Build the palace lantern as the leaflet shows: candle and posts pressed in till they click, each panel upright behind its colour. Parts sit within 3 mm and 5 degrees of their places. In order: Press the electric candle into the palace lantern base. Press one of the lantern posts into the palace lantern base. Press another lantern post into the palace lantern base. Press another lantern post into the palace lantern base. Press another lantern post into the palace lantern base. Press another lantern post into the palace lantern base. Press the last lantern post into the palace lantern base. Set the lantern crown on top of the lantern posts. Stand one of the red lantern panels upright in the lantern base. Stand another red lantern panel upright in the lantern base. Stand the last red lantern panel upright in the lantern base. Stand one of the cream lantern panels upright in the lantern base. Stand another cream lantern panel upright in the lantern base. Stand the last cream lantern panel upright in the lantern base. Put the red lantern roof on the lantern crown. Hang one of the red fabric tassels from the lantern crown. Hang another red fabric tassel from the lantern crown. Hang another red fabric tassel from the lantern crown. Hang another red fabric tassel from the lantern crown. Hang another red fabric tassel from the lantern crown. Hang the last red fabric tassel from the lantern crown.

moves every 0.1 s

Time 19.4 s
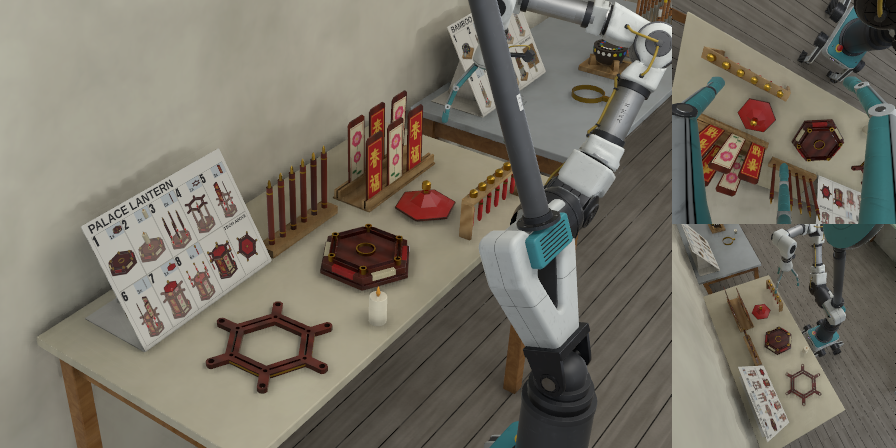C534 R593773768500600500436500423175t500404700i583548700m417548700e679721754

R500499498
hold
R500500499
Re501497503
Re501494503
Re502490503
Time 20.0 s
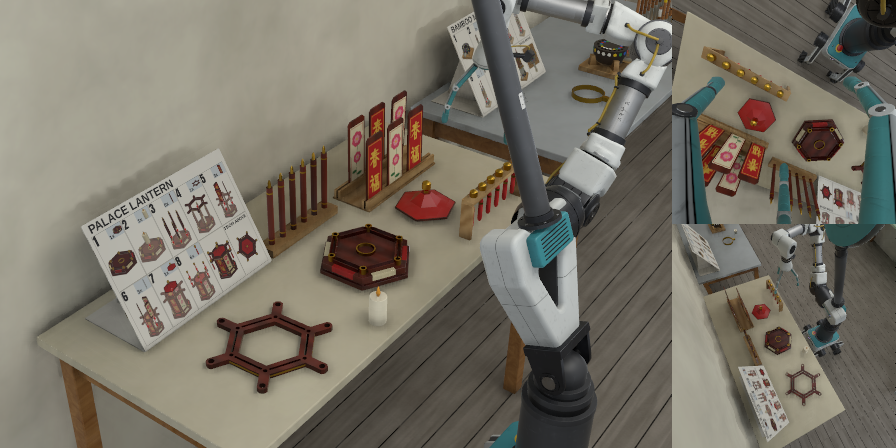C534 R593773768500600500436500423175t500404700i583548700m417548700e679720754

Re502488503
R499500499e502486503
Re503484503
R500500498e503482504
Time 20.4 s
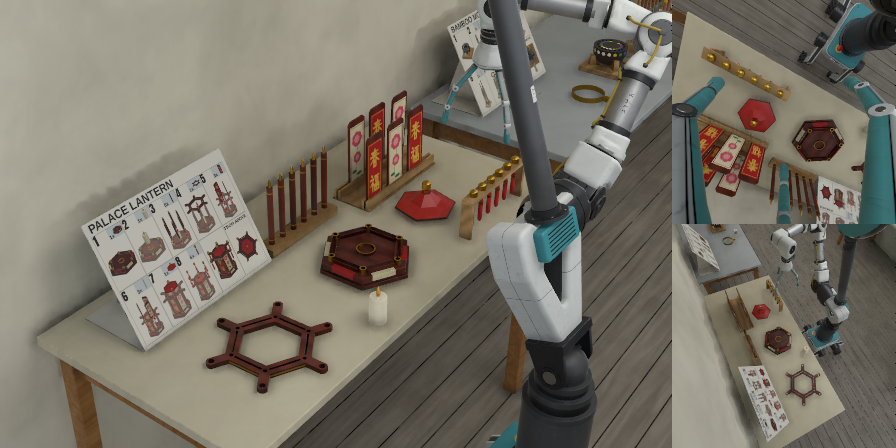C534 R593773768500600500436500423175t500404700i583548700m417548700e680715754

Re503480504
Re503478504
Re503476504
Re502474504
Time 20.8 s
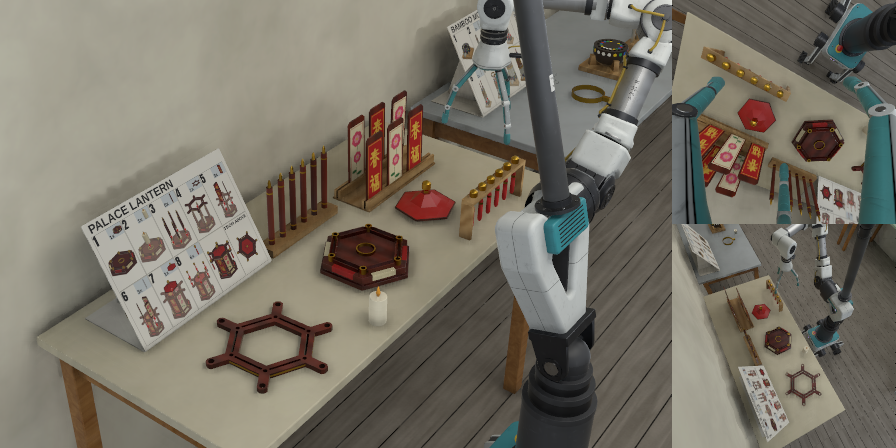C534 R593773768500600500436500423175t500404700i583548700m417548700e681708754

Re502473504
Re501473504
Re501474504
Re500475505
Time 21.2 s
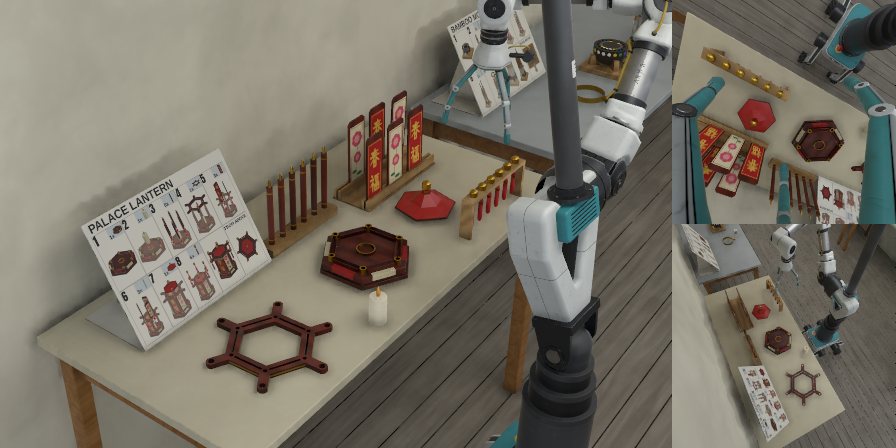C534 R593773768500600500436500423175t500404700i583548700m417548700e681698754

Re500475505
Re500475505
Re499475505
Re499476506
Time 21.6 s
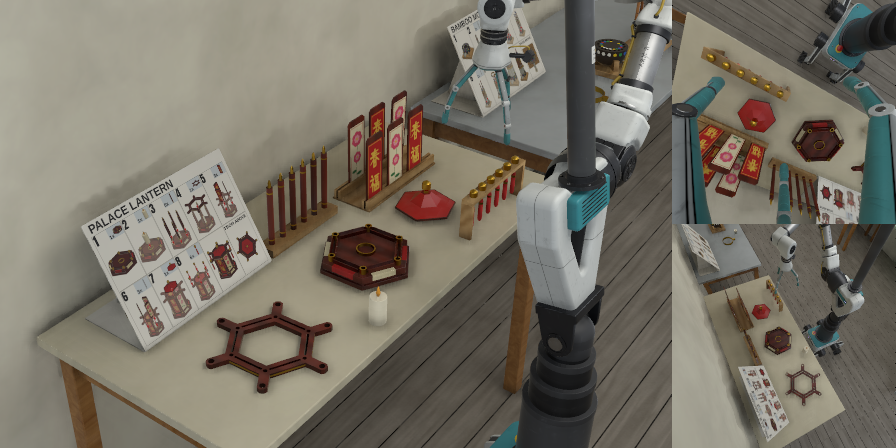C534 R593773768500600500436500423175t500404700i583548700m417548700e681689755

Re498476506
R500498498e498476506
Re497477506
Re498479506
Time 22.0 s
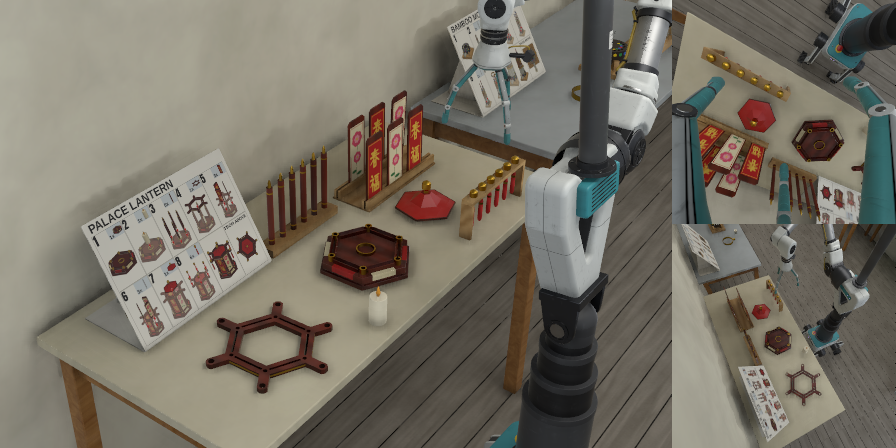C534 R593773768500600500436500423175t500404700i583548700m417548700e679681756

Re498482506
Re498485506
Re499488505
R500498499e500490504
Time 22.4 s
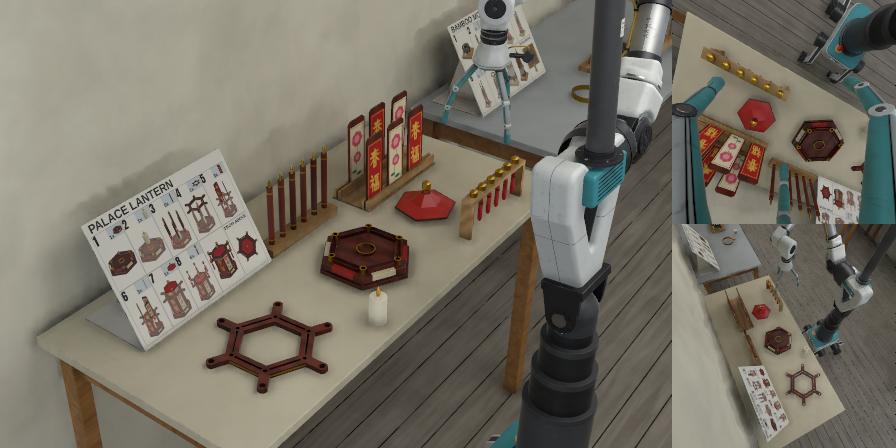C534 R593773768500600500436500423175t500404700i583548700m417548700e678674758

Re500493504
R500497499
hold
hold
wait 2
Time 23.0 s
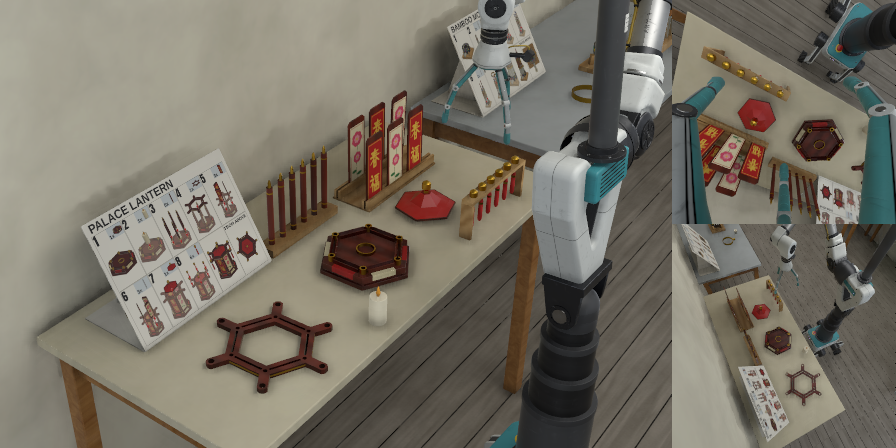C534 R593773768500600500436500423175t500404700i583548700m417548700e677672758

R501498499
R502498501500501501500
R504498505500502503500
R506497508500503505500
R508497512500504506500
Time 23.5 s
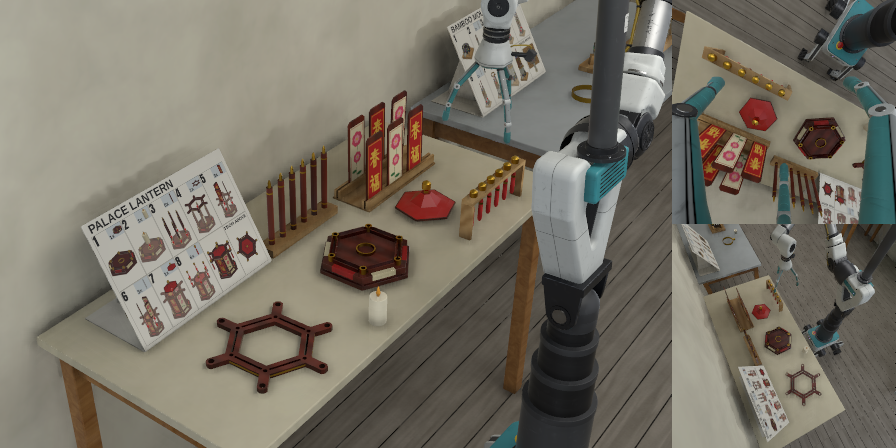C534 R594773770498600500435498424175t500404700i583548700m417548700e680673758

R510498514499504507500
R510499516499505509500
R511501518499505510500
R511503518498506511500
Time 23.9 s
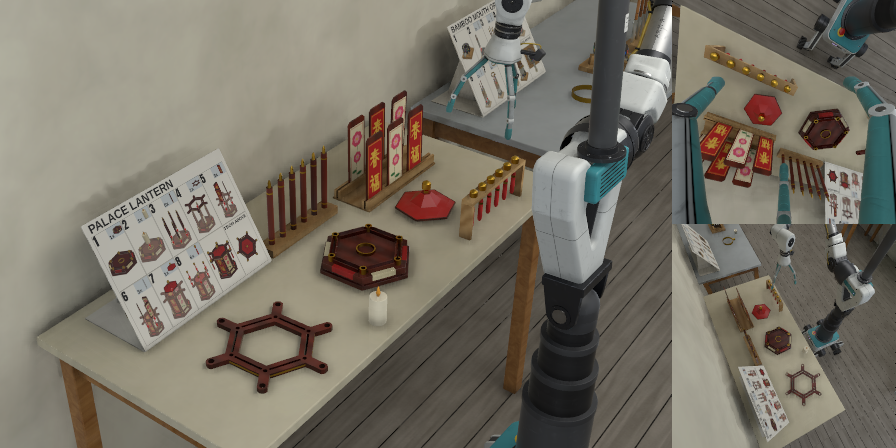C534 R596773775488599499432491428175t500404700i583548700m417548700e691680760

R510506518498505512500
R508510517497505514500
R504513514496504515500e540552512
R499516511495503515500e536559515
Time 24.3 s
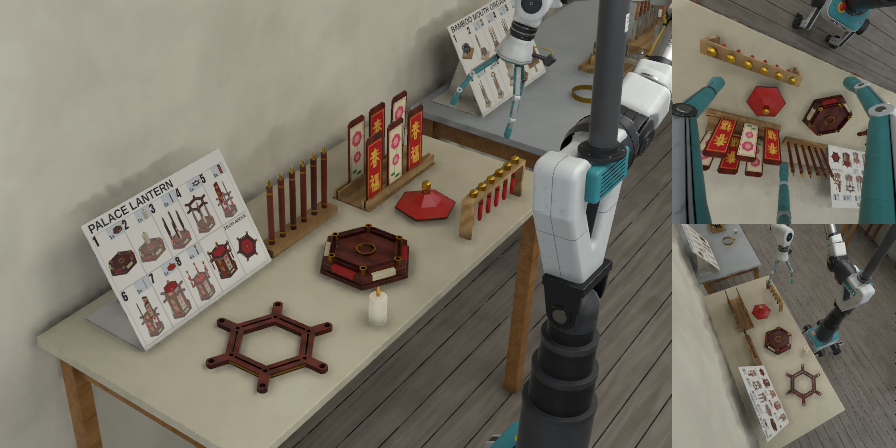C534 R598775781473596496430478432175t500404700i583548700m417548700e704693762

R493519507495501515500e528565518
R485522502495499515500e522570519
R477523496495497516500e514573520
R468523490495495516500e505574522
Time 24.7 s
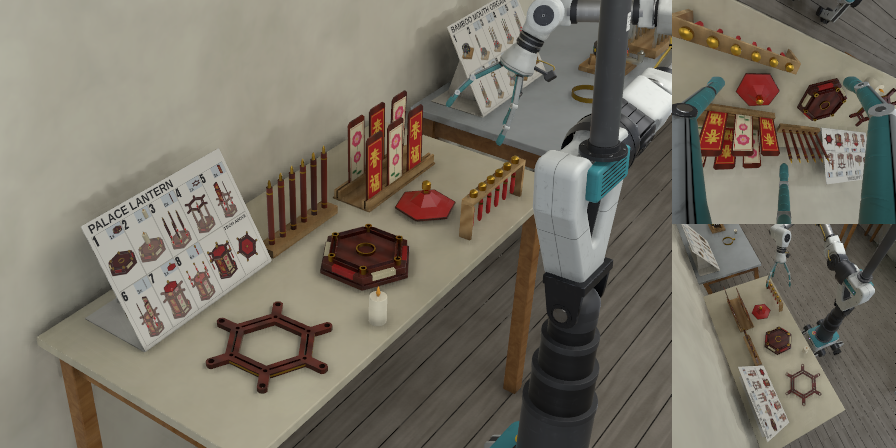C534 R594782783456589490435461434175t500404700i583548700m417548700e712715768

R459522483495493515500e494573525
R451520475496490514500e481569528
R446517467496488513500e471564528
R444513460497485511500e462557528
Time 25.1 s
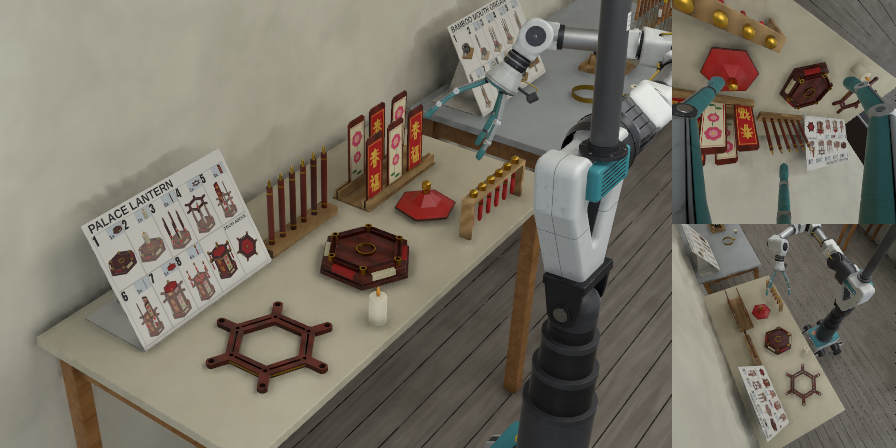C534 R579789776444580481450448431175t500404700i583548700m417548700e707739777

R445509453497483508500e451548528
R448505447499480505500e442537528
R453503443501478501500e436527527
R461501442503476497500e431520524
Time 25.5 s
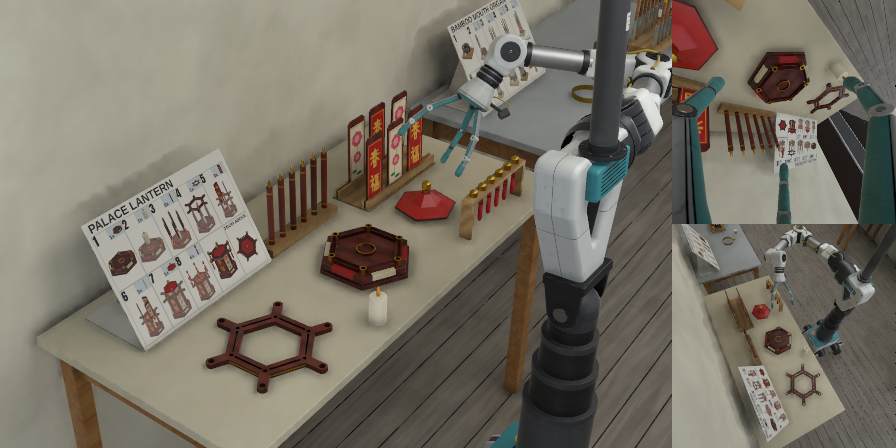C534 R561792760444576467469444424175t500404700i583548700m417548700e689754787

R468499443506476494500e427510521
R476498446508476491500e427501518
R482498451511476490500e427492514
R487496457513477489500e427485509
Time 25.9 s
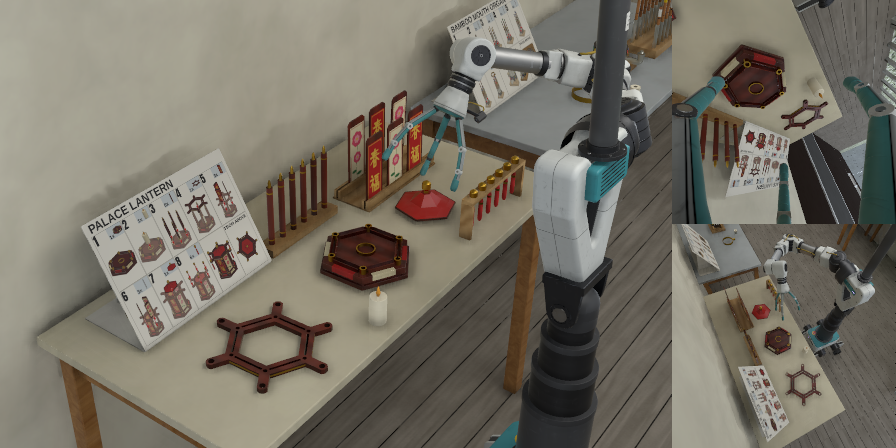C534 R553792742461583460487451414175t500404700i583548700m417548700e663756794

R490495463515479489500e431478505
R493494469517481489500e435473501
R496494474518483489500e439471497
R498493480518484490500e446468494
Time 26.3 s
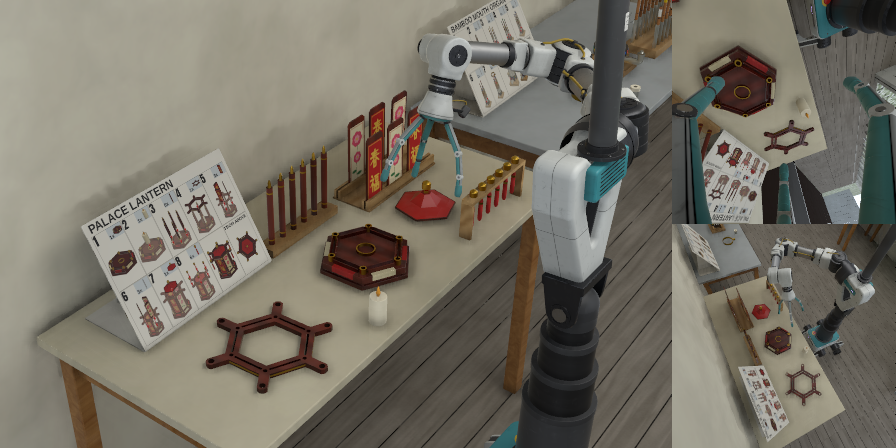C534 R551792732480593468503468405175t500404700i583548700m417548700e640748795

R499493485518486491500e453468492
R499492489518488492500e459468491
R500492492517490493500e463471489
R500492494515492494500e471473490
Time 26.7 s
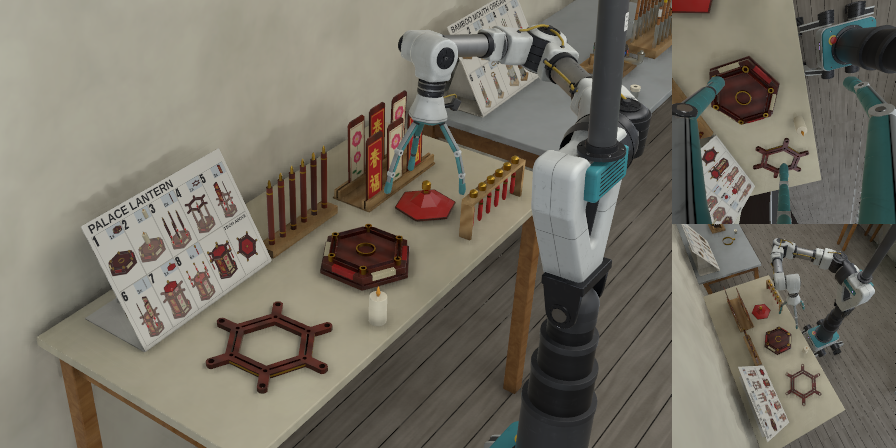C534 R552790729493599485515486402175t500404700i583548700m417548700e625737792

R500493497513494495500
R501494498510496496500
R501495498508497497500
R501496498505498498500
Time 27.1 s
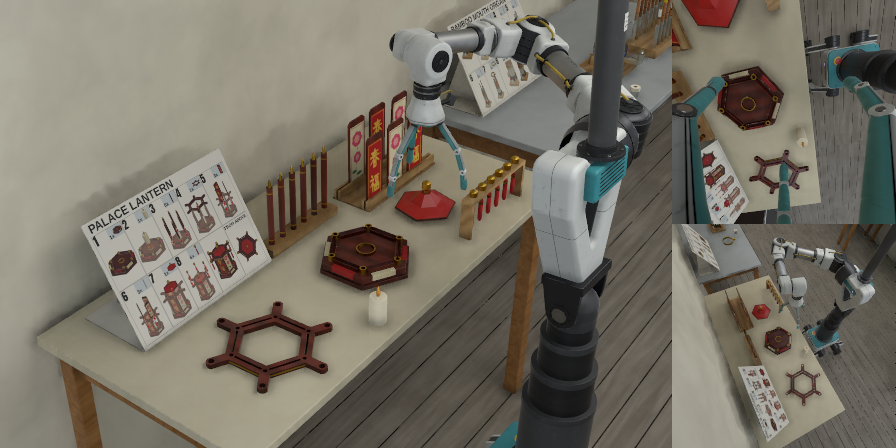C534 R552788730499600498520498402175t500404700i583548700m417548700e618731789

hold
R500498499
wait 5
R500498497
hold
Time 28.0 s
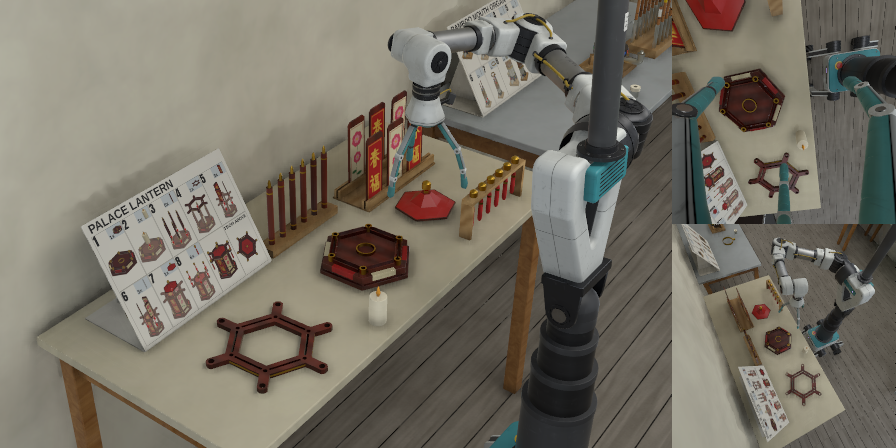C534 R552788730500600500521500402175t500404700i583548700m417548700e616730789

hold
hold
hold
B501504500
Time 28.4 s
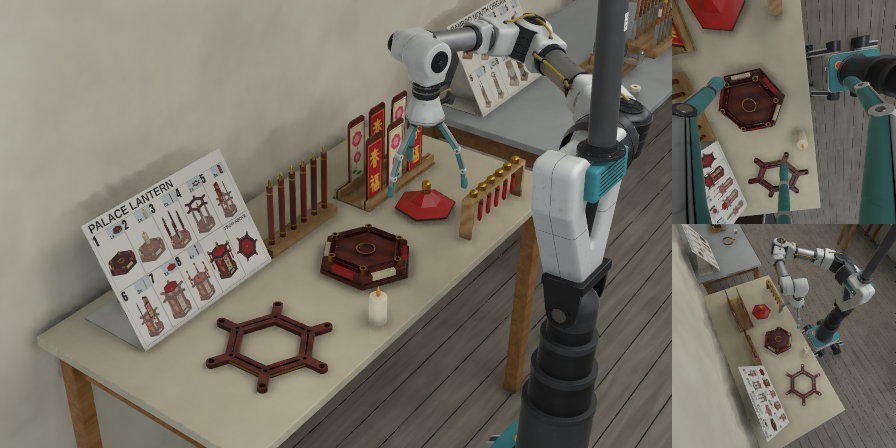C534 R552788729500600500521500402175t500404700i583548700m417548700e616730789

B505514502
R499499497 B510529504
B514543505
B517552506
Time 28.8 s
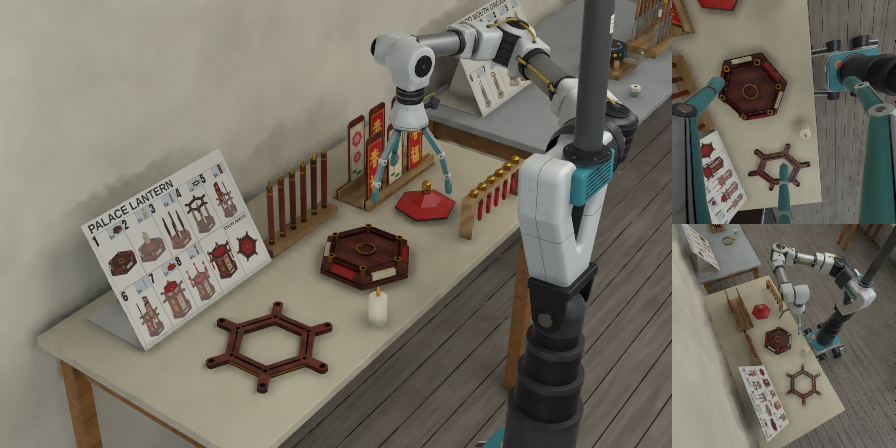C534 R540788722500600499522499402175t500404700i583548700m417548700e603730782

B518554507
B518551507
B515543506
B511530505
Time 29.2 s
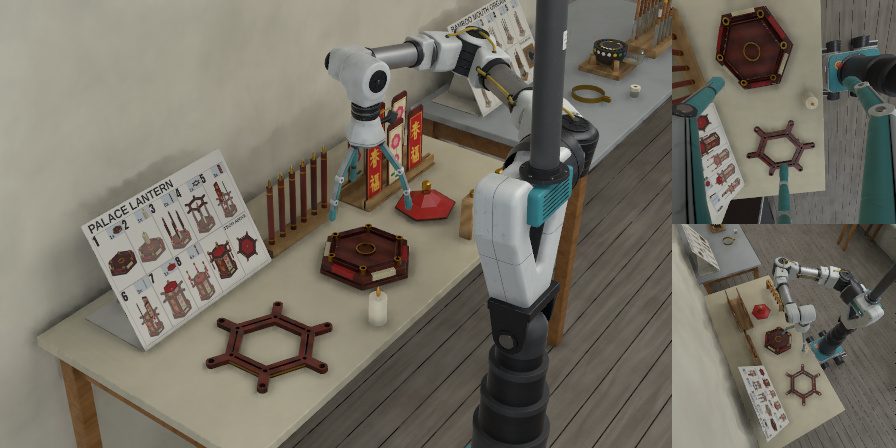C534 R518788706500600500524500403175t500404700i583548700m417548700e582730769

B506515503
hold
hold
hold
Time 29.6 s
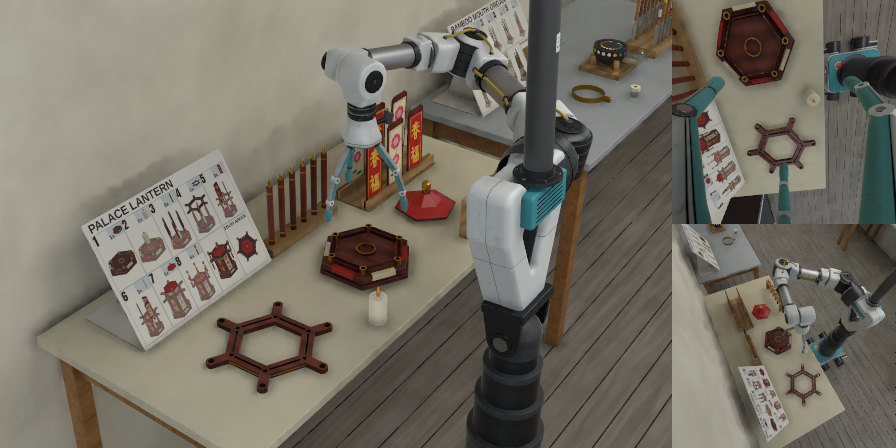C534 R518788707500600500524500403175t500404700i583548700m417548700e581730769

hold
hold
hold
hold
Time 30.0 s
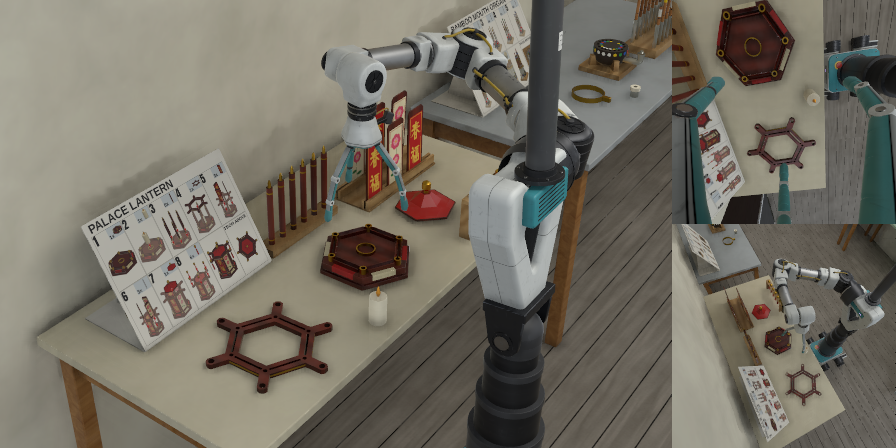C534 R517788706500600500524500403175t500404700i583548700m417548700e579730768

hold
hold
R501500497
R505506490500498500500t500506500i495497500m505497500
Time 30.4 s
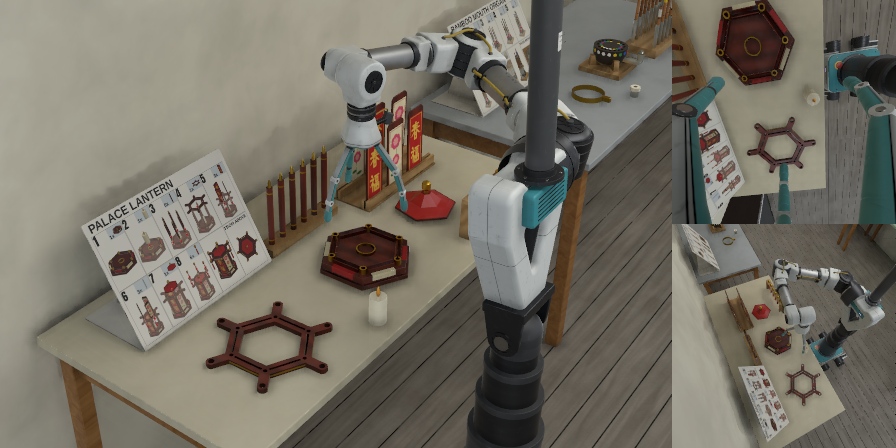C534 R517788706500600500524500403175t500404700i583548700m417548700e579730768

R509514480500496500500t500512500i490494500m510494500
R515525468500494500500t500512500i490494500m510494500
R518534459500493500500t500511500i491495500m509495500
R519542458500493500500t500511500i490495500m510495500
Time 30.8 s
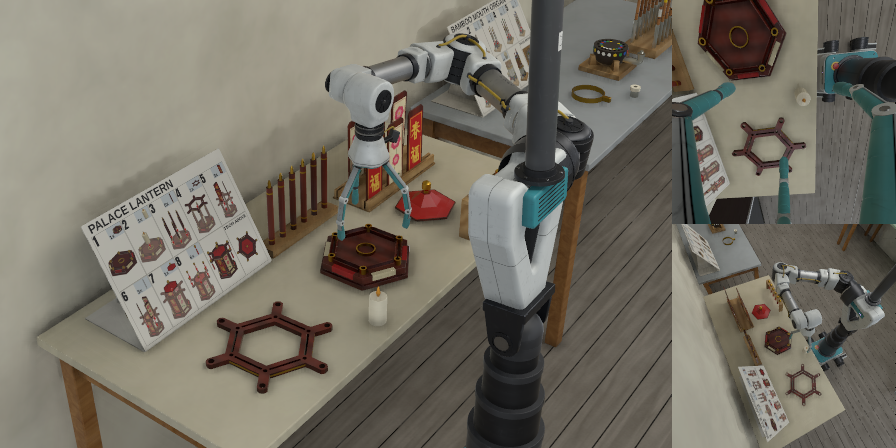C534 R522796696500600500531500405147t500421700i569540700m431540700e575733767

R518546461500493500500t500511500i491495500m510495500
R514548469500494500500t500511500i491495500m509494500
R511548477t500511500i491494500m509494500
R507547484500497500500t500511500i491494500m510494500
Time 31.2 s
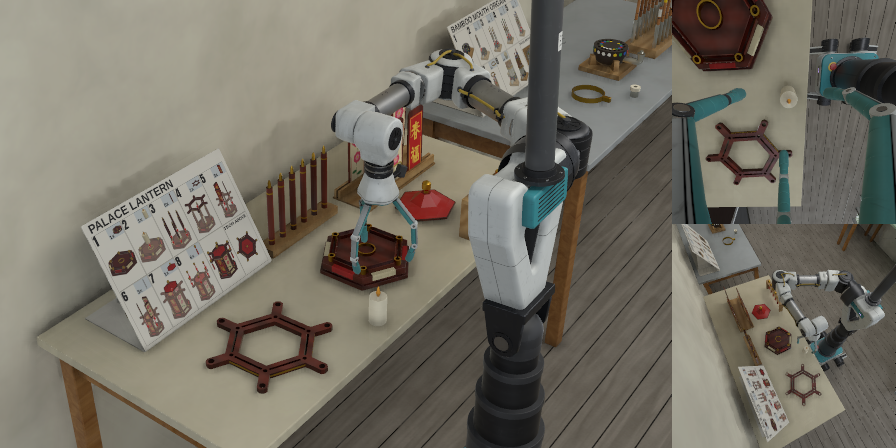C534 R526812687500600500536500407117t500436700i557533700m443532700e569741764

R505544489t500511500i490494500m510495500
R503537493t500511500i490495500m510495500
R502528496t500511500i490495500m510494500
R501518497t500512500i490494500m510494500
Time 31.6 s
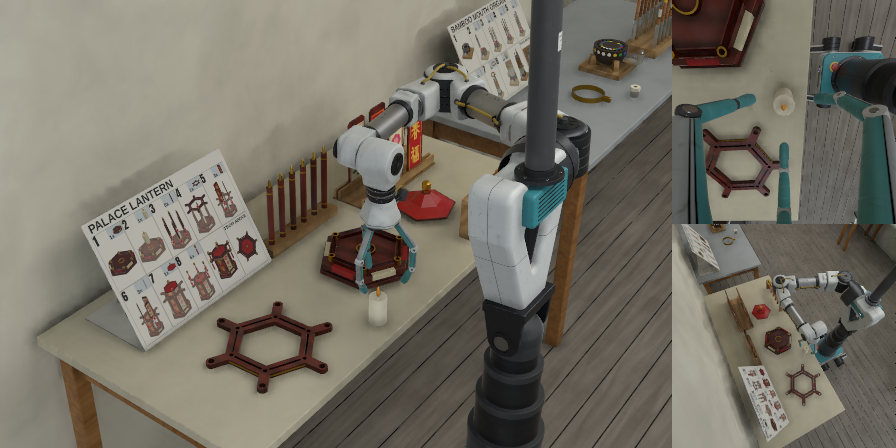C534 R527824685500600500538500407088t500451700i544526700m456525700e568749763

R501509498t500505500i491495500m508495500
Rt500504500i496497500
Rt500503499i497498499m503498499
R500500499t500511498i490494498m511494498
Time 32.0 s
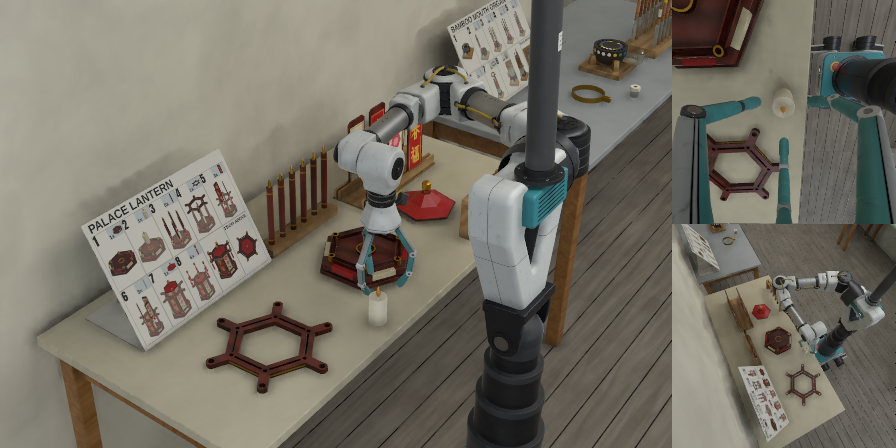C534 R527826685500600500537500407071t500458699i537521699m464521699e568750763

Rt500503500i496498500m504498500
Rt500497501i502501501m497501501
Rm494503501
hold
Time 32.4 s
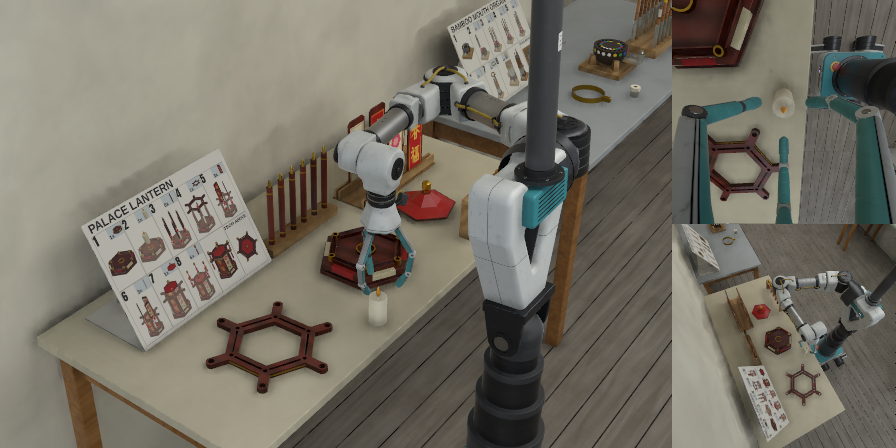C534 R527826685500600500537500407071t500458700i536521700m464521700e568750763

R500500499t500503500i497498500m503498500
R500507499t500505500i495498500m504498500e503501502
R500516499t500505500i495498500m505498500
R500525498t500505500i495497500m505498500
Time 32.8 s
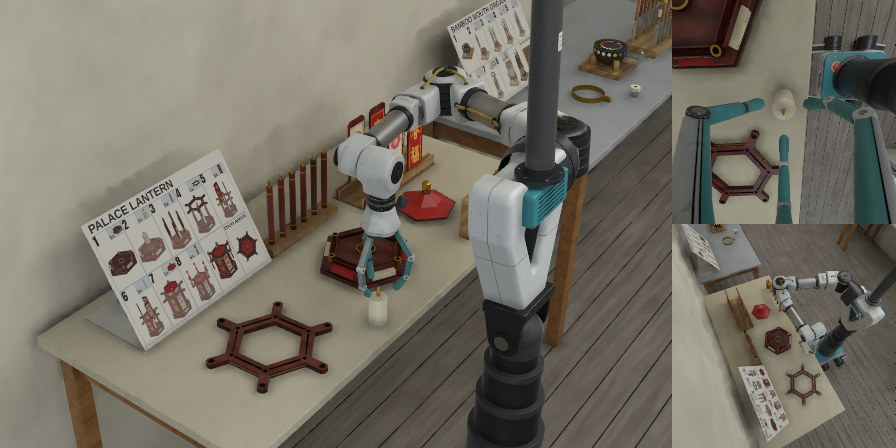C534 R527829685500600500537500407061t500463700i532519700m468519700e568751763

R500529498t500505500i496497500m504497500
R500527498t500505500i495497500m504497500
R500522499t500505500i495497500m505497500
R500513499t500506500i495497500m505498500
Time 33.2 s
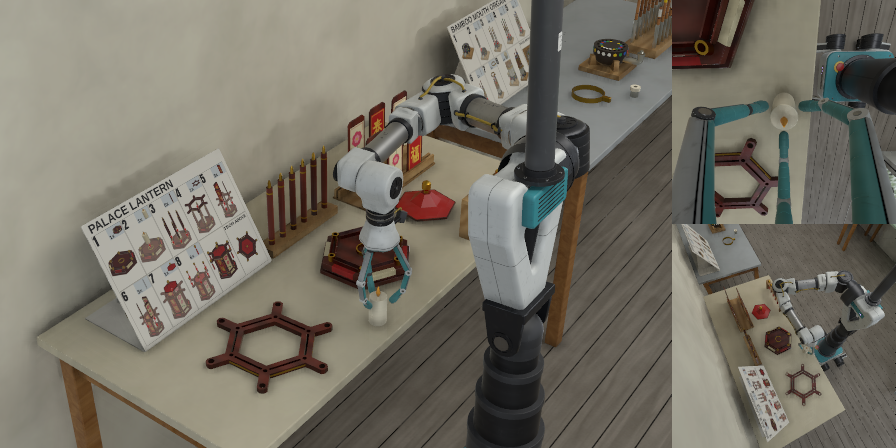C534 R527838685500600500537500407047t500470700i525515700m474515700e568756762

Rt500506500i495497500m505498500
Rt500506500i495497500m505497500
Rt500506500i495497500m504497500
Rt500501500i499500500m504497500
Rt500504498i495497498m505497498
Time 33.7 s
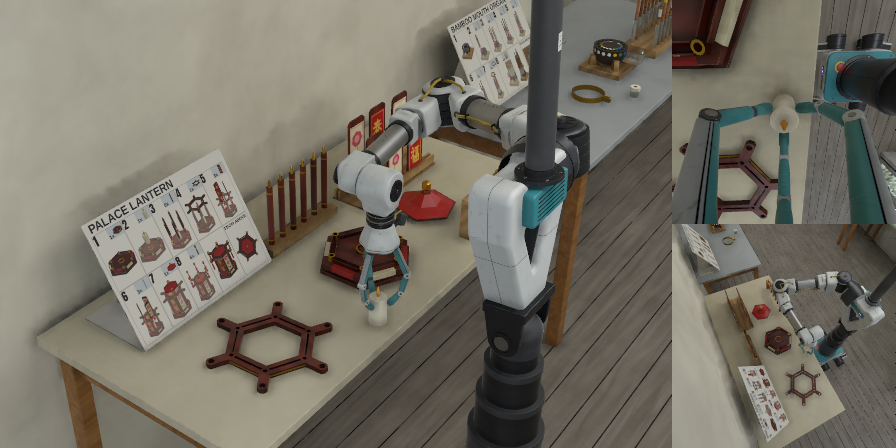C534 R527839685500600500537500407037t500475700i521513700m478513700e568757762

Rt500510497i488493496m511494496
Rt500511497i486492496m512493496
hold
R500497499m512492496
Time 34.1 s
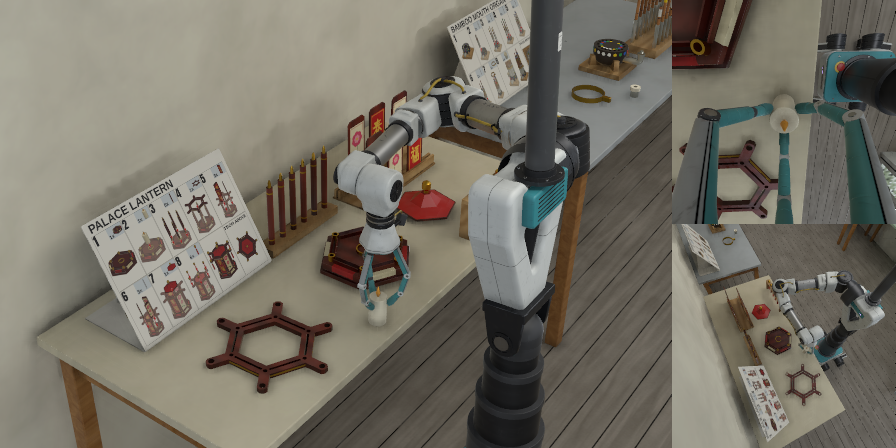C534 R527839685500600500537500407035t500476699i520512700m479512699e568757762

R500486501i487492496
R499473505
R498463520
R497460537
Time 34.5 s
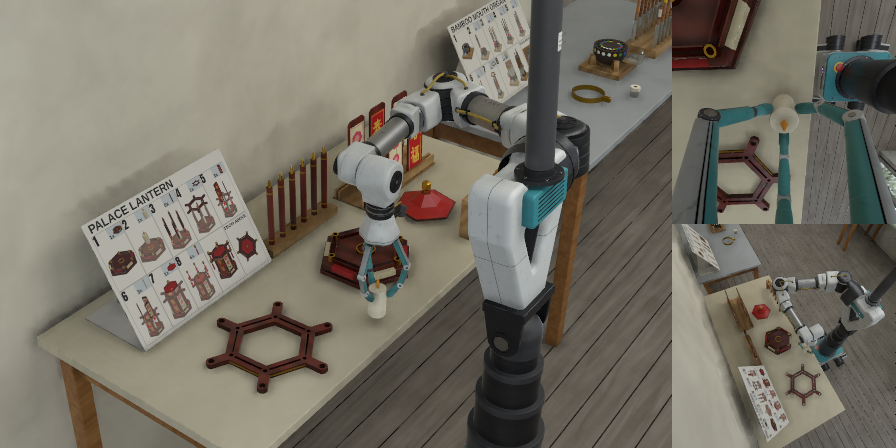C534 R526832687500600500538500407035t500476699i520512700m479512699e570753764

R495466555
R495475565t500511497i486491495m514492495e554481524
R494482572t500513496i484490494m516491494
R493485575t500514496i482489493m518490494
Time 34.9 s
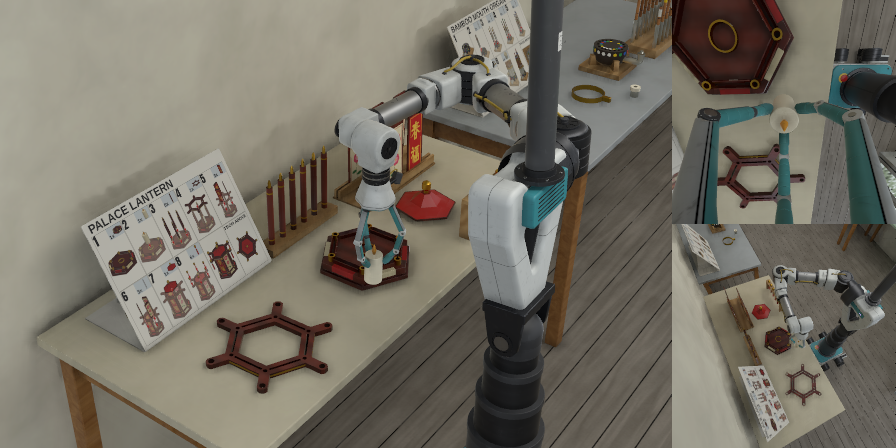C534 R525823706500600500538500407034t500477699i520512700m480512699e586747771

R493487572
R494490567
R495495560t500509498i487492496m512493496
R495500554t500510498m513492496
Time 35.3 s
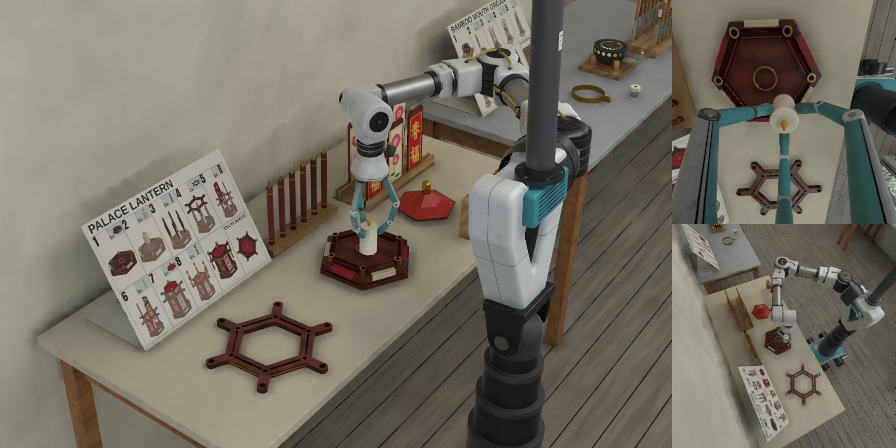C534 R523820729500600499538499407034t500477699i520512699m480512699e599745775

R496508540t500511497i485491495m515491495
R498514524t500513496i483490494m517490494
R499513511t500514496i482490494
R500508503
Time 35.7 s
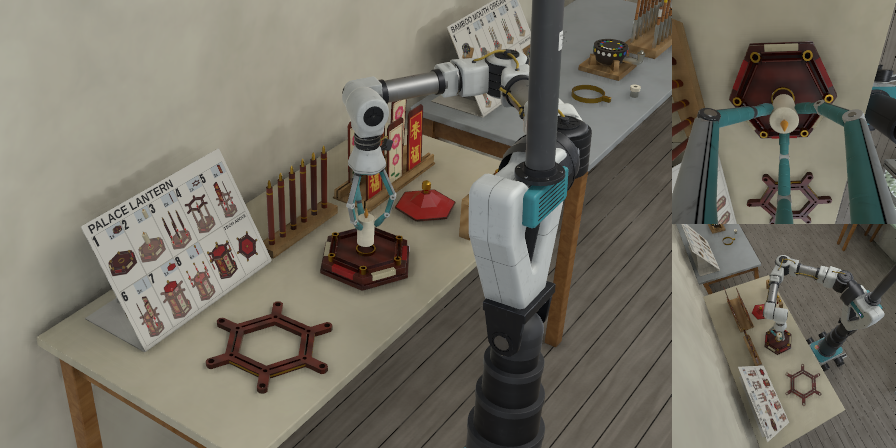C534 R522824740500600499538499407034t500477699i520512699m480512699e604746775

Rt500509498i487492496m512493497
R500500499
Rm512493496
Rm513493496
hold
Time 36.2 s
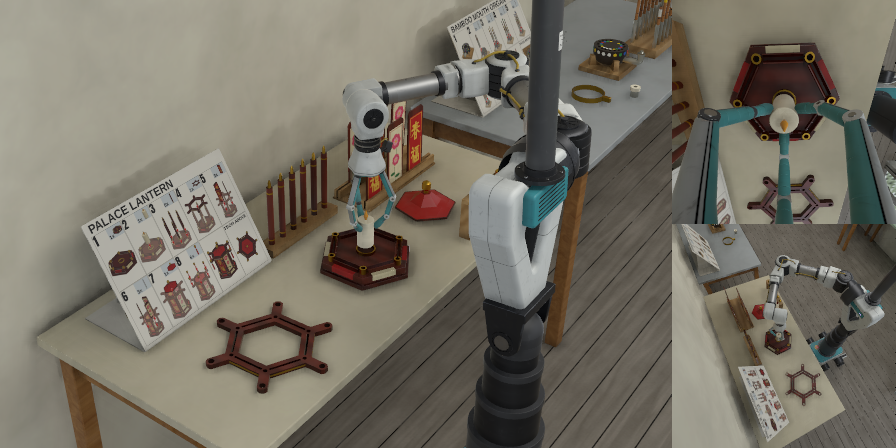C534 R522825741500600500537500407035t500476699i520512699m479512699e604747775

hold
hold
hold
hold
R499498498
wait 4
R501500499
R502502499
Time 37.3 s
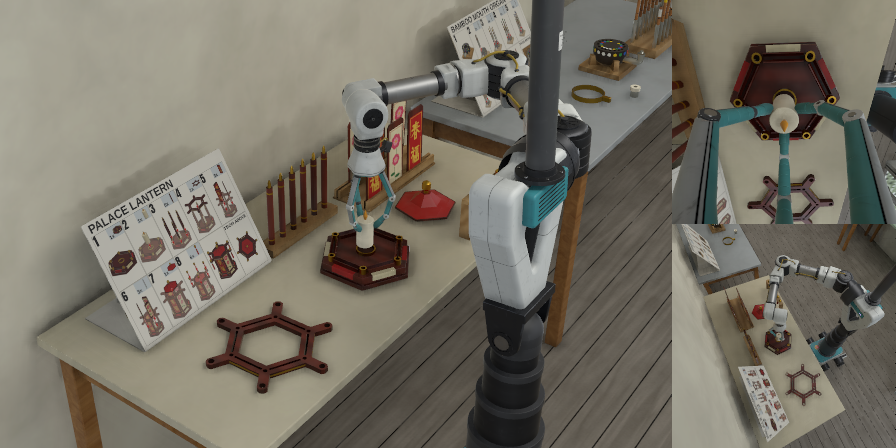C534 R522825740500600500537500407035t500476699i520512699m479512699e603747775

R503505499
R503506499
R502506499
R501506499
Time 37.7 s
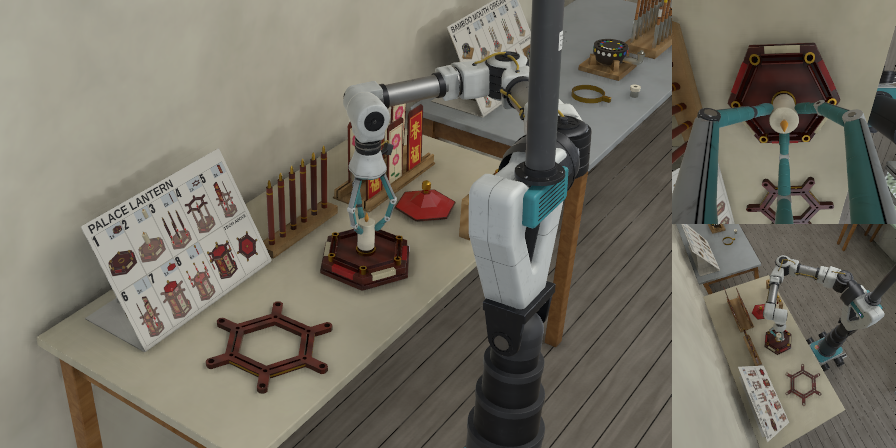C534 R523827741500600500537500407035t500476699i520512699m479512699e604748775

R500506499
R500505499
hold
hold
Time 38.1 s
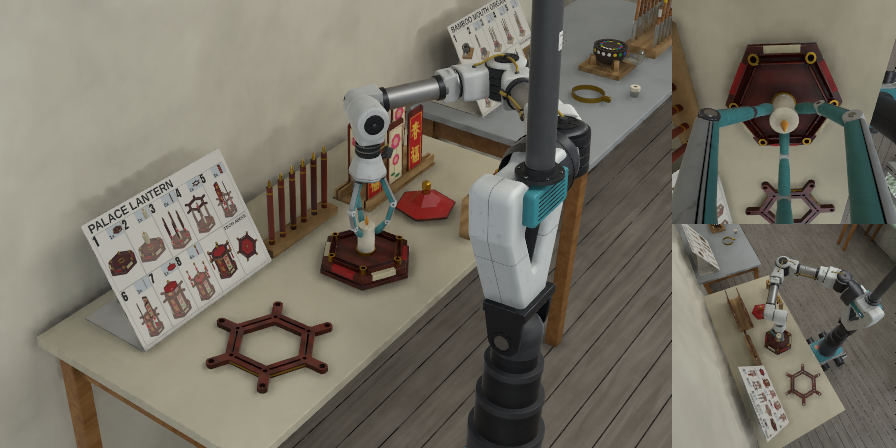C534 R523829741500600500537500407035t500476699i520512699m479512699e604749775

hold
hold
R500502499
R500506499e501500500
R500508498
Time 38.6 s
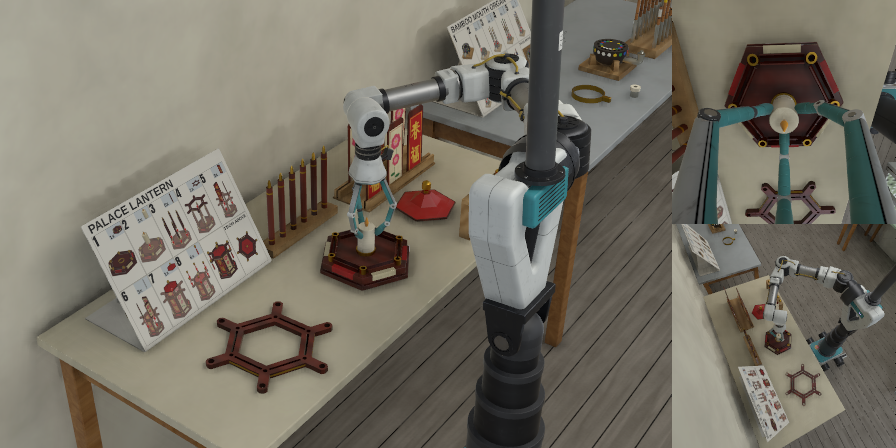C534 R522830741500600500537500407035t500476699i520512699m479512699e604749775

R500509498
R501509498t500510497i485492495m514492495
R501510499t500512497i483491495m516491495
Rt500513497i482490494m517490494
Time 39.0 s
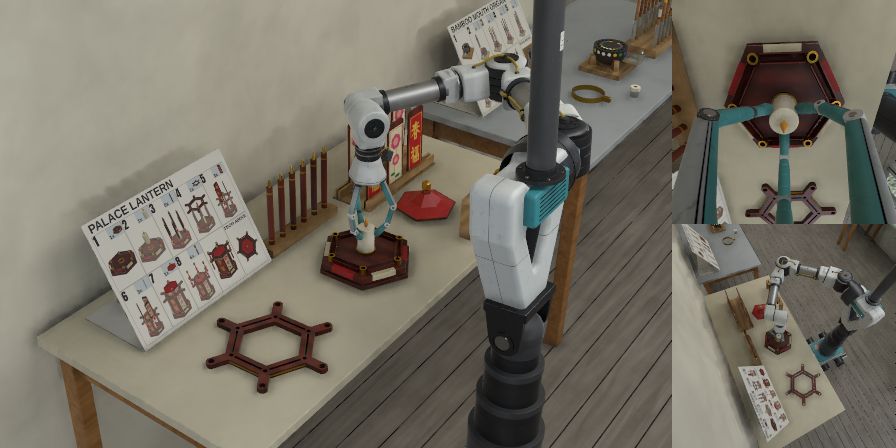C534 R522831741500600500537500407034t500476699i520512699m480512698e604748775

R501507499
R501502499t500514496m517490495
R501498499
R501497499
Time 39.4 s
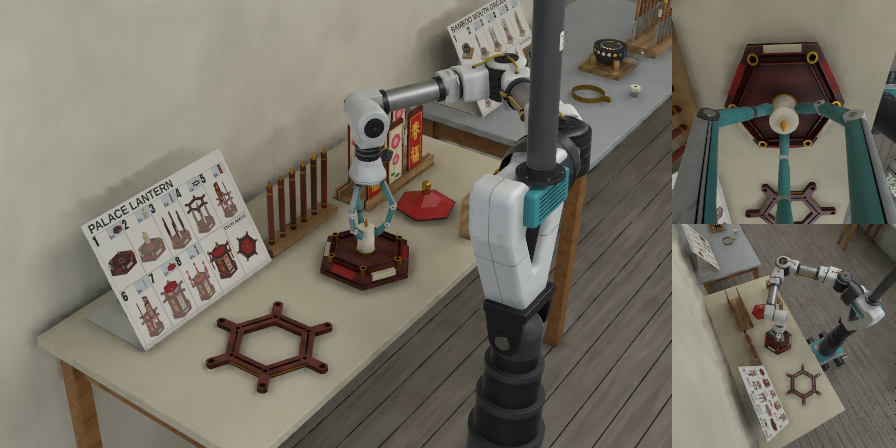C534 R522830741500600500537500407034t500477699i520512699m480512699e604749775

hold
R501498498
Rt500512497i485491495m515491495
Rt500509498i488493497m513492496
hold
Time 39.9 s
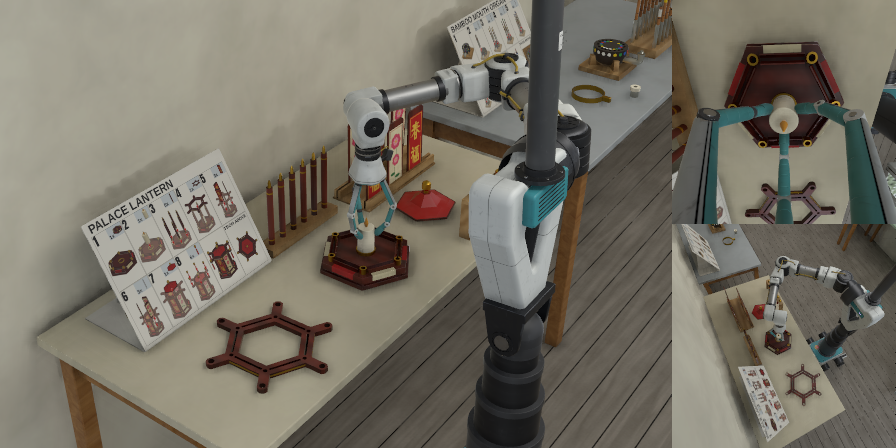C534 R522830741500600500538500407035t500476699i520512699m479512699e604748775

Rt500505499i494496498m507496498
Rt500501500i500500499m500501500
R500498499t500499500i501501500m499501500
Ri501501500m499501500
Rt500498500i501501500m499501500
Rt500498500i502501500m498501500
R500491498t500497500i502501500m498501500
R500479498i503502500m498501500
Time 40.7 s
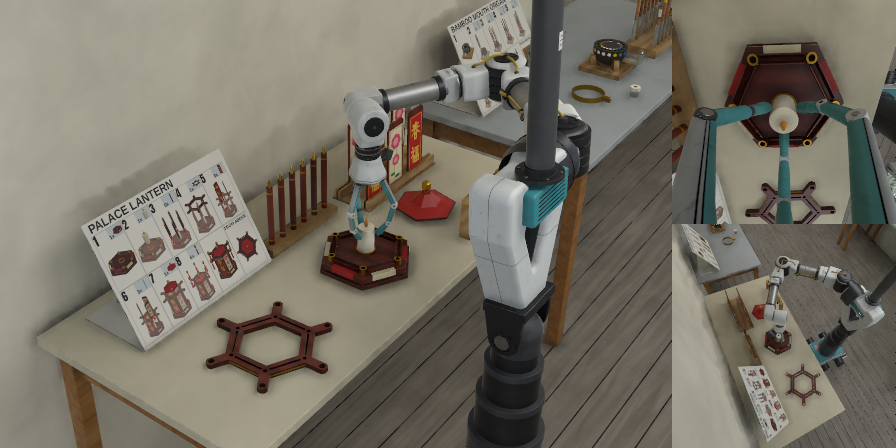C534 R523830741500600500537500407042t500472699i523513699m476514699e604748775

R494466500t500498500m498501500
R484458502
R471456506i501500500
R458460508
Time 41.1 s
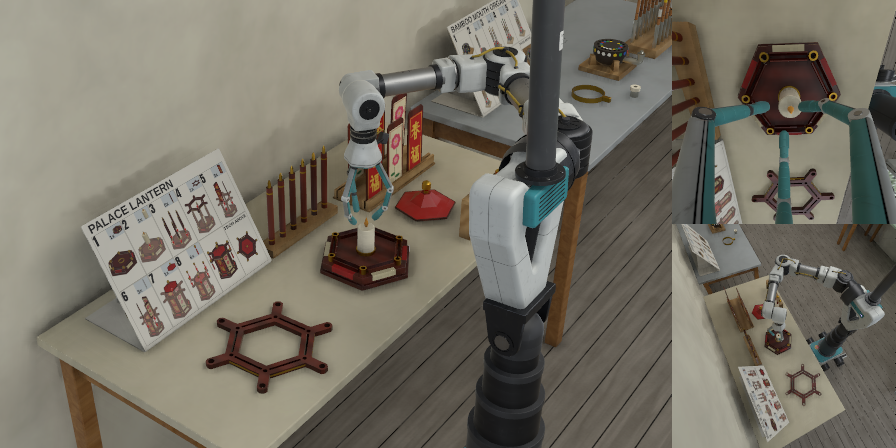C534 R518818742500600500537500407047t500470699i526515699m474515699e601744775

R448464511
R441467512t500499500e453484487
R436468513
R433468514
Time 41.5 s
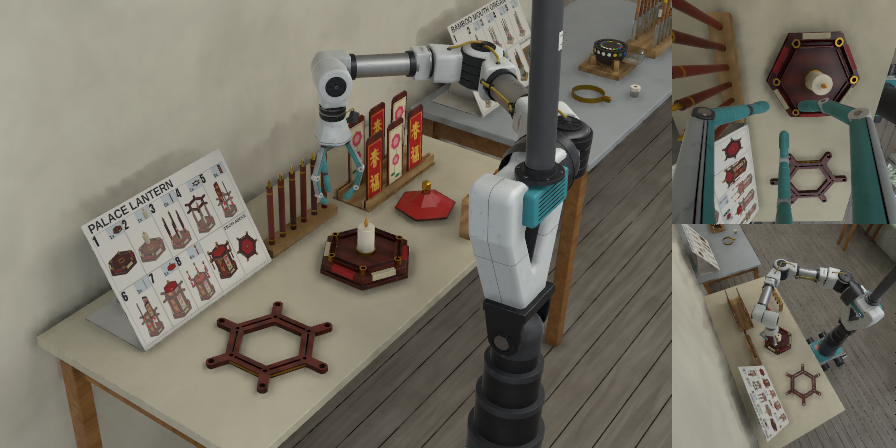C534 R500807746500600499537499407047t500469699i526515699m474515699e585739771

R433469513
R436471513
R439477513
R442487512
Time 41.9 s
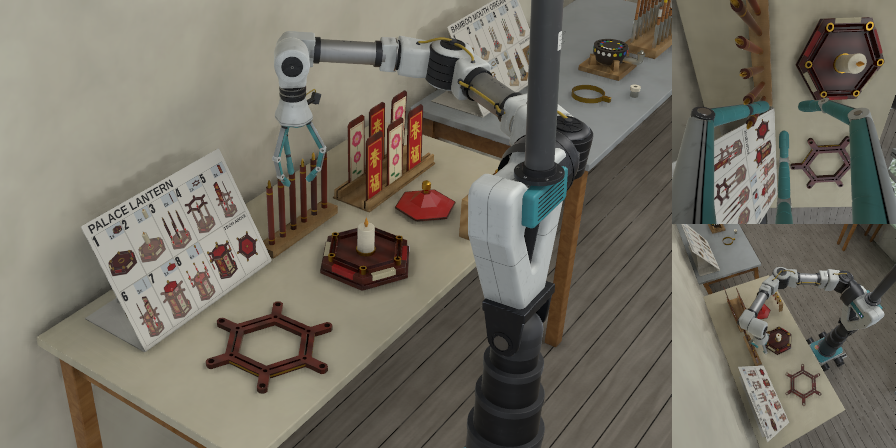C534 R479798751501600499537499407048t500469699i526515699m474515699e567734762

R452505510
R468524506
R484539503
R494546501
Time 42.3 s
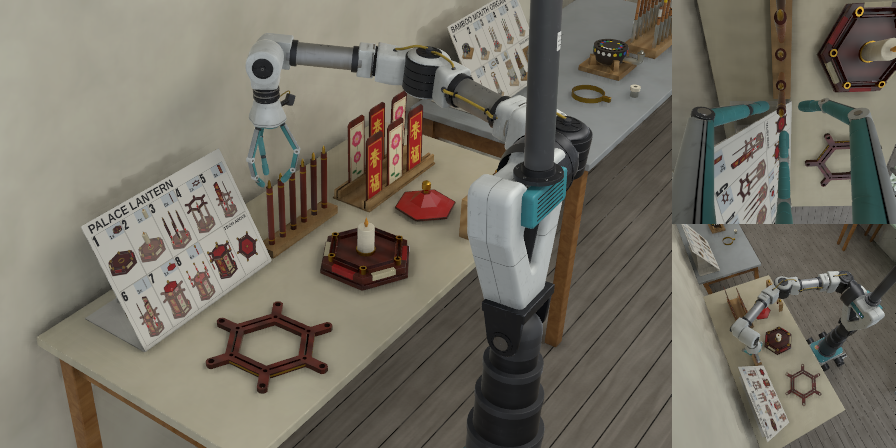C534 R466803754501600499537499407048t500469699i526515699m474515699e555736754

R499543500
R500536499
R500525499
R500515498
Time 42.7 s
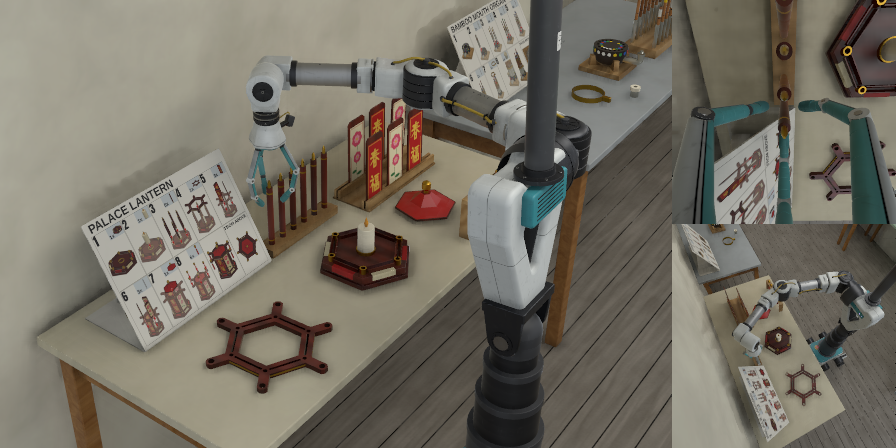C534 R465816755500600500537500407048t500469699i526515699m474515699e555743754

hold
R501502498
hold
hold
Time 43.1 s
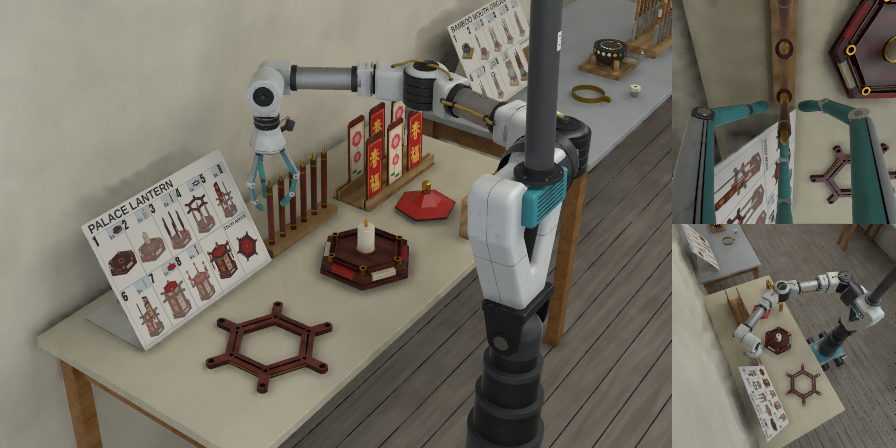C534 R465818755500600500537500407048t500469699i526515699m474515699e555743755

hold
Rt500505500i496498500m504497500
R500499497t500511500i491495500m509495500
Rt500511500i490495500m510494500
Rt500511500i490495500m510494500
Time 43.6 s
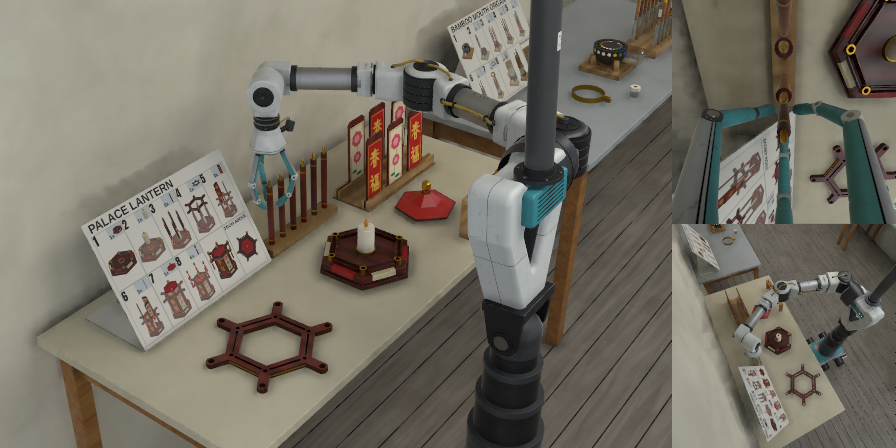C534 R465818754500600500537500407026t500481699i517510699m483510699e555744755

Rt500503499i496498499m504498499
Rt500514495i483490493m518490493
Rt500503501i498498501m503499501
Rt500498501i502501501m499501501
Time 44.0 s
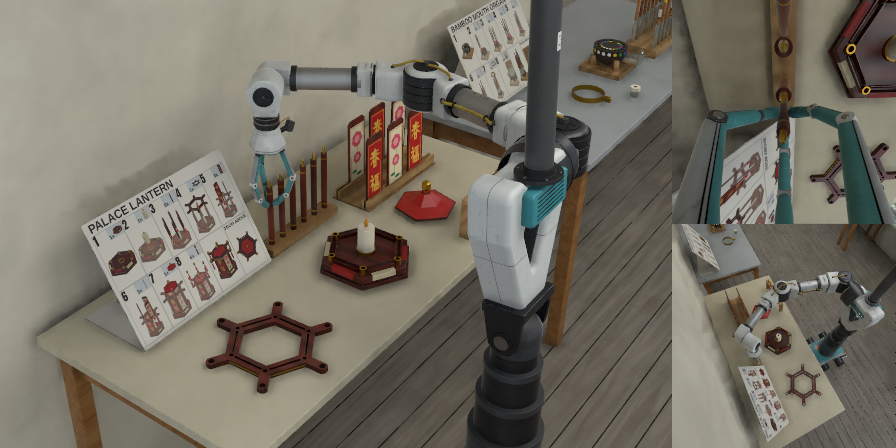C534 R465818754500600500537500407014t500486699i511507699m489507699e555744754

R501498499t500511496i484491494m516490493
R501497499t500524488i468482482m531481482
R501486499t500525488i468481482m532481482
R502474497t500524490i470482484m531482483
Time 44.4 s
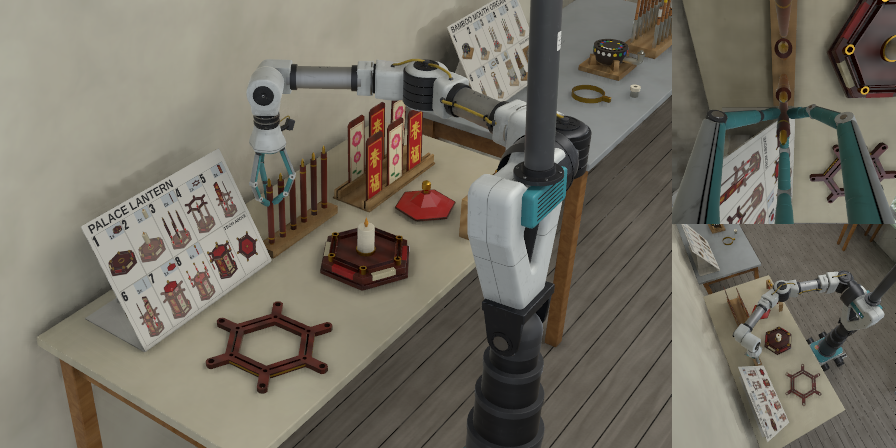C534 R465816754500600500537500407009t500488697i509506697m491506697e555743755

R510462490t500527489i466480481m535479480
R520458482t500528488i464478479m537478478
R533464471m537477478
R542474464
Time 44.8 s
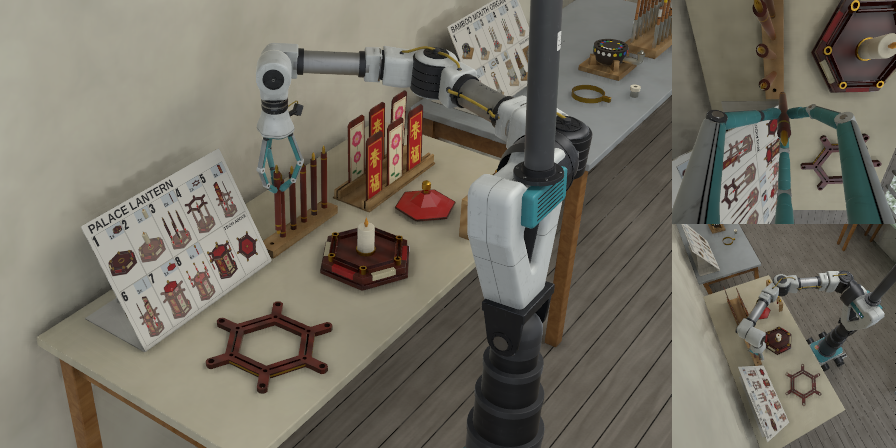C534 R472804749499600500537501407009t500488697i509505697m491506697e560737758

R550485458
R555491456
R560494457
R564495460e540498520
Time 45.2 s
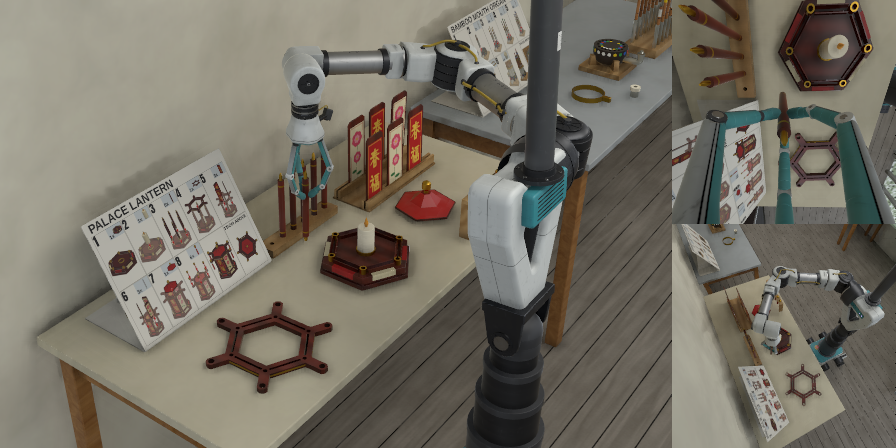C534 R490801735499600501537501407009t500488697i509505697m491506697e572736765

R568495467
R571495474
R573496482
R572496489
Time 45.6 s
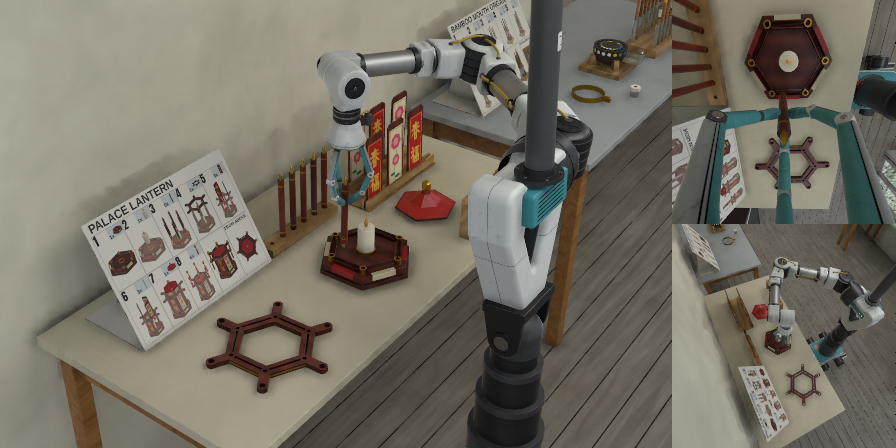C534 R512800727499600501537501407009t500488697i509505697m491506697e587735771

R568497494
R563499497
R557504498
R550509499
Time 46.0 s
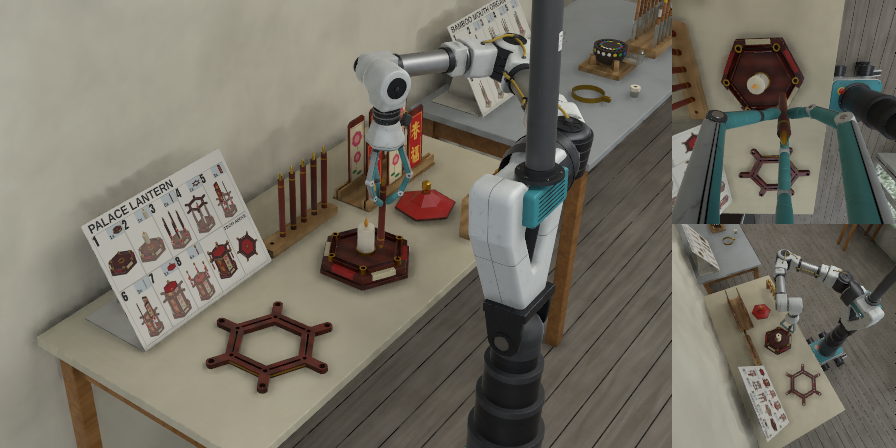C534 R533801726499600500537501407009t500488697i509505697m491506697e604736775

R536513499
R521515498e523507502
R509512498e513502501
R503508498e506501500
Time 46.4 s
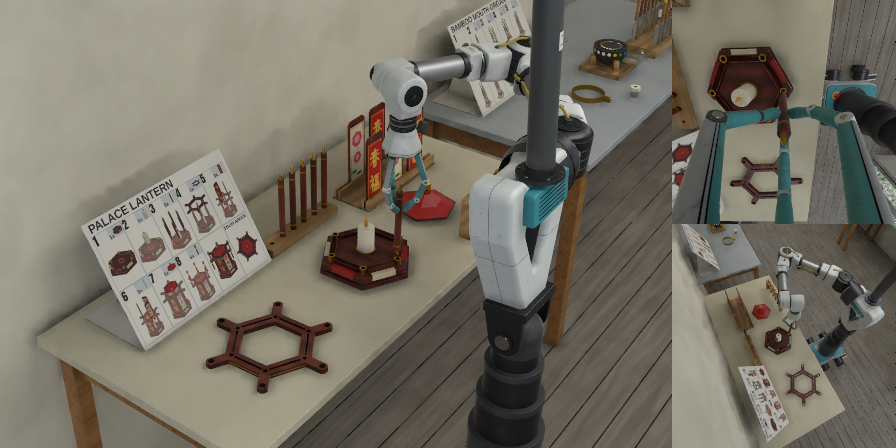C534 R540805726500600500537500407009t500488697i509505697m491506697e613738776

hold
hold
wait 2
R501500499
R502502499
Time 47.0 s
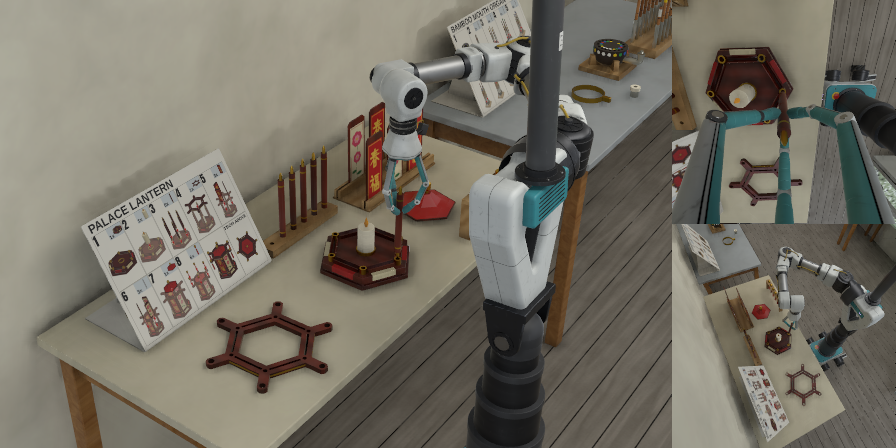C534 R540806726500600500537500407009t500488697i509505697m491506697e613738776

R502504500
R501506499
R500506499
R500507498
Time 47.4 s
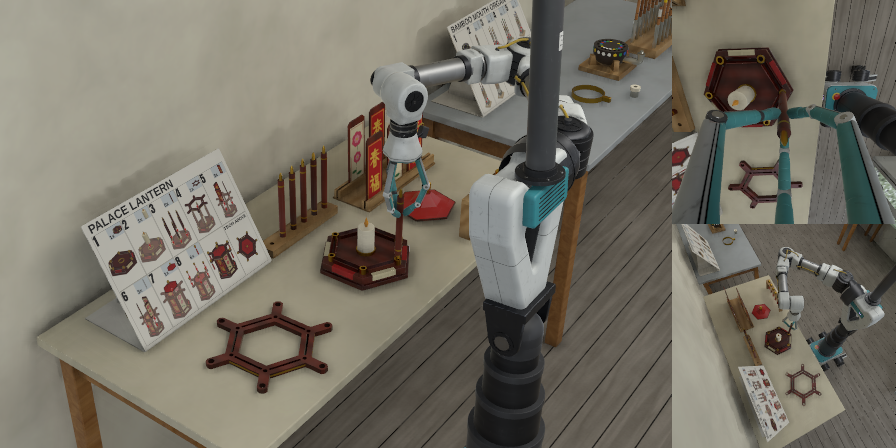C534 R541808726500600500537500407009t500488697i509505697m491506697e614739776

R500505498
hold
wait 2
Rt500527489m537476478
hold
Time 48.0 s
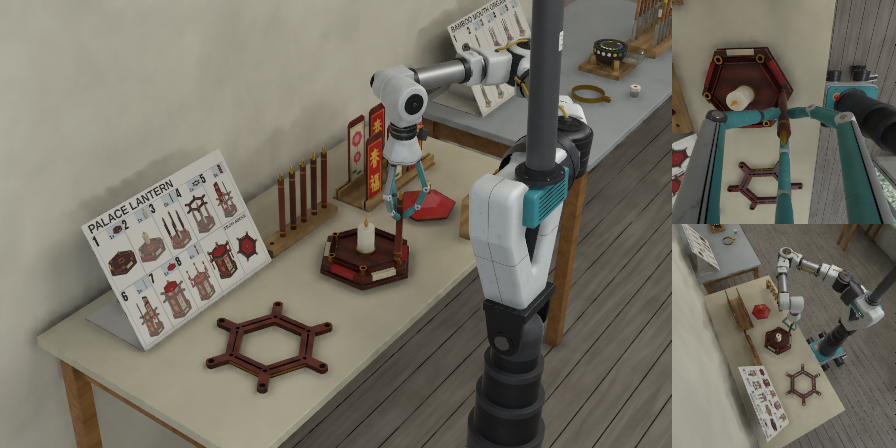C534 R541810726500600500537500407009t500488697i509505697m491506697e614740776

R500500499t500526490i465480480m535477479
R500503500t500524490i467481481m533479480
R500508501t500523491i468482483m532480482
R500510501t500522491i470483483m531480482
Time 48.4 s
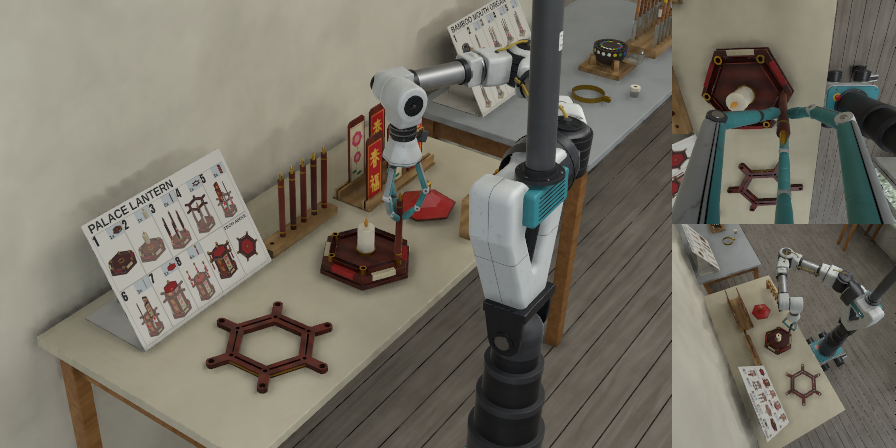C534 R541811727500600500537500407009t500488697i509505697m491505697e614741776

R500510501t500522492i470483484m530481483
R500509501t500521492i471483485
R501510500i472484485m529482484
hold
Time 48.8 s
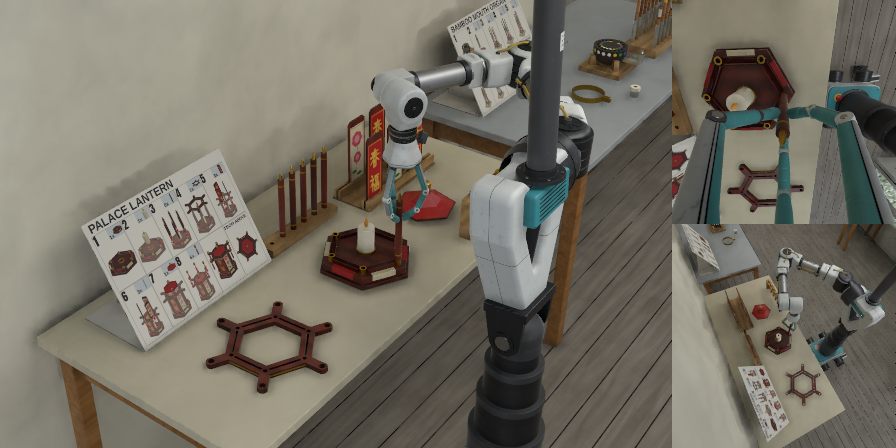C534 R541812727499600500538500407009t500488697i509505696m491505697e614741776

R500508500t500522491i472484486m529483486
R500502500
R501497500
R501497499
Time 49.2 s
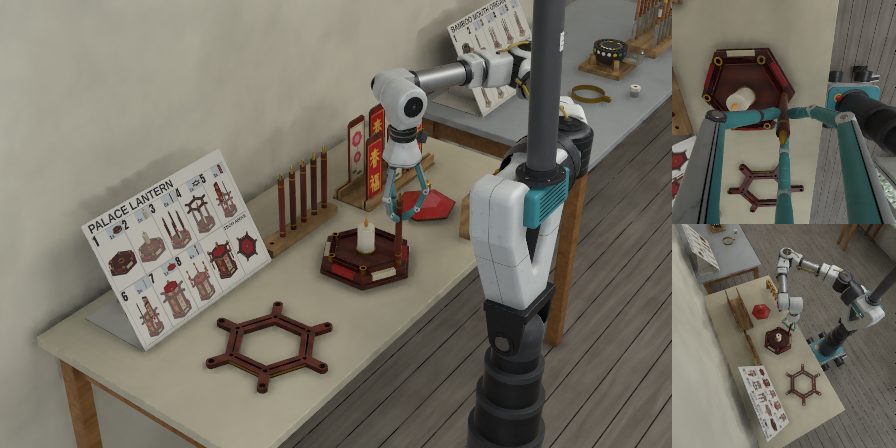C534 R541812727500600500538500407009t500488697i509506697m491506697e614741776

hold
hold
hold
R500498499t500511496i486491494m515491494
R500497499t500501500i500500501m501500500
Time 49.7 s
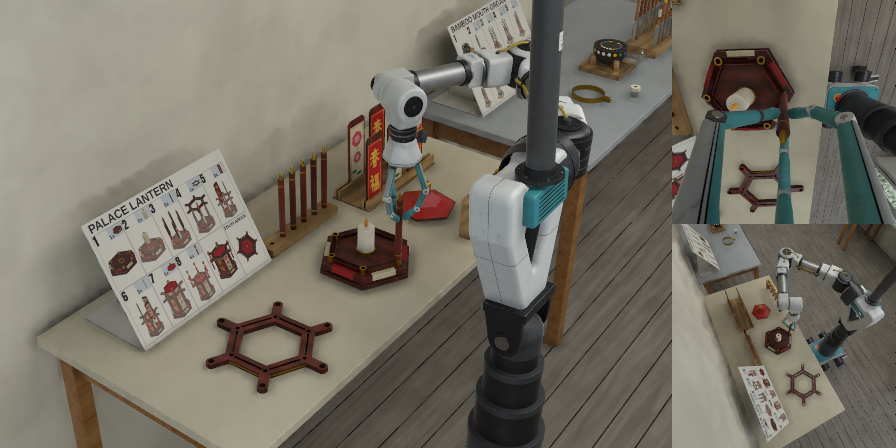C534 R541811727500600500537500407010t500488697i509506697m491506698e614741776

Rt500499500i501500500m499500500
Rt500499500i501501500m499500500
Rt500498499i501500499m499500499
R500496498t500498499i502501499m499501499
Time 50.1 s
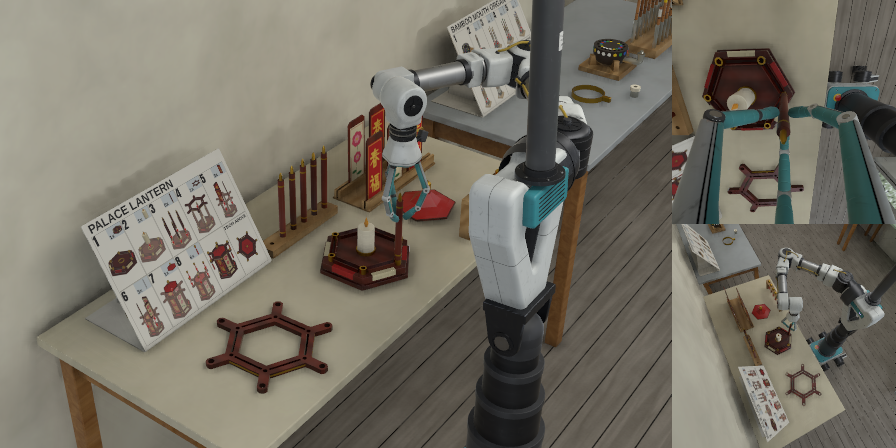C534 R541811727500600500537500407015t500485697i511507697m488507698e614741776

R500486498t500492501i507504500m492504500
R500473498t500493502i508504501m492504501
R499458499t500494503i507503502m494503502
R496447501m497501501
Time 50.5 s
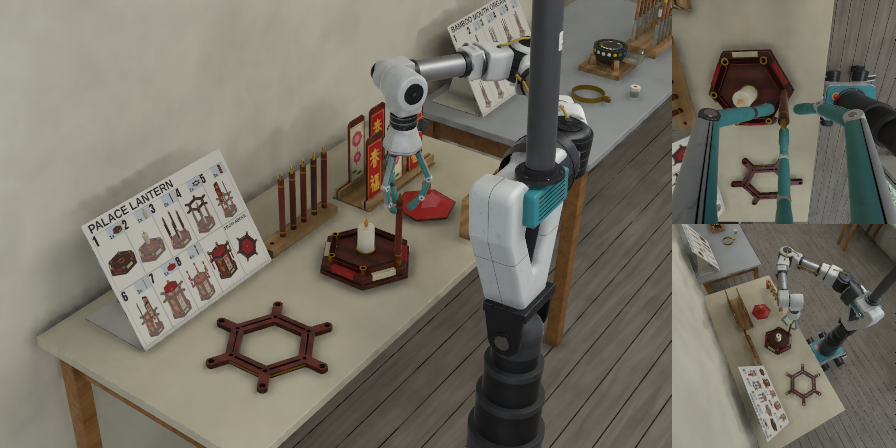C534 R540802727500600500537500407033t500477699i520511699m480512699e614739776

R488443505i502501501m499501501e493476498
R478445510t500499500
R463459517
R449475524
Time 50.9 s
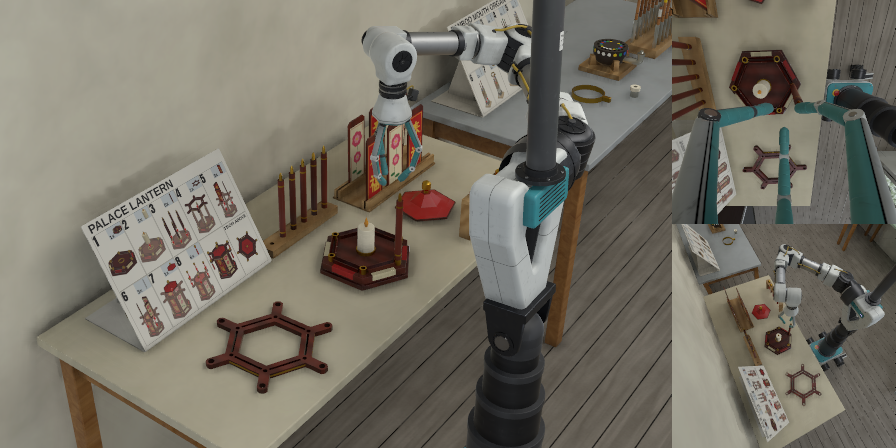C534 R533786732500600500537500407035t500476700i521512699m479512700e609731775

R439493529
R435504531
R433511532
R433513533e456502489
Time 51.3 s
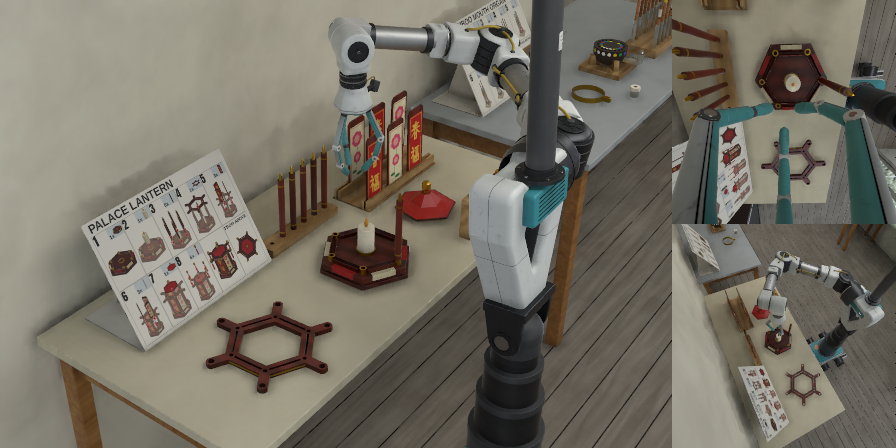C534 R512787742501600499537499407036t500476700i521512699m479512700e595731773

R432514533
R433514533
R436514531
R439515530
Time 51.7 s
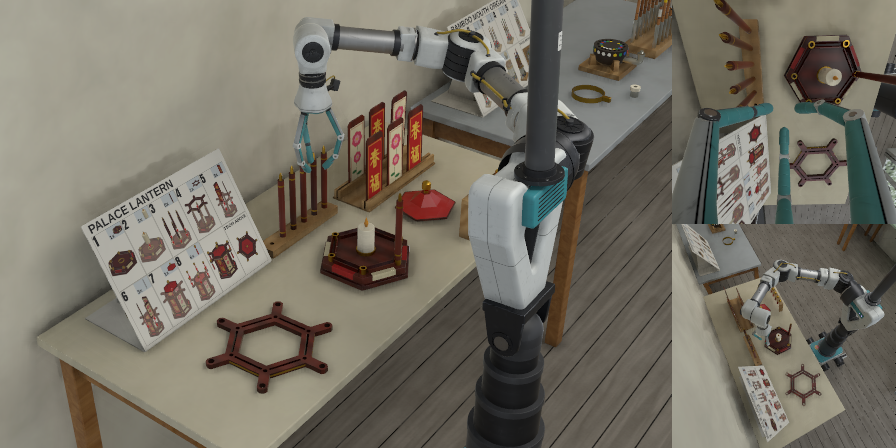C534 R490792753501600499537498407036t500476700i521512699m479512700e578731768

R444517528
R449521525
R462530519
R474538512
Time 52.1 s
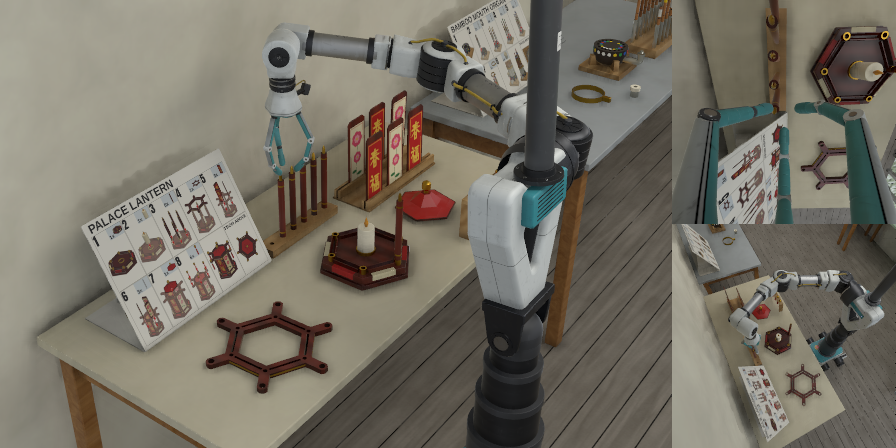C534 R474799762501600499537499407036t500476700i521512699m479512700e564734760

R487545506
R495546502
R499540500
R500531499
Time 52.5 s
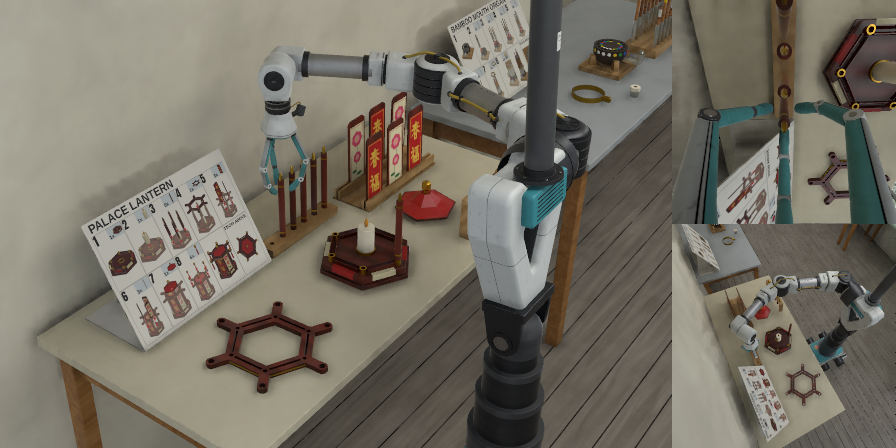C534 R472814763500600500538500407036t500476700i521512699m479512700e561741759

R501519498
R500510498
hold
hold
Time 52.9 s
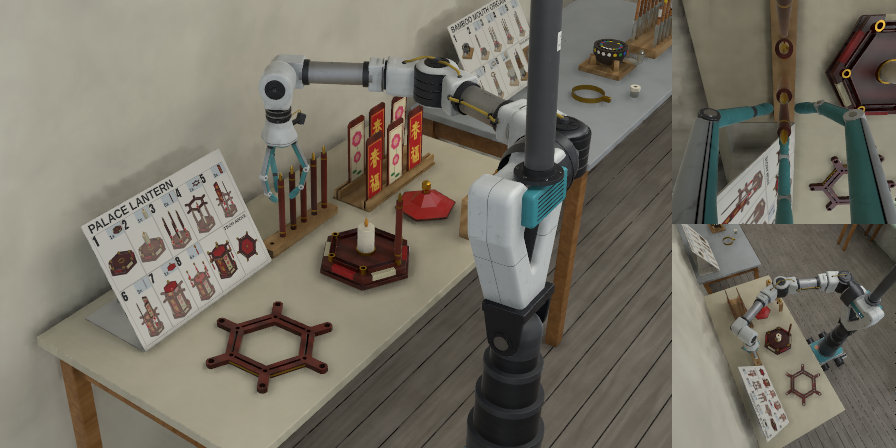C534 R472818763500600500537500407036t500476700i521512699m479512700e562744759

hold
hold
Rt500503500i498499500m503498500
Rt500508500i493496500m507495500
Rt500504500i498499500m501499500
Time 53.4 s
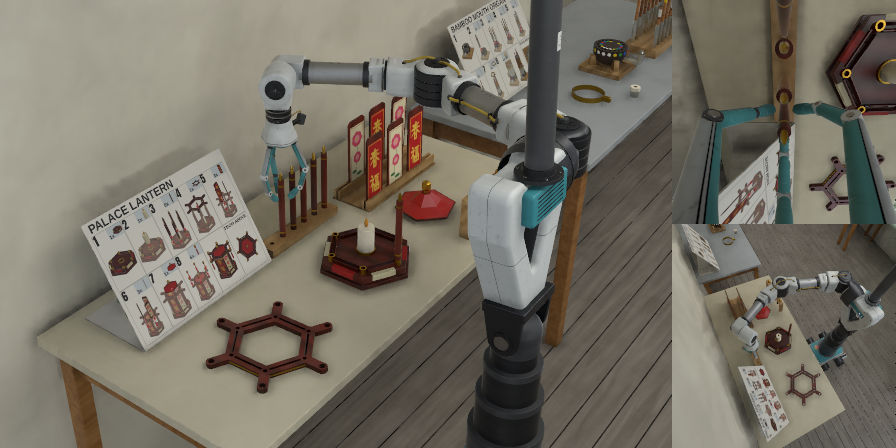C534 R472818763500600500537500407025t500481700i517509699m484509700e562744759

Rt500510497i488493496m512493496
Rt500502500i498499500m502499500
Rt500503501i498499501m503498501
Rt500503499i495498499m505497498
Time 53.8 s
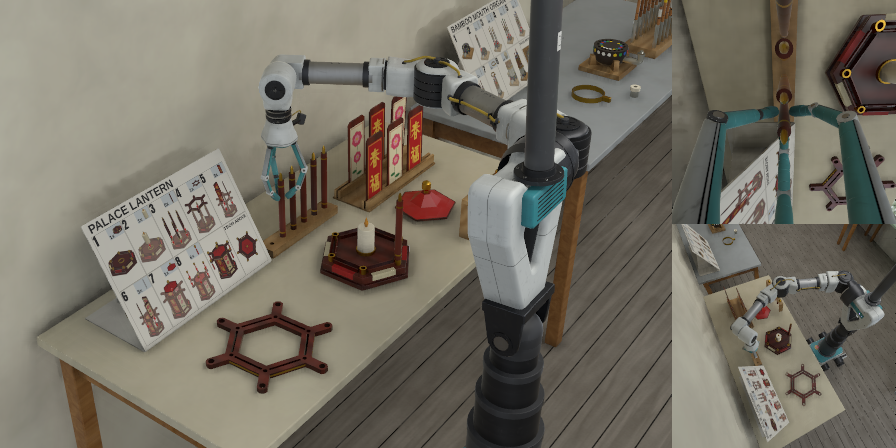C534 R472818763500600500537500407016t500486699i513507699m488507699e562744759

R500496498t500520492i475486489m525486488
R501485498t500531486i462478479m538478479
R503471496t500527488i465480481m535480481
R512460487t500525489i466480482m534481482
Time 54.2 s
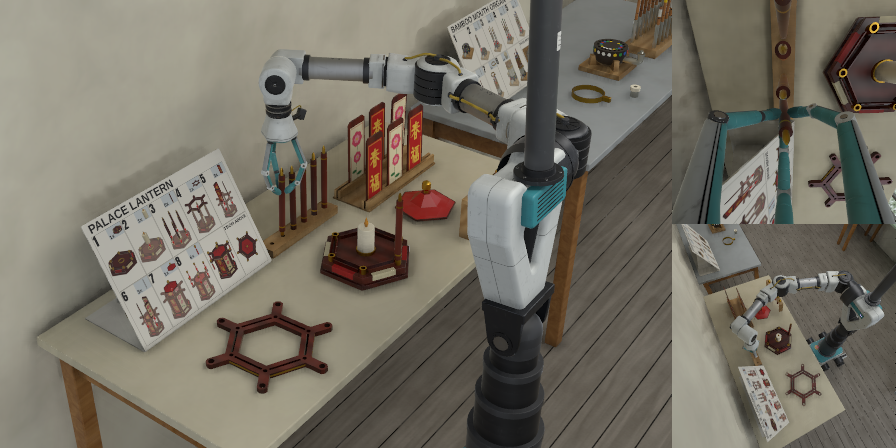C534 R472813763500600500537500407009t500490697i510506698m491505698e562742759

R523457477t500524490i467481483m533481483
R536465465t500523491
R545475458m532482484
R552485451i468482484
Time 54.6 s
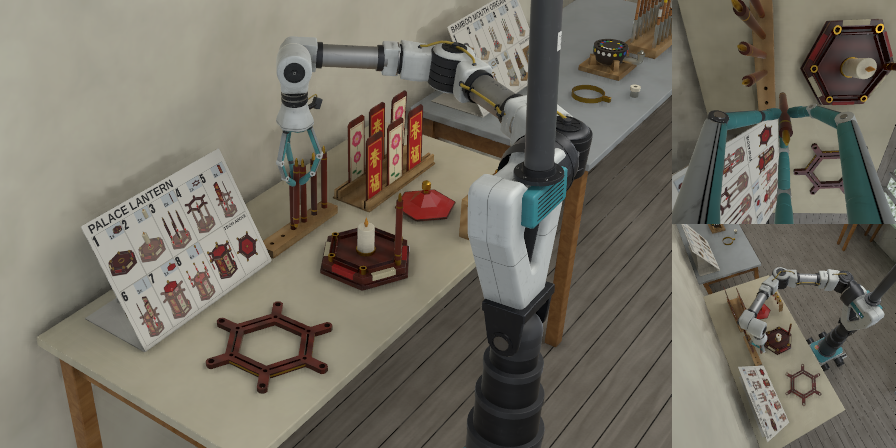C534 R483802752499600501537501407009t500489697i510506698m491505698e570737764

R556491447e538496518
R558493444t500522492i469483485m531483485
R558494444
R555495447t500521492m530483485
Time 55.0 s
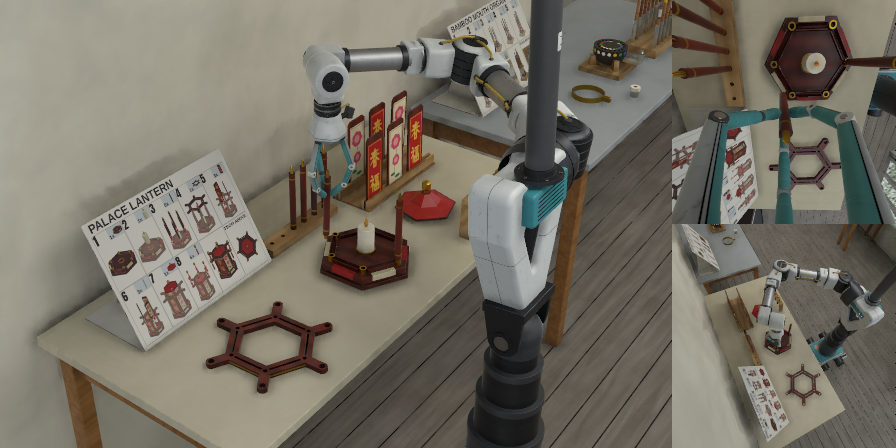C534 R501800734499600501537501407009t500490697i510506698m491506698e582735770

R551497451t500520493i471484486m528484486
R547502455t500518493i472485487m527485487
R542507460i473485487m526485487
R530513470t500517494i474486488m525486488
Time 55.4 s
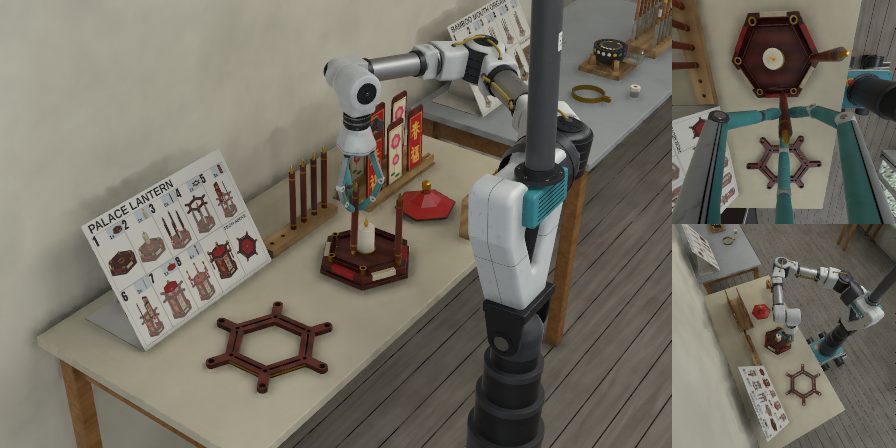C534 R516801720499600501537501407010t500489698i510506698m490505698e588736772

R518516481i475486488
R508514491t500516494
R504509495499500499500
Ri475487489m524487489
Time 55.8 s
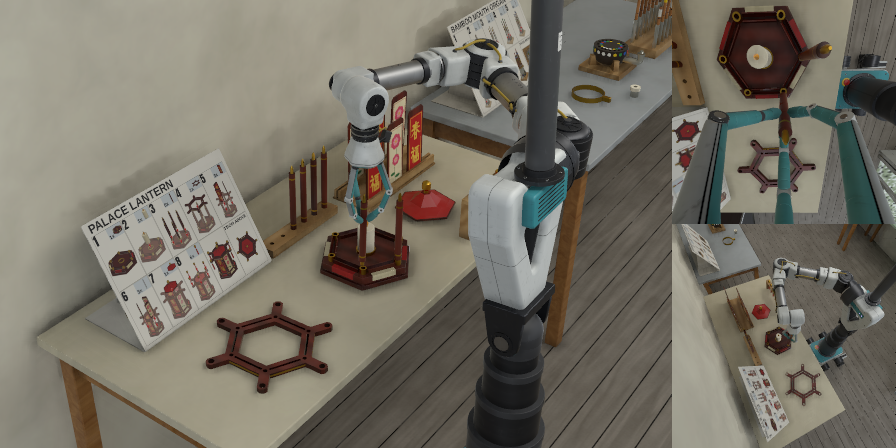C534 R520806717500600500537500407010t500489698i510506698m490505698e589738772

hold
hold
R500499499
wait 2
R500500499
R500501501
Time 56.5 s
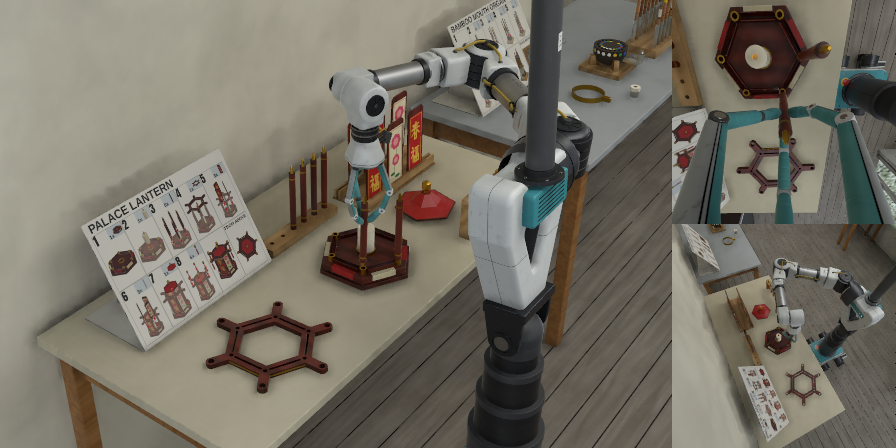C534 R520806717500600499537499407010t500489698i510506698m490505698e589739772

R501503502t500515495m524488489
R501504502
R501505500
R500506499
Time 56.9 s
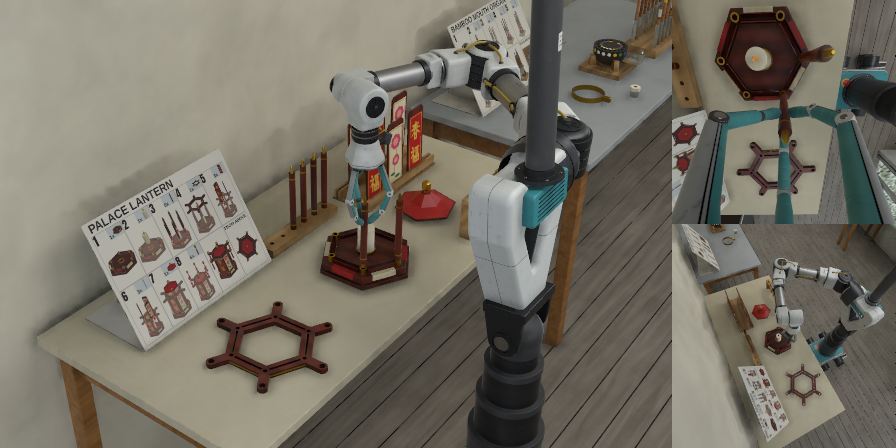C534 R520808718500600499537499407010t500489698i510506698m490506698e590739772

R500506499
R500504499i476488489m523488490
hold
hold
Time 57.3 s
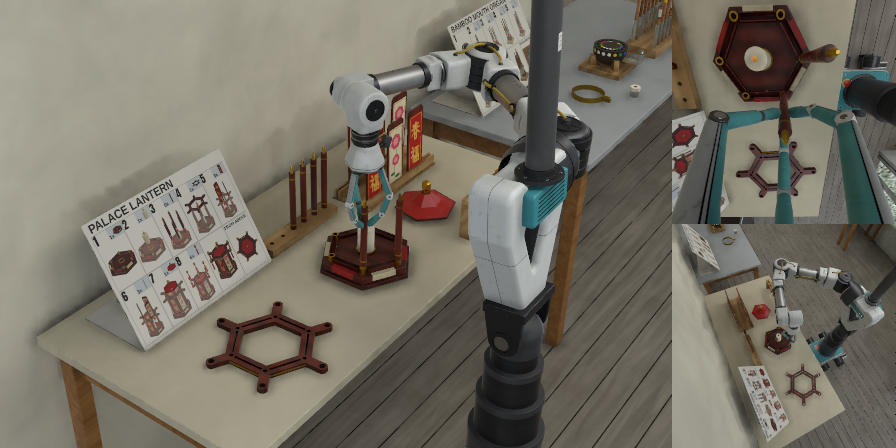C534 R520809718500600499537499407010t500489698i510506698m490506698e590740772

hold
R500504499t500517494i473486487m527486487
R500508499t500521492i468483484m531484484e502501500
R499511500t500522491i467482483m532483483
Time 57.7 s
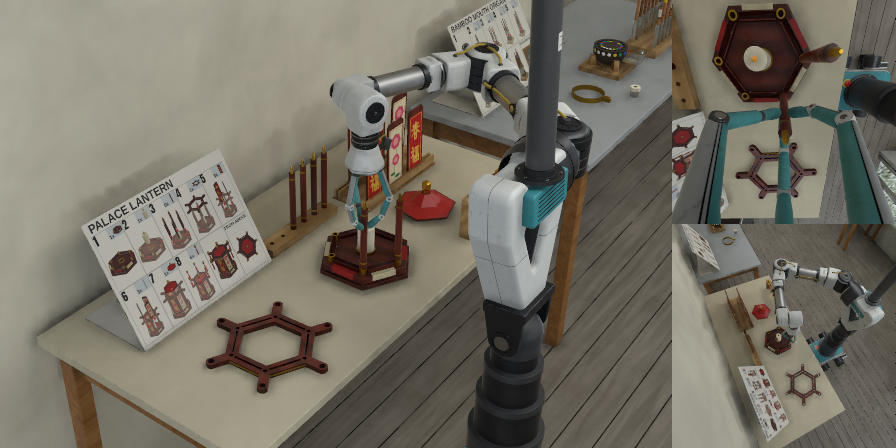C534 R520811718500600499537499407010t500489698i510506698m491506698e590741772

R499510500
R500509500
R500510500
hold
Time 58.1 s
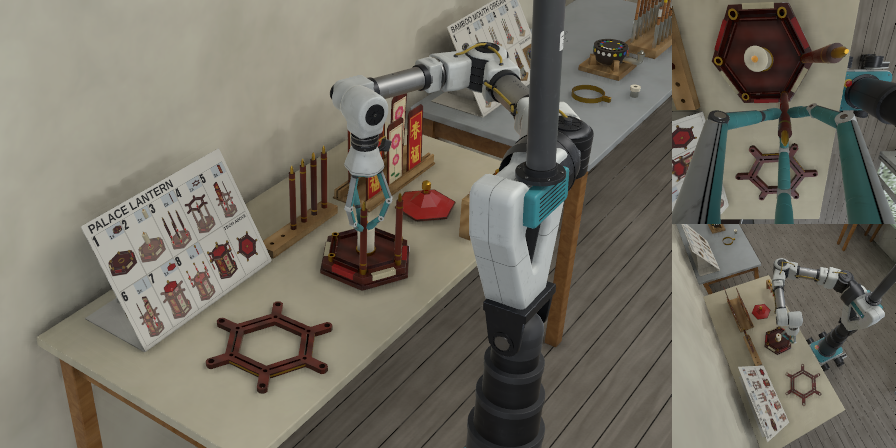C534 R520812718500600500538500407009t500490697i510506698m491505698e590741772

R500507499t500523490i469482484m531482484
R500503499
R500498499
R500497499
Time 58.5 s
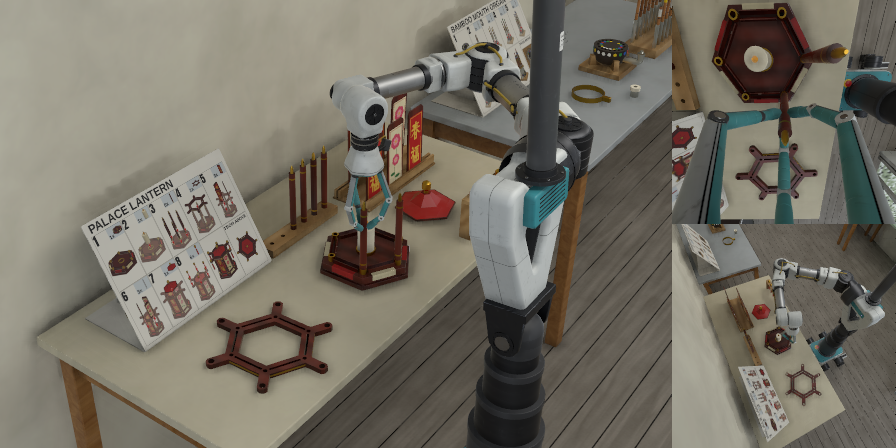C534 R520812719500600499538499407009t500490697i510506698m491505698e590741772

hold
hold
hold
R500497498t500512496i484491493m516491493
Rt500500499i500500501m501500500
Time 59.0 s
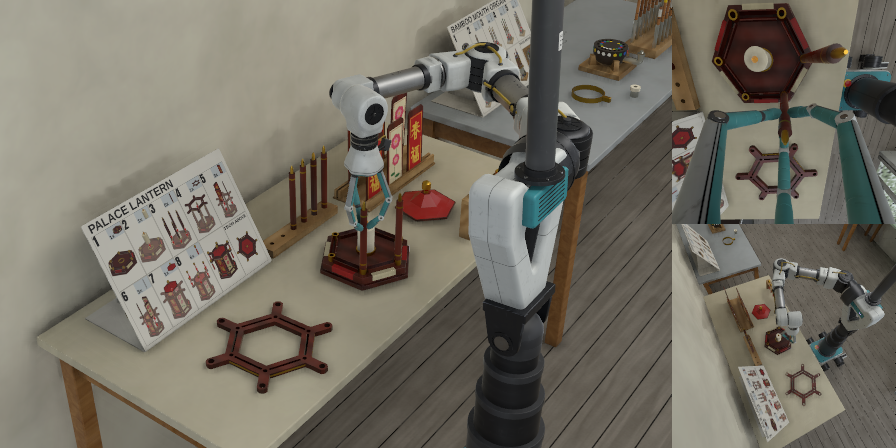C534 R520811719500600499537499407010t500489697i511506698m491506698e590741772

Rt500499500i501500500m499500500
Rt500499500i501500500m499500500
Rt500499500i501500499m499500499
R500496499t500498500i501501500m498501500
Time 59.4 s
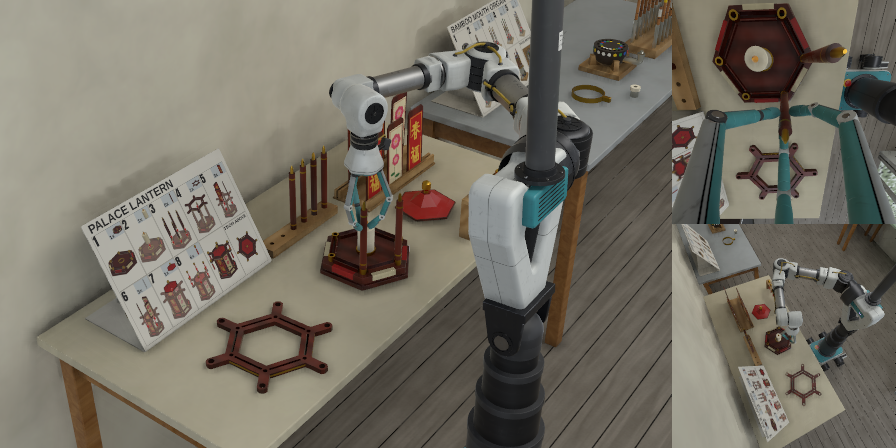C534 R520811718500600499537499407015t500487697i513507698m488507698e590740772

R501485499t500491501i507504500m492505501
R500472499t500491501m492505501
R499457500t500493502i505503501m494504501
R497447502t500497501i502502501m497502500
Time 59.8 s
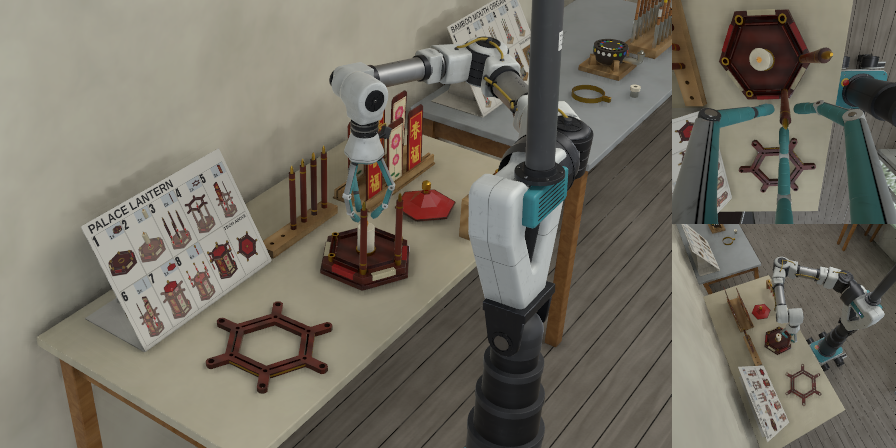C534 R519802719500600500537500407033t500477699i520511699m480512699e590737772

R491443510
R484446519t500499500
R473461533
R463479545
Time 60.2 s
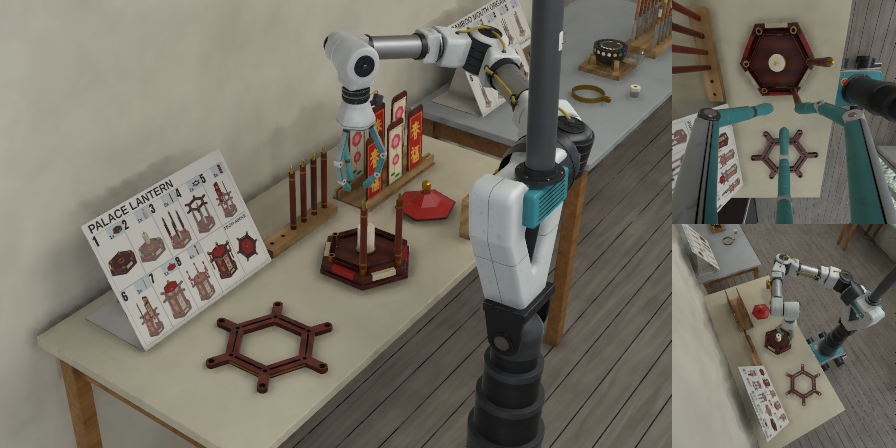C534 R513786726500600499537499407035t500476699i520512700m479512699e588730771

R457496553e491499497
R454508557e487503496
R453513558501500501500
R453516558i501500500
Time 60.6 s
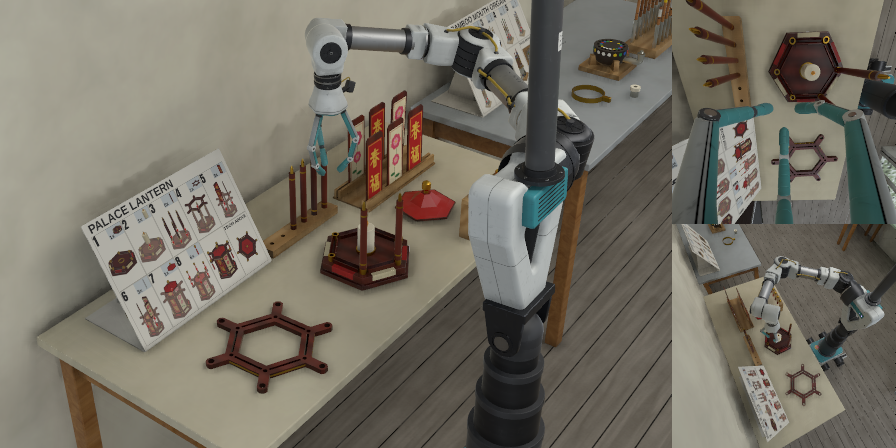C534 R499788745501600498537498407035t500476699i520512700m479512699e584730770

R454516556
R457517554
R460518550
R464522545
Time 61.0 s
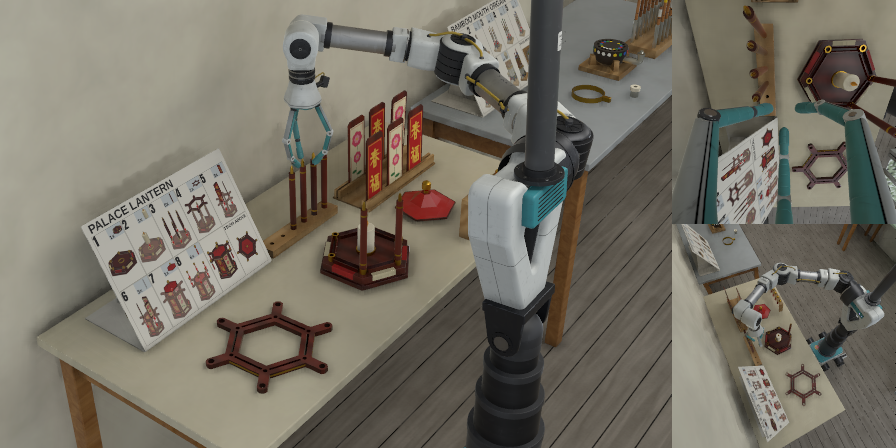C534 R485794763501600498537498407036t500476699i521512700m479512699e574732766

R472531534
R481539523
R490545511
R496547504
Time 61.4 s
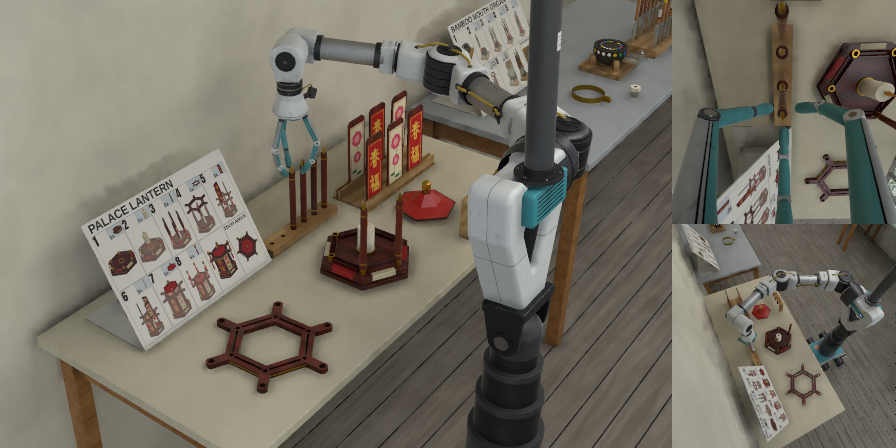C534 R478807771500600499537499407036t500476699i521512700m479512699e567738763

R499541500
R500532499
R500519498
R500509498
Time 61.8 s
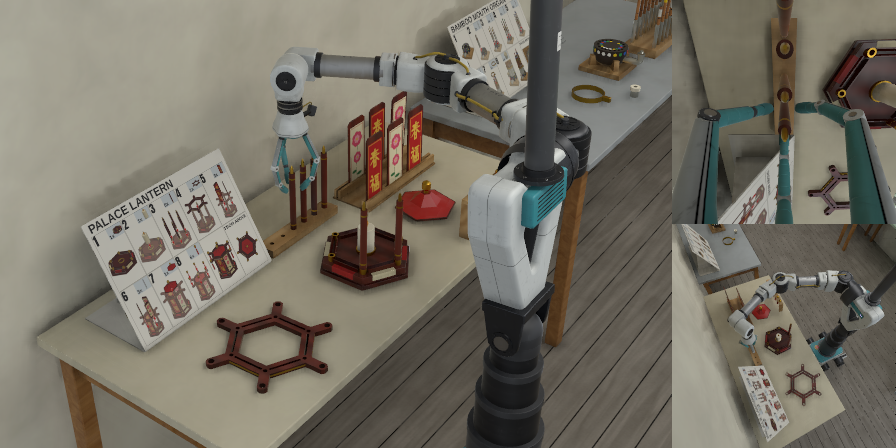C534 R478817771500600499537500407036t500476699i521512700m479512699e568743763

hold
R501501499
hold
hold
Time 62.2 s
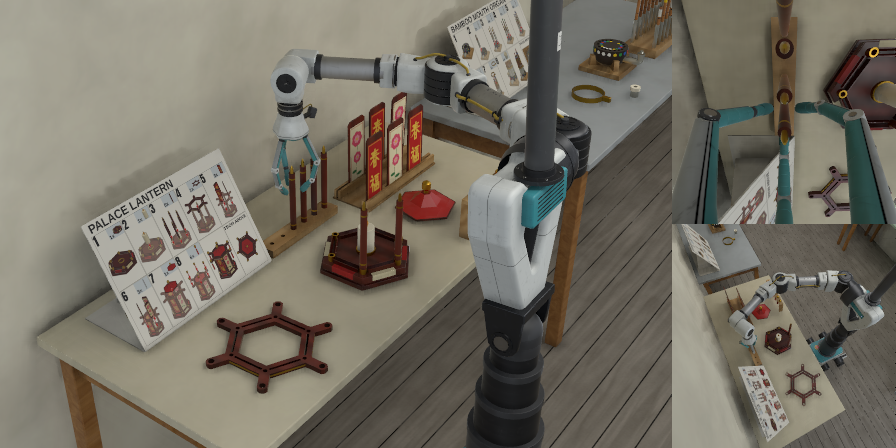C534 R478818771500600500537500407036t500476699i521512700m479512699e568744763

hold
R500498498t500502500i497499500m502499500
R500498497t500508500i492496500m506496500
Rt500511500i490494500m509494500
Rt500504499i494496498m505497499
Rt500515495i481488492m519489493
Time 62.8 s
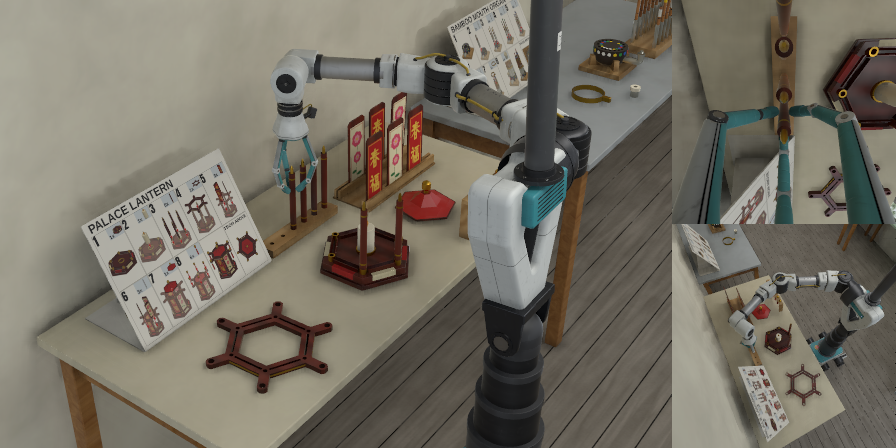C534 R478818771500600500537500407016t500485699i512507699m487507699e568744763

Rt500502500i499499500m502499500
Rt500509498i489494497m511494497
R500496498t500521491i474485487m526485487
R501486499t500528487i465480480m535479480
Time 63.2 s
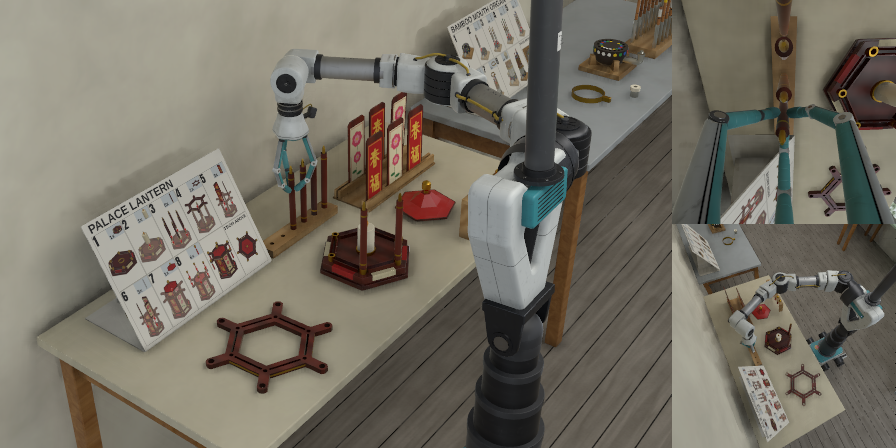C534 R478818771500600500537500407010t500488698i509505698m490506698e568744763

R502473498t500523490i471483484m529482484
R507459496t500520492i474484486m527483486
R516452493t500519493i475484487m526483487
R531455488m525484487
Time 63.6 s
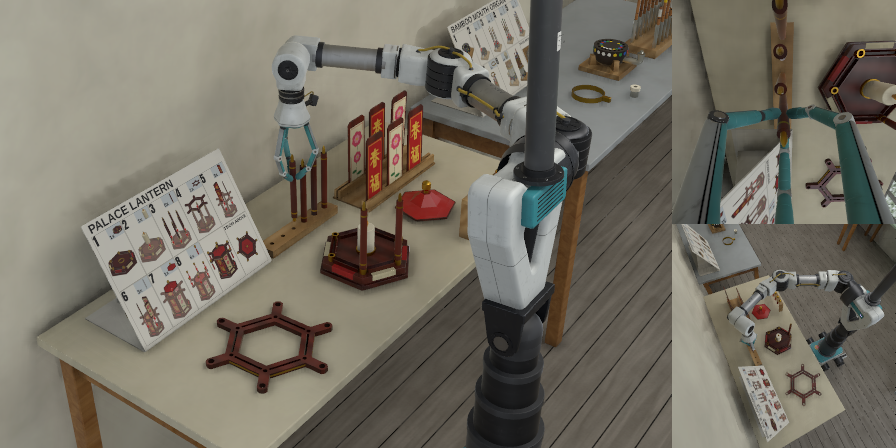C534 R480807770500600500537500407009t500489698i508505698m490507698e570739764

R546464484t500518493i475485487
R559477480i476486488
R566488477t500517493m524484488e560497522
R569495475e562499519
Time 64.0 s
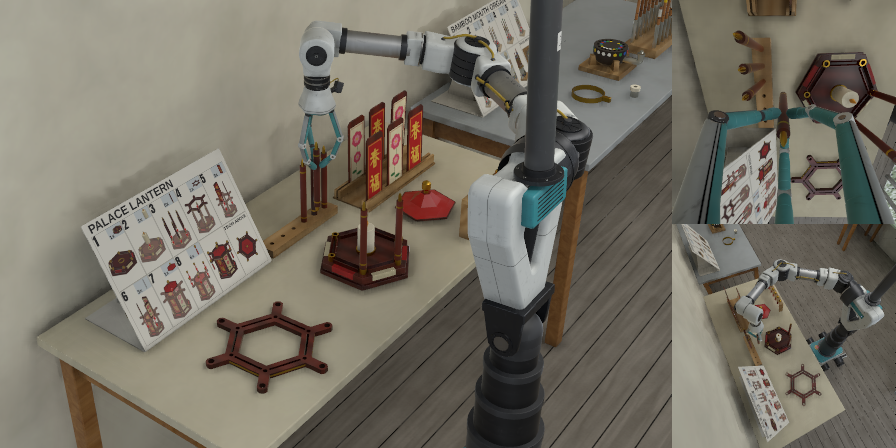C534 R496798765499600500537501407010t500488698i508505698m490506698e586735771

R571499474
R571500474
R570501474t500519493i475486488m526484487
R565502476
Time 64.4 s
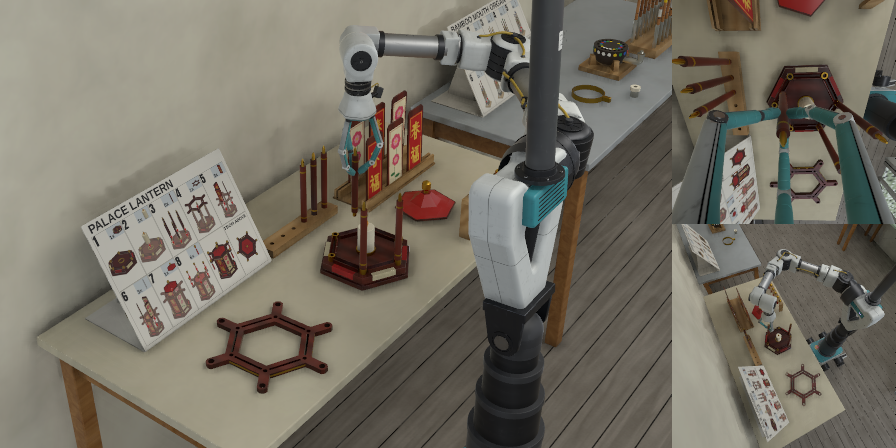C534 R519798757499600501537501407010t500488698i508505698m490506698e606736775

R560503478
R554507480
R547512482
R534516487
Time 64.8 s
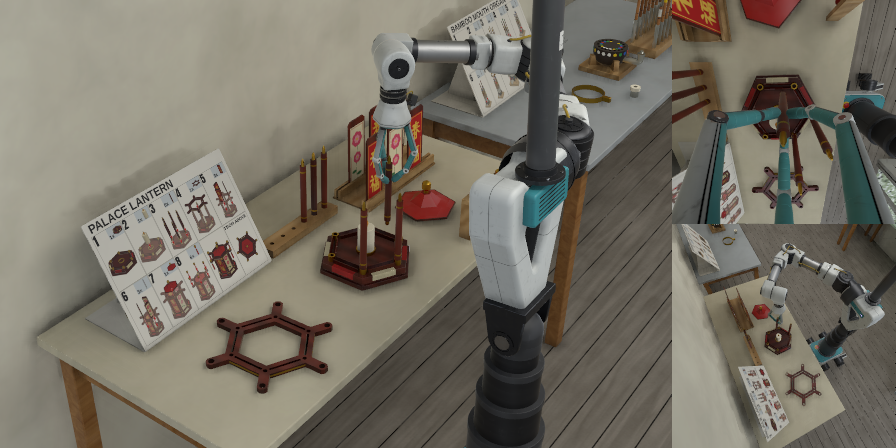C534 R538801750499600500537500407010t500488698i508505698m490506698e623738776

R520517491
R509513495
R503508497
hold
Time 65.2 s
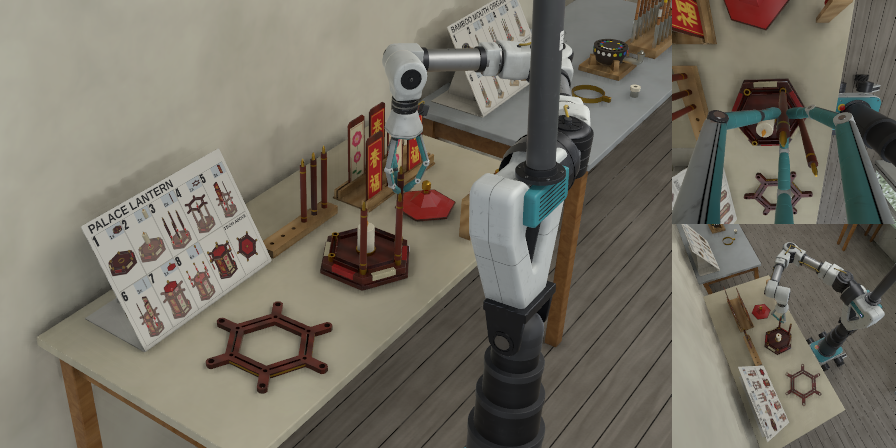C534 R543806748500600500537500407010t500488698i508505698m490506698e627740775

hold
Rt500518494i476486488m525484487
hold
hold
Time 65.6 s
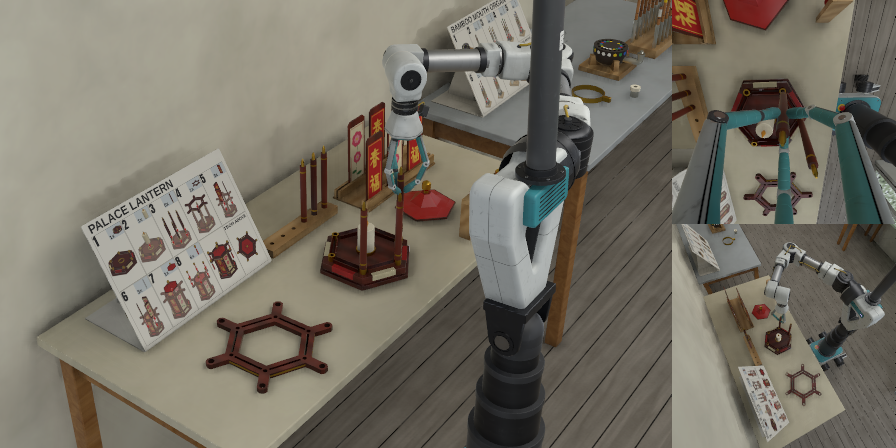C534 R543806748500600500537500407010t500488698i508505698m490506698e627740775

R501500499
R501502500
R501504500t500517494i477487489m524485488
R501505500
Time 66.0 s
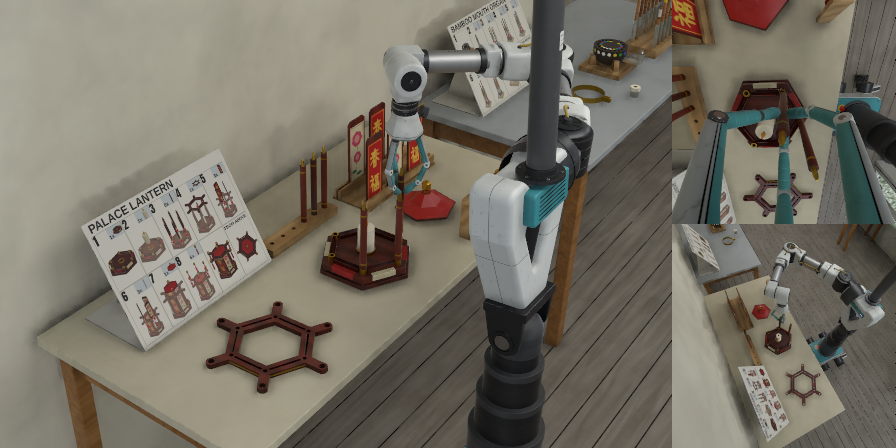C534 R543807749500600499537500407010t500488698i508505698m490506698e627741775

R500506499
R500506499
R500505498
hold
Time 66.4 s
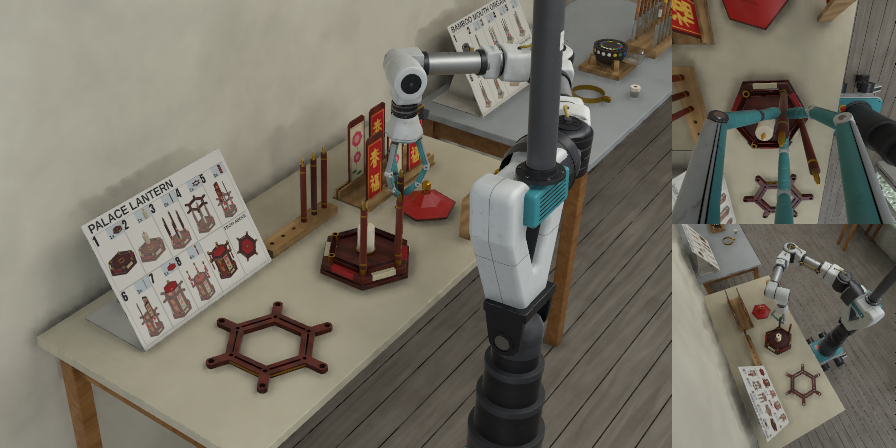C534 R543808749499600500537500407010t500488698i508505698m490506698e628741775

R500498498
R500498499
hold
hold
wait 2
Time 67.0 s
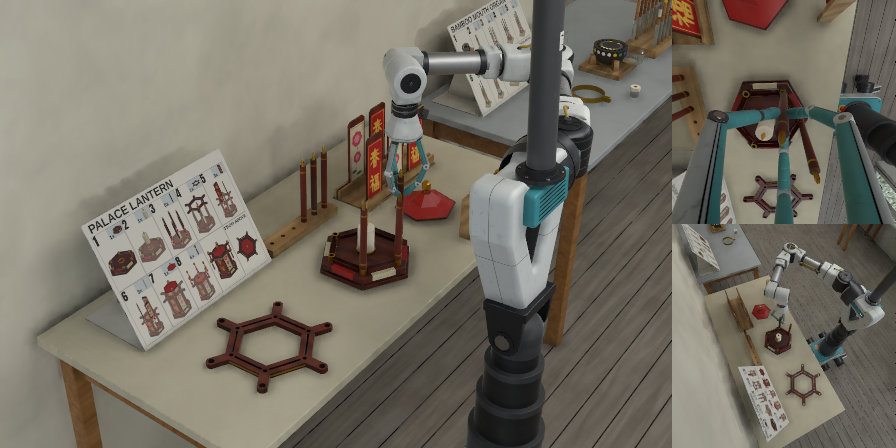C534 R543808749500600500537500407010t500488698i508505698m490506698e627741775

R501495498
R501491498
R500488497
R499488497
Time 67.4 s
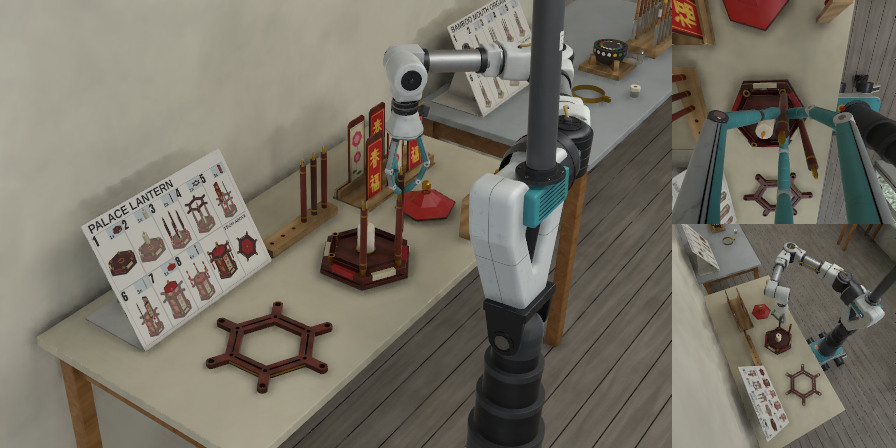C534 R543806749500600500537500407010t500488698i508505698m490506698e628741775

R499492497
R499497498
R500501498
R500503498
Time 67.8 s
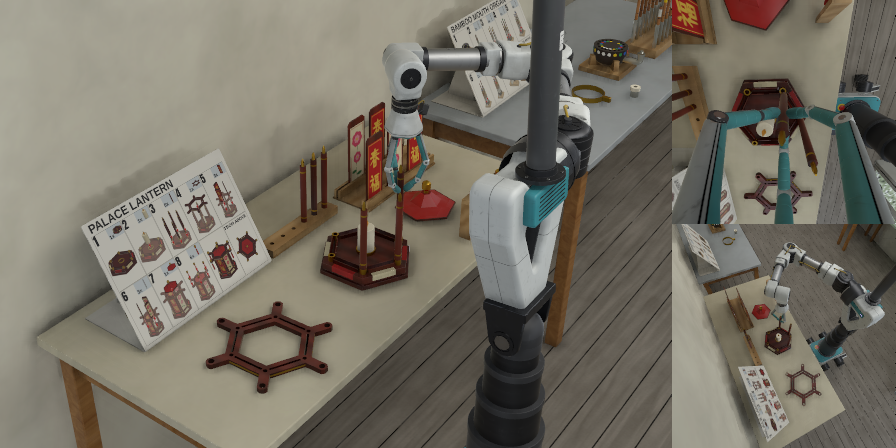C534 R543805748500600500537500407010t500488698i508505698m490506698e627740775

hold
R500501498
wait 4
R501499499
hold
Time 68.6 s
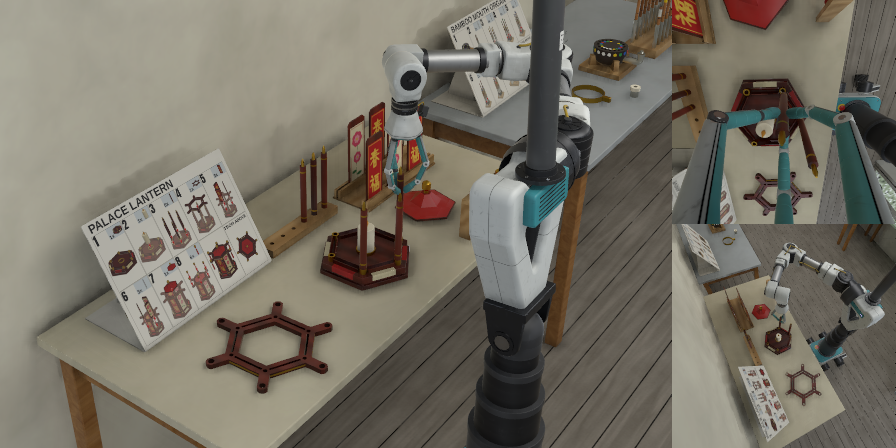C534 R543806748500600500537500407010t500488698i508505698m490506698e627741775

hold
hold
R500499499
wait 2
R500500500
R500501501
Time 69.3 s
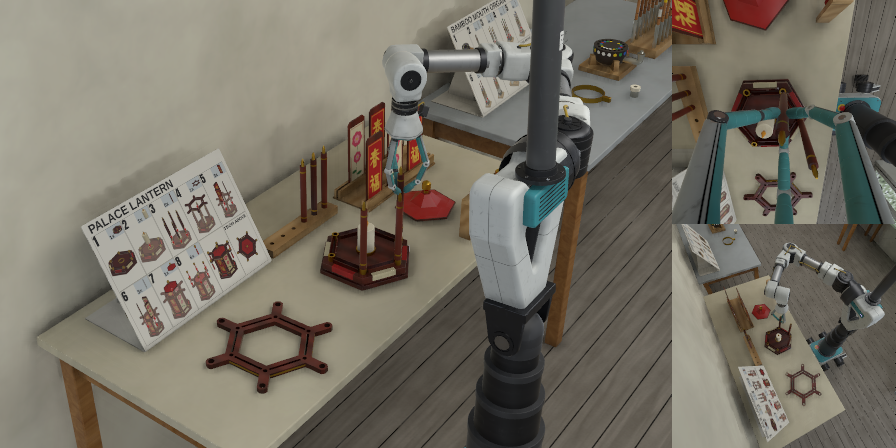C534 R543806749500600500537500407010t500488698i508505698m490506698e627741775

R500503502501500500500
R500504502
R500505501
R500506499
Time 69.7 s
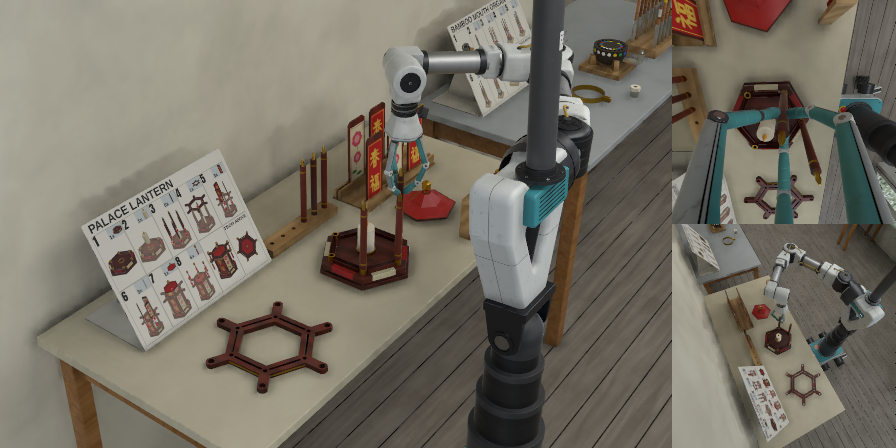C534 R543808750500600500537500407010t500488698i508505698m490506698e627741775

R500506498
hold
R500498499i477486489m524484488
hold
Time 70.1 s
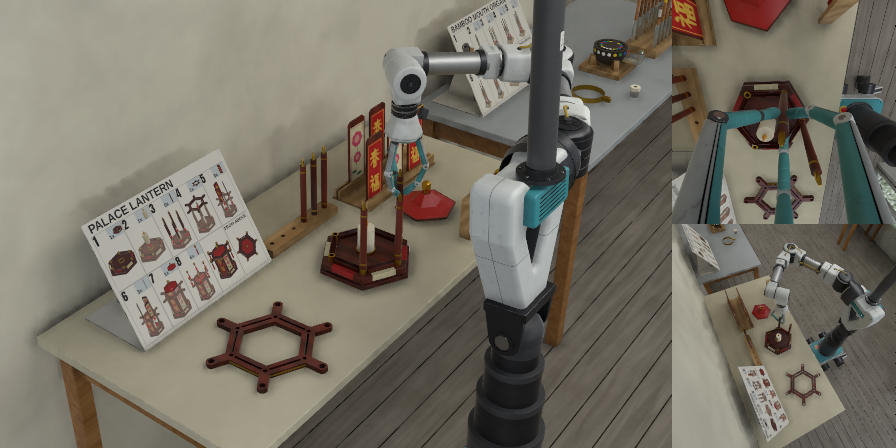C534 R543808750500600500537500407010t500488698i508505698m490506698e627741775

hold
hold
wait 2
R500495498
R500491498
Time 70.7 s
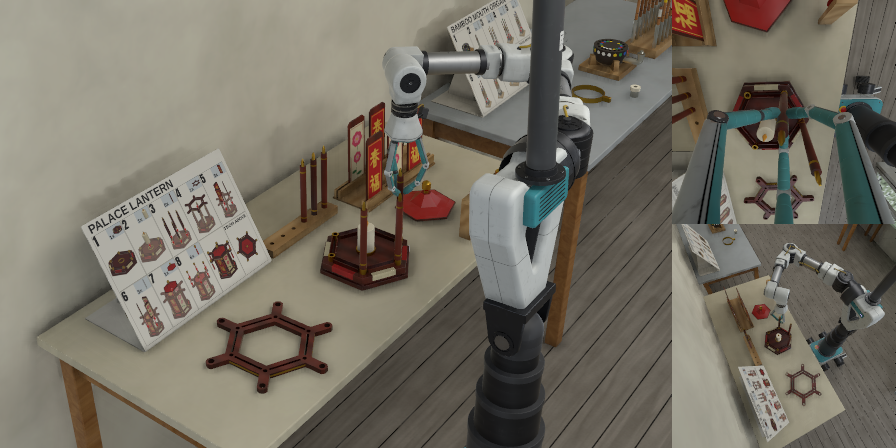C534 R543808750500600500537500407010t500488698i508505698m490506698e627741775

R500488497
R499488496
hold
R500497497
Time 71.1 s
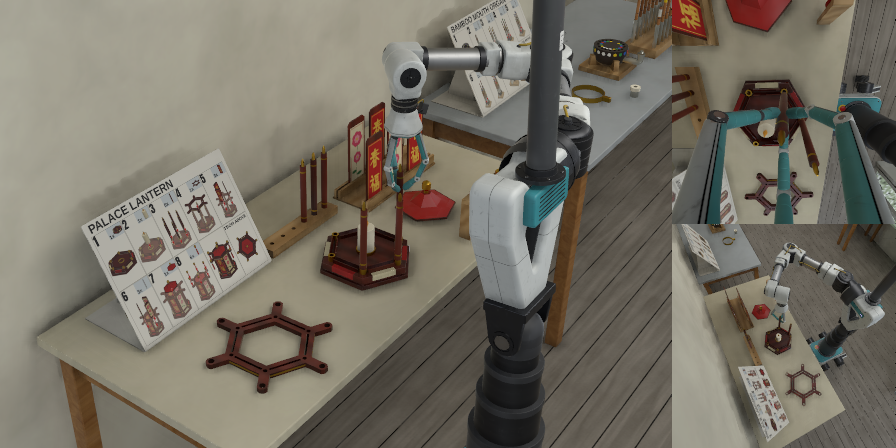C534 R543805749500600500537500407010t500488698i508505698m490506698e627740775

R500501498
R500503498
R500503499
hold
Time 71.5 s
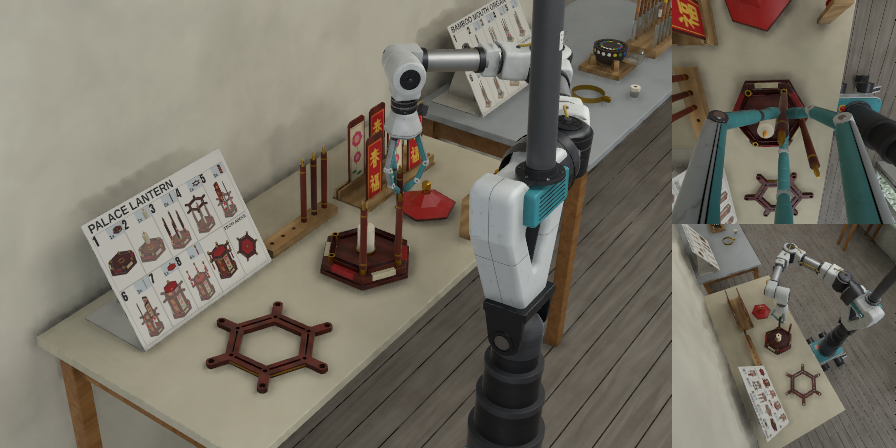C534 R542806749500600500537500407010t500488698i508505698m490506698e627741775

hold
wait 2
R501501499
R501504499
R501506499
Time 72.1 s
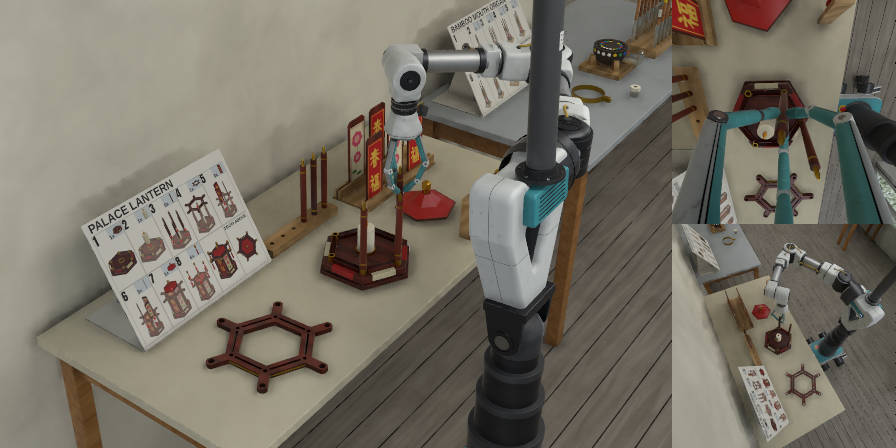C534 R543806749500600500537500407010t500488698i508505698m490506698e627741775

R501506499
R500506499t499517494i478487489m524485488
R500506498
hold
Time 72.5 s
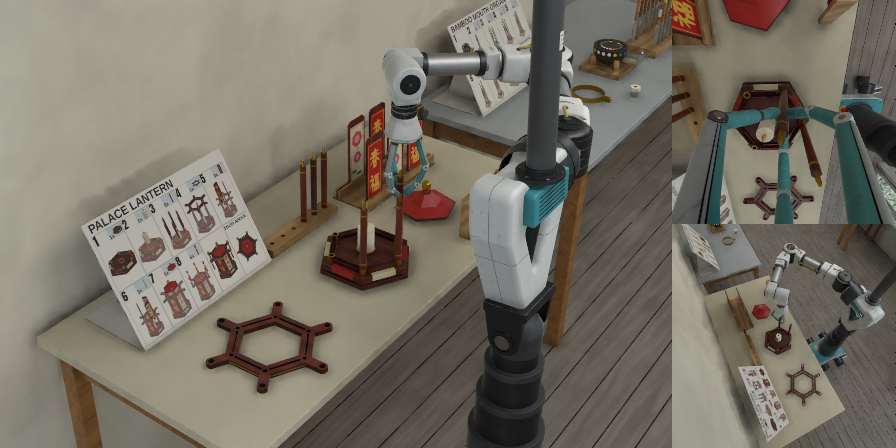C534 R543809749500600500538500407010t500488698i508505698m490506698e627742775

hold
hold
hold
R501503499t499520492i475485487m527483485
R502507499t499522491i472483485m530482483
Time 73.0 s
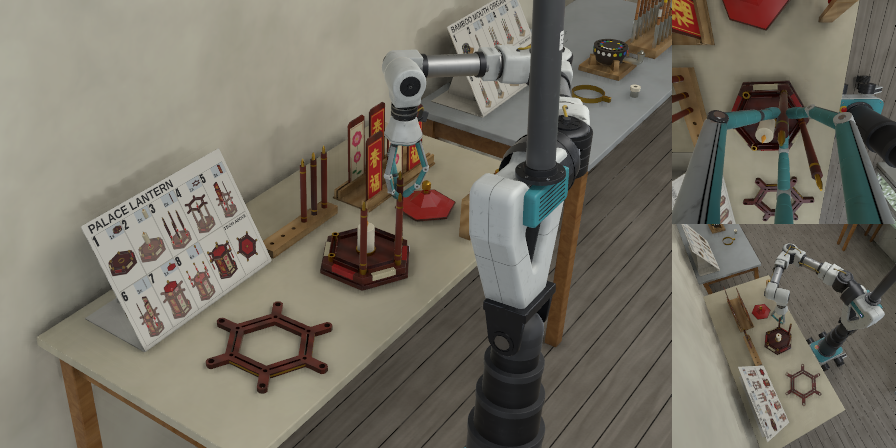C534 R543810749500600500538500407010t500488698i508505698m490506698e627742775

R502510500t499522491m530481483
R502510500t499522491
R501510499t499522491
R501511499499500499500t499522491
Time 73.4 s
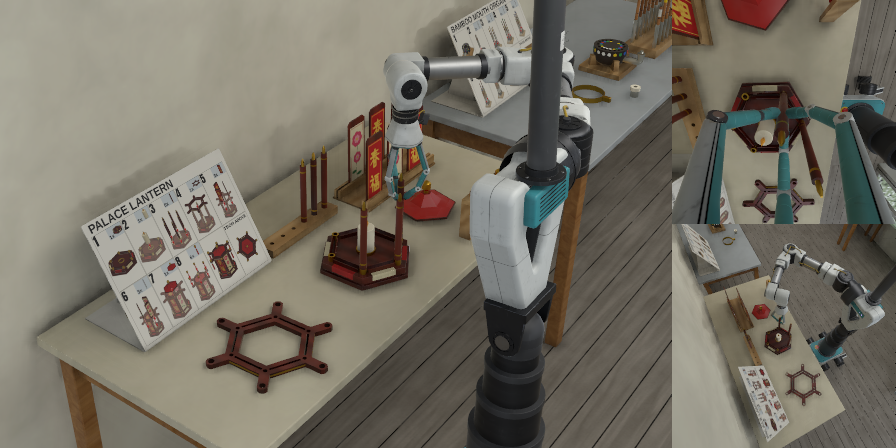C534 R543812749499600501537501407009t500487698i508504697m490505697e628743775

hold
R501508499t500524491m529484486
R501503499
R501498499
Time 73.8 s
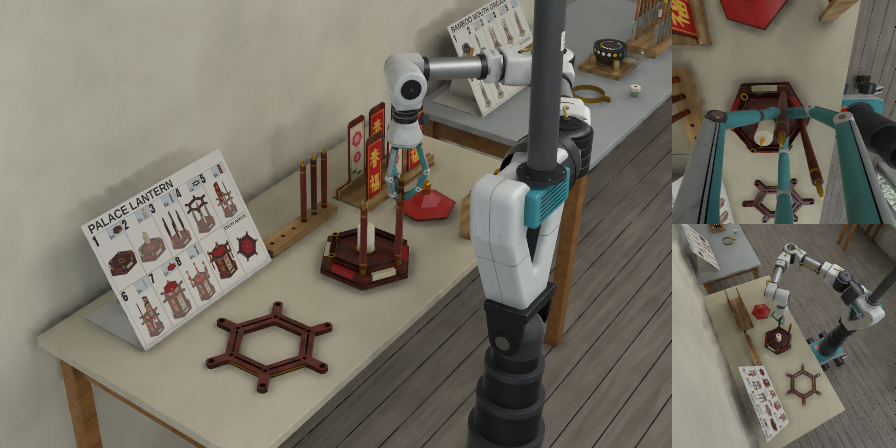C534 R543812749500600500537500407009t500487697i508504697m490505697e628743775

hold
R500498498
hold
hold
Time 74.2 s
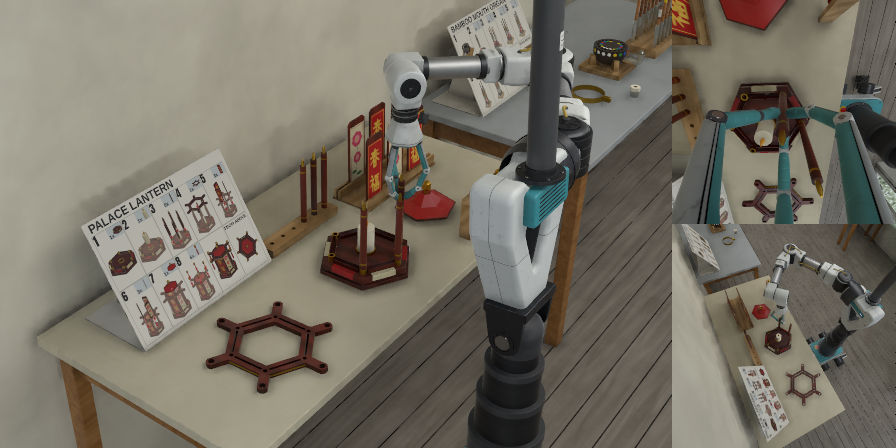C534 R543811750500600499537499407009t500488697i508504697m490506697e628743775

Rt500518493i478488489m523487489
R500498498t500506498i492496497m508495497
Rt500499500i501500500m499500500
Rt500499500i501500500m499501500
Rt500499500i501501500m499501500
R500496499t500498500i501501500m499501500
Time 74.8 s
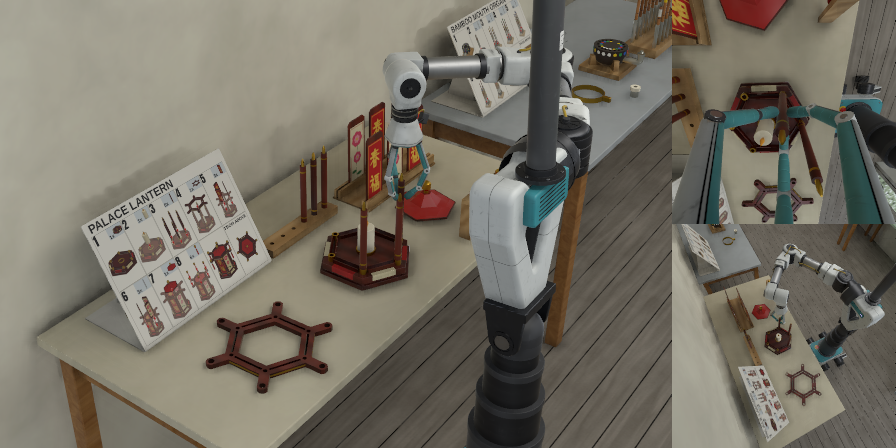C534 R543811749500600499538499407014t500485698i511505698m488507698e628743775

R500485499t500494500i506504500m495503500
R500472499t500491501i509505501m493504501
R499457499t500494501i508505501m493504501
R496448500e495481500
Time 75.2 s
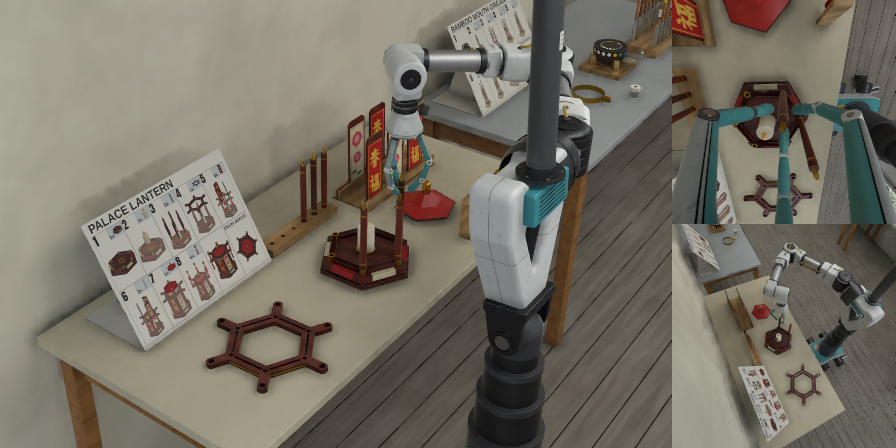C534 R543804750500600499538499407031t500476699i519510699m481511699e627741775

R487443504t500500501i502502501
R477446510t500500501m499501501
R461461517
R448478524t500499500
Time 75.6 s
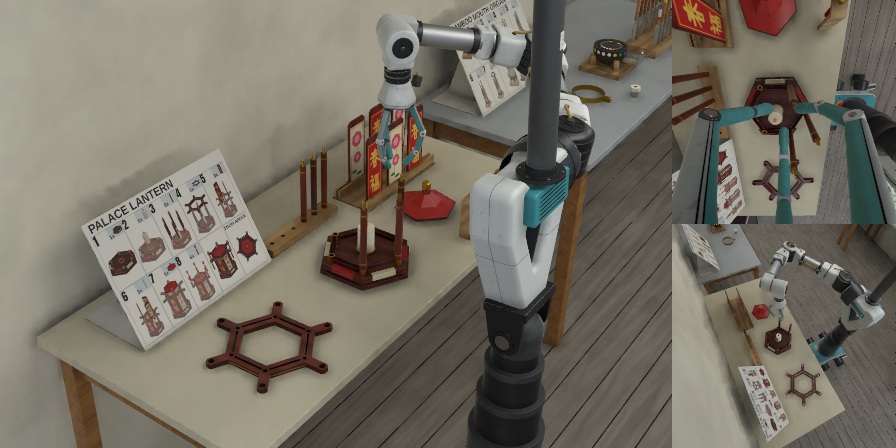C534 R537787753500600499538499407035t500476700i521512700m479512700e620734775

R438496529
R434507531
R433514531
R433516531
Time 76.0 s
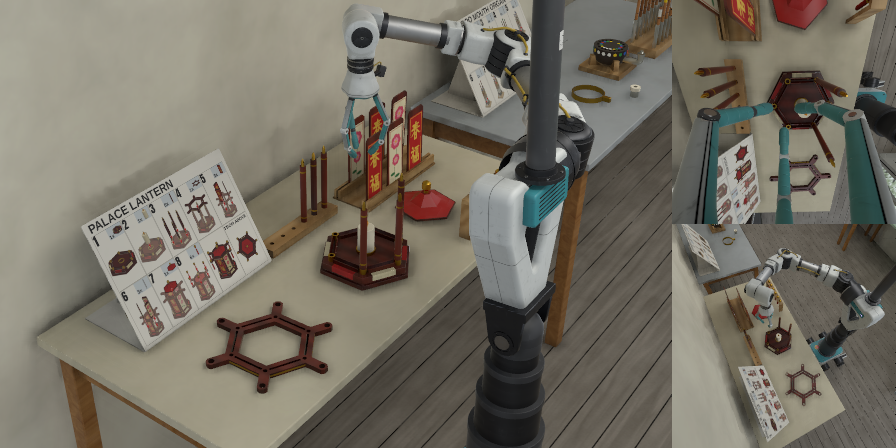C534 R516788763501600498538498407036t500475699i521512700m479512700e602734774

R435517530e444500487
R438517529502499501500
R443519528
R449522525
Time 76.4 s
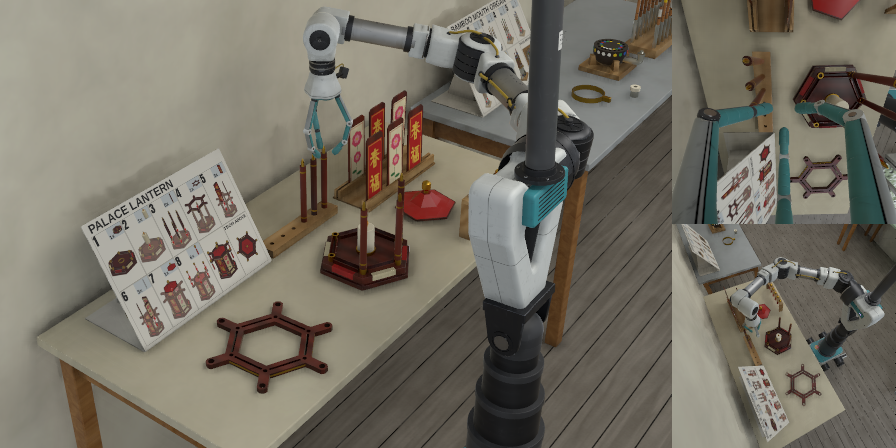C534 R496794773501600499538498408036t500475699i521512700m479512700e583734770

R461530519
R474539512
R487546506
R495547502
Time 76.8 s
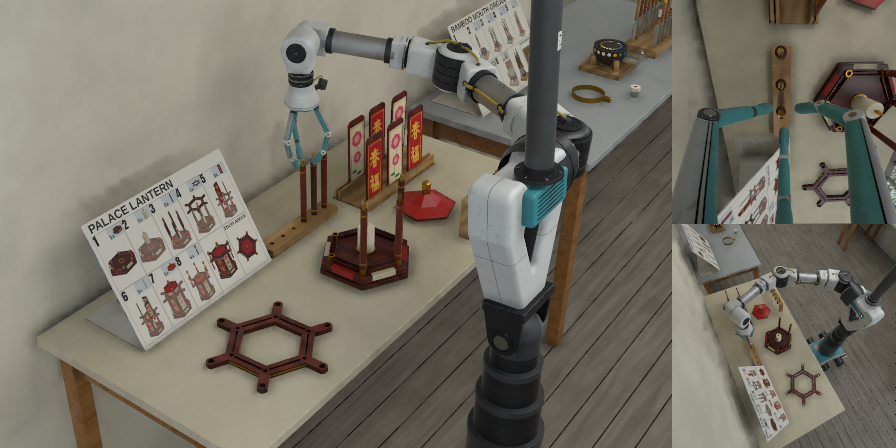C534 R485805779501600499538499408036t500475699i521512700m479512700e573739766

R499541500
R500531499
R500519499
R500510498
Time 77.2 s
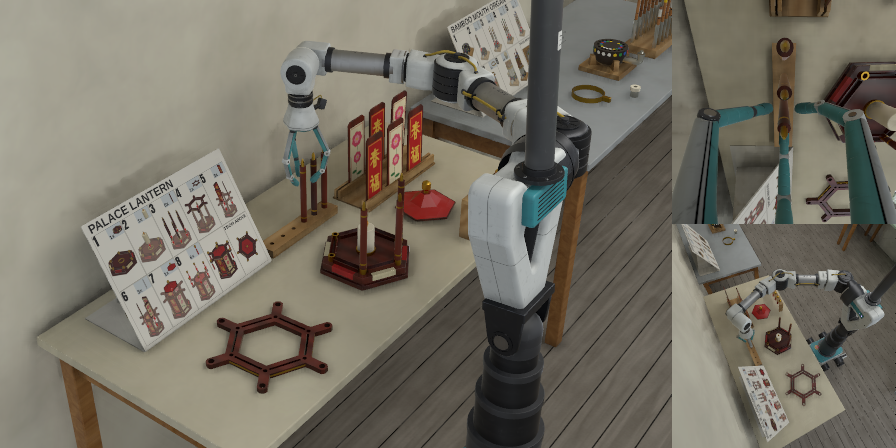C534 R485817779501600500538500408036t500475699i521512700m479512700e573744766

hold
hold
hold
hold
Rt500506500i495497500m505497500
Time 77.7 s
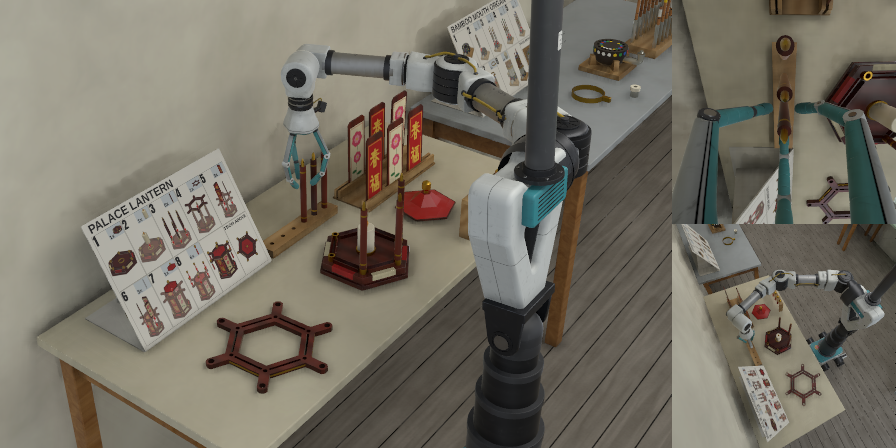C534 R484818779500600500538500408036t500476699i521512700m479512700e573745766

Rt500511500i490494500m510494500
Rt500503499i496497499m505497499
Rt500514495i482489493m519489493
Rt500504500i497498500m503498500
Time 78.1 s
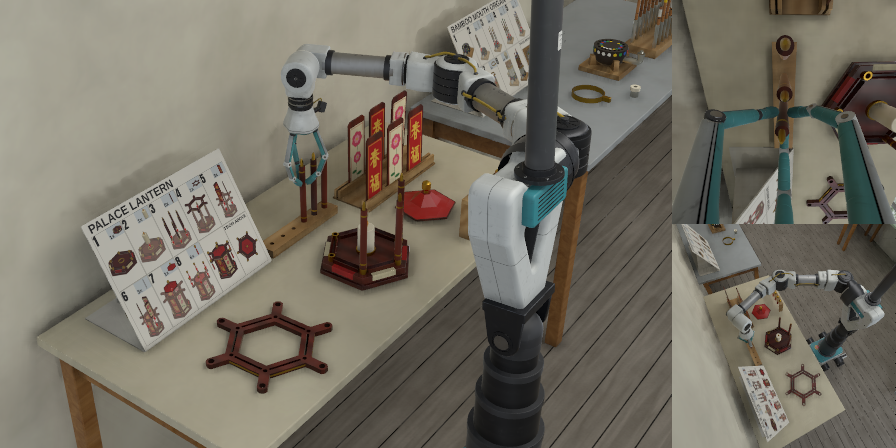C534 R484818779500600500538500408011t500486698i510505697m491506698e573745766

Rt500509498i488494496m511493496
Rt500522491i473484486m527484486
Rt500529486i464479478m537478478
R501492499t500525489i469481483m532481482
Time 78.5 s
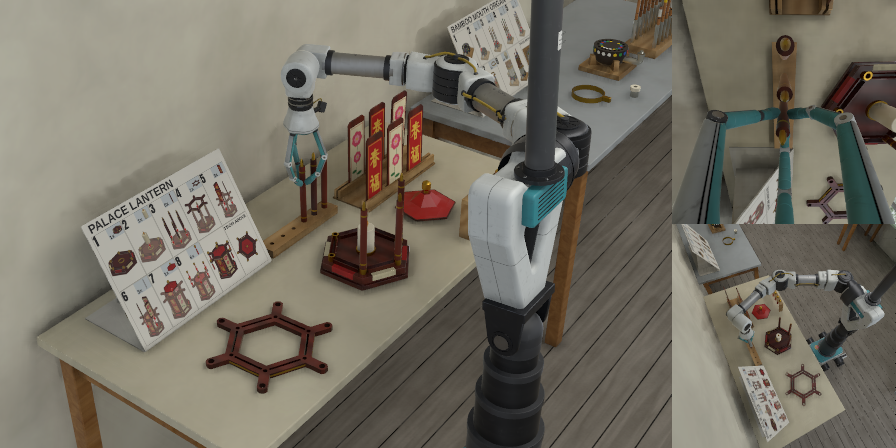C534 R485818779500600500538500408009t500488697i508506697m492506698e573745766

R501479498t500523490i471481484m530481483
R503465491i471480484m530480483
R508457478
R514459462t500524490i470480483m531480482
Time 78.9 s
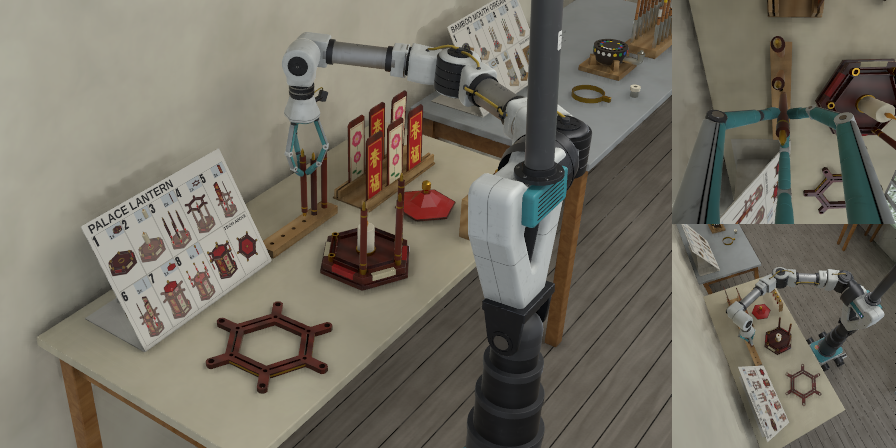C534 R486808776500600500538500408009t500487697i508506697m492506698e574741766

R519468449t500525489i469479482m532479481
R522479439
R525487432
R525491430t500526489i468479481m533479481
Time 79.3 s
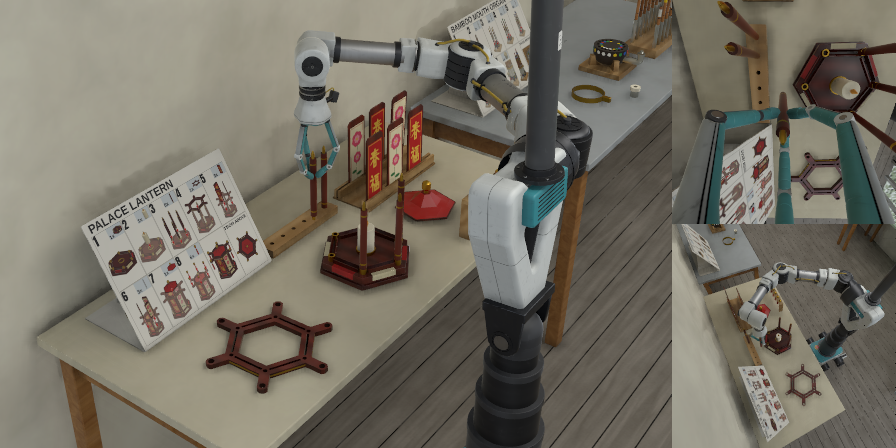C534 R492801756500600501538501408009t500487697i508506697m492506697e580738769

R524494433
R522498439t500527488i467478480m534478480
R521503444
R517509454
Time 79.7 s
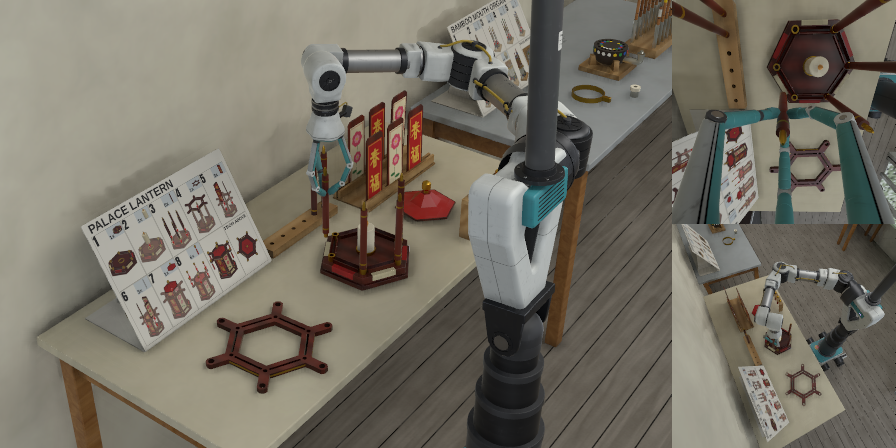C534 R499801737500600501538501408009t500487697i508506697m492506697e581738769

R512514468
R506515482
R503511492
R501506496
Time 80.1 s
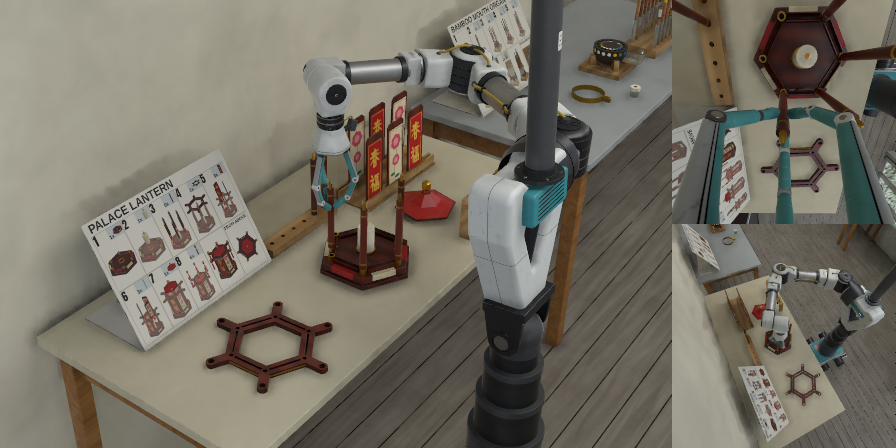C534 R502806731500600500538500408009t500487697i508506697m492506697e581741769

hold
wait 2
R500499499
R501501499
R501503500
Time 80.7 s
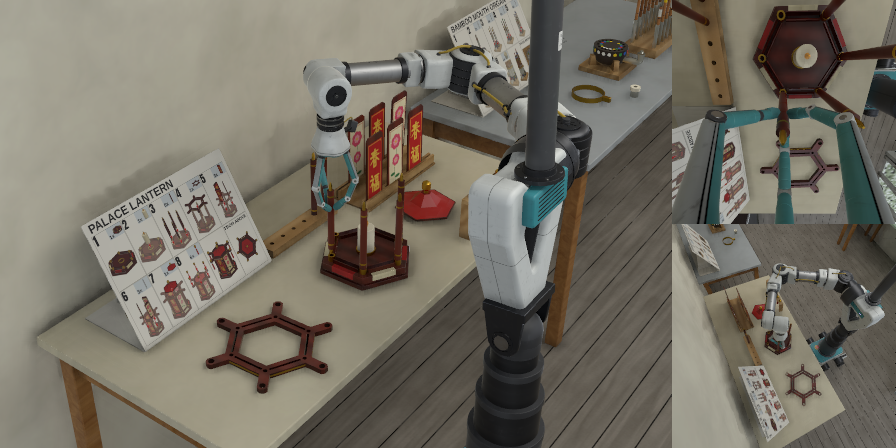C534 R502806731500600500538500408009t500487697i508506697m492506697e581741769

R501505500i467477480m533477479
R501506499
R500506499
R500506498t500528488i466477479m534477479
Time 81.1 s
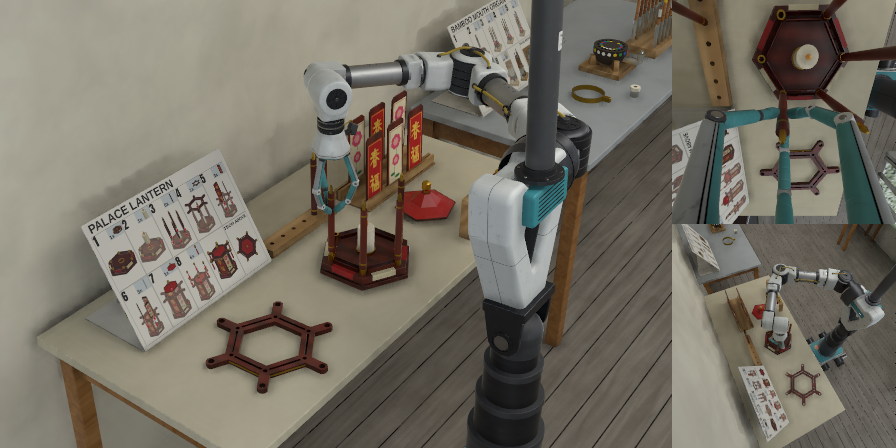C534 R502809731500600500538500408009t500487697i508505697m492505697e581742770

Rt500529488
Ri465476479m535476479
hold
hold
R501503499t500527489i468478481m532478481e503500501
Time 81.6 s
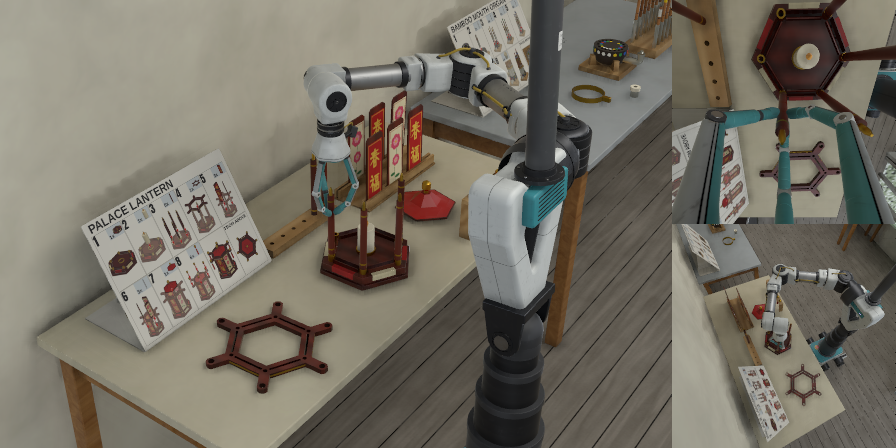C534 R502810731500600500538500408009t500487697i508505697m492505697e581743769

R501508500t500526490i470479482m530478482e503502501
R501511501t500525490i471479483m529479483e505503502
R501511501t500524491i472479484
R501510500i473480484m528480484
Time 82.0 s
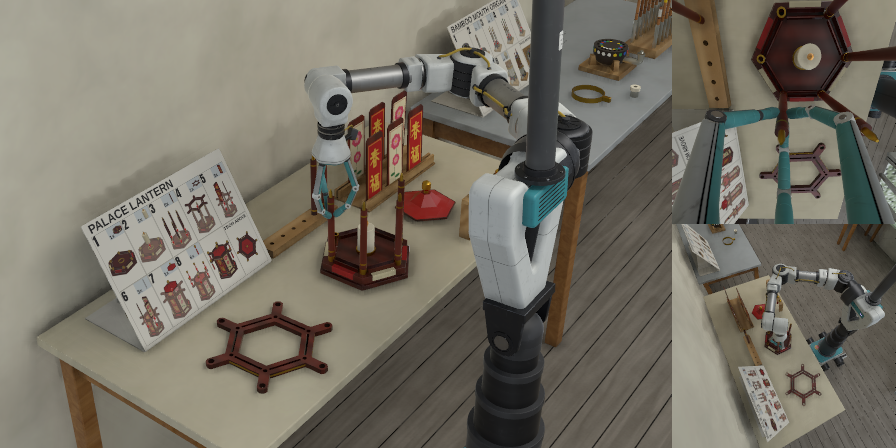C534 R502812731500600500538500408009t500487697i508505697m492505697e582743770

R501510500t500524491i473480485
R500510500t500523491m527480485
R500508500i471484485m528483485
R500503500
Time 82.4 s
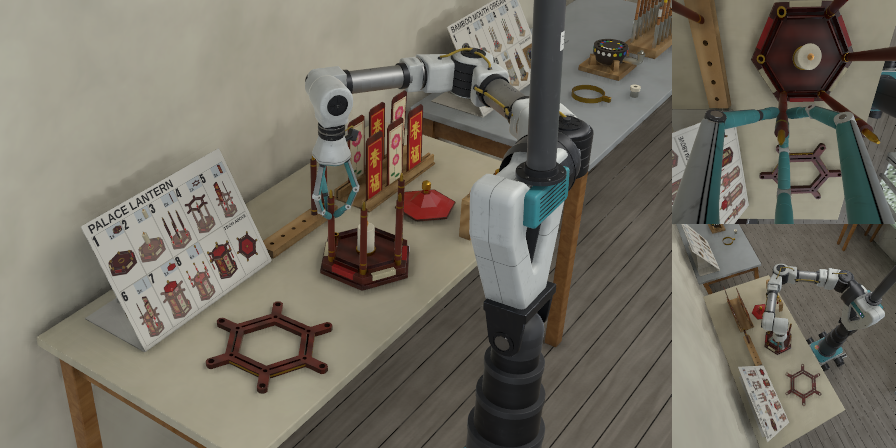C534 R502812731500600500538500408009t500486697i508505697m492505697e582743770

R501498500
hold
R501498499
hold
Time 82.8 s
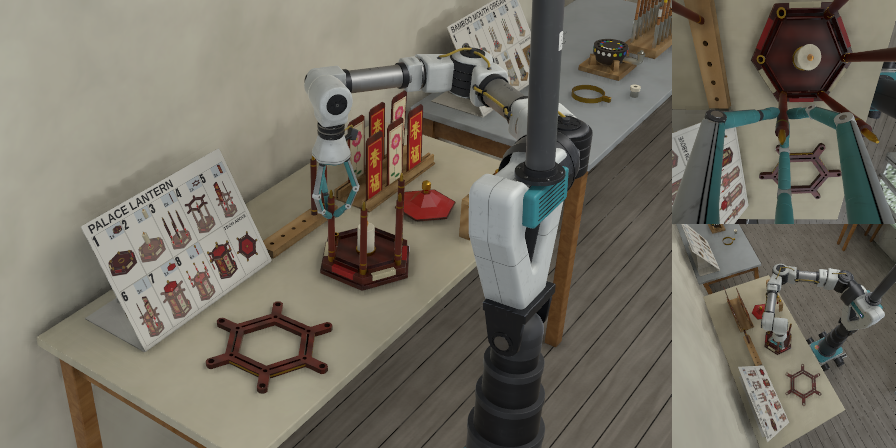C534 R502812731500600500538500408009t500487697i508505697m492505697e582743770

hold
Rt500512496i486491494m515491494
R500498499t500499500i499500500m501500500
Ri501500500m499500500
R500498499t500498500i501500500m499500500
Rt500498500i501500500m499500500
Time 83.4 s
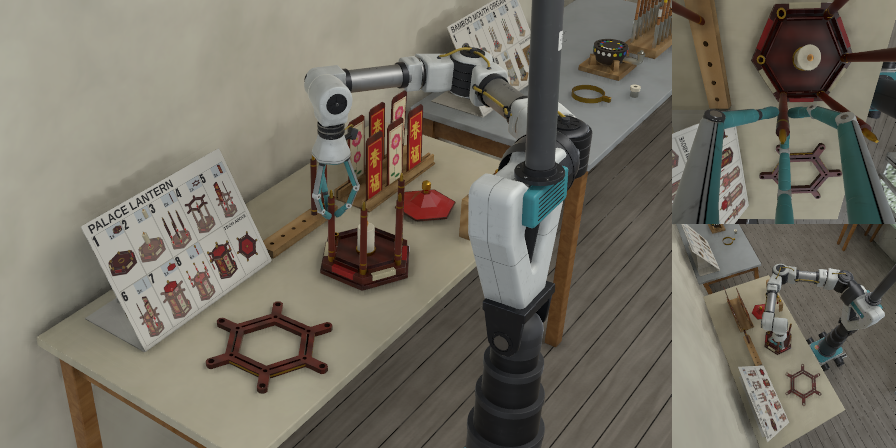C534 R502811731500600500538500408014t500485697i510507698m490507698e582743770

R500496499t500498500i501501499m499501499
R500485499t500494501i509505500m491504500
R500471499t500494501i509505501m490505501
R500456500t500495502i507503502
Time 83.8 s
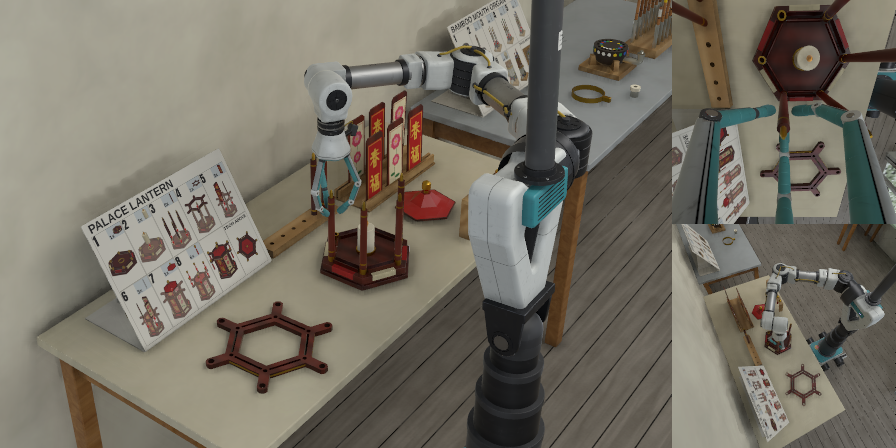C534 R502808732500600500538500408029t500479698i518511698m482511698e582741770

R499446504i503501501m497501501
R497442514t500499501
R494446527t500499500i501500500
R491464545
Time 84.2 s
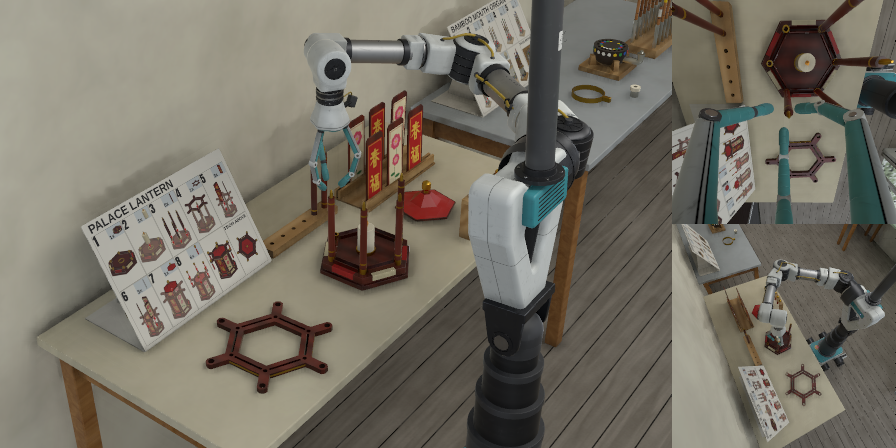C534 R501790736500600500538500408035t500476700i520512699m479512699e582733769

R488484560
R486502570
R485512573
R486516572
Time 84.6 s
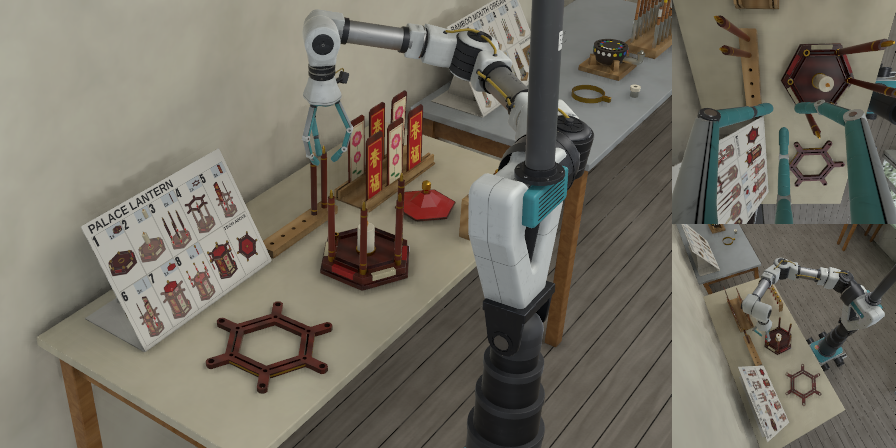C534 R497788757501600499538499408035t500476700i521512699m479512699e583732770

R486518569
R487519565
R488523558
R491531545
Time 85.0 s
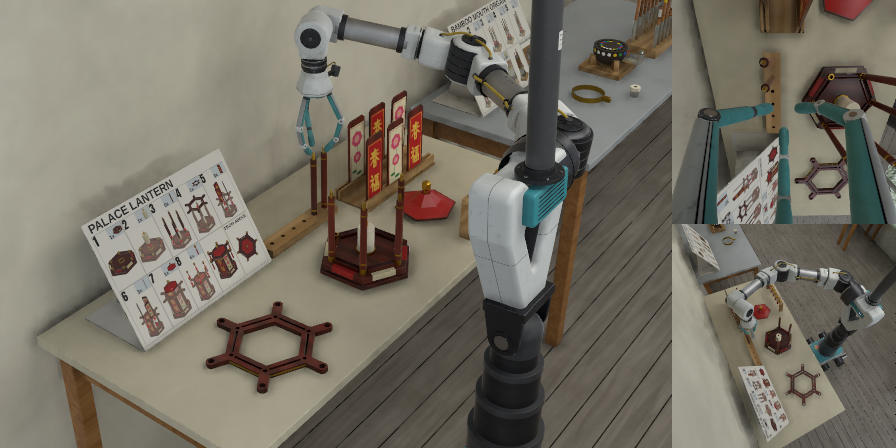C534 R493795779501600499538499408035t500476700i521512699m479512699e580735769

R494539531
R497546517
R499547506
R500541500
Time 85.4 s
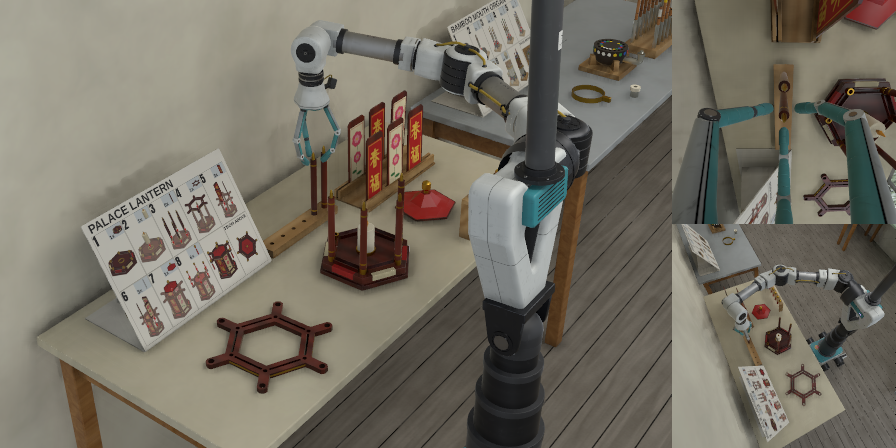C534 R491809788501600499538499408035t500476700i521512699m479512699e578741768

R500532498
R501520498
R500510499
hold
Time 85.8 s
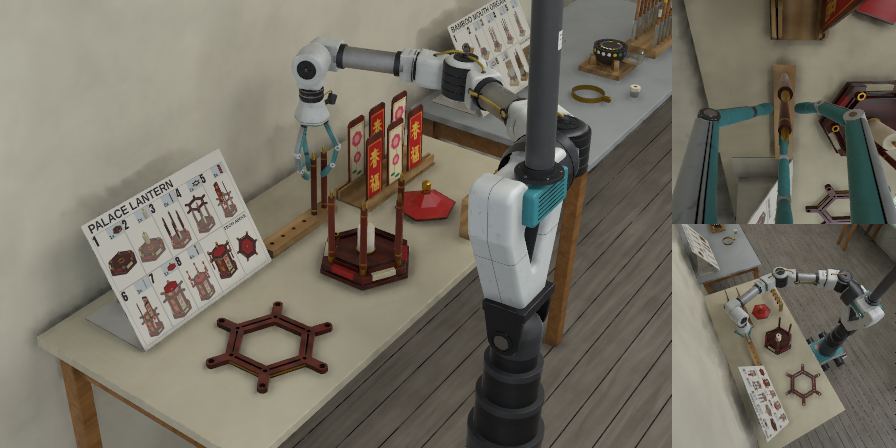C534 R491817788500600500538500408035t500476700i521512699m479512699e578745768

hold
hold
R500499498
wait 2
Rt500506500i496498500m504498500
Rt500511500i491495500m509495500
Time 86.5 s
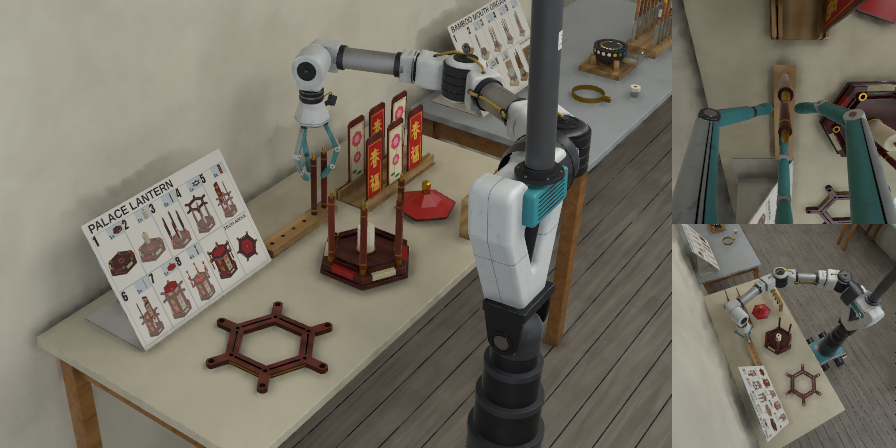C534 R491818788500600500538500408033t500477700i520511699m480511699e578745768

Rt500501500i499499500m501499500
Rt500510497i487493496m513493496
Rt500503500i498499500m502499500
Ri498499501m502499501
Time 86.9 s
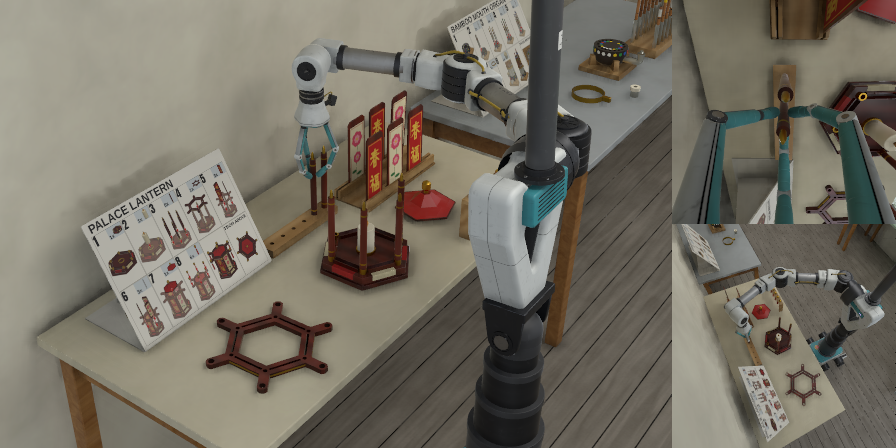C534 R491818788500600500538500408013t500487698i511507698m489507698e578745768

Rt500505498i492495497m508495497
Rt500521492i474485488m526485488
R501493499t500528488i466481482m534480482
R501482498t500524490i469483485m531482485
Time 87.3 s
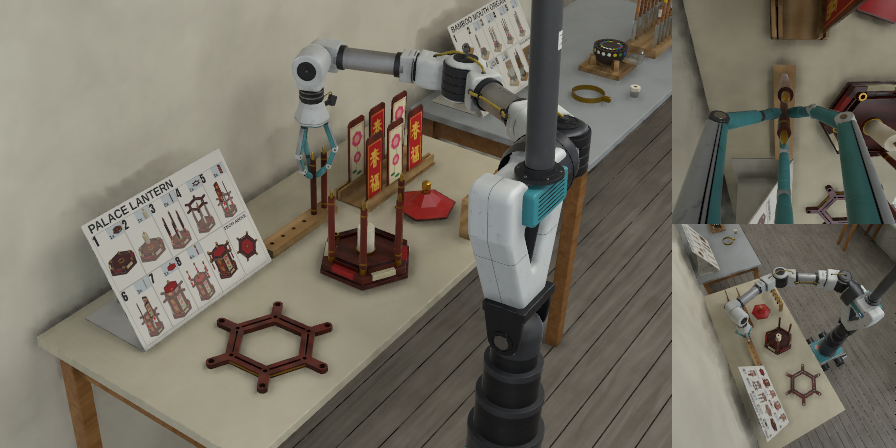C534 R491818788500600500538500408010t500489698i510506698m490506698e578745768

R505469495t500521491i472484486m529484486
R513459489t500519492i474484487m527485487
R524459481t500518493i475485488m526485488
R536466473m525486488e537486513
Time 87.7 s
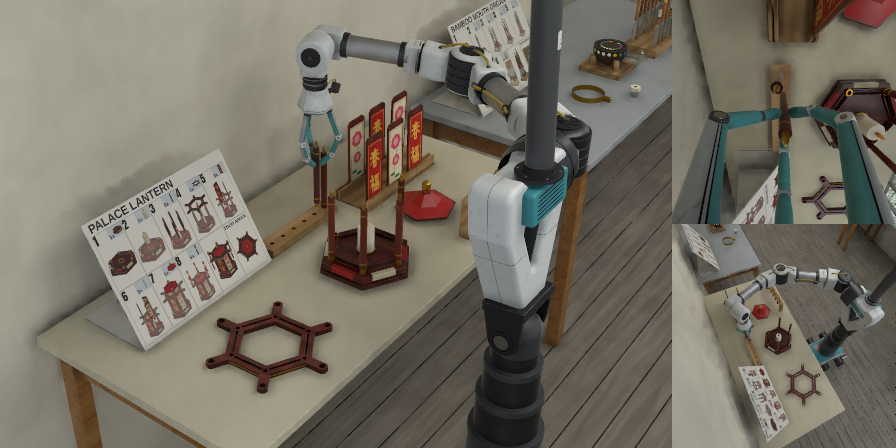C534 R494807785500600500538500408010t500490698i510506698m490506698e582741770

R544476467
R549484463t500517494i475486489
R549490462
R547494463i476486489m525486489
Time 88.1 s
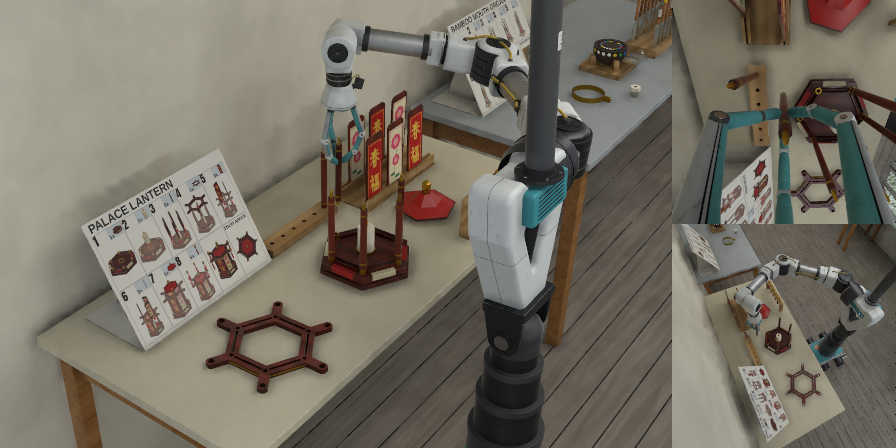C534 R509801774500600501538501408010t500489698i510506698m490506698e598738774

R543499466t500516494i476487489m524487489
R540504469
R532510475t500515494i478488490m523488490
R522513483
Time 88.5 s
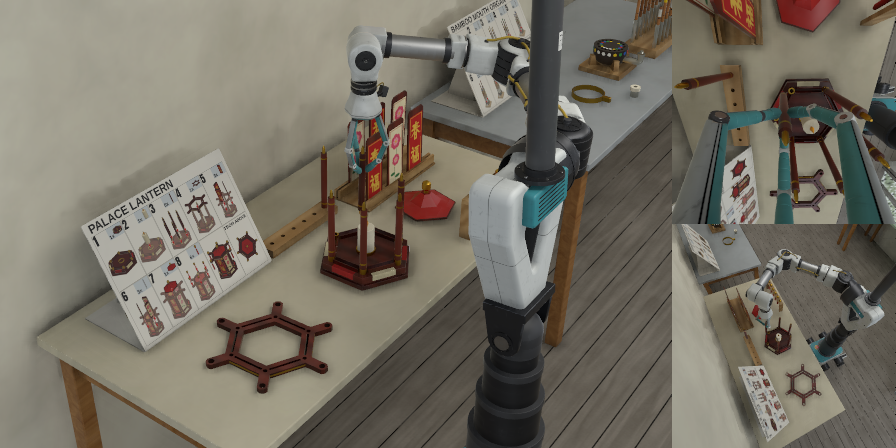C534 R522802764500600501538501408010t500489698i510506698m490506698e609739776

R511513490t500515495
R504510495i477487490
hold
hold
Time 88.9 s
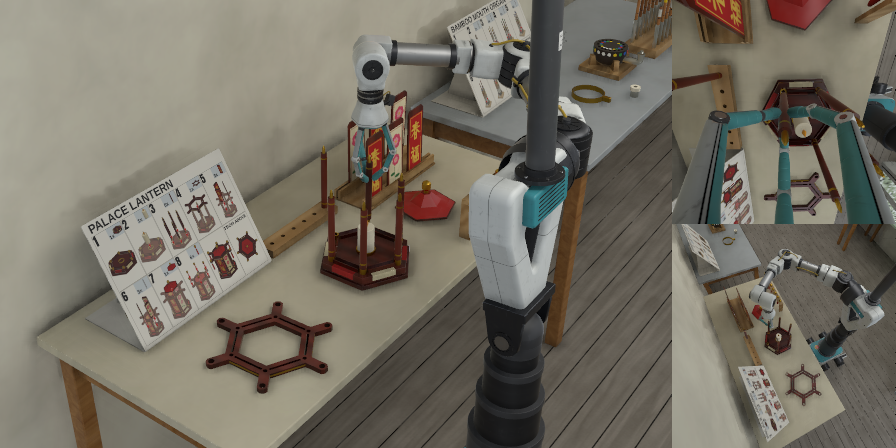C534 R525806762500600500538500408010t500489698i510506698m490506698e612741776

Rt500515495i478489491m522488491
hold
hold
R501500499t500513495i480489491m520489491
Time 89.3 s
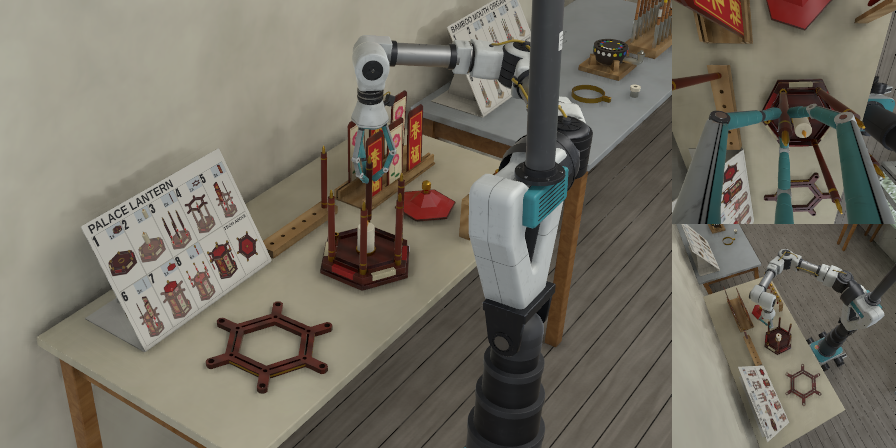C534 R525806762500600500538500408010t500489698i510506698m490506699e612741776

R501502500t500512496i481490492m519490492
R502504501t500511496i482491492m518490492
R501505500
R501506499
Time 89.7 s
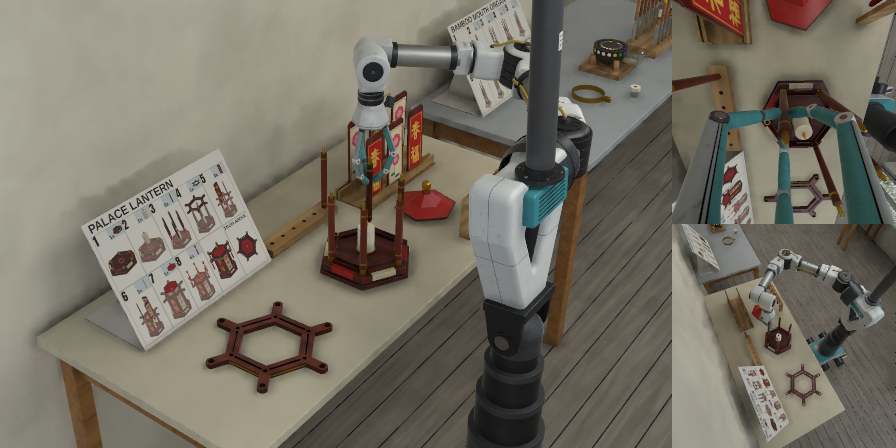C534 R525807763500600500538500408010t500489698i510506698m490506699e612742776

R500506498
R500505498
hold
hold
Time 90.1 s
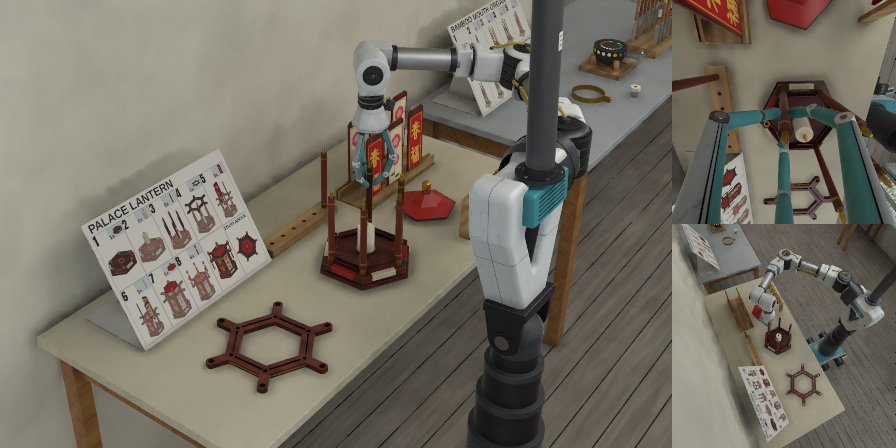C534 R525809763500600500538500408010t500489698i510506698m490506699e612743776

hold
hold
R500503499t500514495i478488490m523488490
R500507500t500521491i469483484m531483484
R500511500t500522491i468483483m532482483
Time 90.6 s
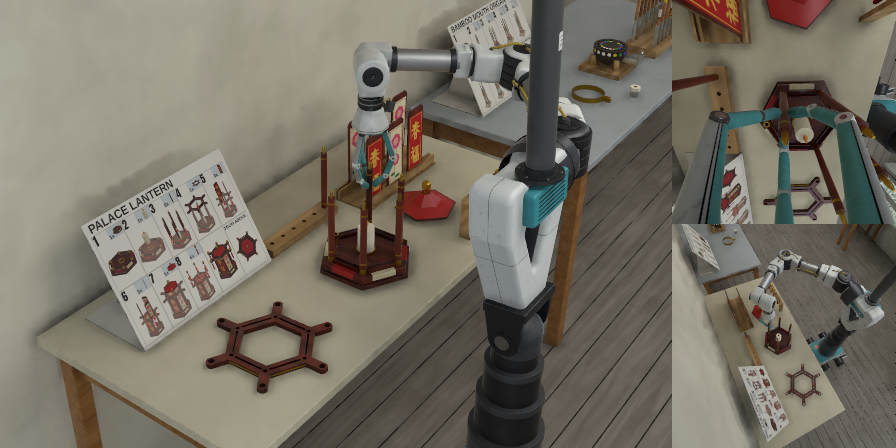C534 R525811763500600500538500408010t500489698i510506698m490506698e612743776

R500510501t500522491
R501509500i468482483m533482483
R501510500
hold
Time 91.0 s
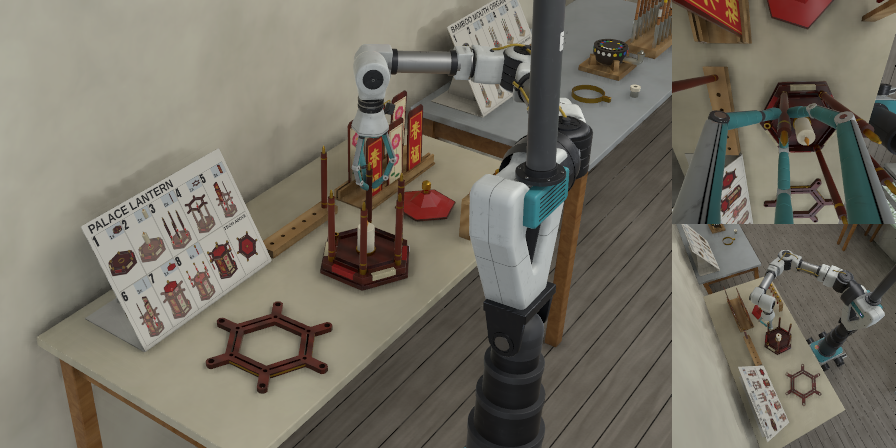C534 R525812763500600500538500408009t500489698i510505698m490505698e613744776

R500508499t500524490i469482484m531483484
R500503499
R500498499
R501497498e502496500
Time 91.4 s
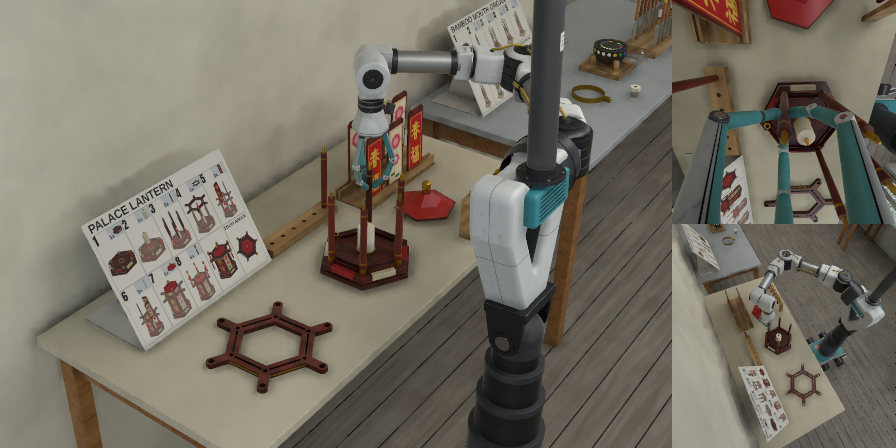C534 R525812763500600500538500408009t500490698i510505698m490505698e612744776

hold
R501498498
hold
hold
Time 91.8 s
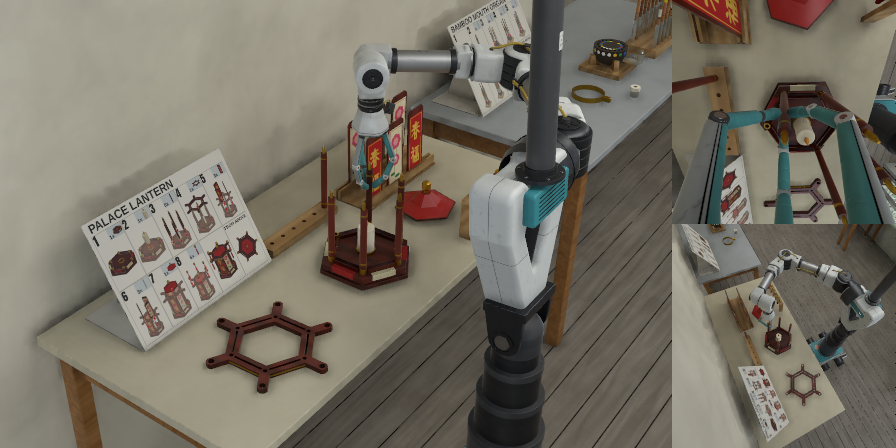C534 R525812763500600500538500408009t500489698i510505698m490505698e612743776

Rt500512495i484491493m516491493
R500497498t500499500i500500501m500500501
Ri501500500m499500500
Rt500499500i501501500m499501500
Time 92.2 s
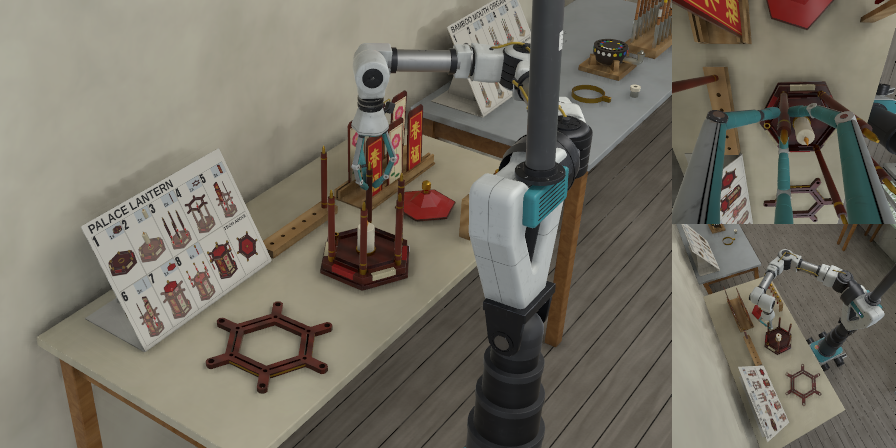C534 R525811763500600500538500408014t500487698i512507699m488506699e612743776

Rt500499500i501501499m499501499
R500496499t500498500i502501500m498501500
R500485499t500491500i507504500m493504500
R500472499t500491501i507504501m493505501
R499456501i506504501m494504501
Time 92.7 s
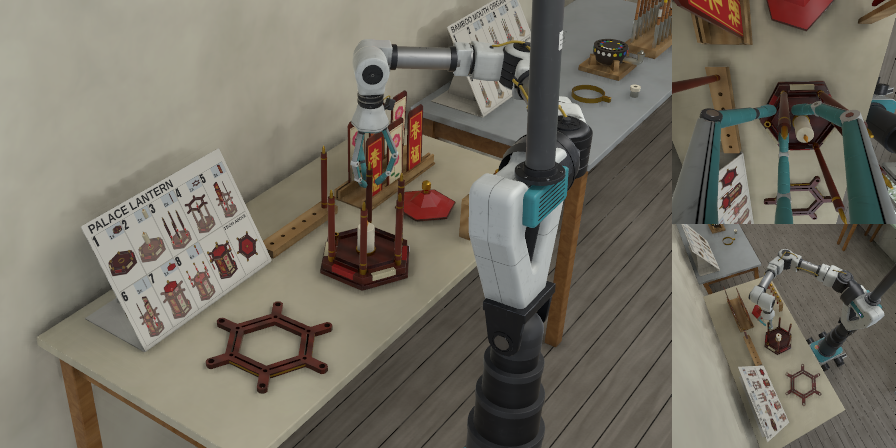C534 R525808763500600500538500408029t500479698i518510699m482510699e612741776

R498447505t500497501
R493450518
R487460532
R478479546
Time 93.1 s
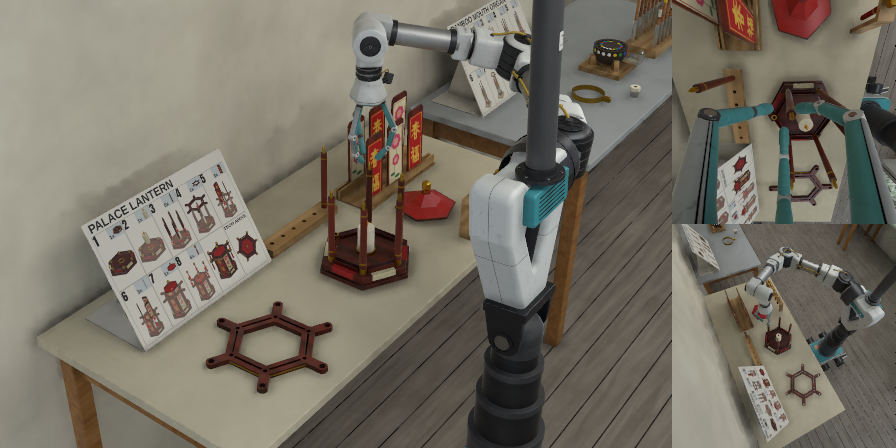C534 R523792768500600500538500408035t500476699i521512699m480512699e610736776

R470496554
R460507554
R454512549
R451515540
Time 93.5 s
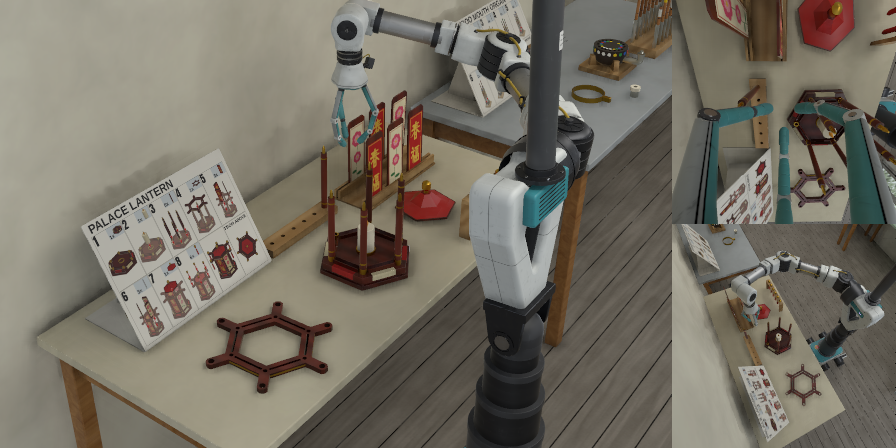C534 R512792786501600499538498408035t500476699i521512699m480512699e598735774

R454519531
R465528521
R477537513
R488545506
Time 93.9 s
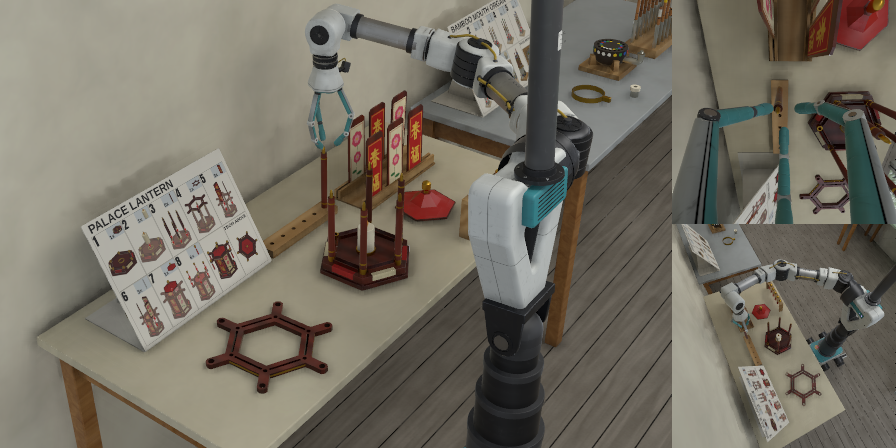C534 R499801795501600499538499408035t500476699i521512699m480512699e584738770

R495547502
R499541499
R500532498
R501520498
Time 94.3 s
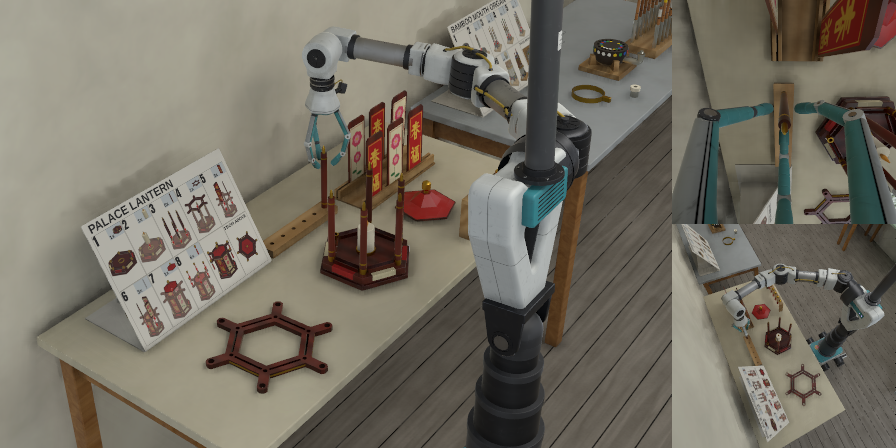C534 R498815796501600500538499408035t500476699i521512699m480512699e583744770

R500510498
hold
hold
hold
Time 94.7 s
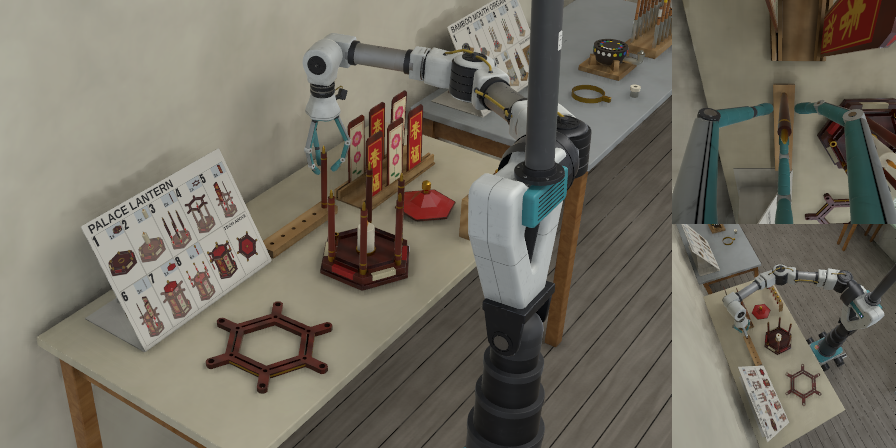C534 R497818796500600500538500408035t500476699i521512699m480512699e583746770

hold
Rt500505500i495497500m505497500
Rt500511500i491495500m510494500
Rt500504499i495497499m505497499
Rt500515495i481489493m519489493
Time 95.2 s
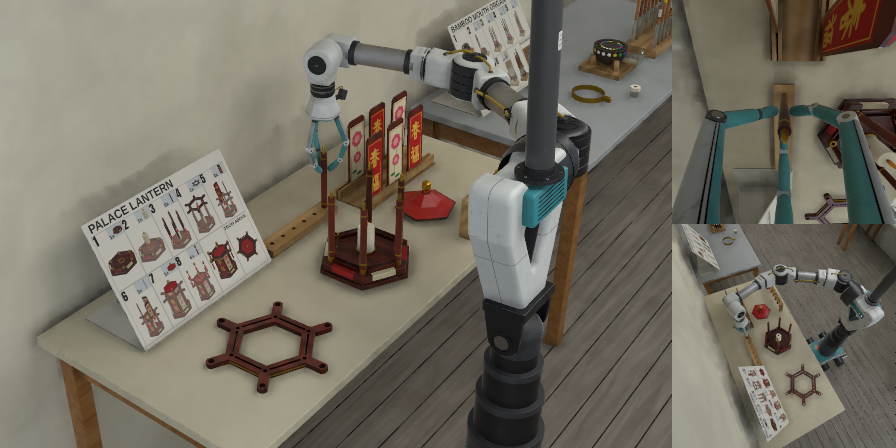C534 R497818796500600500538500408018t500484699i513508699m488507699e583746770

Rt500503500i497498500m502499500
Rt500507498i491495497m509495497
Rt500520492i475485488m526485487
Rt500529486i463478478m537478478
R500493499t500526488i467480481m534479480e498495499
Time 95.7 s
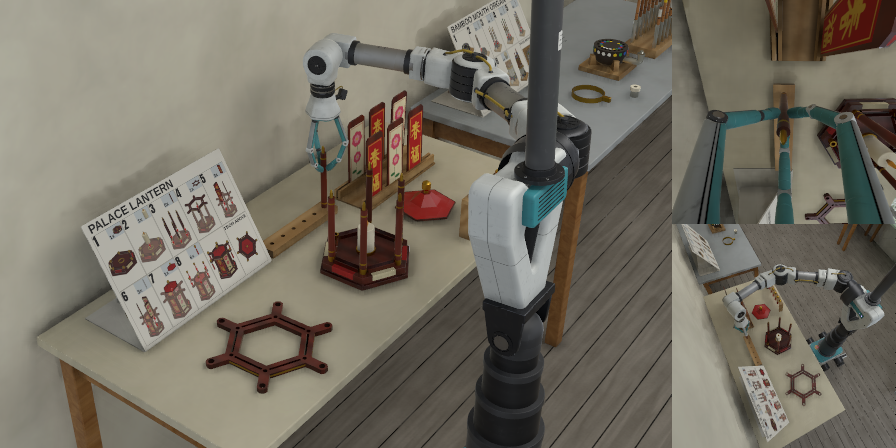C534 R497818796500600500538500408009t500488697i509506698m491506698e583746770

R500481498t500524490i468481482m532479482
R501468493
R503459482i467480482m533479481
R506459469
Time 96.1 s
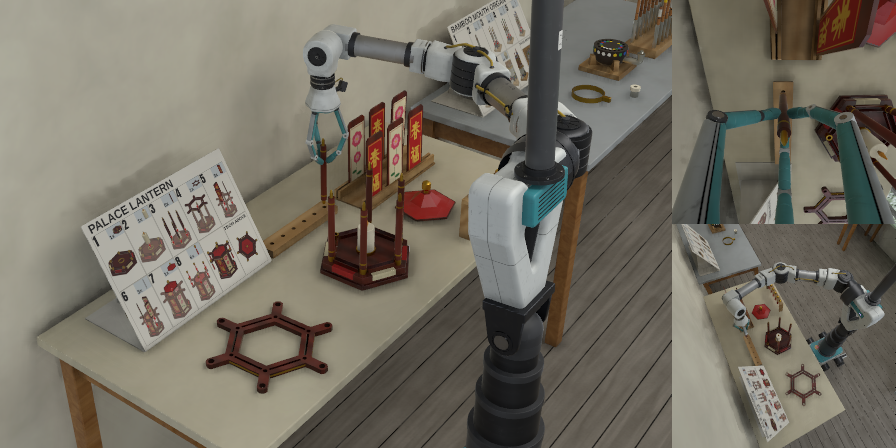C534 R498810794500600500538500408009t500488697i509506698m491506698e584741770

R508467455
R510476445
R510485438
R510490437
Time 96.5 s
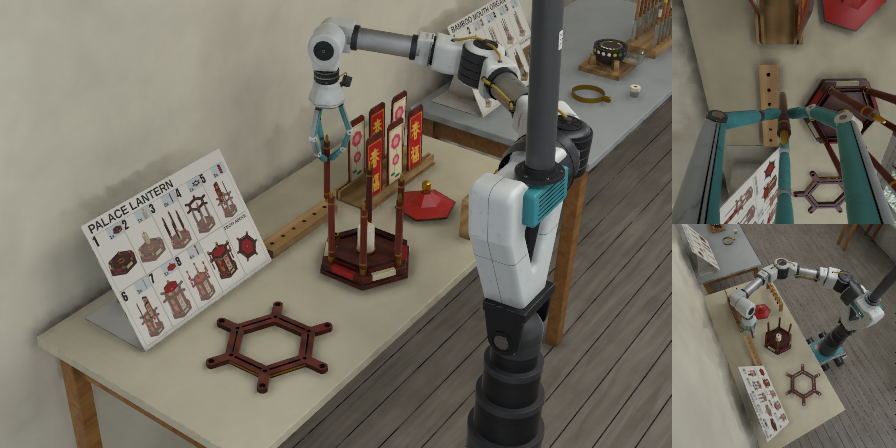C534 R500802778500600501538501408009t500488697i509506698m491506698e589738772

R510494440i468481482
R510498444
R509504449
R507509458
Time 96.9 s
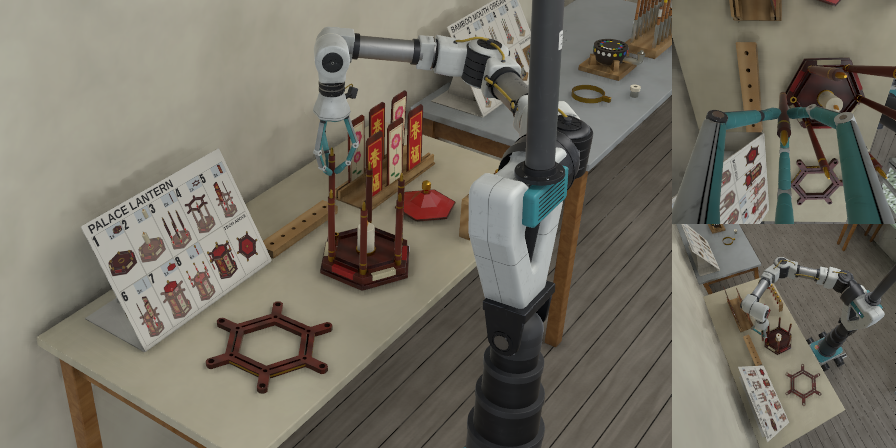C534 R503801760500600501538501408009t500488697i509506698m491506698e590738772

R505514472
R503513485
R502510493
R501505497
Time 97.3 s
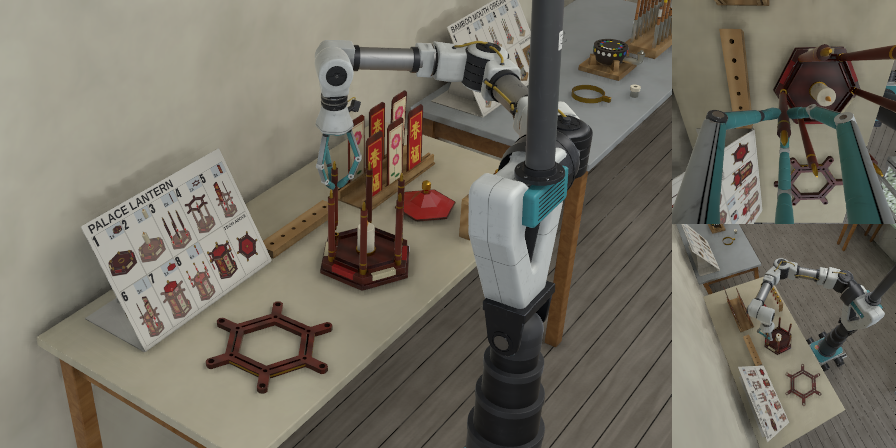C534 R504805753500600500538500408009t500488697i509506698m491506698e590741772

hold
hold
hold
R500499499i467481482m533478481
R501501499
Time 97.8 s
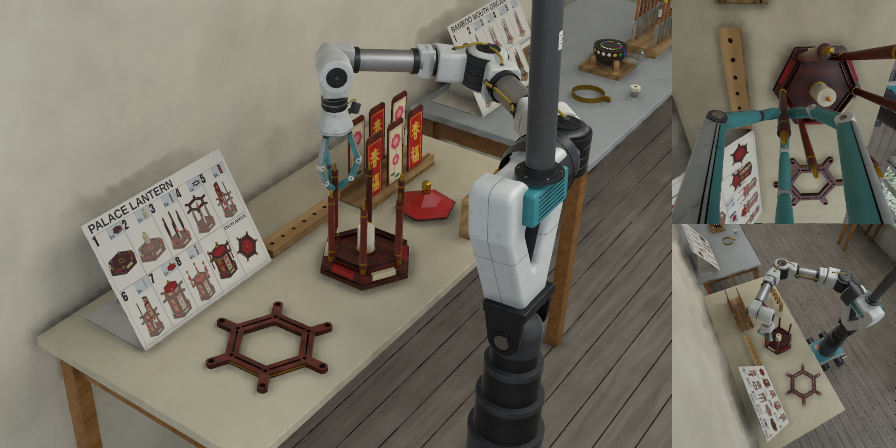C534 R504806753500600500538500408009t500488697i509506698m491506698e590741772

R501503499
R501505499
R501506499
R501506499
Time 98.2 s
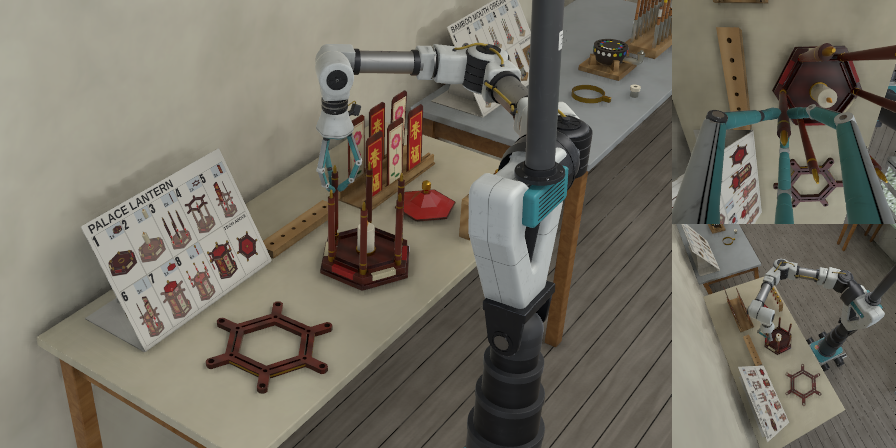C534 R504808753500600500538500408009t500488697i509506698m491506698e591742773

R501506499
hold
R500502498
hold
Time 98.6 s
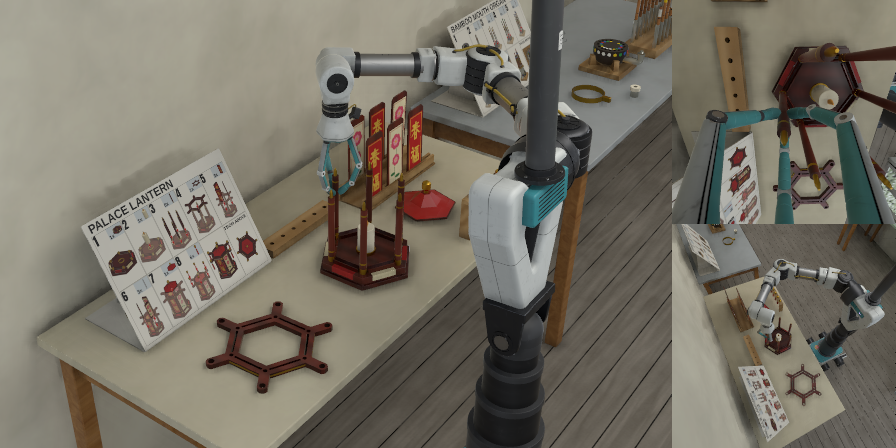C534 R504810753500600500538500408009t500488697i509506698m491506698e591743773

hold
hold
R500503500t500522491i468482482m532478481
R500507500i469482483m531479482
R500510501t500521492
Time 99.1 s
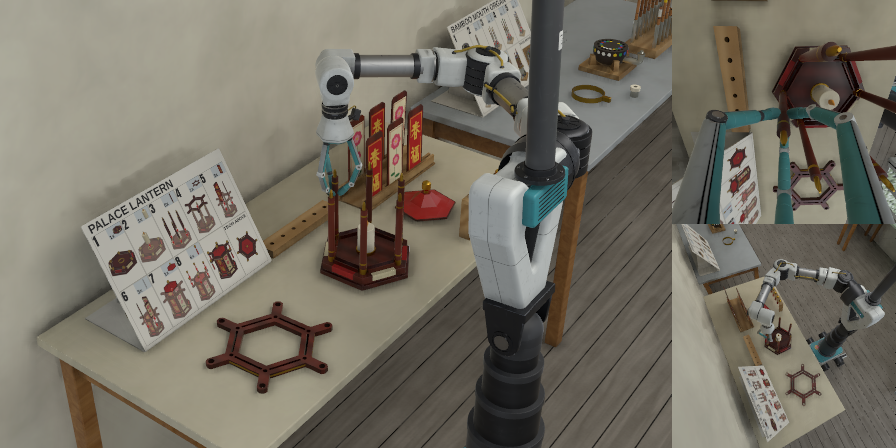C534 R504811753500600500538500408009t500488697i509506697m491506698e591743773

R500510501i470483484m530480483
R500510501
R501510501t500521492i471484485
R501510500m529481484
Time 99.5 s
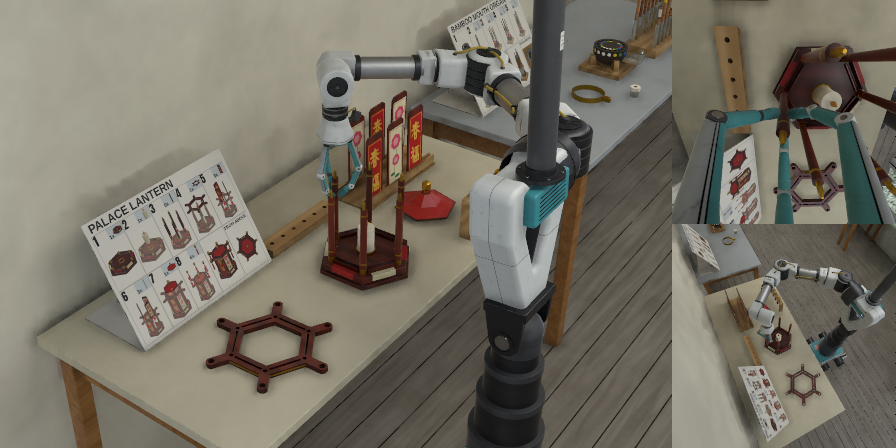C534 R504812754500600500538500408009t500488697i508507697m491505697e591744773

R500508499t500522491i473482485m529483485
R500503499
R500498499
R500497499
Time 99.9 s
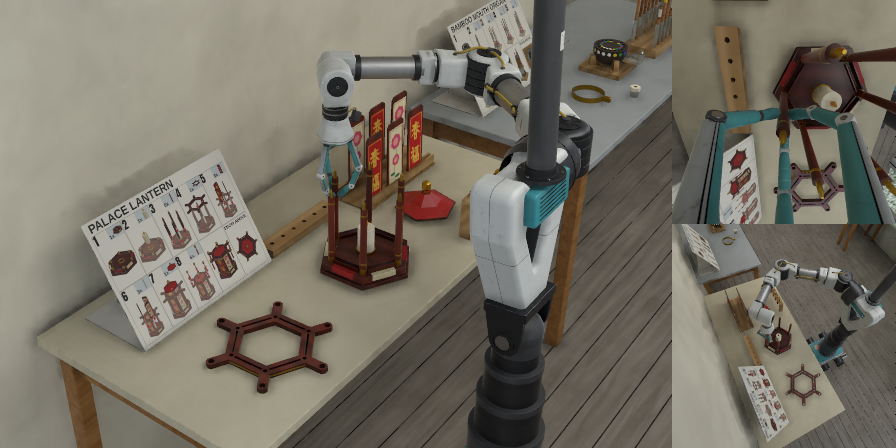C534 R504812754500600500538500408009t500488697i508507697m491506697e591744773

hold
hold
hold
Rt500511496i486491494m515491494
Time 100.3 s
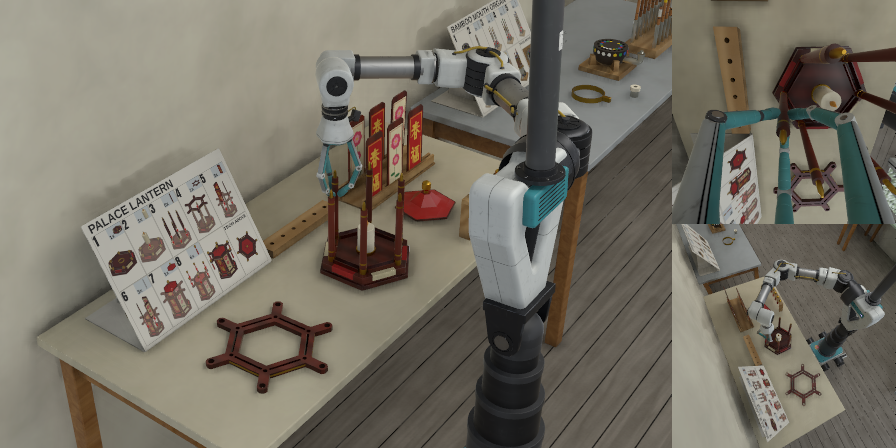C534 R504812754500600500538500408009t500488697i508507697m491506697e591744773

R500497499t500500499i500500501m501500500
Rt500499500i501500500m499500500
Rt500499500i501500499m499500499
Rt500498500i501500499m499500499
R500497499t500497500i501501500m499501500
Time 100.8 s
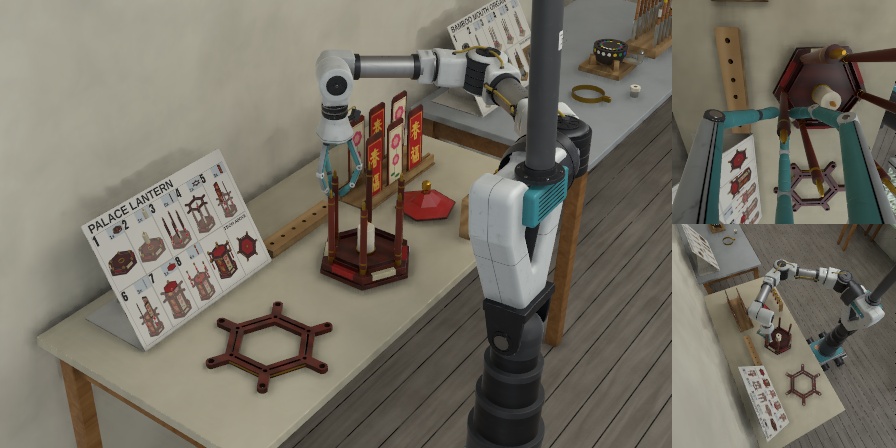C534 R504811754500600500538500408015t500486697i511508698m489507697e591744773

R500487498t500490501i510505501m490506501
R500475497t500484502i516508501m485508501e500488500
R497468490t500480502i519509501m482510501e494484498
R494469480t500480501i517509501m483509501
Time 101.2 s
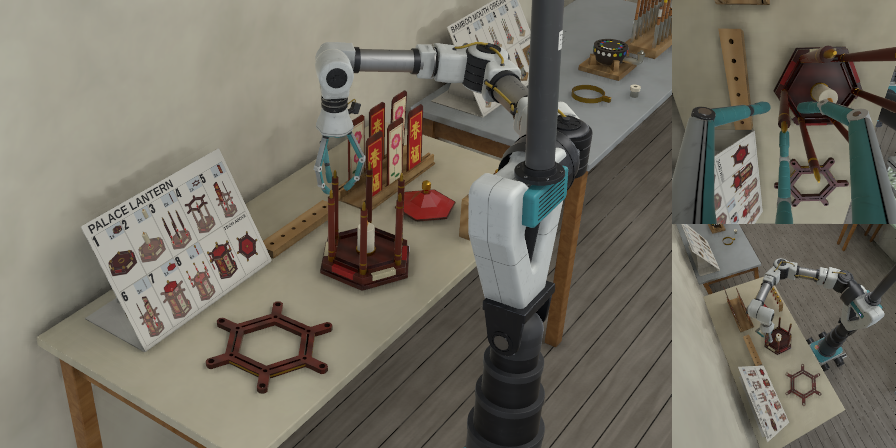C534 R504805754500600500538500408050t500468699i526516699m474516699e590740772

R489482468t500482501i516509501m484509501
R485496459500499500500t500483500i516509500m484509500
R483509453t500483500i515508500m484509500
R481516449t500483500i515508500m485509500
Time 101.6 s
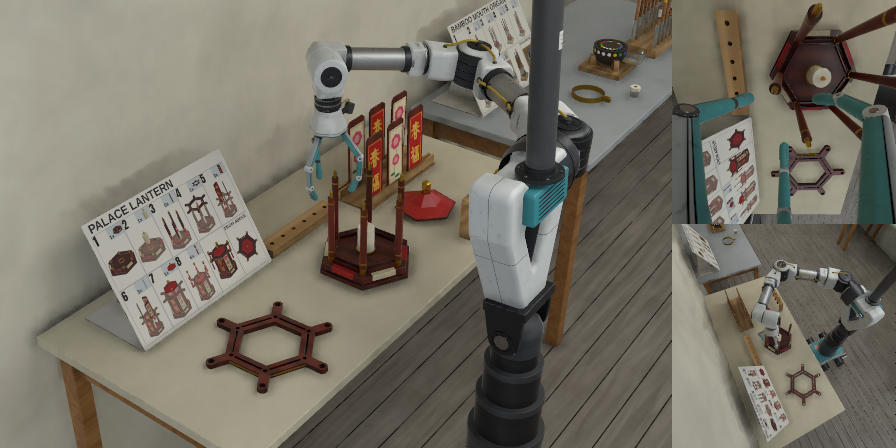C534 R500802742500600500539500408098t500443699i547528700m453528699e583739770

R479521443500499500500t500483500i515508500m485508500
R477524438t500484500i515509500m485508500
R476526435t500484500i515509500m485508500
R476526434500499500500t500484500i515508500m485508500
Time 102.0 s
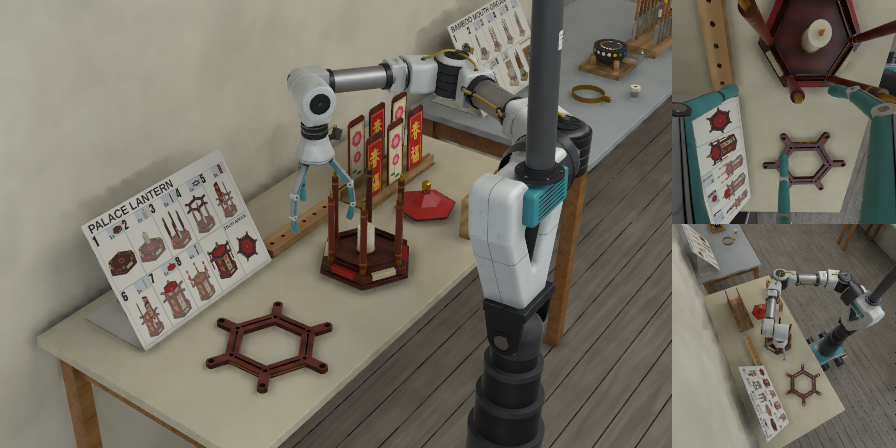C534 R492810724501600500540500408144t500420700i567539700m433539700e570742764

R476527434t500484500i514508500m486508500
R476527433t500489500i511506500m489507500
R476527433499499501500
R476527433499498501500i502501500
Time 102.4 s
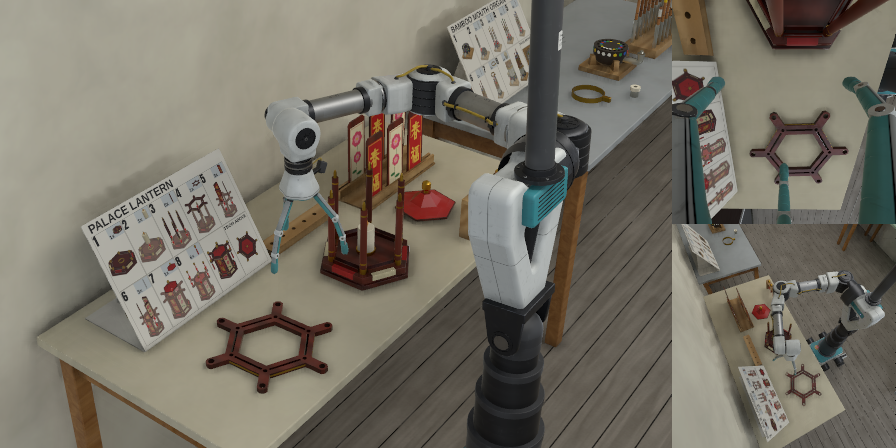C534 R484819702501600500540500408175t500404700i583548700m417548700e555747754

R476526434
R476527434
R477526436
R479526440500499501500
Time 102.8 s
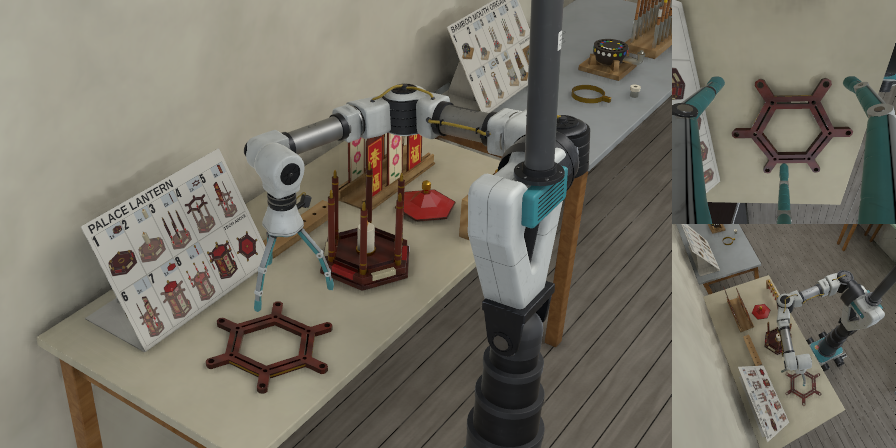C534 R475828682501600500542499409175t500404700i583548700m416548700e542753740

R481526446
R483527453500499501500
R488526466
R492522478
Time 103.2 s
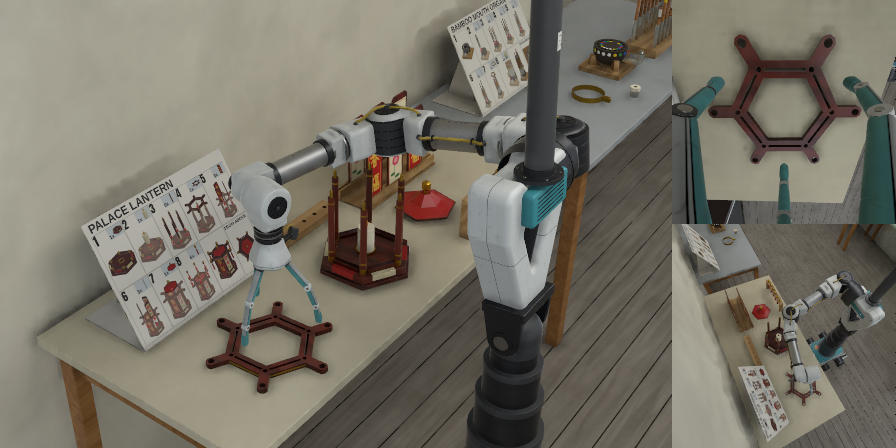C534 R469837666501600500543499410175t500404700i583548700m416548700e533758727

R496515489
R499508494
R500503497
hold
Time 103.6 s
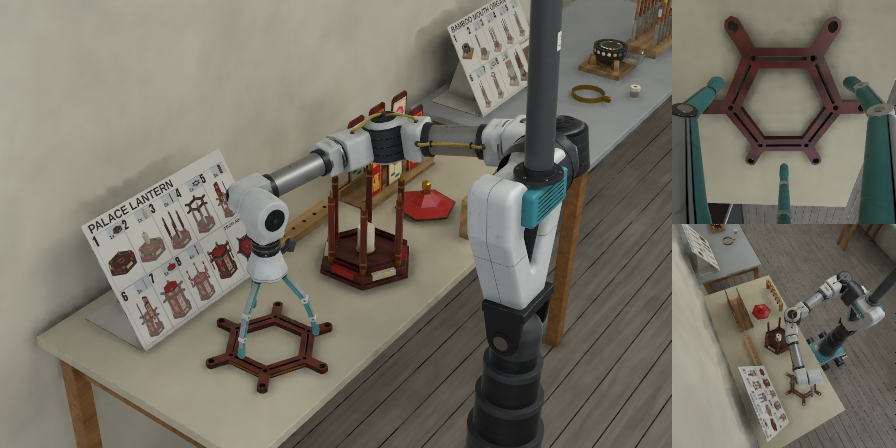C534 R468841663500600500543500410175t500404700i583548700m416548700e532760725

hold
hold
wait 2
Rt500496498i504502498m496502498
Rt500486493i512507492m488507492
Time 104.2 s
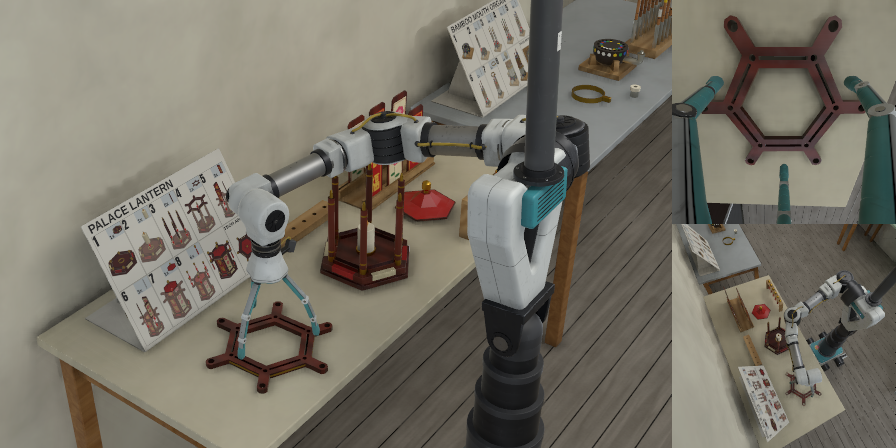C534 R468841663500600500543500410175t500401698i586549699m414550699e532760725

Rt500478487i519511486m481511486
Rt500478486i519511485m481511485
hold
Ri506504495
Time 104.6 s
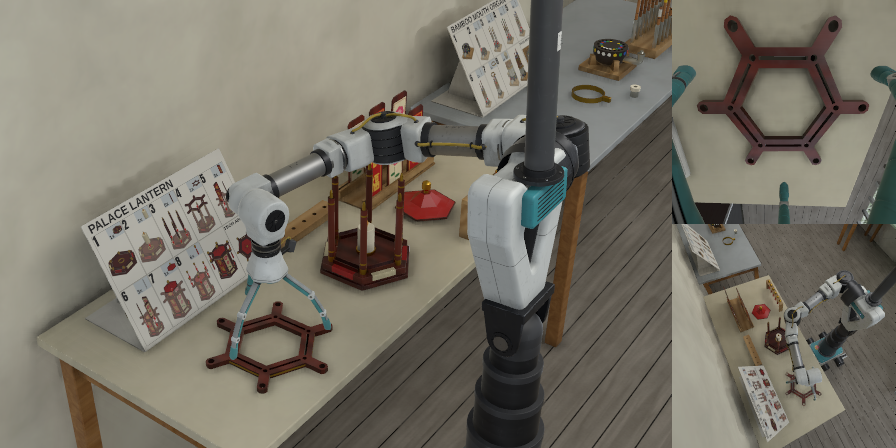C534 R468841663500600500543500410175t500376683i606561683m393562683e532760725

hold
hold
R500511499t500503501i497498501m503498501
R500522500t500506502i495497502m505497502
R500529499t500506502i495497503m505497503
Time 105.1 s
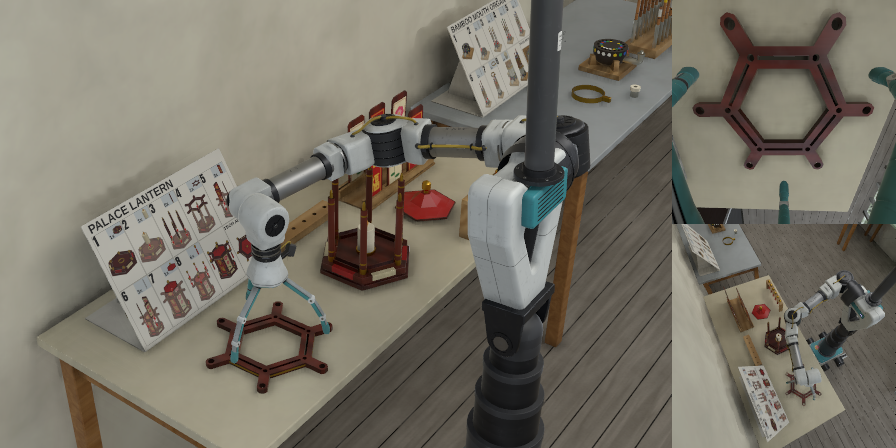C534 R468845663500600499543499410175t500381685i603559684m397559684e533761724

R500527499t500506503i495497504m505497504
R500517499t500505504i495497505m505497505
R501509499t500505504i496497504m504498504
Rt500505504i496497504m504498504
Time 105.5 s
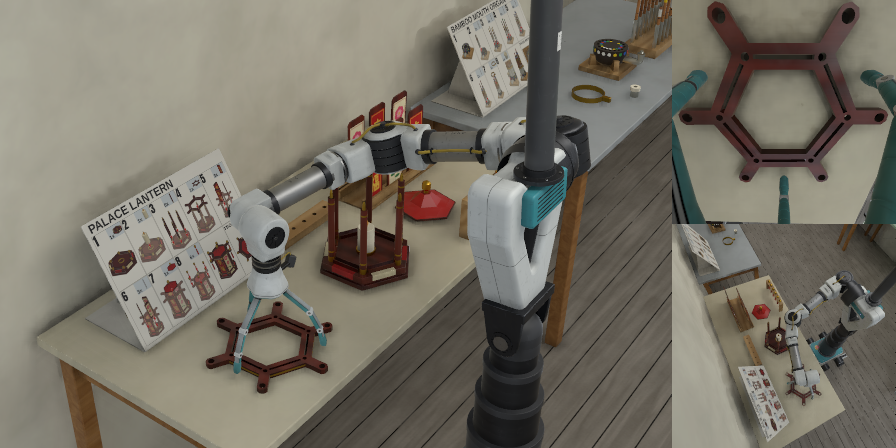C534 R468851663500600499543499410175t500388690i597556689m403556689e533765723

Rt500506504i495497504m505497504
Rt500506504i495498504m505497504
Rt500505504i495498504m505497504
Rt500505503i495498503m505497503
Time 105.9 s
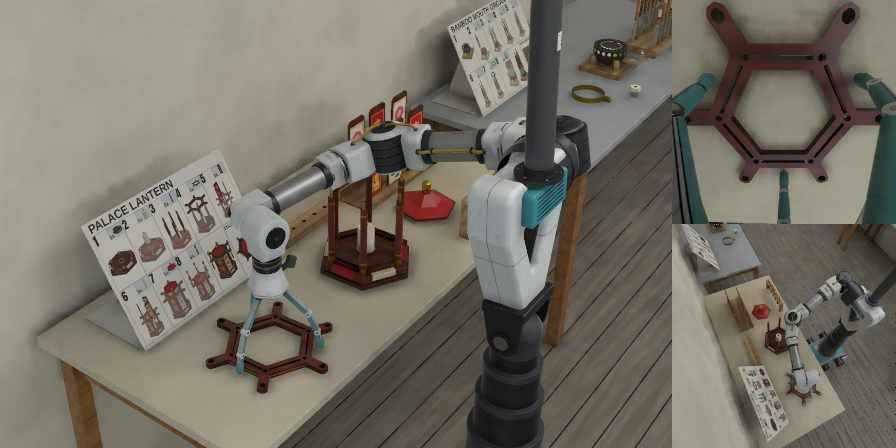C534 R468851663500600499543500410175t500395695i591553694m409553694e533765723

Rt500506503i495497503m505497503
Rt500506503i495497503m504497503
hold
Rt500504502i497498502m503498502
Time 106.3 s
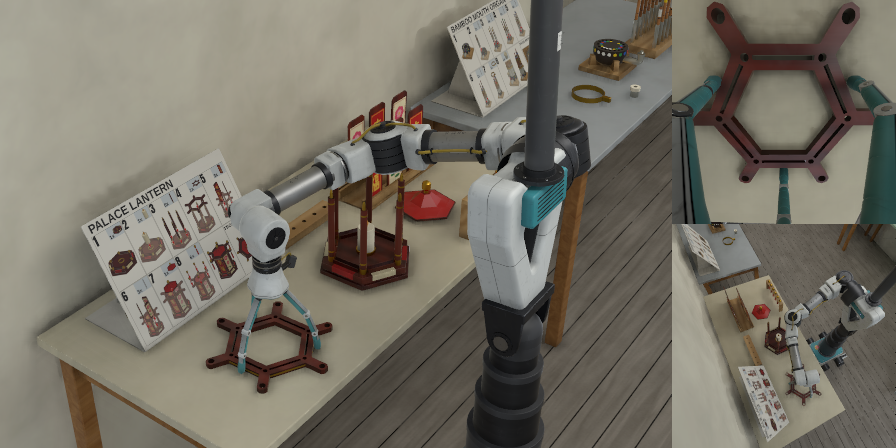C534 R468851663500600500543500410175t500401698i586550698m413550698e533765724

Rt500499499i497498502m504498502
Rt500498499m504498501
Ri497498501m500501500
Rt500503501i496498501m504498501
Rt500509503i489494504m512494504
Rt500515504i482490505m519489506
Rt500514504i481489506m519489506
Rm519489506
hold
R500500499
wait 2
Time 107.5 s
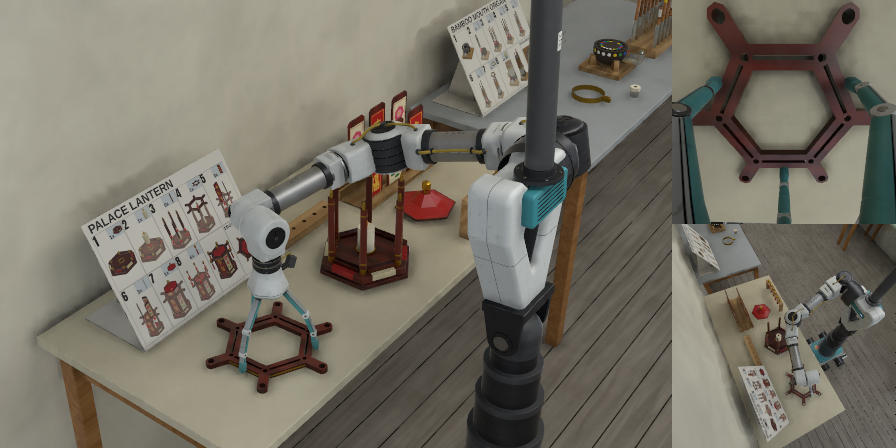C534 R468851663500600500543500410175t500403698i583548699m417549699e533765723

R500488499
R500475500
R501458500
R502448500
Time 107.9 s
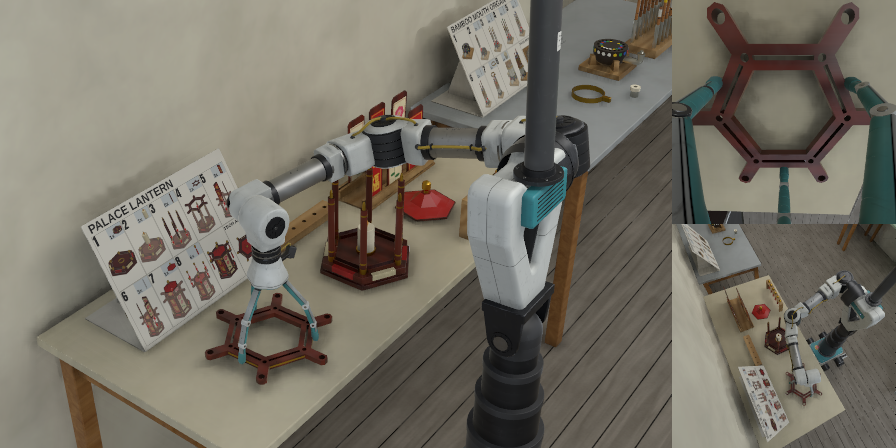C534 R468843664500600500543500410175t500403698i583548699m417549699e533762725

R502441501
R503439502
R505437505
R507436508
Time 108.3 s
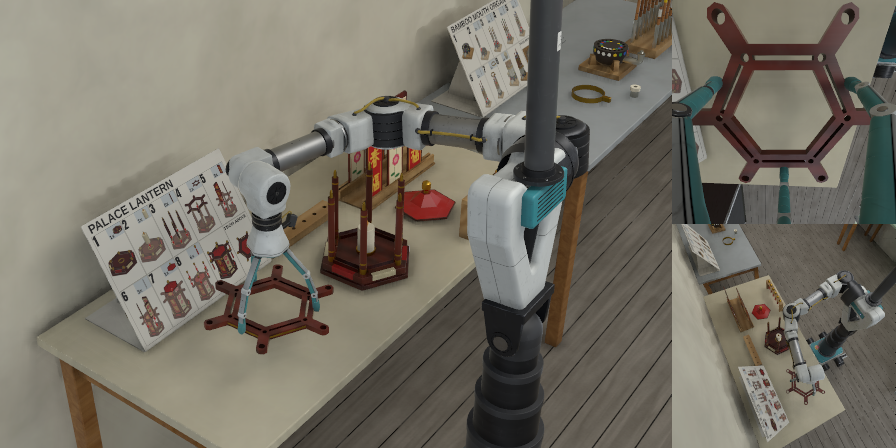C534 R469824665500600499543500410175t500403698i583548699m417549699e533752728

R509436512
R512437517
R519443526
R525449536
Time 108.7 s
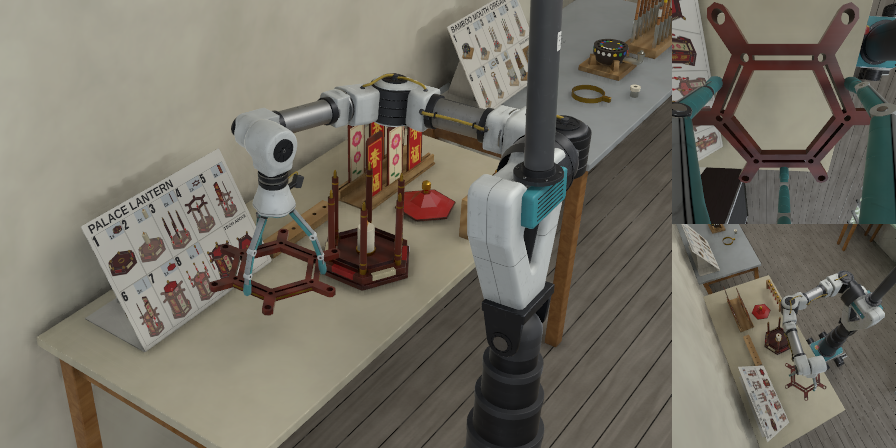C534 R474804672500600499543500410175t500403698i583548699m417549699e536741733

R533461546
R537471553500501499500
R541479557
R542482559i481490506m520490506
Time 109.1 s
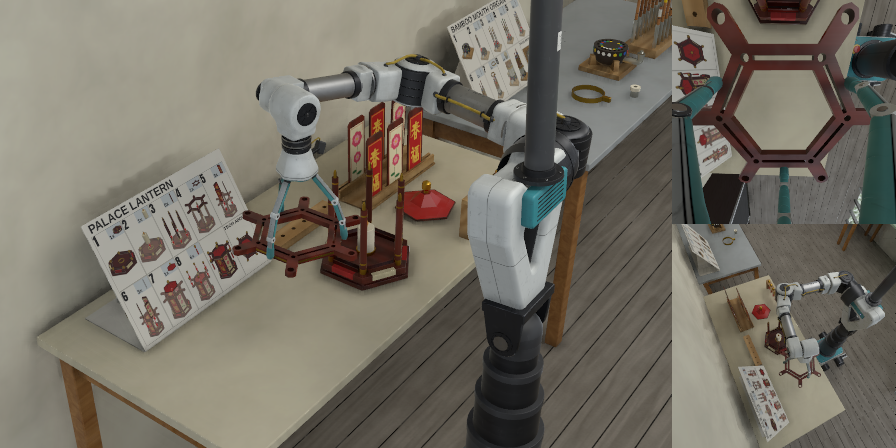C534 R486795689500600499542499409175t500403698i583548699m417549699e548737748

R542483559
R542483559
R542483559501501499500e556493537
R542483559e559491534
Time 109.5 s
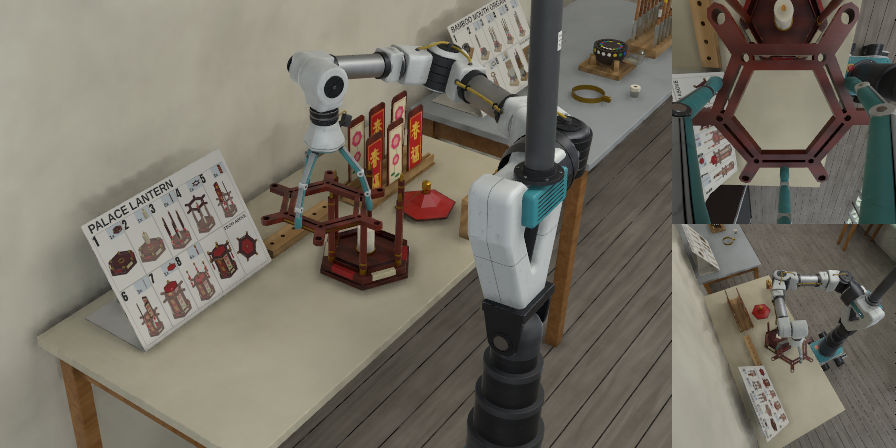C534 R500790709500600499541500409175t500403698i583548699m417549699e566736762

R541483559e562484530
R541483558e563486526
R539485555e562489522
R537490552500501500500
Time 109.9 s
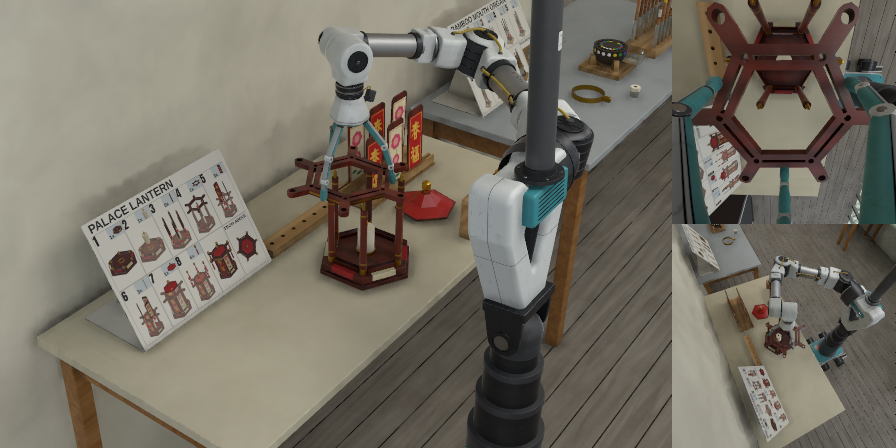C534 R513785728500600500541500409175t500403698i583548699m417549699e586731770

R533501546
R528512538
R519519525
R510520513501500499500t501512504i480491506m519489506
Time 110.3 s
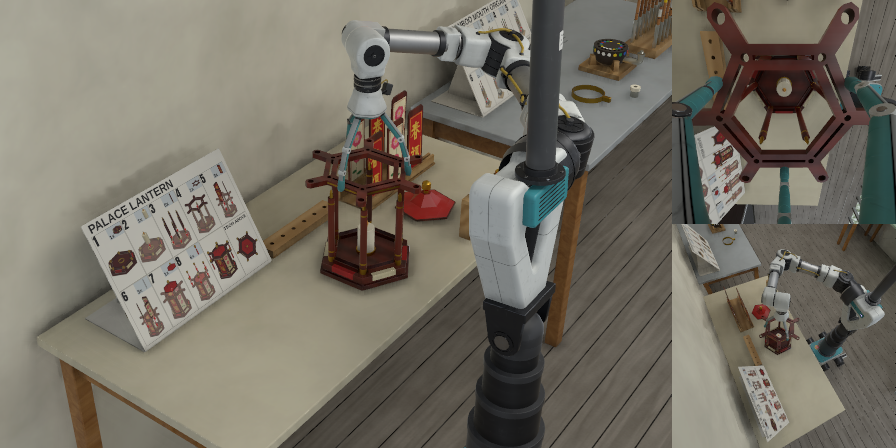C534 R522789740500600499540500408175t500403698i583548699m417549699e601733774

R504514504
R501508500
hold
hold
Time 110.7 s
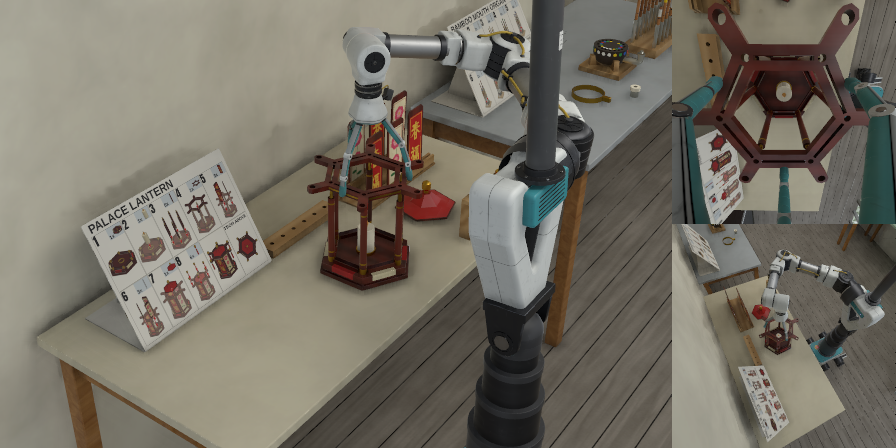C534 R522792741500600500540500409175t500403698i582548700m416549699e602735775

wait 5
R500498498
Ri481490505m521490506
hold
hold
hold
R501500498
R502502498
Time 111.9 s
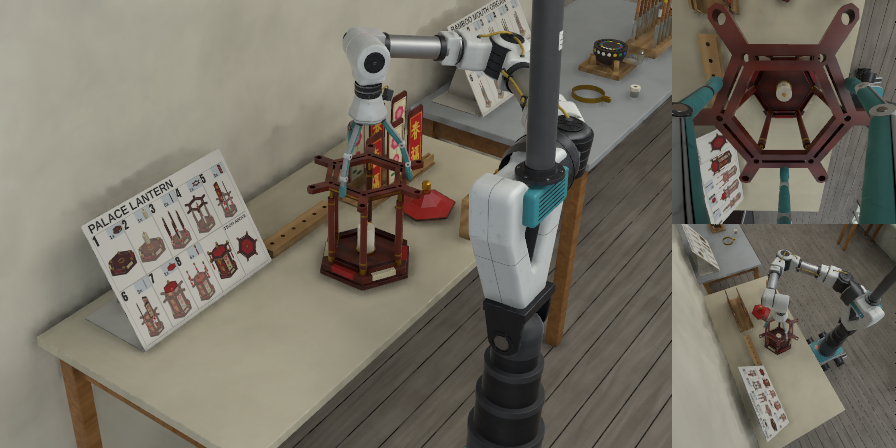C534 R522792741500600500540500408175t500403698i582548699m417549699e602735775

R502505498
R501506498
R500506498
R500506498
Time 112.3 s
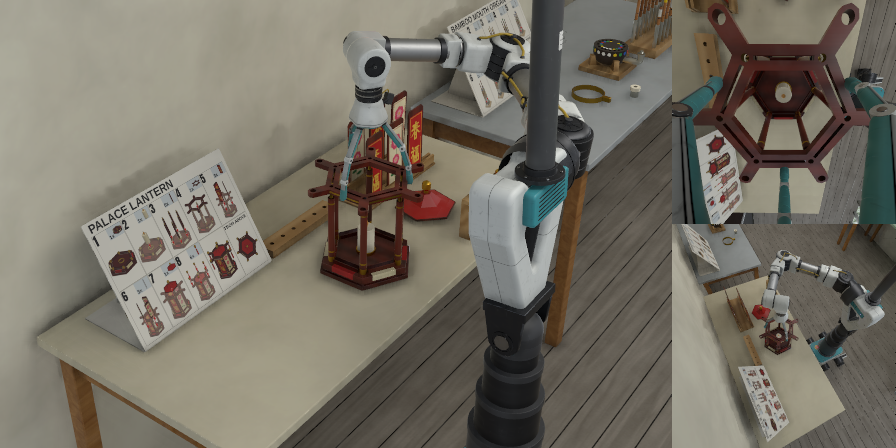C534 R523795741500600500540500408175t500403698i582548699m417549699e603736775

R500506498
R500506499
R500506499
R500506499
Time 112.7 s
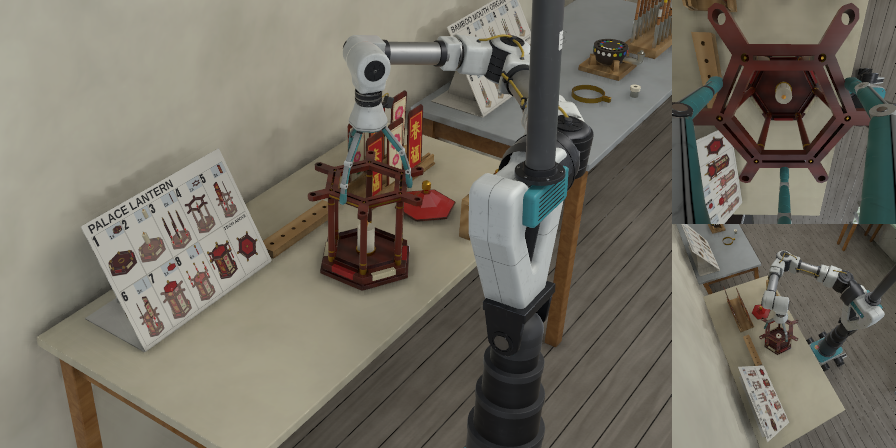C534 R523797741500600500540500408175t500403698i582548699m417549699e603737775

R501505498
R501504498
hold
hold
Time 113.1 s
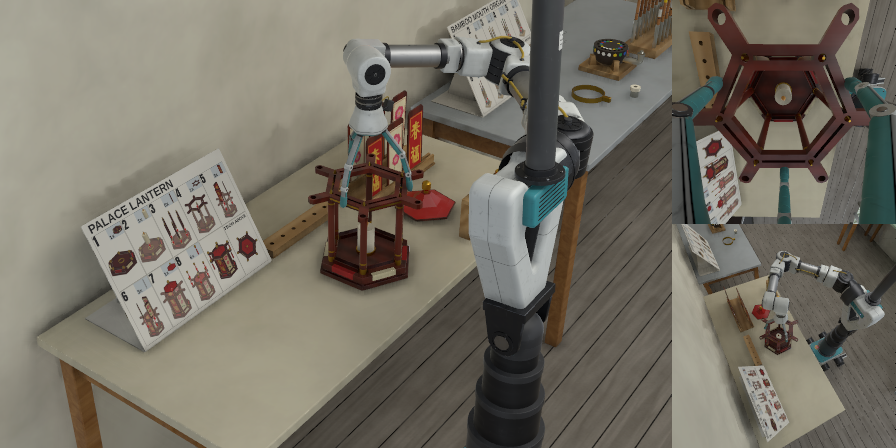C534 R523799741500600500540500408175t500403698i582548699m417549699e603738775

hold
R500499499t501509502i486492504m516492505
Rt500503501i495497502m505497502
Rt500499500i501500500m499500500
Rt500499500i501501500m499501500
R500499498t500498501i501501500m499501500
Rt500498500i501501499m499501499
Rt500495497i504502497m496502497
Rt500491494i509505494m492504494
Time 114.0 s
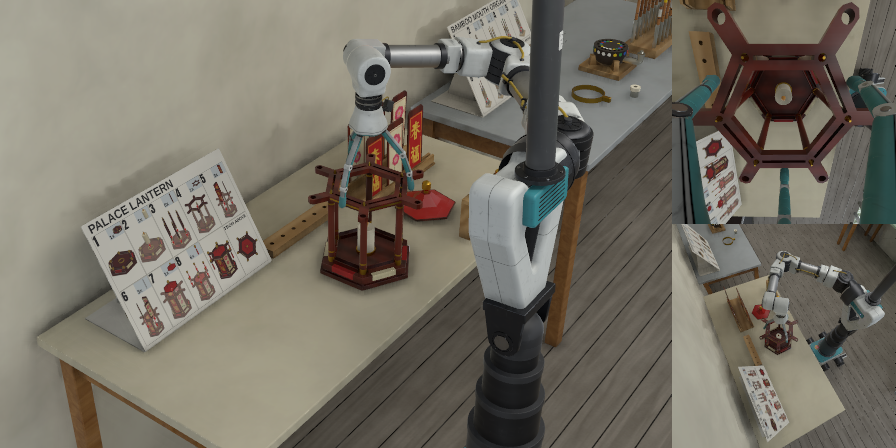C534 R523799741500600500540500408175t500397696i587551697m412552696e603738775

Rt500492494i509504494m492504494
Rm495502497
Rt500499499
hold
R500497499
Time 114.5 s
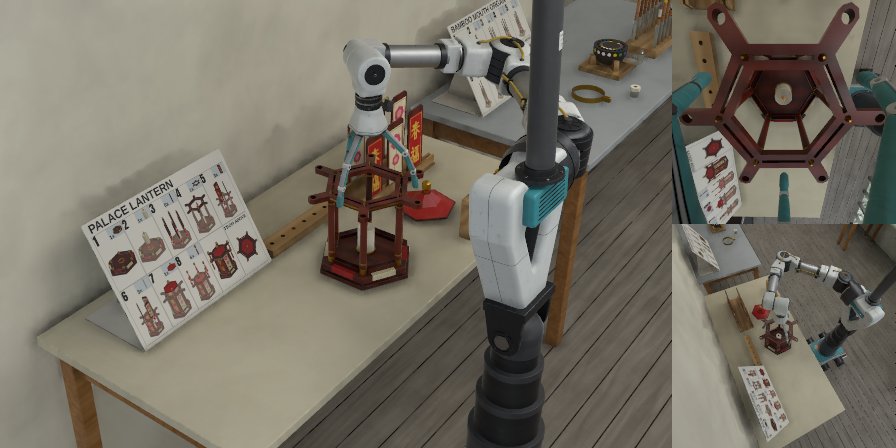C534 R523799741500600500540500408175t500391692i595554692m405555692e603738775

R500487499
R500476499
R500471498
R501472498
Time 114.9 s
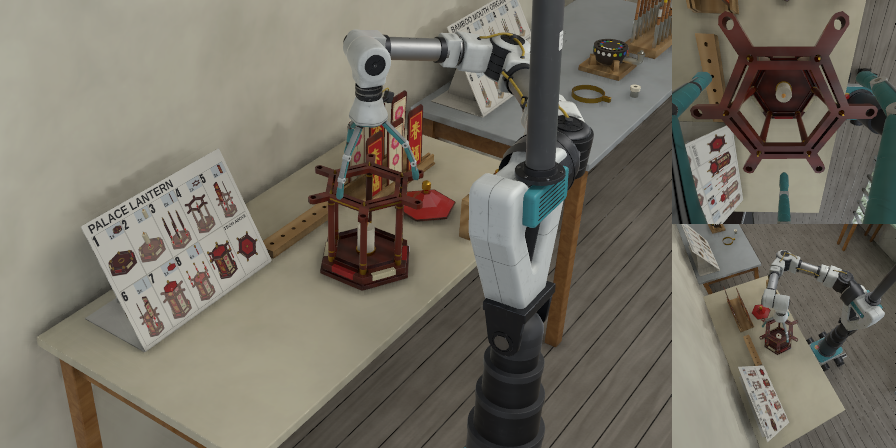C534 R523792741500600500540500408175t500391692i595554692m405555692e603736775

R500480498
hold
hold
hold
hold
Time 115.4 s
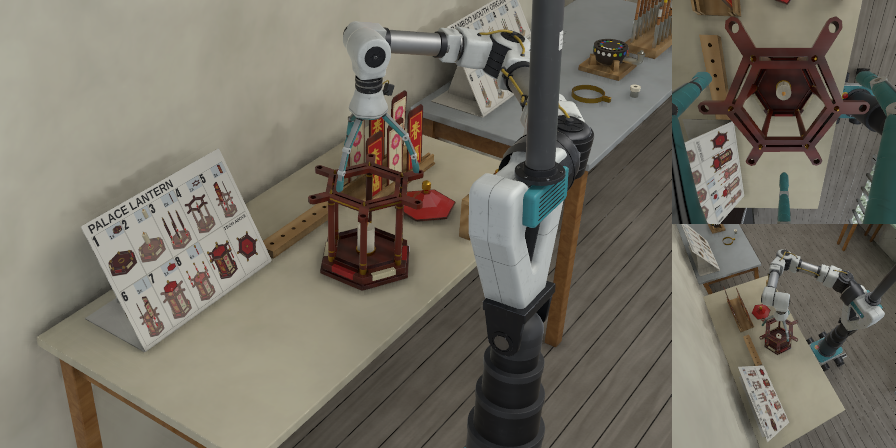C534 R523789741500600500540500408175t500391692i595554692m405555692e602734775

B502497499
B509489495
B517476490
B525465486
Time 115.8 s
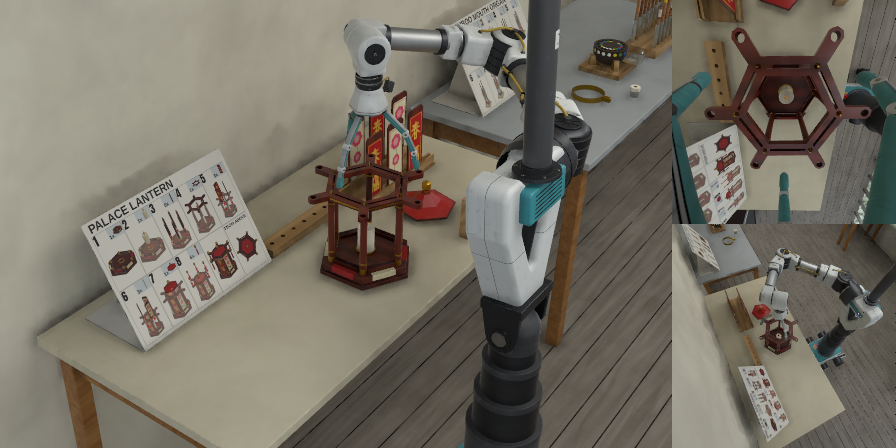C534 R523788746501600501539500408175t500391692i595554692m405555692e605734780

B531456483
B535452481
B535453481
B532457483
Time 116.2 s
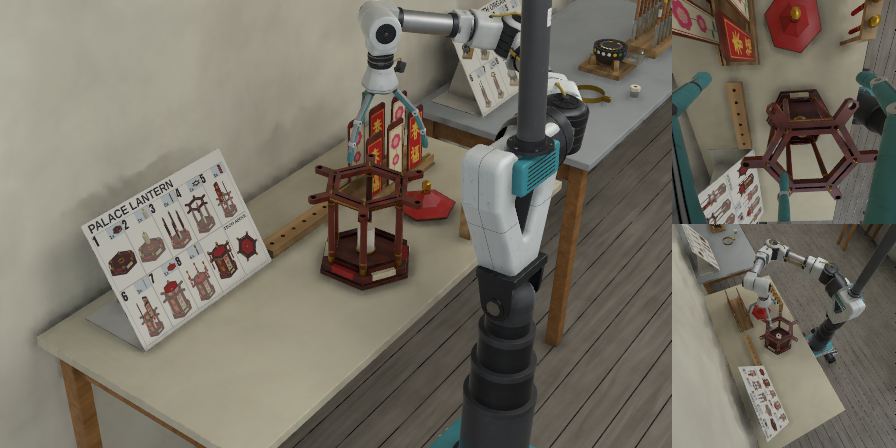C534 R532789776500600500534500406175t500391692i595554692m405555692e614735804

B526465486
B519475489
B510488494
hold
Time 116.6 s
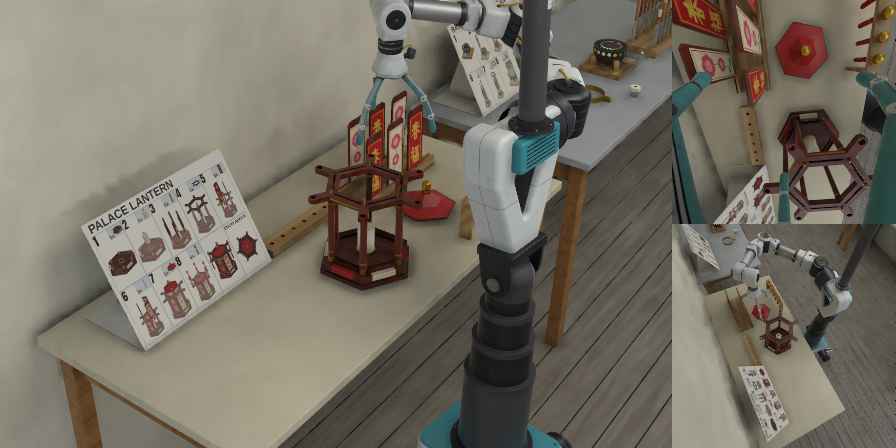C534 R537789793500600499531499405175t500391692i595554692m405555692e618734817

hold
hold
hold
hold
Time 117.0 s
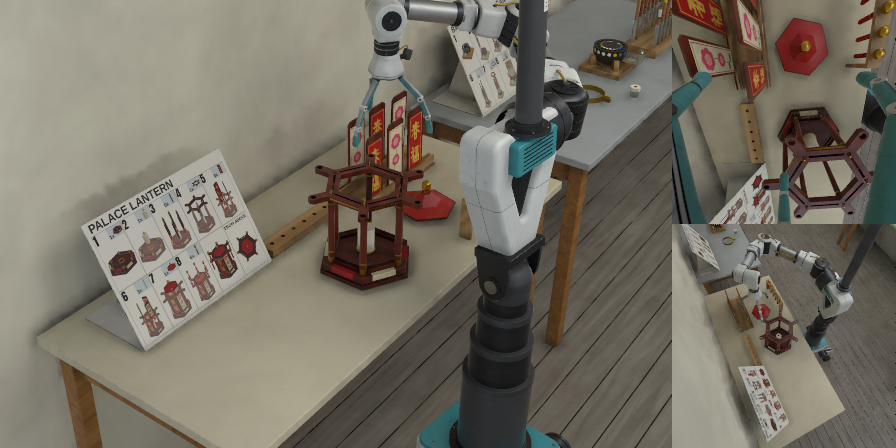C534 R535789790501600500531500405175t500391692i595554692m405555692e617734817

hold
hold
hold
R500499498
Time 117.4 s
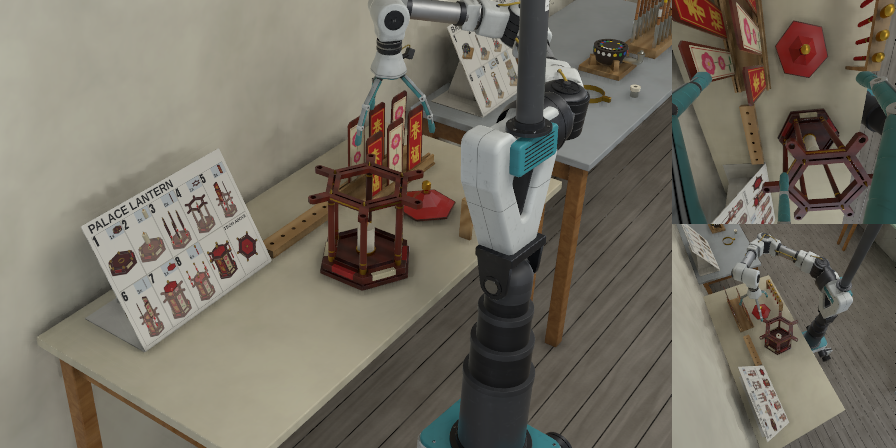C534 R537789792500600500531500405175t500391692i595554692m405555692e619734817

hold
hold
R500499499500499500500i499500501m502499501
R498499503500496500500t500506504i494497504m506496504
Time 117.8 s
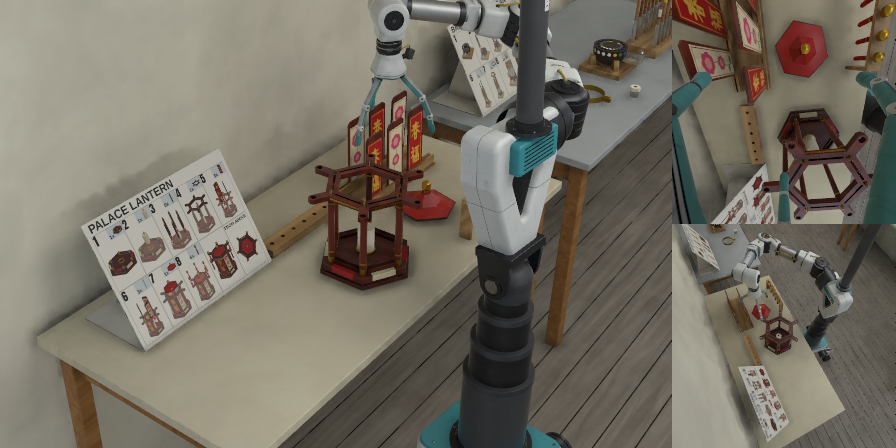C534 R536789791500600500531500405175t500391692i595554692m406555692e619734817

R497500507500491500500t500511507i489494507m511493507
R495501510500488500500t500512507i489494506m510494506
R494502512500485500500t500512504i490494504m509495504
R493502515500482500500t500512501i492495501m508495501
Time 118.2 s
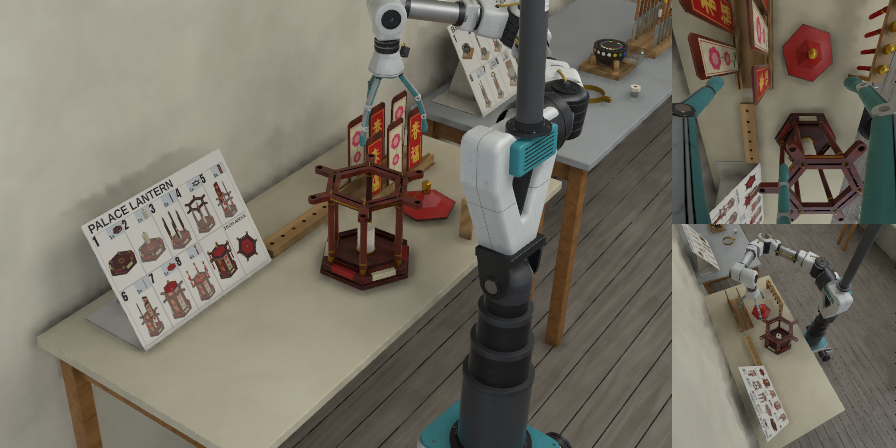C534 R535789795500600500542499409175t500405699i582547699m418547699e619735817

R493503517501480500500t500512500i490494500m511494500
R493504518501479500500t500511500i490494500m510495500
R493505518500479500500t500512500i489494500m510494500
R492507518500480500500t500512500i489494500m510494500
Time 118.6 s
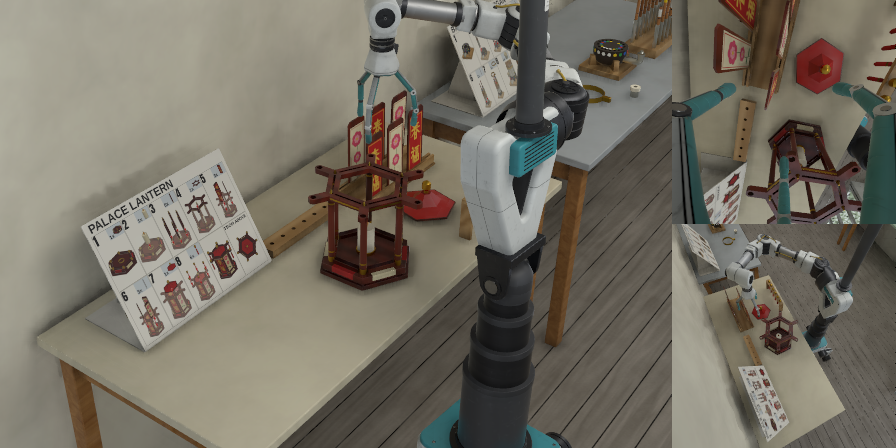C534 R533791801501600500562499421145t500422700i568539699m431540700e618736817

R492508517500481501500t500511500i489494500m510494500
R494508513501484501500t500512500i489494500m510494500
R496508510501488501500t500512500i489494500m510494500
R498507506501492500500t500512500i489494500m510494500
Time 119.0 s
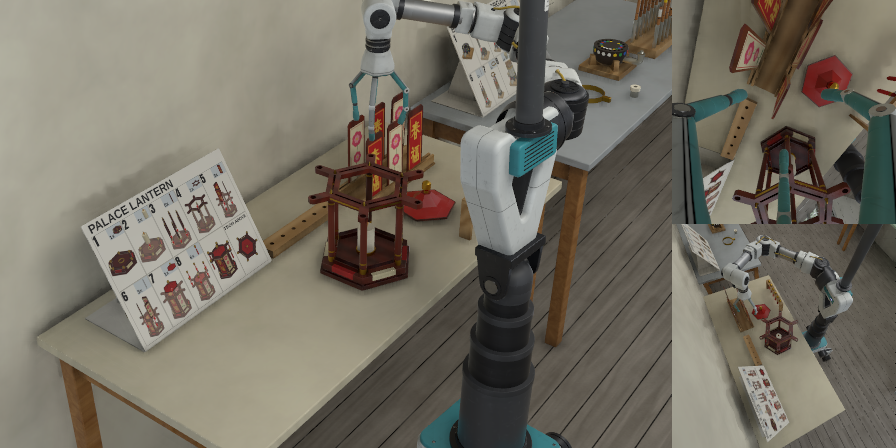C534 R531794806500600500576500435112t500438700i554531699m445532700e617737817

R498507504500495500500t500512500i489494500m510494500
R499505502500497500500t500512500i490494500m510494500
R499503500500498500500t500512500i490494500m510494500
Rt500512500i490494500m510494500
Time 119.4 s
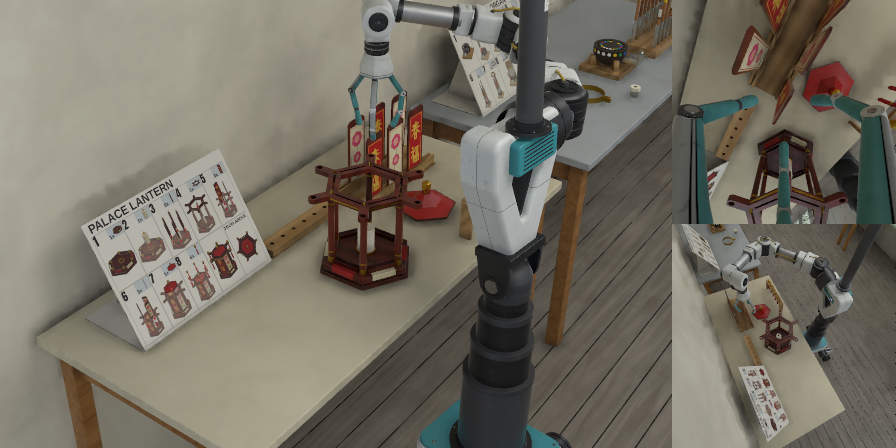C534 R530796807500600500579500438081t500454700i540524699m458524700e617738817

Rt500512500i490494500m511494500
Rt500512500i490494500m511494500
Rt500512500i490494500m511494500
Rt500512500i490494500m511494500
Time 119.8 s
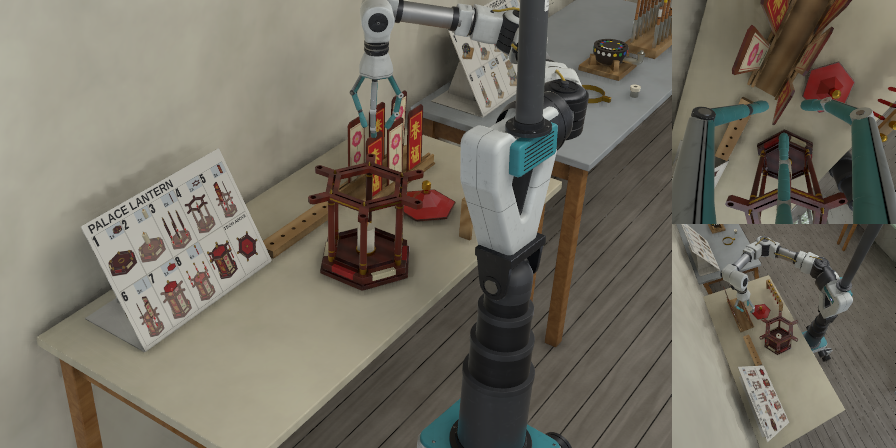C534 R530796807500600500579500439049t500471700i527516699m472516700e617738817

Rt500506500i490494500m511494500
R500500499t500505500i496497500m505497500
R501506499t500502500
R501514499t500507498i495497498m505497498
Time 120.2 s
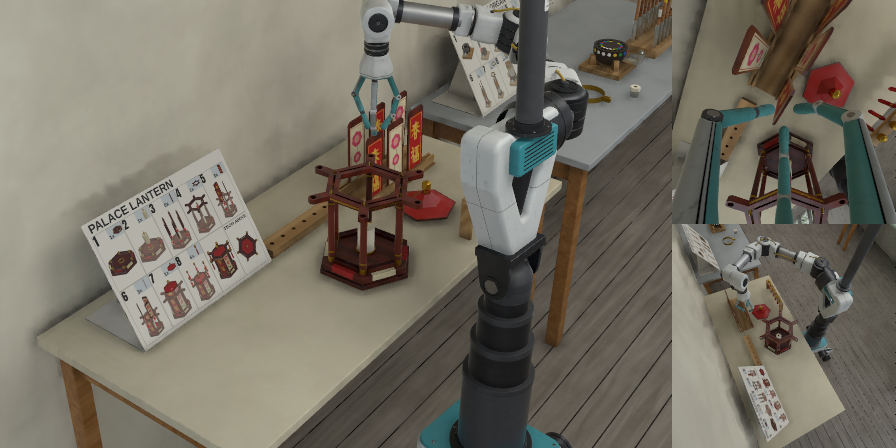C534 R530797808500600500579500439031t500479700i519511699m481511700e617739817

R501518499t500501500i498499500m502499500
R500518499t500499500
R500513499t500497501
R500507499
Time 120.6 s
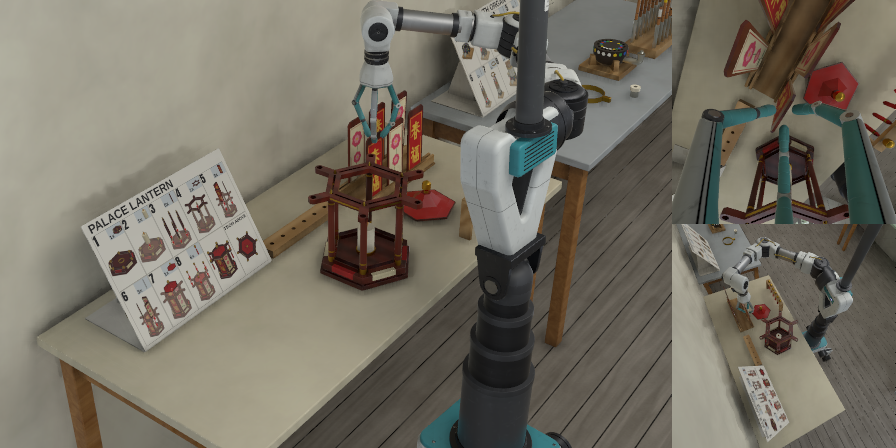C534 R530803808501600500579499439027t500480699i517510699m483510700e618741817

R500503498
hold
hold
R500499498500499500500
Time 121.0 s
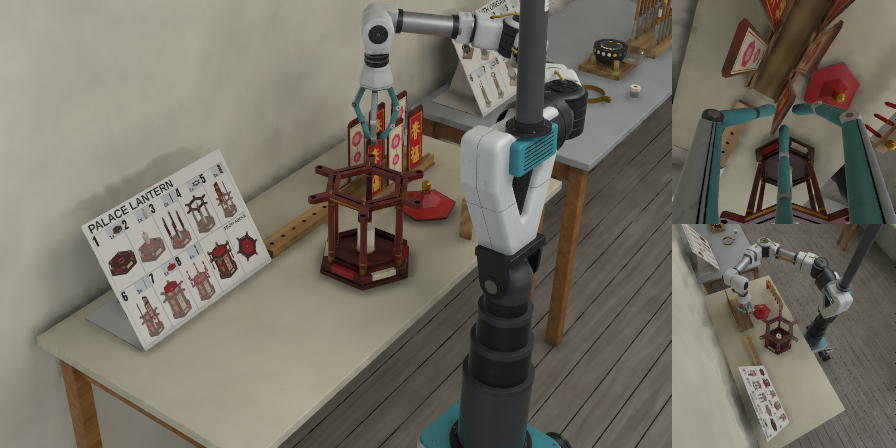C534 R530804808500600500579500439028t500480700i518510699m483510700e618742817

hold
hold
hold
Rt500505500i496498500m504497500
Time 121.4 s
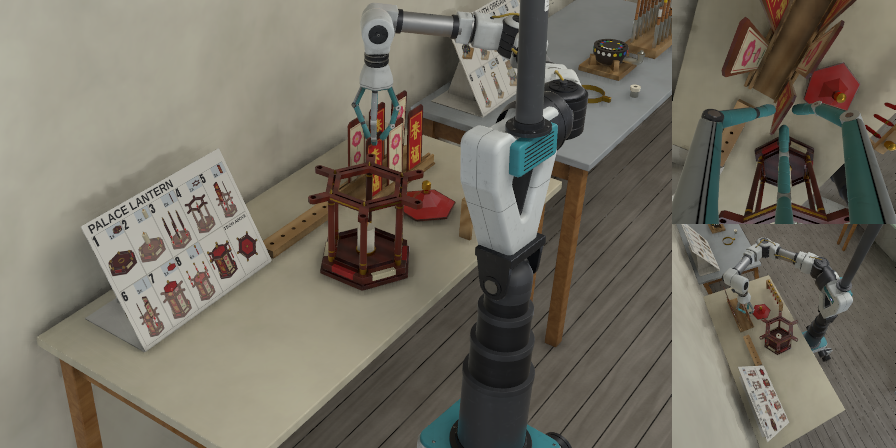C534 R530804808500600500579499439027t500480700i517510699m483510700e618742817

hold
Rt500505500i496498500m505497500
Rt500505500i496498500m505498500
Rt500505500i496498500m505498500
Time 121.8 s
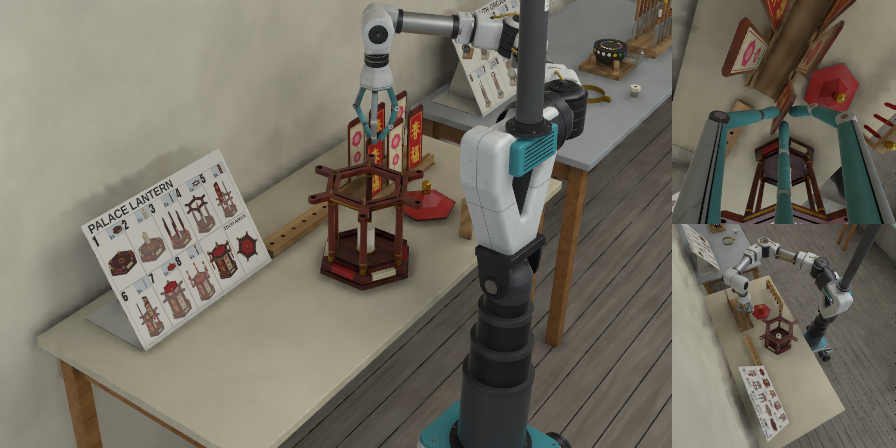C534 R530804808500600500579499439013t500488700i512507699m489506700e618742817

Rt500505500i496498500m505497500
Rt500505500i496498500m504497500
Rt500505500i496498500m505497500
Rt500500499i496497500m500500499
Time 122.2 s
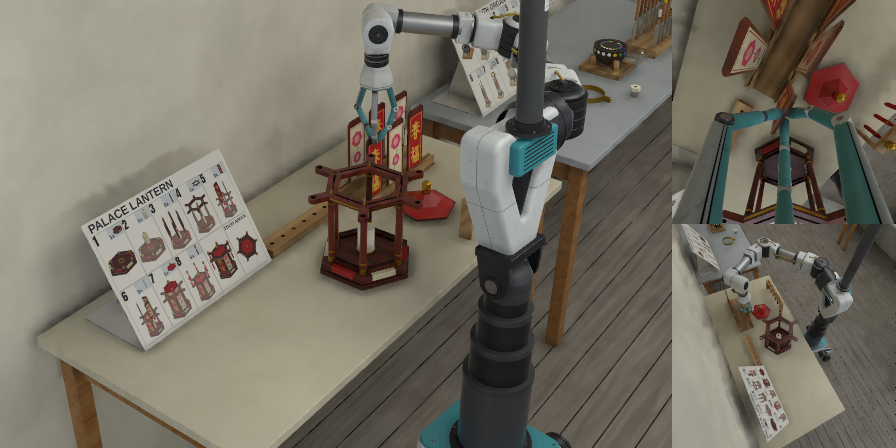C534 R530804807500600500579500439005t500491700i508505700m493505700e618742817

Ri496497500
Rt500500499i495496499
Rt500505499i497497498m504497499
Rt500509498i493495496m510494497
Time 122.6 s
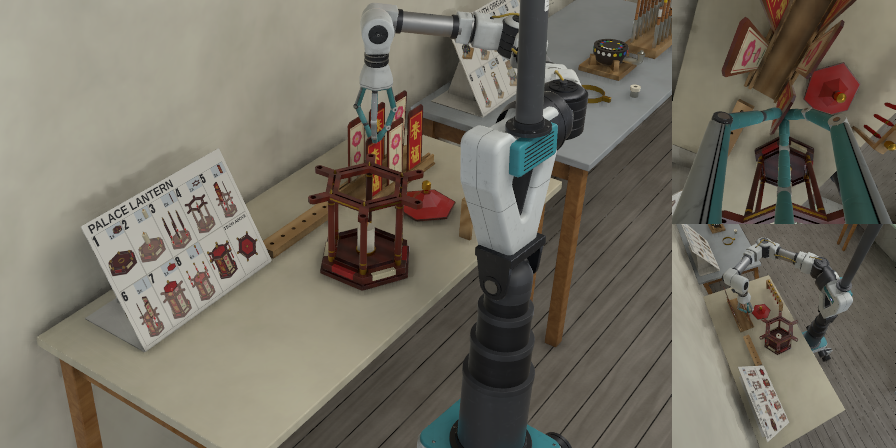C534 R530804808500600500579499439003t500490700i505504700m494504699e618742817

Rt500513496i488492494m514491495
R500493499i487491493
R500480499
R500465499i488491494
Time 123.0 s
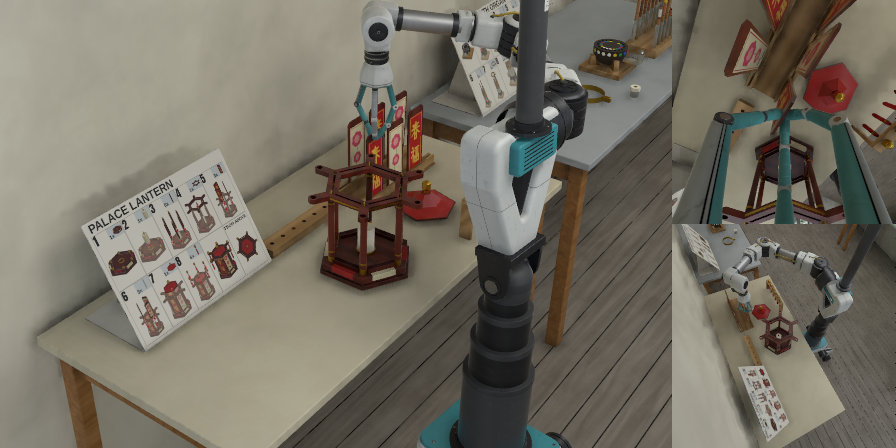C534 R530801808500600500579499439001t500492699i504504699m495504699e618741817

R500451498i488492495
R500443497e495474498
R499438495500499500500e495468497
R498436494500497500500e494460495
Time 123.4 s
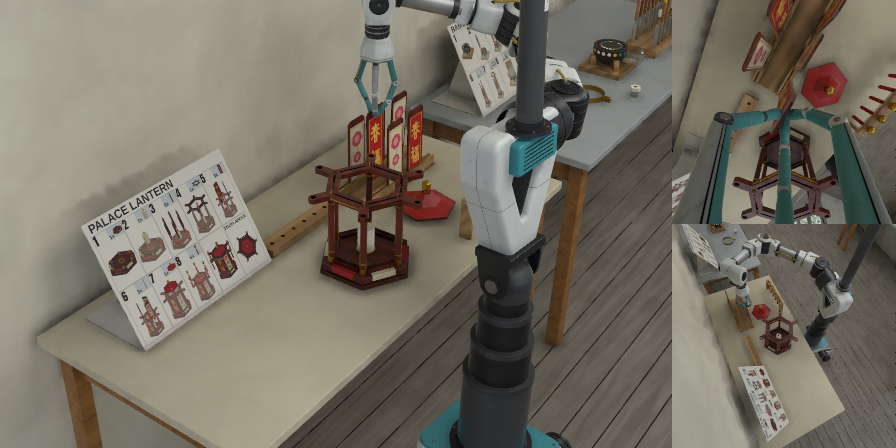C534 R530783807500600500580500440001t500492699i504504699m495504699e616733817

R497435491500496500500
R496434488501494499500e494445488
R494434483501492499500e493443485
R491435476501487500500e491440481
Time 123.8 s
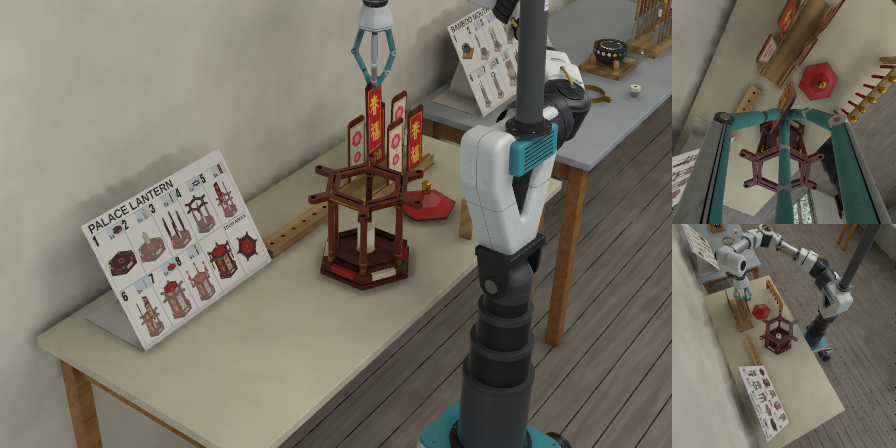C534 R529762804501600500584500446001t500492699i504504699m495504699e613717813

R487440465500481500500e486447479
R482450454500474500500e481454478
R477464442500467500500e475462478
R475476433500463500500e469474480
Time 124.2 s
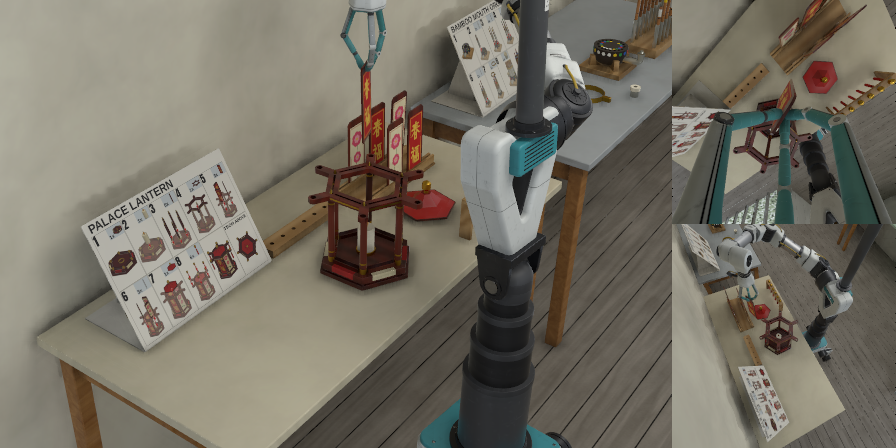C534 R522747789501600500596500473001t500492699i504504699m496504699e607700806

R475484427499460500500e465483482
R478487425499458500500e463490483
R482487423499458500500e463491482
R486488422500458500500e463492480
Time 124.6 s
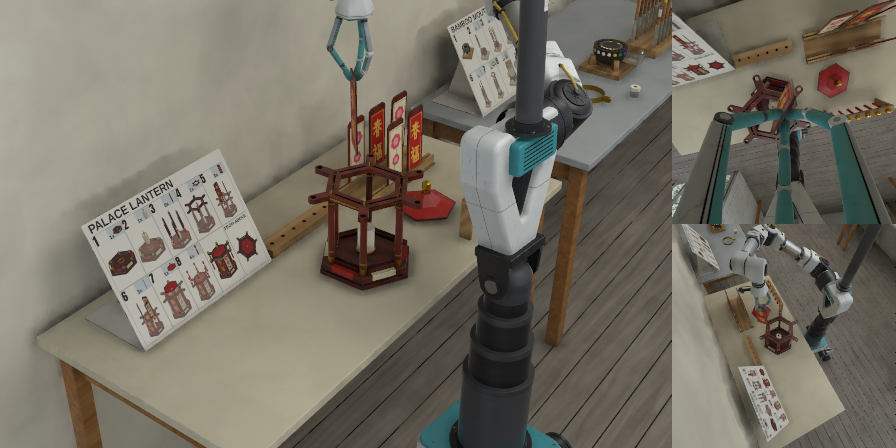C534 R515743765501600500598499519001t500492699i504504699m496504699e594695800

R490488421500458500500e464492478
R494489423499459500500e465493477
R496491426499461500500
R498498432499464500500
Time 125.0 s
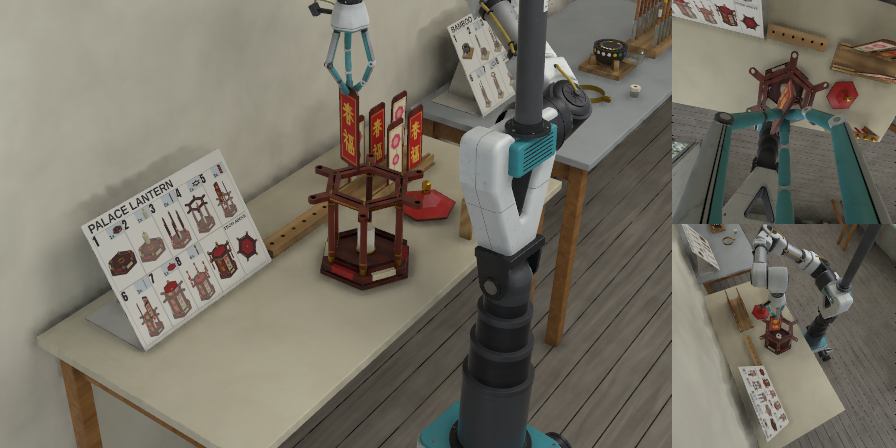C534 R512740741501600500579499561001t500492699i504504699m496504699e582692792

R499509439499468500500
R499518453499475500500
R499522470499484500500
R500520485
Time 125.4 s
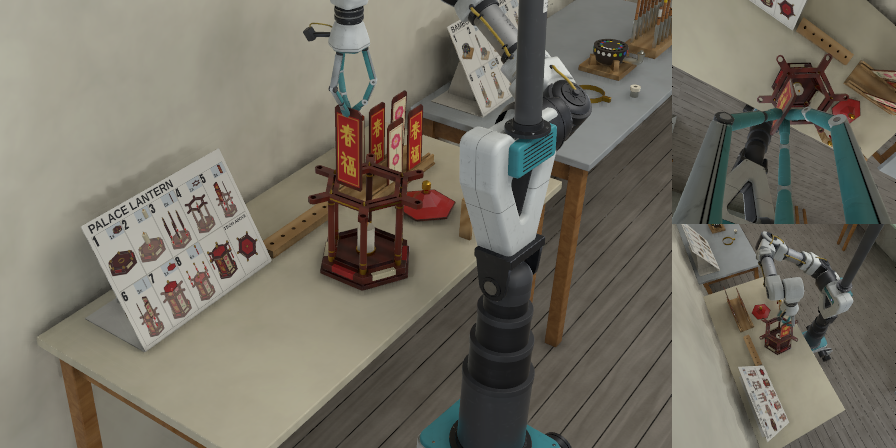C534 R511745726501600500560499580001t500492699i504504699m496504699e573693787

R501513493
R501507496
hold
hold
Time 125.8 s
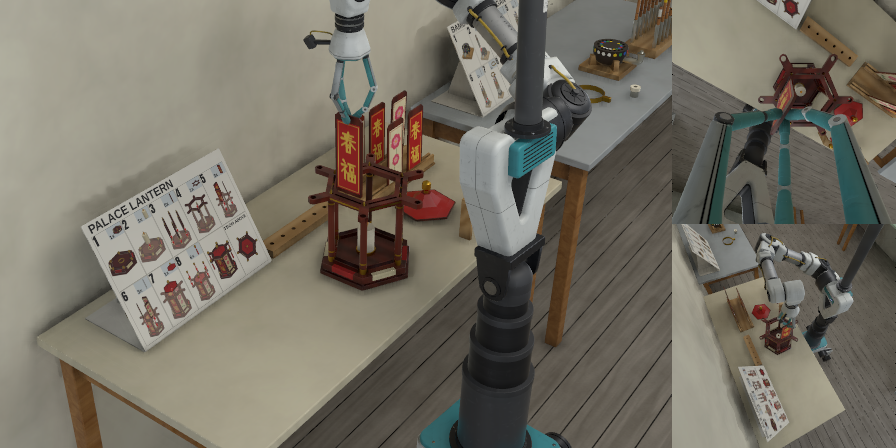C534 R512748726501600500559500581001t500492699i504504699m496504699e572695787

R500500499
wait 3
R500499498
R499500497
R498502496
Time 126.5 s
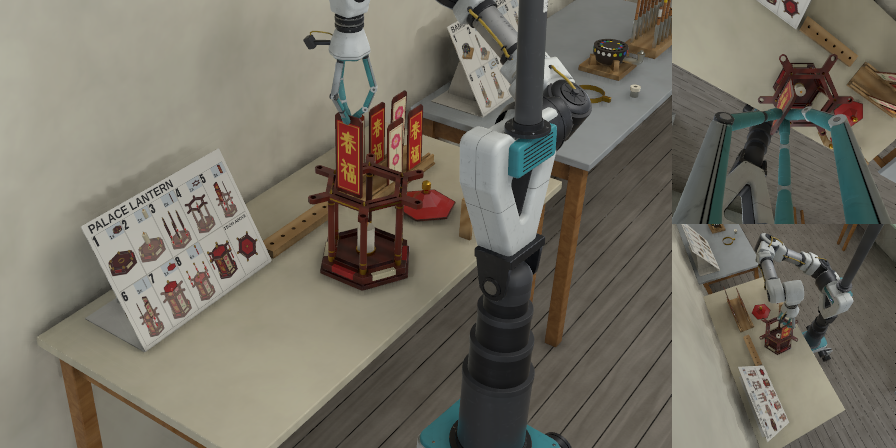C534 R512748726501600500559500581001t500492699i504504699m496504699e572695787

R498504495
R498505495
R499506496
R500507497
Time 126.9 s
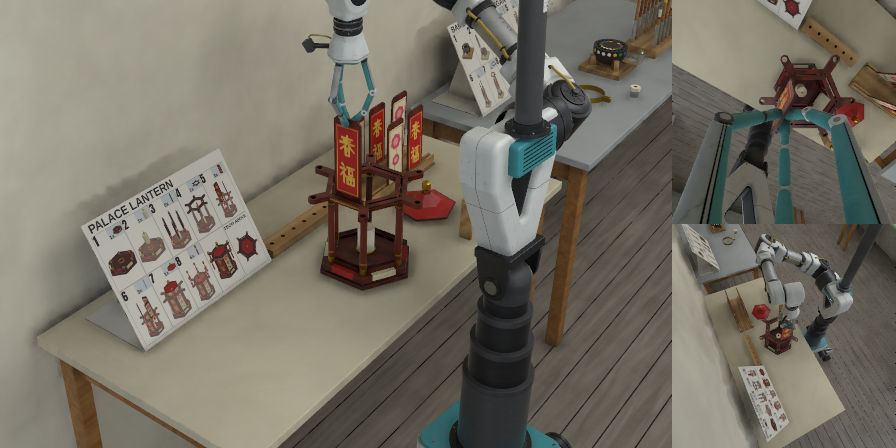C534 R511750725501600500559500581001t500492699i504504699m496504699e571695787

R500507498
R500506498
hold
hold
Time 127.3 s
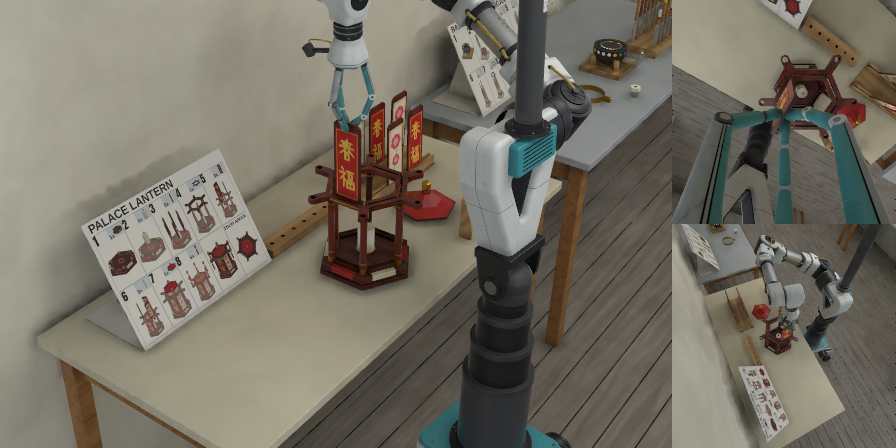C534 R511752725501600500559500581001t500492699i504504699m496504699e571697788

hold
hold
R501511499500499501500
R501523500
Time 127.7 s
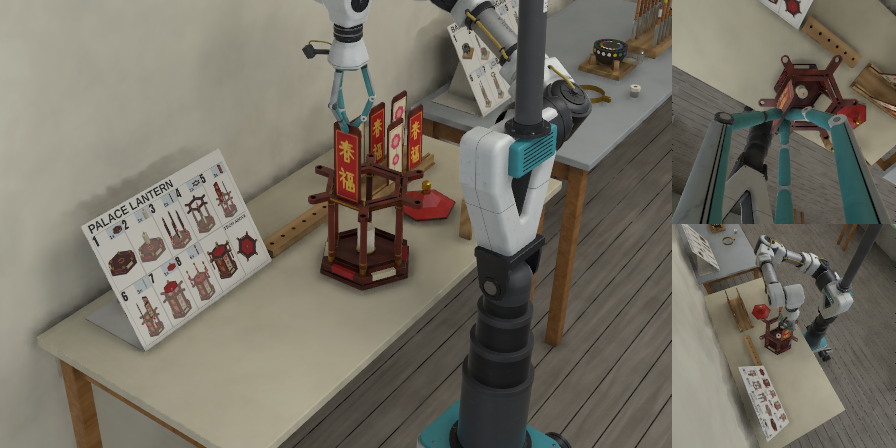C534 R511754725500600500559500581001t500492699i504504699m496504699e571697788

R501535501e501515511
R501541501499500500500
R502545500499500500500
R502547500499500501500
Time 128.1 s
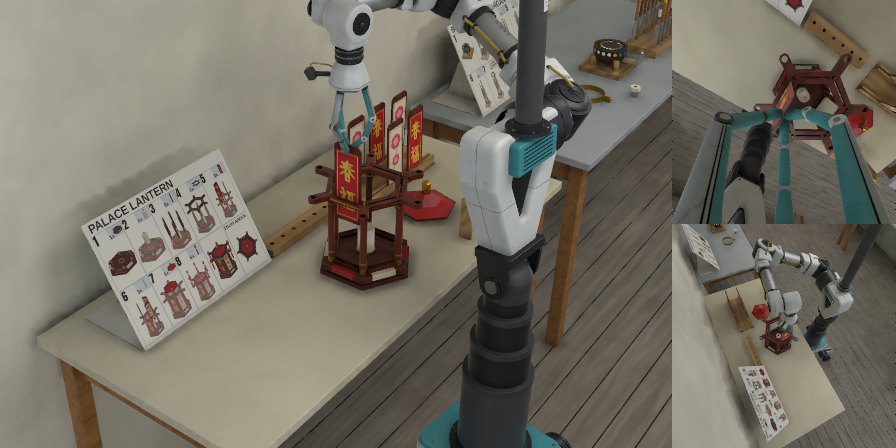C534 R511767725500600499559501581001t500492699i504504699m496504699e570702791

R501547500499500501500
R501547500499500501500
R501547499
R501545499
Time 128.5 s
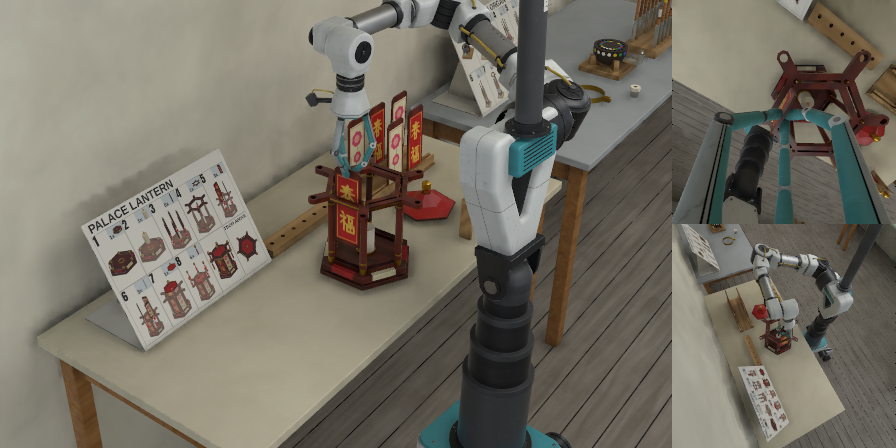C534 R512783726499600498559502581001t500492699i504504699m496504699e569711795

R500539498
R500530499e498515504
R500519498e499508502
hold
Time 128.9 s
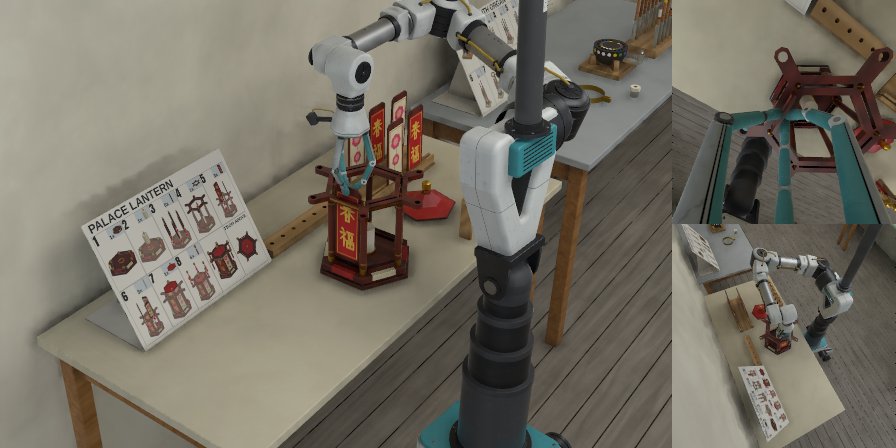C534 R512793726499600498559502581001t500492699i504504699m496504699e568716796

hold
hold
hold
R500500499
R500502499
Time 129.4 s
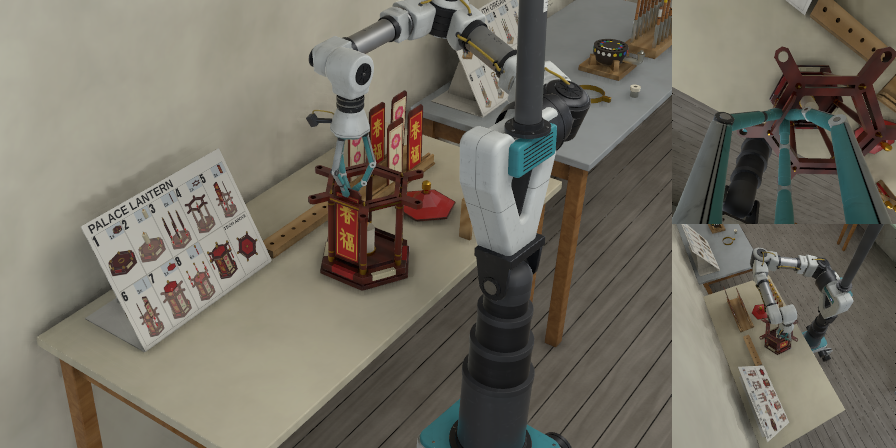C534 R512793726499600498559502581001t500492699i504504699m496504699e568716796

R500505499
R500506499
R500505498
R500503498
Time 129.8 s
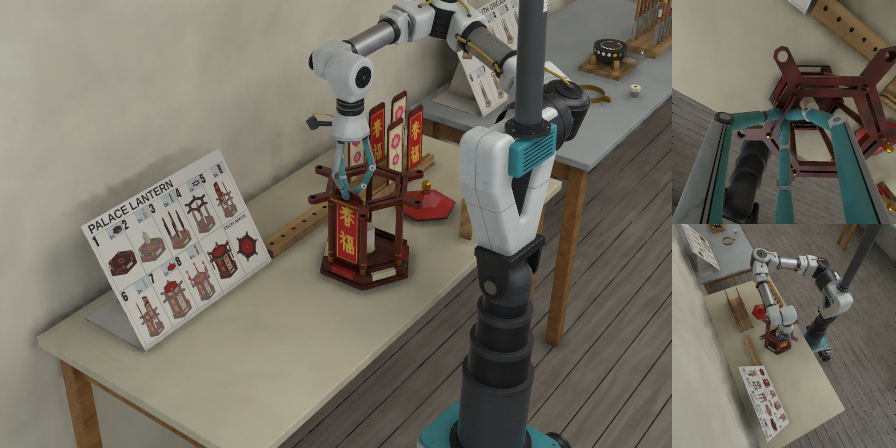C534 R512795726499600498559502581001t500492699i504504699m496504699e568717796

hold
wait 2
Rt500508497i491494496m509494496
Rt500503499i497498499m503498499
Rt500499500i501500500m499500500
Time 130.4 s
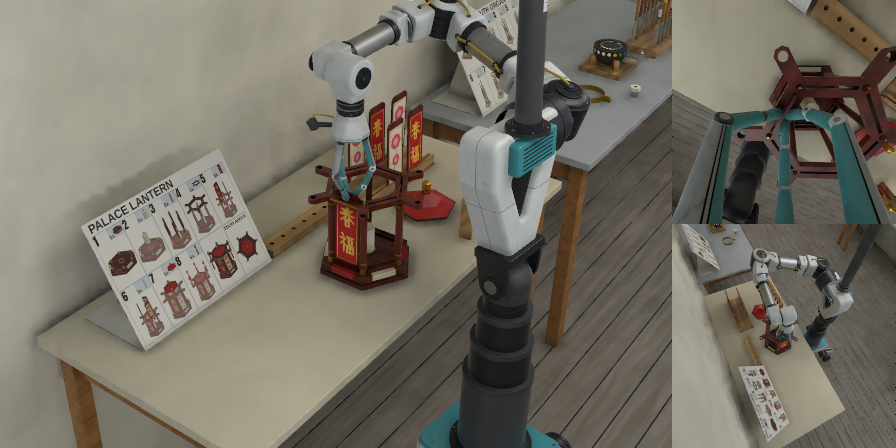C534 R512796726499600498559502581001t500491700i505504699m495504699e568717796

Rt500499500i501501500m499501500
Rt500499500i502501500m498501500
Rt500498500i502501500m498501500
Rt500495500i507503500m495502500
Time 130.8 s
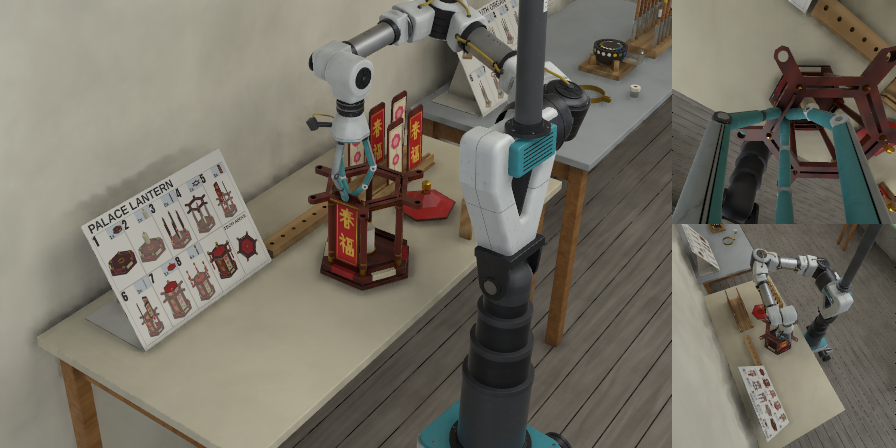C534 R512796726499600498559502581006t500489700i506505699m493505699e568717796

Rt500490500i512506500m490505500
Rt500493500i509505500
Ri505502500
Rm498501500
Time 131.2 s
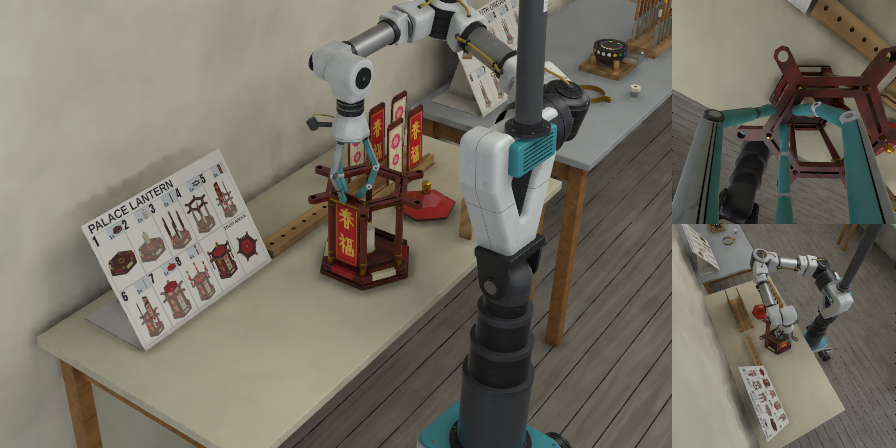C534 R512796726499600498559502581027t500480700i517510699m483511699e568717796

Rm499500500
R500497499
R501487500501500499500
R501477504502502499500
R503473517502507499500
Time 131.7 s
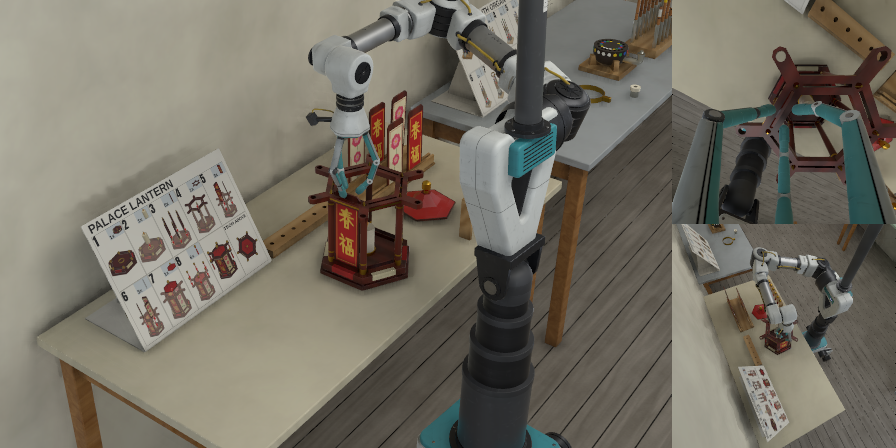C534 R512791727500600499560501580027t500480700i517510699m483510699e568716796

R506475532502513499500
R508483545501517499500
R509489553501520500500
R511494559500522500500
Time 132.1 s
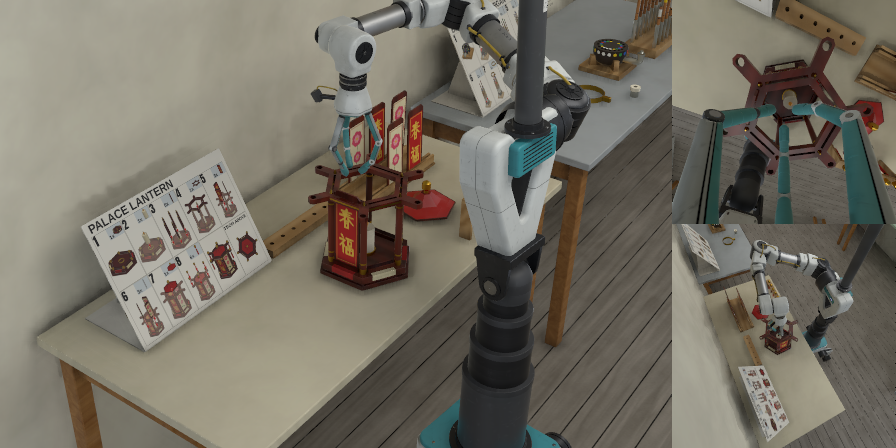C534 R514786741500600500574500568027t500480700i517510699m483510699e578713801

R512496565501525500500e547503524
R512497569501526500500e549502522
R512497571501527500500
R512498572500528499500
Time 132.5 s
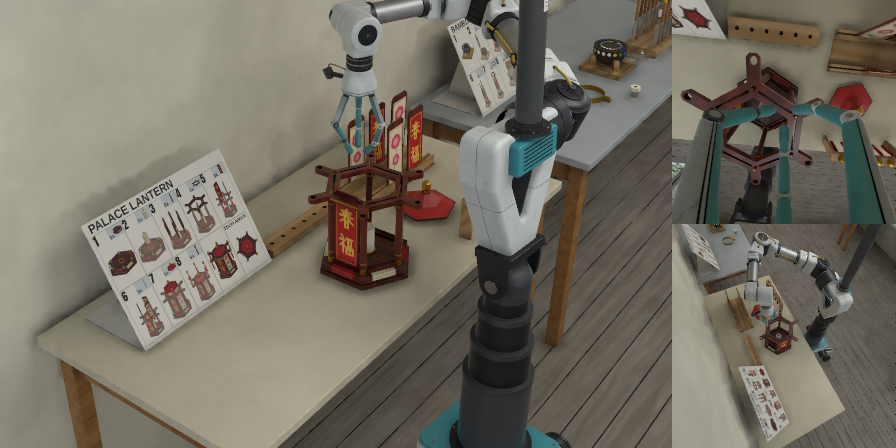C534 R518785764500600500590500543027t500480700i517510699m483510699e593714808

R513498573500528499500
R513498573501528499500
R513498573501528500500
R513497572501527500500e533504507
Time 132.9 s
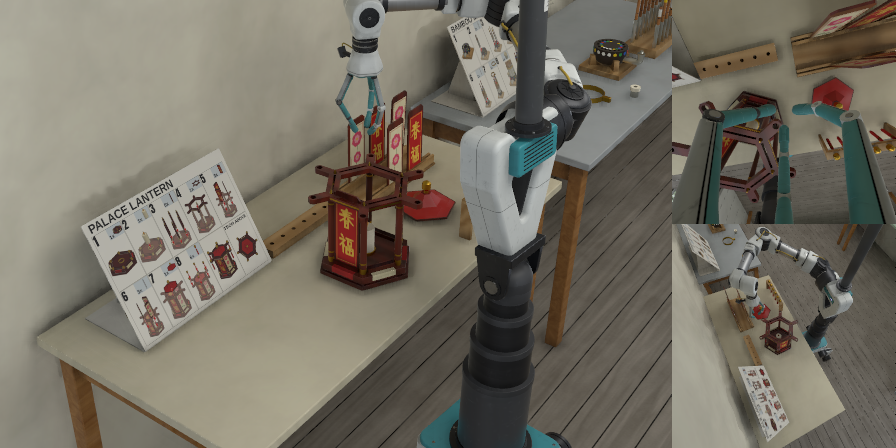C534 R523785788500600499599500513027t500480700i517510699m483510699e607717812

R513498573501527500500
R512497573501527500500
R512497573501528500500
R512497573501528500500
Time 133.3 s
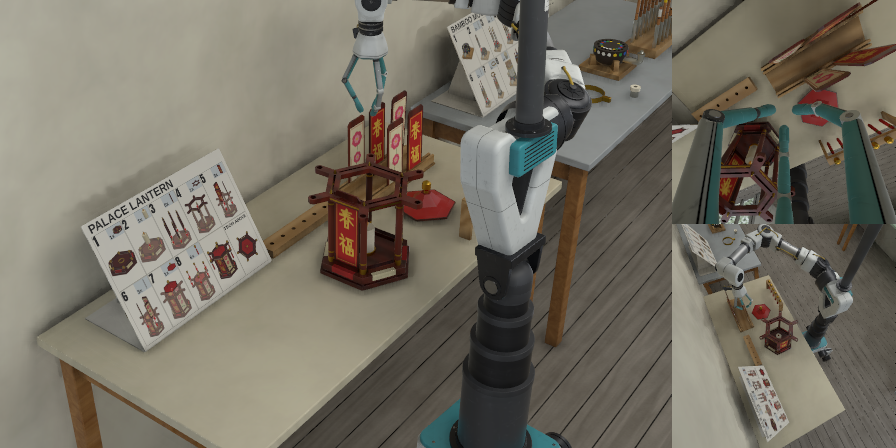C534 R527785813500600499598500482027t500480700i517510699m483510699e615718814

R513498573501528500500
R513500572501527500500
R513504569501526500500
R511514561501524500500
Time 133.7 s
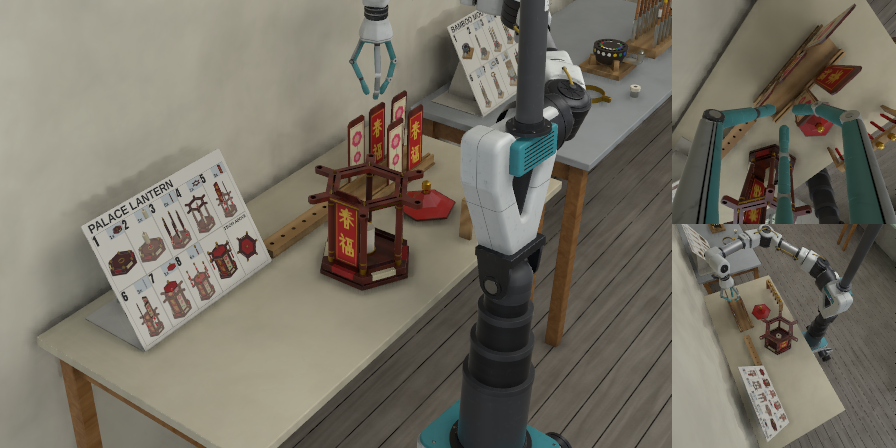C534 R531785837500600499588499453027t500480700i517510699m483510699e618720815

R509526551501520499500e495512502
R506536535502514500500e496513502
R504542521502508500500e499517503
R502538509
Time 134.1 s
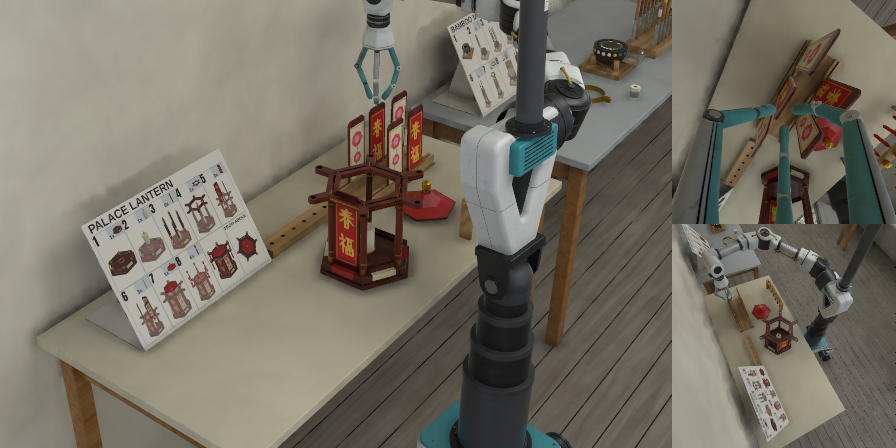C534 R534797848500600499580499440027t500480700i517510699m483510699e616724815

R502529503501502500500
R501518500
R500509499
hold
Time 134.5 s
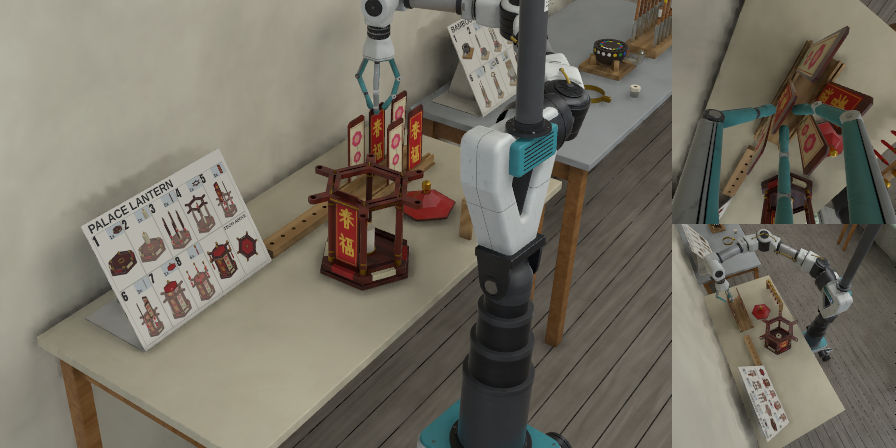C534 R534804849500600500579500439027t500480700i517510699m483510699e617728816

hold
R500499498
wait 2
R501498498t500506500i496498500m504497500
hold
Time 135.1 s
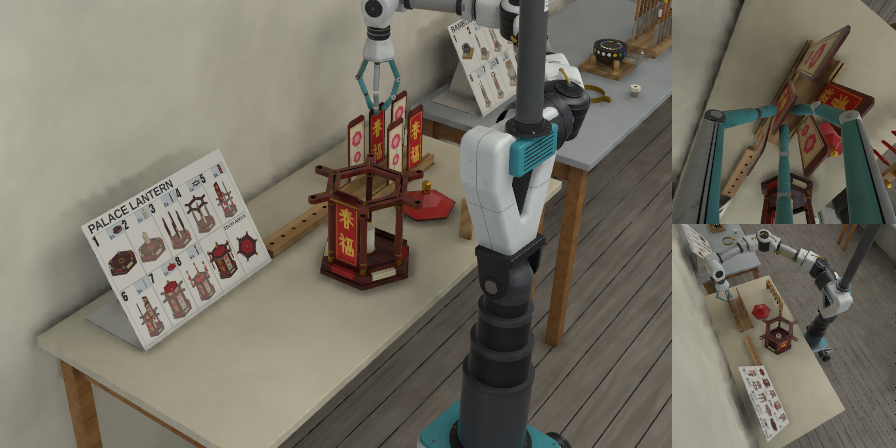C534 R534804849500600500579500439022t500484700i515509699m485509699e617728816

Rt500506500i496498500m504498500
Rt500506500i496498500m504498500
Rt500506500i496498500m504498500
R501499498t500506500i496498500m504498500
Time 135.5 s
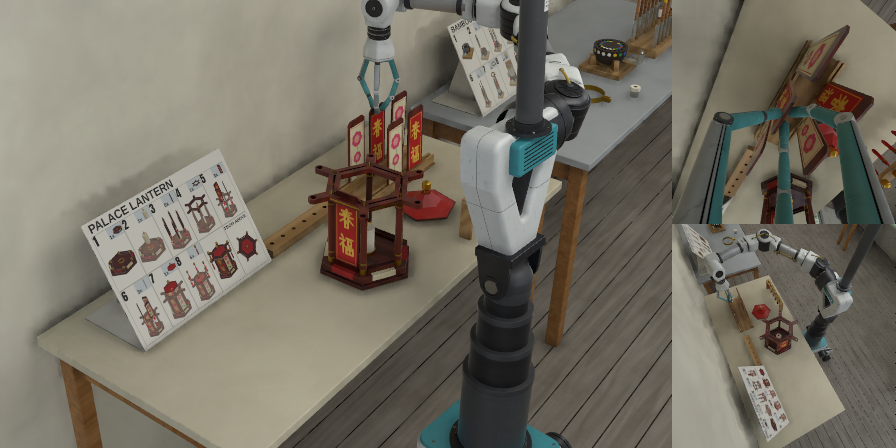C534 R534804849500600500579500439010t500491700i510507699m489506699e617728816

Rt500506500i496497500m504498500
Rt500501499i496497500m500499500
Ri496496500
Ri495496500
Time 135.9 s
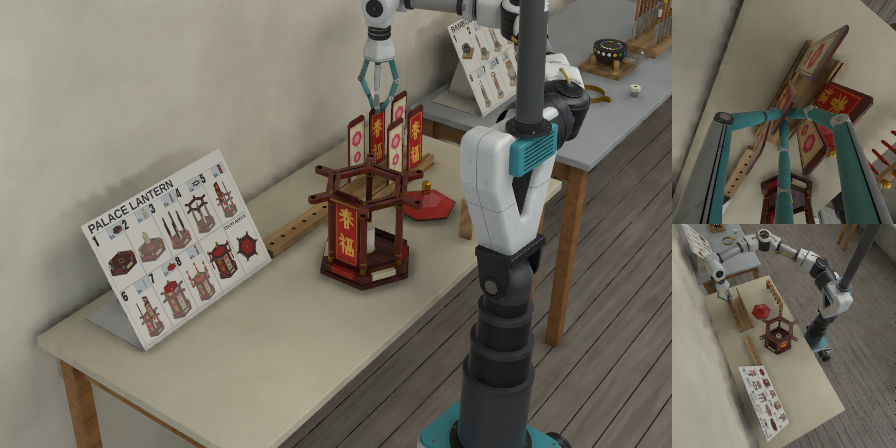C534 R534804849500600500579500439007t500491700i507505700m490506700e617728816

Ri495496500
R500498498t500504498i496496497m505497498
Rt500509497i491494495m510494496
Rt500513495i487491492m514492494
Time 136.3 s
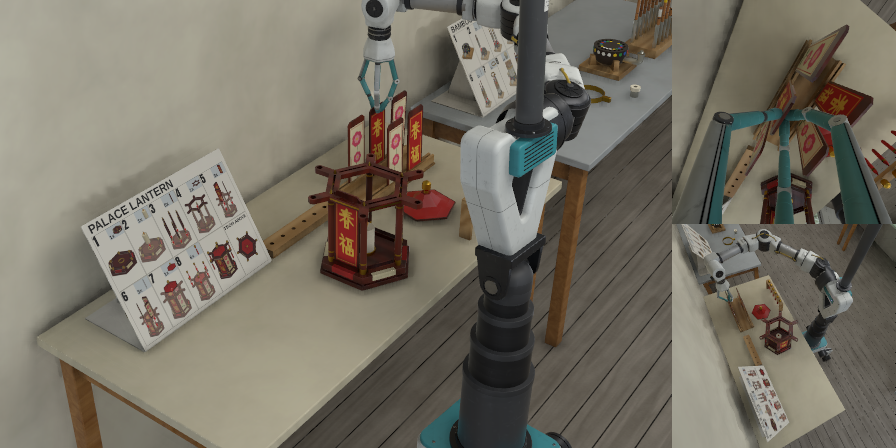C534 R534804849500600500579500439002t500492699i504504699m494505698e617728816

Rt500512496i488491494
R500496498
R500485498
R500472498
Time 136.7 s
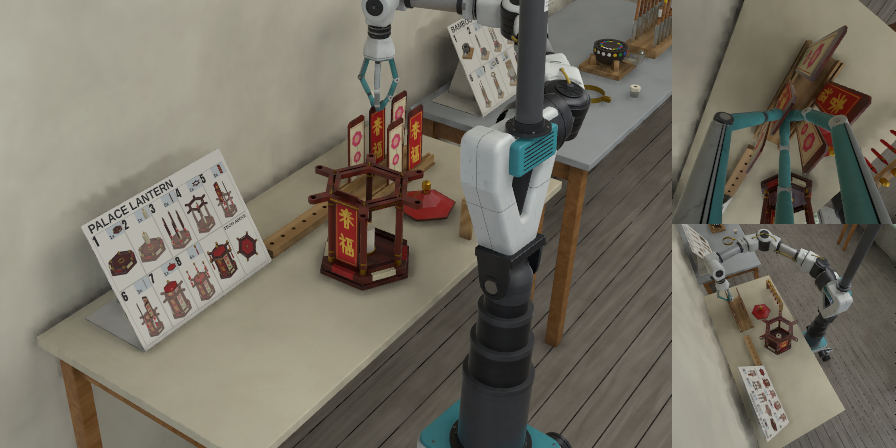C534 R534802849500600500579500439001t500492699i503504699m494504698e617728816

R500456498
R500446497
R500439496500499500500
R501436494
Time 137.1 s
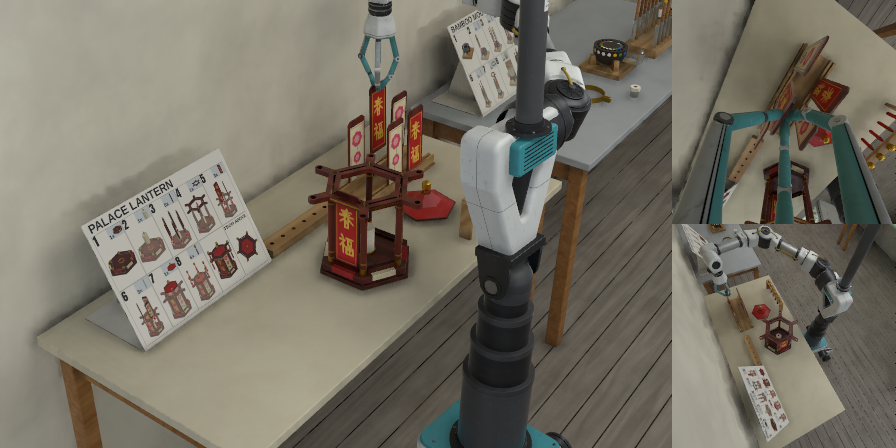C534 R534785849500600500579500439001t500492699i503504699m494504698e617722815

R502435492
R504434489500499499500e495471491
R505433484500498500500
R507434478500497500500
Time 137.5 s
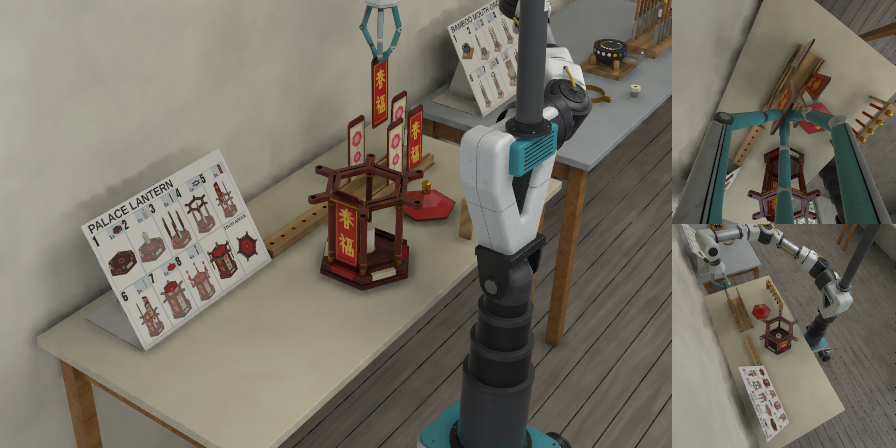C534 R535764845500600500580500440001t500492699i503504699m494504698e616713812

R512441467500495500500
R517449456500493499500
R521464443500492499500e527485495
R524477433500491499500e533487495
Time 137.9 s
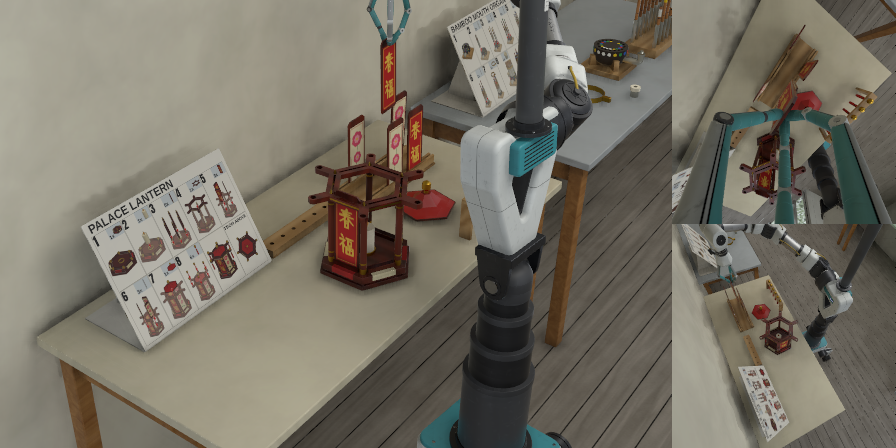C534 R540749831500600501585500447001t500492699i503504699m494504698e621705810

R525488427500490500500i490490495e535489495
R525492424499489500500
R521494423499489500500
R517494421499489499500
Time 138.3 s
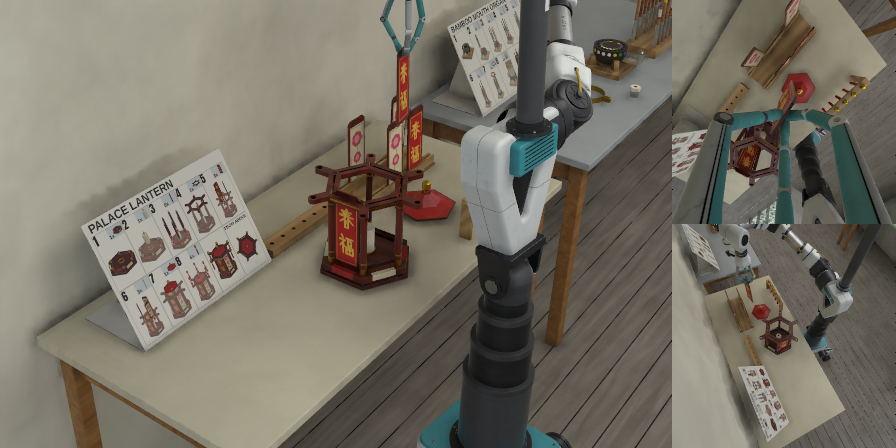C534 R548746807500600501590501457001t500492699i503504699m494504698e631702808

R512494421499489499500
R507493420499488499500e498489495
R502493419498488499500
R498493419498489500500
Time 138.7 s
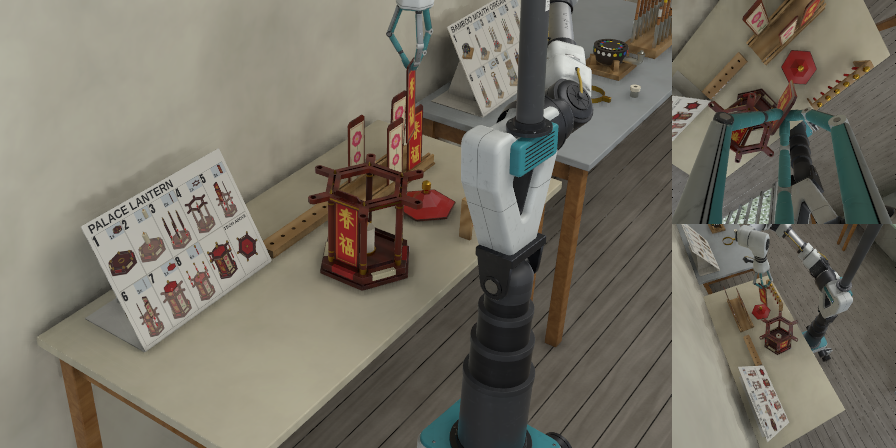C534 R550744782500600501595500469001t500492699i503504699m494504698e631698806

R494494420499489500500
R490495422499489500500e470479488
R489495426499490499500
R489496432499491499500
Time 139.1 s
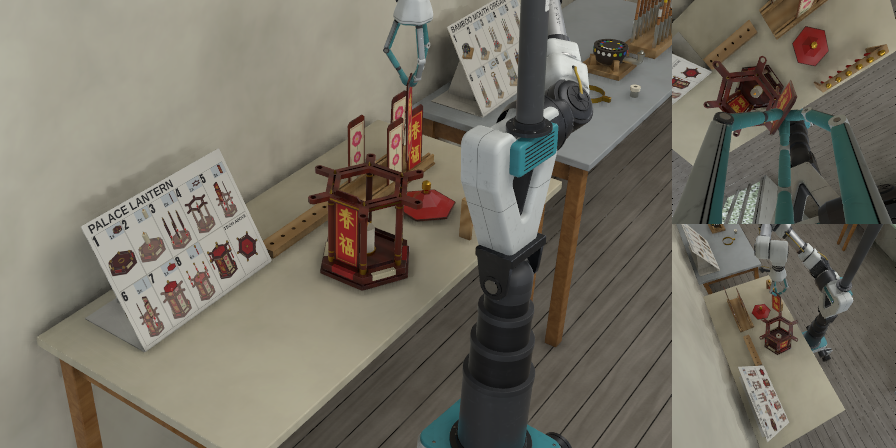C534 R546743757501600501598500481001t500492699i503504699m494504698e621691802

R490500438499492500500
R492506445499492500500
R494512459
R497514473499496500500
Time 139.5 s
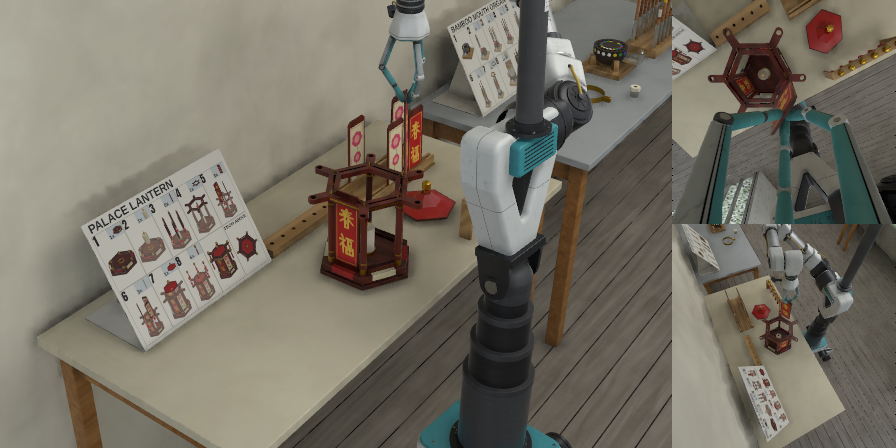C534 R543745741501600501599499489001t500492699i503504699m494504698e610686798

R499512486
R500508494
R500503497e504501502
R500501498
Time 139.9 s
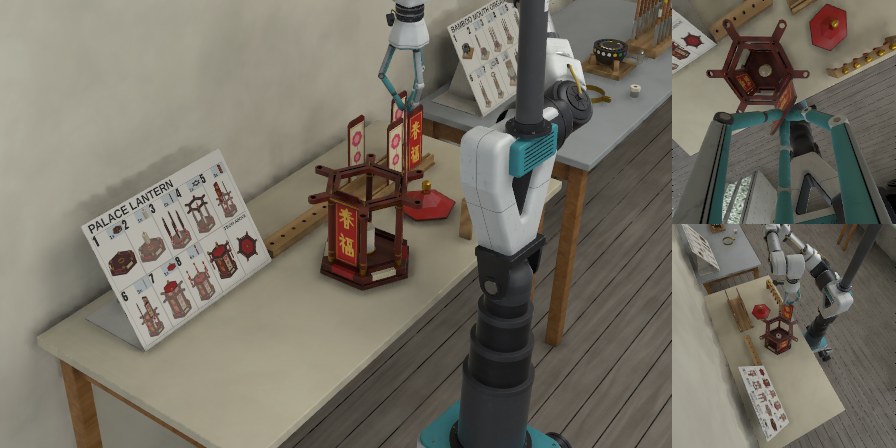C534 R543748739501600500599499490001t500492699i503504699m494504698e608686798

hold
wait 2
R499500498
R497501499
R495502499
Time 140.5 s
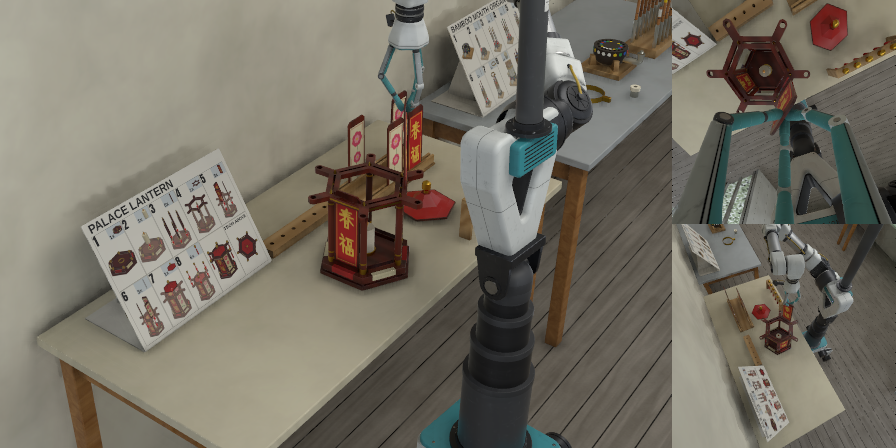C534 R543748739501600500599499490001t500492699i503504699m494504698e608686797

R494503500500499500500
R494503499
R495504499
R497505499
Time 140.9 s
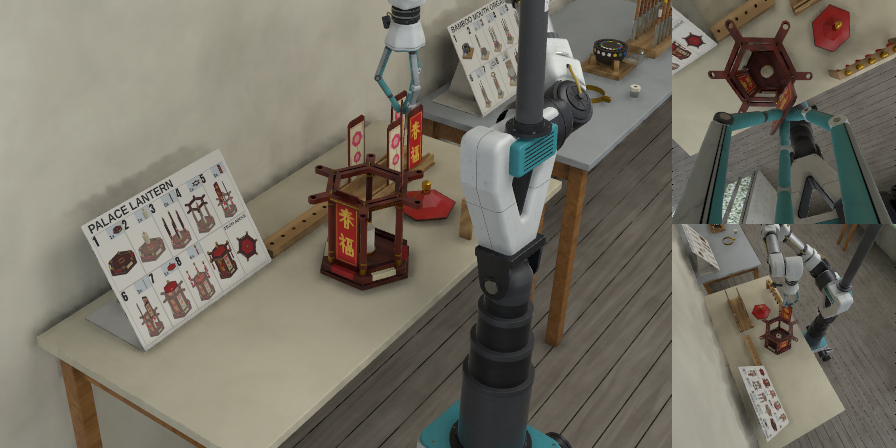C534 R541749739501600500600499491001t500492699i503504699m494504698e606686798

R499506499
R500507499
R500505498
R500503498
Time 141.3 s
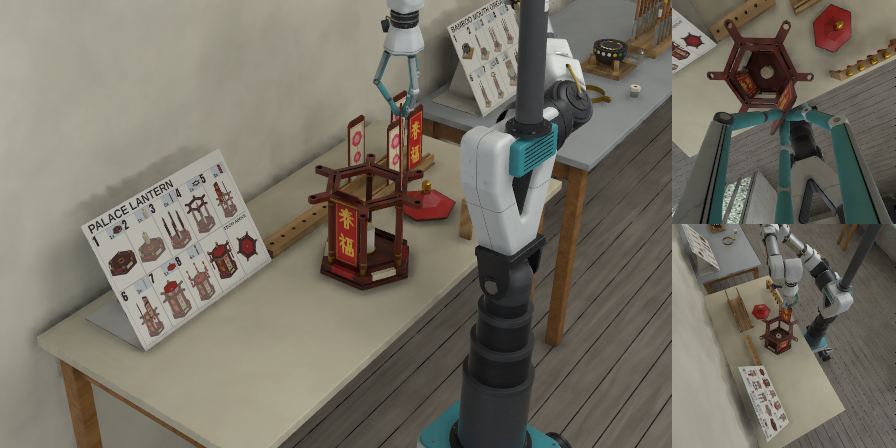C534 R541752739501600500600499491001t500492699i503504699m494504698e606687798

hold
hold
hold
R502510498500500501500
R503523497
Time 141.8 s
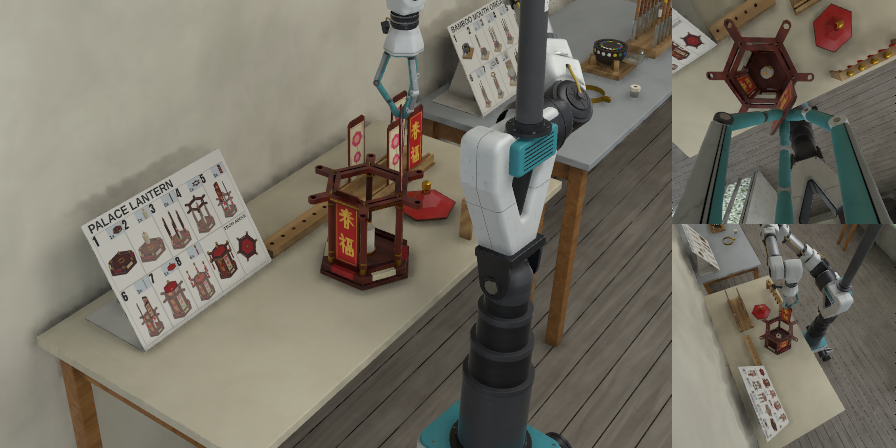C534 R541753739500600500600500491001t500492699i503504699m494504698e606688798

R504535497500500502500
R504542498e502515510
R504545498501500502500
R504546498501500502500
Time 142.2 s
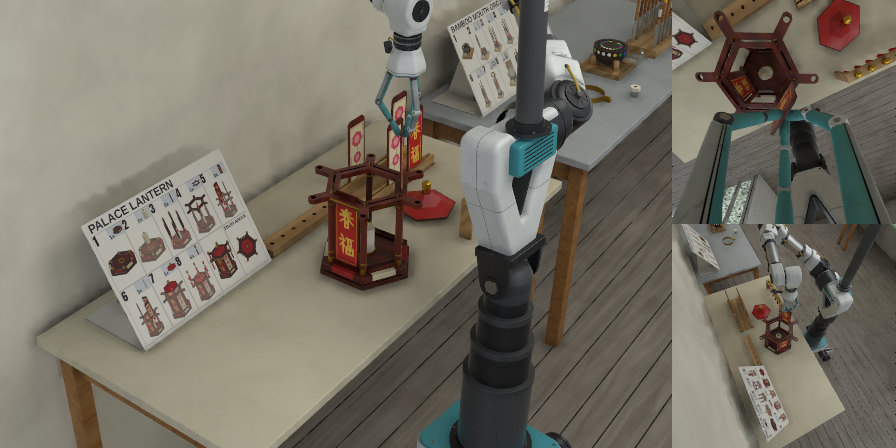C534 R542765739499600500600501491001t500492699i503504699m494504698e605692801

R503547498
R502547498500500502500
R502547498
R501544498e493518508
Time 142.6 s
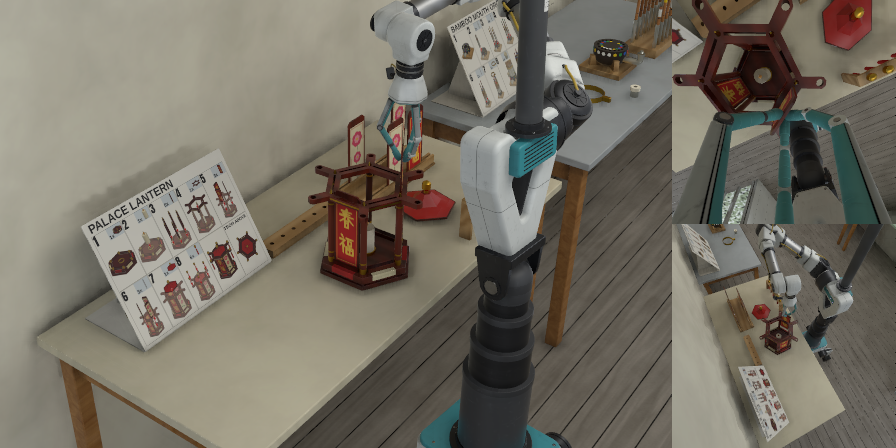C534 R542781739497600501600503491001t500492699i503504699m494504698e603698804

R501538498e493515506
R500530498
R500519498
hold
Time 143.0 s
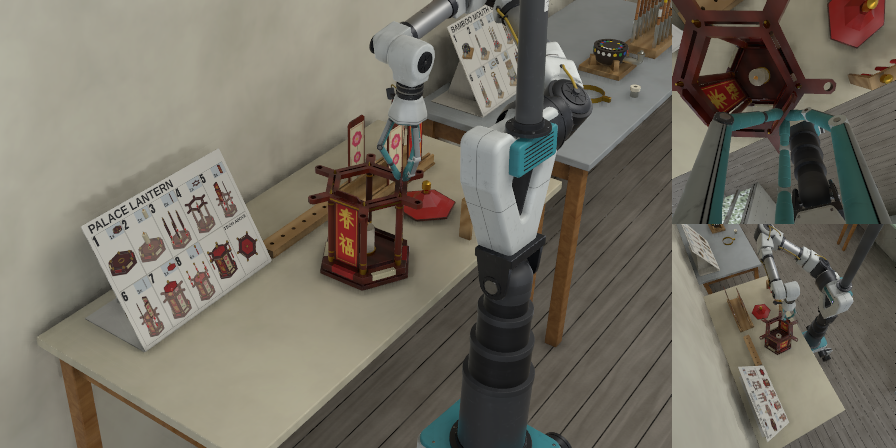C534 R543792739497600501600503491001t500492699i503504699m494504698e600702805

hold
hold
hold
R500500499
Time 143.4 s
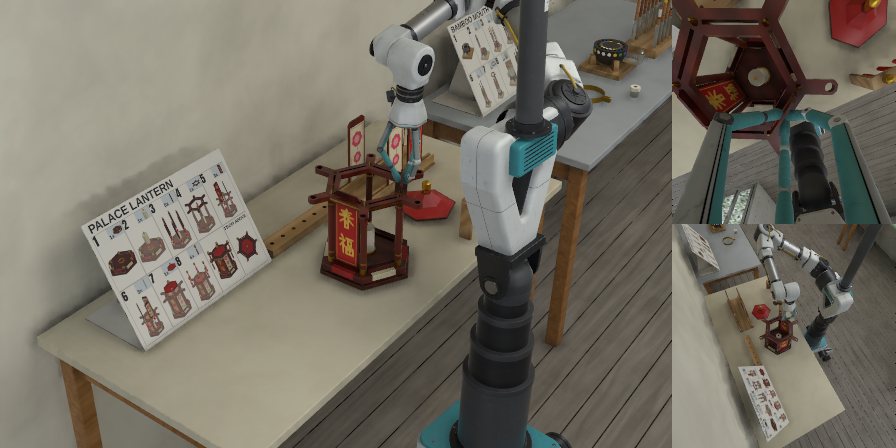C534 R543793739496600501600504491001t500492699i503504699m494504698e600702805

R500502499
R500505499
R500506498
R500505498
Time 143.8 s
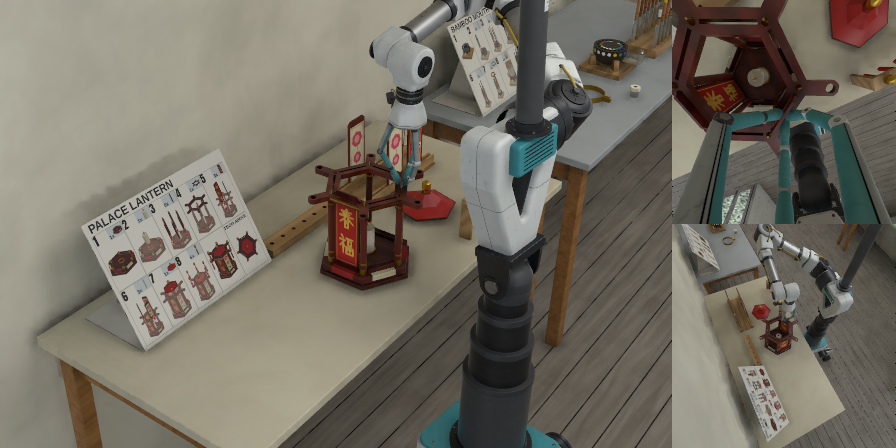C534 R543795739496600501600504491001t500492699i503504699m494504698e599703806

hold
hold
hold
Rt500509497i493492497m508495497
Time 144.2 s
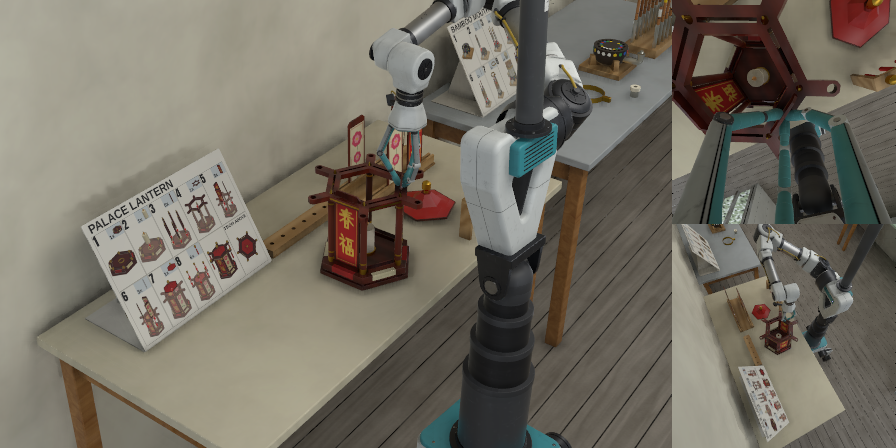C534 R543796739496600501600504491001t500492699i503504699m494504698e599703806

Rt500503499i498497499m503498499
Rt500499500i501500500m499500500
Rt500499500i501500500m499500500
Rt500499500i501501500m498501500
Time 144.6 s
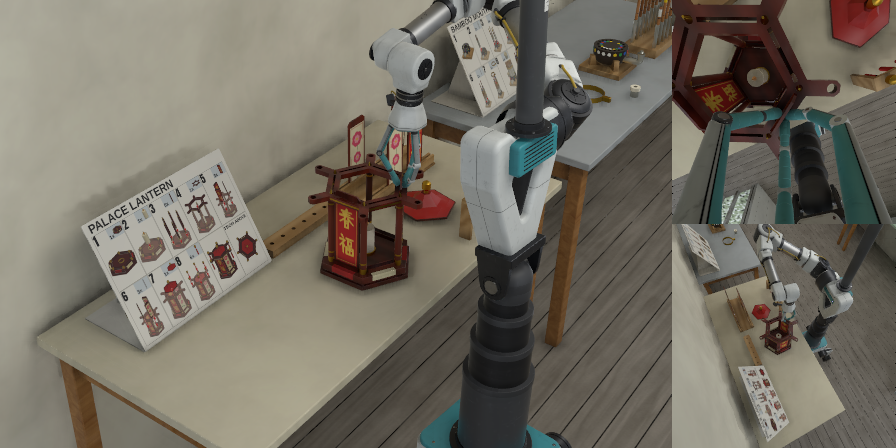C534 R543796739496600501600504491005t500490699i505505699m493505698e599703806

Rt500498500i502501500m498501500
Rt500494500i507503500m494503500
Rt500490500i511505500m491505501
Rt500493500i510504500m493503501
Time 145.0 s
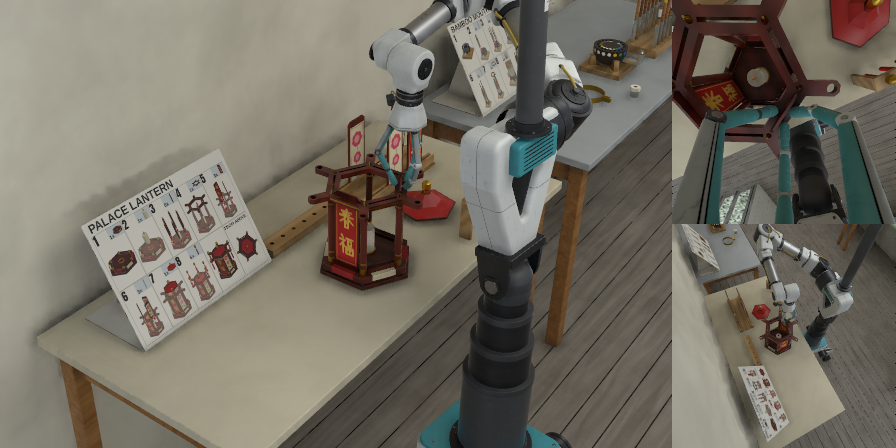C534 R543795739496600501600504491022t500481699i514509699m485510699e599703806

Rm496502501
R500497499t500499500m498500500
R500487499500500499500
R500475502500501498500
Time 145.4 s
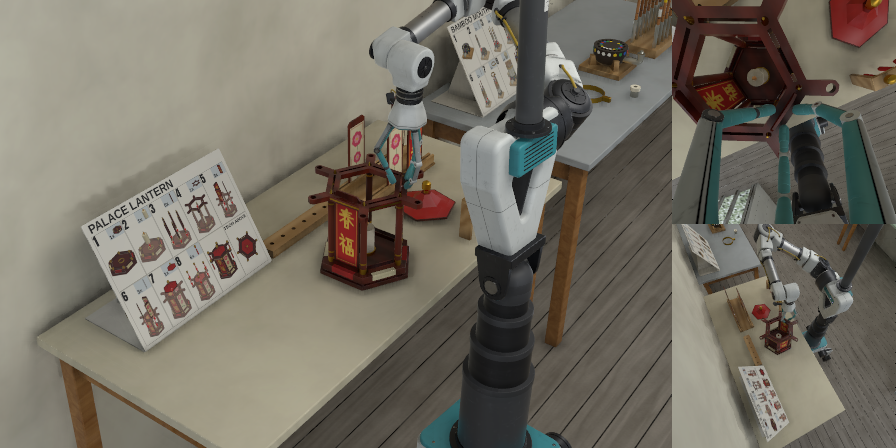C534 R543794739497600500600503491028t500480699i517511699m483510699e599703806

R502466515500503497500
R504464531500505497500
R507474547499507498500e549506512
R509485558500508499500
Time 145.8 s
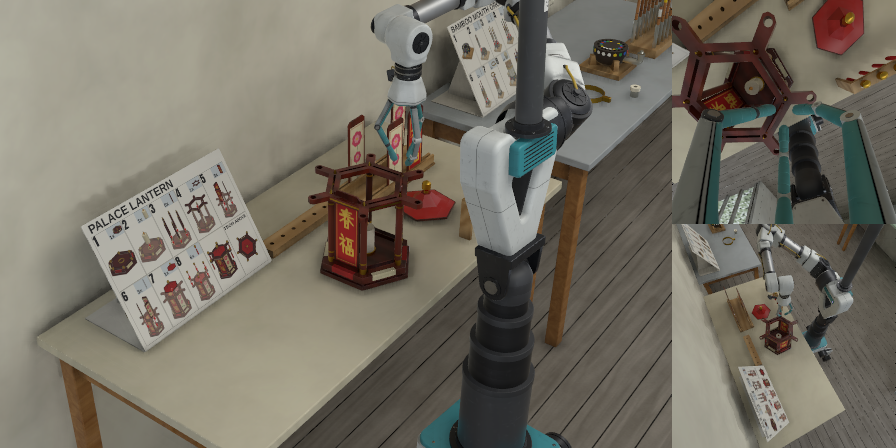C534 R544784749500600500599500485028t500479699i517511699m483510699e608702807

R510495565500510499500
R511501570501511499500
R511503573501511499500
R511504574501511500500e547522506
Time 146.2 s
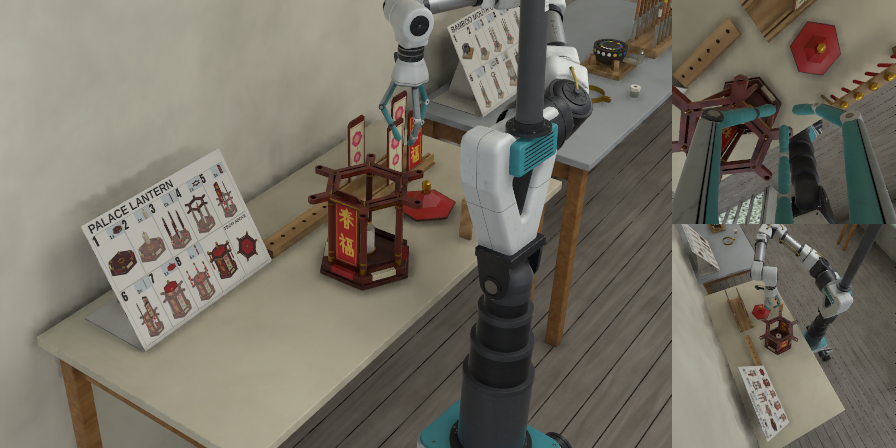C534 R548784773500600499596500473028t500479699i517511699m483510699e625709811

R511504574501512500500e543520504
R511504574501512500500e537518502
R512504574501512500500e531518501
R512505575501511500500e526515500
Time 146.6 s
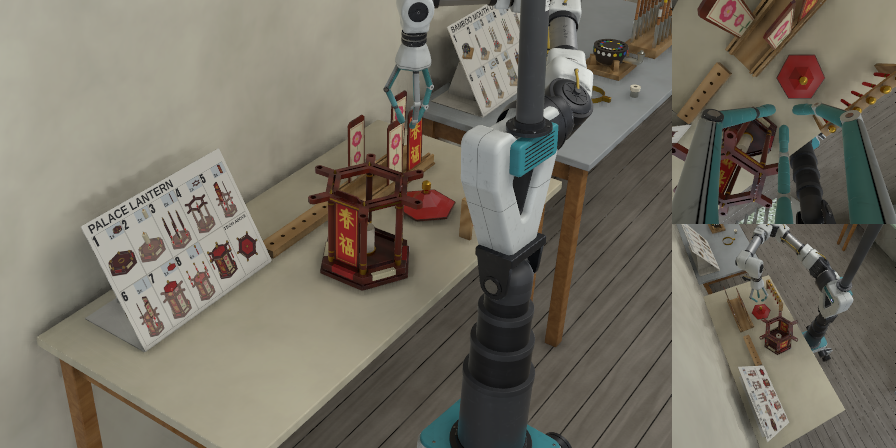C534 R552786797500600499592500461028t500479699i517511699m483510699e638715812

R512504575501511500500
R511504575501512500500
R511504573501512500500
R511505572501511499500
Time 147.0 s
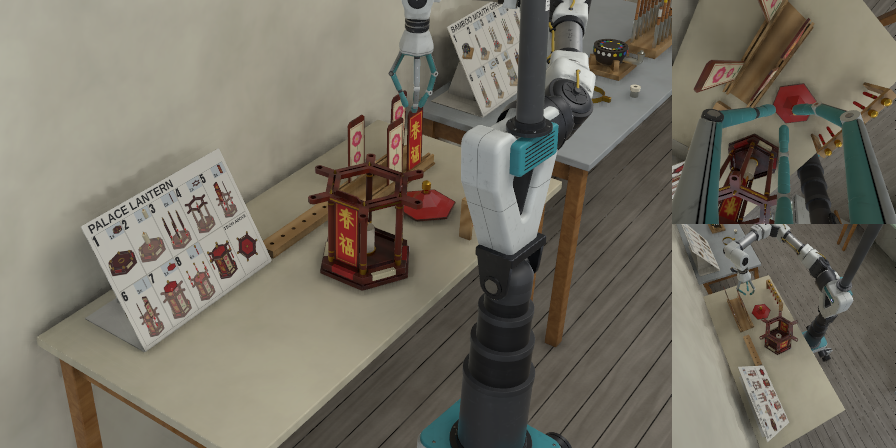C534 R555787822500600499586499449028t500479699i517511699m483510699e643719812

R511510568502510500500
R510516562502510500500
R508527548502508500500
R505535533501506500500e496510503
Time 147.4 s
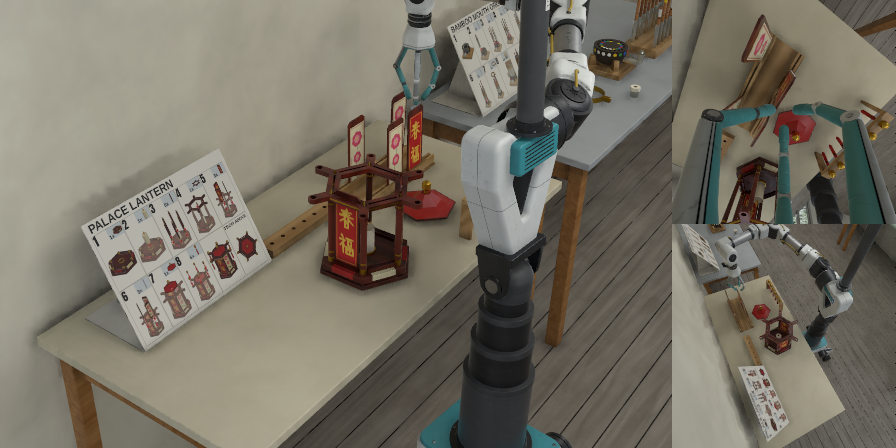C534 R559794842500600499580499440028t500479699i517511699m483510699e643722813

R503535517e497511503
R501529507e498508502
R501518501e501507501
R501510499
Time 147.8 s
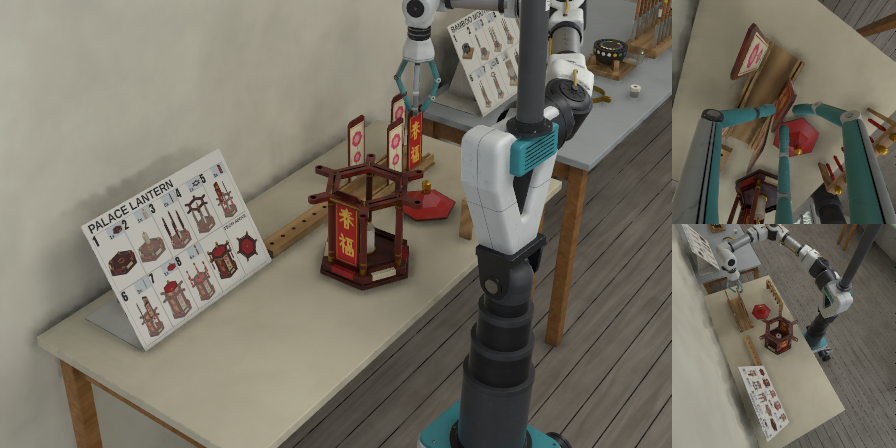C534 R559803845500600499579499439028t500479699i517511699m483510699e642725814

R500503499
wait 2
Rt500503500i498498500m502499500
Rt500505500i496497500m504498500
Rt500505500
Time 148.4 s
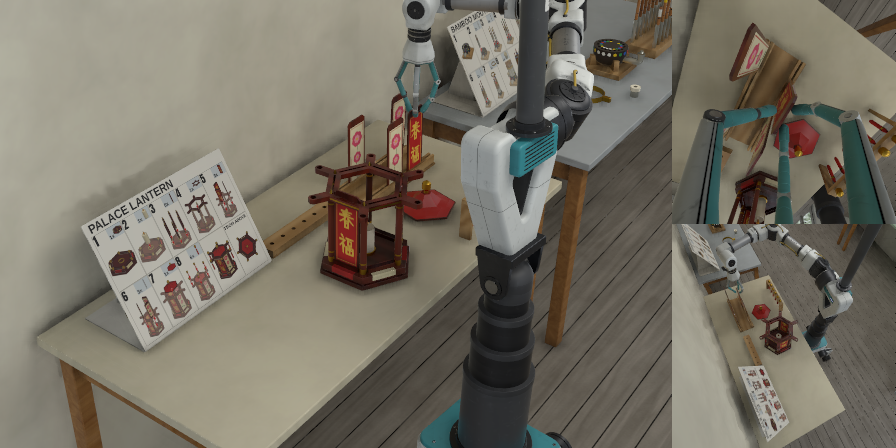C534 R559804845500600500579500439023t500482699i516509699m484509699e643725814

Rt500505500i496498500m504498500
Rt500505500i496498500m504498500
Rt500505500i496498500m504498500
Rt500505500i496498500m504498500
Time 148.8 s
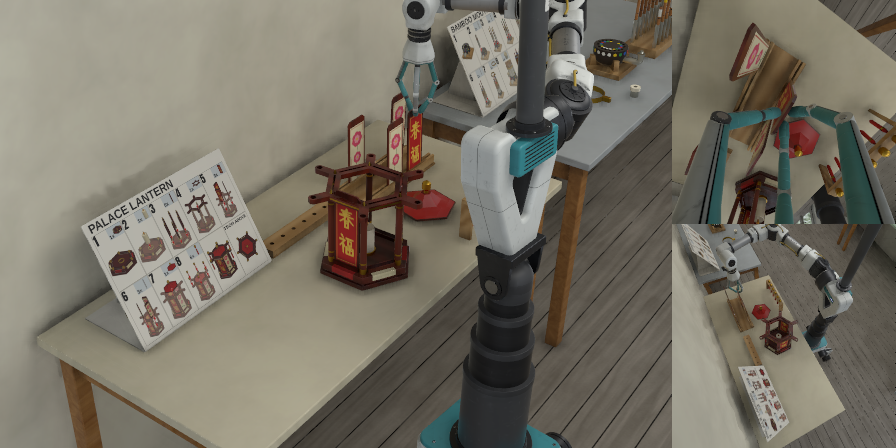C534 R559804845500600500579500439011t500489699i510506699m489506699e643725814

Rt500505500i496497500m504498500
Rt500501500i496497500m504497500
Rt500499500i495497500m499500500
Ri495496500
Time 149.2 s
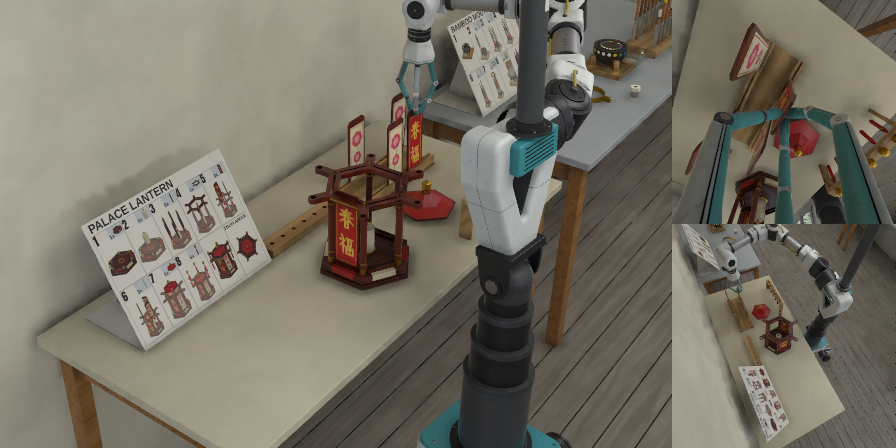C534 R559804845500600500579500439005t500490700i507505700m493505700e643725814

Rt500504499i498498499m502498499
Rt500508497i494495496m509494497
Rt500512496i489493494m514492495
R500496498t500513495i487491493m513492494
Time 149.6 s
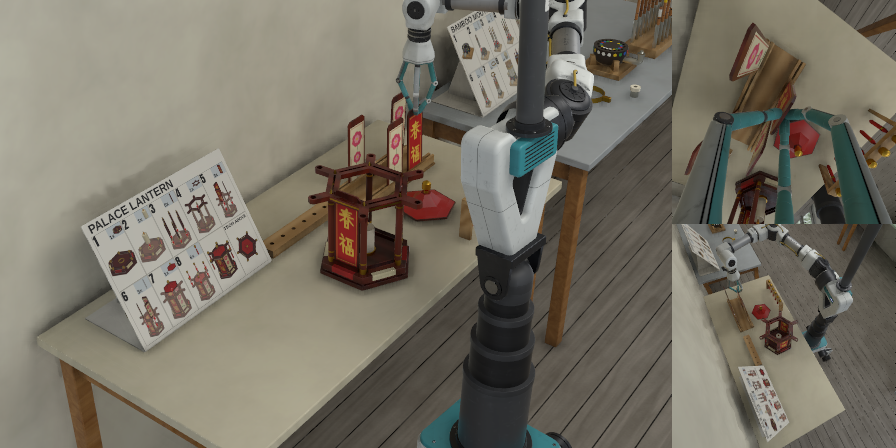C534 R559804845500600500579500439001t500491699i504504699m495504699e643725814

R500486498m511492495
R500472498
R500458498i489491494
R499447498
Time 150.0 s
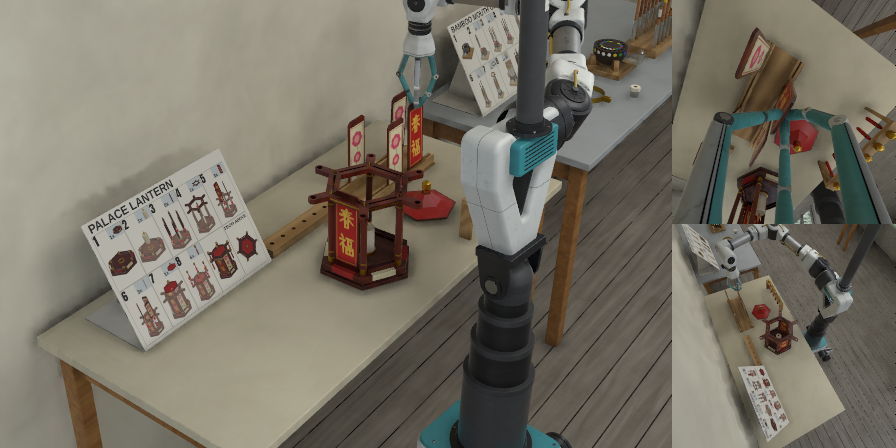C534 R559797845500600500579500439001t500492699i504504699m495504699e643723813

R500441497
R500439496
R500437494e494477495
R500437494
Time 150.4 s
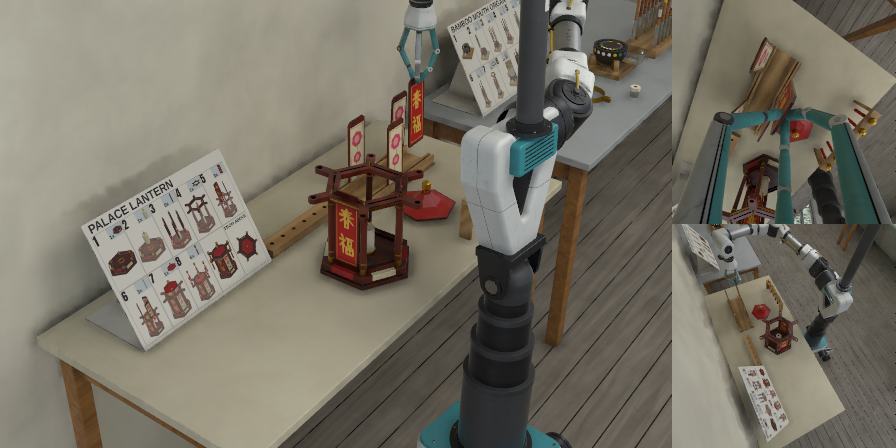C534 R559778845500600500579500439001t500492699i504504699m495504699e642717812

R500435491500501499500
R500435489
R500435486500502499500
R500435481500502500500
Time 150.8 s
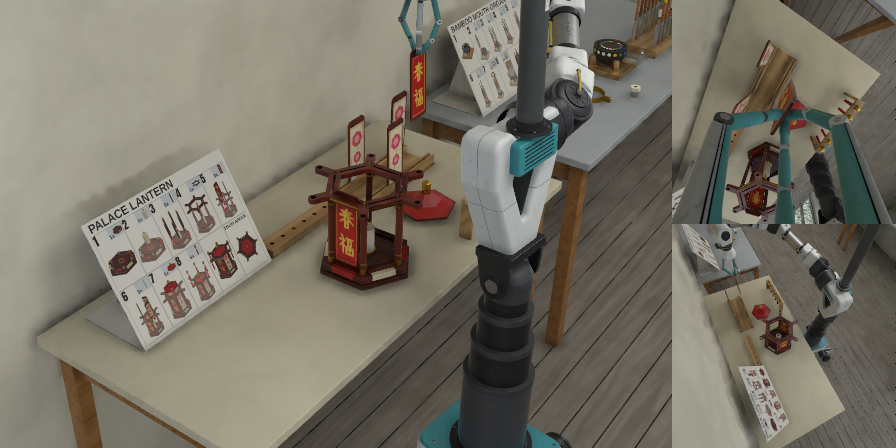C534 R559758842500600500578500438001t500492699i504504699m495504699e639709810

R500438471500504500500e495474490
R500443461500505500500e500469486
R501459447500507500500e507473486
R501475435500508499500
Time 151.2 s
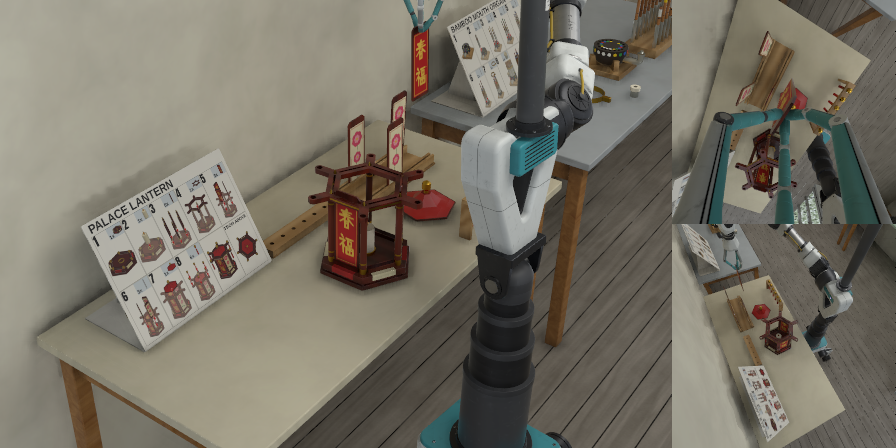C534 R559739831500600500575500434001t500492699i504504699m495504699e638699806

R500489427500509499500
R498495424500510500500
R492498424500510500500i490491495m511491495
R485499424499510500500e492487494
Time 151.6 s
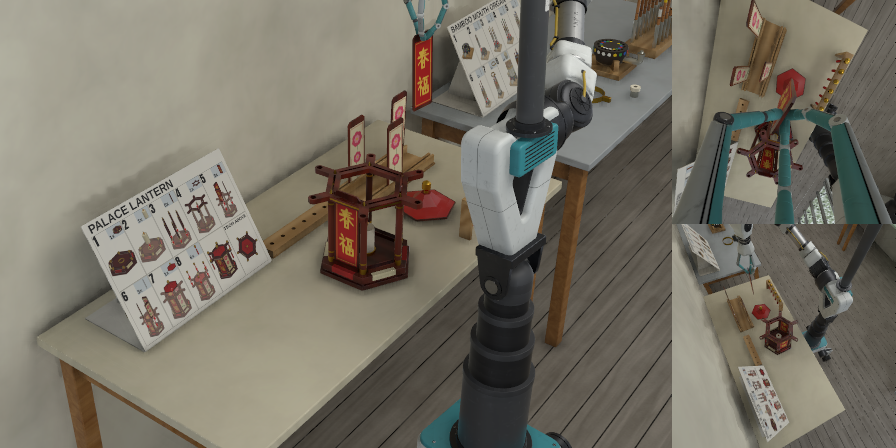C534 R558737808500600501568501426001t500492699i504504699m495504699e641696803

R476499427499511500500
R467499430499511500500
R459499435499511500500
R452499440499510500500e454476487
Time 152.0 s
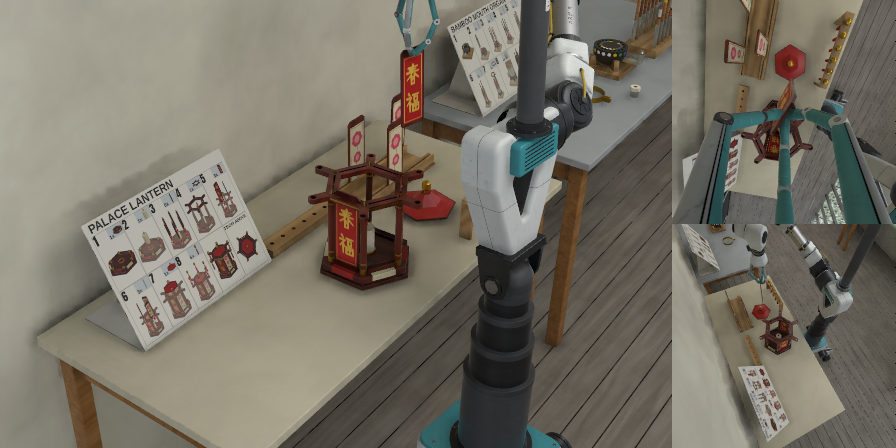C534 R548737785500600501558501419000t500492699i504504699m495504699e631689800

R446500445499510500500e449476483
R443500449499510500500
R444502453499510501500
R446506457499509501500
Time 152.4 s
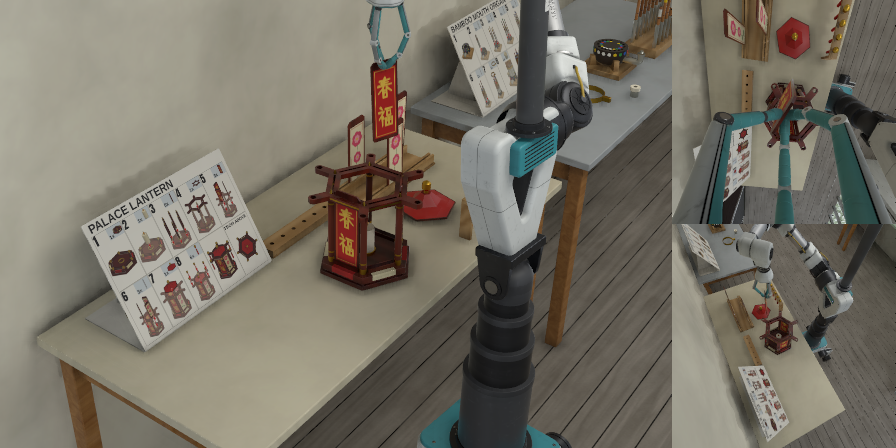C534 R530737769501600500548500413000t500492699i504504699m495504699e613680794

R454514463500508501500
R463523470500506501500
R476526480500504501500
R487524489e489504500
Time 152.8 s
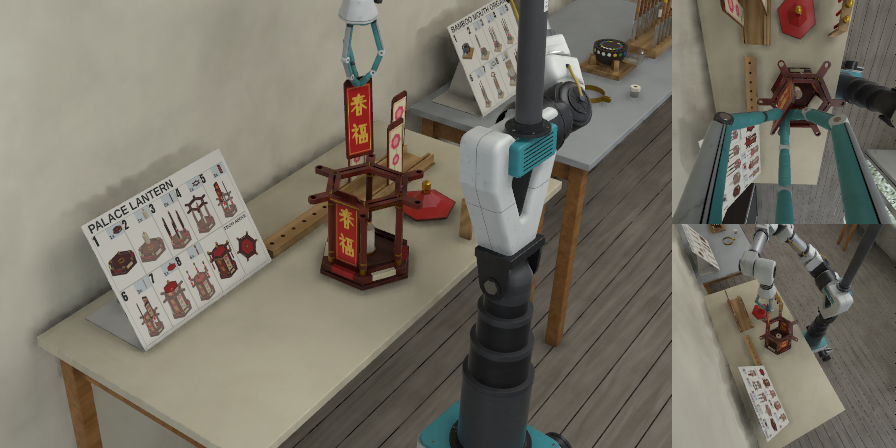C534 R516743759501600500542500409000t500492699i504504699m495504699e599679790

R495516495e497503502
R499509497
Rt501512496m510490495
hold
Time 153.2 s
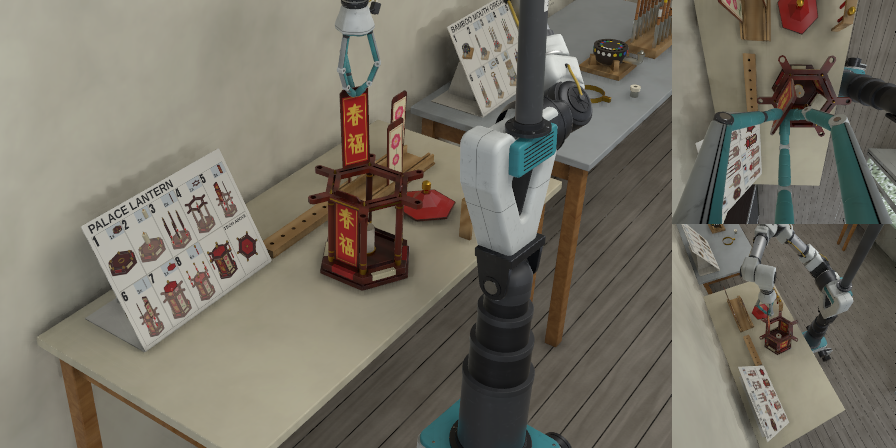C534 R515748758500600500541500409000t500492699i504504699m495504699e598680790

hold
hold
hold
R498500499
R497502501
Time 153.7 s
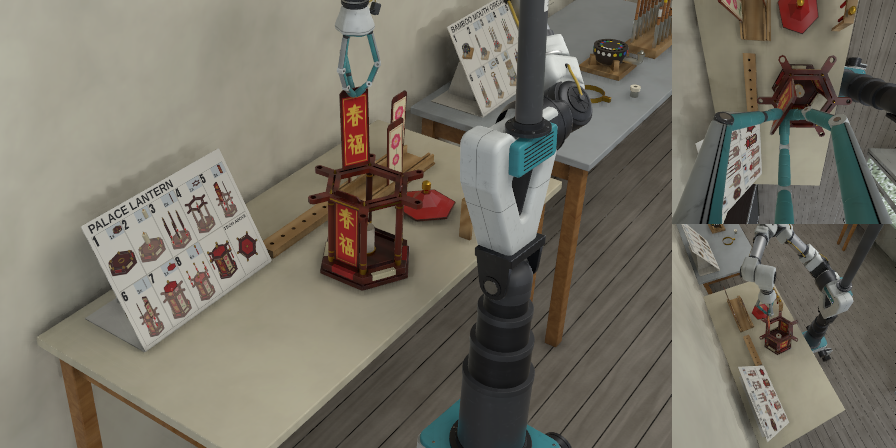C534 R515748758500600500541500409000t500492699i504504699m495504699e598680790

R496503502
R495503503
R496503502500499500500
R497504500
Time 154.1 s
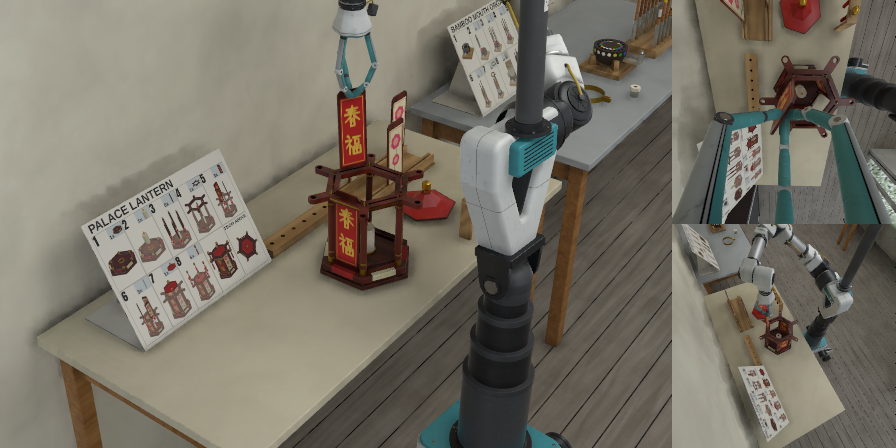C534 R514749759500600500541500409000t500492699i504504699m495504699e597681790

R499506499
R500506498
R500506498t501512495i491490495m509491495
hold
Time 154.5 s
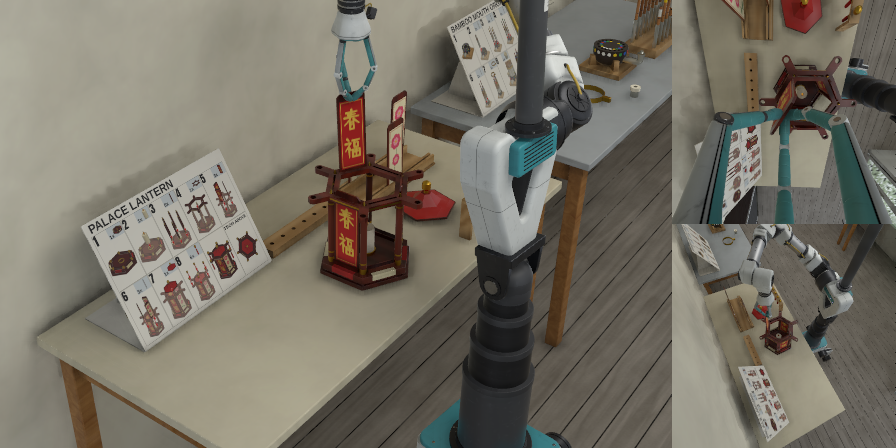C534 R513752759500600500542500409001t500492699i504504699m495504699e596682791

hold
hold
hold
R502511498501501500500
R503523497501502501500
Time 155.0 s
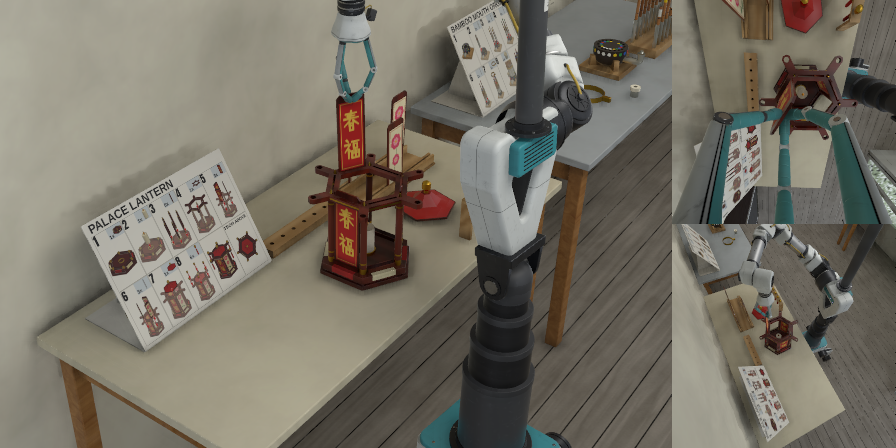C534 R513753759500600500542500409000t500491699i504503699m495503698e596682791

R504535496
R505541495501501502500
R505545495501500502500t500512496i488492494m512493495
R504547495502500502500e499512509
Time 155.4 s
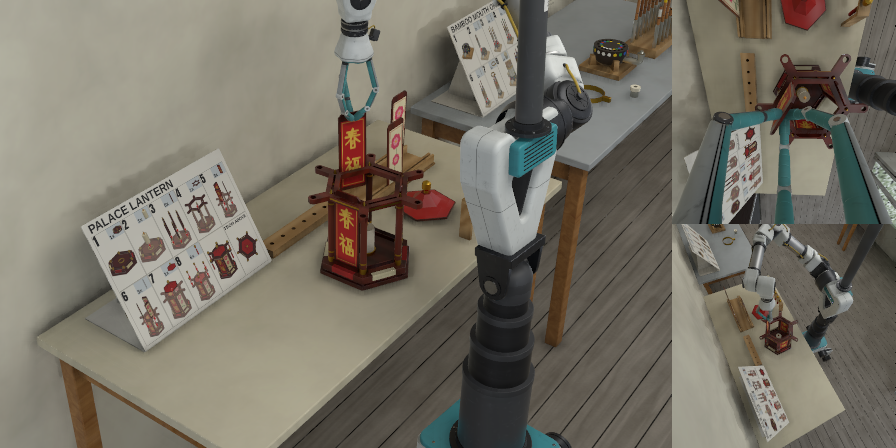C534 R515765759499600501540502408000t500491699i504503699m495504698e596686794

R503547497
R502547497501500501500
R502546498
R501545498
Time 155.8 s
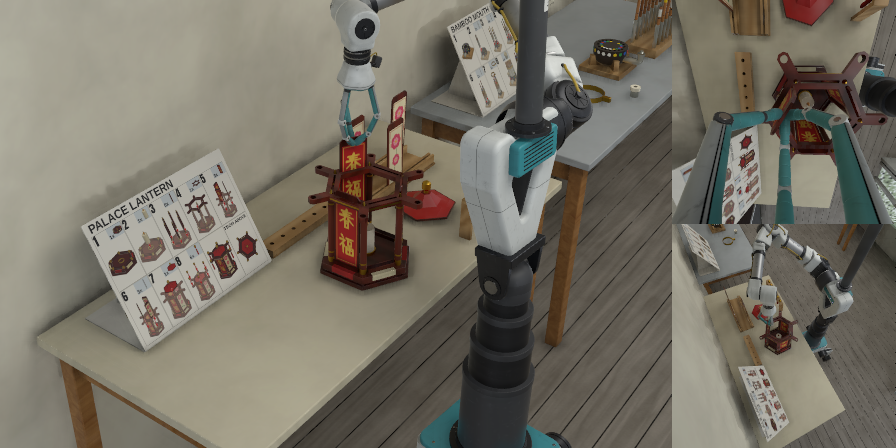C534 R515781758498600502540503408000t500492699i504504699m496504698e594690797

R501538498
R500530498
R500518498
hold
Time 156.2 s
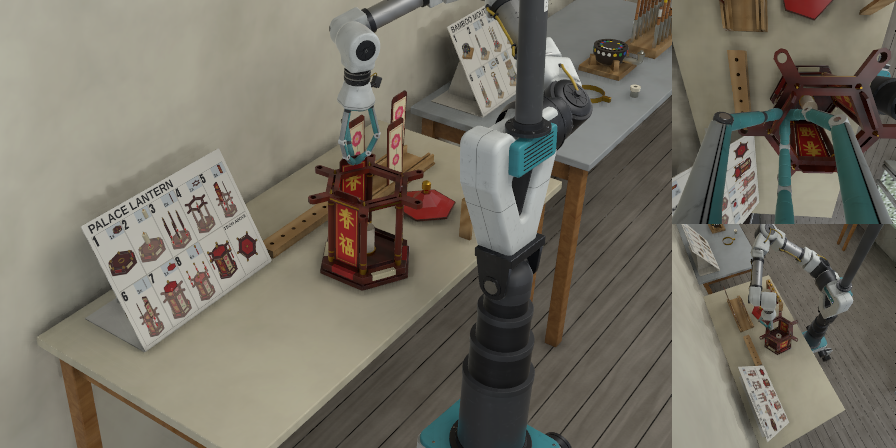C534 R515792758497600502540503409000t500492699i504504699m496504698e591695798

hold
hold
hold
R500500499
R500503499
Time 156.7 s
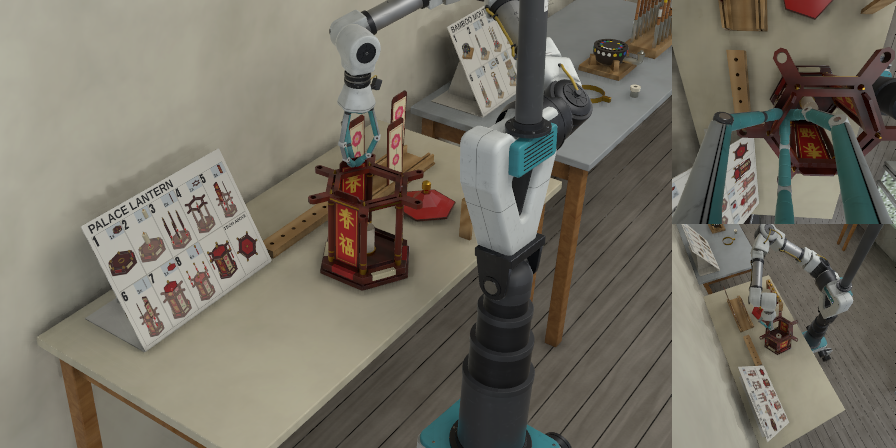C534 R515793758497600502540503409000t500492699i504504699m496504698e591695799

R500505499
R500506498
R500505498
hold
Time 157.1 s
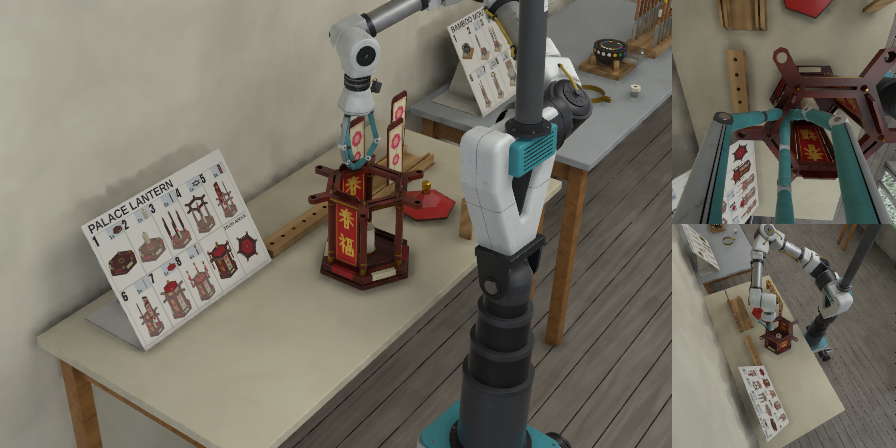C534 R515795758497600502540503408000t500492699i504504699m496504698e591696799

hold
hold
hold
Rt500506498i494495497m506496497
Rt500501500i500500501m500500501
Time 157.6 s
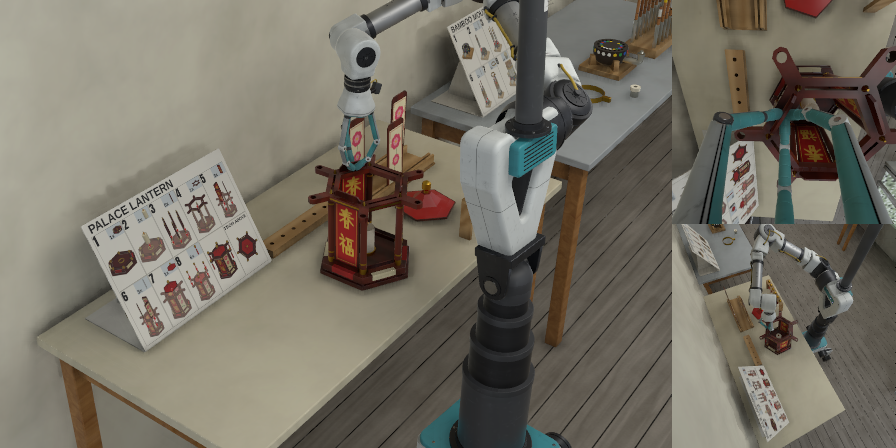C534 R515796758497600502540503408001t500492699i504504699m495504698e590696799

Rt500499500i501500500m499500500
Rt500498500i501500500m499500500
Rt500498499i502501499m498501499
Rt500498500i502501500m498501500
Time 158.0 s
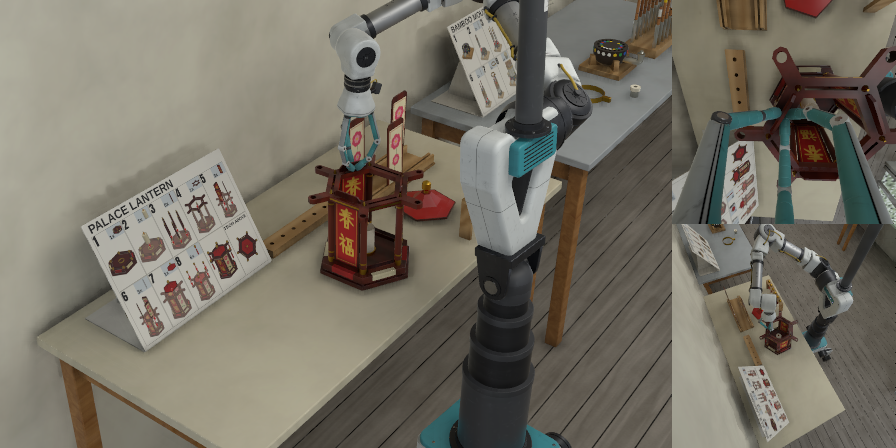C534 R515796758497600502540503409005t500489699i506505699m494505699e590696799

Rt500492500i509505500m492504500
Rt500492500i510505500m490505500
Rt500494500m492504500
Ri504501500m496502501
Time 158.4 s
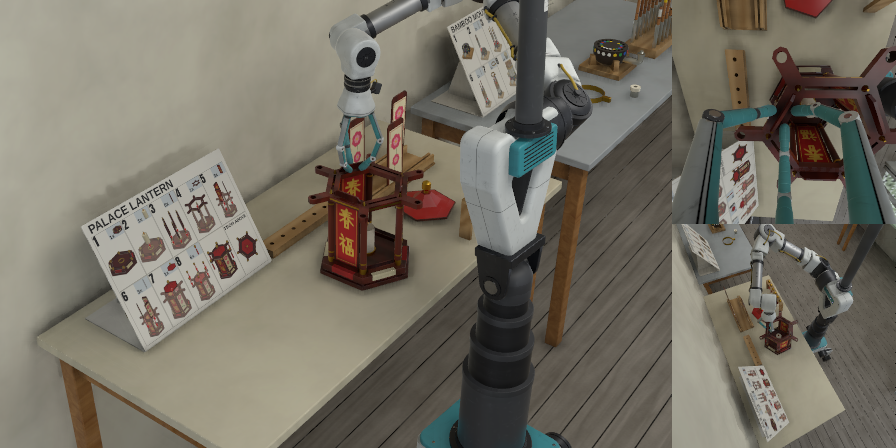C534 R515796758497600502540503409025t500480699i516510699m484510699e590696799

R500493499
R500481499499500499500
R503470507499498498500e514492501
R508463519498496498500
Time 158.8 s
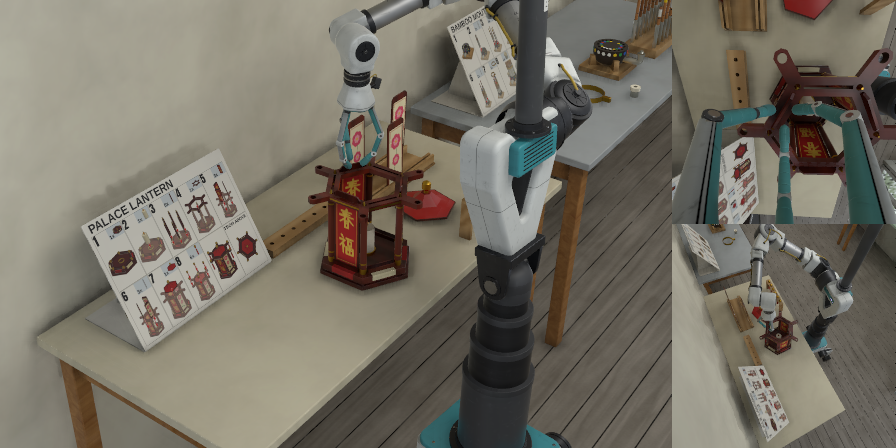C534 R515791759498600502541502409028t500480699i517510699m483511700e592695799

R515466534499493498500
R520476546499490498500
R524487555499488498500
R526495561500487499500
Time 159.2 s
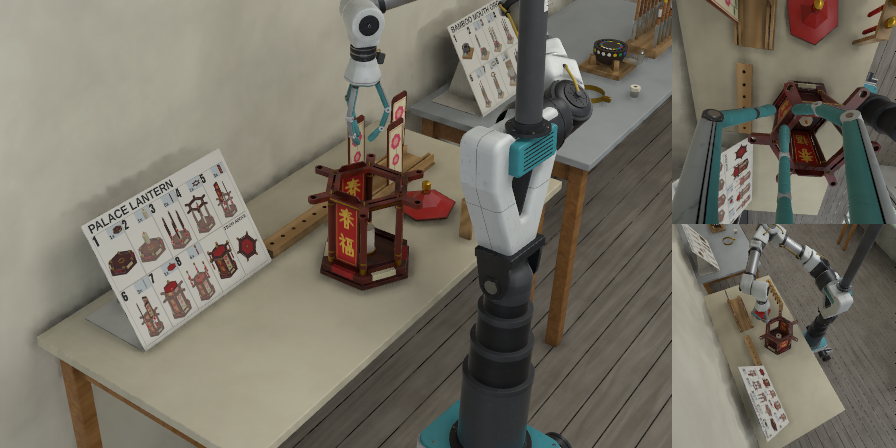C534 R521783772500600500549500413028t500480699i517510699m483511700e604696803

R527499565500486500500e545519518
R529501566501486500500e544518515
R529501567501486500500e541520513
R529501567501486499500e538520511
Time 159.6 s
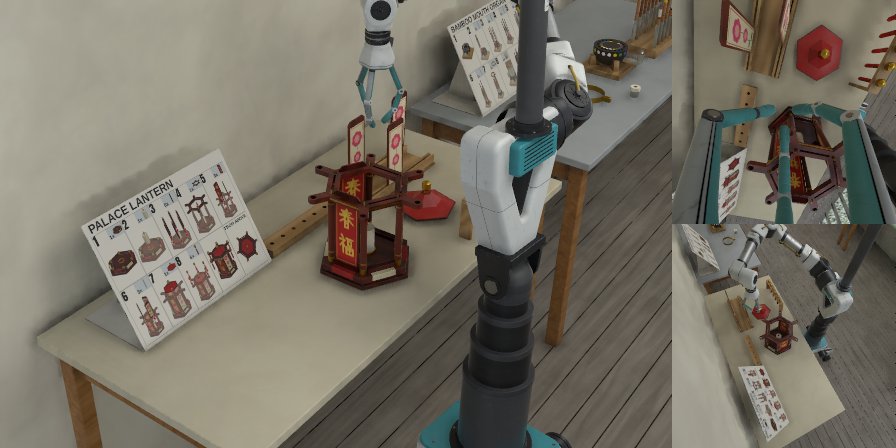C534 R531783794500600500562500422028t500480699i517510699m483511700e618702808

R529503566501486499500e535520509
R528506565501486499500e531518507
R526513560501487500500
R522523552501489500500
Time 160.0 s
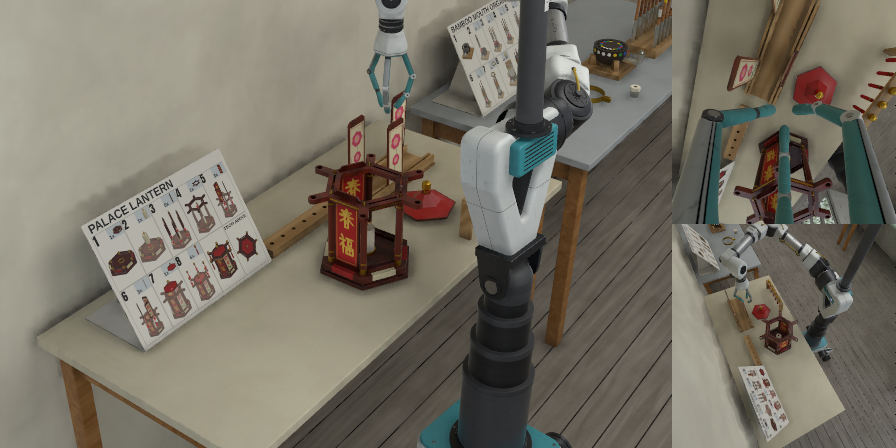C534 R540785815500600500574499433028t500480699i517510699m483511700e629708811

R517534539501491500500
R511542525
R506541512
R503534504
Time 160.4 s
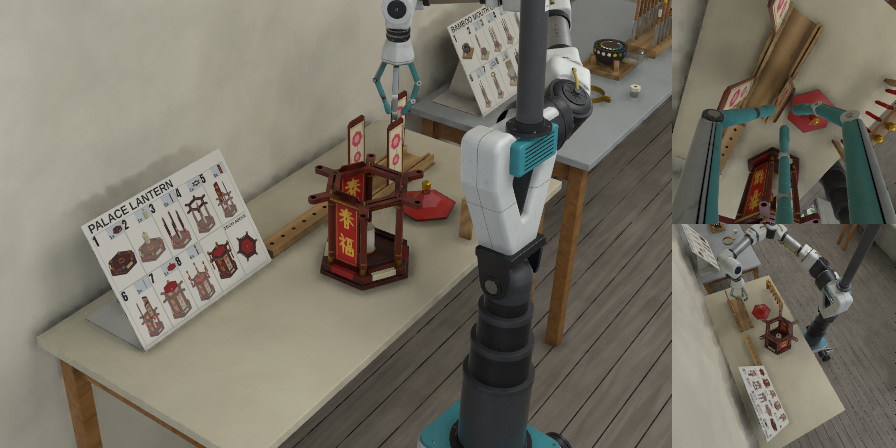C534 R545797826500600500579499439028t500480699i517510699m483511700e632715813

R501523500
R500513499
R500506498
hold
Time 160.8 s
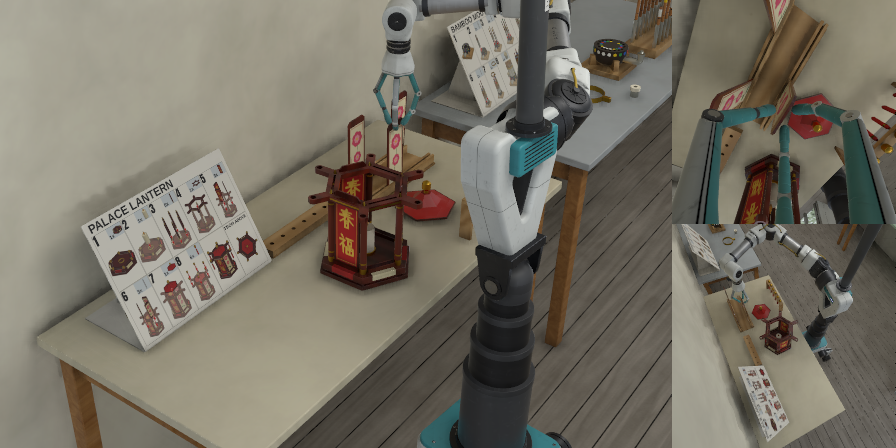C534 R545804827500600500579500439028t500480699i517510699m483511700e632717814

hold
hold
Rt500502500i498499500m502498500
Rt500504500i496498500m504497500
Rt500504500m504497500
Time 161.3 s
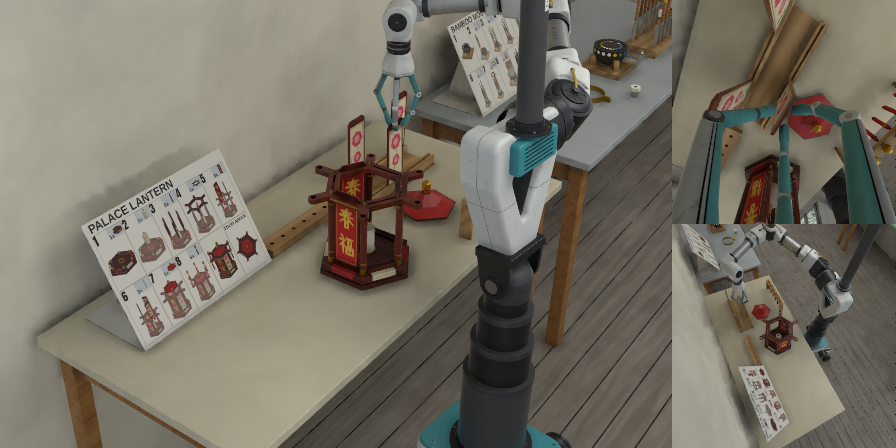C534 R545804826500600500579500439023t500482699i516509699m485509700e632717814

Rt500504500i496498500m505497500
Rt500504500i496498500m505497500
Rt500504500m505497500
Rt500504500i496498500m505497500
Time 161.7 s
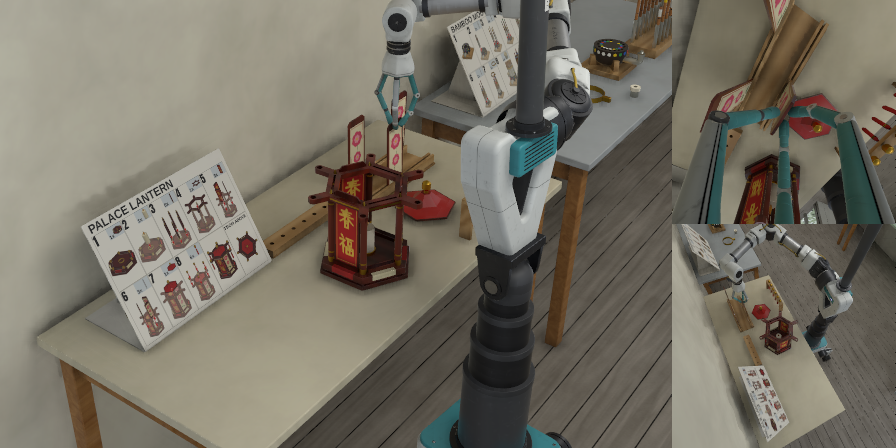C534 R545804826500600500579500439011t500488699i511506699m491505700e632717814

Rt500504500i497498500m505497500
Rt500504500i497498500m505497500
Rt500499500i497498500m500499499
Ri496498500
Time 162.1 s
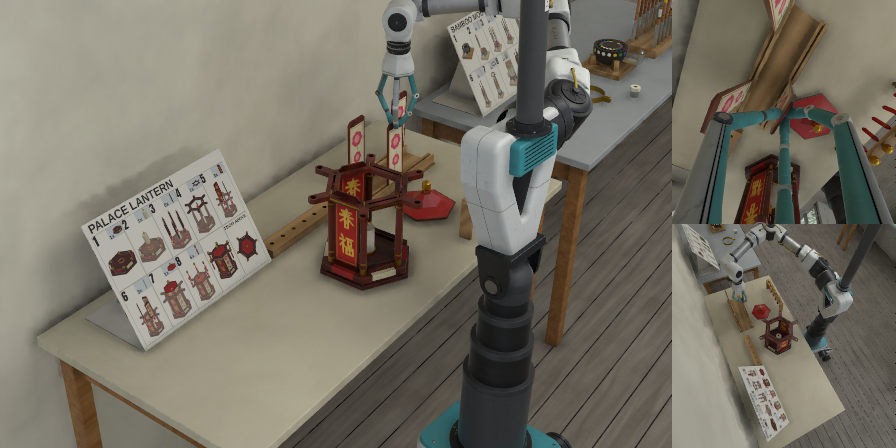C534 R545804826500600500579500439004t500489700i507505699m495504700e632717814

Ri496497500
Ri496497500
Rt500505498i496498498m505497498
Rt500509497i492495495m510495496
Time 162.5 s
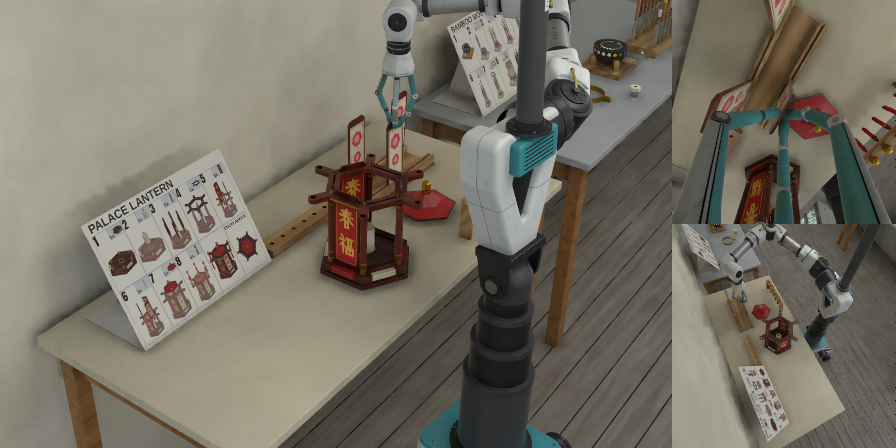C534 R545804826500600500579500439003t500489699i504503699m494503699e632717814

Rt500512496i488493493m514492494
R500496498
R500486498e501493498
R500473498
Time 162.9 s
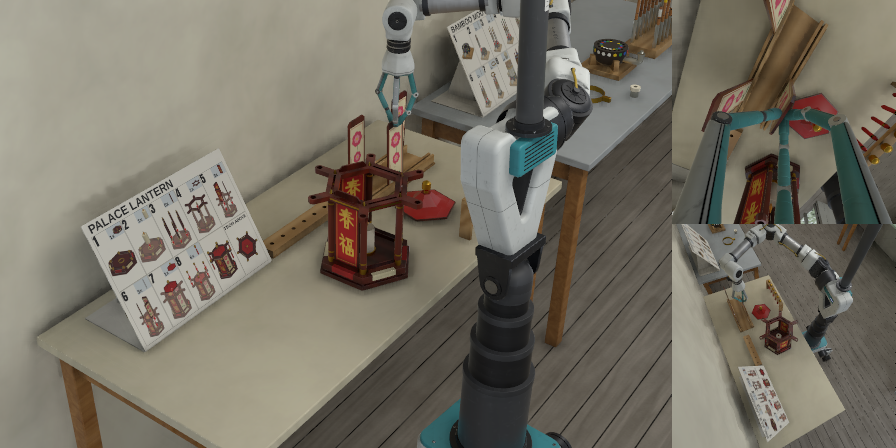C534 R545802827500600500579500439001t500490699i504503698m495503699e632717813

R500458498
R500448498
R500441497
R499438495
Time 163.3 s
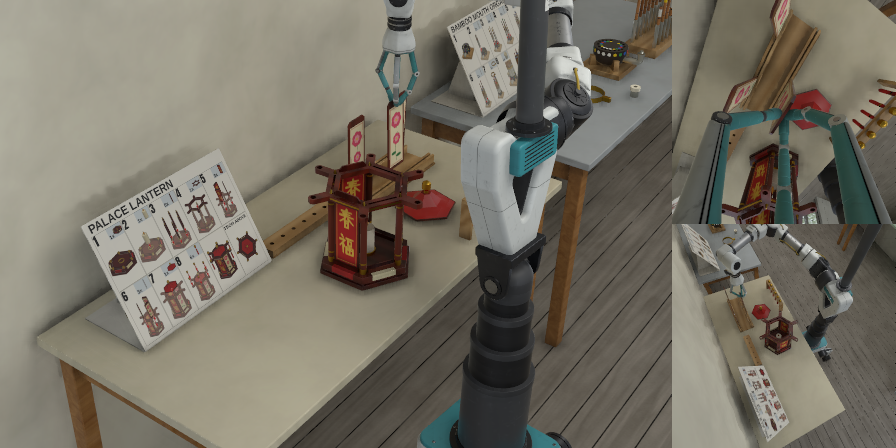C534 R545786826500600500579500439001t500490699i504503698m495503699e633711812

R499437493e498478492
R499437490500501499500e496477491
R499436486e495476490
R498436480500502499500e494477490
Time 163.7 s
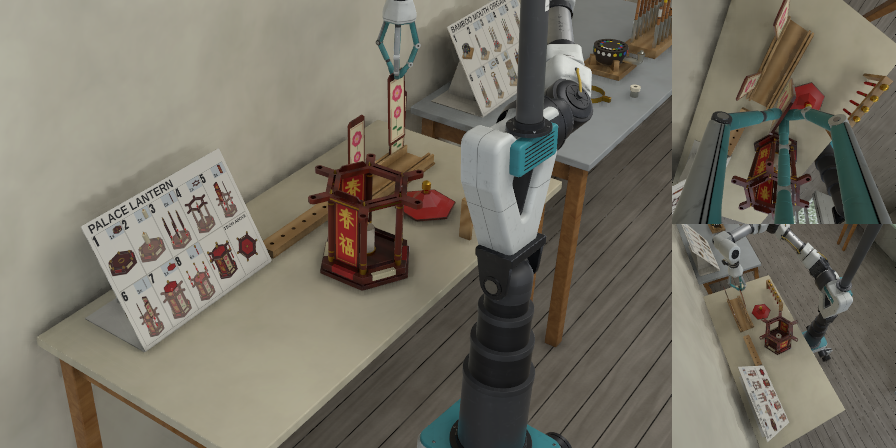C534 R544766823500600500578500438001t500490699i504503698m495503699e632704809

R497438471500504500500e494476489
R495444460500505500500e494475488
R494457447500507500500e494477488
R492471436500508500500e493480489
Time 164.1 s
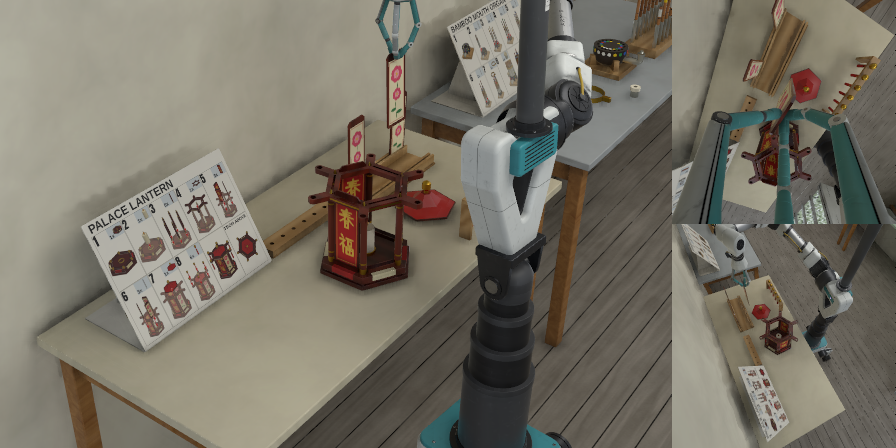C534 R543749811500600501574500433001t500490699i504503698m495503699e630695805

R492482428500510500500e492482489
R491487425499510500500e490482489
R492489423499510500500e488481488
R492489423499510500500e485479486
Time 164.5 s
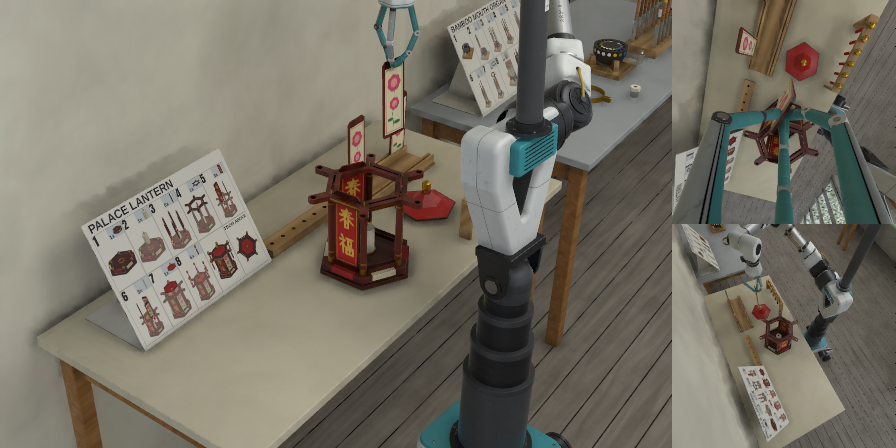C534 R539744787500600501567501425001t500490699i504503698m495503699e626688801

R492490423499510500500e483478484
R491490423499511500500e481477481
R491491423499510500500e479476479
R491490424499510500500
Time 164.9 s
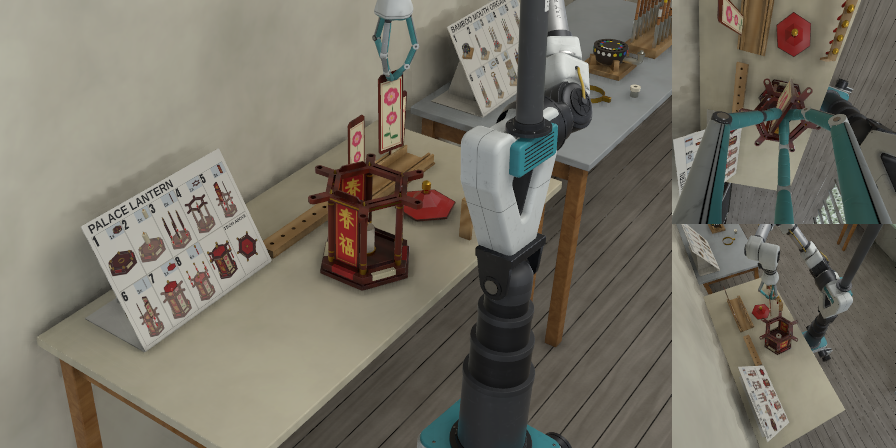C534 R536742762500600501557500418001t500490699i504503698m495503699e619680794

R492490424499510500500
R492491425499510500500
R492494427500510500500
R493498432500509500500e477478469
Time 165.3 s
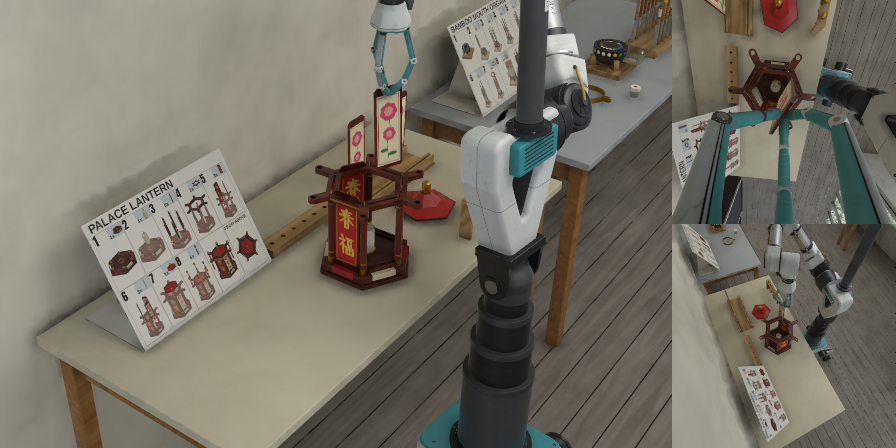C534 R533739738500600501548501412001t500490699i504503698m495503699e610671784

R494507440499508500500e479483473
R495517450499507500500
R497522466
R498522481
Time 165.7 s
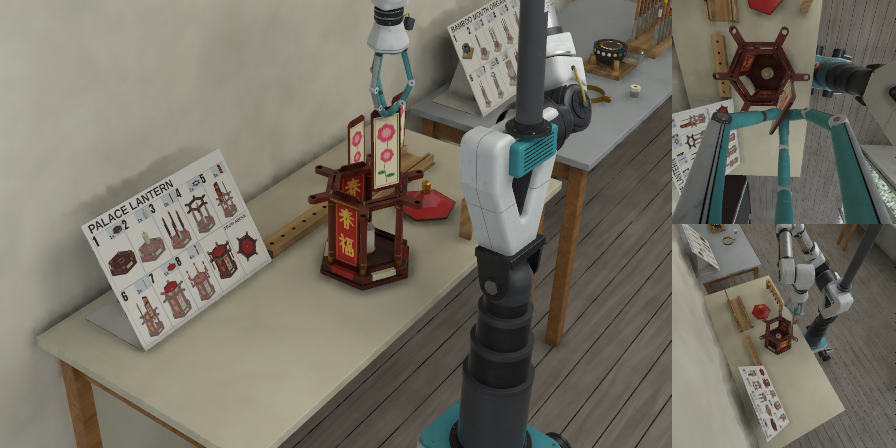C534 R531744723501600501541500409001t500490699i504503698m495503699e603666776

R499516492
hold
R500504498
hold
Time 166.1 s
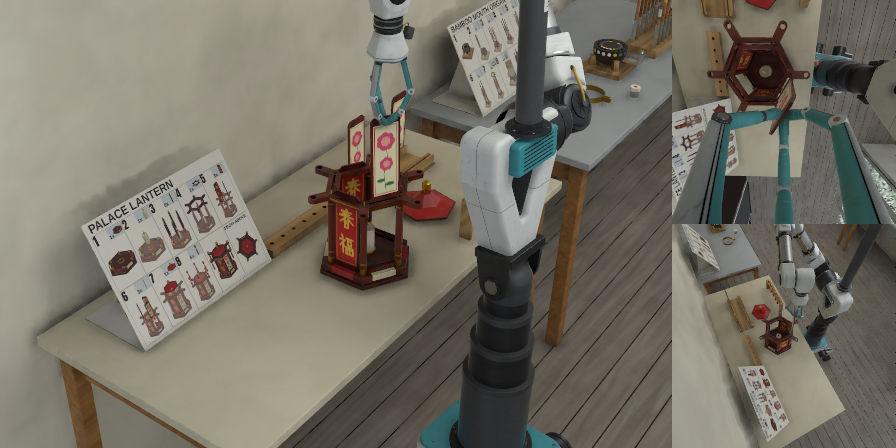C534 R531748722500600500541500409001t500490699i504503698m495503699e601666776

hold
hold
hold
R499500499
R497502500
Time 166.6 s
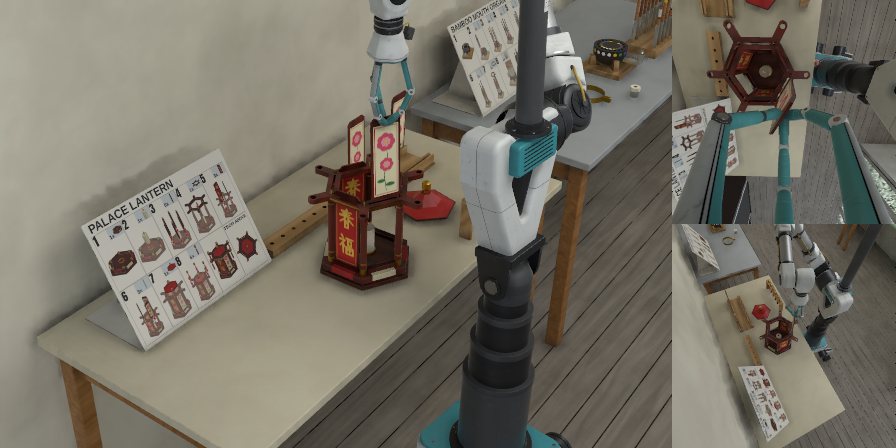C534 R531748722500600500541500409001t500490699i504503698m495503699e601666776

R496503501
R495504501
R496504501
R497505500
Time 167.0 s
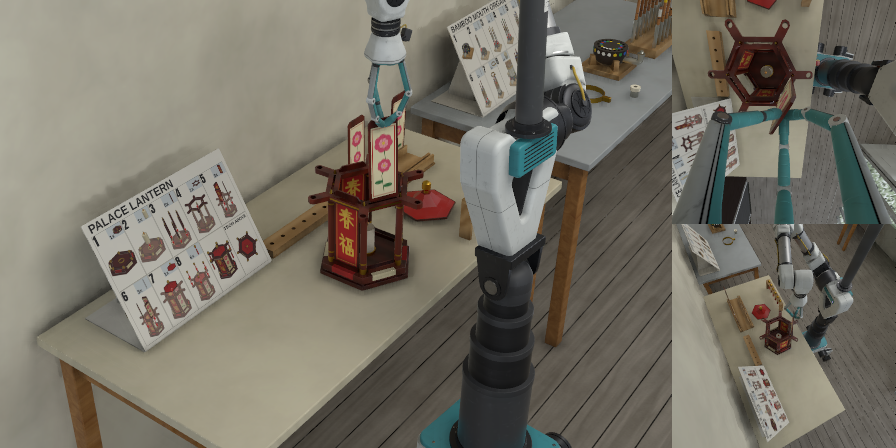C534 R530749723500600500541500409001t500490699i504503698m495503699e600667776

R499506499
R500507498500499500500
R500506498
hold
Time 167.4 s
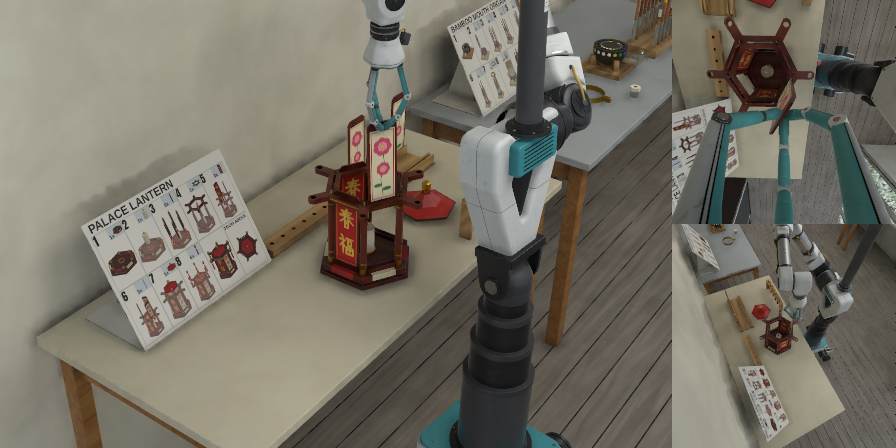C534 R529752723500600500542500409001t500490699i504503698m495503699e599668777

hold
hold
hold
R502511498
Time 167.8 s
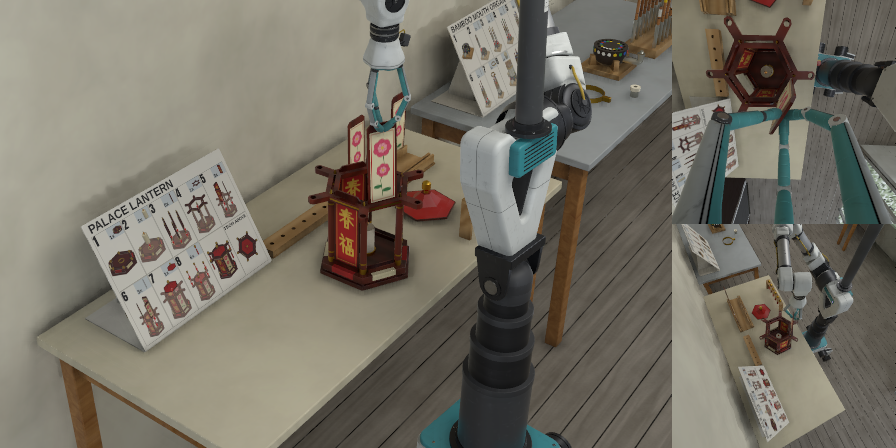C534 R529752723500600500542500409001t500490699i504503698m495503699e599668777

R503523497501500501500
R504535496
R504541496501500502500e493505503
R504545495501500502500
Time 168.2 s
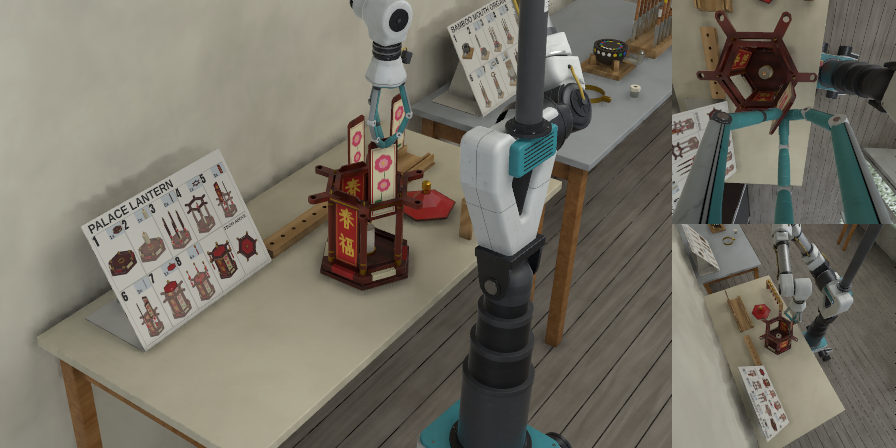C534 R530764723499600501542501409001t500490699i504503698m495503699e597669778

R504547496501500502500
R503547496501500502500
R502547497501500502500
R501546498
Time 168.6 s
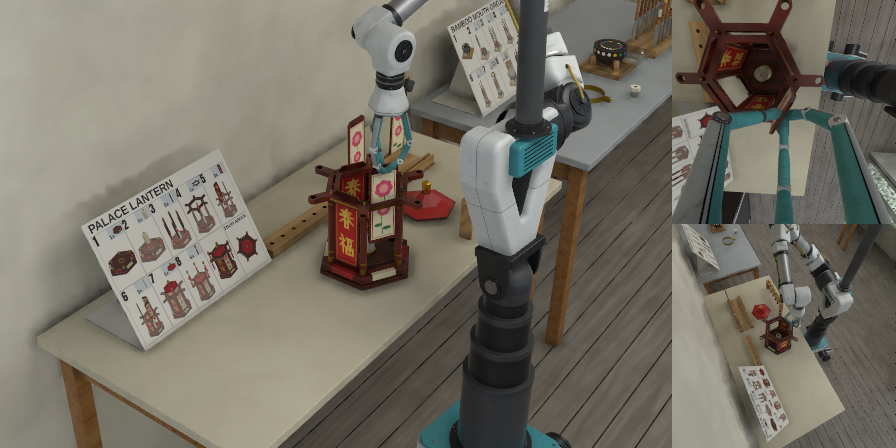C534 R531779722497600502542503409001t500490699i504503698m495503699e592671778

R501545498
R501538498
R501530498
R501518498
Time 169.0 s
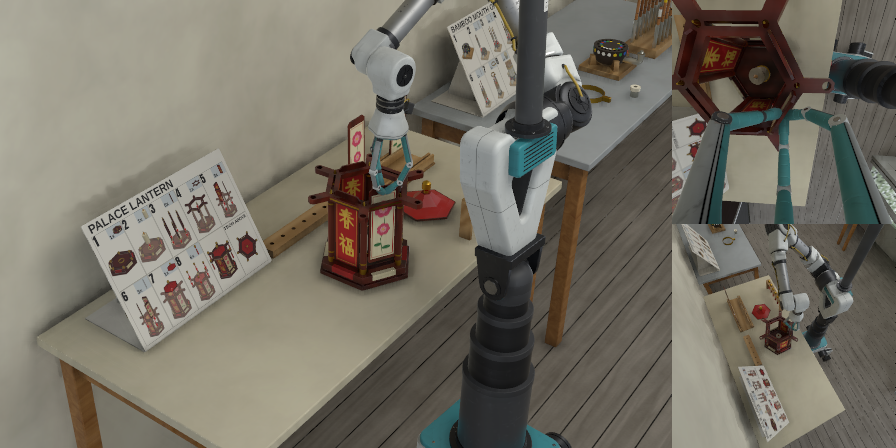C534 R531792722497600502542503409001t500490699i504503698m495503699e585675778

R500509499
hold
hold
R500499498
hold
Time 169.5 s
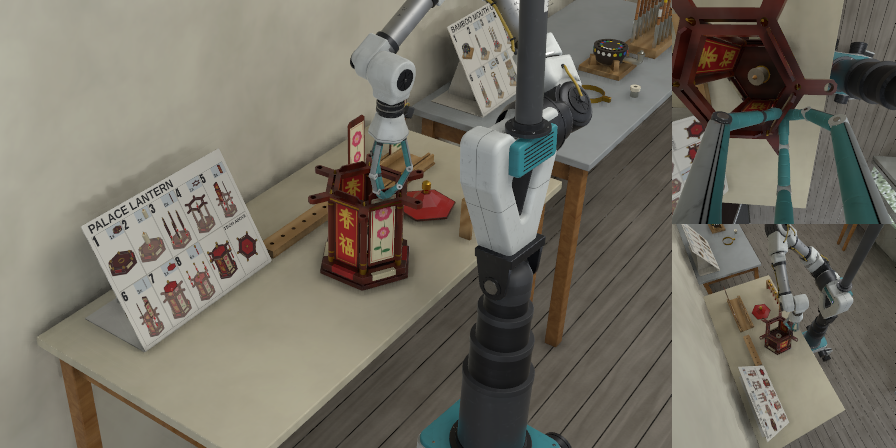C534 R531793722497600502542503409001t500490699i504503698m495503699e584675778

R500500498
R500502498
R500505499
R500506499
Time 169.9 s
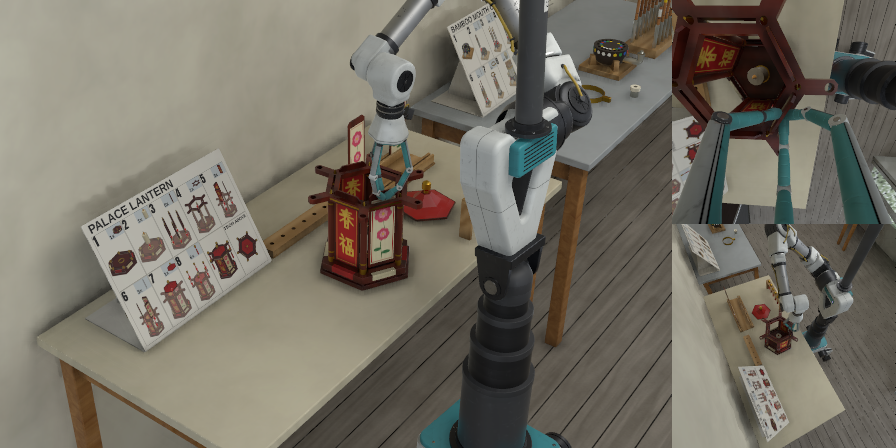C534 R531794722497600502542503409001t500490699i504503698m495503699e584676778

R500506499
hold
hold
hold
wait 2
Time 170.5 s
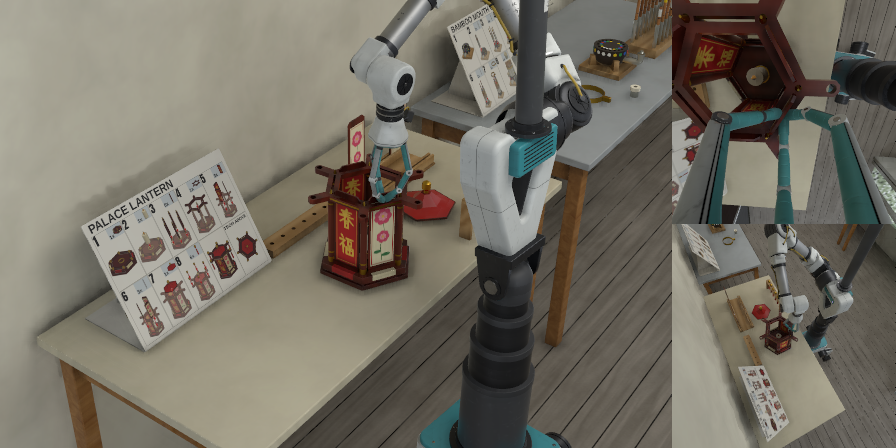C534 R531796722497600502542503409001t500490699i504503698m495503699e583676778

hold
hold
R501500499
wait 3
Rt500505499i494496498m506496498
Rt500500501i500500501m501500500
Rt500499500i501500500m499500500
Rt500499499i502501499m499501499
Rt500498499i502501499m498501499
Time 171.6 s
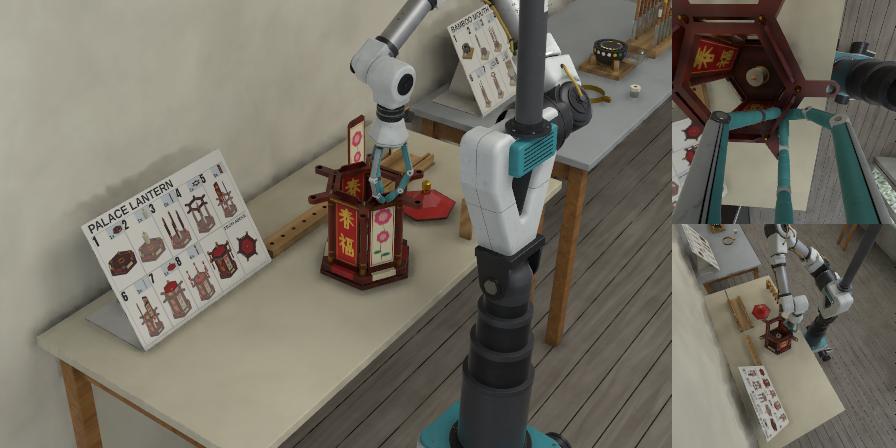C534 R531796722497600502542503409005t500488699i505504698m493504698e583676778

Rt500498500i502501500m498501500
Rt500492500i510505501m491505501
Ri511506501m491505501
Ri510505501m492505501
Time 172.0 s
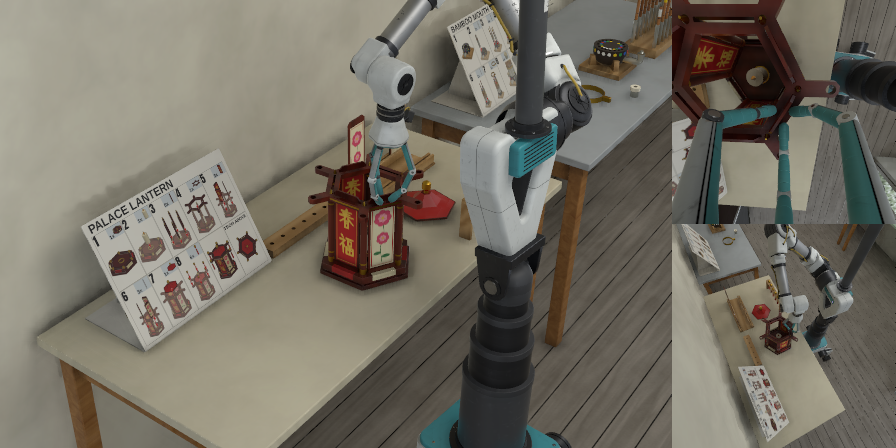C534 R531796722497600502542503409023t500480699i514509699m485509699e583676778

Rt500499501i508504501
R500492499500500499500i506503501
R499480500i505502501
R498469509499499498500i501500501e521497511
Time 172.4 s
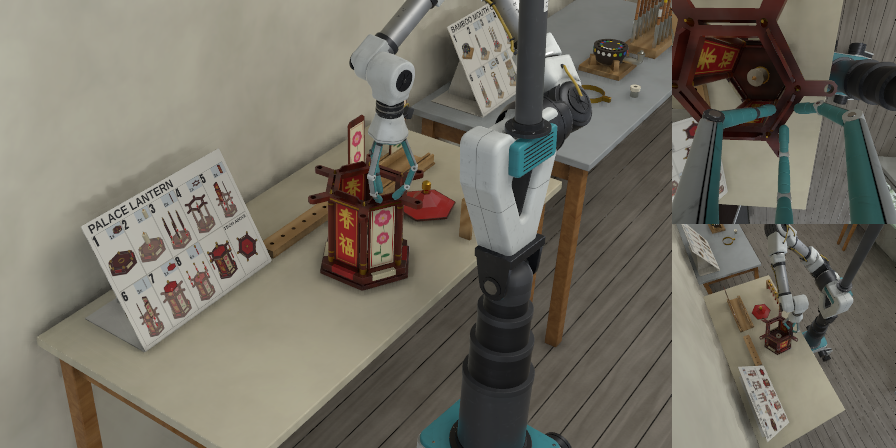C534 R531793723498600502542503409030t500480700i520512700m482510700e584676779

R496464523498497497500i498499500
R494468540498495497500
R493480553499493498500
R492491563500492499500
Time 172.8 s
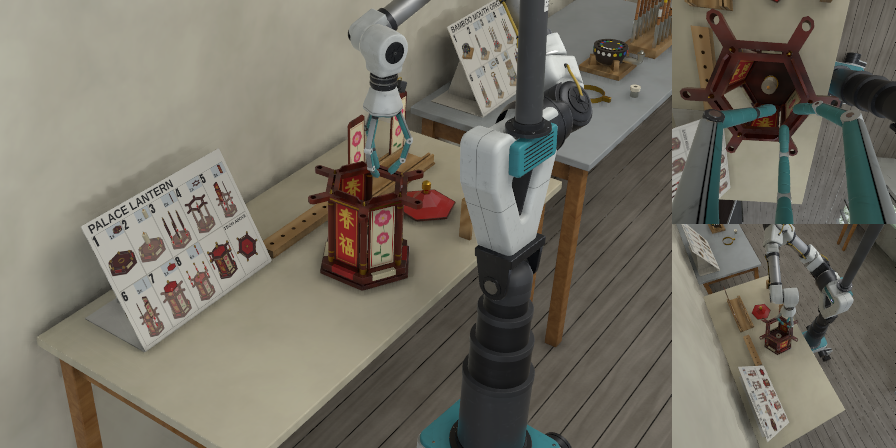C534 R530783736500600500547500412029t500480700i519511700m482510700e593678786

R492499569500491500500
R492502573501490500500
R492504575501490500500e527525527
R491504575501490500500
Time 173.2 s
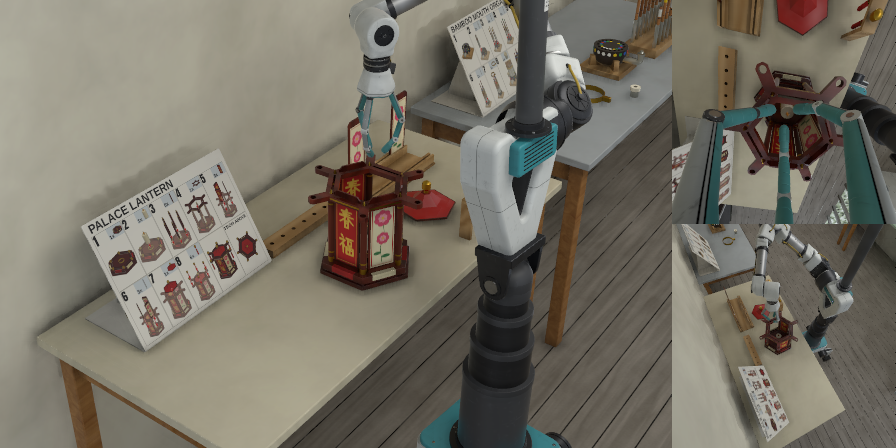C534 R527784760500600499557499418029t500480700i519511700m482510700e603686797

R491505575501490500500
R491505575501490500500
R491505575501490500500
R491504575501490500500e510531519
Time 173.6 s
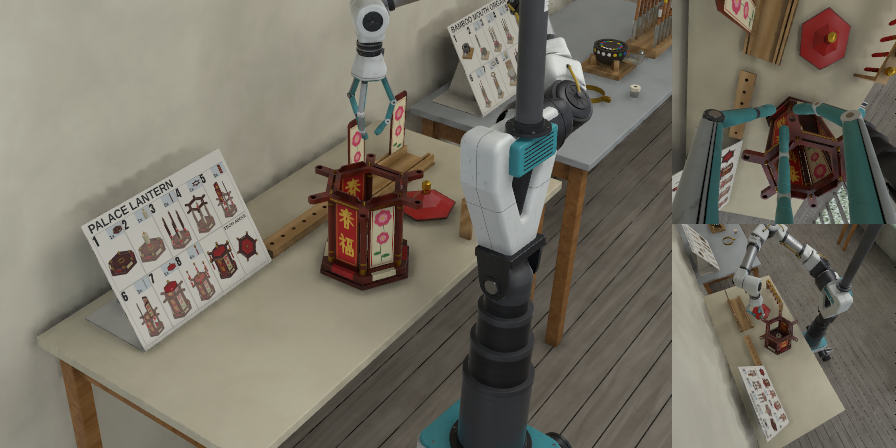C534 R524786785500600499566499424029t500480700i519511700m482510700e609695803

R491504575501490500500e506531517
R491504575501491500500
R492505574501491500500
R492507571501491500500
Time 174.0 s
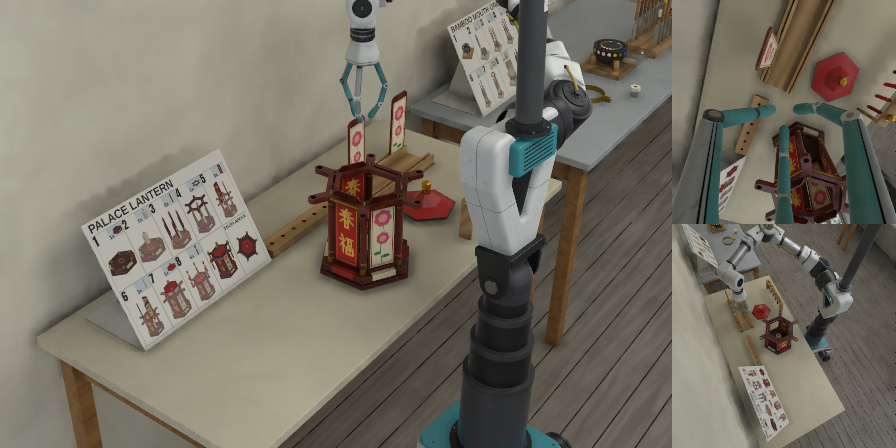C534 R522788810501600499573499432029t500480700i519511700m482510700e610704808

R493512567502491500500
R494522557502492500500
R495532542
R497536525501497501500
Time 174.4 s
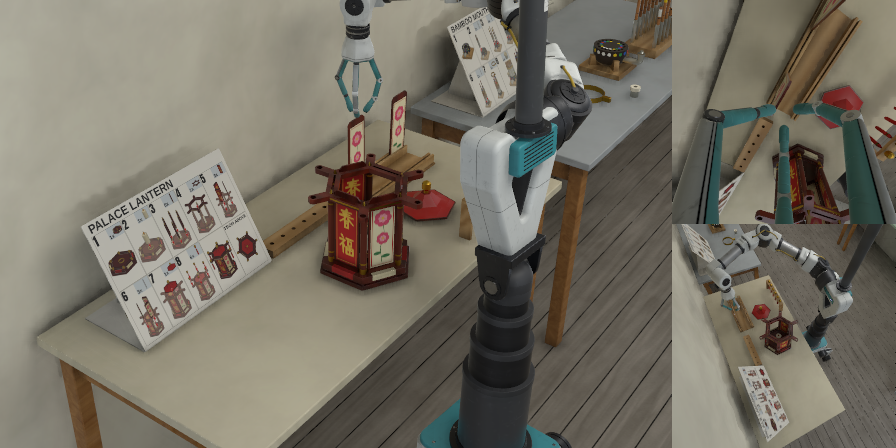C534 R520796828501600499578499438029t500480700i519511700m482510700e607711810

R498533512
R499524504501499501500
R500514500e499504501
R500506498e498501500
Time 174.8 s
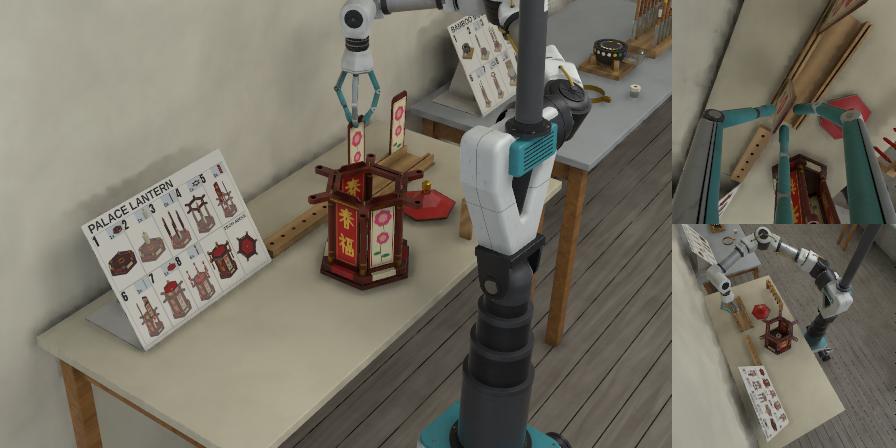C534 R519804831500600500579500439029t500480700i519511700m482510700e606715812

Re499500500
hold
hold
hold
hold
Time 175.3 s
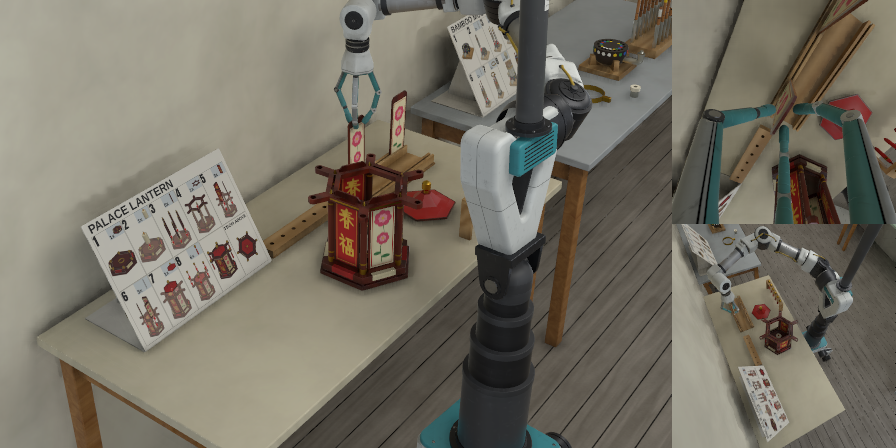C534 R519804830500600500579500439029t500480700i519511700m482510700e605715812

Rt500506500i495497500m505497500
hold
Rt500506500i495497500m505497500
Rt500506500i495497500m505497500
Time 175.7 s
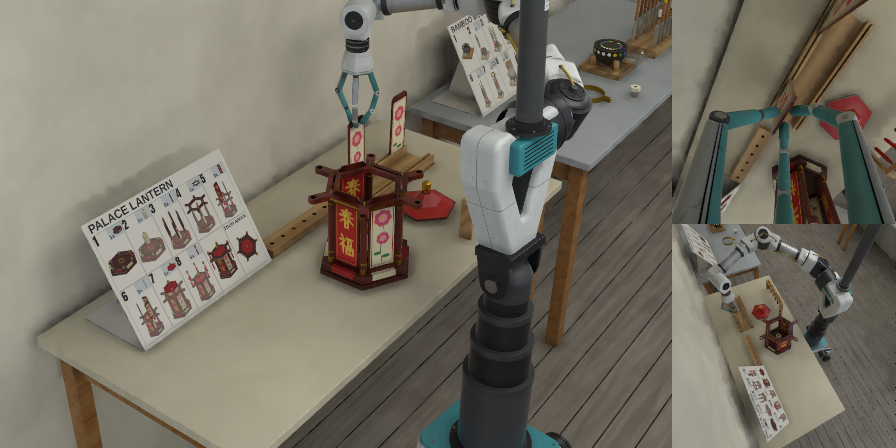C534 R519804830500600500579500439015t500487700i513507700m488507700e605715812

Rt500506500i495497500m505497500
Rt500506500i495497500m505497500
Rt500501500i495497500m505497500
Ri495497499m500499499
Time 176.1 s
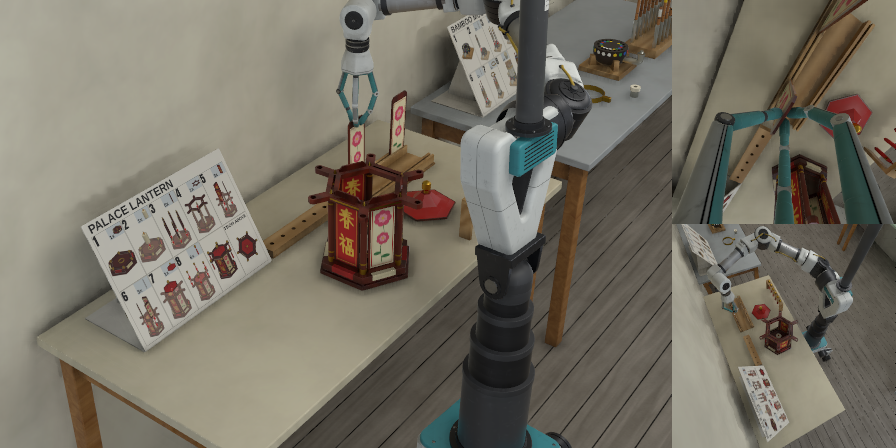C534 R519804830500600500579500439005t500490701i507505700m493505700e605715812

Ri495496499m499500499
Rt500506498i497498498m504497498
Rt500510497i492495497m510494497
Rt500513495i488492494m515491495
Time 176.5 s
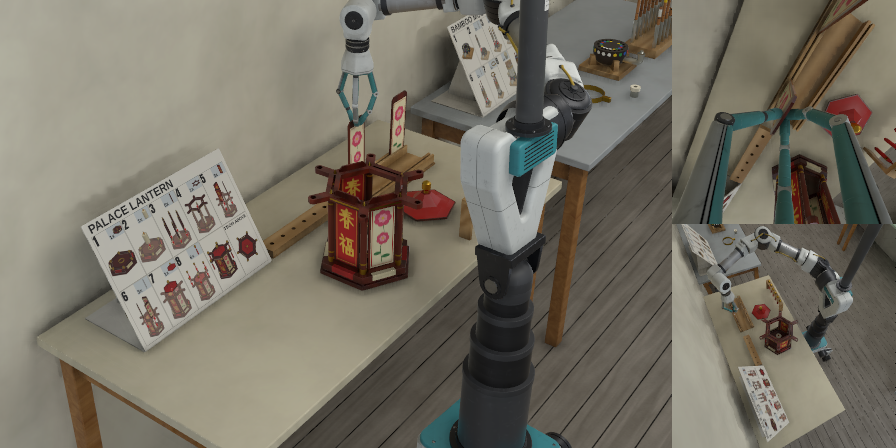C534 R519804830500600500579500439002t500492700i505505699m495505699e605715812

R500492498t500513495i486490493m513491494
R500480498
R500464498i488491494
R500451498
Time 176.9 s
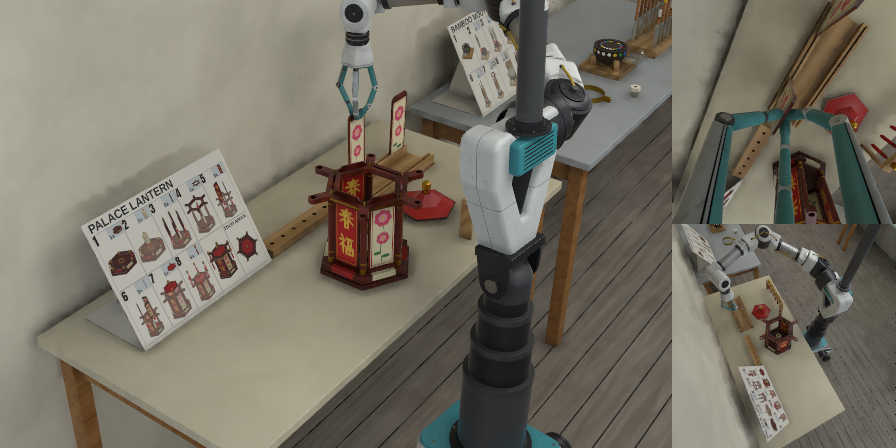C534 R519798830500600500579500439001t500492700i505504699m496504699e606713811

R499443496
R498439494500499499500
R497437490500498499500
R496436486
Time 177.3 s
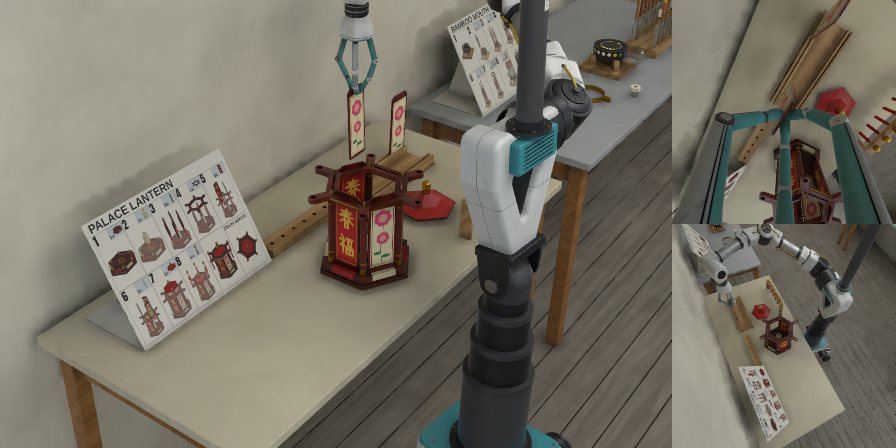C534 R519778829500600500580500440001t500492700i505504699m496504699e606706809

R494437480500497500500e493474486
R491439471500495500500
R487446460500492500500i488490494m511490494
R483456447500490500500
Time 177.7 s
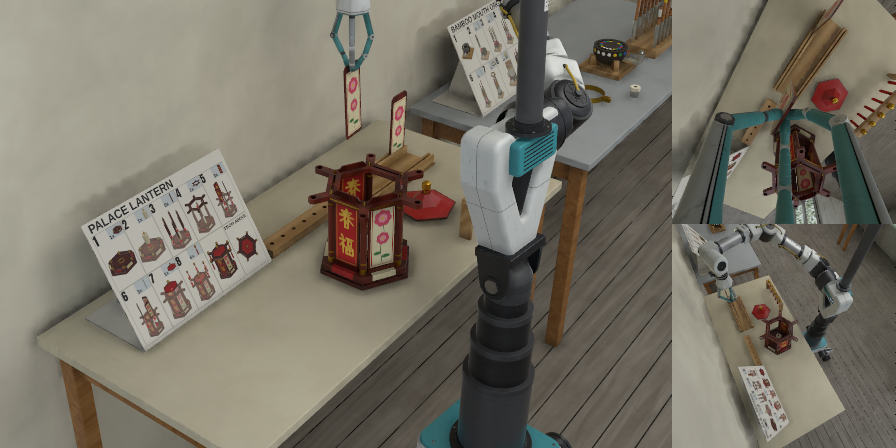C534 R515759820500600500583500445000t500492700i505504699m496504699e603697804

R481467438500489500500
R479474431500488500500
R481478428500487500500
R483480426500487499500e481483482
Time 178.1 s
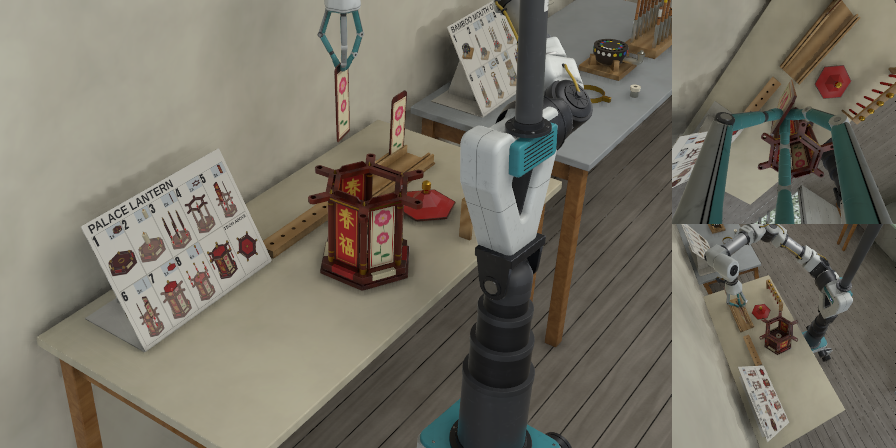C534 R509751798500600500590500457000t500492700i505504699m496504699e598691799

R486480425500487500500e482483481
R489480425500487500500e483483481
R493480424499487500500e485485481
R496481425499486500500
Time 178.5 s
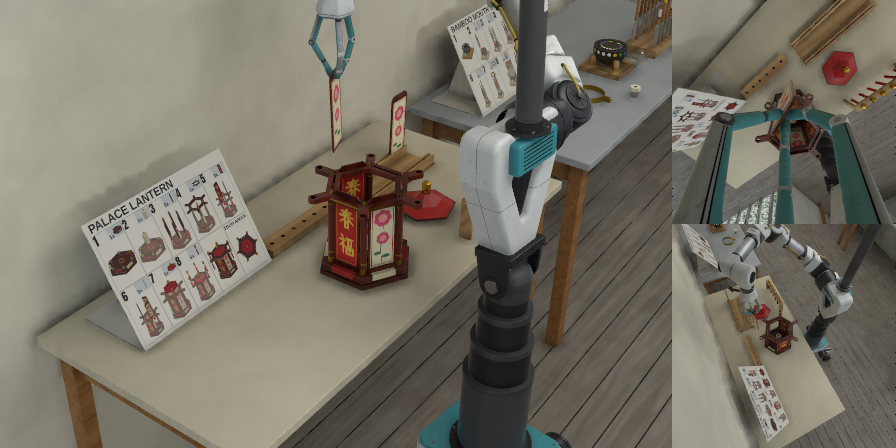C534 R505745774500600501596500471000t500492700i505504699m496504699e592685792

R499482426499487500500
R500485430499488500500
R501493436500489500500
R501505443500490500500
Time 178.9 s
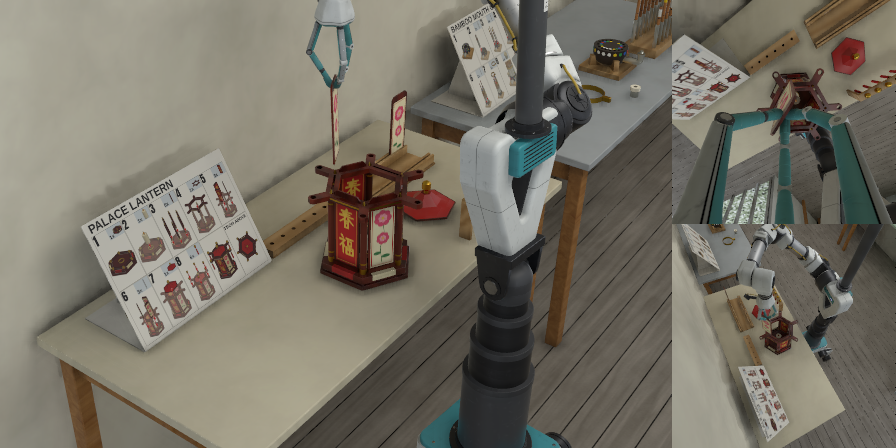C534 R504741752500600501599500484000t500492700i505504699m496504699e587680785

R501515456499492500500
R501520472
R501518486e496504502
R500512494
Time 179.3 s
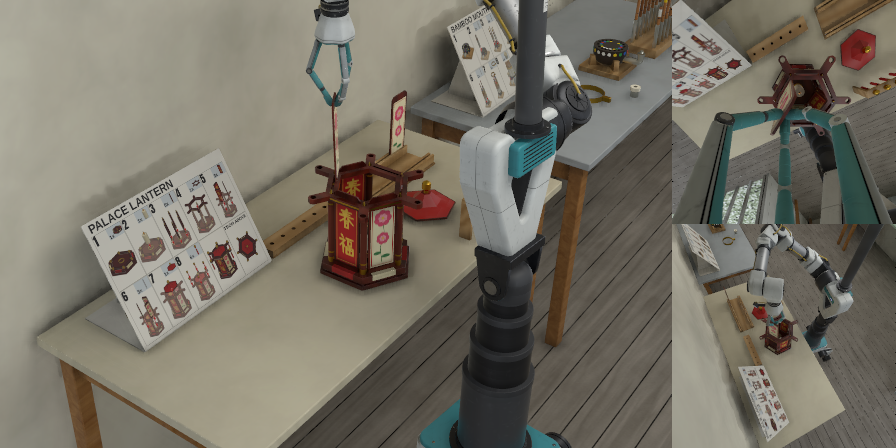C534 R504747743500600500599500490000t500492700i505504699m496504699e583681783

hold
R500502498500500500500
Rt501512495i489490494m510490495
hold
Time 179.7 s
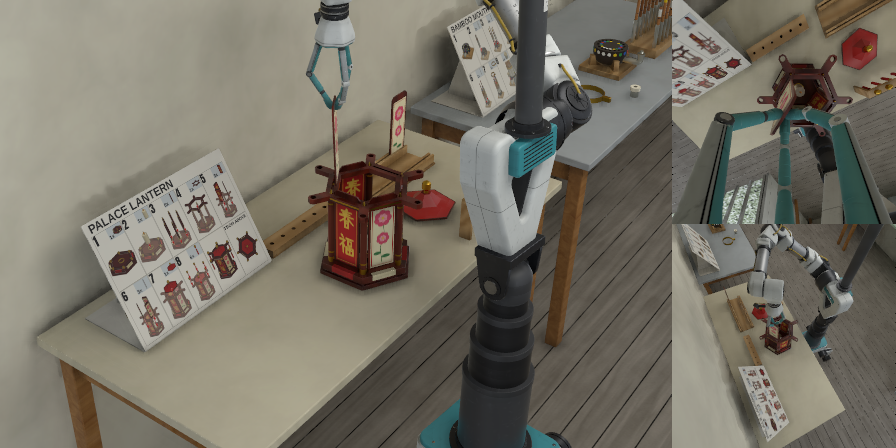C534 R504748743500600500599500490000t500492700i505504699m496504699e583681784

hold
hold
R499499498
R497501498
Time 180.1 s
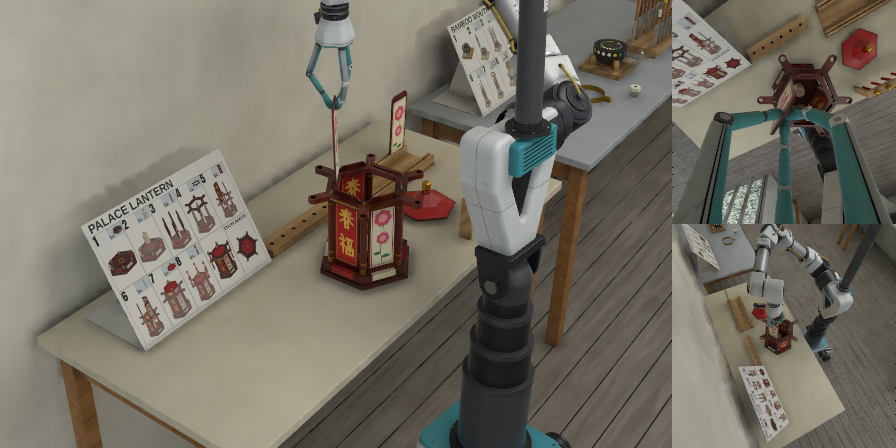C534 R504748743500600500599500490000t500492699i505503699m496503699e583681784

R496502497
R495503497
R495504497
R497505498
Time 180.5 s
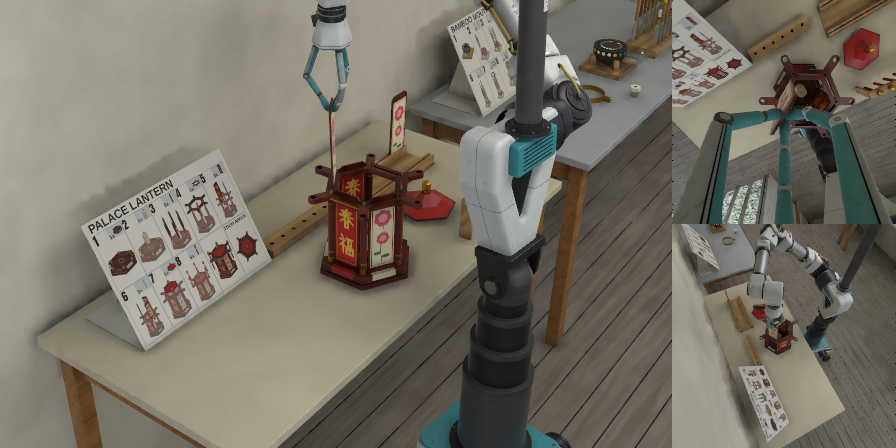C534 R503750743500600500599500490000t500492699i505503699m496503699e582681783

R498506498
R500507498
R500506498
hold
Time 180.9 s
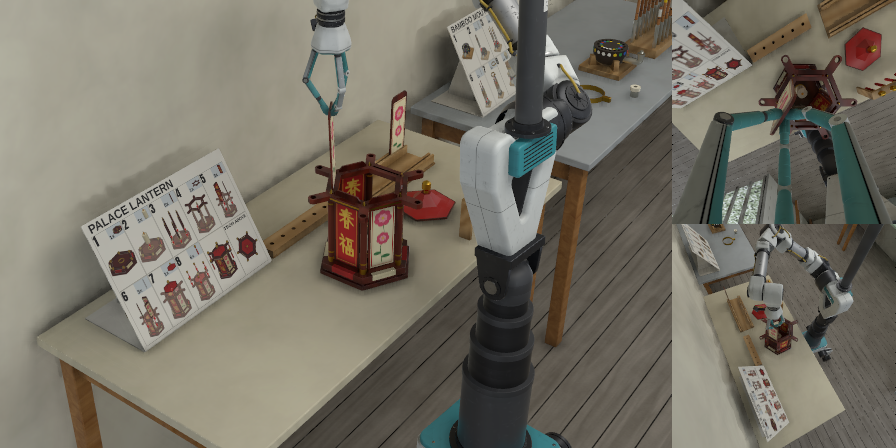C534 R502752743500600500599500490000t500492699i505503699m496503699e581682784

hold
hold
hold
R502510498
R503523499500501501500
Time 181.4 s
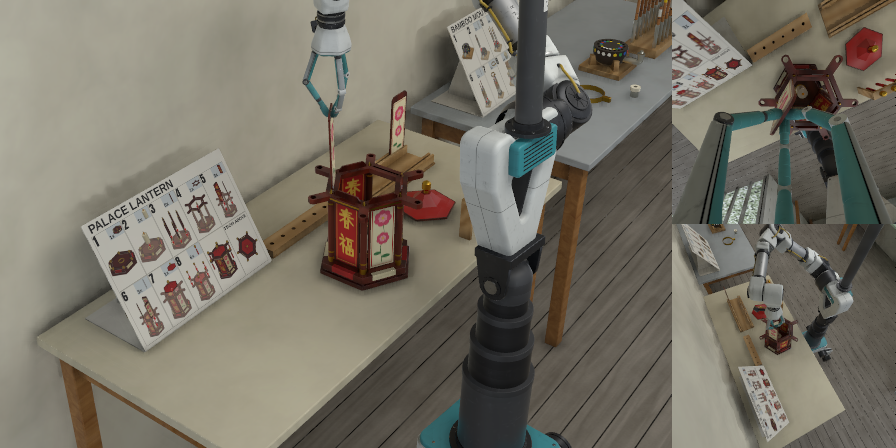C534 R502754742500600500599500490000t500492699i505503699m496503699e581683784

R504536499
R504542500500501502500
R504545499
R504546499500500502500e499515512
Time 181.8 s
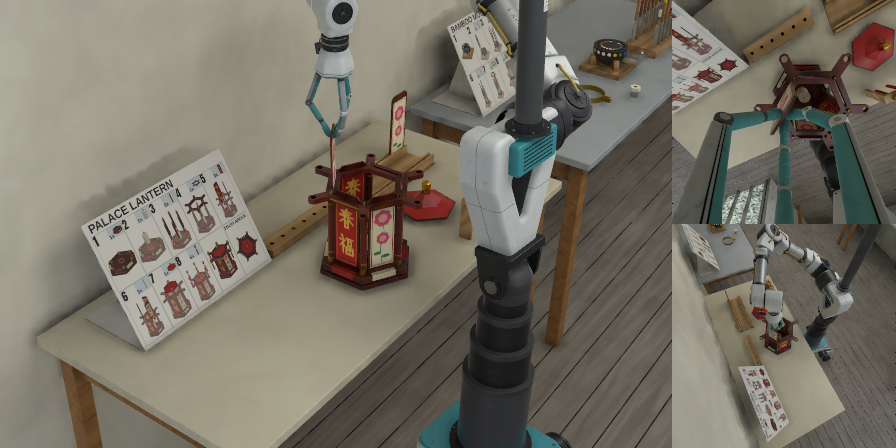C534 R504768743499600500599501489000t500492699i505503699m496503699e581687788

R503547498500500502500e497515510
R502547498
R502547498
R501545499
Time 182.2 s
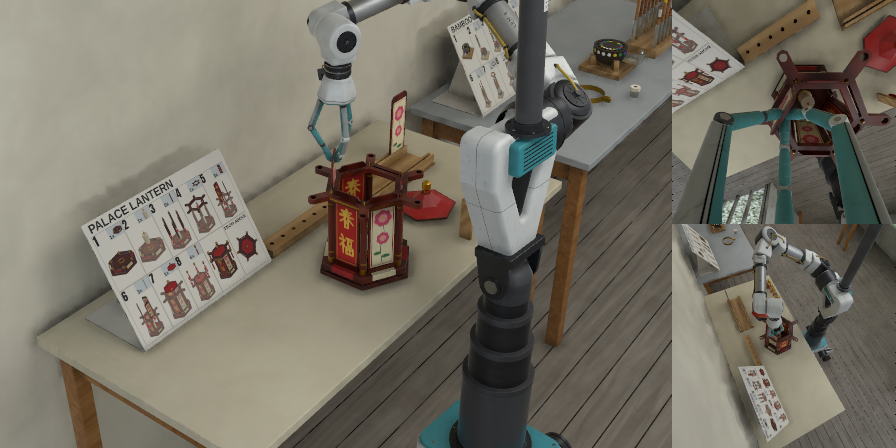C534 R504783743497600500599503489000t500492699i505503699m496503699e579692791

R501538499
R500530498
R500518498
hold
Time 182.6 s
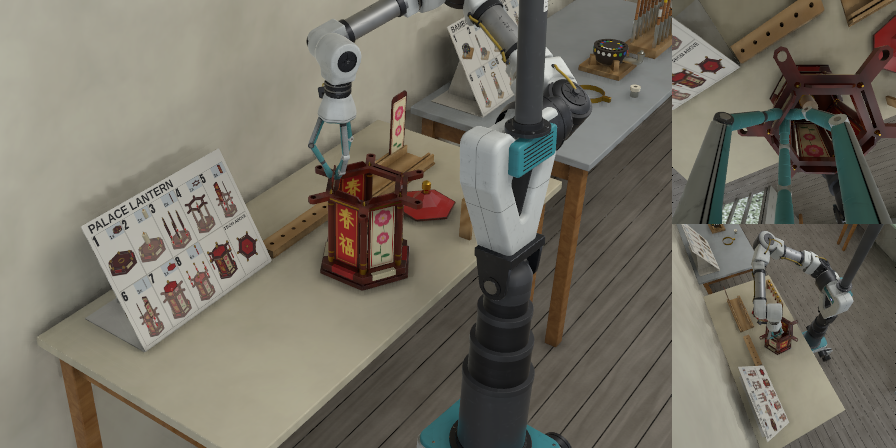C534 R504793743497600500599503489000t500491699i505503699m496503699e577697792

hold
hold
hold
R501500498t501513496i490490495m509490495
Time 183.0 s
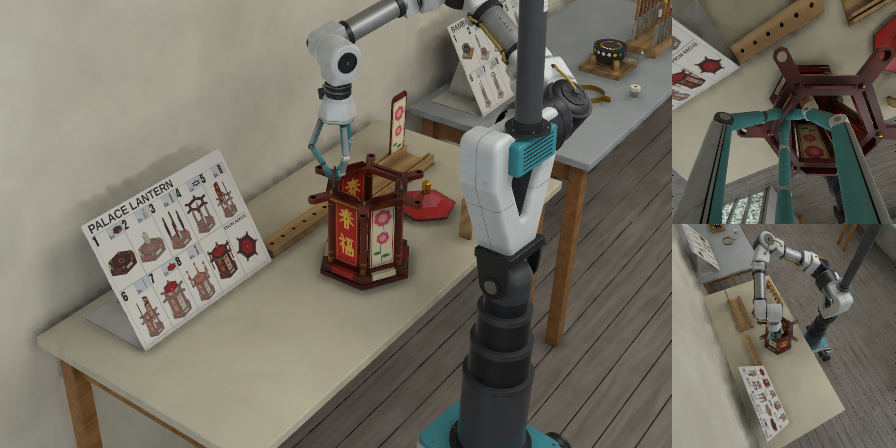C534 R504793743497600500599503489000t500491699i505503699m496503699e577697792

R501503498
R500505498
R500506499
R500505499
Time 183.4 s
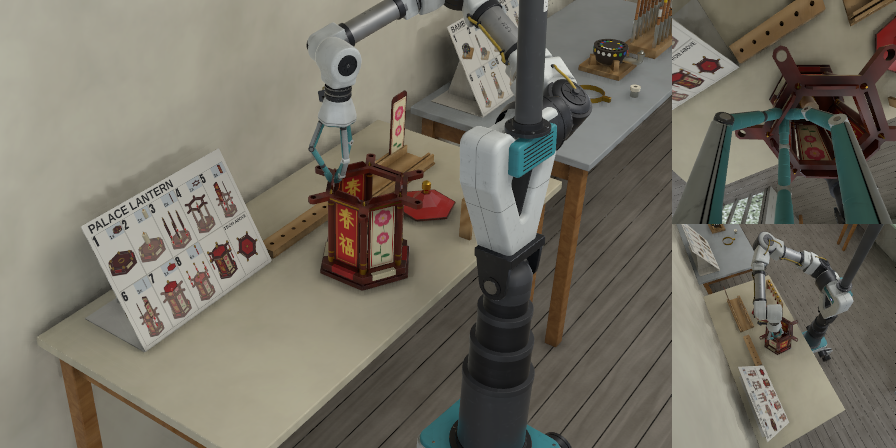C534 R504795743497600499599503489000t500491700i505503699m495503699e576698792

hold
hold
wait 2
Rt501507498i495495498m505495498
Rt500501500i500500501m500500501
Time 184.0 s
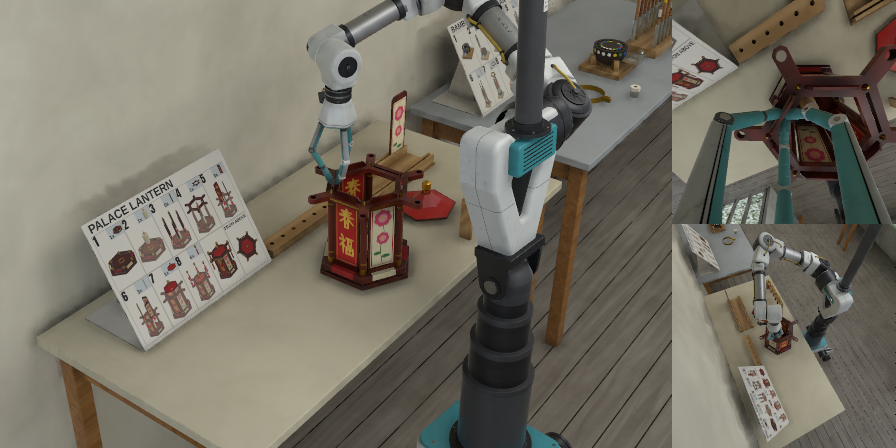C534 R504796743497600499599503489001t500491700i505503699m495503699e576698793

Rt500499500i501500500m499500500
Rt500498499i501500499m499500499
Rt500498499i502501499m498501499
Rt500498500i502501500m497501500
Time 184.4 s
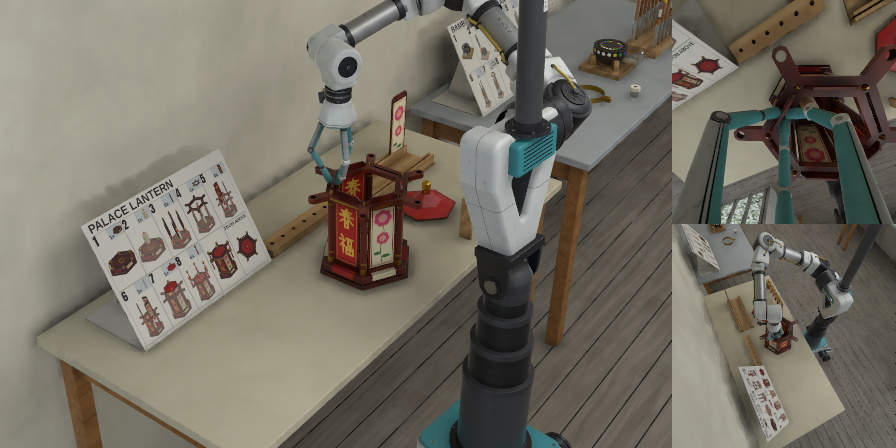C534 R504796743497600500599503489006t500488700i507504699m493504699e576698793

Rt500493500i508504500m492504500
Rt500492500i510505501m490505501
hold
Ri504503500
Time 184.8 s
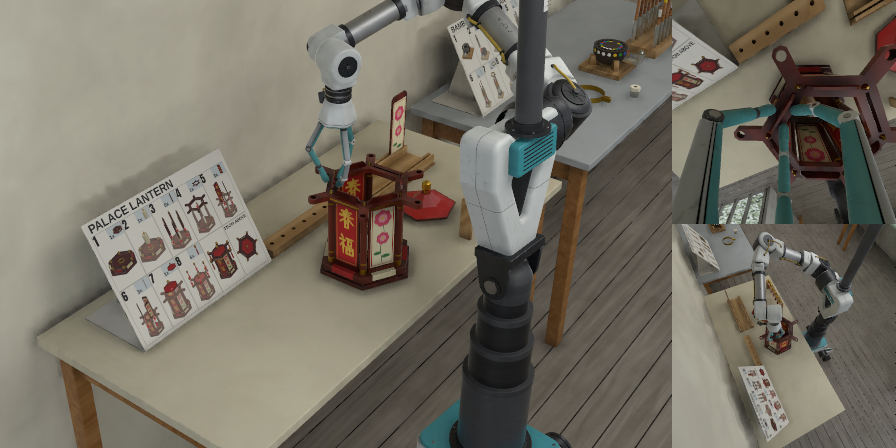C534 R504796743497600499599503489025t500480700i516509699m483509700e576698793

Ri503502500
Rm499501500
R500493499
R501481501500500498500
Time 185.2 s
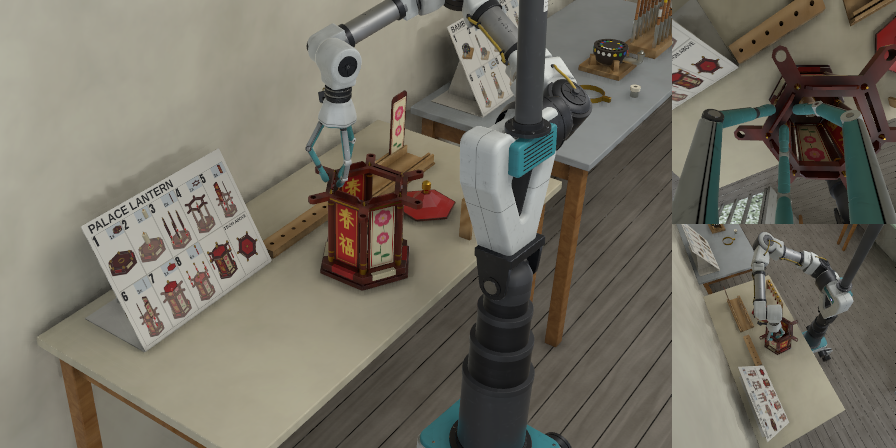C534 R504795743497600500599503489028t500480700i518511699m482510700e576698793

R503473510500501497500e511490501
R508473525500503497500
R514481539501505498500
R517489549501507499500
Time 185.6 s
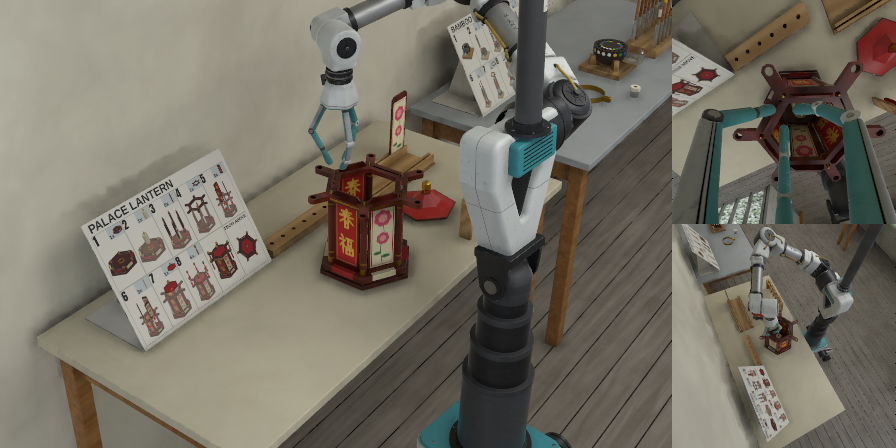C534 R507787752500600500599500485028t500480700i518511699m482510700e582695794

R520495555500507499500
R521498561500508499500
R523499566500508500500e543510522
R524500569501509500500
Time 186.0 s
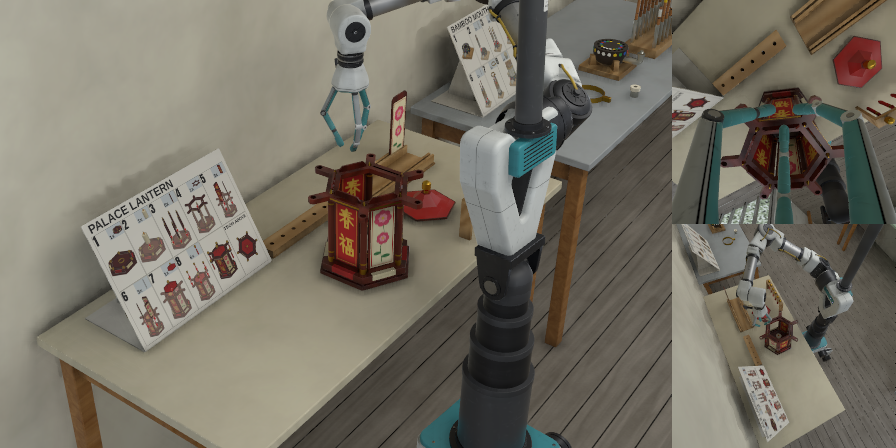C534 R514787772500600499597500476028t500480700i518511699m482510700e595698802

R525500571501509500500
R525500571501509500500
R525501571501509499500
R525501571501509499500e535513512
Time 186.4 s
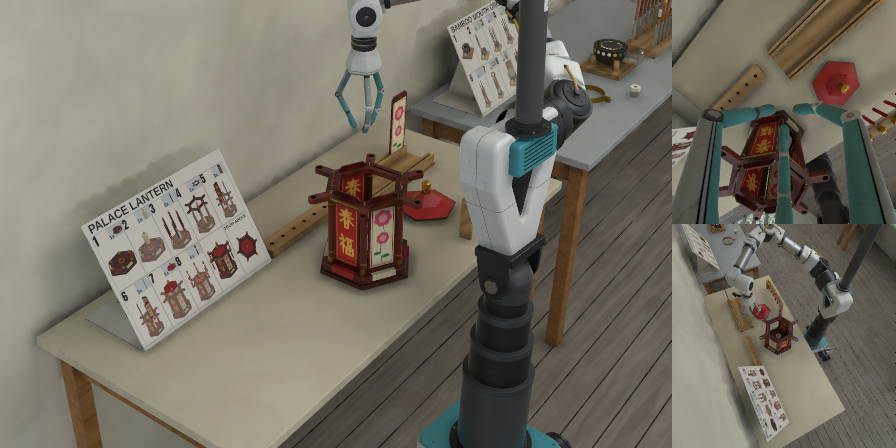C534 R523787796500600500594500467028t500480700i518511699m482510700e609702807

R525501571501509500500e531511509
R525500571501509500500
R525500571501509500500
R525500572501509500500
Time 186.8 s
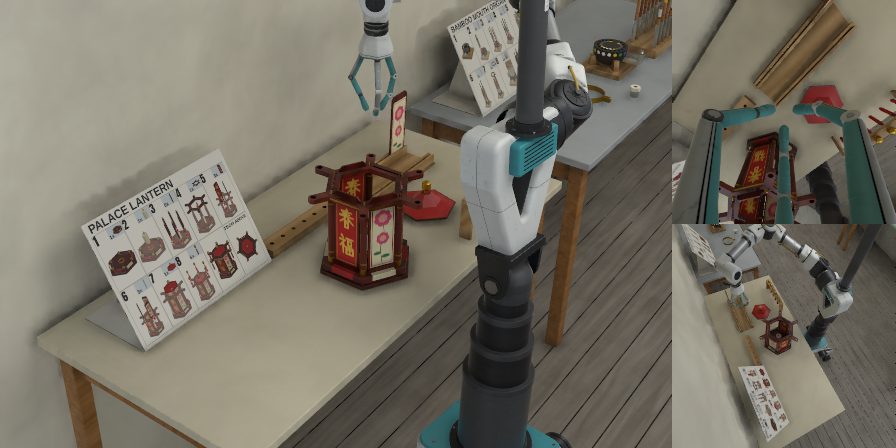C534 R531788819500600499590500457028t500480700i518511699m482510700e619706810

R525501572501509499500e516523509
R526500571501509500500
R525501570501509500500
R525500569501509500500
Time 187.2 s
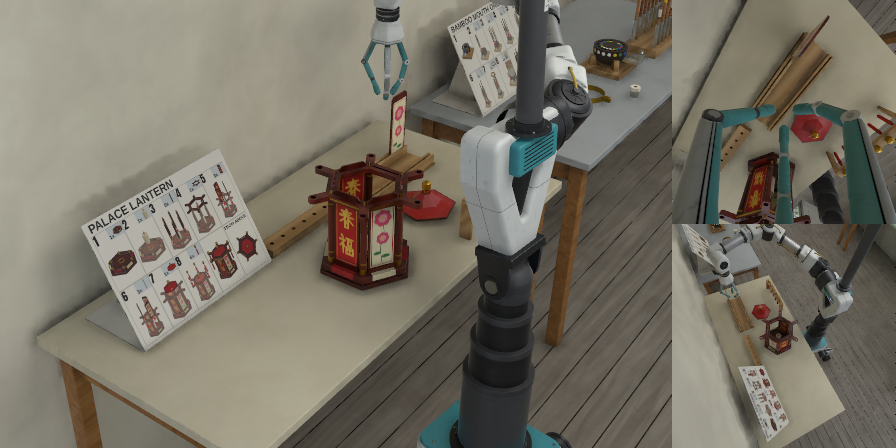C534 R539788843500600499586500448028t500480700i518511699m482510700e624712812

R524504566501509499500
R522509563501508500500
R519519553501507500500
R514530540501505500500
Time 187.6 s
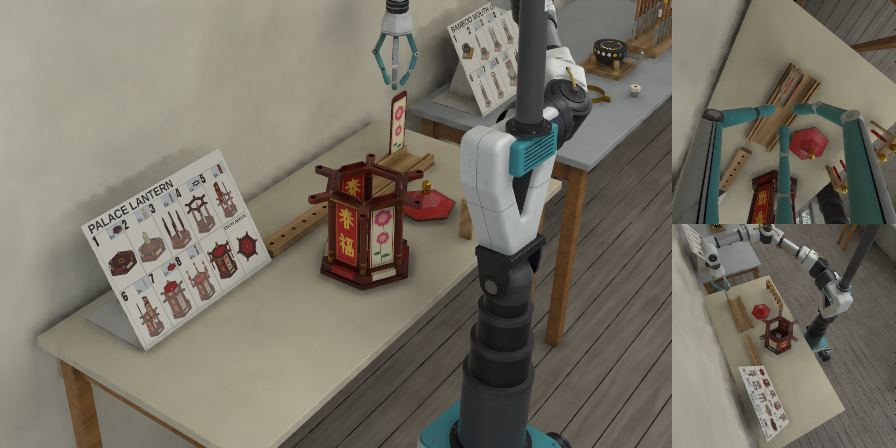C534 R547792863500600499581499441028t500480700i518511699m482510700e622717814

R509534524
R505532512
R502523503501501500500
R502514500i500500501
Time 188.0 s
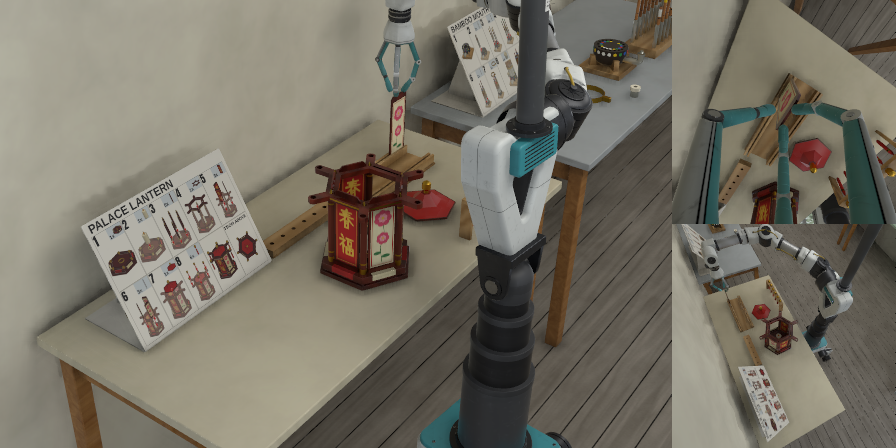C534 R548800868500600500579500439027t500480700i518509698m483509698e621722815

R501514500
R501514500i500502502
Ri500503503
Ri500504503m499504503
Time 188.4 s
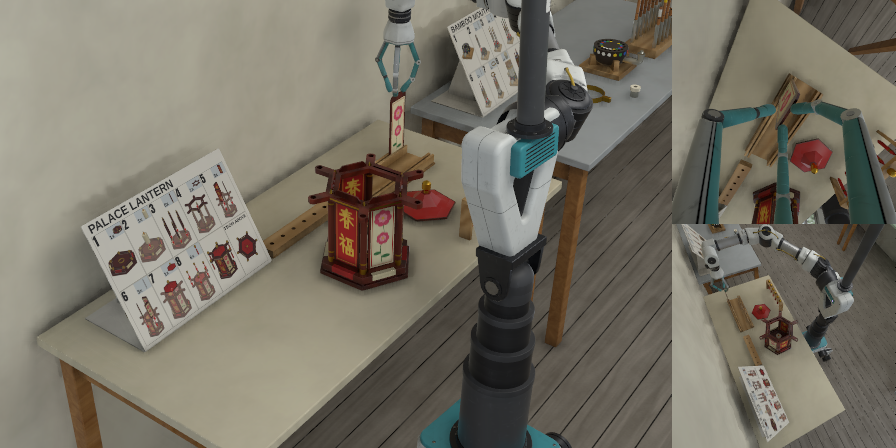C534 R548800868500600500579500439026t500480700i518507698m483508698e620722815

Ri500505503m499505503
Ri500506504
Rt500503500i499504503m500503503
R505516499t500505500i497501502m502500502
R507518498t500505500i497500501m503500501e507504501
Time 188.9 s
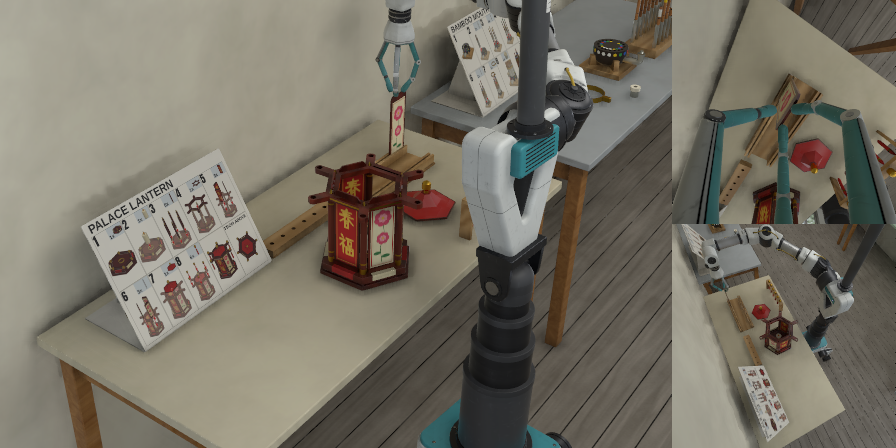C534 R548800868500600500579500439024t500483700i518508698m483508698e620722815

R507519498t500505500
Rt500505500
Rt500505500
Rt500505500
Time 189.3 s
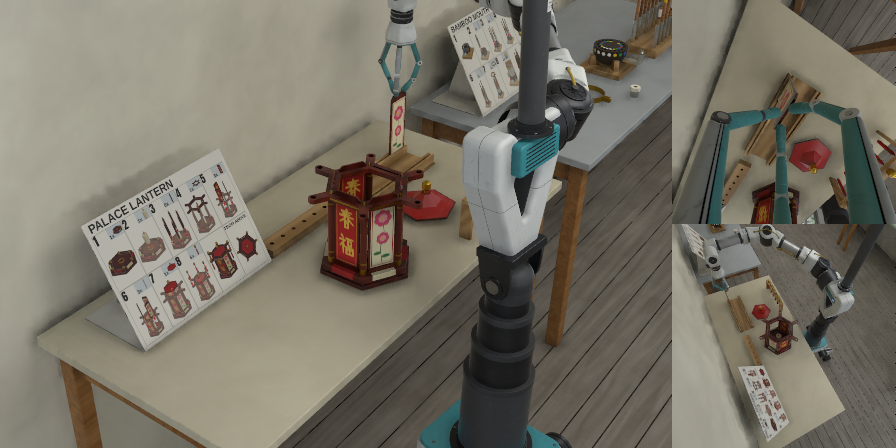C534 R549800867499600500579501439019t500489700i517505697m482505697e621722815

Rt500505500m503504502
Rt500505500
Rt500502499i501506502m499506502
Rt500504498i496503501m505503501
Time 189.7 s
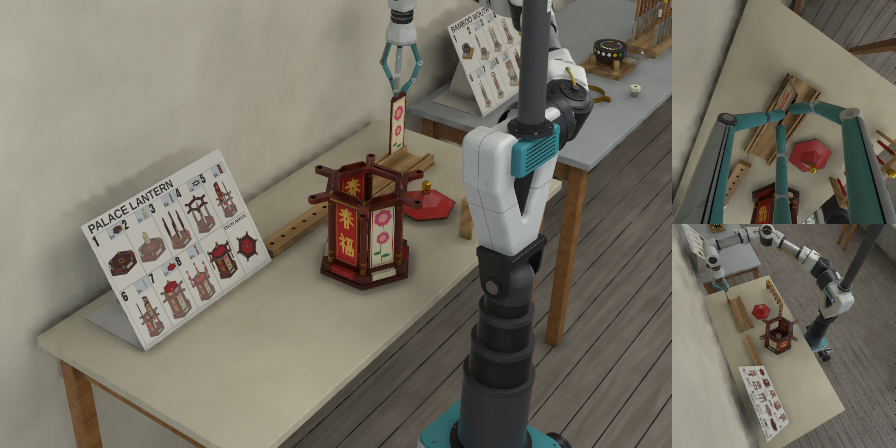C534 R549800867499600500579501439015t500495699i517505696m482505697e622722815

Rt500506497i492500500m509500500
hold
Rt500504499i492500500m510500500
Rt500504499i493500500m509500500
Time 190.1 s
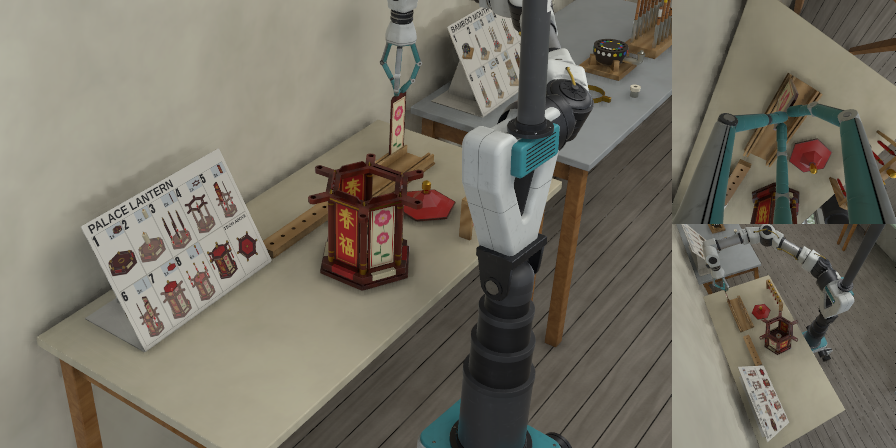C534 R549801867499600500579501439005t500500697i512504695m487505696e622722815

Rt500504499i493499500m509499500
R503514499t500504498i493498499m508498499
R503502500t500504499i494498500
R503487499
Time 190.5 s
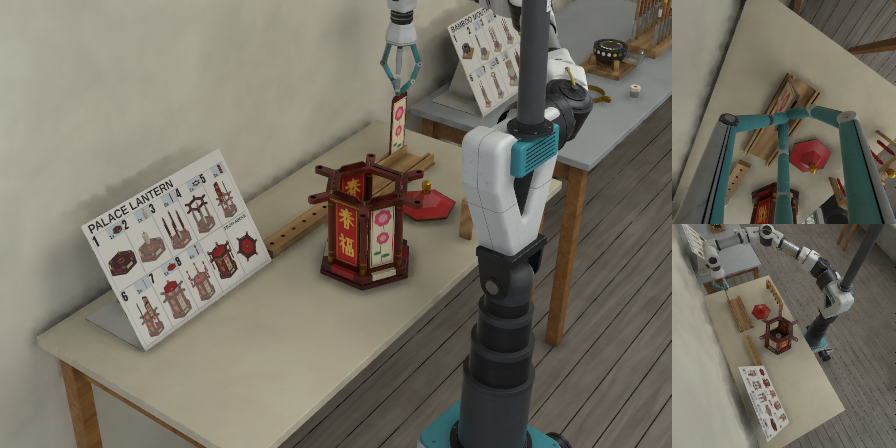C534 R549801867500600500579500439001t500502696i508505695m491504695e622722815

R502468497500499499500
R501449492500498500500t500505499i494497499m506497499
R499437482501494500500t500506498i493496498m507497499
R497437473501491500500t500496503i501501503m497502504
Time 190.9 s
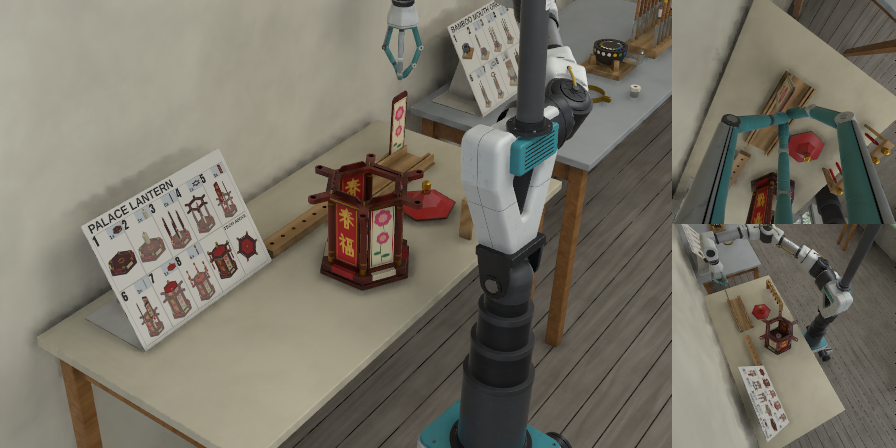C534 R550786865500600500581500442002t500502697i509505697m491504697e623717814

R496455476500491499500m499501503
R498475484t500496502i499500502m501500502
Ri496498500m504498500
Ri496498500m505498500
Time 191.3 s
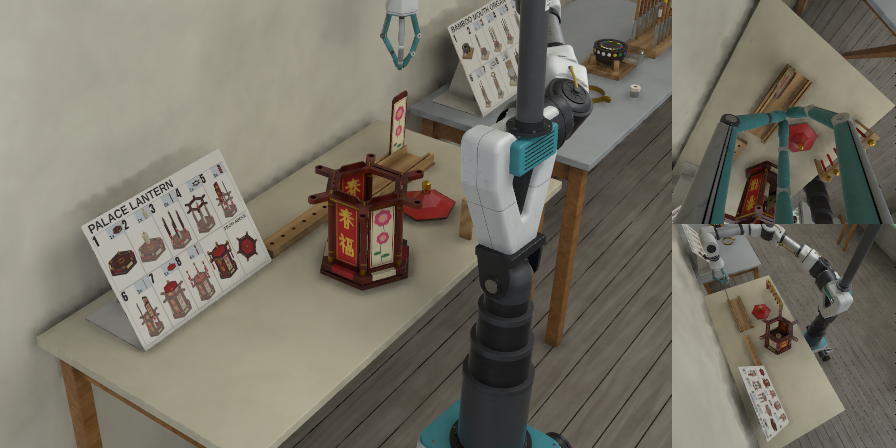C534 R549778861501600500585499447002t500497700i509505700m491504700e624712812

Ri495498500m505498500
R501501500500501500500t500493500i500501500m500501500
R503511505500504500500t500488499i505503499m495504499
R505523511501507501500t500484499i510506499m490506499
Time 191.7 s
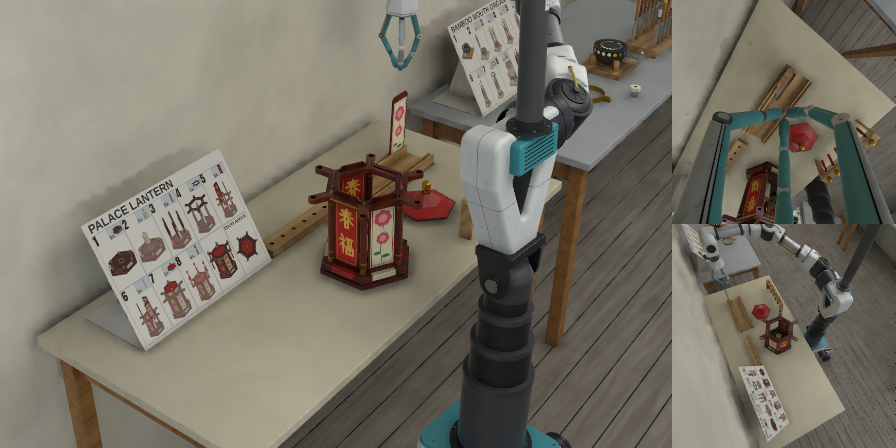C534 R549779862501600500584499445012t500487699i510506699m490506699e624712813

R506538514500508501500t500490500i509505500
R506547513500507501500
R504550508500505500500
R502547504501503500500
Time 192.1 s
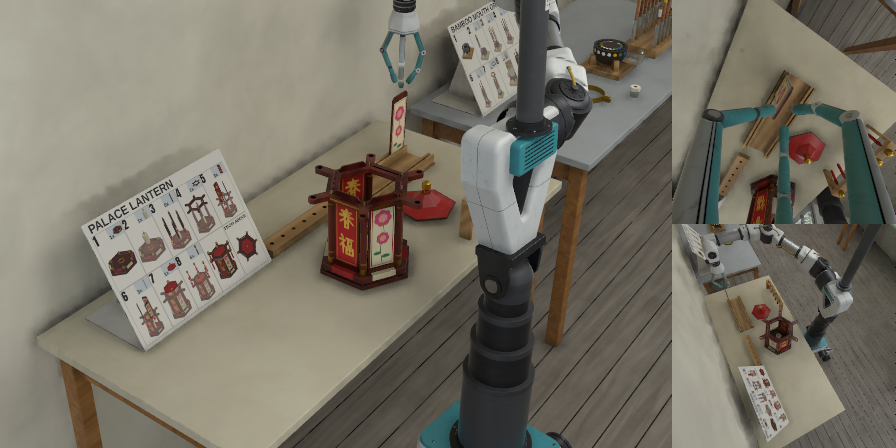C534 R551794866500600499579500439027t500480699i517510699m483510699e625719814

R501538500
R501527499
R500515498
R500508498
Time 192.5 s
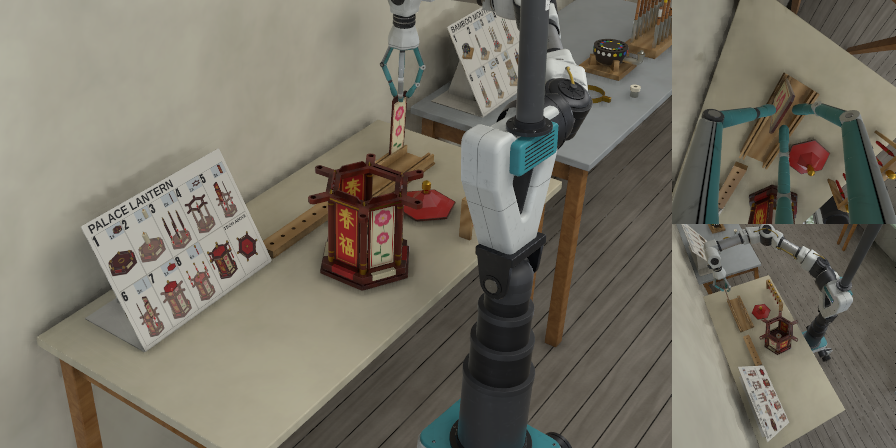C534 R551803866500600500579500439027t500480700i517510699m483510699e625723815

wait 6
R500498498
hold
hold
Rt500504500i497498500m503498500
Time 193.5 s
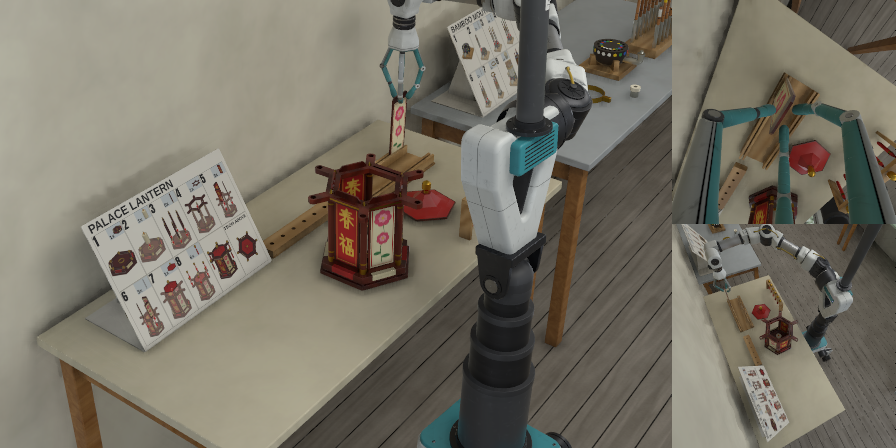C534 R551804866500600500579500439027t500480700i517510700m483510699e625723815

R500498498t500505500i496497500m504498500
Rt500505500i496497500m504498500
Rt500505500i496498500m504498500
Rt500505500i496498500m504498500
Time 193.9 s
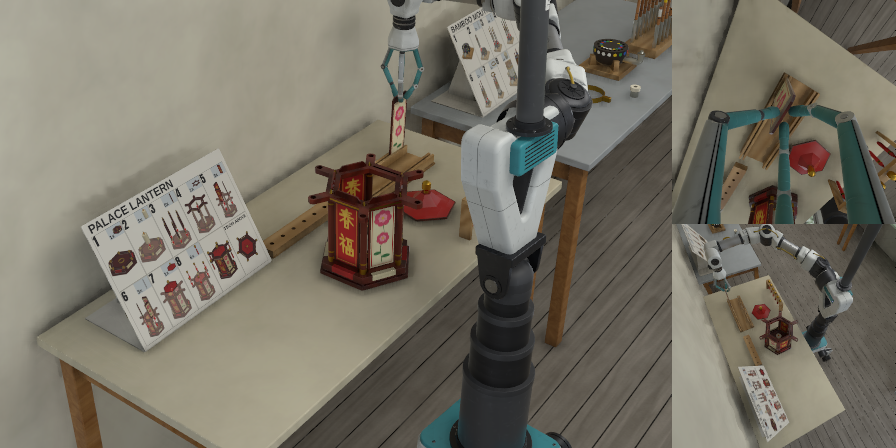C534 R551804866500600500579500439014t500487700i512507700m488507699e625723815

Rt500505500i495498500m504498500
Rt500505500i496498500m504498500
Rt500505500i496497500m504498500
Rt500500499i495497500m504497500
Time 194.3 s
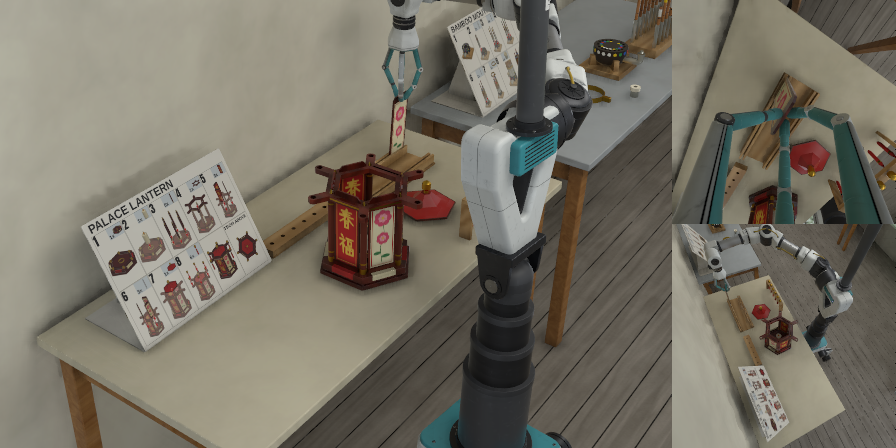C534 R551804866500600500579500439006t500491700i508505700m492506700e625723815

Ri495496500m499500500
Rt500503499i498498499m501499499
Rt500508498i495496496m506496497
Rt500512496i490493494m511493495
Rt500513495i487490493m513491494
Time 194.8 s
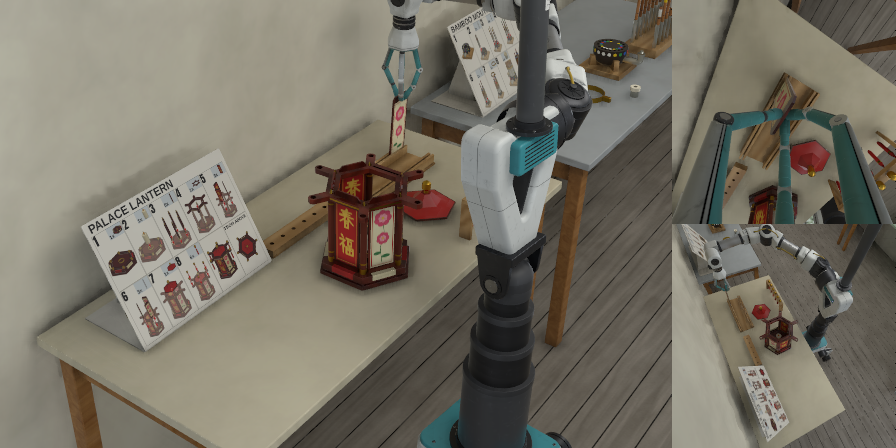C534 R551804866500600500579500439001t500492699i504505699m495505698e625723815

R500494498
R500483498t500512496
R500468498m511492495
R500453497i489491495e496482496
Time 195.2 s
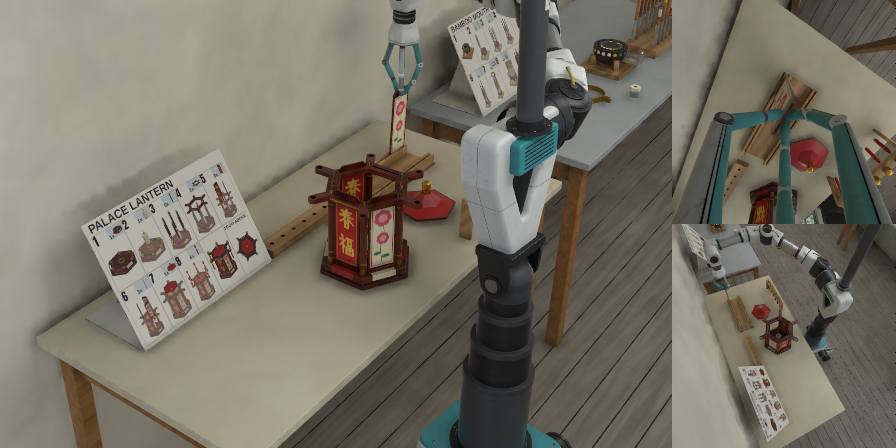C534 R551798866500600500579500439001t500492699i504504699m495505698e625722815

R500443496500499500500
R499437493500498500500
R499435490500497500500
R498435485500495499500
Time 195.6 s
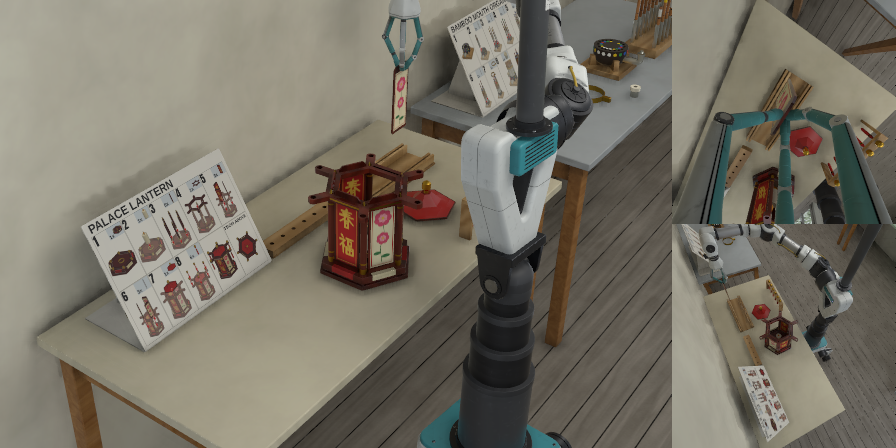C534 R551779864499600500580501440001t500492699i504504699m495505698e625714813

R498435478500492499500
R496439466500487499500
R494447454500481500500e506477491
R492460440500476500500
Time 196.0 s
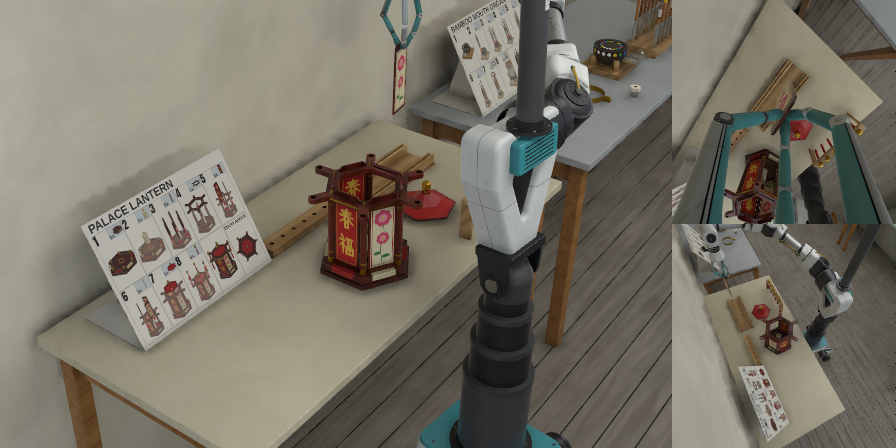C534 R549760854500600501589501454001t500492699i504504699m495505698e625706810

R491472431500472500500i488491494
R490480424499469499500
R490484422499468499500
R490486421499467500500e505492496
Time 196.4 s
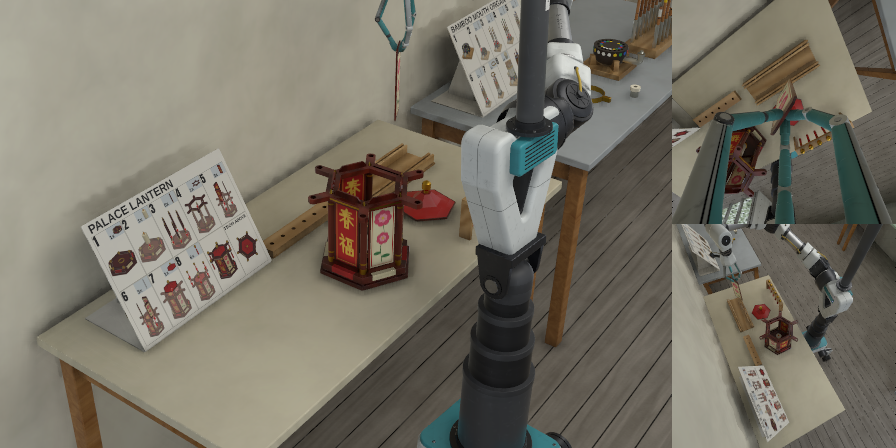C534 R545753830500600501599500486001t500492699i504505699m495505698e629702808

R490486421499467500500
R491486421499467500500
R490486421499468500500
R490487421499468500500
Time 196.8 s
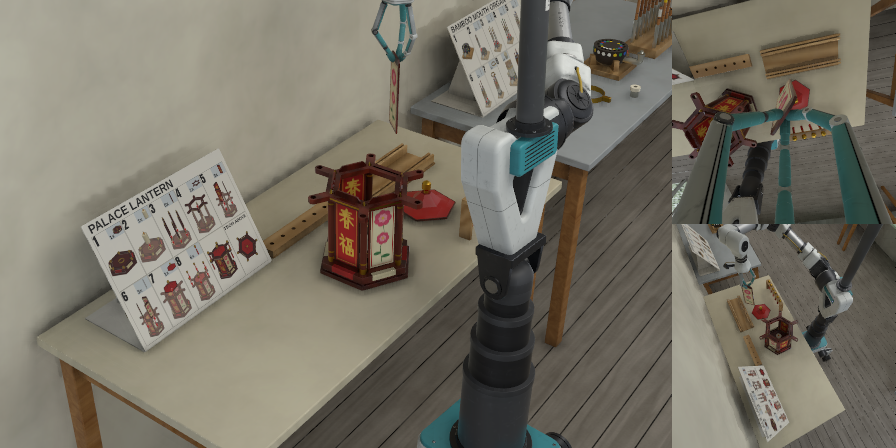C534 R542749805500600501597500523001t500492699i504505699m495505698e628698806

R490487421499468500500e485486493
R490486421499467499500e481485492
R490486423499468499500
R490488428499470500500
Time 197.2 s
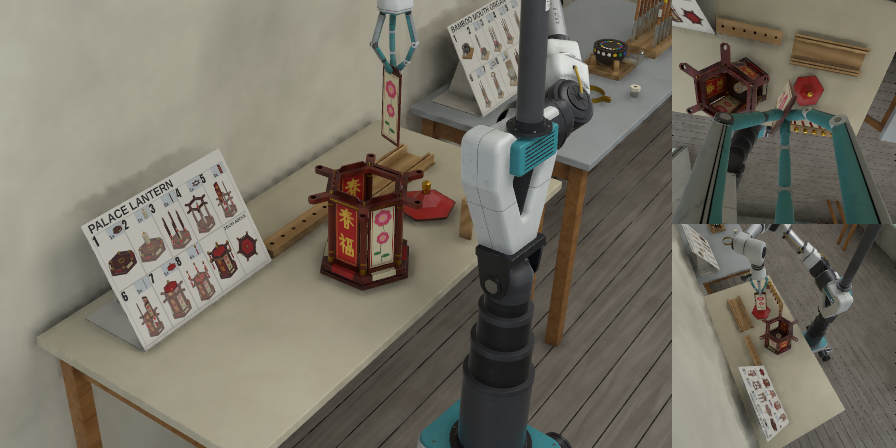C534 R538745780500600501582499557001t500492699i504505699m495505698e622693804

R491491434499473500500
R493496440499476500500
R494501448500479500500e480493493
R496509462499484500500e486498497
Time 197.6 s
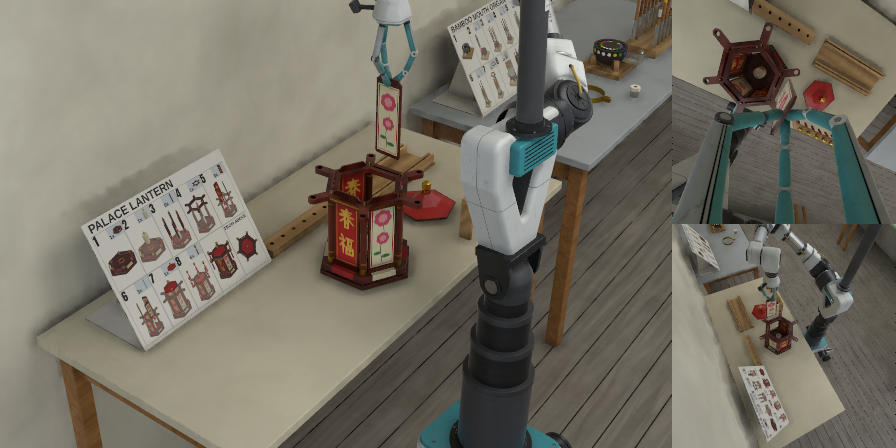C534 R535744761500600501564499577001t500492699i504505699m495505698e613689801

R497512476499490500500
R499511488
R500507494
hold
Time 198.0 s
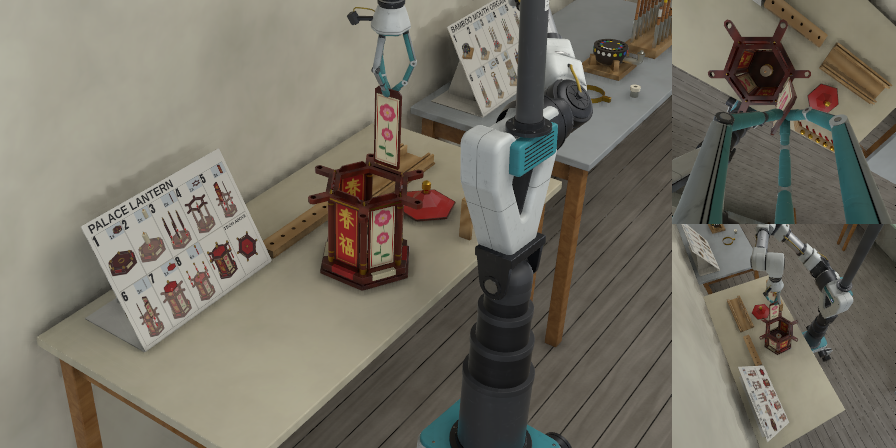C534 R535748757500600500559500581001t500492699i504505699m495505698e610689800

hold
R500499498
hold
hold
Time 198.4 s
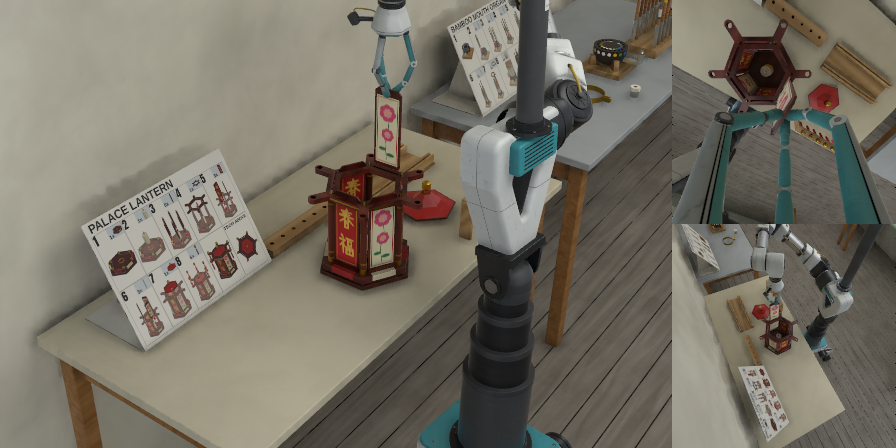C534 R535748757500600500559500581001t500492699i504505699m495505698e610689801

hold
R499502498
R499504499
R498506499501499500500
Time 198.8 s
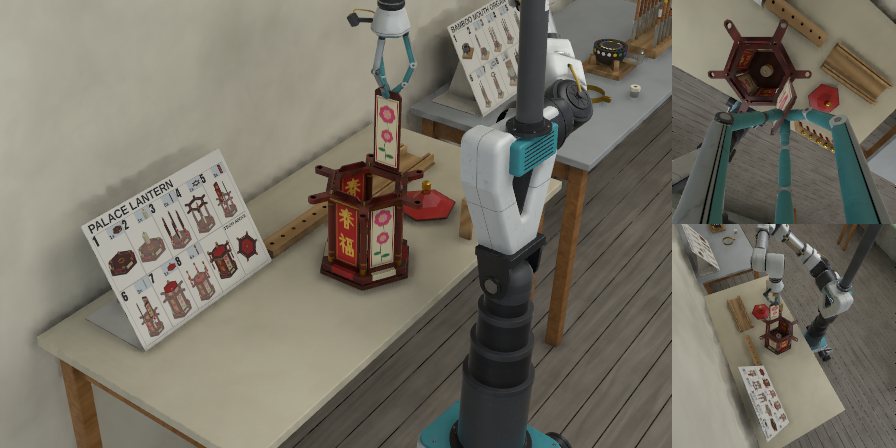C534 R534749757500600500559500581001t500492699i504505699m495505698e610690801

R499506499
R499507498
R500507498
R500506498
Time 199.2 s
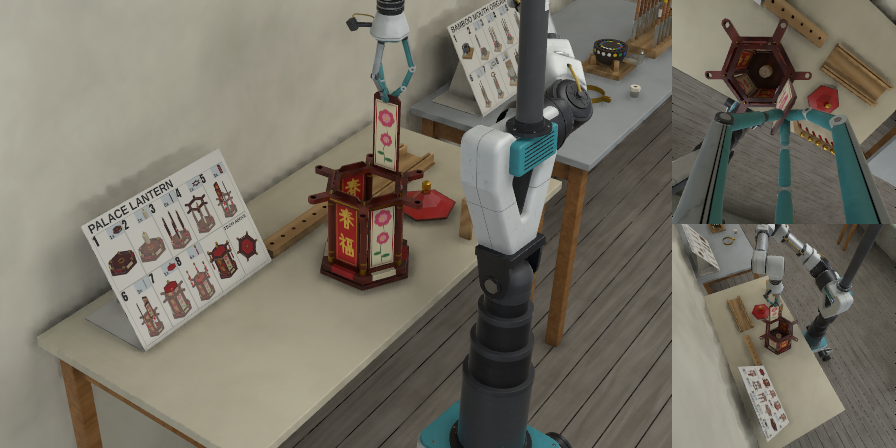C534 R534751757500600500559500581001t500492699i504505699m495505698e610690801

hold
hold
hold
R500511498
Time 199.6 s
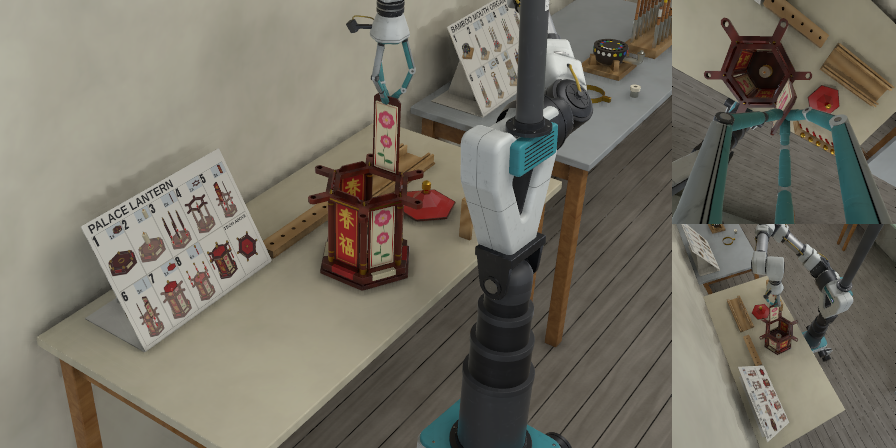C534 R534752757500600500559500581001t500492699i504505699m495505698e610691801

R501523498
R501535498e502514509
R500541498e500517510
R500545498e500517510
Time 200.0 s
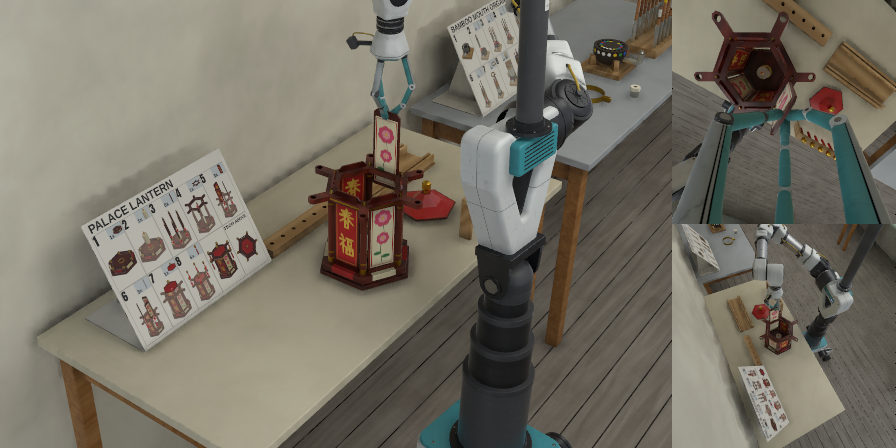C534 R534764757500600500559499581001t500492699i504505699m495505698e609694803

R500547498499500501500
R500547499
R500547499
R500546499
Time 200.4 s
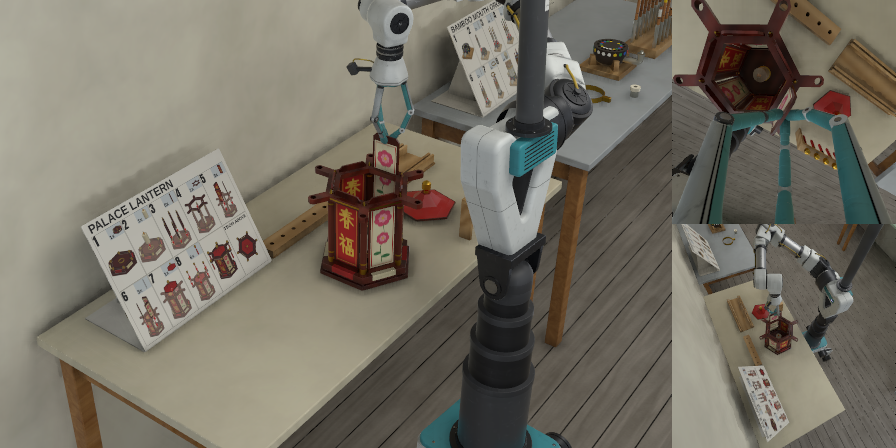C534 R534779757499600500559501581001t500492699i504505699m495505698e608701807

R500544498e495518507
R501538498
R501530498
R501518498
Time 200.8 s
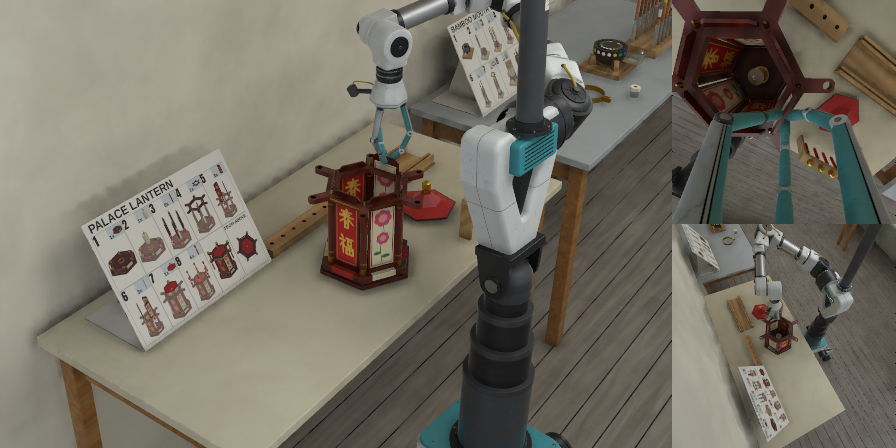C534 R534792757500600499559501581001t500492699i504505699m495505698e606706809

R500509499
hold
hold
hold
hold
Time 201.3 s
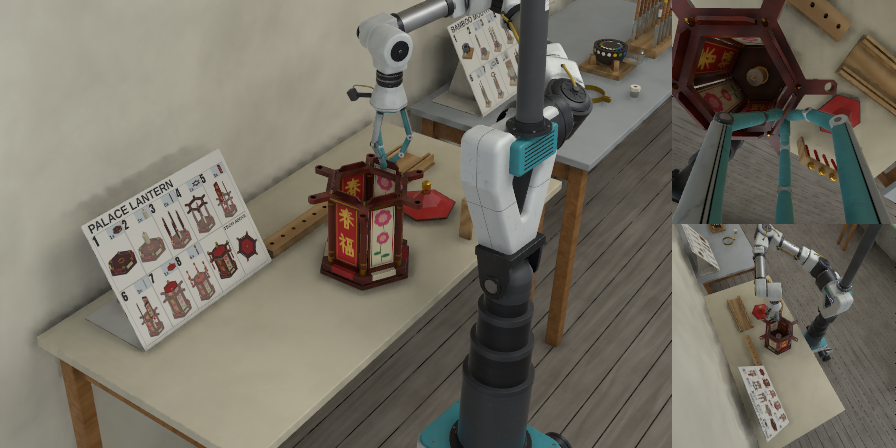C534 R534793757499600499559501581001t500492699i504505699m495505698e605707809

hold
R500500498
R500502498
R500504498
R500506499
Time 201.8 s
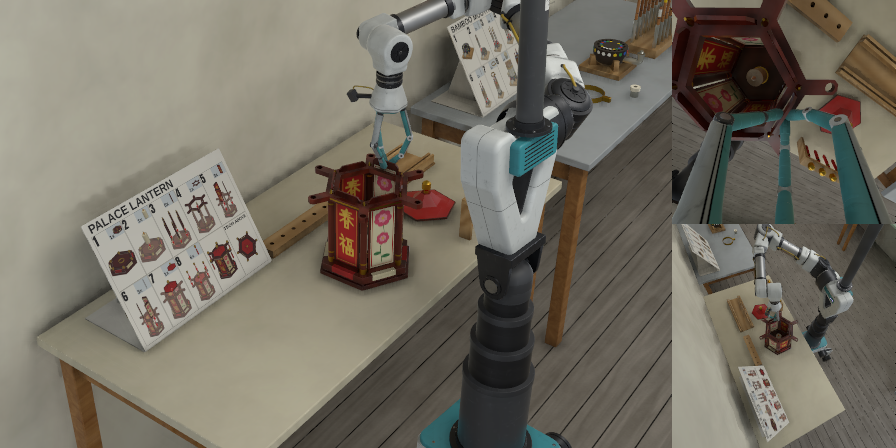C534 R534794757499600499559501581001t500492699i504505699m495505698e605707809

R500505499
hold
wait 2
R500499498
hold
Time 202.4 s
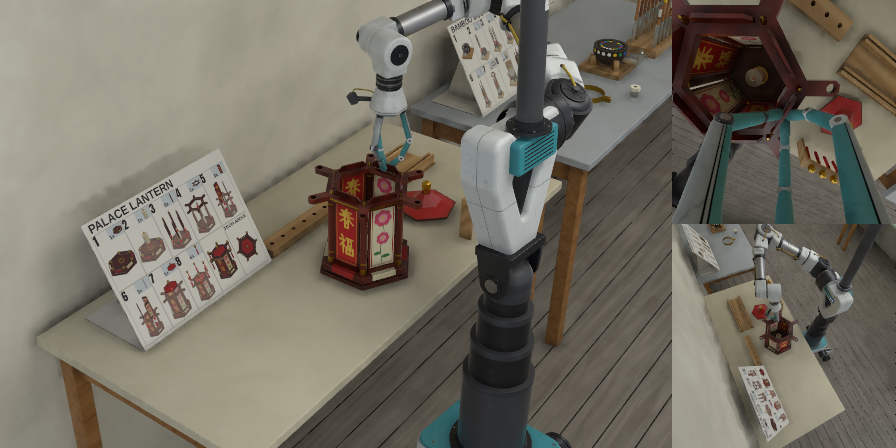C534 R534796757499600499559501581001t500492699i504505699m495505698e605708809

Rt500509497i491493496m509494496
Rt500503499i497497499m503498499
Rt500499500i501500500m499500500
Rt500499500i501501500m499501500
Rt500499500i502501500m498501500
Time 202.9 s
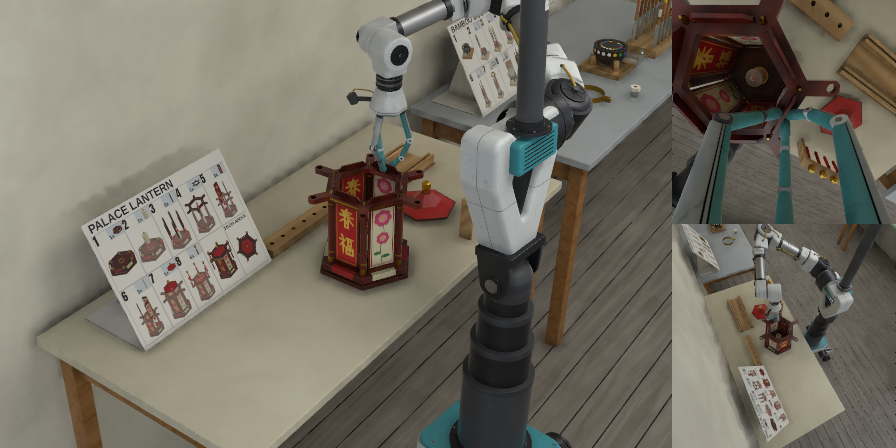C534 R534796757499600499559501581004t500490699i505506699m494506699e605708809

Rt500498500m498501500
Rt500494500i506503500m495502500
Rt500490500i510504500m491504500
Ri509504500m492503501
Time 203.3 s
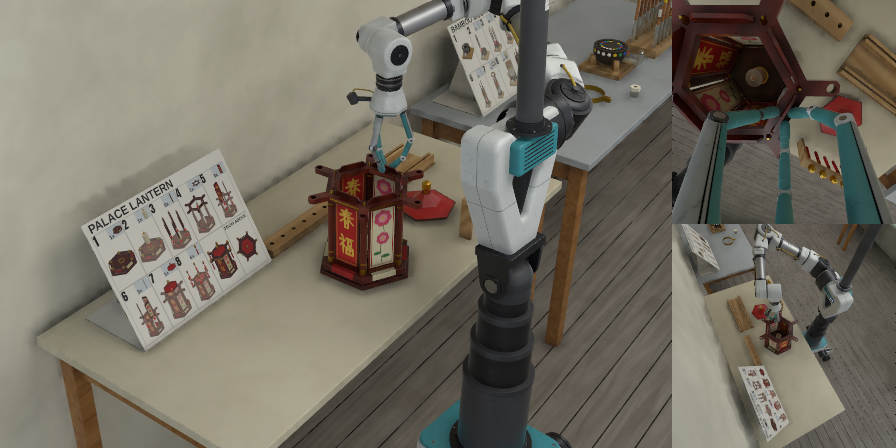C534 R534796757499600499559501581017t500484699i512508699m488508699e605708809

Ri506502500m494502501
hold
hold
R500497499
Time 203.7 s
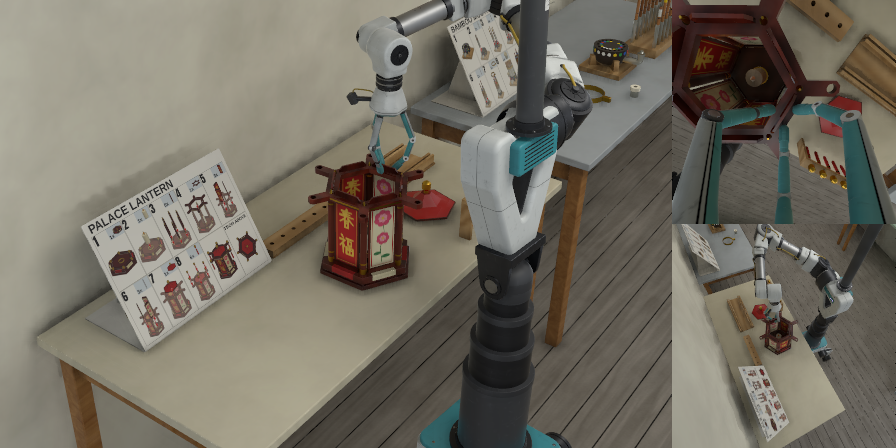C534 R534796757499600499559501581028t500480699i518511699m483510700e605708809

R500488498
R500477498501500499500
R500471498
R500472498
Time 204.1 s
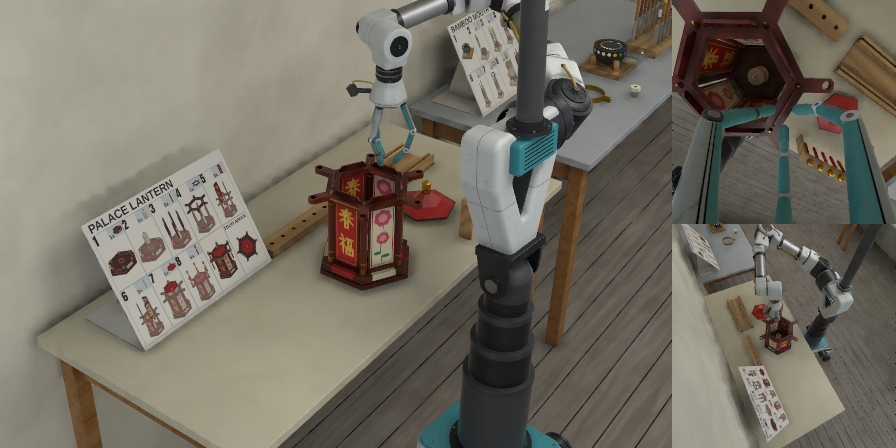C534 R534789757500600500559500581028t500480699i518511699m483510700e605706808

R500481498
R500490499
hold
hold
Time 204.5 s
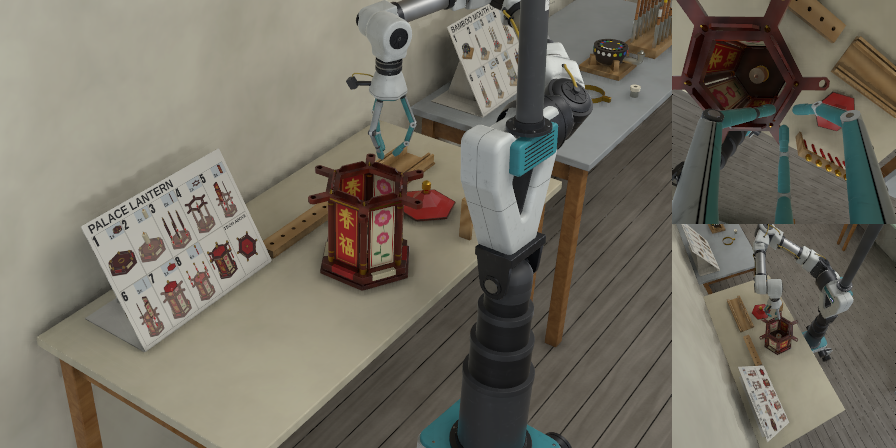C534 R534786757500600500558500581028t500480699i518511699m483510700e606704808

hold
B500501499
B495505490
R500499498 B487513474
B479522457
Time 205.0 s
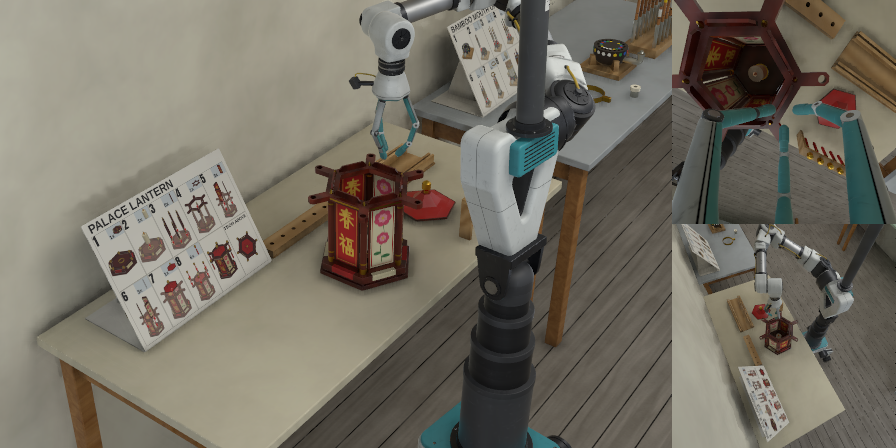C534 R537786757500600500561500579028t500480699i518511699m483510700e610704804

B473529444
B470532437
B470532437
B473528443
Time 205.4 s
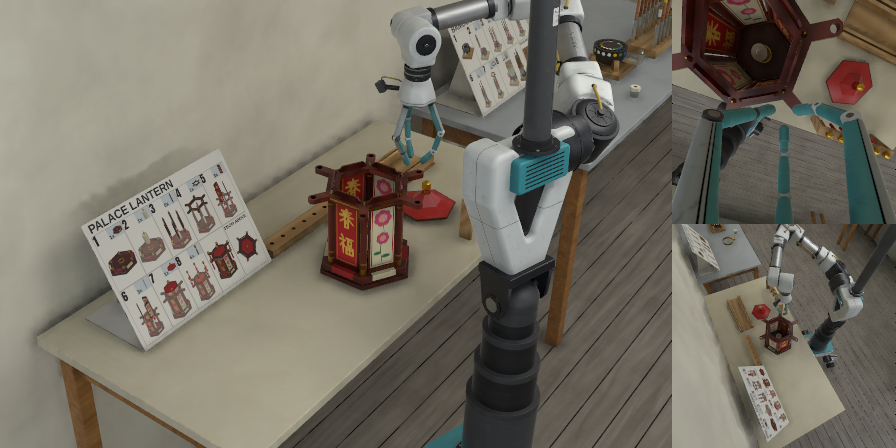C534 R551785747500600500574500567028t500480699i518511699m483510700e630704782

B479521456
B487512473
hold
hold
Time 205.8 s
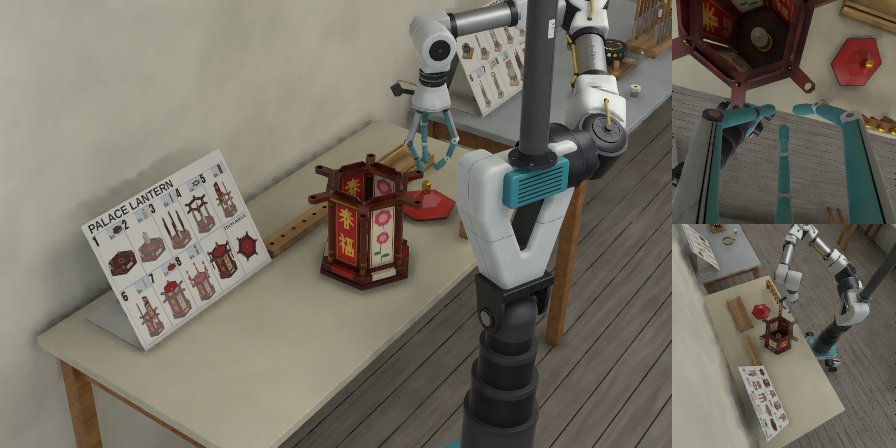C534 R557786741500600500580500560028t500480699i518511699m483510700e642704769

hold
hold
hold
hold
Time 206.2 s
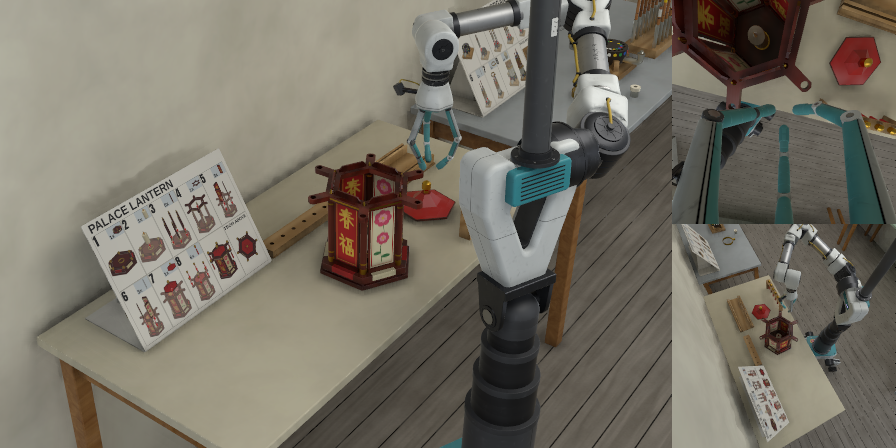C534 R558786743500600500580500560028t500480699i518511699m483510700e642704770

hold
hold
hold
hold
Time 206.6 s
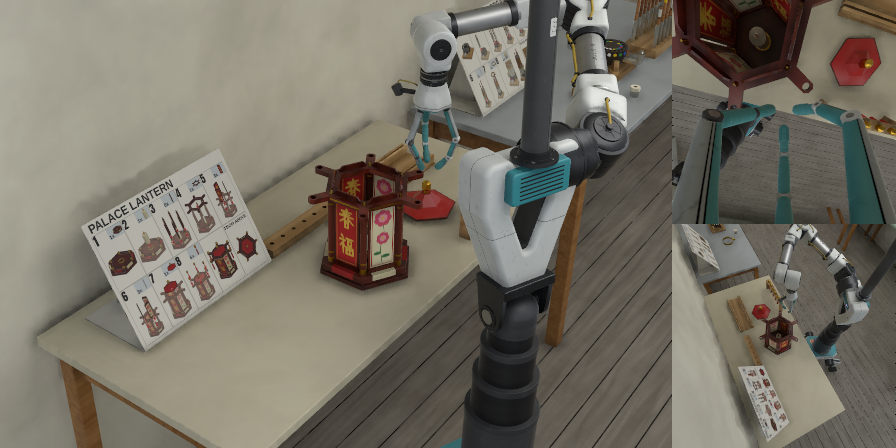C534 R558786742500600500580500560028t500480699i518511699m483510700e641704770

R501502511500507500500t500495500i504502500m496502500
R502505524500515500500t500490500i509505500m491505500
R504509543500526500500t500490500i509505500m491505500
R505512557500533500500
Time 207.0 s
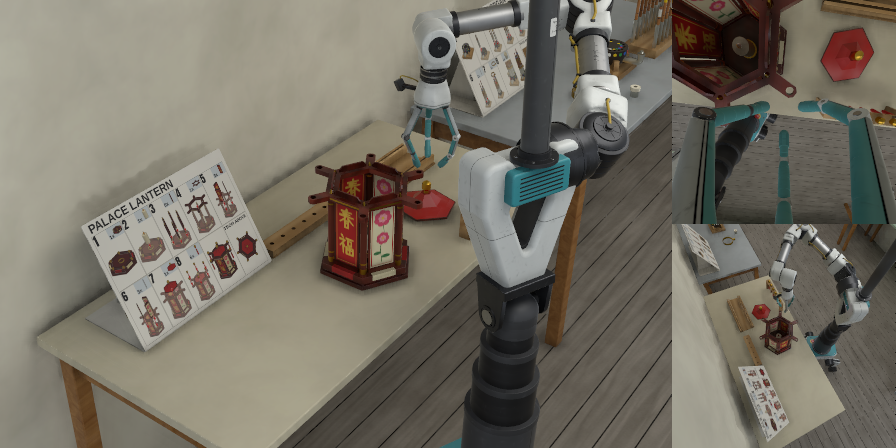C534 R558788751500600500589500545048t500469700i526515699m474515700e644706770

R506514566501539500500e519512502
R507515570501541500500e516512502
R507515571501542500500e512511502
R507516571501542500500e507512503
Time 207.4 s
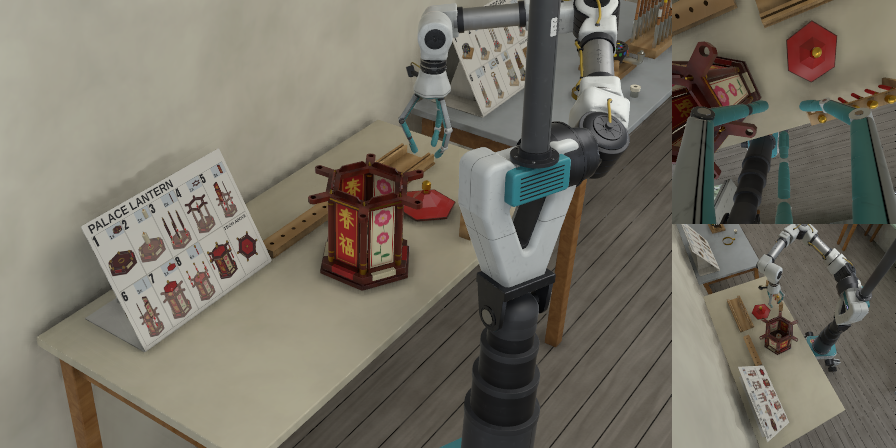C534 R561793774500600499600500500050t500468700i527516699m473516700e649710771

R507521568501540500500e502513504
R507526562501537500500
R505534551501531500500
R504541540501524500500
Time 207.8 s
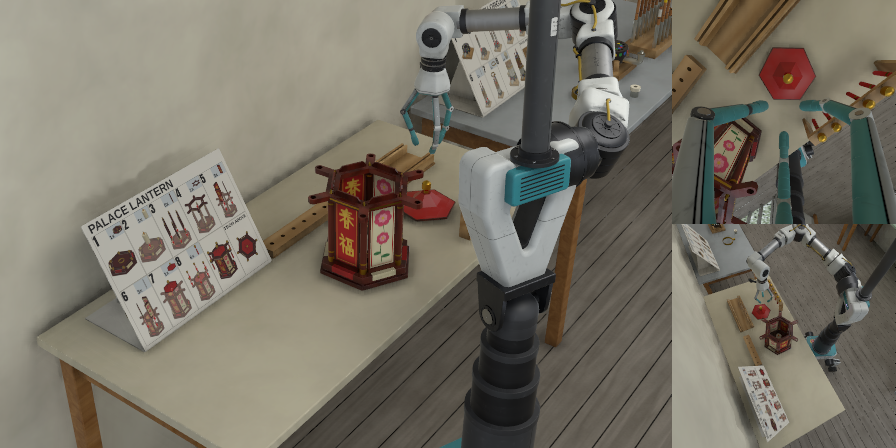C534 R563802794500600499592499461050t500468700i527516699m473516700e649714772

R502546527501517500500
R502548518502511500500
R501546511502507500500
R501543506501504500500
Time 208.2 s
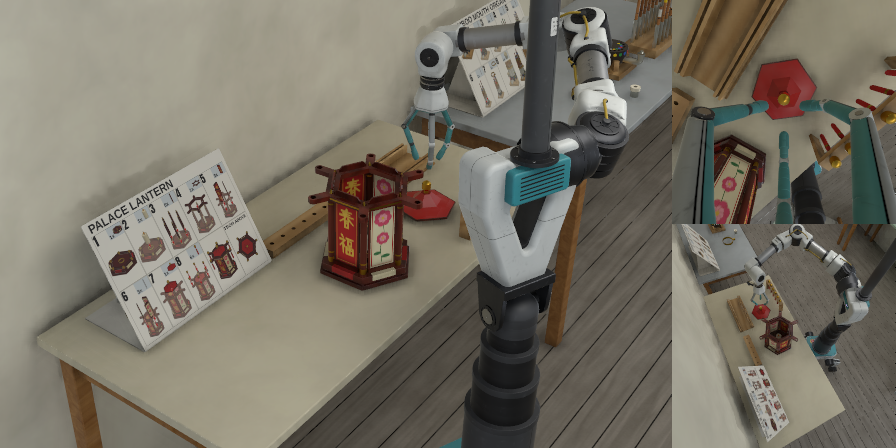C534 R564818801500600500586500449050t500468700i527516699m473516700e646722775

R500536503e494516504
R500528500
R500518499501501500500
hold
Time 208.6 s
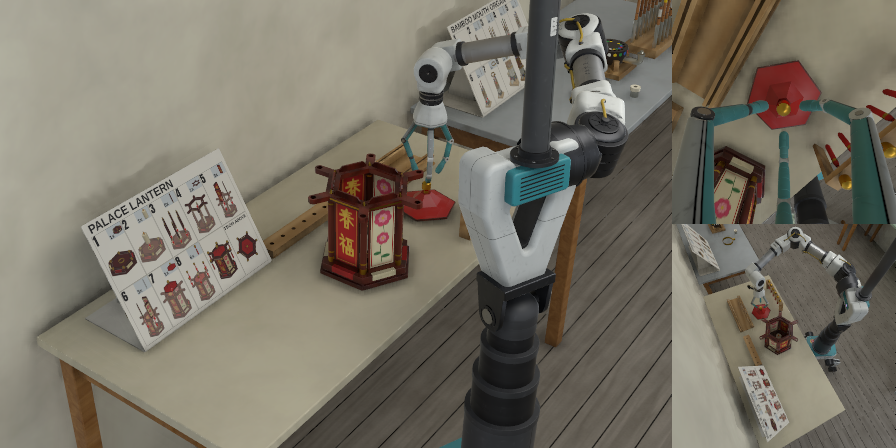C534 R564827802501600500585499448050t500468700i527516699m473516700e645726776

R500503499
hold
hold
hold
R499507499t500503500i498499500m503498500
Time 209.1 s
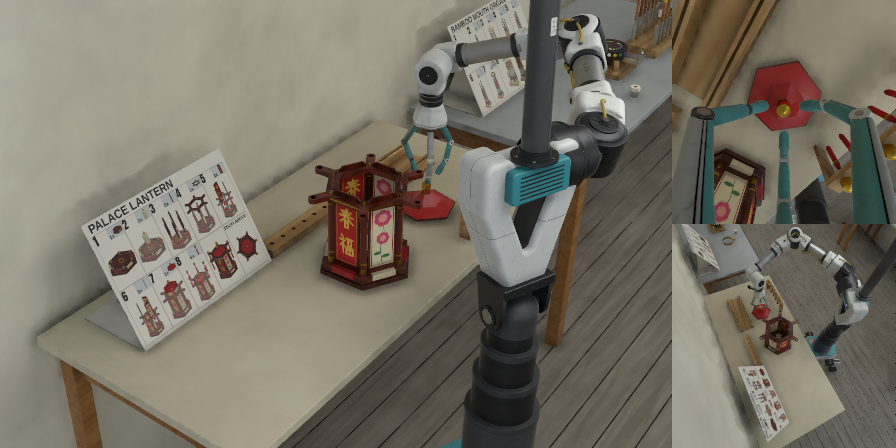C534 R564828802500600500585500447050t500468700i527516699m473516700e644726776

R499515498t500505500i496497500m505497500
R500520498t500505500
R500518498t500505500i496498500m505497500
R500511499t500505500i496498500m505497500
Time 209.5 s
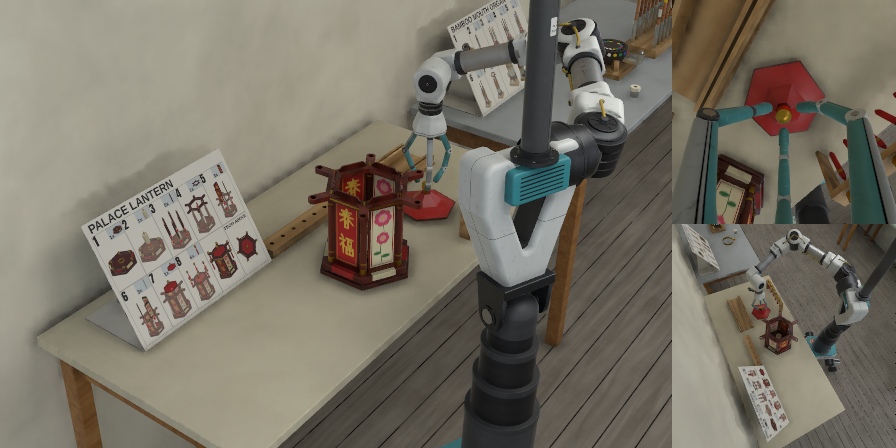C534 R564834802501600500585500447037t500475699i522513699m479512700e643729776

Rt500505500i496498500m505497500
Rt500505500i496498500m505497500
Rt500505500i496498500m505497500
R500499498t500505500i496498500m505497500
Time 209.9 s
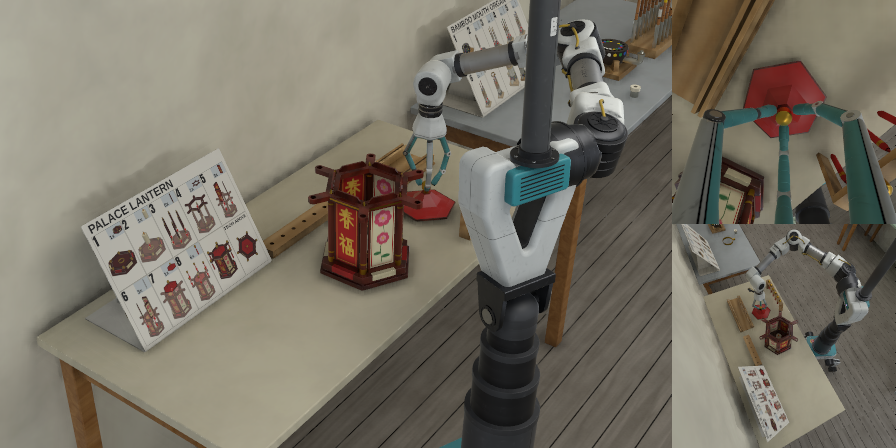C534 R564835802501600500585500447024t500482699i517510699m485509700e643730777

Rt500505500i496498500m501500500
Rt500501500i496498500
R500499499i496498500
Rt500504499i498498499m505497498
Rt500510497i491494497m512493496
R499492499t500514496i487492495m517490494
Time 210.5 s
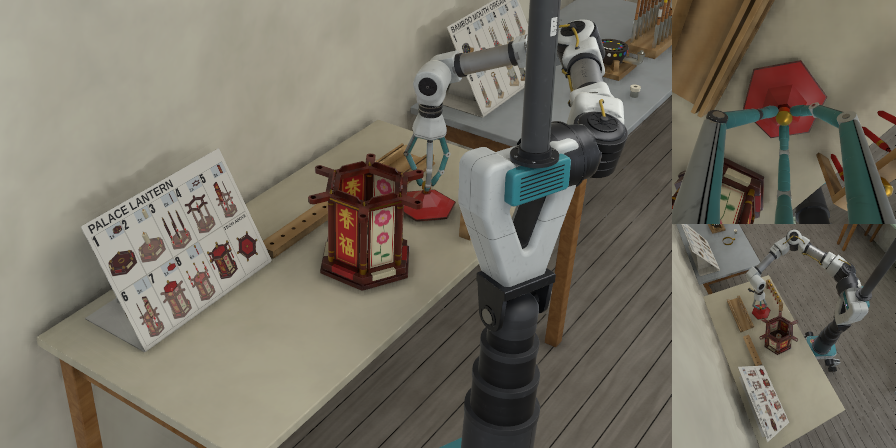C534 R564835802500600500585500447019t500485699i514508699m486508700e643730777

R500480499m515491494
R499465498t500512496i486491494m515490494
R499452497i485491494
R499443497t500513495i484490493m516489493
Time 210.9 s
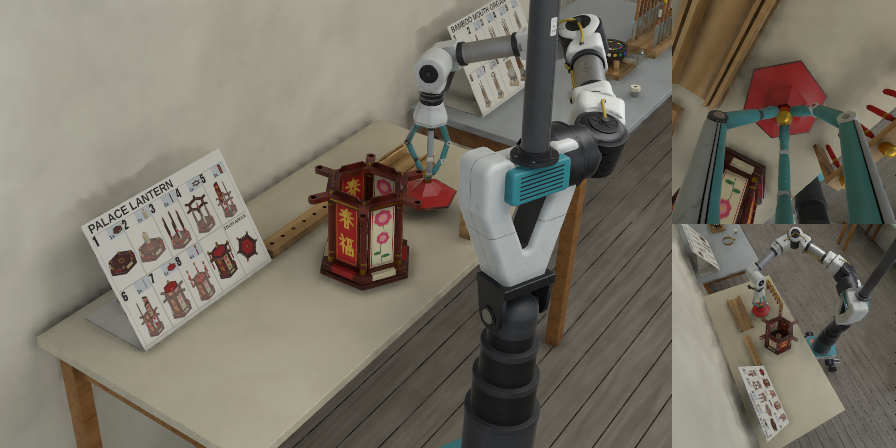C534 R564824802500600500585500447018t500485699i514508699m487508699e645726776

R498439497t500515494i482489492m519488492e505474494
R497437495500499500500t500516494i480488491m521487491e504472493
R496436494
R495435492
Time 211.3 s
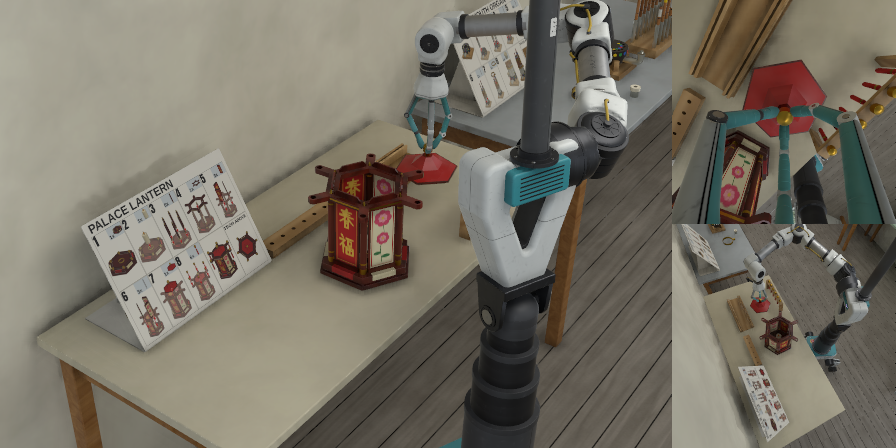C534 R563804800500600501585500448018t500486699i513508699m487508699e647717774

R494434490500499500500
R492434487499498500500
R489434483
R484439474500497499500e490473491
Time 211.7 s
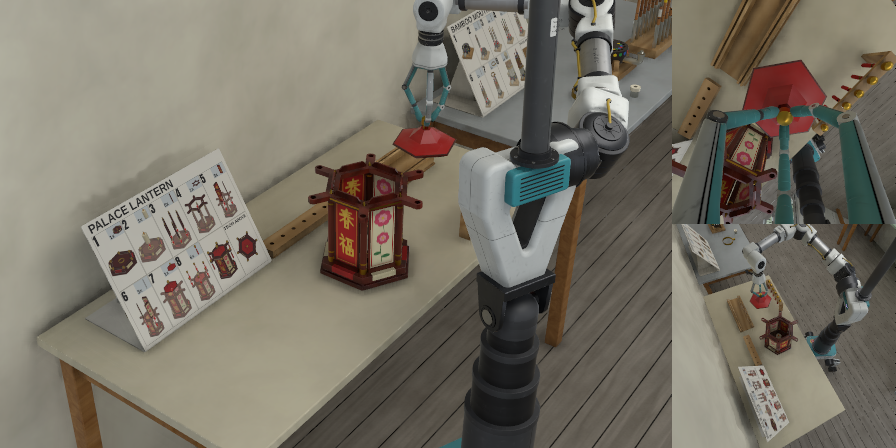C534 R560783797500600500586500449017t500486699i513508699m487508699e646709771

R477447464500496499500e483473491
R469460452500494499500e478476492
R463475444500493500500e473482494
R460487439500492500500
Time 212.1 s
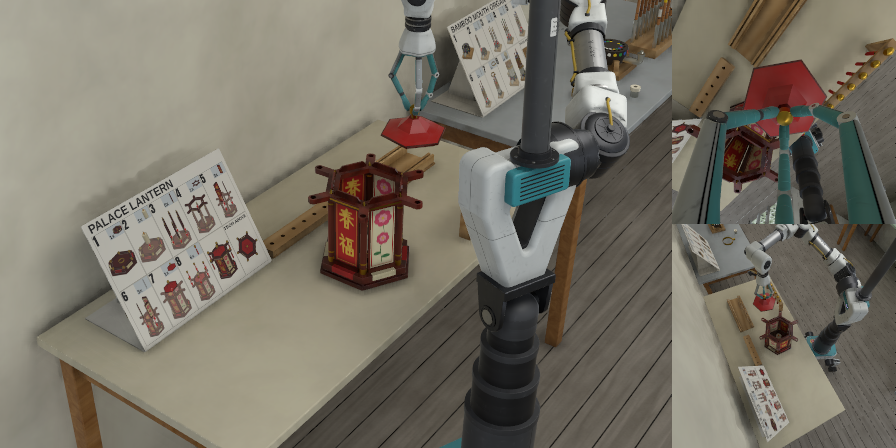C534 R550771782500600500589500455017t500486699i513508699m487508699e639700768

R459494436500492500500
R458496434500491500500
R458496435499491500500
R460497438499492500500e460490491
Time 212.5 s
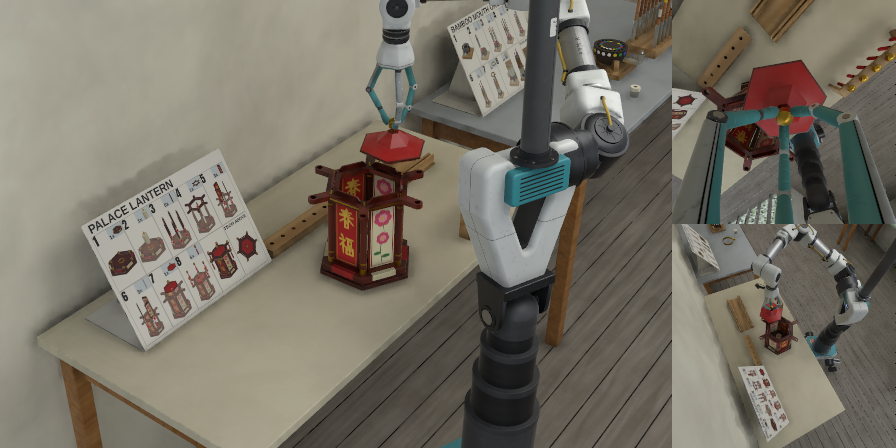C534 R537770762501600500593500464017t500486699i513508699m487508699e627697766

R464498443499493500500
R468502447500494500500
R470507452500494500500
R476513462500495501500
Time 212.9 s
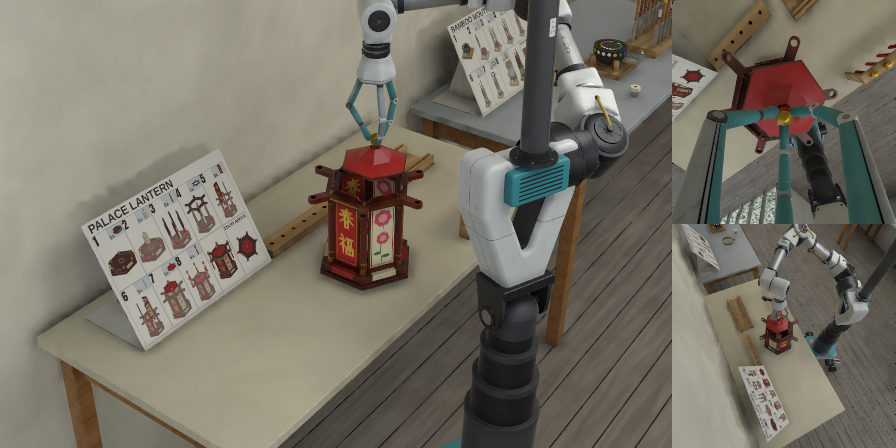C534 R526772745501600501596499471017t500486699i513508699m487508699e613694763

R484516475
R493515487
R498511494
hold
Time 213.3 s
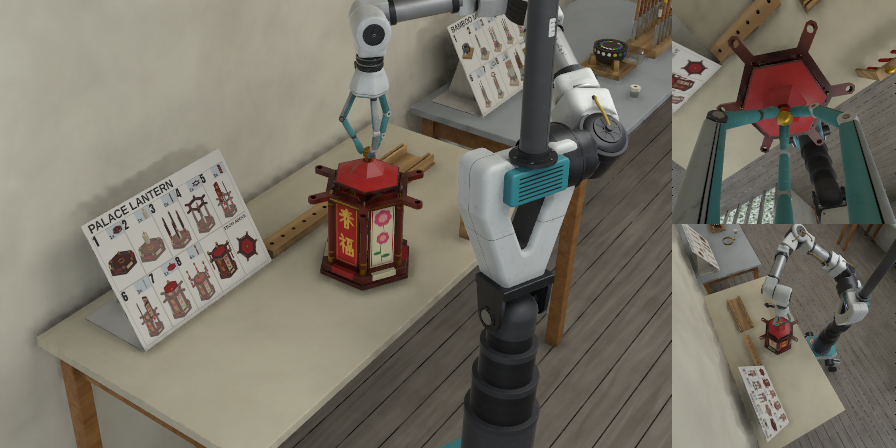C534 R523777741500600500596500473017t500486699i513508699m487508699e609695763

hold
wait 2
R499500499
R499502498500499500500
R499504498
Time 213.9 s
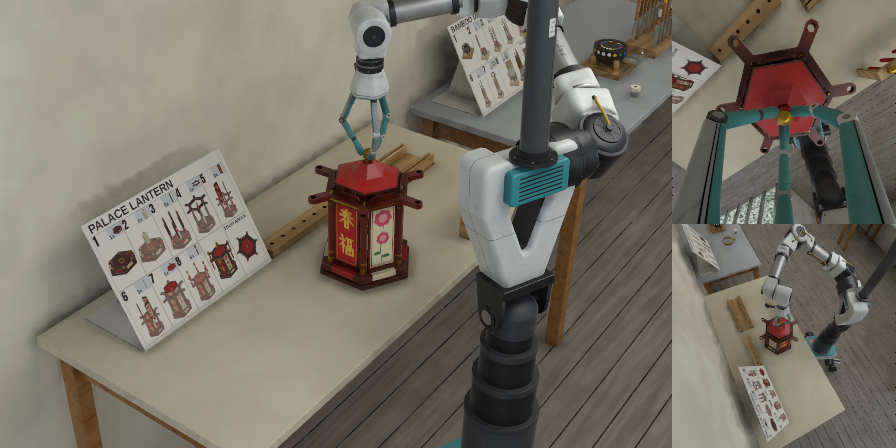C534 R523777741500600500596500473017t500486699i513508699m487508699e608696763

R499505498
R500506498
R500506498
R500506498
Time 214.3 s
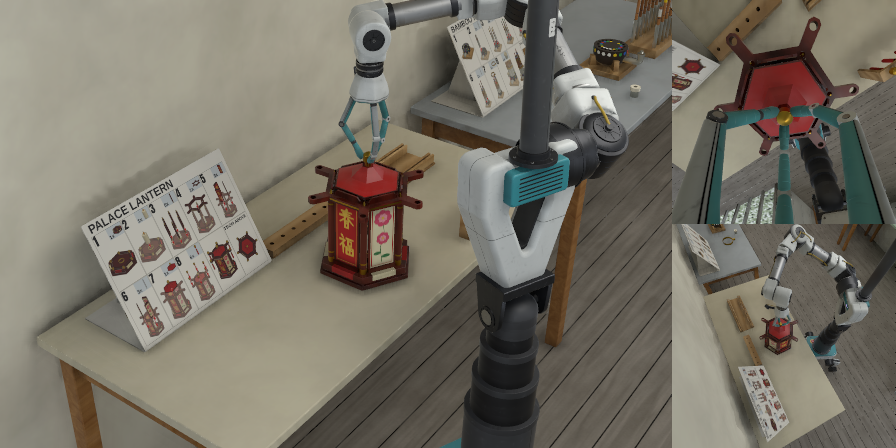C534 R523780741500600500596500474017t500486699i513508699m487508699e608697763

R499506499
R499505499
hold
R500500498
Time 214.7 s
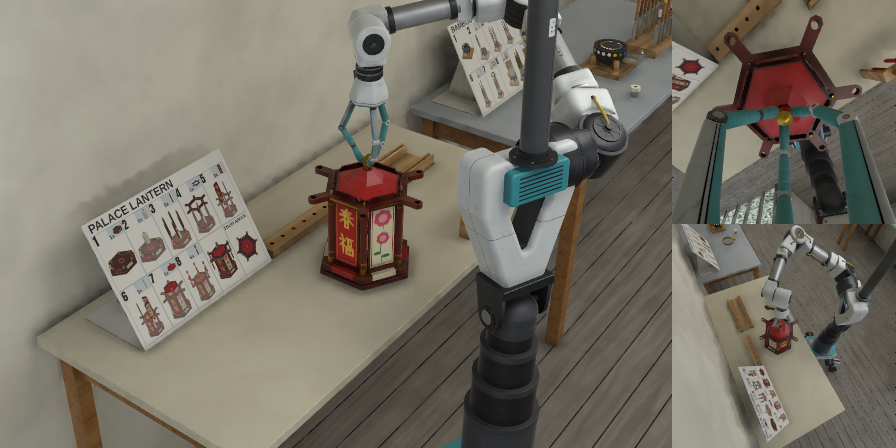C534 R522782741500600500596500473017t500486699i513508699m487508699e608698764

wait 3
Rt500508498i490493496m511494496
Rt500501500i500500501m500500501
Rt500499500i501501500m499500500
Rt500499500i501501500m499501500
R500500499t500498499i501501499m498501499
Ri502501500
Rt500493500i506503500m494503500
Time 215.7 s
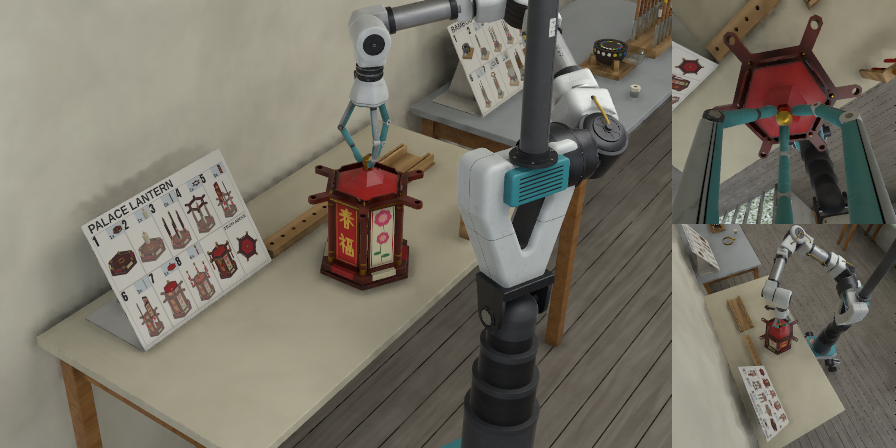C534 R523782741500600500596500473025t500482699i516510699m484510699e608698764

hold
Rt500495501
hold
R500492498
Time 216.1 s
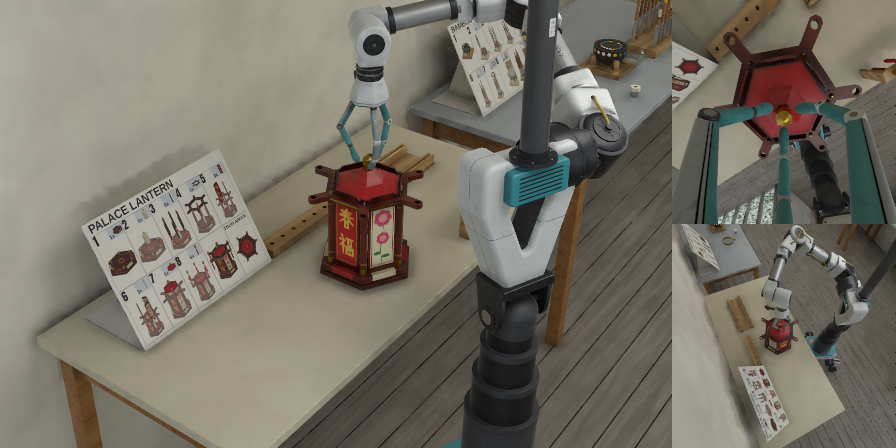C534 R523782741500600500596500473036t500475700i521513699m479512700e608698764

R500479499
R508472503500503500500e514487497
R523475509500509500500
R537486516500515500500
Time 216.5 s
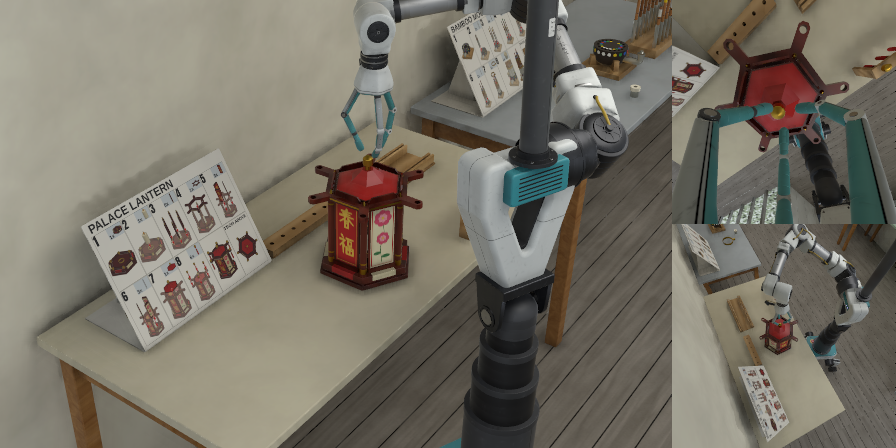C534 R527775742500600500595500468036t500475700i521513699m479512700e611695763

R546498521500518500500
R552507524500521499500
R558513527500523499500
R564515529500525499500e566510506
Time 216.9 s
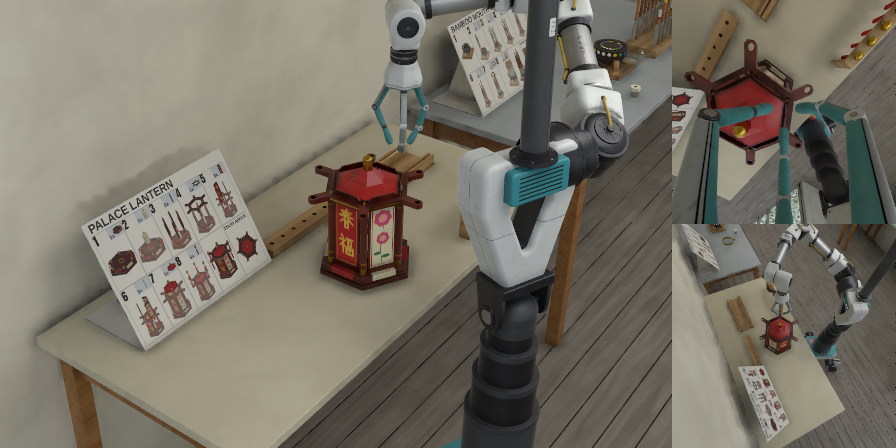C534 R544777751500600500585500447036t500475700i521513699m479512700e629695766

R568517531500527499500e571511502
R569518531500527499500
R569518531500528500500
R567522531500527499500
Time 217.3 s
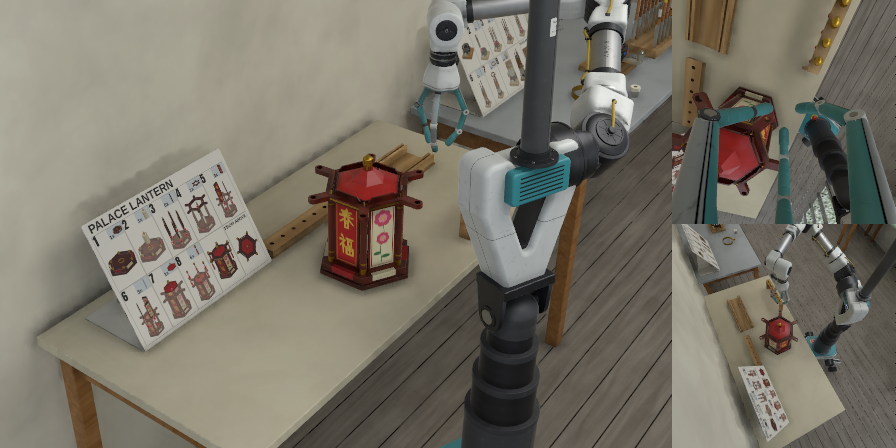C534 R567783761499600500564500424036t500475700i521513699m479512700e652699766

R564527529500526499500e566526491
R555535525500522499500
R544544519501517499500
R532552513501513499500e529539501
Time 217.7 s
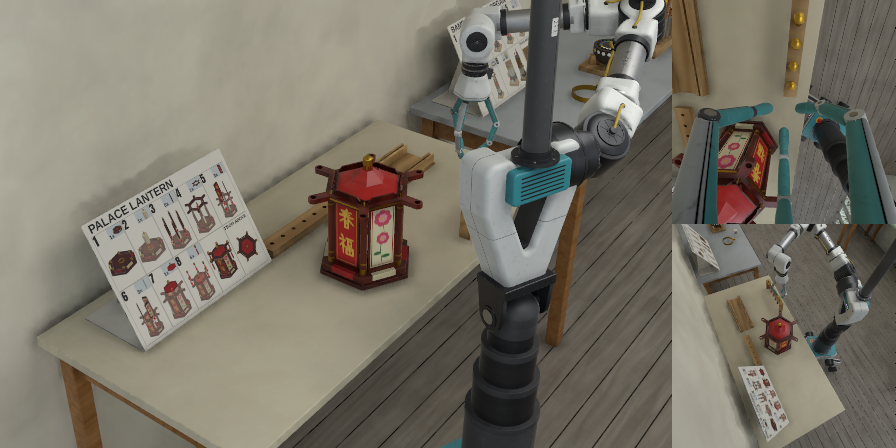C534 R585795770500600500544500410036t500475700i521513699m479512700e671708763

R521556509501509499500
R513556505
R507554503500503500500
R504548500
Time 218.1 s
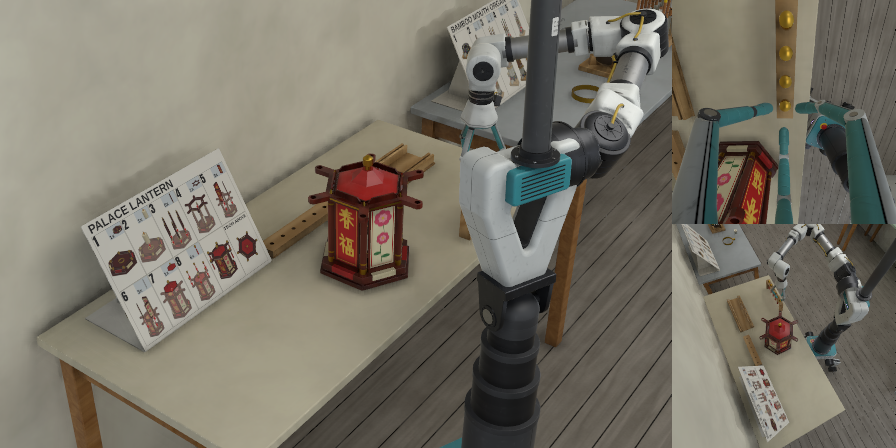C534 R589814772500600500538500408036t500475700i521513699m479512700e675719765

R502539499e500523505
R501527499e502520503
R500515499e501516502
hold
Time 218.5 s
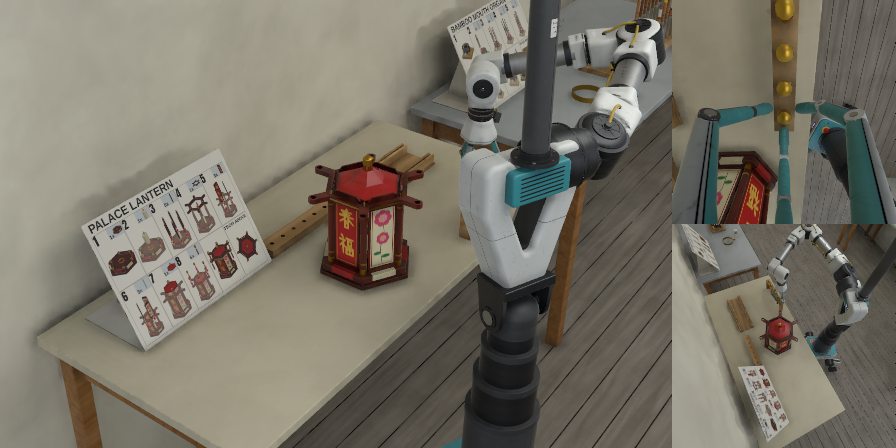C534 R590823772500600500538500407036t500475700i521513699m479512700e675725766

R499501498
hold
hold
hold
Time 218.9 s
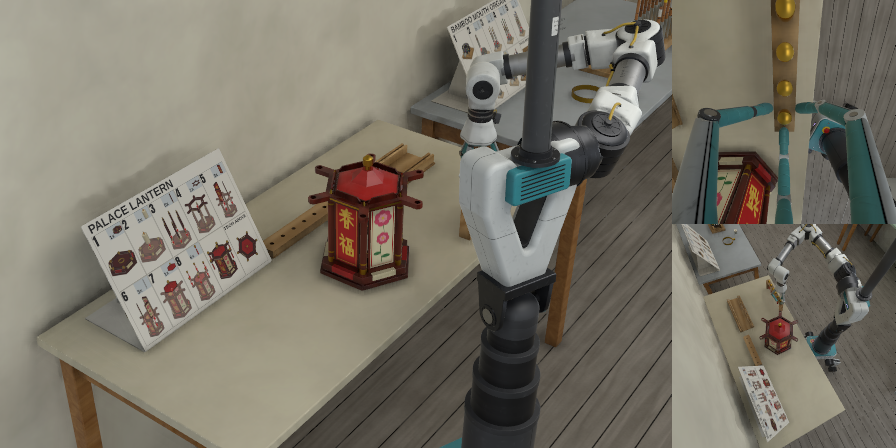C534 R590823772500600500538500407036t500475700i521513699m479512700e675726766

hold
Rt500503500i498499500m503498500
Rt500509500i493496500m508496500
R500499498t500502500i499499500m502499500
Rt500506498i493495498m508496497
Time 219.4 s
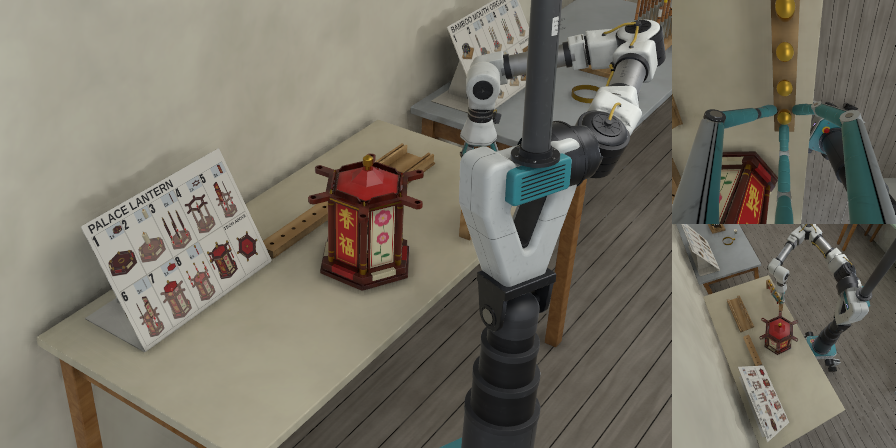C534 R590823772500600500538500407026t500480700i518510699m484510700e675726766

Rt500503500i499499500m502499500
Ri497498501m503498501
Rt500502501i498499501m497501501
R499497498t500501500i499500500m501499500
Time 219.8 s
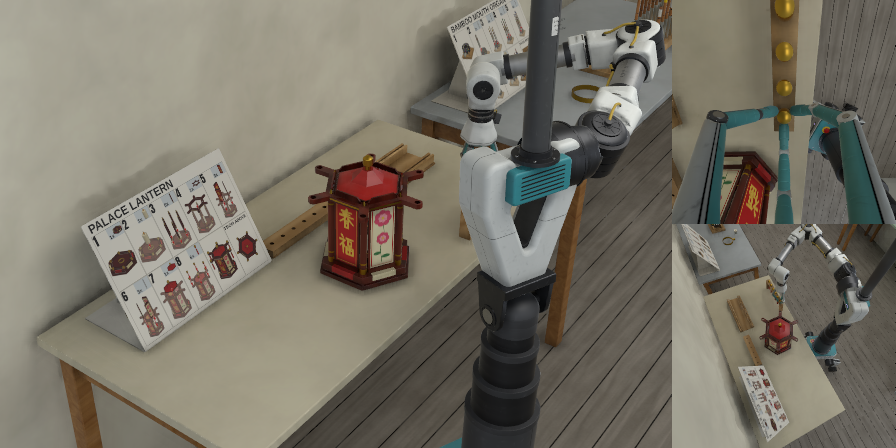C534 R590823772500600500538500407019t500485700i514508700m486508700e675726766

R499486498t500507498i492496497m509495497
R499473498t500511495i487492494m515491494
R499458499t500509497i489493496m511494496
R500448498t500509497i488492495m512493495
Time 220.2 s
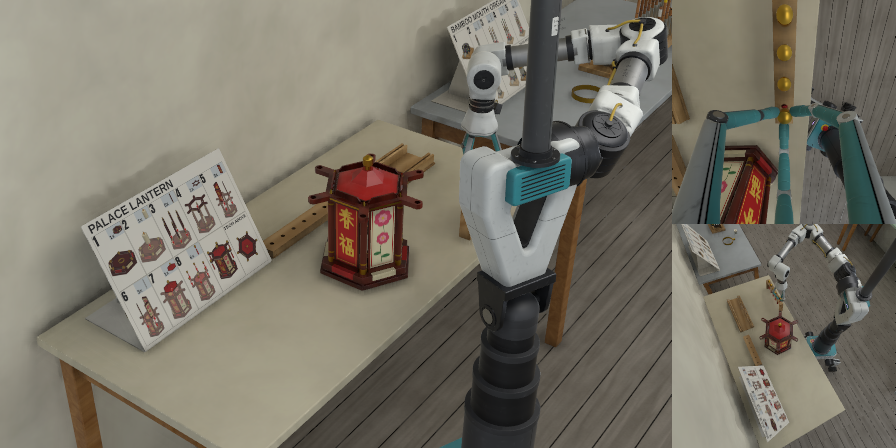C534 R590814772500600500538500407016t500486699i513508699m488507699e676724765

R499442499i487492495m513493495e507480491
R499440498t500510497
R498439498i486492495m513492495
R497438498i486491494
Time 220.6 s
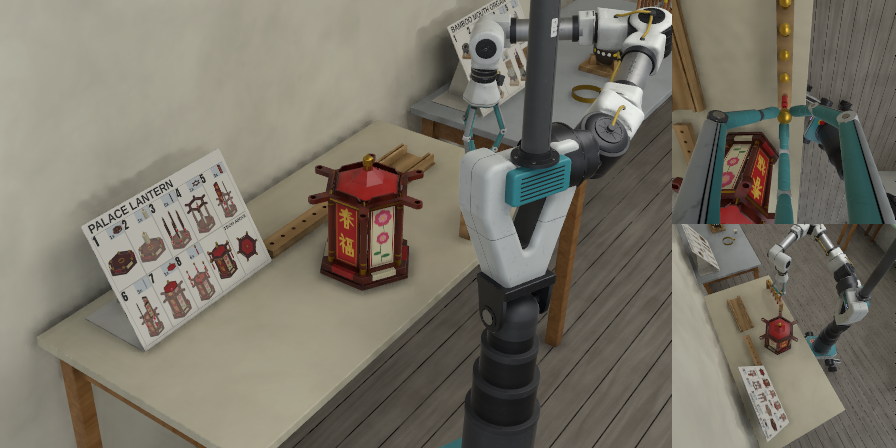C534 R589795772500600500538500407015t500487699i513508699m488507699e677717763

R495438498t500511496m514492494
R491437497i485491494m515492494
R485437495e485472497
R477438494i484490494m515491494
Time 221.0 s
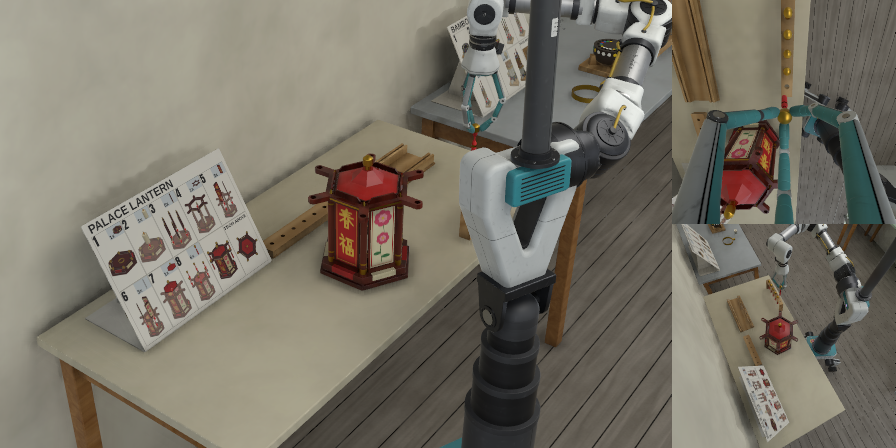C534 R586775771500600500538500407015t500487698i513507699m489507699e675710762

R464445492t500512496m516491493
R451456490
R438472488i483490493m517490493
R430485486i482489493
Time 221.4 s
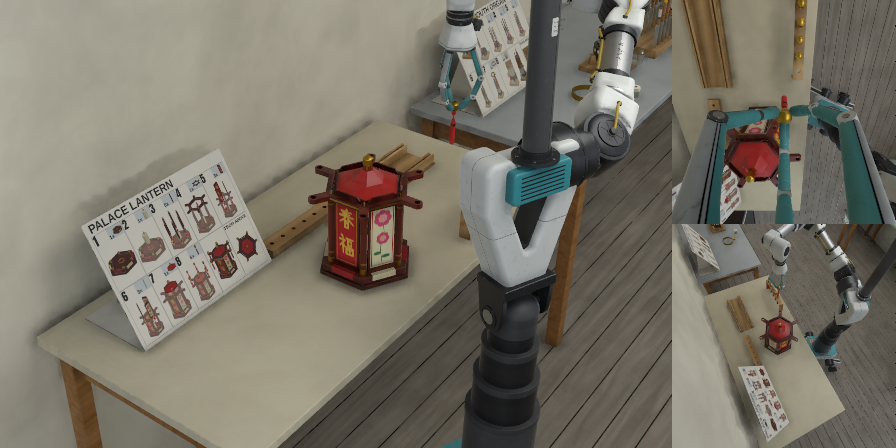C534 R570762769500600500538500407015t500487698i513507699m489507698e661700763

R426493483t500513496e432482506
R425496481i482489492e431484502
R426498477t500514495i481489492m518489492e431487499
R427498473e432491496
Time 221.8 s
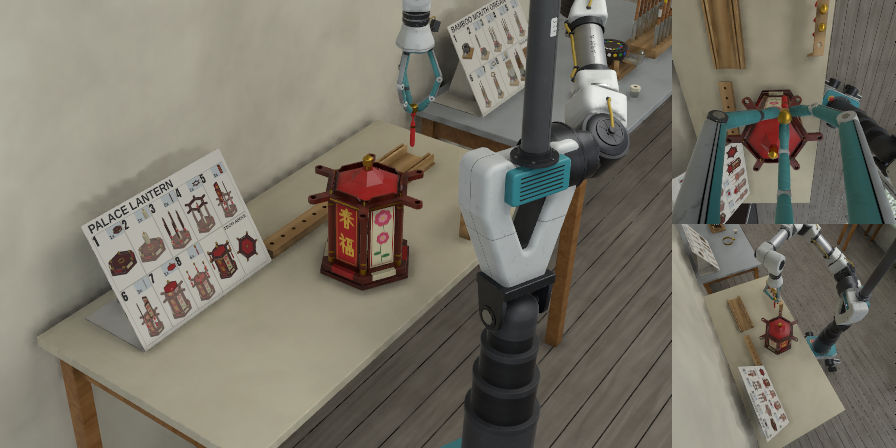C534 R546761763501600500538499407015t500487698i513507699m489507698e637693765

R429498469e433492492
R431498465
R434498460
R436498456
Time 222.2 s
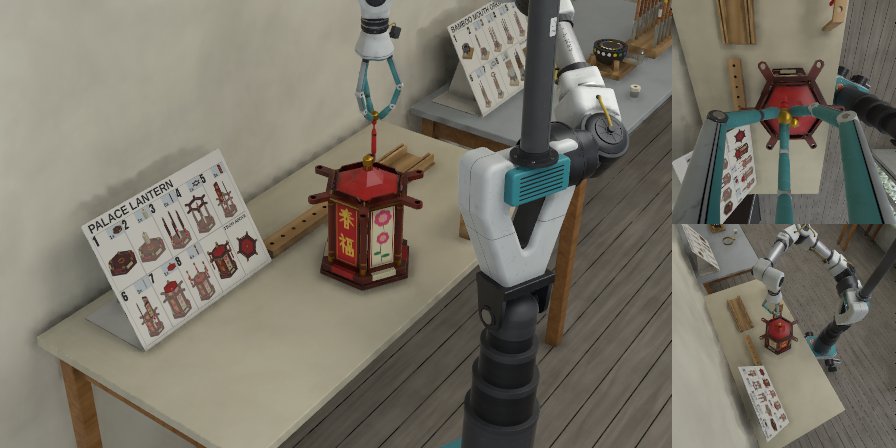C534 R524760752501600500538499407015t500487698i513507699m489507698e614691761

R438498452
R441498451
R444500451
R448504453
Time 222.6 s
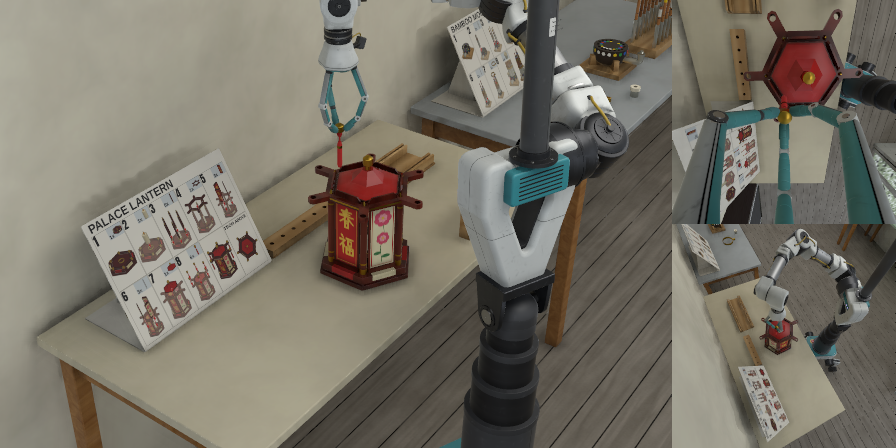C534 R504760737501600500538500407015t500487698i513507699m489507698e594690754

R455513459
R463522466
R476526477e475511489
R487524487
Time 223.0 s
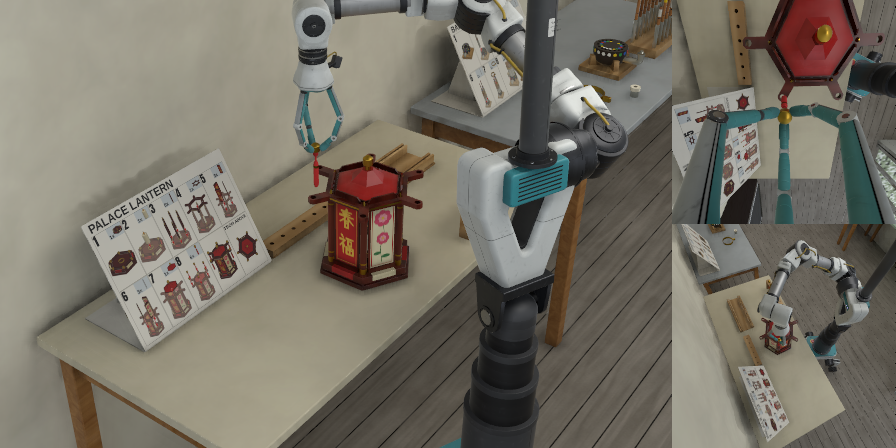C534 R492767727501600500538500407015t500487698i513507699m489507698e580693747

R495516495
R499509497
hold
hold
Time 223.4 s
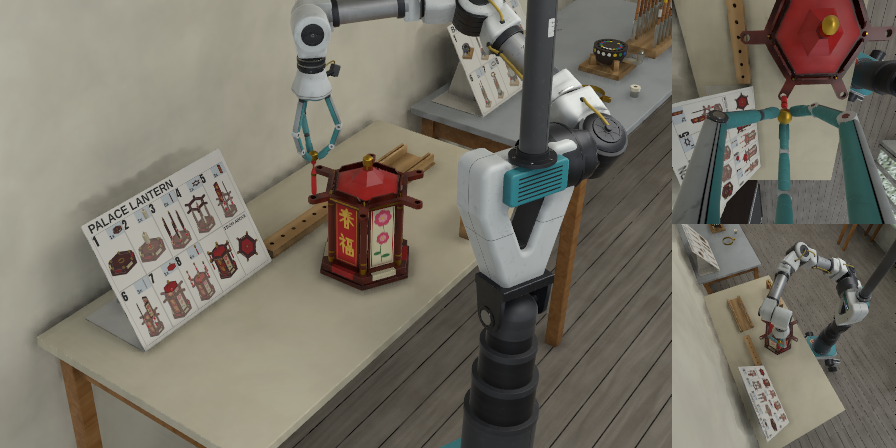C534 R492771727500600500538500407015t500487698i513507699m489507698e579695747

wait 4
R500500499
hold
hold
R499501499t501513496i481488492
R498502499
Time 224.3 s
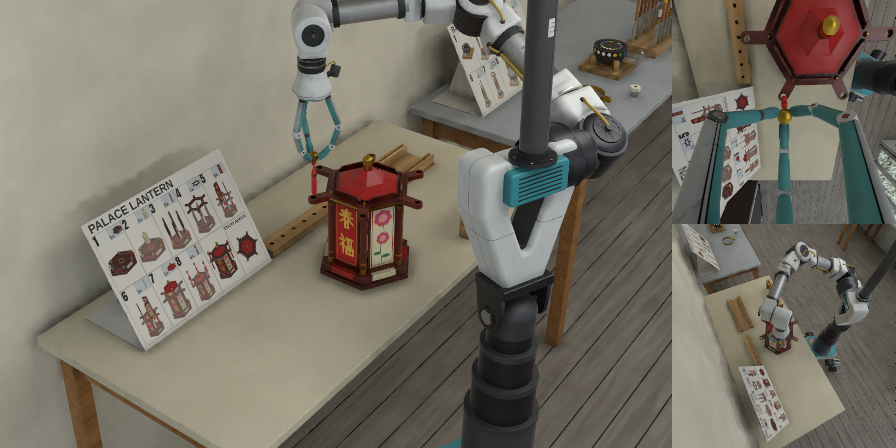C534 R492771727500600500538500407015t500487698i513507699m489507698e579695747

R498504499
R499506499
R499507499
R500507499
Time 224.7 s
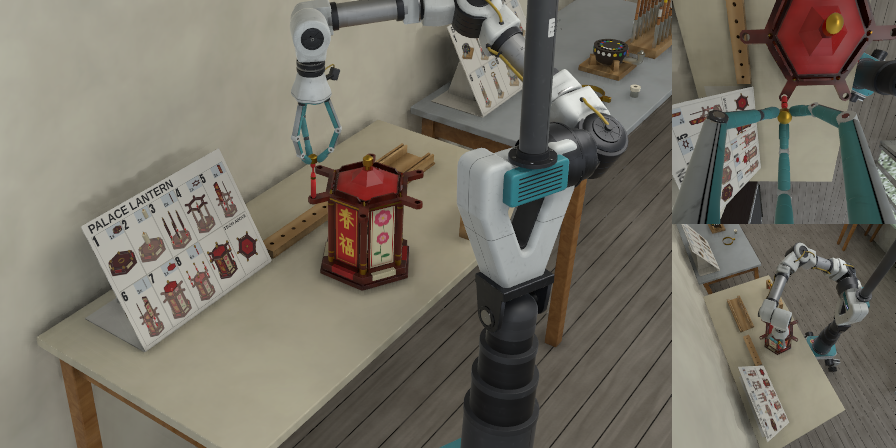C534 R491773727500600500538500407015t500487698i513507699m489507698e579696747

R500506498
R500503498
hold
hold
R500509499
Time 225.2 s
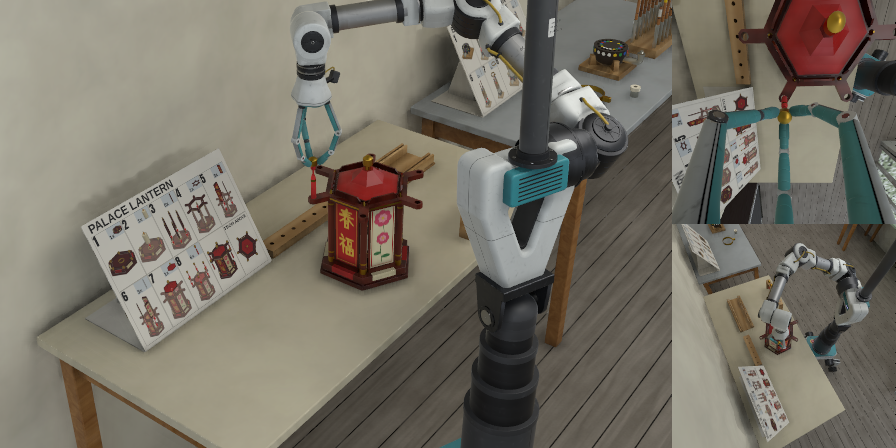C534 R491774727500600500538500407015t500487698i513507699m489507698e578696748

R500519499
R500530499
R499535499
R500538499
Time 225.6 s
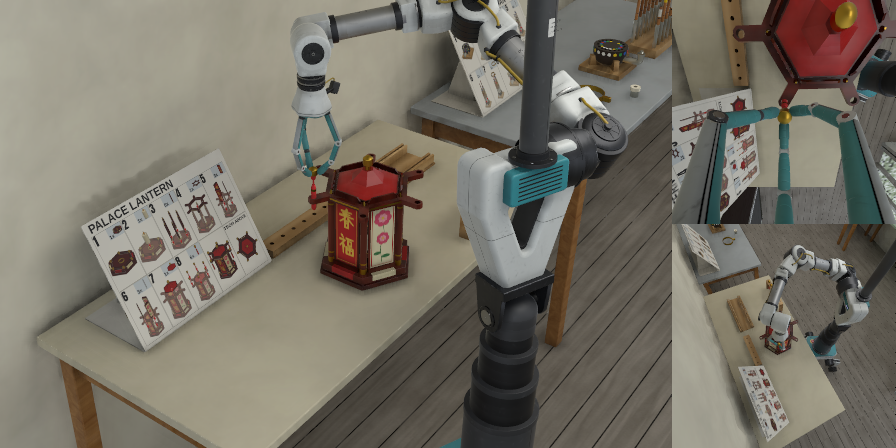C534 R491782727500600500538500407015t500487698i513507699m489507698e578700749

R500537499
R500532499
R500525499
R500515498
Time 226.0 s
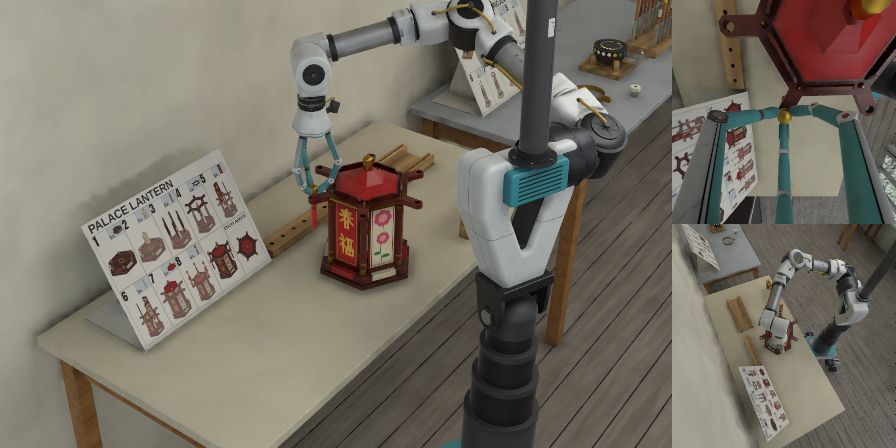C534 R491793728500600500538500407015t500487698i513507699m489507698e576705751

R500507499
hold
hold
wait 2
Rt501510497i485491494m513492495
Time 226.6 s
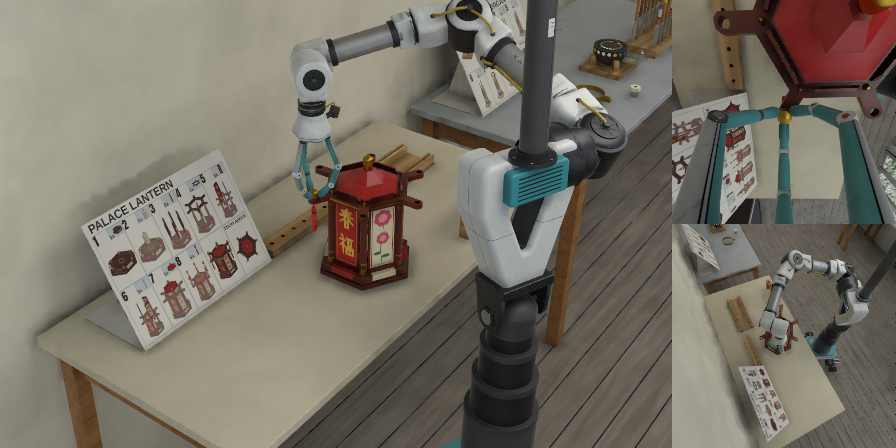C534 R492795728500600500538500407015t500487698i513507699m489507698e576706751

Rt500503499i495497498m505497498
Rt500499500i501500500m499500500
Rt500499500i501501500m499501500
Rt500498500i501501500m499501500
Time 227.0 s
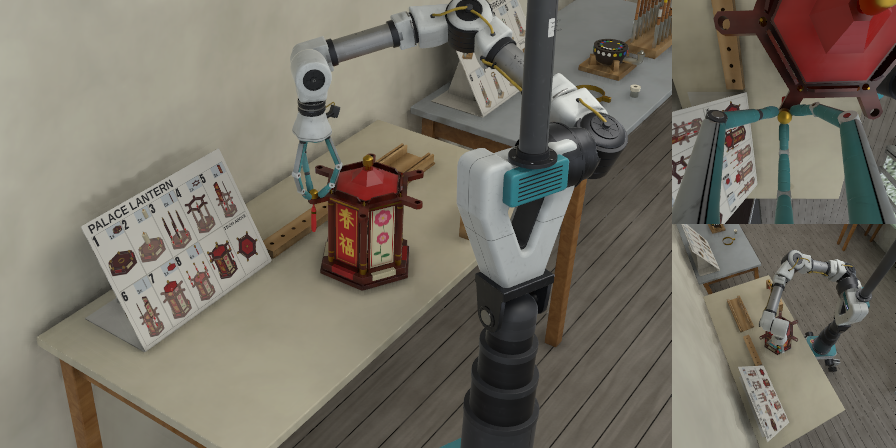C534 R492795728500600500538500407019t500485699i515508699m487508699e576706751

Rt500498500i502501500m499501500
Rt500494500i505502500m495503500
Rt500493500i506503500m493504500
Rt500494500
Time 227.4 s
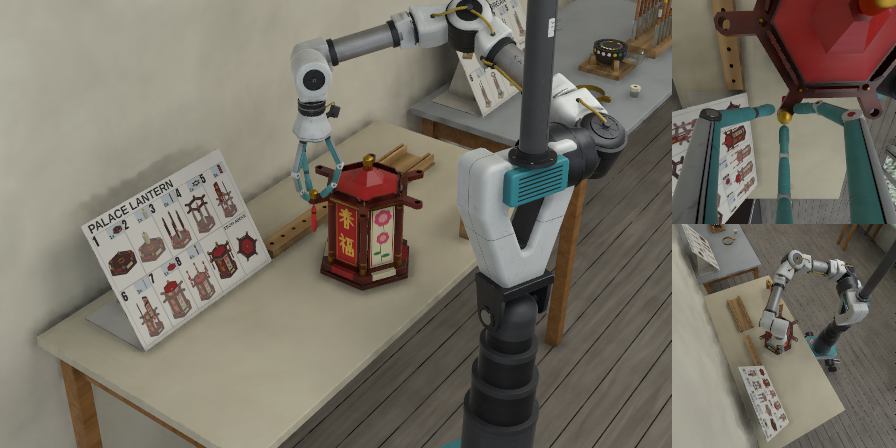C534 R492795728500600500538500407032t500478699i520511699m481511699e576706751

Rt500497501
R499497498
R500487498m499500501
R500474499t500499500i500501501
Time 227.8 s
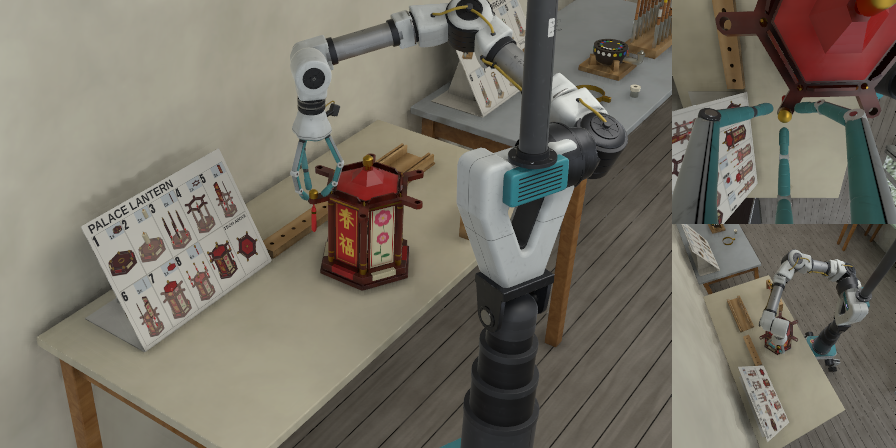C534 R491794728500600500538500407036t500476700i521512699m479512699e576705751

R504458501
R509449504
R520447512
R531453520e535476510
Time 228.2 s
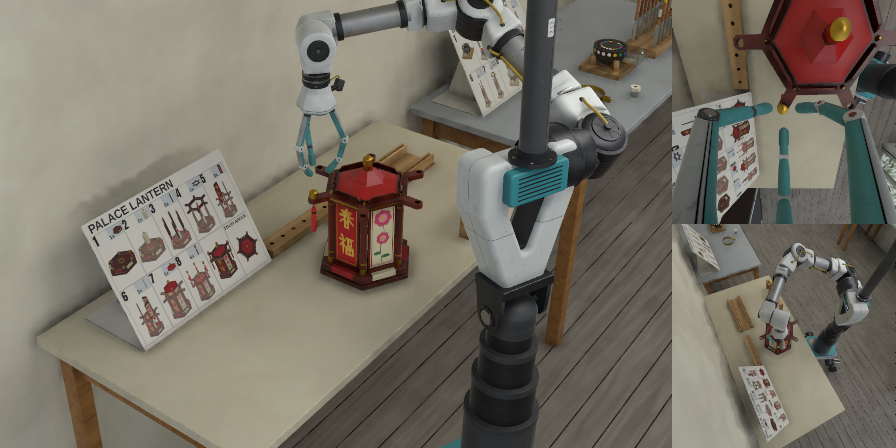C534 R495778730500600500538500407037t500475700i521513700m478512700e581699751

R544468529
R554483536
R560496540
R563502542
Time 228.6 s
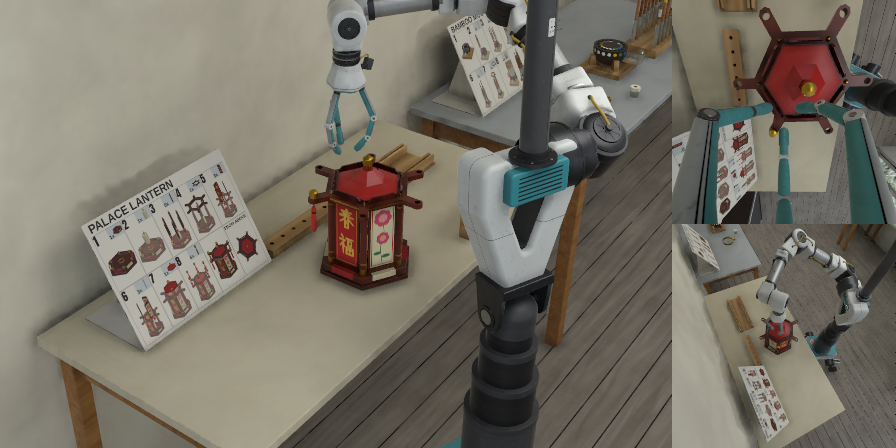C534 R513773742499600500538500407037t500475700i521513700m478512700e598694758

R564505541
R564505539e565505520
R565506537
R566506536
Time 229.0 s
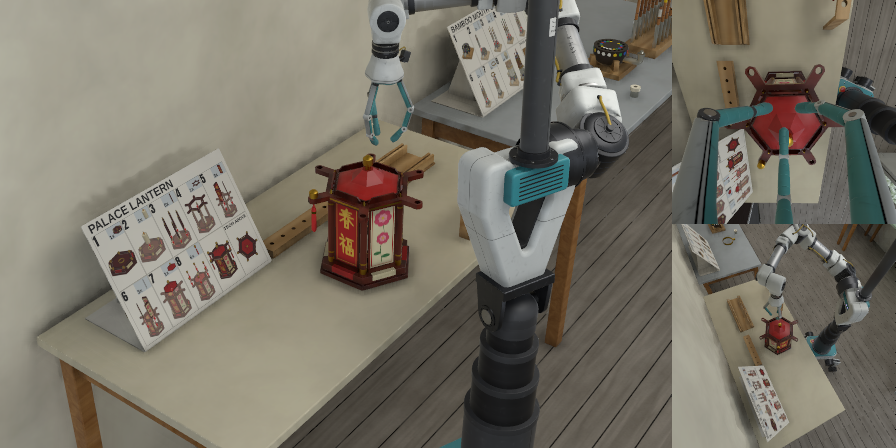C534 R534775755499600500538500407037t500475700i521513700m478512700e620695765

R567506534
R568506532
R569506530e569514501
R570505528
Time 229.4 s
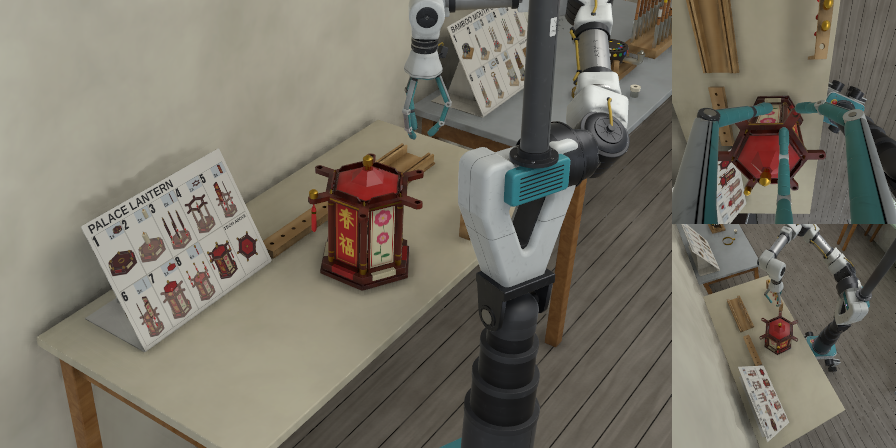C534 R557777766499600500538500407037t500475700i521513700m478512700e643700768

R570505527
R570507525
R568512524
R563520521e559527486
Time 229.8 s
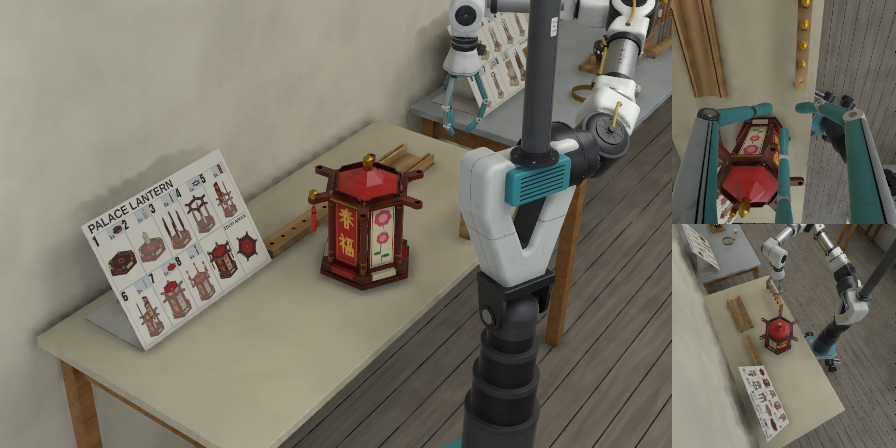C534 R580780775499600500538500407037t500475700i521513700m478512700e666707765

R553532517
R541543513
R528551509
R519555506
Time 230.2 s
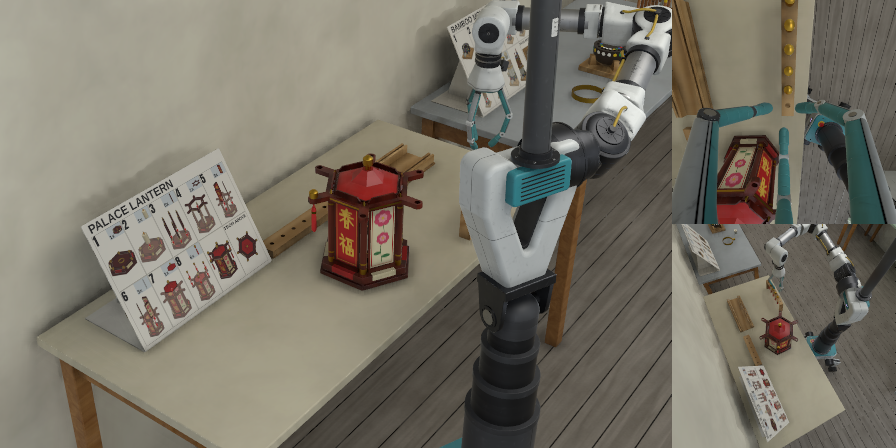C534 R593794779500600500538500407037t500475700i521513700m478512700e679716761

R512555503
R508554501e504518502
R505552500
R502548500
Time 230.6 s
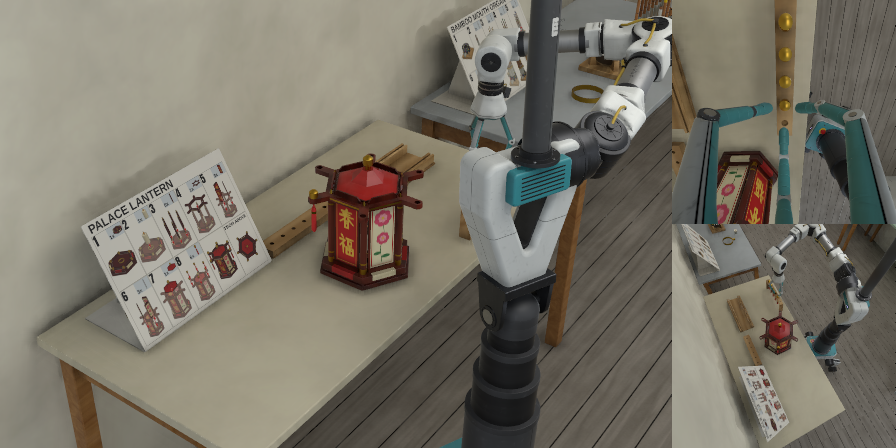C534 R596812780500600500538499407037t500475700i521513700m478512700e681722762

R501541499
R500531499
R500519499
hold
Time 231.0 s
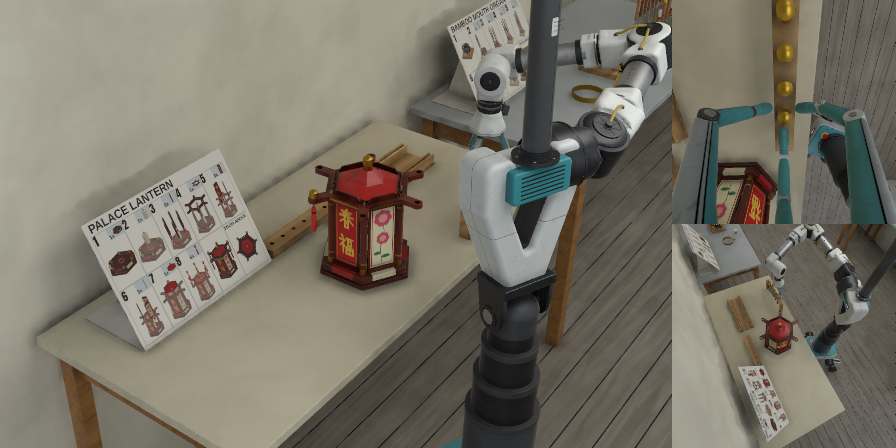C534 R596822780500600500538500408037t500475700i521513700m478512700e680726764

R499503499
hold
hold
R500499498
hold
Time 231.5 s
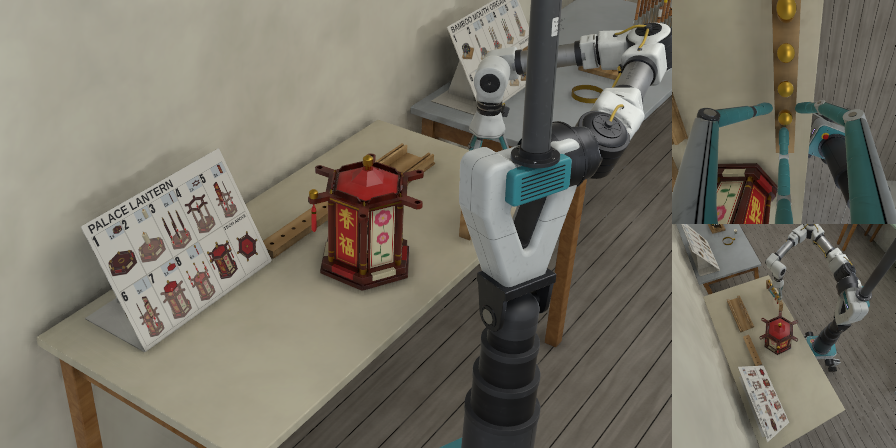C534 R596823780500600500538500407037t500475700i521513700m478512700e680726764

hold
Rt500506500i494497500m506497500
R499499497t500512500i490494500m510495500
Rt500505499i494496498m506497498
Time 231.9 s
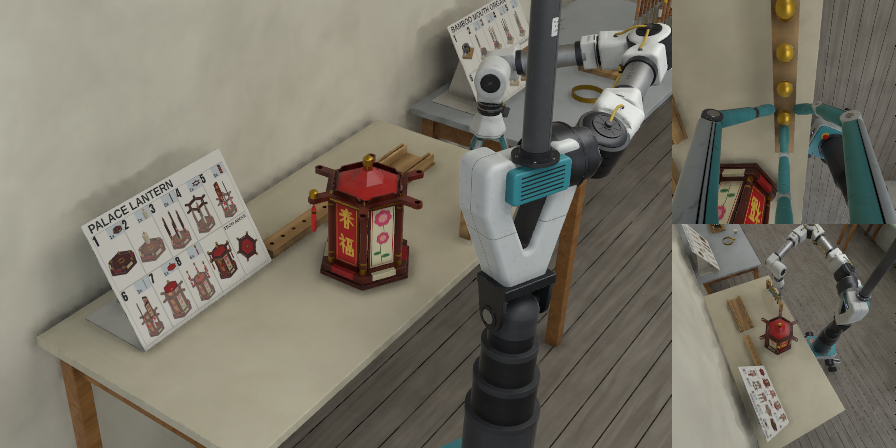C534 R596823780500600500538500407025t500481700i516510700m484510700e680726764

Rt500501500i498499500m501499500
R500498498t500501500i498499500m502499500
R500498498t500509498i490494497m510494497
Rt500515495i483490493m518490493
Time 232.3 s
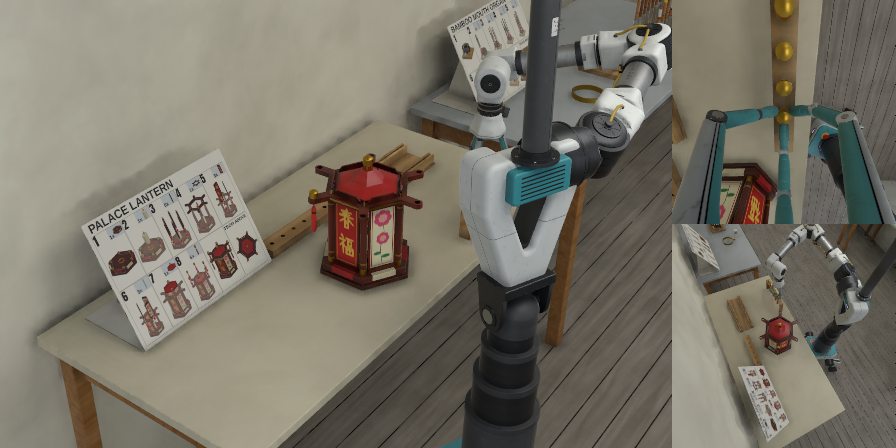C534 R596823780500600500538500407017t500485699i513507700m487508699e680726764

R500497498t500516494i479488491m521488491
R499486498m520489492
R499472498m520488492
R499456498
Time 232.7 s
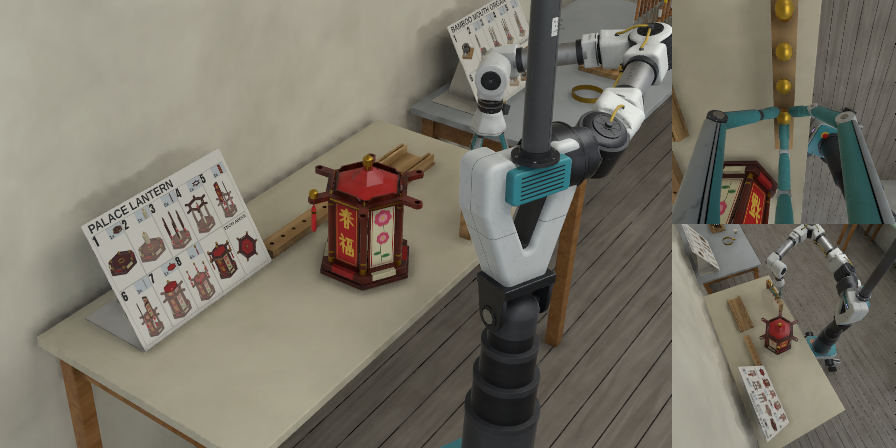C534 R596820780500600500538500407015t500486698i512507699m488507699e681726763

R500446498e507484492
R500440499e505481492
R499438498
R496437495
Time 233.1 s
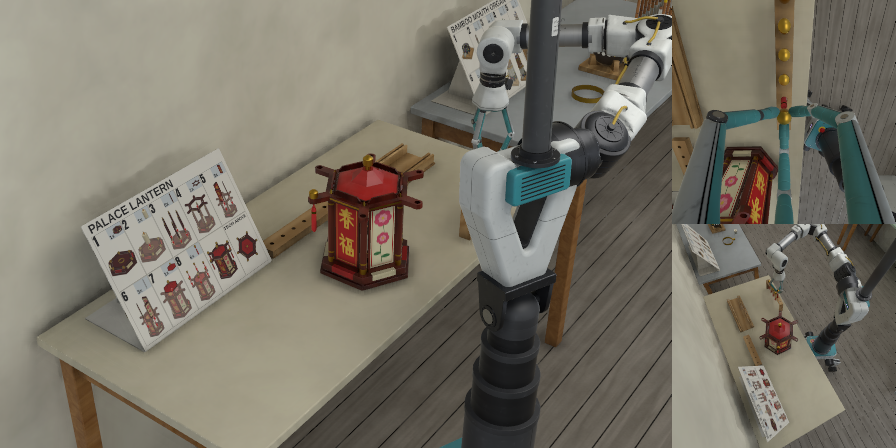C534 R596802780500600500538500407015t500486698i512507699m488507699e682720761

R492437491
R483439483
R473444474e479472502
R462455463e469467504
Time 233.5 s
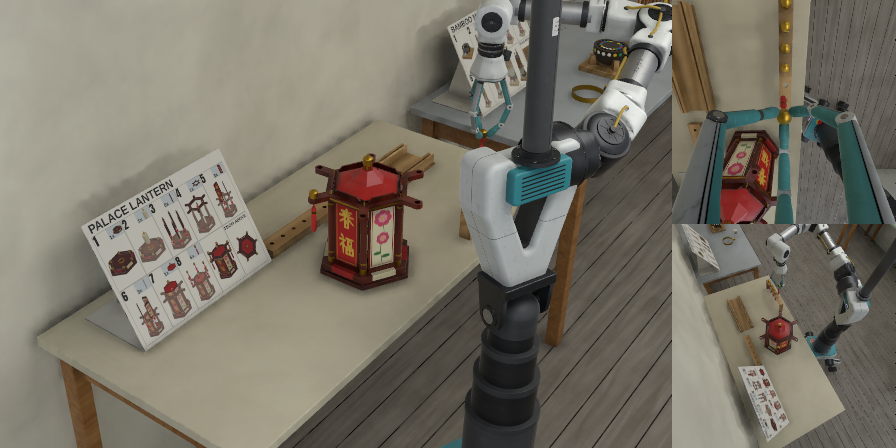C534 R592782776500600500538500407015t500486698i512507699m488507699e679712760

R453467454
R448477448
R445482445
R444484444e445472505
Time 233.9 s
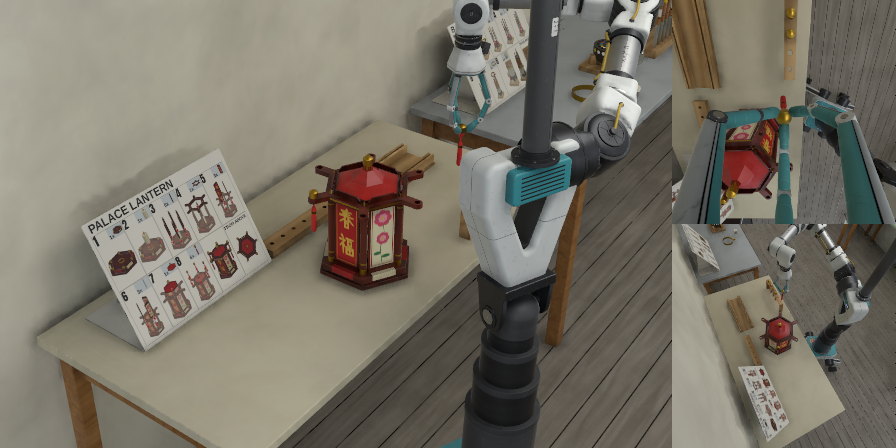C534 R576773761500600500538500407015t500486698i512507699m488507699e664701763

R443485443e441471501
R444486443e439472497
R444486443e438474494
R444486444
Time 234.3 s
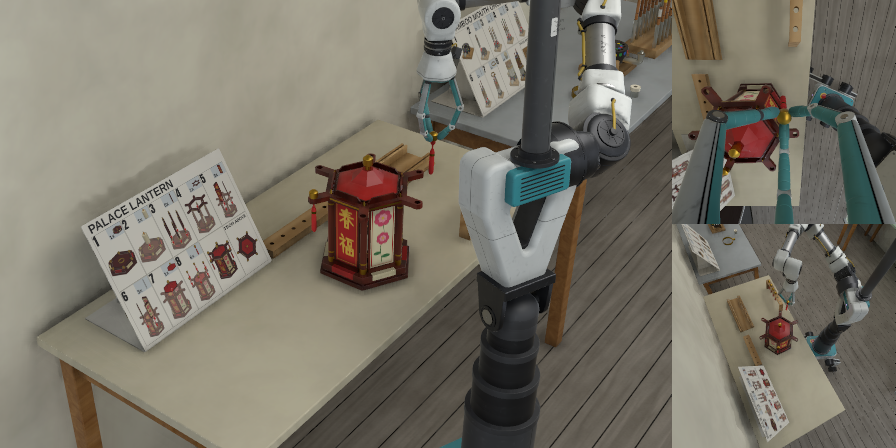C534 R557769743501600500538500407015t500486698i512507699m488507699e642691763

R443486444
R444486444
R444486444
R446488446i479489491m520489491e440484475
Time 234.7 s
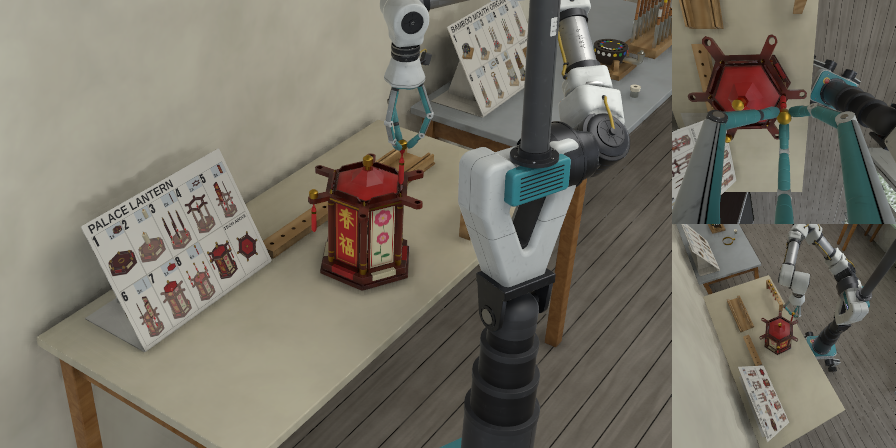C534 R538764726501600500538500407015t500486698i512507699m488507699e620684758

R449492449
R455503454
R462513461
R474520473
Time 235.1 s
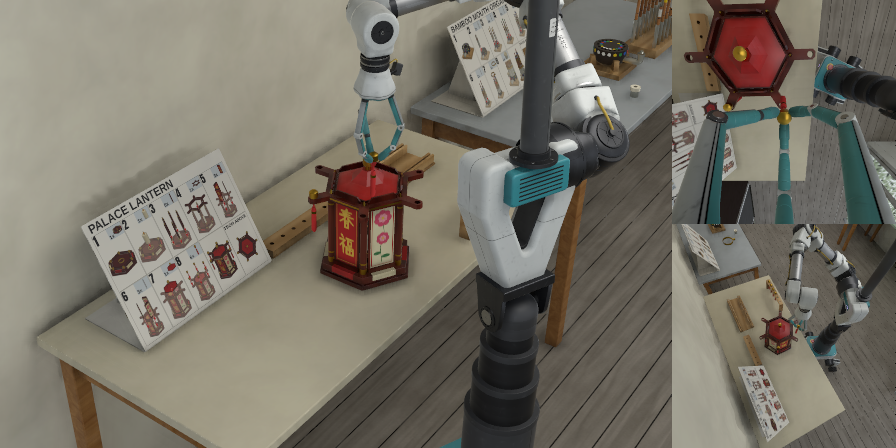C534 R523764711501600500538500407015t500487698i512507699m488507699e601681749

R485521485
R494516493
R499510497
hold
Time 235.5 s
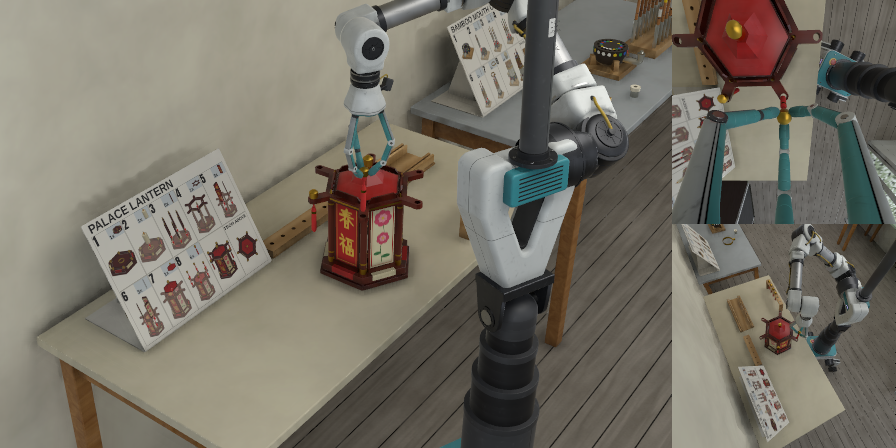C534 R519770707500600500538500407015t500487698i512507699m488507699e596683749

hold
hold
hold
R500501498
R500503498
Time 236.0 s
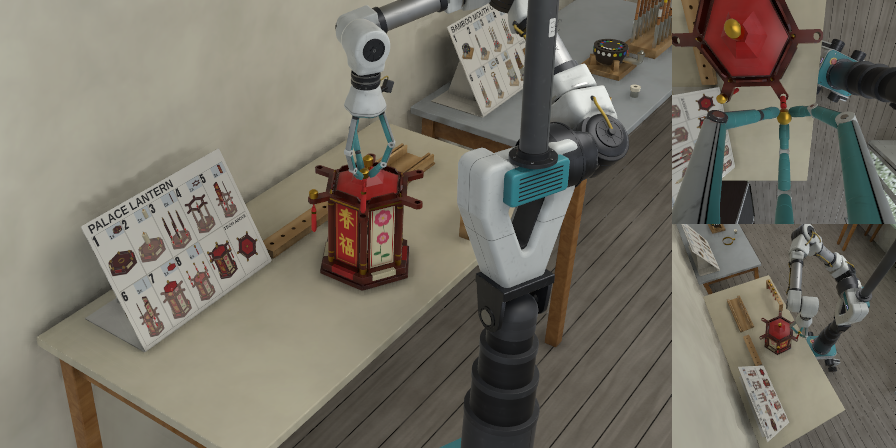C534 R519771707500600500538500407015t500487698i512507699m488507699e596683749

R500505498
R500506498
R500507498
R500507498
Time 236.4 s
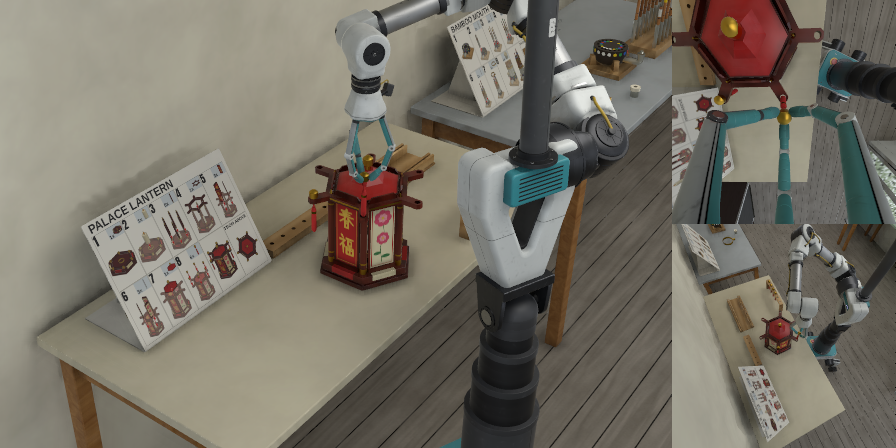C534 R519773707500600500538500407015t500487698i512507699m488507699e596683749

R500506498
hold
hold
hold
hold
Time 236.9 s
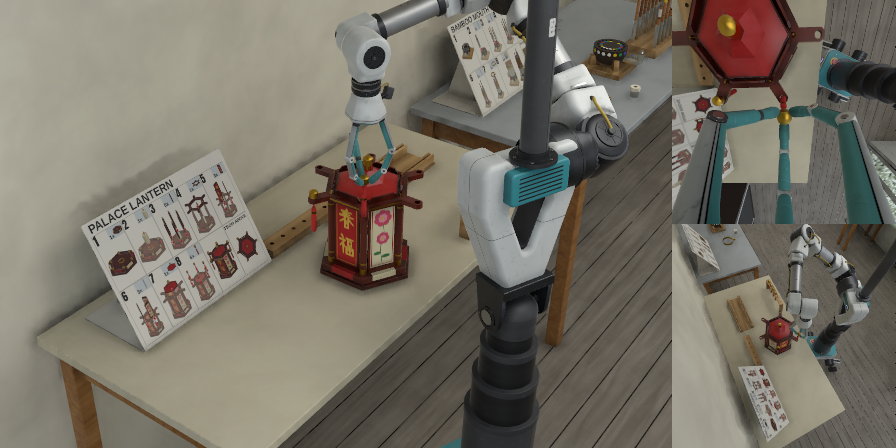C534 R519774707500600500538500407015t500487698i512507699m488507699e595684749

R499509499t500513496i479488491m521489491
R499519499
R499529500
R499535500
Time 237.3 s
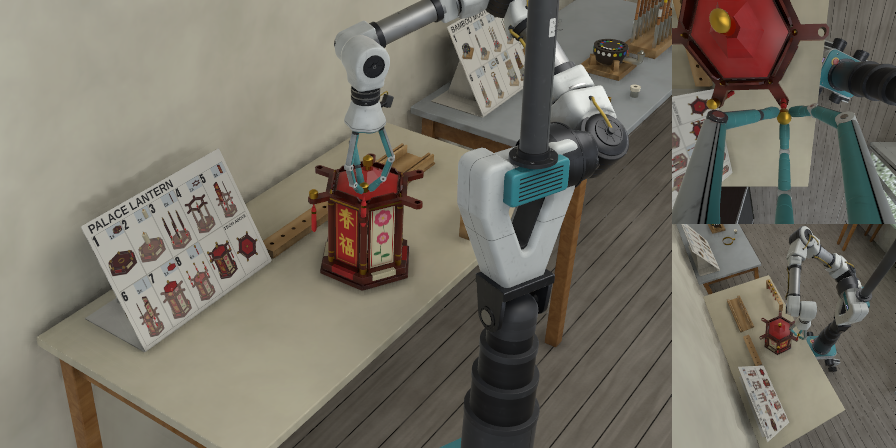C534 R519781707500600500538500407015t500486698i512507699m488508699e594686750

R499537500
R500537499
R500532500
R500525500
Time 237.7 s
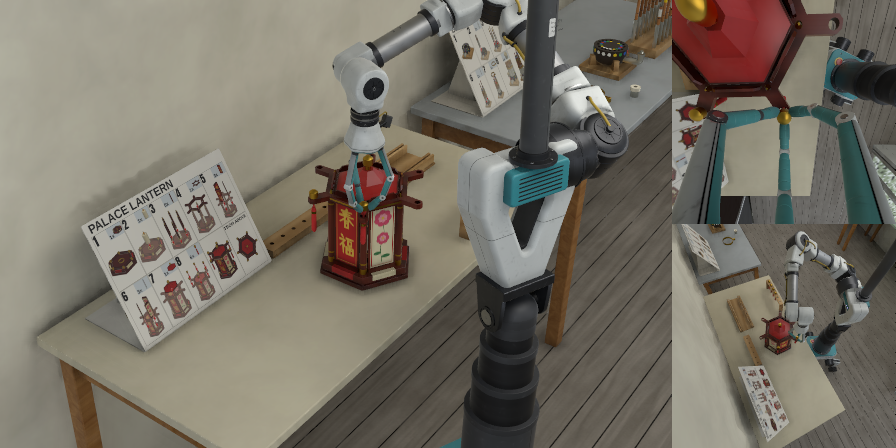C534 R519792707500600500538500407015t500486698i512507699m488508699e591691752

R500515499
hold
R500503498
hold
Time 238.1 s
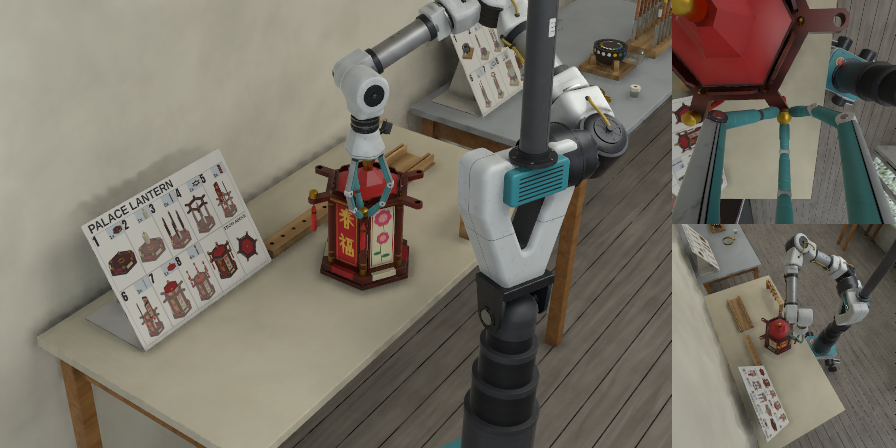C534 R519795707500600500538500407015t500486698i512507699m488508699e590692753

hold
hold
Rt500507498i489494496m510494496
Rt500499500i500500501m500500501
Ri501500500m499501500
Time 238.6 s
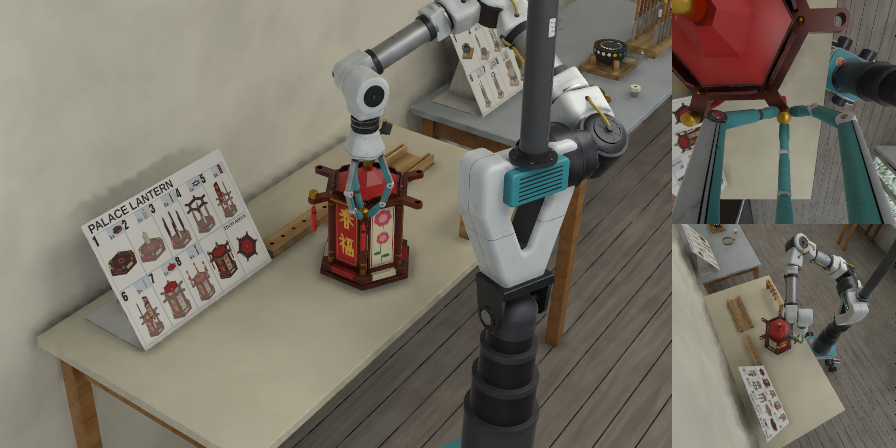C534 R519796707500600500538500407018t500485699i513508700m487508700e590693753

Rt500499500i501501500m499501500
R499499499t500499500i501501499m499501499
Rt500498500i502501500m498501500
Rt500492500i507504500m493504500
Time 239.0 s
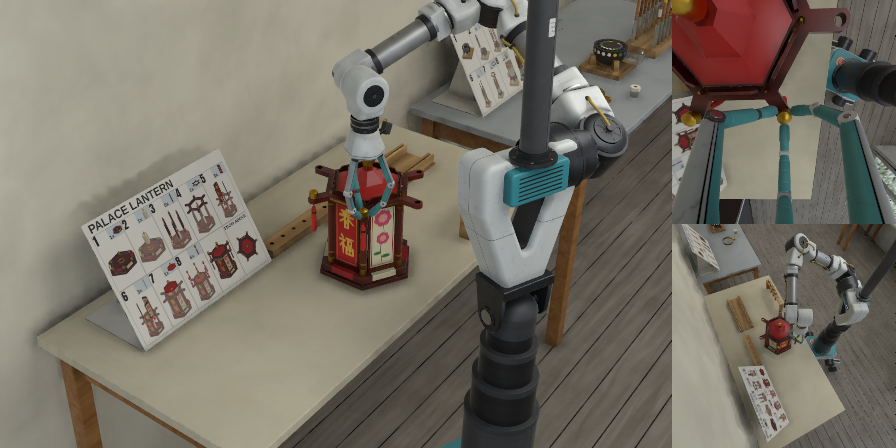C534 R519795708500600500538500407022t500483699i515509699m485509699e590693753

hold
Rm495502500
Rt500498501i502501500
R500493499
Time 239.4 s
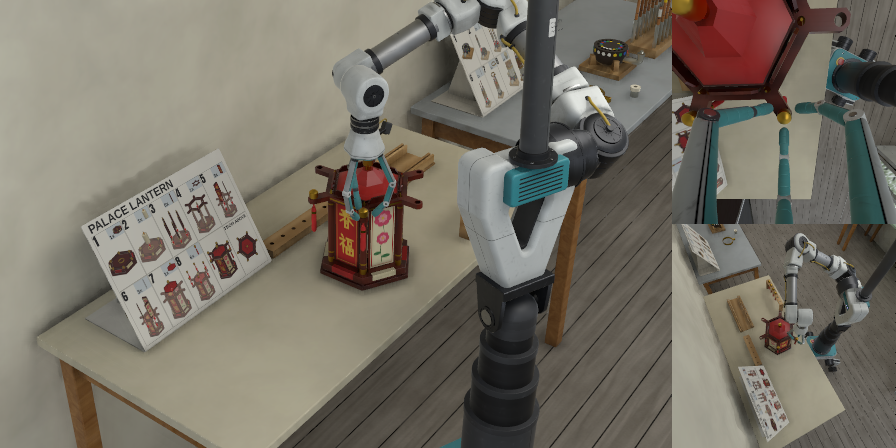C534 R519795708500600500538500407036t500475699i521512699m479512699e589693753

R501481499e507490497
R506470505
R517465515
R528471527
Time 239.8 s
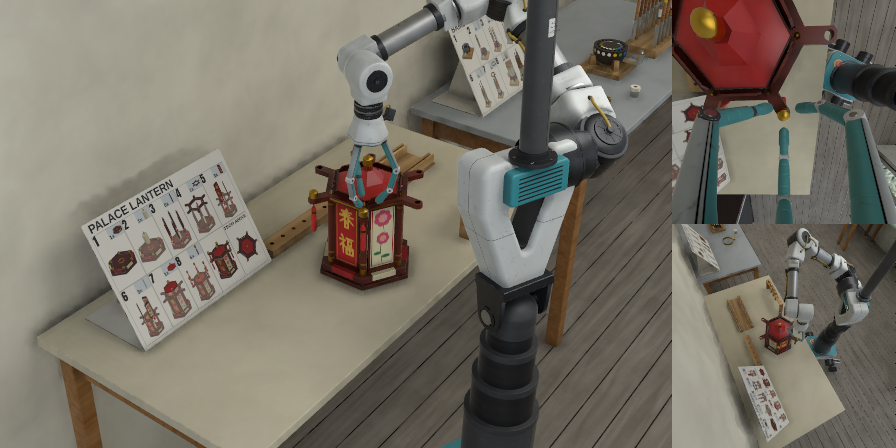C534 R522787710500600500538500407037t500475700i521513699m479512699e594689753

R537482536
R543494542
R547502545
R550507548
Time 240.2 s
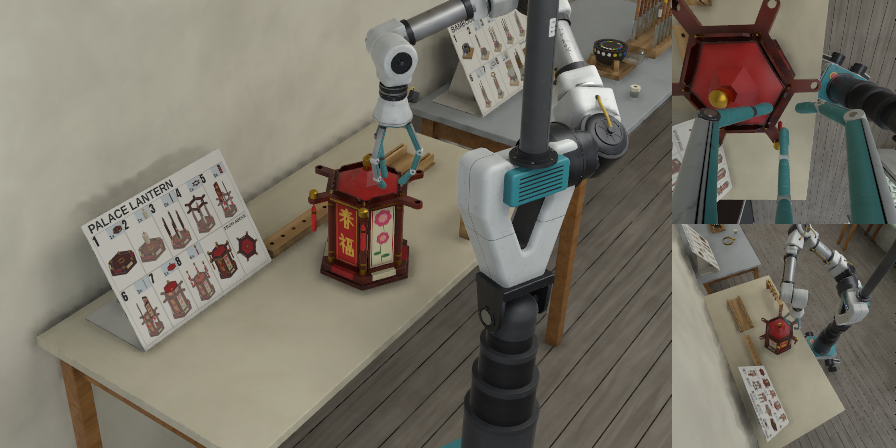C534 R536785724499600500538500407037t500475700i521513699m479512699e612689760

R552509550e565514519
R553509550
R553509550
R553509550
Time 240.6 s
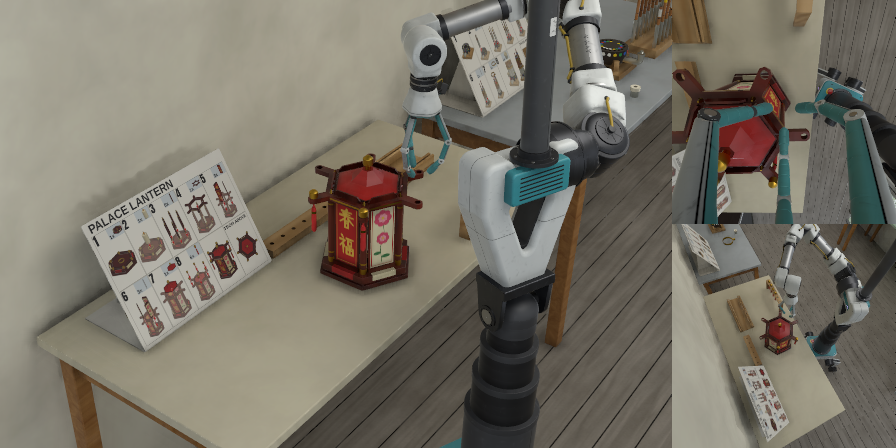C534 R554788741499600500538500407037t500475700i521513699m479512699e634694765

R552509551
R552509551e565524500
R552509551501500499500e563524496
R553509550e561523492
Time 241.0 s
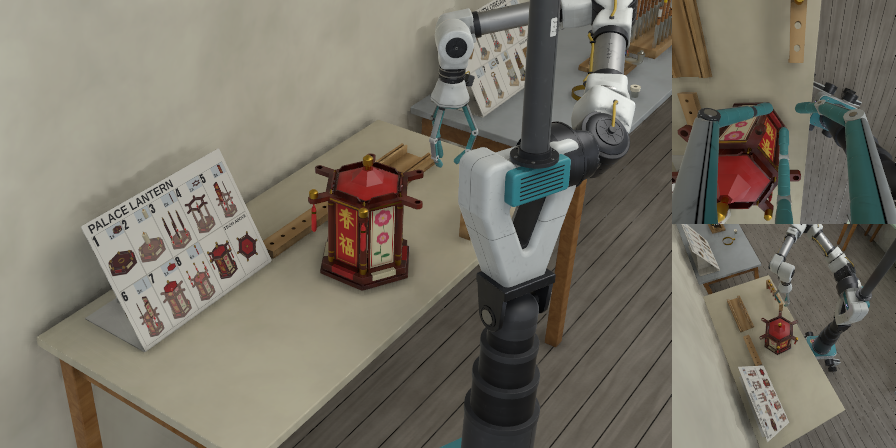C534 R571791758500600500538500408037t500475700i521513699m479512699e656702766

R553509551
R553509551
R552510550
R549515547
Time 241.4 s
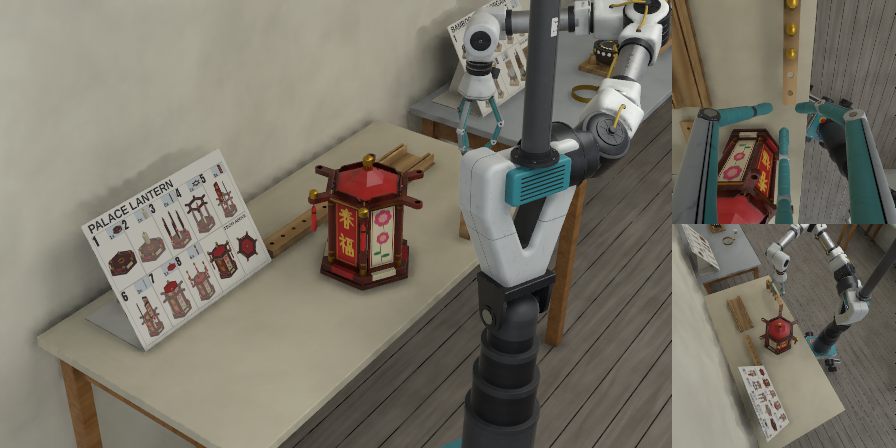C534 R589794775499600500538500407037t500475700i521513699m479512699e674711762

R544524543e536534491
R537534535
R527543526
R518548516
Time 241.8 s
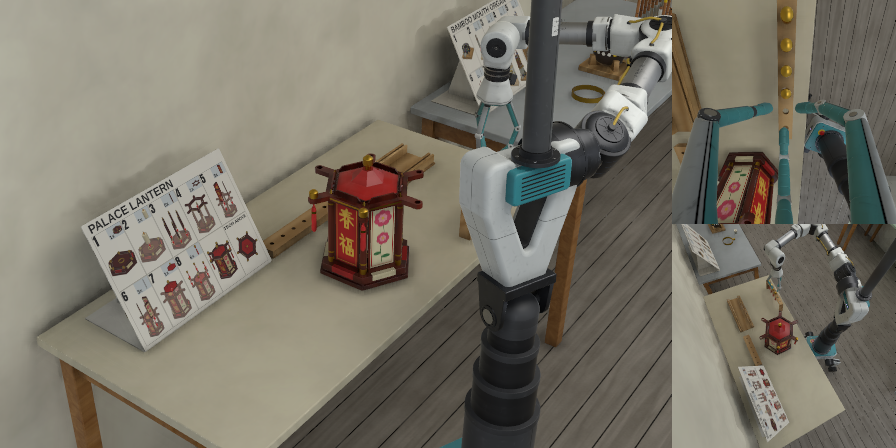C534 R600806786500600499538500407037t500475700i521513699m479512699e684721760

R510550508
R505544504e503523503
R502535501
R501524499
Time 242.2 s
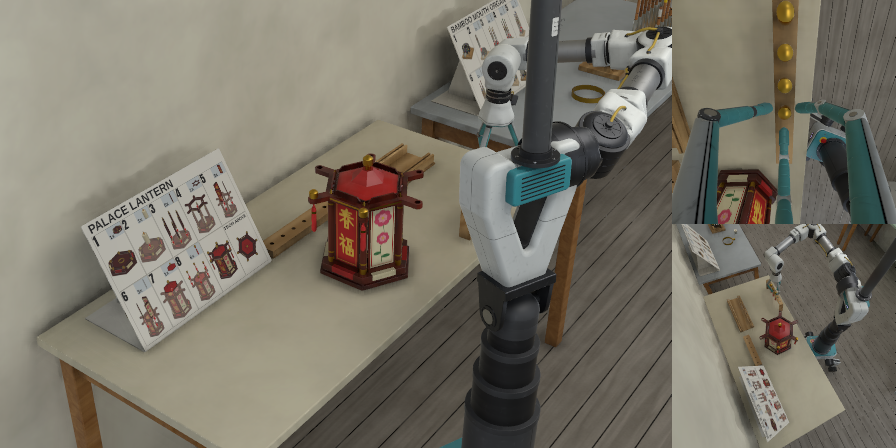C534 R603820788500600500538500408037t500475700i522513699m479512699e685728761

R500514499
hold
hold
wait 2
R499499498t500506500i495497500m504497500
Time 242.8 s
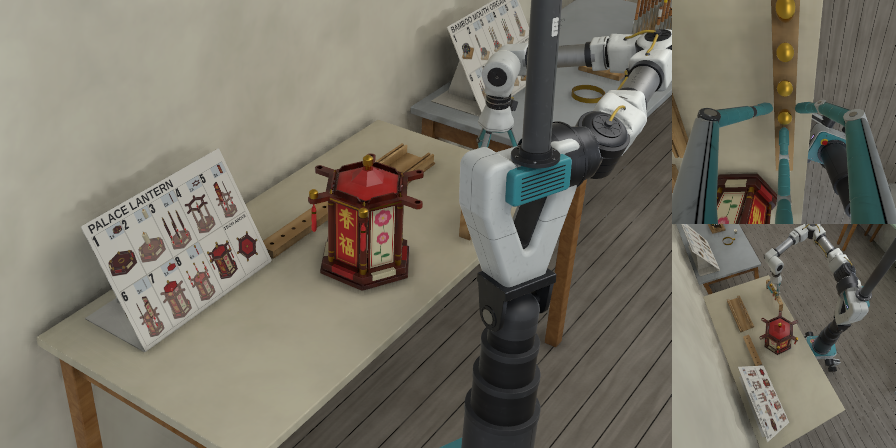C534 R603823788500600500538500407037t500475700i522513699m479512699e684729761

R499499497t500511500i490494500m509495500
Rt500505499i495497499m505497499
Rt500502500i499500500m501500500
Rt500503500i498499500m503499500
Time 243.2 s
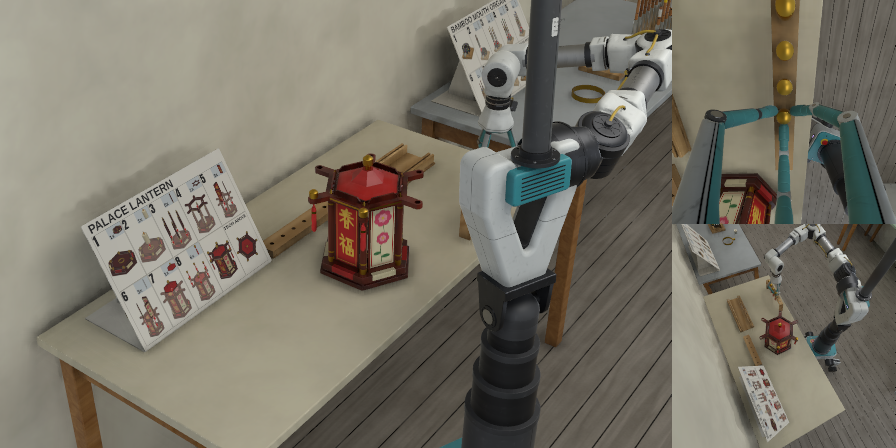C534 R602823788500600500538500407022t500483699i515509699m485509699e684729761

Rt500506498i493496498m507496498
Rt500502500i499499500m501499500
R500497499t500504499i496497499m503498499
R500487499t500510497i489493496m511494496
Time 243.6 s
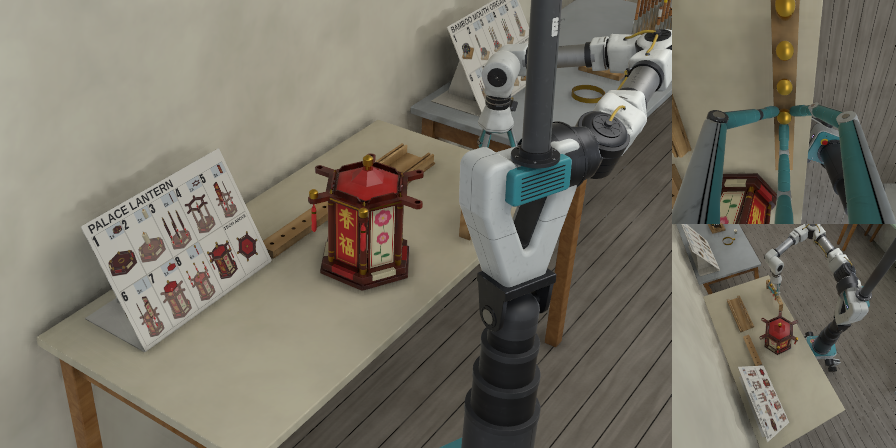C534 R602823788500600500538500407018t500485699i514508699m486508699e684729761

R500474499t500516494i481489492m519489492
R499459498i480488491m519489492
R499449498
R499443498
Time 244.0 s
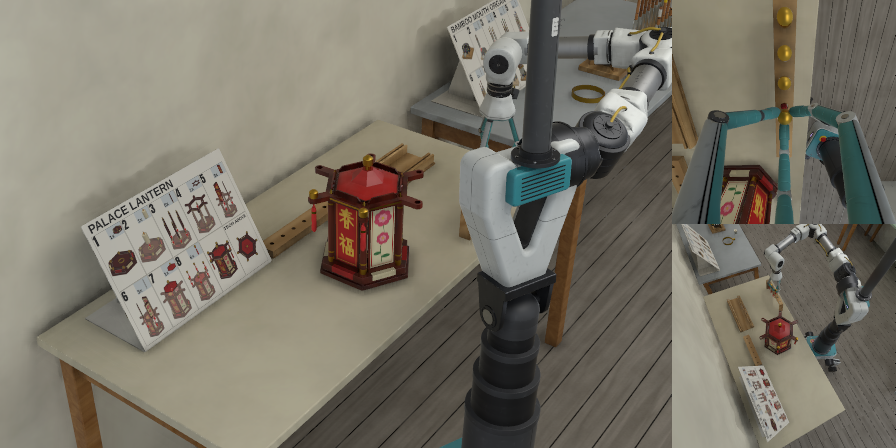C534 R602813788500600500538500407015t500488698i512508699m488508699e686727760

R499441498m519488492
R496440498e498482497
R492440496e493479499
R483441494e486475502
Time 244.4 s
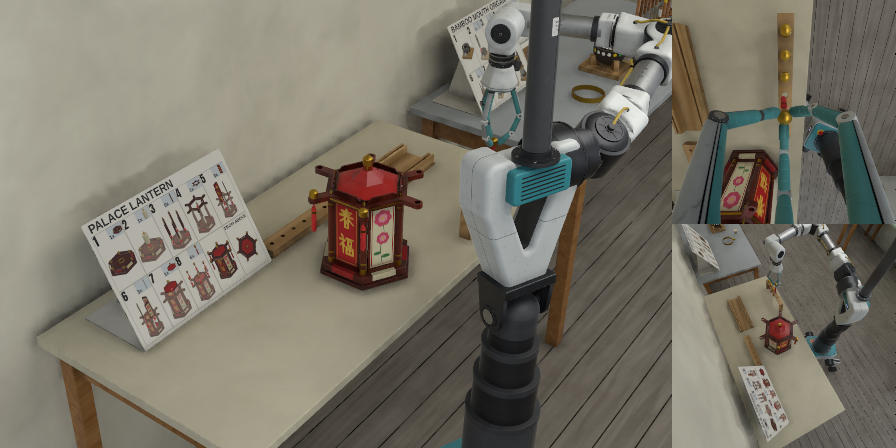C534 R602794788500600500538500407015t500487698i512508699m488507699e686721759

R472445491
R458454487
R445465483
R436476481
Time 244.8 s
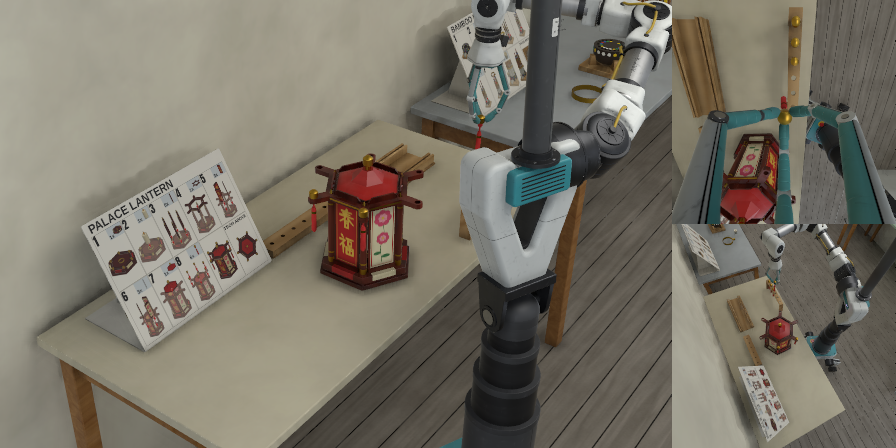C534 R590778785500600500538500407015t500487698i512508699m488507699e675712762

R430483479e441475515
R428488479
R427489478i480488491m520490492
R428490478
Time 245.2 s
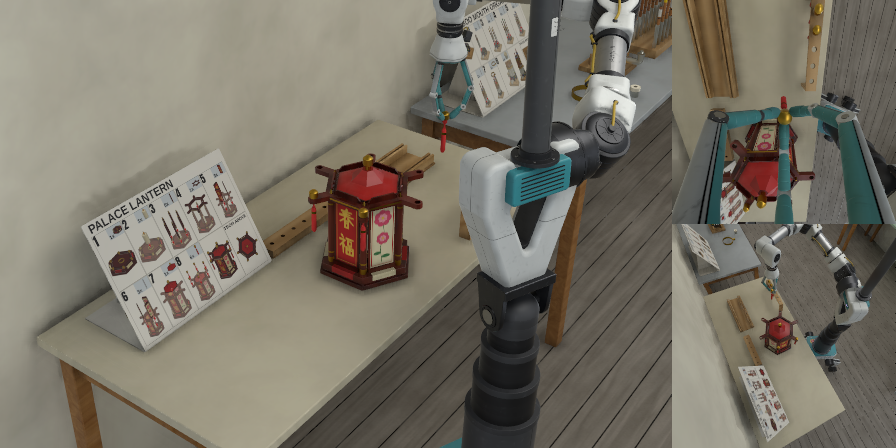C534 R567773779501600500538500407015t500487698i512508699m488507699e654704767

R428490479
R428490478e434488500
R428490478
R427489478
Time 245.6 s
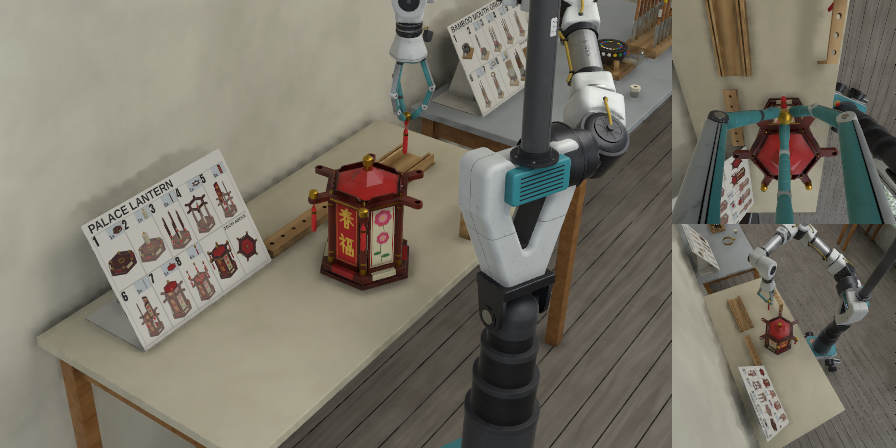C534 R544770773501600500538499407015t500488698i513507699m488508699e631699768

R428489479
R428490479
R430491479
R435492480i479489491m519489492
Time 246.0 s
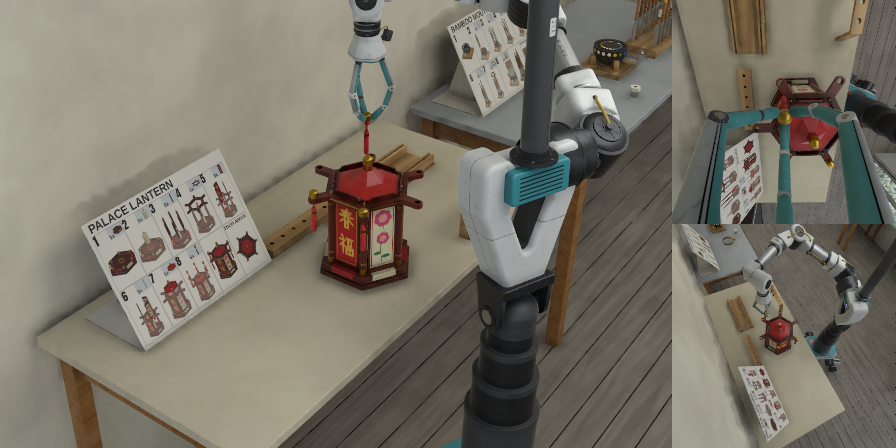C534 R520767767501600500538499407015t500488698i513507699m488508699e608698764

R440493481
R446498483
R451503485
R464509489
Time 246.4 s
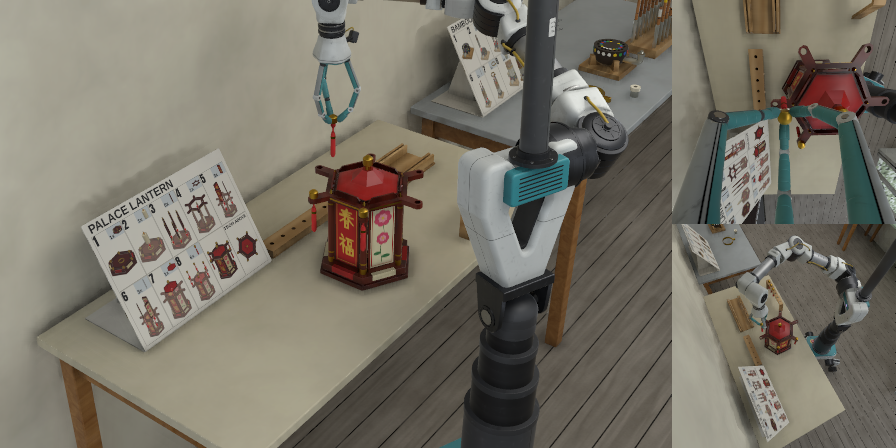C534 R501766762501600500538499407015t500488698i512508699m488508699e590700758

R477513493
R490512496
R496507498
hold
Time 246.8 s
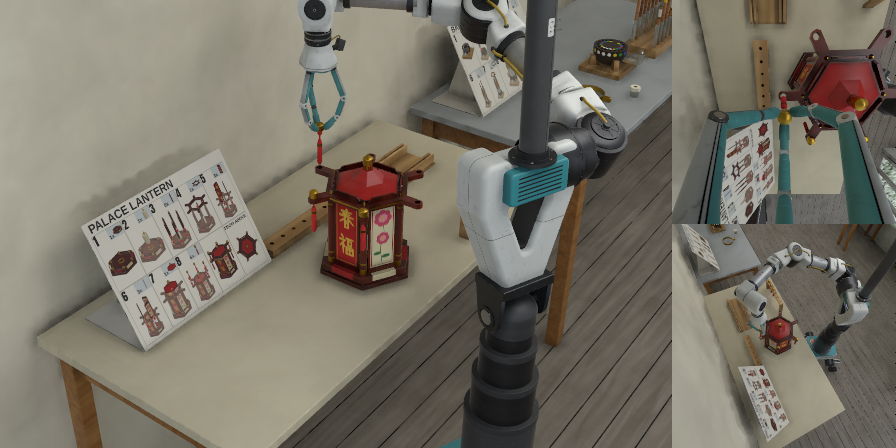C534 R495770760500600500538500407015t500488698i512508699m488508699e585703756

hold
hold
R500500498
R500502498e500499499
R501504498
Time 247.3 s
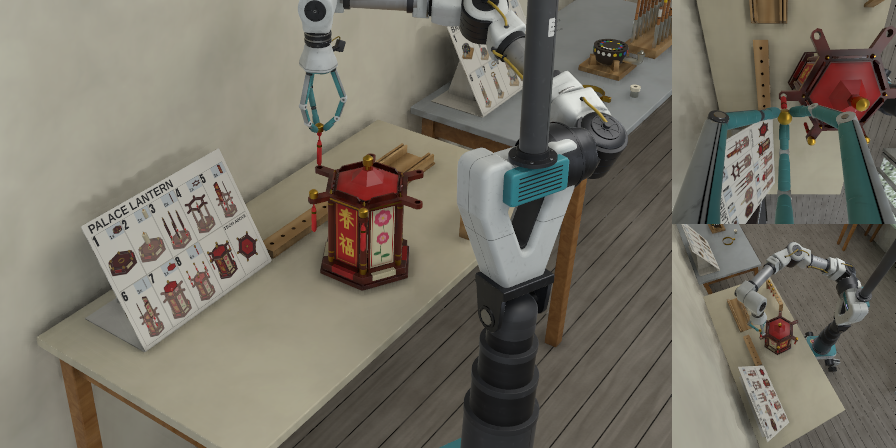C534 R495771760500600500538500407015t500488698i512508699m488508699e585703756

R501505499
R500506499
R500506499
R500506498
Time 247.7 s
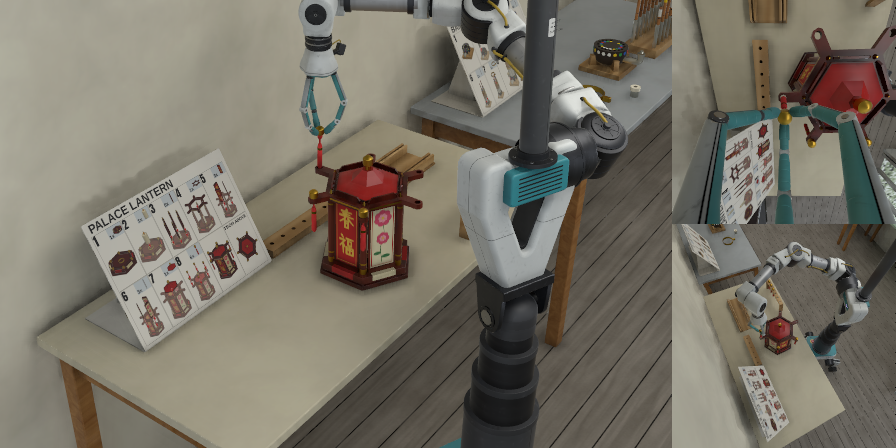C534 R496773761500600500538500407015t500488698i512508699m488508699e585703756

R500504498
hold
hold
hold
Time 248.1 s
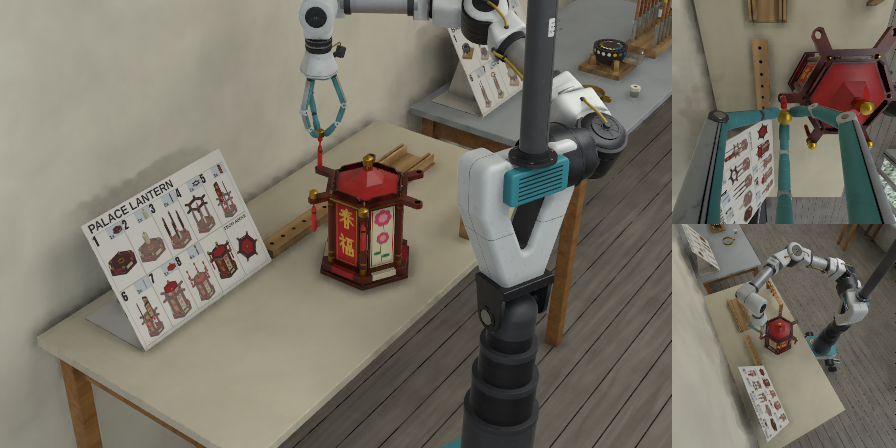C534 R496774760500600500538500407015t500488698i512508699m488508699e585703756

hold
R499509499t500513496m520490492
R499519499
R499530500
R499535500
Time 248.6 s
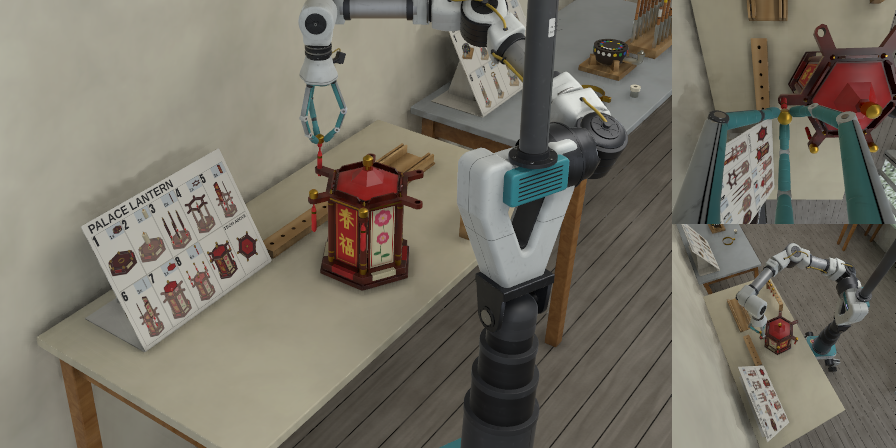C534 R495779761500600500538500408015t500487699i512508699m488508699e585706757

R500537500
R500537499
R500532499
R500525499
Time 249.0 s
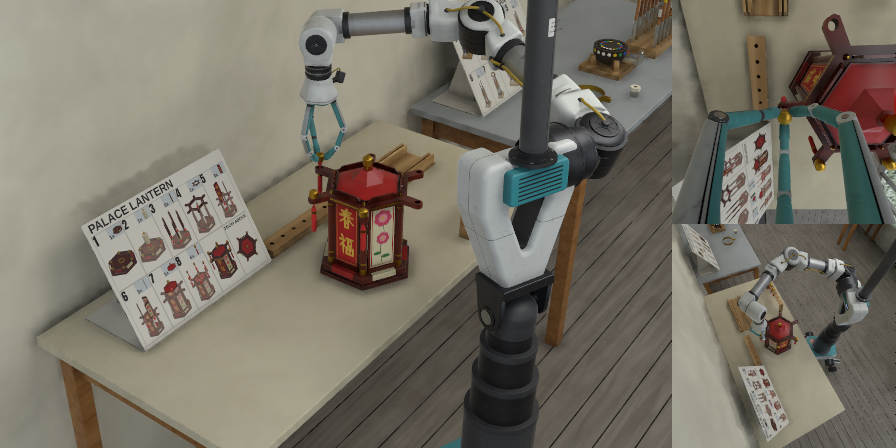C534 R495792761500600500538500407015t500487699i512508699m488508699e584711760

R499514499
hold
hold
hold
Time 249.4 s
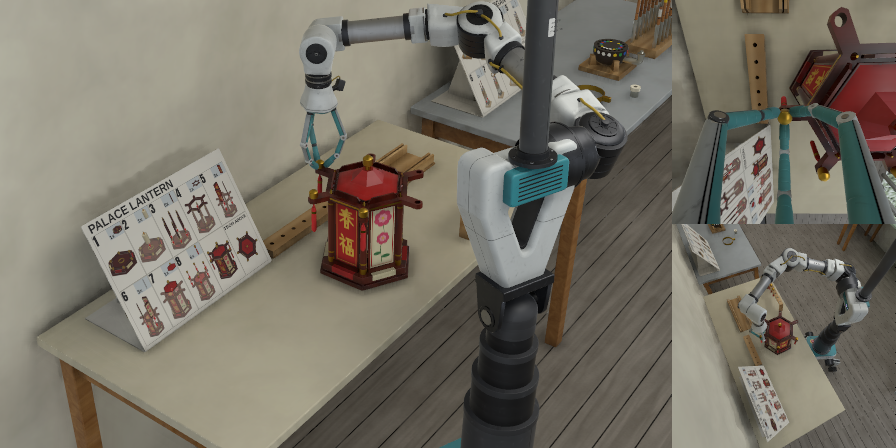C534 R495795761500600500538500407015t500487699i512508699m488508699e584713760

hold
Rt500506498i489495496m510495496
Rt500501500i500500501m500500501
Rt500499500i501500500m499500500
Rt500498500i501500500m499501500
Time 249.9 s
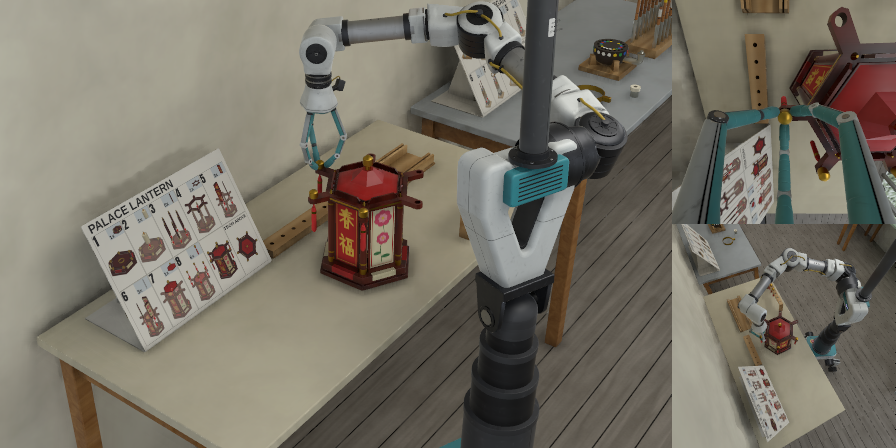C534 R495795761500600500538500407019t500486699i514509700m486509699e584713760

Ri501501499m499501499
Rt500498500i502501500m498501500
Rt500492500i507504500m493504500
Rt500491500i506503500m494503500
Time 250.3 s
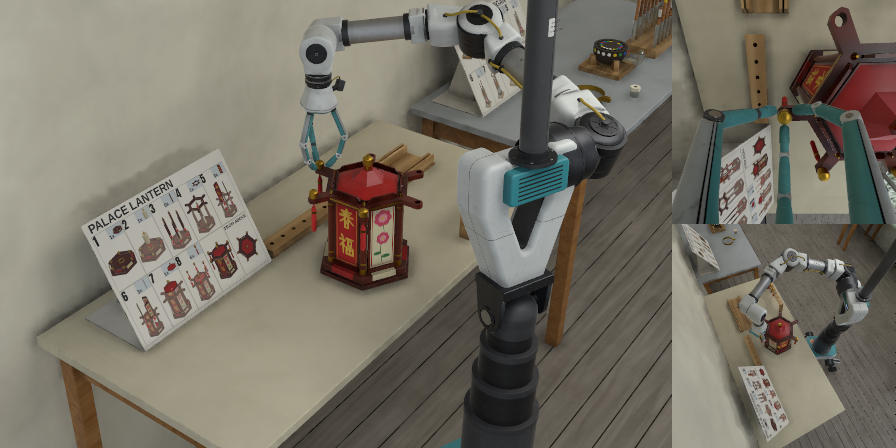C534 R495795761500600500538500407030t500480699i519511699m481511699e584713760

Rm496502500
hold
R501493499t500499501m499500501
R502482499
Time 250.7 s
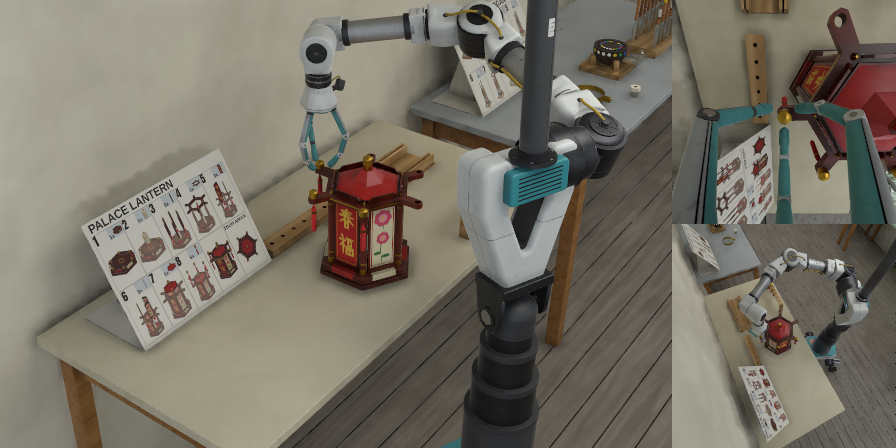C534 R495795761500600500538500407036t500475700i521512699m479513699e584713760

R512475502
R526476507
R541483512
R549491515
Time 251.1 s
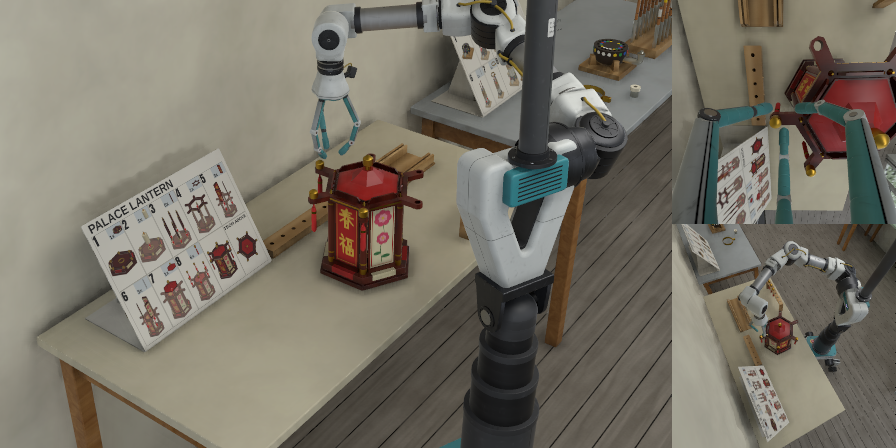C534 R504788764500600500538500407037t500475700i521512699m478512700e591709762

R556498517
R561502518e558496519
R566505520e563497517
R570506521
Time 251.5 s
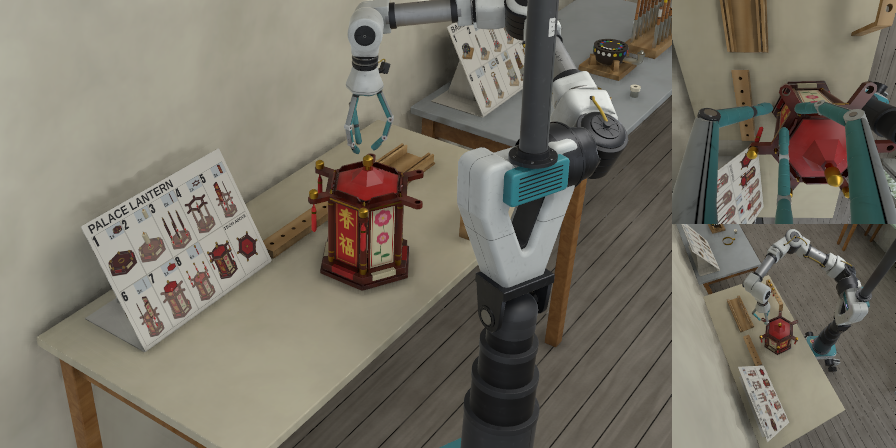C534 R524789770500600501538501407037t500475700i521512699m478512700e611706769

R571506521
R572506522
R572506522
R572505522
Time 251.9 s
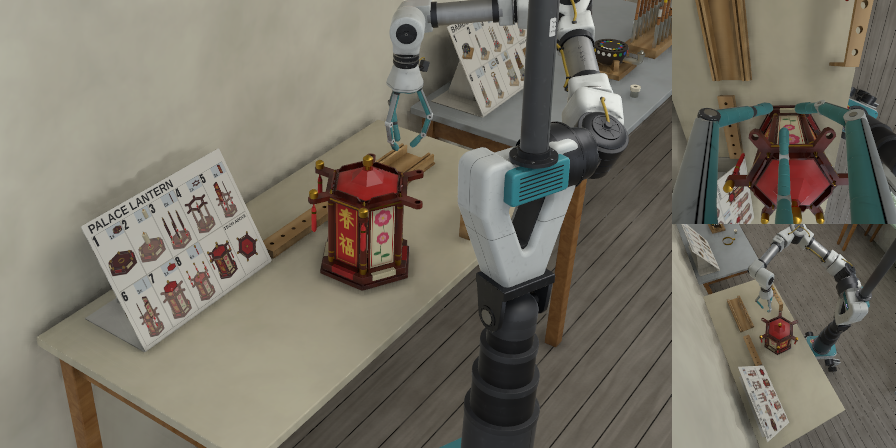C534 R548791778499600500538500407037t500475700i521512699m479512700e634708772

R572505521e567511497
R572506521e568510492
R572506521
R572506522
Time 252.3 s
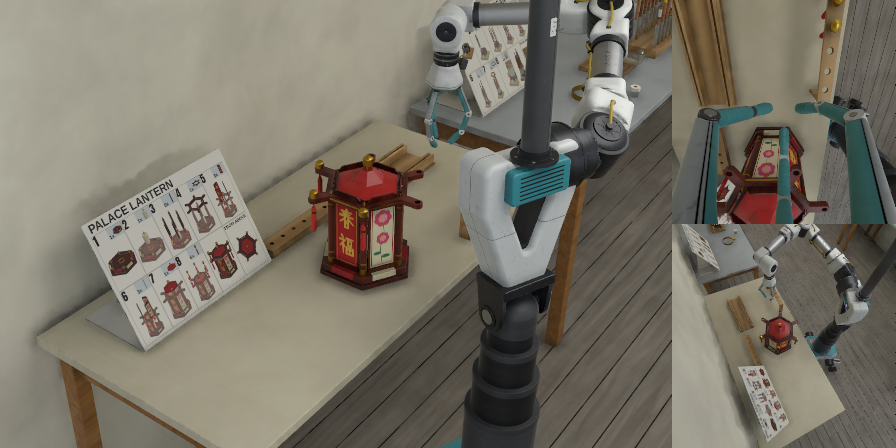C534 R572793785500600500538500407037t500475700i521512699m479512700e657711770

R571506522
R571507522
R568512520
R563520518e549523479
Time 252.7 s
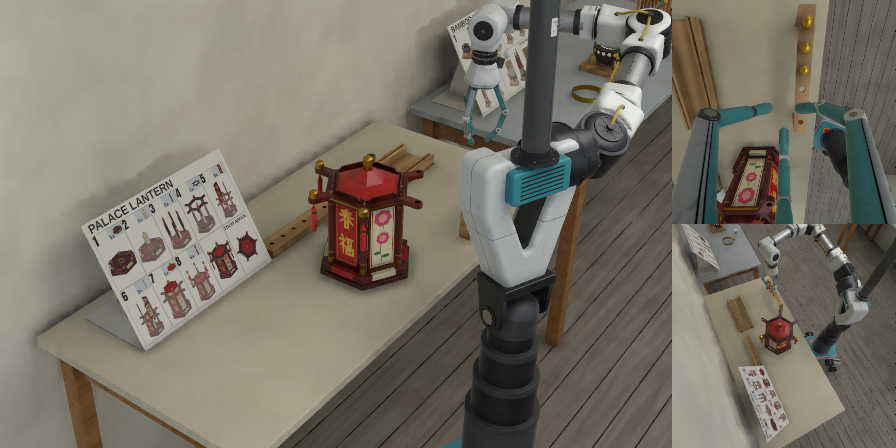C534 R595796792499600500538500407037t500475700i521512699m479512700e677718763

R552531515
R539541511
R525548507
R514550504
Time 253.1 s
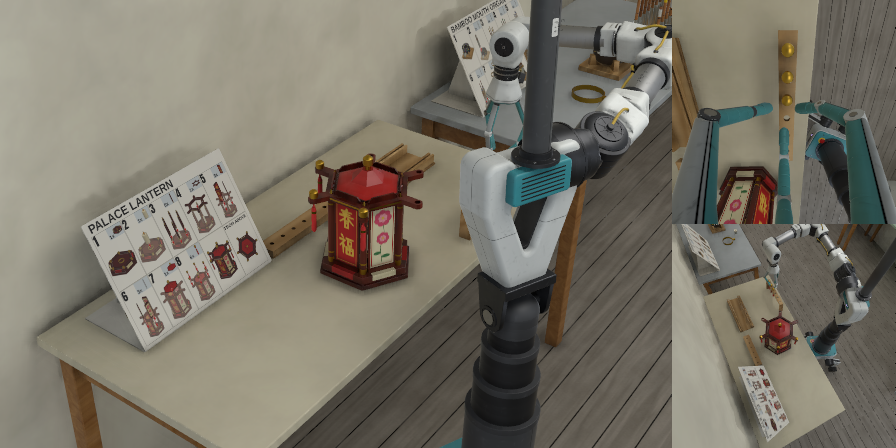C534 R608810796500600500538500408037t500475700i521512699m479512700e687726759

R507545501
R503536500
R501524499e500506501
R500513499e499502501
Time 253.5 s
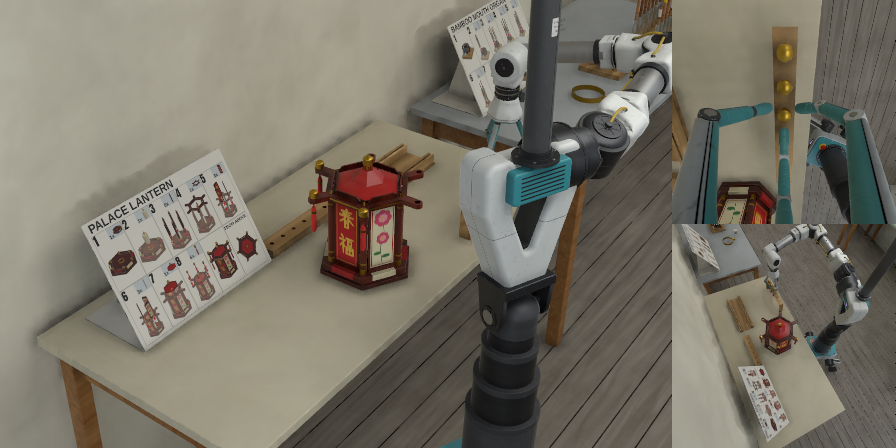C534 R609822797500600500538500407037t500475700i521512699m479512700e687730759

R500506498
hold
hold
R499499499
hold
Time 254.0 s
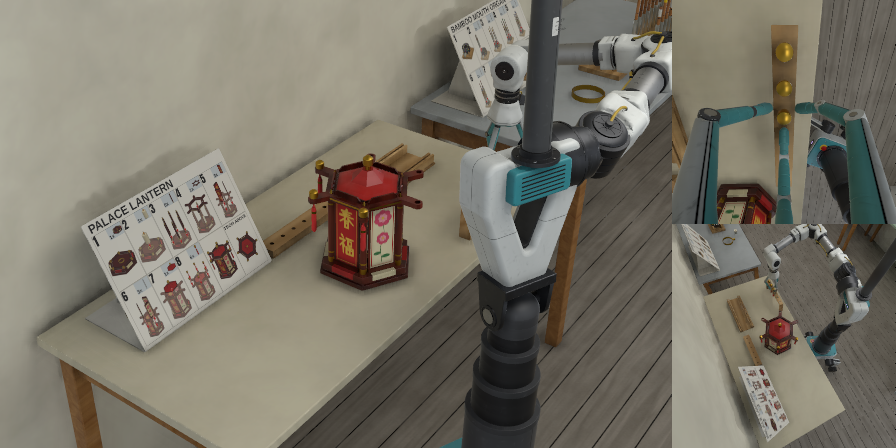C534 R609823797500600500538500407037t500475700i521512699m479512700e687729759

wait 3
R499498499
hold
hold
R500498498t500507500i496497501m505497500
R500498497t500511500i491495501m510494500
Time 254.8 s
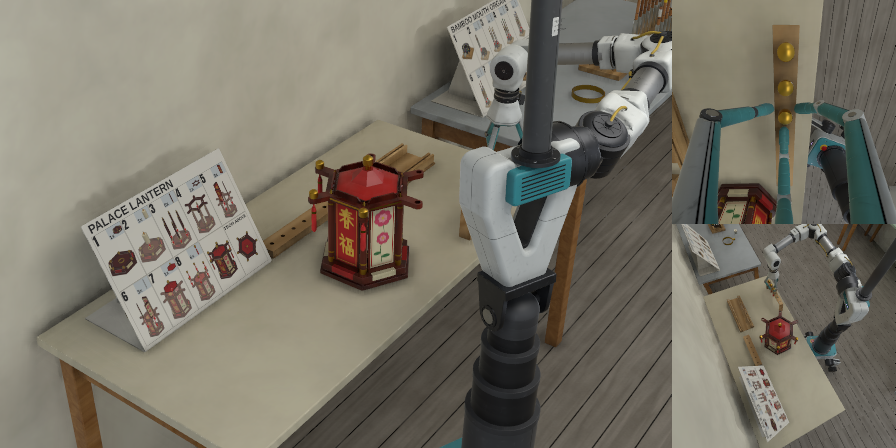C534 R609823797500600500538500407030t500479700i519511700m481511700e687729760

Rt500504499i496497499m505497499
Rt500509497i488493496m512493496
Rt500502499i498499499m502499499
Rt500508499i491495498m508495498
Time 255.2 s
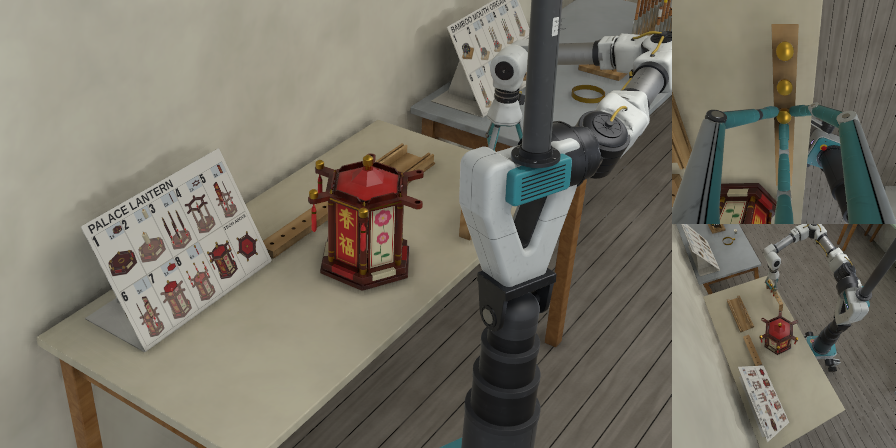C534 R609823796500600500538500407018t500485699i514508699m487507699e687729759

Rt500513496i483491494m516491494
R500497498t500516494i479488491m521488491
R500486498
R499472499t500514495i480487491
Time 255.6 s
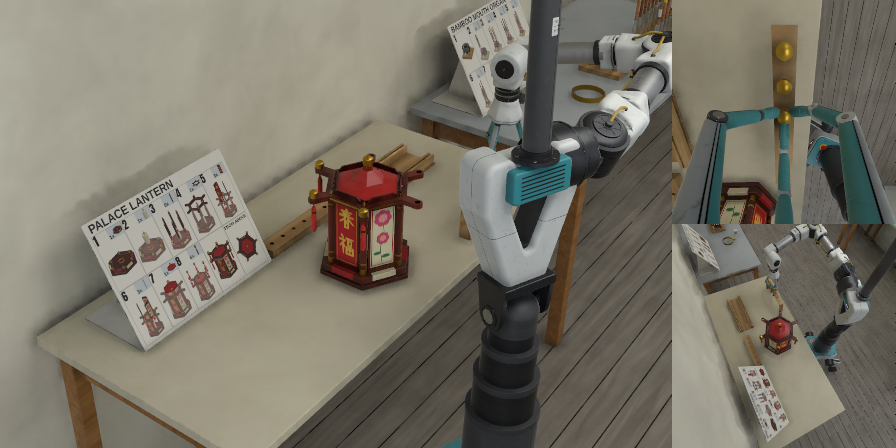C534 R609821796500600500538500407015t500487698i512508699m488507699e688729759

R499457499
R499447498
R499442498e502484495
R498440497
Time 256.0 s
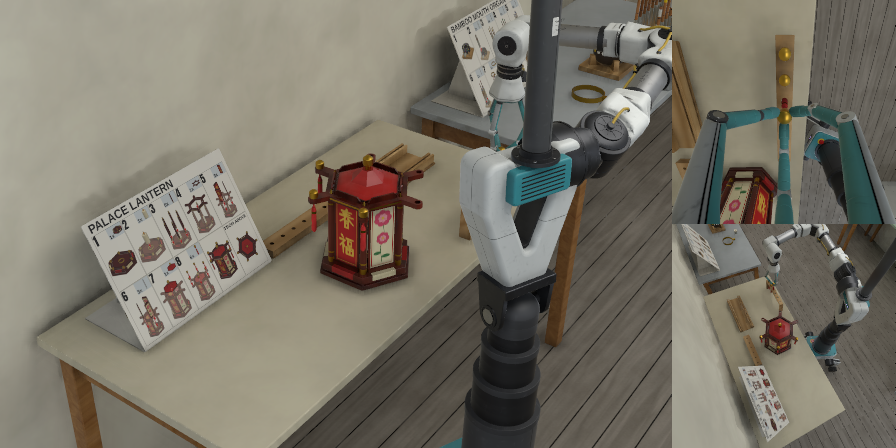C534 R609805796500600500538500407015t500487698i512507699m488507699e689726758

R495439492
R489440485
R480446472
R471455460
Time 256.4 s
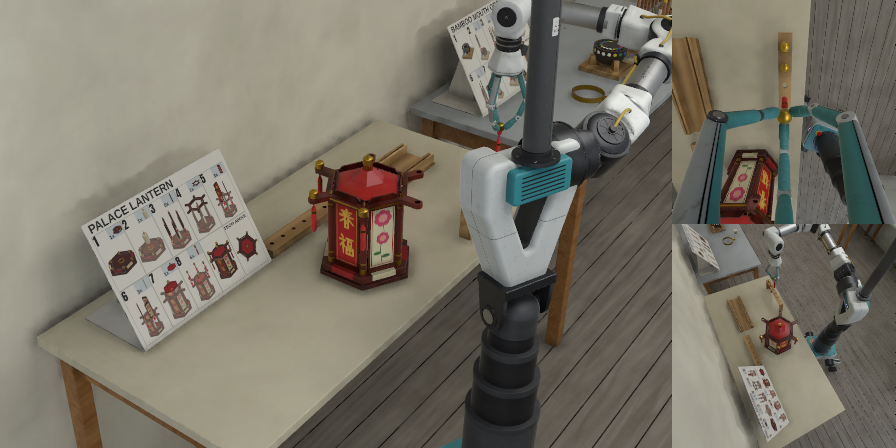C534 R605786791500600500538500407015t500487698i512507699m488507699e687720757

R462466449e481476505
R457474443
R455480440i479488491m521489492
R454482438
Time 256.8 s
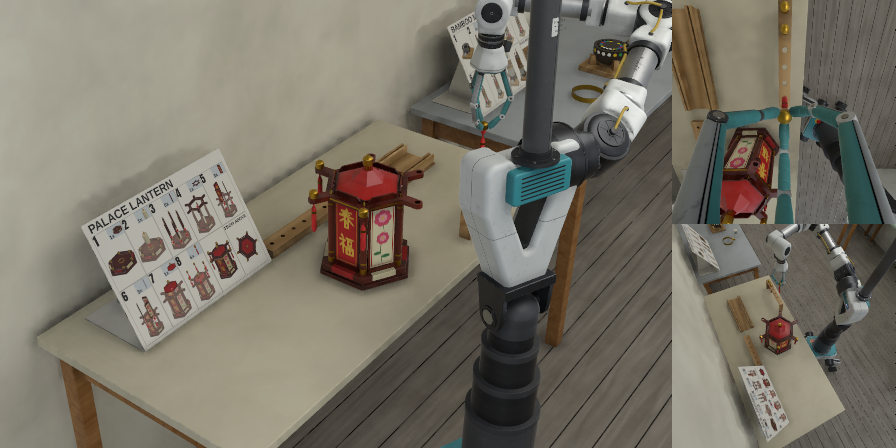C534 R591778774501600501538501407015t500487698i512508699m488507699e679711760

R454483438
R454483437e459472507
R454483437e456470505
R454483437e452469502
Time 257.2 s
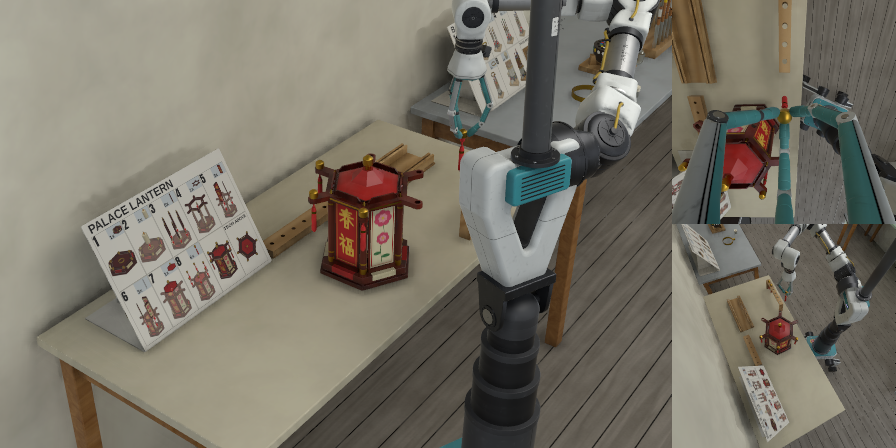C534 R576772754501600501538501407015t500487698i512508699m489507699e665701763

R454484438e449471500
R455484439e448472497
R458485443e450475495
R461487447e453477493
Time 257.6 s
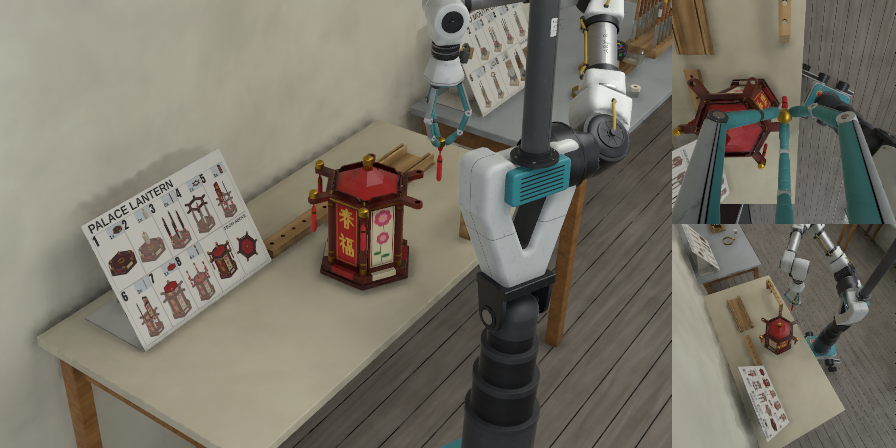C534 R561768735501600501538501407015t500487698i512508699m489507699e647691762

R465493452e456481492
R468498457
R476506467
R485511479
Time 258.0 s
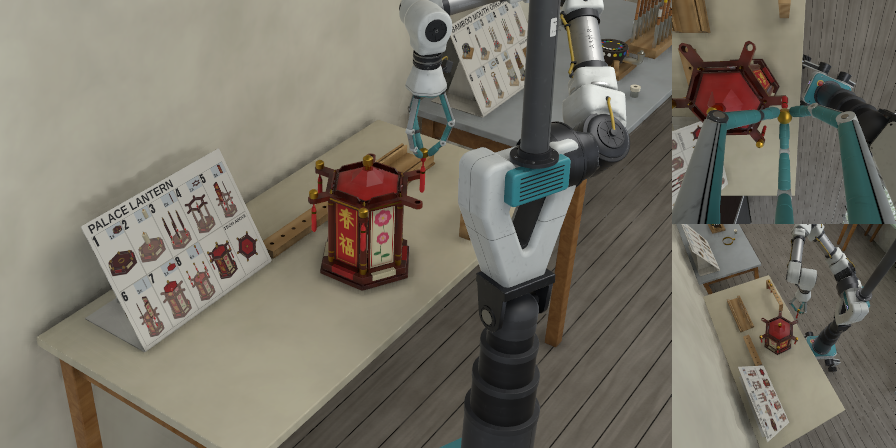C534 R551768722501600501538500407015t500487698i512508699m489507699e631685759

R493511489
R497507495t500513496i478488490m521490491
R499503497
hold
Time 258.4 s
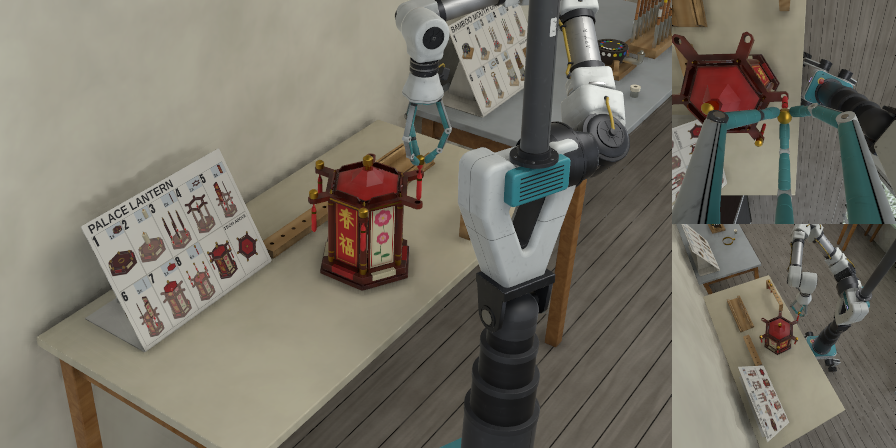C534 R550770721500600500538500407015t500487698i512508699m489507699e628685759

hold
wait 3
R499500499
R498502500
R498504500
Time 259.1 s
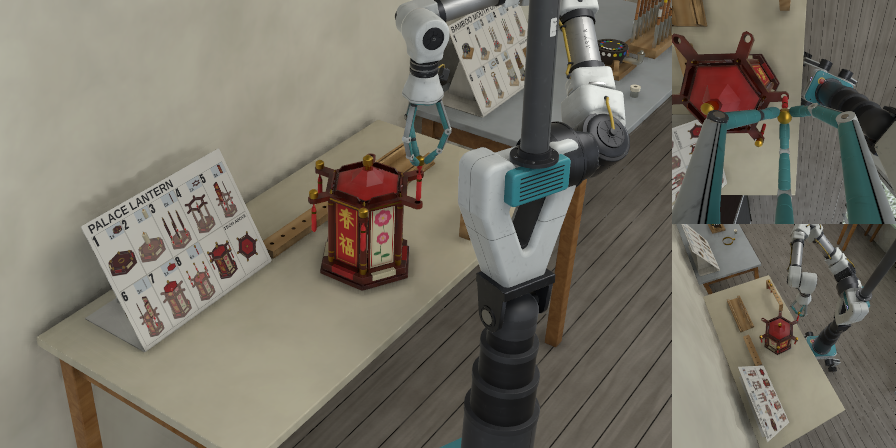C534 R550771721500600500538500407015t500487698i512508699m489507699e628685760

R498506500
R499506499
R500507499
R500506499
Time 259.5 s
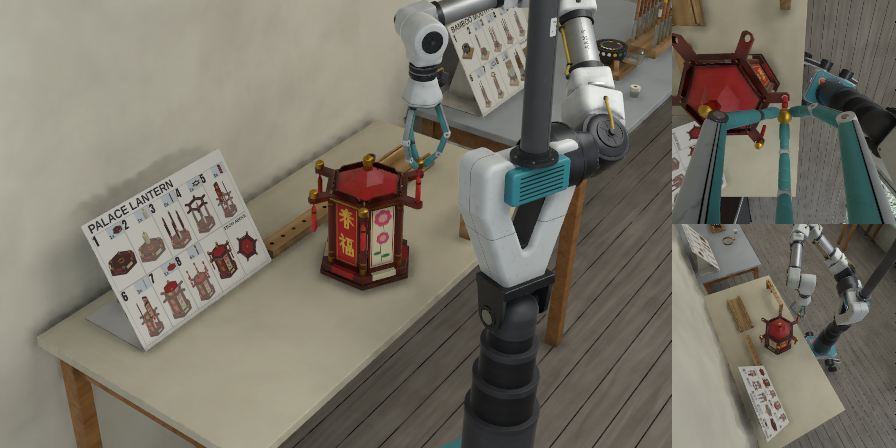C534 R550773721500600500538500407015t500487698i512508699m489507699e628686760

hold
R499502498
hold
hold
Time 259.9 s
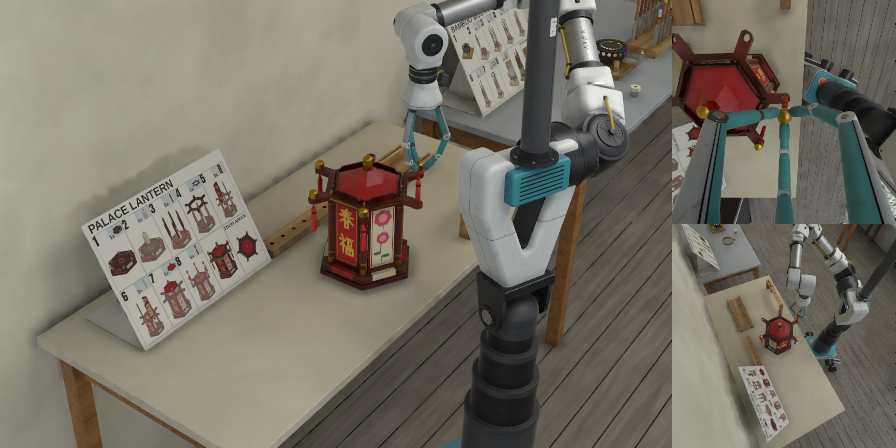C534 R549774721500600500538500407015t500487698i512508699m489507699e627687760

hold
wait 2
R500508499
R500519498
R500530498
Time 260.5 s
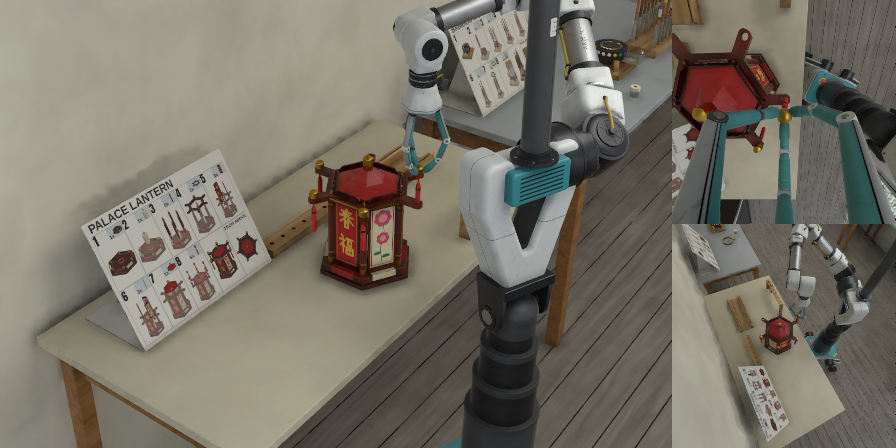C534 R550778721500600500538500407015t500487698i512508699m489507699e627687761

R500535498
R500537498
R501537498e492513507
R500532498
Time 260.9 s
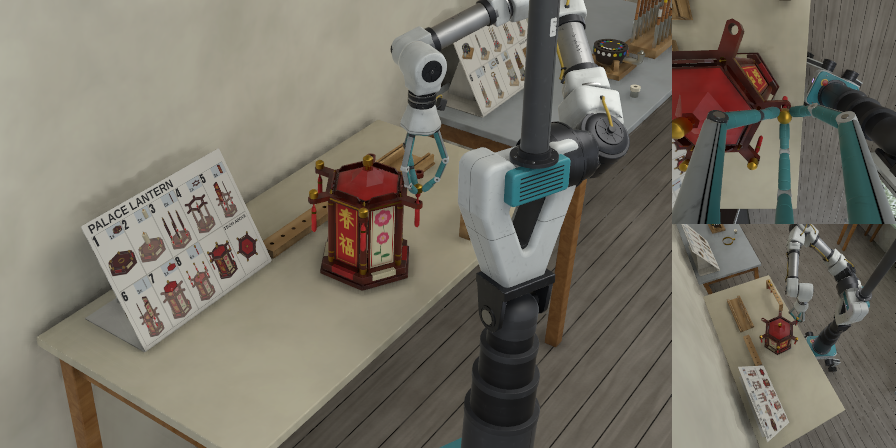C534 R550790721500600500538500407015t500487698i512508699m489507699e623692763

R500525498
R500515498
hold
hold
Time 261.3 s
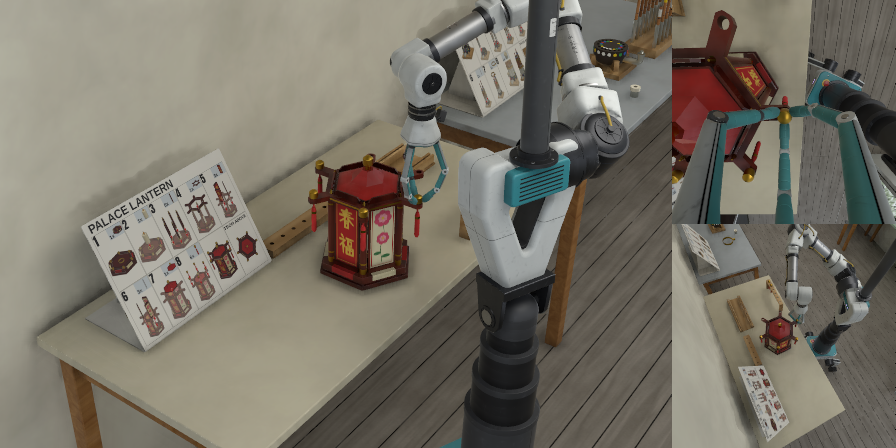C534 R550795721500600500538500407015t500487698i512508699m489507699e621694764

hold
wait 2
Rt500512496i478489490m522490490
R500500499
hold
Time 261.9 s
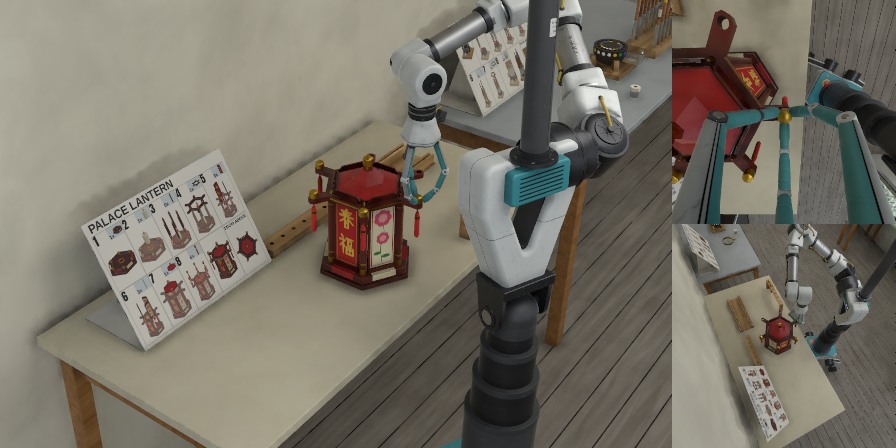C534 R550795721500600500538500407015t500487698i512508699m489507699e621694764

hold
Rt500506498i489494496m511495496
Rt500499500i500500501m500500501
Ri501500500m499500500
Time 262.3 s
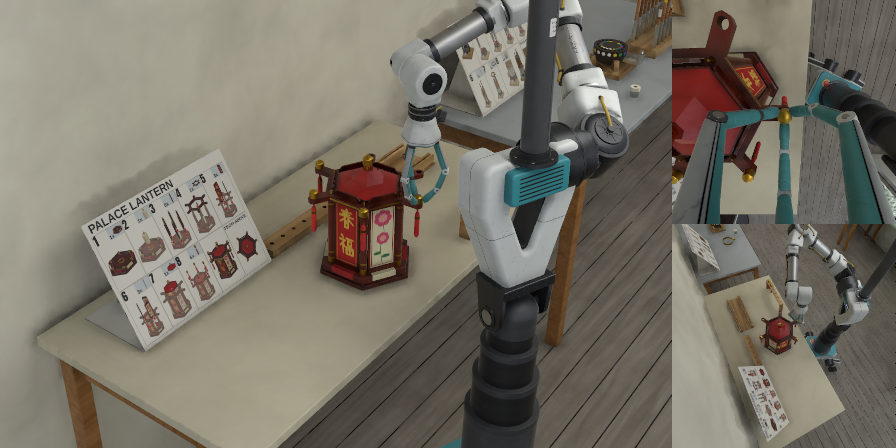C534 R550795721500600500538500407017t500485699i514508699m487508699e621694765

Rt500499500i501501500m499501500
Rt500498500i501501499m499501499
Rt500497500i502501500m498501500
Rt500492500i506504500m492504500
hold
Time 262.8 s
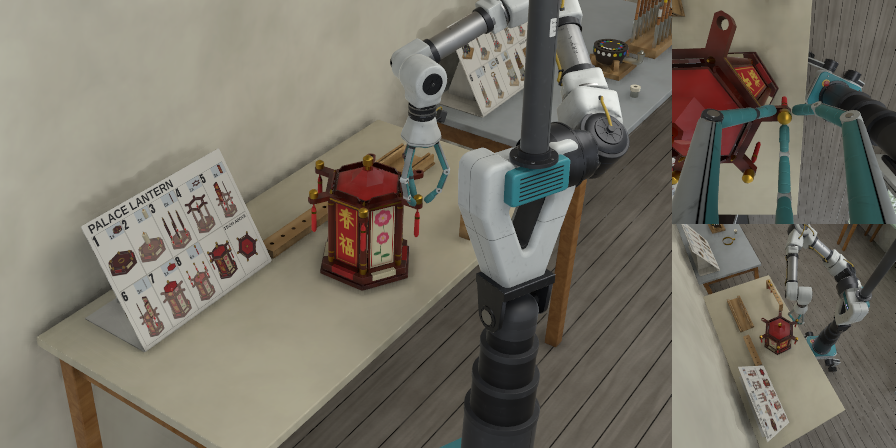C534 R550796721500600500538500407030t500479699i518511699m482511699e621694765

R499499498t500495500i505502500
Rt500498501
R499492498
R500480499
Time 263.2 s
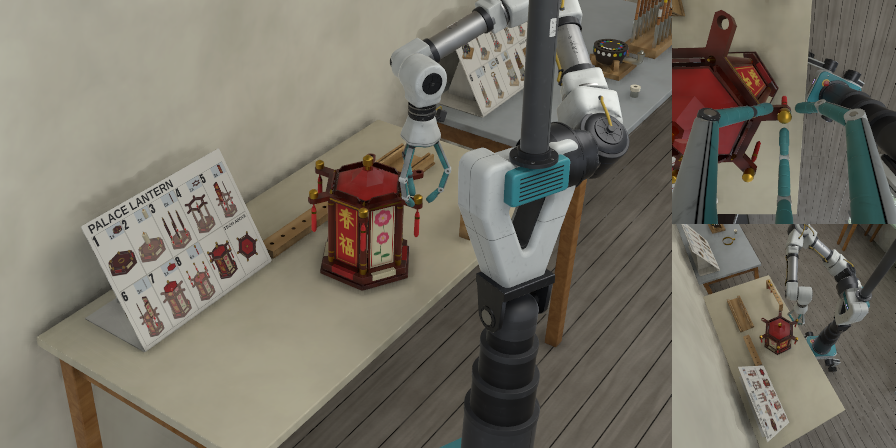C534 R550795721500600500538500407037t500475699i522512699m479513699e621694764

R506471507
R516469519
R525478532
R533492542e557513507
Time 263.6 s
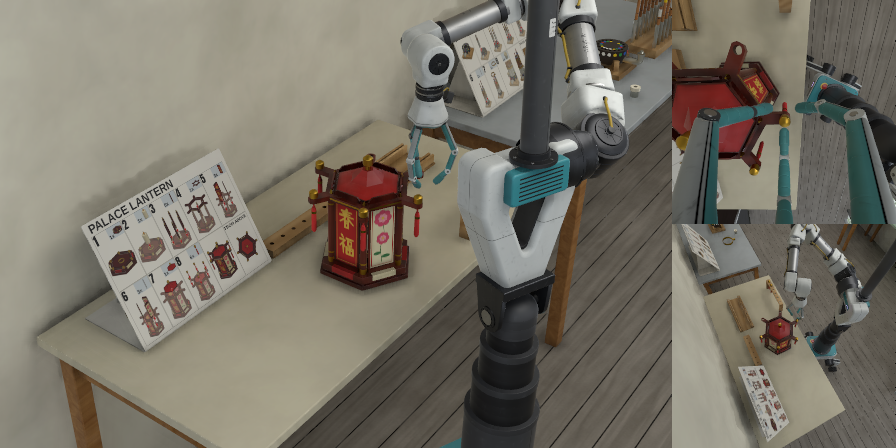C534 R555786728500600500538500407037t500475700i522512699m478513699e631693764

R538505548e560520507
R541513552e562525506
R543518555e562531504
R544520556e562533501
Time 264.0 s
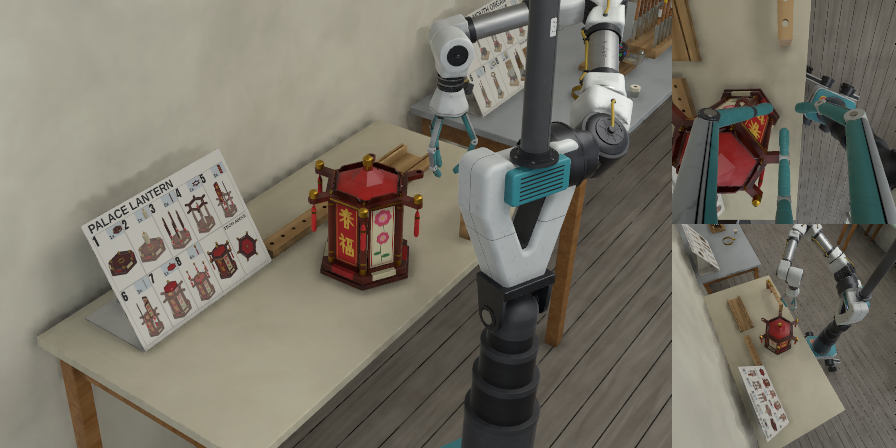C534 R569790745500600500538500407037t500475700i522512699m478513699e651700766

R545521557e559533497
R545521557e556531493
R545521557
R545521557
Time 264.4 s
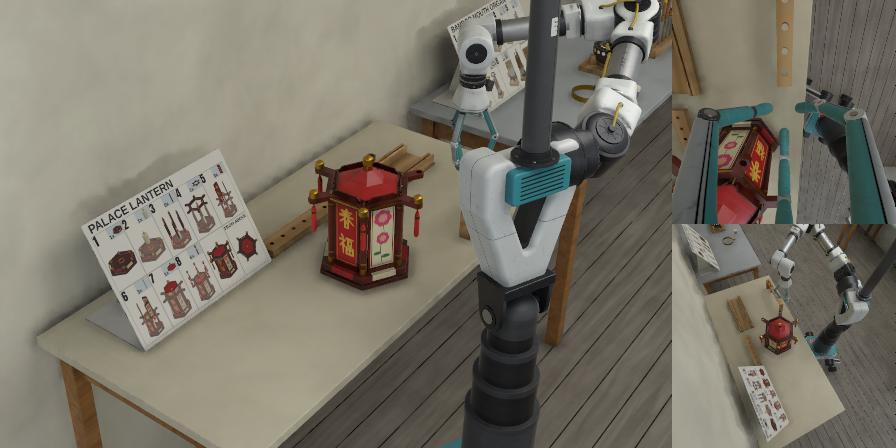C534 R584797764500600499538500407037t500475700i522512699m478513699e669710765

R544521558
R545521558
R545520557e533523487
R544520556e529523488
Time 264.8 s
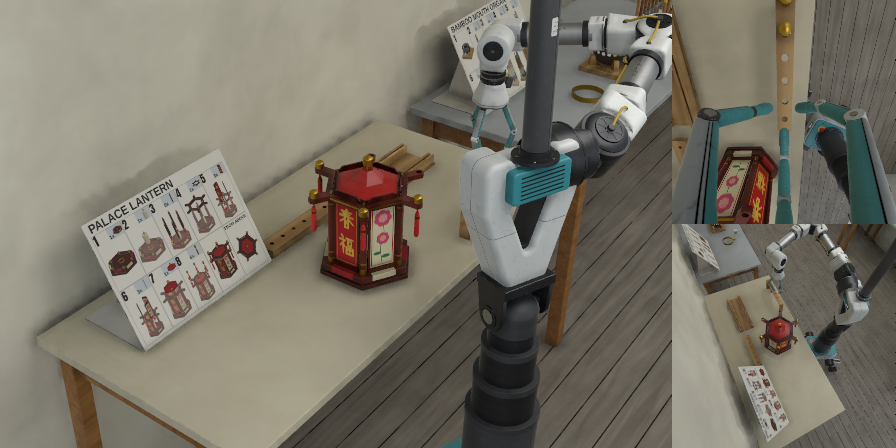C534 R598805783500600499538499408037t500475700i522512699m478513699e682720761

R542520553e524524490
R539521550e518524493
R535525544
R529530536
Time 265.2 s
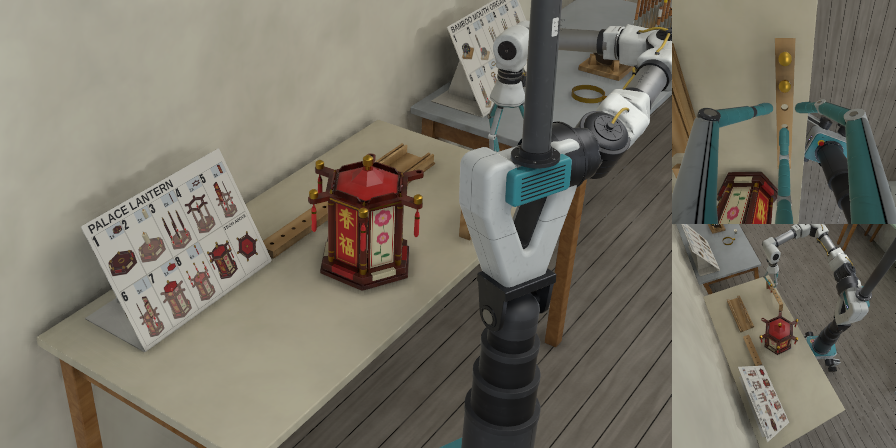C534 R611812800500600499538499408037t500475700i522512699m478513699e689727758

R520532525
R511530513
R505522505
R501513501
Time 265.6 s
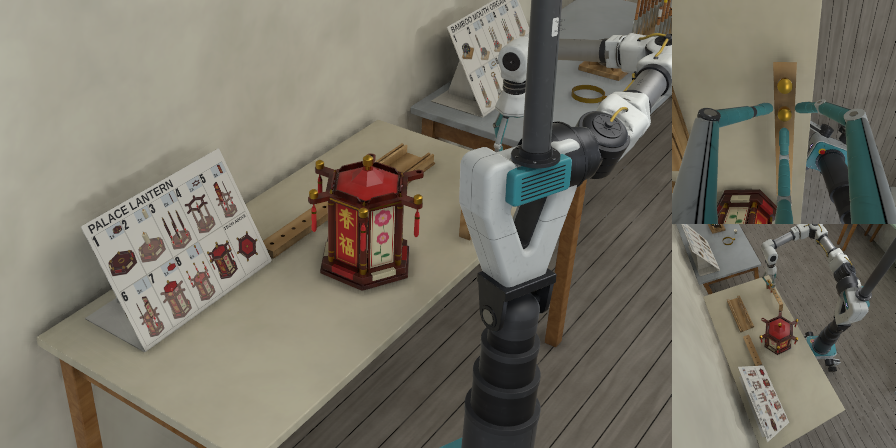C534 R615822805500600500538500408037t500475700i522512699m478513699e689731758

R500506499
hold
hold
hold
Rt500503500i498499500m501499500
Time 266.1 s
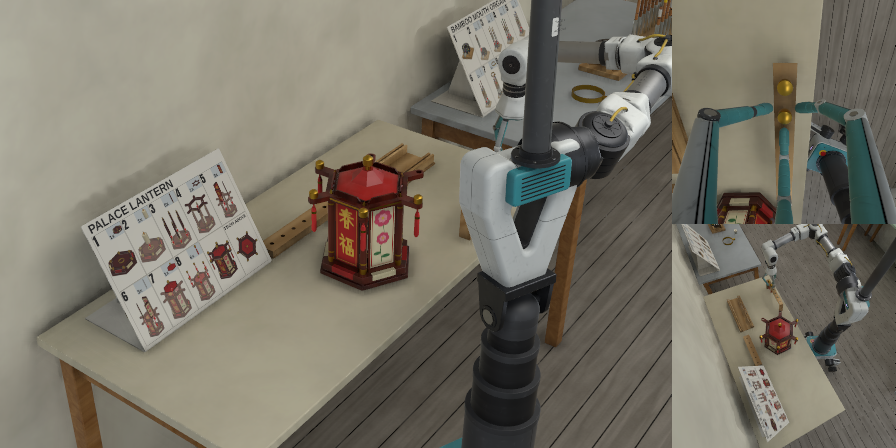C534 R615823805500600500538500408037t500475700i522512699m478513699e689731758

Rt500508500i493497500m506496500
Rt500510500i490495500m509494500
Rt500504499i495497499m505497499
Rt500501500i500500501m500500501
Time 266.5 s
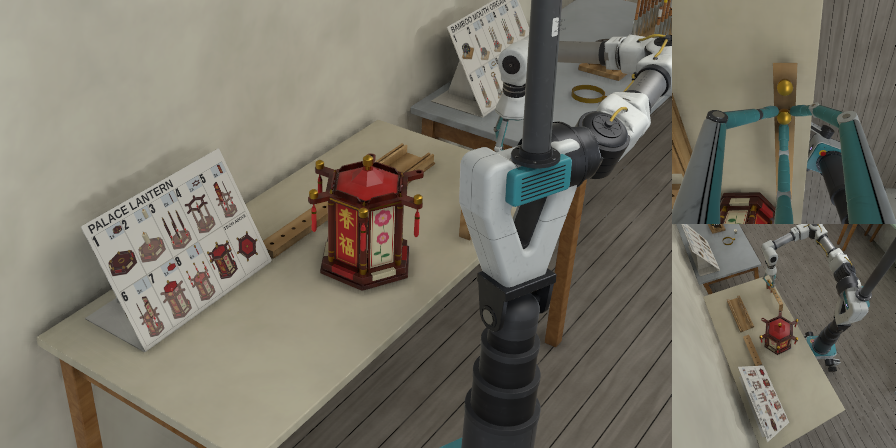C534 R615823805500600500538500407019t500484699i514508699m486508699e689731758

Rt500502500i501500500m503499500
Rt500506499i493496498m507496498
Rt500512496i484491494m515491494
R500496498t500514495i482489493m517490493
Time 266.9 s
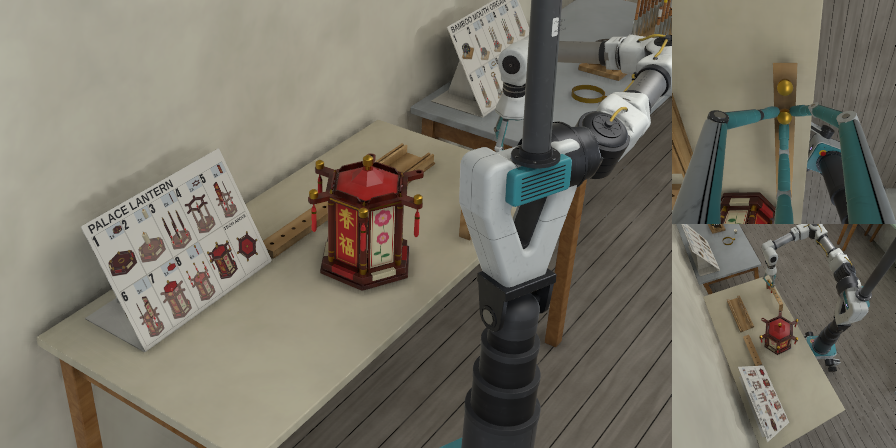C534 R615823805500600500538500407016t500487699i513508699m487507699e689731758

R500485498i483490493
R499471499t500510497i487492495m513493495
R499456499e503490496
R499446498e502486496
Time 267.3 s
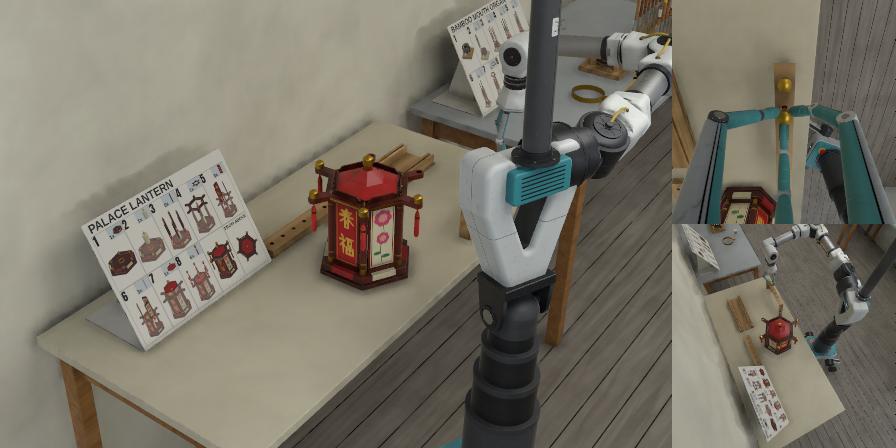C534 R615816805500600500538500407015t500487699i513508699m488507699e690730758

R499440498i486492495e501483496
R498438497
R495437497
R489437495
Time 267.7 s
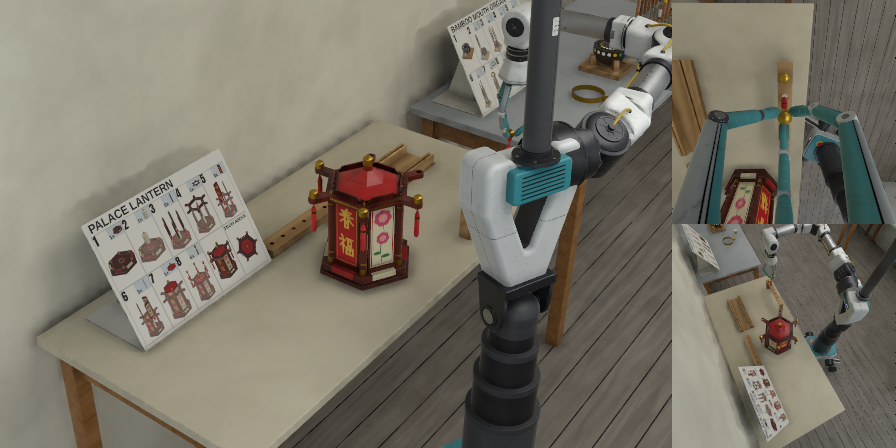C534 R615797805500600500538500407015t500487699i513508699m488507699e690724756

R478440491
R466445486
R451456481e467473513
R439468476e459471515
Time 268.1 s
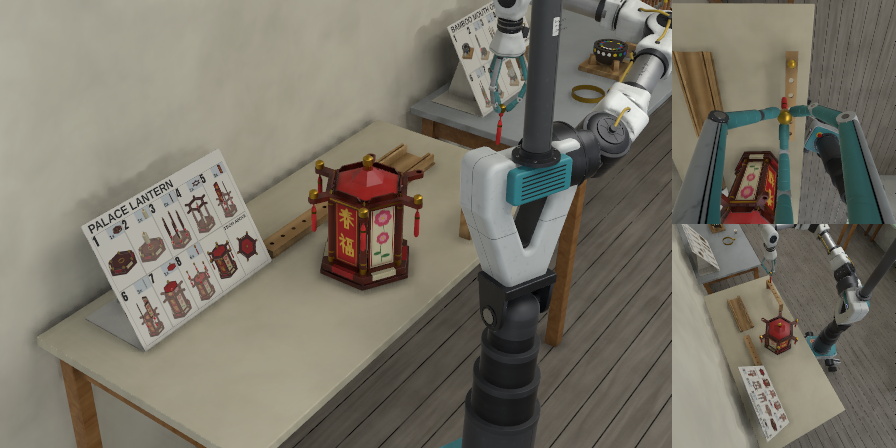C534 R606779801500600500538500407015t500487699i513508699m488507699e683716759

R431478473
R427484472
R426487472
R426487472e442481513
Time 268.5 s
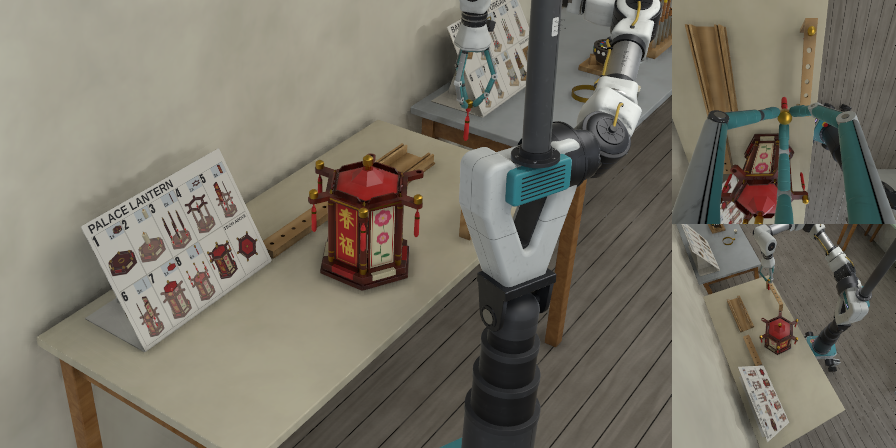C534 R583773794501600500538500407015t500487699i513508699m488507699e666707765

R426487471e440482510
R426487471e438483507
R426487472e437485504
R427488472e436487501
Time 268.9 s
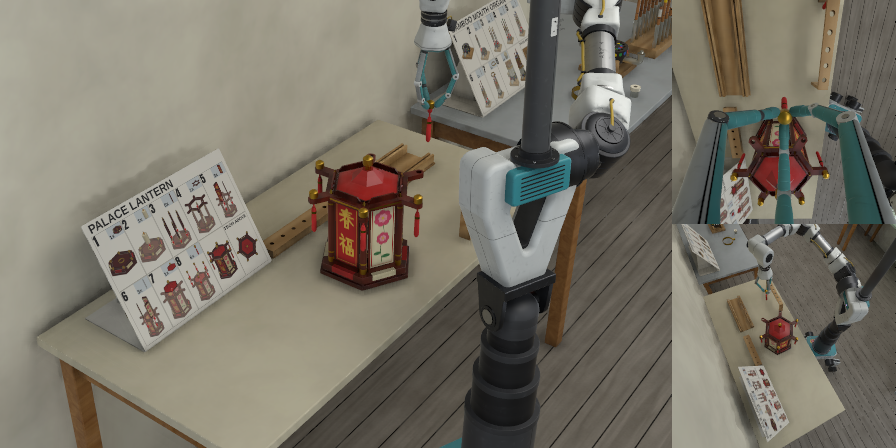C534 R558769785501600500538500407015t500487699i513508699m488507699e645701768

R432489474e439490498
R437491475e443493496
R443496477
R449501479
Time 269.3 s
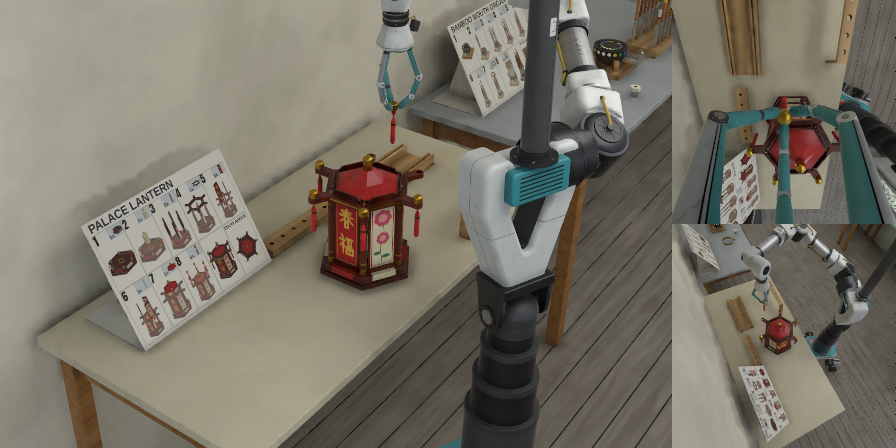C534 R537766778501600500538500407015t500487699i513508699m488507699e625697767

R462508485
R475512490
R488511495
R495507497
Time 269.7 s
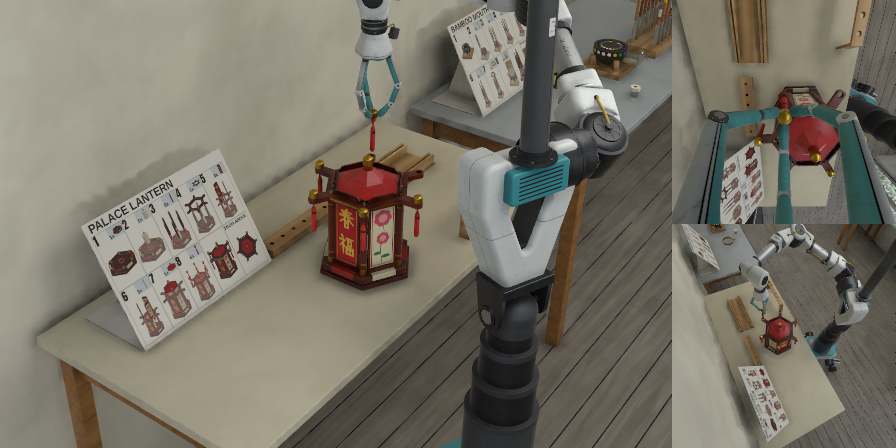C534 R527770774501600500538500407015t500487699i513508699m488507699e615699766

hold
hold
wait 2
R500500499
R500502500
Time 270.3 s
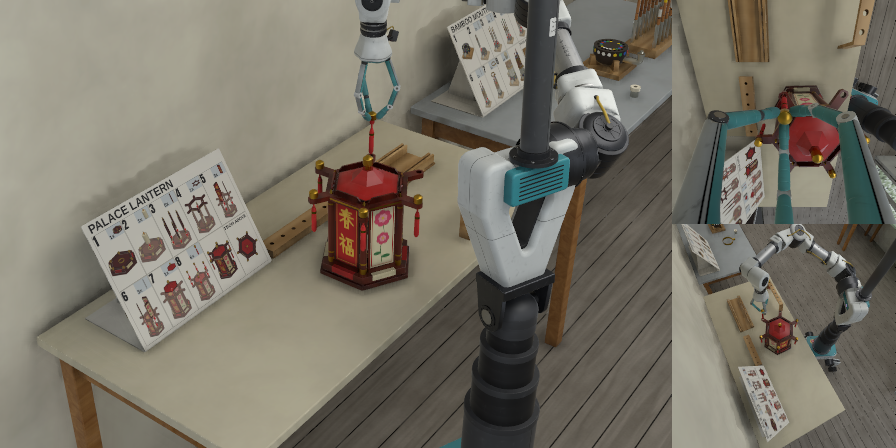C534 R526771774500600500538500407015t500487699i513508699m488507699e615699766

R500504501
R500506500
R500506500
R500507499
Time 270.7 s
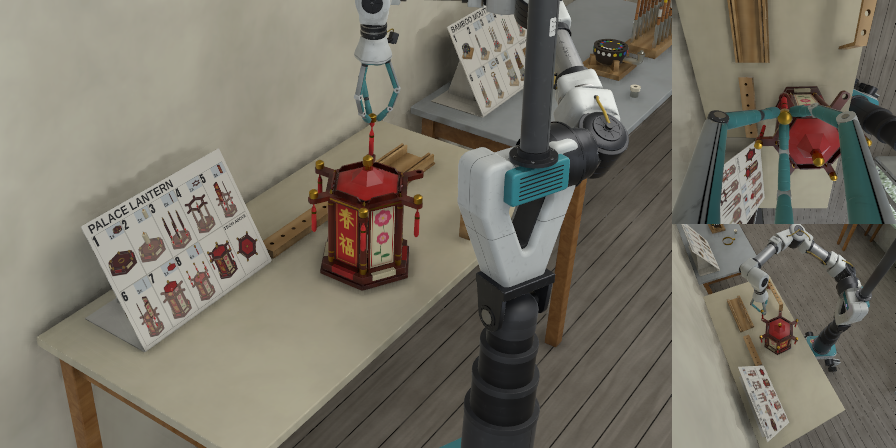C534 R526772775500600500538500407015t500487699i513508699m488507699e615700767

R500506498
hold
R499501498t500509497i486491494
hold
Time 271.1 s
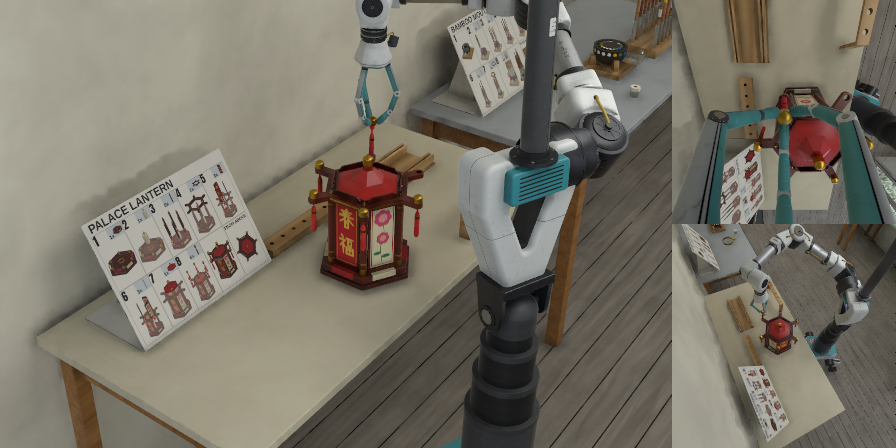C534 R526774775500600500538500407015t500487699i513508699m488507699e615701767

hold
R500508498
R500518498
R500529499
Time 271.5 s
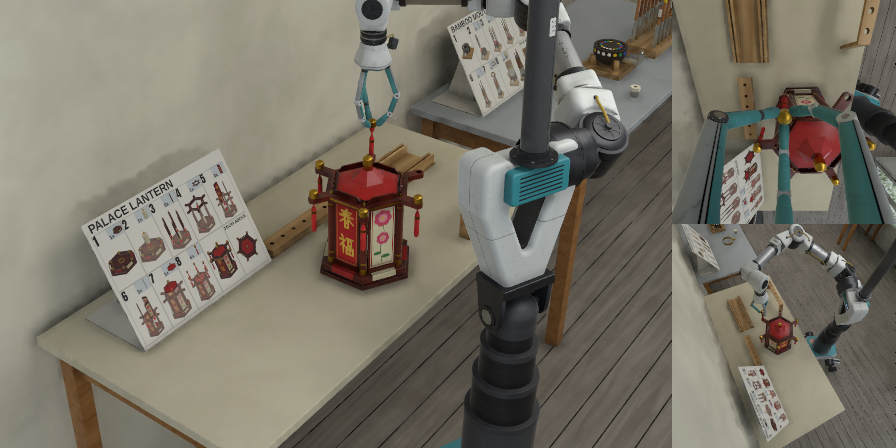C534 R526777775500600500538500407015t500487699i513507699m488507699e615702768

R499535499
R499538499
R499537498e497516506
R500532498e497514505
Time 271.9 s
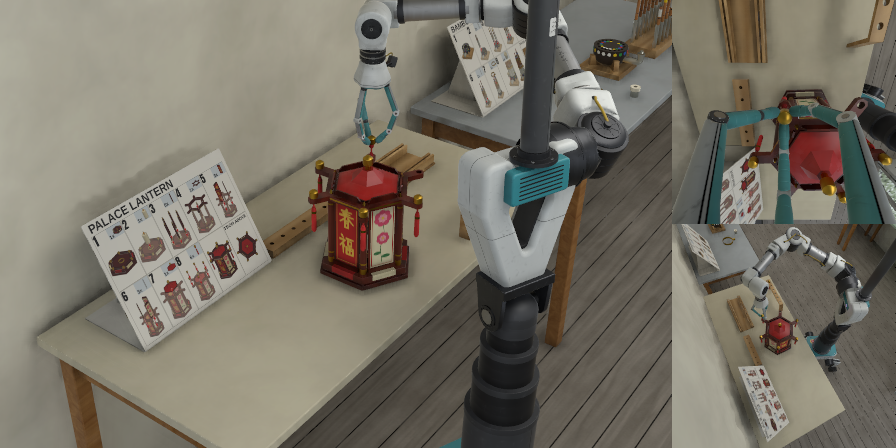C534 R526789775500600500538500407015t500487699i513507699m488507699e615707770

R500525498e499511504
R499515499e498509503
Re499506502
hold
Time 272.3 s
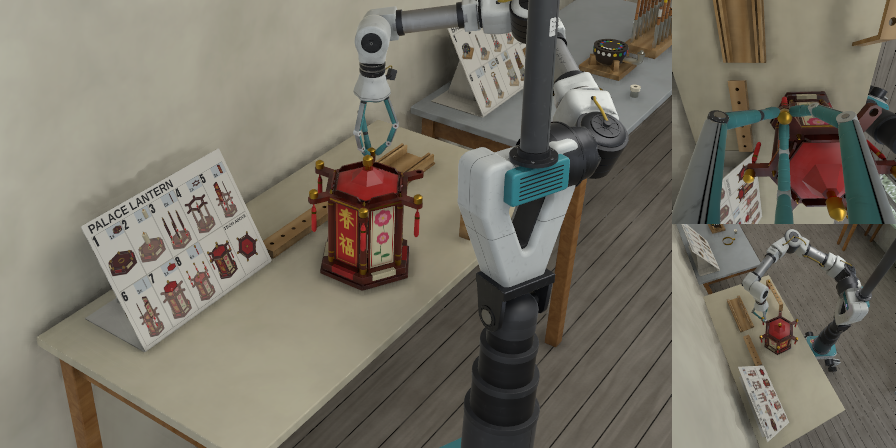C534 R526795775500600500538500407015t500487699i513507699m488507699e614710771

R500499498
hold
hold
Rt500505498i493496497m506496498
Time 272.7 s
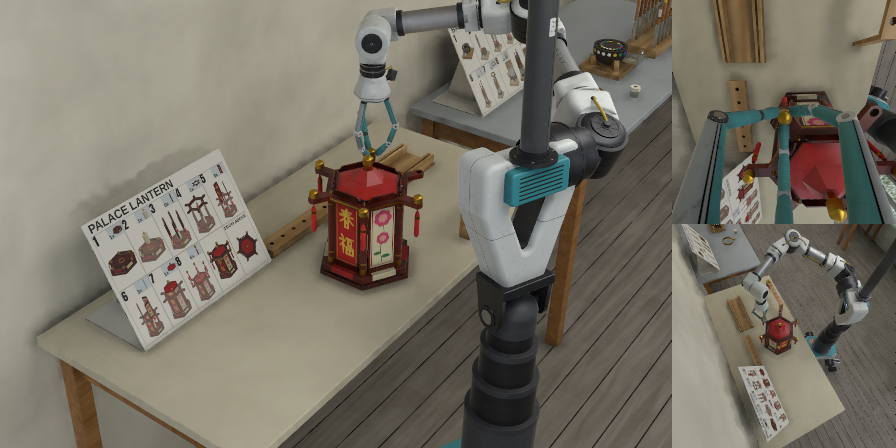C534 R526795775500600500538500407015t500487699i513507699m488507699e614710771

Rt500499500i500500501m500500501
Ri501500500m499501500
Rt500499500i501501500m499501500
Rt500498500i502501499m498501499
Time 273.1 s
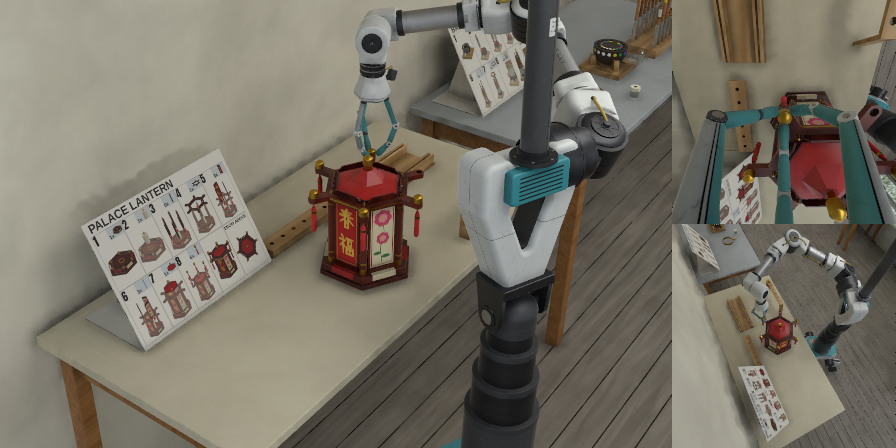C534 R526795775500600500538500407019t500485699i515508699m486508699e614710771

Rt500497500
Rt500492500i506503500m494504500
Rt500492501
Ri504503501m495503501
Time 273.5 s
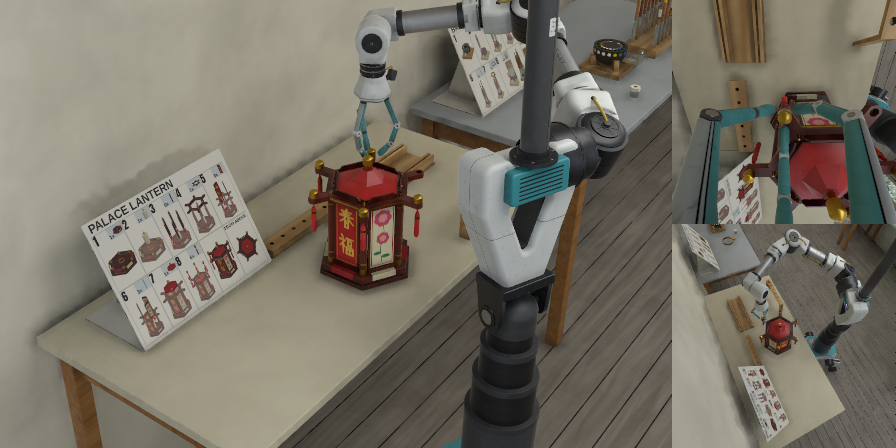C534 R526795775500600500538500407032t500477699i520511699m481511699e614710771

hold
R500492499
R500480499
R508471502
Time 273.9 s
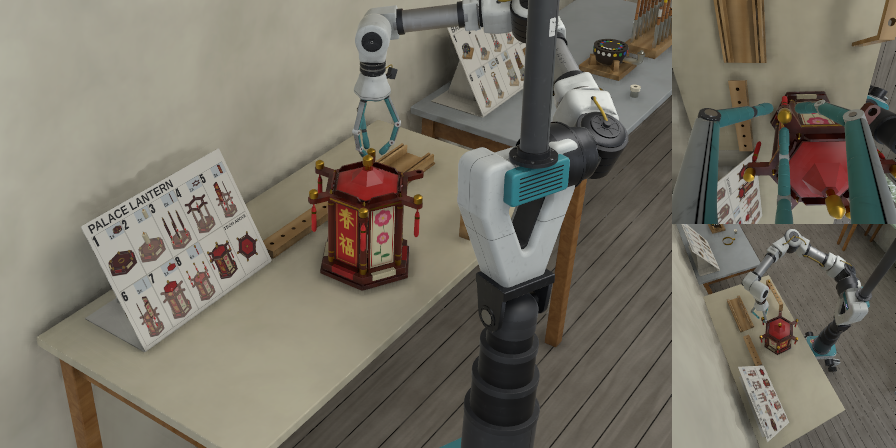C534 R526794775500600500538500407036t500476700i521513700m479513700e615709770

R522469508
R537478514
R549491519
R556504522e553504505
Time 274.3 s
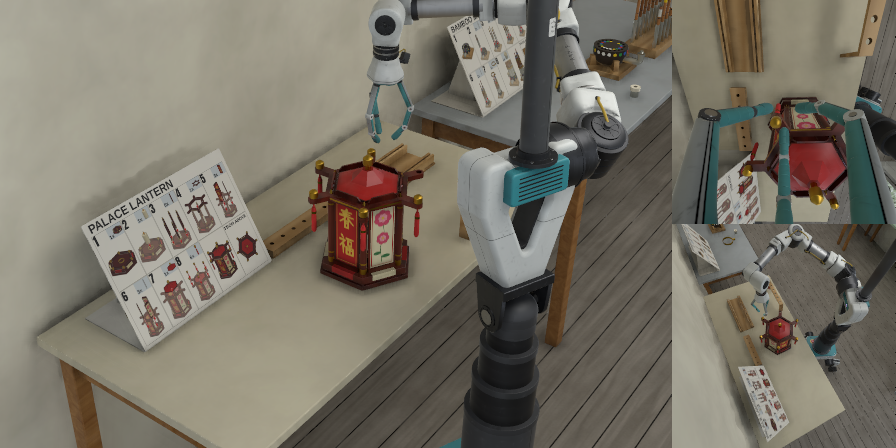C534 R536786779500600500538500407036t500476700i521513700m479513700e625706771

R560513524
R563518525
R565520525
R567521525
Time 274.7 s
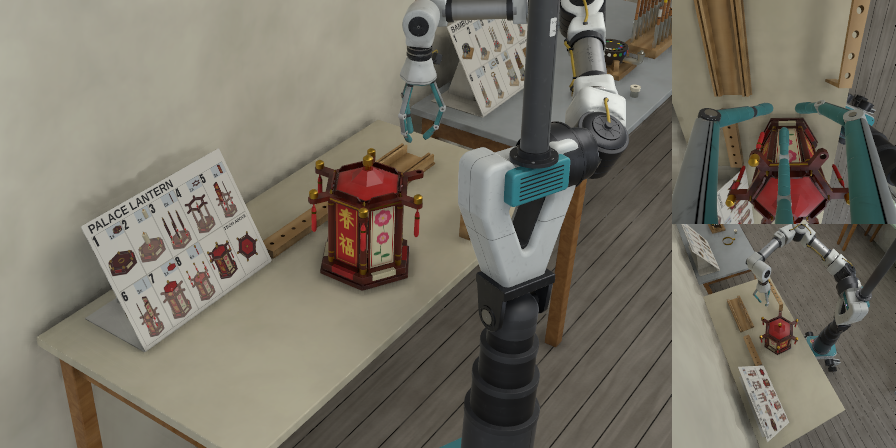C534 R556791787500600500538500407036t500476700i521513700m479513700e644710772

R567521526e559518494
R567521526e557518491
R566520526e554520489
R566521526e552521487
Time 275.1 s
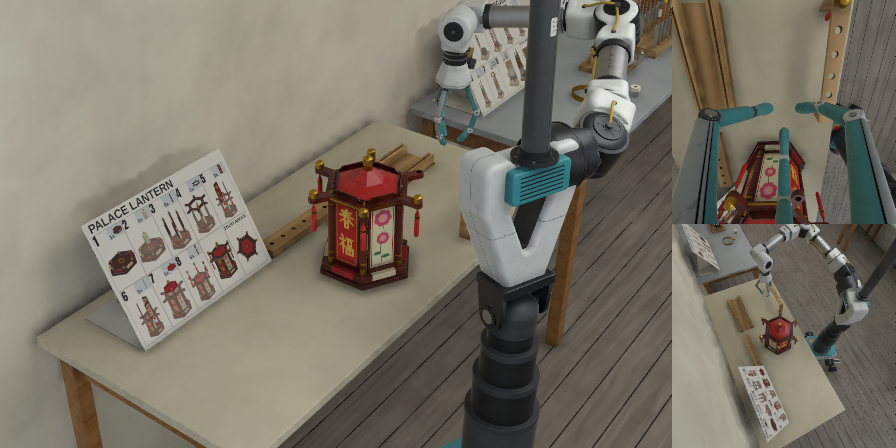C534 R578798796500600500538500407036t500476700i521513700m479513700e663715769

R567521526e550522485
R566521526e547520483
R565520525
R562520524
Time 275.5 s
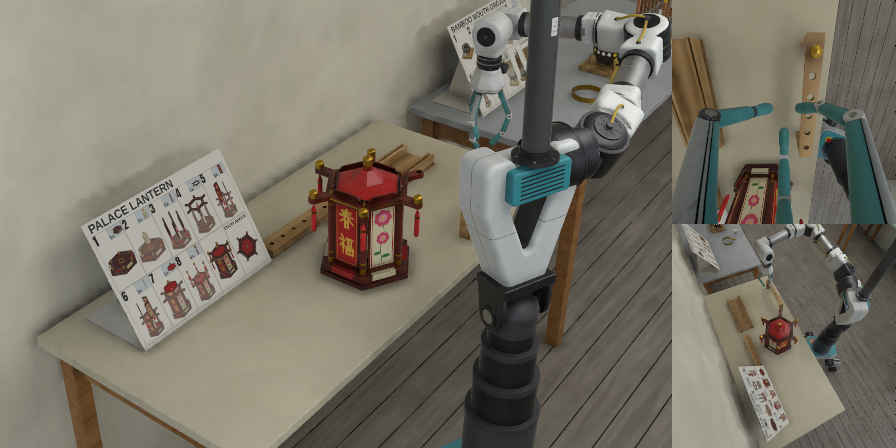C534 R600806805500600500538500407036t500476700i521513700m479513700e679722763

R558521522
R551525519
R541530515
R529532510
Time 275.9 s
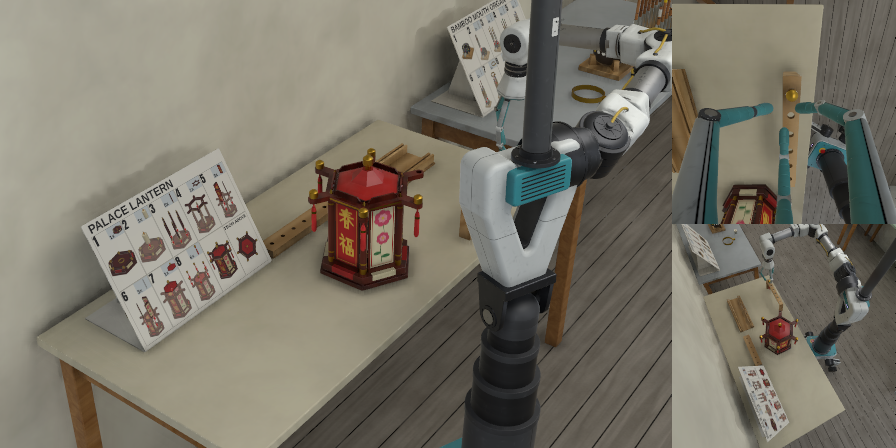C534 R618814811500600500538500408036t500476700i521513700m479513700e689729758

R516529506
R507521502
R501513499
hold
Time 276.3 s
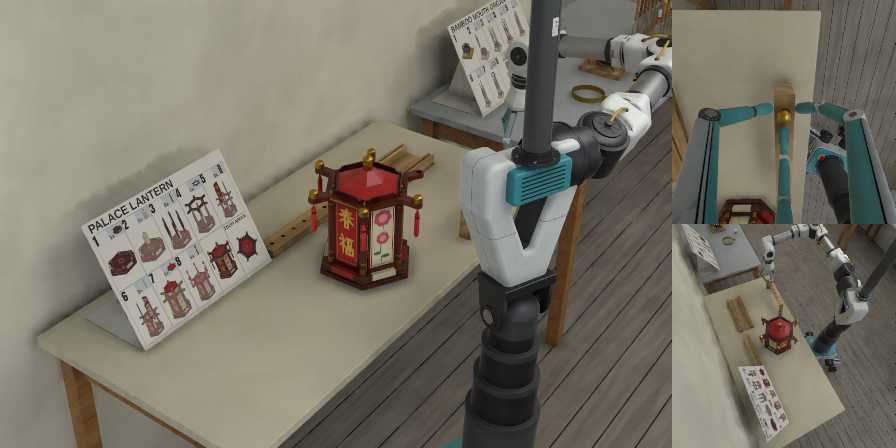C534 R622822813500600500538500407036t500476700i521513700m479513700e690732758

hold
hold
R499499499
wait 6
R500498498t500506500i495497500m505497500
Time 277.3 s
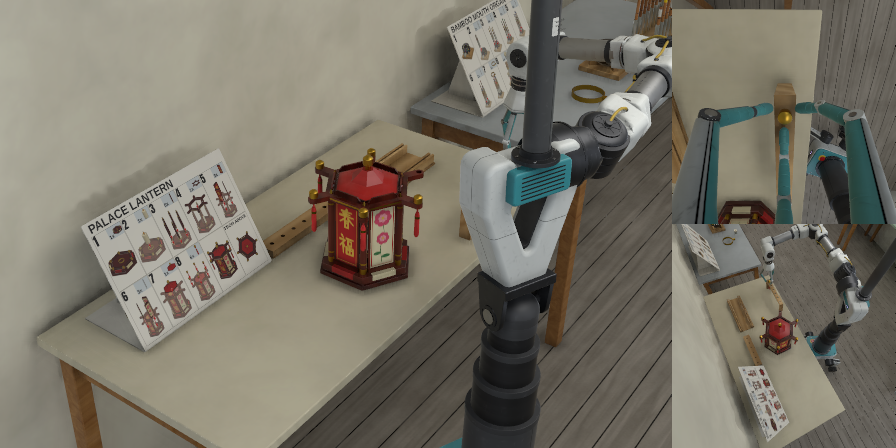C534 R622823813500600500538500407036t500476700i521513700m479513700e690732758

Rt500511500i491494500m509494500
R500498497t500505498i494496498m506496498
Rt500502500i499499500m501499500
Ri499500500m501500500
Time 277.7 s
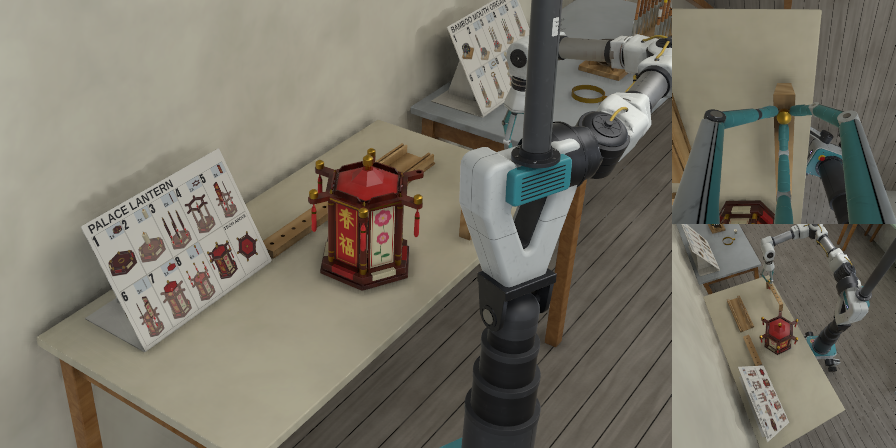C534 R622823813500600500538500407020t500483699i514508699m485508699e690732758

Rt500507499i491495498m508496498
Rt500513495i483491494m516491494
R499497499t500517494i480488492m520488492
R499486499t500515495e500495499
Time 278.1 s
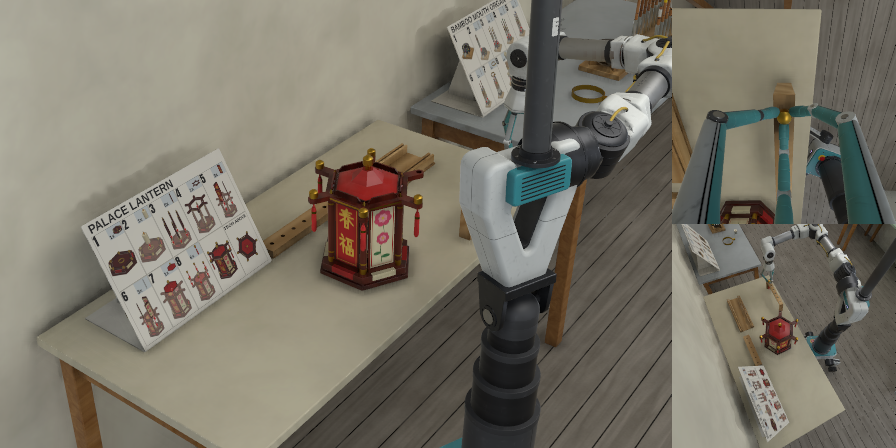C534 R622823813500600500538500407015t500487698i512508699m488507699e690732758

R499473499i481488491e501493498
R499458498m519489492e503489496
R500449498e503489496
R500443498e502487496
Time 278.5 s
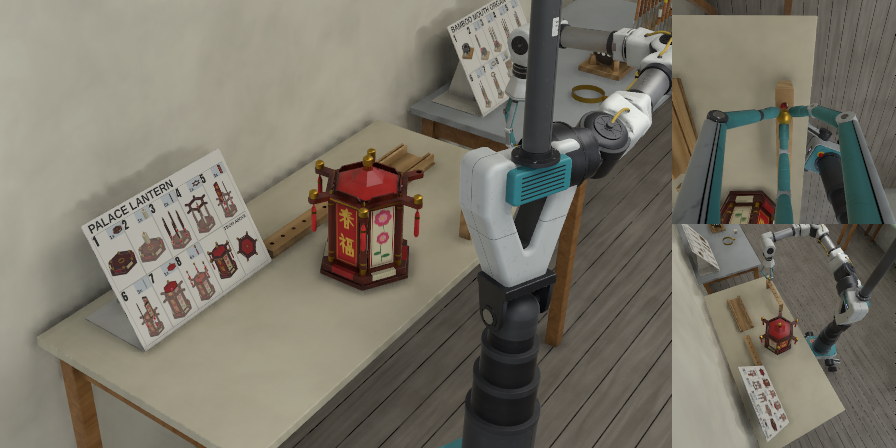C534 R622812813500600500538500407015t500487698i512507699m488507699e691729757

R499442498e500485497
R495441494
R489441489
R479446480
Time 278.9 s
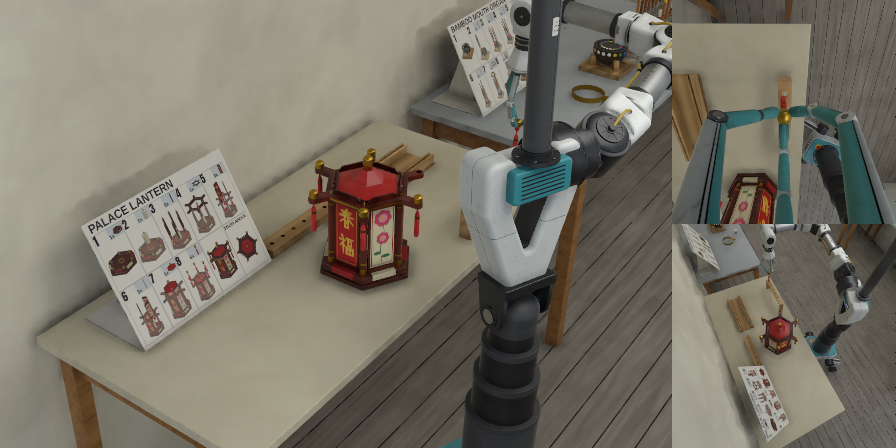C534 R621794812500600500538500407015t500487698i512507699m488507699e691723756

R468453471
R458463462
R451471456e479480508
R447478452e476479509
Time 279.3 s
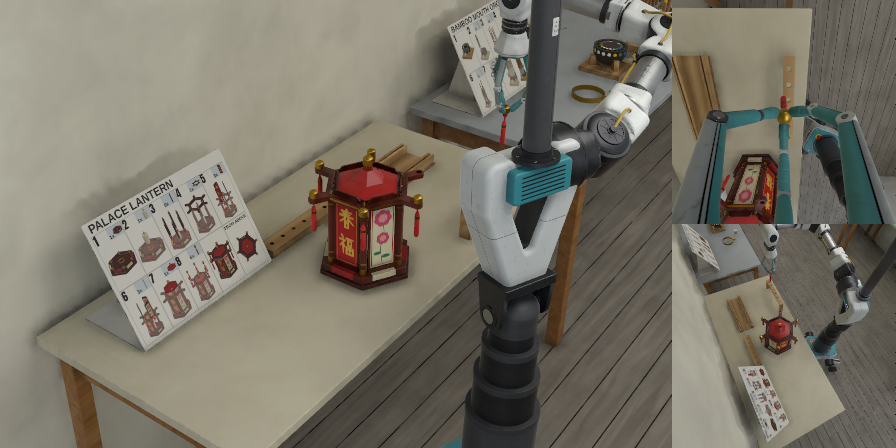C534 R609780802500600501538500407015t500487698i512507699m488507699e686717758

R445481450e472479510
R445482450e469478510
R445483450
R445483450
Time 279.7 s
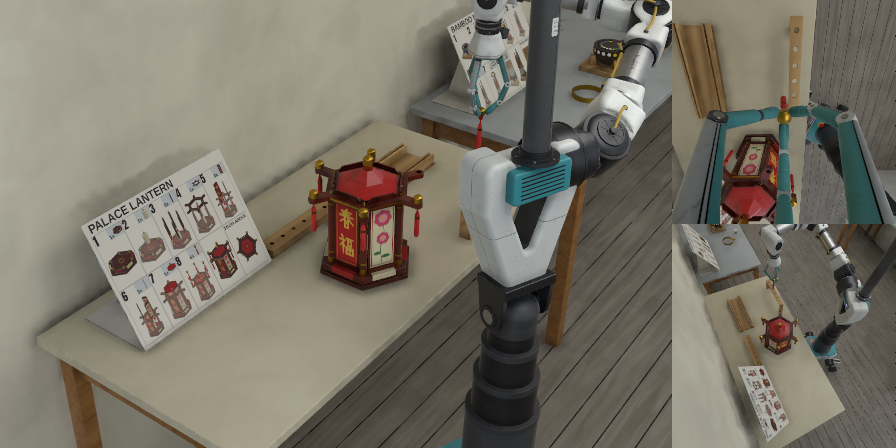C534 R591775786501600501538500407015t500487698i512507699m488507699e675709761

R445483450m520490492
R445483450e457477507
R446483451e456477505
R450485454e457479503
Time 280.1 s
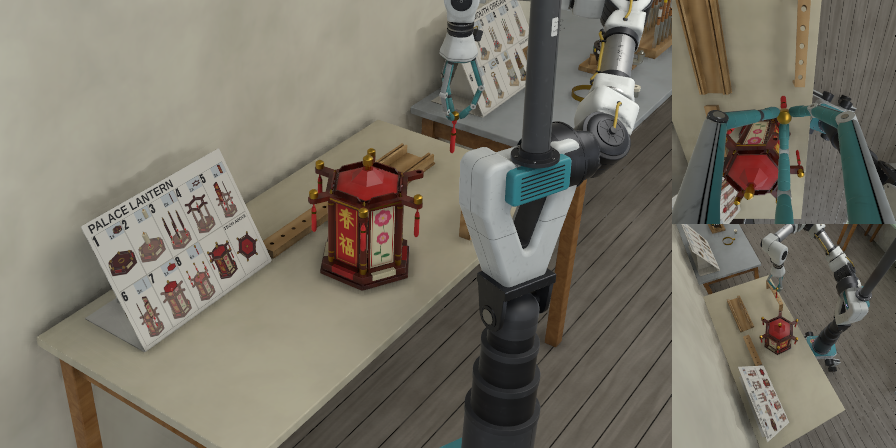C534 R573769771501600501538500407015t500487698i512507699m488507699e660701764

R455487458e460482501
R459493462e462485500
R462498465
R472505474
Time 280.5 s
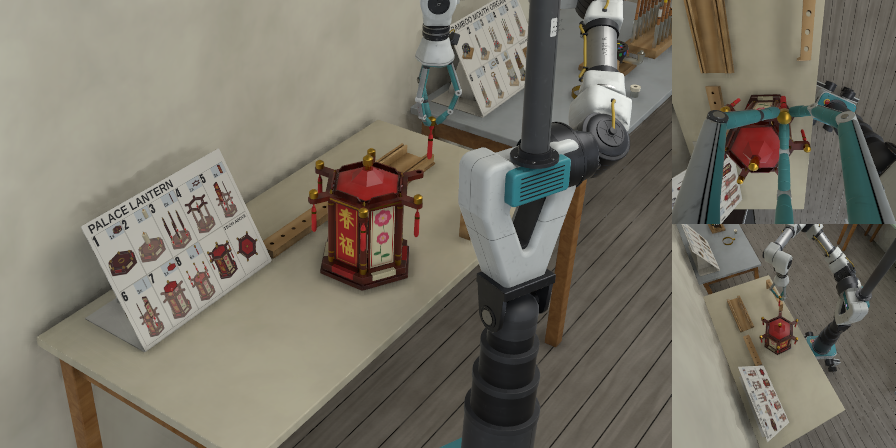C534 R558767758501600501538500407015t500487698i512507699m488507699e646695764

R482510483
R492510491
R497507495
hold
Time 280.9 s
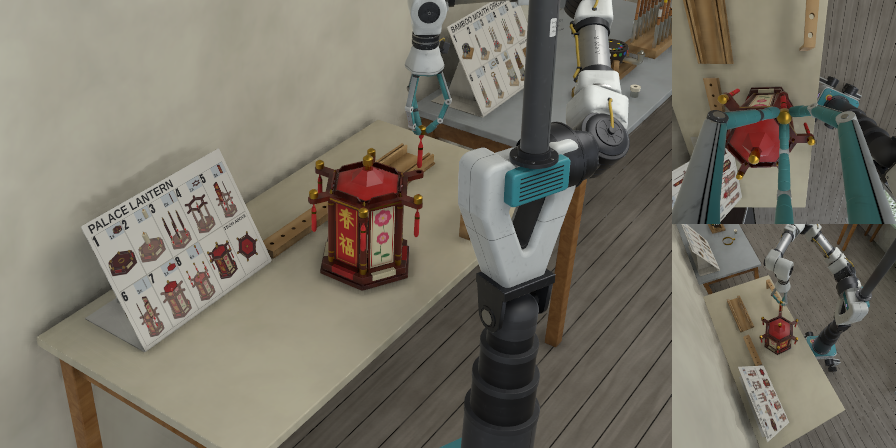C534 R554770754500600500538500407015t500487698i512507699m488507699e641695765

hold
hold
R499500499
R499502498t500513496i480489492
R499504498
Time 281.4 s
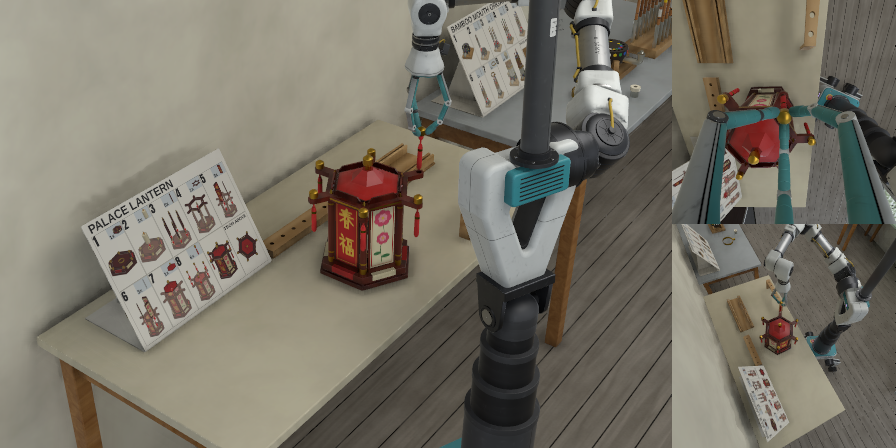C534 R553771754500600500538500407015t500487698i512507699m488507699e641695765

R500505498
R500506498
R500506498
R499507498
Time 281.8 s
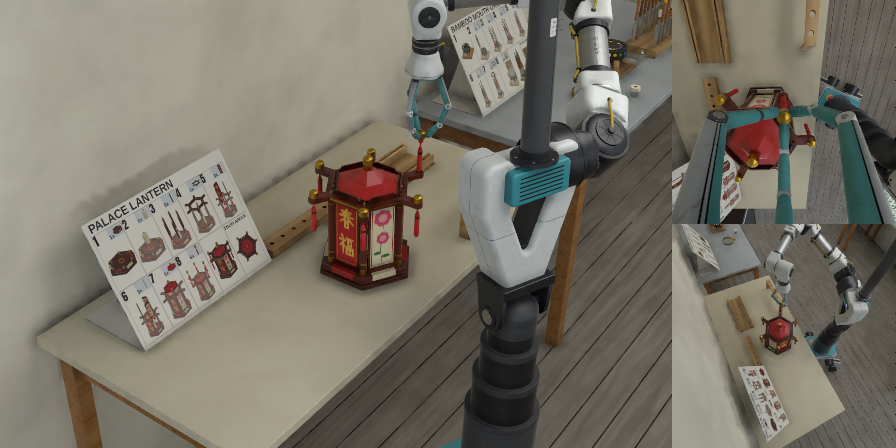C534 R554773754500600500538500407015t500487699i512507699m488507699e641696766

hold
hold
hold
hold
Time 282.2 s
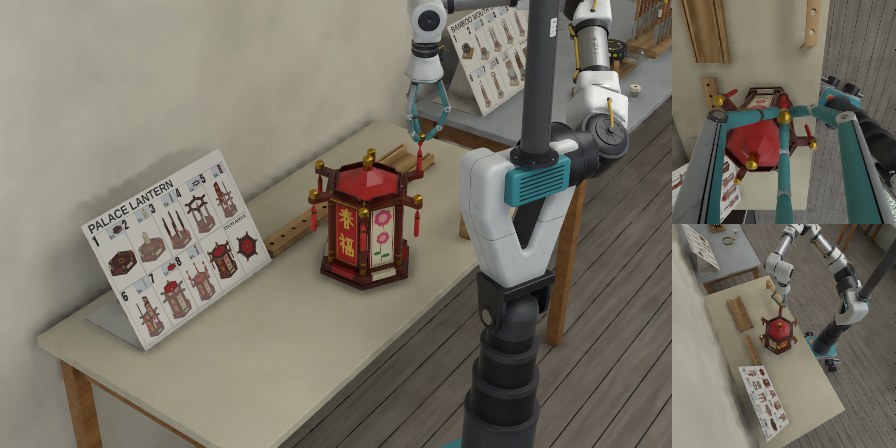C534 R553774754500600500538500407015t500487699i512507699m488507699e641696766

R500509499
R500519499
R500530500
R500534500
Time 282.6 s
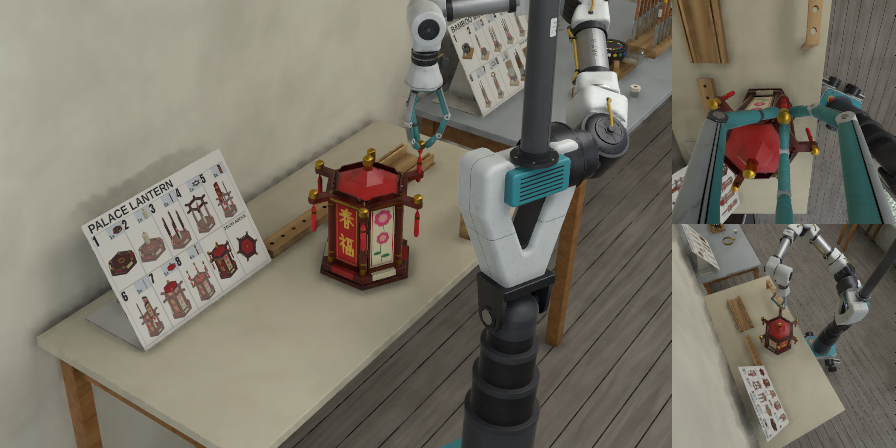C534 R553781754500600500538500407015t500487699i512507699m488507699e641698767

R500537500e498514507
R500537499
R500532499
R499525499
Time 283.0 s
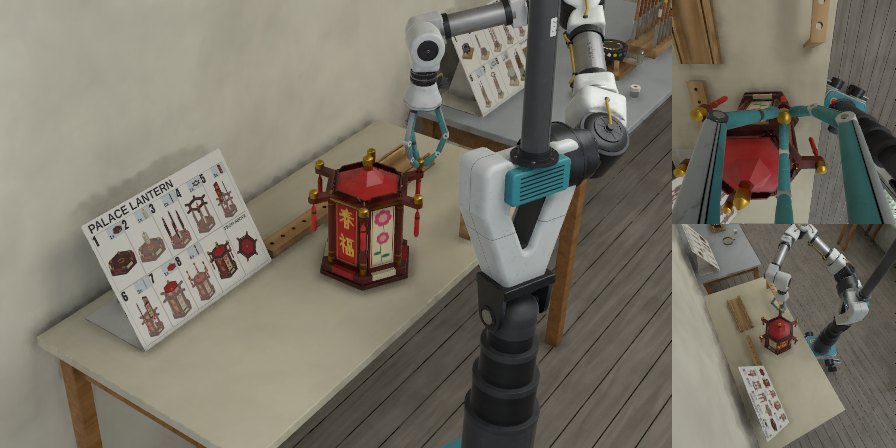C534 R554792755500600500538500407015t500487699i512507699m488507699e639703769

R500515499i479489491
hold
hold
hold
R499499499
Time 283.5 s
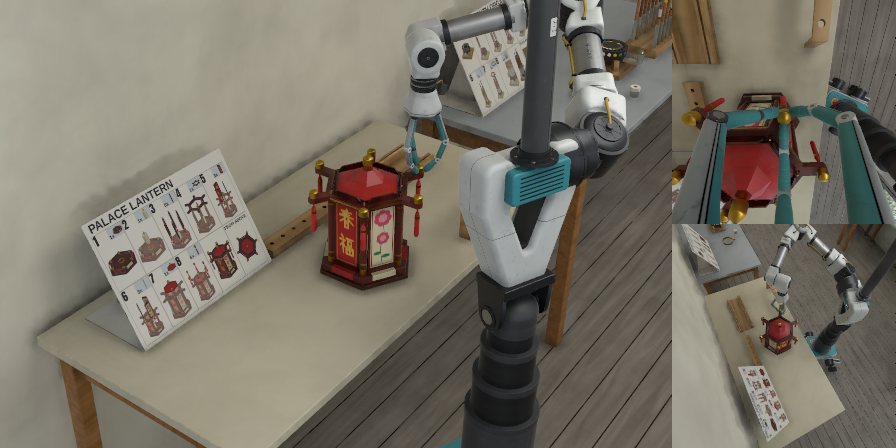C534 R554795755500600500538500407015t500487699i512507699m488507699e639704770

hold
Rt500506498i489494496m510495496
Rt500499500i500500501m500500501
Ri501500500m499500500
Rt500499500i501501500m499501500
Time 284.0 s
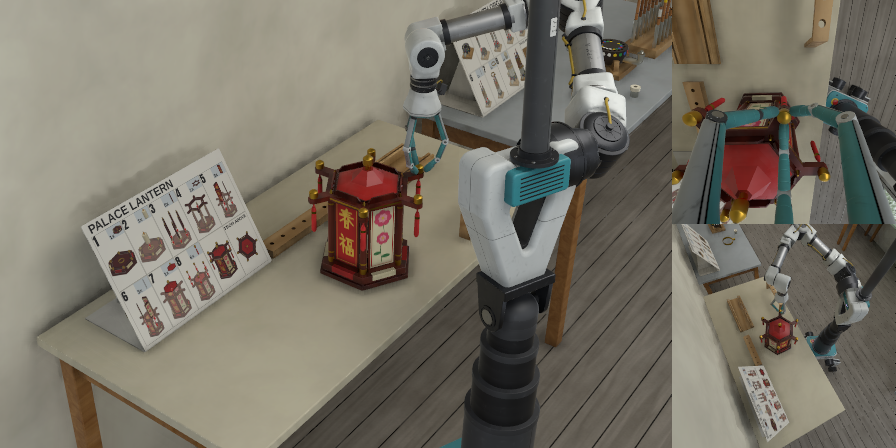C534 R554795755500600500538500407018t500485699i514508700m487508699e639704770

Rt500498500i501501499m499501499
Rt500497500i502501500m498501500
Rt500491500i508504500m493504500
Rt500489500i510506500m490506500
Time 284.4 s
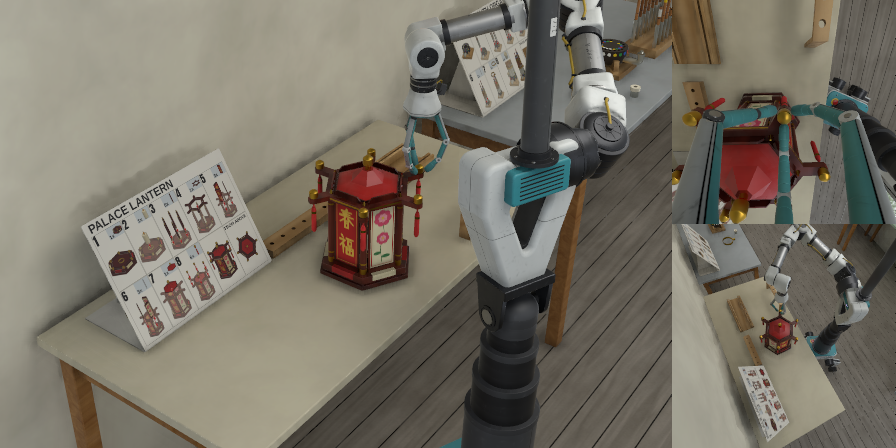C534 R554795755500600500538500407026t500480699i517510699m483510699e639704770

Rm492505500
Ri504502500
Rt500499501
Rm499500501
R500493499
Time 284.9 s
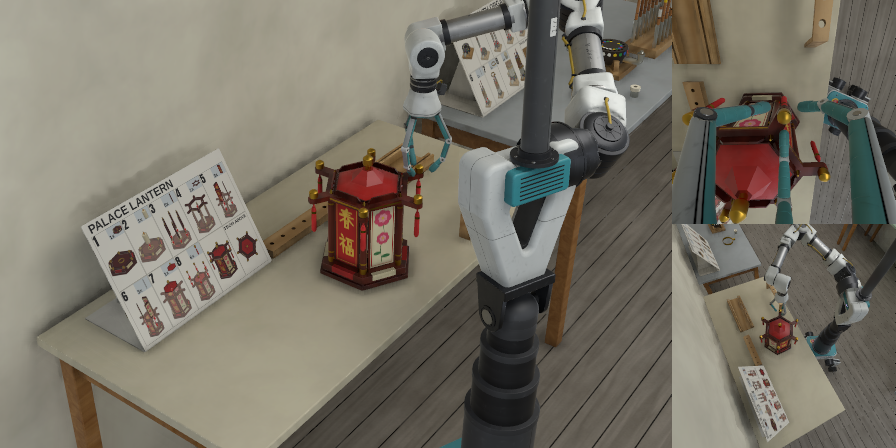C534 R554795755500600500538500407044t500472700i525514699m475515699e639704770

R500481499
R502465500
R507451501
R513446504e523482489
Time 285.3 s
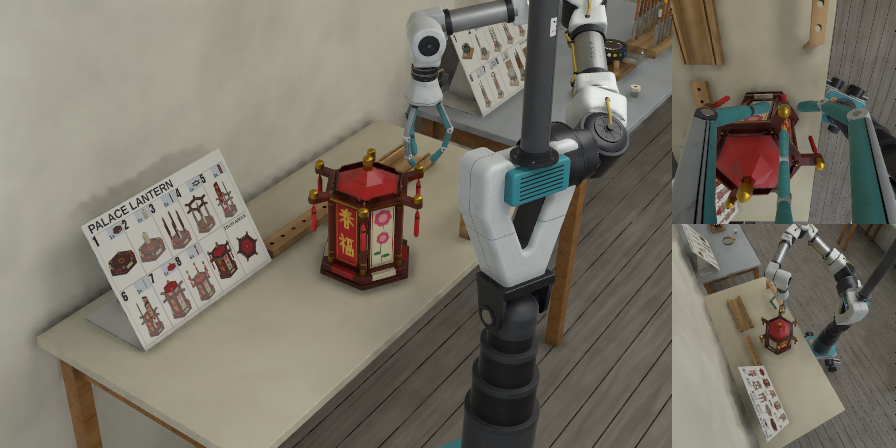C534 R554787755500600500538500407045t500472700i525514699m475514700e641701769

R520446507
R521453509
R519463507
R513476505
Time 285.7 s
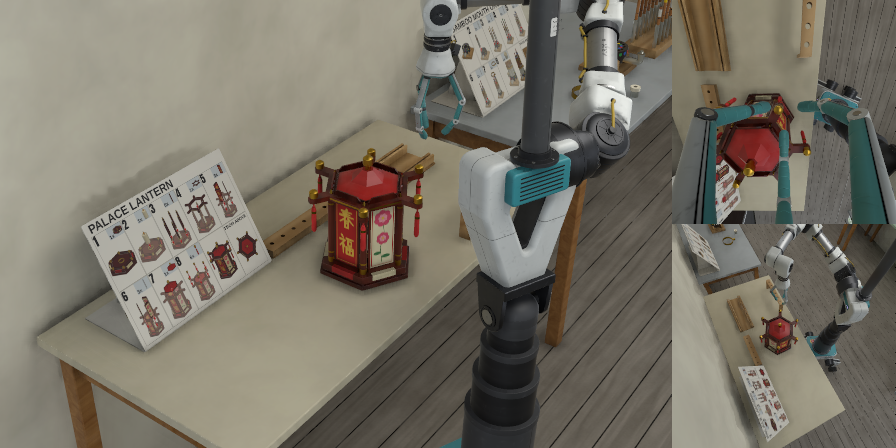C534 R561771758500600500538500407045t500472700i525514699m475514700e649697765

R507486502
hold
hold
hold
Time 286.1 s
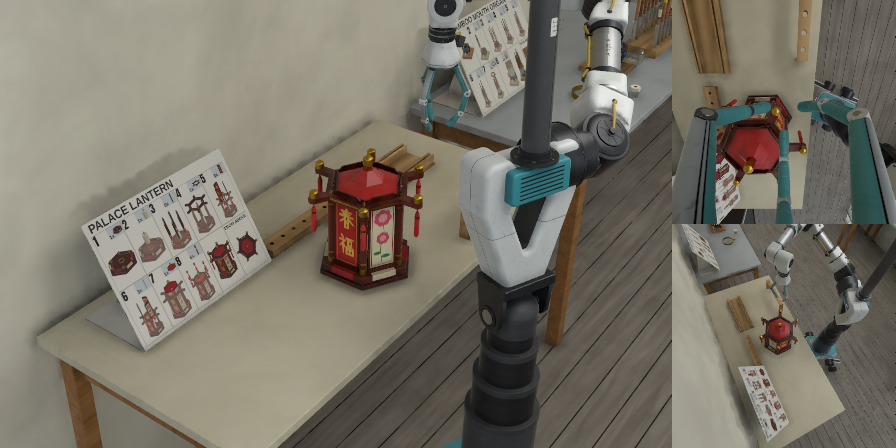C534 R563768759500600500538500407045t500472700i525514699m475514700e651696764

hold
hold
hold
hold
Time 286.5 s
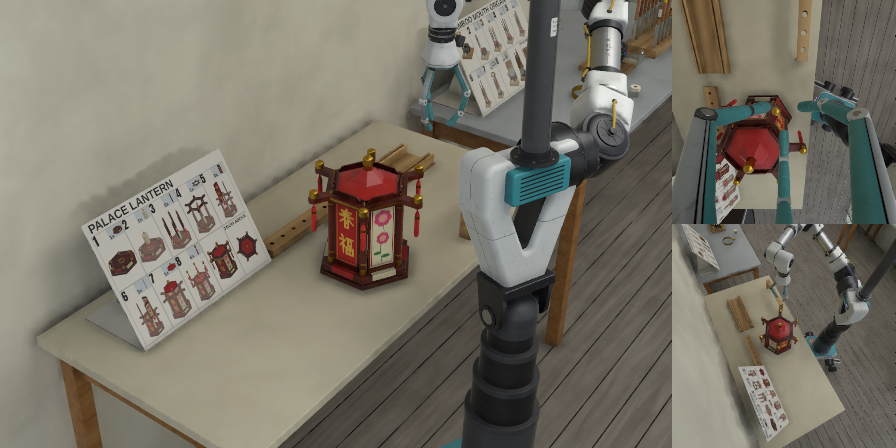C534 R563768759500600500538500407045t500472700i525514699m475514700e651696764

hold
hold
hold
hold
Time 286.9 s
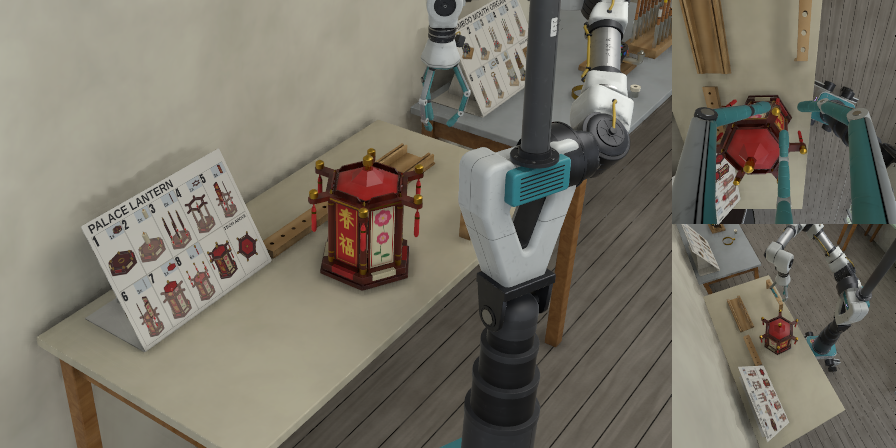C534 R563768759500600500538500407045t500472700i525514699m475514700e651696764

done
